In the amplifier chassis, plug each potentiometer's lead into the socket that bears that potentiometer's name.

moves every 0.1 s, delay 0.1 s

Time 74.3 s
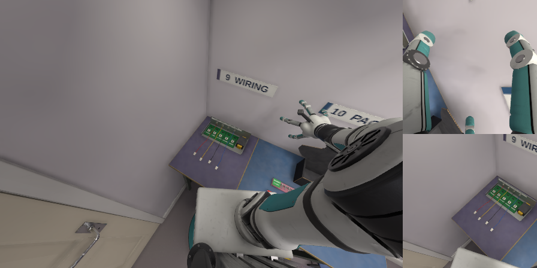C554 R621617362519554582598495481158t500410647i585472647m553573647r447573647l415472647e543525260

hold
B498502498
B494507491
B489514482
R498498498 B483521474
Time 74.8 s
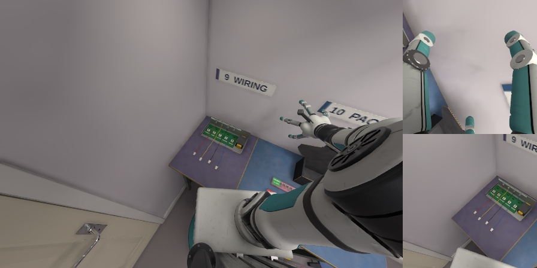C554 R620618362519554582598495481158t500410647i585472647m553573647r447573647l415472647e543525260

B478527466
B473533459
B470538453
B468541449
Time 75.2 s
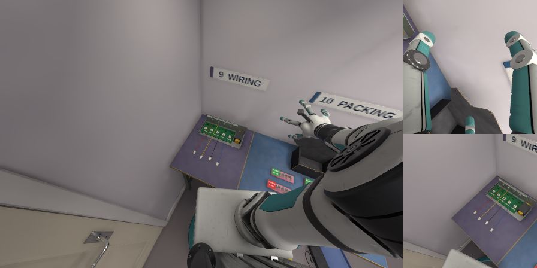C554 R620617362519554582598495481158t500410647i585472647m553573647r447573647l415472647e544525261

B467543446
B466545445
B466545445
B467543447
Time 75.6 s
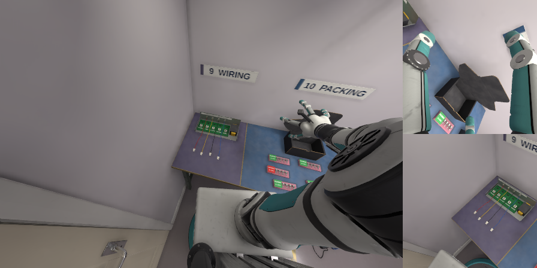C554 R620617362519554582598495481158t500410647i585472647m553573647r447573647l415472647e545525262

B469539450
B472535455
B476530462
B480525469
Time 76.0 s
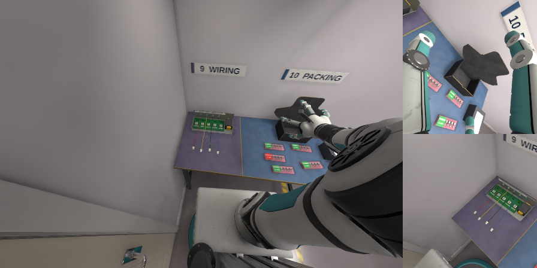C554 R621617362519554582598495481158t500410647i585472647m553573647r447573647l415472647e545525262

B485518477
B491511485
hold
hold
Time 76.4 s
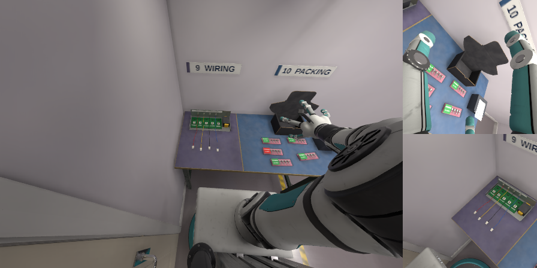C554 R621617362519554582598495480158t500410647i585472647m553573647r447573647l415472647e544525261

hold
hold
hold
hold
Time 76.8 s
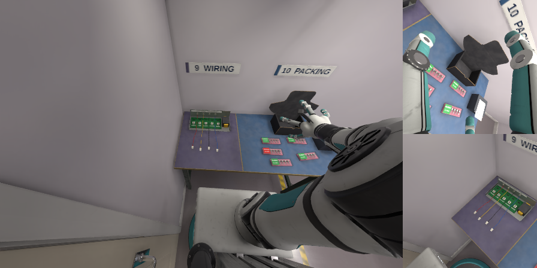C554 R621617362519554582598495481158t500410647i585472647m553573647r447573647l415472647e543525260

hold
hold
B504501500
B515505500
B528509500
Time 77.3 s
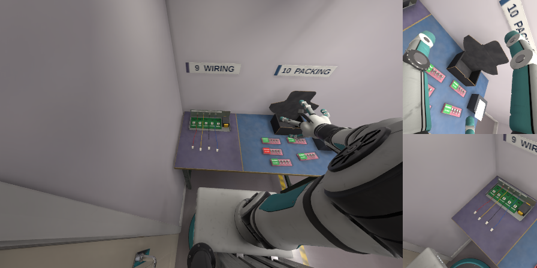C554 R621617362519554582598495480158t500410647i585472647m553573647r447573647l415472647e543525261

B538512500
B542514500
B540513500
B531510500
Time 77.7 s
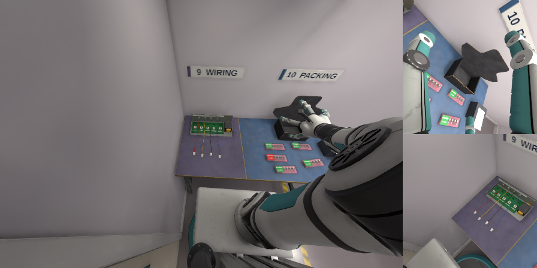C554 R621617362519554582598495481158t500410647i585472647m553573647r447573647l415472647e543525260

B518506500
hold
hold
hold
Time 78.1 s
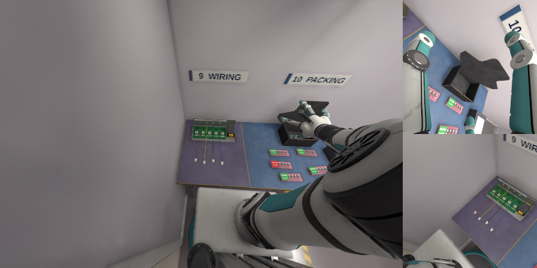C554 R621617361519554582598495480158t500410647i585472647m553573647r447573647l415472647e543525258

hold
hold
hold
hold
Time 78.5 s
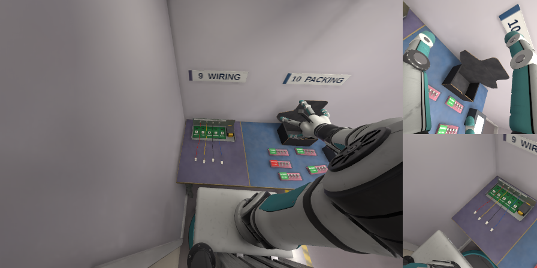C554 R621617362519554582598495481158t500410647i585472647m553573647r447573647l415472647e543525260

hold
R488506510498493501500t500503500i497501500m498498500r502497500l503501500
R475513521496486502500t500506500i494502500m496495500r504495500l506502500
R469518525495484503500t500509500i491503500m494492500r505492500l509503500
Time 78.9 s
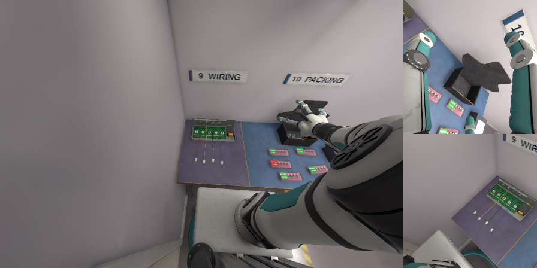C554 R617619365513556582599495487158t500412647i584473647m552572647r448571647l416473647e544525261

R468518523495484503500t500511500i490503500m494491500r506492500l510503500
R467518520494483503500t500509500i490503500m494491500r506491500l510503500
R467518518494483503500t500507500i490503500m494491500r507491500l510503500
R466519515494483503500t500505500i490503500m494491500r506491500l510503500
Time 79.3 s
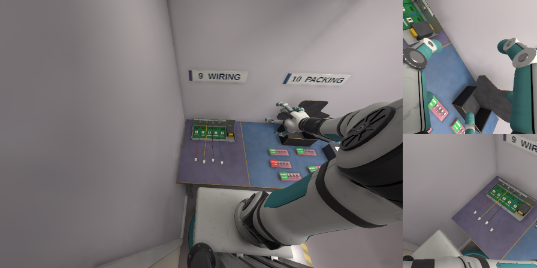C554 R602627375491563578599499512135t500424647i572476647m544561647r455561647l428476647e551525268

R466519513494484503500t500505500i490504500m494491500r506491500l510504500
R466520510493484503500t500506500i490504500m493491500r507491500l510504500
R466521508492484503500t500507500i490504500m493491500r507491500l510504500
R466520506492484503500t500508500i489503500m493491500r507491500l511503500
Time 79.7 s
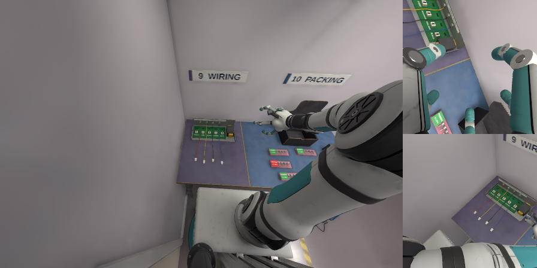C554 R587636380471569566594506534114t500431647i560481647m537551647r463551647l440481647e557526276

R466520503492484503500t500509500i489503500m493491500r507491500l511503500
R467521501492484502500t500509500i489503500m493491500r507491500l511503500
R468521499492484502500t500509500i489504500m493490500r507490500l511504500
R468521497492484502500t500509500i489504500m493490500r507490500l511504500
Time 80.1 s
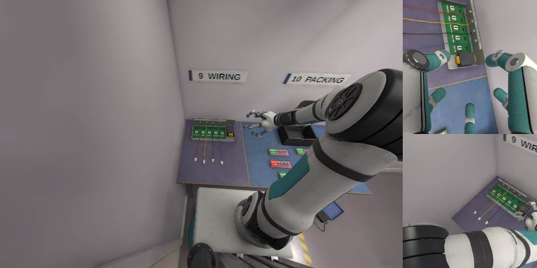C554 R572646381455575549583514554090t500441647i548484647m529540647r471540647l452484647e561529285

R469521495491484501500t500509500i488504500m493490500r507490500l512504500
R471521493491485501500t500510500i488504500m493490500r507490500l512504500
R472521492491485501500t500511500i489503500m496495500r504495500l511503500
R473521490490485500500t500512499i494502499m496495499r504495499l506502499
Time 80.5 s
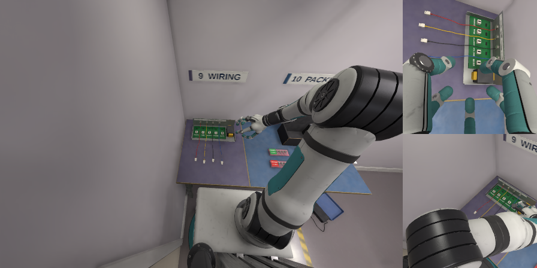C554 R559655378445579527568524569064t500452647i535489647m521529647r479529647l465489647e562533295

R474521489490485500500t500512499i496501499l504501499
R476520487490485500500t500511500
R478520486490485499500t500505499i490503497m494492497r506492497l510503497
R480520485490485498500t500499500i499500500m500499500r500499500l501500500
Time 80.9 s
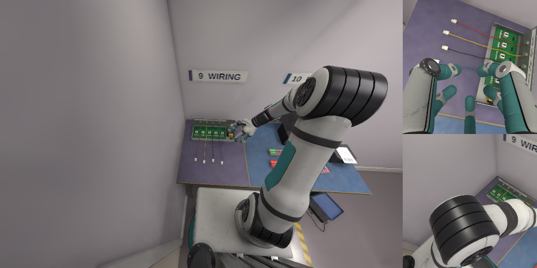C554 R548664373442581502552535578049t500466647i530490646m518526646r482526646l470490646e562538305

R481520484490485498500t500501500
R483519484490485497500t500506498i496502498m497496498r503496498l504502498
R485519484490485497500t500515495i484505493m490486493r510486493l516505493
R487519483490485496500t500500501i502499501m501502501r499502501l498499501
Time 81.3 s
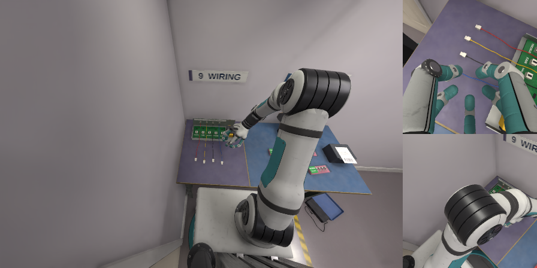C554 R540673366447582477535545582041t500470645i526492645m516522645r484522645l474492645e559543315

R488518483490486496500t500497502i507498503l493498503
R489517483490486496500
R491517483490486495500
R493517484490485494500
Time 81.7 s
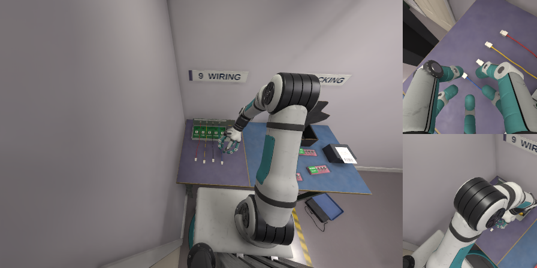C554 R535681359459579455521556580044t500470646i528491646m518524646r482524646l472491646e554550324

R495516484490485493500
R496516485491486493500
R497515485491486493500
R499515486491486493500
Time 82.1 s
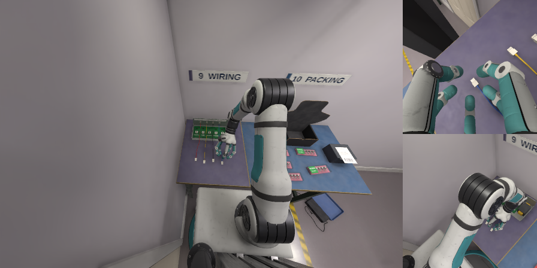C554 R533688352479575437510566575046t500469646i529491647m518525647r482525647l471491647e547558331

R500513488493486493500
R500508492496491495500
hold
hold
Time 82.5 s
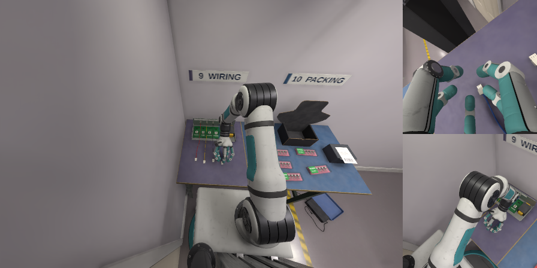C554 R533693348496570428504572569046t500469646i529491647m518525647r482525647l471491647e541564336

hold
hold
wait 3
R501499498
hold
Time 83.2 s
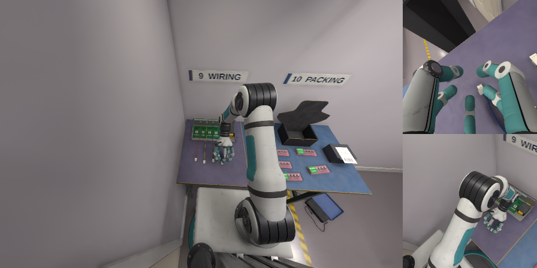C554 R533693348496570428504572570046t500469646i529491647m518525647r482525647l471491647e541565336

hold
R501499499
hold
R502505498502500500500t500503500i497501500m498497500r502497500l503501500
R504515496506501500500t500505498i493502497m496494497r504494497l507502497
R505521496506501500500t500501500i499500500m499499500r501499500l501500500
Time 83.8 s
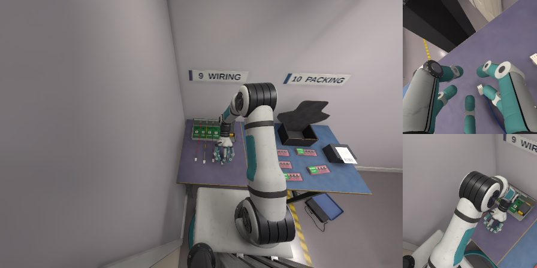C554 R533694347496570429504571570045t500470646i529491647m518525647r482525647l471491647e541564336

R503518497t500502499i496501498m498497498r502497498l504501498
R501514499t500507498i490503496m494491496r506491496l510503496
R501510499501500500500t500500501i499500500m500499500r500499500l501500500
R501507499t500504499i494502498m496495498r504495498l506502498
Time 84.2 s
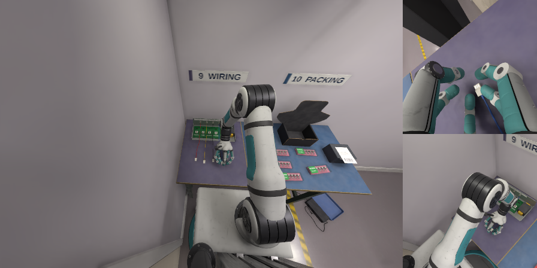C554 R534702347495574433505567574035t500474645i524492645m515520645r485520645l476492645e541567337

R501505499t500496502i507498503m504506503r496506503l493498503
R501503499t500497501m503507503
Rm504509504r496507503
Ri503499501m504510504r496509504l497499501
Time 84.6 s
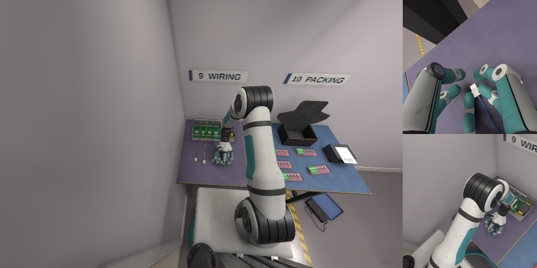C554 R534704347495574433505567574030t500474646i524492645m514517644r487517644l476492645e541569338

Rm504511504r495509504
Rm505512505r494510505
Rt500503500i497501500m501504503r497506503l503501500
R501501499t500505500i496501500m499501502l504501500
R501500499r497505502
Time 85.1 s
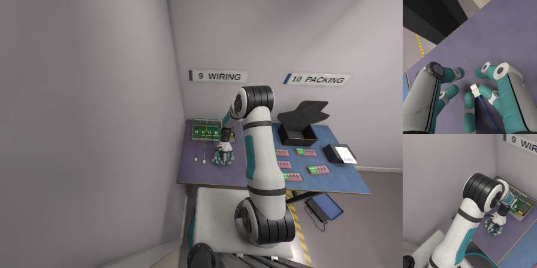C554 R534704347495574433505567574032t500473647i526492646m514517645r486517644l474492646e541568338

R501499499t500504500i496501500m499500502l504501500
R501498498t500502499i497501499m499500500r501501501l503501499
R501498498t500505497i492503496m495495497r505495498l508503496
R501498498t500506497i492503496m494494496r506493497l508503496
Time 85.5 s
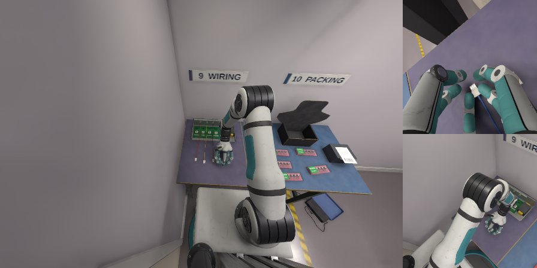C554 R534703347495574433505567574029t500478646i521493646m514517646r486519645l479493646e541568338

R501498499
R501498499r505496498
hold
Ri499500500l501500500
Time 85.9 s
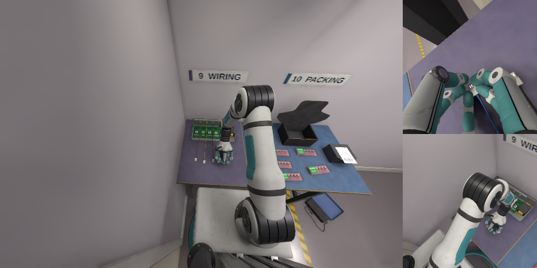C554 R534703347495574433505567574019t500484643i514496643m513512644r487514644l486496643e541568338

Ri499500500m495498498r505498498l501500500
Rt500501500
hold
Rt500495503i507498504m500507503r501505503l493498504
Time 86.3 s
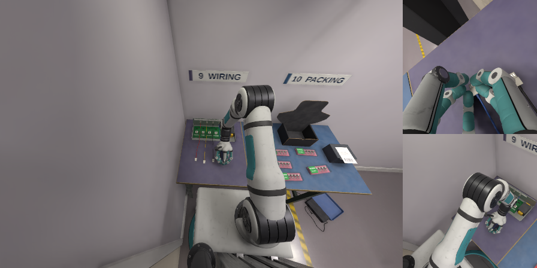C554 R534703347495574433505567574018t500484643i514496643m512511644r487514644l486496643e541568338

Rt500494503m501509504
Rm501510504r501506503
hold
Rm498504501
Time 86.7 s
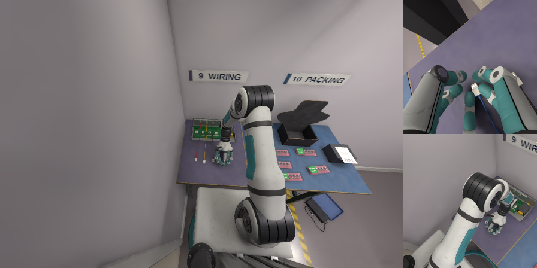C554 R534703347495574433505567574029t500479646i520494646m514519647r487519647l480494646e541568338

Rr501501500
Rm498502500
Rm497501500
Rr502500499
hold
Rm497500499r502499499
R501499499
R501498500m496500499
R501496500501500500500m496500499r502499499
R500495500505500499500m496499499
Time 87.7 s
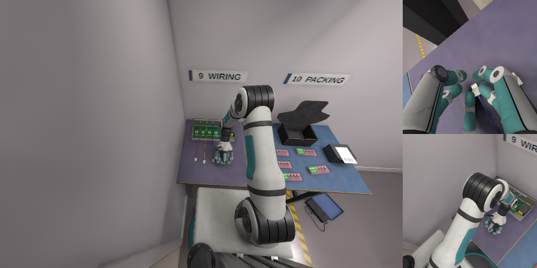C554 R534703347495574433505567574029t500478646i520494646m513519647r487519647l480494646e541568338

R500495500509500499500r503499499
R500495502513500500500m497498499r503499499
R500496503516499500500
R500497503518499499500r504499499
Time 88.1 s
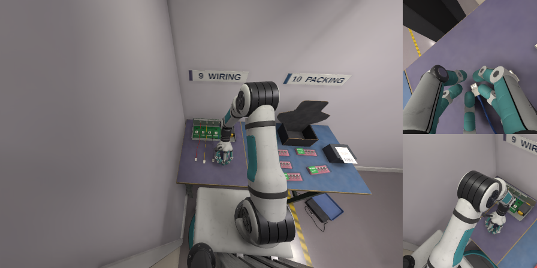C554 R534701348496582442506558581029t500478646i520494646m513519647r486518647l480494646e541561333

R500498504518499499500m497498498
R500499505519498499500r504499499
R501499506519498499500r504499499
R501500506519498499500m496498499
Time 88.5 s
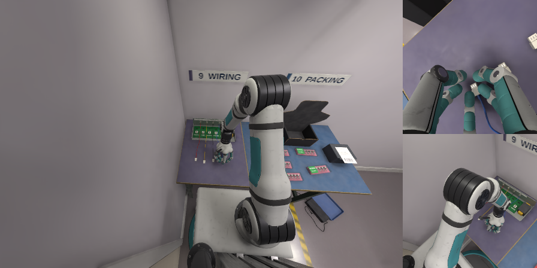C554 R534701351498594466505534594028t500478646i520494646m513518647r487517647l480494646e540552325

R500501506519497500500
R500502505518497500500
R501502505516498500500
R501501504513499500500
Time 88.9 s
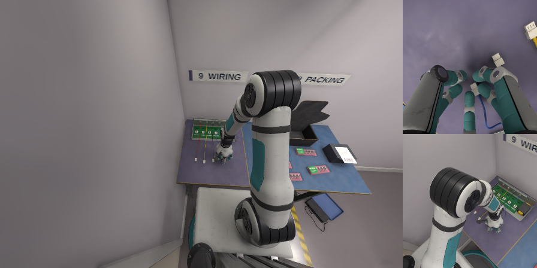C554 R534702354500600493501507600027t500478646i520494646m513517647r487517647l480494646e539546319

R501500503510500500500
Rm496499498
Rm496500498
hold
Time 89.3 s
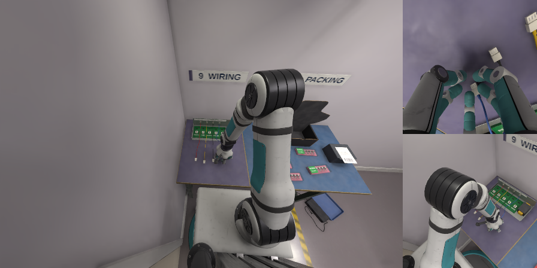C554 R534703356500600507501493600027t500478646i520494646m513517647r487517647l480494646e539544318

Rr505500499
hold
hold
Rm496501500r505499498
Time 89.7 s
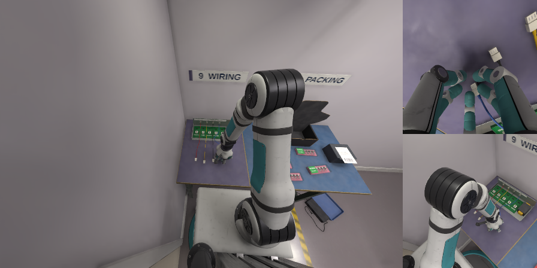C554 R534703356500600507501493600027t500478646i520494646m513517646r487518647l480494646e539544317

hold
hold
hold
hold
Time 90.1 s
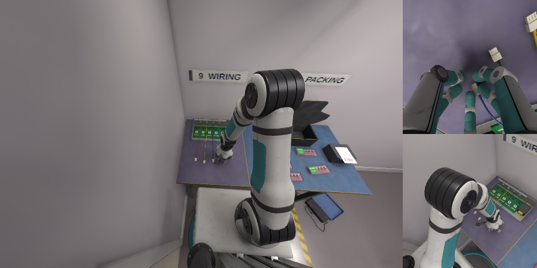C554 R534703356500600507501493600027t500478646i520494646m512518647r488518647l480494646e539544317

R500501499
R500503499r503498498
R501503499
R501502499
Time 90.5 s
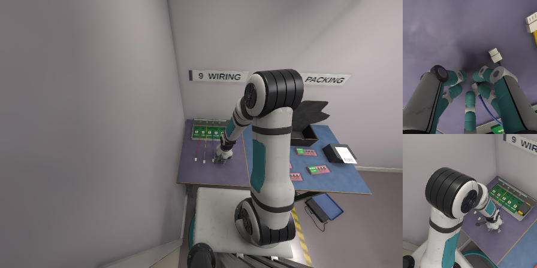C554 R534703356500600507501493600027t500478646i520494646m512518647r488518647l480494646e538545318

R501502497
R501501496
R501500496m498499499r502500499
R501499497m501499500r499501501
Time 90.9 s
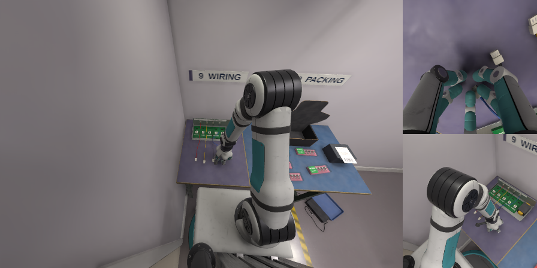C554 R534704356500600507501493600025t500478646i520494646m510518646r490516645l480494646e538545319

R501499496m503500500r497501501
R501499496
Rr498501501
hold
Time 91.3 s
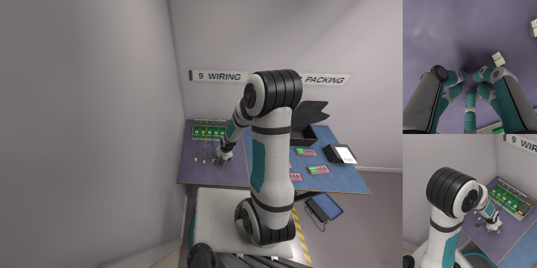C554 R534704355500600507501493600026t500478646i520494646m512517646r488517646l480494646e538545318

hold
hold
hold
hold
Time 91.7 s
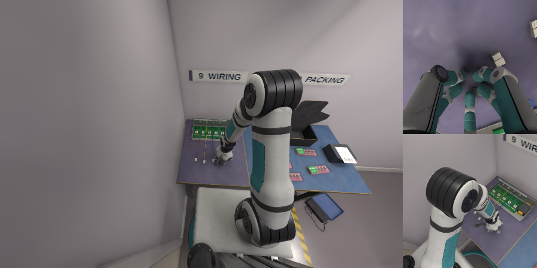C554 R534704355500600507501493600027t500478646i520494646m512518646r488518646l480494646e538545318

hold
hold
R501494499t500497500i503499500m502502500r498502500l497499500
R501488499500499500500t500498500i502499500l498499500
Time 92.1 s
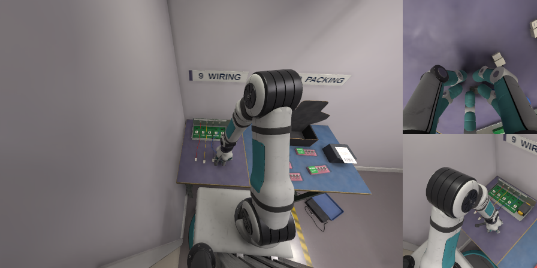C554 R534704355500600507501493600027t500478646i520494646m512518646r488518647l480494646e538545318

R501488499498497500500t500495500i505498500m503504500r497504500l495498500
R501491500495494500500t500494500i506498500m504505500r496505500l494498500
R502494501493493500500t500495500r497504500
R502494501493493500500
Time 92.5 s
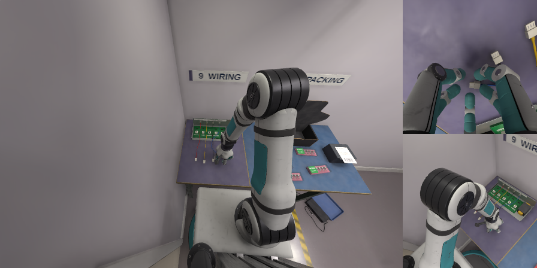C554 R534700355500600503496497600036t500474646i524492646m515521646r485521646l476492646e539543316

R502494501493493499500
R502495500493493499500
R502495500493493499500
R502495501493493499500
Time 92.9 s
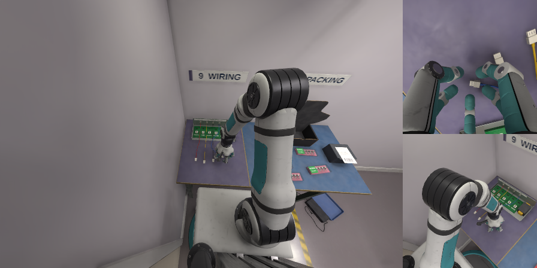C554 R534698355501600493486507599042t500471646i528491646m517524646r483523646l472491646e539543316

R502496501493493498500
R501497501493493498500
R501497500493493498500
R501497500493493498500
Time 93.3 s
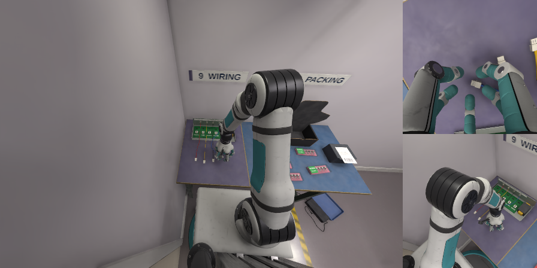C554 R535697355505598483476518595042t500471646i528491646m517524646r483523647l472491646e539545318

R501498501494493498500
R501498501494493498500
R501498500493493498500
R501498501494494498500
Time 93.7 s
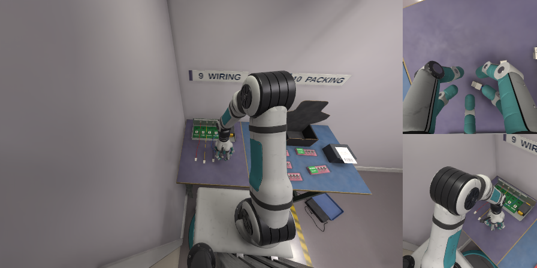C554 R535696355510596474467528590042t500471646i528491646m517524646r483523647l472491646e537548321

R501499500496496498500
hold
hold
R501500501498495498500t500501500i499500500r501499500l501500500
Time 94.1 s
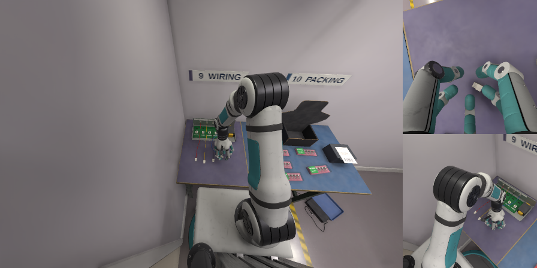C554 R536696355514594468462535586042t500471646i528491646m517524646r483523647l472491646e536550323

R500501502495489496500t500502499i497501499m499498499r502497499l503501499
R499502503493486495500t500506498i492502497m496494497r505493497l508502497
R500502503494486494500t500499500i501500500m500501500r499500500l499500500
R501502502494486494500t500502500i497501499m498498500r502497499l503501499
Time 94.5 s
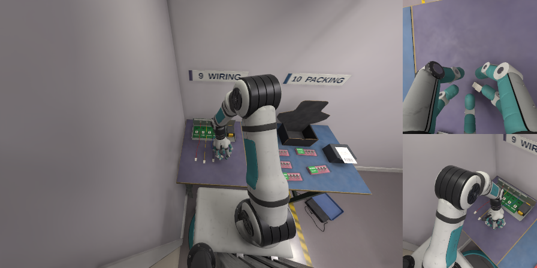C554 R536696357523591465453542578038t500473646i525492646m516522645r485521646l475492646e533553325

R500502502494486495500t500497501i504499502m501502502r498503502l496499502
R500503502493486495500t500499501
R500503502493486495500m501501501r498503501
R500502502494486494500
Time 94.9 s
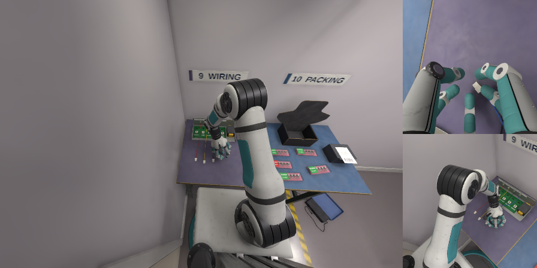C554 R536697358537585463442553562038t500473646i526492646m516522646r485521646l474492646e527558329

R500502502494487495500
R500506501496492497500
R501509500
R502509498
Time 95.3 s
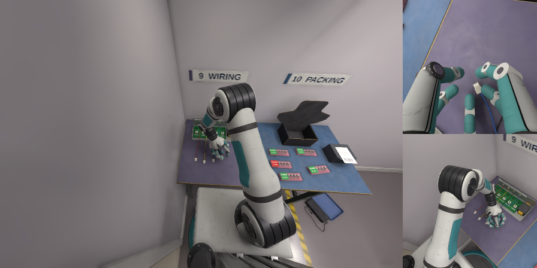C554 R536699359549579463436561547040t500472647i527491647m516522646r483523646l473491647e523563331

R501507498
R500505499
R500504500
R501503499
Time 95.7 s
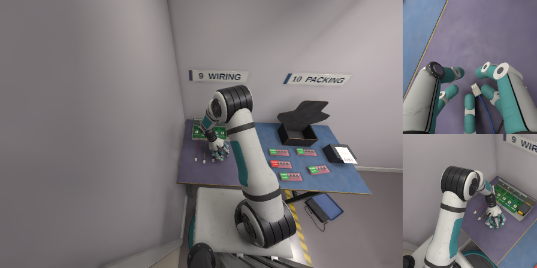C554 R536702359549579463437562547040t500472647i527491647m516522646r483523646l473491647e522565332

R501502499
hold
Rm500502501r500502501
R502501498
Rm500503501
Rt500502500i498501500m499501501r500502501l502501500
Rt500505500i495502500m497498501r502498501l505502500
Rt500505500
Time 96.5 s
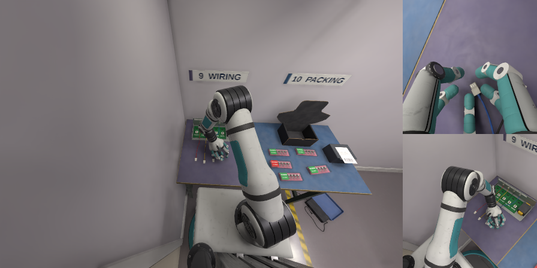C554 R536703359549579464436561547038t500472647i527491647m516521646r484521646l473491647e522566333

Rt500505500i495501500m497497501r503498501l505501500
Rt500505500i495501500m496497500r503497500l505501500
Rt500505500i495501500m496496500r503497500l505501500
Rt500505500i495502500m499501500r500501500l505502500
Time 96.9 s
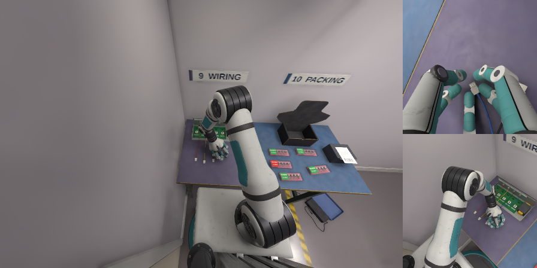C554 R536703359549579464436561547029t500478647i521493647m514517647r486518647l479493647e522566333

R501500499t500505500i495502500r500502500l505502500
Rt500505500i495502500l505502500
Rt500505500i494502500l506502500
Rt500505500i494502500l506502500
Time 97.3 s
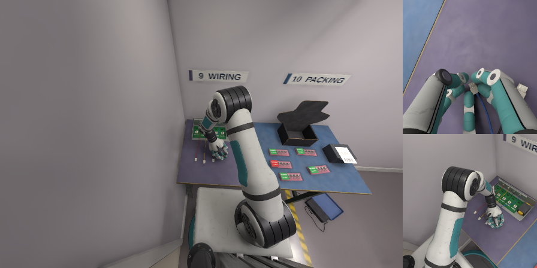C554 R536704359549579463436562547023t500485647i516495647m514516647r486517646l484495647e522566333

Rt500506500i494502500l506502500
Rt500506499i494502499l506502499
Rt500506499i492502501l508502501
Rt500503498i492502500m498499499r502500499l508502500
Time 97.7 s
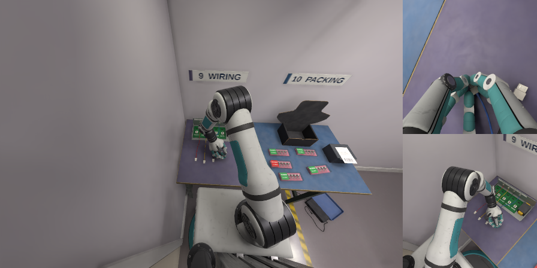C554 R536704359549579463436562547020t500490648i511498648m514517647r486517646l489498648e522566333

Rt500504497i493501495m496496498r504497498l507501495
hold
Rt500506498i494500494m495496498r504497499l506500494
hold
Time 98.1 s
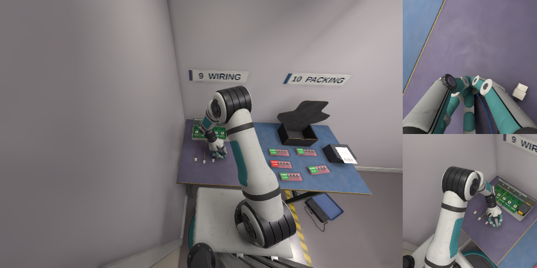C554 R536704359549579463436562547017t500491646i508501647m513515646r486516645l492501647e522566333

Rr504498499
Rt500503498i494499497
hold
Rl506499497
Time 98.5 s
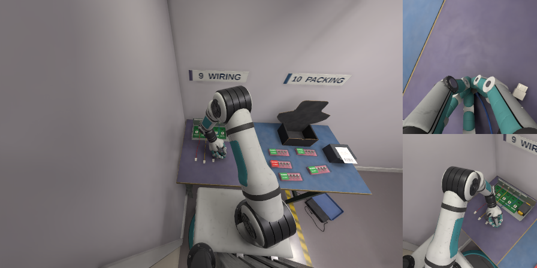C554 R536704359549579463436562547015t500493647i509501647m513514646r486515646l491501647e522566333

hold
Ri495499497
Rl505499497
hold
Rt500502498
Ri495500498l505499498
hold
hold
hold
Ri496500498
hold
hold
Rt500502499l504500498
hold
hold
hold
hold
hold
hold
Ri497501498
hold
hold
hold
hold
Rt500501499
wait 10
R501497499
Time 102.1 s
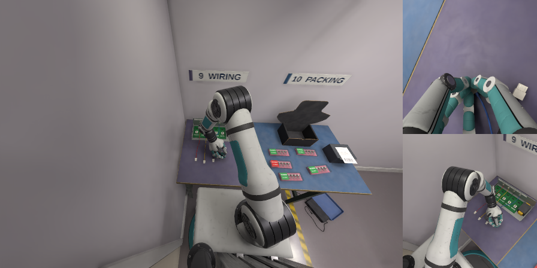C554 R536704359549579463436562547016t500492645i509501646m513514646r486515646l492501646e522566333

R501495499
R502493498501503501500
R503493497502506502500
R505493496503511503500
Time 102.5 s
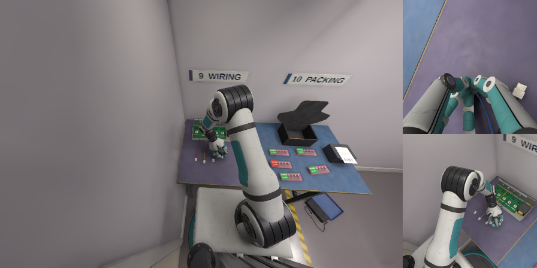C554 R536702359548580463437561549016t500492645i509501646m513514646r486515646l492501646e523565332

R507493494504514504500
R509494490505516506500
R509495488507517506500
R507496488506515505500
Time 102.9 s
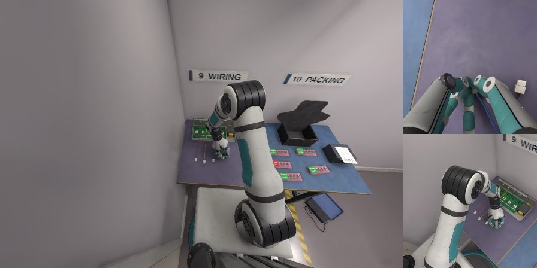C554 R539700356534585460445553565016t500492645i509501646m513514646r486515646l492501646e529560330

R504498491505511504500
R503499493505509504500
R504498493505509503500
R504498493505510503500
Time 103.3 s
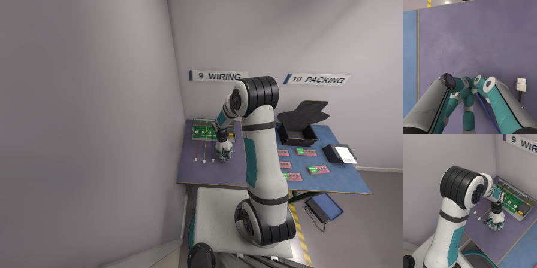C554 R540699352522590462455544578016t500492645i509501646m513514646r486515646l492501646e534555327

R503499493505510503500
R503499493506509503500
R503499494506509502500
R503499495505509502500
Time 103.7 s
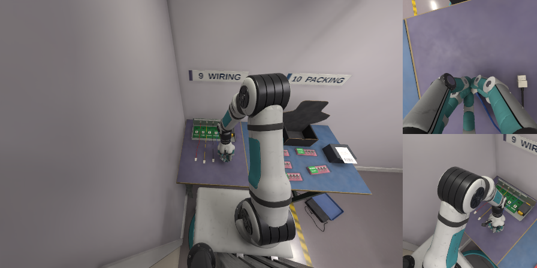C554 R540699350514593467465536587016t500492645i509501646m513514646r486515646l492501646e538551324

R502499495505509502500
R502499495506509502500
R502499496506510502500
R502500497506510502500
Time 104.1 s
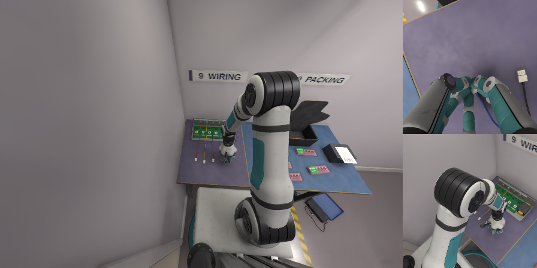C554 R541699348507596473476528593016t500492645i509501646m513514646r486515646l492501646e540548321

R501500497506509501500
R500500498506509501500
R500500498506509501500
R500500499510506502500
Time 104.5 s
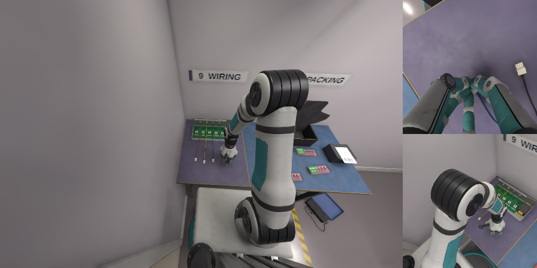C554 R541700348502598481490519598016t500492645i509501646m513514646r486515646l492501646e542545319

R501502499514503502500
R501503501517502501500
R500504504519501501500
R500504506519500502500
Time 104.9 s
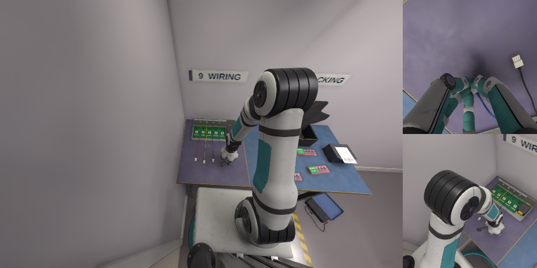C554 R540701350500600502494498600016t500492645i508501646m513514646r486515646l492501646e543542315

R500503508519500502500
R501504508518500501500
R500504508516499501500
R500502505510500501500l503500498
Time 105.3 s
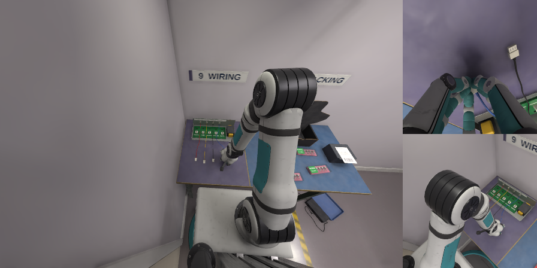C554 R540703354499596528494472596016t500492645i508501646m513514646r486515646l492501646e543543316

R501500501504500501500
hold
hold
hold
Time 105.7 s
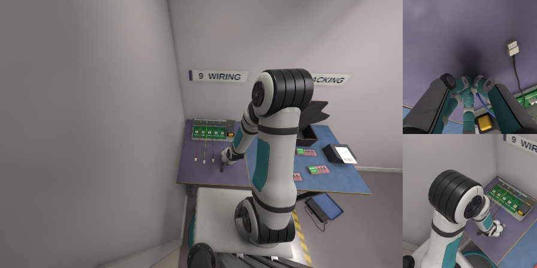C554 R540703355498594534494466594016t500492645i508501646m513514646r486515646l491501646e543544317

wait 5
R500501499
R500503499
R501504499
R501503499
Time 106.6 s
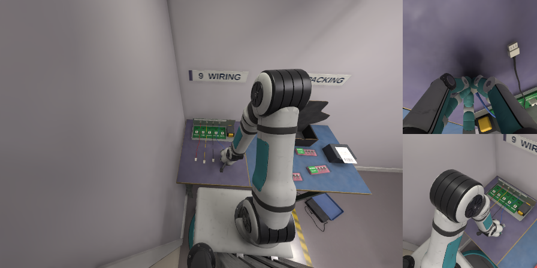C554 R540704355498594534494466594016t500492645i508501646m513514646r486515646l491501646e543545318

R501501498
R501500496
R501500495
R501500495
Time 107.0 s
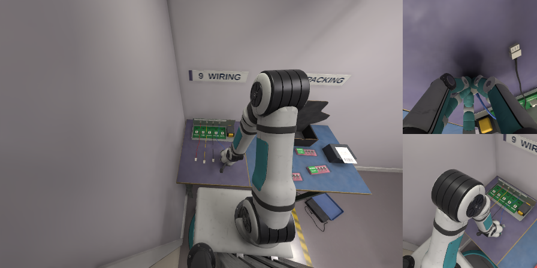C554 R540705355498594534494466594016t500492645i508501646m513514646r486515646l491501646e543545319

R501500496
R501500496
hold
hold
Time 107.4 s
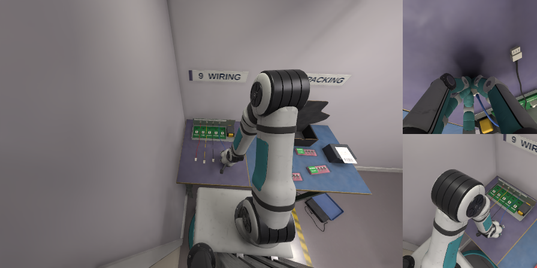C554 R540705353498594534494466594016t500492645i508502646m513514646r486515646l491501646e543545319

hold
hold
R501499499
hold
hold
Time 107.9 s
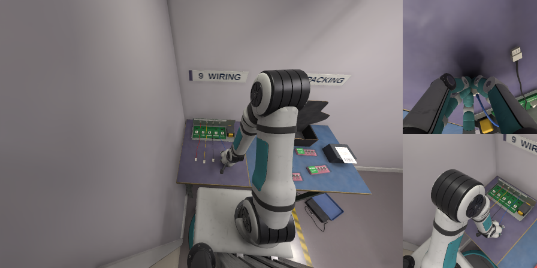C554 R540705353498594534494466594016t500492645i508502646m513514646r486515646l491501646e543545319

hold
hold
hold
hold
hold
hold
hold
hold
hold
hold
hold
hold
hold
Rt500501499
hold
hold
hold
hold
hold
Rl504500498
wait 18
R501499499496500499500
R501498500491500499500
R500497501488500499500
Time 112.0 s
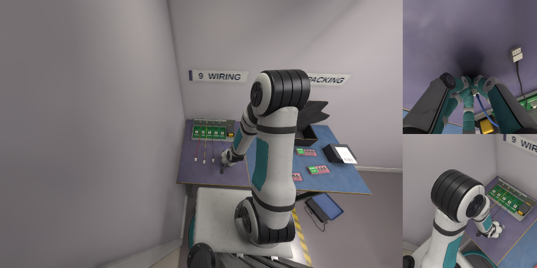C554 R540705353498595532494468595016t500491645i508501646m513514646r486515646l492501646e542545319

R501497501488500499500
R501498501488500500500
R501498501488500500500i497500498
R501498500488500499500
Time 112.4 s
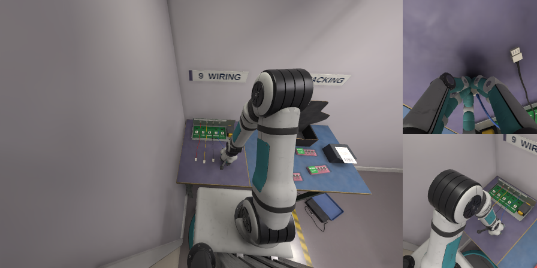C554 R540704354499599515494485599016t500491645i508501646m513514646r486515646l492501646e543544318

R501498500489500499500
R501498500493500499500
R501499499
hold
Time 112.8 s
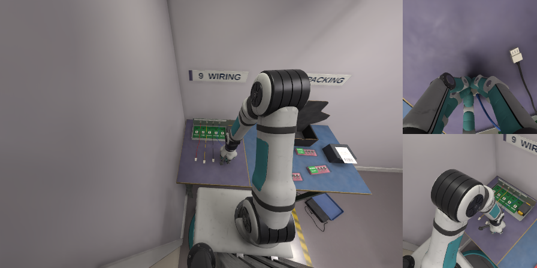C554 R540704353500600500494500600016t500491645i508501646m513514646r486515646l492501646e543545319

hold
hold
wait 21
R501500498503500501500l504499498
R501501497506500501500
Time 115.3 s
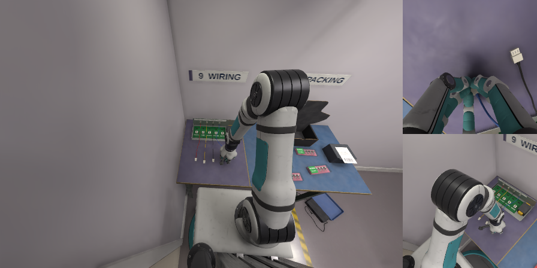C554 R540704353500600500494500600016t500491645i508501646m513514646r486515646l492501646e542545319

R501501497507500501500
R501501497507500500500
R501501496506500500500l504500498
R500500496505500501500
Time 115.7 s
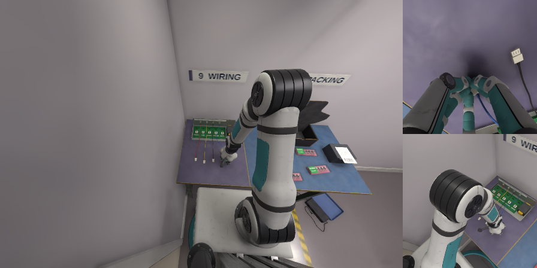C554 R540704353500600509494491599016t500491645i508501646m513514646r486515646l492501646e543544318

R501500496
R501500496
R501501496
R501501496500500500500
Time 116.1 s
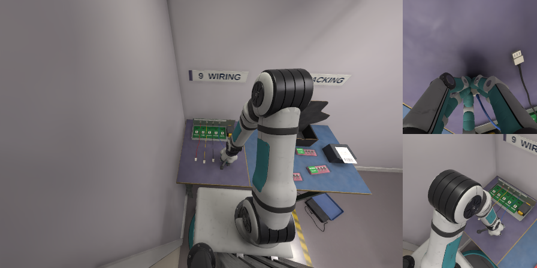C554 R540704352499599514494486599016t500491645i508501646m513514646r486515646l492501646e543544317

hold
hold
hold
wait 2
R501497498
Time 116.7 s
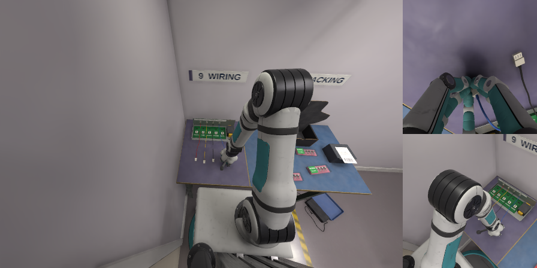C554 R540705351499599514494486599016t500491645i508501646m513514646r486515646l492501646e543544317

R501494499499500500500
R500490502495500500500
R500486505489500499500
R500483507487500499500
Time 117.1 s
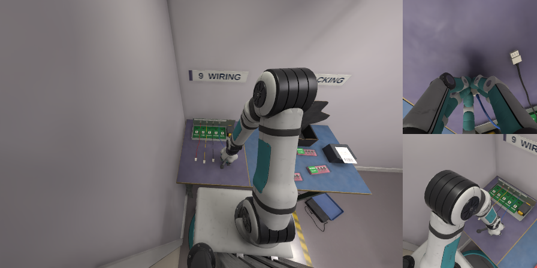C554 R540702352499600509494491599016t500491645i508501646m513514646r486515646l492501646e543543316

R500481508489501499500
R496481512494508499500
R491482517499515499500
R489484519501518499500
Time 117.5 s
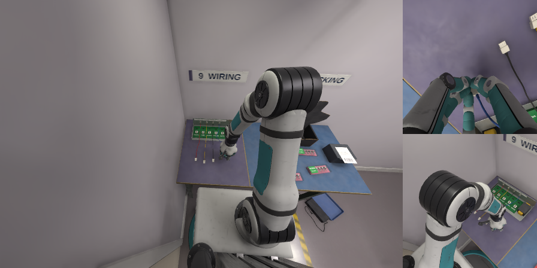C554 R539694356501600496502504600016t500491645i508501646m513514646r486515646l492501646e542541313

R488486520502519498500
R487488520502519498500
R486489520502519498500
R486491521502519499500
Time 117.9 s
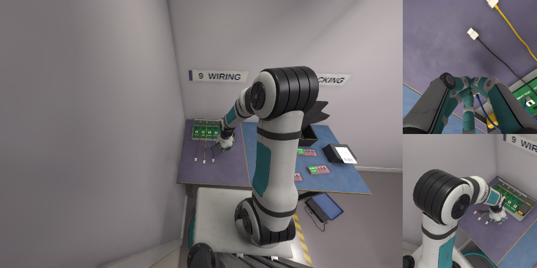C554 R533689365503600498529501596016t500491645i508501646m513514646r486515646l492501646e540540312

R485492521502519499500
R485492521502519498500
R485493520502519498500
R485494521502518498500
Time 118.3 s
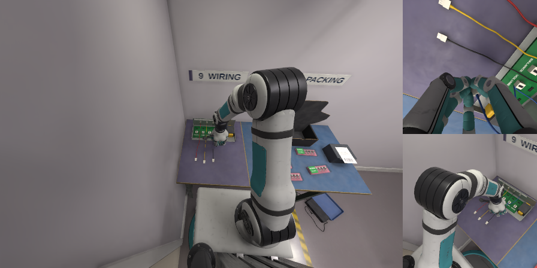C554 R527686375506600499555498583016t500491645i508501646m513514646r486515646l492501646e536542314

R486495522502518499500
R486496522503519499500t500501499
R487497522503519498500
R487498523502519498500
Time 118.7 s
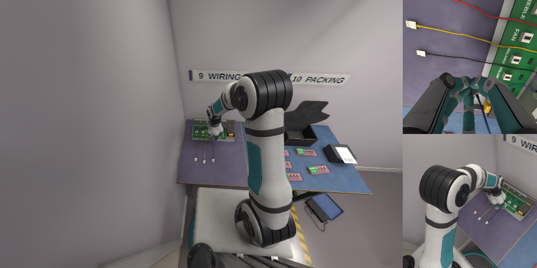C554 R520684384508600501576494565016t500491645i508501646m513514646r486515646l492501646e533545317

R489500524502519498500
R490501524502518499500
R490502524502518499500
R491503525503519498500
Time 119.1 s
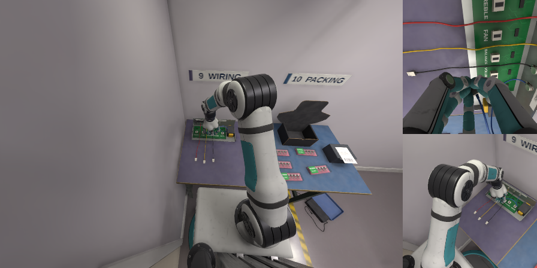C554 R516684395511599500590490541016t500491645i508501646m513514646r486515646l492501646e529551323

R492504525503519498500
R493504522502519498500
R494503519502518498500
R495502515503518498500
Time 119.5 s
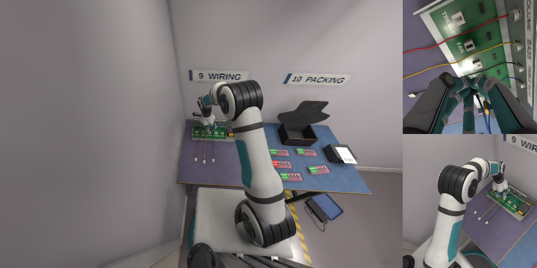C554 R512686405514599499598486514016t500491645i508501646m513514646r486515646l492501646e526559329

R497501511503517499500
R499500505502511500500
R500499501501504500500
hold
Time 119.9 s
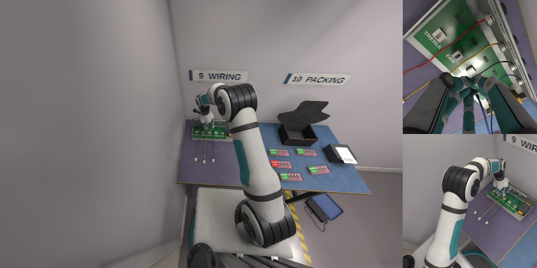C554 R511687410515599499599485494016t500491645i508501646m513514646r486515646l492501646e525563332

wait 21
Ri496500498
hold
hold
hold
hold
hold
hold
hold
hold
hold
hold
hold
hold
hold
hold
hold
hold
hold
hold
R501505499500501496500
R501511499499501491500
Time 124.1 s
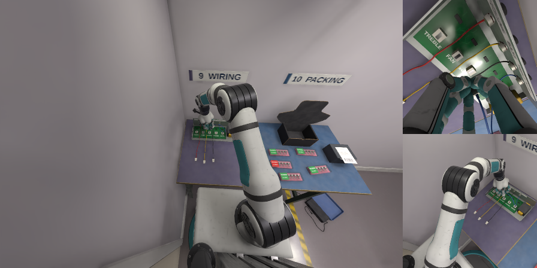C554 R511687410516599499599484494016t500491645i508501646m513514646r486515646l492501646e525563332

R500514499499500489500
R500514500500500489500
R501512499500500492500i497501498
R501510499500500495500
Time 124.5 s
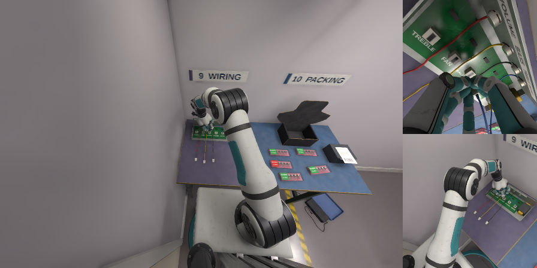C554 R511693410529596498595471493016t500491645i508501646m513514646r486515646l492501646e520570335

R501508499
R501506499500500499500
R501503499
R501502499
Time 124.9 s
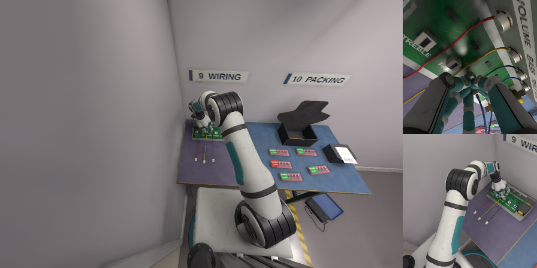C554 R511697410534594497594466493016t500491645i508501646m513514646r486515646l492501646e518574336

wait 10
Rl504499498
hold
hold
hold
Ri496500498
hold
hold
Rl504500498
hold
R499500499
R498501499
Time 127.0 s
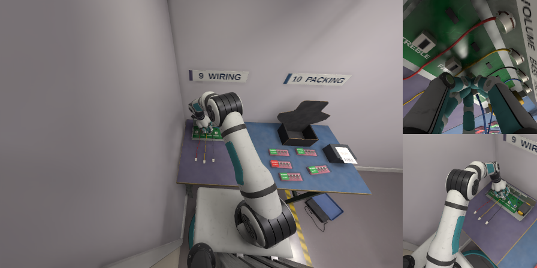C554 R511698410534594497594466493016t500491645i508501646m513514646r486515646l492501646e518575336

R498501499
R500501499
R501501499
R502500499
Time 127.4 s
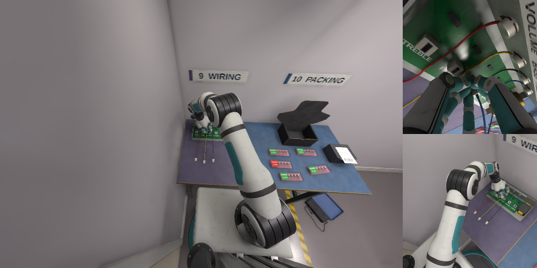C554 R510699410534594497594466494016t500491645i508501646m513514646r486515646l492501646e518576337

R502499499
R502499499
R502499499
hold
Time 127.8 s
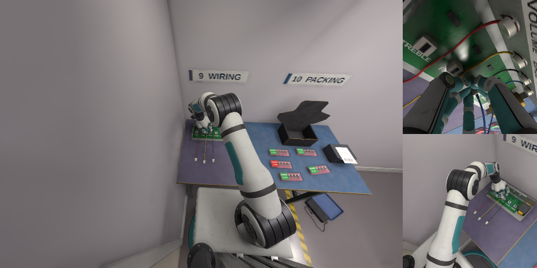C554 R511699410534594497594466493016t500491645i508501646m513514646r486515646l492501646e518576337

R502500499
hold
hold
hold
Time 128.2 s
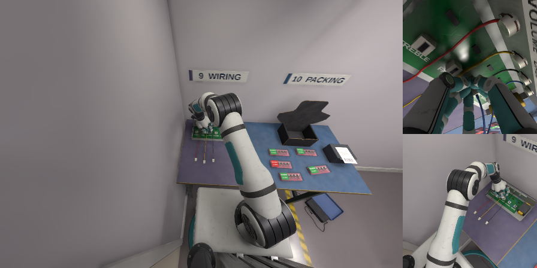C554 R511699410534594497594466493016t500491645i508501646m513514646r486515646l492501646e518576337

R500500499
hold
hold
hold
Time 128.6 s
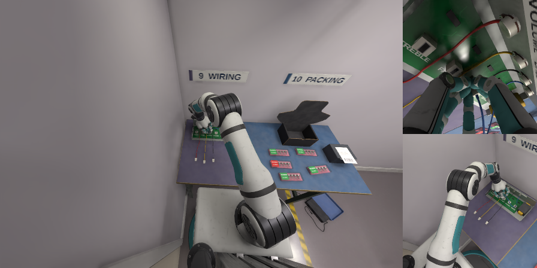C554 R511699410534594497594466493016t500491645i508501646m513514646r486515646l492501646e518576337

hold
hold
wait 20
R501500498
R501501498i497501498
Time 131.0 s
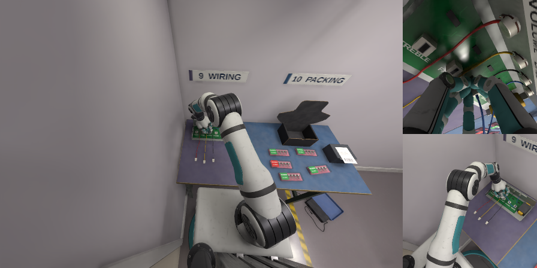C554 R511699410534594497594466493016t500491645i508501646m513514646r486515646l492501646e518576337

R500501499
hold
R501501499l503500498
hold
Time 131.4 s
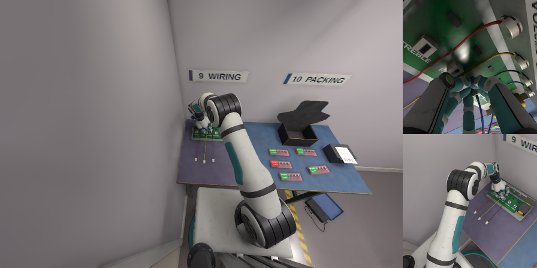C554 R511700410534594497594466493016t500491645i508501646m513514646r486515646l492501646e518576337

Ri497500499
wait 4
R501500499
R501499499500500501500
R501498499501500505500
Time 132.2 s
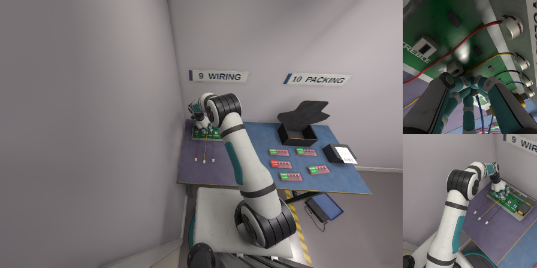C554 R511700410534594497594466493016t500491645i508501646m513514646r486515646l492501646e518576337

R502498499501500510500
R503497499501500512500
R503497499501500512500
R502497499501500512500
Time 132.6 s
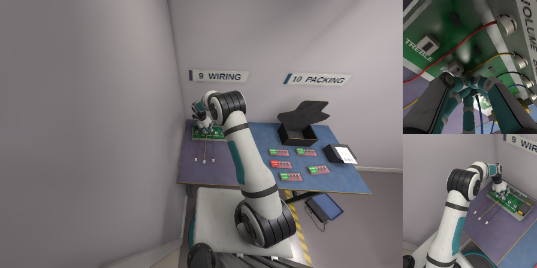C554 R511699410524597499597476493016t500491645i508501646m513514646r486515646l492501646e521572336

R502497499501500512500
R502498499500500512500
R502498499500500512500
R502498499501500509500
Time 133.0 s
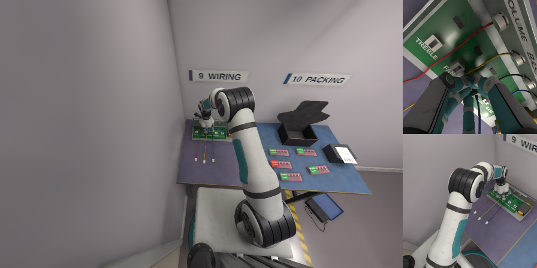C554 R511698410507600500600493493016t500491645i508501646m513514646r486515646l492501646e527568336

R502498499501500506500t500502499i496500498l504500498
Rt500508496i488502493m491491494r509492494l512502493
Rt500515492i480505486m486484488r514485489l521504487
R501499499500500501500t500516491i477505484m484482486r515483487l523504484
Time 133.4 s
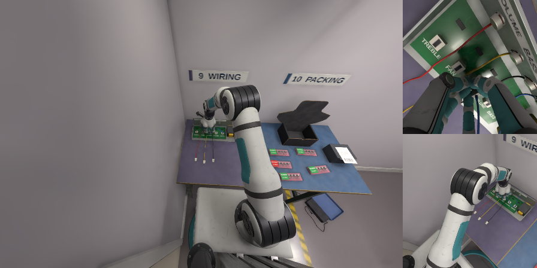C554 R511698410497600501600503493015t500492645i508501646m513514646r486514646l493501645e529567335

R501499499t500515491i478504484
Rt500515491l521502485
Rm486484487
Rt500508495i487501492m491491493r509493494l512501492
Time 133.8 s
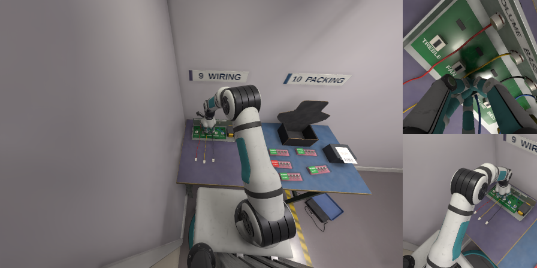C554 R511698410496600500600504493011t500494645i506503645m512512645r487512645l495503644e530567335

Rt500496501i502497502m500503501r500505502l498497502
Rt500499501i499498504m501503501l501498505
Rt500500501i499499504
Rt500502500m500502500
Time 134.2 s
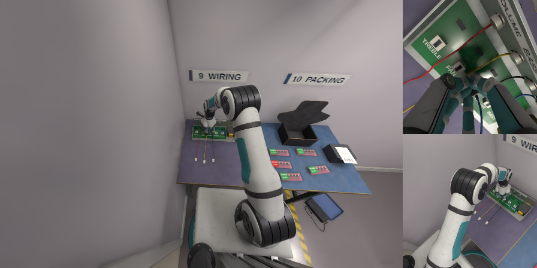C554 R511698410496600500600504493017t500490646i508501647m513514646r486515646l492501647e530567335

Rt500504499m499501500
Rt500502497i494501496m497498498r503498498l506501496
Rt500502497i493501496m496496498r504497498l507501496
Rt500502497i493500496m495496498l507500496
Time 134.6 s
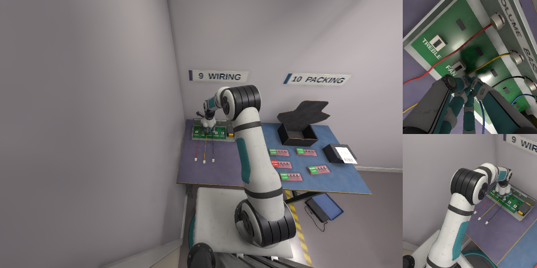C554 R511698410496600500600504493019t500491647i507502650m514516647r486516646l493502650e530567335

Rl507500497
hold
Rt500503499r504498498
hold
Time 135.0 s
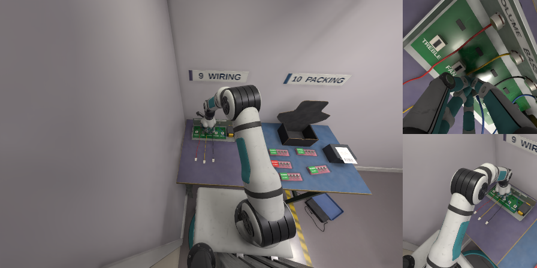C554 R511698410496600500600504493017t500490646i506502649m513514646r486515646l494502649e530567335

Rl506500497
Rr504498499
hold
hold
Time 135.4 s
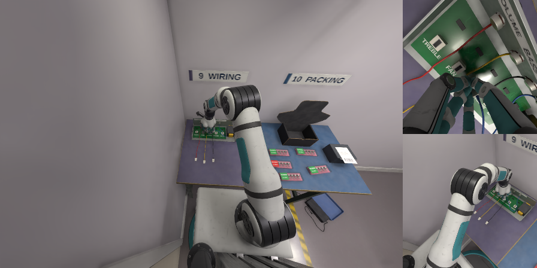C554 R511698410496600500600504493017t500490646i507502649m513514646r486515646l494502649e530567335

hold
Ri494500497
hold
hold
hold
Ri495500497
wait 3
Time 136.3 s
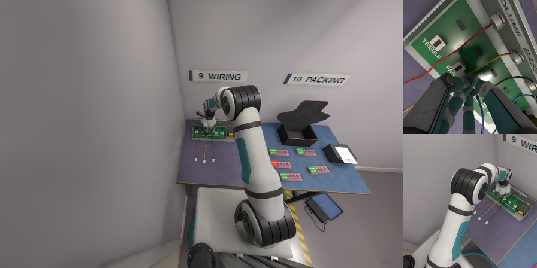C554 R511698410496600500600504493016t500490646i507502649m513514646r486514646l494502649e530567335

Rt500503499l505500497
hold
hold
Rt500503498
hold
hold
Ri495500498
Rt500503499
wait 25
R501496499
R501493499500500499500
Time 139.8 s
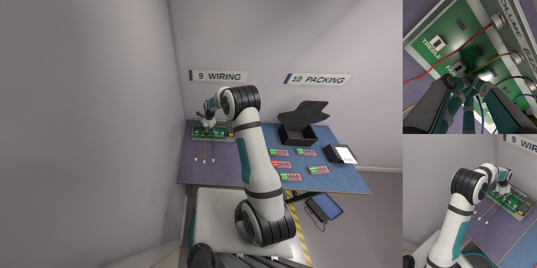C554 R511698410496600500600504493016t500491646i507502649m513514646r486514646l494502649e530567335

R500494499500500495500
R499497499499500490500
R499499498499500487500
R500500499499500487500
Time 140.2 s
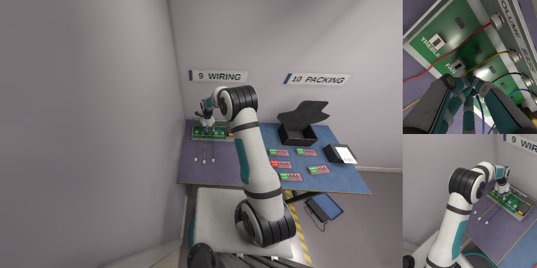C554 R510697410506600499600494493016t500491646i507502649m513514646r486515646l494502649e527567335

R500501499500500487500
R501502499500500487500
R500502499499500487500
R500502499499500488500
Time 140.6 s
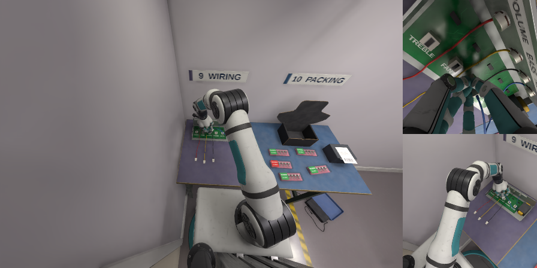C554 R511697410525597498597475493016t500491646i507502649m513514646r486515646l494502649e522571336

R500501499500500492500
hold
hold
hold
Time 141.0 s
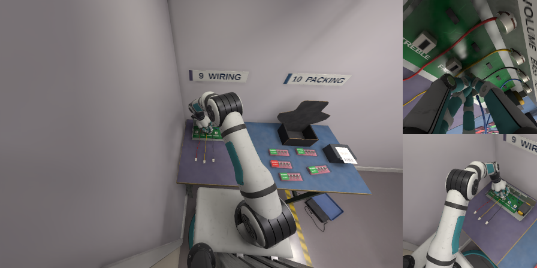C554 R511698410534594498594466493016t500491646i507502649m513514646r486515646l494502649e518575336

hold
R500499499
hold
hold
hold
hold
hold
hold
hold
hold
hold
hold
Rt500504498
hold
hold
Rl505500498
hold
hold
hold
hold
hold
hold
hold
hold
hold
hold
Rt500503498
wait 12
Rt500503499i495500498
hold
hold
hold
hold
hold
R501492499
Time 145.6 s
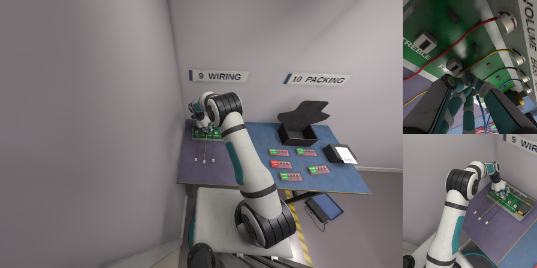C554 R511698410534594498594466493016t500491646i507502649m513514646r486515646l494502649e518575336

R502486497
R507485492500497501500
R513488485499494501500
R516489482498489502500l506500497
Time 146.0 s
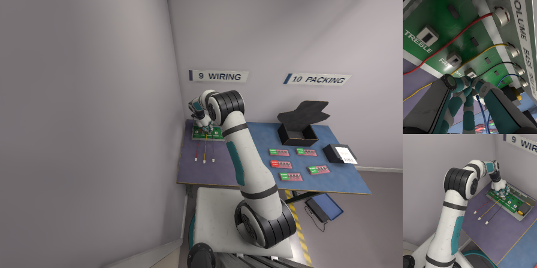C554 R512694408534594498594466495016t500491647i507502649m513514646r486515646l494502649e519571334

R517489482497484503500
R519491483497482503500
R520494484497481503500
R520496484497481504500
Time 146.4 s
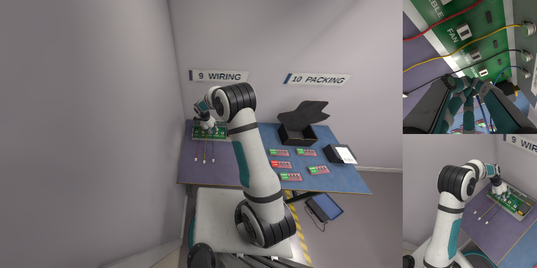C554 R519690401530595502594470516016t500491646i507502649m513514646r486515646l494502649e524560329

R521497484496482504500
R521498484496482503500
R522499485497482503500
R522500486497482503500
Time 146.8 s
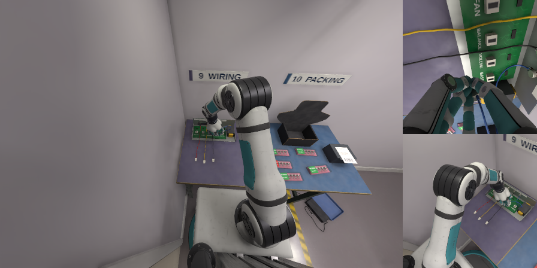C554 R527689395524597504587476543016t500491646i507502649m513514646r486515646l494502649e530553325

R522500486497482504500
R522501486497481504500
R522502486497481503500
R522502487497482503500
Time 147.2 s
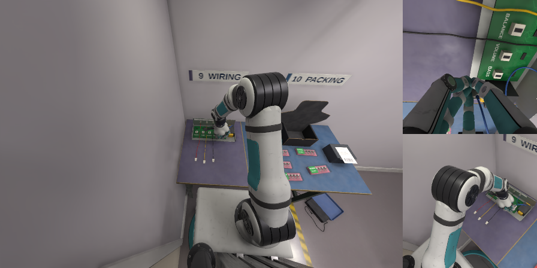C554 R536690389518598506573483566016t500491646i507502649m513514646r486515646l494502649e536549322

R523502487497482503500
R523503487497481504500
R522505489497481504500
R522507490497482503500
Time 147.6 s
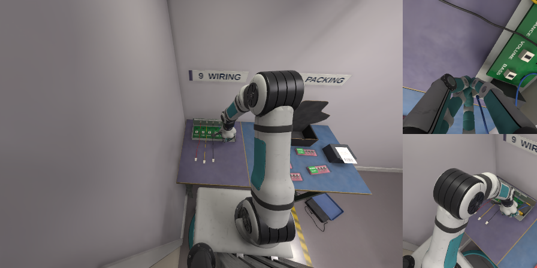C554 R545691384511599506553489584016t500491646i507502649m513514646r486515646l494502649e542547320

R522509491497482503500
R521511493497481503500
R520513496497481503500
R517513499497482503500
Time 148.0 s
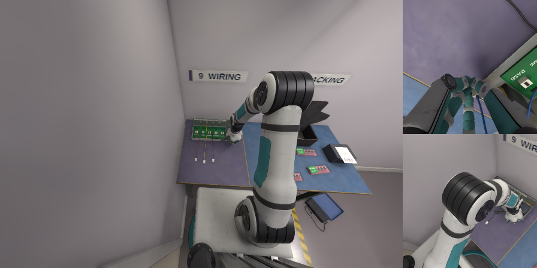C554 R553696380505600504529495596016t500491646i507502649m513514646r486515646l494502649e548548322

R514512499497483503500
R510508500498489502500
R508506499
R504503499
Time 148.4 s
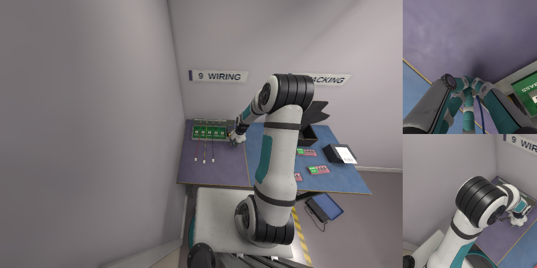C554 R559701380500600500507500600016t500491646i507502649m513514646r486515646l494502649e553552325

hold
hold
R504503504
R507506508
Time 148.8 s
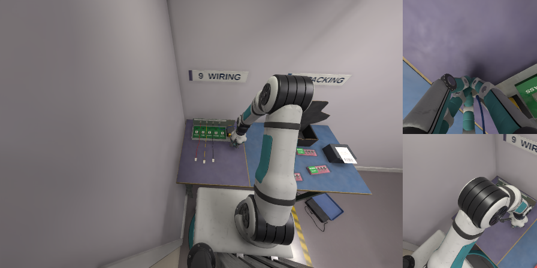C554 R560702380500600500506500600016t500491646i507502649m513514646r486515646l494502649e554553326

R506505508
R503502506
R501501504
R500500503
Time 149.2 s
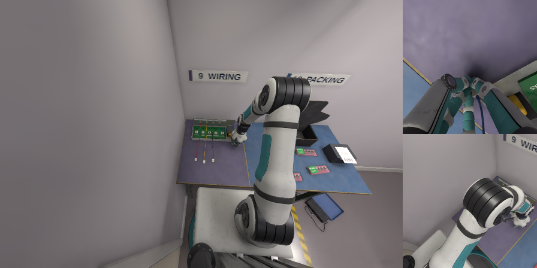C554 R562704383500600500506500600016t500491646i507502649m513514646r486515646l494502649e555556329

R500499503
R501499502
Rt500504498
hold
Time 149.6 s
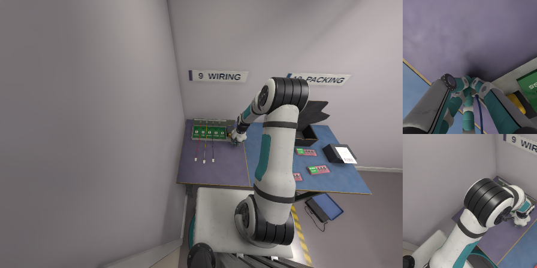C554 R562704385500600500506500600016t500491647i507502649m513514646r486514646l494502649e555556329

hold
hold
hold
hold
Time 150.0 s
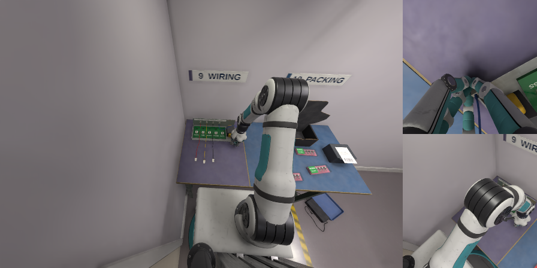C554 R562704385500600500506500600016t500491646i507502649m513514646r486514646l494502649e555556329

Rt500503498
Ri496501498l504500498
Rt500499499i501499499m496499499r504499499l499499499
Rt500494500i510496499m497500500r504500500l491496499
Rt500492500i517494500l486495498
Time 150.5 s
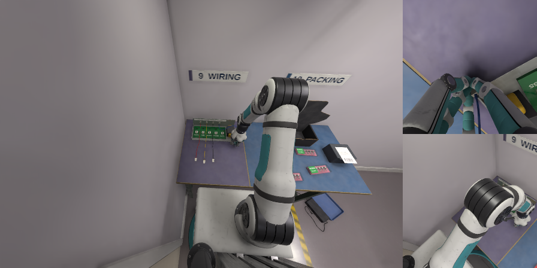C554 R562704385500600500506500600016t500491646i507502649m513514646r486514646l493502649e555556329

Ri514495499m497500500r504500500l487495499
Ri508497500m496501500r504500500
Ri502499499r505500499l496498500
Ri499499499m495501499r506501499l500498500
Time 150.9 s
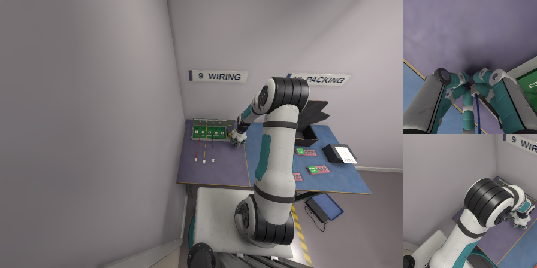C554 R562704385500600500506500600021t500483646i520497647m513514647r487514647l481497647e555556329

Rm494501499
R500500501i498499500r506501499
R501499505m493501499r507501499l501500500
R501498513l501500500
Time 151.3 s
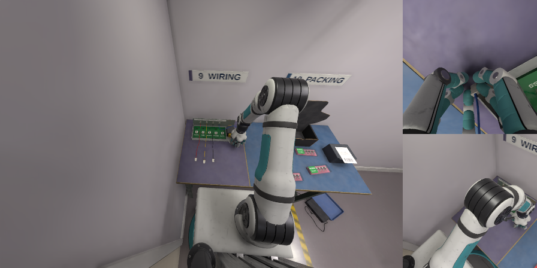C554 R562704386500600500506500600020t500483646i519495647m513513647r487513647l481495647e555557330

R502497518m493502499r508502499
R501497515i499500500m492503499r508503499
R502497512m495509501r504501499l502499500
Rm498514504r501500500
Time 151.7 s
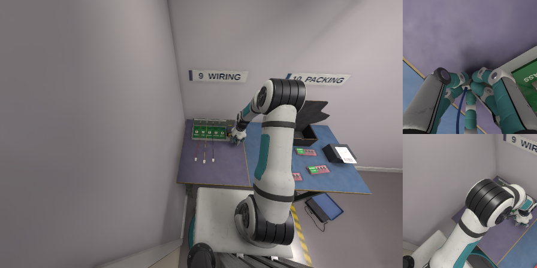C554 R562704390500600500505500600012t500483646i519494647m508503643r492515647l481495647e555558332

Ri498500499m499517504r500500499
R501499508m500519505
Rm501521506l502501499
Rm502524507r499500500l503501498
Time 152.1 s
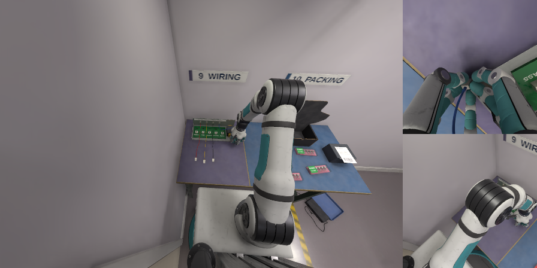C554 R562704390500600500505500600012t500483646i518494647m508502641r491515646l482494647e555558332

Rm503526508
Rm503528508
Rm504530508
Rm504531508
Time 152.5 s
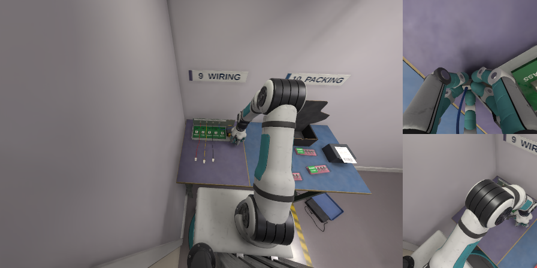C554 R562704390500600501505499600013t500483646i518494647m509504643r491514646l483494646e555558332

Rm504533508r499500501
Rm504534508l502501500
Rm503535507
Rm503535507
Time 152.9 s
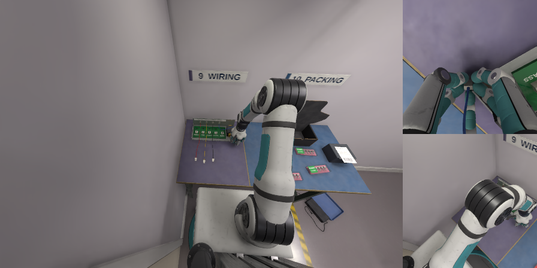C554 R562703390500600501505499600016t500483646i517494647m509509645r490515647l484495646e555558332

Rm503535506l501500500
Rm504534505l499500500
R502500511m504533504
hold
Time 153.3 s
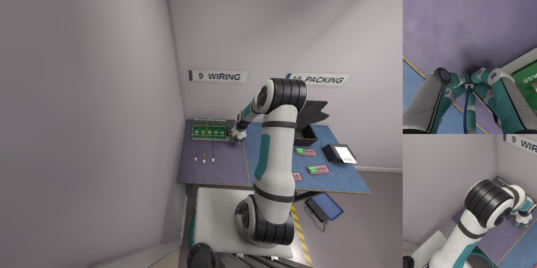C554 R562703390500600501504499600018t500483646i517494647m509513646r490515647l485495646e555558332

hold
hold
hold
Rm504529504
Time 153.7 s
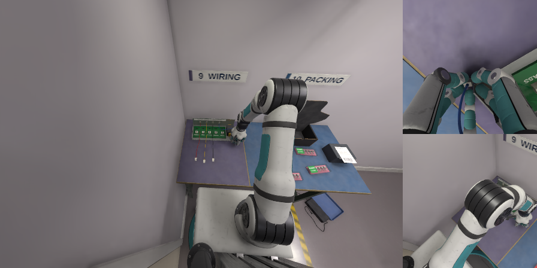C554 R562703390500600501504499600020t500483646i517494647m510516647r490515647l484495647e555558332

hold
Rm504528504
hold
hold
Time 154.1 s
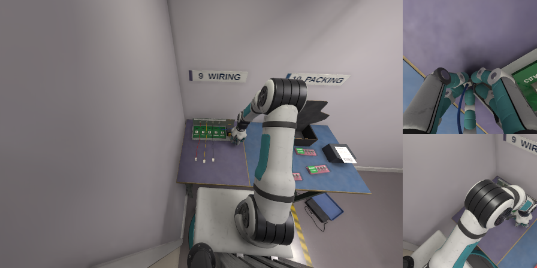C554 R562703390500600501504499600020t500483646i517494647m510516647r490515647l484495647e555558332

Rm504527504
Rm504527505
R501500509
R501500507m504526505
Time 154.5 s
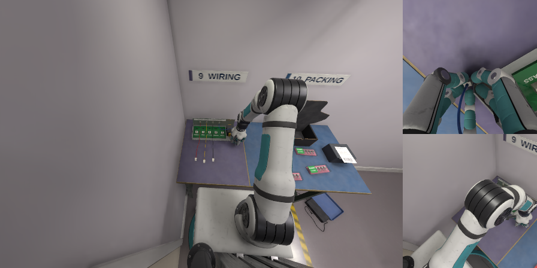C554 R562703390500600501504499600020t500483646i517494647m510516647r490515647l484495647e555558332

R500500505
R500500504m503523503
R501500504m503520502
Rm503518502
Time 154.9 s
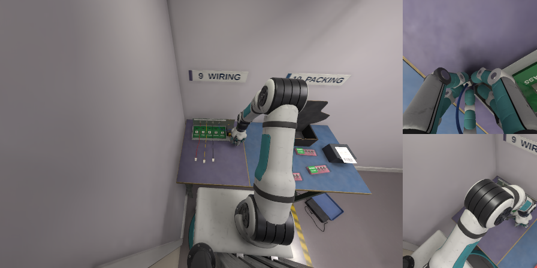C554 R562703389500600501505499600023t500483646i517494647m510521649r490515647l484495647e555557331

Rm503516502
Rm502514502
Rm502513502
Rm502512502
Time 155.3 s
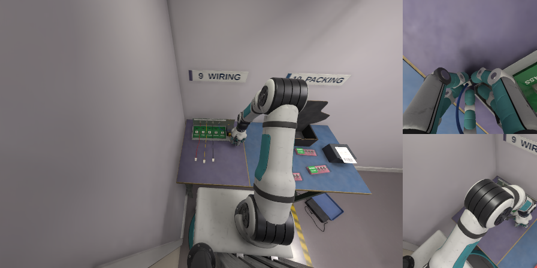C554 R562703389500600501505499600023t500483646i517494647m511521648r490515647l484495647e555557331

R500500505m502511502
Rm502510502
Rm502509502
Rm502508502
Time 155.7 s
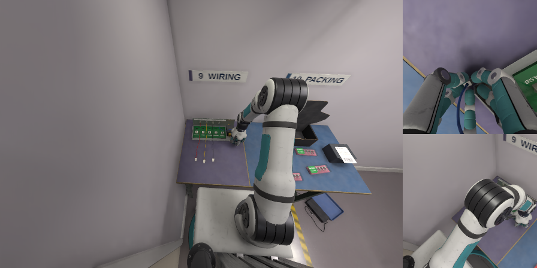C554 R562703389500600501505499600022t500483646i517494647m510519648r490515647l484495647e555557331

Rm502508502
Rm502507502
R501500501m502507502
R500499498m502507502
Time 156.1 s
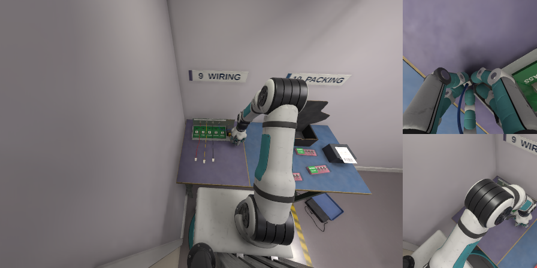C554 R562703389500600501506499600021t500483646i517494647m510517648r490515647l484495647e555557330

R500499497m502506501
Rm502504501
Rm502501500
Rm501500500
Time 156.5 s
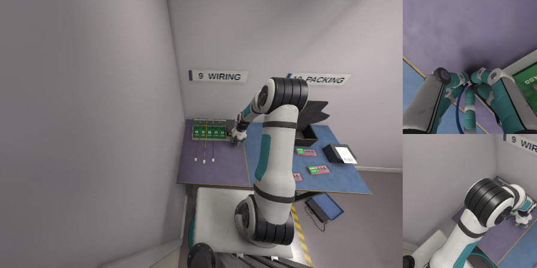C554 R562703388500600500506500600023t500483646i517494647m511520648r490515647l484495647e555557330

Rm501499500
Rm500498500
Rm500497500
R501500498505501503500m499497499
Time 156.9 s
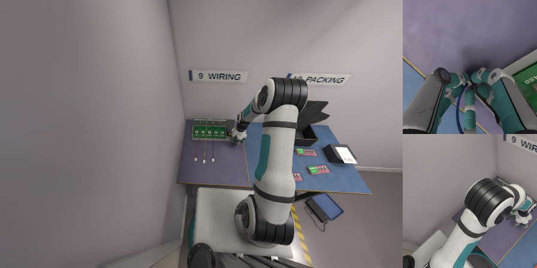C554 R562703388500600500506500600022t500483646i517494647m512519648r490515647l484495647e555557330

R501499497510502506500m499496499
R502498496512502507500
R502499497511501507500m499498499
R502500498511501506500
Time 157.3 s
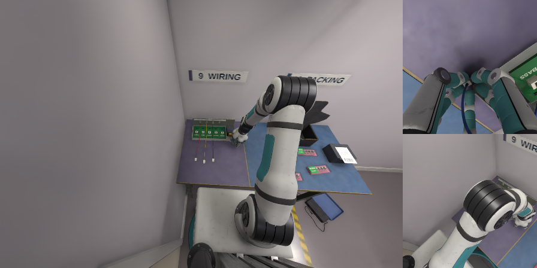C554 R562703387493599514509487599020t500483646i517494647m511515647r489514647l484495647e557554327

R502499499510502505500
R502499498508502504500
R501499497507501504500
R501500497507501504500
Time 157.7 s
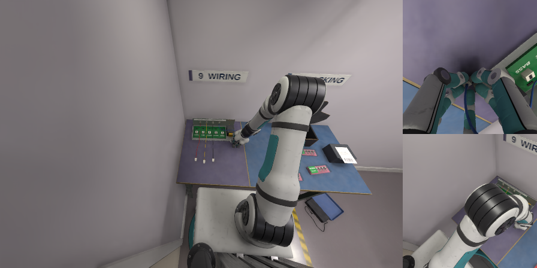C554 R562703387486596526513475596019t500483646i517494647m510514647r489514647l484495647e560553325

R502499499506501503500
hold
hold
hold
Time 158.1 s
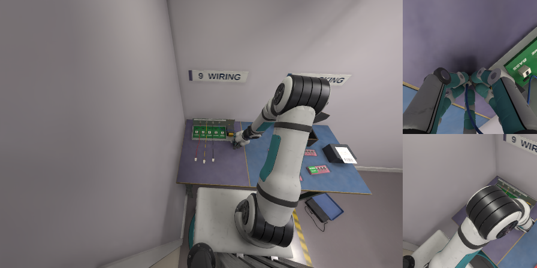C554 R563703387484593532515470594019t500483646i517494647m511514647r489514647l484495647e562553324

R501500499
R501501499t500501500i498501500m499499500r502498499l502500500
Rt500504500i495502500m497496500r503495499l505501500
hold
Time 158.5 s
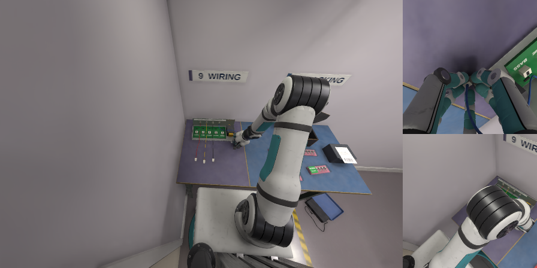C554 R563703387484593532515470594018t500483646i516494647m511514647r490514647l484495647e562553325

Rt500504500i495502500m496496500r503496500l505502500
Rt500505500i499500499m496496499r503497500l500500499
Rt500499500m496496499r503497500l500500499
Rm496495499r503496500
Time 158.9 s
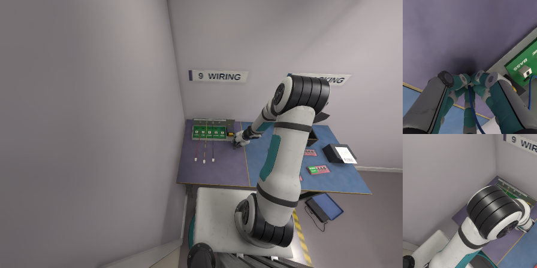C554 R563703387484593533515470594009t500487647i514496647m508510647r493510647l486496647e562553325

Rr501499500
Rm495495502
Rt500502499i497501499m495495500r503497498l503501499
R500499499t500506497i493503496m494494494r506493495l507502496
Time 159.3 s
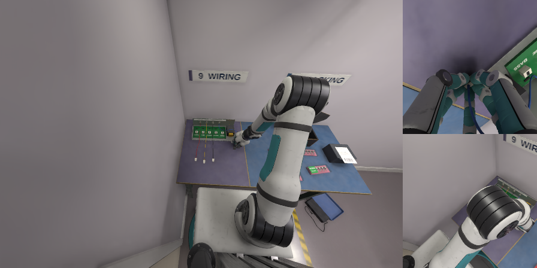C554 R563703387484593533515470594008t500485647i514495647m507507650r493509648l486495647e562553325

Rt500507497i490504495m493492490r508490494l510503495
Rr507491494
Ri492502496
hold
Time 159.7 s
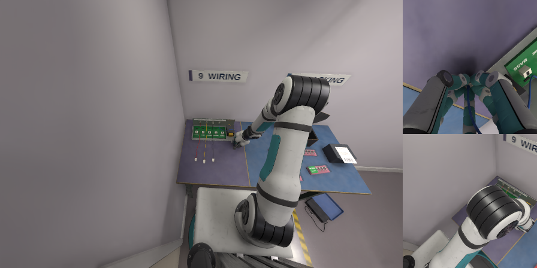C554 R563703387484593532515470594005t500487646i513496646m506506647r494507647l487496646e562553325

hold
R500493497t500509495i487503492m490488490r510488490l514504492
R500485495t500514492i481505488m487484485r514483485l519506487
R498478495500503501500m486483485
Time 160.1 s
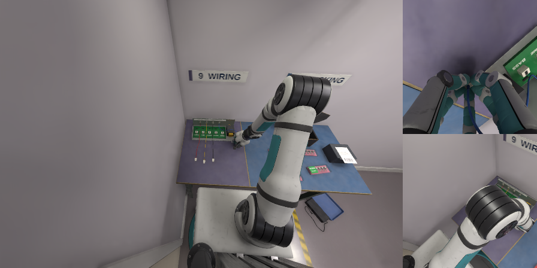C554 R562702387484593532515470594004t500487646i513496646m506506646r494506646l487496646e562552324

R495476496499507501500l519506487
R491479499497511501500i481506487
R487484502496513501500
R484489504496514501500
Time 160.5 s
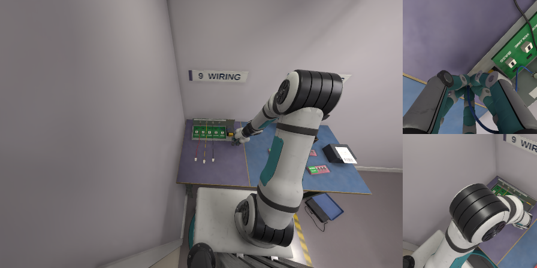C554 R560693386486594532526472593003t500487646i512497646m506506646r495506646l488497646e559546318

R482492505496515501500
R482493505496515501500
R482494505496515501500
R482495506496515502500
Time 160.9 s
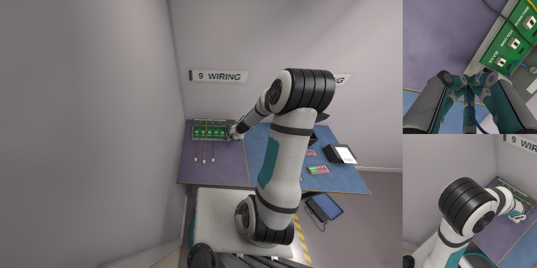C554 R552690389492595529545478586003t500487646i512497645m506506646r494506646l488497646e553544316

R481496506496515502500
R479496507496516502500
R477496508496518501500
R477496509496519501500
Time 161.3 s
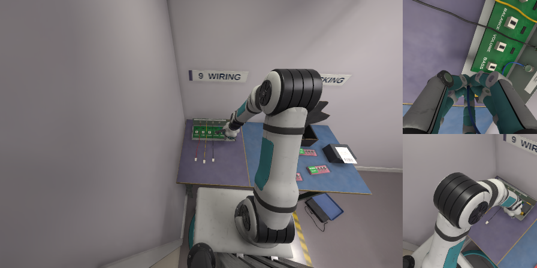C554 R544688392495597524564484575003t500487646i512497645m506506646r494506646l488497646e547544317

R476497509495519502500
R477498509495519502500
R477498510495519502500
R477498511495519502500
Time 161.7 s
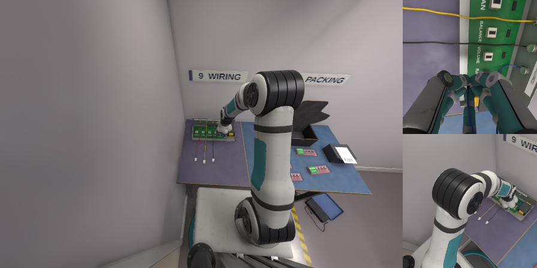C554 R533687396500598518583490555003t500487646i512497645m506506646r494506646l488497646e541546320

R477499512495519502500
R479501513495519502500
R480502514496518502500
R481503515496518502500
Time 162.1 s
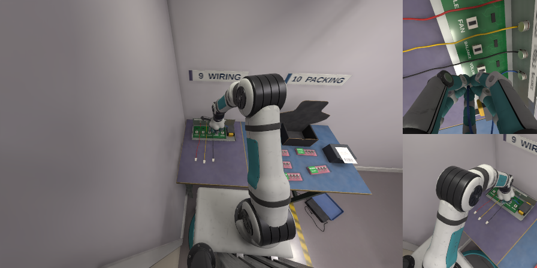C554 R524688402501599510595496530003t500487646i512497645m506506646r494506646l488497646e536551324

R482504515495518502500
R487504512495519502500
R492505509496517501500
R497506506497513501500
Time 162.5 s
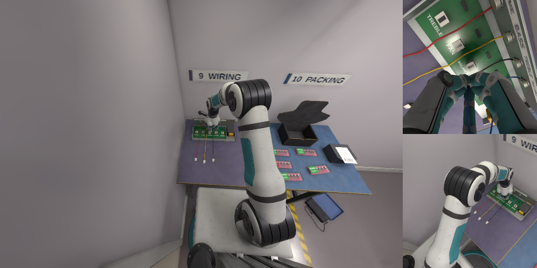C554 R517690407501600503600499503003t500487646i512497645m506506646r494506646l488497646e532559330

R500506504498508501500
R501503501
hold
hold
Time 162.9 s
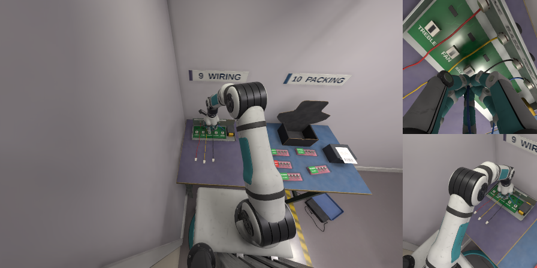C554 R516692409500600500600500494003t500487646i512497645m506506646r494506646l488497646e532563333

hold
R500504502497499500500
R498509504495498500500
R499511503496498500500
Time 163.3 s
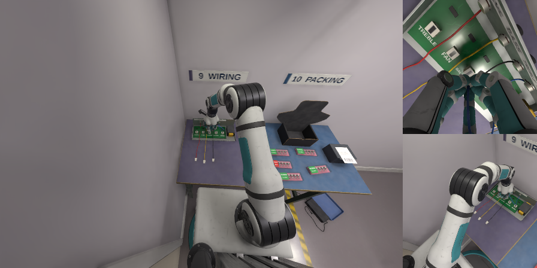C554 R516693410500600497600500495003t500487646i512497645m506506646r494506646l488497646e532564334

R500507500
R501504498
R501502498
hold
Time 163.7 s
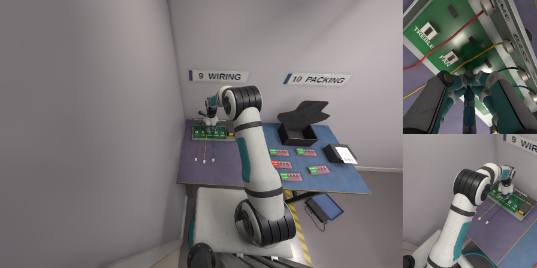C554 R516697410500600495600500496003t500487646i512497645m506506646r494506646l488497646e531568336

hold
hold
R502500499
hold
R502501498
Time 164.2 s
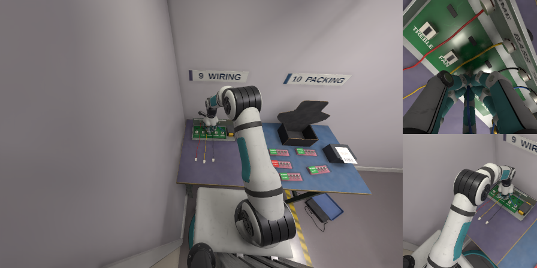C554 R516697410500600495600500496003t500487646i512497645m506506646r494506646l488497646e531568337

R502501498
hold
R502500498
R501500498
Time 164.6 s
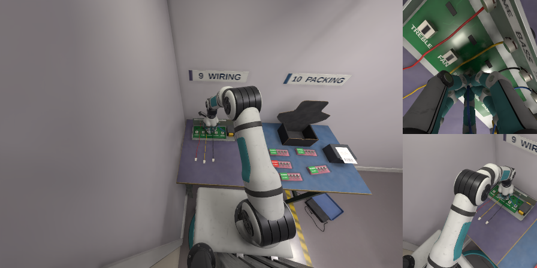C554 R516698410500600495600500496003t500487646i512497645m506506646r494506646l488497646e531569337

hold
R501500499
hold
hold
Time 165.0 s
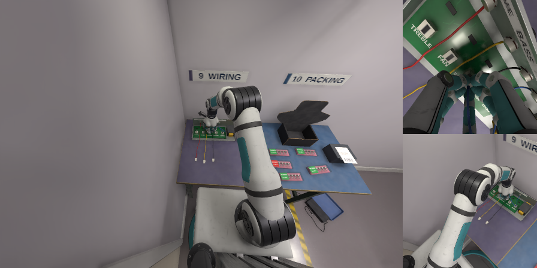C554 R516698410500600495600500496003t500487646i512497645m506506646r494506646l488497646e531569337

R501499498
R501498498
R501498498
hold
hold
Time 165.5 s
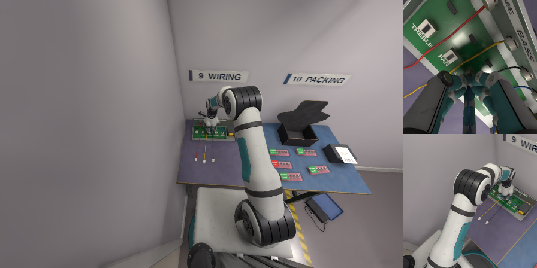C554 R516698409500600495600500496003t500487646i512497645m506506646r494506646l488497646e531568337

R501500499
R501501499
R501502499
hold
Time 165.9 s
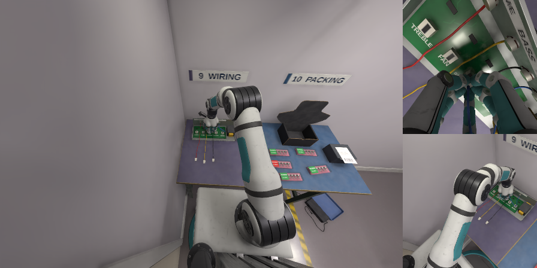C554 R516698409500600495600500496003t500487646i512497645m506506646r494506646l488497646e531568337

hold
hold
R501501498t500519487i474508480m482477477r518477477l527508480
R501502498t500521486i472508478m481476475r519475475l528508478
R501503498l529508478
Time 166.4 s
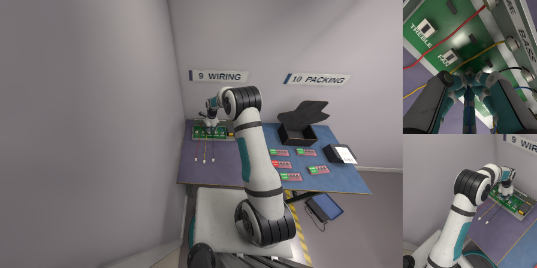C554 R516698410500600495600500496003t500488646i512497645m506506646r495506646l488497646e531569337

R501504498t500521486i472508478m481476475l529508477
R501505498
R500506498
R500506498
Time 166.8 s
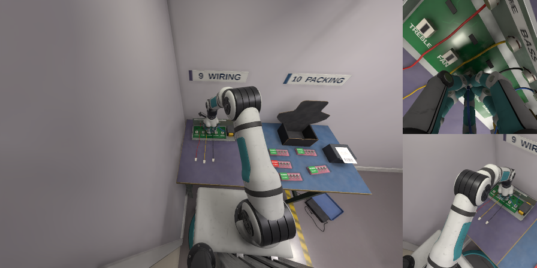C554 R516699410500600495600500496002t500488646i512497645m505505646r495505646l488497645e531569337

R501507497
hold
hold
hold
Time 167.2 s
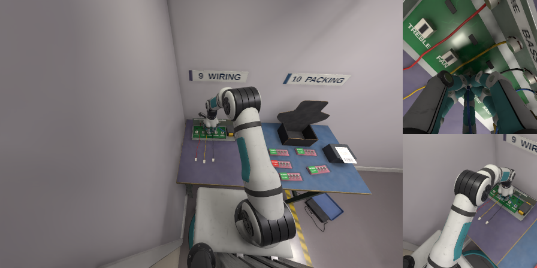C554 R516700410500600496600500496002t500488646i512497645m505505646r495505646l488497645e531569338

R500507497
R500508497
R500509497499500500500
hold
hold
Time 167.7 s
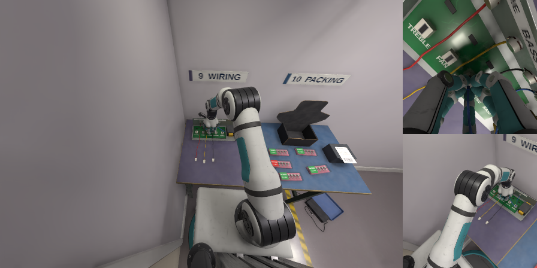C554 R516700410500600496600500496002t500488646i512497645m505505645r495505646l488497645e531570338

R501507497t500522485i470508477m480475474r520474473l530509476
R501504498t500523484i470509476m480474473r521474472l531509475
R501502499
R501499499t500522484i470508476m480475473l530508475
Rt500516489i477506484m485482482r515481481l523506483
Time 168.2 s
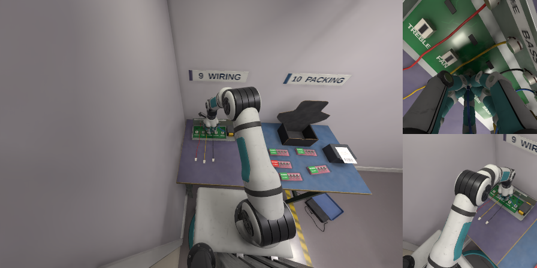C554 R516700410500600495600500496002t500488646i512498645m505505646r495505646l488497645e531570338

R501498499t500504497i492501495m496496494r504496494l508501495
Rt500495500i504497501m504508500r496508500l496498500
Rt500494501i506497502m506509501r495509501l495497501
Rt500494502i506497502r495508502l495497502
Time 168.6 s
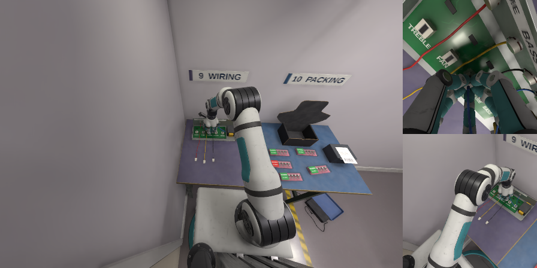C554 R516700409500600495600500496009t500485645i514496645m507508645r493509645l486496645e531569337

Rr497505501l496498501
R500496499503501500500t500499500i501499500m501502500r499502500l499500500
R499493499506501500500t500501500i499500500r501500500
R499490498t500505498i494502497m497496498r504495498l506502498
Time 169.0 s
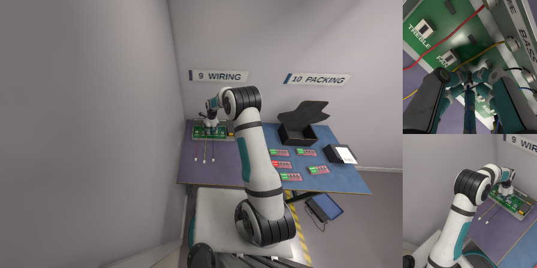C554 R516699409500600498600500495021t500481647i518494647m511515646r489515646l482494646e531569337

R499490498t500501500i499501500m500500501r500499500l501500500
R500493500t500502499i496501499m498498499r502497499l503501499
Rt500499501i501500501m500501501r499501501l499500501
Rr499501501l499500501
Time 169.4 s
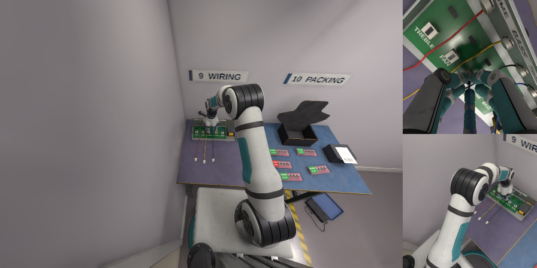C554 R516696410500600500600500495016t500484646i515495646m510513646r491512646l485495646e531565335

Rt500500501i500500501m500500501r500500501l500500501
Rt500504500i496501500m498497500r502497500l504501500
Rt500505500i496501500m497496500r503496500
Rt500506500i495502500m497496500r503496500l505502500
Rt500505500i495502500m497496500r503496500l505502500
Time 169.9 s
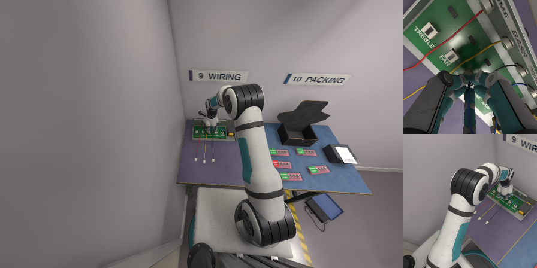C554 R516696410500600500600500495011t500487647i512496647m508511647r492510647l487496647e531565335

Rt500506500i495502500m497496500r503496500l505502500
Rt500506499i493502500m497495499r504495500l506502499
Rt500507499i492502501m495493501r505493501l508502501
Rt500508499i491502500m495492501r506492500l509502501
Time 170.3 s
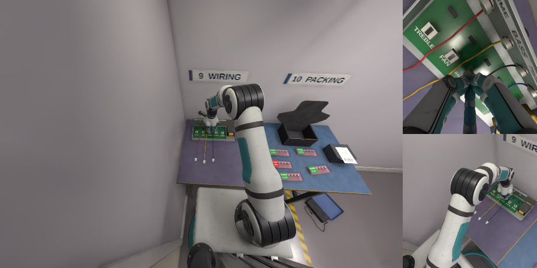C554 R516696410500600500600500495006t500490648i510497649m507510648r494509649l489497648e531565335

Rt500509499i490503498m494491499r506491498l510503499
Rt500510498i494501497m493490496l510503496
Rt500513493i484504492m490486492r509486492l515505492
Rt500514491i482505491m489484491r510485491l517505491
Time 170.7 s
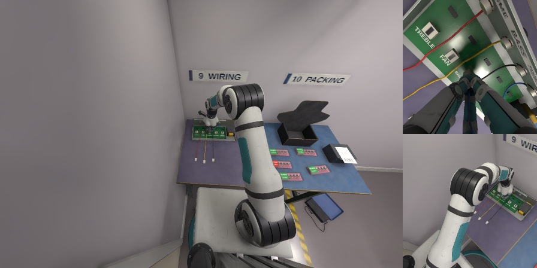C554 R516695410500600500600500495004t500491651i510497652m506509652r494508652l491497651e531565335

R501501499t500513492i483505492m489486492r510486492l516505492
R501502499t500514492i482505491m489485491r511485491l517505491
R501503498t500515492i481506490m488484490r512484490l519506490
R501505498t500516491i480506489m488482489r513483489l520506489
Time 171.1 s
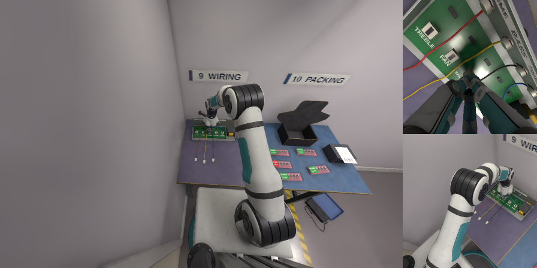C554 R516696410500600500600500495002t500491650i509498651m505508651r494507651l491497651e531565335

R501506498t500517490i479507488m487482488r514482488l521507488
R501506498t500518490i477507487m486481488r514481487l523508487
R501506497t500519489i476508486m486480487r515480486l524508486
R501507497t500520489i474508485m485479486r516479485l525508485
R501508497t500521488i473509484m484478484r517477484l527509484
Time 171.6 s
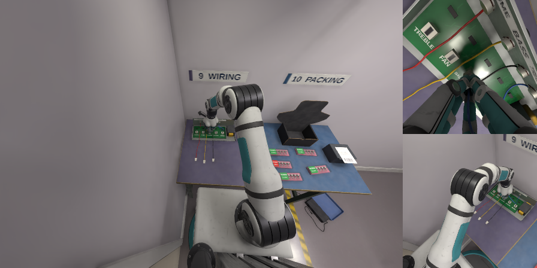C554 R516696410500600500600500495001t500491650i509497651m505507651r494507651l492497651e531566335

Ri472509483m483477483r518476483l528509483
Rt500522487i471509482m483475482r518475482l529509482
Rt500521487i472509483m483476483r517476483l528509483
Rt500517490i479506488m487481488r513481488l521506488
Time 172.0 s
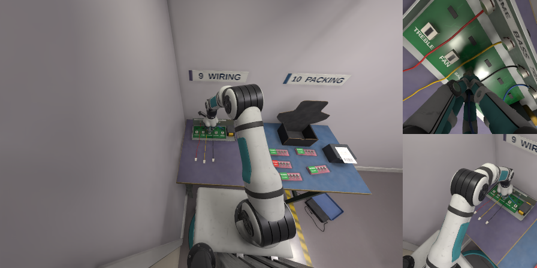C554 R515696410500600500600500495001t500492650i508498651m505508651r495507651l492498651e531566336

Rt500513493i485504492m490486492r509487492l515504492
R502508497l515504493
R502509497
hold
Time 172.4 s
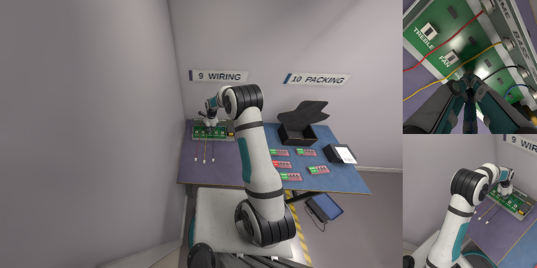C554 R515696410500600500600500495003t500492650i509498651m505508652r495508652l492498651e531566336

hold
R501506497
R501504498
R502501498
R502499498
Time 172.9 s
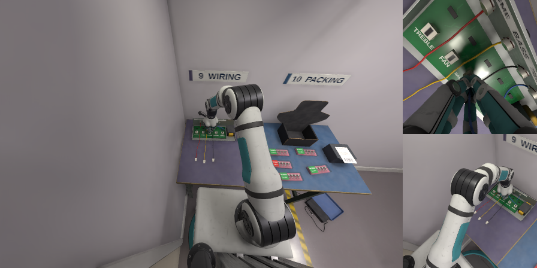C554 R515696410500600500600500495003t500492650i509498651m505508652r495509652l492498651e531566335

R501498499
R501497499i483505491m490485491r511484491l516505492
Rt500514492i481505490m489484490r512483490l518505491
Rt500515492i480506490m488483490r513482489l519506490
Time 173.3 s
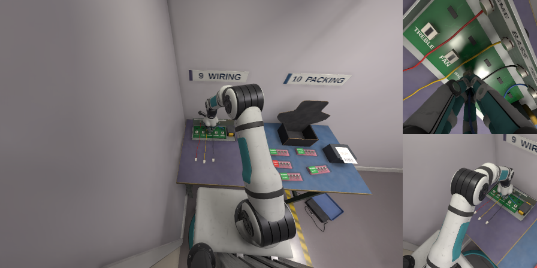C554 R516696410500600500600500495003t500492650i509498651m505508652r494508652l492498651e531565335

Rt500516491i479506488m487481488r513481488l521506489
Rt500517491i477507488m486480488r514480488l522507488
Rt500518490i476507487m485479487r514479487l523507487
R501499499t500519489i475508485m484478485r515479485l525508485
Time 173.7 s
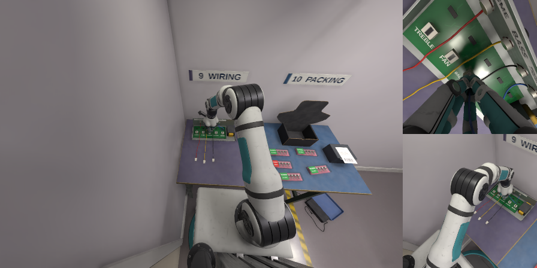C554 R516696410500600500600500495002t500492650i509497651m506507651r495507651l492497651e531565335

hold
Rt500512492i483506490m489485490r511485490l517506490
Rt500497497i499500496m500498496r502498495l502501495
Rt500490498i510496497m506507496r495507496l491497496
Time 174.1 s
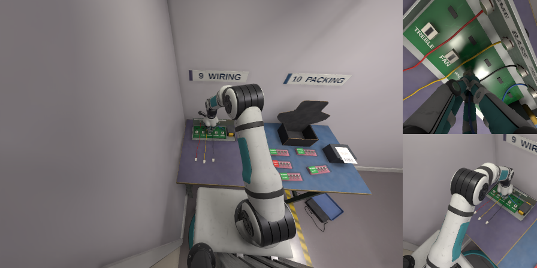C554 R516696410500600500600500495003t500491649i508498651m505508652r494508652l491497651e531565335

Rt500489499i508497495m508510498r493510498l486496498
Rt500491499i513496498m508510499r493510499l488497498
Rt500496499i507498499m504504499r497505499l494498499
hold
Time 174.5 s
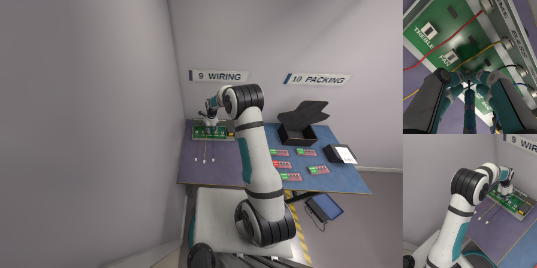C554 R516696410500600500600500495024t500480647i517494647m512517649r488516649l480494648e531565335

Rm499499498l501500499
Rr500500499
Rt500499500i501500500m500501500r499501500l499500500
R501497499t500498500i502499500m501502500r499502500
R501494499r499501500
R501492499t500497500i503499500m502503500r498503500l497499500
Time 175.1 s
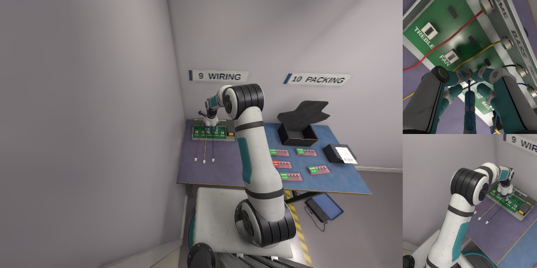C554 R516695410500600500600500495026t500479647i520493647m512517647r488517647l480494647e531565335

R501491499
Rt500498500
Rr499501500
hold
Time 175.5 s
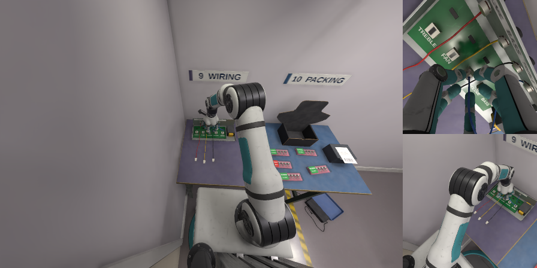C554 R516693410500600500600500495031t500476647i522493647m514519647r486519647l477493647e531564334

hold
R501496498t500499500i502500500m501501500r499501500l499499500
R500494498t500495500i505499500m503504500r497504500l495498500
R499492493
R496491487
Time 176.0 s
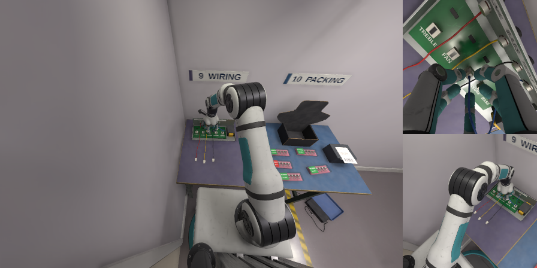C554 R516692410500600500600500495034t500475647i524492647m515520647r485520647l476492647e531563333

R493490479i502499500
R491490473500499501500t500501500i500499500r500499500l501500500
R490492474498493503500t500501500r500499500l501500500
R489494478496487505500i499500500
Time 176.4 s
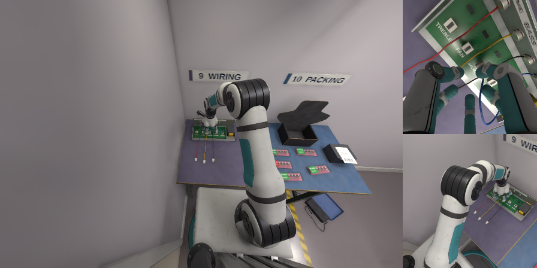C554 R513688402500600500600500496041t500471647i527491647m517523647r483523647l473491647e530557328

R490496480494484506500m500499500
R490496480494483506500
R490497479494483506500
R491498479494483506500
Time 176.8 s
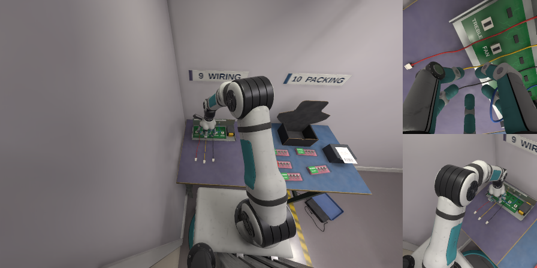C554 R507687393493599492598508517040t500472647i526491647m517523647r483522647l473491647e530554326

R492499479494483507500
R491500479494484507500m499500499
R491500478494484506500
R491501478494483506500m498498499
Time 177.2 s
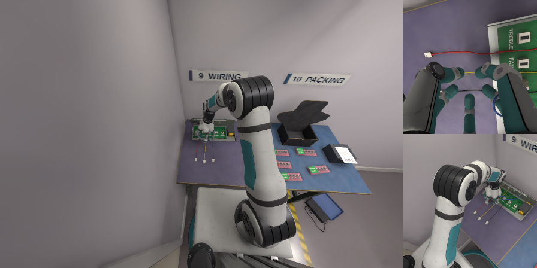C554 R503687384487597482590520540041t500472647i526491647m518524647r483522647l473491647e530554325

R491501478494483506500m497495498
R491500477495483506500m495491498
R490500476495483506500m494488497
R491501476494483506500m495489497
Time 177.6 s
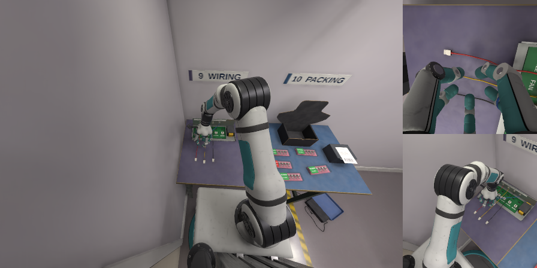C554 R499687375485594470575531558044t500472647i526491647m518529648r483522647l473491647e528554325

R492503478494483506500m497491497
R492503479494484507500m499495498
R491504479494484506500i501500500m500498500
R491505479495483506500m501501501
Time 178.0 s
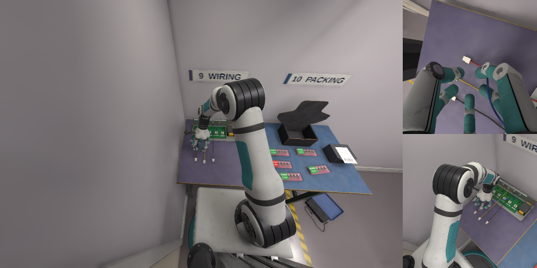C554 R495688366485590458556542571037t500472647i526491647m514519645r483522647l473491647e525556327

R492506480495483506500m501502501
R493507480494483506500m502502501
R494511484494484506500m502502501
R495513488494484506500
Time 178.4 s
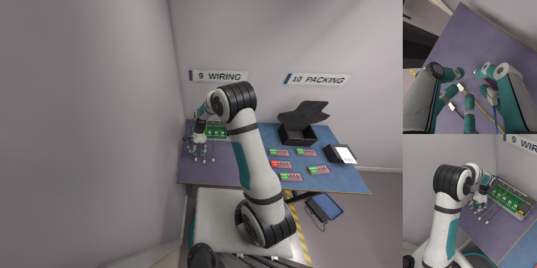C554 R491691357489585448532552579038t500472647i527491647m515520646r483522647l473491647e521560328

R497512492494483506500
R499509495495484506500m500501500
R500504497497491504500m500501500
R501500498499497502500
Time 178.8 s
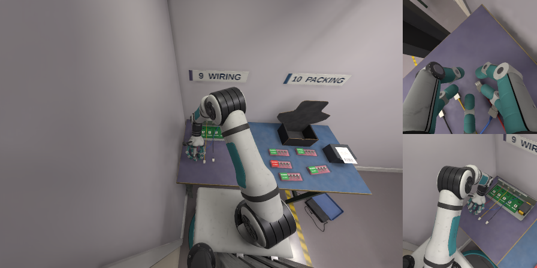C554 R489696353496579439508561579040t500472647i527491647m516522647r483522647l473491647e517567332

hold
R501499499
hold
hold
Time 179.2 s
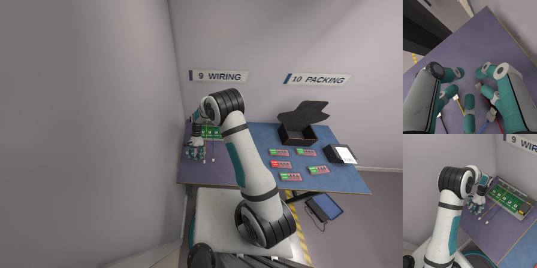C554 R489696353496579438505562578040t500472647i527491647m516522647r483522647l473491647e517568332

hold
hold
R501499502500507500500
R502498506500514500500
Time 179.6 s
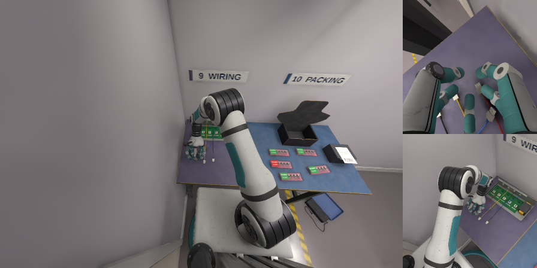C554 R489697353496579438505562578040t500472647i527491647m516522647r483522647l473491647e517568332

R503498508501517500500
R503498508501517500500
R502498508500517500500
R502499509500517500500
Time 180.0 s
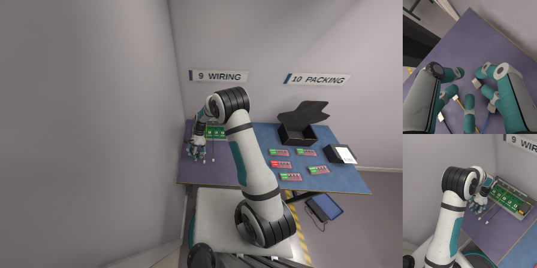C554 R489696356483579441522561576040t500472647i527491647m516522647r483522647l473491647e521567333

R503499508500517500500
R503499508500517500500
R503500508500517501500
R503501508501517501500
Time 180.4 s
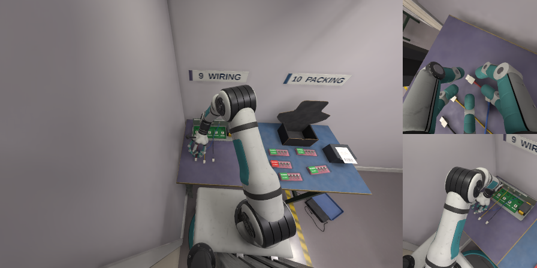C554 R490696361469579447541562567040t500472647i527491647m516522647r483522647l473491647e526566334

R503501506500517500500
R502501506500517500500
R502501506500517500500
R502501505501517500500
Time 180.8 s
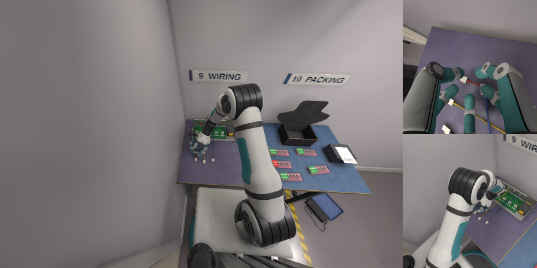C554 R490697364456579457556562555040t500472647i527491647m516522647r483522647l473491647e530564334

R501501503501517500500
R501501502500516500500
R501500501500510500500
hold
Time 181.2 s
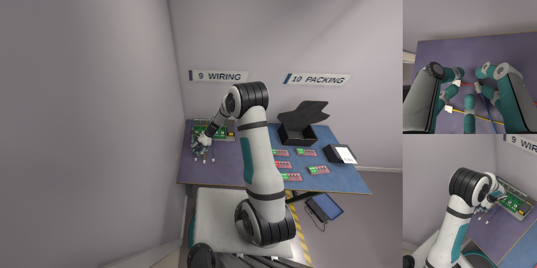C554 R490698367447579469568561540040t500472647i527491647m516522647r483522647l473491647e533562333

R501499499
hold
R501500499
R500503499
R500507498
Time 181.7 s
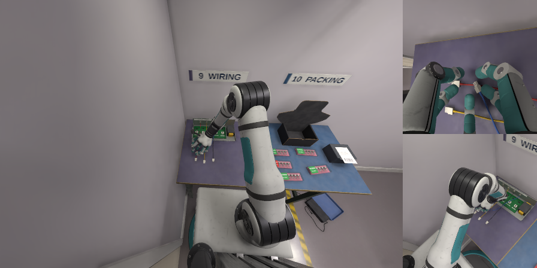C554 R490698367446579471569561538040t500472647i527491647m516522647r483522647l473491647e533562333

R500507498
R500505499
R501503499
R501502499t500502500i498501500m499499500r502498500l502501500
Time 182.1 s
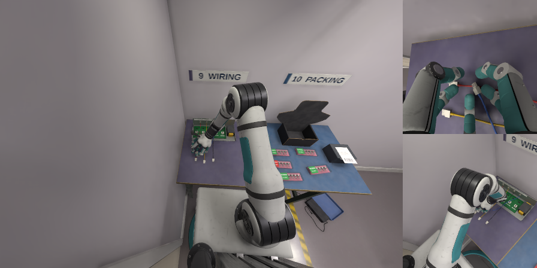C554 R490701367446579471569561538040t500472647i527491647m516522647r483522647l473491647e533564334

R501502499i498501499m499498499r502498499l502501499
Rt500505498i493502497m496494497r505494497l507503497
R501501499t500502500i498501500m498498500r502498500l503501500
R501501499t500504501i497501501m498498501r502497501l503501501
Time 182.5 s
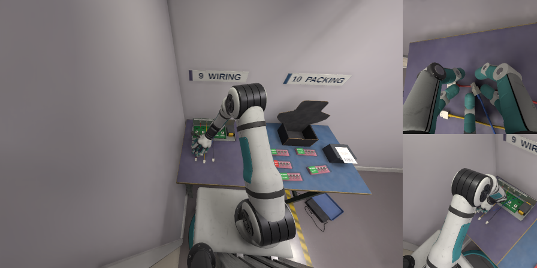C554 R490702367446579471569561538035t500474646i525492646m515521646r485520646l476492646e533565335

R501502499t500503501m499499502l502501502
Rt500504500i496501500m498497500r503497500l504501500
Rt500504500i495501500m497497501r503497500l504501500
Rt500504499i496501498m497497499r504497498l504501498
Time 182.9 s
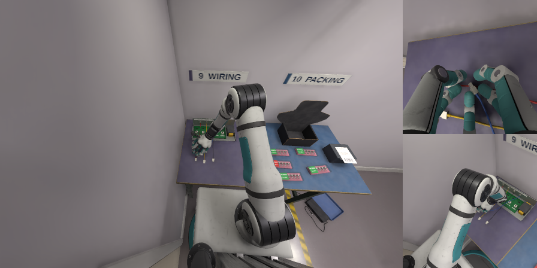C554 R490703367446579471569561538027t500479647i522493647m513517646r487517647l479493647e533565335

Rt500506497i492503496m494493496r506493496l508503496
R500501497t500509495i488504494m492490493r509489493l512504493
Ri490503495
Rt500505498i494502497l507502497
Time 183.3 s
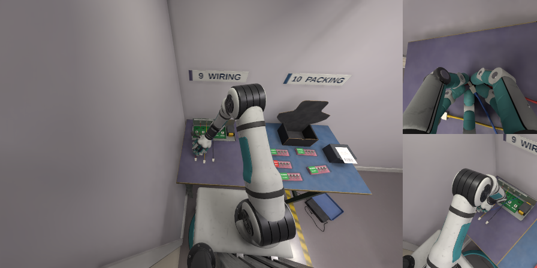C554 R490704367446579471569561538015t500485644i514496643m510512644r489512645l487496643e533565335

Rm495497498l504501499
Rl503501499
Rt500497502i504499502m499503502r502502500l496499502
hold
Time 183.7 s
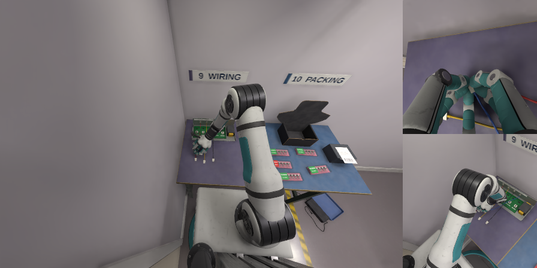C554 R490704367446579471569561538011t500488643i511496642m510509643r490510644l490497642e533565335

Ri504499502m499503501
Rt500499500i501500500m497500499r503498499l500500501
Rt500504498i495502497m494496496r506494496l505502497
Rt500505497i493502496m494495495r507493495l507502496
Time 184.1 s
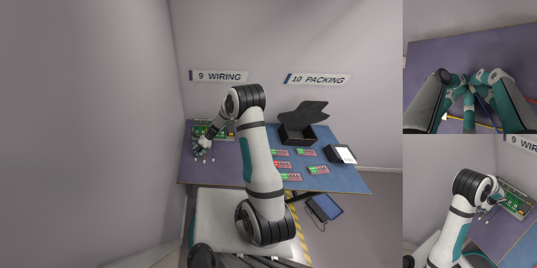C554 R490704367446579471569561538015t500485645i514495644m511512645r489512645l487496644e533565335

Rt500505498m494495496r507493495
Rt500501500i499501500m497499499r505497498l501500500
Rt500497502i504499503m499503502r502501500l497499502
hold
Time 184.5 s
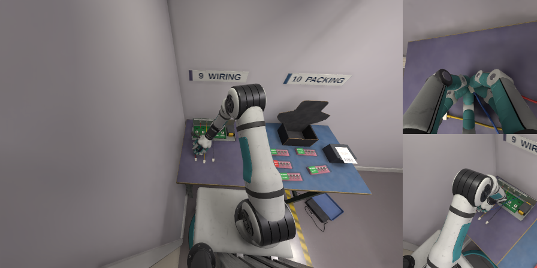C554 R490704367446579471569561538010t500488644i511496642m510509643r490510644l490496643e533565335

hold
Rt500502499i497501499m496498498r505496497l503501499
Rt500505497i493503496m493494495r507493495l507503496
Rt500505497
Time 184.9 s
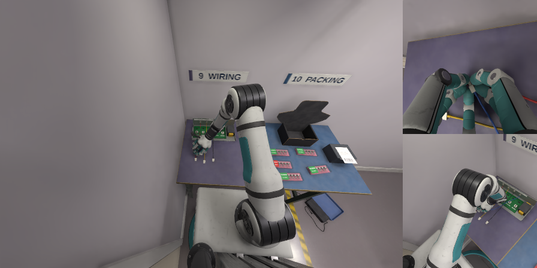C554 R490704367446579471569561538014t500486645i514495645m511511645r489511645l488496644e533565335

Rt500505498i494502497r507494495l506502497
Rt500498502i503499502m498502501r503501500l498499502
hold
Rt500498501
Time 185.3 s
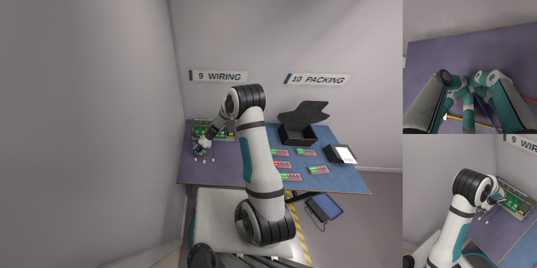C554 R490704367446579471569561538011t500488644i511496643m510510644r490510645l490496643e533565335

Rt500501499i499501499m497499499r504498498l501501499
Rt500505497i494502496m494495496r507494495l506502496
Ri493503495m493494495r508493494l507503495
Ri494502496l506502496
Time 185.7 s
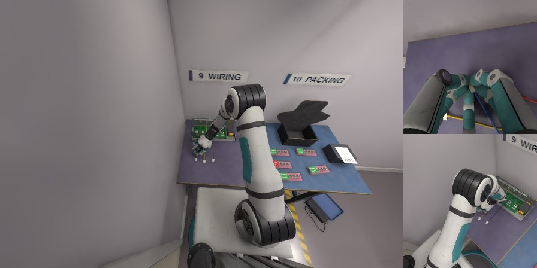C554 R490704367446579471569561538012t500487645i512496644m510510645r490511645l489496644e533565335

Rt500498501i503499501m498502500r502500499l498499501
Ri503499502
Rr502500500
Ri501500501
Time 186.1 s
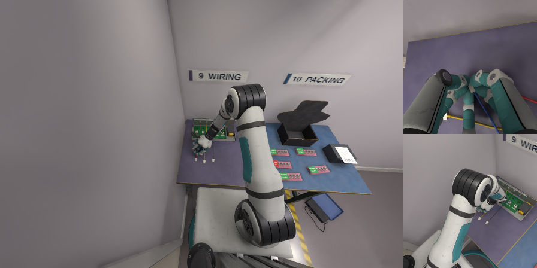C554 R490704367446579471569561538013t500487645i512496643m511510644r490511645l489496644e533565335

Rt500503499i496502498m495497498r506496497l503501498
Rt500505497i492503496m493494496r508493494l507503496
Rt500505497r508493494
Rt500501499i498501499m496498498r505497497l502501499
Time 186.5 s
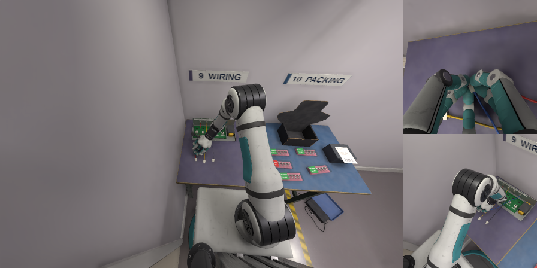C554 R490704367446579471569561538011t500488644i511496643m510510644r490510645l489496643e533565335

Rt500498501i503499501m498502500r502501499l497499501
hold
Rr503500499l498499501
Rt500501500i499501500m497499499r504498499l501500500
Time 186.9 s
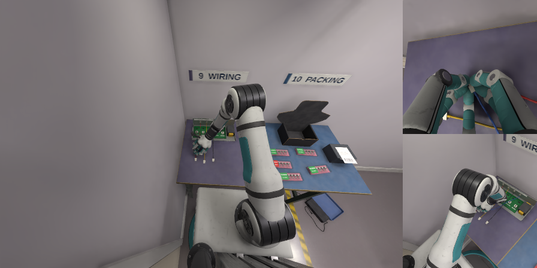C554 R490704367446579471569561538013t500487645i513496644m511511645r489511645l488496644e533565335

Rt500504498i494502497m494495496r507494496l506502497
Rt500505497i493503496m493494495r508492495l507503496
Rt500505497i493502496l507502496
Rt500498501i502499501m498501500r503500499l498500501
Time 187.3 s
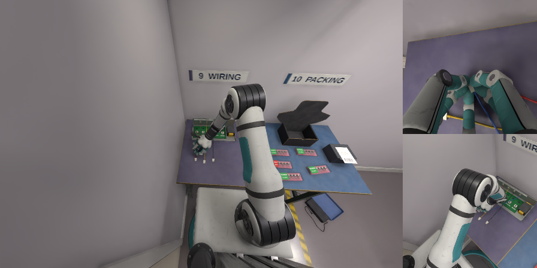C554 R490704367446579471569561538010t500488644i511496643m510510644r490510645l490497643e533565335

hold
hold
Rr503499499
Rt500503499i496502499m495497498r505496497l504501499
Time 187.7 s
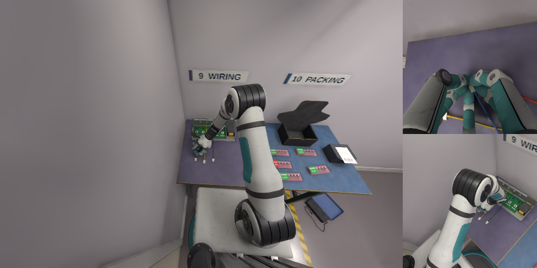C554 R490704367446579471569561538013t500487645i512495644m511511645r490511645l488496644e533565335

Rt500506497i493503496m492494495r508492494l508502496
hold
Rt500502499i498501499m495498498r505496497l502501499
Rt500498501i503499501m498502500r503500499l498500501
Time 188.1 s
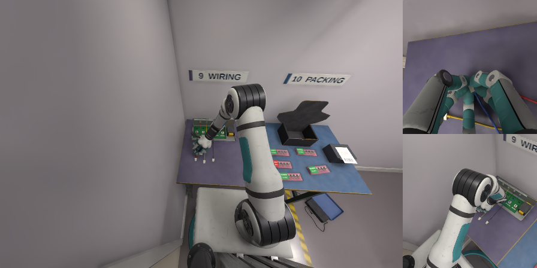C554 R490704367446579471569561538010t500489644i510496643m510509644r490509645l490497643e533565335

hold
Ri502500501
Rt500501499i499501499m496499498r504498498l501501499
Rt500505498i494502497m493495496r507494496l506502497
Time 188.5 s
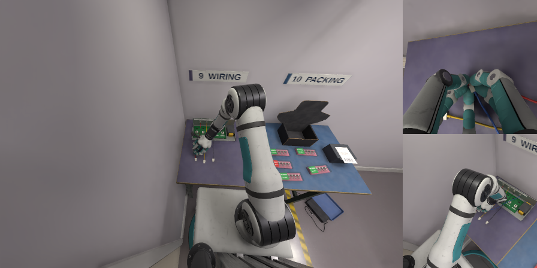C554 R490704367446579471569561538013t500487645i513496644m511511645r490511645l489496644e533565335

Rt500506497i492503496m492494495r508493494l507502496
hold
Rt500498501i502499501m498501500r503500499l498499501
R501496499
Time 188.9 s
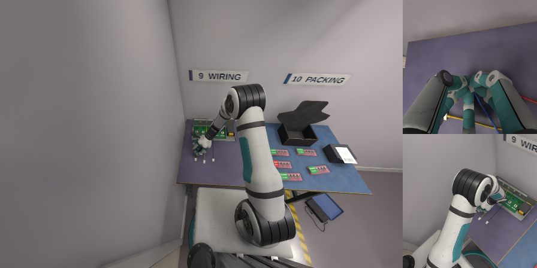C554 R490704367446579471569561538010t500489644i510497643m510510644r491509645l490497643e533565335

R500494499501499500500
R500492500503494497500r503499499
R499490501504488493500t500503498i496502498m495497498r505496497l504502498
R497491504506485491500t500506497i493503496m492494496r508493495l507503496
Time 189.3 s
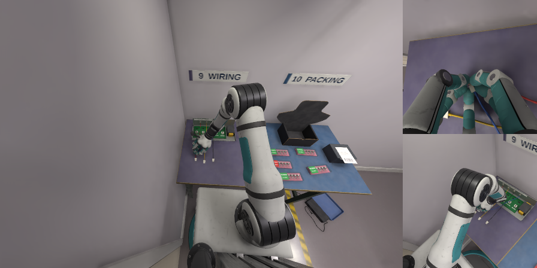C554 R490702367449580470569560541013t500487645i513496644m511511645r490511645l488496644e532564334

R496493505507485491500m492494495r508493494
R496494507507485492500t500502499i498501499m495498498r505496497l502501499
R496496508507485492500t500498501i503499501m498501500r502500499l498499501
R496497509508485493500
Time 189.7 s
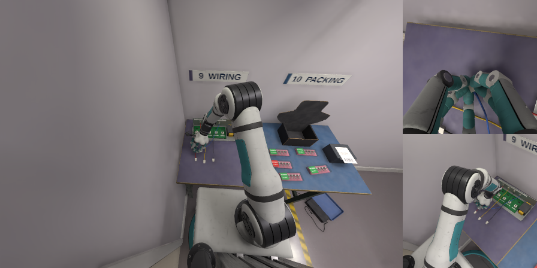C554 R489699369466589468565546561010t500489644i510497643m510509644r490509645l490497643e527561331

R495497510509486493500r503500499
R495497511509486494500t500501499i499501499m496499498r504498498l501501499
R494498511509485494500t500505498i494502497m493495496r507494496l506502497
R495499512509485495500t500506497i492503496m493494495r508493494l507503496
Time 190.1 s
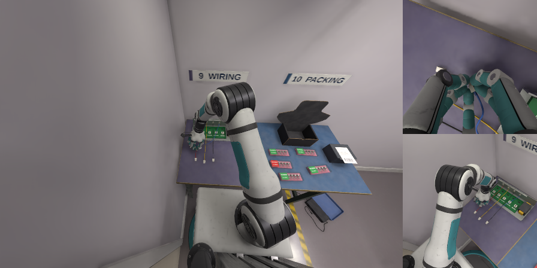C554 R487699374482595474553532578013t500487645i513496644m511511645r490510645l488496644e521561329

R495500512510485495500
R495500512510485496500t500498501i502499502m498501500r503500500l498500501
R496500512510485496500r503500500
R496501511511485497500i502499501
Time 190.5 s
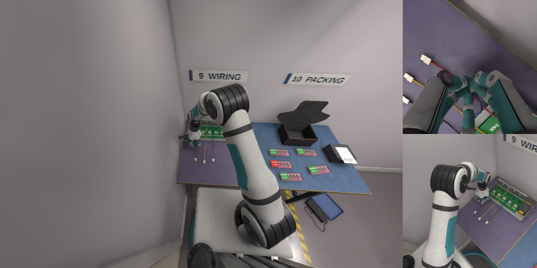C554 R485699380494599485536517592010t500489645i511496643m510510644r490509645l490497644e517561327

R496501510511485497500i501500500
R497501509511486498500t500503498i497502498m495497497r506496496l504501498
R498502509511486499500t500506497i493503496m492494495r508493494l508503496
R500502507511485499500
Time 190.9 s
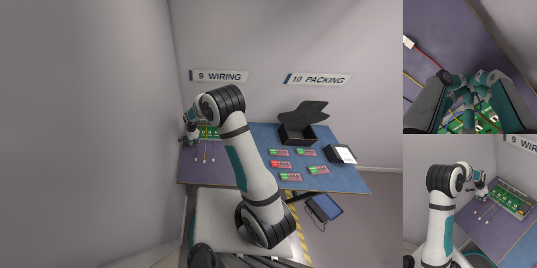C554 R483700385500600499515501599012t500487645i512496644m511511645r490510646l488496644e514561325

R500502505511485500500t500502499i498501499m495497498r505497497l502501499
R500502503511485501500t500498501i502499501m498501500r503500499l498499501
R501503501510486501500
R501502500507492500500t500499500r503500499
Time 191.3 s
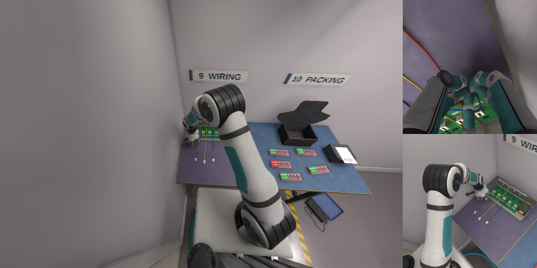C554 R483701389499599515493485599011t500488645i511496644m510510645r490510645l490497644e513559324

R501500499503497500500
Rt500503498i497501498m495497497r505496497l504502498
Rt500506497i493503496m492493495r508493495l507503496
Rr508493494l507503495
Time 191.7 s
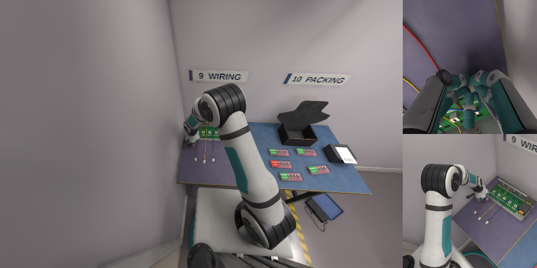C554 R483702389497598521485479597013t500487645i512496644m511511645r490510645l489496644e513558323

Rt500499500i502500501m498501499r503500499l498500500
Rt500498501m498502500
hold
hold
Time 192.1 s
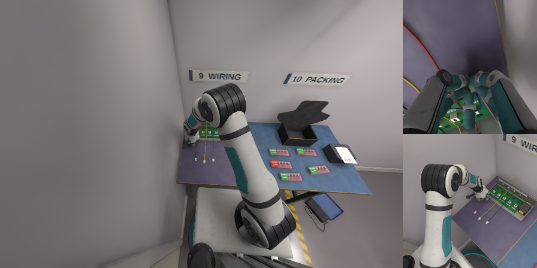C554 R483702389497598521485479597012t500487645i512496644m511511645r490510645l489496644e513558323

Rt500503498i496501498m494496497r506495496l504501498
Rt500506497i493502496m492493495r508493495l508503496
hold
Rt500502499i498501499m495497497r505497497l503501499
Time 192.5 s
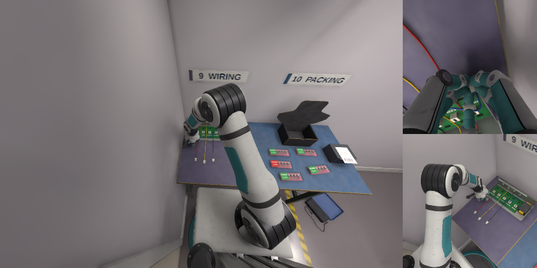C554 R483702389497598521486479597011t500488644i511496643m510510645r491509645l490496643e513558323

Rt500498501i502499501m498501500r502500499l498499501
hold
hold
R502501500504500500500m497500499
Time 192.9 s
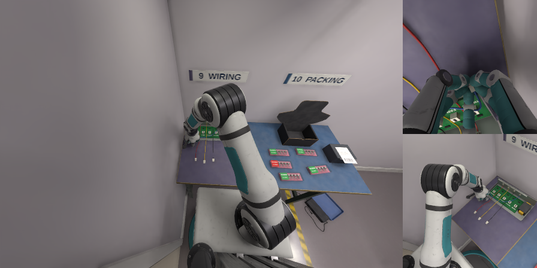C554 R483702389497598521486479597013t500487645i512496644m511511645r490510645l489496644e513558323

R502504499507500501500t500503498i497502498m494497497r505496497l504502498
R500504498t500506497i493503496m492494495r508493495l508503496
R500503498502500501500l507503496
R501502498500500500500t500502499i498501499m495497497r505497497l502501498
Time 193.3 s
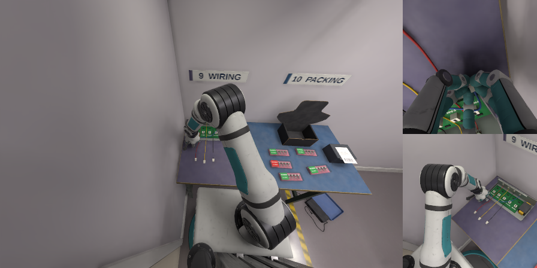C554 R483704389496596527486473595011t500488644i511496643m510510645r490509645l490496644e513558323

R502500496498500500500t500498501i502499502m498501500r502500500l498500501
R502499496496500499500r503500499
R502499496494500499500i502499501r503500499
R501499497492500499500t500501499i499500499m496498498r504498498l502501499
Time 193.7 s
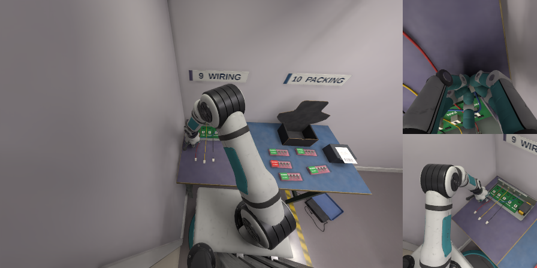C554 R483704388497597524486475596013t500487645i512496644m511511645r490510646l489496644e513559323

R501499497491500499500t500505497i494502496m493495495r506494495l506503496
R501499496491500499500t500506497i493502496m492493495r507493495l507503496
R501499496491500499500t500502499i497501498m495497497r505496497l503501498
R501499497490500498500t500500501i501500500m496499499r504498498l500499500
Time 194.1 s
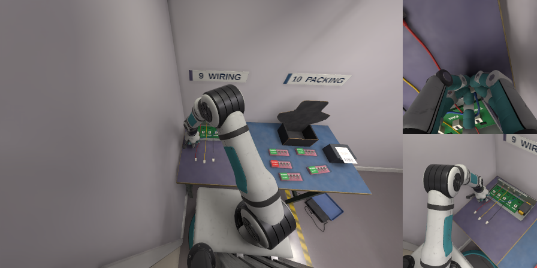C554 R483704387498599512485488598010t500489644i510497643m510510644r491510645l490497643e513560325

R501500497491500498500t500503499i497501498m494495496r506495496l504501498
R501499498494500499500t500505498i494502497m493494496r507493495l506502497
R501500499498500500500t500505497m492494495r508493495l507503496
R501500499
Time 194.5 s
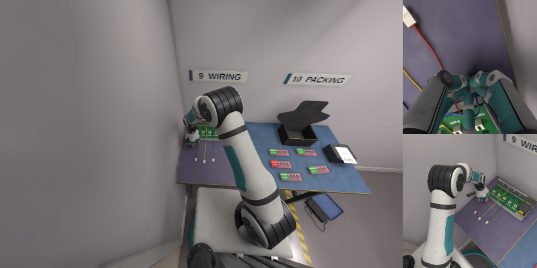C554 R483704386500600500485500599010t500489645i510497643m510510644r491509645l490497643e513563327

hold
hold
hold
R501499500506500501500t500502499i498501499m495497498r505496497l503501499
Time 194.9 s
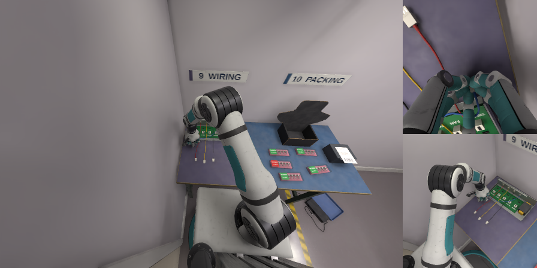C554 R483704386500600500485500599009t500489644i510497643m510509644r491509645l491497643e513563327

R501498502511500502500t500501500i499500500m495498499r505498498l501501500
R501498503514500502500r505497498
R501499504514500502500t500502499m495498497l502501498
R500500504513500502500m495497497l503501498
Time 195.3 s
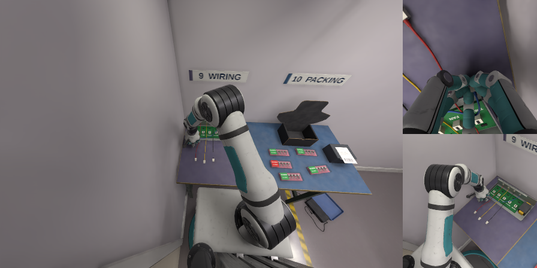C554 R483704387498599513485487598011t500488645i510496644m511510646r490509645l490496644e513560325

R500500504512500502500t500500499i501500501m497500499r503499499l499500500
R499500504509500502500t500501500m496500499l500500501
R499499504t500503499i498501499m494497498r505496497l503501499
R500499504i497501498m494496497
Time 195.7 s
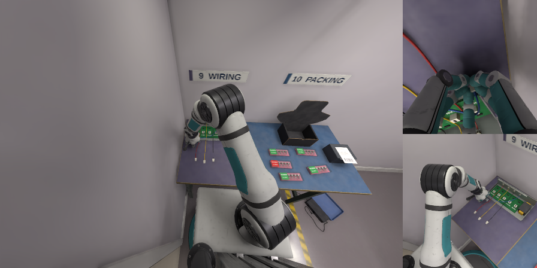C554 R483704390496596529486470594012t500487645i511496645m511511646r490510646l489496644e513559323

R500499505501500500500r506496496l504502498
R500499506t500498501i503499502m498502501r502503501l497499502
R500498507m497504502r502504502l497500502
R500498506t500498501r502505502l497500502
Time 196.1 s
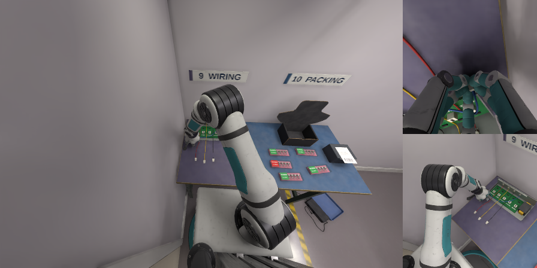C554 R482704392496595531486469594010t500488646i511496644m510509645r490508645l490496645e512559324

Rm496503501r503504501
Rm496502500r503503500
hold
hold
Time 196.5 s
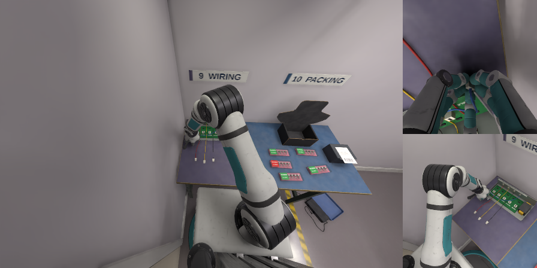C554 R482704393496595531486469594015t500485647i513495646m509513648r492513647l487496647e513560324

Rt500501499m497500499r502500499
R501499500499500500500m497499499
R502498501496498501500
R502498501493496502500t500502500
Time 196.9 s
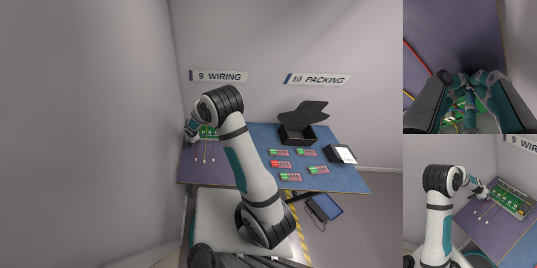C554 R482704393496595530486470594015t500485647i513495646m509513648r492513647l487496647e513560324

R502498501491494503500r501499500
R502498501489493503500m496499498
R501498502487492504500
R501498502485491505500
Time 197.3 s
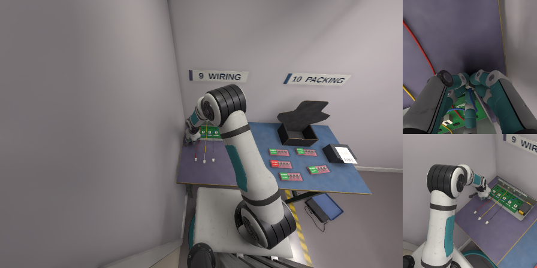C554 R483704394491598518480481596014t500485647i513495646m509513648r492512647l487496647e515561327

R501498502485491505500t500503498m496498498r501500499
R501498501490493504500
R500498500496497502500
hold
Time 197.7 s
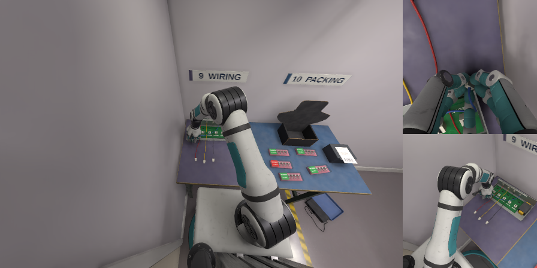C554 R482704394484599497469497595014t500485647i513495646m508512647r491511646l487496647e518566331

hold
Rt500504498m497497498
Rm498497498
R501499500t500502499i498501500m500498499r503498500l503501500
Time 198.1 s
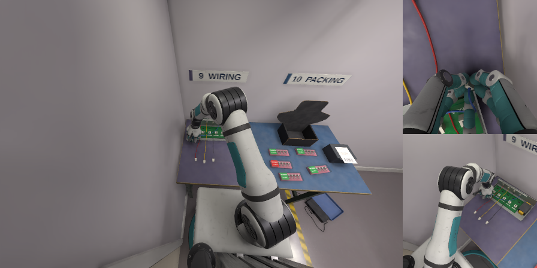C554 R482704394483599496469498595014t500485647i513495646m508513647r491511647l487496647e518566332

Rt500501500i496501501m500499500r504497500l505502500
Rm500499500r504497500
Ri495502500r504496500l506502500
Rt500502499i500500499r505495499l505502500
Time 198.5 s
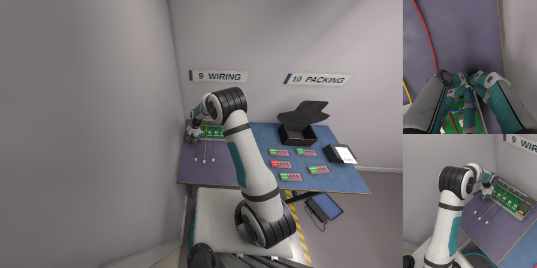C554 R482704394483599497469498595013t500484648i512496647m509512647r492510647l489496648e519567332

Rr506494501l502501499
Rt500506497i493503496m496496497r505495496l507503495
Rt500509495i488504494m493492494r507492492l511505492
Rt500513494i483506492m491488492r510489488l516507490
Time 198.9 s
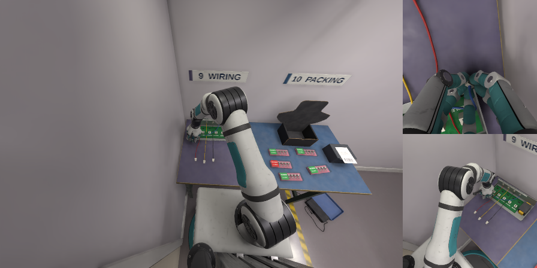C554 R482703394483599497469498595012t500484648i512496647m509512647r493507650l490495648e518566332

Rl515506491
Ri485504492r510489491
hold
Rt500509495i487503492m493490494r509490492l513505492
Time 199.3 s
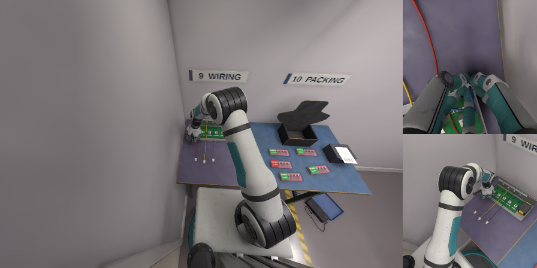C554 R482704394483599497469498595010t500486647i510498647m508511646r492508648l491496648e519567332

Rt500508496i489503494m495492496r508491494l511505494
hold
R500499498i488503493m494491494r509491493l512505493
R500499496t500509495i487503493m493490494r510489492l513505492
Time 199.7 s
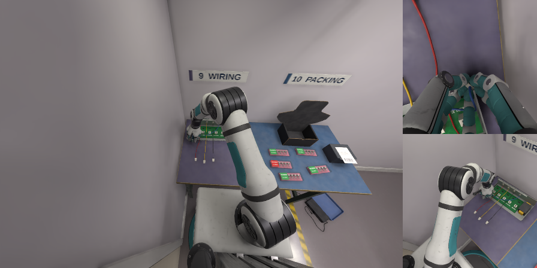C554 R482703394483599497469498595010t500486647i510498648m508511647r492508648l491496648e519566332

R500498494t500510495i485504492m492489493r511488491l515506491
R500495492t500510494i485504491m492488492r511488490l515506490
R500492492
R501489494r511487490
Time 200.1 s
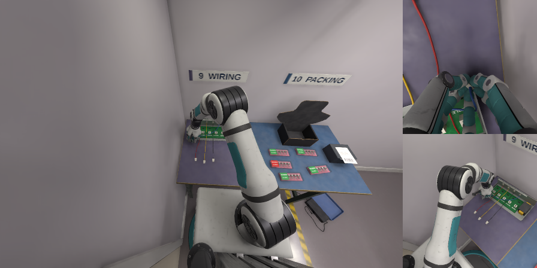C554 R482703392483599497469498595010t500487647i510498648m507512647r492508648l491497648e518565331

R501490497
hold
hold
R501499499
hold
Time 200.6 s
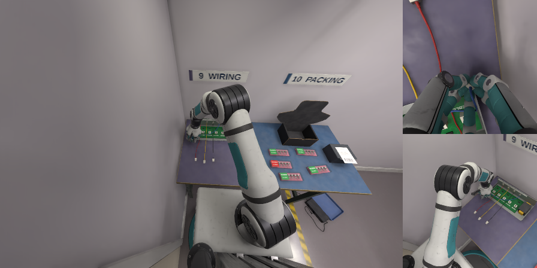C554 R482700391483599497469498595009t500487647i510498647m507512647r493509648l491497647e519563329

hold
R509483501501505498500t500512494i482504489m492486491r512485489l517506489
R519469505503511496500t500515492i478505486m489482488r514482486l521507486
R531469511504513496500t500515491i478505485m489482487r514481485l522507485
R540481514503513495500
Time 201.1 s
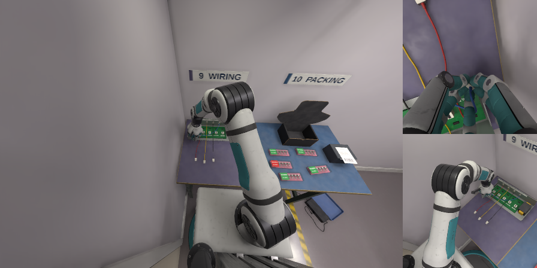C554 R486693392486599500476497597009t500487647i510498647m506511647r493508648l492497647e521558326

R544490519503513495500r514482485l522508485
R544495521504513495500
R542501523504513495500
R538505523504513495500
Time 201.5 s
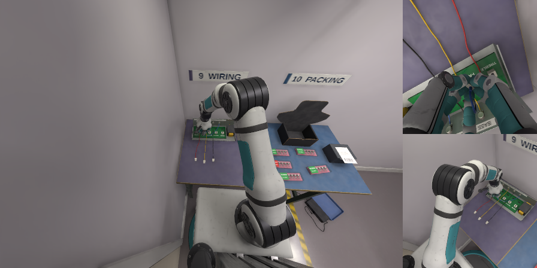C554 R504688401493600507495493600008t500487647i510498647m506511647r493508648l492497647e528555326

R526509518504513495500
R513510512504512495500
R505507505503507497500
hold
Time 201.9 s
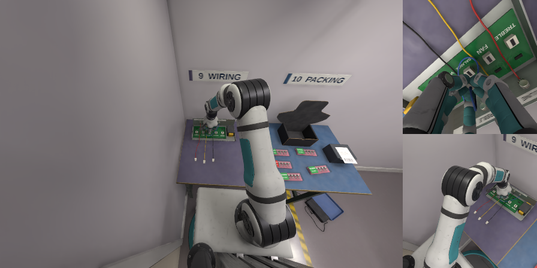C554 R515692409502599512513488598008t500487647i510498647m506511647r493508648l492497648e530558330

hold
hold
R500504499499501500500
R499508498498503500500
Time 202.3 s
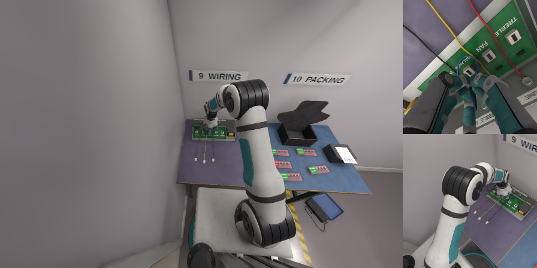C554 R516693409503599513515486598008t500487647i510498647m506511647r493508648l492497648e530559330

R499509498498502500500
R500506499
R501504499
R501502499
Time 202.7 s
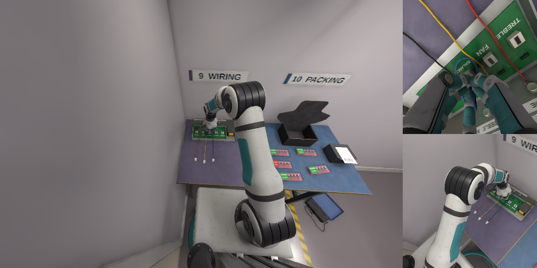C554 R515696409503599511517489598008t500487647i510498647m506511647r493508648l492497648e530562332

hold
hold
hold
R501499500
R502500500
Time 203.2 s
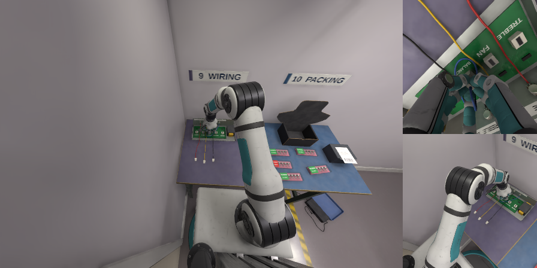C554 R515697409503599511517489598008t500487647i510498647m506511647r493508648l492497648e530562332

hold
R501500499
R501501499
hold
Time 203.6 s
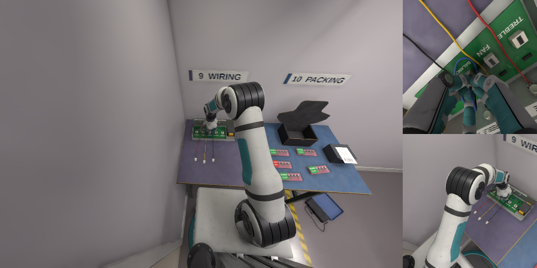C554 R515698409503599511517489598008t500487647i510498647m506511647r493508648l492497648e530562332

R501500499
R500501499
hold
hold
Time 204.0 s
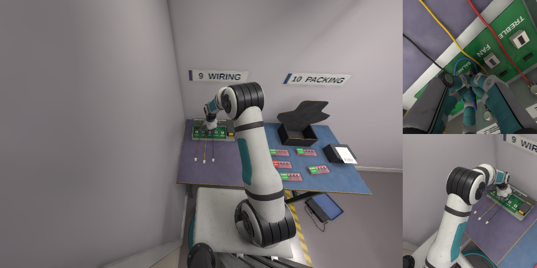C554 R515698409503599511517489598008t500487647i510498647m506511647r493508648l492497647e530563333

R501501498t500517489i474507482m487479483r516479481l525508481
R501502498t500521486i470508477m484475479r519475476l530510476
R501503498i469508476m484475478r520474475l530510475
R500504498t500521486
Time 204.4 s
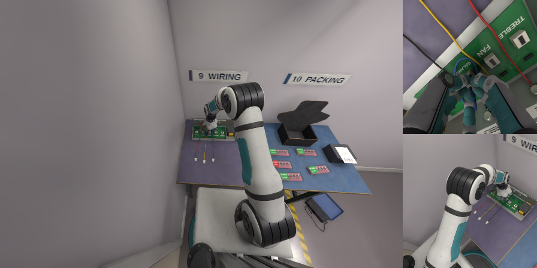C554 R515698409503599511517488598008t500488646i510499647m506511647r493508647l492497647e530563333

R500505498
R500505498
hold
hold
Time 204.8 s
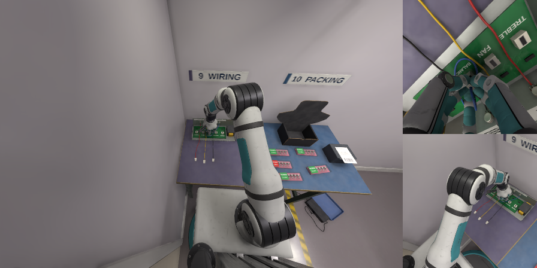C554 R515699410503599511517488598007t500488646i510499647m506511647r493508647l492497647e529563333

R501502498t500523484i467509472m482473475r521473472l532511472
R501501498t500524483i465509470m481471473r522471470l534511470
R501500499
R501499499
R501498499t500518488i474506479m486478481r516479479l525509479
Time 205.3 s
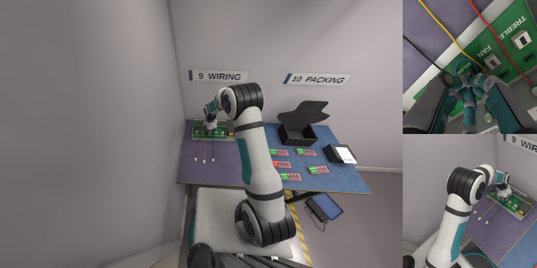C554 R515699409503599511517489598007t500488646i510499647m506511646r494508647l493497647e530563333

Rt500504496i492501493m497492494r505494493l506502493
Rt500495500i506496499m504502500r497506499l492498499
Rt500494500i508496500m505504500r496508500l490497500
Rt500494501i508496501m505505501l489497501
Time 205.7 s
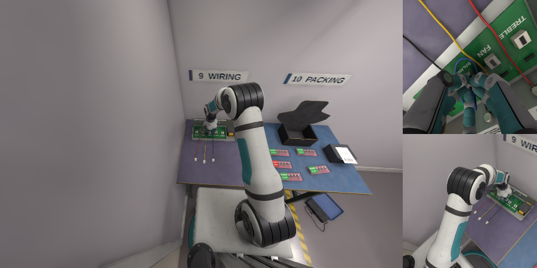C554 R516699409503599511517489598010t500486646i512498646m507511646r493509646l491496646e530563333

Ri505497501m505504501r497504501l494499502
Rt500499500i501499500m502501500r499501500l498500500
hold
R501496500497498501500t500501500m499499500l501500500
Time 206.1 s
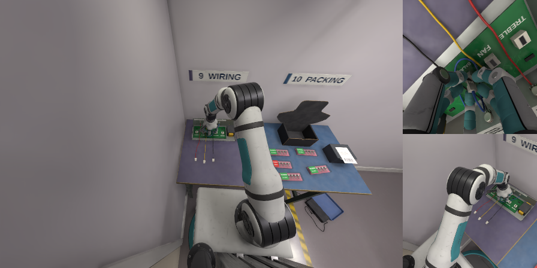C554 R516699409503599511517489598023t500480647i518494647m512516647r489515647l482494647e530563333

R501493501494496502500t500502500i499501500r501499500l501500500
R501491502493495502500t500502499i497501499m498498499r502498499l502501499
R501491501493495502500t500507497i491503496m494493496r505492496l509503496
Rt500501500i499500500m499499500r500499500l501500500
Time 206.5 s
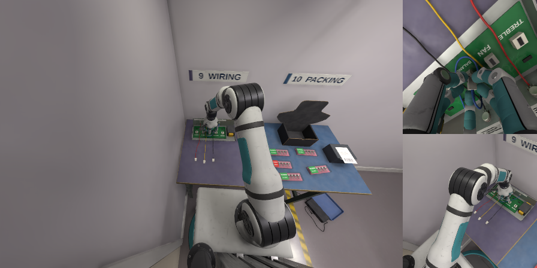C554 R516697410501600504512496599020t500482647i517494646m511515647r490514646l483494646e531564334

R501497499498499500500t500504499i496501498m497496498r503496498l505501498
Rt500505498i495502497m495494496r504495497l506502497
Rt500511494i487504492m490487491r509488491l514505491
Rt500517490i479507486m485480484r513482485l522508485
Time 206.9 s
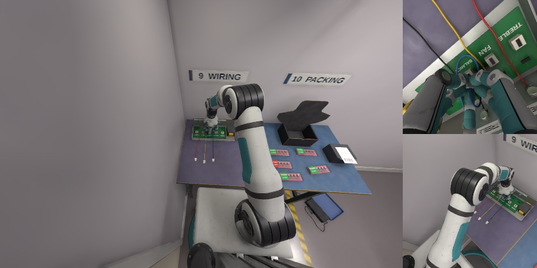C554 R516695410500600500510500600012t500486646i512496644m509512645r492510645l487495645e531565335

Rt500518488i478507483m484478481r514480482l524509482
Rt500518488i478507483r514481483
hold
Rt500518488i477508482m483479481r514481483l523510482
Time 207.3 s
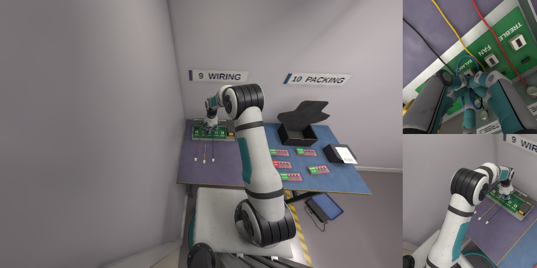C554 R516695410500600500510500600008t500487645i510496643m509510644r494508643l490495643e531565335

Rt500519487m483479480r514480482l524510481
Ri476508480m482478479r515480481
R500501499i475509480r515479481l525510480
R500502499t500520486i475509479m481477478r515479480l525511479
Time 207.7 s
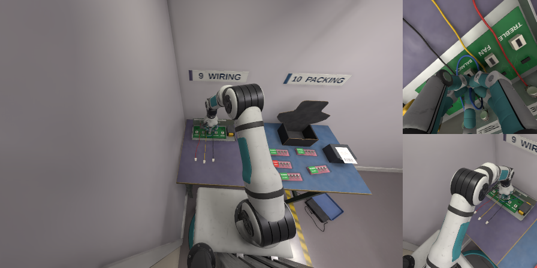C554 R516695410500600500510500600008t500488645i510496643m509510644r494508643l490495643e531565335

R501502498l526511479
R501502498
R501502498
R501502498
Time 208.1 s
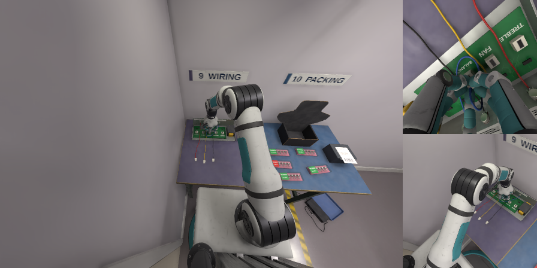C554 R515697410500600500510500600008t500488645i510496644m509510644r494508643l490495643e531566335

R501502498
R501503499
R501503499
hold
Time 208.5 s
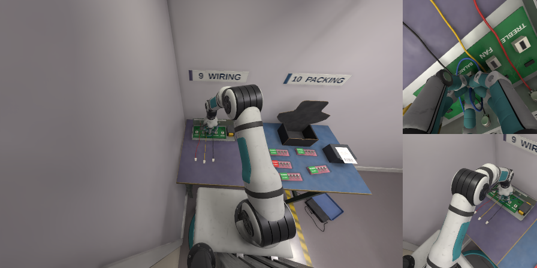C554 R515698409500600500510500600008t500488645i510496643m509510644r494508643l490495643e531566336

hold
R501502499
R501501500
R501499500
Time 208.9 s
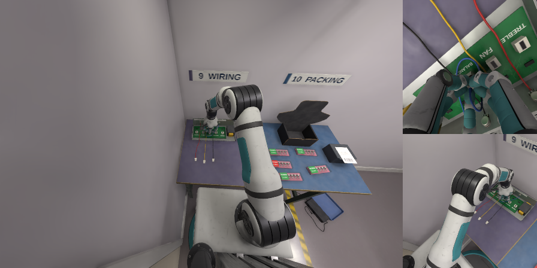C554 R515698410500600500510500600008t500488645i510496643m509510644r494508643l490495643e531567336

R501498500
R501497500
R501496500
R501496499
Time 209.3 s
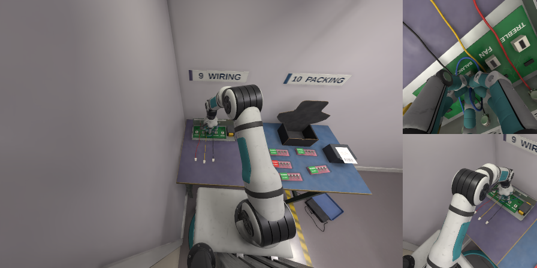C554 R516698410500600500510500600008t500488645i510496643m509510644r494508643l490495643e531567335

hold
hold
hold
Rt500518487i477508481m483479480r514481482l523510481
Rt500509494i488504492m490489491r507491493l512506492
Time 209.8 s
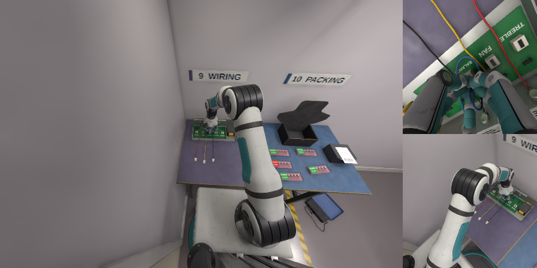C554 R516697410500600500510500600008t500488645i510496643m509510644r494508643l490495643e531566335

Rt500498501i503500501m499501500r498503502l497501501
Rt500494502i508498503m502506502r495507504l492499503
Rt500493502i509498503m502506502r494508504l491499503
Ri509498503m502505502r495508503l492499502
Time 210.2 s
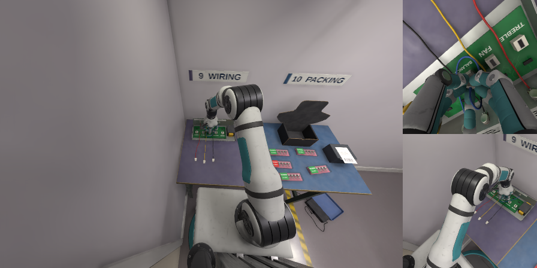C554 R516697410500600500510500600015t500484646i514495645m510513645r492512645l486495645e531566335

R501498499t500496500m502504501r497505501l495499501
R501496499t500497500i503499500m502503500r498503500l497499500
R501493499i502499500
R500491499t500496500i504499500m503503500r498503500l497499500
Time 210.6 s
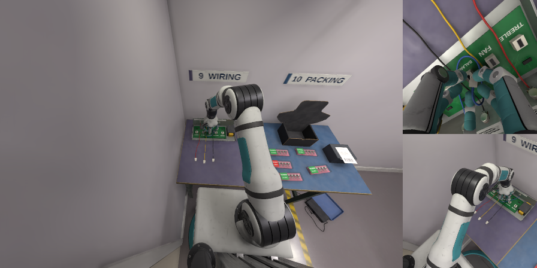C554 R516696410500600500510500600027t500478647i520494647m512518647r488518647l479493647e531566335

R500493499l497499500
R501496499r498502500
hold
hold
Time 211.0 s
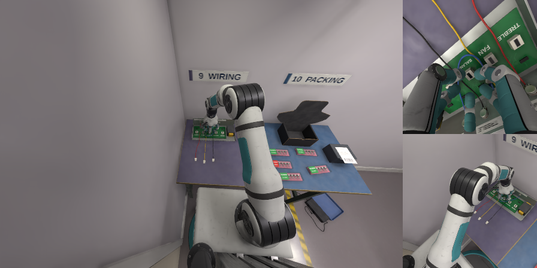C554 R516694410500600500510500600034t500475646i524493647m515520647r486520647l477493647e531565334

hold
hold
hold
hold
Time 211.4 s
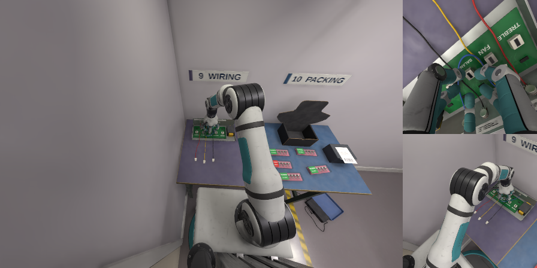C554 R516694410500600500510500600034t500475646i524493647m515520647r485520647l476492647e531564334

R501497497499507502500t500501500i497500500m499498500r501498500l502500500
R501496495497515504500t500505500i495501500m497496500r503496500l505501500
R501495494495518505500
R500496494495517505500t500506498i491503496m494493496r506492496l509503496
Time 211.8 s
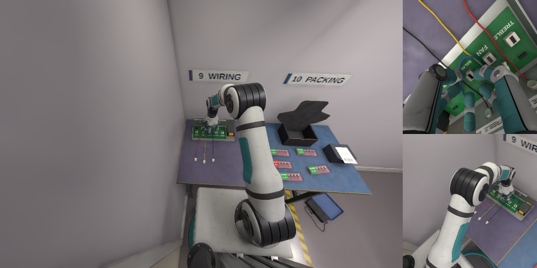C554 R515693409496600497523504597029t500478647i521493647m514518647r487518647l479493647e532564334

R500497494495517504500t500501500i498501500m499499500r501499500l501501500
R499498493495518504500
R498499494496518505500t500499501
R498500494496517505500
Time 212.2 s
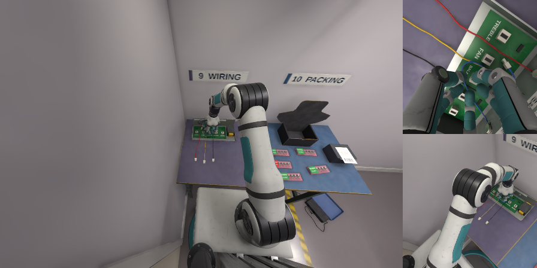C554 R514693406489599492547513587023t500480646i518494647m511516646r489516646l482494646e534564334

R498500494495517504500i501500500
R498500494495517504500
R497500494496517505500
R497501494496518505500
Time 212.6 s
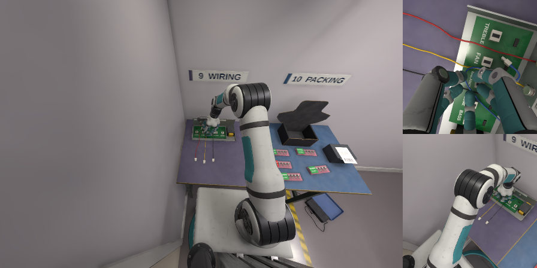C554 R513693404480597489566521572024t500480646i519494647m512516647r488516647l481494647e536564335

R498501494495518505500
R498501495495517504500
R498501495495517504500
R497502494496517505500
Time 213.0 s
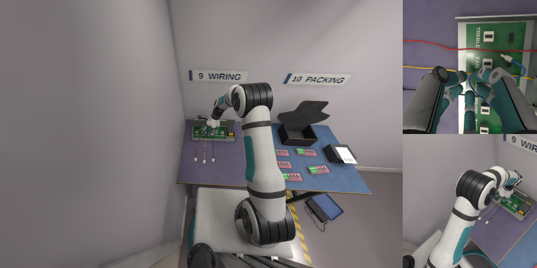C554 R511694402471595489581530550024t500480646i519494647m512516647r488516647l481494647e538564335

R498503494496517505500
R499503496496518504500
R500505497495518504500
R501505498496516505500
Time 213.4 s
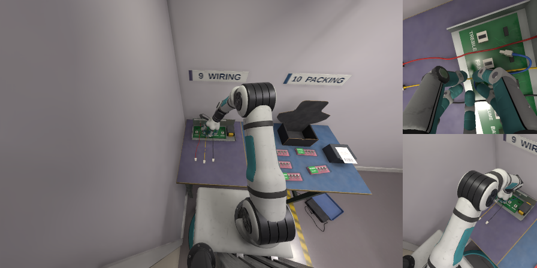C554 R509695401462592492589538525024t500480646i519494647m512516647r488516647l481494647e539564335

R501503499498510503500
hold
hold
hold
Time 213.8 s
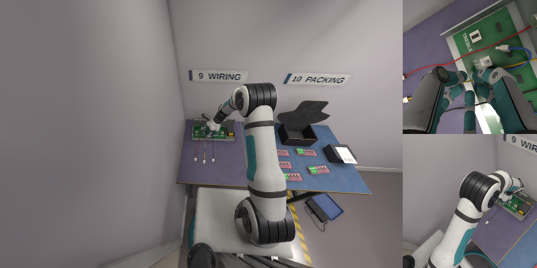C554 R509697401458591494590542513024t500480646i519494647m512516647r488516647l481494647e541564336

R502504499
R502508498
R502510498
R501508499
R501505499
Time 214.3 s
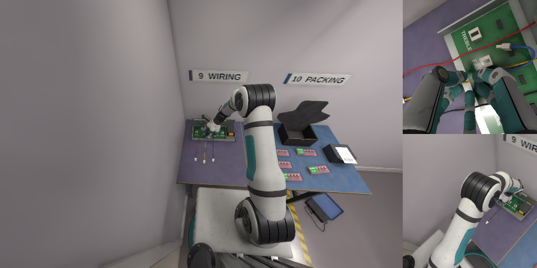C554 R510700400458591494590542513024t500480646i519494647m512516647r488516647l481494647e541566337

R500505499t500502500i498501500m500500501r501498500l502500500
R501505498i496501499m499500500r502497499l503501499
R501505498t500505498i492502496m497497498r505493496l508502496
R501504498t500508496i488504494m495494496r508490494l512504494
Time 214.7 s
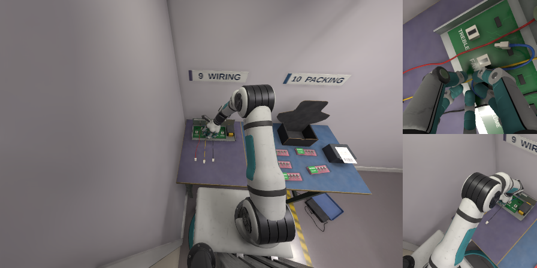C554 R510701401459591495590541514019t500481646i518494647m509511645r489515647l482494647e541567338

R502503498t500505497i492502496m498498498r505494496l507502496
R503502499499500501500t500505497i493503496m498498498r505494496l506502497
R503501499t500501500i497502499m500501501r502498499l501501500
R503500500t500503499i495503497m498499499r504495497l504502498
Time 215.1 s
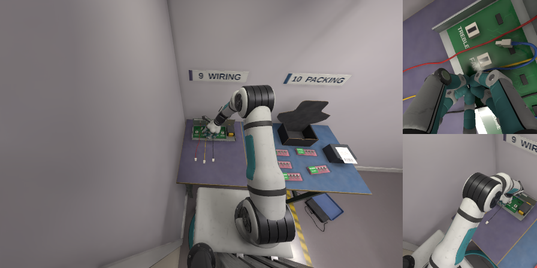C554 R511702401459591494590542513007t500487644i511495644m506507641r492510644l490496643e541568338

R503500500i494503497m498498499
Rt500504498r505494496l505502497
Ri494503496
R501498499
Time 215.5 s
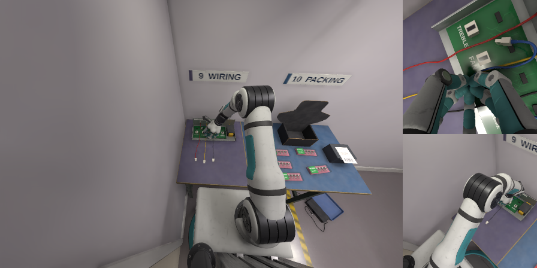C554 R511702401458591494590542513006t500487644i510496644m505506642r492509644l490496643e542568338

Rr505495496
R501498500m498498499l505502498
hold
hold
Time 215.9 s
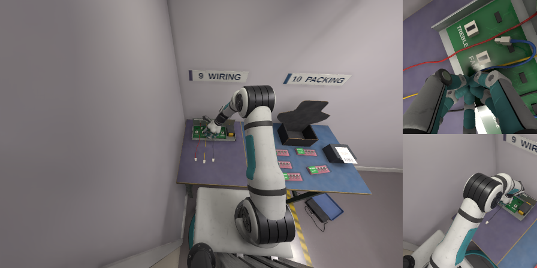C554 R511702401458591494590542513006t500488644i510496643m505506642r492509644l491497643e542568338

Rm498497498r505494496
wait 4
Ri494503496
hold
hold
hold
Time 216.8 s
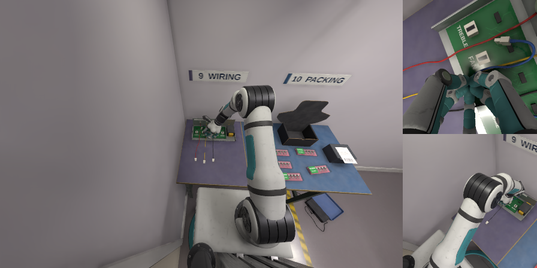C554 R511702401458591494590542513006t500488644i510496643m505506642r492509644l491497643e542568338

R500498499500500501500t500506497i491504494m496495496r507492494l507503495
R499497498500500502500t500508496i488505493m495493495r509490492l510504493
R499497498500500503500t500504498i493503496m497497497r506494495l505502496
R499498498t500497501i502500500m503504502r500501500l496499501
R499498498499500502500t500492503i509498503m507509505r496507503l490497504
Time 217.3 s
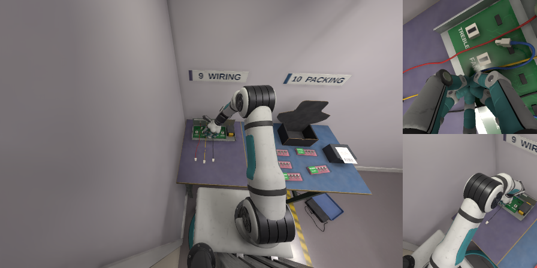C554 R511701401456590494589544513004t500489644i509496643m504506642r493509644l492497642e542568338

R499498498499500502500t500492503i509498503m507510505r495507503l490497504
R499499499500500502500m507510504r496506502
Rm506509504
Rm507509504r499501500
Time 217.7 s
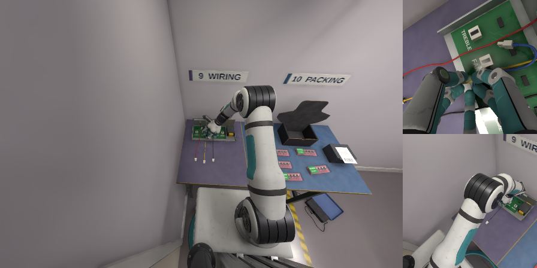C554 R510701400454588493587547513019t500481647i518494646m508512645r489515647l483494646e542568338

R500501500m508509504
Rm508510504
Rm509510504
Rm509510505
Rm510511505
Rt500499500i502499500m511512505r500501500l498500500
R501498500t500497500i503499500m513514504r499502500l497499500
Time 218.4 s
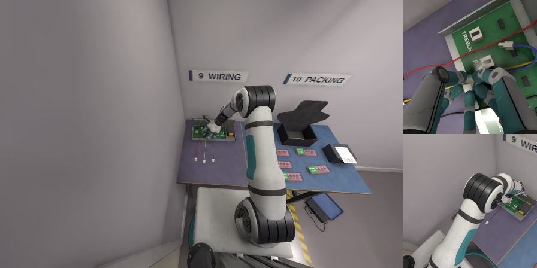C554 R509701401454588494588547513022t500480647i519494647m509514645r488517647l481494646e542568338

R502495501t500499500i501500500m513514505r500501500l498500500
R502493501t500496500i504499500m515516504r498503500l496499500
R502492501500500499500t500494500i506498500m517517503r496505500l494498500
R503494498499499493500t500490500i510497500m516518501r494508500l491497500
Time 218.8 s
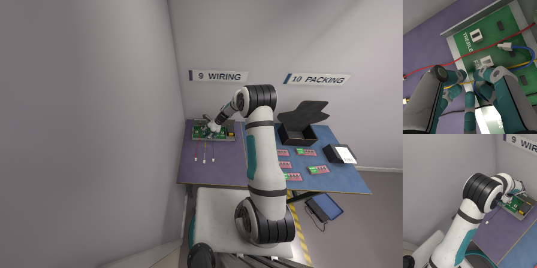C554 R510699400454588493588547513033t500477647i522493647m516522648r487518647l478493646e542567337

R504496497498498485500t500491500i509497500m514517500r494507500l491497500
R505498497497498481500r496505500
R505498498498499481500m509511500
R506497498498499481500m507507500
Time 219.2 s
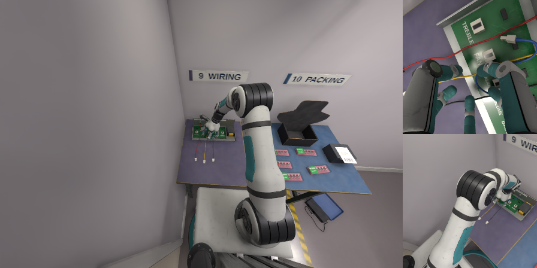C554 R512698399473596489595528513056t500467647i531490646m526535647r481526647l469490646e538565336

R505497496498498480500m497496500
R504498495498498480500m491489500
R504499496498499482500m490488499
R503503497499499489500
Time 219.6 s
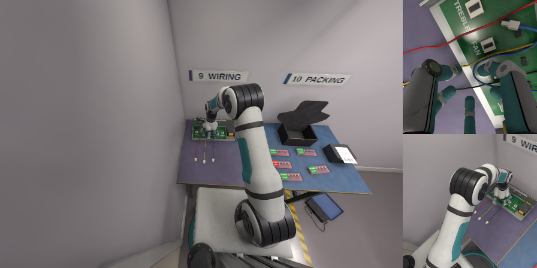C554 R514697398501599486599501515056t500467647i531490646m525533647r481526647l468490646e531565334

R502507498
R501508498500500499500m498498500
R501506499
R500504499
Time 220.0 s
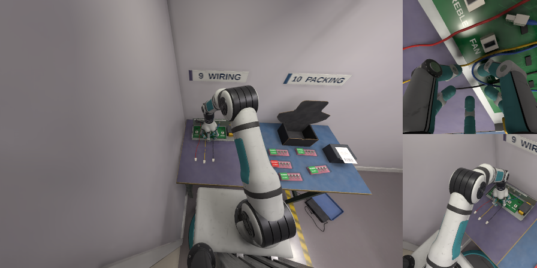C554 R515700397508599485599495515051t500467647i531490647m520527646r481526647l468490646e528567335

R501502499
hold
hold
hold
R501499494498500499500
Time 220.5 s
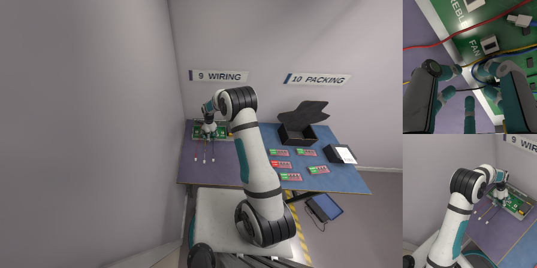C554 R515701397508599485599494515050t500467647i531490646m519527647r481526647l468490646e528568336

R502498490496500498500
R502498489495500498500
R502497489494500497500
R501498490495500497500
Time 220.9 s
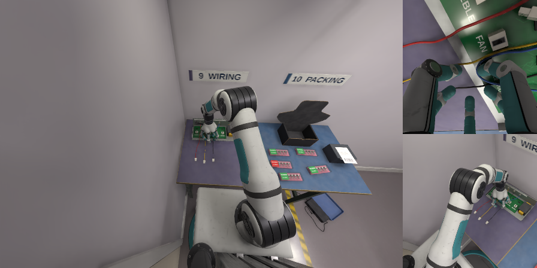C554 R515701394510598480599493515050t500467647i531490646m519527647r481526647l468490646e527568336

R501499491496500498500
R501500492496500499500
R501501493497500499500
R501502494i499499500
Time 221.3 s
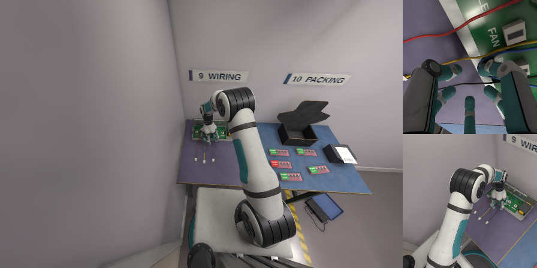C554 R515701390513596474598491516050t500467647i532491647m519527647r481526647l468490646e526570336

R501502494
R501501493
R501500493i498498500
R501499497
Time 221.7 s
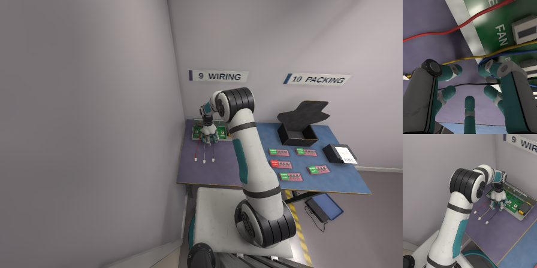C554 R516702388514595473598490516050t500467647i533491647m519527647r481526647l468490646e526569336

R501499503
Ri497497500
hold
hold
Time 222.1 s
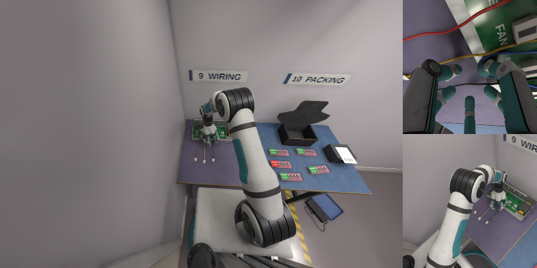C554 R516702389514595472598490516050t500467647i531490647m519527647r481526647l468490646e526570336

R501499496499500500500
R501500493498500499500
R501500491498500499500i499499500
R501501492498500499500
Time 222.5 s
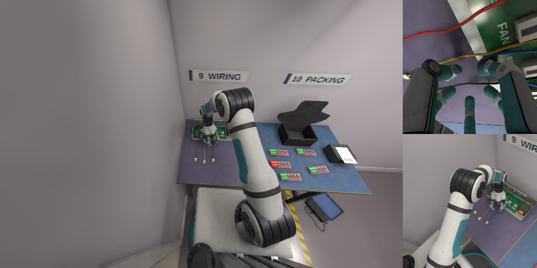C554 R516702388514595471598490516050t500467647i531490647m519527647r481526647l468490646e526570336

R501501494498500499500i499498500
R501502494497500499500i499497500
R501502490496501498500
R501501487496502498500
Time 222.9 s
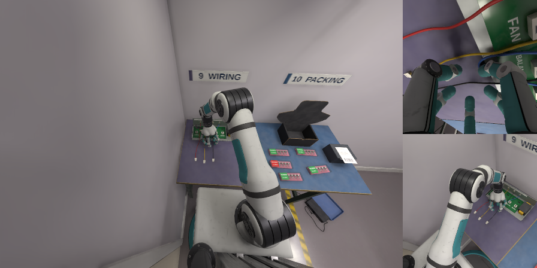C554 R516702385516594469598489516050t500467647i532491647m519527647r481526647l468490646e525570336

R501500483495502498500i498496500
R502499480495502498500i495495499
R503501475496502499500
R504503472497502499500i486496498
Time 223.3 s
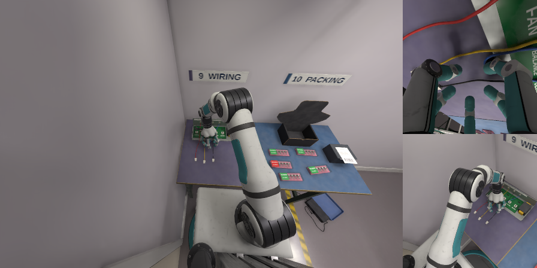C554 R516702381517592464598487514050t500467647i543493648m519527647r481526647l468490646e525570335

R504505471496502499500i479496497
R503507470495502499500i470495496
R503509470493502499500i461495495
R504509470492502499500i452495493
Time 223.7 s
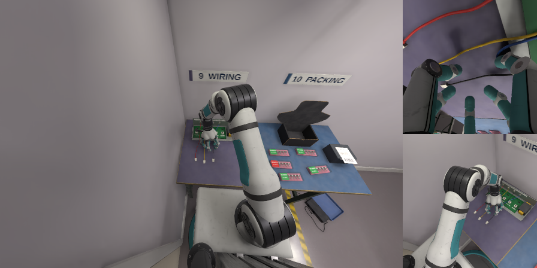C554 R516700375516593467599487510050t500467647i561494648m519527647r481526647l468490646e525564332

R505510473491502499500i443494490
Ri435495487
Ri428496483
Ri426496480
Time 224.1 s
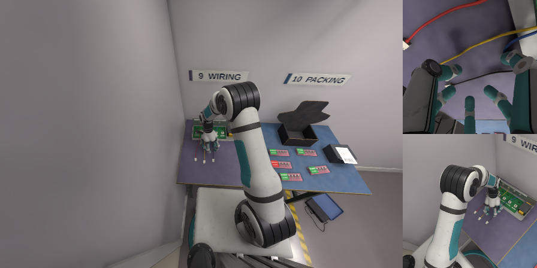C554 R515700372514594470599487507050t500467647i569494648m519527647r481526647l468490646e525561329

Ri435493480
Ri506500502
Ri526498513
Ri529501514
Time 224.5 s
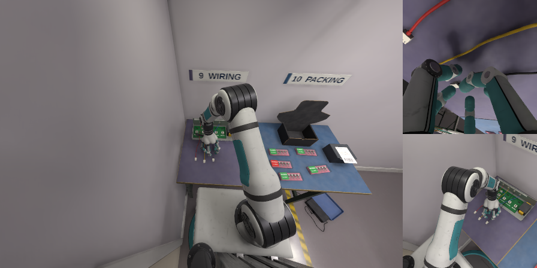C554 R516702368515591462599487508050t500467647i501489632m519527647r481526647l468490646e525564333

Ri519501507
hold
R500499500
R500497507500499500500
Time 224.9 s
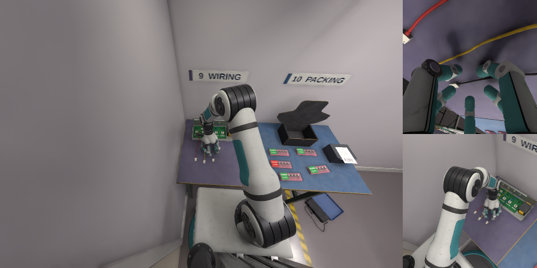C554 R516703368515591461599487508050t500467647i530490646m519527647r481526647l468490646e525565333

R500495515500498500500
R501495521500498500500
R501497522500498500500
R501498521501497500500
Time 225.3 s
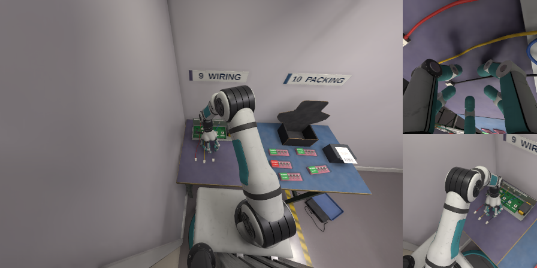C554 R516701374516590461599487511050t500467647i531490646m519527647r481526647l468490646e525567334

R501499518
R501499515500499500500
R501500511500499500500
R501500506
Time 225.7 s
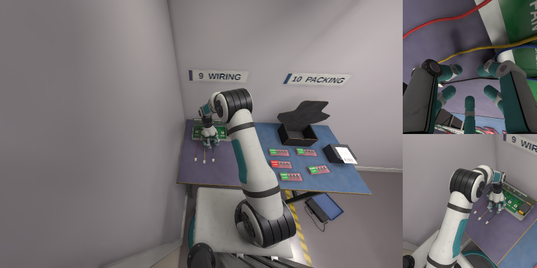C554 R516701382518590461598487513050t500467647i531490646m519527647r481526647l468490646e525571337

hold
hold
R500494497t500502500i499500500m499499500r501499500l501500500
R500490496500499501500t500506500i496501500m497496500r503496500l504501500
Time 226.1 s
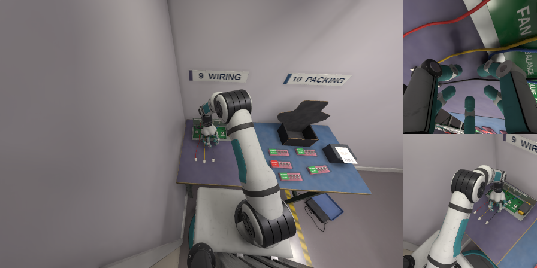C554 R517701384518591462598487514050t500467647i531490646m519527647r481526647l468490646e525573338

R500490497501495506500t500509500i492503500m495493500r505493500l507502500
R500494500502490510500t500511500i490503500m494491500r506491500l510503500
R500496502502488512500t500506500i493502500m497496500r503496500l510503500
R500497502502487513500t500505500i495502500m497496500r503496500l505501500
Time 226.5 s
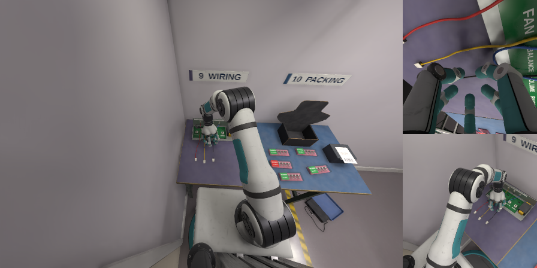C554 R516698383514592464598494521036t500475647i525492647m516521647r485521647l474492646e526568336

R500497501502487513500t500501500i498501500m499499500r501499500l502501500
R500497501502487513500t500505497i494502497m495494497r504494497l504502497
R500497502502487513500t500501500i498500500m499499500r501499500l501501500
R500497502502487513500t500503498i496501498m497497498r503497498l504501498
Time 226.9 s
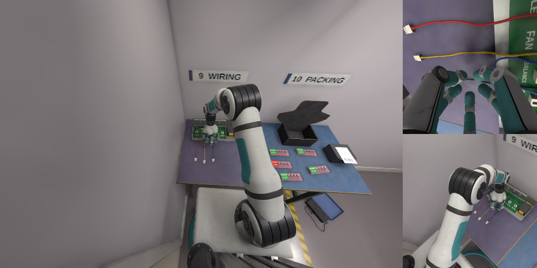C554 R515697384503595469591511540026t500480647i520493646m513517647r487517646l479493646e530565334

R500496502503487513500t500506498i493502497m496494497r505494497l508502497
R500496502502487513500t500499501i501500501m500500501r500500501l500500501
R500497502502487513500
R500498502502487513500
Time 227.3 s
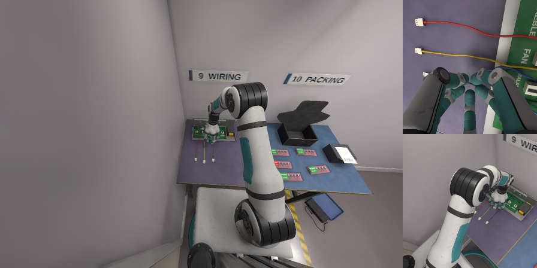C554 R514696386490595471578525557015t500484645i515495644m509513644r491513644l485495644e533563334

R500497501502487513500l498499501
R500497501502488512500m501501500
R500498501501493508500
hold
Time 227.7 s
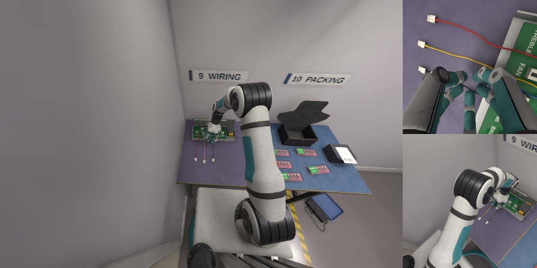C554 R514695387478593471560536571023t500480647i519494647m511516647r489516647l481494646e537564335

R501499499
hold
hold
hold
R501499501500492500500
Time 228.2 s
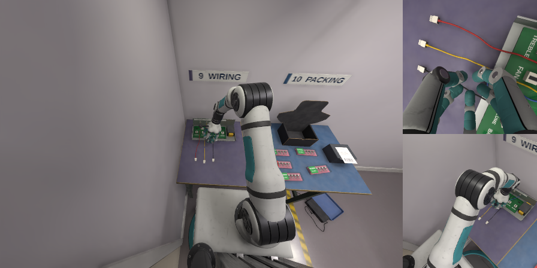C554 R513695387476593471558538572024t500480647i519494647m512516646r489516647l481494646e537564335

R500499502500485500500
R499500503500482500500
R499500503501482500500
R499500503500482500500
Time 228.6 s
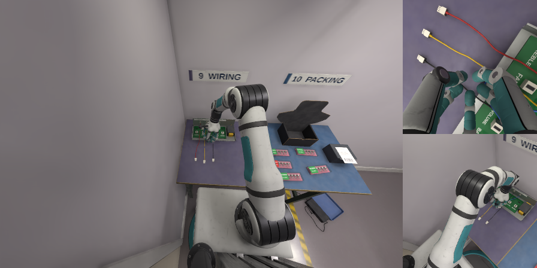C554 R513696388483593466542538583024t500480647i519494647m512516646r489516647l481494646e535566336

R499499503500482500500
R499500502500482500500
R499500502500482500500
R499499503500482500500
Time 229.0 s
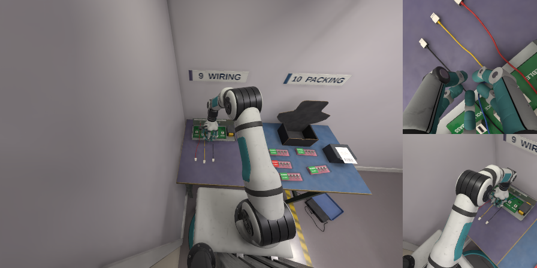C554 R513696390493593463518538591024t500480647i519494647m512516646r489516647l481494646e532569337

R500499503500482500500
R499500503500482500500
R499500503501482500500
R500500502501482500500
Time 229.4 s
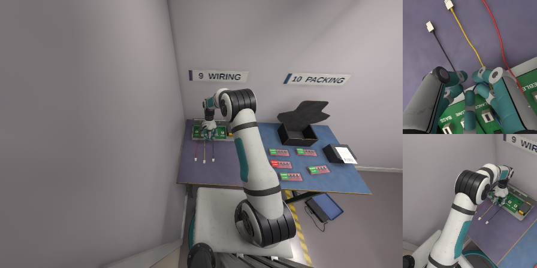C554 R512696391503593462493538592024t500480647i519494647m512516646r489516647l481494646e529572338

R499499502500481500500
R499499502500482500500
R499500502500483500500
R500500501500489500500
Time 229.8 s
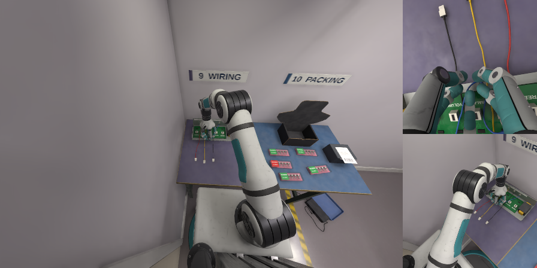C554 R512696393512593465469537587024t500480647i519494647m512516646r489516647l481494646e526574338

hold
hold
hold
hold
R501498499501493498500t500501500i499500500m499499500l501500500
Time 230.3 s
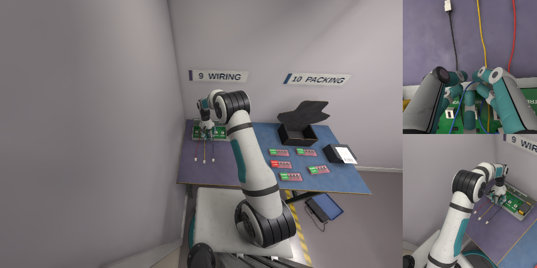C554 R512696393515593465463538585024t500480647i519494647m512516646r489516647l481494646e525574338

R502499499502485496500
R501500498502481496500
R502500497501481496500
R502500498501482496500
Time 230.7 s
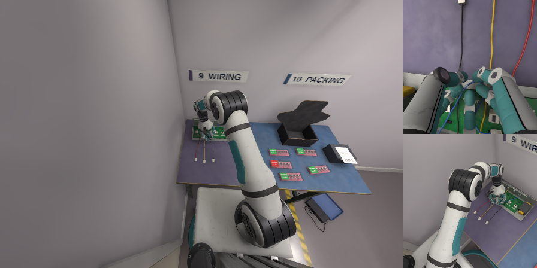C554 R513697393526592472448538576022t500481647i518494647m511515647r489516647l482494646e522573337

R501501498502482496500
R501501498502482495500
R501500498502481495500
R500501498501481496500
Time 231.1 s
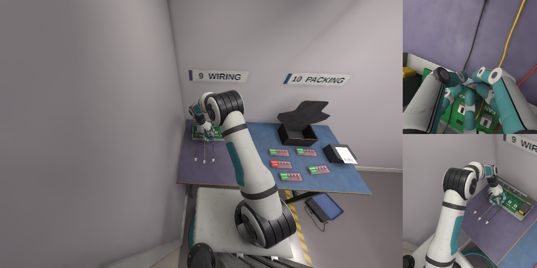C554 R514697393538591482432541560022t500481647i518494647m511515646r489516647l482494646e518572335

R500501498501482496500
R501501498502482496500
R502501498502482496500
R501501498502481496500
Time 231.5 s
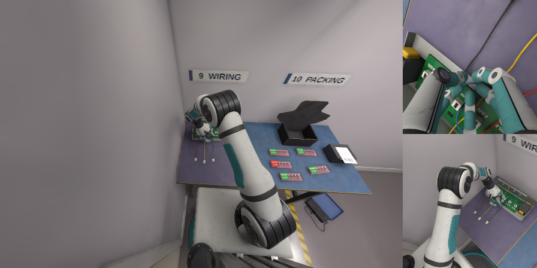C554 R514698393547588496420544541022t500481647i518494647m511515646r489516647l482494646e515569332

R501501498502481495500
R501501497502482495500
R501501497501482496500
R501501498501482496500
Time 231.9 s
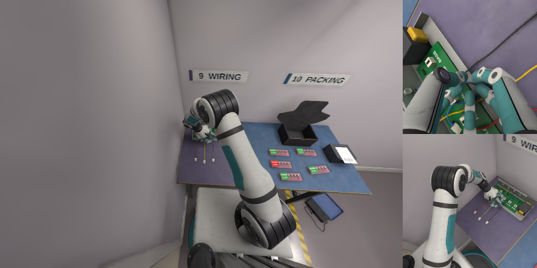C554 R514699393552585511415549519022t500481647i518494647m511515646r489516647l482494646e512567329

R501501498502483496500
R501500498501489498500
hold
hold
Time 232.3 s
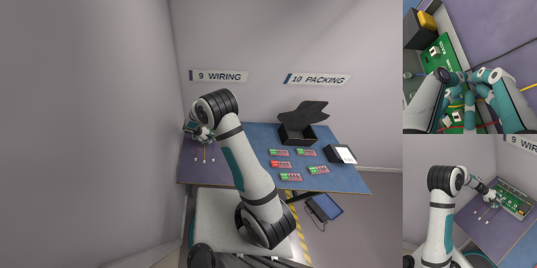C554 R514699393552582523415553502022t500481647i518494647m511515646r489516647l482494646e511565327

hold
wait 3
R502499499
hold
hold
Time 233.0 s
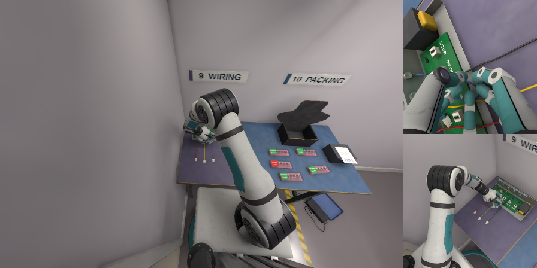C554 R514699393552582522415553502022t500481647i518494647m511515646r489516647l482494646e511565327

hold
R498502499501502500500
R496506499501503500500
R497507499500502500500
R499506499
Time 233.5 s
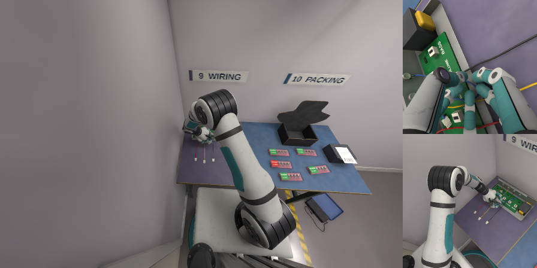C554 R513701393553582522415553505022t500481647i518494647m511515646r489516647l482494646e510566328

R501504499
R501502499500500500500
R501501499r501500500
hold
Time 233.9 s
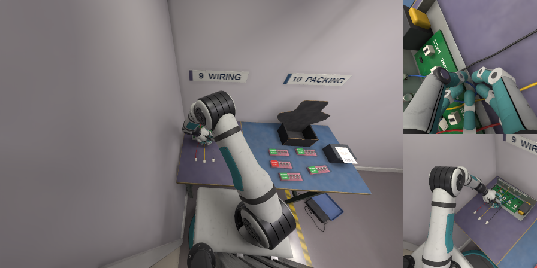C554 R513703393553582521415553505022t500481647i518494647m511515646r488515646l482494646e509568328

hold
hold
Rt500502500i498501500m499499500r501500501l501501500
Rt500506500i495502500m497496500r503497501l504502500
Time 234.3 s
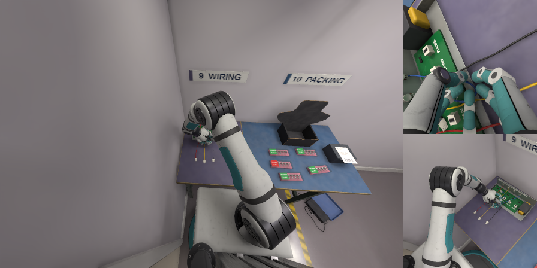C554 R513703393553582521415553505021t500481647i518494647m511515646r489514646l482494646e509568328

hold
Rt500506500i495502500m497496500r504496500l505501500
Rt500506500i495502500m497496500r504495500l505501500
Rt500506500i495502500m497496500r504495500l505501500
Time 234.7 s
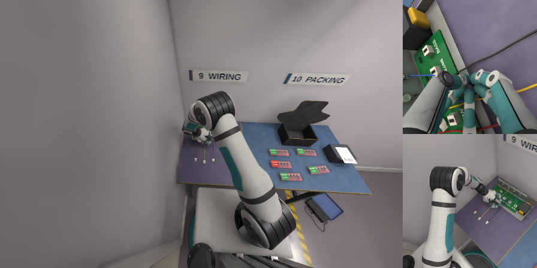C554 R513703393553582521415553505012t500487647i514496647m509512647r491511647l486495647e509568328

Rt500506500i494502500m497495500r504495500l505502500
Rt500507499i493502500m496495499r505493501l506502499
Rt500508499i491502501m495493501r506493500l507503500
Rt500510498i490503499m494492500r506493498l509503500
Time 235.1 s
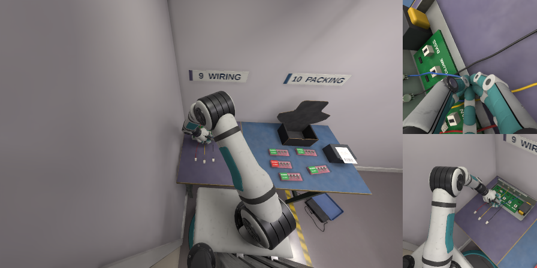C554 R513703393553582521415553505004t500491649i511497649m507509648r494507649l488496648e509568328

Rt500509498i489503497m493491498r505494497l510503499
Rm493490496l512504497
hold
Rt500512495i488503495m493489495r506493496l513504494
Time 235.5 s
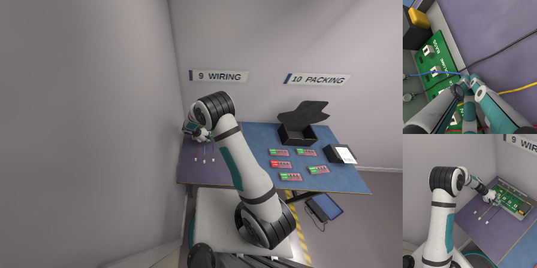C554 R513703393553582521415553505002t500492651i510498652m506509652r495505651l488496652e509568329

Rt500516492i482505491m489485491r510488492l519507490
Rt500520489i476507487m485480487r513483488l525509486
R501498499t500520489i475507486m484478486r514482487l526509485
R501496499i475507486r513482488
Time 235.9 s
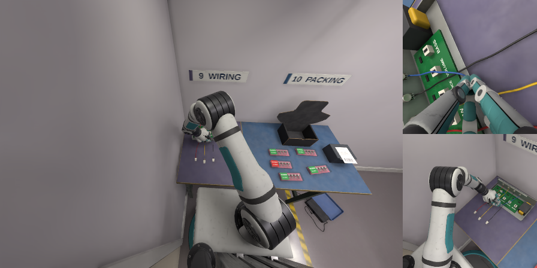C554 R513703393553582521415553505000t500493650i509498652m506508652r496505650l489497652e509568328

R501492499t500519490
R501490499
R502486501
R503485503
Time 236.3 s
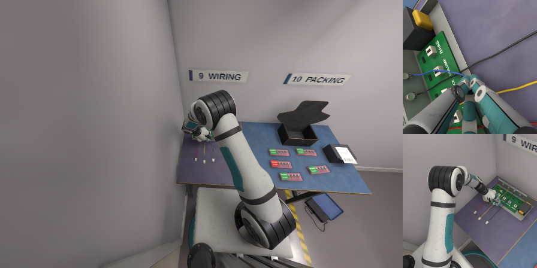C554 R513701393553582521415553505000t500493651i509498651m505508651r496504650l490496652e510566327

R503489502
hold
hold
hold
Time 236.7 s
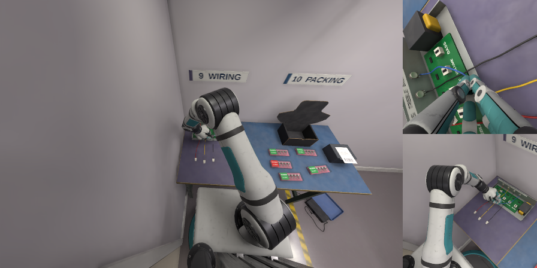C554 R514697394553582521415553505000t500493651i509498651m505508651r496504650l490496652e511564326

hold
hold
hold
hold
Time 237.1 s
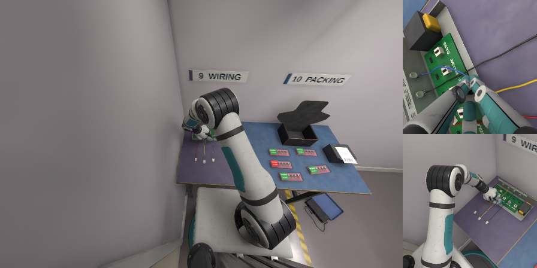C554 R514697394553582521415553505000t500493651i509498651m505508651r496504650l490496652e511564326

hold
R502490500500493501500
R503480502500487502500t500523487i470509482m482475482r516479484l530510481
R505475503500484503500t500524486i469509481m481474481r517478483l531511480
R506477505500484502500
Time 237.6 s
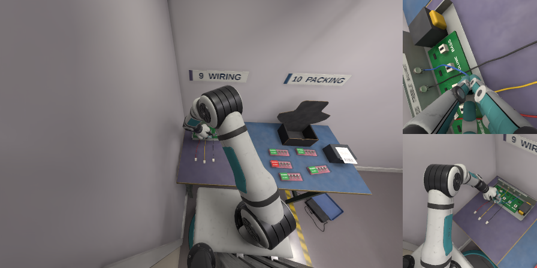C554 R514693395550583526415552497000t500493651i509498651m505507651r496504650l490496652e513560324

R507478507500483502500i469510481
R508479509499483502500t500524486
R510480510499484503500t500504497i495502498m498495498r502499499l506503497
R509482510500485502500t500502496r501499499
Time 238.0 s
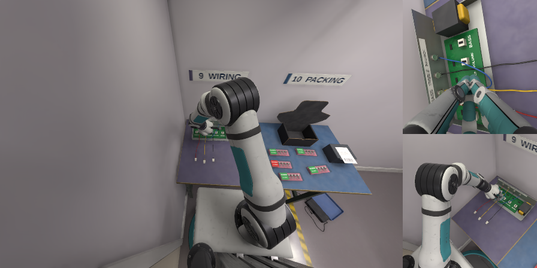C554 R516684399539585536416549475000t500493650i509498651m505507651r496503650l490496652e519551319

R506488506500490501500i496502498m499495498r501499499l506503497
Ri495503497
Rt500506496i492504496m496491496r503495497l510505495
Rt500507496i491505495m495490495r504494496l511505494
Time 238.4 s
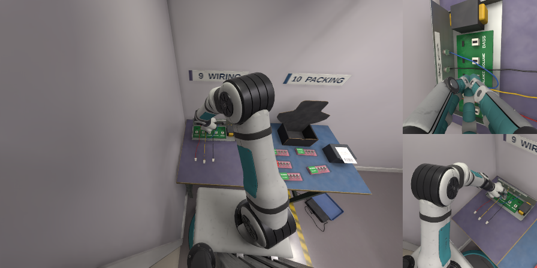C554 R518679402532586541420547463002t500490649i509497651m506508652r495505650l488495653e524547316

R501499499t500507496r504493497
Rt500507496m495489495l511506494
R501500498m495490495l511506494
R500508495500502501500t500502497i497503497m497494497r501498498l506504495
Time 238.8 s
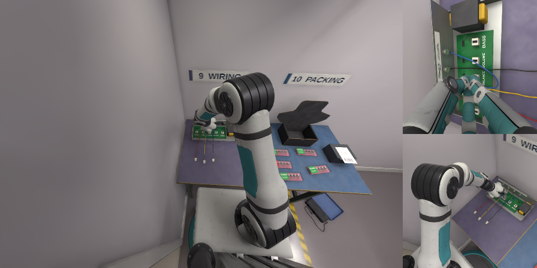C554 R518679402532586541420547463001t500491648i509498651m505508651r494504650l488495652e524547316

R498517492499503502500t500493498i506500498m502501497r495506499l497502496
R498521490498503502500t500488498i514498496m506507496r491512497l490500495
R498521490498503501500t500489499m506507497r494508496l488499498
R499521490499504501500t500493500i513498497m507509498r490513500l493500497
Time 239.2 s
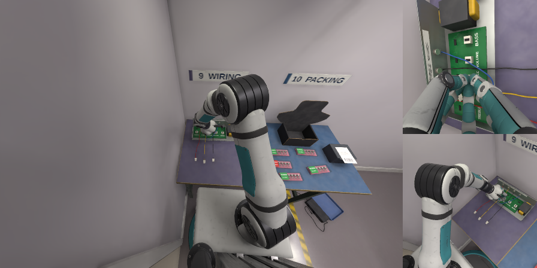C554 R517685399531587538418545465007t500485647i511497650m506509651r493505649l485494649e522549318

R499521491499504501500t500498500i506498499m504504499r496506500l497499499
R499522494498503501500r498504500l501500499
R500521497498503502500t500501500i499499500r501501499
R501513498i498500500m500500499l502500500
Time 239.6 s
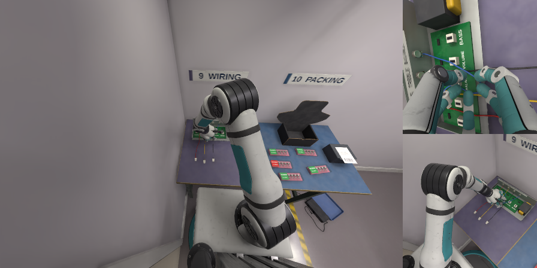C554 R517695396532588535416544469025t500478646i522495647m512516647r486515647l478494647e519555323

R501504499t500501500i498500500r501500500
Rr501500500
Rl501500500
Rt500501500
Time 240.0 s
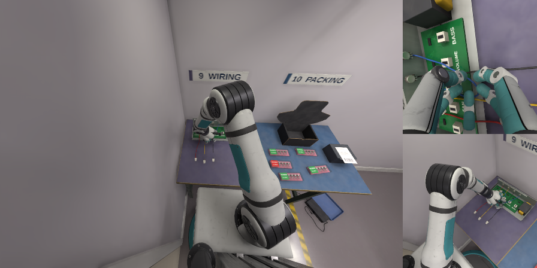C554 R517699396532589533414542470024t500480646i520495647m512515646r487516647l480494647e519557325

R504502500500497500500i499499500r501500500l501500500
R507506501500495500500l501500500
R506507499500496500500i499499500
R502505498i499500500
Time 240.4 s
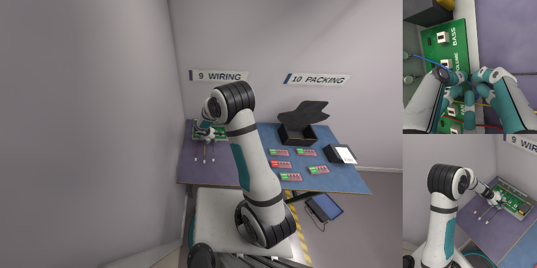C554 R518701396530589534416542466023t500480646i519494647m512515646r488516647l481494647e519557325

R500504496
R500503496
R501503496
R501502497
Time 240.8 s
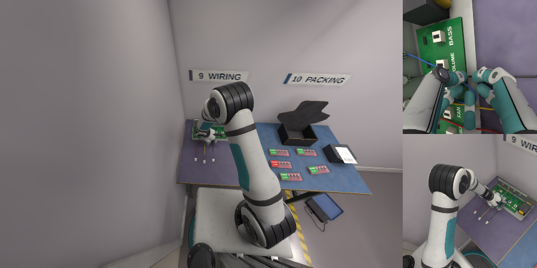C554 R518703395530589535416542465023t500480646i519494647m512515646r488516647l481494647e519558326

hold
hold
Rt500501500i498501500m499499500r502499500l502500500
Rt500505500i495502500m497497500r504496500l505501500
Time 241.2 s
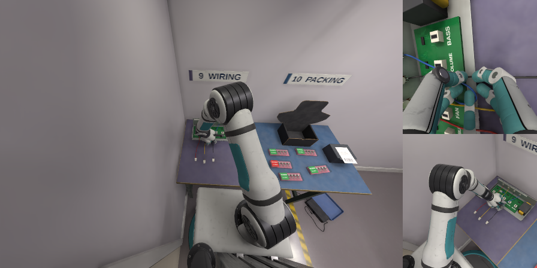C554 R518703395530589535416542465023t500480646i519494647m512515646r488515647l481494647e519559326

hold
Rt500501500i498500499m499499500r501499499l502501499
Rt500504498i493502496m496494497r504494496l507503496
Rt500507496i489503494m493491494r507491494l512504494
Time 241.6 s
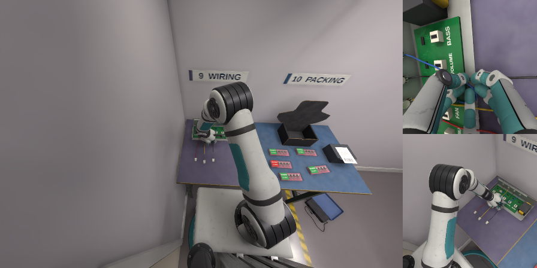C554 R518703395530589535416542465015t500484646i514495646m509513646r491512646l485495646e519559326

Rt500510495i486505492m491488492r509488492l514505492
Rm492490493
Rr507491494
Rr506492494
Ri493503496m494492495r506492495
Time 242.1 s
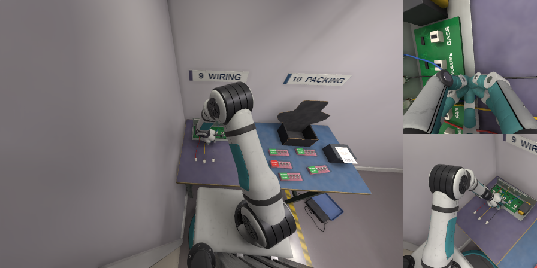C554 R518703395530589535416542465006t500488645i507496643m506508644r494508644l492497643e519559326

Rm495493495r506493495l507503496
R501495499t500503498i498502498m497496497r503496497l503502498
R501492499500501500500t500499500i504500501m500501500r499502500l497500501
R501492500497507500500t500492501i511498503m505507502r494508502l490497502
R501494501493513501500t500488502i515496503m508511502r492512502l485496503
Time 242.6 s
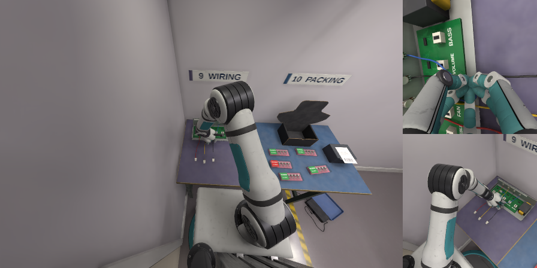C554 R518701395531589534416542467009t500487645i509496643m507510645r493509645l490496644e519558326

R501495501491515502500t500486501i516495503m510514502r490515502l484495502
R501496500491515502500t500488501i514496501m509513501r491513501l486496501
R500496500492516501500i509497501m505508501r494508501
R500495500492516501500m502503500r498503500
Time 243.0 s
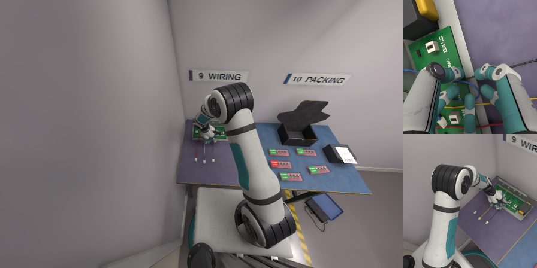C554 R518700395534593515409537481042t500472647i526492646m517524647r483524646l474491646e520560327

R500495499491516502500
R501496499491516502500
R501496500491515501500
R501496499491515501500
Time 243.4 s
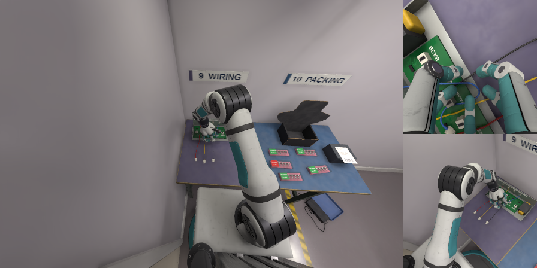C554 R518698394534594495406534499046t500469647i529491647m518525647r482525646l471491646e521564331

R501496499491516502500
R501496499491516502500
R501496499492515501500
R501496499492514501500
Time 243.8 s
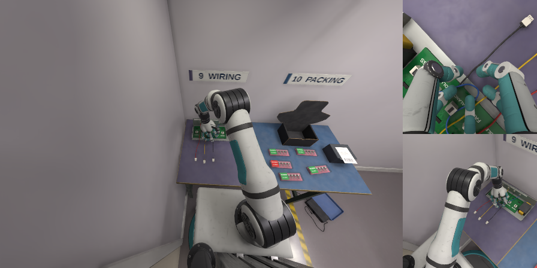C554 R518697394528593476407533516046t500469647i529491647m518525647r482525646l471491646e523570335

R501497498495509501500
R501499499498504501500
R501499499
hold
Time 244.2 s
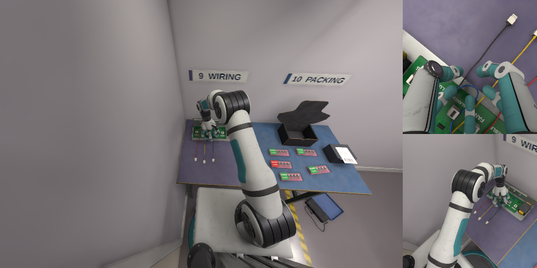C554 R517696393524591467409533525046t500469647i529491647m518525647r482525646l471491646e524574338

R501499499501498500500t500498500i502500500m501501500r499501500l499499500
R502499499502493498500i502499500m501502500l498499500
R503499498504488496500t500498500
R503500498505485495500m501501500r499501500
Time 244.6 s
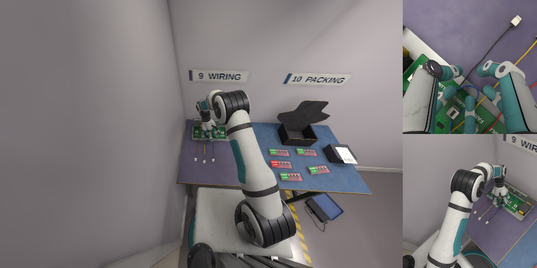C554 R518696393528591470408534519048t500468647i530490647m519526647r481526646l469490646e524573337

R503500498505484495500i501500500
R503500499505484495500
R503500499505484495500
R503500498504484495500
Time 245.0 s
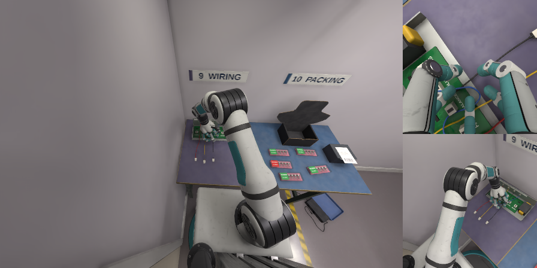C554 R519697393540591485408540500050t500467647i531490647m519527647r481527647l469490646e520569334

R503499498504484495500
R503500498505484495500
R504500498505485495500
R504500498505485495500
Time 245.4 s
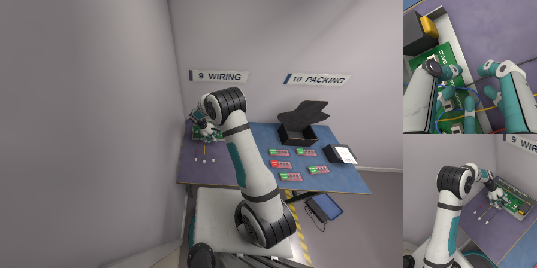C554 R521697394548588501414547482050t500467647i531490647m519527647r481527647l469490646e518566331

R503501498505485495500
R502503498503490497500
R501506498
R502507498
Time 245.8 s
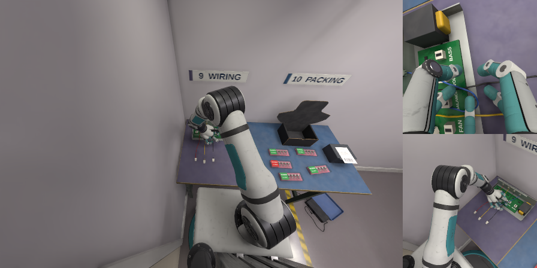C554 R522698394552585514421553470050t500467647i531490647m519527647r481527647l469490646e516564329

R502505499
R502503498
hold
hold
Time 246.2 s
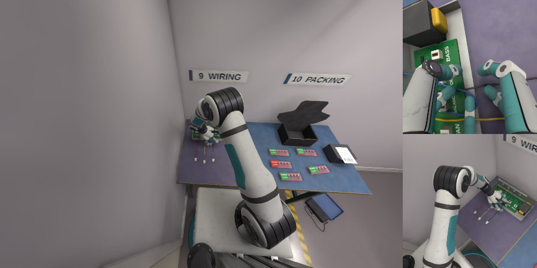C554 R522701393552585514421553470050t500467647i531490647m519527647r480526646l469490646e515565330

R501500499
hold
hold
hold
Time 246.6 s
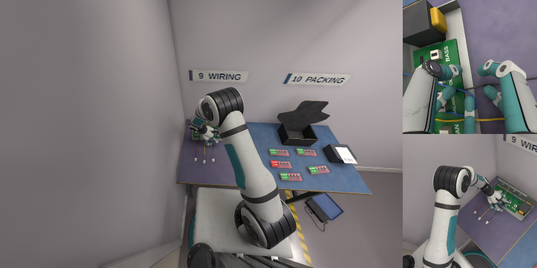C554 R522701393552585514421553470050t500467647i531490647m519527647r480526646l469490646e515566330

R503499499r500501501
R505499498
R506499498
R506499497r500502500
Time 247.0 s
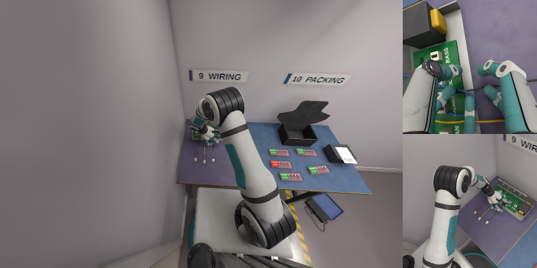C554 R523701393551585514421553470050t500467647i531490647m519527647r481526647l469490646e516565330

R506498496
R506497496
R504496495
R503495494
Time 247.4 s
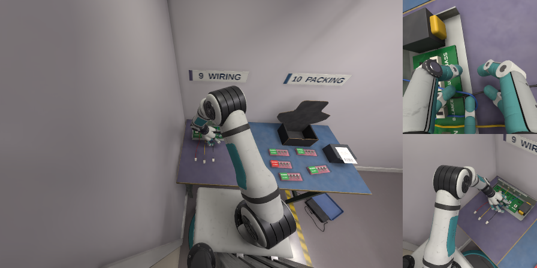C554 R525700392552585514421553470050t500467647i531490647m519527647r480528647l469490646e517564329

R502496495r500499500
hold
hold
hold
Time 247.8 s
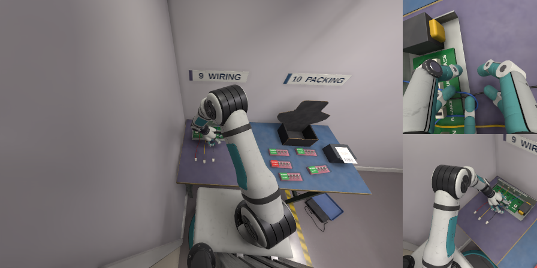C554 R526699391552585514421553470050t500467647i531490647m519527647r480527647l469490646e517563328

hold
hold
hold
hold
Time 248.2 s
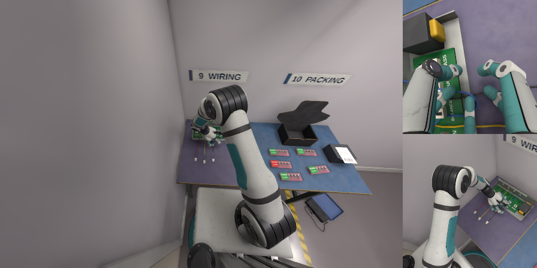C554 R526699391552585514421553470050t500467647i531490647m519527647r480527647l469490646e517563328

hold
R498499499499507502500
R496500498498514504500
R497500498497517505500
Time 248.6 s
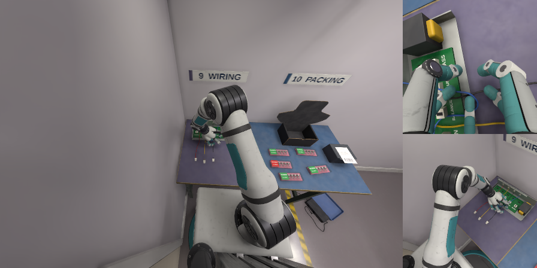C554 R525699391551586509418551475050t500467647i531490647m519527647r480527647l469490646e517563329

R499500497497517505500
R500499497498517505500
R500499497498517504500
R499499497497517504500
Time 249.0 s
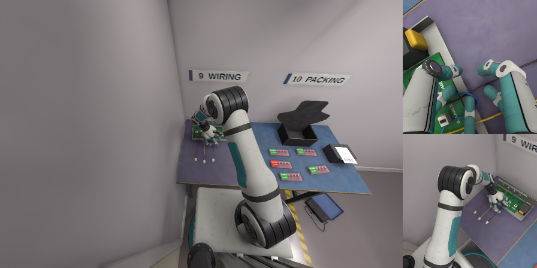C554 R524700389545589494411545496050t500467647i531490647m519527647r480527647l469490646e519565331

R499500497497517505500
R499499498497517505500
R500499498497517505500
R499499498497517505500
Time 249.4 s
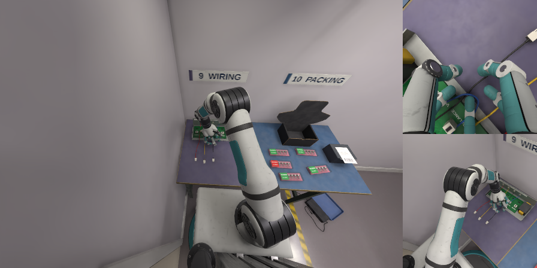C554 R522700388536591480410539517050t500467647i531490647m519527647r480527647l469490646e522568334

R499499498498517505500
R499499498498517504500
R499499497497517504500
R499499498497517505500
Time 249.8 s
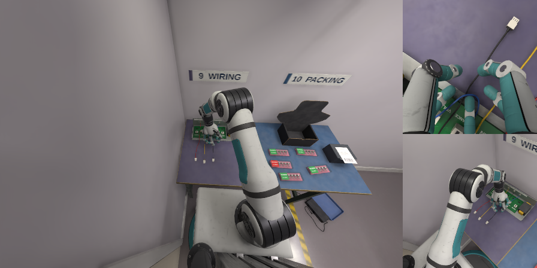C554 R521700387524592469414535538050t500467647i531490647m519527647r480527647l469490646e525570336

R498499498498516505500
R500501498499510503500
R500502497
R500503496
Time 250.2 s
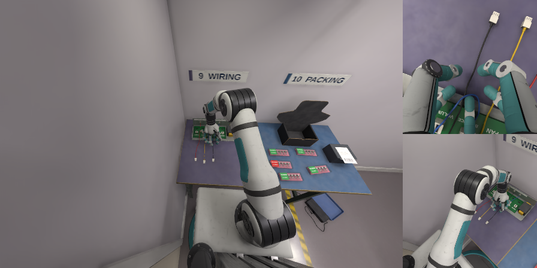C554 R520701386512592463421532552050t500467647i531490647m519527647r480527647l469490646e529571338

R500503496
R501503496
R501503496
hold
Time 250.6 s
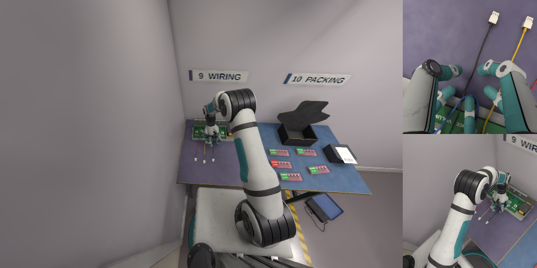C554 R520702385512592463421531552050t500467647i531490647m519527647r480526646l469490646e529572338

Rr500501500
R501500498
Rr500502501
hold
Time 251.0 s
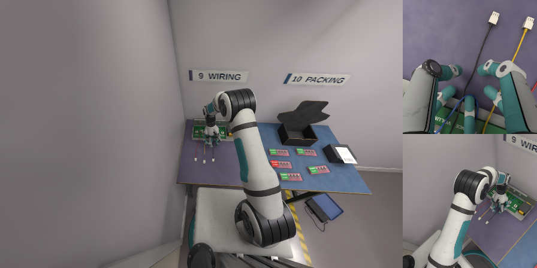C554 R520703385512592464421531552049t500467647i531490647m519527647r481525646l469490646e529572338

Rr500503501
Rr499503501
R501498500
R500494502r499503501
R500488504t500503500i497501500m498498500r501499501l503501501
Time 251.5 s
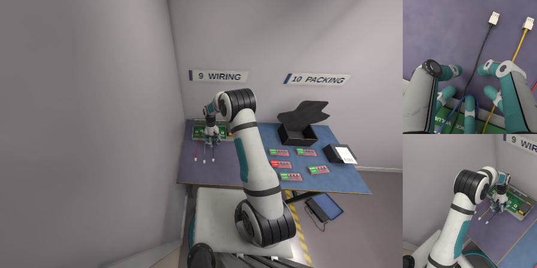C554 R520702385512592463421531552049t500467647i531490647m519527647r481526646l469490646e529572338

R500480505t500504499i495501499m497496499r503496499l503501499
R499480505504502501500t500510496i486504494m492489494r508487494l512504495
R498487505511504502500t500502500i498501500m499498500r501497500l502501500
R498493505516505502500t500503501i498501501m499498501r501497501l502501501
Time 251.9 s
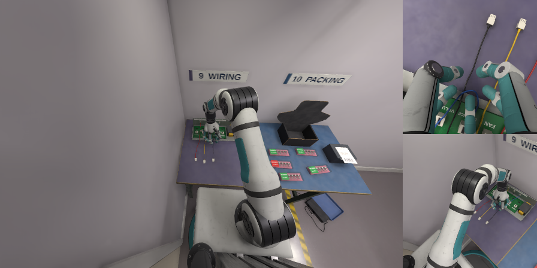C554 R519696387512593465421530554041t500472646i526491646m516523645r484523646l472491645e529568336

R497494506518505502500i501500503m501501503r500501503l499500503
R497495506519506503500t500503501i498501501m499498501r502498501l503501501
R497496506519506503500t500505500i496501500m497497500r503496500l504501500
R497496506519506503500t500505500i495502500m497496500r503495500l505502500
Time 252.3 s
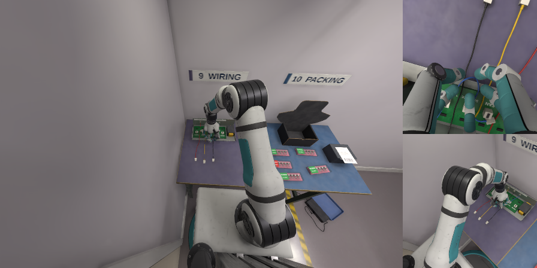C554 R518694391507599489425512565035t500475647i524492647m515521646r485521647l475492647e530558329

R497497506518506503500t500505500i495501500m497496500r503495500l505502500
R497499507518506502500t500505500i495501500m497496500r503495500l505501500
R498500507519506502500t500505500i495502500m497496500r504495500l505501500
R498500505516504502500t500505500i495502500m497496500r504495500l505501500
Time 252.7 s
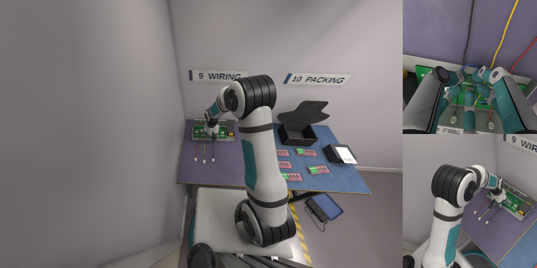C554 R516693395504599516431491572024t500481647i519494647m512517647r488516647l480494647e530552324

R498500502511503502500t500505500i495502500m497496500r504495499l505502500
R499501501507502501500t500505500i495502500m497496500r504495499l505502500
R500500501506502501500t500505500i495502500m497496500r504495500l505502500
R500500502505502501500t500505500i494502500m497496500r503496500l506502500
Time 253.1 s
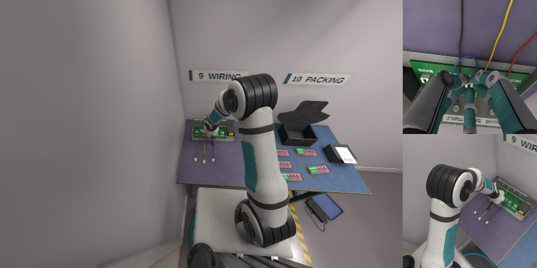C554 R515694397503595533435477573012t500487647i514496647m509512647r492510647l485495647e529550322

R500500501505502501500t500506500i494502500m497495500r504495501l506502500
R500500501505501500500t500506499i492502501m496495499r504494501l507502499
R500500501506501501500t500506499i492502501m495493501l509503501
R500500501506502501500t500506497i489503498m492490499r506492497l512504498
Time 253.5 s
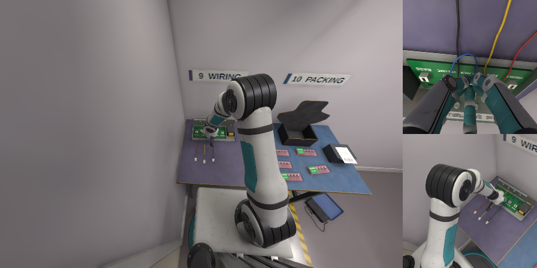C554 R515694399503592539437471572005t500490648i511497649m508510649r495508650l488496649e528550322

R500501500505502501500t500508496i488503494m494492494r507490495l511503493
R500500501505502501500t500508496i488503495m494491492r507491495l511504492
R500500501505502501500t500508496l510504492
R499500501505501501500
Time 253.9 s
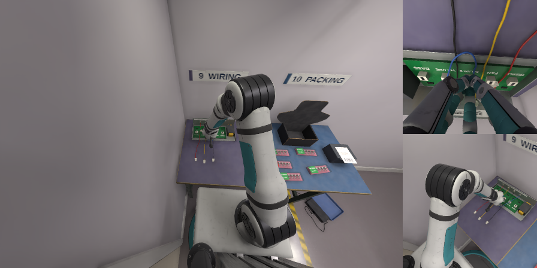C554 R514695400503589546439465571003t500491648i509498651m507510651r496506650l490496651e528551322

R500501501505501500500i489503495l510504494
R500500501506502501500t500507496m494491494
R499501503510503501500i490503495
R498502504514504502500t500506496
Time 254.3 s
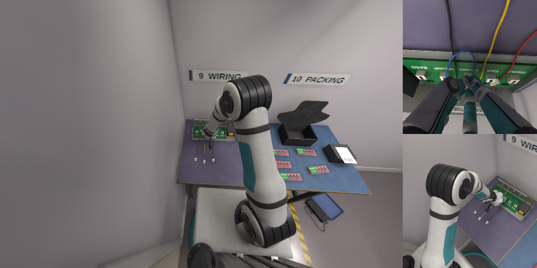C554 R514695400503585552441459570002t500492648i509499651m507510650r497505650l489496650e527552322

R497503503512504502500i491503495r506492495l510504494
Rm495490494
Ri492504495r507492495l509504494
Rt500505496
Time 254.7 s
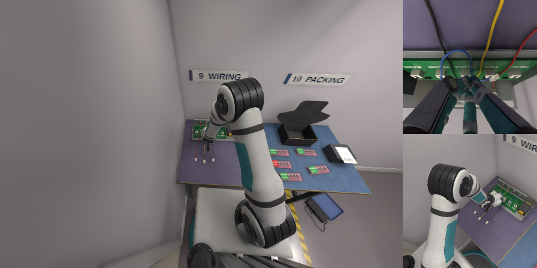C554 R513696402504577564445448566003t500491648i508499651m507511649r497505650l489496650e524554324

Rt500505497i492504496
R501503499i492504496m496490494l509503495
R500509498t500505497r507493495l508503495
R499511498i493505496
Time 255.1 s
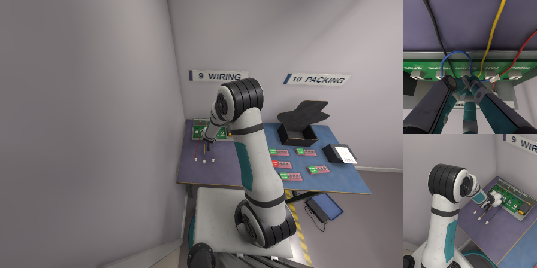C554 R513697402505577564445448566003t500491647i508499651m508511649r497505650l489497649e524555325

R500509499t500504497m496490495r507493495
R501506499t500504497
R501503499m497490495
R501501497t500505497m496490494
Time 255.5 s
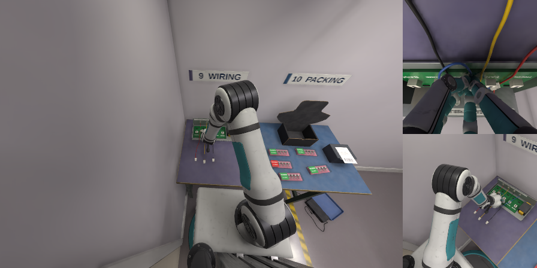C554 R512701402504577564445448566003t500491647i508499651m508511649r497505650l489497649e523558327

R501501493t500515491i477509485m487479484r516480485l522508485
R500501491t500524484i464512472m480470472r524469472l534511473
R500500490t500527481i460513466m477466467r526464466l538512467
R500500491i460512466r526465466l538512468
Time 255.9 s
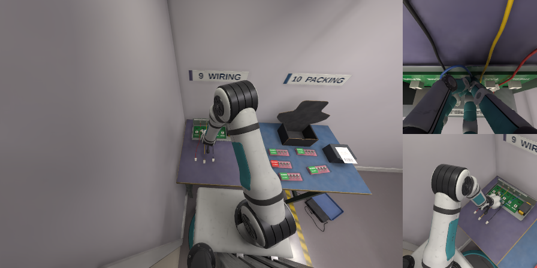C554 R512702400505576564445448566000t500493646i506500650m506510648r497505650l490497648e522558327

R501501492
R501502494r525466467
R501503494t500526482i459512466
R501504494m478468468
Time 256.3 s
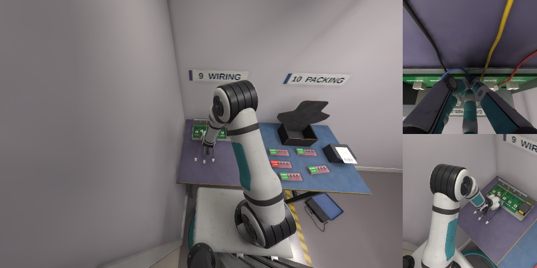C554 R512702398504576565445448565000t500494646i506500650m506510648r498504649l491497648e522558326

R501505494i459511466m477468468r524466467l538512468
R501505493
R501505490m478467468
R501501494t500526481
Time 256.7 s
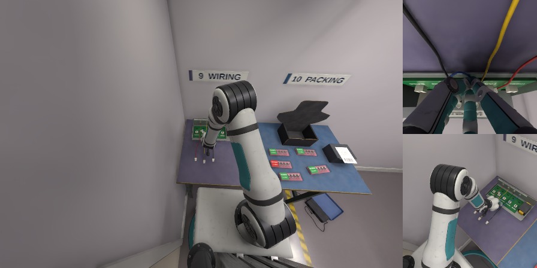C554 R512703396504576564445448565000t500494646i507500650m506510648r498504650l491498649e521558327

R501500496
hold
hold
hold
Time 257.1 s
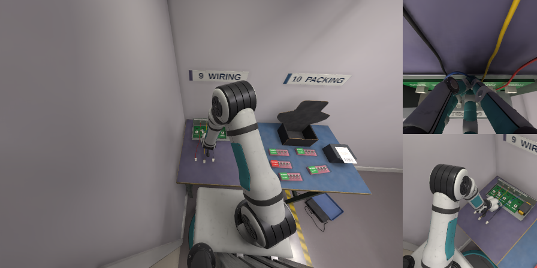C554 R512703395504576564445448566000t500495646i507500650m506510648r498505650l491498649e521558326

hold
hold
hold
hold
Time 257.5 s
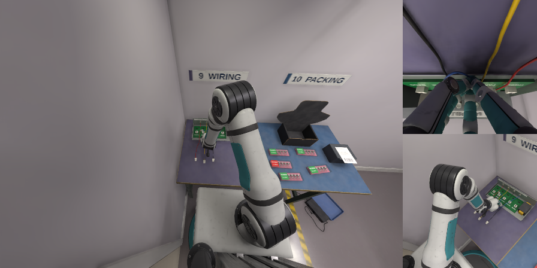C554 R512703395504576564445448566000t500495646i507500650m506510648r498505650l491498649e521558326

hold
R501496499
R501492501t500525482i459511467m478468470l538511468
R501483504t500517487i471507479m483475478r517474478l529508477
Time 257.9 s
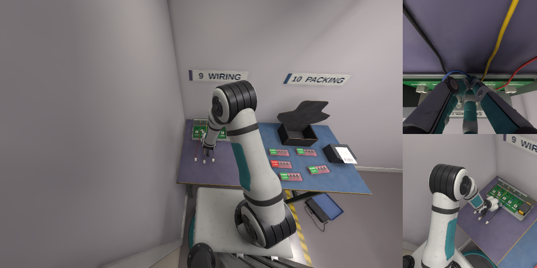C554 R512702395504577564445448566000t500495646i507500650m506510648r498505650l491498649e521558326

R502478505t500500496i491501491m494491491r504493492l509502491
R502483503t500489500i506496495m503503498r495506497l494497498
Rt500488500i511495497m504505498r493510497l492497498
Ri509496498r493511499
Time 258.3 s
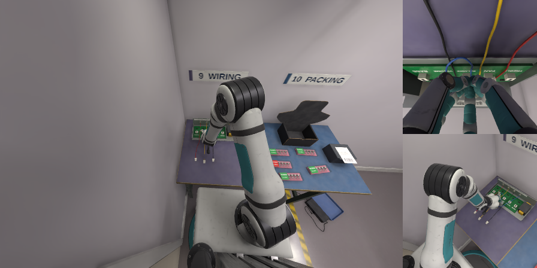C554 R512696397504577564445448566005t500489645i510498648m508511647r496505647l487495647e523553323

Rm502502500r495508500
hold
Rt500500501r498501500
hold
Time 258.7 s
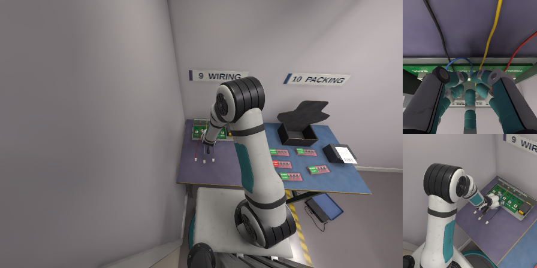C554 R512696397504577564445448566020t500481646i517495647m511514646r491514646l483494647e523553322

R501499499498499500500t500497500i503499500m502503500r497503500l497499500
R503497497491497499500t500494500i506498500m504506500r496506500l494498500
R505495496486496498500t500491500i509497500m506508500r494508500l491497500
R504495497488496499500t500489500i511496500m507509500r493509500l489497500
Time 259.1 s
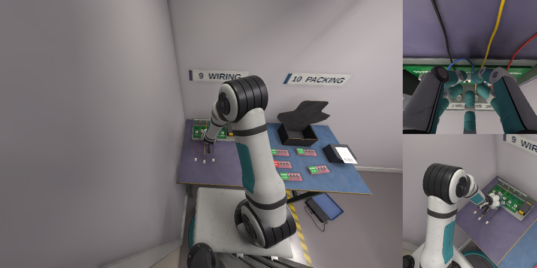C554 R513696396504582558443455568028t500478647i520494647m513517646r487518646l479493646e524552322

R502498497492497500500t500491500i510497500m506508500r494508500l491497500
R502499498495499499500
R502498498495499499500
R502498497495498499500
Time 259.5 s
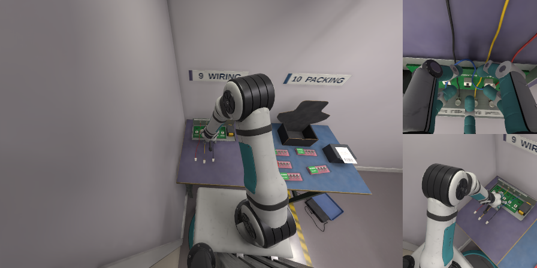C554 R514695395503588548440463571048t500468647i531490647m519526646r481526646l470490646e527550320

R502498497495498499500
R502498498495498500500
R502498498495499500500
R503498498495499499500
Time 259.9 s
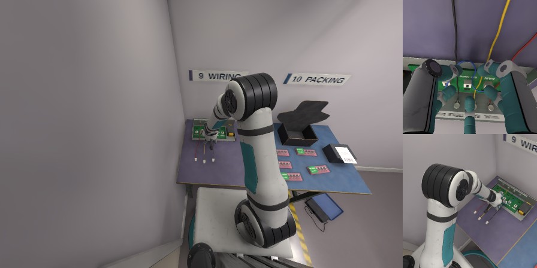C554 R514695394502591541438469572050t500467647i532490647m520527646r481527646l469490646e528549320

R502498498495498499500
R502499498495498499500
R502499497495498500500
R502499497495498500500
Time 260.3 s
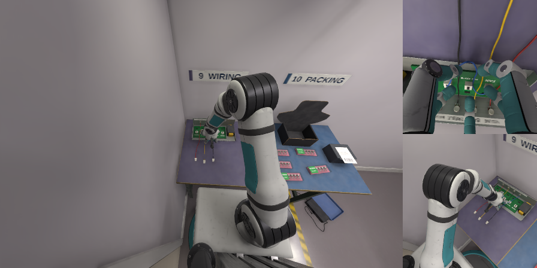C554 R515694394503594535436475573050t500467647i532490647m520527646r481527646l469490646e529549320

R502498498495499499500
R502498497493498499500
R503498496489496498500
R504498496485495498500
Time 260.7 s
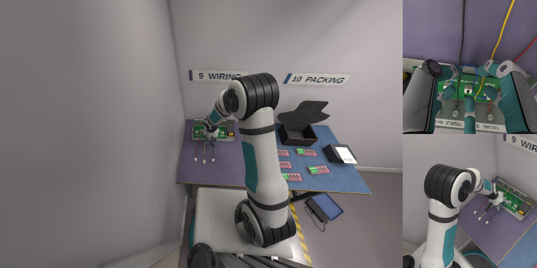C554 R515694393503597526433483573050t500467647i532490647m520527646r481527646l469490646e529549321

R504499495483495498500
R504500495482494498500
R504501495481494498500
R505502495481494498500
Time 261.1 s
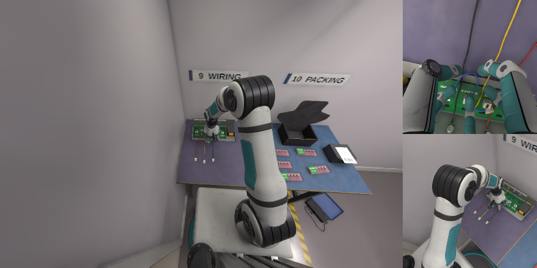C554 R517694390505600501427503569050t500467647i532490647m520527646r481527646l469490646e530553325

R505502495482494497500
R505503495482494497500
R504503495482494497500
R504503496483495498500
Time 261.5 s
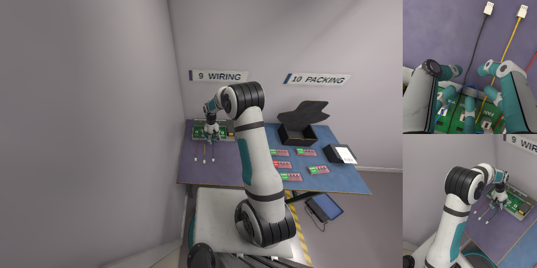C554 R518695388510596474422524558050t500467647i532490647m520527646r481527646l469490646e529562332

R503501497490497499500
R502500498
hold
hold
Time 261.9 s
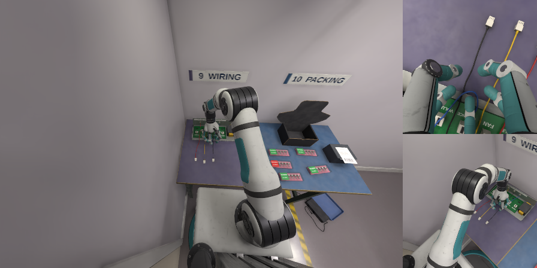C554 R519696386512592463421531552050t500467647i532490647m520527646r481527646l469490646e529569336

R501506502
R501512504
R501512504
R502508502
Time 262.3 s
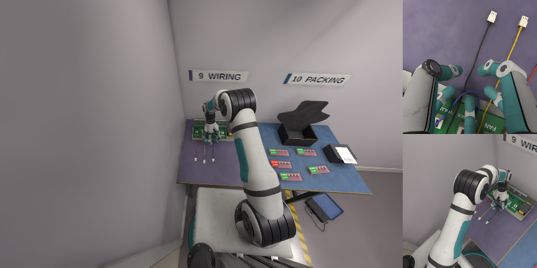C554 R519699388512592463421531552050t500467647i532490647m520527646r481527646l469490646e529571338

R503504500
R503502499
R504501497
R504500495r500500501
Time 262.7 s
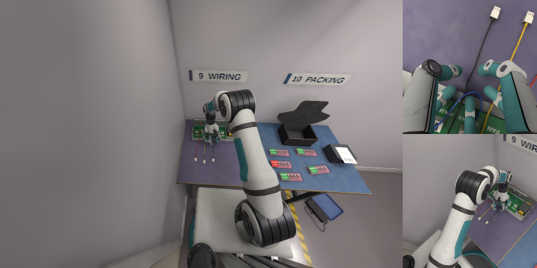C554 R520701388512592463421531552050t500467647i532490647m520527646r481526646l469490646e529573339

R503499493
R501499492r499500501
R500500491
R499500491
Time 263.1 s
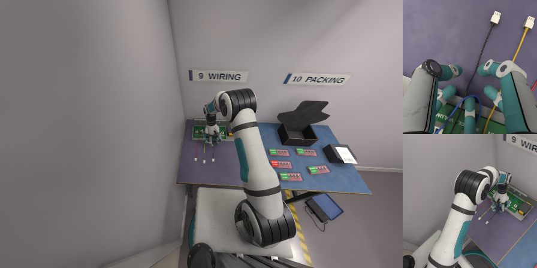C554 R521702386512592463421531552050t500467647i532490647m520527646r480526647l469490646e529572338

R500499493
hold
hold
Rr501501499
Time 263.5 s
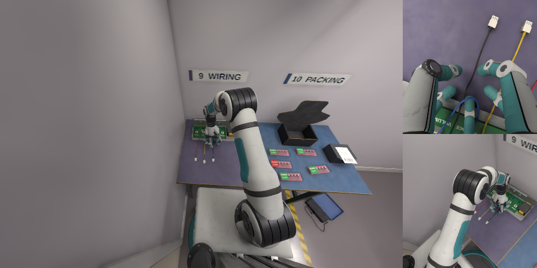C554 R520702384512592463421531552050t500467647i532490647m520527646r480526647l469490646e529570337

hold
hold
hold
hold
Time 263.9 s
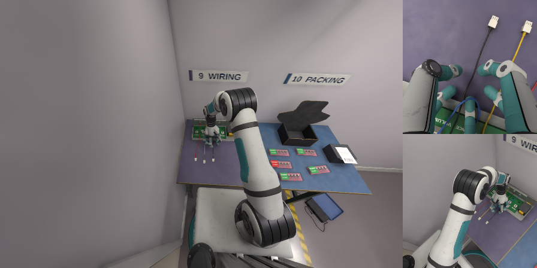C554 R520702384512592463421531552050t500467647i532490647m520527646r481527646l469490646e529570337

Rr500499500
hold
R500499498499501500500
R499497496497503499500
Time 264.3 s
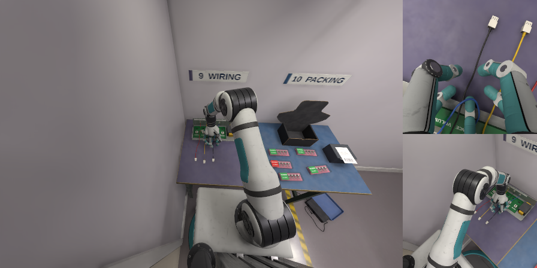C554 R520702384512592463421531552050t500467647i532490647m520527646r481527646l469490646e529570337

R498495494496504499500
R497494493495505499500
R497493492495506499500
R497493492495505498500
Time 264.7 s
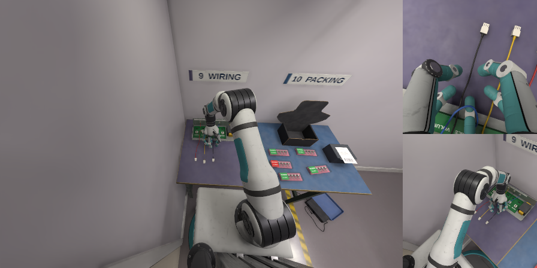C554 R519700381511589456425536555050t500467647i532490647m520527646r481526646l469490646e529572338

R497493494495505499500
R498496496
R501498498499501500500
hold
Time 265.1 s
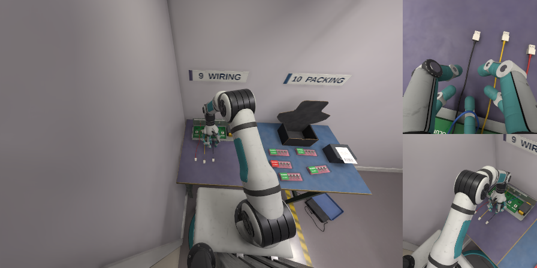C554 R518698379510587451428540557050t500467647i532490647m520527646r481526646l469490646e528572338

R501499499
hold
hold
hold
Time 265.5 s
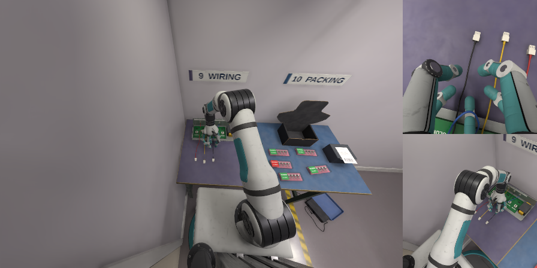C554 R518698379510587451428540557050t500467647i532490647m520527646r481526646l469490646e528573338

hold
hold
hold
hold
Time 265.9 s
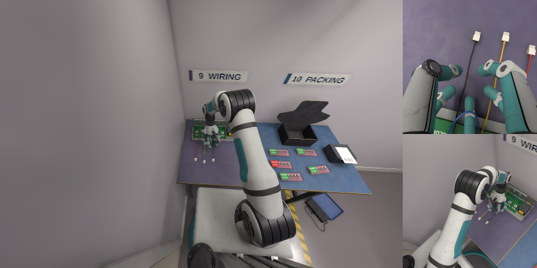C554 R518698379510587451428540557050t500467647i532490647m520527646r481526646l469490646e528573338

R501498499501500500500
R503493497504500501500
R505488494508500502500
R507486493510500502500
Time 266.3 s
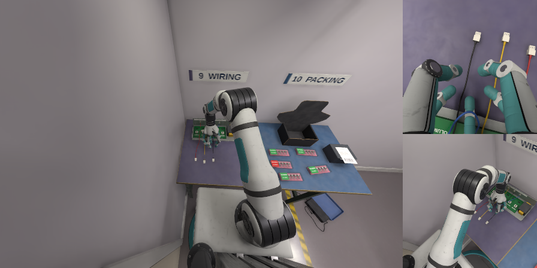C554 R518697378509589454428538559050t500467647i532490647m520527646r481526646l469490646e529570337

R507487492510500502500
R506488492510500502500
R505489492509500502500
R504493494506500501500r502500500
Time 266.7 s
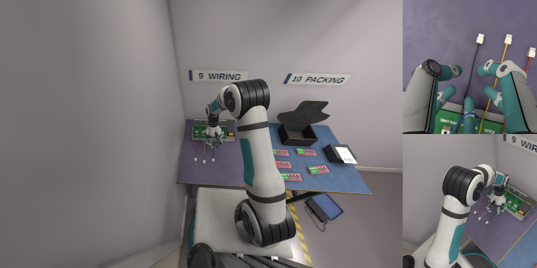C554 R520692376507595468427526563051t500467647i532490647m520527646r479527647l469490646e531558330

Rr503499500
hold
Rr504498500
Rr505498499
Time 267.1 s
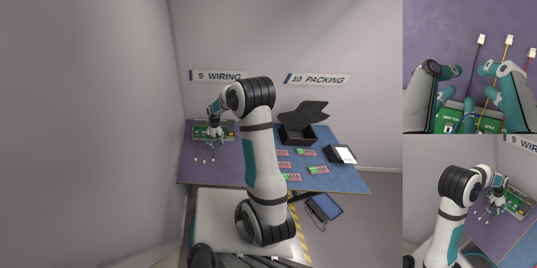C554 R521691376506596472427524564052t500467647i532490647m520527646r478528647l469490646e532555327

Rr505497499
Rr505497499
Rr505497499
Rr505497499
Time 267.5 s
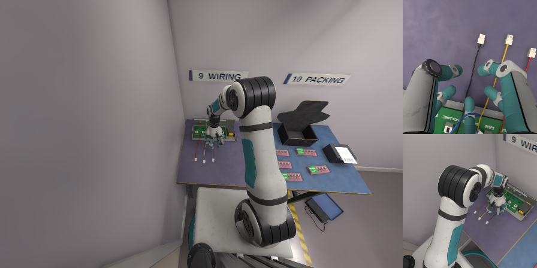C554 R521691376506596472427524564051t500467647i532490647m520527646r480528647l469490646e532555327

hold
hold
hold
Rr504498498
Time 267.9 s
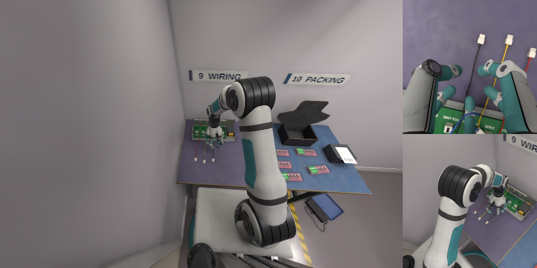C554 R521691376506596472427524564050t500467647i532490647m520527646r481527647l469490646e532555327

hold
hold
Rr503498499
R500499497r502498500
R500497494
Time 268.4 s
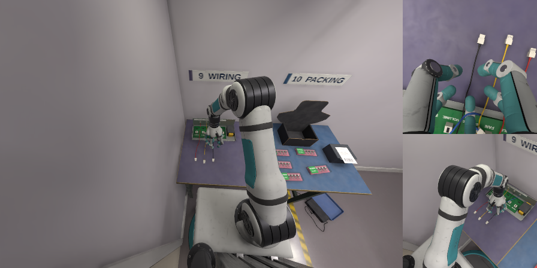C554 R521691376506596471427524564049t500467647i532490647m520527646r482526646l469490646e532555327

R500496492r502499500
R500496494
hold
hold
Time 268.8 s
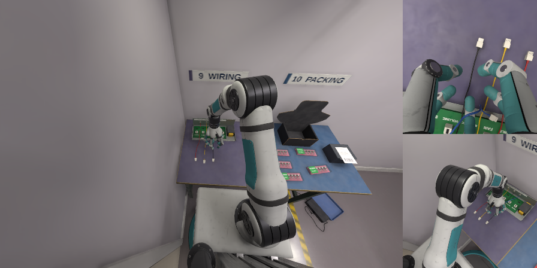C554 R521690374506596471427524564050t500467647i532490647m520527646r481527647l469490646e532553326

hold
hold
Rr501499499
Rr500499499
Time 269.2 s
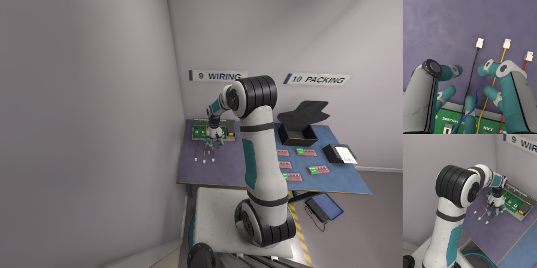C554 R521690374506596471427524564049t500467647i532490647m520527646r482526646l469490646e532553326

hold
Rr499500500
hold
Rr499501501
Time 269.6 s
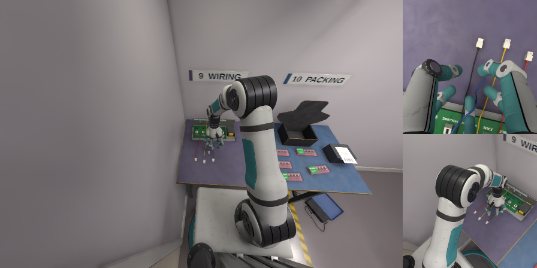C554 R521690374506596471427524564049t500467647i532490647m520527646r482525646l469490646e532553326

R501501499501500501500
R500510499504500501500
R498517499506500501500r500501500
R495519500507500502500
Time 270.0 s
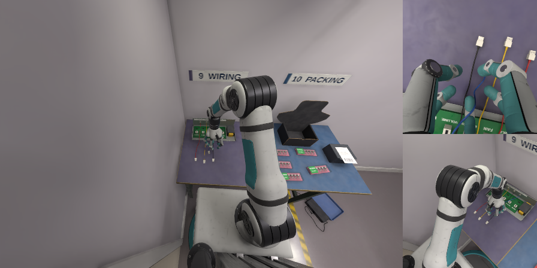C554 R520693374505597475427521565050t500467647i532490647m520527646r481526647l469490646e532554326

R493517502508500502500
R490513504508500502500
R488508506508500502500
R487503508506500501500
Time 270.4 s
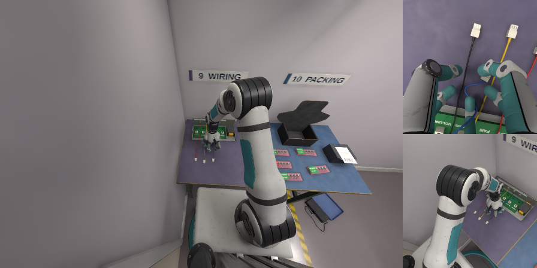C554 R516700376503599485427512567050t500467647i532490647m520527646r481527646l469490646e530555327

R489497509
R492491507502500501500
R495488504501500501500
R498490502
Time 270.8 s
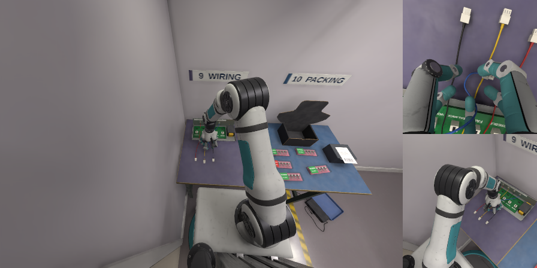C554 R512698379502599490427508567050t500467647i532490647m520527646r481527646l469490646e528555326

hold
hold
hold
hold
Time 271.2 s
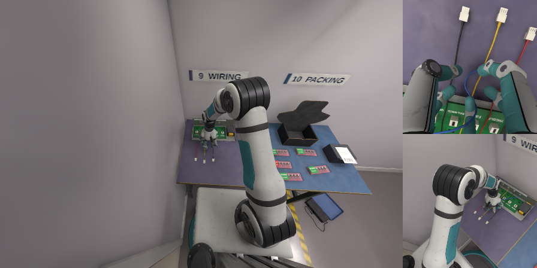C554 R512697380502599490427508567050t500467647i532490647m520527646r481527646l469490646e528554326

R502498498
R507493493499501500500
R513488487498503499500
R519486483497504499500
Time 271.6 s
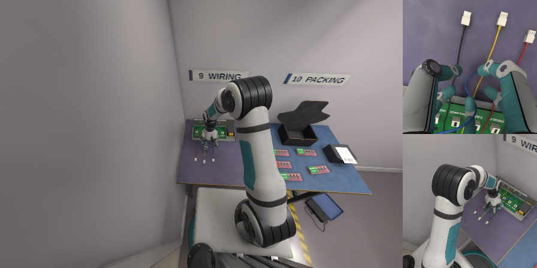C554 R513695378502599489427509568050t500467647i532490647m520527646r481527646l469490646e529553325

R523488482496504500500
R526492482497504500500
R526495483497504499500r500499500
R517497488
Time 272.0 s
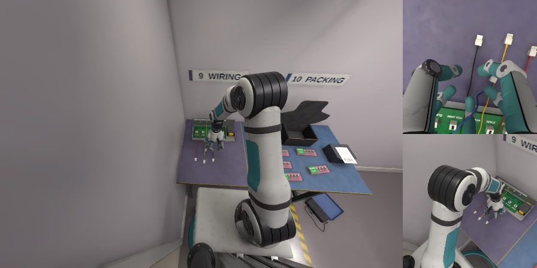C554 R523691371502599484432513572050t500467647i532490647m520527646r480527647l469490646e534548321

R507498495
hold
hold
hold
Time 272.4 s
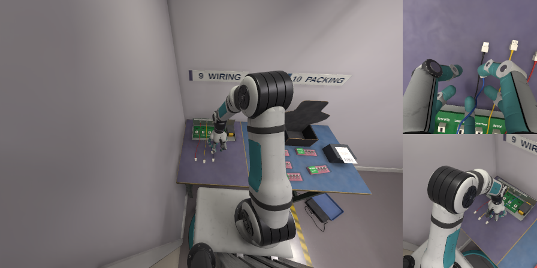C554 R526691369502598483433514573050t500467647i532490647m520527646r480527647l469490646e536547320

Rr501499500
hold
hold
Rr501499500
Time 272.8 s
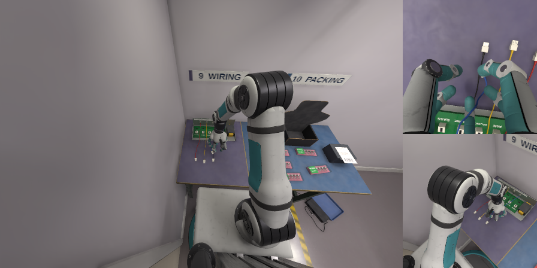C554 R526691369502598483433514573050t500467647i532490647m520527646r480527647l469490646e536547320

R502498499
R509493498
R518489497
R527490496r502499499
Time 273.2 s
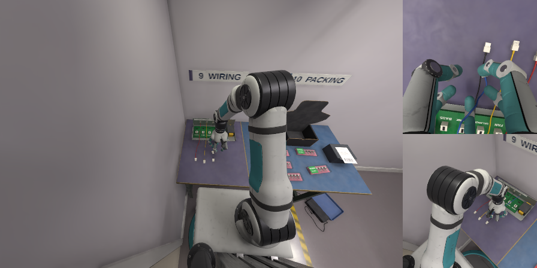C554 R528689369502598483433514573050t500467647i532490647m520527646r480527647l469490646e536546319

R532495497
R533502498
R529508498501500500500
R520512497507500501500
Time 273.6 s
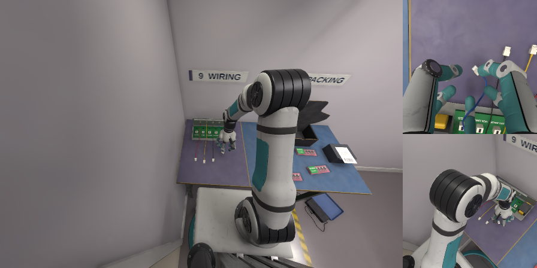C554 R541689368502599483433514573049t500467647i532490647m520527646r482526646l469490646e542545318

R511512497514500502500
R505507497517500502500r500499500
R502504498518500502500r499500500
R501503499518500502500
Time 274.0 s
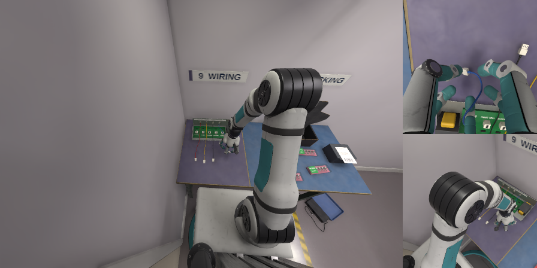C554 R545693368499600502433498574049t500467647i532490647m520527646r482526646l469490646e546543316

R501503499517500502500
R501502499513500502500
R502500499508500500500
hold
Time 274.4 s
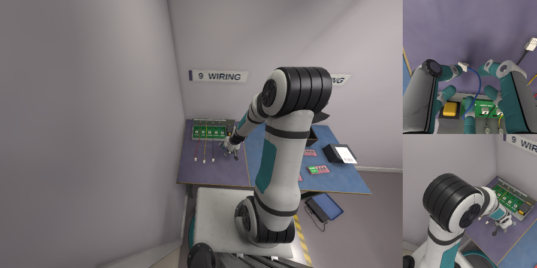C554 R545695369497597523433481572050t500467647i532490647m520527646r481527646l469490646e546541313

hold
hold
hold
hold
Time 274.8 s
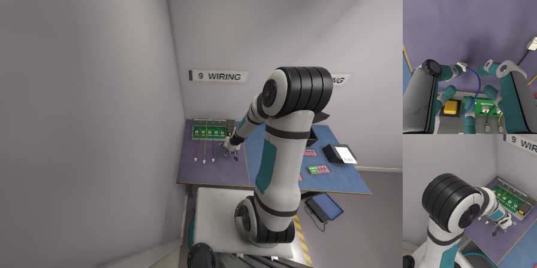C554 R545694369498597525433480571050t500467647i532490647m520527646r481527646l469490646e546540312

hold
hold
R501500499500500502500
hold
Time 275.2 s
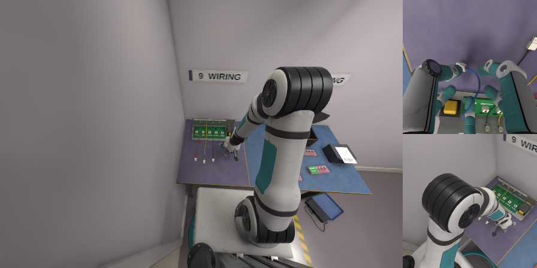C554 R545694369497597524433480571050t500467647i532490647m520527646r481527646l469490646e546540312

R501500500
hold
hold
hold
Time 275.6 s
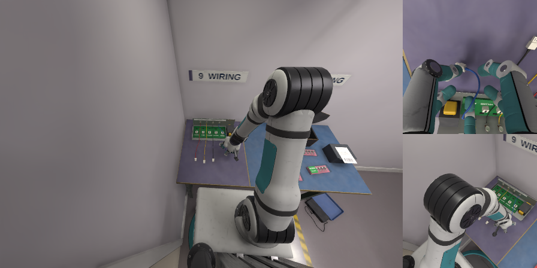C554 R545695369496597524433479571050t500467647i532490647m520527646r481527646l469490646e547541313

hold
R499500500497500502500
R499502502493500503500
R500504503493500506500
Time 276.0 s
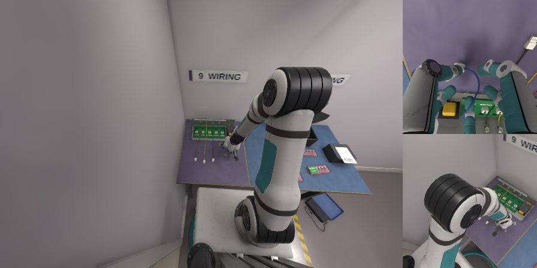C554 R544695369494598521433480572050t500467647i532490647m520527646r481527646l469490646e547541313

R499504504495500510500
R497503505498500514500
R495502506500500516500
R493500507503500517500
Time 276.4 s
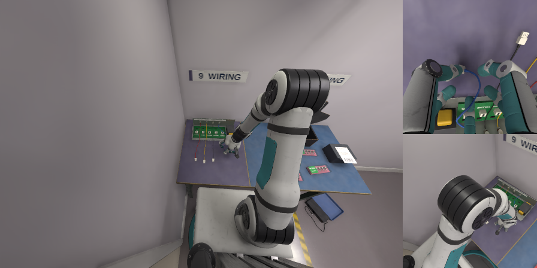C554 R543697371479597515437475573050t500467647i532490647m520527646r481526646l469490646e551544317

R492497507505501516500
R491492506506501512500
R491489505505501507500
R494491503503501503500
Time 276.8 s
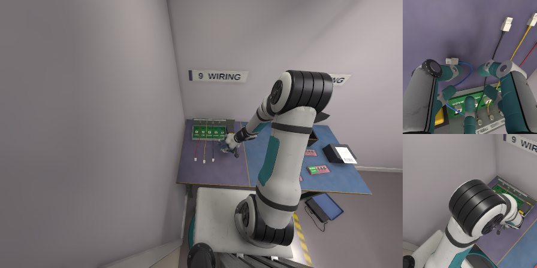C554 R538695375461589522444458572050t500467647i532490647m520527646r481526646l469490646e556546319

hold
hold
hold
hold
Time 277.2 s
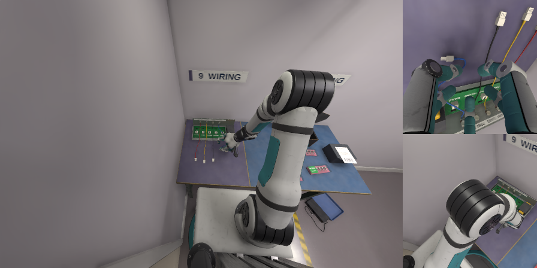C554 R537694376460589524445456571050t500467647i532490647m520527646r481526646l469490646e555546319

hold
hold
hold
hold
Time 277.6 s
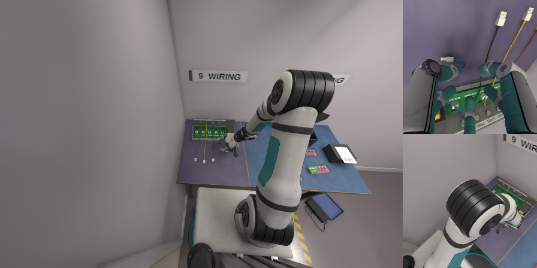C554 R537694376460588524445456571050t500467647i532490647m520527646r481526646l469490646e555546319

hold
hold
hold
hold
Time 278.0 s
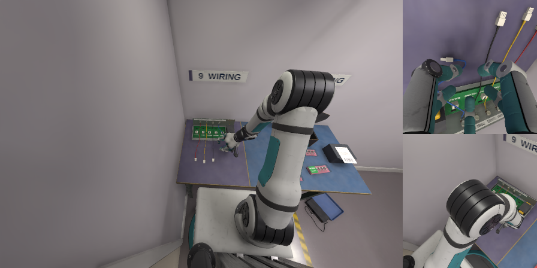C554 R537694376460589524445456571050t500467647i532490647m520527646r481526646l469490646e555546319

hold
hold
hold
R501496499497496495500t500501500i499500500l501500500
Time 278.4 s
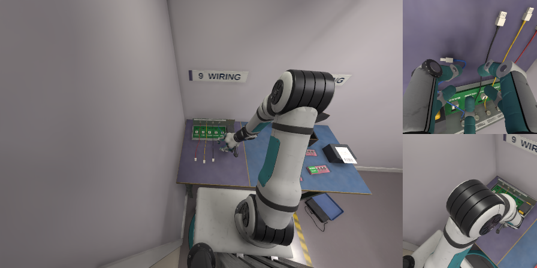C554 R537694376460589524445456571050t500467647i532490647m520527646r481526646l469490646e555546319

R501493499494492490500t500505500i496501500m498497500r502497500l504501500
R502493499492490488500i495501500m497497500r503497500
R503495499492490487500m497497500r503497500
R504497499492489486500t500503499i496501499m498498499r502498499l503501499
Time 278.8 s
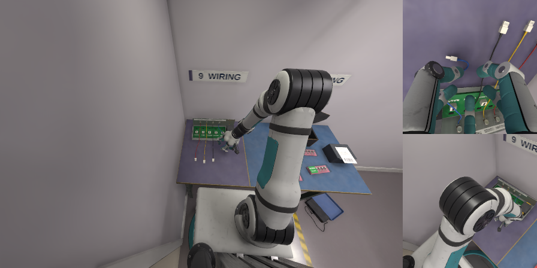C554 R538692375470595511432471568043t500471647i528491647m518524646r482524646l472491647e552544317

R505499498492489486500t500506498i492503497m495493497r505493497l509503497
R505500497491490486500t500499500i499500500m500499500r500499500l501501500
R505501496492490487500t500498501i501500501l499500501
R505503495493490486500
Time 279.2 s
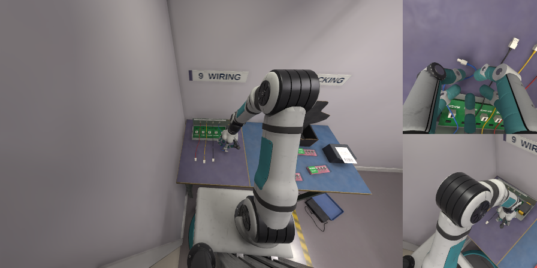C554 R540692374489599496419494558035t500474646i524492645m515521645r485521645l477492645e547545318

R505504495494490485500
R504504495496489485500
R504505494497489485500
R504505495497489485500
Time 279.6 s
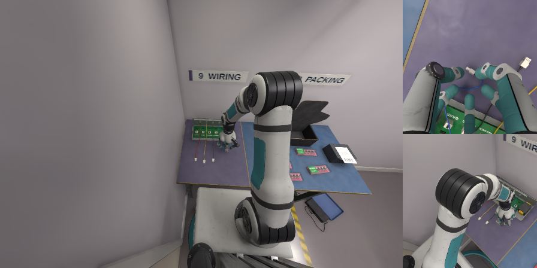C554 R542694372512599488412516544040t500472647i526492647m517522646r484522646l474492647e541548321

R503505496497489485500
R503505496497489485500
R502505495498489485500
R501505496498489485500
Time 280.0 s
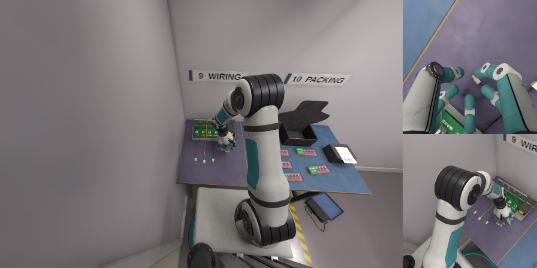C554 R544696370535593487412537529040t500472647i526492647m517522646r484522646l474491647e534551324

R500504497498489485500
R500503498497489485500
R499503499497490486500
R499501499499494491500
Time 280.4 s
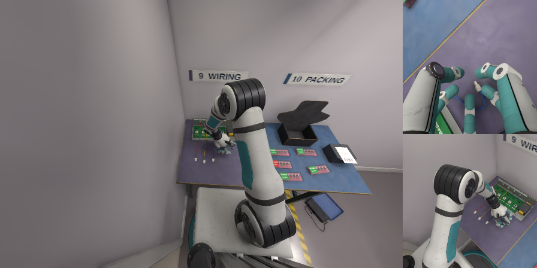C554 R545698370556582491419557513040t500472647i526492647m517522646r484522646l474491647e526556327

R500500499500497496500
hold
hold
R502503500500501500500
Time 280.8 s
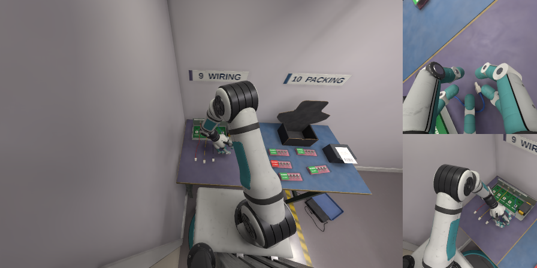C554 R545698370561579493422562509040t500472647i526492647m517522646r484522646l474491647e523559328

R502508500
R502508499
R501506499
hold
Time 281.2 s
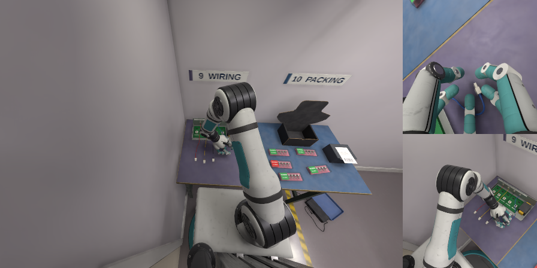C554 R545701370561579493422562510040t500472647i526492647m517522646r484522646l474491647e523561329

R500502499t500502500i498500500m499500501r500500501l502501500
R500502499i499500500l501500500
R501502499t500504498i494502498m497496498r503496498l505502498
R501501499t500502500i499501500m499499500r501499500l501500500
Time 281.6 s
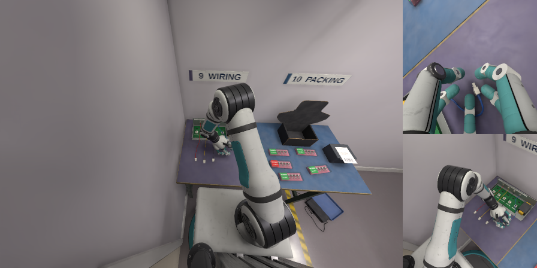C554 R545702370561579493422562510039t500474647i525492647m516523647r483522647l475492647e522562330

R501501499t500504500i496501500m498496500r503497500l504501500
R501501499t500503501i497501501r502498501l503501501
R501501499t500505500i496501500m498496500r503497500l504501500
Rt500504500i496501500m497496500r503496500l505502500
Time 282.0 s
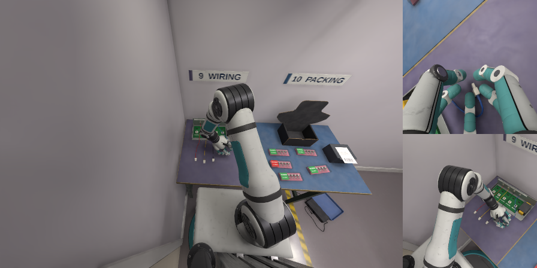C554 R545703370561579493422562510031t500478647i521493647m514519647r486519647l478493647e522563331

Rt500501499i498501499m498498499r501498499l502501499
Rt500504498i493502497m496495497r504494497l507502497
R501500499t500508496i489504494m493491494r507491494l510503494
Ri488504494m493491494r507490494l511503494
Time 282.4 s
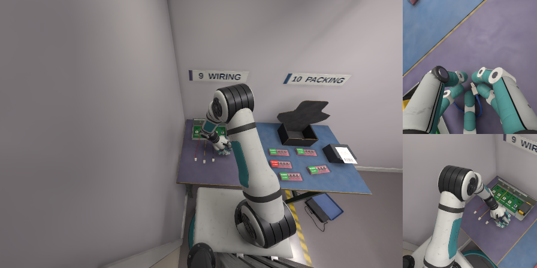C554 R545703370561579493422562510022t500482645i516495645m511515645r488515645l483495645e522563331

Rm494493496l508503496
Ri496501498r505495497l504501499
Rt500497502i504499503m500503502r501503501l495499503
hold
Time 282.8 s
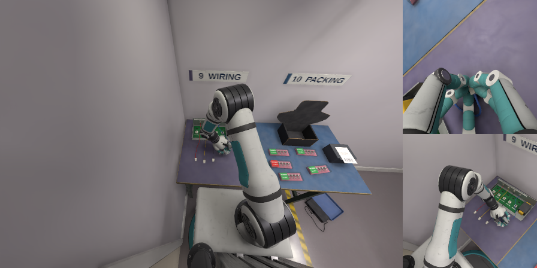C554 R545704370561579493422562510012t500487643i510496642m510510643r489511644l490497642e522563331

hold
Rt500501499i498501498m496498498r504497498l502500499
Rt500505498i493502496m494495496r506493496l507502497
hold
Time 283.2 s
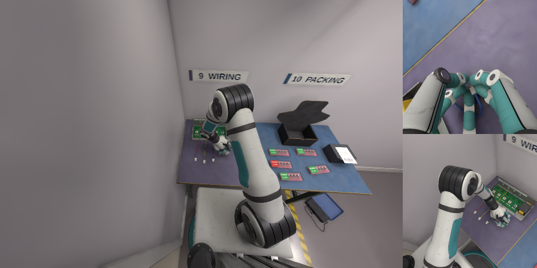C554 R545704370561579493422562510015t500485644i512496644m510511644r489513644l487496644e522563331

Rt500504498i495502497m494495496r506494496l505502497
Rt500500499i500501500m497499499r504499499l500501500
Rt500497501i504499502m499503501r501502501l496499502
hold
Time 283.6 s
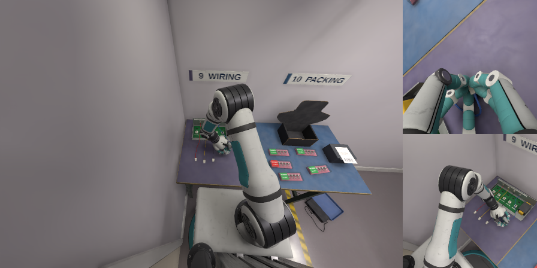C554 R545704370561579493422562510012t500487644i510496643m510510644r489511644l490497643e522563331

Rr502501500
Rt500502499i497501499m496498498r505497497l502501499
Rt500505498i493503496m494494496r507493495l507502496
hold
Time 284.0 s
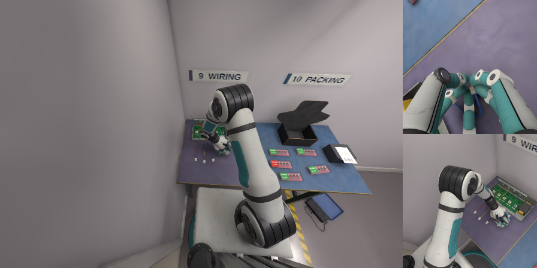C554 R545704370561579493422562510015t500486644i512496644m510511644r489512645l488496644e522563331

hold
Rt500497502i503499502m499502501r501502501l496499502
hold
Rr502502500
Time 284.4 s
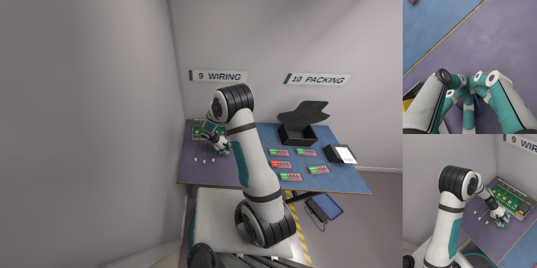C554 R545704370561579493422562510013t500486645i511496644m510510644r489511645l489496643e522563331

Rt500501499i499501499m497500499r503499498l501500500
Rt500504497i494502496m494496496r506495495l506502497
Rt500505497i493503496m494494495r507493495l507502496
Rt500504498m494494496l506502497
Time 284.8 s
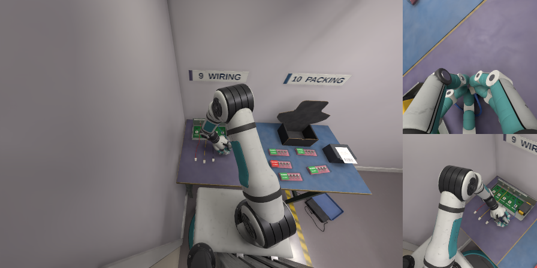C554 R545704370561579493422562510013t500487644i510497643m510510644r490511644l489497643e522563331

Rt500501500i499501500m496498499r504498499l501500500
Rt500498502i503499502m499502501r502502501l497499502
hold
Rr502501500
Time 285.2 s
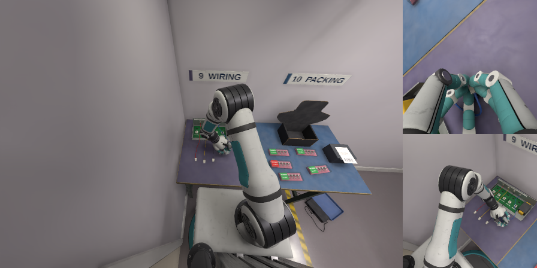C554 R545704370561579493422562510014t500486645i511496644m510511645r489511645l489496644e522563331

Rt500501499i499501499m497499498r503498498l500500499
Rt500504498i494502497m494495496r506494496l505502497
Rt500505497i493503496m493494495r507493495l507502496
Rm493494496
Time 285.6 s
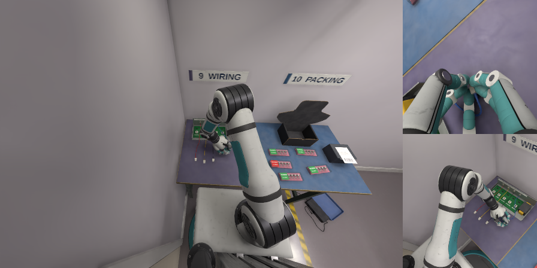C554 R545704370561579493422562510012t500487644i510497643m510510644r490511645l489496643e522563331

Rt500498501i502500501m498501501r502501500l498499502
Rl497499502
hold
Rt500501499i499500499m496499498r503499498l500500499
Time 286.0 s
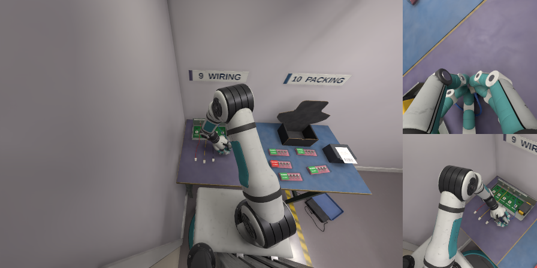C554 R545704370561579493422562510014t500486645i511496644m511511645r489511645l489496644e522563331

Rt500505498i494502497m494495496r506495496l505502497
Rt500506497i493502496m493494495r507493495l507503496
Rl506502497
Rt500498501i502499501m498501500r502501500l498499502
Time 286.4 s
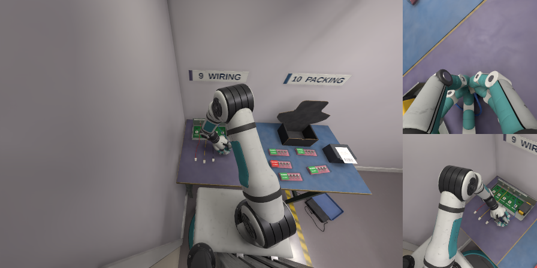C554 R545704370561579493422562510011t500488644i509497643m510510644r490510644l490497643e522563331

hold
hold
hold
Rt500503498i496502498m495497497r505496497l503501498
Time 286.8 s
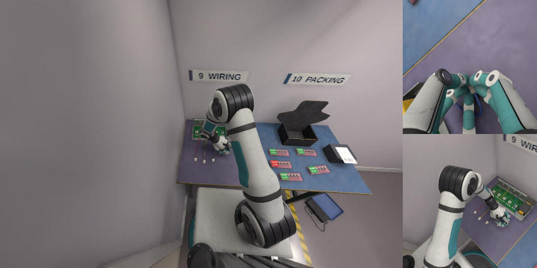C554 R545704370561579493422562510014t500486645i511496644m510511645r489512645l489496645e522563331

Rt500506497i493503496m493494495r507493495l507502496
hold
Rt500502499i497501499m496497498r505497498l502501499
Rt500498501i502499501m498501500r502501500l498499501
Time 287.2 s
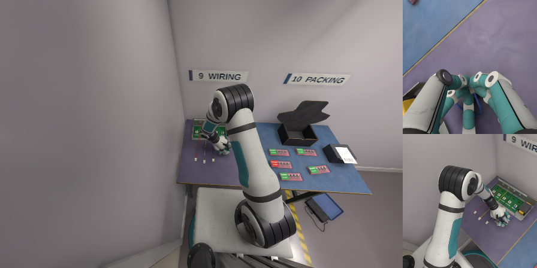C554 R545704370561579493422562510011t500488644i509497643m510510644r490510644l491497643e522563331

hold
hold
Rr503500499
Rt500504498i496502498m495496497r506496497l503501498
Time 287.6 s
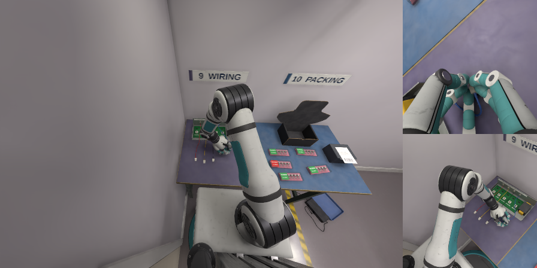C554 R545704370561579493422562510014t500486645i511496644m510511645r489511645l489496644e522563331

Rt500506497i492503496m493493495r508493495l507503496
hold
Rt500499501i501500501m498501500r502500500l498500501
Rm498501500
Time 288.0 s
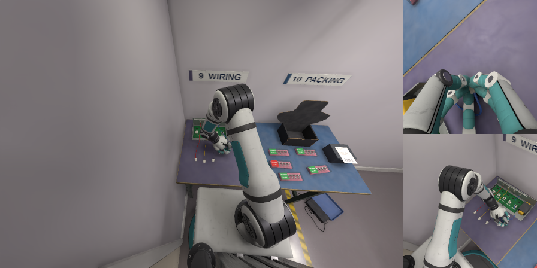C554 R545704370561579493422562510011t500488644i509497643m510510645r490510645l491497643e522563331

hold
R501496499i501500500r503500499
R500492499501502501500t500503498i497501498m495496497r505496496l504501498
R498484500502507504500t500506496i493502495m493493494r508493494l507502496
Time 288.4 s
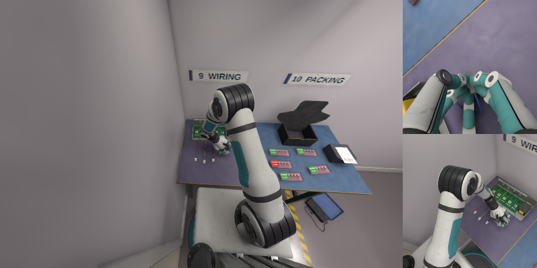C554 R545703370561579493422562510014t500486646i511497644m511511645r489511646l488496644e522563331

R496478501504513507500i493502496
R491478502504516509500t500499501i501500501m498501500r502501500l498499501
R486482503504516509500t500498501m498501500r502501500
R480485506504516509500
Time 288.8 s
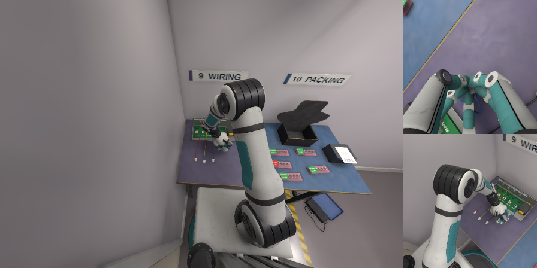C554 R541695371551585486419552528012t500487645i510497644m510510645r490511645l490497643e526556327

R476488508505517509500i501500500
R472491508504517509500t500503498i497501498m495496497r505496497l504501498
R469493509504516509500t500506497i493502496m492493495r507493495l507503496
R467495510504516509500i493502496
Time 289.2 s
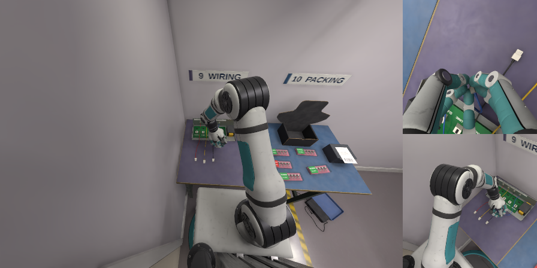C554 R530691374536592482423540550013t500487645i510497644m510511645r490511645l489496644e527554325

R465497511505517509500t500502499i497501498m495497497r505497497l502501499
R464499511505516509500t500499501i502500501m498501500r502501500l498499502
R463501511506516509500l498499501
R463503510508516508500
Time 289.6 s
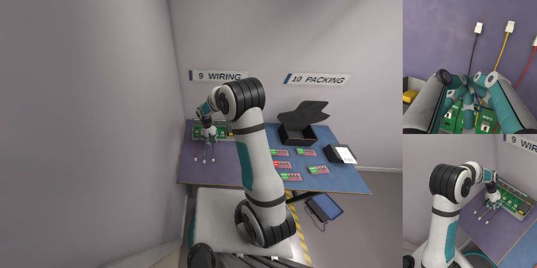C554 R514690380520596482434527570013t500487645i510497644m510511645r489511645l490496644e525555325

R464505510510515507500l499500500
R465506509511514506500t500503498i496501498m495496497r506496497l503501498
R466507508511514506500t500506497i493502496m493493495r508493495l507503496
R469509507511515506500t500506497
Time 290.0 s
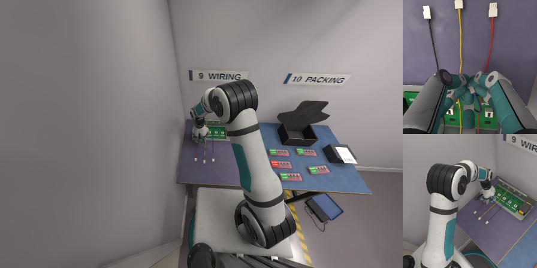C554 R498693385508599493450510586012t500487645i510497644m510511645r490511645l489496644e521556324

R473510507511515506500t500499500i502500501m498500499r502500499l498500501
R477511505511515506500
R481511503512515506500
R486512501512514506500r503500499
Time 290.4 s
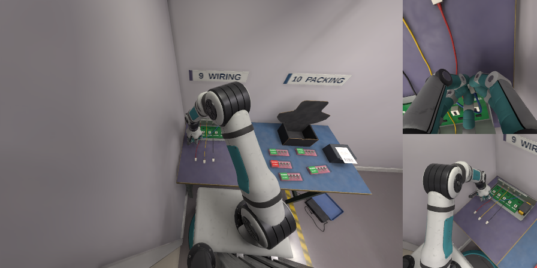C554 R486698388500600508470492595014t500486645i510497644m511511645r489511645l489496644e516557324

R492511501511513505500t500504499i496501498m495496497r505496497l504501498
R497507500507508503500t500506497i493502496m492493495r508493495l507502496
R499502499502503502500
Rt500499500i501500500m498500499r502500499l498500501
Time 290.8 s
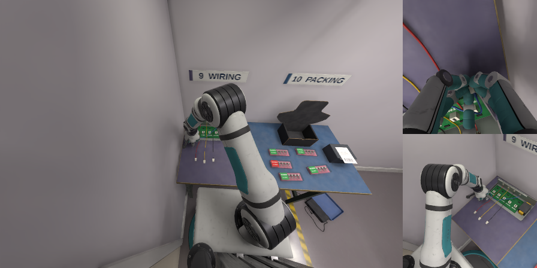C554 R482702389497598521485479597011t500488645i509497644m510510645r490510645l491497643e513558323

R501499499500500500500i502500501m498501500
hold
Rr503500499
Rt500503499i496501498m495496497r506496497l504501498
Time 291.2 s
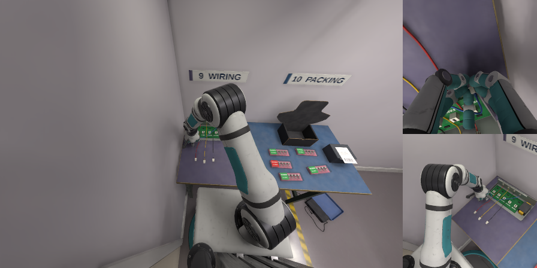C554 R482702389497598521486479597014t500486645i511497644m510511645r489511645l489496644e513558323

Rt500506497i493502496m493493495r508493495l507502496
hold
Rt500501499i498501499m496498498r504498498l501500499
R501498499t500499501i502500501m498501500r502501500l498499502
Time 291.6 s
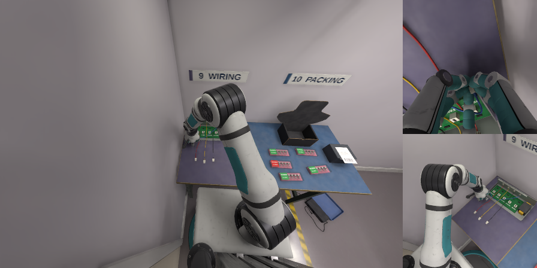C554 R482702389497598521486479597011t500488644i509497644m510510645r490510645l491497643e513558323

hold
Rl498500501
hold
R501499499t500503498i496501498m495496497r505496497l503501498
R502500499501500500500t500506496i492502495m492493494r507493494l507502495
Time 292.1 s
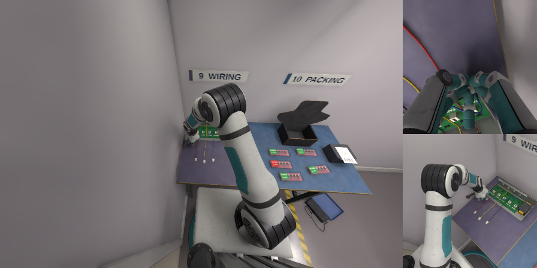C554 R482702389497598521486479597014t500486646i511497645m511511646r490511646l489496645e513558323

R502503499504500500500
R501505498506500501500t500501500i501500500m497499499r503499499l499500500
R501506497506500501500t500499501i502500501m498501500r502501500l498500502
R501504497505500501500t500499501
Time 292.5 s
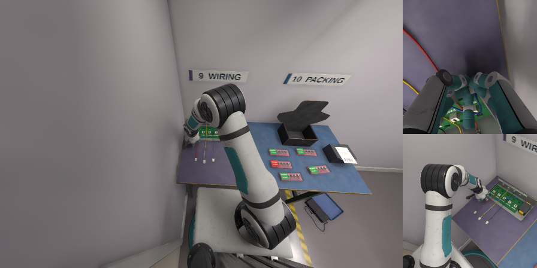C554 R483703389497597525486475596011t500488644i509497643m510510645r490510644l490497643e513558323

R501502496l499500501
R501500496t500501499i499500499m497499498r504499498l501500499
R501500495499500500500t500504498i495502497m494495496r506495496l505502497
R501500495498500500500t500506497i493502496m493493495r508493495l507502496
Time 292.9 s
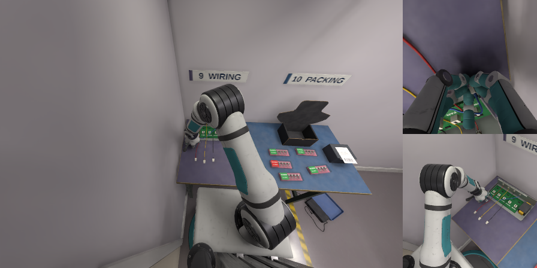C554 R483705388496595529486470594014t500486645i510497644m510511645r489511645l489496644e512558323

Rt500504498i495502497m494495496r506495496l505502497
Rt500499500i502499501m498500500r502500500l498499501
hold
hold
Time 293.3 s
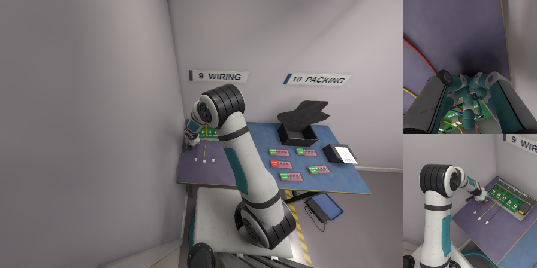C554 R483705387496596528486472595011t500488645i509497643m510510645r490510645l490497643e512558323

Rr503500499
Rt500503498i497501498m495496497r505497497l503501498
Rt500506497i493503496m493493495r508493495l507503496
hold
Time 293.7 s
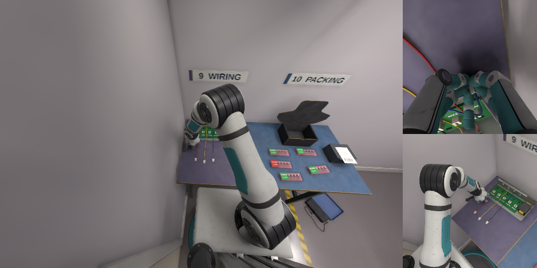C554 R483705387496596528486472595013t500486645i511496644m510511645r490511645l489496644e512558323

R501499499t500499501i501500501m497500499r503500500l499500501
Rr502501500
Rm498501499l498499501
R501498500501500500500m497500499
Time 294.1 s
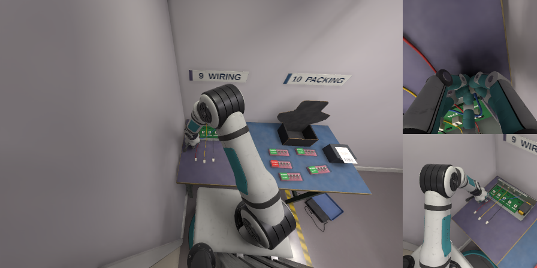C554 R483705387496596528486472595013t500487645i510497644m510511645r490511646l490496644e512558323

R501496500502500501500t500503498i498501498m495497497r505497497l502501498
R501496503502500501500
R501497507502500500500
R500498508502500500500t500499500i501499501m497500499r502500499l499500501
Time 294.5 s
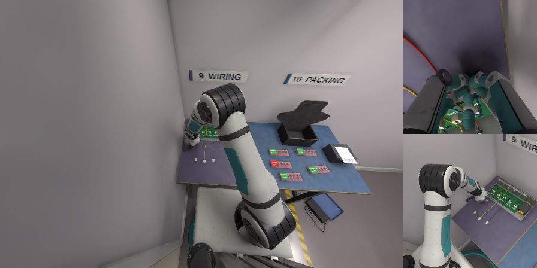C554 R483704388495595529486470594012t500487645i510497643m510511645r490510645l490497643e513558322

R499499506
R499499505
R500499505t500502500i499500500m497498499r504499499l501500500
R500498506t500503499i497501499m496497498r505498498l503501499
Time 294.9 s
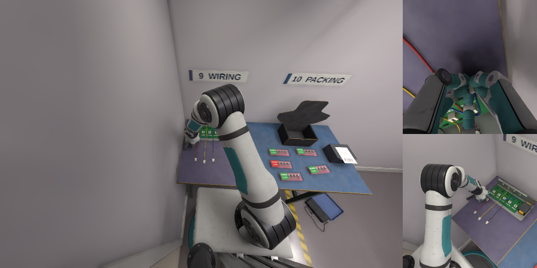C554 R482704391495595531486469594014t500486645i510496644m510511645r489510645l489496644e512559323

R500499505
R500499504t500503499m495497498r505497498
hold
Ri497502498l503502498
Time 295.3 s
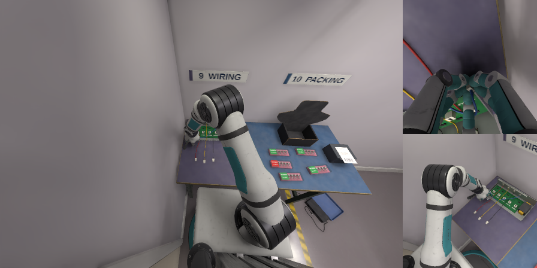C554 R482704393495595531486469594011t500487645i510496644m510509645r490509645l489496645e512560324

Rt500503499
hold
Rt500502499i498502499m496499499r504499499l502502499
R501498501500500500500t500499501i502501501m498502501r502502501l499501501
R501498502496500499500t500497501i504500502m499503502r501503502l496500502
R501497503491499498500t500497501i505500502m499504501r501504501
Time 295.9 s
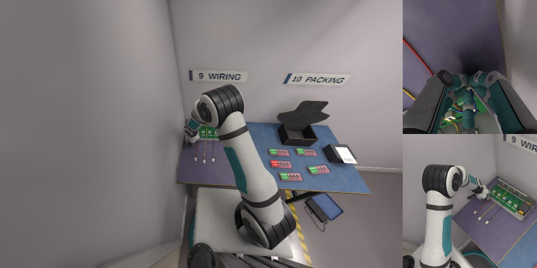C554 R482704394496595530486470594012t500486646i511495645m510510646r490510646l488495645e513560324

R501497502488498498500m499503501r501503501
R500497501486498498500
R500497501486498498500m498502500r500502500
R500497502486498498500
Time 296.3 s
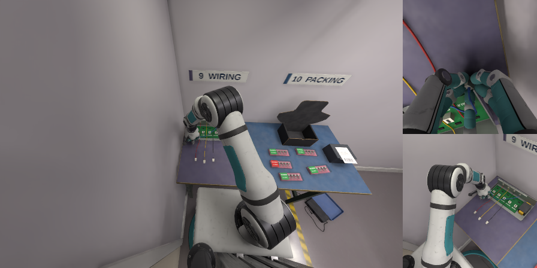C554 R482703394498599513483487598017t500483647i515495646m510513647r491513647l486496646e513563327

R501498501489498499500m499500499
hold
Rt500502499m500499500r500501501
Rt500503499
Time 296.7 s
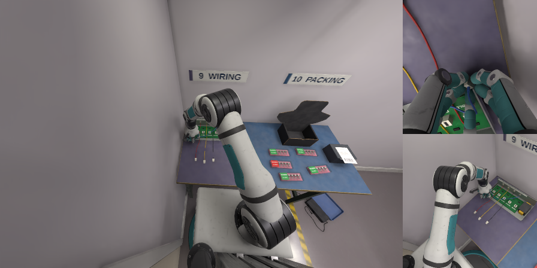C554 R482703394500600500481500598018t500483647i515495646m509514647r491513646l486495646e514567330

hold
R500499500m499498500
hold
R501499500497498502500r500499500
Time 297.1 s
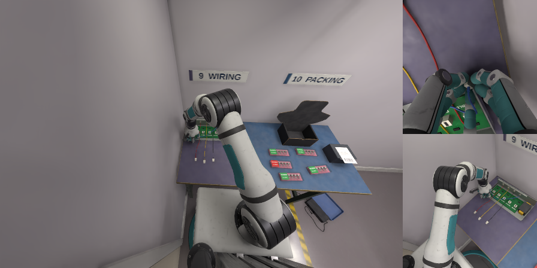C554 R482703394500600500481500598017t500483647i515495646m510513647r491514647l486495646e514567330

R502499499491496505500t500503498m500500499
R503499500487494507500
R503499501486493509500t500503498
R503499501487493509500
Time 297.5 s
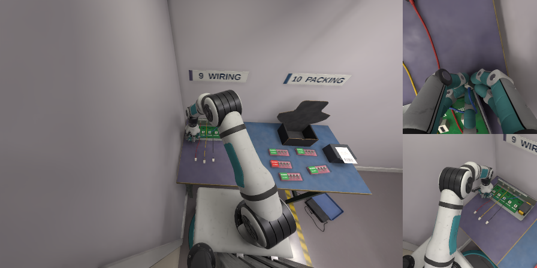C554 R482703394493599487474511596016t500484646i515495647m510513646r491513647l485495646e516570333

R502499500487493509500
R502499500490495507500
Rr501500499
hold
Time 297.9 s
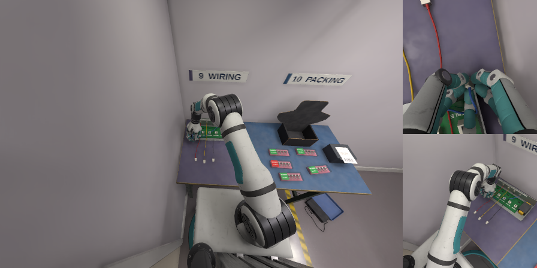C554 R483703394484594471465522591016t500484646i515495647m510513646r490512647l485495646e519578338

hold
Rt500502500r501501500
hold
R501499499499500500500t500499500i497501500m498498500r502498500l503501500
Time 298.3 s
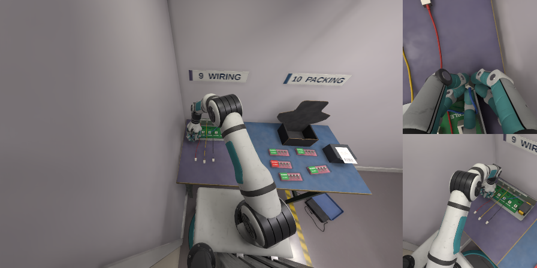C554 R483703394484594471465522591016t500485646i515495647m510513646r490512646l485495646e519578339

Rt500499500i495501500m497497500r503497500l504501500
Rm498498500r503496500l505501500
Ri495501500m500501500r504496500l505501500
Ri495502500r504495500l505502500
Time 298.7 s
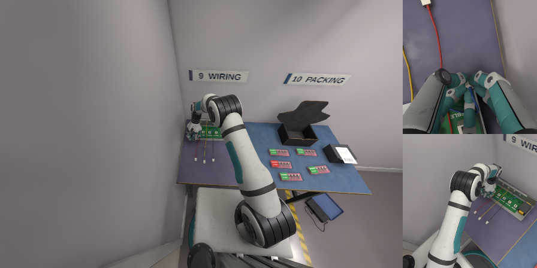C554 R483703394484594470465523591014t500483647i512496647m509512647r491511647l489496647e519579339

Ri499501499m499499499r502498499l502501499
Rt500505498i494502496m495494497r505494496l506503496
R500500499t500508496i489504492m492489494r508490492l511504493
Rt500510495i486505491m490487492r510488490l513505491
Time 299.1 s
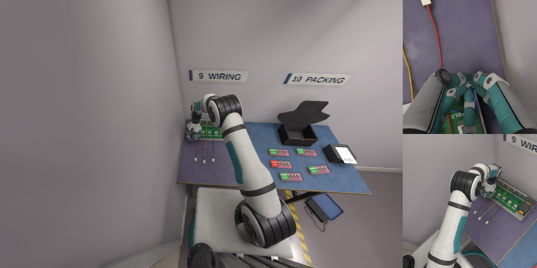C554 R483703394484594470465523591012t500485646i511496647m509512647r492510648l490496647e519579339

Rl513505492
Rr509489492
Rm492489493
hold
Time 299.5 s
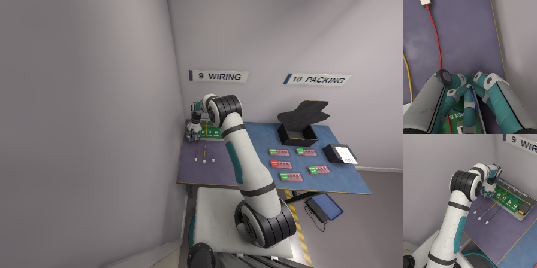C554 R483703394484594470465523591010t500486646i511497647m508511646r493509647l491496646e519579339

hold
R501498497
R501497494
R501496493
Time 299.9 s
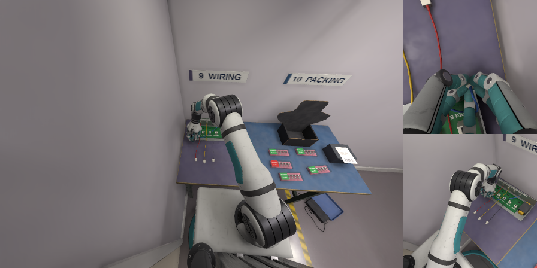C554 R483703394484594470465523591010t500486646i511497647m508511647r493509647l491497646e519579338

R500493493
R500490495
R501489497
R501492498
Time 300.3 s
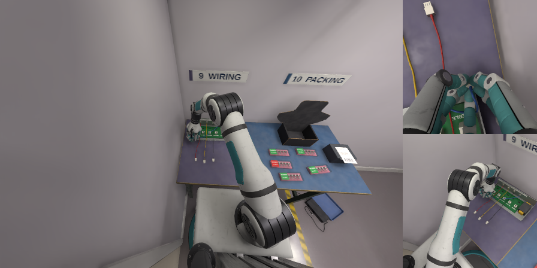C554 R482700392484594470465523591010t500486646i511497647m508511647r493509647l491497646e519575337

hold
hold
R501499499
R502497499501501500500t500509495i484505491m491487491r510487490l514505491
R507484500505505498500t500512493i480506487m488484487r512484486l518506487
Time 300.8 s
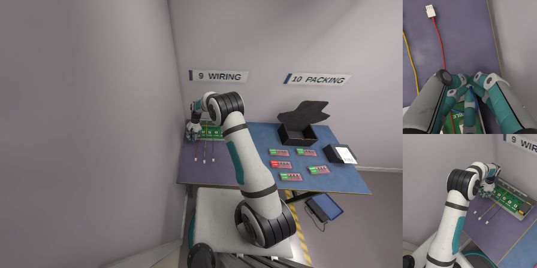C554 R482699391484594470465523591010t500486646i511497647m508511647r493509647l491497646e519574337

R513472501509509497500t500513493m488483487r513483486l519507487
R523472505511511496500
R532481510512512496500
R536488514512512496500
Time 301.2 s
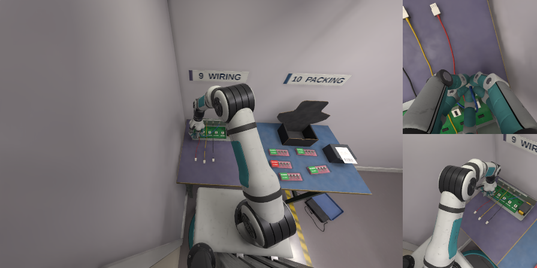C554 R490690394485598484478512597009t500486646i510497647m507510646r494508646l492497646e523563331

R537492516511511495500
R536496517511511495500
R535500518512512496500
R532504517512512496500
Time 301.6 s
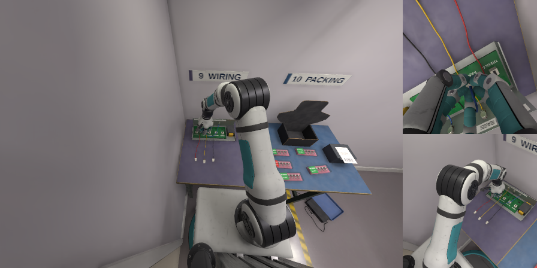C554 R505688401490599503496497600009t500486646i510497647m507510646r494508646l492497646e529556327

R529507517512512495500
R519510513512512495500
R509510508511511496500
R502506504507507497500
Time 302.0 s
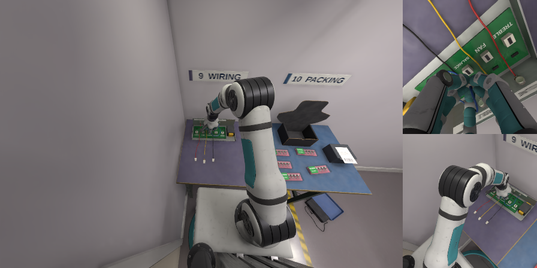C554 R515691409499598521512480597009t500486646i510497647m507510646r494508646l492497646e532555327

hold
hold
hold
R500503498498502503500
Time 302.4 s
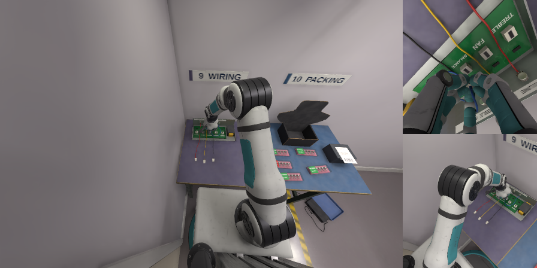C554 R516693410502597525516475596009t500486646i510497647m507510646r494508646l492497646e531556327

R500507497496504505500
R501509498497503504500
R501507499
R501504499
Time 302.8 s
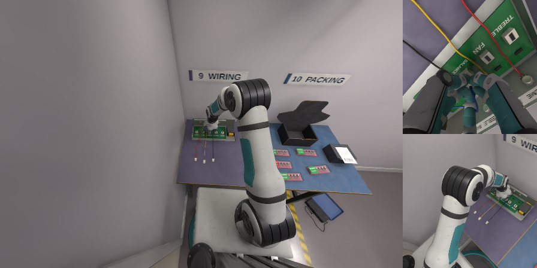C554 R515696409498598521521480596009t500486646i510497647m507510646r494508646l492497646e531558329

hold
hold
R501500499
hold
R501499499
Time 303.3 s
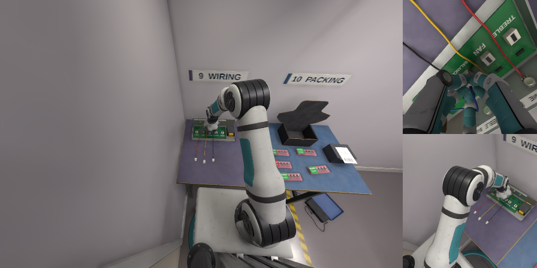C554 R515697409498598521521480596009t500486646i510497647m507510646r494508646l492497646e531559330

hold
R502499499
R502500500
R502501500
R501501500
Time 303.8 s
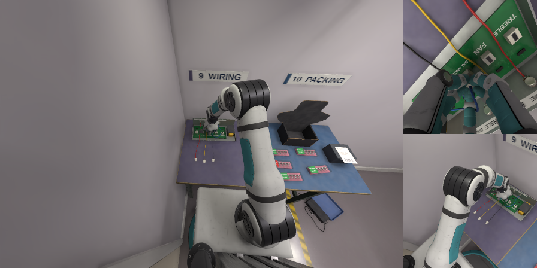C554 R516697409498598521521480596009t500486646i510497647m507510646r494508646l492497646e531559330

R501501500
R501500499
R501500499
hold
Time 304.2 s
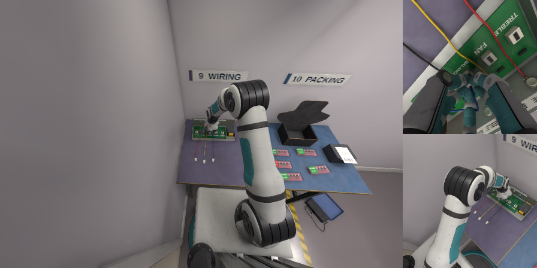C554 R516698409498598521521480596009t500486646i510497647m507510646r494508646l492497646e531559331

R501500499
hold
hold
R501501498t500518488i473509479m484478481r516478480l525509480
R501502498t500519487i471509477m483476479r517476478l527509478
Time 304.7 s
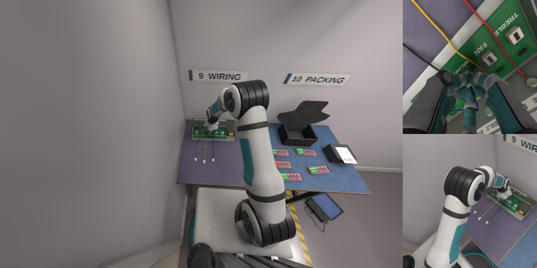C554 R516698409498598521521480596009t500486646i510497647m507510646r494508646l492497646e531560331

R500503498
R500504498
R501505498
R501505497
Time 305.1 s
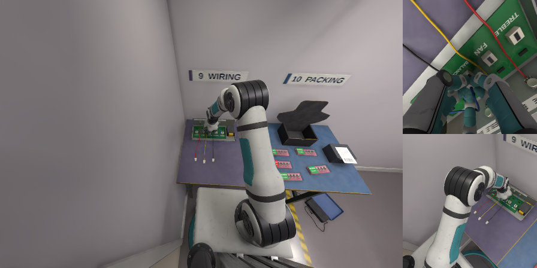C554 R516699410498598521521480596008t500487645i510497646m507511646r494508646l492497646e531560331

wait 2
R501502498t500520487i469509475m482474476r519474475l529509476
R501501498t500521486i467510473m481472474r519473473l530510474
R501500499t500521485i467510472r520473472l531510473
R500499499r519473473l530510473
Rt500515490i475507481m485479482r514480482l522507482
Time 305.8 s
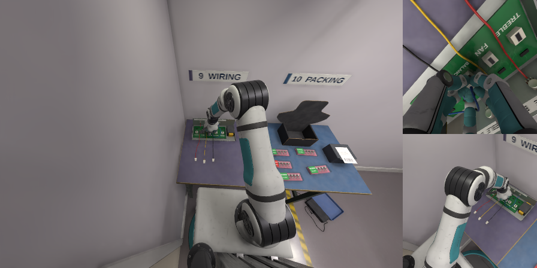C554 R516699409498598521521480596007t500488645i510497646m507511646r494508646l492497645e531560331

Rt500504497i493502493m495493494r504494494l505502494
Rt500495501i506498499m503503500r496505500l492497500
R501499498t500494501i508497500m504505500r495507500l490497501
R501498498t500494502i508497501m504505501r495507501l489497502
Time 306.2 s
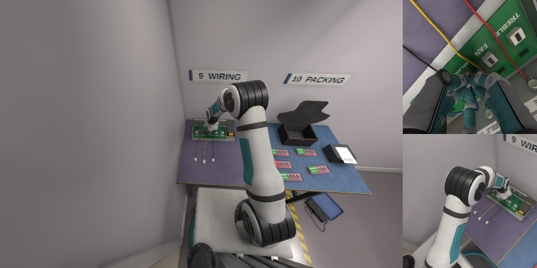C554 R516699409498598521521480596010t500486645i512497645m508511646r493509645l490497645e531560331

R501498499i505498502m504504501l494499502
Rt500500501i501499501m502501501r499502501l498500501
Rt500501500m500499500
Ri499500500l501500500
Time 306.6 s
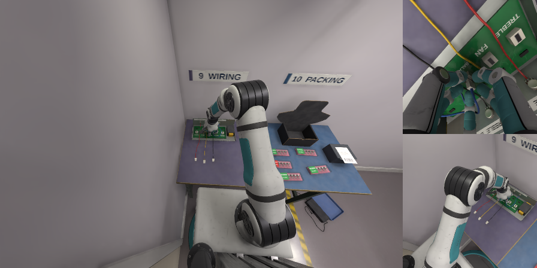C554 R516699409498598521521480596023t500481647i518494647m512516647r489516646l481494647e531560331

hold
R501498499499500500500
R501495501494498499500
R501492502489495498500
R500491502487494498500
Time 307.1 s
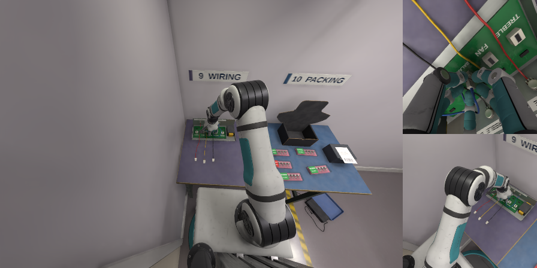C554 R516698409498598517520483597021t500481647i518494647m511515647r489515646l482494647e531560332

R500491501487494499500
R500493501492496499500
hold
hold
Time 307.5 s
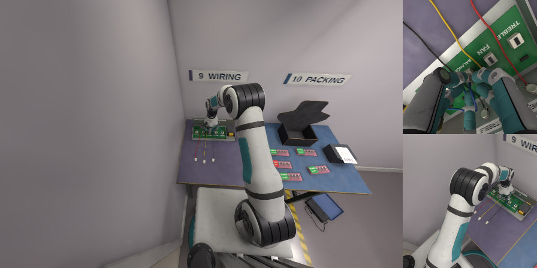C554 R516695410500600501512499599021t500481647i518494647m511515647r489515646l482494647e531564334

Rt500502500i498501500m499499500r501499500l502500500
Rt500505500i495502500m497496500r503496500l505501500
Rt500505500i495502500
Rt500506500i494502500m497496500r503496500l505502500
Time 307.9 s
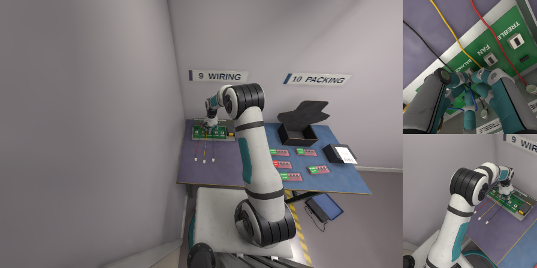C554 R515695410500600501511499599019t500483647i516495647m510514647r490514647l484494647e531565334

Rt500506500i494502500m497496500r503496500l505502500
Rt500505500i494502500m497496500r503496500l505502500
Rt500506500i494502500m497495500r503496500l506502500
Rt500507499i491502501m496495499r504495499l507502500
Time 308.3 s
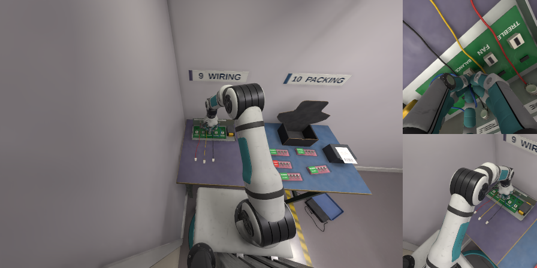C554 R515695410500600501512499599008t500489648i511497648m507510647r493510647l488496648e531565334

Rt500508498i491503499m495493501r505493501l509503500
Rt500510499i490503498m494492500l510503499
Rt500504497i493502497m494491498r506491498l510503497
Rt500504497m494490496l511503496
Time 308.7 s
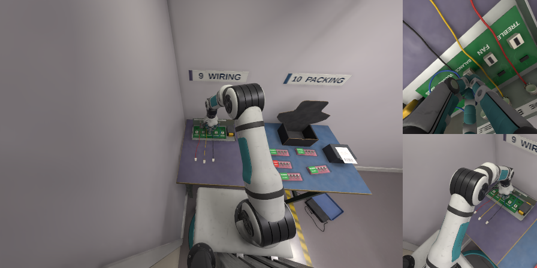C554 R515695410500600501512499599005t500491650i509498651m506510652r493509651l490497651e531565334

Rt500514493i483504492m490485492r510485492l517504492
Rt500516493i481506491m489485491r511485491l518505491
R501501498t500515494i483505492m490487492r510487492l516505492
R501503498i484505492
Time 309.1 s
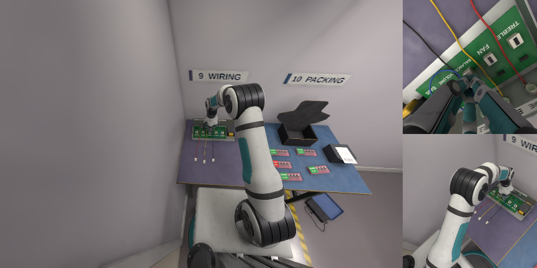C554 R515695410500600501512499599002t500491650i509497652m505508651r494508652l491497652e531564334

R501505498
R501506498
R501506498
R501508497
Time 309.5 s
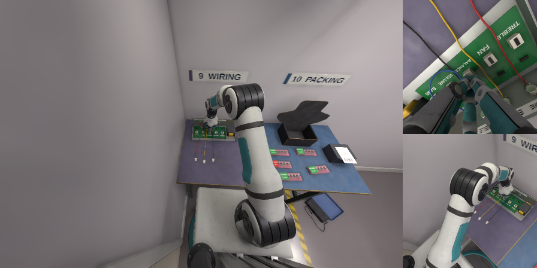C554 R515695410500600501512499599002t500492650i509498652m505508652r495508652l491498652e531565335

R501509497499500500500
R501510497
R501511497
R502513496
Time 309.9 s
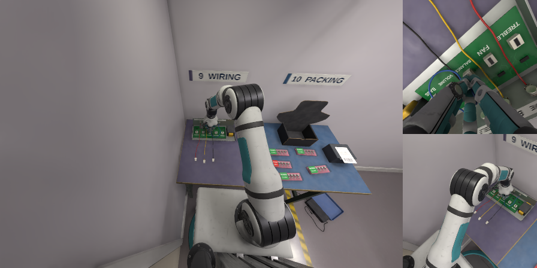C554 R515695411500600501512499599002t500492650i509498652m505508652r494508652l491498652e531565335

hold
hold
R502510497
R502507498
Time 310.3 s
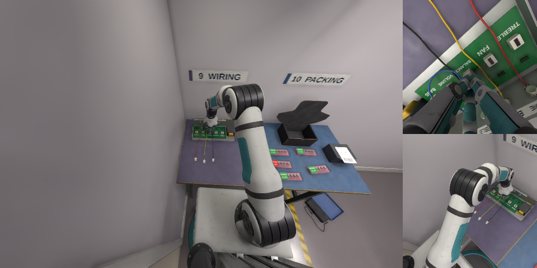C554 R515695411500600501512499599002t500493650i509498652m505508652r494508652l491498652e531565336

R502504498
R502502499
hold
R501502498
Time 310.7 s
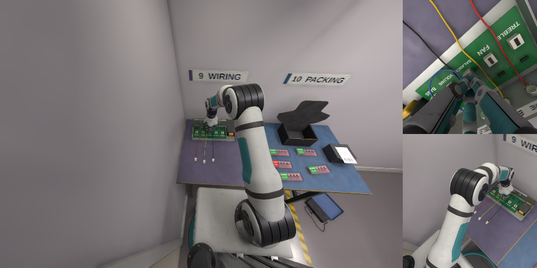C554 R515695410500600500511500599002t500492650i509498652m505508652r494508652l491498652e531565335

hold
hold
R501502497507500499500
R501501495513500499500
R501502495511500499500
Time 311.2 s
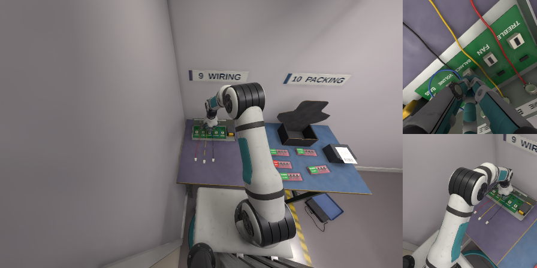C554 R515695410501600507511493599002t500492650i509498652m505508652r494508652l491498652e531564334

R501502496
R501504498502500500500
R502505498
R502507498
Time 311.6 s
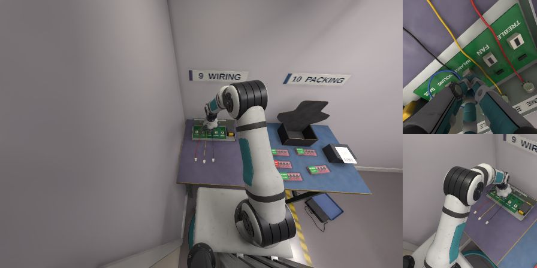C554 R515695409501599514511486598002t500493650i509498652m506509652r494508652l491498652e530560331

R502508498
hold
hold
R501506498
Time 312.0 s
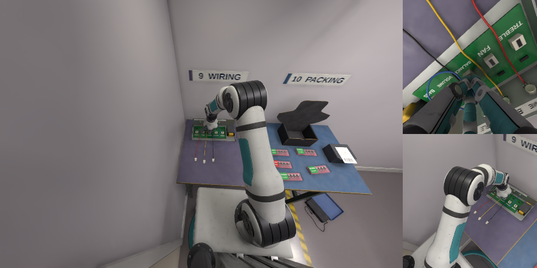C554 R515696409501599514511486598002t500493650i509498652m505509652r495508652l491498652e530560332

R501507498
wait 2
R502505499
R502503500
R502501501
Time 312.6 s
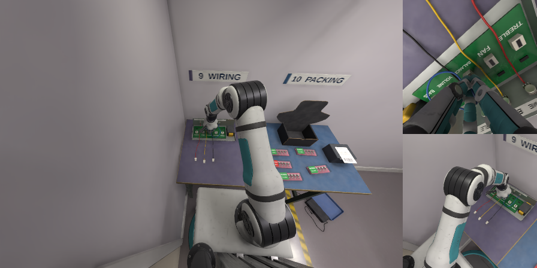C554 R515696409501599515511485598002t500493650i509498652m505509652r495508652l491498652e530561332

R501499501
R501497501
R501497501
R501497500t500513493i483504492m490486492r509486492
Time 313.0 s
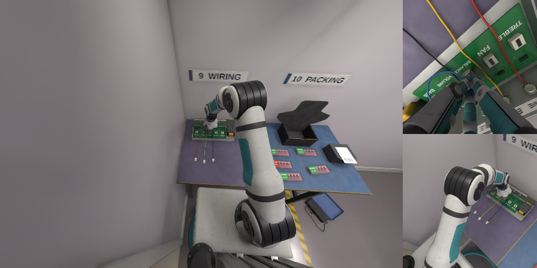C554 R515696409501599514511486598002t500493650i509498651m505508652r495508652l491498652e530560331

Rt500514493i481505491m489485491r511485491l518505491
Rt500515492i480506490m488483490r512484490l519505490
Rt500516491i479506489m488482489r513483489l521506489
Rt500517491i478506488m487481488r513482488l522506488
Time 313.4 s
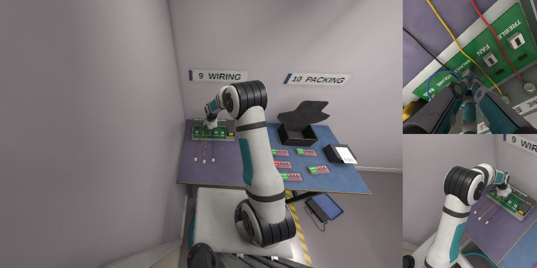C554 R515696409501599514511486598002t500493650i509498651m505508651r494508652l491498652e530560331

Rt500518490i477507487m486480487r514481487l523507487
R501499500l524507487
Rt500510494i485504492m492488492r509488491l515504491
Rt500494496i502498496m503504497r499502495l498499495
R501499499t500483497i514495496m508510495r494508494l491497494
Rt500482498i515495497m511514498r490514498l486495497
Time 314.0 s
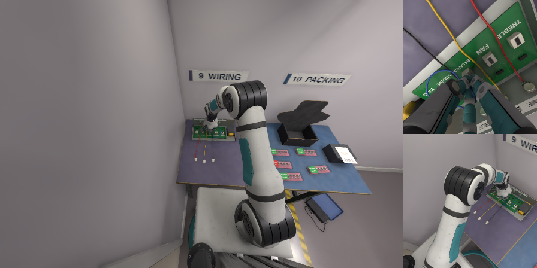C554 R515696410501599514511486598005t500490649i510497651m506509650r494508650l489497650e531560331

Rt500485500i516495499m510513499r491512499l486495499
Rt500494499i508497499m505507499r494509500l490497500
hold
Rr498503499
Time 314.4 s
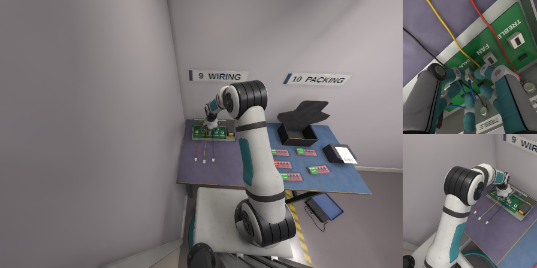C554 R515696409501599514511486598035t500474647i525492647m515521647r486520646l476492647e531560331

hold
Rr499502501
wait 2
R501494499t500497500i503499500m502503500r498503500l497499500
R501488499r498504500
R501481498r497504500
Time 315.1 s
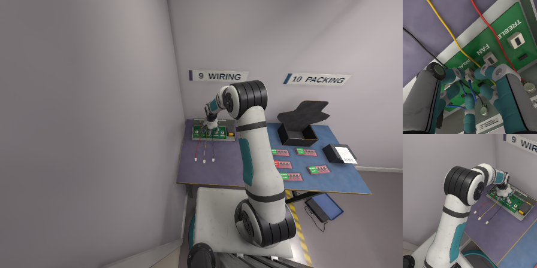C554 R515695409501599514511486598037t500474646i525492647m515521646r484522647l475492646e531560331

R501476496r499502500
R499470493
R497469492r501498500
R498478494
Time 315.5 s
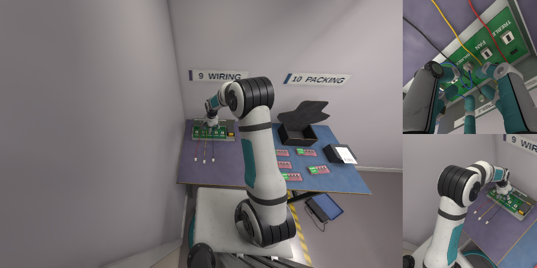C554 R515686408501599514511486598043t500471646i527491647m517523646r482525646l473491647e531554326

R500492497
hold
hold
R491499480493500500500t500501500i499500500m499499500r501499500l501500500
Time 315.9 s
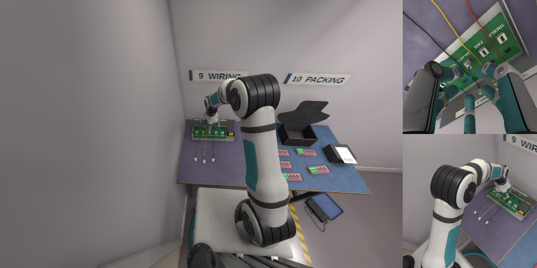C554 R514680407501599514511486598042t500471646i527491647m517523646r483524647l473491647e532551323

R481499461485499501500t500502500i496502499m498497499r503497499l504501499
R476501453482499502500t500500501i499500500m500499500r501499500l501500500
R477505453482499502500t500502500i496501499m498497499r502497499l504501499
R477507454481499502500t500499500i501500500m501501500r499501500l499500500
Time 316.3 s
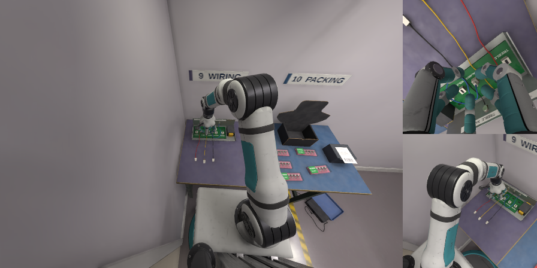C554 R508681394500600498511502599038t500472646i525492646m516522646r485522646l475492646e529550322

R478509454481499502500m500501501
R478510454481499502500t500499500
R478511454481498502500
R479514455482499502500
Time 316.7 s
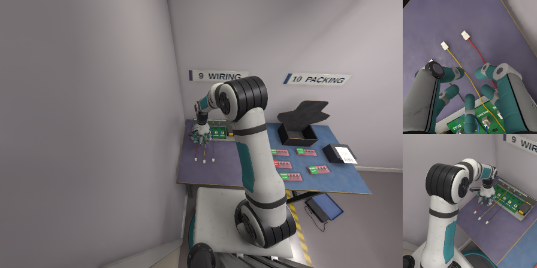C554 R497685374498596471509529595040t500472646i526492646m516522647r484522646l474492646e524553323

R481519457482499502500
R488524466481499502500
R495525477482499502500
R500517488489499501500
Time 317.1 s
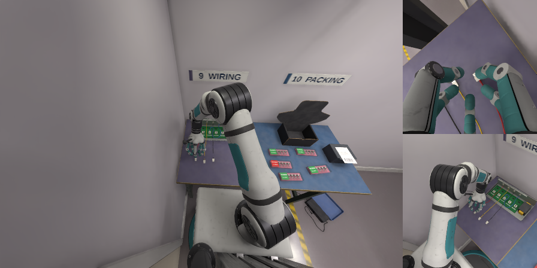C554 R489692356496585447506553584040t500472646i526492646m516523647r484523646l474492646e518562329

hold
hold
hold
R501506500500499500500
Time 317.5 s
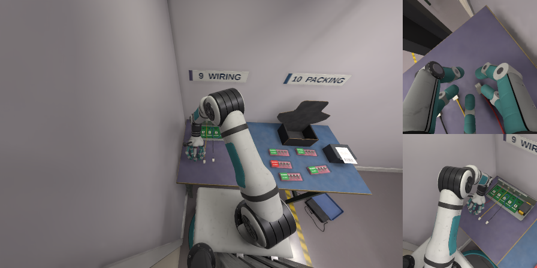C554 R489696353496579439505561579040t500472646i526492646m516523647r484523646l474492646e517568332

R501513501500497500500
R500514500500497500500
R500509500
R501506499
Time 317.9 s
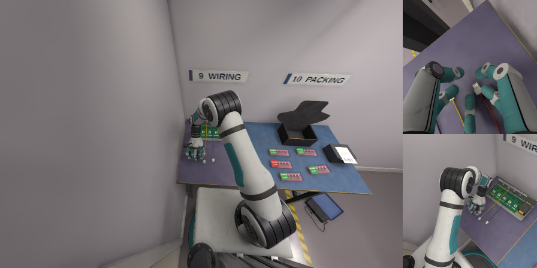C554 R489701353498579438502562579040t500472646i526492646m516523647r484523646l474492646e516571334

R501504499
R501503499
R501502499
Rm501502500r500501501
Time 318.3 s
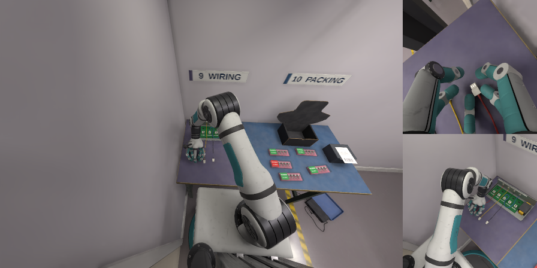C554 R489703354498579439502561579039t500472646i526492646m516521646r483522646l474492646e515573334

Rt500501500i499500500m499500500l501500500
Rt500505500i496501500m497498500r502499501l504501500
Rm497498501r503498501
Rt500505500i496501500m497498501l504501500
Rt500505500i496501500m497497500r503498500l504501500
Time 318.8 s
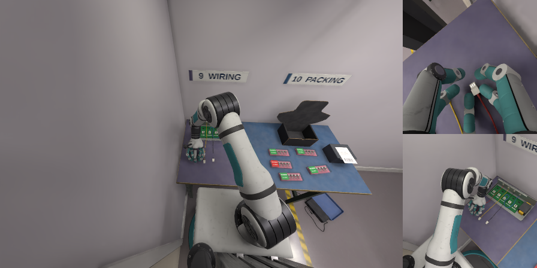C554 R489703354498579439502561579033t500475647i524492646m514519646r485519646l476492646e515573334

Rt500505500i496501500m500501500r501501500l504501500
Rt500505500i496501500m500501500l504501500
Rt500505500i495502500l504502500
Rt500505500l504502500
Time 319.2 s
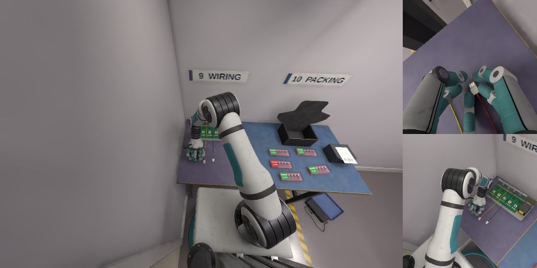C554 R489703354498579439502561579027t500481647i520494647m514518646r486518646l480493646e515573334

Rt500505500i495502500l504502500
Rt500505500i495502500l505501500
Rt500505500i495501500l505501500
Rt500505500i495502500l505501500
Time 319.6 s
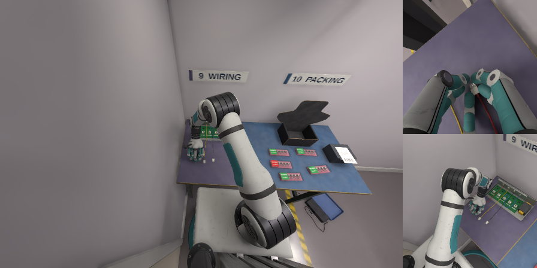C554 R489703354498579439502561579023t500487647i515495647m514518646r486518646l485495647e515573334

Rt500505500i495502500l505502500
Rt500506500i494502500l505502500
Rt500506499i492501500l506502499
Rt500505499i492501501l508501501
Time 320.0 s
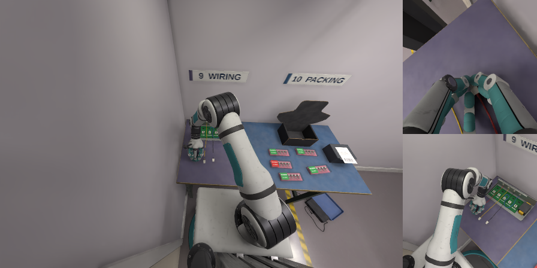C554 R489703354498579439502561579020t500491648i511498648m514518646r486518646l488497648e515573334

Rt500504498i491501499m498499500r502499500l509501500
Rt500506496i492500493m497496498r503497498l508500495
Rt500506496l507500493
Rt500507496i491500494m496496498r504497498l507500493
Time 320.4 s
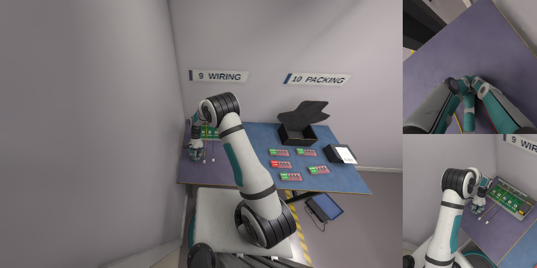C554 R489703354498579439502561579019t500492648i509500650m513517646r486518646l491500650e515573334

Ri492499496
Rt500505498i492499497l507499497
Rt500504498
hold
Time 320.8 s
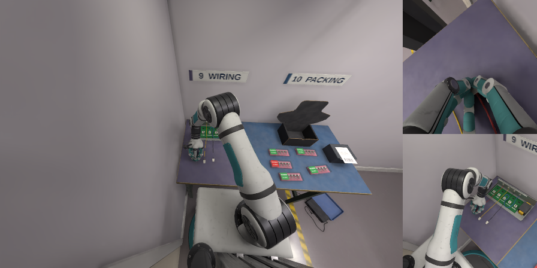C554 R489704354498579439502561579015t500495647i509502648m513515646r486516645l490501647e515573334

R501497499i493499497l506499497
R501494499
R500488501506499501500
R500482503513498501500t500503498i493499497
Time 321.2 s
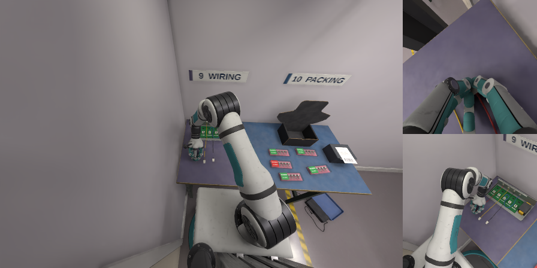C554 R489702354498579439502561579015t500495647i509502648m513515646r486516645l490501647e515573334

R498480508517497501500
R497484515518497501500i494500497
R495490522518497501500t500503498l505499497
R495494526518497501500
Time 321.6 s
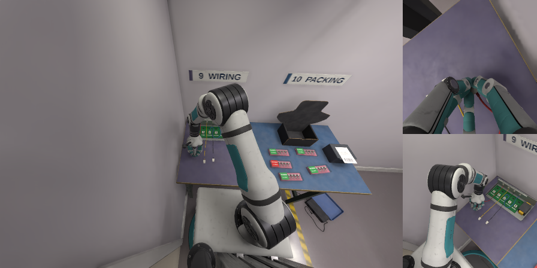C554 R488696360499592460498540592015t500494646i509502648m513515646r486516645l490501647e516560327

R495497529519497501500
R494499531519497502500
R494502530518496502500i495500497
R494505529518497501500t500502498
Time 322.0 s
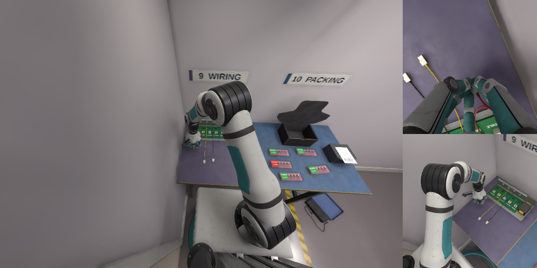C554 R485695373498599486493514599015t500495646i509502648m513515646r486516645l490501647e516556323

R495508526519497501500l505500498
R497510523519497501500
R498511516518497501500
R500512509517498501500
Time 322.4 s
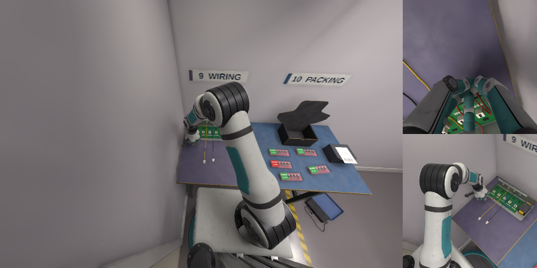C554 R483699385498599512488487599015t500494646i509502647m513515646r486516645l490502647e515556322

R499509504514498501500
R499504501l504500497
R500501499502499501500
Ri496501498l504500498
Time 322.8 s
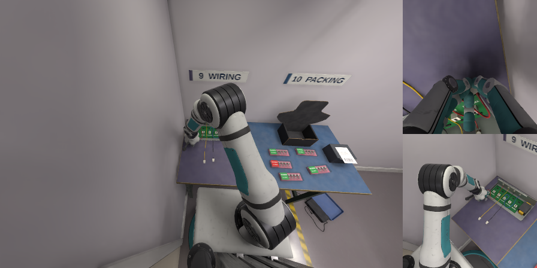C554 R482703388496596527486473595015t500494646i509502647m513515646r486516645l490502646e513557322

R502499499
hold
hold
Rt500502498l504500498
hold
hold
Rt500502499
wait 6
Rl503500498
R501500499
R501502499
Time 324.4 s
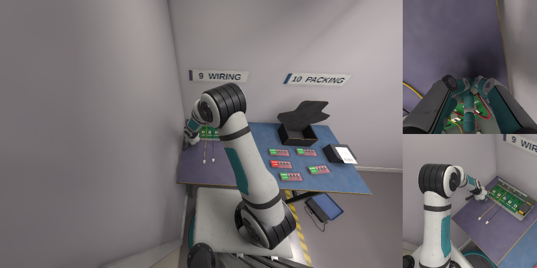C554 R482703388495596527486472595016t500494645i509503647m513515646r486516645l490502646e513557322

R501503499
R501503499i497501498
R501502498
R501500497
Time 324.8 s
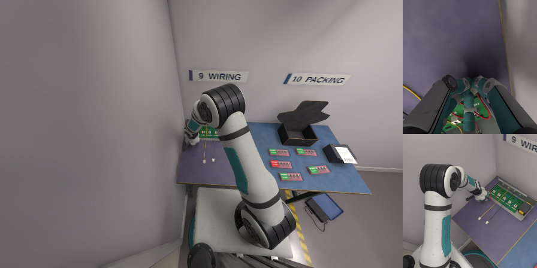C554 R483704388495596527486472595016t500494645i509503647m513515646r486516645l490502646e513558322

R501499496
R501499495
R501499495
R502499495499500499500
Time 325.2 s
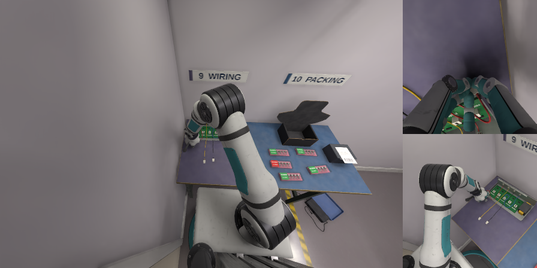C554 R483704387495596527486472595016t500494645i509503647m513515646r486516645l490502646e512558322

R502500496498500499500
R501500496498500500500t500501498
R501500496498500500500
hold
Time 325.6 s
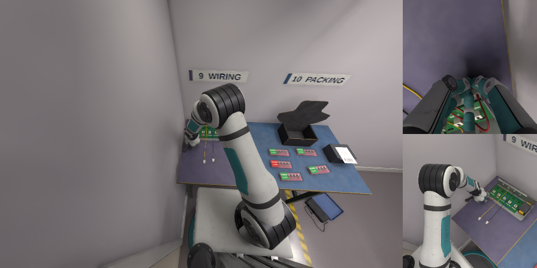C554 R483705385496597525486474596016t500494645i509503647m513515646r486516645l490502646e512558322

Rt500502499
hold
hold
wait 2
R501498500494500499500
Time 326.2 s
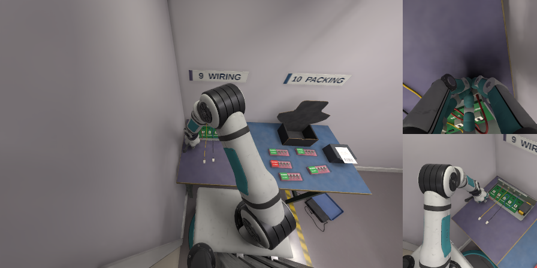C554 R483705385496597524486475596016t500494645i509503647m513515646r486516645l490502646e512558322

R501498501487500498500
R500497501483500498500
R501497501484500498500
R501496502490500499500i496501498l504500498
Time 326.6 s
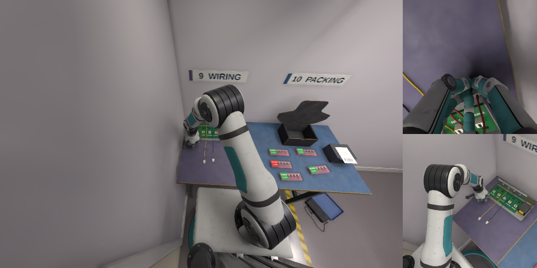C554 R483704385499600506485494599016t500494645i509503647m513515646r486516645l490502646e513560325

R501497504t500506498i491501496m494494497r506495498l509500496
R500497508t500509496i486502492m492491494r508492495l513501493
R499498511t500509496l513501493
R499499509t500509496i486501492l513500493
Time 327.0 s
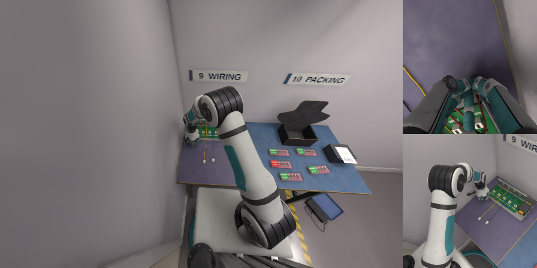C554 R483703387500600500485500599013t500495645i508503647m513514646r487514645l491502646e513563327

R500500506
Rt500503499i494497498m497499499r502501500l505498498
Rt500506497i490499495m495496497r504497498l509499496
Rt500499501i497497502m499502502r500503502l501496501
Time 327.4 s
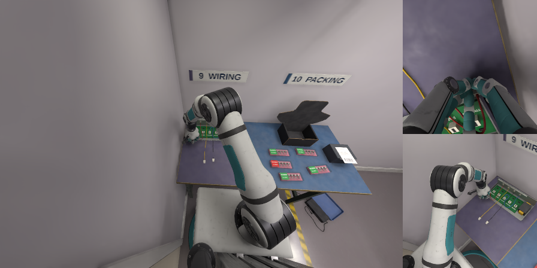C554 R483703390500600500485500599012t500495646i508502647m513514645r488514645l491502646e513565329

Rt500503501i493498501m497499502r502500502l505497503
R500499501502500500500t500505501i492498500m497499501l507498502
R501500499507500501500t500508499m495498500r503498501l510500499
R501501497513500502500i491500496m494497499r504497500
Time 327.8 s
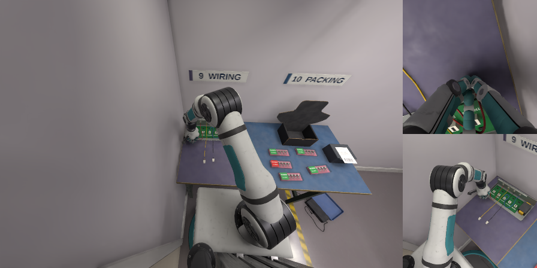C554 R482703390500600502485498599013t500492650i509500651m513512647r488513647l490500651e513565328

R501502497516500502500m494497500r505497500l510500496
R501502497516500502500m494496499r505496499
R500502498510500502500m493496499r506495499
Rt500506497i496498499m492495498r506495499l506499498
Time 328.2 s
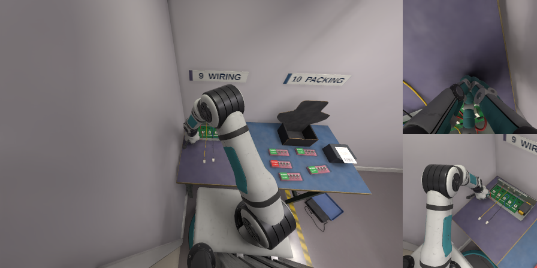C554 R483704390497597523485477596012t500493651i507501650m512512649r489512648l491500651e513560324

Rt500503496i497499499m492494498r507494498l505500498
Rt500503496m491493499r507494498
Rm491492500r508492500
Rt500504497i497502498r508492500
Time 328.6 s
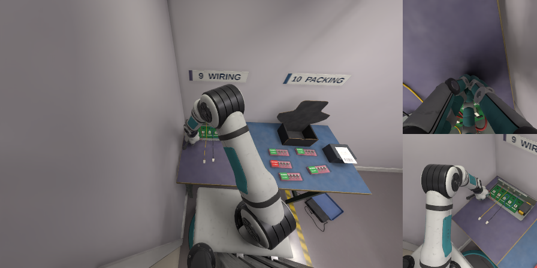C554 R482704390496597524486476596010t500490650i507498651m511509651r490510649l492498651e513559324

Rt500508495i493504496m492494493r507494494l508504496
Ri493505496
Rm494492492l508504496
Ri494504496m494491492r504493493
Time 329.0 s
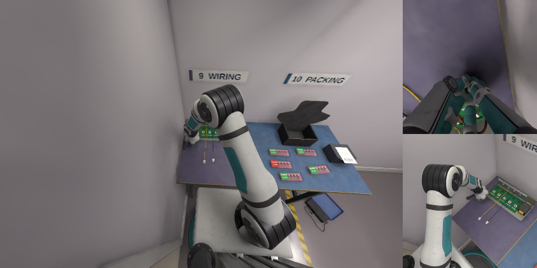C554 R482705389497597524486476596008t500490649i506500650m510510651r494510649l493499651e513559324

Rl508504496
Rt500506496r503492496
Rt500504497i497502498m495493495r501494497l505502497
Rt500497498i504499499m498498496r498499498l498499498
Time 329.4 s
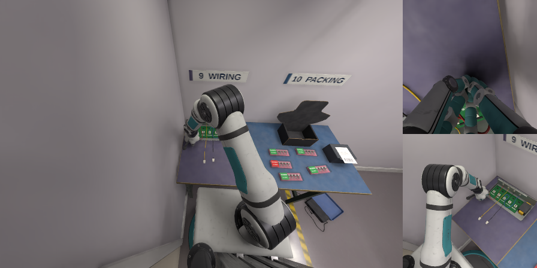C554 R482705389496597524486476596008t500490648i505500650m510511650r495511648l493499650e513559324

Rt500491499i506498496m501503497r495503499l496498495
Ri507498496l495498495
Rt500495499i514496500r496503500l490497497
Ri510497500l492497500
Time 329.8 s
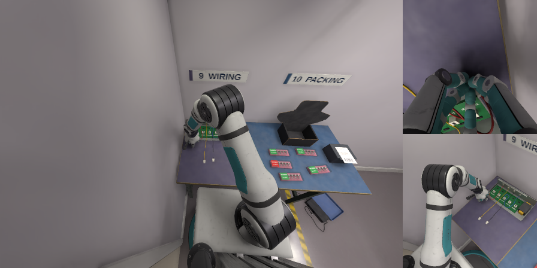C554 R482704389496597524486476596018t500482647i509498646m512513647r491513646l490498646e513559324

Rm498502500
Ri501499499
R501499501t500501500i500499500m497502500
R500499503m497502500
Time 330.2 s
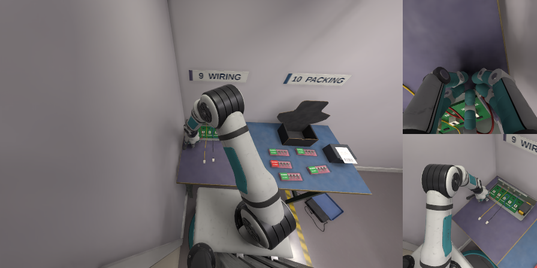C554 R482704390496597524486476596019t500482646i517496646m512513647r490514646l483495647e513559324

R500499504
R500498505m497504500
R501498506
R501498507m496506501
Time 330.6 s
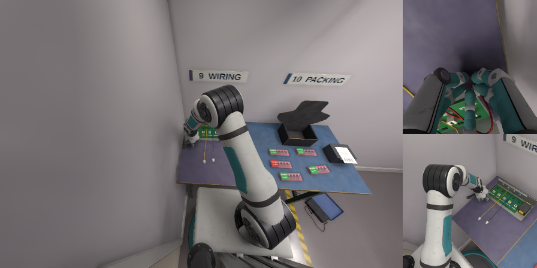C554 R482704391497597524485476596018t500483646i517495647m513511646r490514646l483495647e513560324

R501498506
R501498505m493504500
R501498503m492502499
Rm492501498
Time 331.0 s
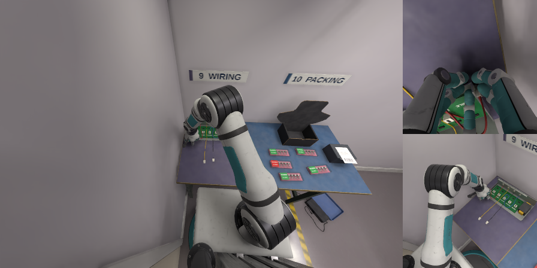C554 R482704394496597524485476596021t500483646i517495647m513517648r489513646l483495647e513561325

Rm492500498r500501501
Rm492498497
Rt500498500i501499500m492499497r500503501l499499500
R502496498t500497500i502499500m493499497r500504500l498499500
R502493496t500499500i501499500m492498497r500503500l499499500
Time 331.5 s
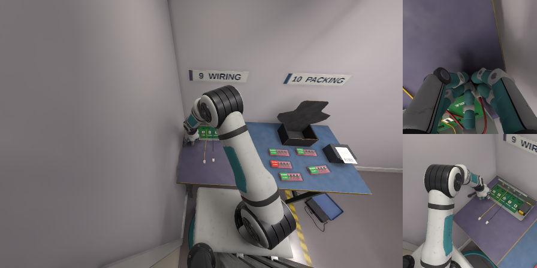C554 R482704394496597524485476596023t500482646i517495647m512518648r489514647l483495647e513561325

R503489492t500496500i504499500m494501496r498505499l496499500
R503486488t500499500i501499500m493499496r499503499l498499500
R503485484t500496500i504498500m500502498r497503500l495499500
R503487482t500494500i507498500m508505501r496504500l493498500
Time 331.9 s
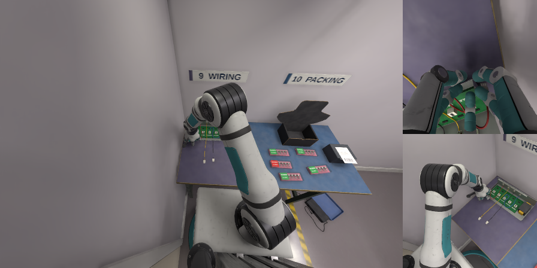C554 R482699391496597524486476596026t500479646i520494646m506517644r488519646l480494647e514557322

R503492487t500493500i507498500m510505502
hold
hold
hold
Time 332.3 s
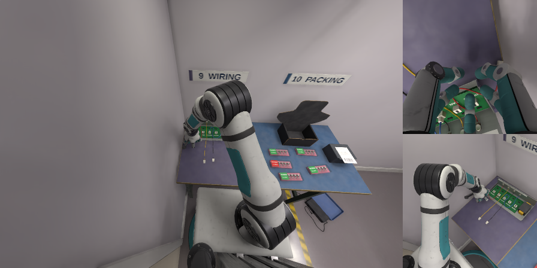C554 R483697387496597524486476596039t500472646i526492646m515522646r484522646l474492646e515553319

hold
hold
hold
R500498507497502500500
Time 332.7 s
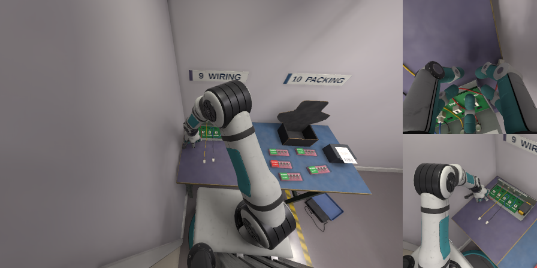C554 R483697387496597524486476596040t500472646i527491646m516522646r484522646l474492647e515554319

R500497516494503499500
R499498520493503499500
R499498519492503500500
R499497519492503500500
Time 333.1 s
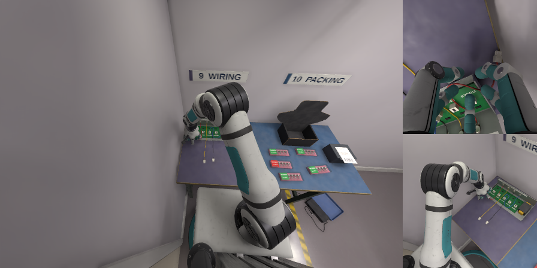C554 R482697393498599516489484598040t500472646i527491646m516522646r484522646l474492647e515557323

R500497518493503499500
R500498511
R501499503499500500500
hold
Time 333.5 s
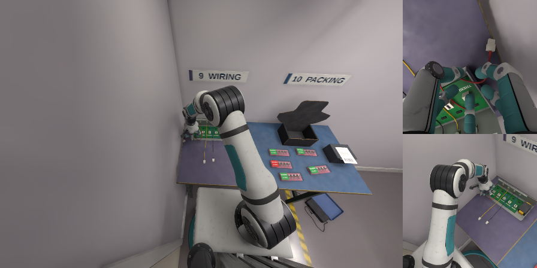C554 R482696399499600507492493599040t500472646i527491646m516522646r484522646l474492647e515563327

hold
R501502504492500499500
R501505508485500499500
R501508509481500499500
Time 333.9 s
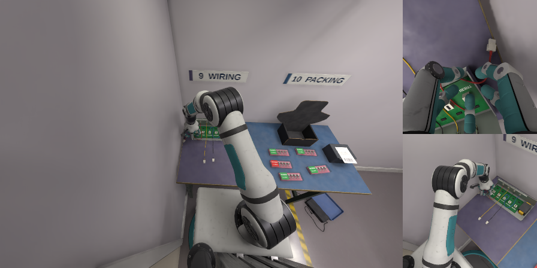C554 R482697400500600500492500600040t500472646i527491646m516522646r484522646l474492647e515565330

R500509505482500499500
R500507500489500499500
R501504495
R501501486
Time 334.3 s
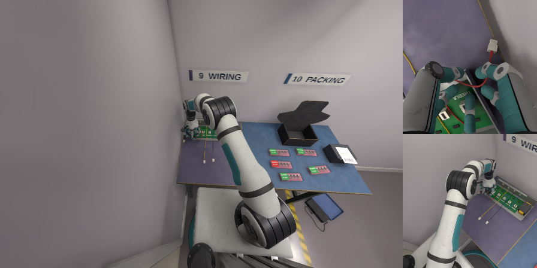C554 R482701401501598479492521598040t500472646i527491646m516522646r484522646l474492647e514580337

R500500478
R500499474
R502500472
R505502471
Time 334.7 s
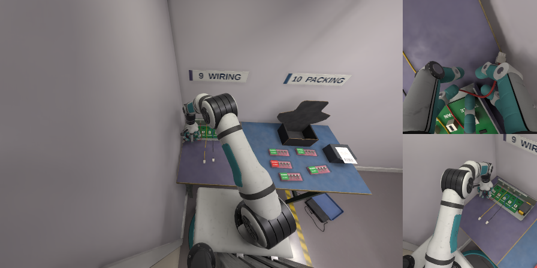C554 R482701392501598480492520598040t500472646i527491646m516522646r484522646l474492647e514574334

R508502470
R512502470
R515501472
R511500483
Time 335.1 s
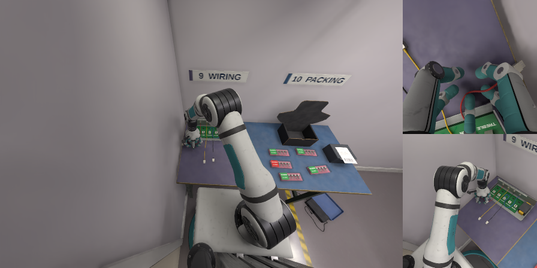C554 R486703380501598480492520598040t500472646i527491646m516522646r484522646l474492647e514567330

hold
R501499499
hold
R501499498
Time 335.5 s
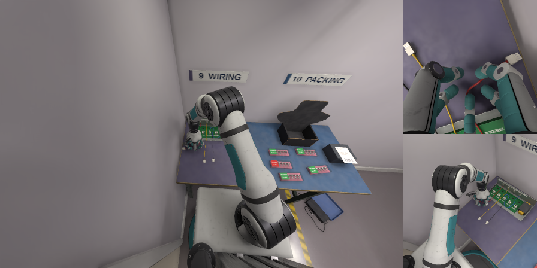C554 R487703377501598480492520598040t500472646i527491646m516522646r484523646l474492647e515564329

hold
hold
hold
hold
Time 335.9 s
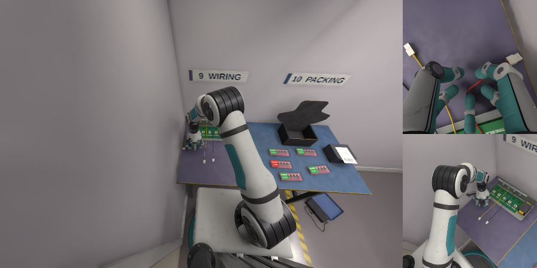C554 R487703377501598480492520598040t500472646i527491646m516522646r484523646l474492647e515564329

hold
R501500494
R502500489
R503499486
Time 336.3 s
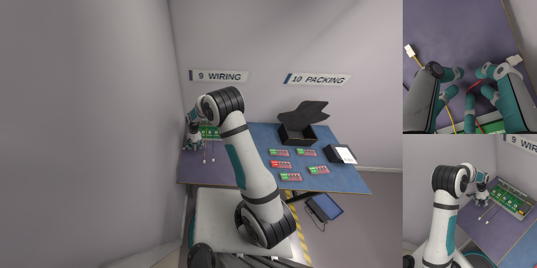C554 R487703376501598480492520598040t500472646i527491646m516522646r484523646l474492647e515564329

R504499485
R504499485r500499500
R503499485
R503499486
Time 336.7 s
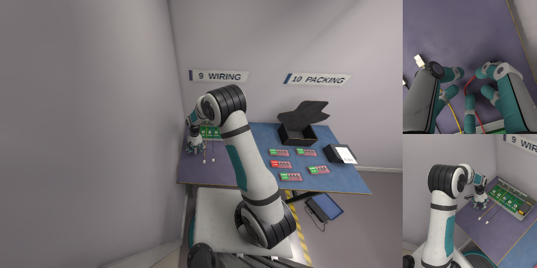C554 R488703370501598480492520598040t500472646i527491646m516522646r484523647l474492647e515561327

R504499488
R503499492
hold
hold
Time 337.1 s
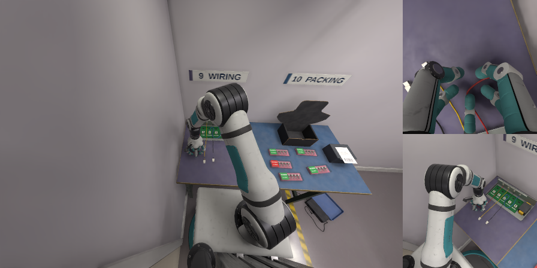C554 R489703366501598480492520598040t500472646i527491646m516522646r483523647l474492647e515559325

hold
hold
hold
hold
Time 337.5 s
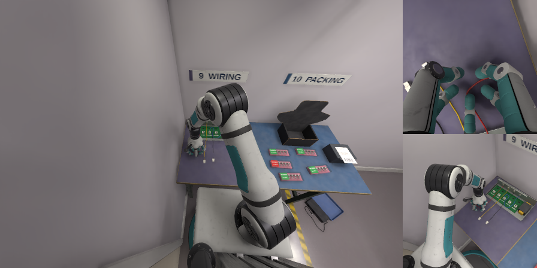C554 R489703366501598480492520598040t500472646i527491646m516522646r483523647l474492647e515559325

hold
hold
hold
R501499494
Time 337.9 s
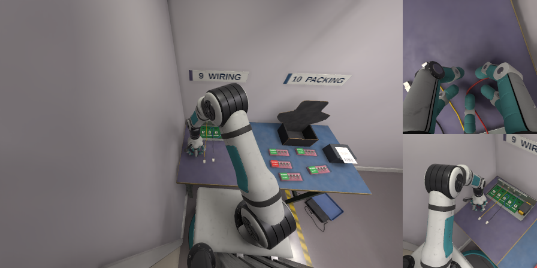C554 R489703366501598480492520598040t500472646i527491646m516522646r483523647l474492647e515559325

R502499489
R503499487
R502499488
R500497494
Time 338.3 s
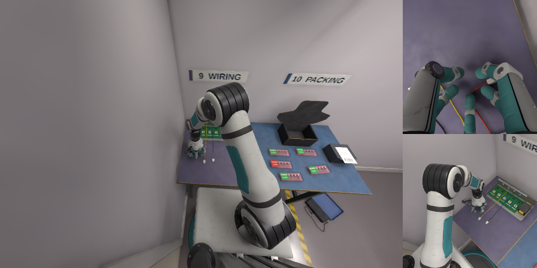C554 R490703362501598480492520598040t500472646i527491646m516522646r483523647l474492647e515558324

R498495499
R496492505499500500500
R496490508498500500500
R498486509496500500500
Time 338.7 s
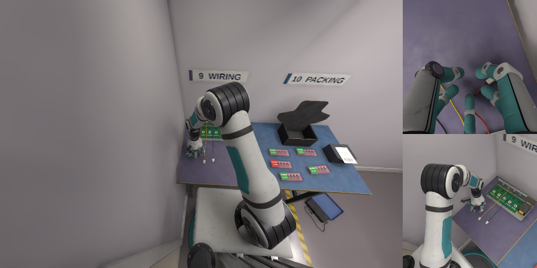C554 R488701363501598479492521597040t500472646i527491646m516522646r483523647l474492647e515557323

R499484509494500500500
R500489506
hold
hold
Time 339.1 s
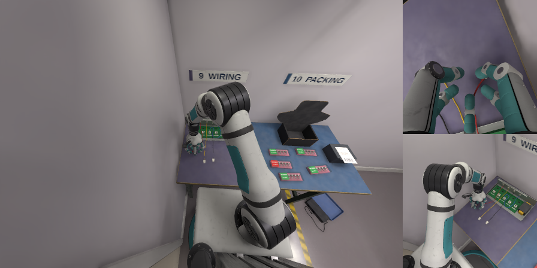C554 R488696366501596473492527596040t500472646i527491646m516522646r483522647l474492647e516558324

hold
R501498499
hold
hold
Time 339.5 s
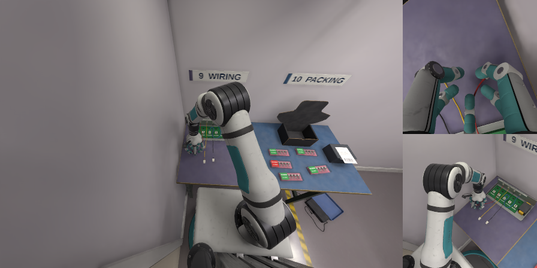C554 R488696366502596473492527596040t500472646i527491646m516522646r483522647l474492647e516557324

hold
hold
hold
hold
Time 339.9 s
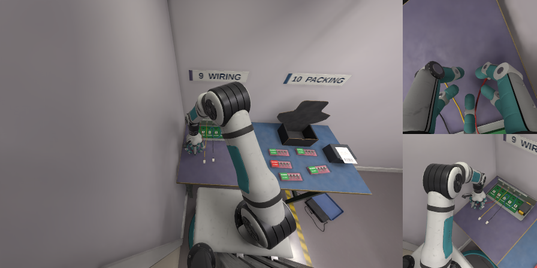C554 R488696366502596473492527596040t500472646i527491646m516522646r483522647l474492647e516557324

hold
hold
hold
hold
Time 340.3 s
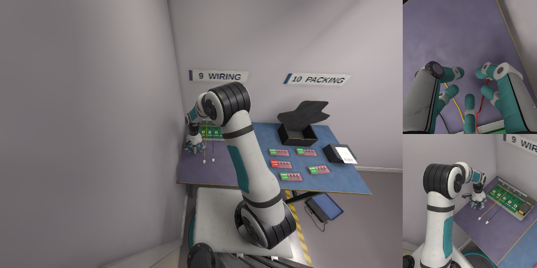C554 R488696366502596473492527596040t500472646i527491646m516522646r483522647l474492647e516557324

hold
hold
hold
hold
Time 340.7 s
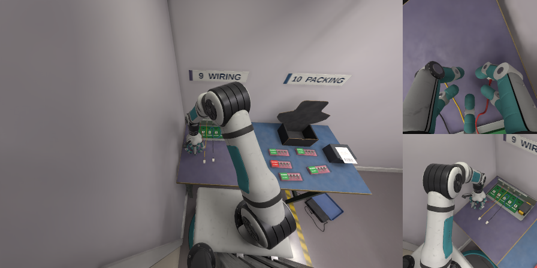C554 R488696366502596473492527596040t500472646i527491646m516522646r483522647l474492647e516557324

hold
hold
hold
hold
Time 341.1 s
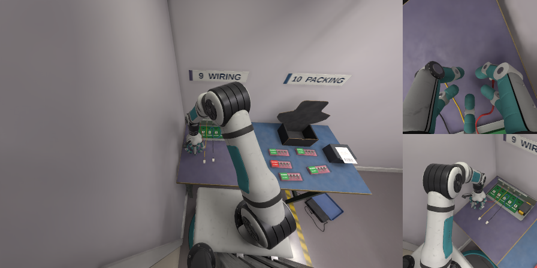C554 R488696366502596473492527596040t500472646i527491646m516522646r483522647l474492647e516557324

hold
hold
hold
hold
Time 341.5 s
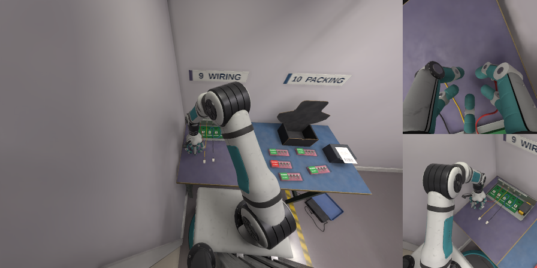C554 R488696366502596473492527596040t500472646i527491646m516522646r483522647l474492647e516557324

hold
hold
hold
hold
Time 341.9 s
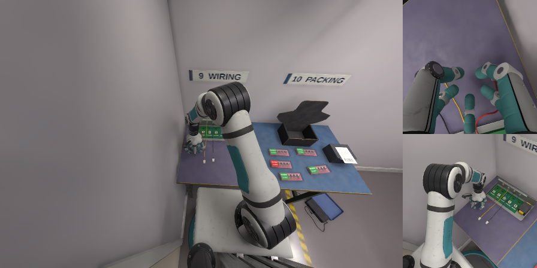C554 R488696366502596473492527596040t500472646i527491646m516522646r483522647l474492647e516557324

hold
hold
hold
hold
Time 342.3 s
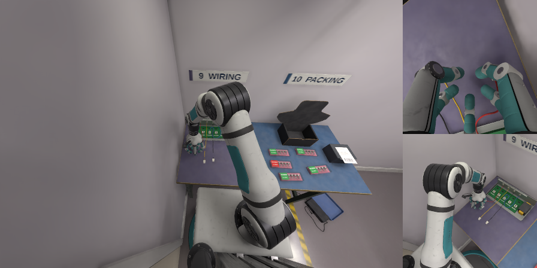C554 R488696366502596473492527596040t500472646i527491646m516522646r483522647l474492647e516557324

hold
hold
hold
hold
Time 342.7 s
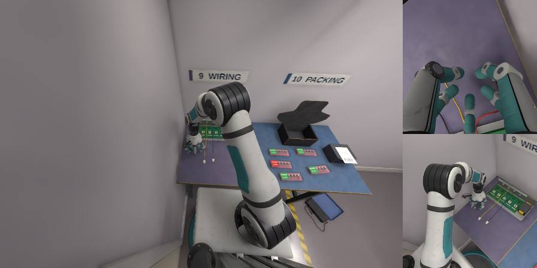C554 R488696366502596473492527596040t500472646i527491646m516522646r483522647l474492647e516557324

hold
hold
hold
hold
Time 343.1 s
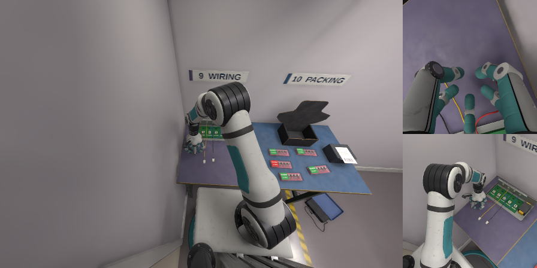C554 R488696366502596473492527596040t500472646i527491646m516522646r483522647l474492647e516557324

hold
hold
hold
hold
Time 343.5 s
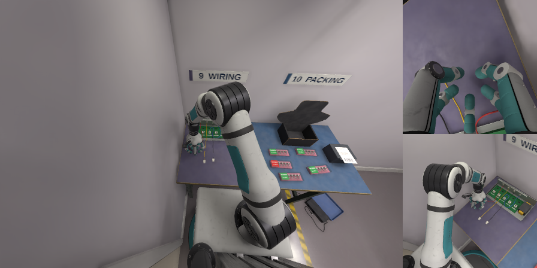C554 R488696366502596473492527596040t500472646i527491646m516522646r483522647l474492647e516557324

hold
hold
hold
hold
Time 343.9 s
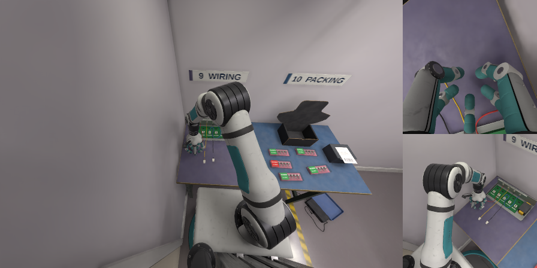C554 R488696366502596473492527596040t500472646i527491646m516522646r483522647l474492647e516557324

hold
R492500499498496499500t500499500i501500500m501501500r500501500l499499500
R484501498496492499500t500498500i502499500m502502500r499502500l498499500
R480505497495491499500
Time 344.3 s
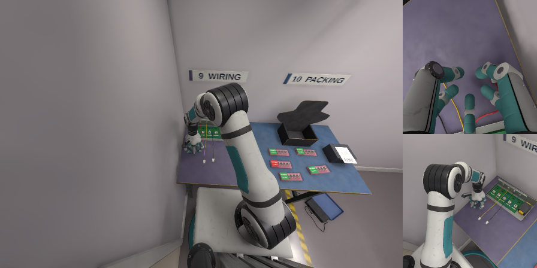C554 R485696366503596471489529595041t500471646i527491646m516523646r483523647l473491647e515558324

R483508496495492499500
R490506497497495500500m500501501
hold
hold
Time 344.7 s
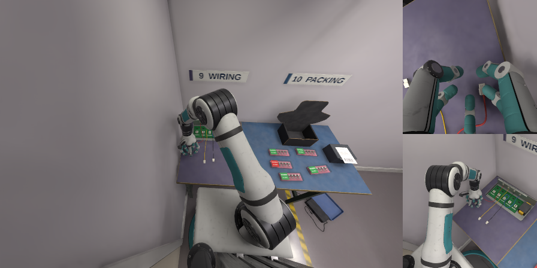C554 R480699365507594466480534592044t500470646i529491647m518524646r482524647l472491647e510564326

hold
R499503502507498502500
R498506505513496503500
R499507504512497503500
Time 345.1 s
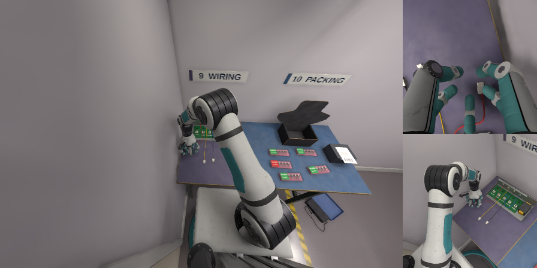C554 R479700366506596473478528593044t500470646i529490647m518525647r482524647l472491647e510564325

R500507502507499502500
R500507500
R501505499
R504502500496503499500
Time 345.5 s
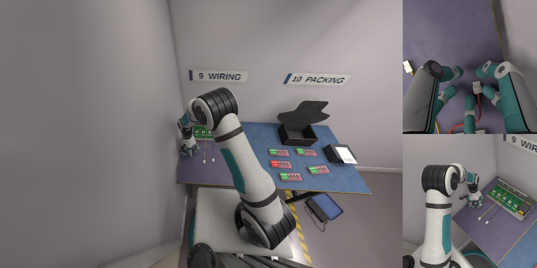C554 R479704367505598481476519595044t500470646i529490647m518525647r482524647l472491647e509562324

R507498500491506498500
R508497499488509498500
R507497499487510498500
R506498499489510498500
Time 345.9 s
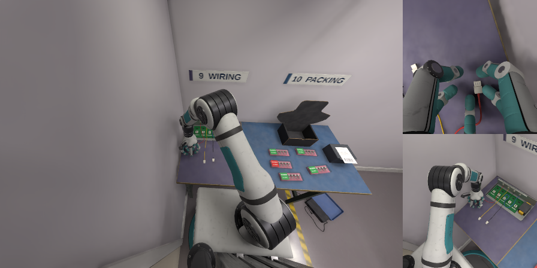C554 R481703367504595468486532594044t500470646i529490647m518525647r482524647l472491647e510566327

R505498499491508499500
R504498498492507500500
R504498499493508500500
R505498500491510500500
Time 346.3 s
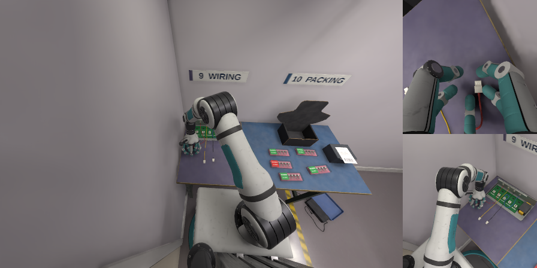C554 R482703367501589455497545589044t500470646i529490647m518525647r482524647l472491647e512571332

R505498500489512500500
R504499501488512501500
R503498502489510502500
hold
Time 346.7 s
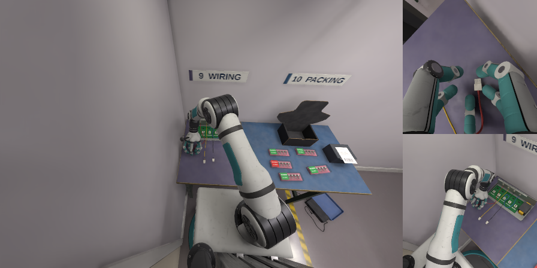C554 R484702367492581442511558580044t500470646i529490647m518525647r482524647l472491647e515577336

R502499499498502500500
hold
hold
hold
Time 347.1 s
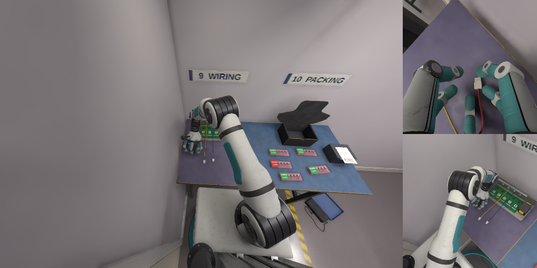C554 R484702367489579440514561578044t500470646i529490647m518525647r482524647l472491647e517579338

R499499498499506501500
R497499497497513501500
R497498497497517501500
R497498497497517501500
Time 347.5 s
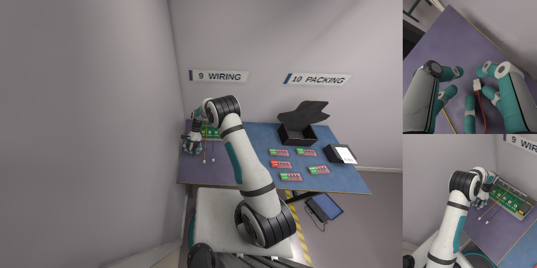C554 R483702366481577439522564574044t500470646i529490647m518525647r482524647l472491647e518579338

R497499497497516501500
R498499497498515502500
R499499498499510501500
hold
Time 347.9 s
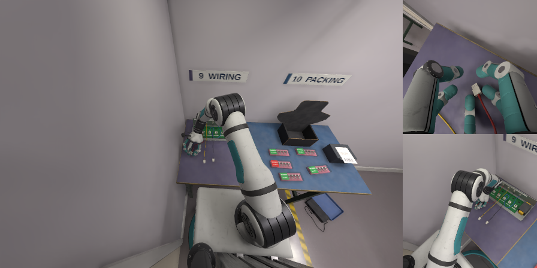C554 R481702366466575443537567565044t500470646i529490647m518525647r482524647l472491647e521577339

hold
hold
hold
hold
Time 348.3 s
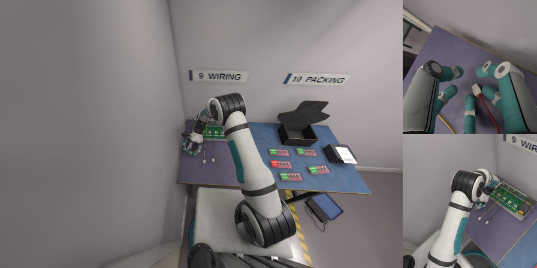C554 R480702366466575443538567564044t500470646i529490647m518525647r482524647l472491647e522577339

hold
hold
hold
R500499499497496502500
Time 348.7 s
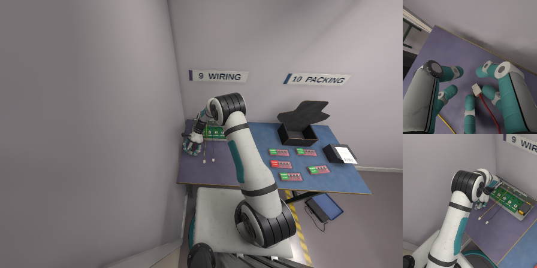C554 R480702366466575443538567564044t500470646i529490647m518525647r482524647l472491647e522577339

R500499500493493504500t500501500i499501500m499498500r501498500l502501500
R501500501492494504500i498501499m499497499r501498499l502501499
R503500502494496504500t500504498i494502497m496494497r504494497l506502497
R502500501496498502500t500502500i498501500m498497500r502498500l502501500
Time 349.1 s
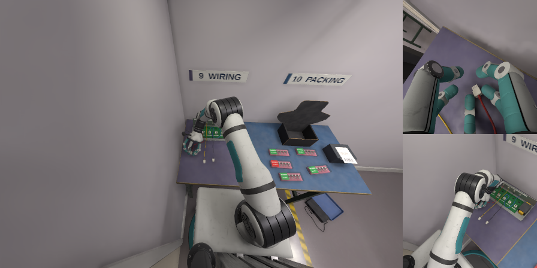C554 R480702366467568434530574561042t500471646i528491646m517523647r483523646l473491646e522583341

R501501500t500504501i497501501m497497501r502497501l503501501
R501500499500500500500
Rt500504501i497501501m497496501r502497501l503501501
Rt500505500i495501500m496495500r503496500l505501500
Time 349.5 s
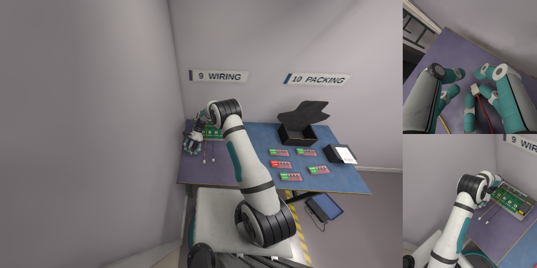C554 R481702367467566432528575559034t500475647i524492647m514520647r485520647l476492647e522586342

Rt500506500i495501500m499499499r501499500l505502500
Rt500506500i495502500l505502500
Rt500506500i495502500l505502500
Rt500506500i495502500l505502500
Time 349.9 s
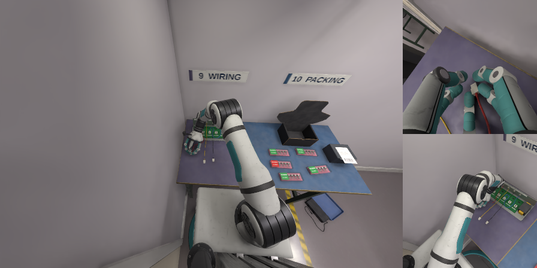C554 R481702367467566432528575559027t500481647i519494647m514517647r485519647l481494647e522586342

Rt500506500i495502500m499500500l506502500
Rt500506499i494502499l506502499
R501496499t500506499i494502499l506502499
R501493499501499500500t500506500i494502500l506502500
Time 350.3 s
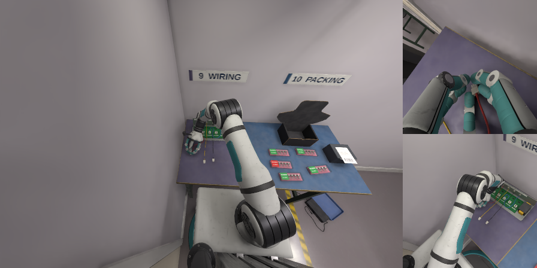C554 R481702367467566432528575559023t500488647i514496647m514518647r485519647l487496647e522586342

R501491499507497499500t500505500i495501500l505501500
R500491499514494498500t500505500i494501500l506501500
R499491502517492498500t500505499i492502501l508501501
R500493505517492498500t500504498i492501500m498498499r503498499l508501500
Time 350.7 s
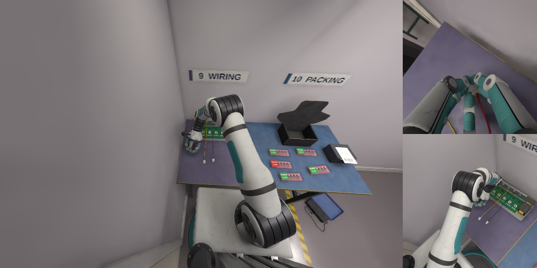C554 R481699367473575440526566570021t500491648i511498648m514518647r485519647l489499649e521579339

R501495508517492498500t500506496i493501494m496496497r505495497l508500494
R501495510517492497500i493500493m496496498
R501496511517492497500t500507497i493500494m495496498r505495498l508500494
R500498512518492497500
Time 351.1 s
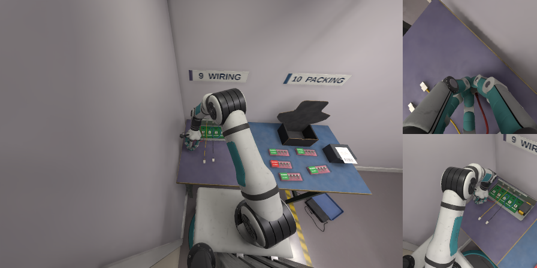C554 R481698372482589457519546587016t500493647i509501647m513515646r486516646l491501647e519569333

R501499513518492498500t500505498i493499497l508499497
R501500514517492498500
R501501514517493497500t500504497l507499496
R501502514517493497500
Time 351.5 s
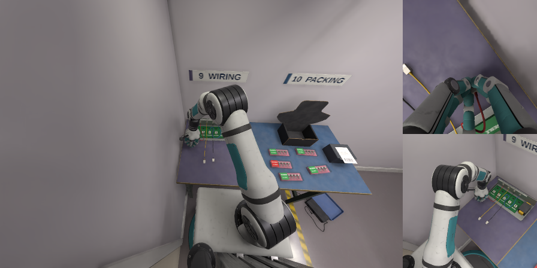C554 R481698379489597479509522597014t500494647i510501647m513515646r487515647l491502648e517563329

R501502512518492498500i494499496
R502503511518492498500i494499497
R502504509517492497500t500503498l506499497
R502505507517492497500
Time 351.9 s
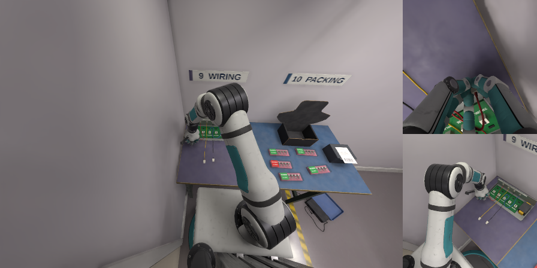C554 R482700385494600504498496600014t500494646i510501647m513515646r487515647l491502647e515559325

R502505504516493498500i494500497
R502504502514494498500t500507496i490501494m493494496r507494495l511500494
R501503501511495499500t500510494i486502491m491491494r509491493l515501491
Rt500510495i486501492
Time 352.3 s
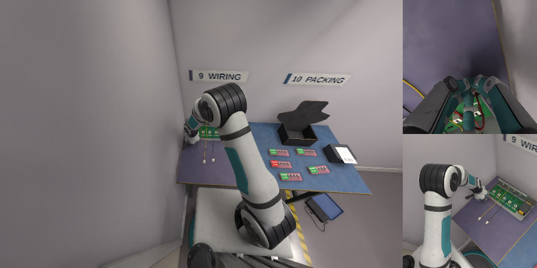C554 R482702388496597524487475596013t500494646i509501646m513514646r487514646l492502647e513557322

R501500499502500500500t500509495
Rr509492495l514500492
Rt500509495
Ri486500493l515499492
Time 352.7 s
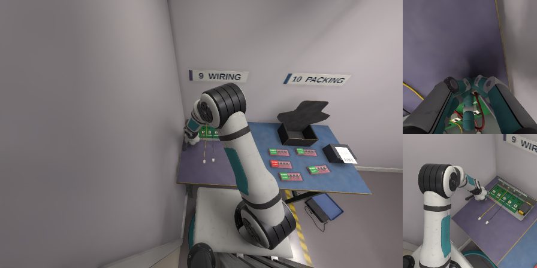C554 R482703388496596527486472595012t500495646i508502646m513513645r487514646l492503647e513557322

Ri486500492
R501498499
R502495499499497500500
R504490499498493499500
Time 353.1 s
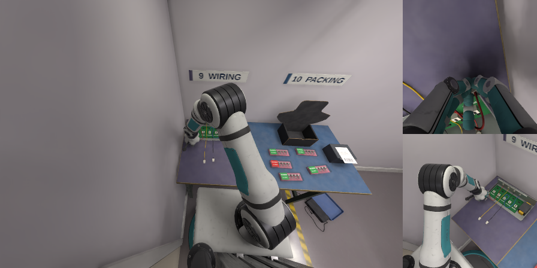C554 R482703388496596527486472595012t500495646i508502646m513513645r487513646l493502647e513557322

R506486499498490499500
R507485499498490499500
R509487500497490499500
R511490500497490498500i486500492
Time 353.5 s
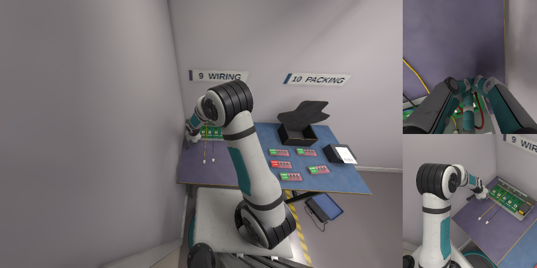C554 R485697388494597523473476593012t500495646i508502646m513513645r487513646l493502647e516554320

R512491501497490499500
R513491501497490499500
R513492502497490499500
R514493502498490499500
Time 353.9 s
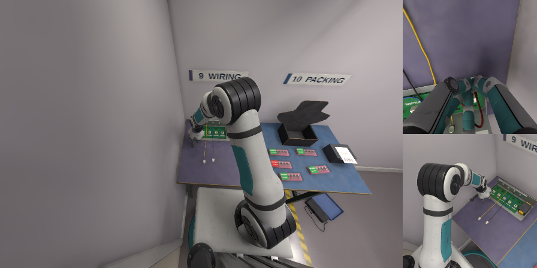C554 R489694388492598518459481589012t500495646i508502646m513513645r487513646l493502647e520552320

R514494502498491499500
R515494502497491498500
R519494503497487499500
R524494504498483500500
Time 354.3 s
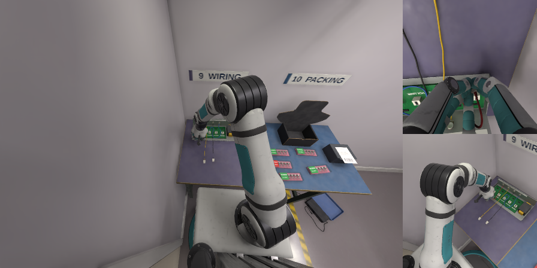C554 R495692389492599513445485582012t500495646i508502646m513513645r487513646l493502647e523551321

R525495504500484502500
R520497502501487503500
R516498501501490503500
R515498501501490502500
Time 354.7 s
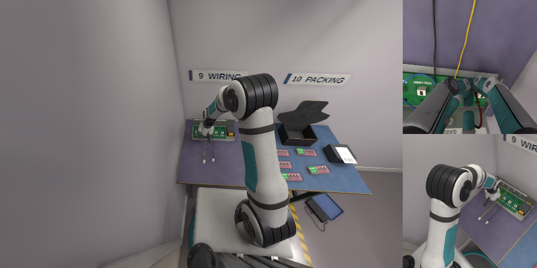C554 R504690391486599510429483569012t500495646i508502646m513513645r487513646l493502647e529550322

R516498502501490503500
R516498502501490503500
R516498502502491503500
R516499502502490503500
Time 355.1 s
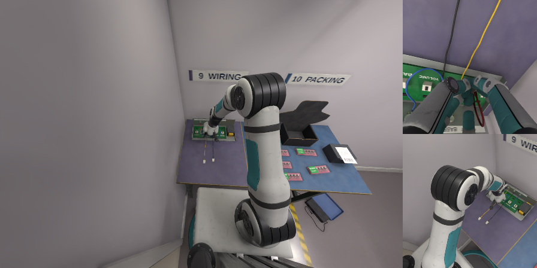C554 R510690392481598509421479557012t500495646i508502646m513513645r487513646l493502647e534550322

R516499502501490503500
R515499503501490503500t500506497i492498496m495498498r505497497l509498496
R515499503501491503500t500503498i495498497m497499499r504499498l506498497
R516500502502491503500
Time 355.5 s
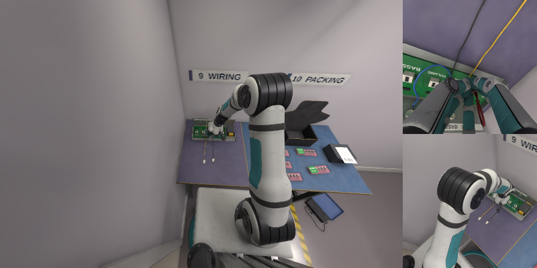C554 R516690393475597508414474545013t500494647i509501647m513513646r487514646l492502647e539550324

R515500503502490503500i494499497r504498498
R515499504501490503500i494499497l506499497
R515499505501490503500
R515500505501490503500i495500497
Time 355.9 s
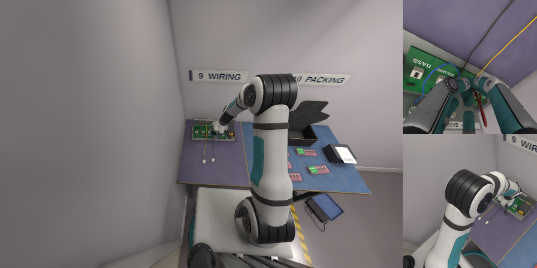C554 R522690395470595506410470532014t500494647i509501647m513514646r487515646l492502647e543552326

R513500507501491503500
R511500509501491503500t500503498l505499497
R511500510502490503500i495500498
R511501510502490503500m496498498l505500497
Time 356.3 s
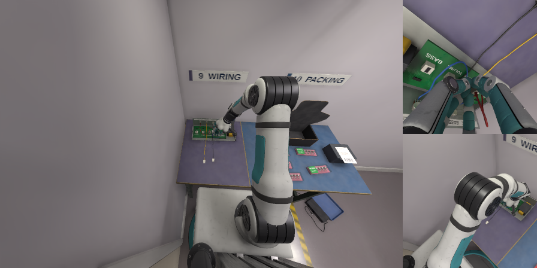C554 R527690399465594503408465518014t500494646i510501646m513514646r487515646l492502647e547555328

R510502515501491503500
R509504520501492502500
R507505520501495501500t500503498
R504506514l505500498
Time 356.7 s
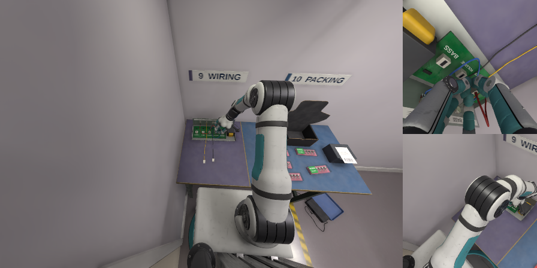C554 R531692406462592500408462505014t500493646i509501647m513514646r487515646l491502647e550561333

R502504507i496500498
hold
Rt500503498l504500497
hold
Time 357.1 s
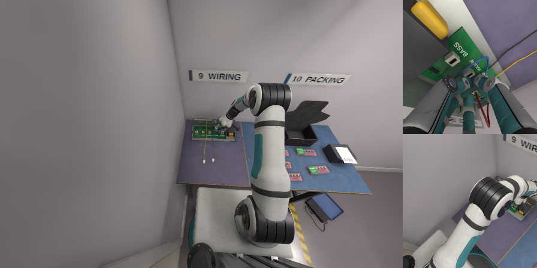C554 R532694409462592500408462505015t500493646i509501647m513514646r487515646l492502647e551565336

Ri497501497l504502497
R501501500500500501500t500501499i498501498m495498499r505498499l502501499
R501503500499500501500t500497500i502500500m495497500r506496500l498500500
R501504499499500501500t500490500i508498501m495498501r505497500l491498501
R501505499t500492500i506499501m494496500r506495499l493499500
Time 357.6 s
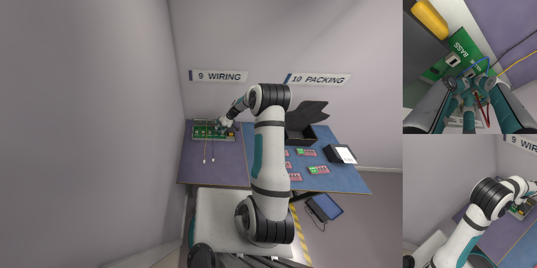C554 R532694409461592499408461505016t500492646i510501646m513514647r486515647l491502647e551565336

R501505499t500492500i507498500m495498498r505497498l492498500
R501504499m494498498r506497498
Rt500498500i502498500r507497497l498498500
Rt500500501i500498501m493499498r508497497
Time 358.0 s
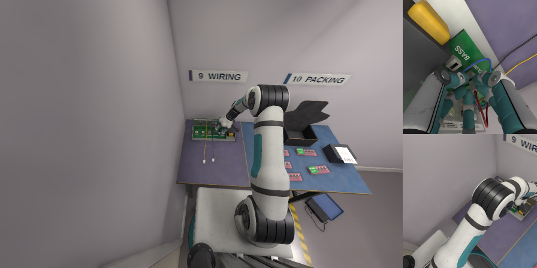C554 R532697409461592499408461505020t500483646i517498647m513513648r487514648l483499647e551567337

R500499499i499498500r509497496l501497500
Rt500501501i498499500m492499497r509497496l501498500
Rt500501500m491499497r510497496l502498500
R501499499m490499496r510497496
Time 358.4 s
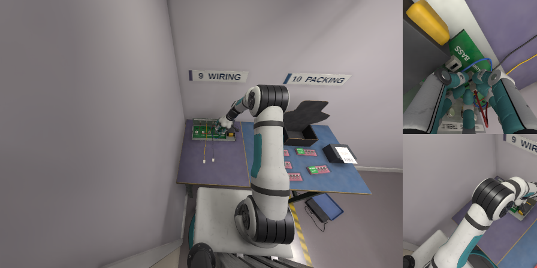C554 R531697409461592499408461505019t500483647i517496647m513513648r487513648l483497647e551567337

Ri499499500r511497496
R501499499500500499500m489499496
R501498499499498495500t500501500i499499499r512497495l501499500
R500498499499497492500i499500500m488499496r513497495
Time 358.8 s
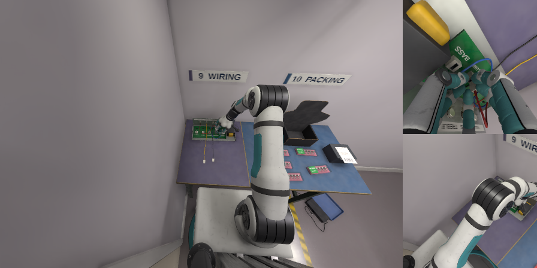C554 R532697409461592499408461506019t500484647i516496647m513512647r487513647l484496647e551567337

R500499499500498494500m487499496
R500500499r514497495
R501500499m486499496
Rm485499496r515497494
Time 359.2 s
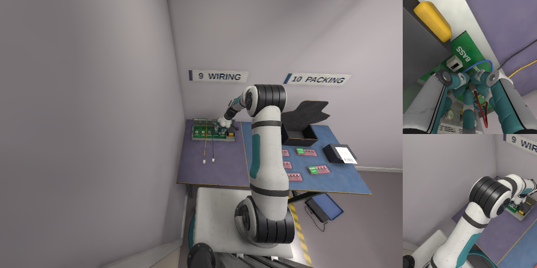C554 R532697409469595497405469503018t500485647i515495647m512512647r488513647l485495647e549567337

Rm485499495
Rm484499495r516497494
Rr516497493
Rm483499494r517497493
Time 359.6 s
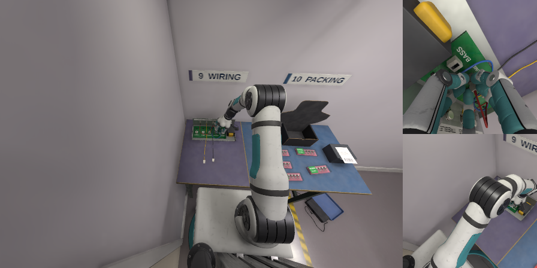C554 R532697409469595497405469503018t500485647i515495647m512512647r488512647l485495647e549567337

R501500499
Rm482499494r518498493
R500500499m481499493
Rr519498492
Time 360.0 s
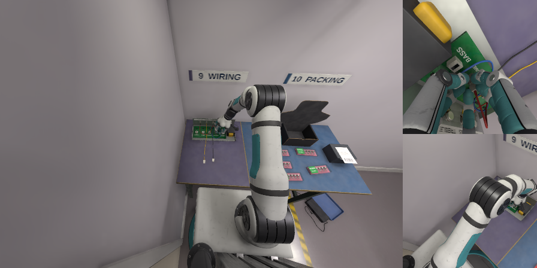C554 R532698409469595497405469503018t500485647i515495647m512513648r488512647l485495647e549567337

R500500499m480499493
R501501499m480499492r520497492
Rm479499492
R501501499r521497492
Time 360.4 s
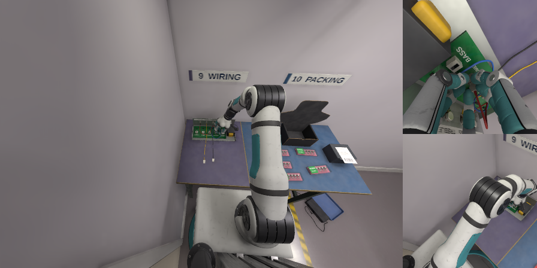C554 R531698409469595497405469503018t500485647i515495647m512513648r488513647l485495647e549567337

Rm479499492r522497491
Rm478499491
hold
Rm477498491r523497490
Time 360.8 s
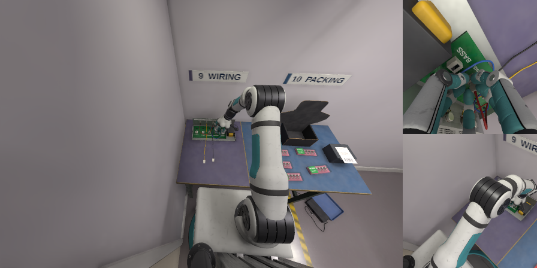C554 R531698409468595497405469503018t500485647i515495647m512513647r488513647l485495647e549567338

Rm477498491r524496490
hold
R501501499m476498490r525496489
R501502499
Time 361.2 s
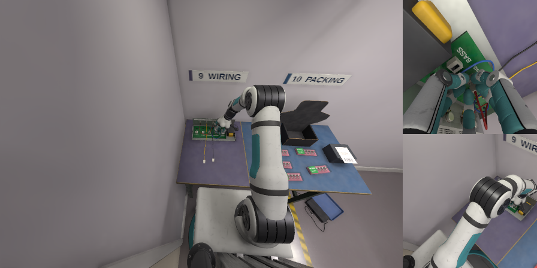C554 R531698409468595497405468503018t500485647i515495647m512513647r488513647l485495647e549567338

Rm475498490
R500502498r526496488
R500503498m474498489
Rm474497489r527495488
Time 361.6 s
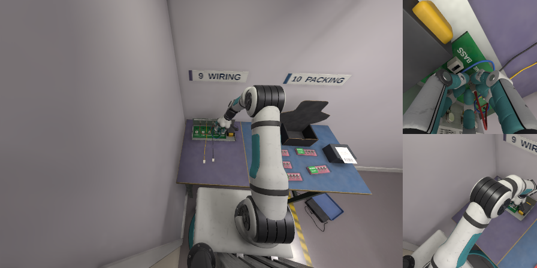C554 R532699409468595497405468503018t500485647i515495647m512513647r488513647l485495647e549568338

Rm473497489
Rr527495488
Rm472497488r528495487
Rm485498495r516497494
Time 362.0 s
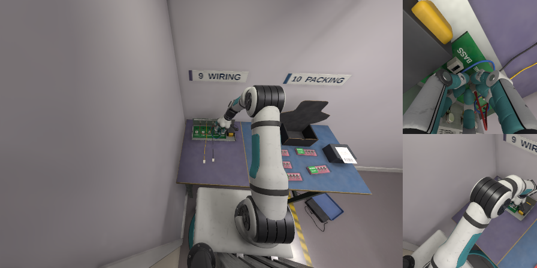C554 R531699409468595497405468503018t500485647i515495647m512513647r488513647l485495647e549568338

R500503498m484498495
Rr517497494
R500504497m483498494
R500504497m482497493r518497493
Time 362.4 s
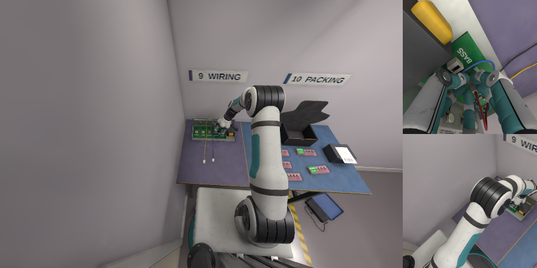C554 R531699409468595497405468503018t500485647i515495647m512513648r488513647l485495647e549568338

R500505497m481497493
Rm481497493r519497493
Rm480497493
Rr520496492
Rm479497492r521496492
hold
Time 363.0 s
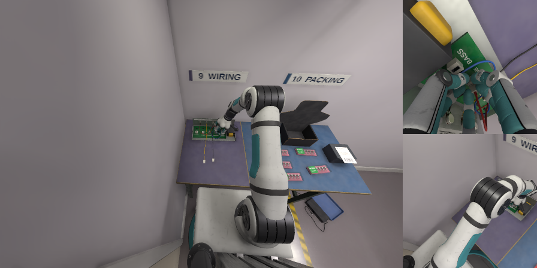C554 R531699409468595498405468503018t500485646i515495647m512513647r488513647l485495647e549568338

Rm478496492r522496491
R500505497
R500506497t500501500m477496491r523496491
R500507497
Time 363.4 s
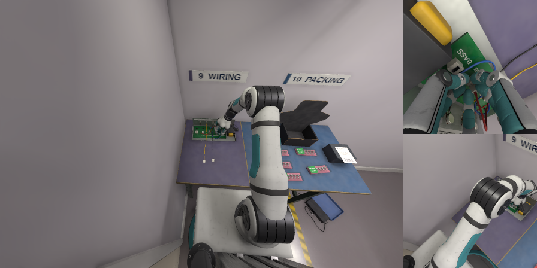C554 R531699409468595498405468503017t500485646i515495647m512512648r488513647l485495647e549568338

R500507497m476496490r524496490
R500508497
Rt500499501
Rt500498501m475496489r525495489
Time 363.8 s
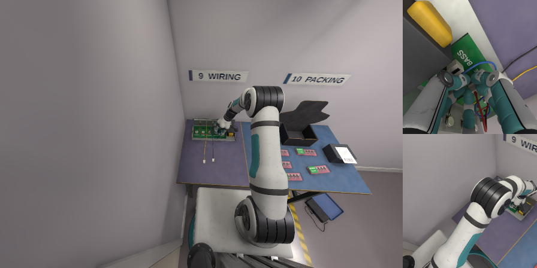C554 R531701409468595498405469503016t500487646i515495647m512512648r488513647l485495647e549569339

Rt500498501r525495489
Rm474496489r526495489
Rt500498500m473497488r526495488
Rr527495488
R500505496t500497501
R501504497t500497501m472497488r528495488
R501502498t500497501m472497487r528495487
R501501498r529495487
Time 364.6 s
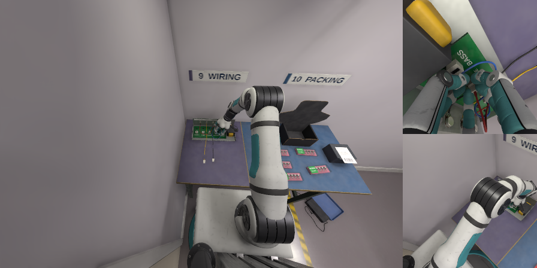C554 R531701409468595498405469503016t500486647i515495647m512512647r488512647l485495647e549569339

R501499499t500497501m471497487r529495486
R501498499
R501497499m470497486r530495486
Rr530495485
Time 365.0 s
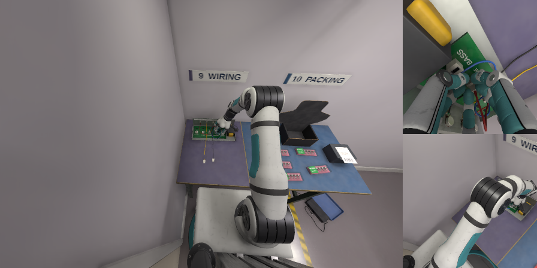C554 R531700409469595497405469503017t500485647i515495647m512512647r488512647l485495647e549569338

Rm469497485r531495485
Rt500498500r531495484
R502498499500500500500
Rm468497484r532495484
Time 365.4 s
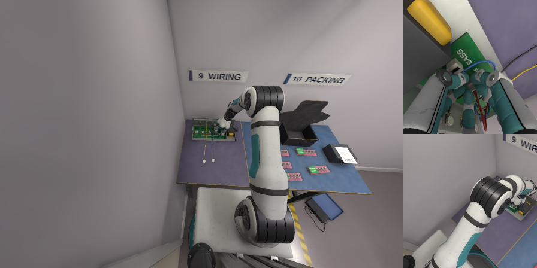C554 R531700409469595497405469503017t500484647i515495647m512512647r488512648l485495647e549568338

Rt500498501r532495483
R501498499501500498500t500496501i501499500m468498484r532496483l499500500
R500498499502501495500
R499498498502502492500m468498483
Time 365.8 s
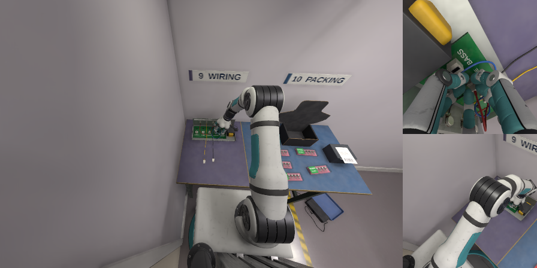C554 R531700409472596498404472503018t500483647i515495647m512512647r488513647l485495647e548568338

R499498498502503490500r532496482
R499498498502502488500t500498500i503499500m469501484r531499483l497499500
R499497499500501484500t500499500m469502484r530499483
R500496499499500484500i503499500m469503484r530500483l497499500
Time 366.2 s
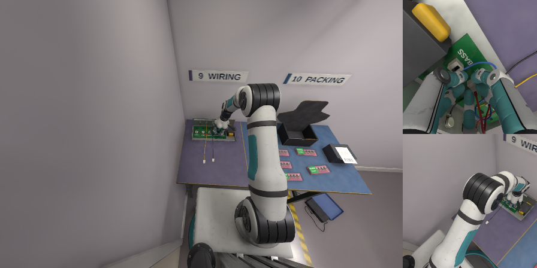C554 R531700409487599501401487505021t500480647i517494647m512514646r488514647l483495647e543565336

R501496499500500488500t500497500i505499500m471504485r528501484l495498500
R502496499500500493500t500498500i503499500m470503485r529500484l497499500
R503496499500500497500t500495500i505498500m472505486r527502485l494498500
R503494499t500498500i502499500m472501486r528498485l498499500
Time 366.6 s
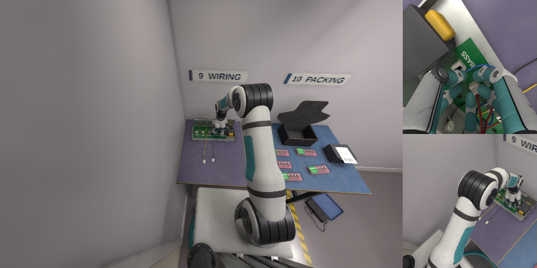C554 R532699408503600500400503506030t500478647i521493647m512520646r488520646l479493646e538565336

R502492499t500495499i505499500m474503486r526500486l495499500
R500486500i504499500m475502487r525498486
R499478500l497499500
R500471499m475500488r525497487
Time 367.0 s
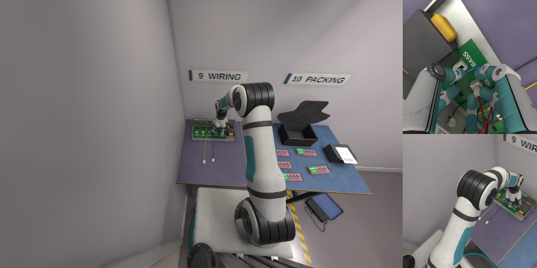C554 R533696409503600500400503506038t500473646i525492647m512525645r487524645l475492646e538564335

R501468498r524497489
R502472499m477495490r524497490
R501485499m478492491r523497491
R501496499m480489491r522498492
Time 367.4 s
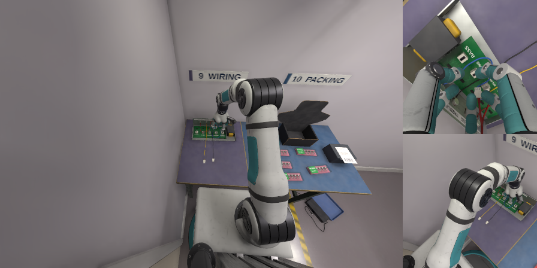C554 R533684409503600500400503506040t500473646i526492647m510532645r489520643l474492646e539557330

Rm480486490r519501493
Rm483482490r515507497
Rm495487496r501510504
Rm498488497r497513507
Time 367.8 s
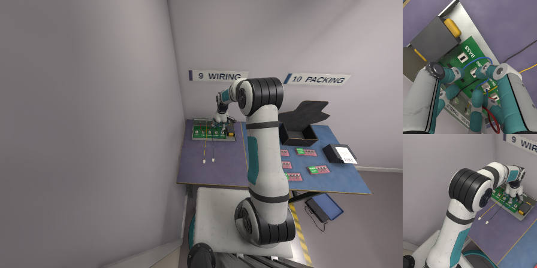C554 R533684409503600500400503506031t500473646i526492647m499528642r504515636l474492646e539557330

Rm500488498r494515509
Rm501488497r491517509
Rm503487497r488518509
Rm508490499r485514509
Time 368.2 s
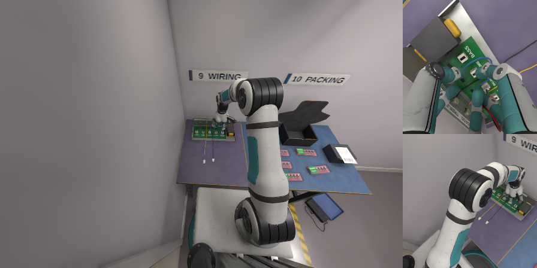C554 R533684409503600500400503506033t500473646i526492647m501529645r503517639l474492646e539557330

Rm513492501r485510508
Rm512493501r488509507
Rr492498501
hold
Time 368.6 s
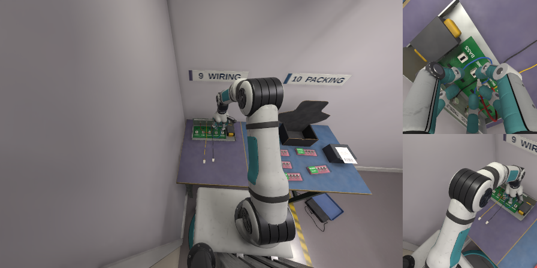C554 R533684409503600500400503506038t500473646i526492647m514521646r489526647l474492646e539557330

Rr496497500
Rm501500500
hold
hold
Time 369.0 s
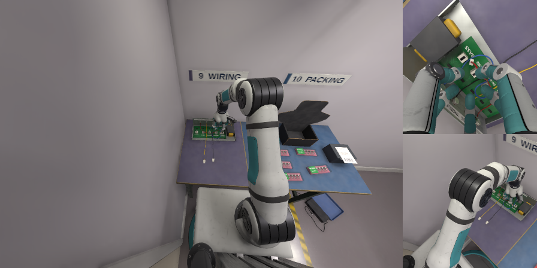C554 R533684409503600500400503506039t500473646i526492647m516522647r484523647l474492646e539557330

hold
hold
hold
hold
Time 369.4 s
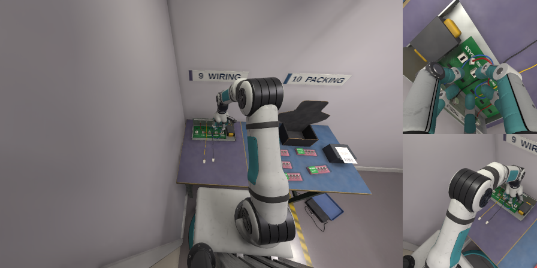C554 R533684409503600500400503506039t500473646i526492647m516522647r484523647l474492646e539557330

hold
hold
hold
hold
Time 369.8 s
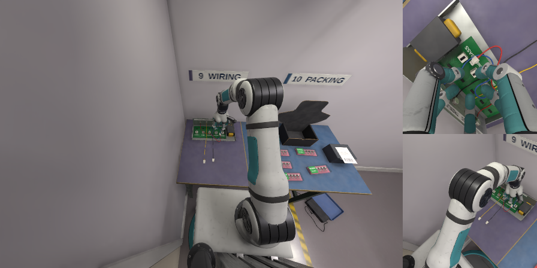C554 R533684409503600500400503506039t500473646i526492647m516522647r484523647l474492646e539557330

hold
hold
hold
hold
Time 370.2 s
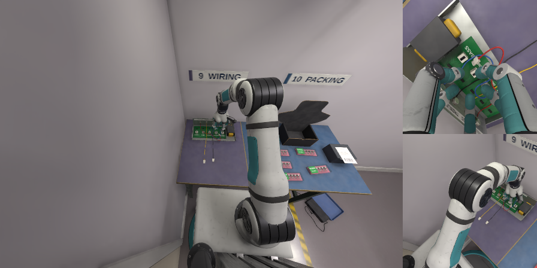C554 R533684409503600500400503506039t500473646i526492647m516522647r484523647l474492646e539557330

hold
hold
hold
hold
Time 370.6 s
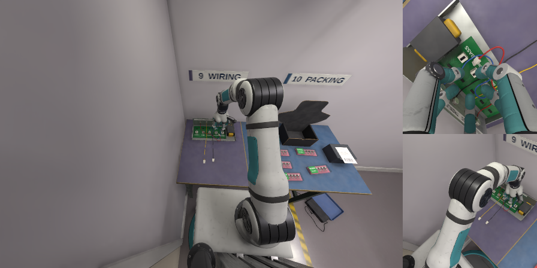C554 R533684409503600500400503506039t500473646i526492647m516522647r484523647l474492646e539557330

R501496500501493497500t500498500i501500500m501501500r499501500l498499500
R501493501502487493500
R500494501502484492500
R500496500502483492500l499500500
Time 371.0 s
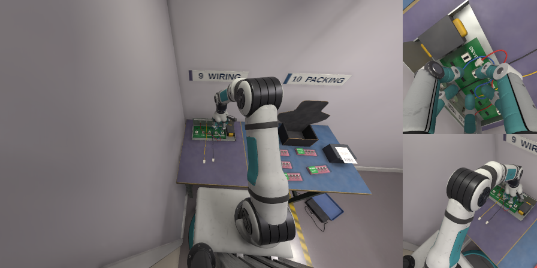C554 R533683409509600502401509493041t500471646i527491647m517523647r483523647l473491646e538556329

R501497500502484492500
R501498499502484492500
R501501498501484492500
R501502498501484492500
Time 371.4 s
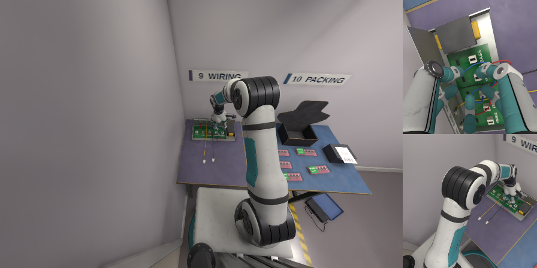C554 R533682410519598508407521470042t500471646i527491647m517523647r483523647l472491646e535555328

R501503498502484493500
R502504498502483493500
R502505497502483492500
R501506496502484492500
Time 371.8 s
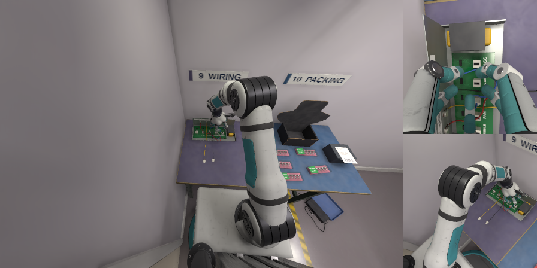C554 R534684410527595516420532449042t500471646i527491647m517523647r483523647l472491646e533554327

R501506496502484493500
R502506496502484493500
R502507496503483495500
R501508496504482497500
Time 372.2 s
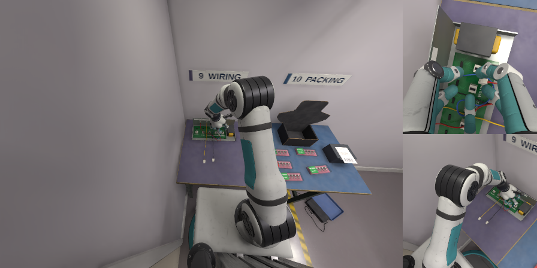C554 R534687409532591526438541433042t500471646i527491647m517523647r483523647l472491646e531554326

R502508496504482498500
R502507496503483498500
R502507496503483498500
R502507496503482498500
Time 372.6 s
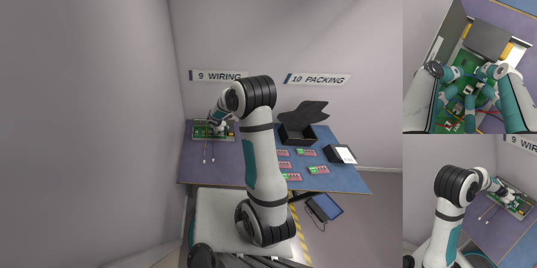C554 R534691408527589538459546421042t500471646i527491647m517523647r483523647l472491646e531553325

R501507496503482498500
R501506496504483498500
R501506496504484498500
R500505497503484498500
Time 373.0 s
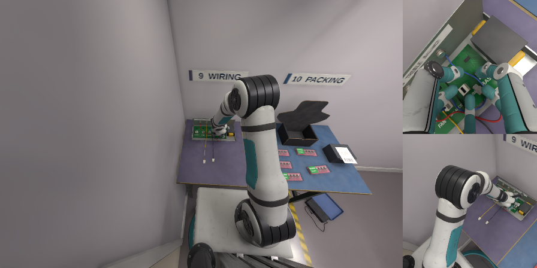C554 R534694407519586548482551416042t500471646i527491647m517523647r483523647l472491646e533553325

R500504498502485498500
R500503498502485498500
R500502498503487499500
R500500498502492500500
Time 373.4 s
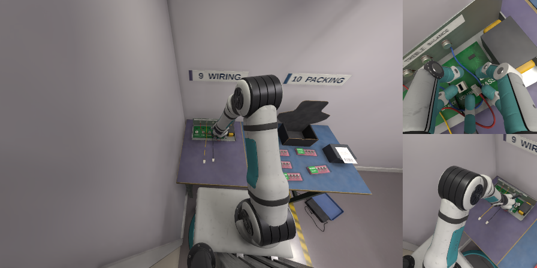C554 R534696406510584554502554416042t500471646i527491647m517523647r483523647l472491646e535553326

hold
hold
hold
R501502500
R501505499
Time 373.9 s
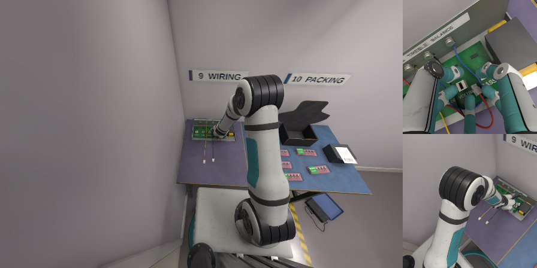C554 R533696406508583555506555417042t500471646i527491647m517523647r483523647l472491646e536553326

R501506499
R501505499
R501504499
R501502499
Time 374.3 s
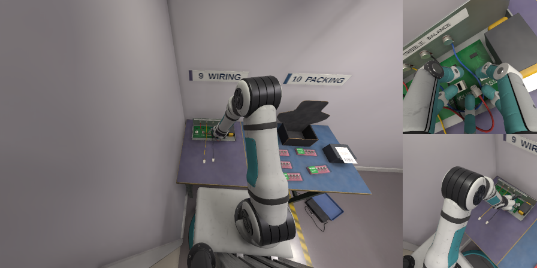C554 R533699406508583555506555417042t500471646i527491647m517523647r483523647l472491646e536555328

hold
hold
R501500497t500501500i498500500m499498500r501498500l501500500
R501501496t500504500i496501500m498497500r503496500l504501500
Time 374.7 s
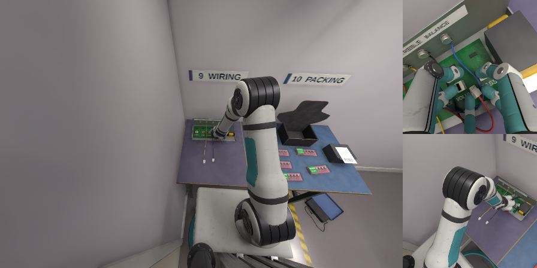C554 R533699406508583555506555417042t500471646i527491647m517523647r483523647l472491646e536555328

R500501496i495501500m497496500r503496500
R501501496t500504501i495502500m497496500r503496500l505502500
R501501496t500504501i495502500m497496500r503496500l505502500
Rt500504500i495502500m496496500r503496500l505502500
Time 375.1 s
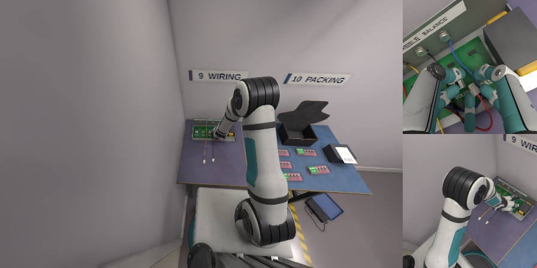C554 R533700405508583555506555417034t500475646i523492647m515520647r486520647l476492647e535555328

R501500497t500506500i495501500m497496500r503496500l505502500
R501501497t500506500i495501500m496495500r503496500l505503500
R501501497t500505500i495501499r503496499l506504499
R501501497t500502499m497497498l504504498
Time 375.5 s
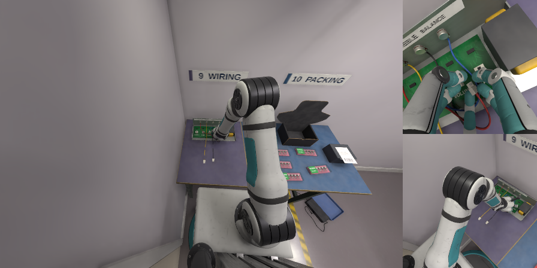C554 R533701404508583555506555417023t500481647i518494647m512516647r488515647l479491648e535555328

Rt500505497i492503496m494493495r506493496l510507495
R502500497t500508496i489504494m491489493r508490494l514508492
Rt500508496i488504493m491489493r509490493l516509491
Ri492503495
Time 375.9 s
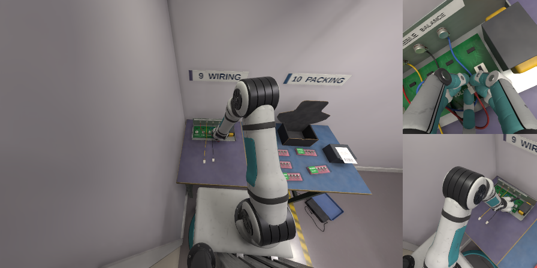C554 R533701404508583555506555417013t500486645i510496644m510511646r490510645l480490648e535556328

Ri493503496
R503500497
hold
R502497498
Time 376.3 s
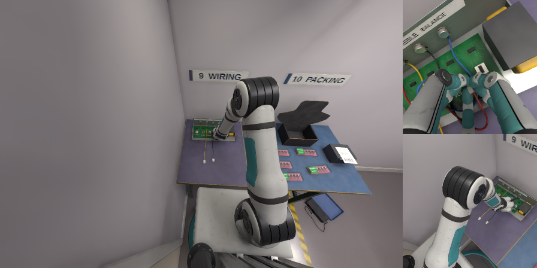C554 R533701404508583555506555417011t500487645i509496644m509510645r489508645l481490648e535556328

R502495498
R502493498
R501491499t500503498i495502497m494494495r508496496l505504497
R500490498t500502499i497501498m495496496r506497497l503503498
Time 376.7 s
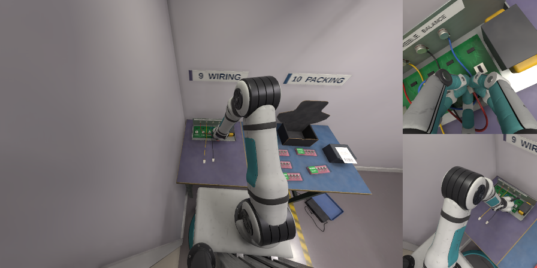C554 R533699404508583555506555417010t500487644i509497644m509510645r489508645l489495644e535554327

R500490497
R501493498m495496497
hold
hold
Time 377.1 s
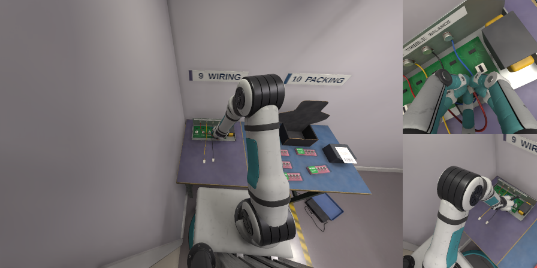C554 R533696403508583555506555417011t500487644i509497644m510510645r489509645l489495644e536552325

hold
R501496499499506501500
R501493498498513502500
R500492498497515502500
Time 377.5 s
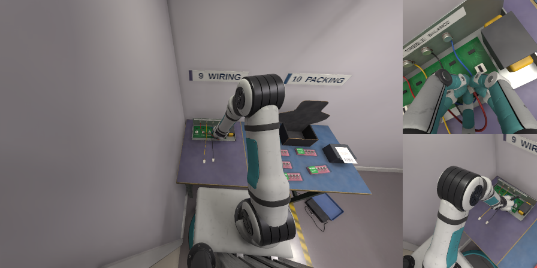C554 R533696403509583554503554416011t500487644i509497644m510510646r490509645l489495644e535552325

R500492497497515502500
R501492497497516502500
R501492497497517503500
R501492497497518503500
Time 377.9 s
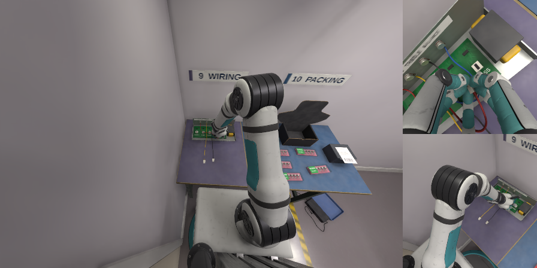C554 R533692403518586548482551416011t500487644i509497644m510510646r490509645l489495644e533550323

R501492497497519503500
R501492496496519503500
R501491496496519503500i496502498m494495496r507496497
R501491496496520503500r506497497
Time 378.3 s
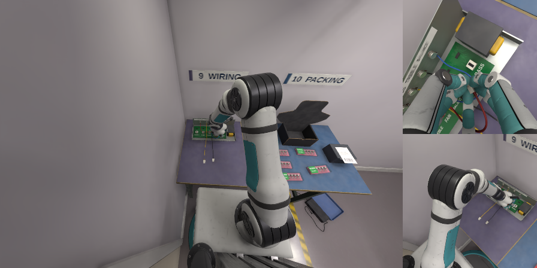C554 R534689402526589538458545422011t500487644i509497644m510510646r490509645l489495644e531549322

R500491496496520503500
R500492496496519503500
R501492495497519504500
R501492495499519505500
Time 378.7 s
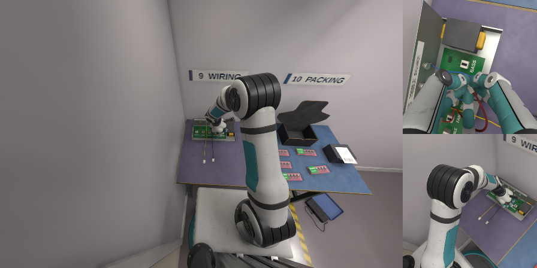C554 R533686400531592524435539435011t500487644i509497644m510510646r490509645l488495644e531550322

R500492495500519506500
R500492494499519506500
R500493494499519506500
R499493494500519506500
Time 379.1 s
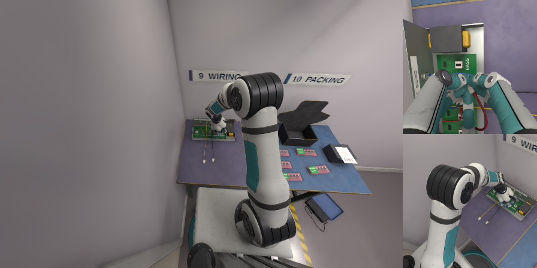C554 R533683397529595514416532455011t500487644i509497644m510510646r490509645l488495644e532549321

R499493493500519506500
R499494493500518507500
R498497493499518507500
R497501495499519506500
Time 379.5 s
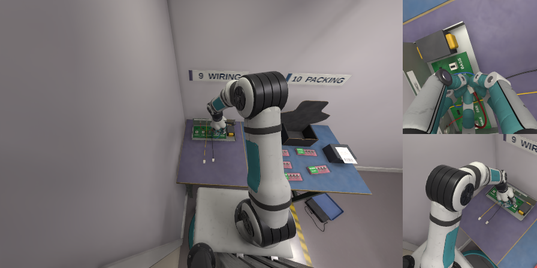C554 R532681395523597507405524480011t500487644i509497644m510510646r490509645l488495644e533547320

R497504497499519506500
R498506499500518506500
R500507501500518506500
R501508501500519507500
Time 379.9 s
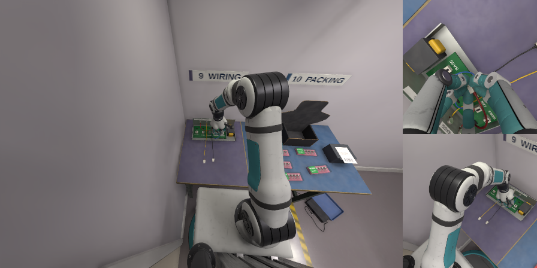C554 R530682394515599501401515507011t500487644i509497644m510510646r490509645l488495644e535549322

R501507501500519507500
R500506502501519506500
R500506502502519504500
R500507502503519504500
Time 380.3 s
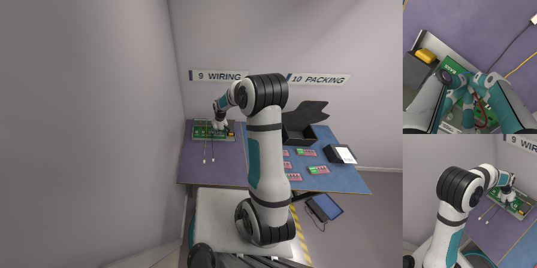C554 R530686395506600498406506535011t500487644i509497644m510510646r490509645l488495644e537551324

R500506502504519504500
R501506502504519504500
R501506502503519504500
R501506503503519504500
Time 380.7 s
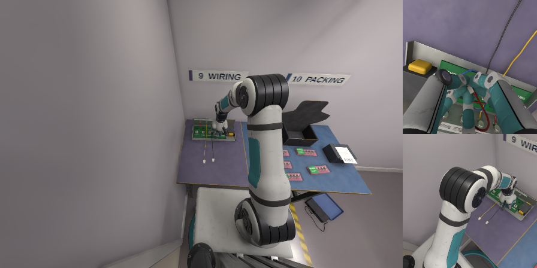C554 R529689396500600502420499560011t500487644i509497644m510510646r490509645l488495644e538552325

R500506503503519503500
R500506502504519503500
R500507502504519504500
R500506502504519504500
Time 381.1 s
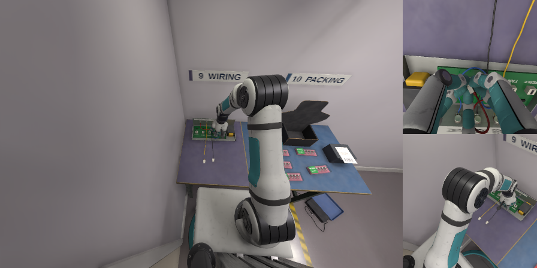C554 R529692398497600507440492580011t500487644i509497644m510510646r490509645l488495644e539553326

R500507503504518503500
R499507502504518503500
R499507501505519503500
R499507500506519502500
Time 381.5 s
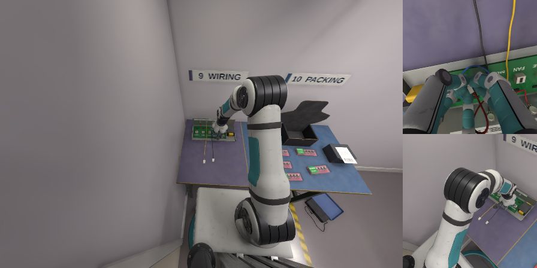C554 R528696400495599514465485592011t500487644i509497644m510510646r490509645l488495644e539554327

R499506500507518501500
R499505500507518501500
R500504499506517501500
R500504499506515501500
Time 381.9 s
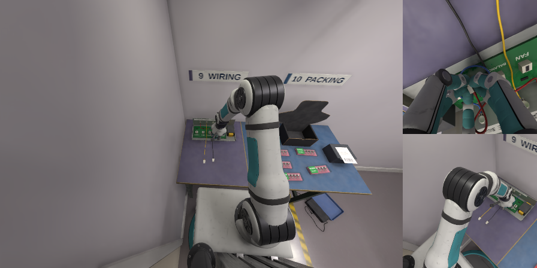C554 R528699401498597524492476597011t500487644i509497644m510510646r490509645l488495644e537554327

R499503500504510501500
R500502499
R501501499
hold
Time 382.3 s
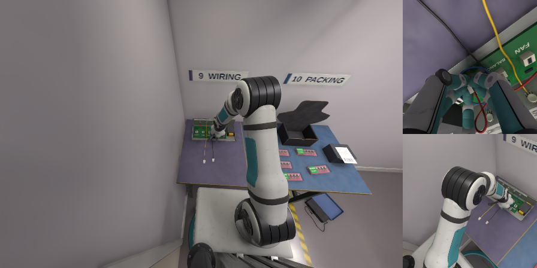C554 R527700401501596530506470595011t500487644i509497644m510510646r490509645l488495644e536555328

R501499499
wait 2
R501500499
R501502499
R501503499
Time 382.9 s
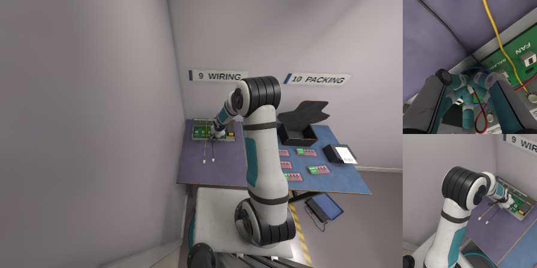C554 R528701401501596530506470595011t500487644i509497644m510510646r490509645l488495644e536555328

R501502499
R501500498
R501499496499500500500
R500499495498500500500
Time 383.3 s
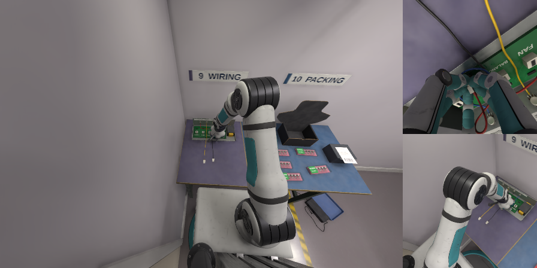C554 R528702401501596529506470595011t500487644i509497644m510510646r490509645l488495644e536556328

R500499495498500500500
R501499496498500500500
R501499496497500500500
R501499496496500500500
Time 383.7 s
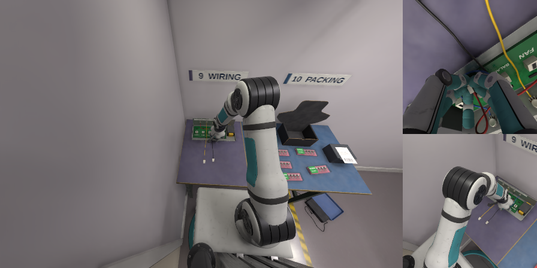C554 R527702399502596527506473596011t500487644i509497644m510510646r490509645l488495644e535555328

R500499496496500501500
R500499497496500501500
R501500498497500500500
R501500498498500500500
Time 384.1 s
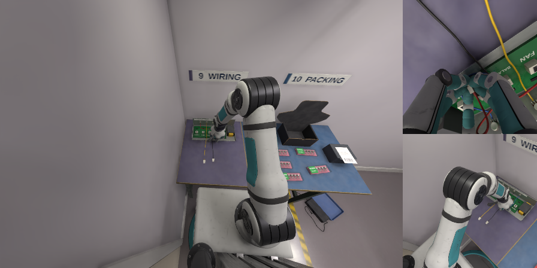C554 R527702398501598521506479598011t500487644i509497644m510510646r490509645l488495644e536556328

Rr507496496l504502498
Rr506496497
hold
hold
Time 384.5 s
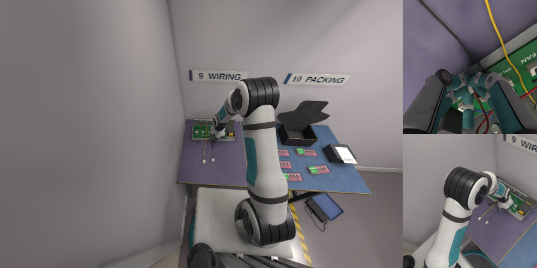C554 R527702397501598519506481598011t500487644i509497644m510510646r490509645l489495644e536556329

R501497499
R501494499l503502498
R501494499503503500500t500501500i498501499m495497498r505498498l502502499
R502496499506506499500t500498501i503499501m498500500r503502500l498500501
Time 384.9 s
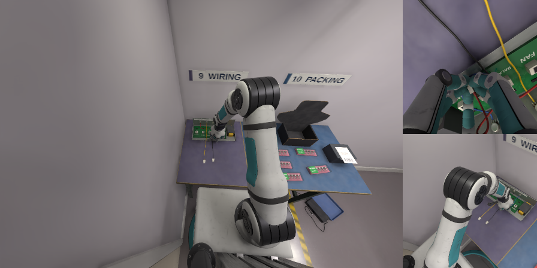C554 R527701397501598519506481598011t500487644i509497644m510510646r490509645l489495644e536555328

R501498499507507499500t500496502i506498502m500503501r501504501l496500502
R501498499507507499500t500496502i506498502m500503500r500505501l496499502
R501498500507506499500m499503500r501504501
R500499499506506499500r501503500
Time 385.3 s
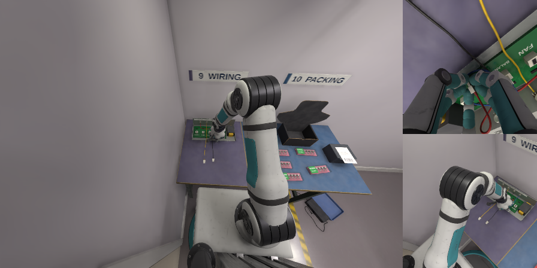C554 R528700398505596528515472595017t500484646i514495646m511513647r489512647l486495646e535554327

R500500499506506499500m498502500
R500500499506506499500i501500500
R500500499505506499500
R500500500506507499500m498500499r502500499
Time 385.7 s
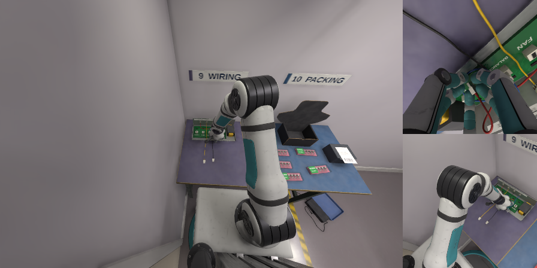C554 R528700398509593535522463590020t500483647i516495647m511515647r489515647l484494646e533553326

R500501500507509498500
R500501499508509498500t500502500i499500500m498498499l501501500
R500501499505506499500t500503499i497501499m497497499r503497499l502501499
Rt500506497i493502496m495493496r505493496l507503496
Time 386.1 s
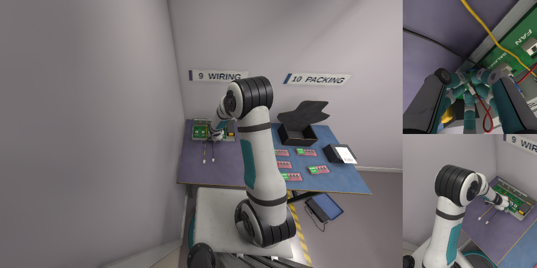C554 R527701398516589543531455583020t500483647i516495646m511515647r489515647l484494646e530554326

R501500500t500508496i488504494m492489493r508489494l511504494
R501499500501500500500t500507496
hold
hold
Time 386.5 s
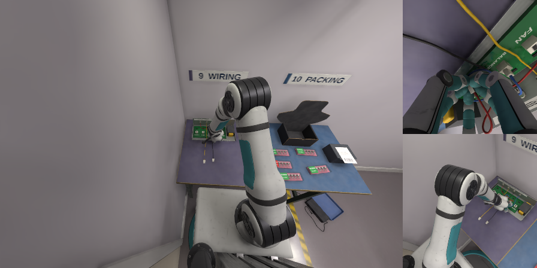C554 R527701398517588544533453582011t500489644i510497644m510510645r490510645l490496644e529555326

R500499498t500504498i495502497
R500500497t500502499i497501498m494496497r505497497l504502498
Rt500498501i502499501m497500499r502501500l499500501
R501501498t500495502i506498502m499503501r500504501l495499502
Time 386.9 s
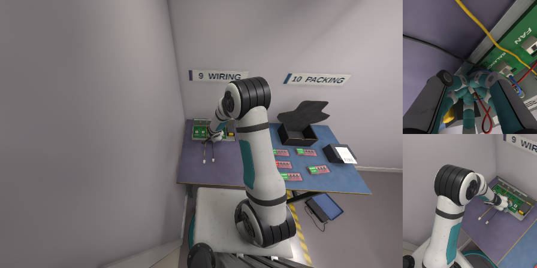C554 R527701398517588544533453582010t500489644i510497644m510510645r490510645l490496644e529555326

Rt500495502i506498502m499503501r500504501l495499502
R500501498m499503501r500504501
R500500498498500500500i502499501r501503501
R501499497496500501500m498502500
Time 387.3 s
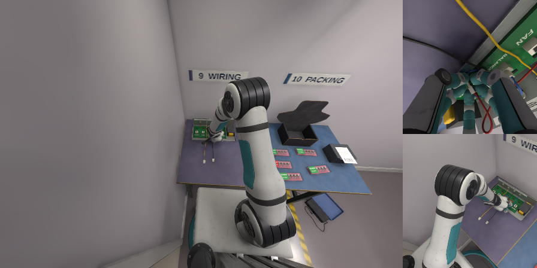C554 R527702398517588544533453582018t500484646i515495646m511513647r489513646l485495646e529555327

R501498497494500502500m498501500
R501498497493500503500r502500500
R501499498493500503500
R501499498493500503500m498499499r503499499
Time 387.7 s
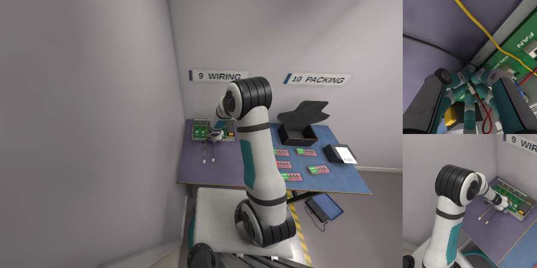C554 R527702397515592537534460585020t500483647i516495646m511515647r489515647l485495646e530555326

R500499498492500503500
R500498498492500503500r503498499
R500499498492500503500m497499499
R500499498492500504500m497498499r503498499
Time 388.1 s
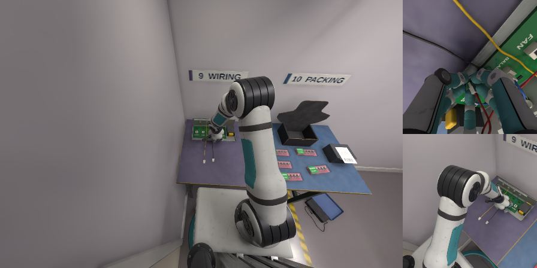C554 R527702396511596527536471589020t500483647i516495646m511515647r489515647l485495646e532555327

R500499498493500503500
Rr503498498
hold
hold
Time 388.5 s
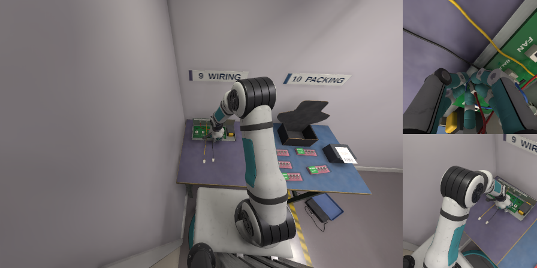C554 R526702396507598518536481591019t500483647i516495646m510514647r489514647l485495646e533556328

hold
Rm497499498r503499499
R501496499501498501500
R502490500501495502500
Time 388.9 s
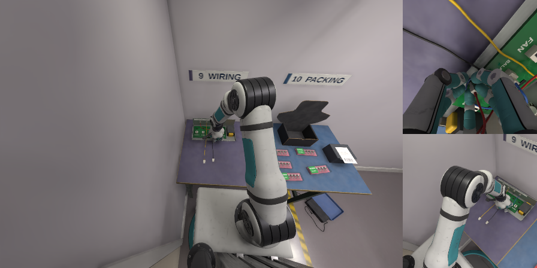C554 R526702396507598518536481591018t500483647i516495646m511513647r490513647l485495646e533556328

R502486502502494502500r504499499
R502486506502493502500m496500499
R501489509502493502500
R501493512502493502500
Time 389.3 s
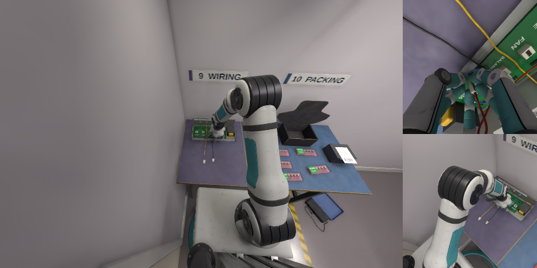C554 R527697397503598521529479593018t500483647i516495646m511513646r490513647l485495646e535553326

R501497513502492502500m496500500r504500499
R502500511502492502500
R502502509502494502500
R502502506502496502500m496500499
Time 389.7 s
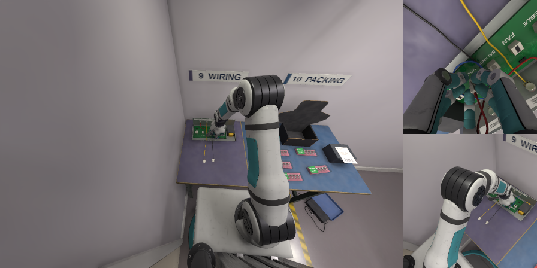C554 R527696402498597523519477596018t500483647i516495646m511514647r490513647l485495646e537554327

R501502503501498501500
hold
Rm495500498r504500498
hold
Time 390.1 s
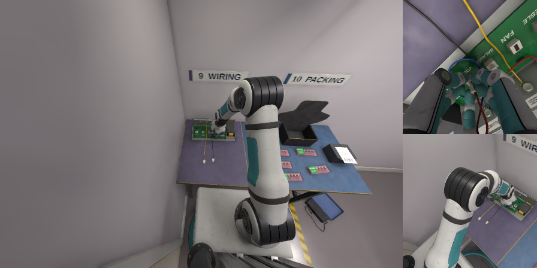C554 R527697405496597525516476596018t500483647i516495646m510513647r490513647l485495646e537555328

R501499499
hold
R501500499501500500500
R501501500505499499500m496500499
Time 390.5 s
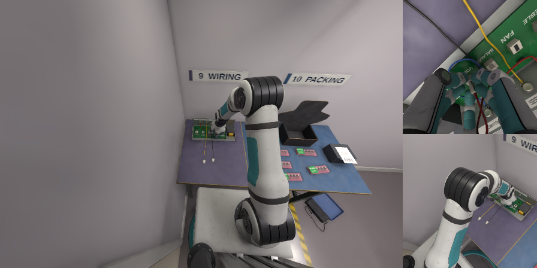C554 R527697405496597525516476596018t500483647i516495646m510514646r489514646l485495646e538555328

R501502500508498499500
R501501499
R501501499502499500500
Rr505499499
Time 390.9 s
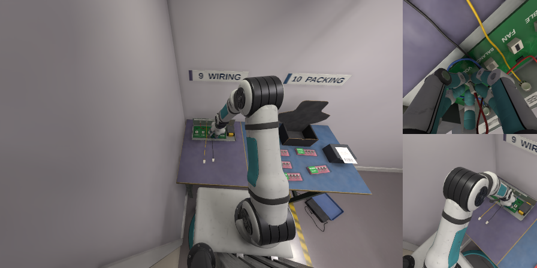C554 R527698405496595532514469594018t500483647i516495646m510514647r490514646l485495646e537554328

hold
hold
hold
hold
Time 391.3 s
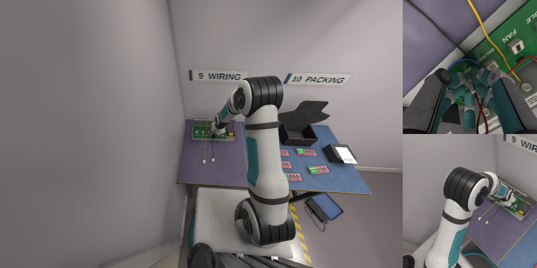C554 R527698405496595532514469594018t500483647i516495646m510514647r490514647l485495646e537555328

R502499500
R502500500
R502500500r505500498
R501500499
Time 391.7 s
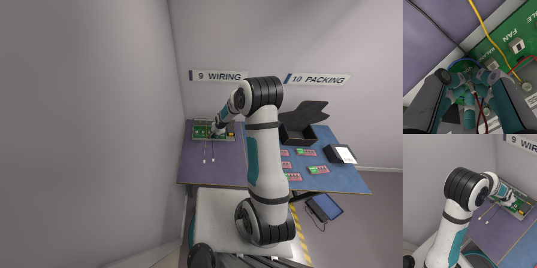C554 R527699405496595532514469594018t500483647i516495646m510514647r490514647l485495646e537555328

R501500499
Rm495500499r506499499
R501500499
hold
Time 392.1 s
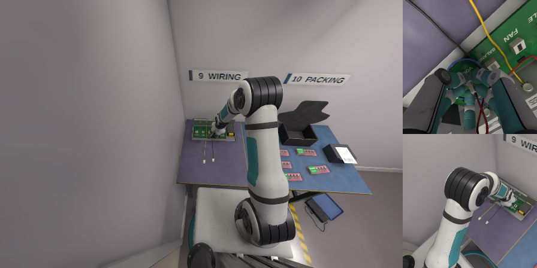C554 R527699405496595532514469594018t500483647i516495646m510514647r490514647l485495646e537555328

hold
hold
Rr505499497
R501498499
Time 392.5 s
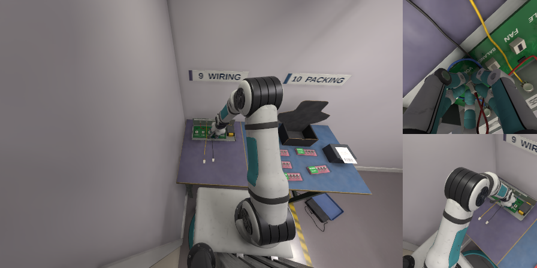C554 R527699405496595532514469594018t500483647i516495646m510514647r490514647l485495646e537555328

hold
R501498500m495499498
R501499500
R501500500
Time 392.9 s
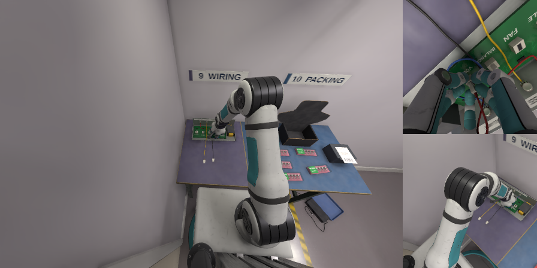C554 R527699406496595532513469594018t500483647i516495646m510514647r490514646l485495646e537555328

R501501499
hold
hold
hold
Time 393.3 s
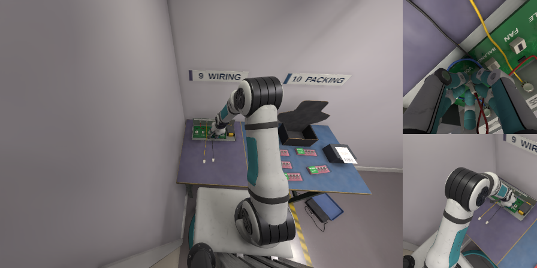C554 R527699406496595532514469594018t500483647i516495646m510514647r490514646l485495646e537555328

R501499499500498500500r505499499
R501498499500496500500
R501498500
R501498500500499500500m495499498
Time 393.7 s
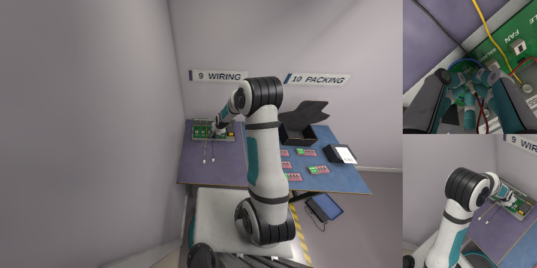C554 R527699406495595532510469594018t500483647i516495646m510514647r490514647l485495646e538555328

R501499500
R501500499
R501501499
Rr506498498
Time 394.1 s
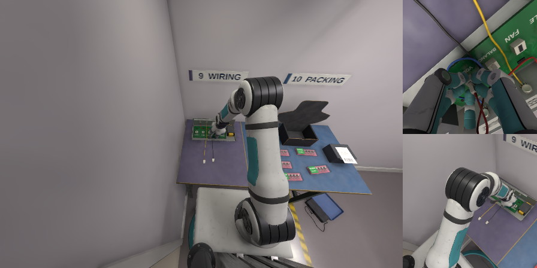C554 R527699406495595532510469594018t500483647i516495646m510514646r490514647l485495646e538555329

hold
hold
Rm494500498
R501500498
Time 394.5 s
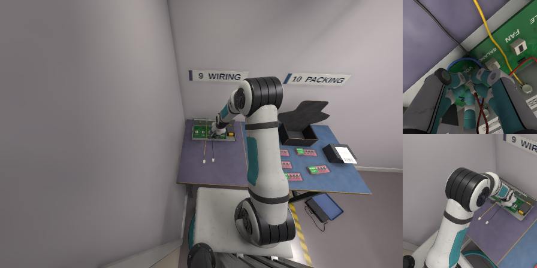C554 R527699406495595532510469594018t500483647i516495646m510514646r490514647l485495646e538556329

hold
hold
R500501499
Rr505499498
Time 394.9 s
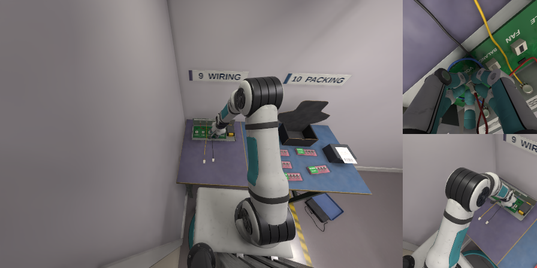C554 R527699406495595532510469594018t500483647i516495646m510514646r490514647l485495646e538556329

Rm494499499
hold
hold
hold
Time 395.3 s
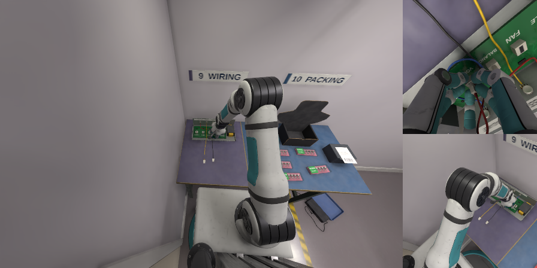C554 R527699406495595532510469594018t500483647i516495646m510514647r490514647l485495646e538556329

R501500499497500500500
R501500499494500500500
R501499500491500501500m495499498
R501499500489500501500
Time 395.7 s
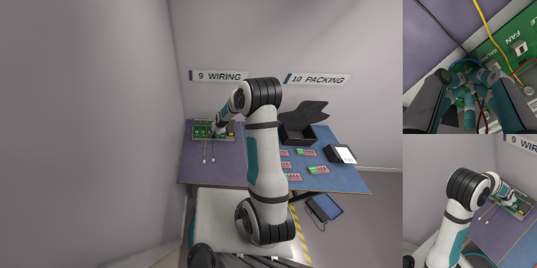C554 R527699406495596527510474596018t500483647i516495646m510514647r490514647l485495646e538556329

R501499500488500501500r506498498
R501498500488500501500
R501499500489500501500
R501499499492500501500
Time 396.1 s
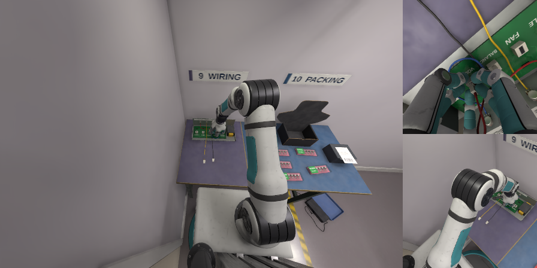C554 R527699406494599511510490599018t500483647i516495646m510514647r490514647l485495646e539559332

R500499499495500500500
hold
Rr506498497
R501500498
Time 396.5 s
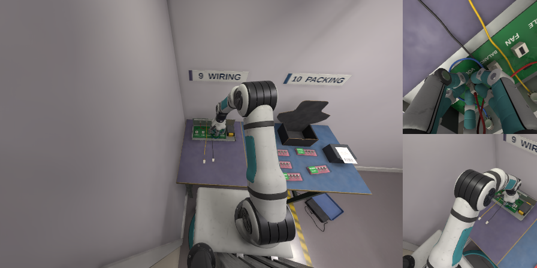C554 R527699406494600505510496599018t500483647i516495646m510514647r490514647l485495646e539562333

Rt500502500i499500500m497499499r503498498l501500500
R501501499t500502499i498501499m497497498r503496498l502501499
R501501500t500505497i493503496m495493496r505493496l507502496
R501501501t500508496i488504494m492489493r509489493l512504494
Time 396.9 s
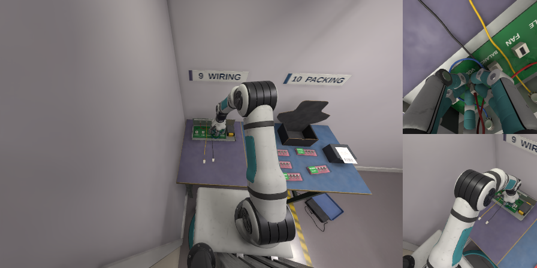C554 R527699406494600505510496599016t500485646i515495646m510513646r490513646l485495646e539562333

R501501501t500508496i489504494m491490493r509489493l511503494
R501501500
R501502499
Rt500496502i505498503m499504502r501504502l495498503
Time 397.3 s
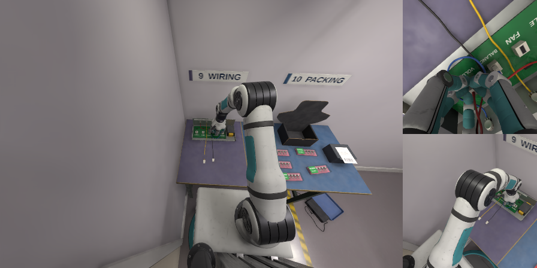C554 R527699407494600505510496599009t500489644i509497643m510509645r490509645l491497643e539562334

R501502498
Rm499505502r501505502
Rt500499501r502504502
Ri501500501m497503501
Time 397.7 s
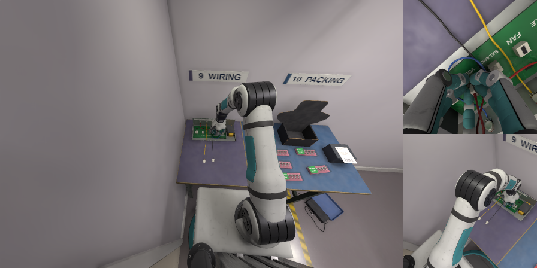C554 R528700407494600505510496599015t500485646i514495646m511512647r490511646l487495646e539563334

Rm496503501
hold
R500502499r502504501
Rm495502499
Rr503504501
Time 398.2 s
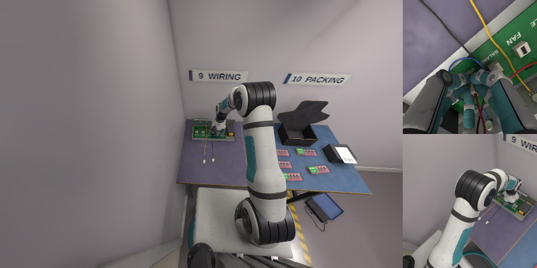C554 R528700407494600505510496599015t500485647i514495647m511513648r490511647l486495646e539562334

Rr503504501
R501502498t500499500i501500500r503505501l498500501
R500502497t500498500i502500500m496503499r502507501l497500501
R500501497t500499500i501500500m495502499r502506501l498500500
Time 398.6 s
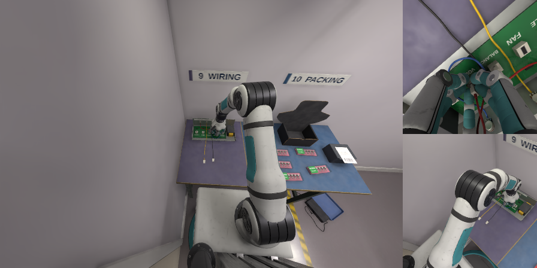C554 R528700406494600505510496599016t500485647i515495647m510513647r490512647l486495646e539562334

R500501497t500496500i504499500m497505499r500508501l496499500
R500500497t500499500i501499500m496502499r502506501l499499500
Rt500496500i504498500m499504498r500509501l496498500
R501499498t500496500i504499500m500504498r499509501l496499500
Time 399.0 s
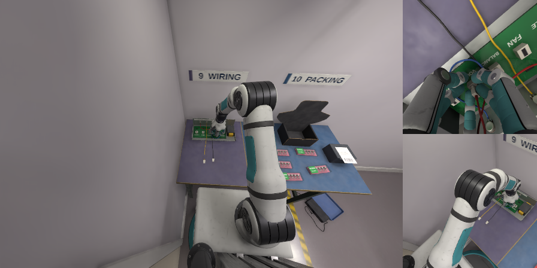C554 R527700405494600505510496599022t500482647i517495647m510517647r489516646l483495646e539562334

Ri504499500m501504498r498508501l496499500
Rr498506501
Rm501501500r498503501
hold
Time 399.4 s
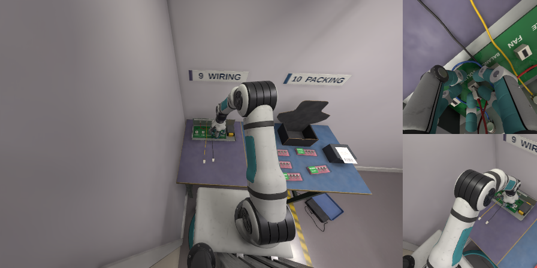C554 R527700405494600504510496599031t500478647i521493647m511521645r488522647l479493646e539562334

Rm501498501r498500501
Rm501498501r498499500
Rm501497501r498498500
Rr498497500
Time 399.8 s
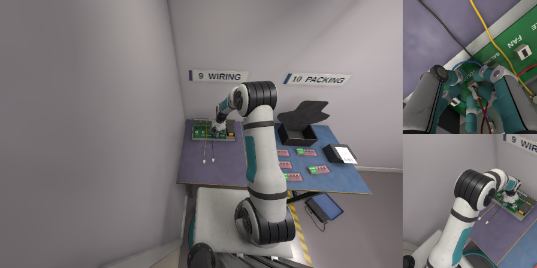C554 R527700405494600505510496599032t500478647i521493647m512520646r487523647l479493647e539562334

Rr499497500
Rr501497500
hold
hold
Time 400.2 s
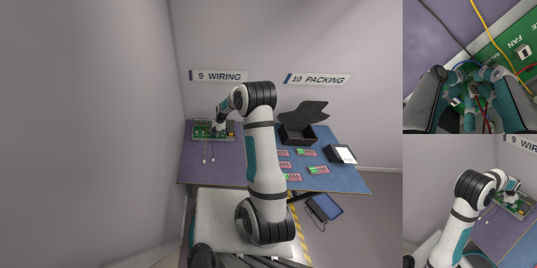C554 R527700405494600504510496599030t500478647i521493647m513518647r486520647l479493647e539562334

hold
hold
hold
hold
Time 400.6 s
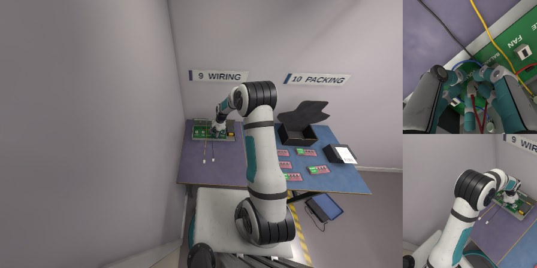C554 R527700405494600504510496599029t500478647i521493647m513518647r487518647l479493647e539562333

hold
hold
hold
hold
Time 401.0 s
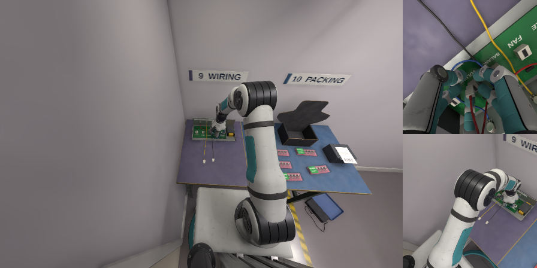C554 R527700405494600504510496599029t500478647i521493647m513518647r487518647l479493647e539562333

hold
hold
R501499499500500501500
R502499498501502503500t500497500i503499500m502503500r499502500l497499500
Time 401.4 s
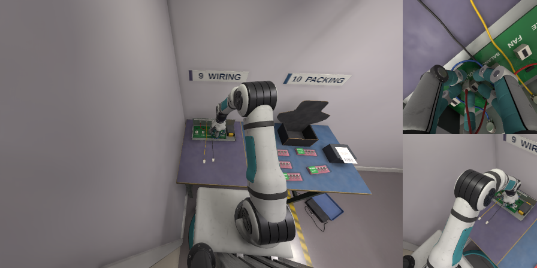C554 R527700405494600504510496599029t500478647i521493647m513518647r487518647l479493647e539562333

R504498497501504505500t500498500i502499500m501502500r499501499l499499500
R505498495501505506500t500495500i505498500m503504500r497504499l496498500
R506500493500506507500t500499500i501500500m501501500r499501500l499500500
R504501493500505505500t500496500i504499500m502504500r498504500l496499500
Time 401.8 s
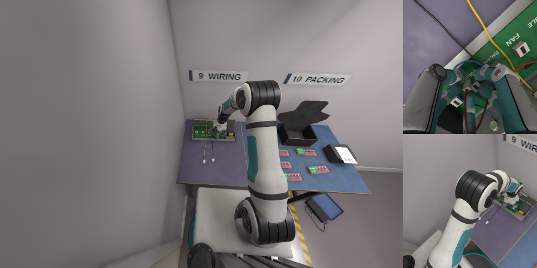C554 R528699404488599506515496599033t500475647i523492647m514520647r486520646l477492647e541561333

R503501493500503503500t500497500m502503500r498503500l496499500
R501501492501501502500
R500500491
hold
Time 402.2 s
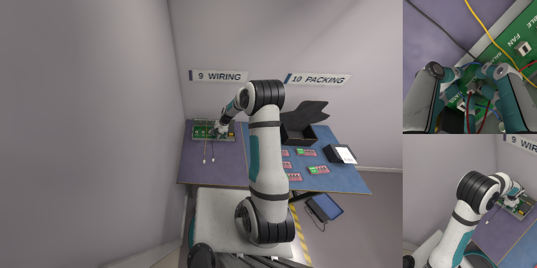C554 R529700401483598507520497598041t500471647i527491647m517523646r483523646l473491646e543560332

hold
R501500499
hold
hold
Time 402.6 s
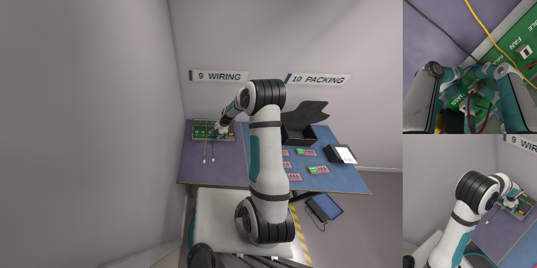C554 R529700400483598507520496598042t500471647i527491647m517524647r483524646l472491647e543559332

hold
R502500496503497500500t500498500i502499500m501501500r499501500l499500500
R502501493507495500500
R502501492509494500500
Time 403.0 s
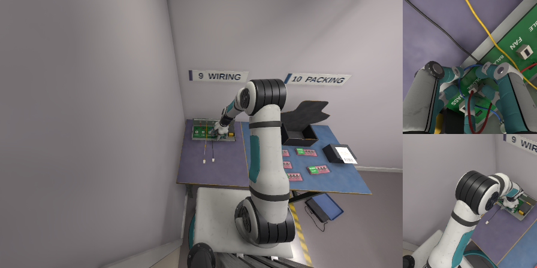C554 R529701400482598509519495598043t500471647i527491647m517524647r483524646l472491647e543559331

R502501493508494500500
R502501494507495500500
R502501495505497500500
R502500496
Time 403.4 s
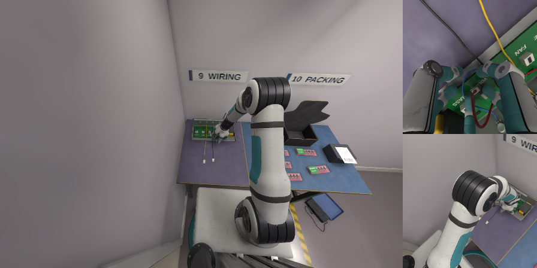C554 R529701398482597518511483598045t500469647i529490647m518524647r482525646l471491647e543556329

hold
hold
hold
hold
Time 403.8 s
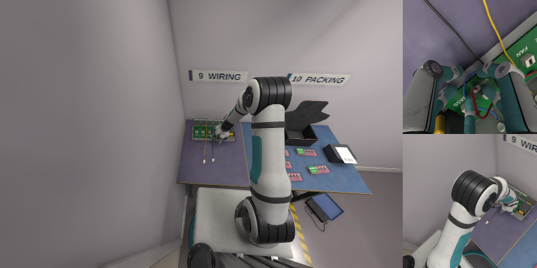C554 R530702397482596520510481598045t500469647i529490647m518524647r482525646l471491647e544555329

hold
hold
hold
hold
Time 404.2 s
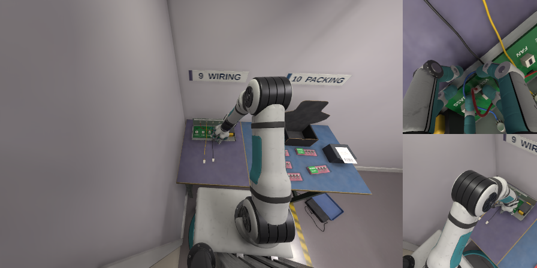C554 R530702397481596520510481598045t500469647i529490647m518524647r482525646l471491647e544555329

hold
hold
hold
hold
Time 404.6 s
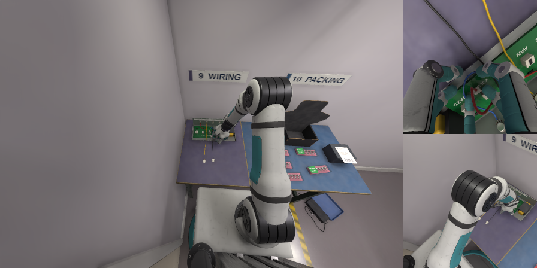C554 R530702397481596520510481598045t500469647i529490647m518524647r482525646l471491647e544555329

hold
hold
R500497501495500501500
R500496502489500501500
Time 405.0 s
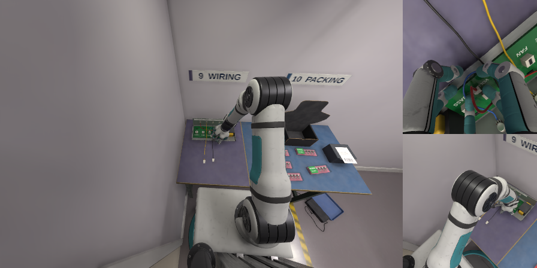C554 R530702397481596520510481598045t500469647i529490647m518524647r482525646l471491647e544555329

R501496503486500500500
R501496503486500499500
R501495504486501500500
R500496503486501500500
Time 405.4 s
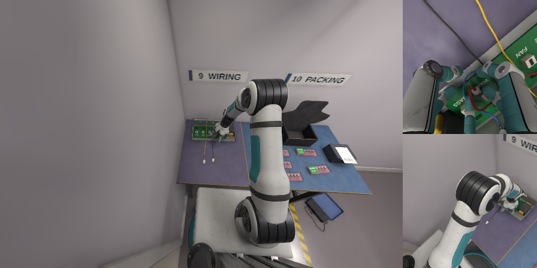C554 R529700398481598503510499600045t500469647i529490647m518524647r482525646l471491647e544559332

R501496503486500500500
R500496503486500500500
R501497504486500500500
R501497503487500500500
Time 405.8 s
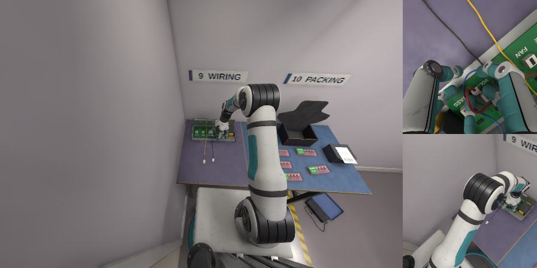C554 R529699399481597482511520597045t500469647i529490647m518524647r482525646l471491647e544567337

R501497502492501500500
hold
hold
hold
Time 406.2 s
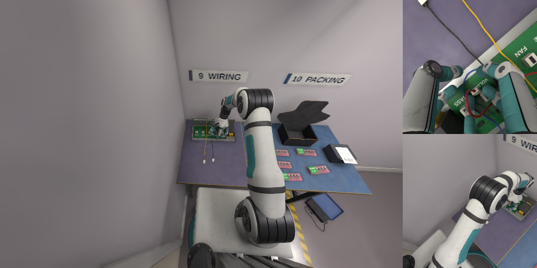C554 R529698400481594470511532594045t500469647i529490647m518524647r482525646l471491647e544573340

hold
hold
R500500499
R500501499
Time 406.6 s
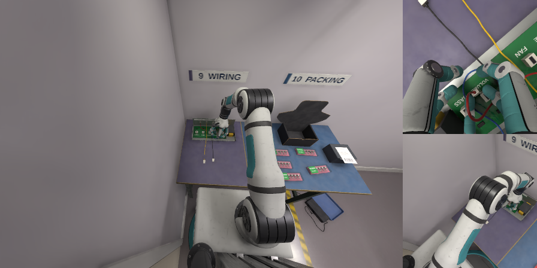C554 R529698400481594471511532594045t500469647i529490647m518524647r482525646l471491647e544573340

R500500499
hold
hold
hold
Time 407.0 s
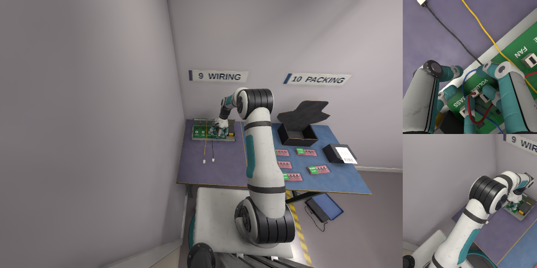C554 R529698400481594471511532594045t500469647i529490647m518524647r482525646l471491647e544573341

R501500497500495497500
R501500496500491493500t500502500i498501500m499499500r501499500l502500500
R500500498500490492500t500502499i497501499m498498499r501498499l503501499
R501499500500492492500t500507497i490503496m494492496r506492496l510503496
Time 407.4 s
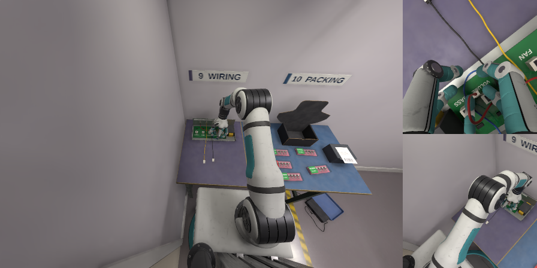C554 R529699399487594469507532595045t500469647i529490647m518524647r482525646l471491647e542573341

R502499500500495495500t500501500i499500500m499500500r500500501l501500500
R501499499t500504499i495502498m497496498r503496498l505502498
Rt500497502i504499502m502503502r498503502l496499502
Rt500498501
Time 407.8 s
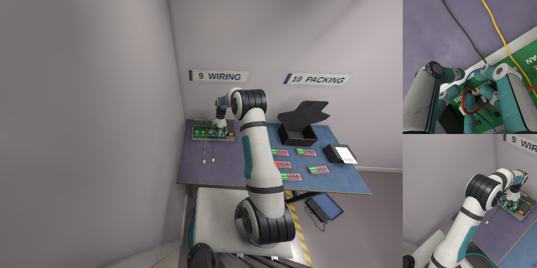C554 R530699399497595469501531595037t500473646i524492645m515521645r484521645l476492645e539574341

Rt500498501
hold
hold
R501498499
hold
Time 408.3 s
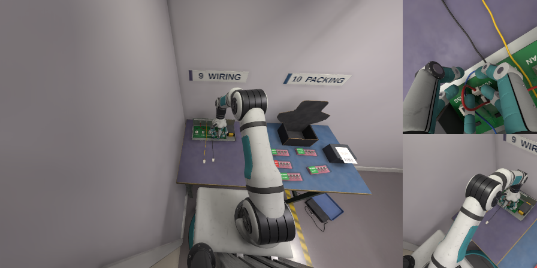C554 R530699399497595469501531595040t500472646i527491646m516522646r483523646l474492646e539574341

hold
hold
R501499500504500501500
R501499501508501501500t500501500i499500500r501499500
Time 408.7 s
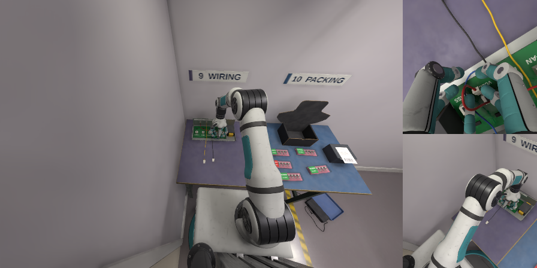C554 R530699399497595469501531595040t500472646i527491646m516522646r483523646l474492646e539574341

R501499502510501501500t500503499i496501499m498497499r502497499l504501499
R501499502511501501500t500501500i499500500m500499500r500499500l501500500
R501499503511501501500t500501499i498501499m499498499r501499499l502501499
R501499503510501501500t500504499i494502498m496495498r504495498l506502498
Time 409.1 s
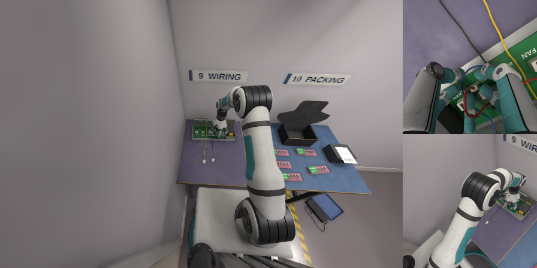C554 R530699401495599484502517599037t500473646i525492646m515521646r484521646l475492646e540568338

R501500502510501501500t500499500i500501500m500501500r500500501l500500501
R501501502510501502500t500503499i496501498m497497498r503496498l504501498
R501500503510501502500t500498502i503499502m502502502r499502502l497499502
R501501502510500501500t500501500i498500500m499499500r501498499l502501499
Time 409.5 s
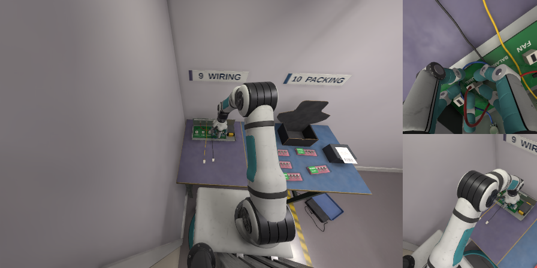C554 R530699403493600498504502600032t500475645i522493645m513519645r486519645l478493645e540563335

R501501502510501501500t500505498i493502497m496494497r504494497l508503497
R501500502510501501500t500501500i501500500m500501500r500500501l500500501
Rt500499501i503499502m501502502r498502502l497499502
R501499500m503504503
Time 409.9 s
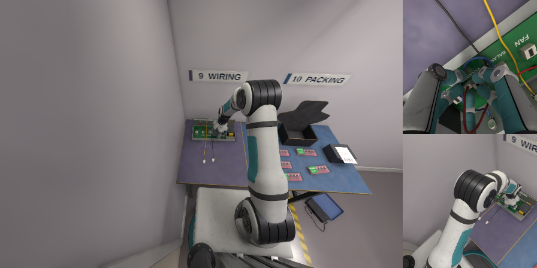C554 R530700405492599512505488599027t500477645i520494644m512517644r488517645l481494645e540560332

R500500499501500500500l497499501
Ri501500500
Rr500501500
hold
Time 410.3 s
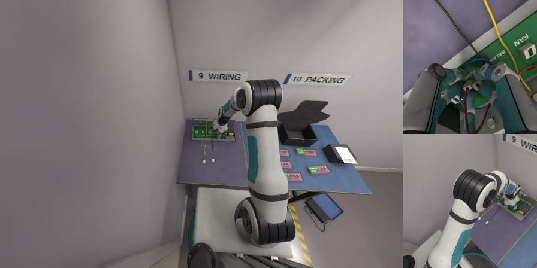C554 R530700405492599513505487599033t500475647i524492647m514520647r485520647l477492647e540559332

R502499498500500502500t500498500i502499500m502503500r499503500l497499500
R503499495501500503500
R503499492502499504500t500497500i503499500m502503500r498503500l497499500
R503500490503499505500l498500500
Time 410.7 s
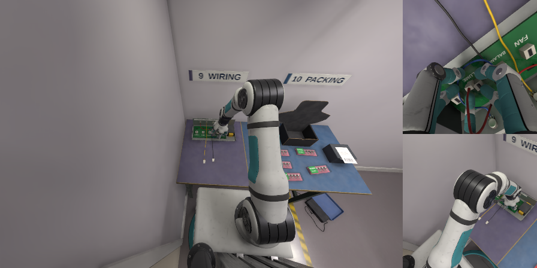C554 R530700404489598514505486599038t500473647i525492647m516522646r485522647l474491647e541559331

R504500492t500498500l498500500
R503499496501500502500
R501499498i501500500
hold
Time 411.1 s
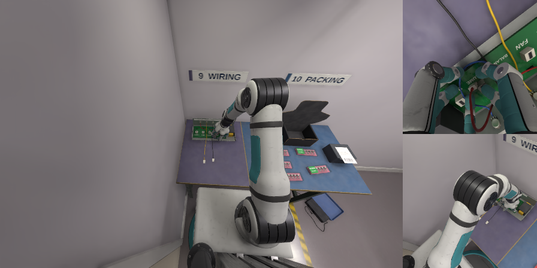C554 R531700402485597516505484599041t500471647i527491647m517523647r483523647l473491647e543557330

hold
hold
hold
hold
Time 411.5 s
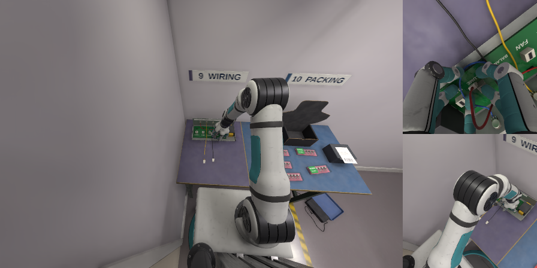C554 R531700401485597516505484599041t500471647i528491647m517523647r483523647l472491647e543557330

R500500495500501498500
R498501492500502496500l501500500
R497502490500503495500
R499502491500503496500
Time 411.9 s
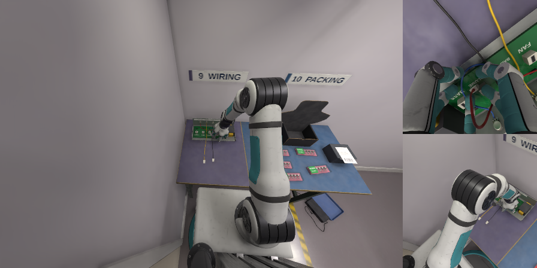C554 R530701399489598516506484599041t500471647i528491647m517523647r483523647l473491647e542557330

R500501494500502498500
R501500498500501499500
hold
hold
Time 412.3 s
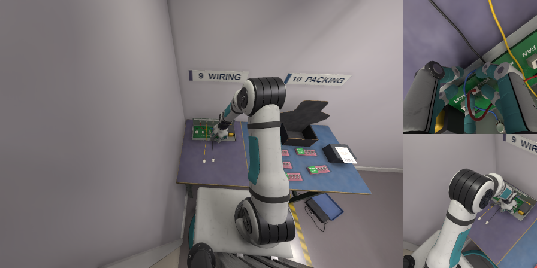C554 R530702398492598517508484598041t500471647i528491647m517523647r483523647l473491647e540556329

hold
hold
hold
hold
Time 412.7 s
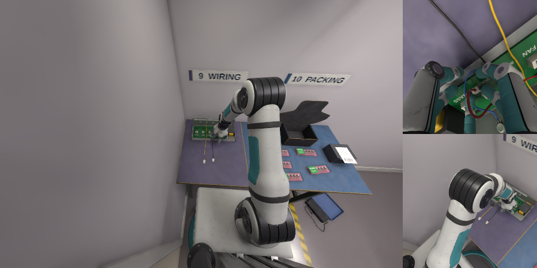C554 R530702398492598517508484598041t500471647i528491647m517523647r483523647l473491647e540556329

R499499498494499498500
R499500498488498496500t500502500i498500500m499499500r501498500l501500500
R500500500486498495500t500503499i496501499m498497499r502496499l504501499
R502499501487497497500t500506497i491503496m494492496r505492496l509503496
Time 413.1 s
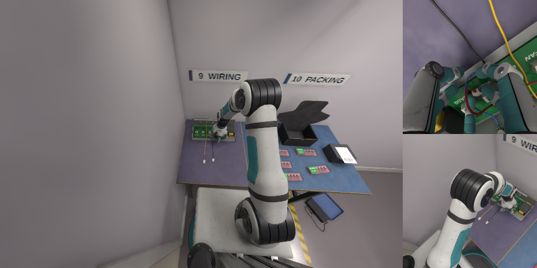C554 R530702397496600505506495600040t500472647i527491647m516523647r484523647l473491647e539558331

R502499499492498499500t500501500i499501500m499499500r501499500l502501500
Rt500499501i502500501m501502501r499502501l498499501
Rr498504502
R500499499500500500500i502499501m502503501l497499501
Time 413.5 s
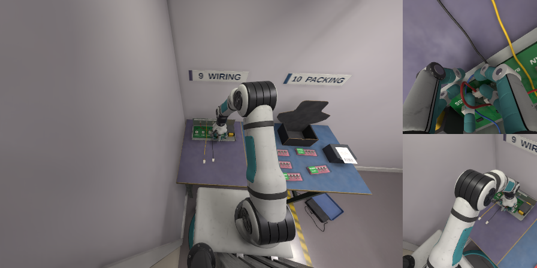C554 R530702397498600496504505600036t500474646i524492646m515521646r485521646l476492646e539562334

Rm501501500
hold
hold
hold
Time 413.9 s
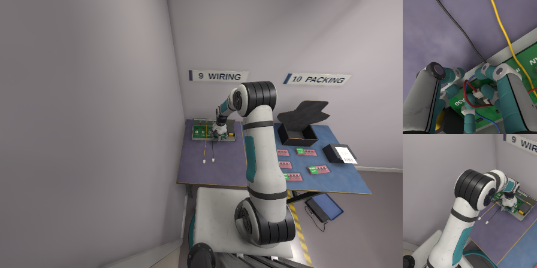C554 R530702397498600495504505600038t500473647i525492646m516522646r484522647l475492647e538562334

hold
R499500500500505499500
R498500500500509498500t500502500i499500500m499499500r501499500l502501500
R499501500500507499500t500502499i498501499r501498499l502501499
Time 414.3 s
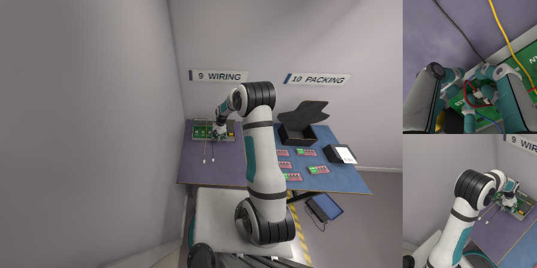C554 R529702397499600495509505600038t500473647i525492646m516522646r484522647l475492647e538562334

R500500500500503500500t500507497i491503496m494492496r506492496l510503496
R501500500t500502500i498501500m499499500r502498500l502501500
R501500501t500503501i498501501m498498501r502498501l503501501
R501499501i500500502m502504502r498504502l501500502
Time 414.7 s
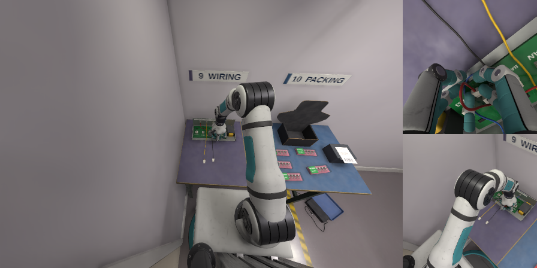C554 R529703398499600495513505599029t500478645i521493645m514518645r486518645l480493645e538563334

R501499501t500503501i497501501m501503501l503501501
R501499501t500505500i496501500l504501500
R501499501t500502499i498500499m498500500r502499499l502501499
Rt500508496i489503495m492491496r508489495l511504494
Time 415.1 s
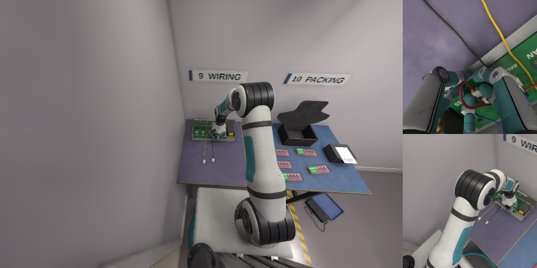C554 R529703399499600495513505599029t500481647i519494647m515518646r485520647l482494647e538563335

Rt500514491i479507487m485482488r515480487l521507486
Rt500521487i472509480m480476480r520474480l529509479
R501499499t500511493i485505489m486486488r515484487l516505489
Rt500506497i491503494m487491492r512489491l510503494
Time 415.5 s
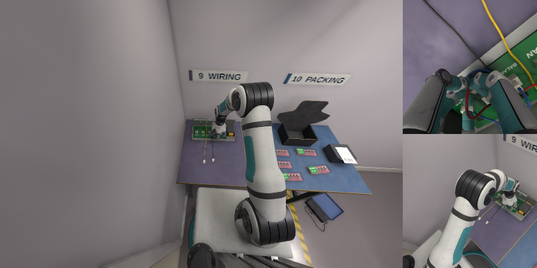C554 R529703399499600495513505599010t500491641i507498640m513509642r488510643l494499640e538563334

Rt500504498i492502495m488492492r512491492l509502495
Ri492502496m488493493r511491493l508502496
Rt500505498i493502496r511492493
Rt500504498m489494494l507502496
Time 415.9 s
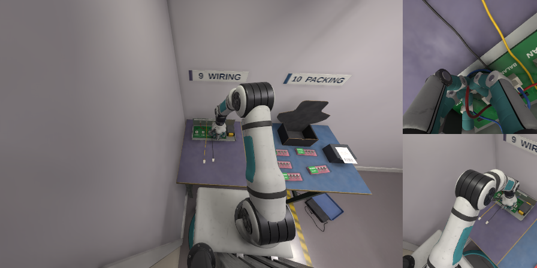C554 R529703399499600495513505599012t500489642i508497641m513509643r488510643l493498641e538563335

Ri494502497m490494495r510493494l506502497
Rt500504498
Rt500502499i497501498m491496496r508495496l504501498
Rt500502499i498501499m492497497r508496496l503501499
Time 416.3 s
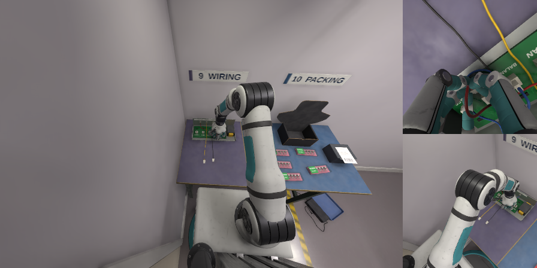C554 R529703399499600495513505599013t500489643i508497641m513509644r488510644l493498641e538563335

Ri499501500m492498498r507497497l502500500
Rt500501499i499500500m493499498l501500500
Rt500501500i499500500r506498498
Ri501500500m493499498l500500501
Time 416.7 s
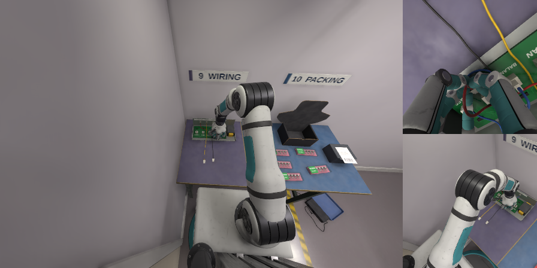C554 R529703399499600495513505599015t500487644i509497642m513510644r487511644l493498642e538563335

Rm494500498r506499498
Rt500500501i503500502m495502500r504501500l497499502
Rm496502500
hold
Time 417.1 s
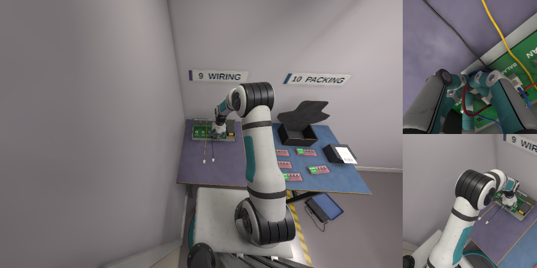C554 R529703399499600495513505599016t500486645i511497643m513511645r487511645l492497643e538563335

Rm495500499l499500501
Ri501500501m496501500
R501499499503499500500t500500499i502499501m496502500r504501500l498499501
R501498499508498499500t500499500l498499501
R500497498512497498500m497502500r503501500
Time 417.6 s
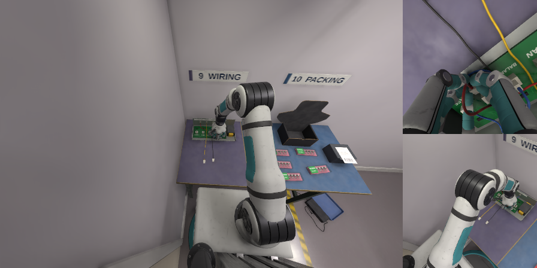C554 R529703399499600497513503599017t500486646i512496645m513512646r487512646l490497644e538563334

R499497498515496498500i501500501r503501500
R498498498516496499500m497501500l499499501
R498498499516496500500i501500501m497501500
R498498499511497500500l499500501
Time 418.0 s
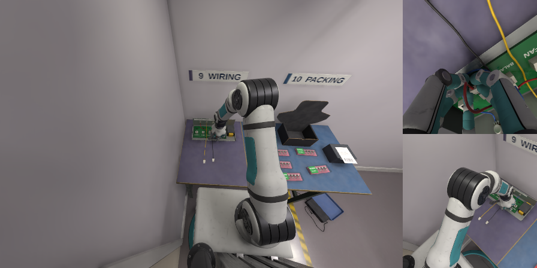C554 R529702399501599517507483598020t500485646i514495646m514513646r487514647l488496645e536557330

Rt500498501i502499501l495499501
Rm496500500r504500500l496499501
Ri502499500m495501500r505500499
Rm495501500
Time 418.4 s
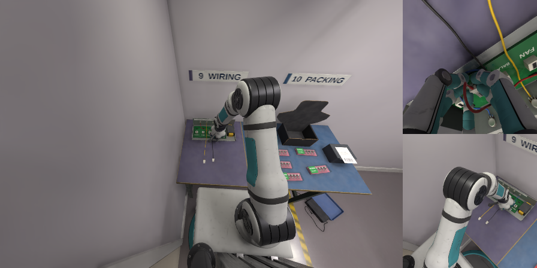C554 R528702400501596526505474596020t500484646i515495647m513513647r487514647l485495646e536555328

Rm494501500r506500499
hold
Rm493502499r507500498
hold
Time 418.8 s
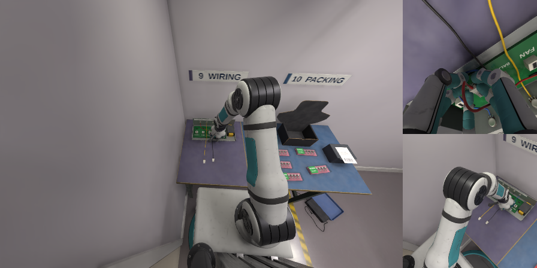C554 R528702400501596526505474596020t500483647i516495646m513513648r487514648l484495647e536555328

Rm492502498r508500498
R502499499497500500500
R501498499491500500500m491502498r509500498
R500496500485501501500
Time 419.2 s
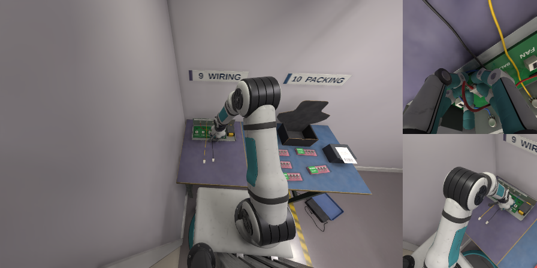C554 R528702399501597525505475597021t500483647i516495646m513514647r487514648l484495647e536556329

R499496500482501501500m491501498r510500497
R500497501481500501500m490501497r511499496
R500497502481499501500m490500497
R500497503481500501500m489500497
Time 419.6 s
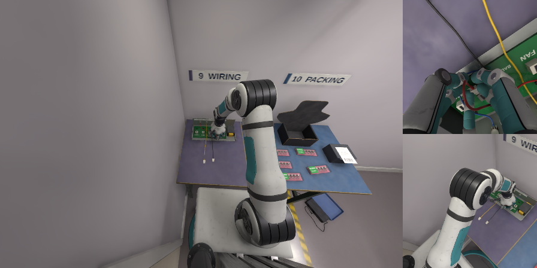C554 R528701399500600501505499600022t500483647i516494646m513515648r487515648l484495647e537561333

R500497504481500501500m489499496r512498495
R500497504484500501500m488499496
R501498503491500501500r512497495
R501498502499500500500m487499496r513497495
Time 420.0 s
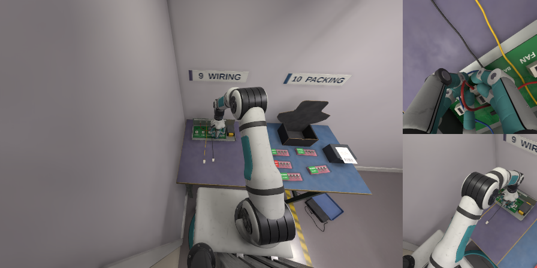C554 R527700400498597474505526597022t500483647i516494646m512515647r488515647l484495647e537572339

R501499501507500500500m487498496
R500499501513500499500
R501499500517500499500m487498495r514497495
R501499499519500499500m486499495
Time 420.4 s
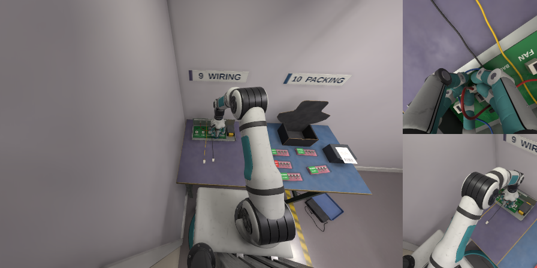C554 R527700401499598481505519598021t500483647i516494646m512514647r487515647l484495647e537569338

R501500499520500499500r515497494
R501500500520500499500
R501500500519500499500r516498494
R501500499515500500500m485501496
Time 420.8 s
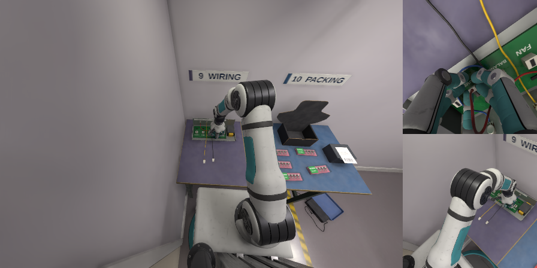C554 R528700402501600509505491599019t500483647i516494646m512513647r488513647l484495647e536559332

R500500499508500500500r516499495
R500499500503500500500m484501496r517499495
Rm484501495
R501499499r518499494
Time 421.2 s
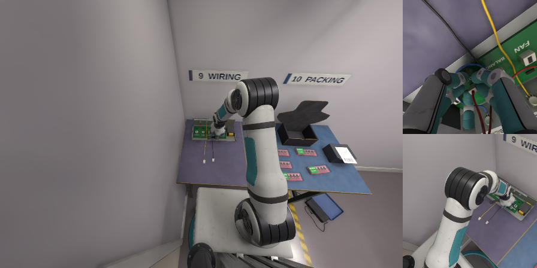C554 R527700403501597523505477597019t500483647i516494646m512513647r488513647l484495647e536557329

Rt500502500i499500500m489501497r512500497l501500500
Rt500505500i496502500m495501499r505500499l505501500
R501499499t500505500m497500500r503501499
R501499498t500506500i495502500m497500500l505502500
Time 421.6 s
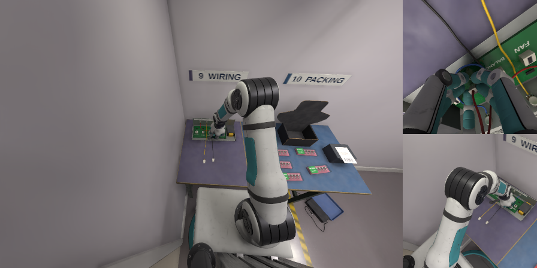C554 R527700403501597523505477597019t500485647i516495647m512513647r487513647l485495647e536556329

Rt500506500i495501500r503500500l505502500
Rt500506500i495501500m497500499r503500500l506502500
R501498499t500507499i494501500l507502501
Ri493502501l508501501
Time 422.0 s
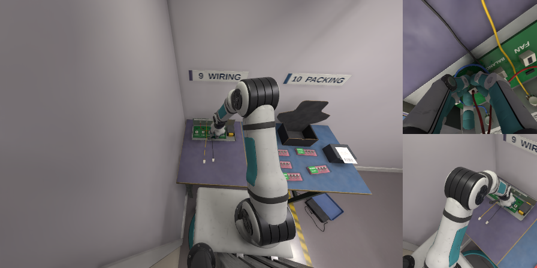C554 R527700402501597523505477597016t500490648i512497647m513514648r486514648l489498648e536556329

R501499499i492501501
Rt500506496i493501495m494496497r507495496l510501494
Rt500507496
Ri494500493
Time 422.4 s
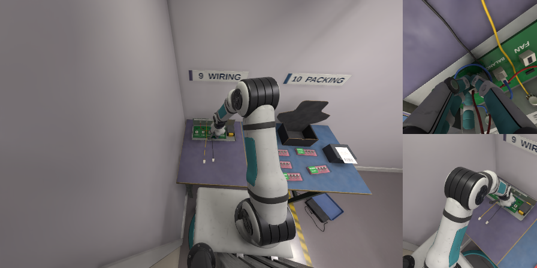C554 R527700402501597523505477597015t500491649i509499650m513514647r487514648l491499651e536556329

R502497499496496500500
R502495500493491500500t500505497i494500496m493496497l508501495
R502494500493486499500i494500497
R503495499494483498500l507501495
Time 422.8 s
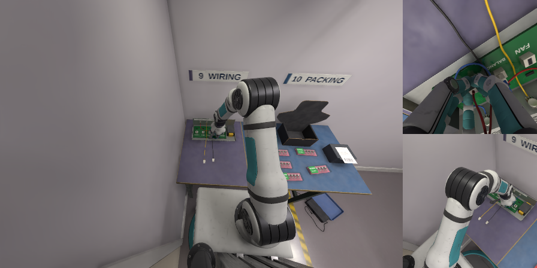C554 R528699402500598518499482598014t500493648i510499647m513513647r487513647l491500649e537557329

R503495499495481499500t500504497l507501496
R503494500495481499500i495500497
R503494500495482498500
R502495501496482498500
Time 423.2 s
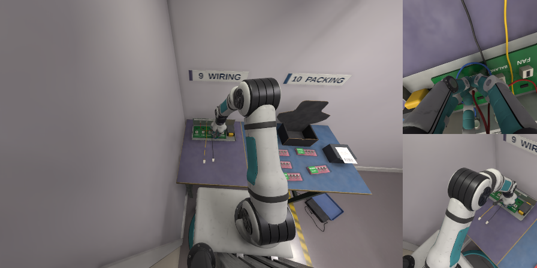C554 R528697402499600509472491596014t500492647i510499647m513513647r487513647l491500648e538557330

R502495502496482499500
R502495504496482499500l506502496
R503497504496481498500i495501497
R502498504497481498500
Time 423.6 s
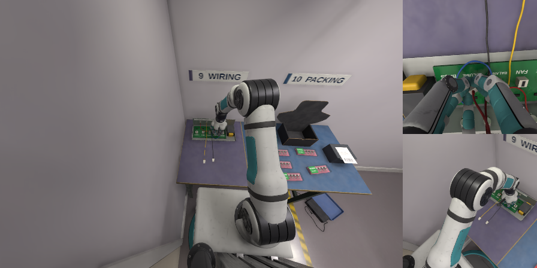C554 R529696403499600503448497585014t500492647i510499647m513513647r487513647l491500648e538559331

R501498503498481498500t500503497
R502498502499481498500i496501497
R502499502500481499500
R502499502500481499500i496501498
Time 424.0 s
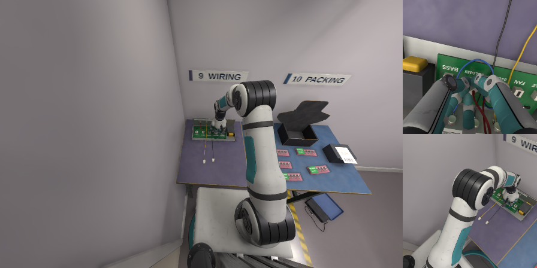C554 R530695405502600499426502567014t500492646i510500646m513513647r487513647l491500648e537561333

R502500502500481498500l505502497
R501500502499482498500
R501499502499482498500
R501499503500481498500l505503497
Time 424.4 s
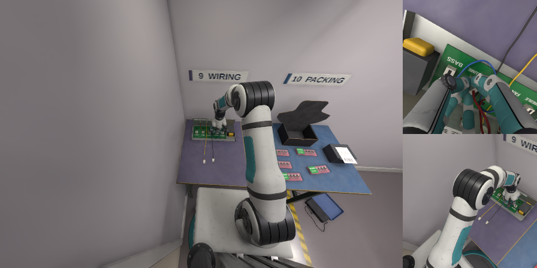C554 R530696406504600499410504544014t500492646i510499647m513513647r487513647l491500648e537562334

R501500502500481498500
R501500501499482499500
R501500501499485499500
R501500501500490499500t500503498
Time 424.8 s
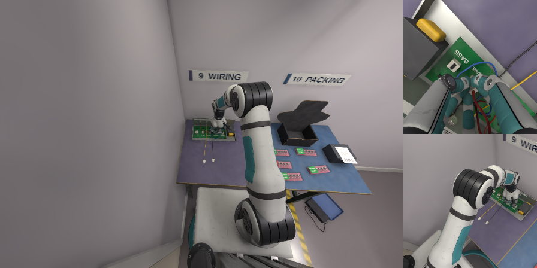C554 R530696408507600500402507517014t500492646i510500647m513513647r487513647l491500648e536563334

R501499500500495499500t500500499i499500499m494497498r506497498l502502498
Rt500494500i504499500m495498499r505498499l495500499
Rt500490500i507498500m496500499r504500499l491498499
Ri507498500l491499500
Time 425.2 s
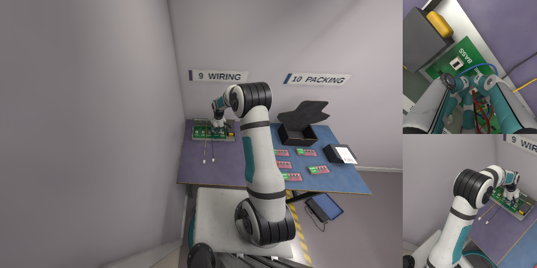C554 R531696408508600500401508508015t500490646i511499647m513513647r487513647l490500648e536563334

Ri505498501m495500499r505499499l494498501
Rt500499501i502498501m494499499r506499499l498499501
Rl500498500
Ri499499500m493499498r507499498l501499500
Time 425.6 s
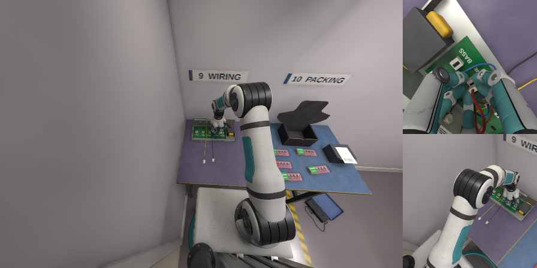C554 R530696408508600500401508508021t500482646i517497647m513514648r487513648l482498648e536563334

Rt500501500m492499497r508499497l501499499
Rt500501500m491499497
Rm491499497r509499497l501499500
Rt500501500i499500500m490499497r510499497l501499500
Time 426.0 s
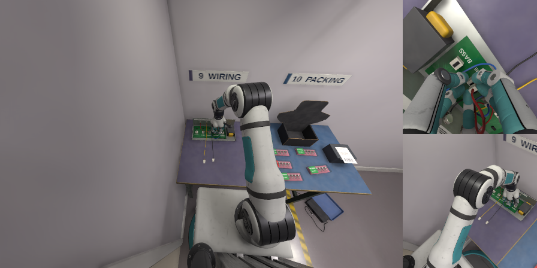C554 R530696408508600500401508508020t500483646i517496647m513513648r487513648l483497647e536563334

R500499499500499498500m490498496
R498499500499499491500t500501500m489498496r511498496l502499499
R497499500499499486500
R497499500498499485500m488498496r512498496l501500500
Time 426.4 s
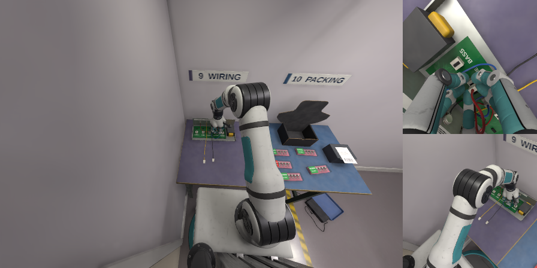C554 R530696408514599500401514507019t500484646i516496647m512513647r487513648l484495647e534564335

R498499500499499489500r513498496
R500499500500499494500m487498495r513498495
Rm486498495r514498495
hold
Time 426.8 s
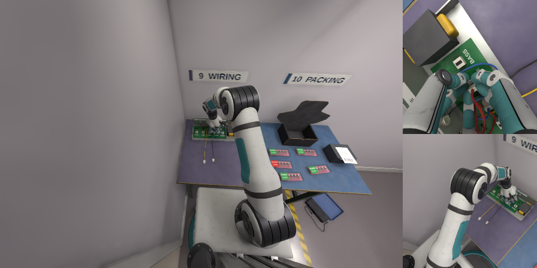C554 R530696409529596498405529505019t500484646i516496647m512513647r488513648l485495647e529567335

Rm485498495r515499495
hold
Rm484498494r516499494
R501500498
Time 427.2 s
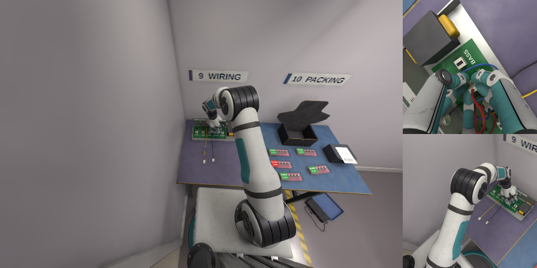C554 R530696409530595498405530505018t500484646i516496647m512513647r488513647l485495647e529567336

Rm483498494r517498494
R500500498
R500500499m482498493r517498493
R500501499r518498493
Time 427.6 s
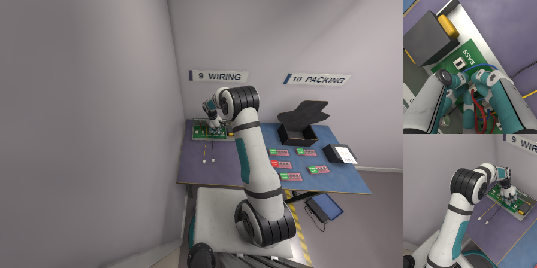C554 R530696408530595498405530505018t500484646i516496647m512513647r488513647l485495647e529567336

Rm481497493
R501501499r519498493
R501501499m480497492
Rr520498492
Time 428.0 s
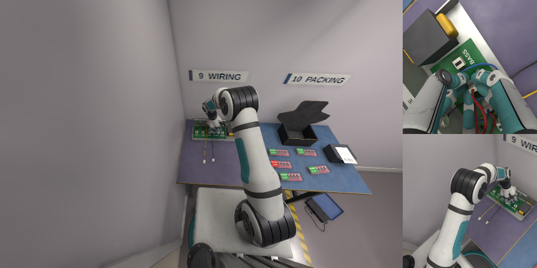C554 R529697408530596498405530505018t500484646i516496647m512513648r488513647l485495647e529568336

Rm479497491
Rr521498492
Rm478497491
Rr522498491
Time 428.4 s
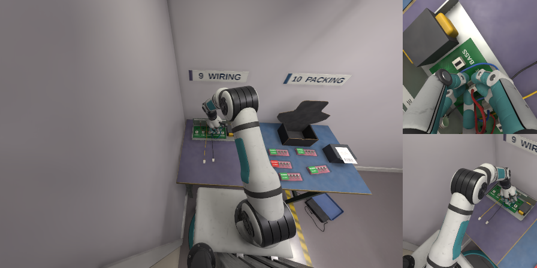C554 R529697408530596498405530505018t500484646i516496647m512513647r488513647l485495647e529568336

hold
Rm477497490r523498491
R501499500
Rr524498490
R501499500m476497490
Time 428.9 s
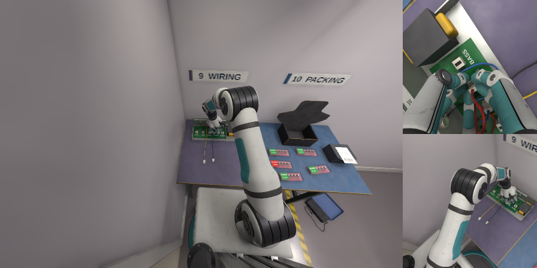C554 R529697409530596498405530505018t500484646i516496647m512513647r488513647l485495647e529568336

R501500500m475497489
R501501499r525497490
R501501499r525497489
R501501499m474497488
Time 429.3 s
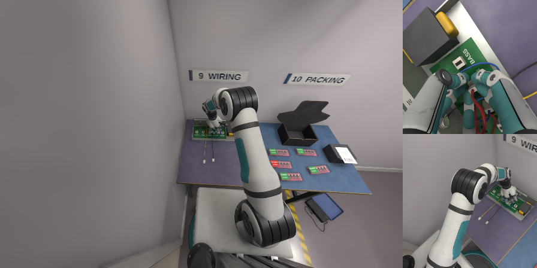C554 R529697409530596498405530505018t500484646i516496647m512513647r488513647l485495647e529569336

Rr526497489
Rm473497488
Rr527497488
hold
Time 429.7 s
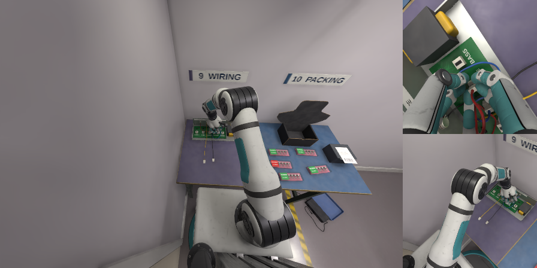C554 R529698409529596498405530505018t500484646i516496647m512513647r488513647l485495647e529569336

Rt500503500i496501500m489500497r511499497l504501500
Rt500505500i494501500m495500499r505500499l505502500
R501501498m497501499r503500499l506502499
Rt500505500i493502499m497500499l506502499
Rt500505500i493502501l506501500
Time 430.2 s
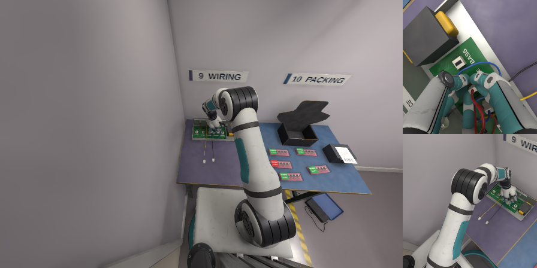C554 R529698409529596498405529505016t500488647i512497648m513513647r487513647l488497647e529569336

Rt500505500i492502502m497501500l507501502
Rt500506499i491502500r503501500l508502501
Rt500508499i490502498l510502499
Rt500509498
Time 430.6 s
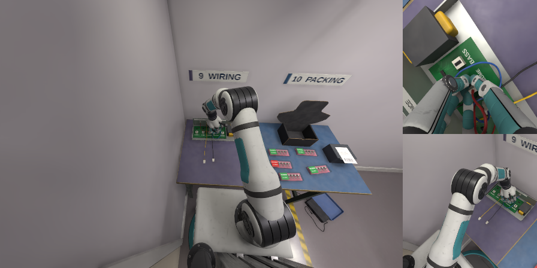C554 R529698409529596498405529505016t500490649i509499651m513513647r487513647l491498651e529569336

R502501499t500510498i492501497m496500499r504500499l506500498
Rt500509494i488501494m492494496r508494496l513501494
R501502499t500514491i480503489m488487492r512487492l521504489
R501502498t500519486i471506482m483481486r517482486l529506482
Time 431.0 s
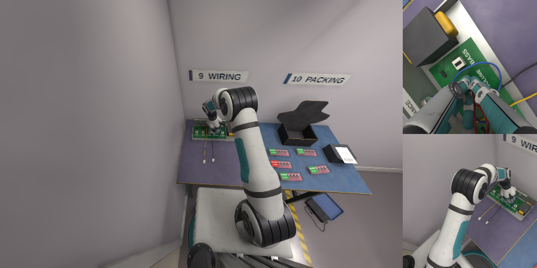C554 R530698409529596498405530505014t500493650i508501651m513514648r487514647l492501651e529569337

R501502498t500520487i471506482m483481486r517481486l530506482
Ri471506482m483482486
Rr517483486
hold
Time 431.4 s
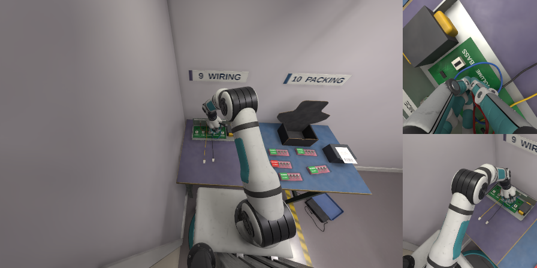C554 R529698409529596499405529505011t500494648i506502650m512512647r488511647l494501650e528569337

hold
R501503498t500521486i469507479m482480483r518481483l532506479
Rt500523485i467507477m481479482r520479482l534507477
R501504498t500523484i466508476m481479481r520479481l534507476
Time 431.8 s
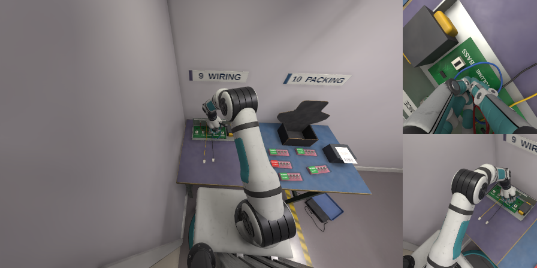C554 R529698409529596499405529505011t500493648i506502650m512511647r488511647l494501650e528569337

R502505498m481479481l534507476
hold
Ri466507476m481482483
hold
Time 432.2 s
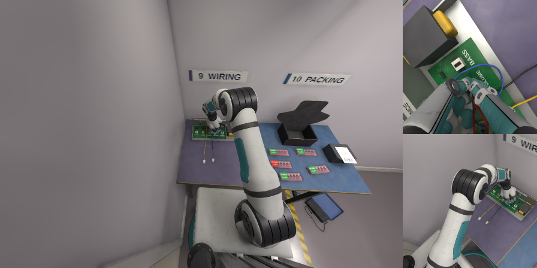C554 R530699409529596499405529505007t500494648i505502649m512508645r488508645l494502650e528570337

hold
R501503498500500504500
R503503498500500509500
R503504497500500511500
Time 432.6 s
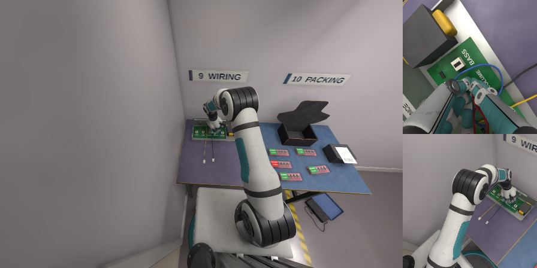C554 R530699409526597499404526505007t500494648i505502649m512508645r488508645l494502650e529569337

R503504497500500509500
R502505497500500506500
hold
Rm482482483r519482483l535506476
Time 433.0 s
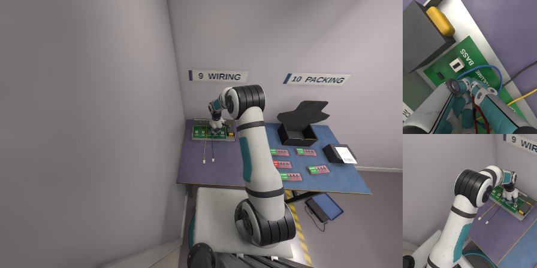C554 R530700409515599500401515505007t500494648i505502649m512508645r488508645l494502650e533567337

Rt500516489i473504484m487488489r514488489l527504484
R500505497t500509494i483501491m493495495r508495495l517501491
Rt500505496i489499494m497500499r504500499l511499494
Rt500505496i488499494m497500499r503501499l512499494
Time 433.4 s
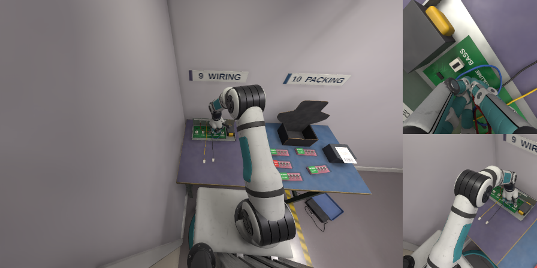C554 R530700409515599500401515505009t500493648i506502650m513508645r488508645l494502649e533567337

Rr502500499
Rm497499499l513499494
Rt500506496i486499493m498498498r502499499l513499493
Rt500506497r501499499
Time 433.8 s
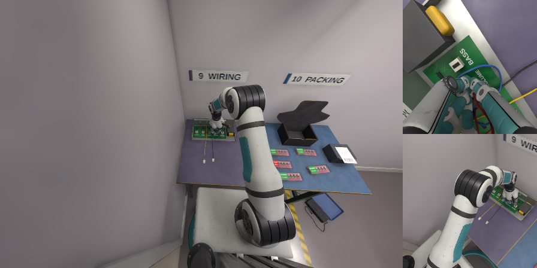C554 R530700409515599499401515505012t500491648i506501650m514510646r487509645l495501649e533567337

Rl514499493
Rt500504497i486499494m501498499r499498499l513499494
R502504497t500498498i491497497m502499500r497499501l508497497
Rt500492498i497495498m504500501r496501501l501495499
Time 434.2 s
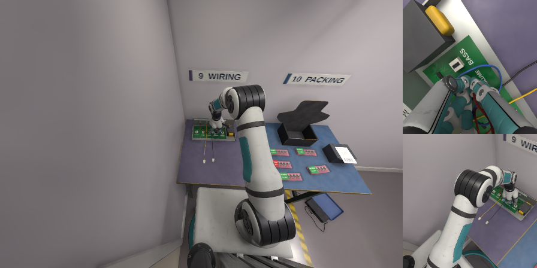C554 R530700409515599499401515505013t500491648i506501650m515509645r486509645l495501649e533567337

Rt500491499i500494497m502504502r496502502l498494499
R503504497t500494499i498496496m499503501r501503501l499495498
R503504498t500498500i503497497m497503501r503503501l495496499
R501501499t500501500i505499498m496501500r501499500l494498499
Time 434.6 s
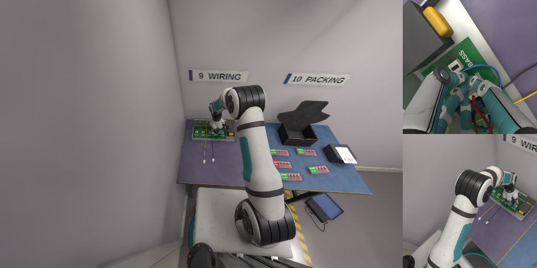C554 R531701408515599499401515505023t500482646i506497648m516511646r483510646l493496649e534567337

Rm496500500r503499500l497499498
Rt500502500i504499500r505499500l498500498
Ri503499500m497499500r507500500
Ri502500500m496500500r509501500l498500500
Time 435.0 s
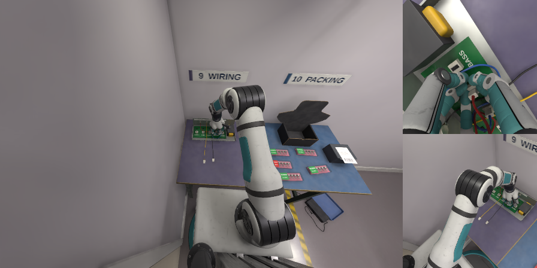C554 R531701408515599499401515505020t500483646i510496647m513512647r483510647l489495647e534568337

Ri502500500m494500499r510501499l498500500
R501500498t500498500i504499500m495502499r509503498l496500500
Ri505499500m495503499r510504498l496499500
R500500498i503499500m493502499r511504498l497500500
R498499498t500497500i505499500m495505498r510507498l495499500
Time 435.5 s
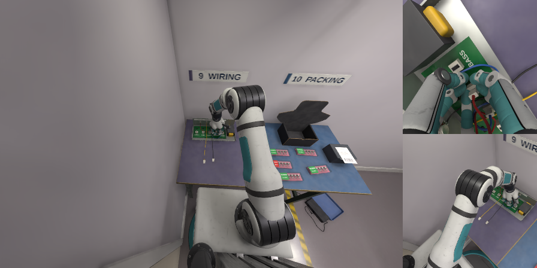C554 R531701408515599499401515505020t500483646i514495647m513513647r485511647l486495647e534567337

Rt500499500i503500500m493504498r512506497l497500500
R497499497t500496500i506499500m495508498r510510497l494498500
Rt500495500i506498500m497510499r509513498l494498500
R498499498m498510499r509514498
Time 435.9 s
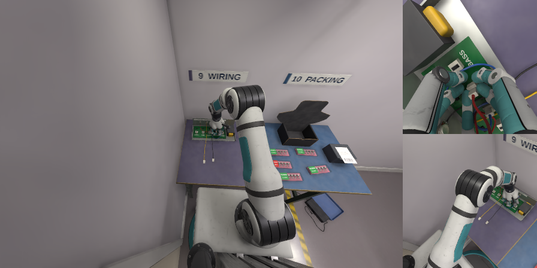C554 R530701408515599499401515505023t500480646i518494646m512515646r485512646l482494647e533567336

R499498498m499509500r510514499
R500494498500500503500r510512500
R501489498501500505500t500501500i499500500m504503501r502505501l501500500
R504484500501501507500m506499501r494495502l501500500
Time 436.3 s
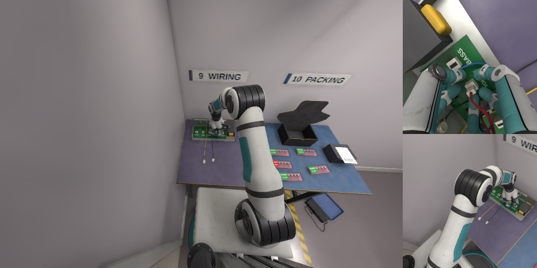C554 R530700408513599499401513505036t500476646i523493646m511525645r493526644l477493647e534566336

R506486500500501507500t500503500i497501500r493492502l502501500
R506491500t500503500i497501500m504499501l503501500
Rr500495500
Rt500499500i499500500m500499500r500499500l501500500
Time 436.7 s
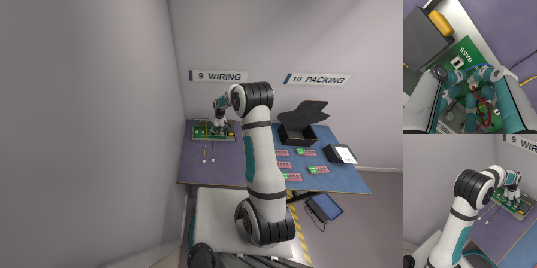C554 R531695408505600500400505506034t500478646i521493647m516524646r486521647l479493647e537563334

Rt500503498i494502497m496494497r503495497l506502497
R502500499t500500501i499501500m499499500r500499500l501501500
Rt500503501i497501501m498497501r502497501l503501501
Rt500502501m497496501l501500501
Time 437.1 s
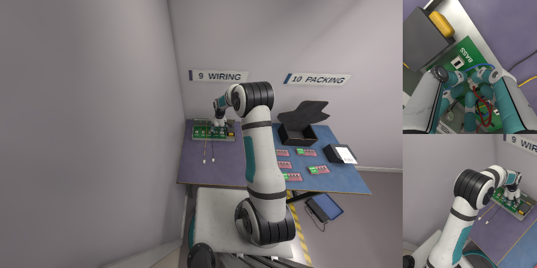C554 R531695408505600500400505506028t500480645i517494645m515520645r488517645l483494645e537563334

Rm495493500r502497500
Rt500504498i494502497m497496498r503495497l506502497
Rt500501500i500500499m500499500r501498499l500501500
Rm499499500r500499500l499500500
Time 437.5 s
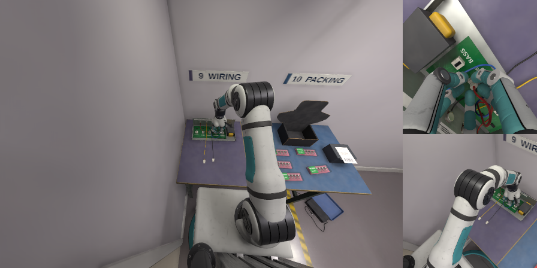C554 R531695408505600500400505506022t500483646i516495647m512516646r489515647l484495646e537563334

Rt500501500i499501500m499499500r501498499l501500500
Rt500504497i492503496m495494496r505494496l507502496
Rt500499500i501500500m499498500r501499500l499500500
Rt500498501i503499501l497499501
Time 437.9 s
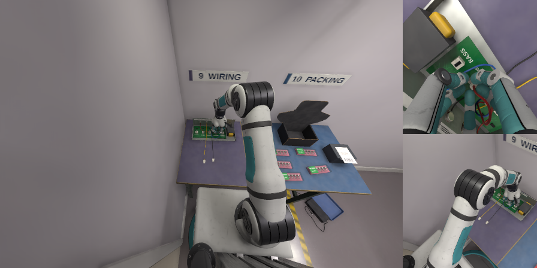C554 R531695408505600500400505506018t500484646i514496645m511515645r490514646l486496645e537563334

Rm501501503
hold
hold
hold
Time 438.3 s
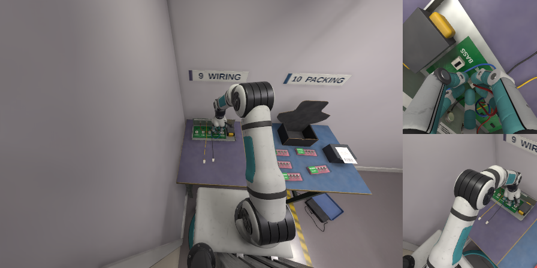C554 R531695408505600500400505506018t500483646i516495646m511514647r490513646l484495646e537563334

hold
R502499499
R503499499
R503500499
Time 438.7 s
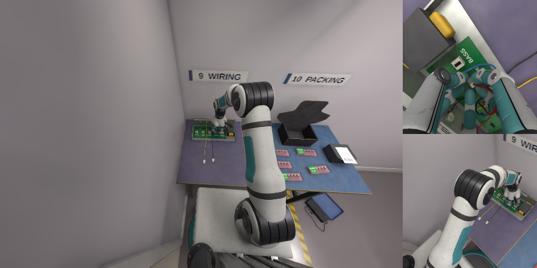C554 R531695408505600500400505506018t500482646i516495646m511514647r490513646l484495646e537563334

R502501499
R501502499m500500499
R500502499
R499501499
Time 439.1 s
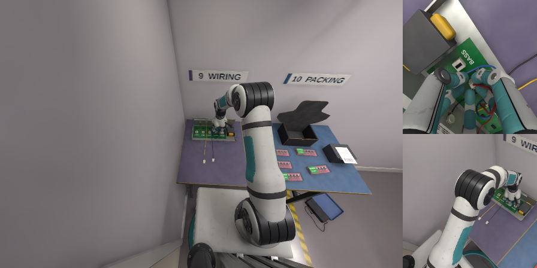C554 R532696408505600500400505506018t500482646i516495646m510514647r490513646l484495646e538563334

R499501500
R500501500
R501501499
hold
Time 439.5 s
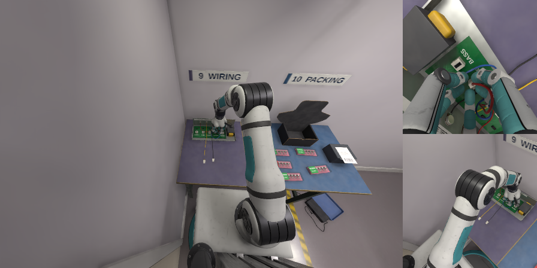C554 R531697409505600500400505506018t500482647i516495646m510514646r490513646l484495646e537564335

hold
hold
R500497498500500501500
R500496497500500502500
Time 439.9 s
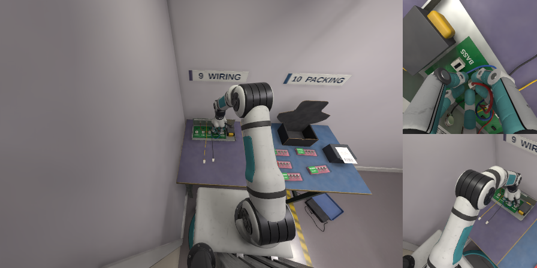C554 R531697408505600500400505506018t500482647i516495646m510514646r490513646l484495646e537564335

R500495496501500503500
R499496497501500503500t500502500i499500500m499500500r500499500l501500500
R498496498500500503500t500502499i497501499m498498499r502498499l502501499
R496497500t500505498i493502497m496495497r504494497l506502497
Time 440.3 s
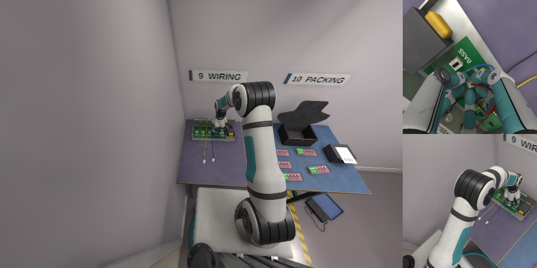C554 R531696408502600501400502506018t500483647i516495646m510514646r490513646l483495646e538562334

R496497502500500501500t500502500i498501500m499499500r501499500l502500500
R495497502i499500500r500499500
R496498501t500503498i497501498m498497498r502497498l503501498
R497498500t500500501i500500501m500500501r500501501l500500501
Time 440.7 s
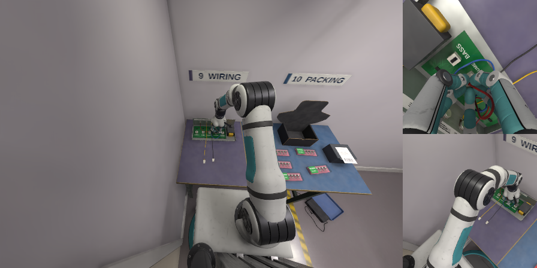C554 R529695408500600500400500506012t500486646i513496645m508512645r492511645l486495645e538562334

R498498500t500501500i499500500m499499500r501499500l501501500
Rt500503499i495501498m497496498r503496498l505502498
Rt500499500i501500501m500500501r499501501l500500501
hold
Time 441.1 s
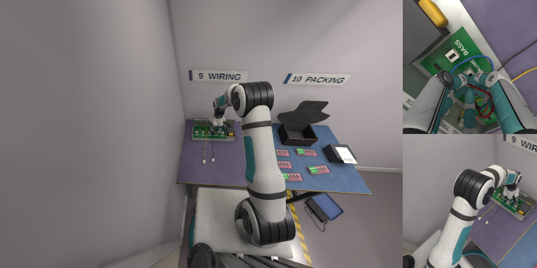C554 R527694409500600500400500507009t500487646i512496645m508511645r493510645l488496645e537563334

hold
hold
hold
hold
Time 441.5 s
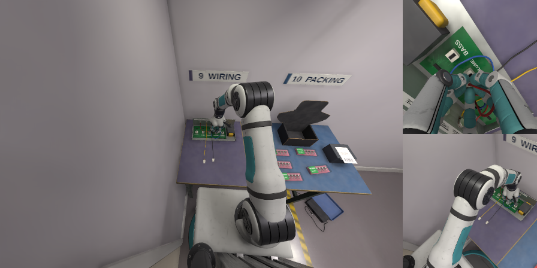C554 R527694409500600500400500507012t500486646i513496646m508512647r492511646l487495647e537563334

hold
Rt500503500i497501500m498497500r502498500l503501500
R500499500t500504500i495501500m497496500r503497500l505502500
R500498500t500504500m497496500r503496500
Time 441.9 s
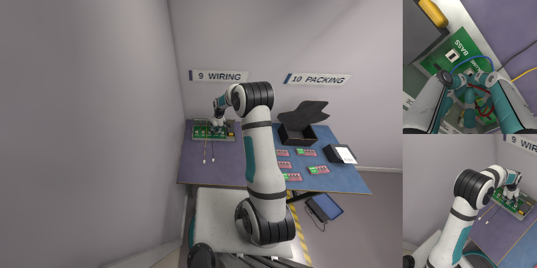C554 R527694409500600500400500507011t500487646i512496647m508511647r492511647l487496647e537563334

R500497500t500505500i494502500m497495500r503496500l506502500
R501495499t500505500i493502501m495494501r504495500l508503501
R501494499t500506500i492502501m495493501r505493502l508503501
R502493499t500507499i490503499m494491499r506492500l510503499
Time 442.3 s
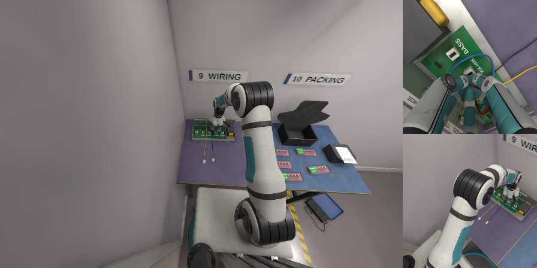C554 R527693409500600500400500507006t500489648i510497650m506509650r493509649l490497650e537562334

R502492499t500509498i490503497m494491496r507491498l510503496
Rt500511498r507491496
Rt500511496i489503495m493490495r507490495l511504495
Rt500515491i480506489m487482489r513482489l521507489
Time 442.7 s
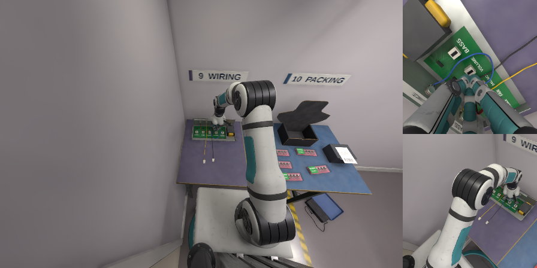C554 R527691409500600500400500507004t500491651i509498652m506509652r494508652l490497652e537561333

Rt500521486i470509482m481473482r519474482l530509482
Rt500524483i465511477m479470477r521470477l535511477
hold
hold
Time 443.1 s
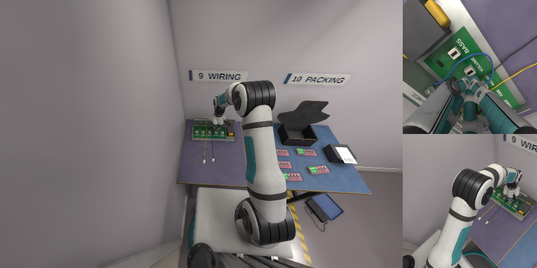C554 R527691409500600500400500507001t500492649i508498651m505507651r495506651l492497651e537561333

Rt500523485
hold
hold
R501497498498493498500
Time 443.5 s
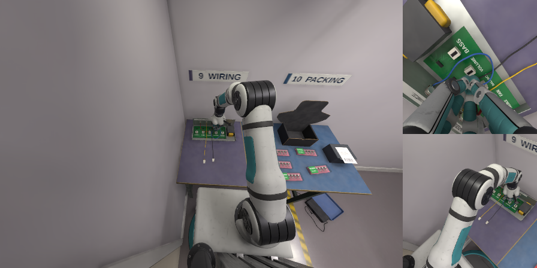C554 R527691409500600500400500507001t500492649i508498651m505508651r495506651l492497651e537561333

R501496498496485495500
R500496498495482493500
R499497498495482493500
R499497499495483493500
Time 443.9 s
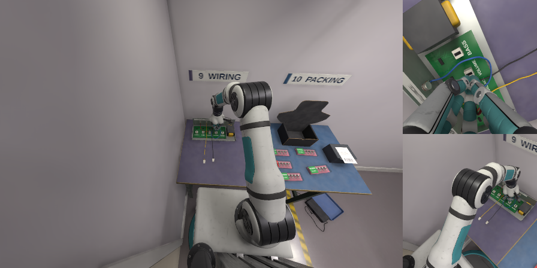C554 R528690409508600495401507486001t500492649i508498651m505508651r495506651l492497651e535562334

R500498499495483493500
R499499499495483493500
R498499499495482493500
R498500499495482493500
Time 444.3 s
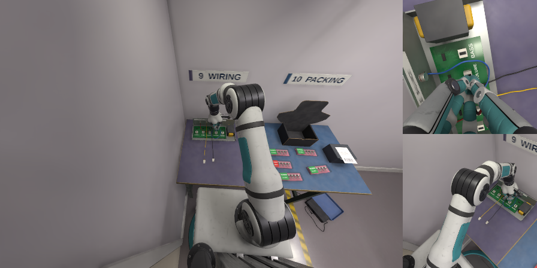C554 R527690409520598491409515461001t500492649i508498651m505507651r495506651l492497651e532565335

R498501499495484494500
R499501498496488495500
R500501498497491496500
hold
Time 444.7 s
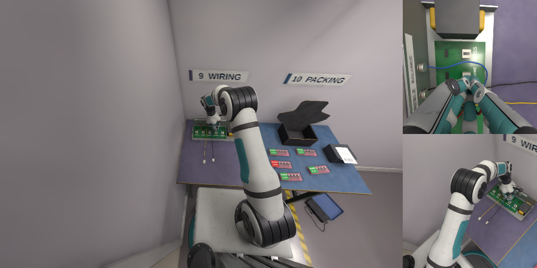C554 R527690408530595490421518441001t500492649i508498651m505507651r495506651l492497651e528568336

hold
hold
R501499499
R501500500
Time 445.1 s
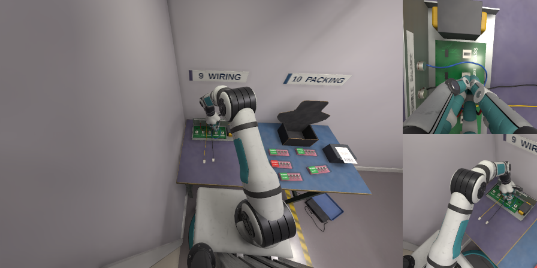C554 R527691408531594490423519439001t500492649i508498651m505507651r495506651l492497651e527569336

R500501500
R500501499
hold
R501501499
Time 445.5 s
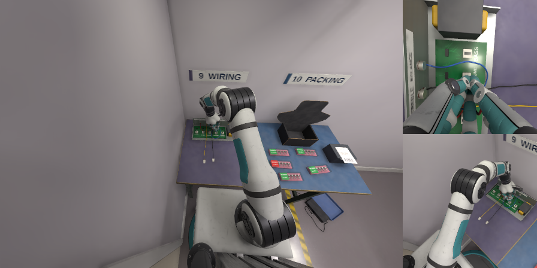C554 R526691408531594490423519439001t500492649i508498651m505507651r495506651l492497651e527570336

R501501499
hold
R501500499
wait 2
R502499499502499505500
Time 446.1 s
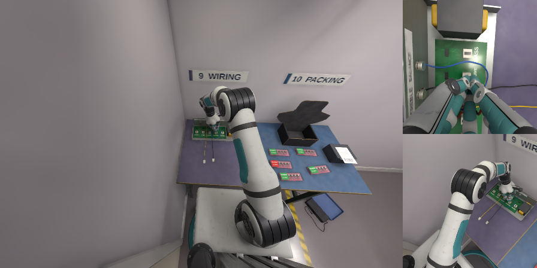C554 R526692409531594490423519439001t500492649i508498651m505507651r495506651l492497651e527570337

R504499499504499511500
R506499498505500515500
R505500498504500515500
R504501499504500515500
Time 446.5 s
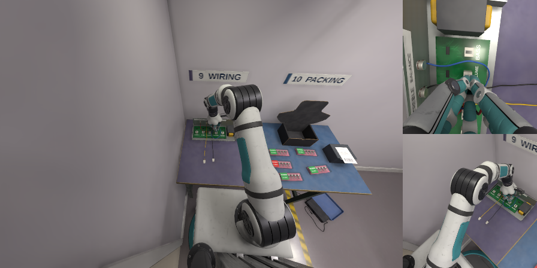C554 R527692409519598494421511439000t500492649i508498651m505507651r495506651l492497651e531565335

R504501500505500515500
R504501499
R502501499501500503500
R500502499500500501500
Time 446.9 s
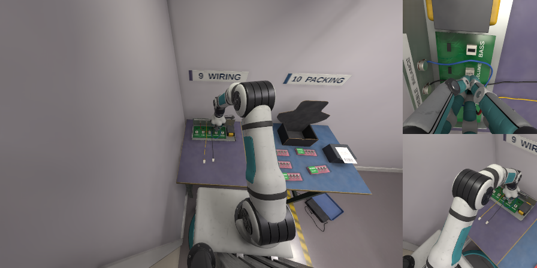C554 R528692409501600500420501440000t500492649i508498651m505507651r495506651l492497651e537561333

hold
hold
hold
R501502498
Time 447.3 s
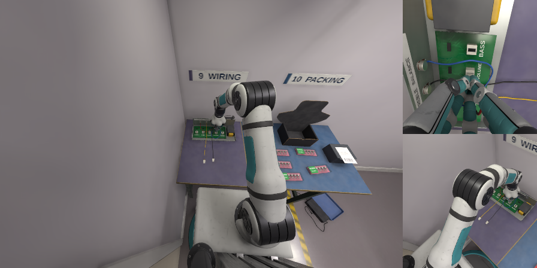C554 R528692409500600500420500440000t500492649i508498651m505507651r495506651l492497651e537561333

R501503498
R501504498
R501504498
hold
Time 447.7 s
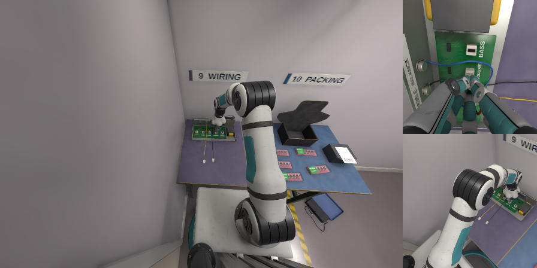C554 R528693409500600500420500440000t500492649i508498651m505507651r495506651l492497651e537562334

hold
hold
R500502497
R499502496
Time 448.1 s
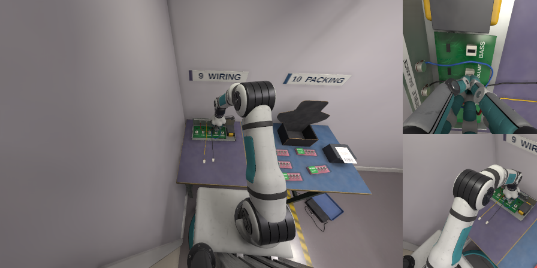C554 R528693409500600501420500440000t500492649i508498651m505507651r495506650l492497651e537562334

R499502496
R499502496
R500503497
R501504497
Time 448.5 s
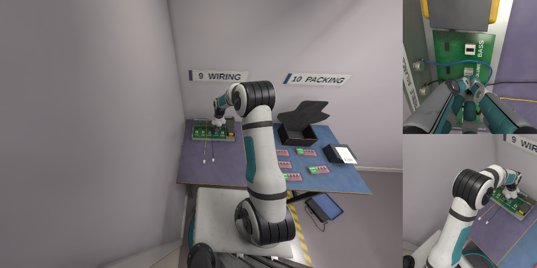C554 R527693408500600501420500440000t500492649i508498651m505507651r495506650l492497651e537561333

hold
hold
hold
R501503497
R502504497
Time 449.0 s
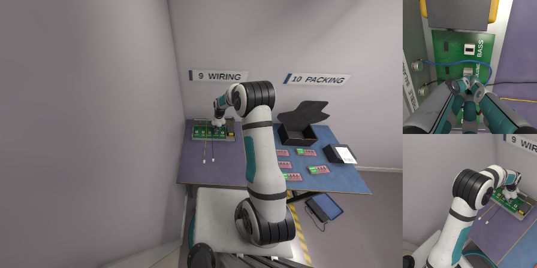C554 R527694408500600501420500440000t500492649i508498651m505507651r496506651l492497651e537561333

R502504497
R502504497
R501504497
R501505497
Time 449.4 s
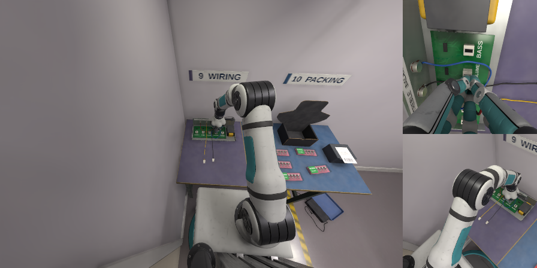C554 R528694408500600501420500440000t500492649i508498651m505508651r496506650l492497651e537562333

hold
hold
hold
R501505498
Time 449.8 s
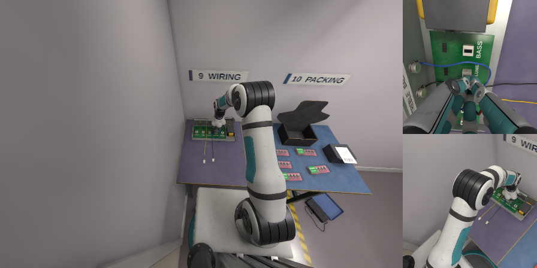C554 R528694408500600501420500440001t500492649i508498651m505508651r496506650l492497651e537562334

R501506498
R501506497
R501507497
hold
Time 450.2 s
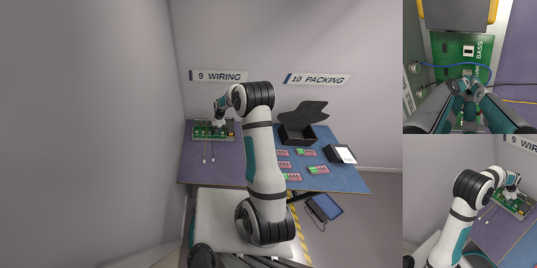C554 R528695408500600501420500440000t500492649i508498651m505508651r496506650l492497651e537562334

hold
hold
hold
R501502498
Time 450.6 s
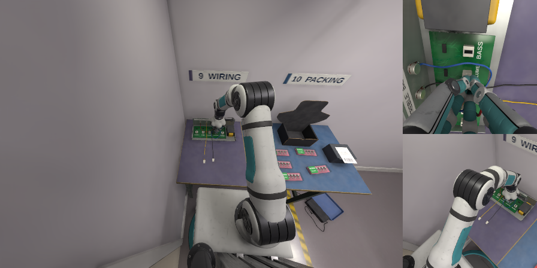C554 R528695408500600501420500440000t500492649i508498651m505507651r496506650l492497651e537562334

R501500499
R501499499
R501497500
R501496501
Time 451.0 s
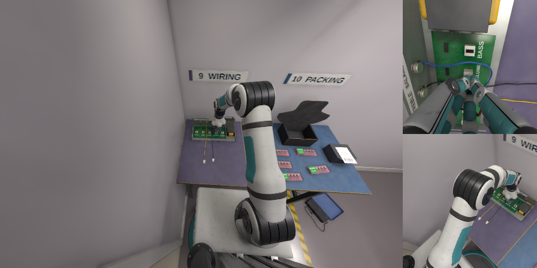C554 R528694408500600501420500440000t500492649i508498651m505507651r496506650l492497651e537562334

R501496501
hold
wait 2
R501499499t500529479i458513467m474463467r525465468l542514467
R501500499t500530479m475465469r526465468
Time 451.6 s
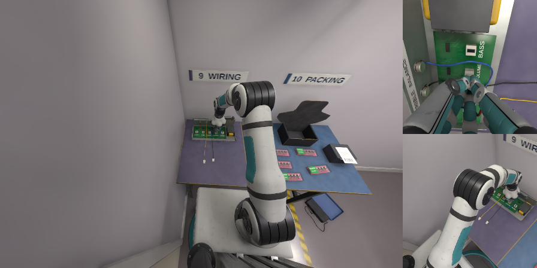C554 R528693409500600500420500440000t500492649i508498651m505507651r496506650l492497651e537562333

R501500499t500517488i470510479m482475481r517477482l530510479
R501500500t500498496i494502492m496495492r503496493l505502492
Rt500484498i516495497m509513496r490515497l483495496
Rt500483499i521494496m512517497r487518497l481495496
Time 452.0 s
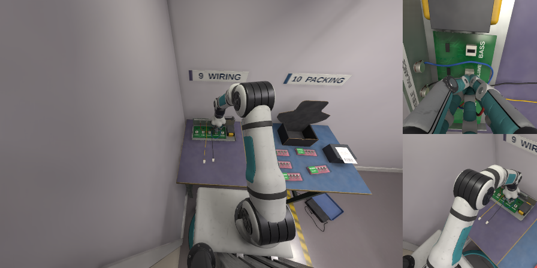C554 R528694409500600500420500440003t500489648i509496650m506507651r495506651l491496650e537562334

Ri522494496m512518499r487519496
Rt500492500i512497499m507509499r492511499l490497500
Ri504499500m502503499r497504500l496499500
Ri499500501
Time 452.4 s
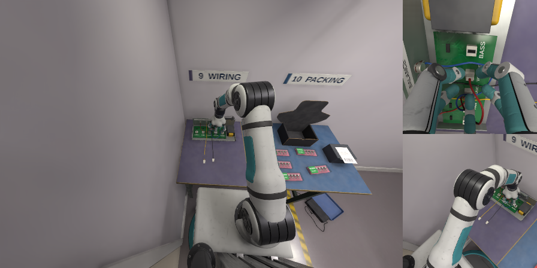C554 R528694409500600500420500440040t500473647i528491646m517523647r483523646l474491647e537562334

hold
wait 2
R502496499500505500500
R504492500500512500500
R505486501500516500500
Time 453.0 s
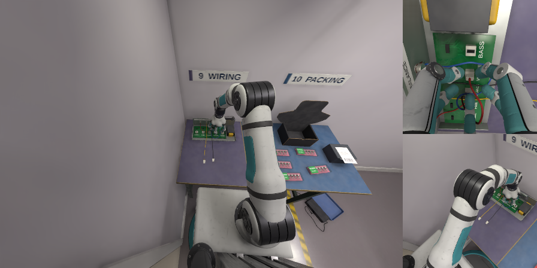C554 R528693409500600500417500444040t500472647i527491647m517523647r484523647l474491647e537562333

R504482501500518500500
R503478500500518500500
R502475499500518500500
R502473497500519500500
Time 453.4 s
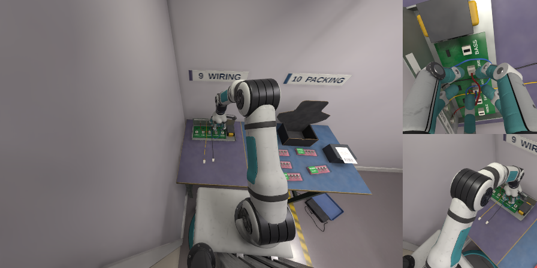C554 R529685410500600500406500467040t500472647i527491647m517523647r483523647l474491647e538559331

R501474496500518500500
R501483496500511500500
hold
hold
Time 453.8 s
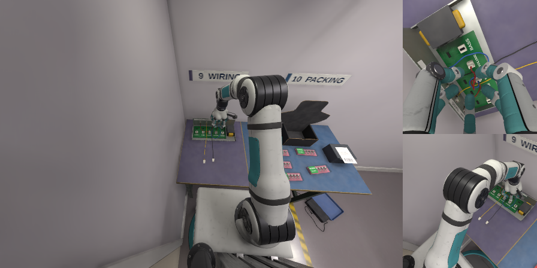C554 R530677409500600501401500487040t500472647i527491647m517523647r483523647l474491647e539553327

hold
R499499489498507498500
R496499479496514496500
R495499475495517495500
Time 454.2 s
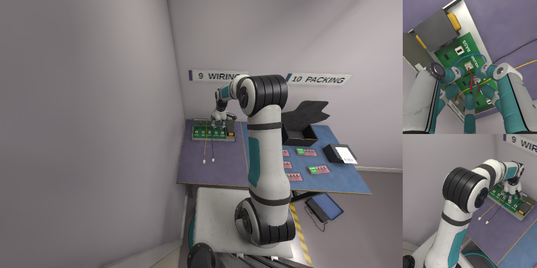C554 R529677406502600498400502494040t500472647i527491647m517523647r483523647l474491647e538553326

R496500475494518494500
R496501476494518494500
R496502476494517494500
R496503477495517494500
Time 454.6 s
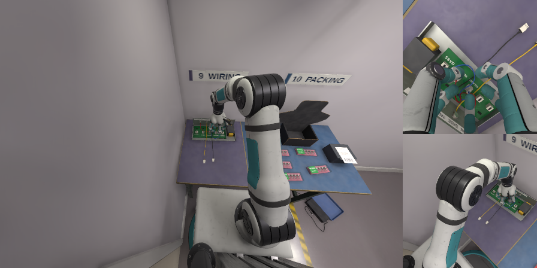C554 R527678395509599489403511520040t500472647i527491647m517523647r483523647l474491647e536551324

R496504477495517495500
R496505476494518495500
R497505476494518495500
R496505477495517494500
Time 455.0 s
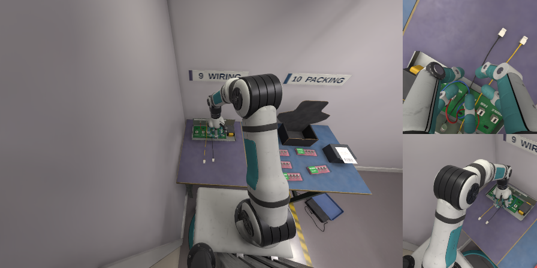C554 R525680386512597478412521543040t500472647i527491647m517523647r483523647l474491647e533551324

R496505477495517494500
R497506477494517495500
R497506477494517495500
R497507477495517495500
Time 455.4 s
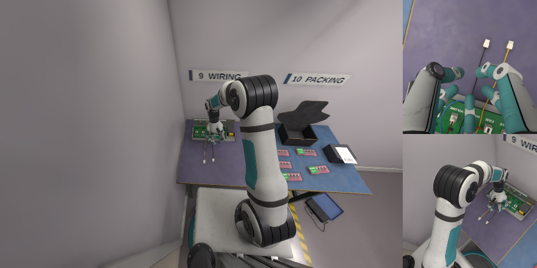C554 R523682376513593467428532561040t500472647i527491647m517523647r483523647l474491647e532552325

R496507476495518494500
R497507477494518494500
R497507477494517495500
R498508477495517495500
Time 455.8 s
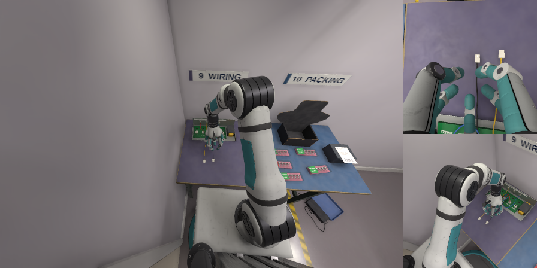C554 R521685366511589456449543575040t500472647i527491647m517523647r483523647l474491647e531554326

R497509478495517495500
R498510479495517495500
R498512480494518495500
R499514483494518495500
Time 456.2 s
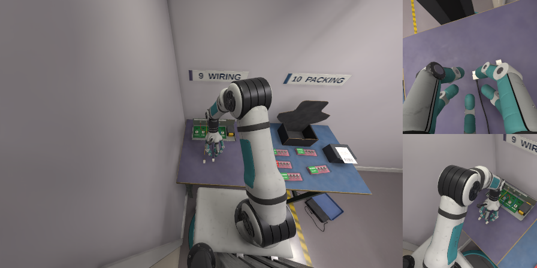C554 R519690357506585448473552581040t500472647i527491647m517523647r483523647l474491647e530556328

R500516487495517494500
R501513491495517494500
R501509493495516495500
R502505496497511497500
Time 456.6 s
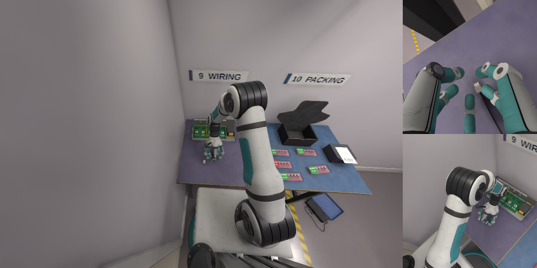C554 R519696352499580440499560580040t500472647i527491647m517523647r483523647l474491647e531561332

hold
hold
hold
R501506501
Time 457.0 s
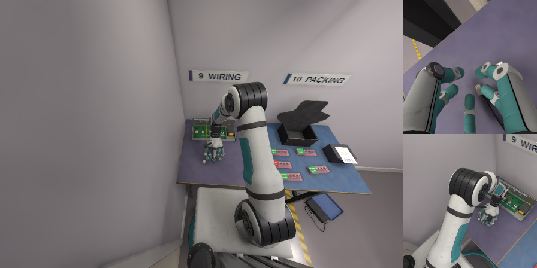C554 R519697351496579439505561579040t500472647i527491647m517523647r483523647l474491647e532563333

R501513502
R501513501
R501509500
R501506499
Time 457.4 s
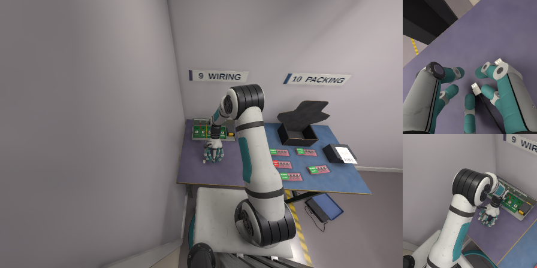C554 R519701352496579439505561579040t500472647i527491647m517523647r483523647l474491647e532566335

R501504499
R501503499
R501503499
hold
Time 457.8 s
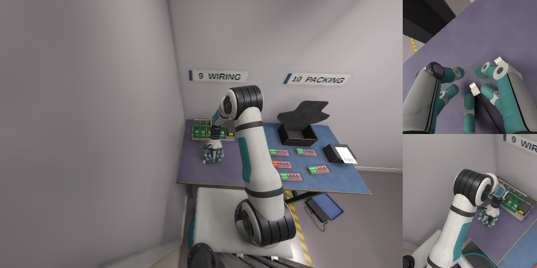C554 R519703352496579439505561579038t500472647i527491647m517521646r483521646l474491647e532568336

Rm500503501r500503501
Rt500502500i498501500m499502501r501502501l502501500
Rt500506500i495502500m497499501r503499501l505502500
hold
Rt500506500i495502500m496498501r503498501l505502500
Rt500506500i495502500m496498501r504498501l506502500
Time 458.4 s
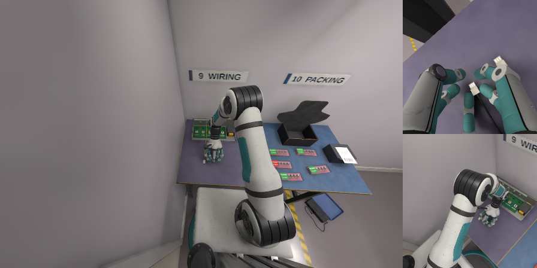C554 R519703352496579439505561579032t500477647i523492647m515518646r485519646l477493647e532568337

Rt500506500i495502500m496497501r504497501l506502500
Rt500506500i494502500m499501500r501501500l506502500
Rt500506499i494502499l506502499
Rt500506499i494502499l506502499
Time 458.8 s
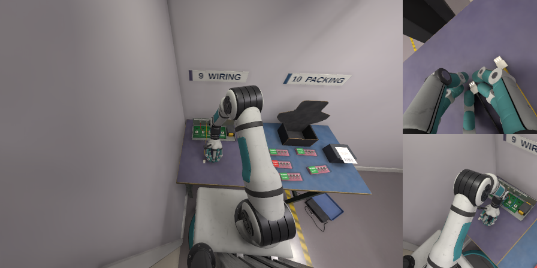C554 R519704352496579439505561579023t500483647i518494647m513516648r486516647l483495647e532568337

Rt500506500i494502500l506502500
Rl505501500
Rt500505500i495501500l505501500
Rt500506499i494501499l507502500
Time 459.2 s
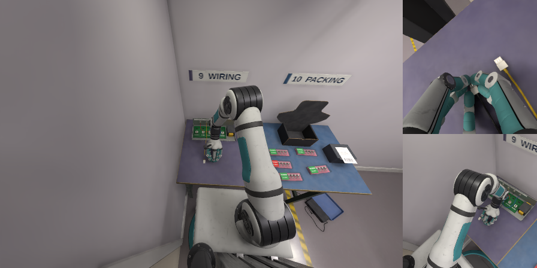C554 R519704352496579439505561579020t500489647i512497647m514517646r486517646l488497647e532568337

Rt500506499i492502501l508502501
Ri492502501
Rt500505497i493501496m497497498r503498498l508500494
Rt500505496i493500493m496497498r504497498l508500493
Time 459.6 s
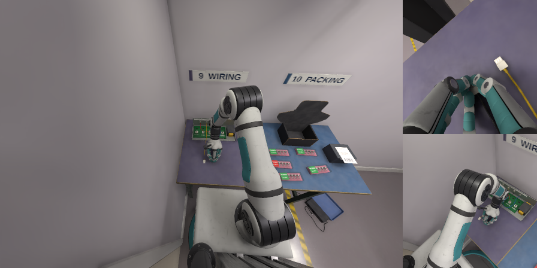C554 R519704352496579439505561579019t500492648i510499650m514517646r486517646l490499651e532568337

hold
hold
Rt500503498i495499497l506499497
Rl506499497
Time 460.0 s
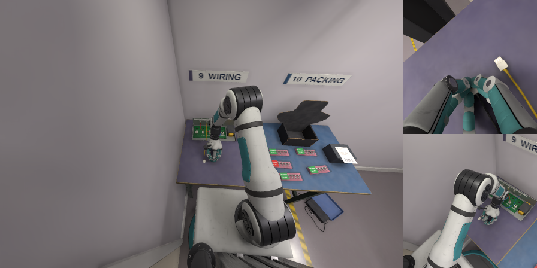C554 R519704352496579439505561579016t500493646i509501647m513515646r487515646l491501647e532568337

hold
R501497499
R501494499
R501491499504500500500l505499497
R501490499511500500500t500502499i495499498
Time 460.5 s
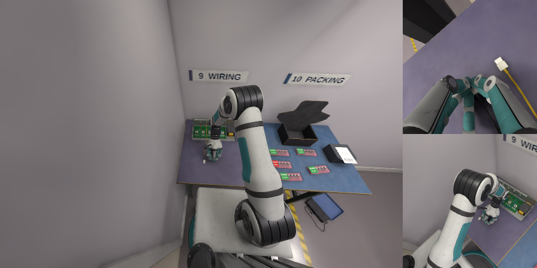C554 R519703352496579439505561579016t500493646i510501647m513515646r487515646l491501647e532567336

R500490501517500499500
R500491504518500499500t500502498i496499497
R500493507518500499500i496499497l505500497
R500496510518500499500
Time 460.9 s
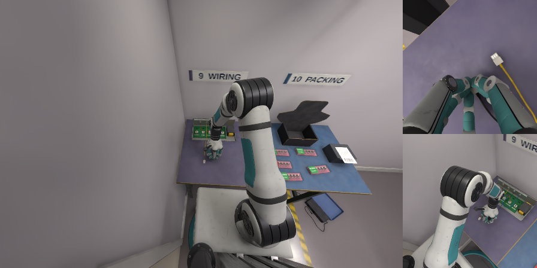C554 R519699354497591459506541591016t500493646i510501646m513515646r487515646l491501647e532556329

R500498511518500499500t500502499
R500499512519500499500
R500500512519500499500
R500501512518500499500i496500498
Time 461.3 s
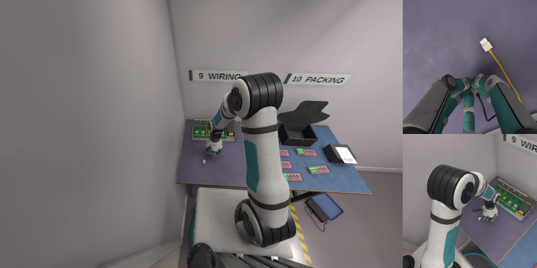C554 R519699360499599485506515599016t500493646i510501646m513515646r487515646l491501646e532549321

R501503511518500499500l504500498
R502504510519500499500
R502504506516500499500
R501503503511500499500t500501499
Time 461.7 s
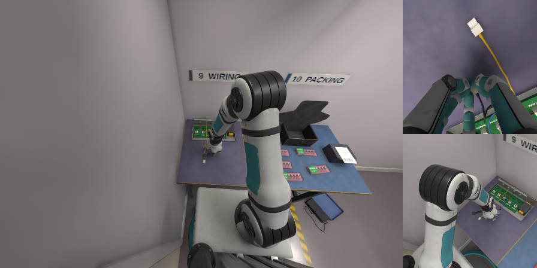C554 R519701366501599512507488599015t500493646i510501646m513515646r487515646l491502646e530546318

R500502501508500500500
R499501499505500500500
R499500499503500500500
R500500500502500500500
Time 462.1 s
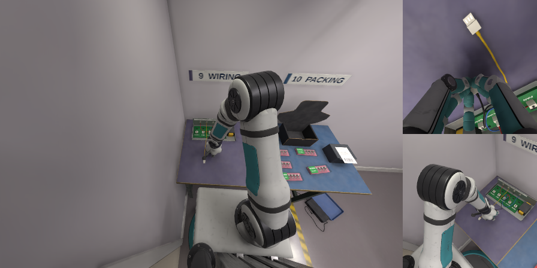C554 R518702367501598521506479597016t500493645i510501646m513515646r487515646l491501646e529546317

hold
R501499499501500500500
hold
hold
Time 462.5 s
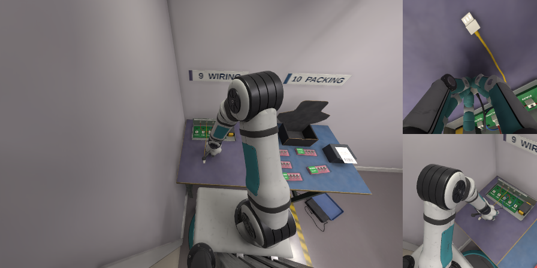C554 R518702367501597523506477597016t500493645i510501646m513515646r487515646l491501646e529546317

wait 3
Rt500501499i497500498
Rl503500498
hold
hold
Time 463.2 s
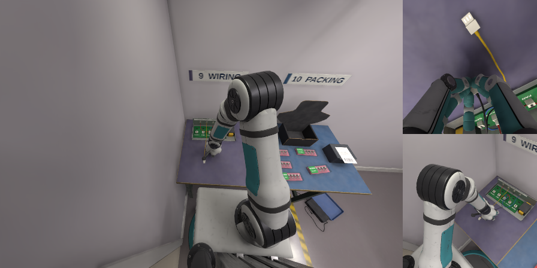C554 R518702367501597523506477597016t500493645i510501646m513515646r487515646l491501646e529546317

hold
hold
hold
hold
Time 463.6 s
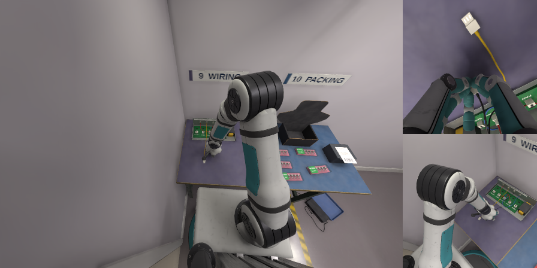C554 R518702367501597523506477597016t500493645i510501646m513515646r487515646l491501646e529546317

hold
R501500499501504500500
R500501499502509500500
R499502499503511500500
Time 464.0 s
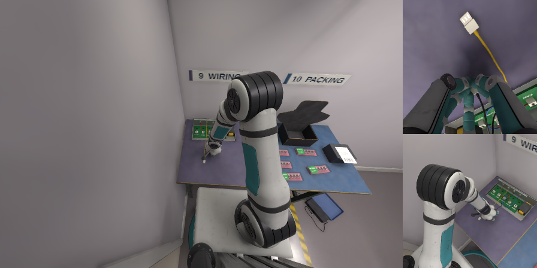C554 R518702367502597524510476597016t500493645i510501646m513515646r487515646l491501646e528546317

R498503499504514499500
R498504498504516499500l503501498
R499504499503511500500
R500503499
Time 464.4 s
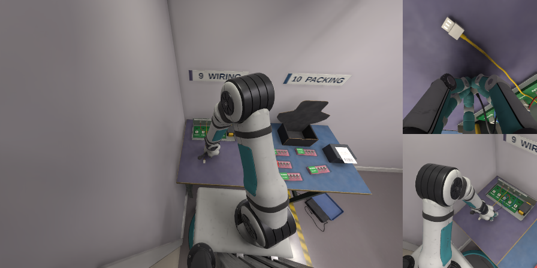C554 R517704367509596527529471591016t500493645i510501646m513515646r487515646l491502646e525548318

R501502498500501500500
hold
R501500497
R500500496
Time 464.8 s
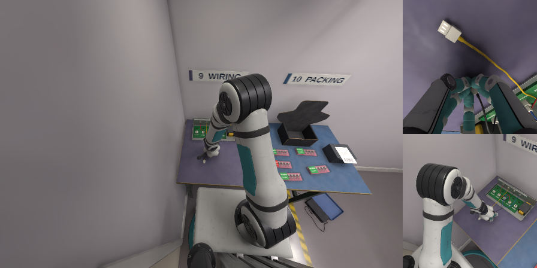C554 R517705367509596528530471591016t500493645i510501646m513515646r487515646l491502646e524549319

hold
hold
hold
hold
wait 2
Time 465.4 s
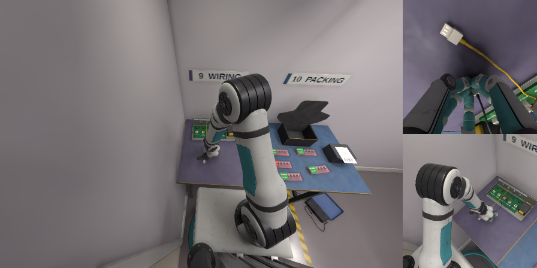C554 R517705366509596527530471591016t500493645i510501646m513515646r487515646l491502646e524549318

hold
hold
hold
Rl504500499
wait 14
R501500498499500501500
R501499497497500501500
R501499497496500501500
R501500497495500501500
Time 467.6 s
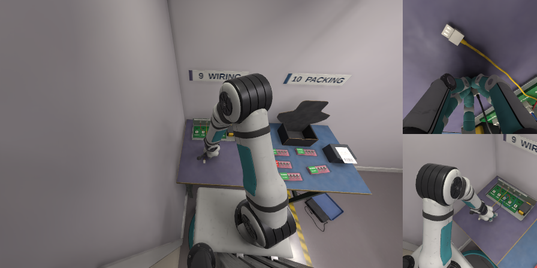C554 R517705366508596526530473591016t500493645i510501646m513515646r487515646l491502647e524548318

R501499498495500501500
R502499499494500502500
R501499498494500502500
R500499498493500503500
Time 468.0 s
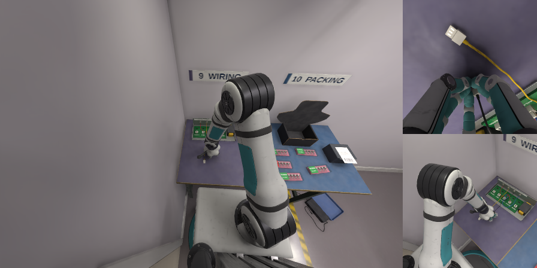C554 R517705365507598518531480593016t500493645i510501646m513515646r487515646l491502647e526548319

R500499499492500503500
R500499500492500503500
R501498500490500503500
R501498499490500504500
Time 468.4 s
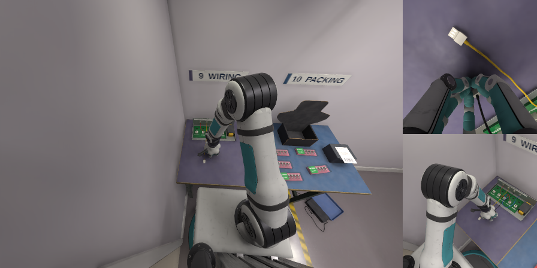C554 R517705365503600508532492595016t500493645i510501646m513515646r487515646l491502647e528549320

R500499500494500503500
hold
Rt500501499l503501498
hold
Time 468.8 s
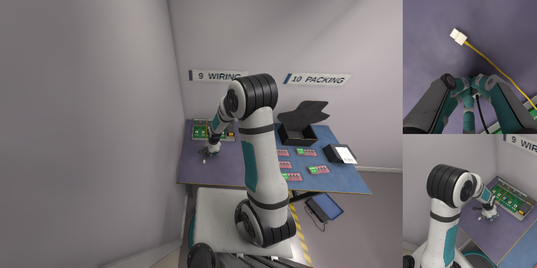C554 R517704365499600499532502595016t500493645i510501646m513515646r487515646l491502647e529550322

hold
R501499499l503500498
hold
hold
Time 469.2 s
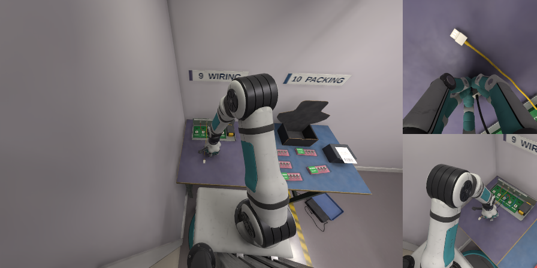C554 R517704365499600499532502595016t500493645i510501646m513515646r487515646l491502646e529550322

hold
hold
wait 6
R500500498499500500500
R500500497498500501500i496500499
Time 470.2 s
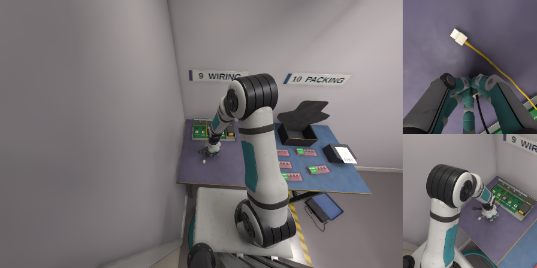C554 R517704365499600499532502595016t500493645i510501646m513515646r487515646l491502646e529550322

R500500497498500501500
R500500497498500501500
R500500497498500501500
R500500497498500501500i497500499l503501499
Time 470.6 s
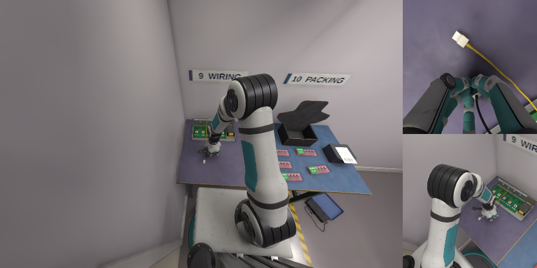C554 R516704364499600496532505595016t500492645i510501646m513515646r487515646l491502646e529551322

Rt500495501i502498500m498500500r502500500l497500500
Rt500486501i512495500m500504500r500504500l487496501
Rt500483501i517493501m502506501r498506501l481494501
Rt500483501i516494501m502506501r498506501l483493501
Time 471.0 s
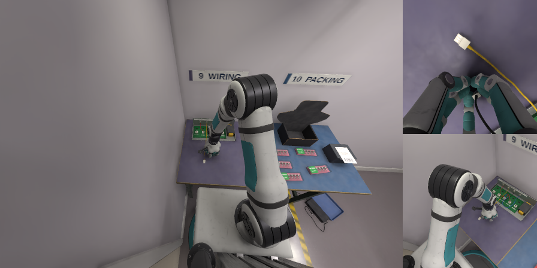C554 R516705363498600494532507595020t500488645i512499646m513516646r486516646l488501646e530551323

Rt500490501i510495501m502506501r498505501l490494501
Rt500496500i504497500m501503500l497496500
Rm501501500r500501500
Rt500501500i500499500
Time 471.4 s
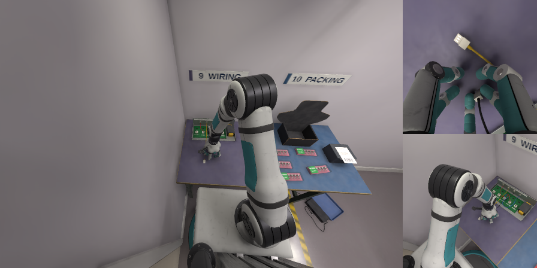C554 R516705363498600494532507595039t500472646i527493647m515522647r484522647l473493647e530551323

Rm500499500l501499500
Ri499500500
Ri499500500
hold
R501498499t500501500i498500500m499499500r501498500l503500500
R501495500501499500500t500504500i495501500m497496500r503495500l506501500
R501491501503499499500i495501500
R502489504505499498500t500504501i495501500m497496500r503495500l506502500
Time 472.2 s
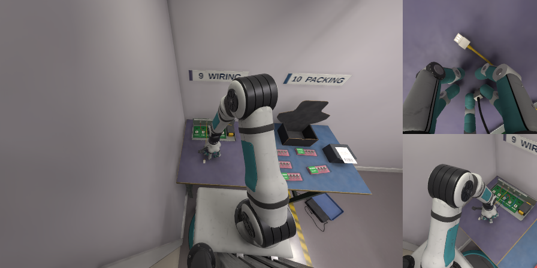C554 R516704363498600494531506595035t500474646i525492647m515521647r485521647l476492647e530550322

R504488507505499498500t500500499i498500499m499498499r502498499l502501499
R505491510t500501500i500500499m500500499r501501499l499500499
R505495511t500502500i498501500m499500500r502500500l502501500
R504498507t500504501i496501500r501500500l504501500
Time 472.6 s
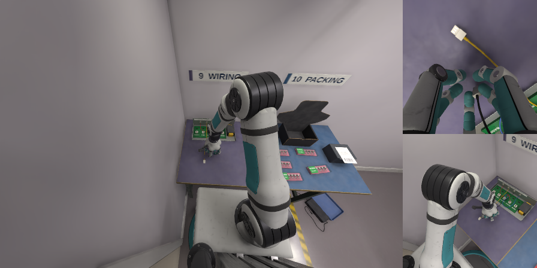C554 R517700367500600500530500595029t500477646i520493646m514517646r486517647l480494646e530548320

R502499503t500504500m499501500r501500500
Rt500505500i495501500l505502500
R501500500t500505500i496502500l505502500
Rt500505500i496502500l505501500
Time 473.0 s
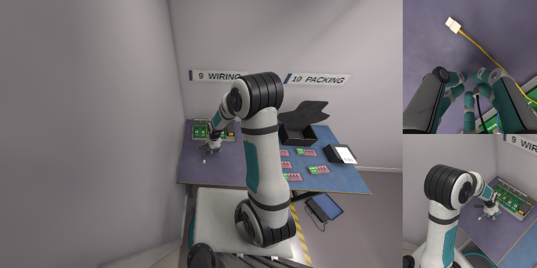C554 R518699369500600500530500595027t500481647i517494646m514518647r486518647l484495647e531548320

Rt500505500i495502500l506502500
Rt500505500i495501500l505502500
R501499498t500505500i495501500l505502500
Rt500506500i495502500l507502502
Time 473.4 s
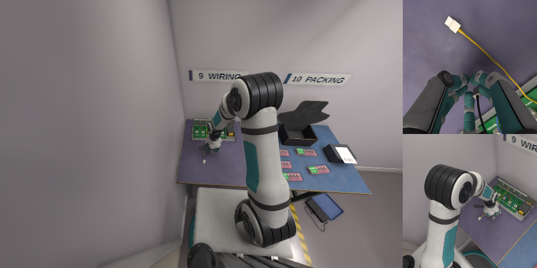C554 R518700369500600500530500595024t500487647i512496647m514519647r486518647l489497647e531548320

Rt500506499i494502500l507501501
Rt500507499i492502502l507501500
Rt500505497i493501498m497497499r504496498l508501495
Ri494500495m496496498l509500495
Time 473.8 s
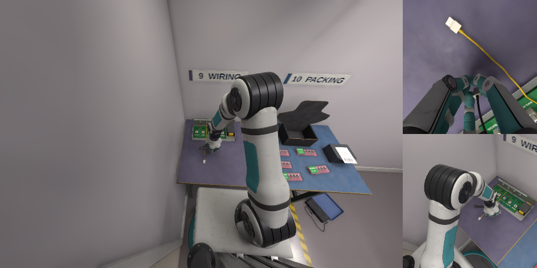C554 R518700369500600500530500595021t500490648i510499649m514519647r486518647l492500651e531548320

R499501494498498501500t500506496i492500493m495494497r505494497l510500495
R498503489496496501500t500506497i493499495m495496498l510500496
R498506488
R498508490m496498499
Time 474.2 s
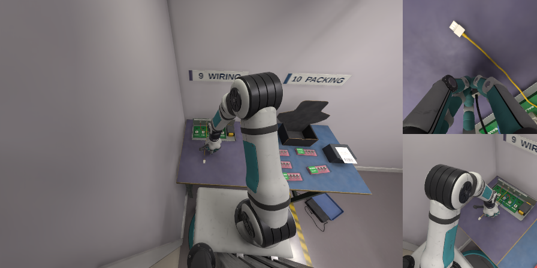C554 R517701367500600497528503596016t500492647i508501647m513515646r487514646l494501649e531549321

R499507494499500500500i494499497
R500504498t500504498l508500497
R501501499t500498498i500498498m498501499r503500499l502498499
Rt500488500i510494500m500505500r500505500l489494500
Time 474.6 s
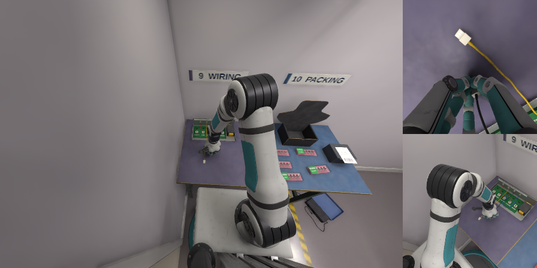C554 R517704364500600495527505596015t500492647i508501647m513514646r487514646l494502650e530550322

Rt500481501i518492501m502507501r497508501l480492498
Rt500485500i517493500m502507500l480492499
Rt500490499m502505500r497506500l485494498
Rt500496499i505498500r499503500
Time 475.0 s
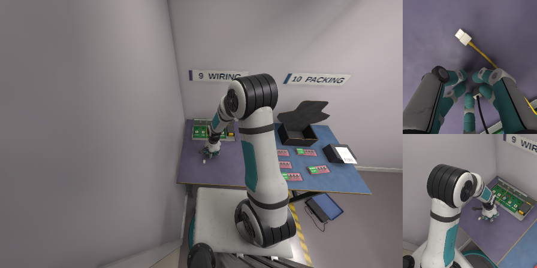C554 R517704364500600495527505596034t500476648i521494647m515520646r485520647l481496648e530550322

Rm501501501r500501500
Rt500500501i500499500l499498499
Rt500501500m500499500l500499500
Rl500499500
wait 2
R501496500502500500500
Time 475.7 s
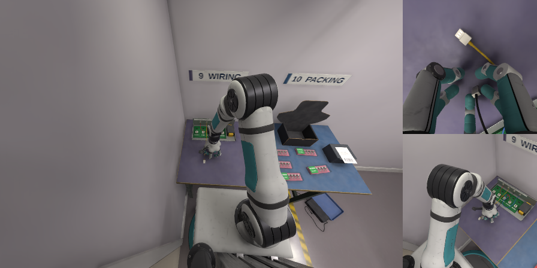C554 R517704364500600495527505596039t500473647i526492646m516522646r484523647l474492647e530550322

R502492501503501500500
R502490503503501500500
R503490506503501500500t500501500i499500500m499499500r501498500l502501500
R504493508t500504500i496501500m497497500r502496500l504501500
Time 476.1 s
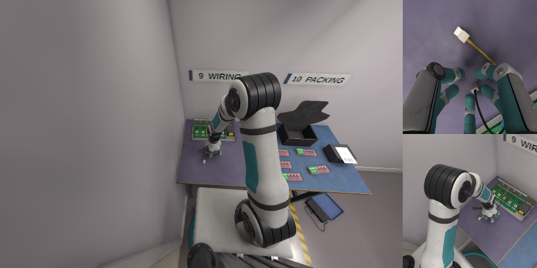C554 R517701365500600499528501596039t500473646i526492646m516522646r484522647l474492647e530548320

R504496507t500504499i495501498m497496498r503495498l505502498
R503498505t500501500i499500500m499500500r501499500l501500500
Rt500502500i498501500m499498500r502498500l503501500
R501499500t500503501i498501501m499498501r502498501l503501501
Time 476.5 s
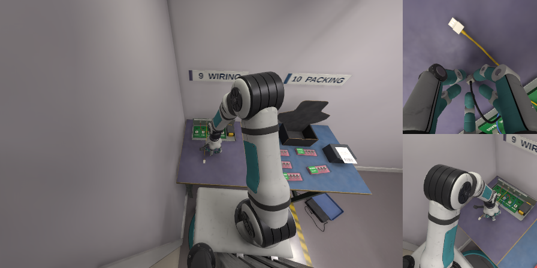C554 R518700369500600500528500596031t500477646i522493645m514519645r486519646l478493646e531548320

Rt500504500r502497500
R501500500t500505500i496501500m497497500r503496500l505502500
Rt500505500i496501500m497496500r503496500l505502500
Rt500505500i496501500r503496500l505502500
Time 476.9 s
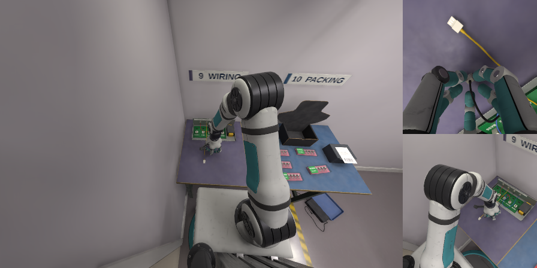C554 R518700369500600500528500596025t500480646i520493646m513517646r488517647l481494647e531548320

Rt500505500i496501500m497496500r503496500l505502500
Rt500505500i495502500m497496500r503496500l505502500
Rt500505500i495502500m497496500r503496500l505502500
Rt500505500i495502500m497496500r503495500l506502500
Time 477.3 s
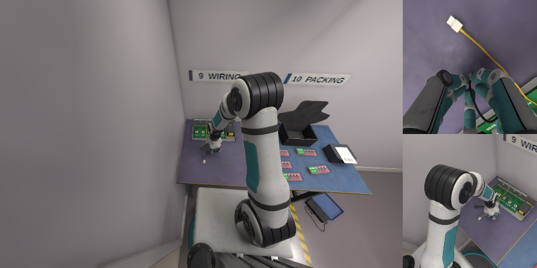C554 R518700369500600500528500596014t500486647i516495647m510513647r491512647l486496647e531548320

Rt500505500i495502500m497496500r503495500l506502500
Rt500506500i495502500m497496500r504495499l508502501
Rt500506499i494502499m496495499r505493501l508502500
Rt500506499i492502501m495493501
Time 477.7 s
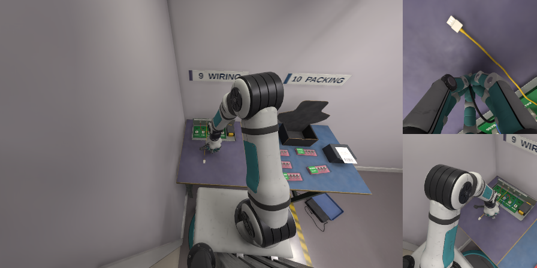C554 R518700369500600500528500596007t500490648i512497648m507510648r494510648l489497649e531548320

Rt500509499i491502501m494493501r506491499l510503497
Rt500510498i490503499m494491499r506490496l510503496
Ri489503496m493491496
Rt500512494i487504494m492489494r507489494l512503494
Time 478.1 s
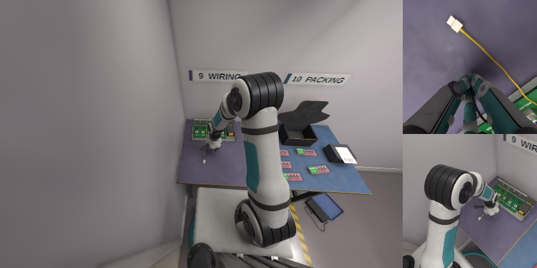C554 R518700369500600500528500596004t500491651i511497652m507509652r494509652l490498652e531548320

Rt500517491i479506489m487483489r513482489l521506489
Rt500524486i470510481m482476482r519474481l531509481
Rt500526484i466511477m480473478r521471478l535510478
Rr521472478
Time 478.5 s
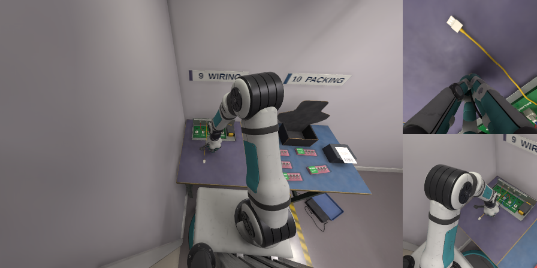C554 R518700369500600500528500596000t500492650i510496652m504505650r494507651l491497652e531548320

Rl534511478
hold
R500497499500502500500
R498489501499509500500
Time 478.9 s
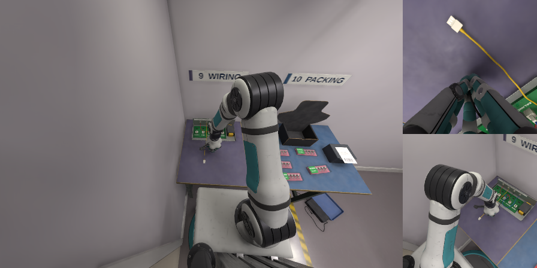C554 R518700369500600500528500596000t500493650i509496652m504505650r495507651l491497651e531548320

R495481504499515501500
R490481508499519501500
R485485512499520501500
R482489515499519502500
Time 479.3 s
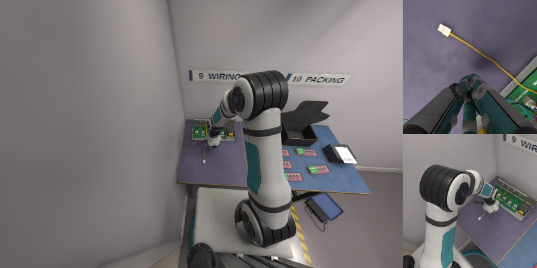C554 R516694371499600499546501589000t500493650i509496652m504505650r495507651l491497651e531546318

R482491515499519502500
R483493516499520501500
R483494517499520501500
R483496518499519502500
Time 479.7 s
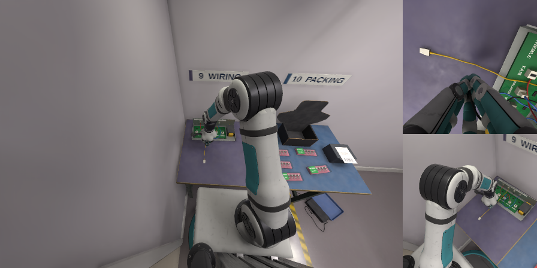C554 R508690378497600498570504572000t500493650i509496652m504505650r495507651l491497651e529547319

R485497518499519502500
R486497519499519501500
R486497520500519501500
R486498520500520502500
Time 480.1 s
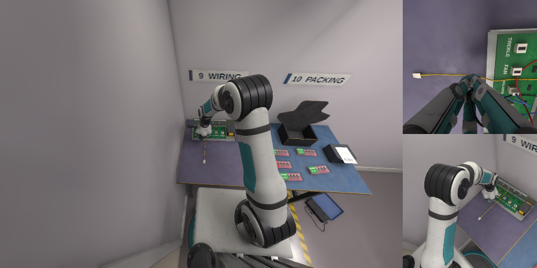C554 R501689386494600497587506549000t500493650i509496652m504505650r495507651l491498651e526551322

R486499520500520502500
R488500521499519501500t500524486i469511480m483477482r519474481l531510481
R489500522499519501500t500525484i466512477m481475479r521472478l533511478
R491500523499519502500t500523487i470510481m483478483r519475482l530509482
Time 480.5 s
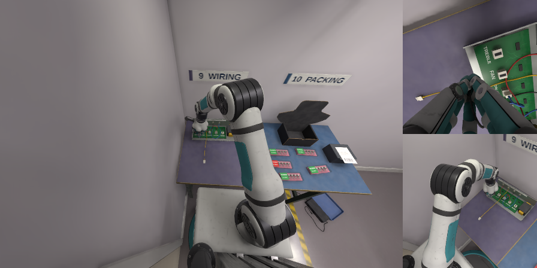C554 R495689396492600498597508522000t500493650i509496652m504505650r495507651l491498651e524557326

R492501523500519502500t500524486i469511480m482477482r519474481l531510481
R494503523500514501500
R496503522500509501500t500525485i467511478m482476480r520473479l532510479
R498503518t500526484i466512477m481475479r521472478l533510478
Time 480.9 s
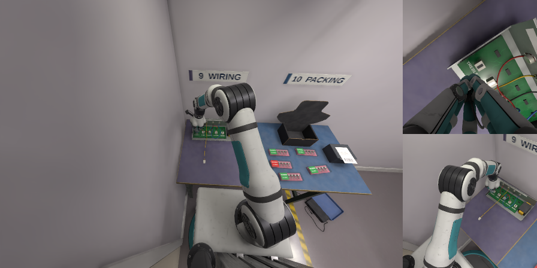C554 R491690406490599499599510496000t500493650i510496652m504505650r495507651l492498651e523563331

R501503512
R502502505t500520489i474509485m485481487r516479485l526508485
Rt500515492i480507490m490487492r512484490l519506490
hold
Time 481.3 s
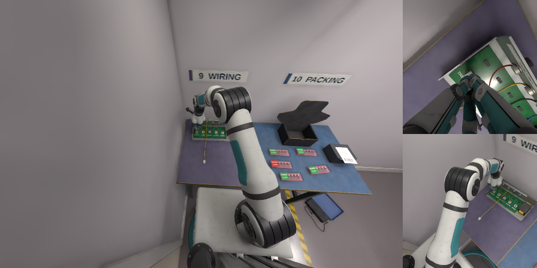C554 R490692412489599499599511492000t500493650i510496652m504504650r495507651l491497651e523568334

Rr512484490
hold
R501499499500501499500
R501499499500499499500
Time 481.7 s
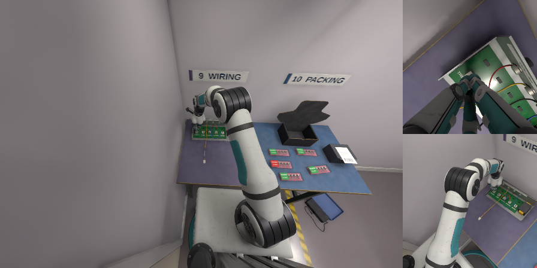C554 R490692412489599500599511492000t500493650i510496652m505505650r494507651l491497652e523568334

R501500498500494500500
R501502497500493501500
R502503497
hold
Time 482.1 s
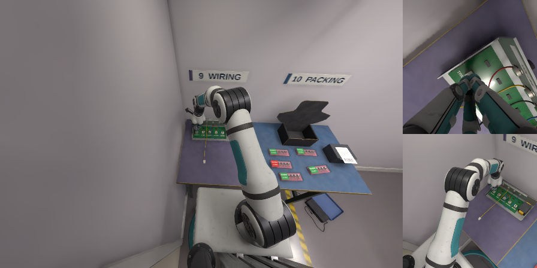C554 R490692411490599499599510498000t500493650i510496652m505505650r494507651l491497652e523568334

R501500498
hold
hold
hold
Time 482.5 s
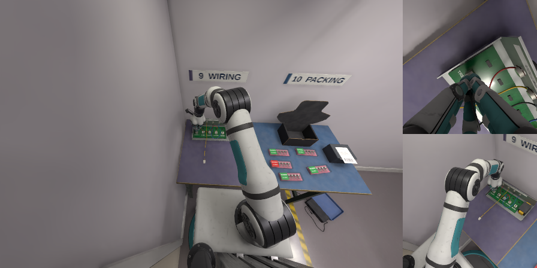C554 R491693411490599499599510499000t500493650i510496652m505505650r494507651l491497652e523569335

R501498499500498500500
R502499498500497500500
hold
R502500498
R501500499
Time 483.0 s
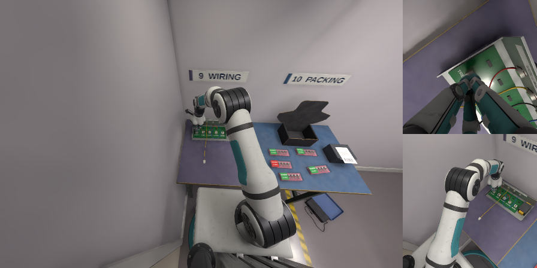C554 R491693411490599498599510501000t500493650i510496652m505505650r494507651l491497652e523569334

R501501499
R501501499
R501501499t500517491i478507488m488485490r513483489l521507489
Rt500519490i476508486m487483488r515480487l524507487
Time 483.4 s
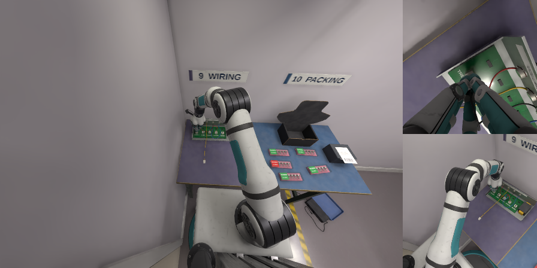C554 R491694411490599498599510501000t500493650i510496652m505505650r495507651l491497652e523569335

Rt500521489i473509484m485480486r516478485l527508485
Rt500522487i470510482m483478483r518476483l529509482
Rt500524486i468511480m481476481r519474480l532510480
R501500498500500499500t500526484i465512477m480474479r521472478l534510478
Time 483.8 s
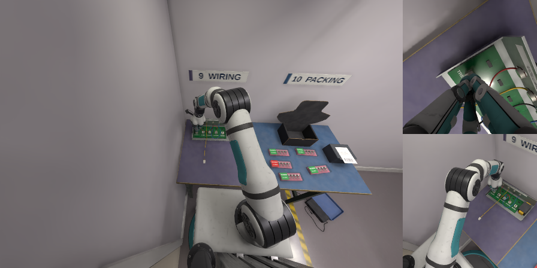C554 R491694411490599499599510501000t500493650i510497652m505505651r495507651l491498651e523569335

R500501498501500496500
R499501498501500494500
R499501498501500494500
R499502499501500494500
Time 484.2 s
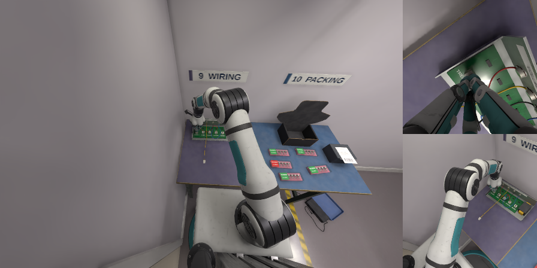C554 R491694411494600499600506501000t500494650i509497652m504506651r495507651l491498651e521569335

R500503498
R501504498
hold
hold
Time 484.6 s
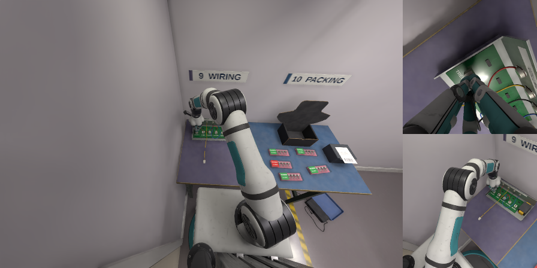C554 R491695411500600500600500501000t500494650i509497652m504505651r495507651l491498651e519570334

hold
R501504497
R501505497
R501506497
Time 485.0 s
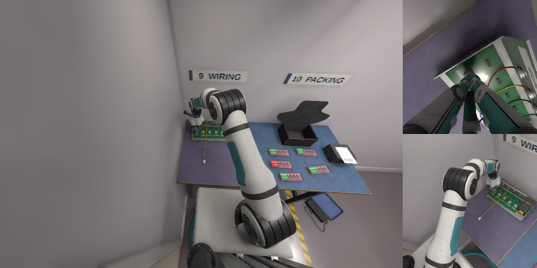C554 R491695411500600500600500501000t500494650i509497652m504505651r495507651l491498651e519570335

R501507497
R501508497
R501508497
hold
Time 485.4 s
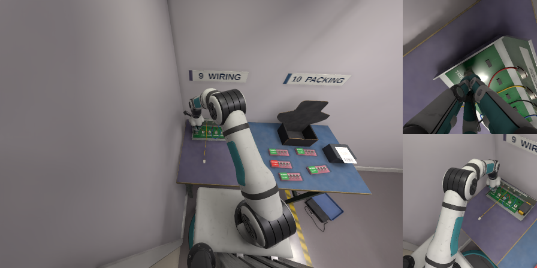C554 R490696411500600501600500501000t500494650i509497652m504505651r495507651l491498651e519571335

hold
R502505497
R502506497
hold
R502507497
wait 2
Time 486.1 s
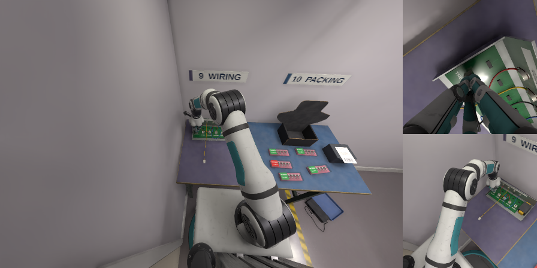C554 R490696411499600501600501501000t500494650i509497652m504505651r495507651l491498651e519571335

R502505497
R502502498
R502500499
R501499499
R501497499
hold
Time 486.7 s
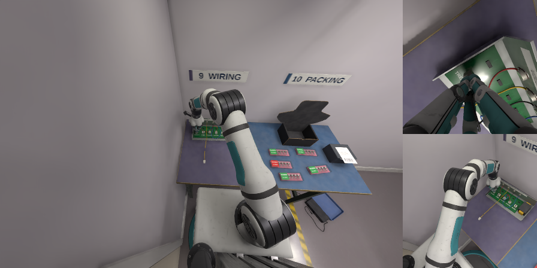C554 R491696411500600500600500501000t500494650i509497652m504506651r495507651l491498651e519571335

R501497499
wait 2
R501499499t500528482i462512473m478470474r523468473l538511473
Rt500531479i458514468m476467470r525465469l542512469
R502499499t500520487i473509483m483477481r517477482l527508483
Rt500498495i495502492m498498493r503496493l505501493
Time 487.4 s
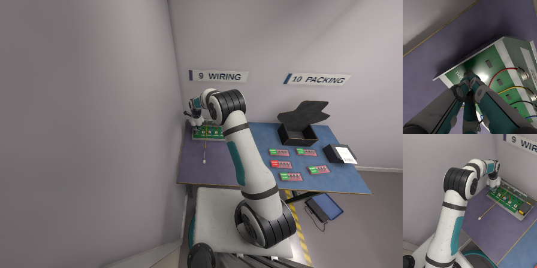C554 R491696411500600500600500501000t500494650i509497652m504505651r495507651l491498651e519571335

Rt500481497i515495496m511515496r490514495l484494495
R501499499t500479498i518495497m513519496r488517495l483494496
Rt500482499i519495499m513519497l481494499
Ri510497499m507510500r493509500l490497500
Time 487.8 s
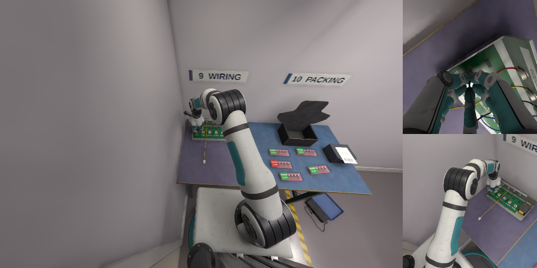C554 R491696411500600500600500501020t500481647i517494648m510513646r490514647l484495647e519571335

hold
Rm500500501l500500499
hold
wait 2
R501495499
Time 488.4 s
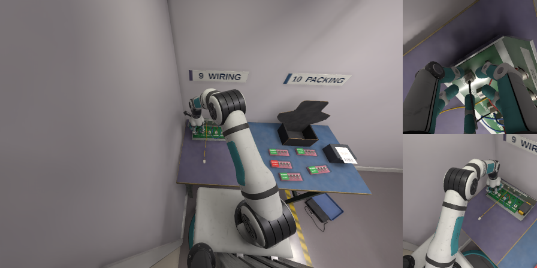C554 R491696411500600500600500501041t500472647i527491647m517523646r483523646l474492647e519571335

R501490499t500499500l499499500
R501486498
R500483497t500498500i501499500m501501500r499501500l498499500
R500479497t500499500
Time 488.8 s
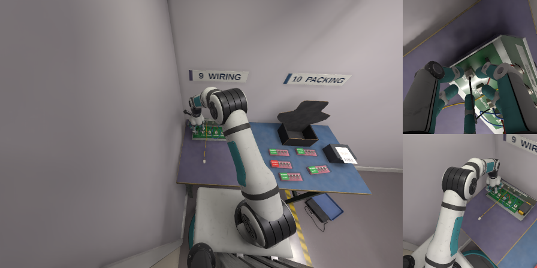C554 R491692410500600500600500501042t500471647i527491647m517523646r483523646l473491647e520569334

R500477495
R501474494i501500500r500501500
R501474493
R502482495
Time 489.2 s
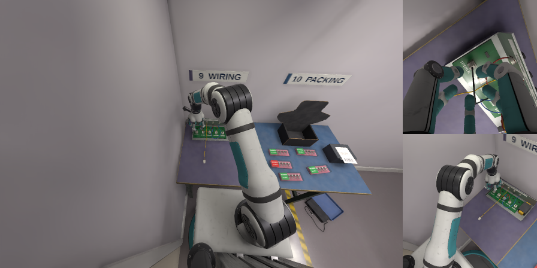C554 R491682409500600500600500501044t500470647i528491647m518524646r482524646l472490647e521563330

hold
hold
hold
R504498488498493502500t500502500i498501500m499499500r501499500l502501500
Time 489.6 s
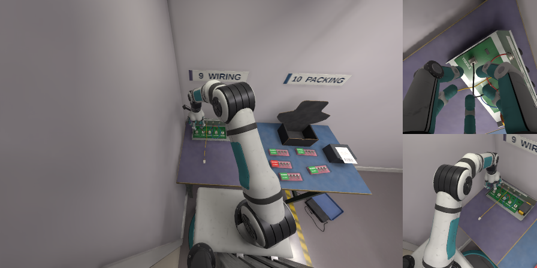C554 R491679408500600500600500501044t500470647i528491647m518524646r483524646l472490647e521560328

R507498477495487505500t500503499i496501498m498497499r502497499l504502498
R509499473494484506500t500507497i490503496m494492496r506492496l510504496
R509500474494484506500t500501500i499500500m499500500r500499500l501501500
R508501474494484506500t500499501m501501501r499501501l498499501
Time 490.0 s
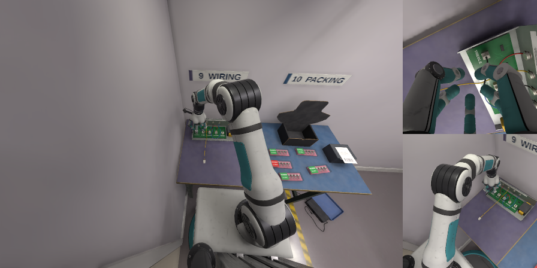C554 R493679399494600493598507520034t500475645i523492645m515520645r486520645l477493645e524557326

R508502474494484506500
R508503474494484506500
R509503474494484506500
R508504474494484506500i501500500
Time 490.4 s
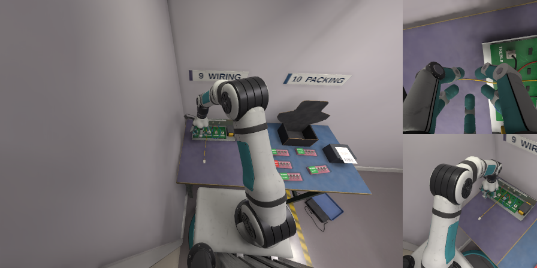C554 R496681388488598483589518541039t500472646i526491646m517522646r484522646l474491646e526554325

R508504474494484506500
R508504474494484506500
R507504474494484506500
R507505474494484506500
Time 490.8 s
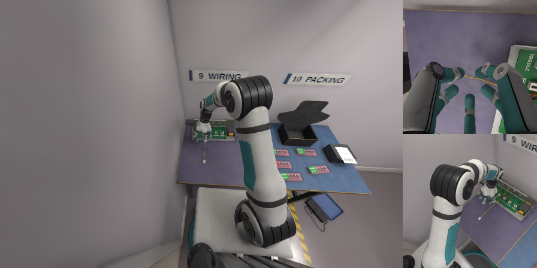C554 R498683377485595471575530559039t500472647i526491646m517522646r484522646l474491646e528553324

R507506474494484506500
R508506474494484506500
R507506474494484506500
R507507475495484505500
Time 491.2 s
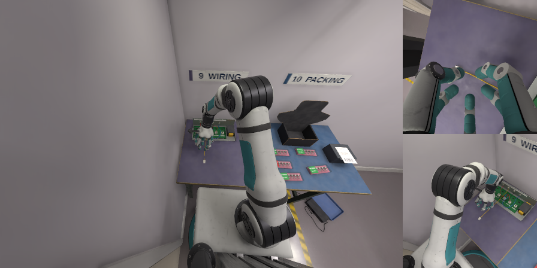C554 R501685366485590460556541572039t500472647i526491646m517522646r484522646l474491646e529553325

R506508475495484505500
R506509475494484506500
R505511476494484506500
R504515479494484506500
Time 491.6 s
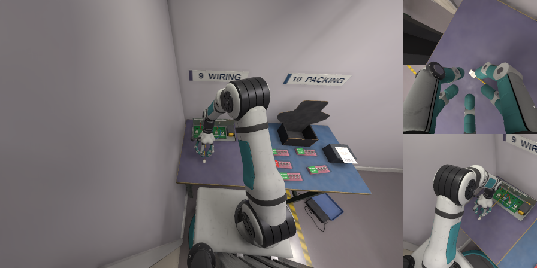C554 R503689356488585449534551579039t500472647i526491646m517522646r484522646l474491646e528555326

R502517483494484506500
R501515489494484506500
R500510493495485505500
R500505496497491503500
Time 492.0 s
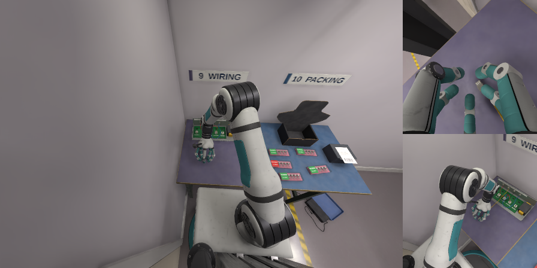C554 R504696349494580440510560579039t500472647i526491646m517522646r484522646l474491646e525561330

hold
hold
hold
R501506500500499500500
R500513501
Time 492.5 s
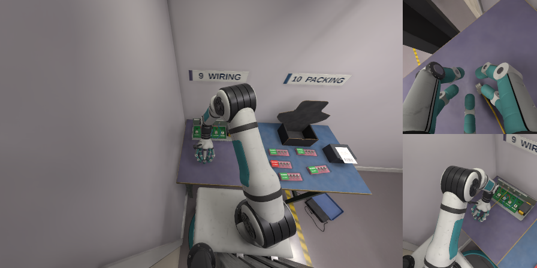C554 R504697349496579438505562579039t500472647i526491646m517522646r484522646l474491646e524563332

R500513500500499500500
R501509500
R501506499
R501504499
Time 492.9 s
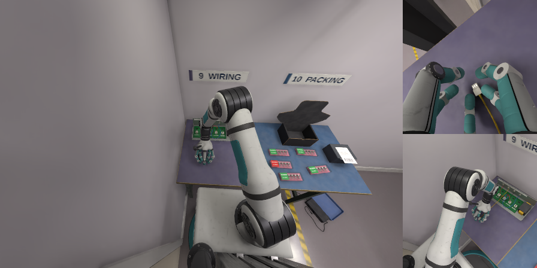C554 R504702349497579438504562578039t500472647i526491646m517522646r484522646l474491646e523567334

R501503499
R501503499
Rm500502501
Rr500503501
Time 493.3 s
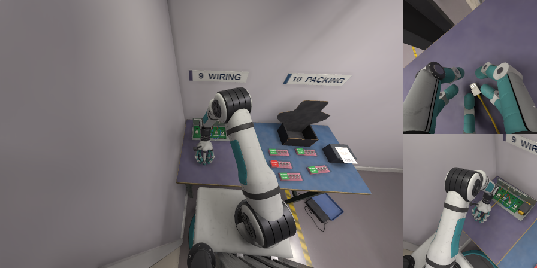C554 R504703350497579439504562579037t500472647i526491646m517520646r484520646l474491646e523569335

Rt500502500i499500500m499502501r501502501l501500500
Rt500505500i496501500m497499501r503499501l504501500
hold
Rt500505500i496502500m497499501r503499501l504502500
Rt500505500i495502500m497498501r503498501l504502500
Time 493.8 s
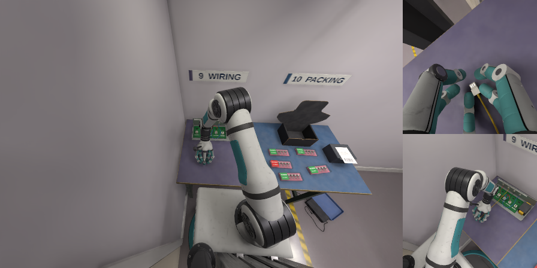C554 R504704350497579439504561579031t500477647i524492646m515518646r485518646l477492646e523569335

Rt500505500m496498500r503498500l504502500
Rt500505500i495501500m499501500r501501500l504501500
Rt500505500i495501500r500502500l505501500
Rt500505500i495501500l505501500
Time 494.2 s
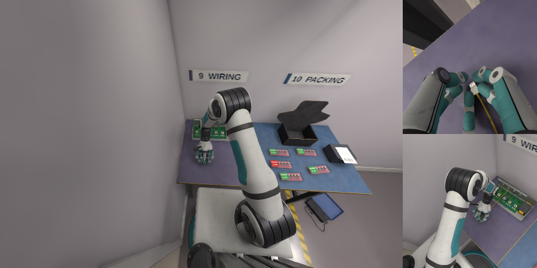C554 R504704349497579439504562579024t500483647i519494647m514516646r486516646l481494646e523569335

Rt500505500i495502500l505501500
Rt500505500i495502500l505502500
Rt500505500i495502500l505502500
Rt500505500i495502500l505502500
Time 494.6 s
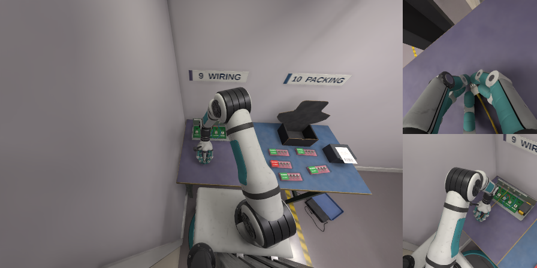C554 R504704349497579438504562579021t500489647i514496647m514517646r486517646l486495647e523569335

Rt500505500i494502500l505502500
Rt500506499i493502499l506502499
Rt500505499i491502501l508502500
Rt500503499l509501501
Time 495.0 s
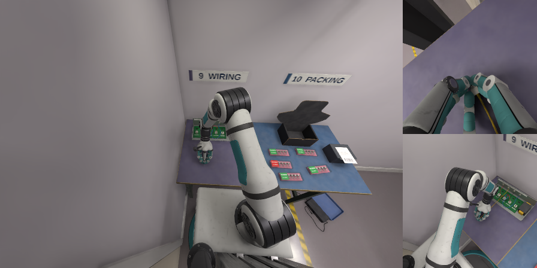C554 R504704349497579438504562579018t500492648i511499649m514517646r486517646l489498648e523569335

Rt500505497i491500494m497497498r503497498l508500495
Ri492500492
hold
Ri494499495l505499495
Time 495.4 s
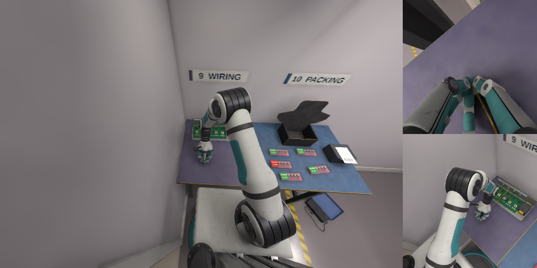C554 R504704349497579438504562579016t500494647i509501648m514515645r487515645l490501648e523569335

Rt500503498m497499499r503499499
hold
R501498499t500502498i494498497
R501495499
R501493499501499500500i494499497l505498498
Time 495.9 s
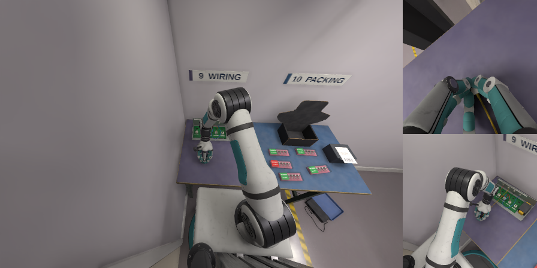C554 R504704349497579438504562579015t500494646i509502647m514515645r487515645l490501646e523569335

R502491500505494502500
R504491501510488503500t500502499l505499498
R506491504512485503500i495499497
R508493506512485503500
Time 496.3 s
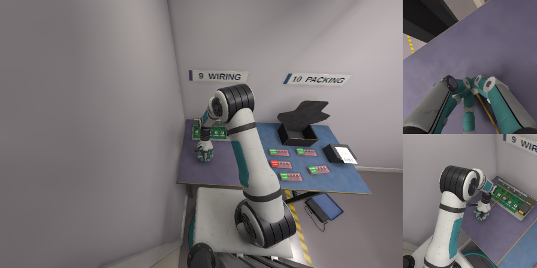C554 R505700350502584446493554584015t500494646i509502647m514515645r487515645l490501647e523564331

R511495509512485504500
R513496511512485504500l504499497
R514496513512485504500
R514497515512485503500
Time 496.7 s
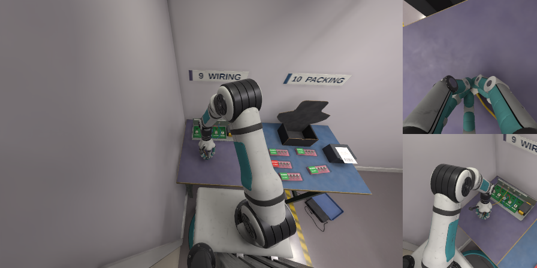C554 R509699355507593463471538588015t500494646i510502647m514515645r487515645l490501646e524556326

R514498516512486503500t500501499l504499498
R515500516512486503500
R515500516513486504500i496500497
R515501516513487505500i496500498
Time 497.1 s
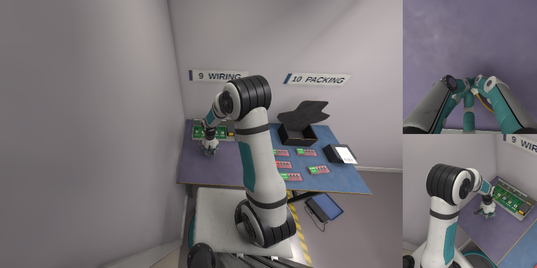C554 R516699363508598481451521585016t500494645i510502647m514515645r487515645l489501646e527552323

R514502514513489508500
R513503512513490510500
R511503510512492510500
R509503507511494509500
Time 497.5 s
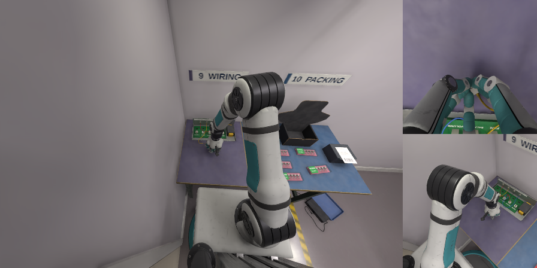C554 R521700370498600501437498577015t500494645i510502647m514515645r487515645l489501646e532549321

R507503505510495508500
R505502503508495506500t500501499
R504502501506496505500
R503502501505496505500
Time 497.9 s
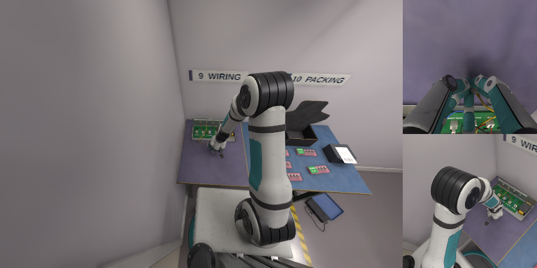C554 R522702372487598513432482571016t500494645i510502647m514515645r487515645l489501646e537548321

R502502500505496505500
R502501500505497504500
R503500500
R502500500501499501500
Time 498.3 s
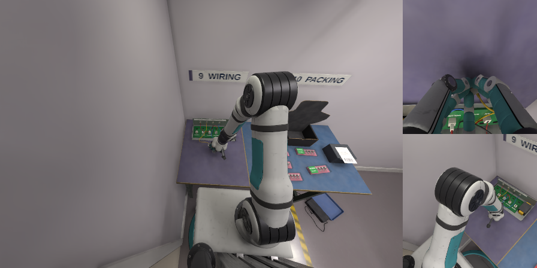C554 R523703373481596518431473567016t500494645i510502647m514515645r487515645l490501646e540548322

hold
R500499499
hold
Rl503500498
hold
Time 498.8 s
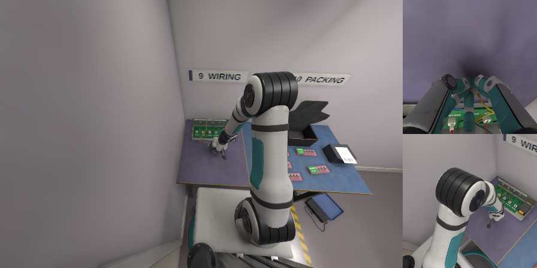C554 R523703373480596519430473566016t500494645i510502646m514515645r487515645l489501646e540549322

hold
hold
Ri497500498
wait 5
R501501498502500502500
R501503498504500504500
R501505499505500505500
R501504500504500504500
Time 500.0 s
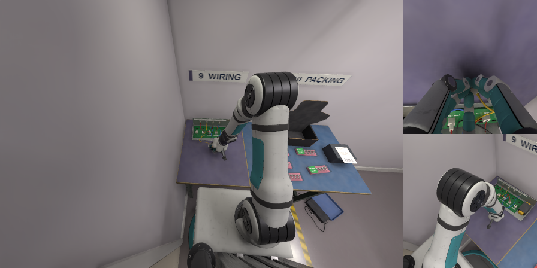C554 R523704373478595521431469566016t500494645i510502646m514515645r487515645l489501646e541549323

R501503500
R501502499
hold
R502500498499500499500
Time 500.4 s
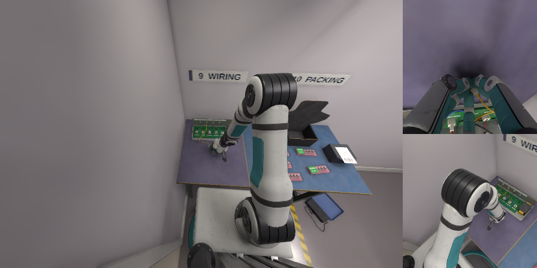C554 R523706373474594524432465564016t500494645i510502646m514515645r487515645l489501646e542551324

R503499497498500498500
R502499497498500498500
R502499498498500498500
R502499498498500497500
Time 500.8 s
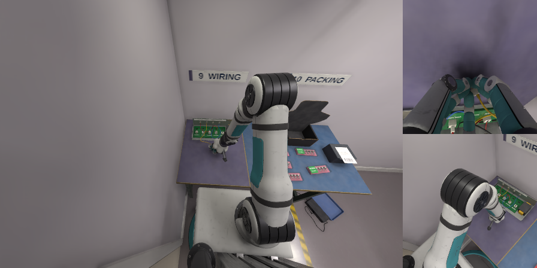C554 R524705372476595522431467565016t500494645i510502646m514516645r487516645l489501646e541550324

R502499497497500497500
R502499497496500497500
R503499497496500496500
R502499498496500495500
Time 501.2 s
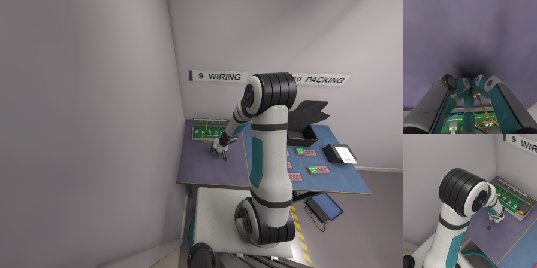C554 R524705372480596518430473566016t500494645i510502646m514516645r487516645l489501646e540550324

R501499498496500495500
R501499498495500495500
R501499499494500494500
R502499499493500493500
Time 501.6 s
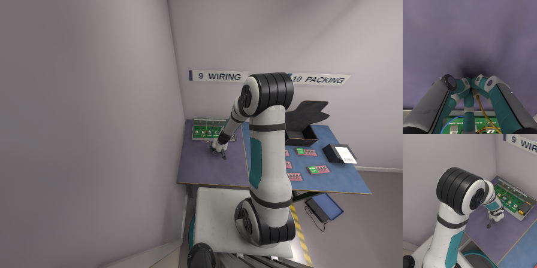C554 R525705371487598512429482568016t500494645i510502646m514516645r487516645l489501646e538550323

R501498499493500492500
R501498499493500491500
R501498500494500493500
hold
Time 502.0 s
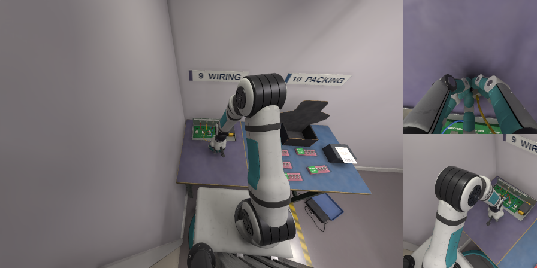C554 R525705371498600501427498569016t500494645i510502646m514516645r487516645l489501646e535551324

Rt500500499
hold
hold
hold
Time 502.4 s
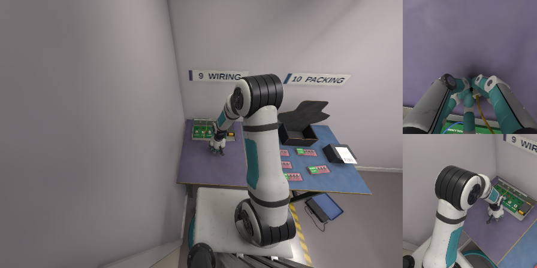C554 R525704371501600499427501569016t500493644i510502646m514516645r487516645l490501646e534552325

Rt500501500l503500499
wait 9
Rt500500499i499501499l502500499
Rt500492501i506499500m499501500r501501500l495498500
R501499499t500482502i516496501m501504501r499504501l486495501
Rt500480501i519495501m502506501r498506501l483494501
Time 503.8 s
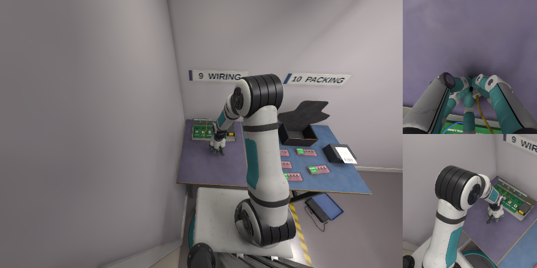C554 R525704371501600499427501569019t500490645i512501646m514516646r487516645l488500646e534552325

Rt500485501i515493501m502506501r498506501l486494501
Ri507494501m501505501l493495501
Ri502496500m500502500l498497500
Rt500500501i500498500r499500500l500498500
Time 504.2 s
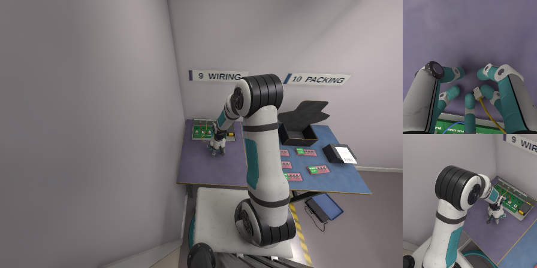C554 R525704371501600499427501569039t500472646i528494647m516522647r485522646l473494647e534552325

Rt500501500i499499500m500499500
Ri499499500r500499500
hold
Ri499499500l501499500
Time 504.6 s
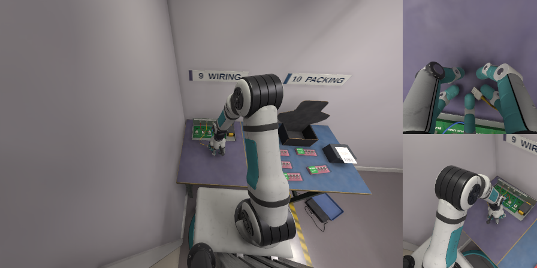C554 R525704371501600499427501569038t500473646i527493647m516522647r484522646l474493647e534552325

hold
Rt500501501i499499500
hold
Rt500501500
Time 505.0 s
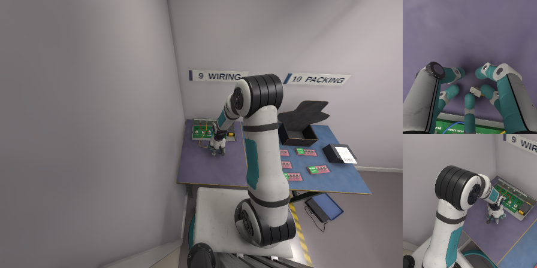C554 R525704371501600499427501569037t500473647i526492647m516521647r484521647l474492647e534552325

hold
hold
hold
hold
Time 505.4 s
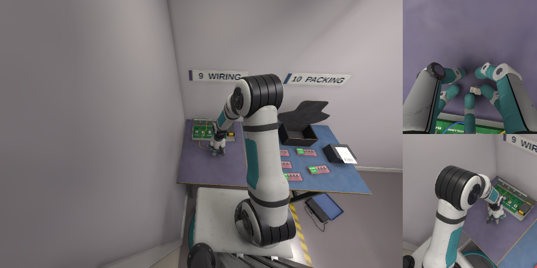C554 R525704371501600499427501569037t500474646i526492647m516521647r484521646l474492647e534552325

R501498499t500499500r500501500
R501495499t500498500i501500500m501501500r499502500l499500500
R500493499500499499500
R500492500498494495500
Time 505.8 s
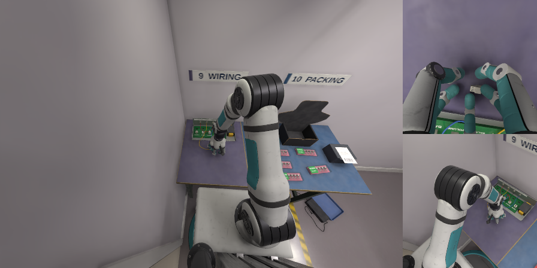C554 R526703371501600499427502569039t500473646i526492647m516522647r484522646l474492647e534551324

R500492501497489490500
R500493502496487488500
R499494502495486488500
R499495502495486488500
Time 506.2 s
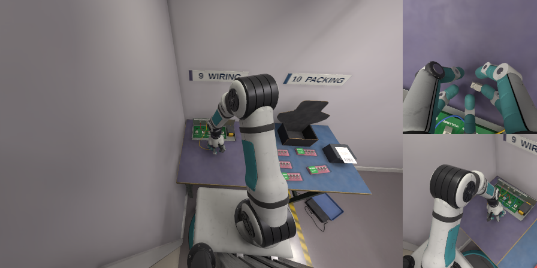C554 R526700372515599495419515556040t500472646i527492647m517522647r483523647l474492647e531551323

R498496502496486488500
R498497502496486488500
R498497501496485488500
R498498502496485488500
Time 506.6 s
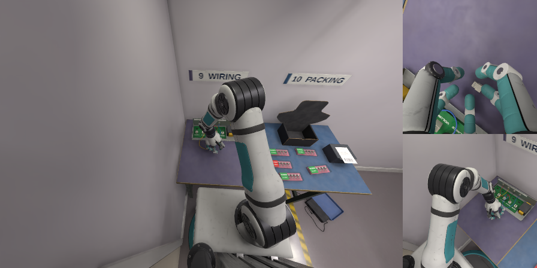C554 R525699373533594493413533536040t500472646i527492647m517522647r483523647l474492647e524554324

R498499501495486488500
R497499502495486488500
R497500501496486488500
R498500501496486488500
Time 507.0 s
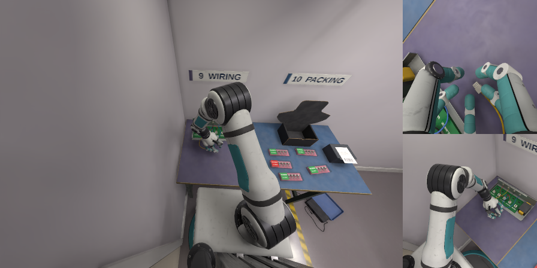C554 R524698374551586496415551514040t500472646i527492647m517522647r483523647l474492647e518559325

R498500501496487489500
R499500500498491493500
hold
hold
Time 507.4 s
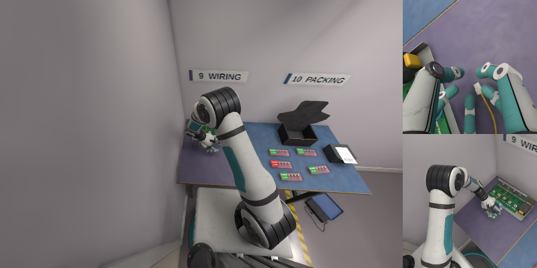C554 R524699375562579501421562499040t500472646i527492647m517522647r483523647l474492647e512563326

hold
R501503499500502500500
R500506498500504500500
R500508498
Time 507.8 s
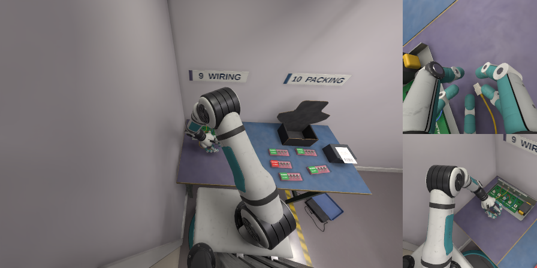C554 R524700375562579500421562500040t500472646i527492647m517522647r483523647l474492647e511563327

R501507499
R501505499
R501504499
R501503499
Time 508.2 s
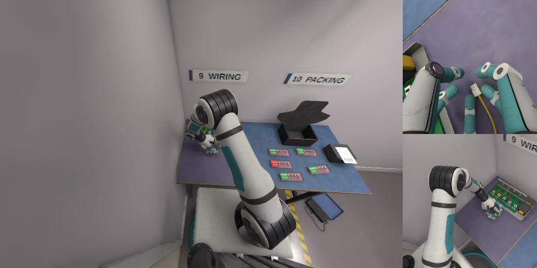C554 R524703374562579499421562502040t500472646i527492647m517522647r483523646l474492647e511566328

R501503499
Rr500501501
Rm500503501
Rt500501500i497501500m498502501r501502501l502500500
Rt500505500i494502500m496499501r502499501l505501500
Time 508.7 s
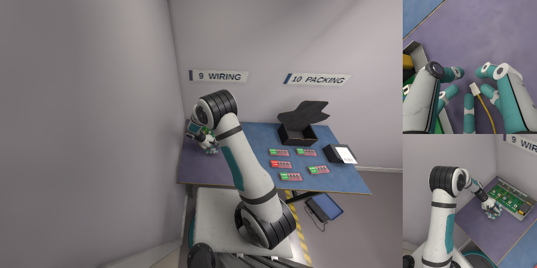C554 R523703375561579499421561502038t500472646i527492647m517520646r484520646l474492647e511567329

Rr503499501
Rt500505500i494502500m496498501r503498501l505502500
Rt500505500i494502499m496497500r503498500l505502499
Rt500505500i494502499m498499500r503498500l505502499
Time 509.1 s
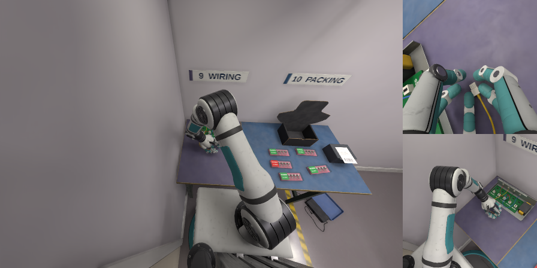C554 R524704375561579499421561502029t500477646i521494647m514517647r486518646l479493647e511567328

Rt500505500i494502499m500502500r500502500l505502500
Rt500505500i495501500l504501500
Rt500505500i496501500m500502500l504501500
Rt500505500i496501500l505502500
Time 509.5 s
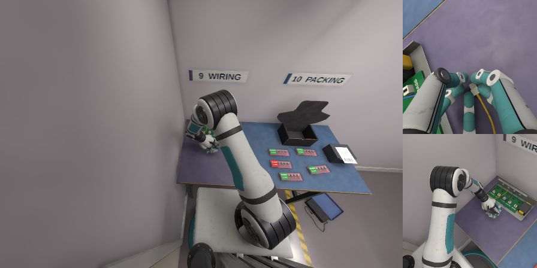C554 R524704375561579499421561502024t500483647i514495647m514517646r486517646l484495647e511567328

Rt500505500i495502500r500502501l505502500
Rt500505500i495502500l505502500
Rt500505500i495502500l505502500
Rt500505500i493502502l506501500
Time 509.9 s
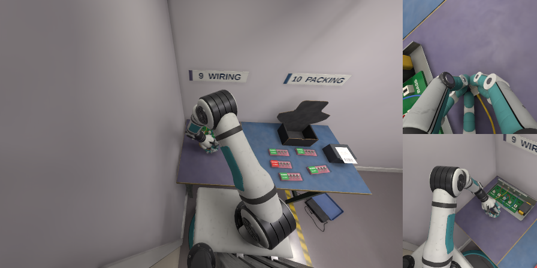C554 R524704375562579499421562502021t500488647i511498647m514517646r486517646l488497647e510567329

Rt500506500i493501502l507501501
Rt500505499i493501500l508501501
Rt500505496i491501492m497497498r503498498l507501495
Rr503498499
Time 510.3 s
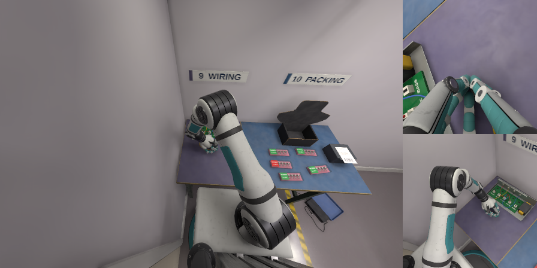C554 R524704375562579499421562502020t500490649i508500651m514517646r486517646l491499651e510567329

Rt500507496i491500495m495496498r505496498l508500493
Ri491499498r504497499
Rl507499497
hold
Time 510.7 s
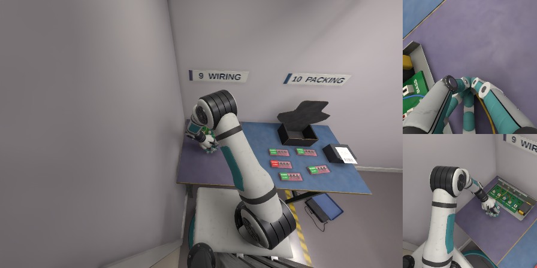C554 R524704375562579499421562502016t500492647i507502650m513515646r486515645l492501647e510567329

Rt500505497i491500496l507500497
Rt500504497
R501496499i492500497
R501493499500501500500
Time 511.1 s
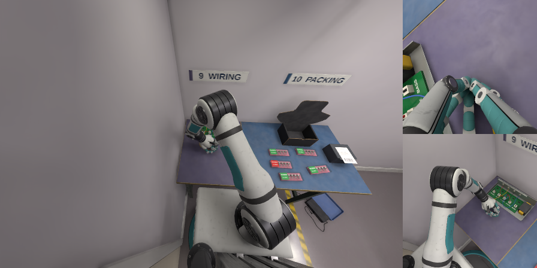C554 R524704375562579499421562502016t500492647i506503649m513515646r487515646l491501647e510567329

R500492498500508501500
R499494497500515501500t500504498i493500497l506500497
R498496496500519500500
R497497495500520500500
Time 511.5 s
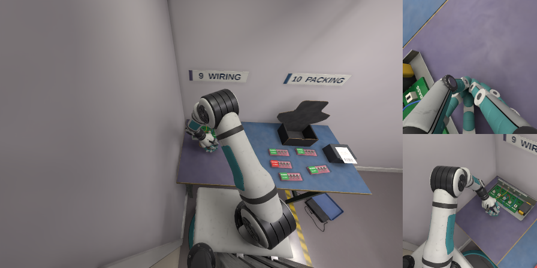C554 R523701374560579490422561513016t500492647i505503649m513515646r486515646l491501647e512566329

R496497494500520501500t500503498
R496497492500519501500
R494497491501519501500
R493498490501519501500i494500498
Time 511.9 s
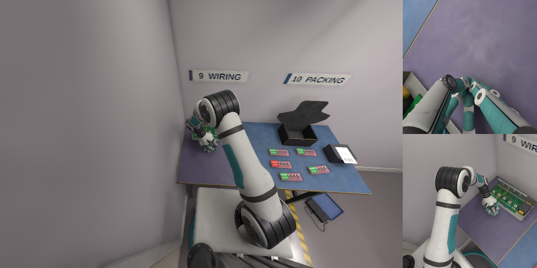C554 R521700371554580474429560535016t500492647i505503649m513515646r486515646l491501647e513569331

R492498490500520501500
R492498490500520501500t500503498
R491497489500519501500
R491498488500519501500i494501498
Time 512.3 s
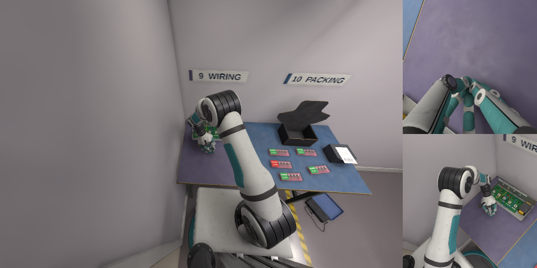C554 R516700366544581460441559555016t500492646i505503649m513515646r486515646l491501647e515570332

R491498488501520501500
R491498489502520501500
R491498489503519501500t500502498
R491498489503519501500
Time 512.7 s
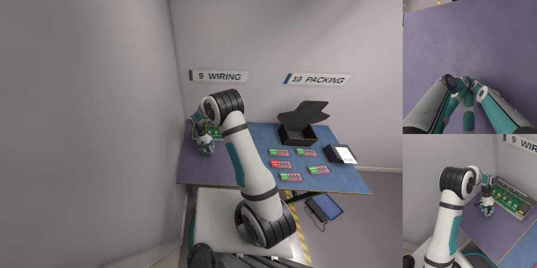C554 R512699361530582451459557571016t500492646i505503649m513515646r487515646l491501647e517569333

R492499489503519502500
R492500490503519502500i495501498
R493499491503519501500
R494499491503519501500
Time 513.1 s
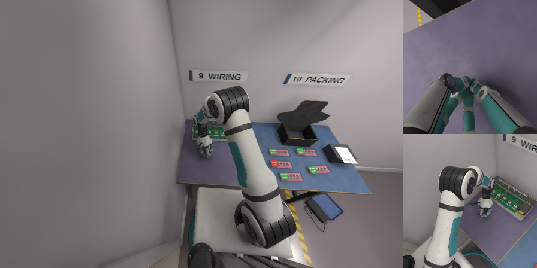C554 R507700357514585449480553582016t500491646i505503649m513515646r487515646l492501647e520566332

R495500492504519501500
R496500494504519501500
R497500496503519501500
R498499497504518501500
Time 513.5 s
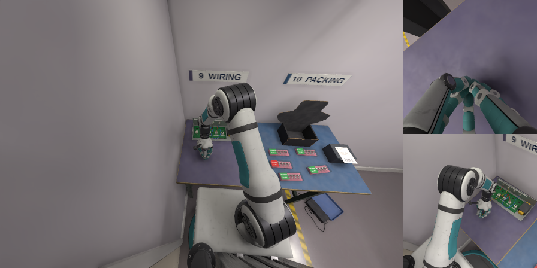C554 R504700355500587451503549587016t500491646i505504649m513515646r487515646l492501647e523562330

R499496498510512500500i495500498
R500493500515506498500
R500493503518503496500
R501496507518502496500
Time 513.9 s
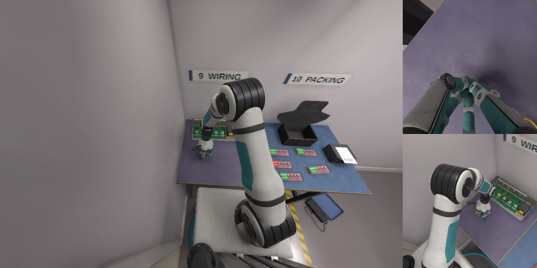C554 R503699355494594466518534592016t500491646i505503649m513515646r487515646l492501647e525555325

R501499511518502496500
R502501512518503496500
R501502512518503496500
R501503512518502496500
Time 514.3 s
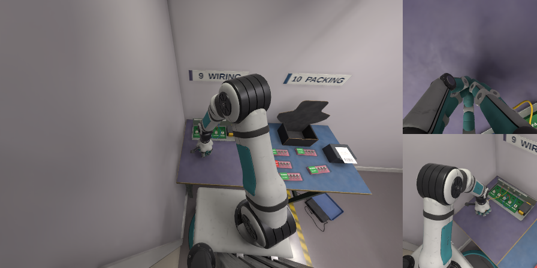C554 R504699361500600492523508597016t500491646i505503649m513515646r487515646l492501647e524549319

R501504510516502497500
R501504507514502497500
R501504506512501497500
R501503504510501498500
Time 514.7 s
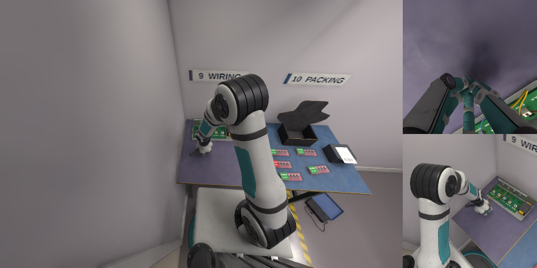C554 R504701366505599514525485596016t500491646i505503649m513515646r487515646l492501647e521548316

R501503502509502498500
R501502500508502498500
R501503500508501498500
R500502500507501499500
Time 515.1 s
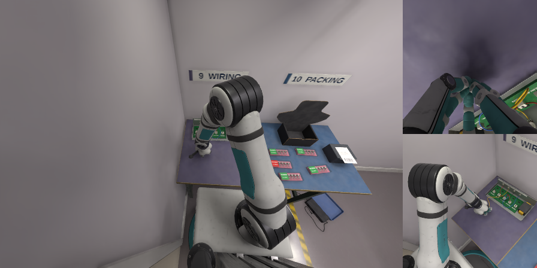C554 R504703368508596526527473592016t500491646i505503649m513515646r487515646l492501647e518548316

R499501500505500500500
hold
hold
hold
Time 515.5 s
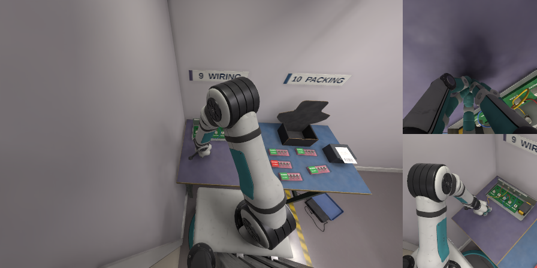C554 R504703368509595531527467591016t500491646i505503649m513515646r487515646l492501647e517549316

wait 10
R501501498i494500498
R501503496
R500503496
R500503498
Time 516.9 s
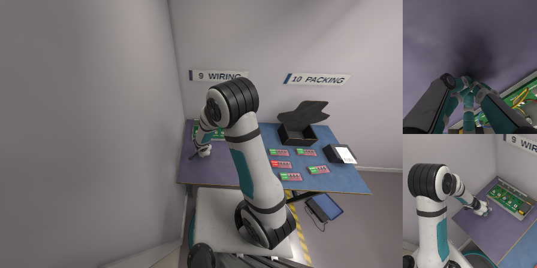C554 R504704368509595531527467591016t500491646i504503649m513515646r487515646l492501647e516550316

hold
R501500498499501500500
R501500497498500501500
R500500497497500501500t500503499
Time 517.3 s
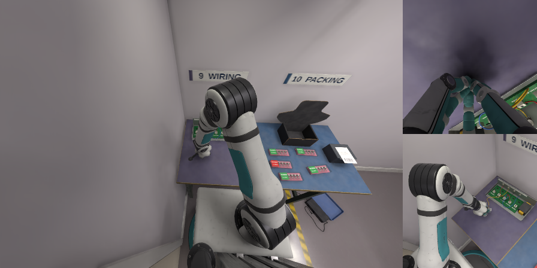C554 R504705367509595531527468591016t500491646i505503649m513515646r486515646l492501647e516550316

R501499496496500501500
R501499497496500501500
R501500497496500501500t500503498
R501500497495500501500
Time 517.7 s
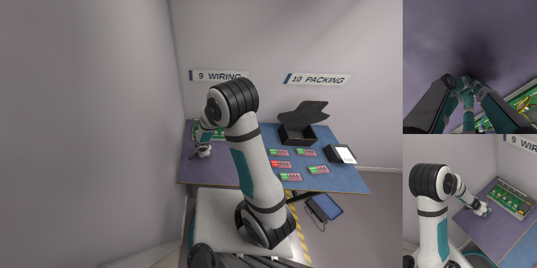C554 R504705366508596526527473592016t500491646i505503649m513515646r487515646l492501647e517550317

R502499498493500502500
R501498499492500502500
R501499499491500503500
R500499499490500503500
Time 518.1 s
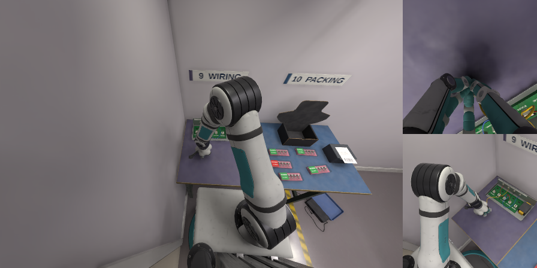C554 R504705365506598517528482594016t500491646i505503649m513515646r487515646l492501647e519550318

R501498499490500503500t500505498i492500497m495496498r505497498l508500496
R501498499489500504500t500508496i487502493m492492495r507493496l513501492
R500498499490500503500t500510495i485502492m491491494r508492495l514502491
R500498499494500502500i485501492
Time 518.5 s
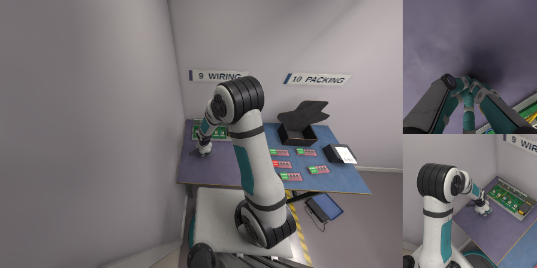C554 R503704365501600502529497596014t500492646i504504649m512514646r488514645l492501647e522551320

R499499498497500501500l514501492
R500499496498500501500t500498501i498497500m502501502r498502503l503498501
Rt500502501i498496500m500498502r500500503l507499502
R501499498499500501500t500503500m499498501r500499502l508499500
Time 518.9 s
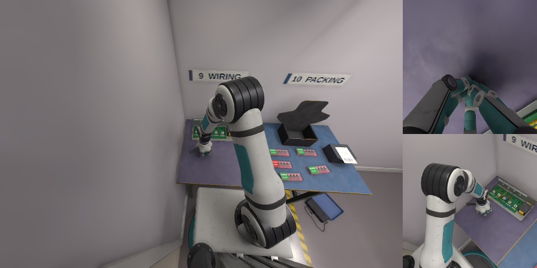C554 R503704364499600496528504596011t500492646i502504648m510514645r491513645l491501648e522552321

Rt500506499m497496500r502496500l509500498
Rt500508499i496497499m496495499r503495500l509500497
Rt500509499m496494499r503495500
Rt500501498i506495498m496495498r502496499l499497496
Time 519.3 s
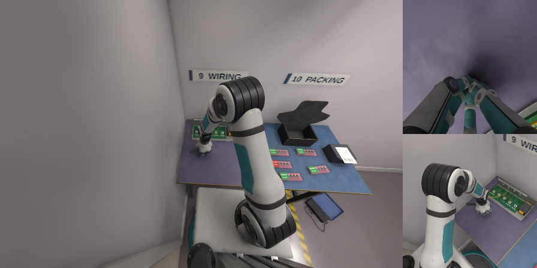C554 R503704364498600495528506596012t500491649i504503649m511514648r491513647l491500651e522552322

Rt500494497i506494497m498498498r500499498l494496496
Rt500493497i509493498r499500498l494495497
Rt500493499i509494500m499499498l496497497
Rt500499498
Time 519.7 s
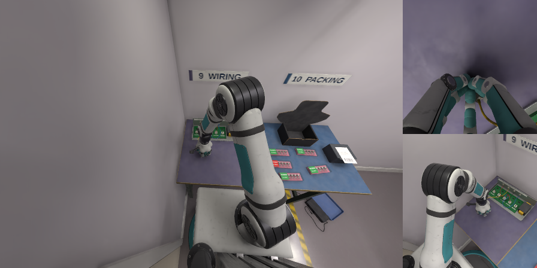C554 R503704364498600495528506596013t500486648i507499645m509513647r492511647l488497647e522552322

hold
Rt500501499
Ri501500500
hold
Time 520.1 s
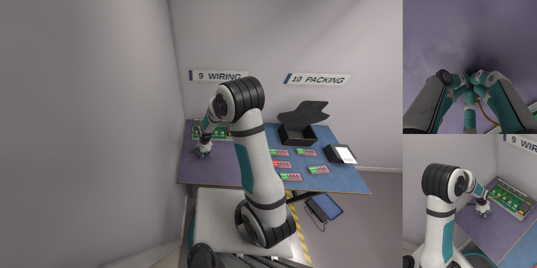C554 R503704364498600495528506596014t500485646i514495647m509512646r491512646l486495646e522552322

hold
hold
hold
hold
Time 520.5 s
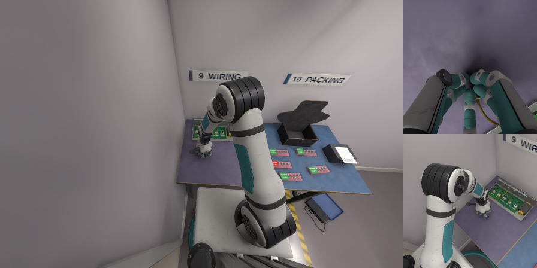C554 R503704364498600495528506596014t500485647i514495647m509512646r491512646l486495646e522552322

hold
hold
R501498498500499500500
R501497496500497500500t500498500i502500500m501502500r499501500l498499500
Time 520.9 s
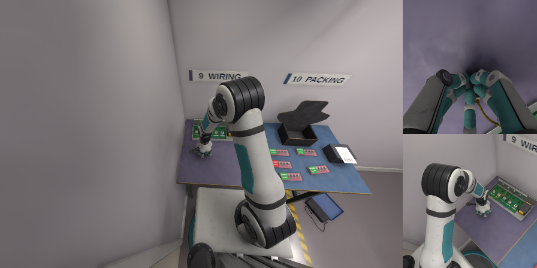C554 R503704364498600495528506596014t500485647i514495647m509512646r491512646l486495646e522552322

R503494494499491500500t500497500i503499500m502503500r498502500l497499500
R505491494497485501500t500499500i502499500m501501500r499501500l498499500
R507490497495482501500t500496500i504499500m503503500r497504500l496499500
R508491499495481500500t500494500i506498500m504505500r496506500l493498500
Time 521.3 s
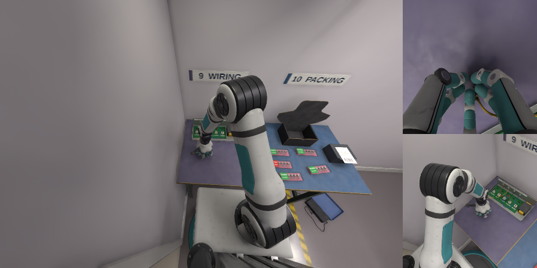C554 R504702362499600493516508598018t500483647i516495647m510514646r490513646l484495646e523551320

R508493501496481500500t500492500i508497500m505507500r495507500l492497500
R506495502497482500500t500494500
R504497501499489500500l496499501
hold
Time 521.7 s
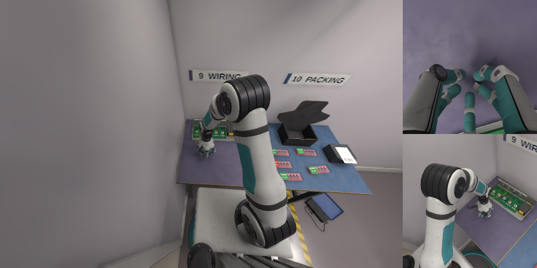C554 R506699363501599486489514598032t500475647i523492646m514519646r486519646l477492646e525550321

Ri501500500
R501499499
hold
hold
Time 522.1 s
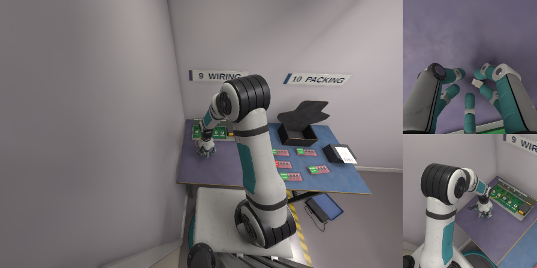C554 R507699363502599487485514598035t500474647i525492647m515521646r485521646l475492647e525550321

hold
hold
hold
hold
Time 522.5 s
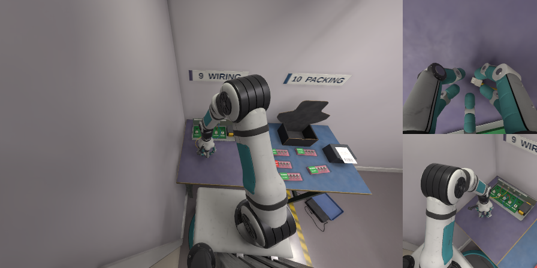C554 R507699363502599487486514598035t500474647i525492647m515521646r485521646l475492647e525550321

hold
hold
hold
hold
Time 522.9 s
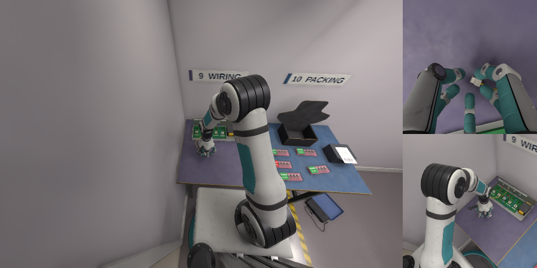C554 R507699363502599487486514598035t500474647i525492647m515521646r485521646l475492647e525550321

hold
hold
hold
hold
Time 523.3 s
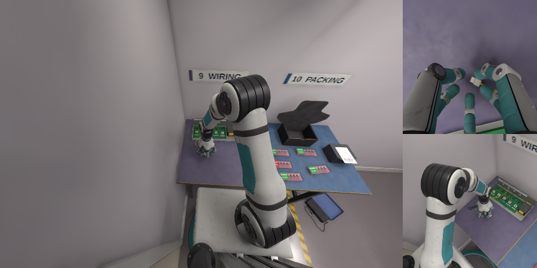C554 R507699363502599487486514598035t500474647i525492647m515521646r485521646l475492647e525550321

hold
hold
hold
hold
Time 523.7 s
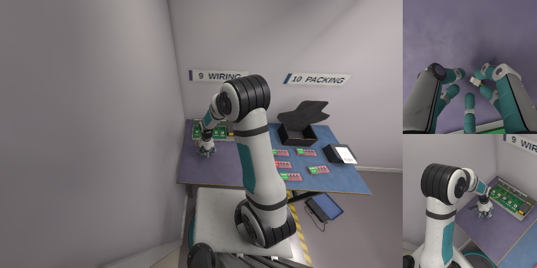C554 R507699363502599487486514598035t500474647i525492647m515521646r485521646l475492647e525550321

hold
hold
hold
R501497500494494497500t500498500i502500500m501502500r499502500l498499500
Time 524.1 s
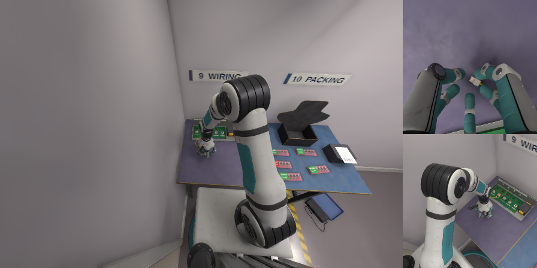C554 R507699363502599487486514598035t500474647i525492647m515521646r485521646l475492647e525550321

R501496501489489495500
R500497502487488495500
R500498501487488495500r499501500
R500499501487487494500
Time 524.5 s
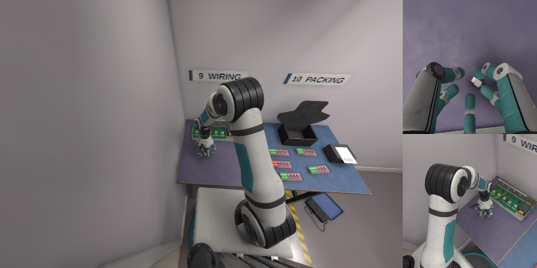C554 R507698363509596475475527593039t500473647i526492647m516522646r484522646l474491647e523554324

R499500500487487494500
R499501501487487494500
R499501501487487495500
R500502501487488495500
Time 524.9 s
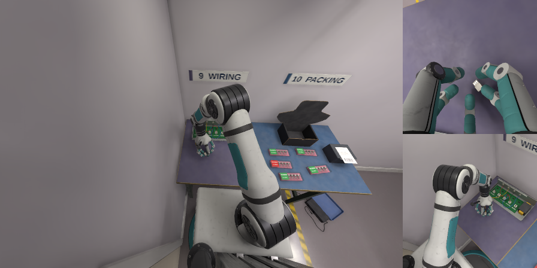C554 R507698363523588459461547580040t500472647i527492647m516523646r484523646l473491647e518563329

R500501502488489495500
R500500501493493496500
hold
R501499498500499500500
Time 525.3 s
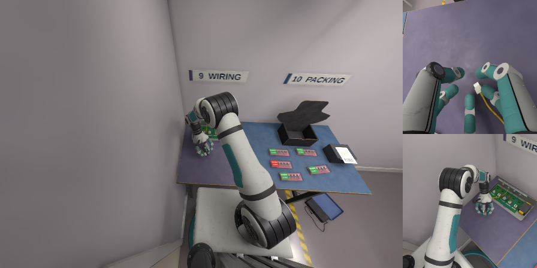C554 R507699364536579450454561564040t500472647i527492647m516523646r484523646l473491647e513573333

hold
hold
R501503500500502500500
R501506500500504500500
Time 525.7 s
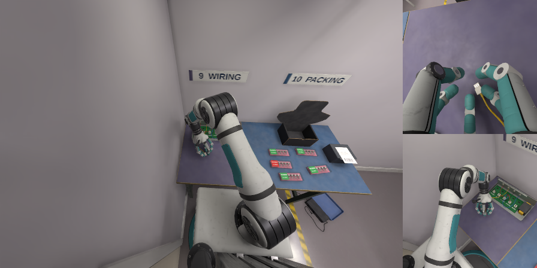C554 R507699364536579451453561564040t500472647i527492647m516523646r484523646l473491647e513573333

R501508499
R501507499
R500505499
R500504499
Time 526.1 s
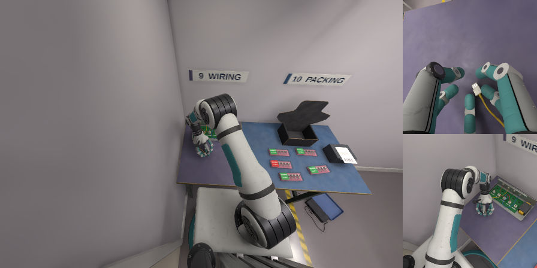C554 R507702364535579449456562565040t500472647i527492647m516523646r484523646l473491647e513575335

R501503499
R501503499
Rt500502500i498500500m500500501r501500501l502501500
Rt500506500i495501500m498498501r502498501l506502500
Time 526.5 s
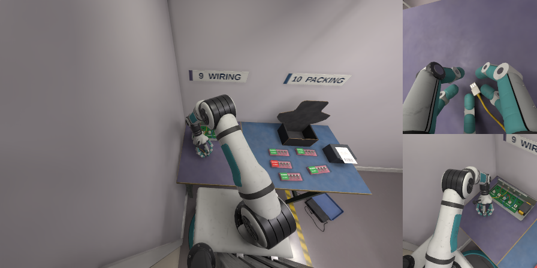C554 R507703364535579449456561565038t500472647i527492647m516521645r484521646l473491647e513576335

Rt500509500i492502500m496496501r505496501l509503500
Rt500511500i490503500m494494501r506494501l511504500
Rt500506500i490503500m493493501r507493501l506502500
Rt500506500i495502500m500502500r500502500l506502499
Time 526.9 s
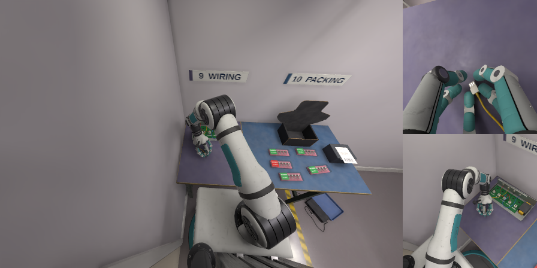C554 R507704364535579449456561565026t500481647i520493647m514517646r486516647l480494647e513577335

Rt500502499i498501499m497499499r503499499l503501499
Rt500504498i496501497m494496496r506496496l507502497
R501499499t500506496i492503494m491492494r509491494l510503494
Rt500507496i490503494m490490493r510490493l511503493
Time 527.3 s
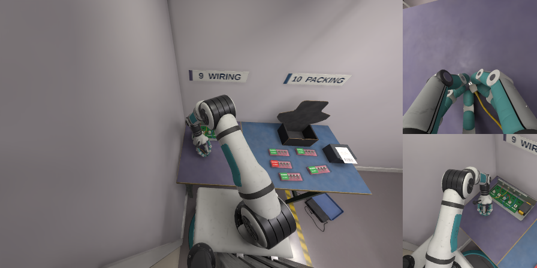C554 R507704364535579449456562565020t500486646i514495646m513514647r487514647l486495646e513577335

Rt500505497i493502496
Rt500498501i502499501m496501499r505501499l498499501
hold
Rl498499501
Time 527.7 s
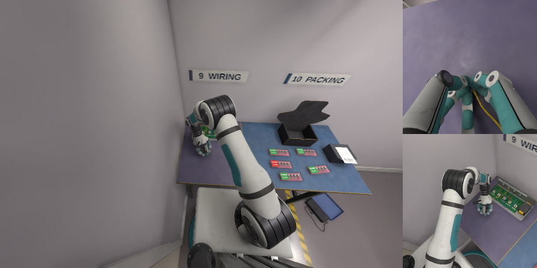C554 R507704364535579449456562565013t500489644i510497643m513510645r487510645l491497643e513577335

Rm495500499
Rt500503499i497501499m492496497r507496497l504501498
Rt500506496i493502496m490493494r509493494l508502495
Rt500505497l508502496
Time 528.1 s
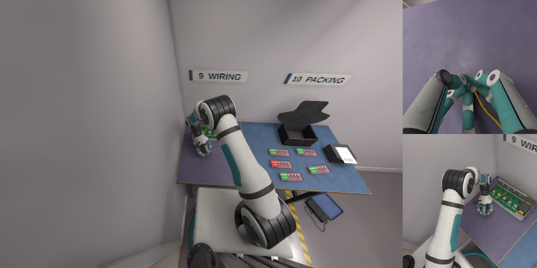C554 R507704364535579449456562565016t500487645i512496644m513512646r487511646l489497644e513577335

Rt500499500i502499501m495501499r505501499l499499501
Rt500498501
Rm496501500l498499501
hold
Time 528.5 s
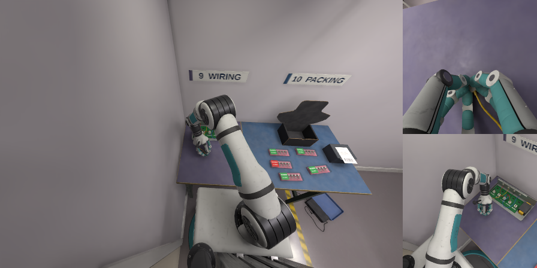C554 R507704364535579449456562565016t500487645i511496644m513511645r487511646l490497644e513577335

Rt500502499i499500499m494498498r506498498l502500499
Rt500505498i494502497m491494495r509494495l506502497
Rt500506497i493502496m490493494r510493494l507502496
Rt500502499i497501499m493497497r507497497l503501499
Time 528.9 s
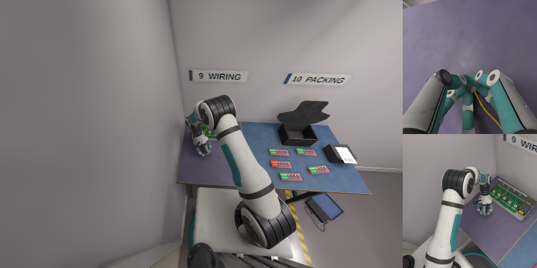C554 R507704364535579449456562565015t500488645i511496644m513511646r487511646l490497644e513577335

Rt500498501i503499502m495501499r505501499l498499501
hold
Ri502499501m495501499
hold
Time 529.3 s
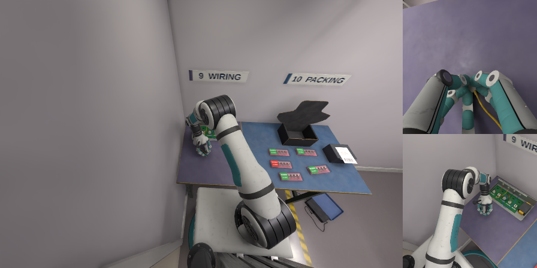C554 R507704364535579449456562565016t500487645i512496644m513511646r487511646l490497644e513577335

Rt500503498i496501498m493496497r507496497l504501498
Rt500506496i493502495m490493494r510493494l508502495
Rt500506497i493502496
Rt500502499i498500499m493497497r507497497l502500499
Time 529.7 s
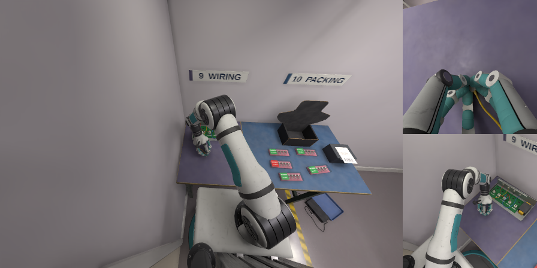C554 R507704364535579449456562565013t500489644i510497643m513510645r487510645l491498643e513577335

Rt500498501i503499502m496501499r505501499l497499501
Rl497499502
Rm495501499l498499501
hold
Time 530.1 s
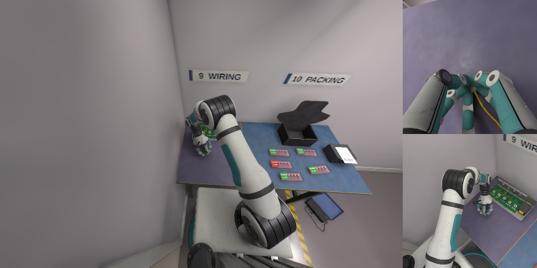C554 R507704364535579449456562565016t500487645i512496644m514511646r487511646l489497644e513577335

Rt500504498i497501498m492496496r507496496l504501498
Rt500506497i493502496m490493494r510493494l507502496
Rl507502496
Rt500499501i502499501m495501499r505500499l498499501
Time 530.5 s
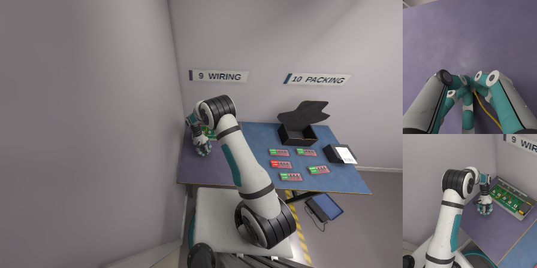C554 R507704364535579449456562565013t500489644i510497643m513510645r487510645l491498643e513577335

hold
hold
Rm495500499r505500499
Rt500503498i497501498m493496497r508496496l504501498
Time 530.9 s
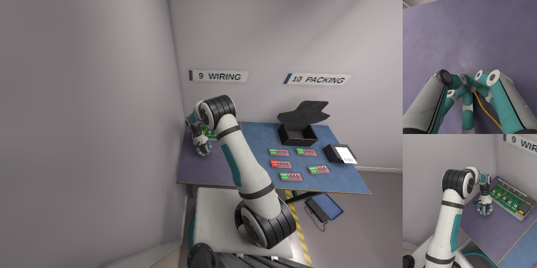C554 R507704364535579449456562565016t500487645i512496644m513512645r487511646l489497644e513577335

Rt500506497i493502496m490493495r510493494l507502496
Rl507502496
Rt500499500i502499501m495501499r505501499l498499501
Ri503499502
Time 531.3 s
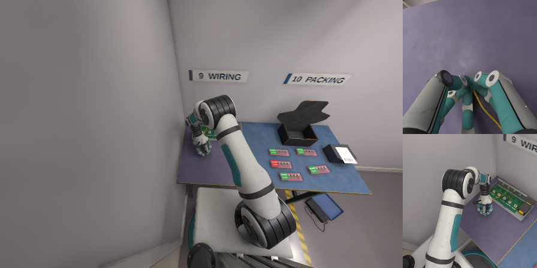C554 R507704364535579449456562565013t500489644i509497642m513510645r487510645l491498643e513577335

Rr505501499
hold
Rt500503498i497501498m493496496r508496496l504501498
Rt500506497i493502496m490493494r510493494l507502496
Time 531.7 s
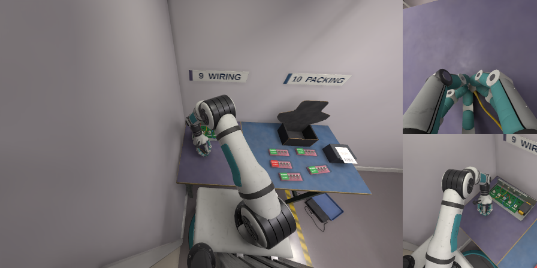C554 R507704364535579449456562565017t500487645i512496644m513512646r487512646l489497644e513577335

Rl507502496
Rt500501500i499500500m493498498r506498498l501500500
R501497499t500498501i503499502m496501499r505501499l497499501
R501494499m496501500l497499502
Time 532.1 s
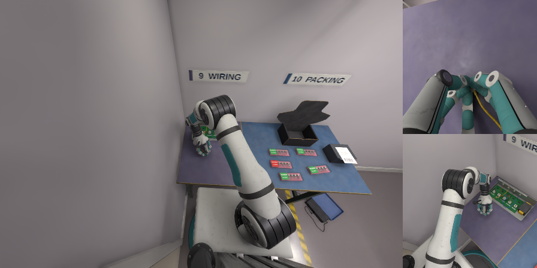C554 R507704364535579449456562565014t500488644i510497643m513510645r487510645l491498643e513577335

R501493498500504500500m495501499l498499501
R501494496501511501500t500502500i499500500m494499498r506498498l501500500
R501496493502516501500t500505498i495502497m491494495r508494495l506501497
R501497490503518500500t500506497i493502496m490493494r509493494l507502496
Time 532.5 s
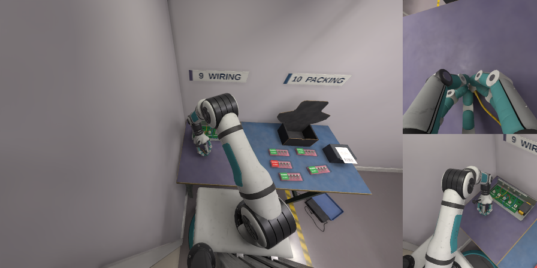C554 R507702363529580447462561570016t500487645i512496644m513512646r487512646l489497644e515575335

R501498488503518500500t500502498i498501498m493497496r507496496l503501498
R501499486502518501500t500499500i503499501m496501499r505501499l498499501
R501499485502518501500
R501499484502518501500
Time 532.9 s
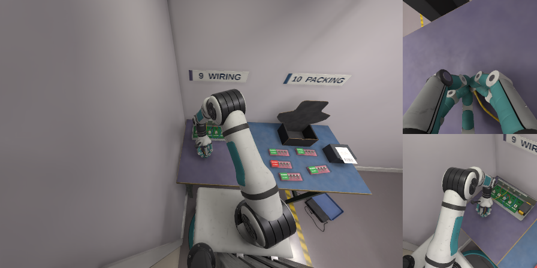C554 R506701358514582444482558580015t500487645i511497643m513511645r487511645l491497643e519570334

R501499485502518501500m495500499
R501500487502518501500t500503499i497501499m492496497r507496497l503501498
R501500490503518501500t500506497i493502496m490493494r509493494l507502496
R501501492503518501500
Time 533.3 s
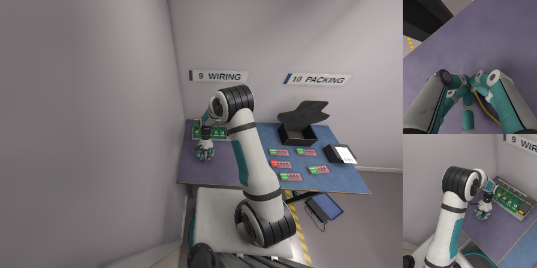C554 R505702352498584445504555583015t500488645i512497644m513511645r487511645l490497644e523565333

R501500495502514501500t500499500i502499501m495501499r505500499l498499501
Rt500498501
hold
R500499499500500500500m495500499
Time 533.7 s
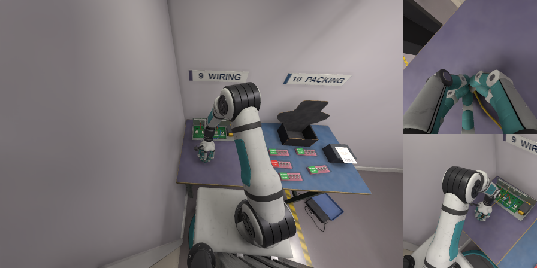C554 R505702351489585448517553583016t500487645i512496644m513512645r487511646l490497644e527562332

Rt500503498i497501498m493496496r508496496l503501498
Rt500506496i493502496m491493494r510493494l507502496
Rt500506497
Rt500501500i499500500m493498498r507498498l501500500
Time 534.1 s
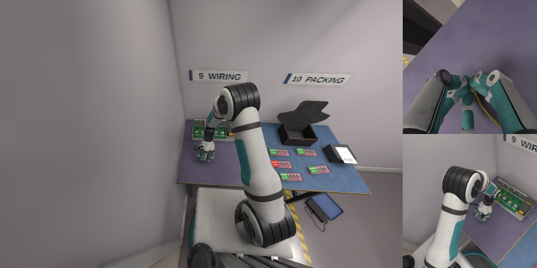C554 R505702351489585448517553583013t500488644i510497643m513510645r487510645l491498642e527562332

Rt500498501i503499502m495502500r504501499l497498502
hold
Rl498499501
Rm495500499
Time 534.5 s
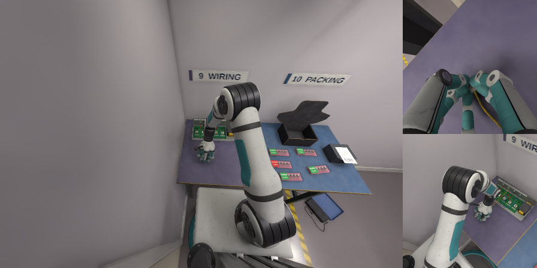C554 R505702351489585448517553583017t500486645i512496644m513512646r487512646l490497644e527562332

Rt500504498i496501498m493496496r508496496l504501498
Rt500506497i493502496m491493494r510493494l507502496
Rt500506497
Rt500501500i500499500m494499498r506499498l500499500
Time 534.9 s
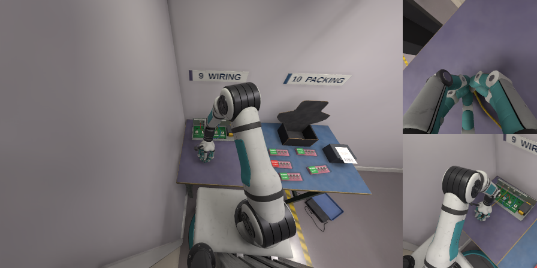C554 R505702351489585448517553583014t500488644i510497643m513510645r487510645l492498643e527562332

R501498499503500499500t500499501i503499502m496501500r505501500l497499502
R500494501509501497500
R500491503515503496500r505500499
R500492507519503496500m495499498l500499500
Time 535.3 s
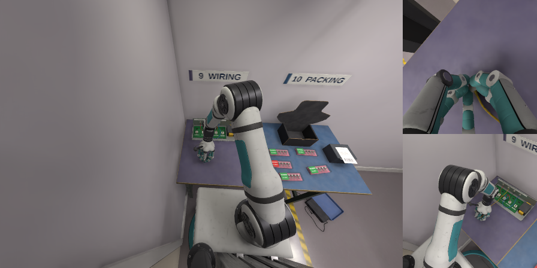C554 R505701352491589456519545587016t500487645i512496644m513512646r487512646l489497644e526559329

R499494511519503495500t500504498i496501498m492496496r508495496l505501498
R499496516519503495500t500506497i493502496m490493494r510493494l507502496
R499498518519503495500t500505497i494502496m491494495r509494494l506502496
R500500518519503495500t500499500i502499501m495501499r505500499l498499501
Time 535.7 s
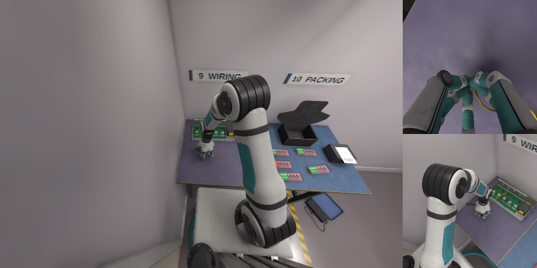C554 R505699358497598482526518595013t500489645i510497643m513510645r488510645l492498643e525551321

R499502517518503495500r504501499
R499503514517502495500
R500503511515502496500
R500503508513502497500t500502499i499500499m494498497r507497497l501500499
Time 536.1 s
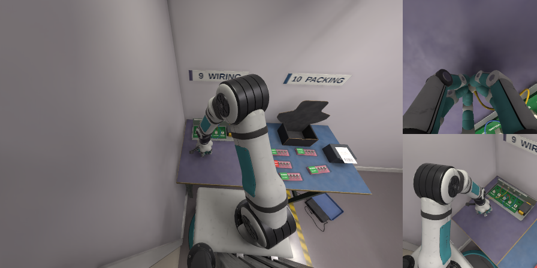C554 R504701366504600507530492595016t500487645i512496644m513512646r487512646l490497644e522549318

R500502504511502497500t500505497i494502496m491494495r509494494l506501496
R500502501509502498500t500506497i493502496m491493495r510493494l507502496
R501502501508501498500t500502499i499500499m494498497r507497497l502500499
R501503501508501498500t500499501i503499502m496501500r505501500l497499502
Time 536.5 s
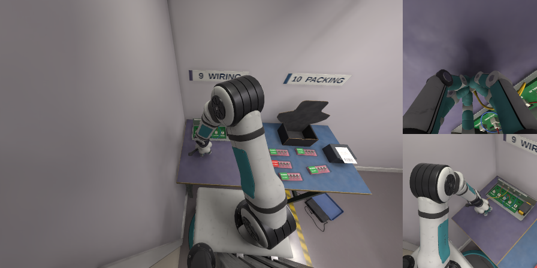C554 R504702369508597522532477592013t500489644i509497642m513510645r487510645l492498643e519549316

R500502501
R500502500r505500499l498499501
R501502499501500500500
R501502499t500503498i497501498m492496496r507496496l504501498
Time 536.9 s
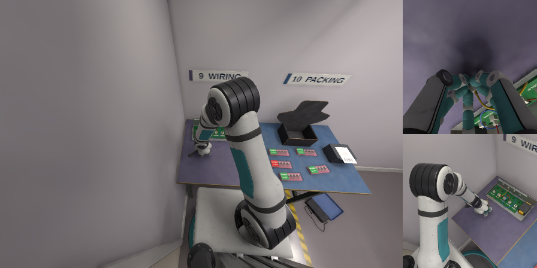C554 R504704369510596527532471590017t500487645i512496644m513512646r487512646l489497644e517550317

R500500498t500506497i493502496m490493494r510492494l507502496
R500500498
R500500497499500500500t500502499i498500499m493497497r507497497l502500499
R500499497498500501500t500498501i503499502m495502499r504501499l497498502
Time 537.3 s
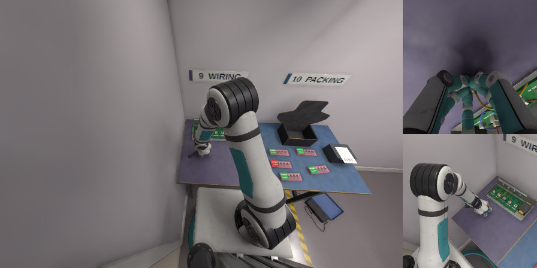C554 R504704369510596527532471590013t500489644i509497643m513510645r488510645l492498643e517550317

R501499497497500501500
R501499497496500501500m495501499
R501499497495500502500
R501499497494500502500t500504498i497501498m493496497r508496496l504501498
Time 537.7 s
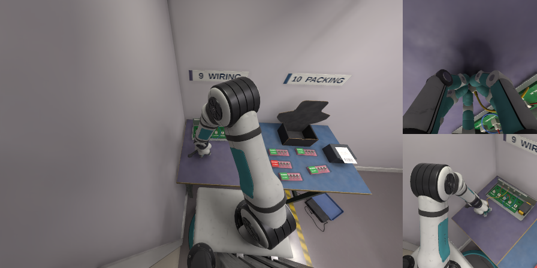C554 R504704368508597523532476592017t500486646i512496644m513512646r487512646l489497644e518550317

R501499498492500502500t500506497i493502496m490493495r510492494l507502496
R501499498491500503500
R501499499491500504500t500505498m490494495l506501497
R501499499491500504500t500505498m490494495l505501497
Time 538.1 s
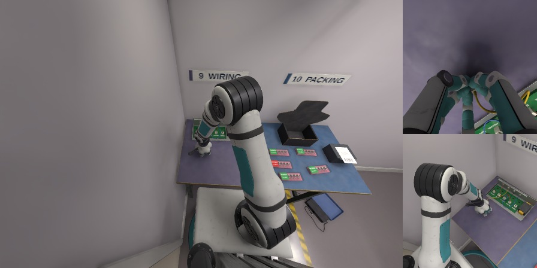C554 R503704367504599512533488594013t500489645i509497643m513510645r487510645l492498643e520550318

R501499499491500503500l505501497
R501499499491500503500t500505497i495501497l505501497
hold
R500499499498500501500
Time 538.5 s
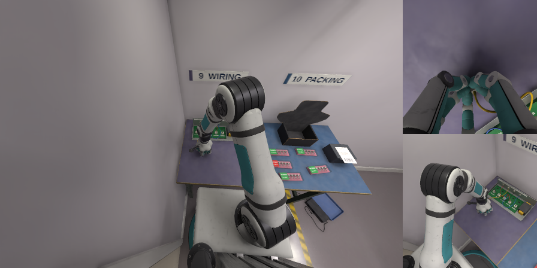C554 R503704367500600499533501594012t500489645i509498643m512510645r487510645l492499643e522552321

Rr510493495
hold
hold
Rl505501497
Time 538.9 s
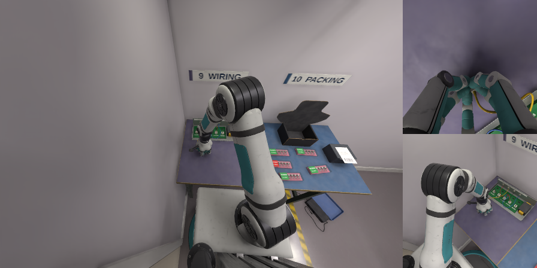C554 R503703367499600498533502594012t500489644i509498643m512509645r487510646l492499643e522552321

Rt500504498i496501498m492494495r509494495l504500498
R501499498t500500499i500499500m494498497r506497497l499499500
R500499496t500494501i506497503m498503500r502503500l492497503
R499499495t500491502i510496504m501506502r500506501l488495504
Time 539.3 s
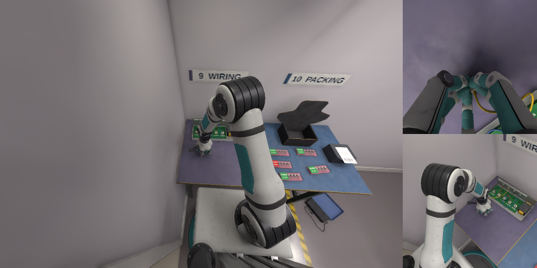C554 R503703367500600498533502594014t500488645i509497643m513510645r487510646l492498643e522552321

R499499494m500507502r500506501
R499499494m499506501r501506500
R499499494m498505500r502505500
R499499495499500501500m498504500r503504500l499500500
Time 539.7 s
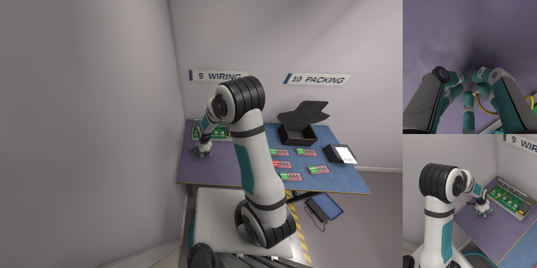C554 R502703365500600499533502594026t500480647i518494646m514516647r486517647l481494647e522551320

R500499496498500501500i501500500m497503500r503502500
R500500497497500501500m497501500r503500500
Rr504499499
Rm497499499
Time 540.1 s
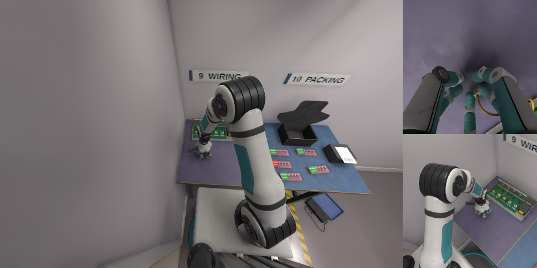C554 R502703363498600496533505594029t500480647i519493647m513519647r486519647l481494647e522551321

Rm497499499r504498499
Rm497498499
Rm496498499r505498499
Rm496498499r505498499
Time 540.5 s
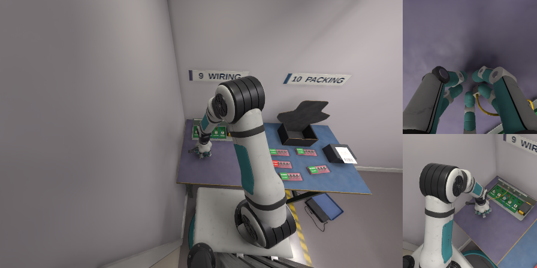C554 R502703363498600495533505594028t500480647i519493647m513518647r487518647l481494647e522551321

Rr505498498
Rm496498498r505498498
hold
Rm495498498r505498498
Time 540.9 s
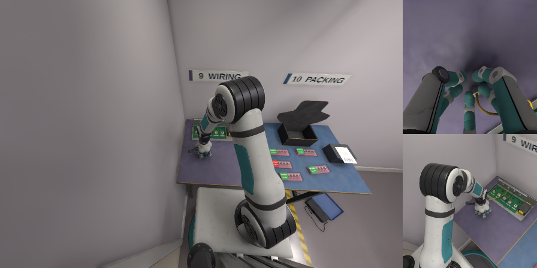C554 R502703363498600495533505594026t500480647i519493647m513517647r487517647l481494647e522551321

Rm495498498
R501499498r506498498
hold
R500499497m494498498
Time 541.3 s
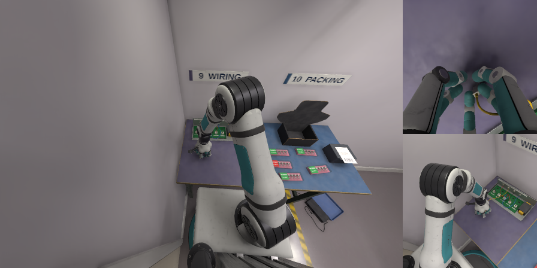C554 R502703363498600495533505594026t500480647i519493647m513517647r487516647l481494647e522551321

R500499496
R500500496t500498500i501500500m494499498r505500498l499500500
Rt500495500i505499500m497503498r503503498l496499500
Rt500493500i507498500m499506498r501506498l493498500
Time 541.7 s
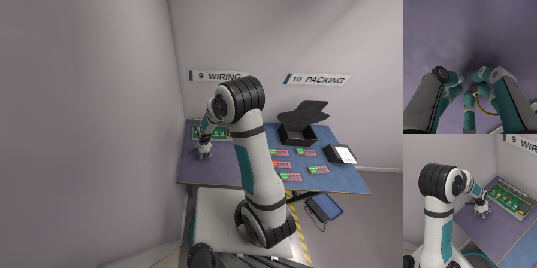C554 R501703362498600495533505594026t500479647i520493647m513516647r487516646l480494647e522551320

R501499499m499506499r501507499l494498500
Rm499506499r500506499
Rm499504500r500504500
Rm500502500
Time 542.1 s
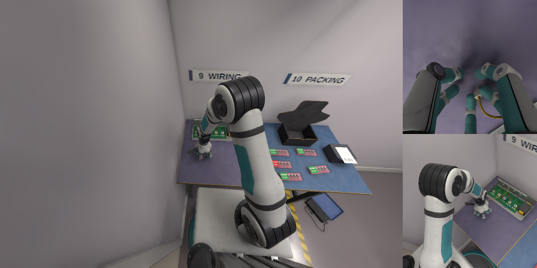C554 R501704362498600495533505594038t500473647i526492647m514523645r486523645l474492647e522551320

R500499499r500501500
Rm501500501r500500501
R502499502497500501500r499500501
R504499507493500503500t500502500i499500500m502500501r497501501l501500500
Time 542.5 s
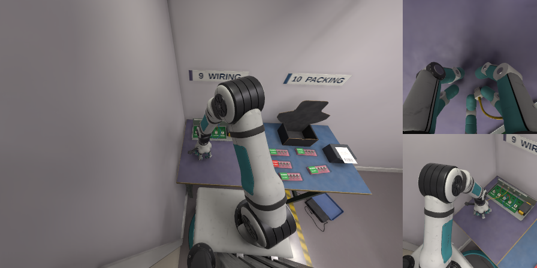C554 R501703362498600495533505594040t500473647i526492647m515524646r485525646l474492647e522551320

R505500513490500504500t500505500i495501500m500496500l505501500
R506501516489500504500t500508500i492503500m498493500r497500500l508502500
R505501515491500503500t500505500i490503500m495491500l510503500
R505500512493500503500t500505500i495502500m494491500l505502500
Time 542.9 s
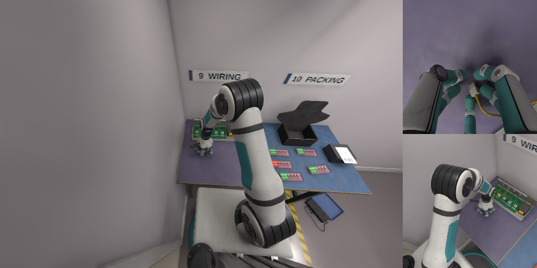C554 R503704367493598481533521592036t500478647i522493647m515520647r482525647l479493647e525556326

R503499506496500502500t500505500i495502500m497496500l505502500
Rt500501499i498501499m499499499r501499500l501501499
Rt500504498i493502497m497496497r504494498l507502497
R501499499t500501500i499500500m499499500r501500500l501500500
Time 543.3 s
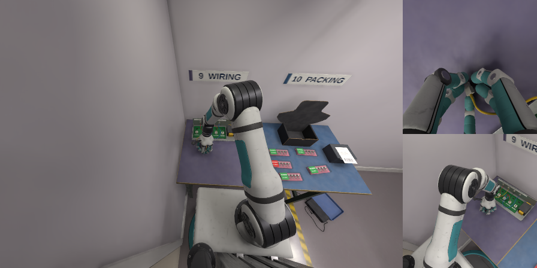C554 R504704370491597476532526591028t500483646i516495647m511515646r482524646l484495646e526559329

Rm499499501r502498501
Rr503497501
Rr505493500
Rr506491500
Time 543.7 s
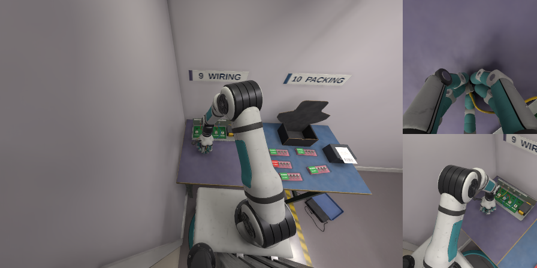C554 R504704370491597476532526591023t500484647i515495647m510513647r485521647l485495647e526559329

Rt500504498i494502497m496495497r503496497l506502497
Rt500501500i501500500m499500500r503496500l500501500
Rt500499500i501500500m500501500l499500500
Rt500498501
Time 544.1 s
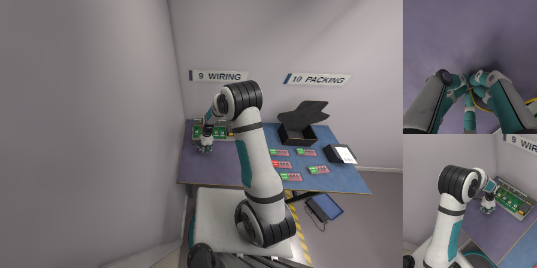C554 R504704370491597476532526591015t500485646i513496646m508512646r489515646l487496646e526559329

hold
hold
hold
hold
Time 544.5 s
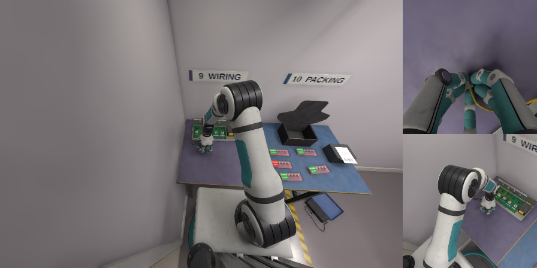C554 R504704370491597476532526591017t500483647i515495646m509513646r490514647l485495646e526559329

R501498500
R502497500t500502500i499500500m500499500r501498500l501500500
R502495500t500503498i497501498m498497498r502496498l503501498
R501495499t500506497i492502496m495493496r505493495l508502496
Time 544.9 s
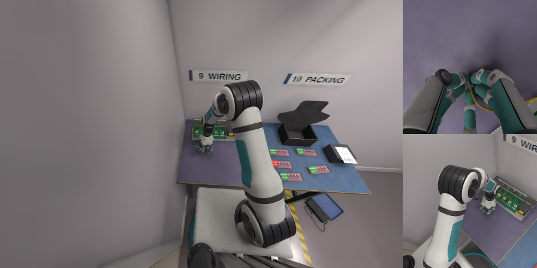C554 R504703370491597476532526591016t500484647i515495646m509513646r491513647l485495646e526559329

R500495497502500499500t500501500i499500500m501500500r501499500l501500500
R500495496504500498500t500502499i497501499m499498499r503497498l503501499
R499494495506500498500t500504499i495502498m497496498r504495498l504502498
R499495494508500497500t500504498i494502497r504494496l505502497
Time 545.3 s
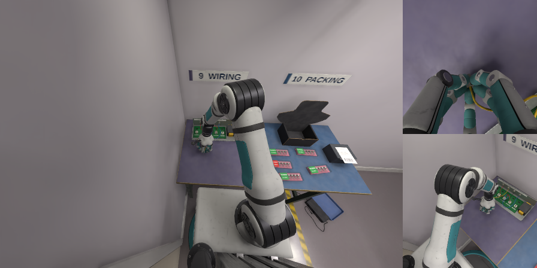C554 R504701370493598480533522592010t500487646i513496646m508511645r492511646l488496645e526557327

R499496493509500497500
R499497494509500497500t500503498
R499498494508500497500l504502498
R499499495506500498500t500503499r503496498
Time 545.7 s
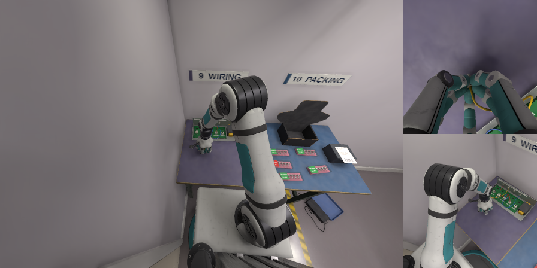C554 R503700368497600492533508594008t500488645i512496645m507509645r493510645l489496645e524552322

R499498496504500499500i496502498m498498499l503501499
hold
R501499499t500502499i497501498r502497498l502501499
Rt500501499i498501499m499499499r502498499l501501499
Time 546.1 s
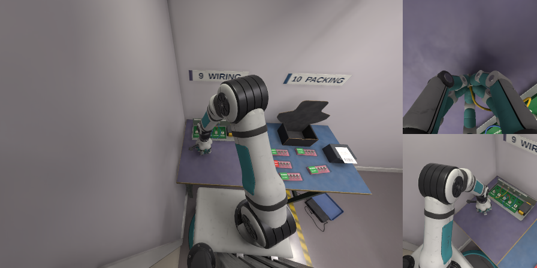C554 R503700367499600497533503594008t500488646i512496646m507510645r493510646l488496645e523550320

Rt500501500r501498499l501500500
Rt500501500i499500500m500501500r501499500l500500501
R502499499497501502500t500500501
R502499500491502504500t500499500i501500500m501501501r500501500l499500500
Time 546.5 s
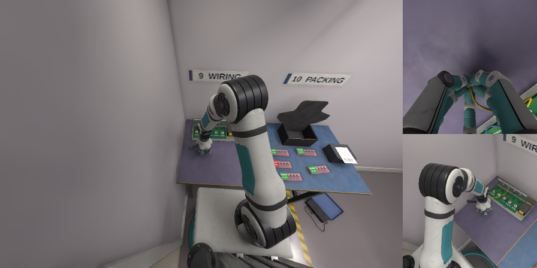C554 R503700367499600496533504594010t500488646i513496646m508511645r492510646l488496646e523550320

R502500502487503506500t500497500i502499500m502502501r499502500l497499500
R502500502485504506500t500497500r498503500
R502500501485504506500t500497500i502499501l497499501
R502499501485504507500
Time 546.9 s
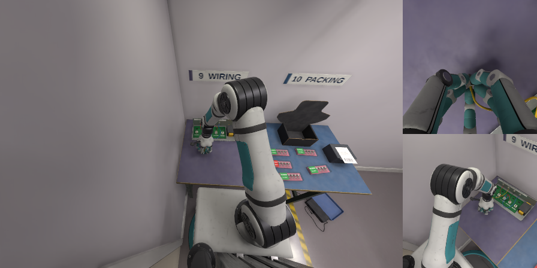C554 R503700367490597478537524590015t500485646i514495646m509512646r491512646l486495646e526555325

R501499502485503507500
R502500502486503507500
R502500501486504506500
R502500501485504506500
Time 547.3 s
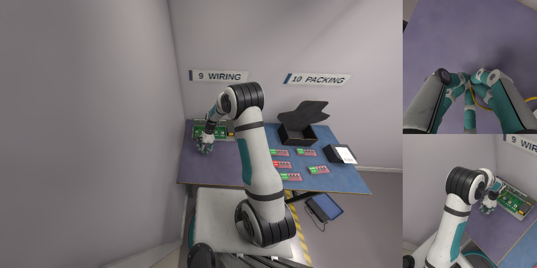C554 R503700367479589458538546580017t500484646i516495647m509513646r490514647l485495647e530562332

R502500501488503505500
hold
hold
hold
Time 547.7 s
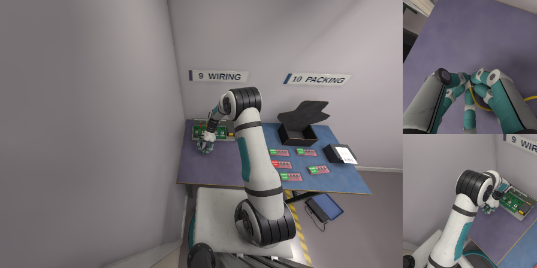C554 R503700368473581448538559572017t500484646i516495647m509513646r490514647l485495647e532570337

hold
R501499499
R501499499501500500500t500501500i498501500m499499500r501498500l501501500
R500498498506500498500t500502499i496502498m498497498r502497498l504501498
R500497497512499495500t500506497i491503495m494493495r505492495l509503495
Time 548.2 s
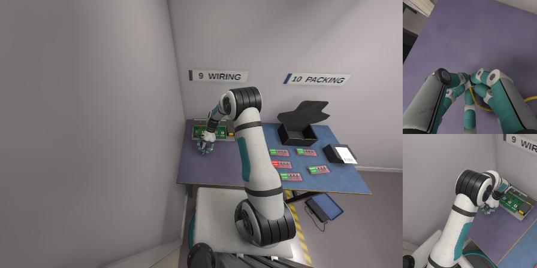C554 R503700368473581448538558572016t500484646i515495647m509513646r490513647l485495647e532569337

R500496496516498493500t500501500i498501499m499499499r501499499l502500499
R499497497516498492500t500503499i495502498m497496498r503496498l505502498
R499498497516499492500i494502497m497496498r503496498l505502498
R500499497516499493500t500503498r504495497
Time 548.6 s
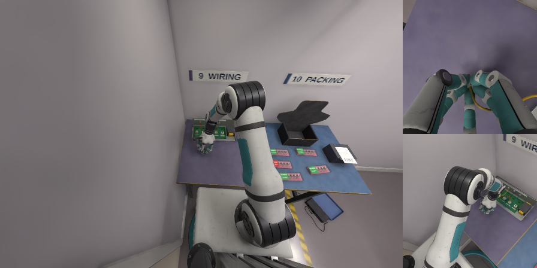C554 R503700367482592465541539583011t500486646i512496646m508510645r492511645l488496645e529560331

R500499497516499493500
R500500498515499492500
R499500498515499492500
R500500497516499493500
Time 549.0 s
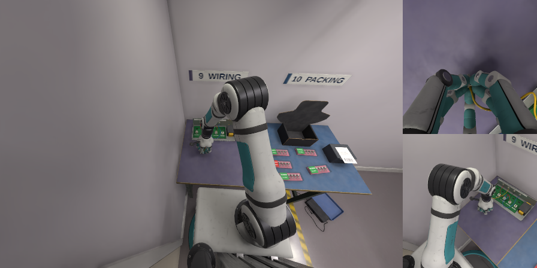C554 R503700367493599487542515589009t500487645i511496645m507509645r492510645l489496645e525553323

R500500497516499493500
R500500497515499493500
R500501498512499494500
R500501498510499496500
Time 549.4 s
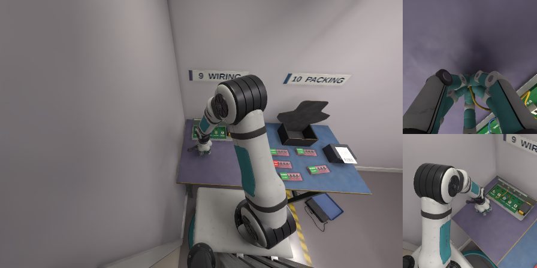C554 R503701367504599509541490591009t500487645i511496645m507509645r492510645l489496645e521549317

R501501498509499496500
R500500498508499497500
R500501498505500498500
R499502499501500499500
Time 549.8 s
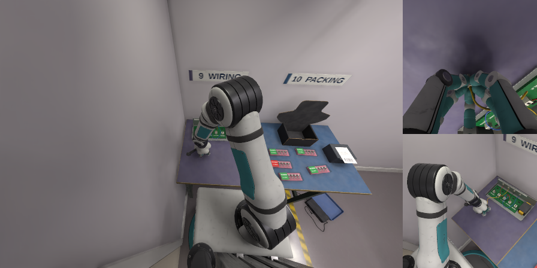C554 R503702367510597522539476589009t500487645i511496645m507509645r493510645l489496645e518548315

R499501498498500501500
R499499497496500502500
R499498497493500503500
R499498497491500504500
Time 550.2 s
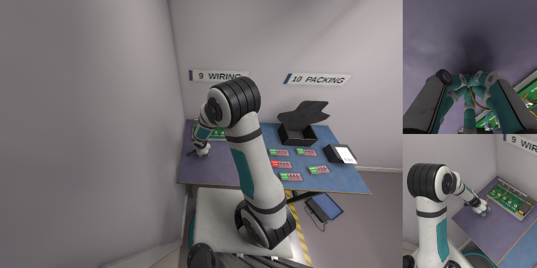C554 R502702367509597521539477589009t500487645i511496645m507509645r493510645l489496645e517549316

R498498497490500504500
R498498498490500505500
R499499498491500504500
R500498499493500503500
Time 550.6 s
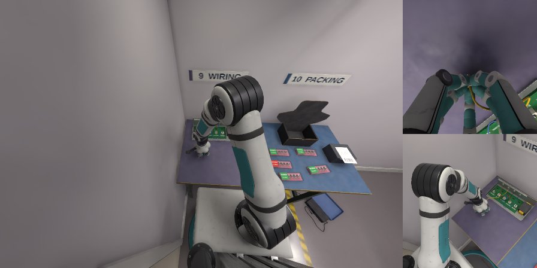C554 R501702365503600507540492591009t500487645i511496645m507509645r493510645l489496645e520549318

R501497500496500502500
R503495502
R504495502
R504495502
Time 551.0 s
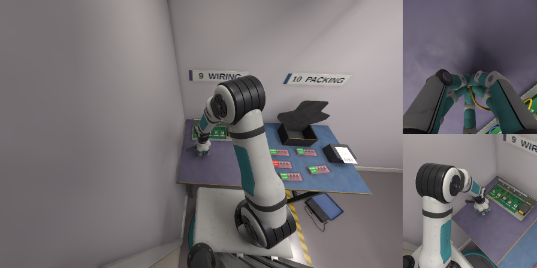C554 R501701366500600500540500592009t500487645i511496645m507509645r493510645l489496645e521550319

R503496502
R502497501
hold
hold
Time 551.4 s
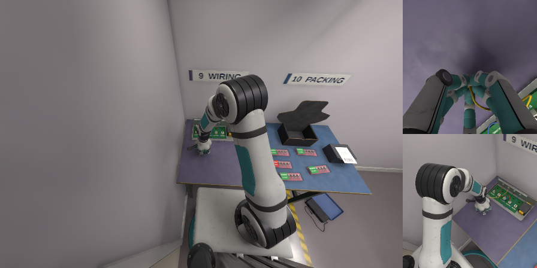C554 R502700367500600500540500592009t500487645i511496645m507509645r493510645l489496645e522549319

R501499499
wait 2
R501499499500492500500
R502500499500485500500
R503500498500482500500
R504501497500482500500
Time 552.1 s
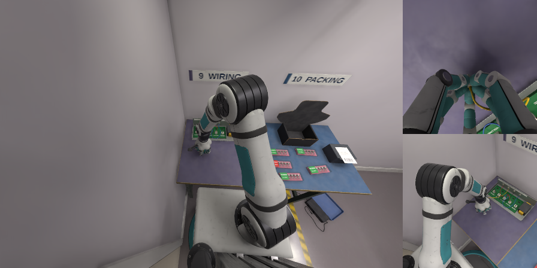C554 R502700367500600500530500595009t500487645i511496645m507509645r493510645l489496645e522549319

R504501496500481500500
R505501495500481500500
R505501496500482500500
R505501496500482500500
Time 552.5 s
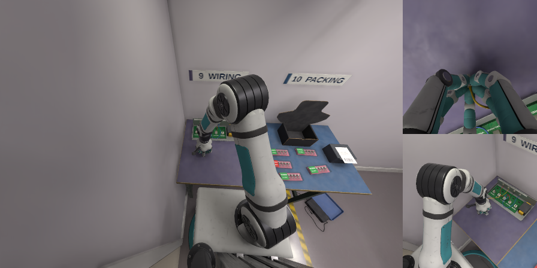C554 R503701366500600500502500600009t500487645i511496645m507509645r493510645l489496645e523549319

R505501496500482500500
R504501496500482500500
R503500496500482500500
R502500497500483500500
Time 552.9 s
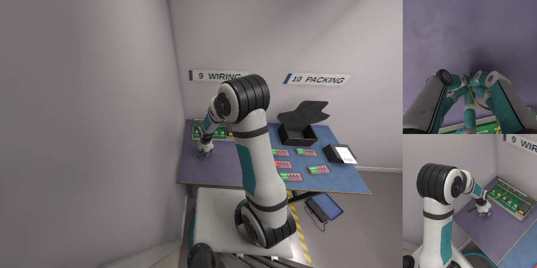C554 R505702364500600500476500597009t500487645i511496645m507509645r493510645l489496645e523549319

R501500499500489500500
R501501499
R502500498t500500499i498501498m499499499r501498499l501501499
R503499495t500495501i504499500m503504501r498503500l495499500
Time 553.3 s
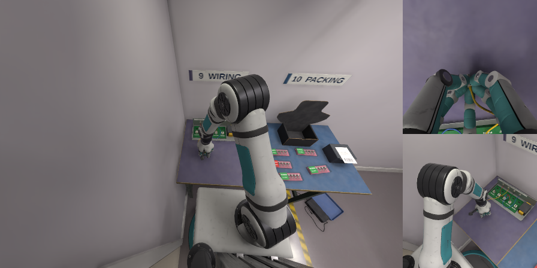C554 R505702364500600500460500592009t500487645i511496645m507509645r493510645l489496645e523549319

R503498495t500492502i508498501m505508502r495507501l491498501
R502499496499500500500i509498502m506508502r495507502l491497502
R501501499493501497500m504506501
R500503501486502494500i503499501r498503501l497499501
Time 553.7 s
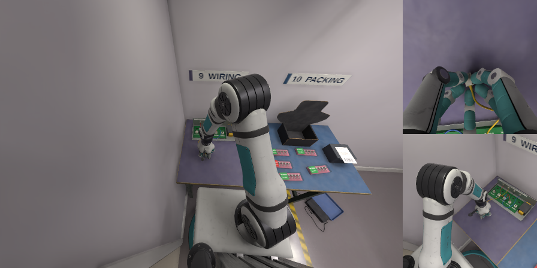C554 R506702362500600499460501592022t500480646i517494646m511515646r489515646l482494646e524549319

R500503503483503493500r500501500
R500503502483503493500
R500501501483503493500
R500499501483503493500
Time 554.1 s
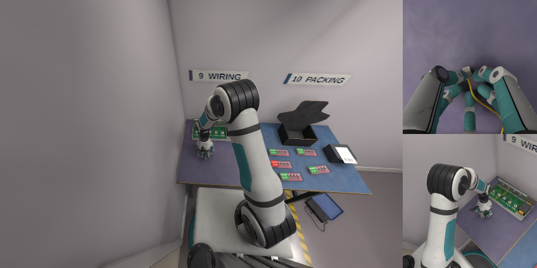C554 R506703363509597477465525590027t500479647i520493647m513518646r488517647l480493647e521557326

R500498502482503494500
R500498502482503494500
R499498503483504494500
R499498502485504495500
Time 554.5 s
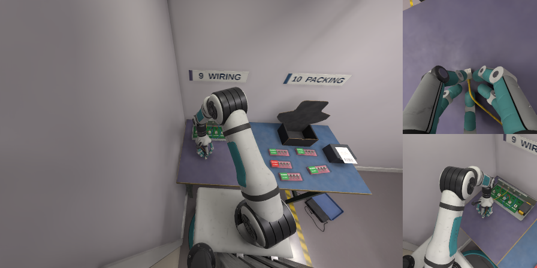C554 R506703363516586452472551582027t500479647i520493647m513518646r488517647l479493647e519569333

R500499500491502497500
hold
R501499499
hold
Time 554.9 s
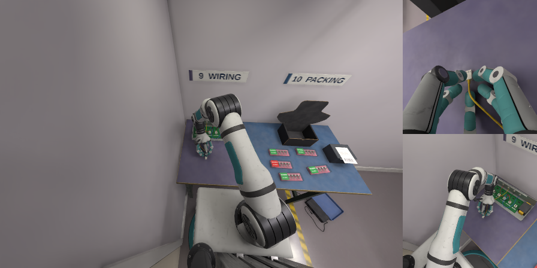C554 R506702363518578440477563574027t500479647i520493647m513518646r488517647l479493647e518577337

hold
hold
hold
R501500499
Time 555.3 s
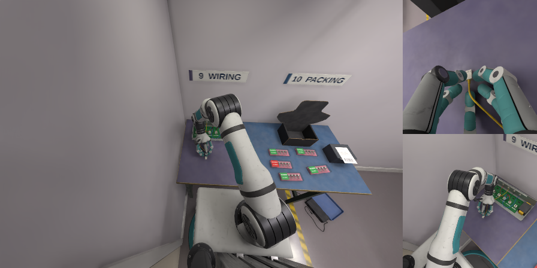C554 R506702363518578440477563574027t500479647i520493647m513518646r488517647l479493647e518577338

hold
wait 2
Rt500504500i496501500m498498500r502497500l504501500
Rt500505500i495502500m497497500r503496500l505502500
Rt500505500i495502500m497496500r503496500l505502500
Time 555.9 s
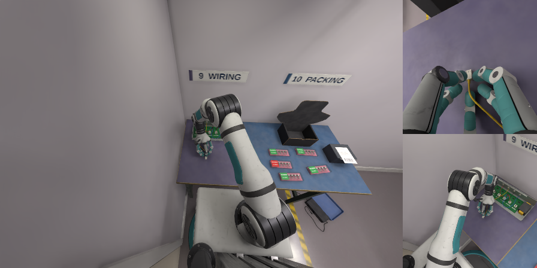C554 R506703364518578440477563574025t500481647i519494647m512517646r488517647l481494647e518577338

Rt500505500i494502500m497496500r503495500l506502500
Rt500505500i494502500m498496500r503495500l506502500
Rt500505500i494502500m497496500r503495500l506502500
Rt500506499i494502499m497496500r504495499l506502499
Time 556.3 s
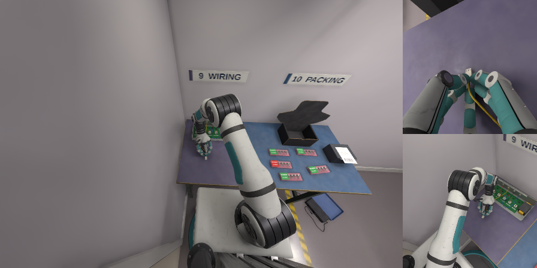C554 R506703364518578440477563574013t500487647i513496647m509513647r492511647l487496647e518577338

Rt500506499i493502499m497496500r504495499l506502499
Rt500506499i492502501m497495499r504494499l508502501
Rt500506499i492502501m496495499r504493501l508502501
R501499499499502500500t500507499i490502499m496494500r505492501l510503499
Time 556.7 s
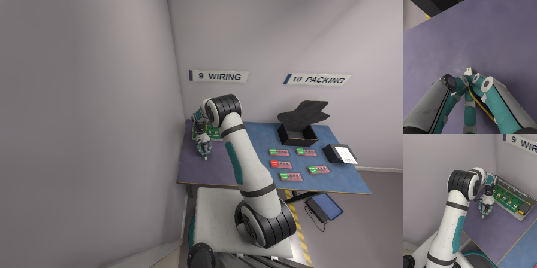C554 R506703364518578440477563574007t500490648i510497650m507510648r494509648l490497650e518577338

R502499499496505499500t500509498i490503496m495493501r506491498
R503499499494509499500t500510499m494491500l510503496
R504500498493511499500t500510498m493490497
R503501497495509499500i492501497l508502497
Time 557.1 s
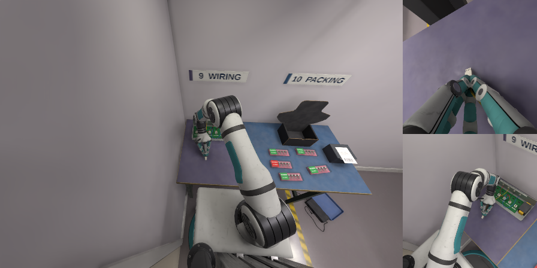C554 R506702363513574434485568572004t500492651i509499651m508511653r495508651l491498651e519580339

Rt500515492i484504492m488483490r509485492l518505491
R501499498t500522488i473508485m482475484r516477485l528508484
Rt500527484i466510478m478470477r520471478l535511477
hold
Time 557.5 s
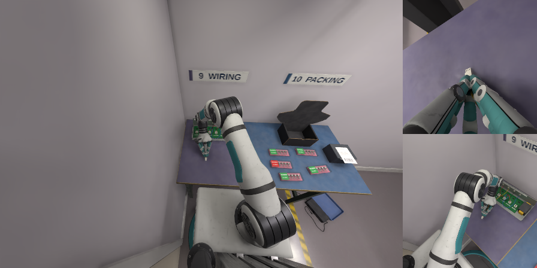C554 R506703362510571431490570571001t500492651i508498651m506508651r496506651l491497651e521582341

Rt500527484
hold
R501497499
R501494500
R501491500504500501500
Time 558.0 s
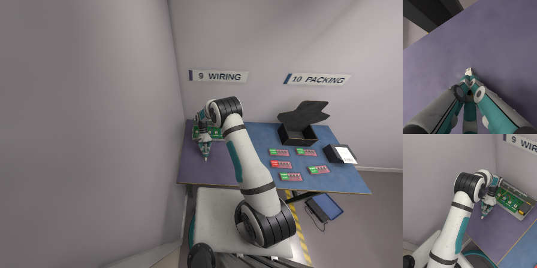C554 R506703362510571431490570571000t500492651i508498651m505507651r496506651l492497651e521582341

R501489500510500503500
R501489500515499503500
R502490501517498503500
R502492502518498503500
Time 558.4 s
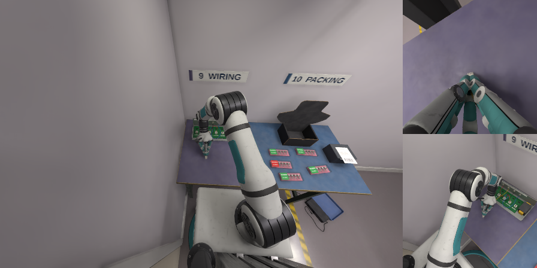C554 R506699363508580440487560579000t500492651i508498651m505507651r496506651l492497651e522572336

R501493504518499504500
R501494504517499504500
R502495504517499503500
R502496503517498503500
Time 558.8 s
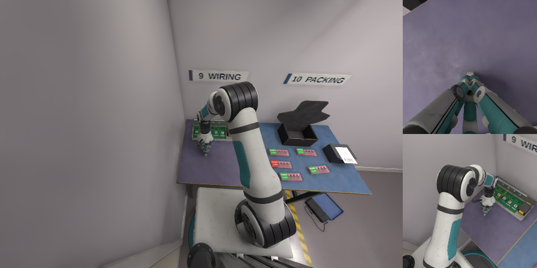C554 R507697366505593463483538591000t500492651i508498651m505507651r496506651l492497651e524559329

R501497502518498503500
R501499501518499503500
R502500499517499503500
R502500499513499503500
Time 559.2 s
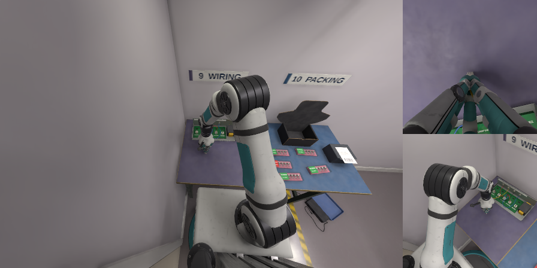C554 R507697368502599488480512597000t500492651i508498651m505507651r496506651l492497651e525550321

R501500499
R501500499502500500500
hold
hold
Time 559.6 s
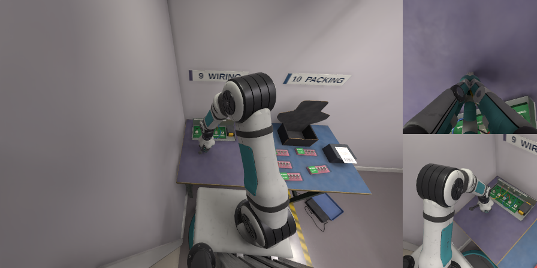C554 R507697368500600500479500598000t500492651i508498651m505507651r496506651l492497651e526548318

hold
hold
R504492502500492500500
R507485504500483500500
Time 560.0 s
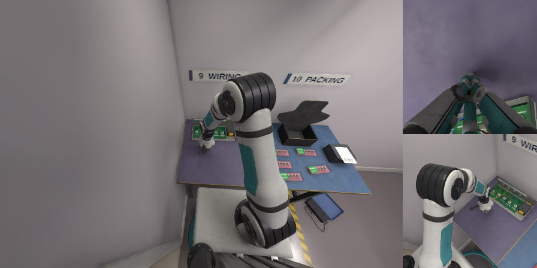C554 R507697368500600500479500598000t500492651i508498651m505507651r496506651l492497651e526548318

R512486507500480500500
R516491508500480500500
R517494510501480500500
R517495510501480499500
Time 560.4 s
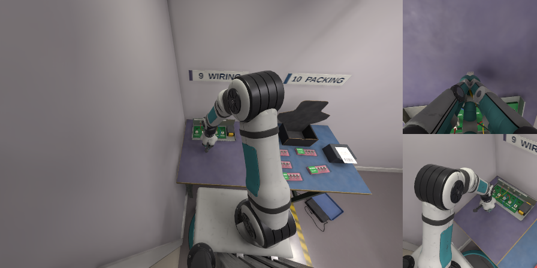C554 R511692371500600500454500589000t500492651i508498651m505507651r496506651l492497651e529545317

R517495510500480499500
R518496510500481499500
R518497511501481499500
R517497510501480499500
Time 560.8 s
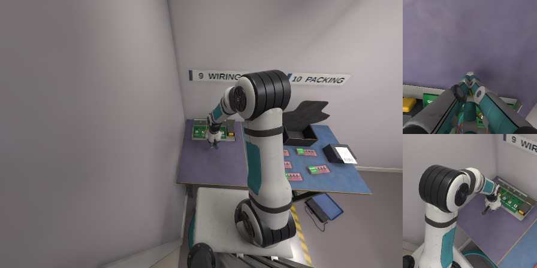C554 R518691376501600500430500572000t500492651i508498651m505507651r496506651l492497651e533545317

R516496511500480500500
R516497512500480500500
R517498512501480499500
R517498512501481499500
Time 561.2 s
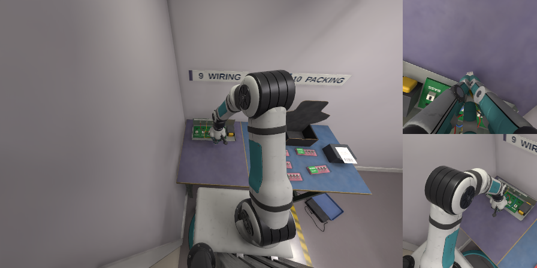C554 R525690381501600501412500548000t500492651i508498651m505507651r496506651l492497651e536546319

R515497512500481499500
R515498512500480499500
R515498513501480500500
R515498514501481500500
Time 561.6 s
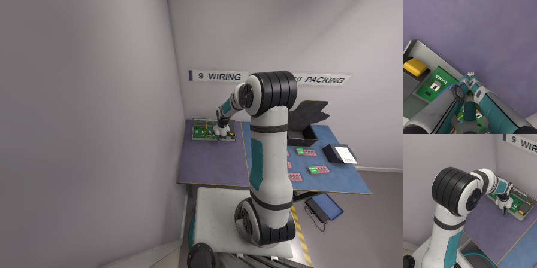C554 R532689387502600502402502520000t500492651i508498651m505507651r496506651l492497651e539548321

R513498515501480499500
R512499515500480499500
R511499516500480500500
R510499517501481500500
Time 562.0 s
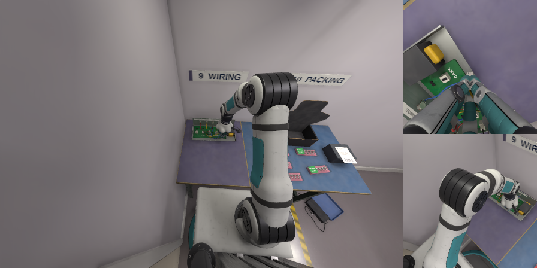C554 R537689393502600503400502491000t500492651i508498651m505507651r496506651l492497651e541550324

R509499518501481499500
R507499518501483499500
R505500518500490500500
R504500517
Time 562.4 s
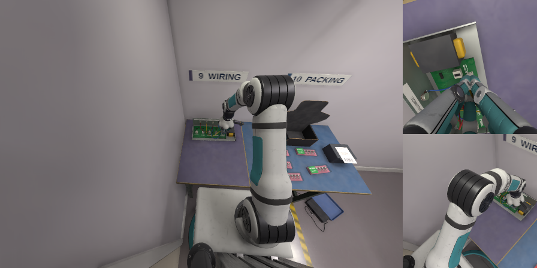C554 R541689401502600504407503464000t500492651i508498651m505507651r496506651l492497651e543554327

R502501513
R501501508501500500500
R500500503
hold
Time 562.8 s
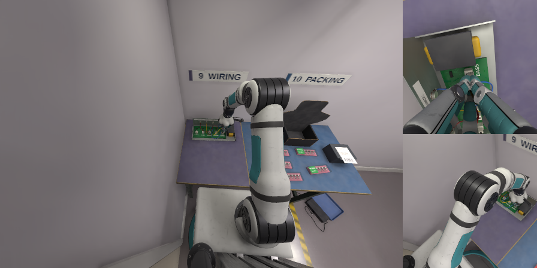C554 R541690407501600503408503461000t500492651i508498651m505507651r496506651l492497651e544557330

hold
hold
hold
hold
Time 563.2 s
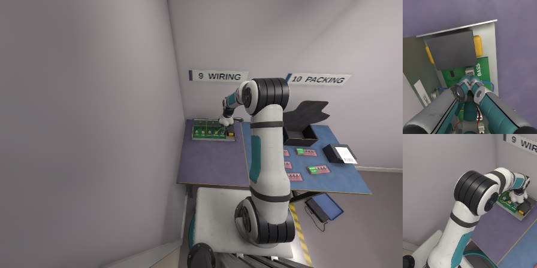C554 R541690408501600504408503461000t500492651i508498651m505507651r496506651l492497651e543557330

hold
hold
R500500499500503500500
R498501500500505500500
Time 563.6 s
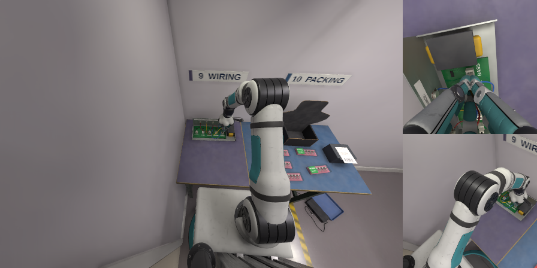C554 R541690408501600504408503462000t500492651i508498651m505507651r496506651l492497651e543557330

R497502500500504500500
R498502500
hold
hold
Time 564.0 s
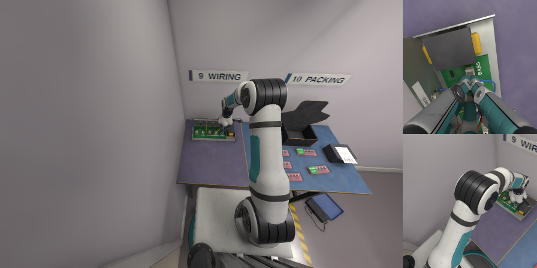C554 R540691408502600504406503466000t500492651i508498651m505507651r496506651l492497651e543558331

hold
R500499500500507500500
R500499500500513500500
R500500500500510500500
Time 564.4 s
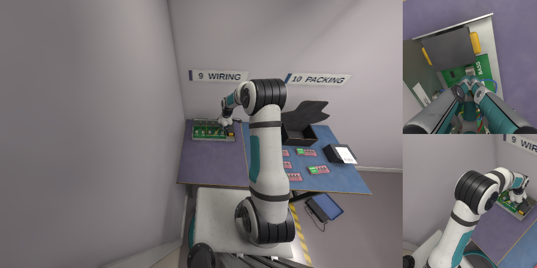C554 R540691408502600503404503472000t500492651i508498651m505507651r496506651l492497651e543558331

hold
hold
hold
R501500499500497501500
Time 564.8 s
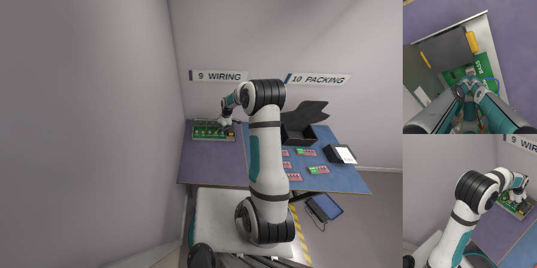C554 R540691408502600503402503478000t500492651i508498651m505507651r496506651l492497651e542559332

R501500499500495501500
R501500499
R500500499
R500501499
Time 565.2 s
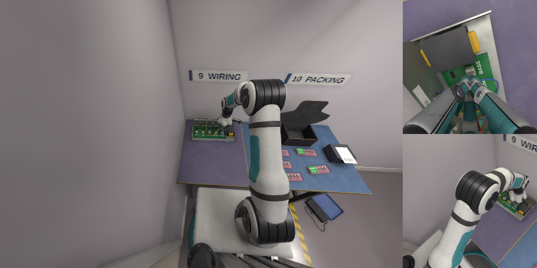C554 R540692408501600503404502474000t500492651i508498651m505507651r496506651l492497651e543559332

hold
R501501499
R501501498
R501501498
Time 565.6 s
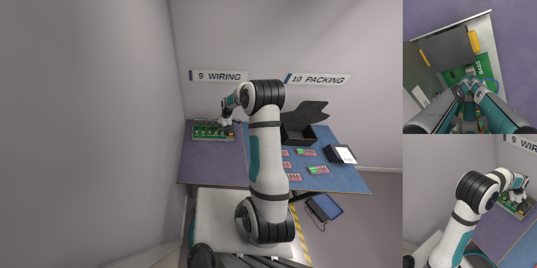C554 R540692409501600503404502474000t500492651i508498651m505507651r496506651l492497651e543559332

hold
hold
R501500499499500500500
R502501499498500501500
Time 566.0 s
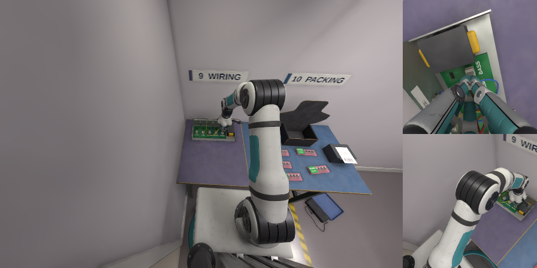C554 R540692408501600503404502474000t500492651i508498651m505507651r496506651l492497651e543559332

R502502499498500502500
R503502499498500502500
R502502499
R501502499
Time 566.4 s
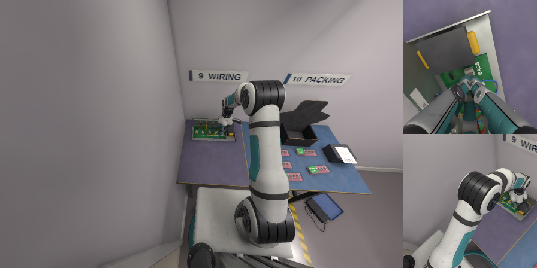C554 R540693408499600500404499474000t500492651i508498651m505507651r496506651l492497651e543561333

hold
hold
hold
R501502498t500523487i473508483m483476483r516477483l528509483
Rt500520489i477507487m485480487r514481487l524508487
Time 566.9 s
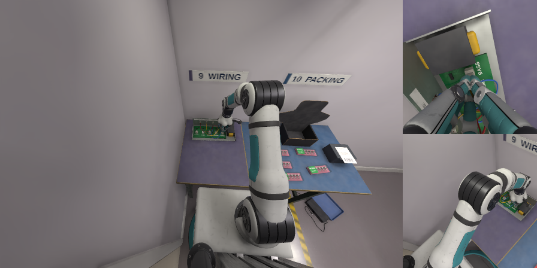C554 R540693409499600500404499474000t500492651i508498651m505507651r496506651l492497651e543561333

R501503498t500518491i480506489m487482489r512483489l521507489
R502504498t500516492i482505491m488484491r511485491l519506491
R502504499t500515492i483505491m489485491r509486491l517505491
R501504499t500514493i484504492m490486492r509487492l516505492
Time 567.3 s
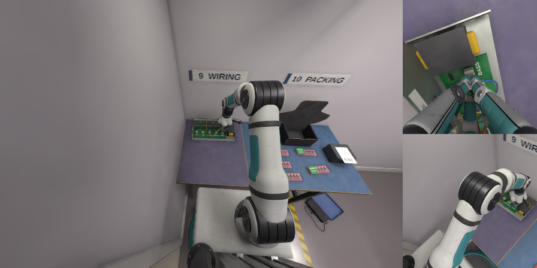C554 R540693409499600500404499474002t500492651i508498651m506508652r495507651l491497651e543561334

R501505498i485504492r508488493
Rt500513494i486504493m490488493r508489494l515505493
R501504498m491488493
Rr507490494l514505493
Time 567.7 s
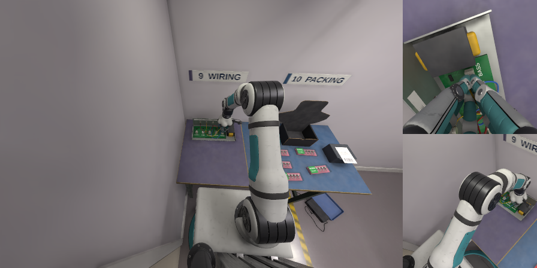C554 R540694409499600500404499474001t500491651i509497651m506508652r496506651l491497651e543562334

Ri487504494
Rm491489494
Rt500514493i485505493m490487493r508489494l516506493
R501504498t500518491i479507489m486482489r512484490l521508489
R501505498t500521489i476508486m484479486r514481487l525508486
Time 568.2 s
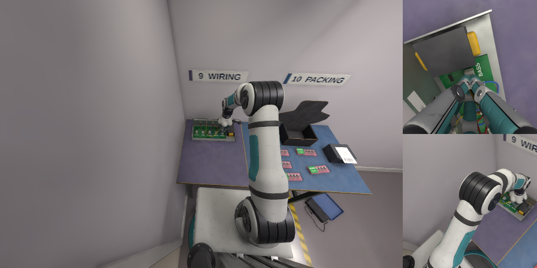C554 R540694409499600500404499474002t500491651i508498651m506508652r496506651l491497652e543562334

R501506497
R501506497l525508486
R501507497
R501507498
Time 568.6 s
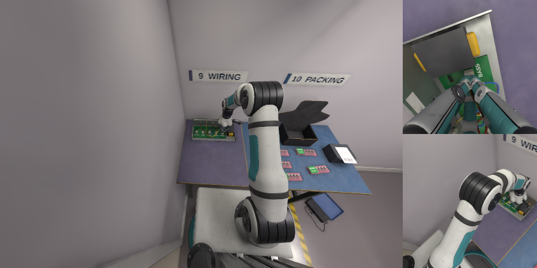C554 R540695409499600500404499474001t500493651i508498651m506509652r496506651l491497651e543562335

R501507498t500518490i478506488m486480487r513482488l523507487
Rt500515492i483505491m489484490r510486491l519506490
Rt500516492i481505491m488483490r511485491l520506490
Rt500517491i480505489m487481488r512484489l522507488
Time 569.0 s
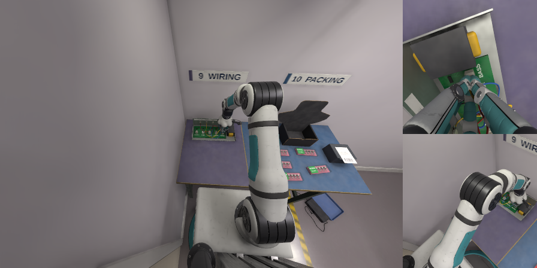C554 R540695409499600500404499474002t500492650i508499651m506509652r496507651l490497652e543563335

Rt500518491i479505489m486479488r513482489l523507488
Rt500519490i477506487m485478486r513481487l524507486
Ri476506487m484478486r514480487l525508486
Rt500520488i475507485m483476484r515479485l527508484
R501504497t500521488i473507484m483475483r516477484l528508483
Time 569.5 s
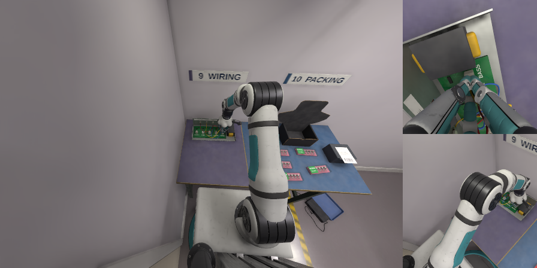C554 R540696409499600500404499474002t500493650i508499651m506509652r496507651l491498652e543563335

R501505497t500522487i472508483m482475482r516477484l530509482
R501505497t500524486i471509482m481474481r517477483l531510481
R501506497t500525486i470509481m480473480r518476482l532511480
Rt500526485i468510480m480472479r518475481l533511479
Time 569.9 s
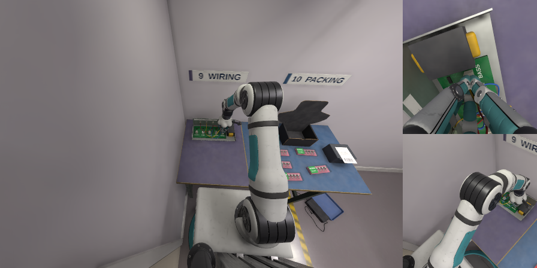C554 R540696409499600500404499474000t500492651i508498651m506508652r496505650l491497651e543563335

R501507497t500526484i467510478m479471477r519474479l534511477
Rt500526484r519473479
hold
hold
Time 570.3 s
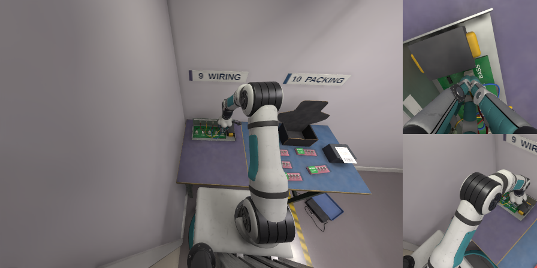C554 R540696409499600501404499474001t500493650i507499650m506509652r496506651l491497651e543563335

R501504497
R502503498
R502501498
R502499498
R501498498
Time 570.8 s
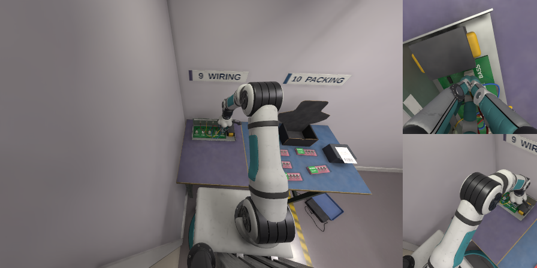C554 R540696409499600500404499474001t500493650i507499650m506509652r496506651l491497651e543563335

R501498498
hold
hold
R501498499
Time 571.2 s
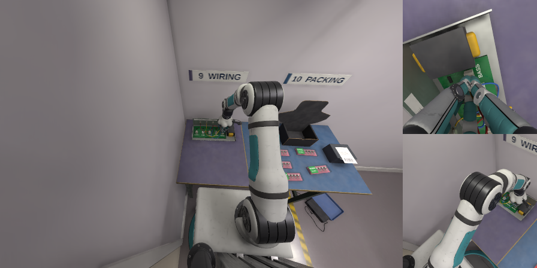C554 R540695408499600500404499474001t500493650i507499650m506509652r496506651l491497651e543562334

R501497499
hold
hold
R501499499t500529482i464510474m476467473r522469474l538512473
R501501499t500532479i460512470m475464469r524466470l541513470
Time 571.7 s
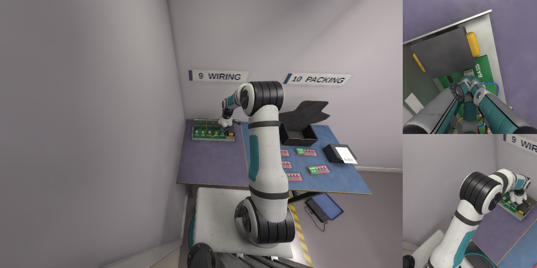C554 R540695408499600500404499474001t500493650i507499650m506509652r496506651l491497651e543562334

Rt500522485i474507483m481473478r518475479l531510479
R501501499t500504493i493501492m495492492r504494492l509503491
Rt500489497i510495496m506507496r497504494l491497495
Rt500486498i511495495m508509497r494508494l488496497
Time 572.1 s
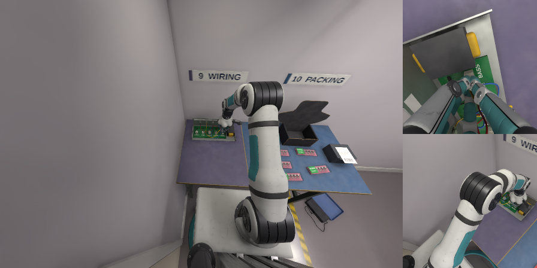C554 R540696408499600500404499474003t500491649i508499651m506510651r495507650l490497651e544562334

Rt500486500i515494496m508509499r490513496l488496499
Rt500494499i509497499m503504498r492511499l494498499
Ri504499501r496505502
R501499499i500500501
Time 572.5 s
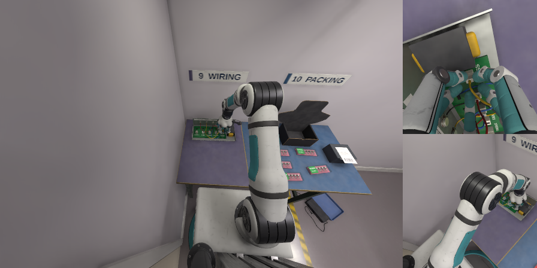C554 R540696408499600500404499474026t500480646i520493646m513517648r487518645l480493648e544562334

R500498499
R499497499t500498501
Rt500499501r501499500
R500498499
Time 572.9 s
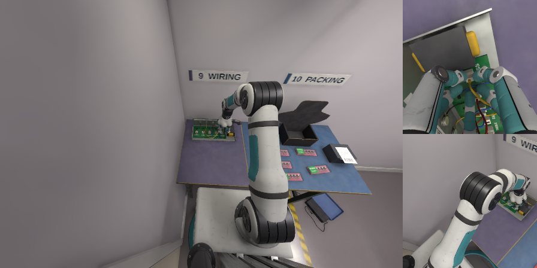C554 R540695408499600500404499474026t500479646i520494646m512516646r487517647l481493646e543562334

R500498499t500501500
hold
hold
hold
R501496498500494500500t500498500i501500500m501502500r499501500l498500500
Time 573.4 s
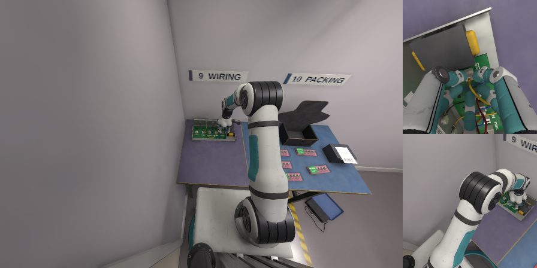C554 R539695408499600500404499474025t500480647i520494646m512516646r488517647l481493646e543562334

R502492497500488500500
R503489496500485500500t500496500i504499500m503504500r497504500l496499500
R503487496500485500500t500499500i502499500m501502500r499502500l498499500
R503485496500487500500t500496500i504498500m503504500r497504500l496499500
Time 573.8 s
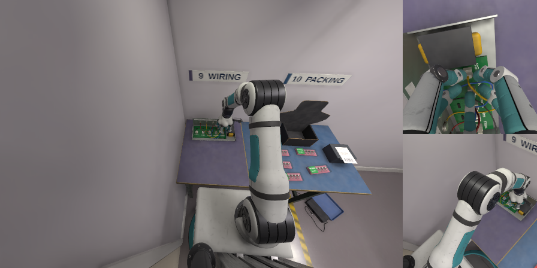C554 R540692407499600500409499458030t500477647i522493646m513518646r487518646l478493646e543560333

R503482494500491500500t500496500i505498500m503504500r497504500l496498500
R503479491500498500500l496499500
R502475489500504500500i503499500
R501473486500510500500t500499500
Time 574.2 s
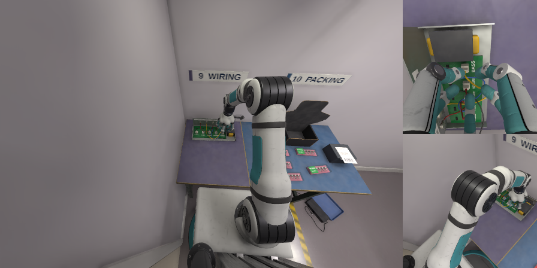C554 R541684405500600500413500450039t500473647i526491646m516522646r484522646l474492646e544555328

R500474486500514500500
R500483490500511500500
hold
hold
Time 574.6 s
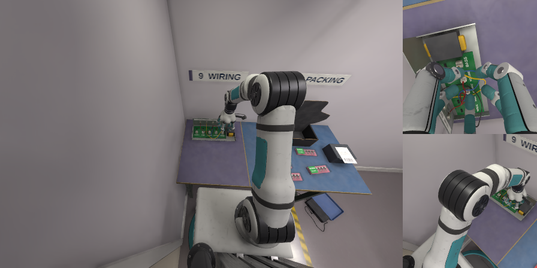C554 R541675401500600500407500464040t500472647i527491646m517523646r483523646l473492646e544548322

hold
R505493488499505505500t500498500i502500500m501501500r499501500l498499500
R508486477499511510500t500494500i505499500m503504500r497504500l495498500
R510483473499514512500t500491500i508497500m505507500r495507500l492497500
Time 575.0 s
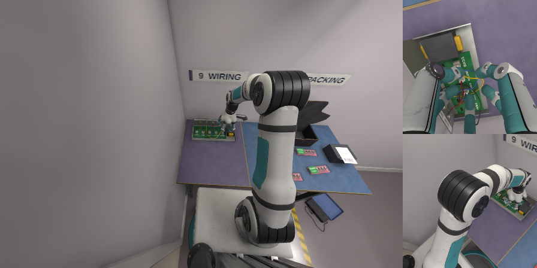C554 R542674397495600499405495468042t500471647i527491646m517523646r483523646l473491646e545547320

R510485473499514512500t500489500i510496500m506509500r494509500l490497500
R510487473499513512500t500489500i511496500m507510500r493510500l489496500
R511488473499513513500t500489500i512496500m507510500r493510500l488496500
R512490472499513513500t500489500i512496500m507510500r493510500l488496500
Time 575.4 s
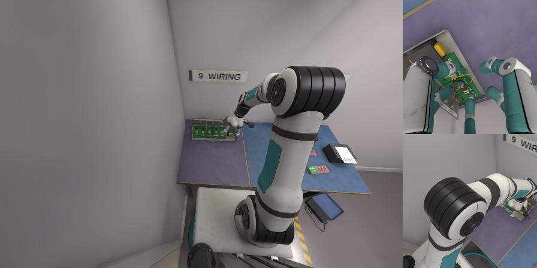C554 R545668386478597502403478488065t500459647i538487646m524533646r476533647l462488646e550539311

R512491472499513512500t500490500i511497500m506509500r494509500l489497500
R510492476498513512500i507498500l493498500
R509494480498513512500
R508496484499514512500
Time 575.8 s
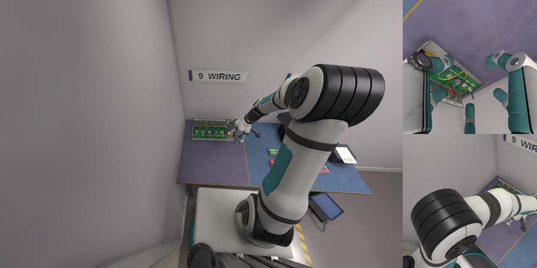C554 R548664376461592506408461507088t500448647i549484646m530542646r470542647l451484646e555535303

R506496487499513511500m501501500
R504497492499508507500
hold
hold
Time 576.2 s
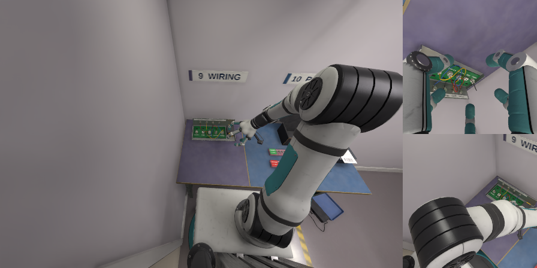C554 R550663372451586512416450521090t500447647i550484646m531543646r469543646l450484646e558534300

hold
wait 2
R500500498
hold
hold
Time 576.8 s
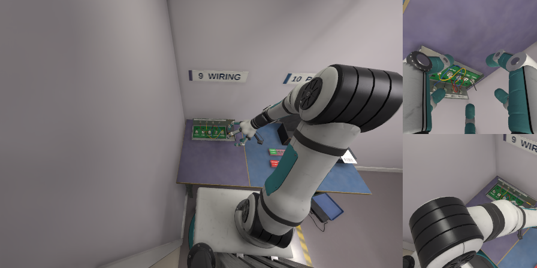C554 R550663372451586512416450521090t500447647i550484646m531543646r469543646l450484646e559534300

hold
hold
R500499498
hold
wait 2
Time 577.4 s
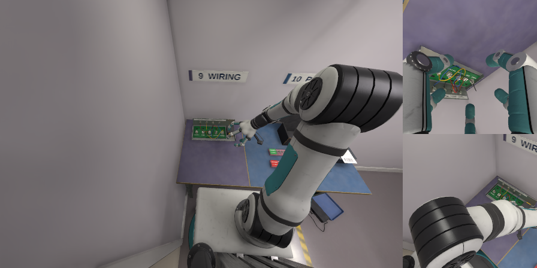C554 R550663372451586512416450521090t500447647i550484646m531543646r469543646l450484646e559534299

hold
hold
hold
hold
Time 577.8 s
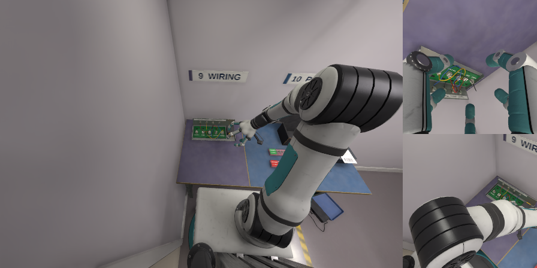C554 R550663372451586512416450521090t500447647i550484646m531543646r469543646l450484646e559534299

hold
hold
hold
hold
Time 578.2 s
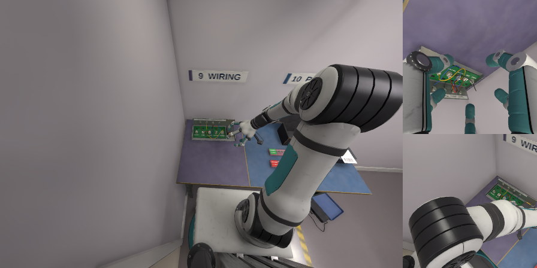C554 R550663372451586512416450521090t500447647i550484646m531543646r469543646l450484646e559534299

done
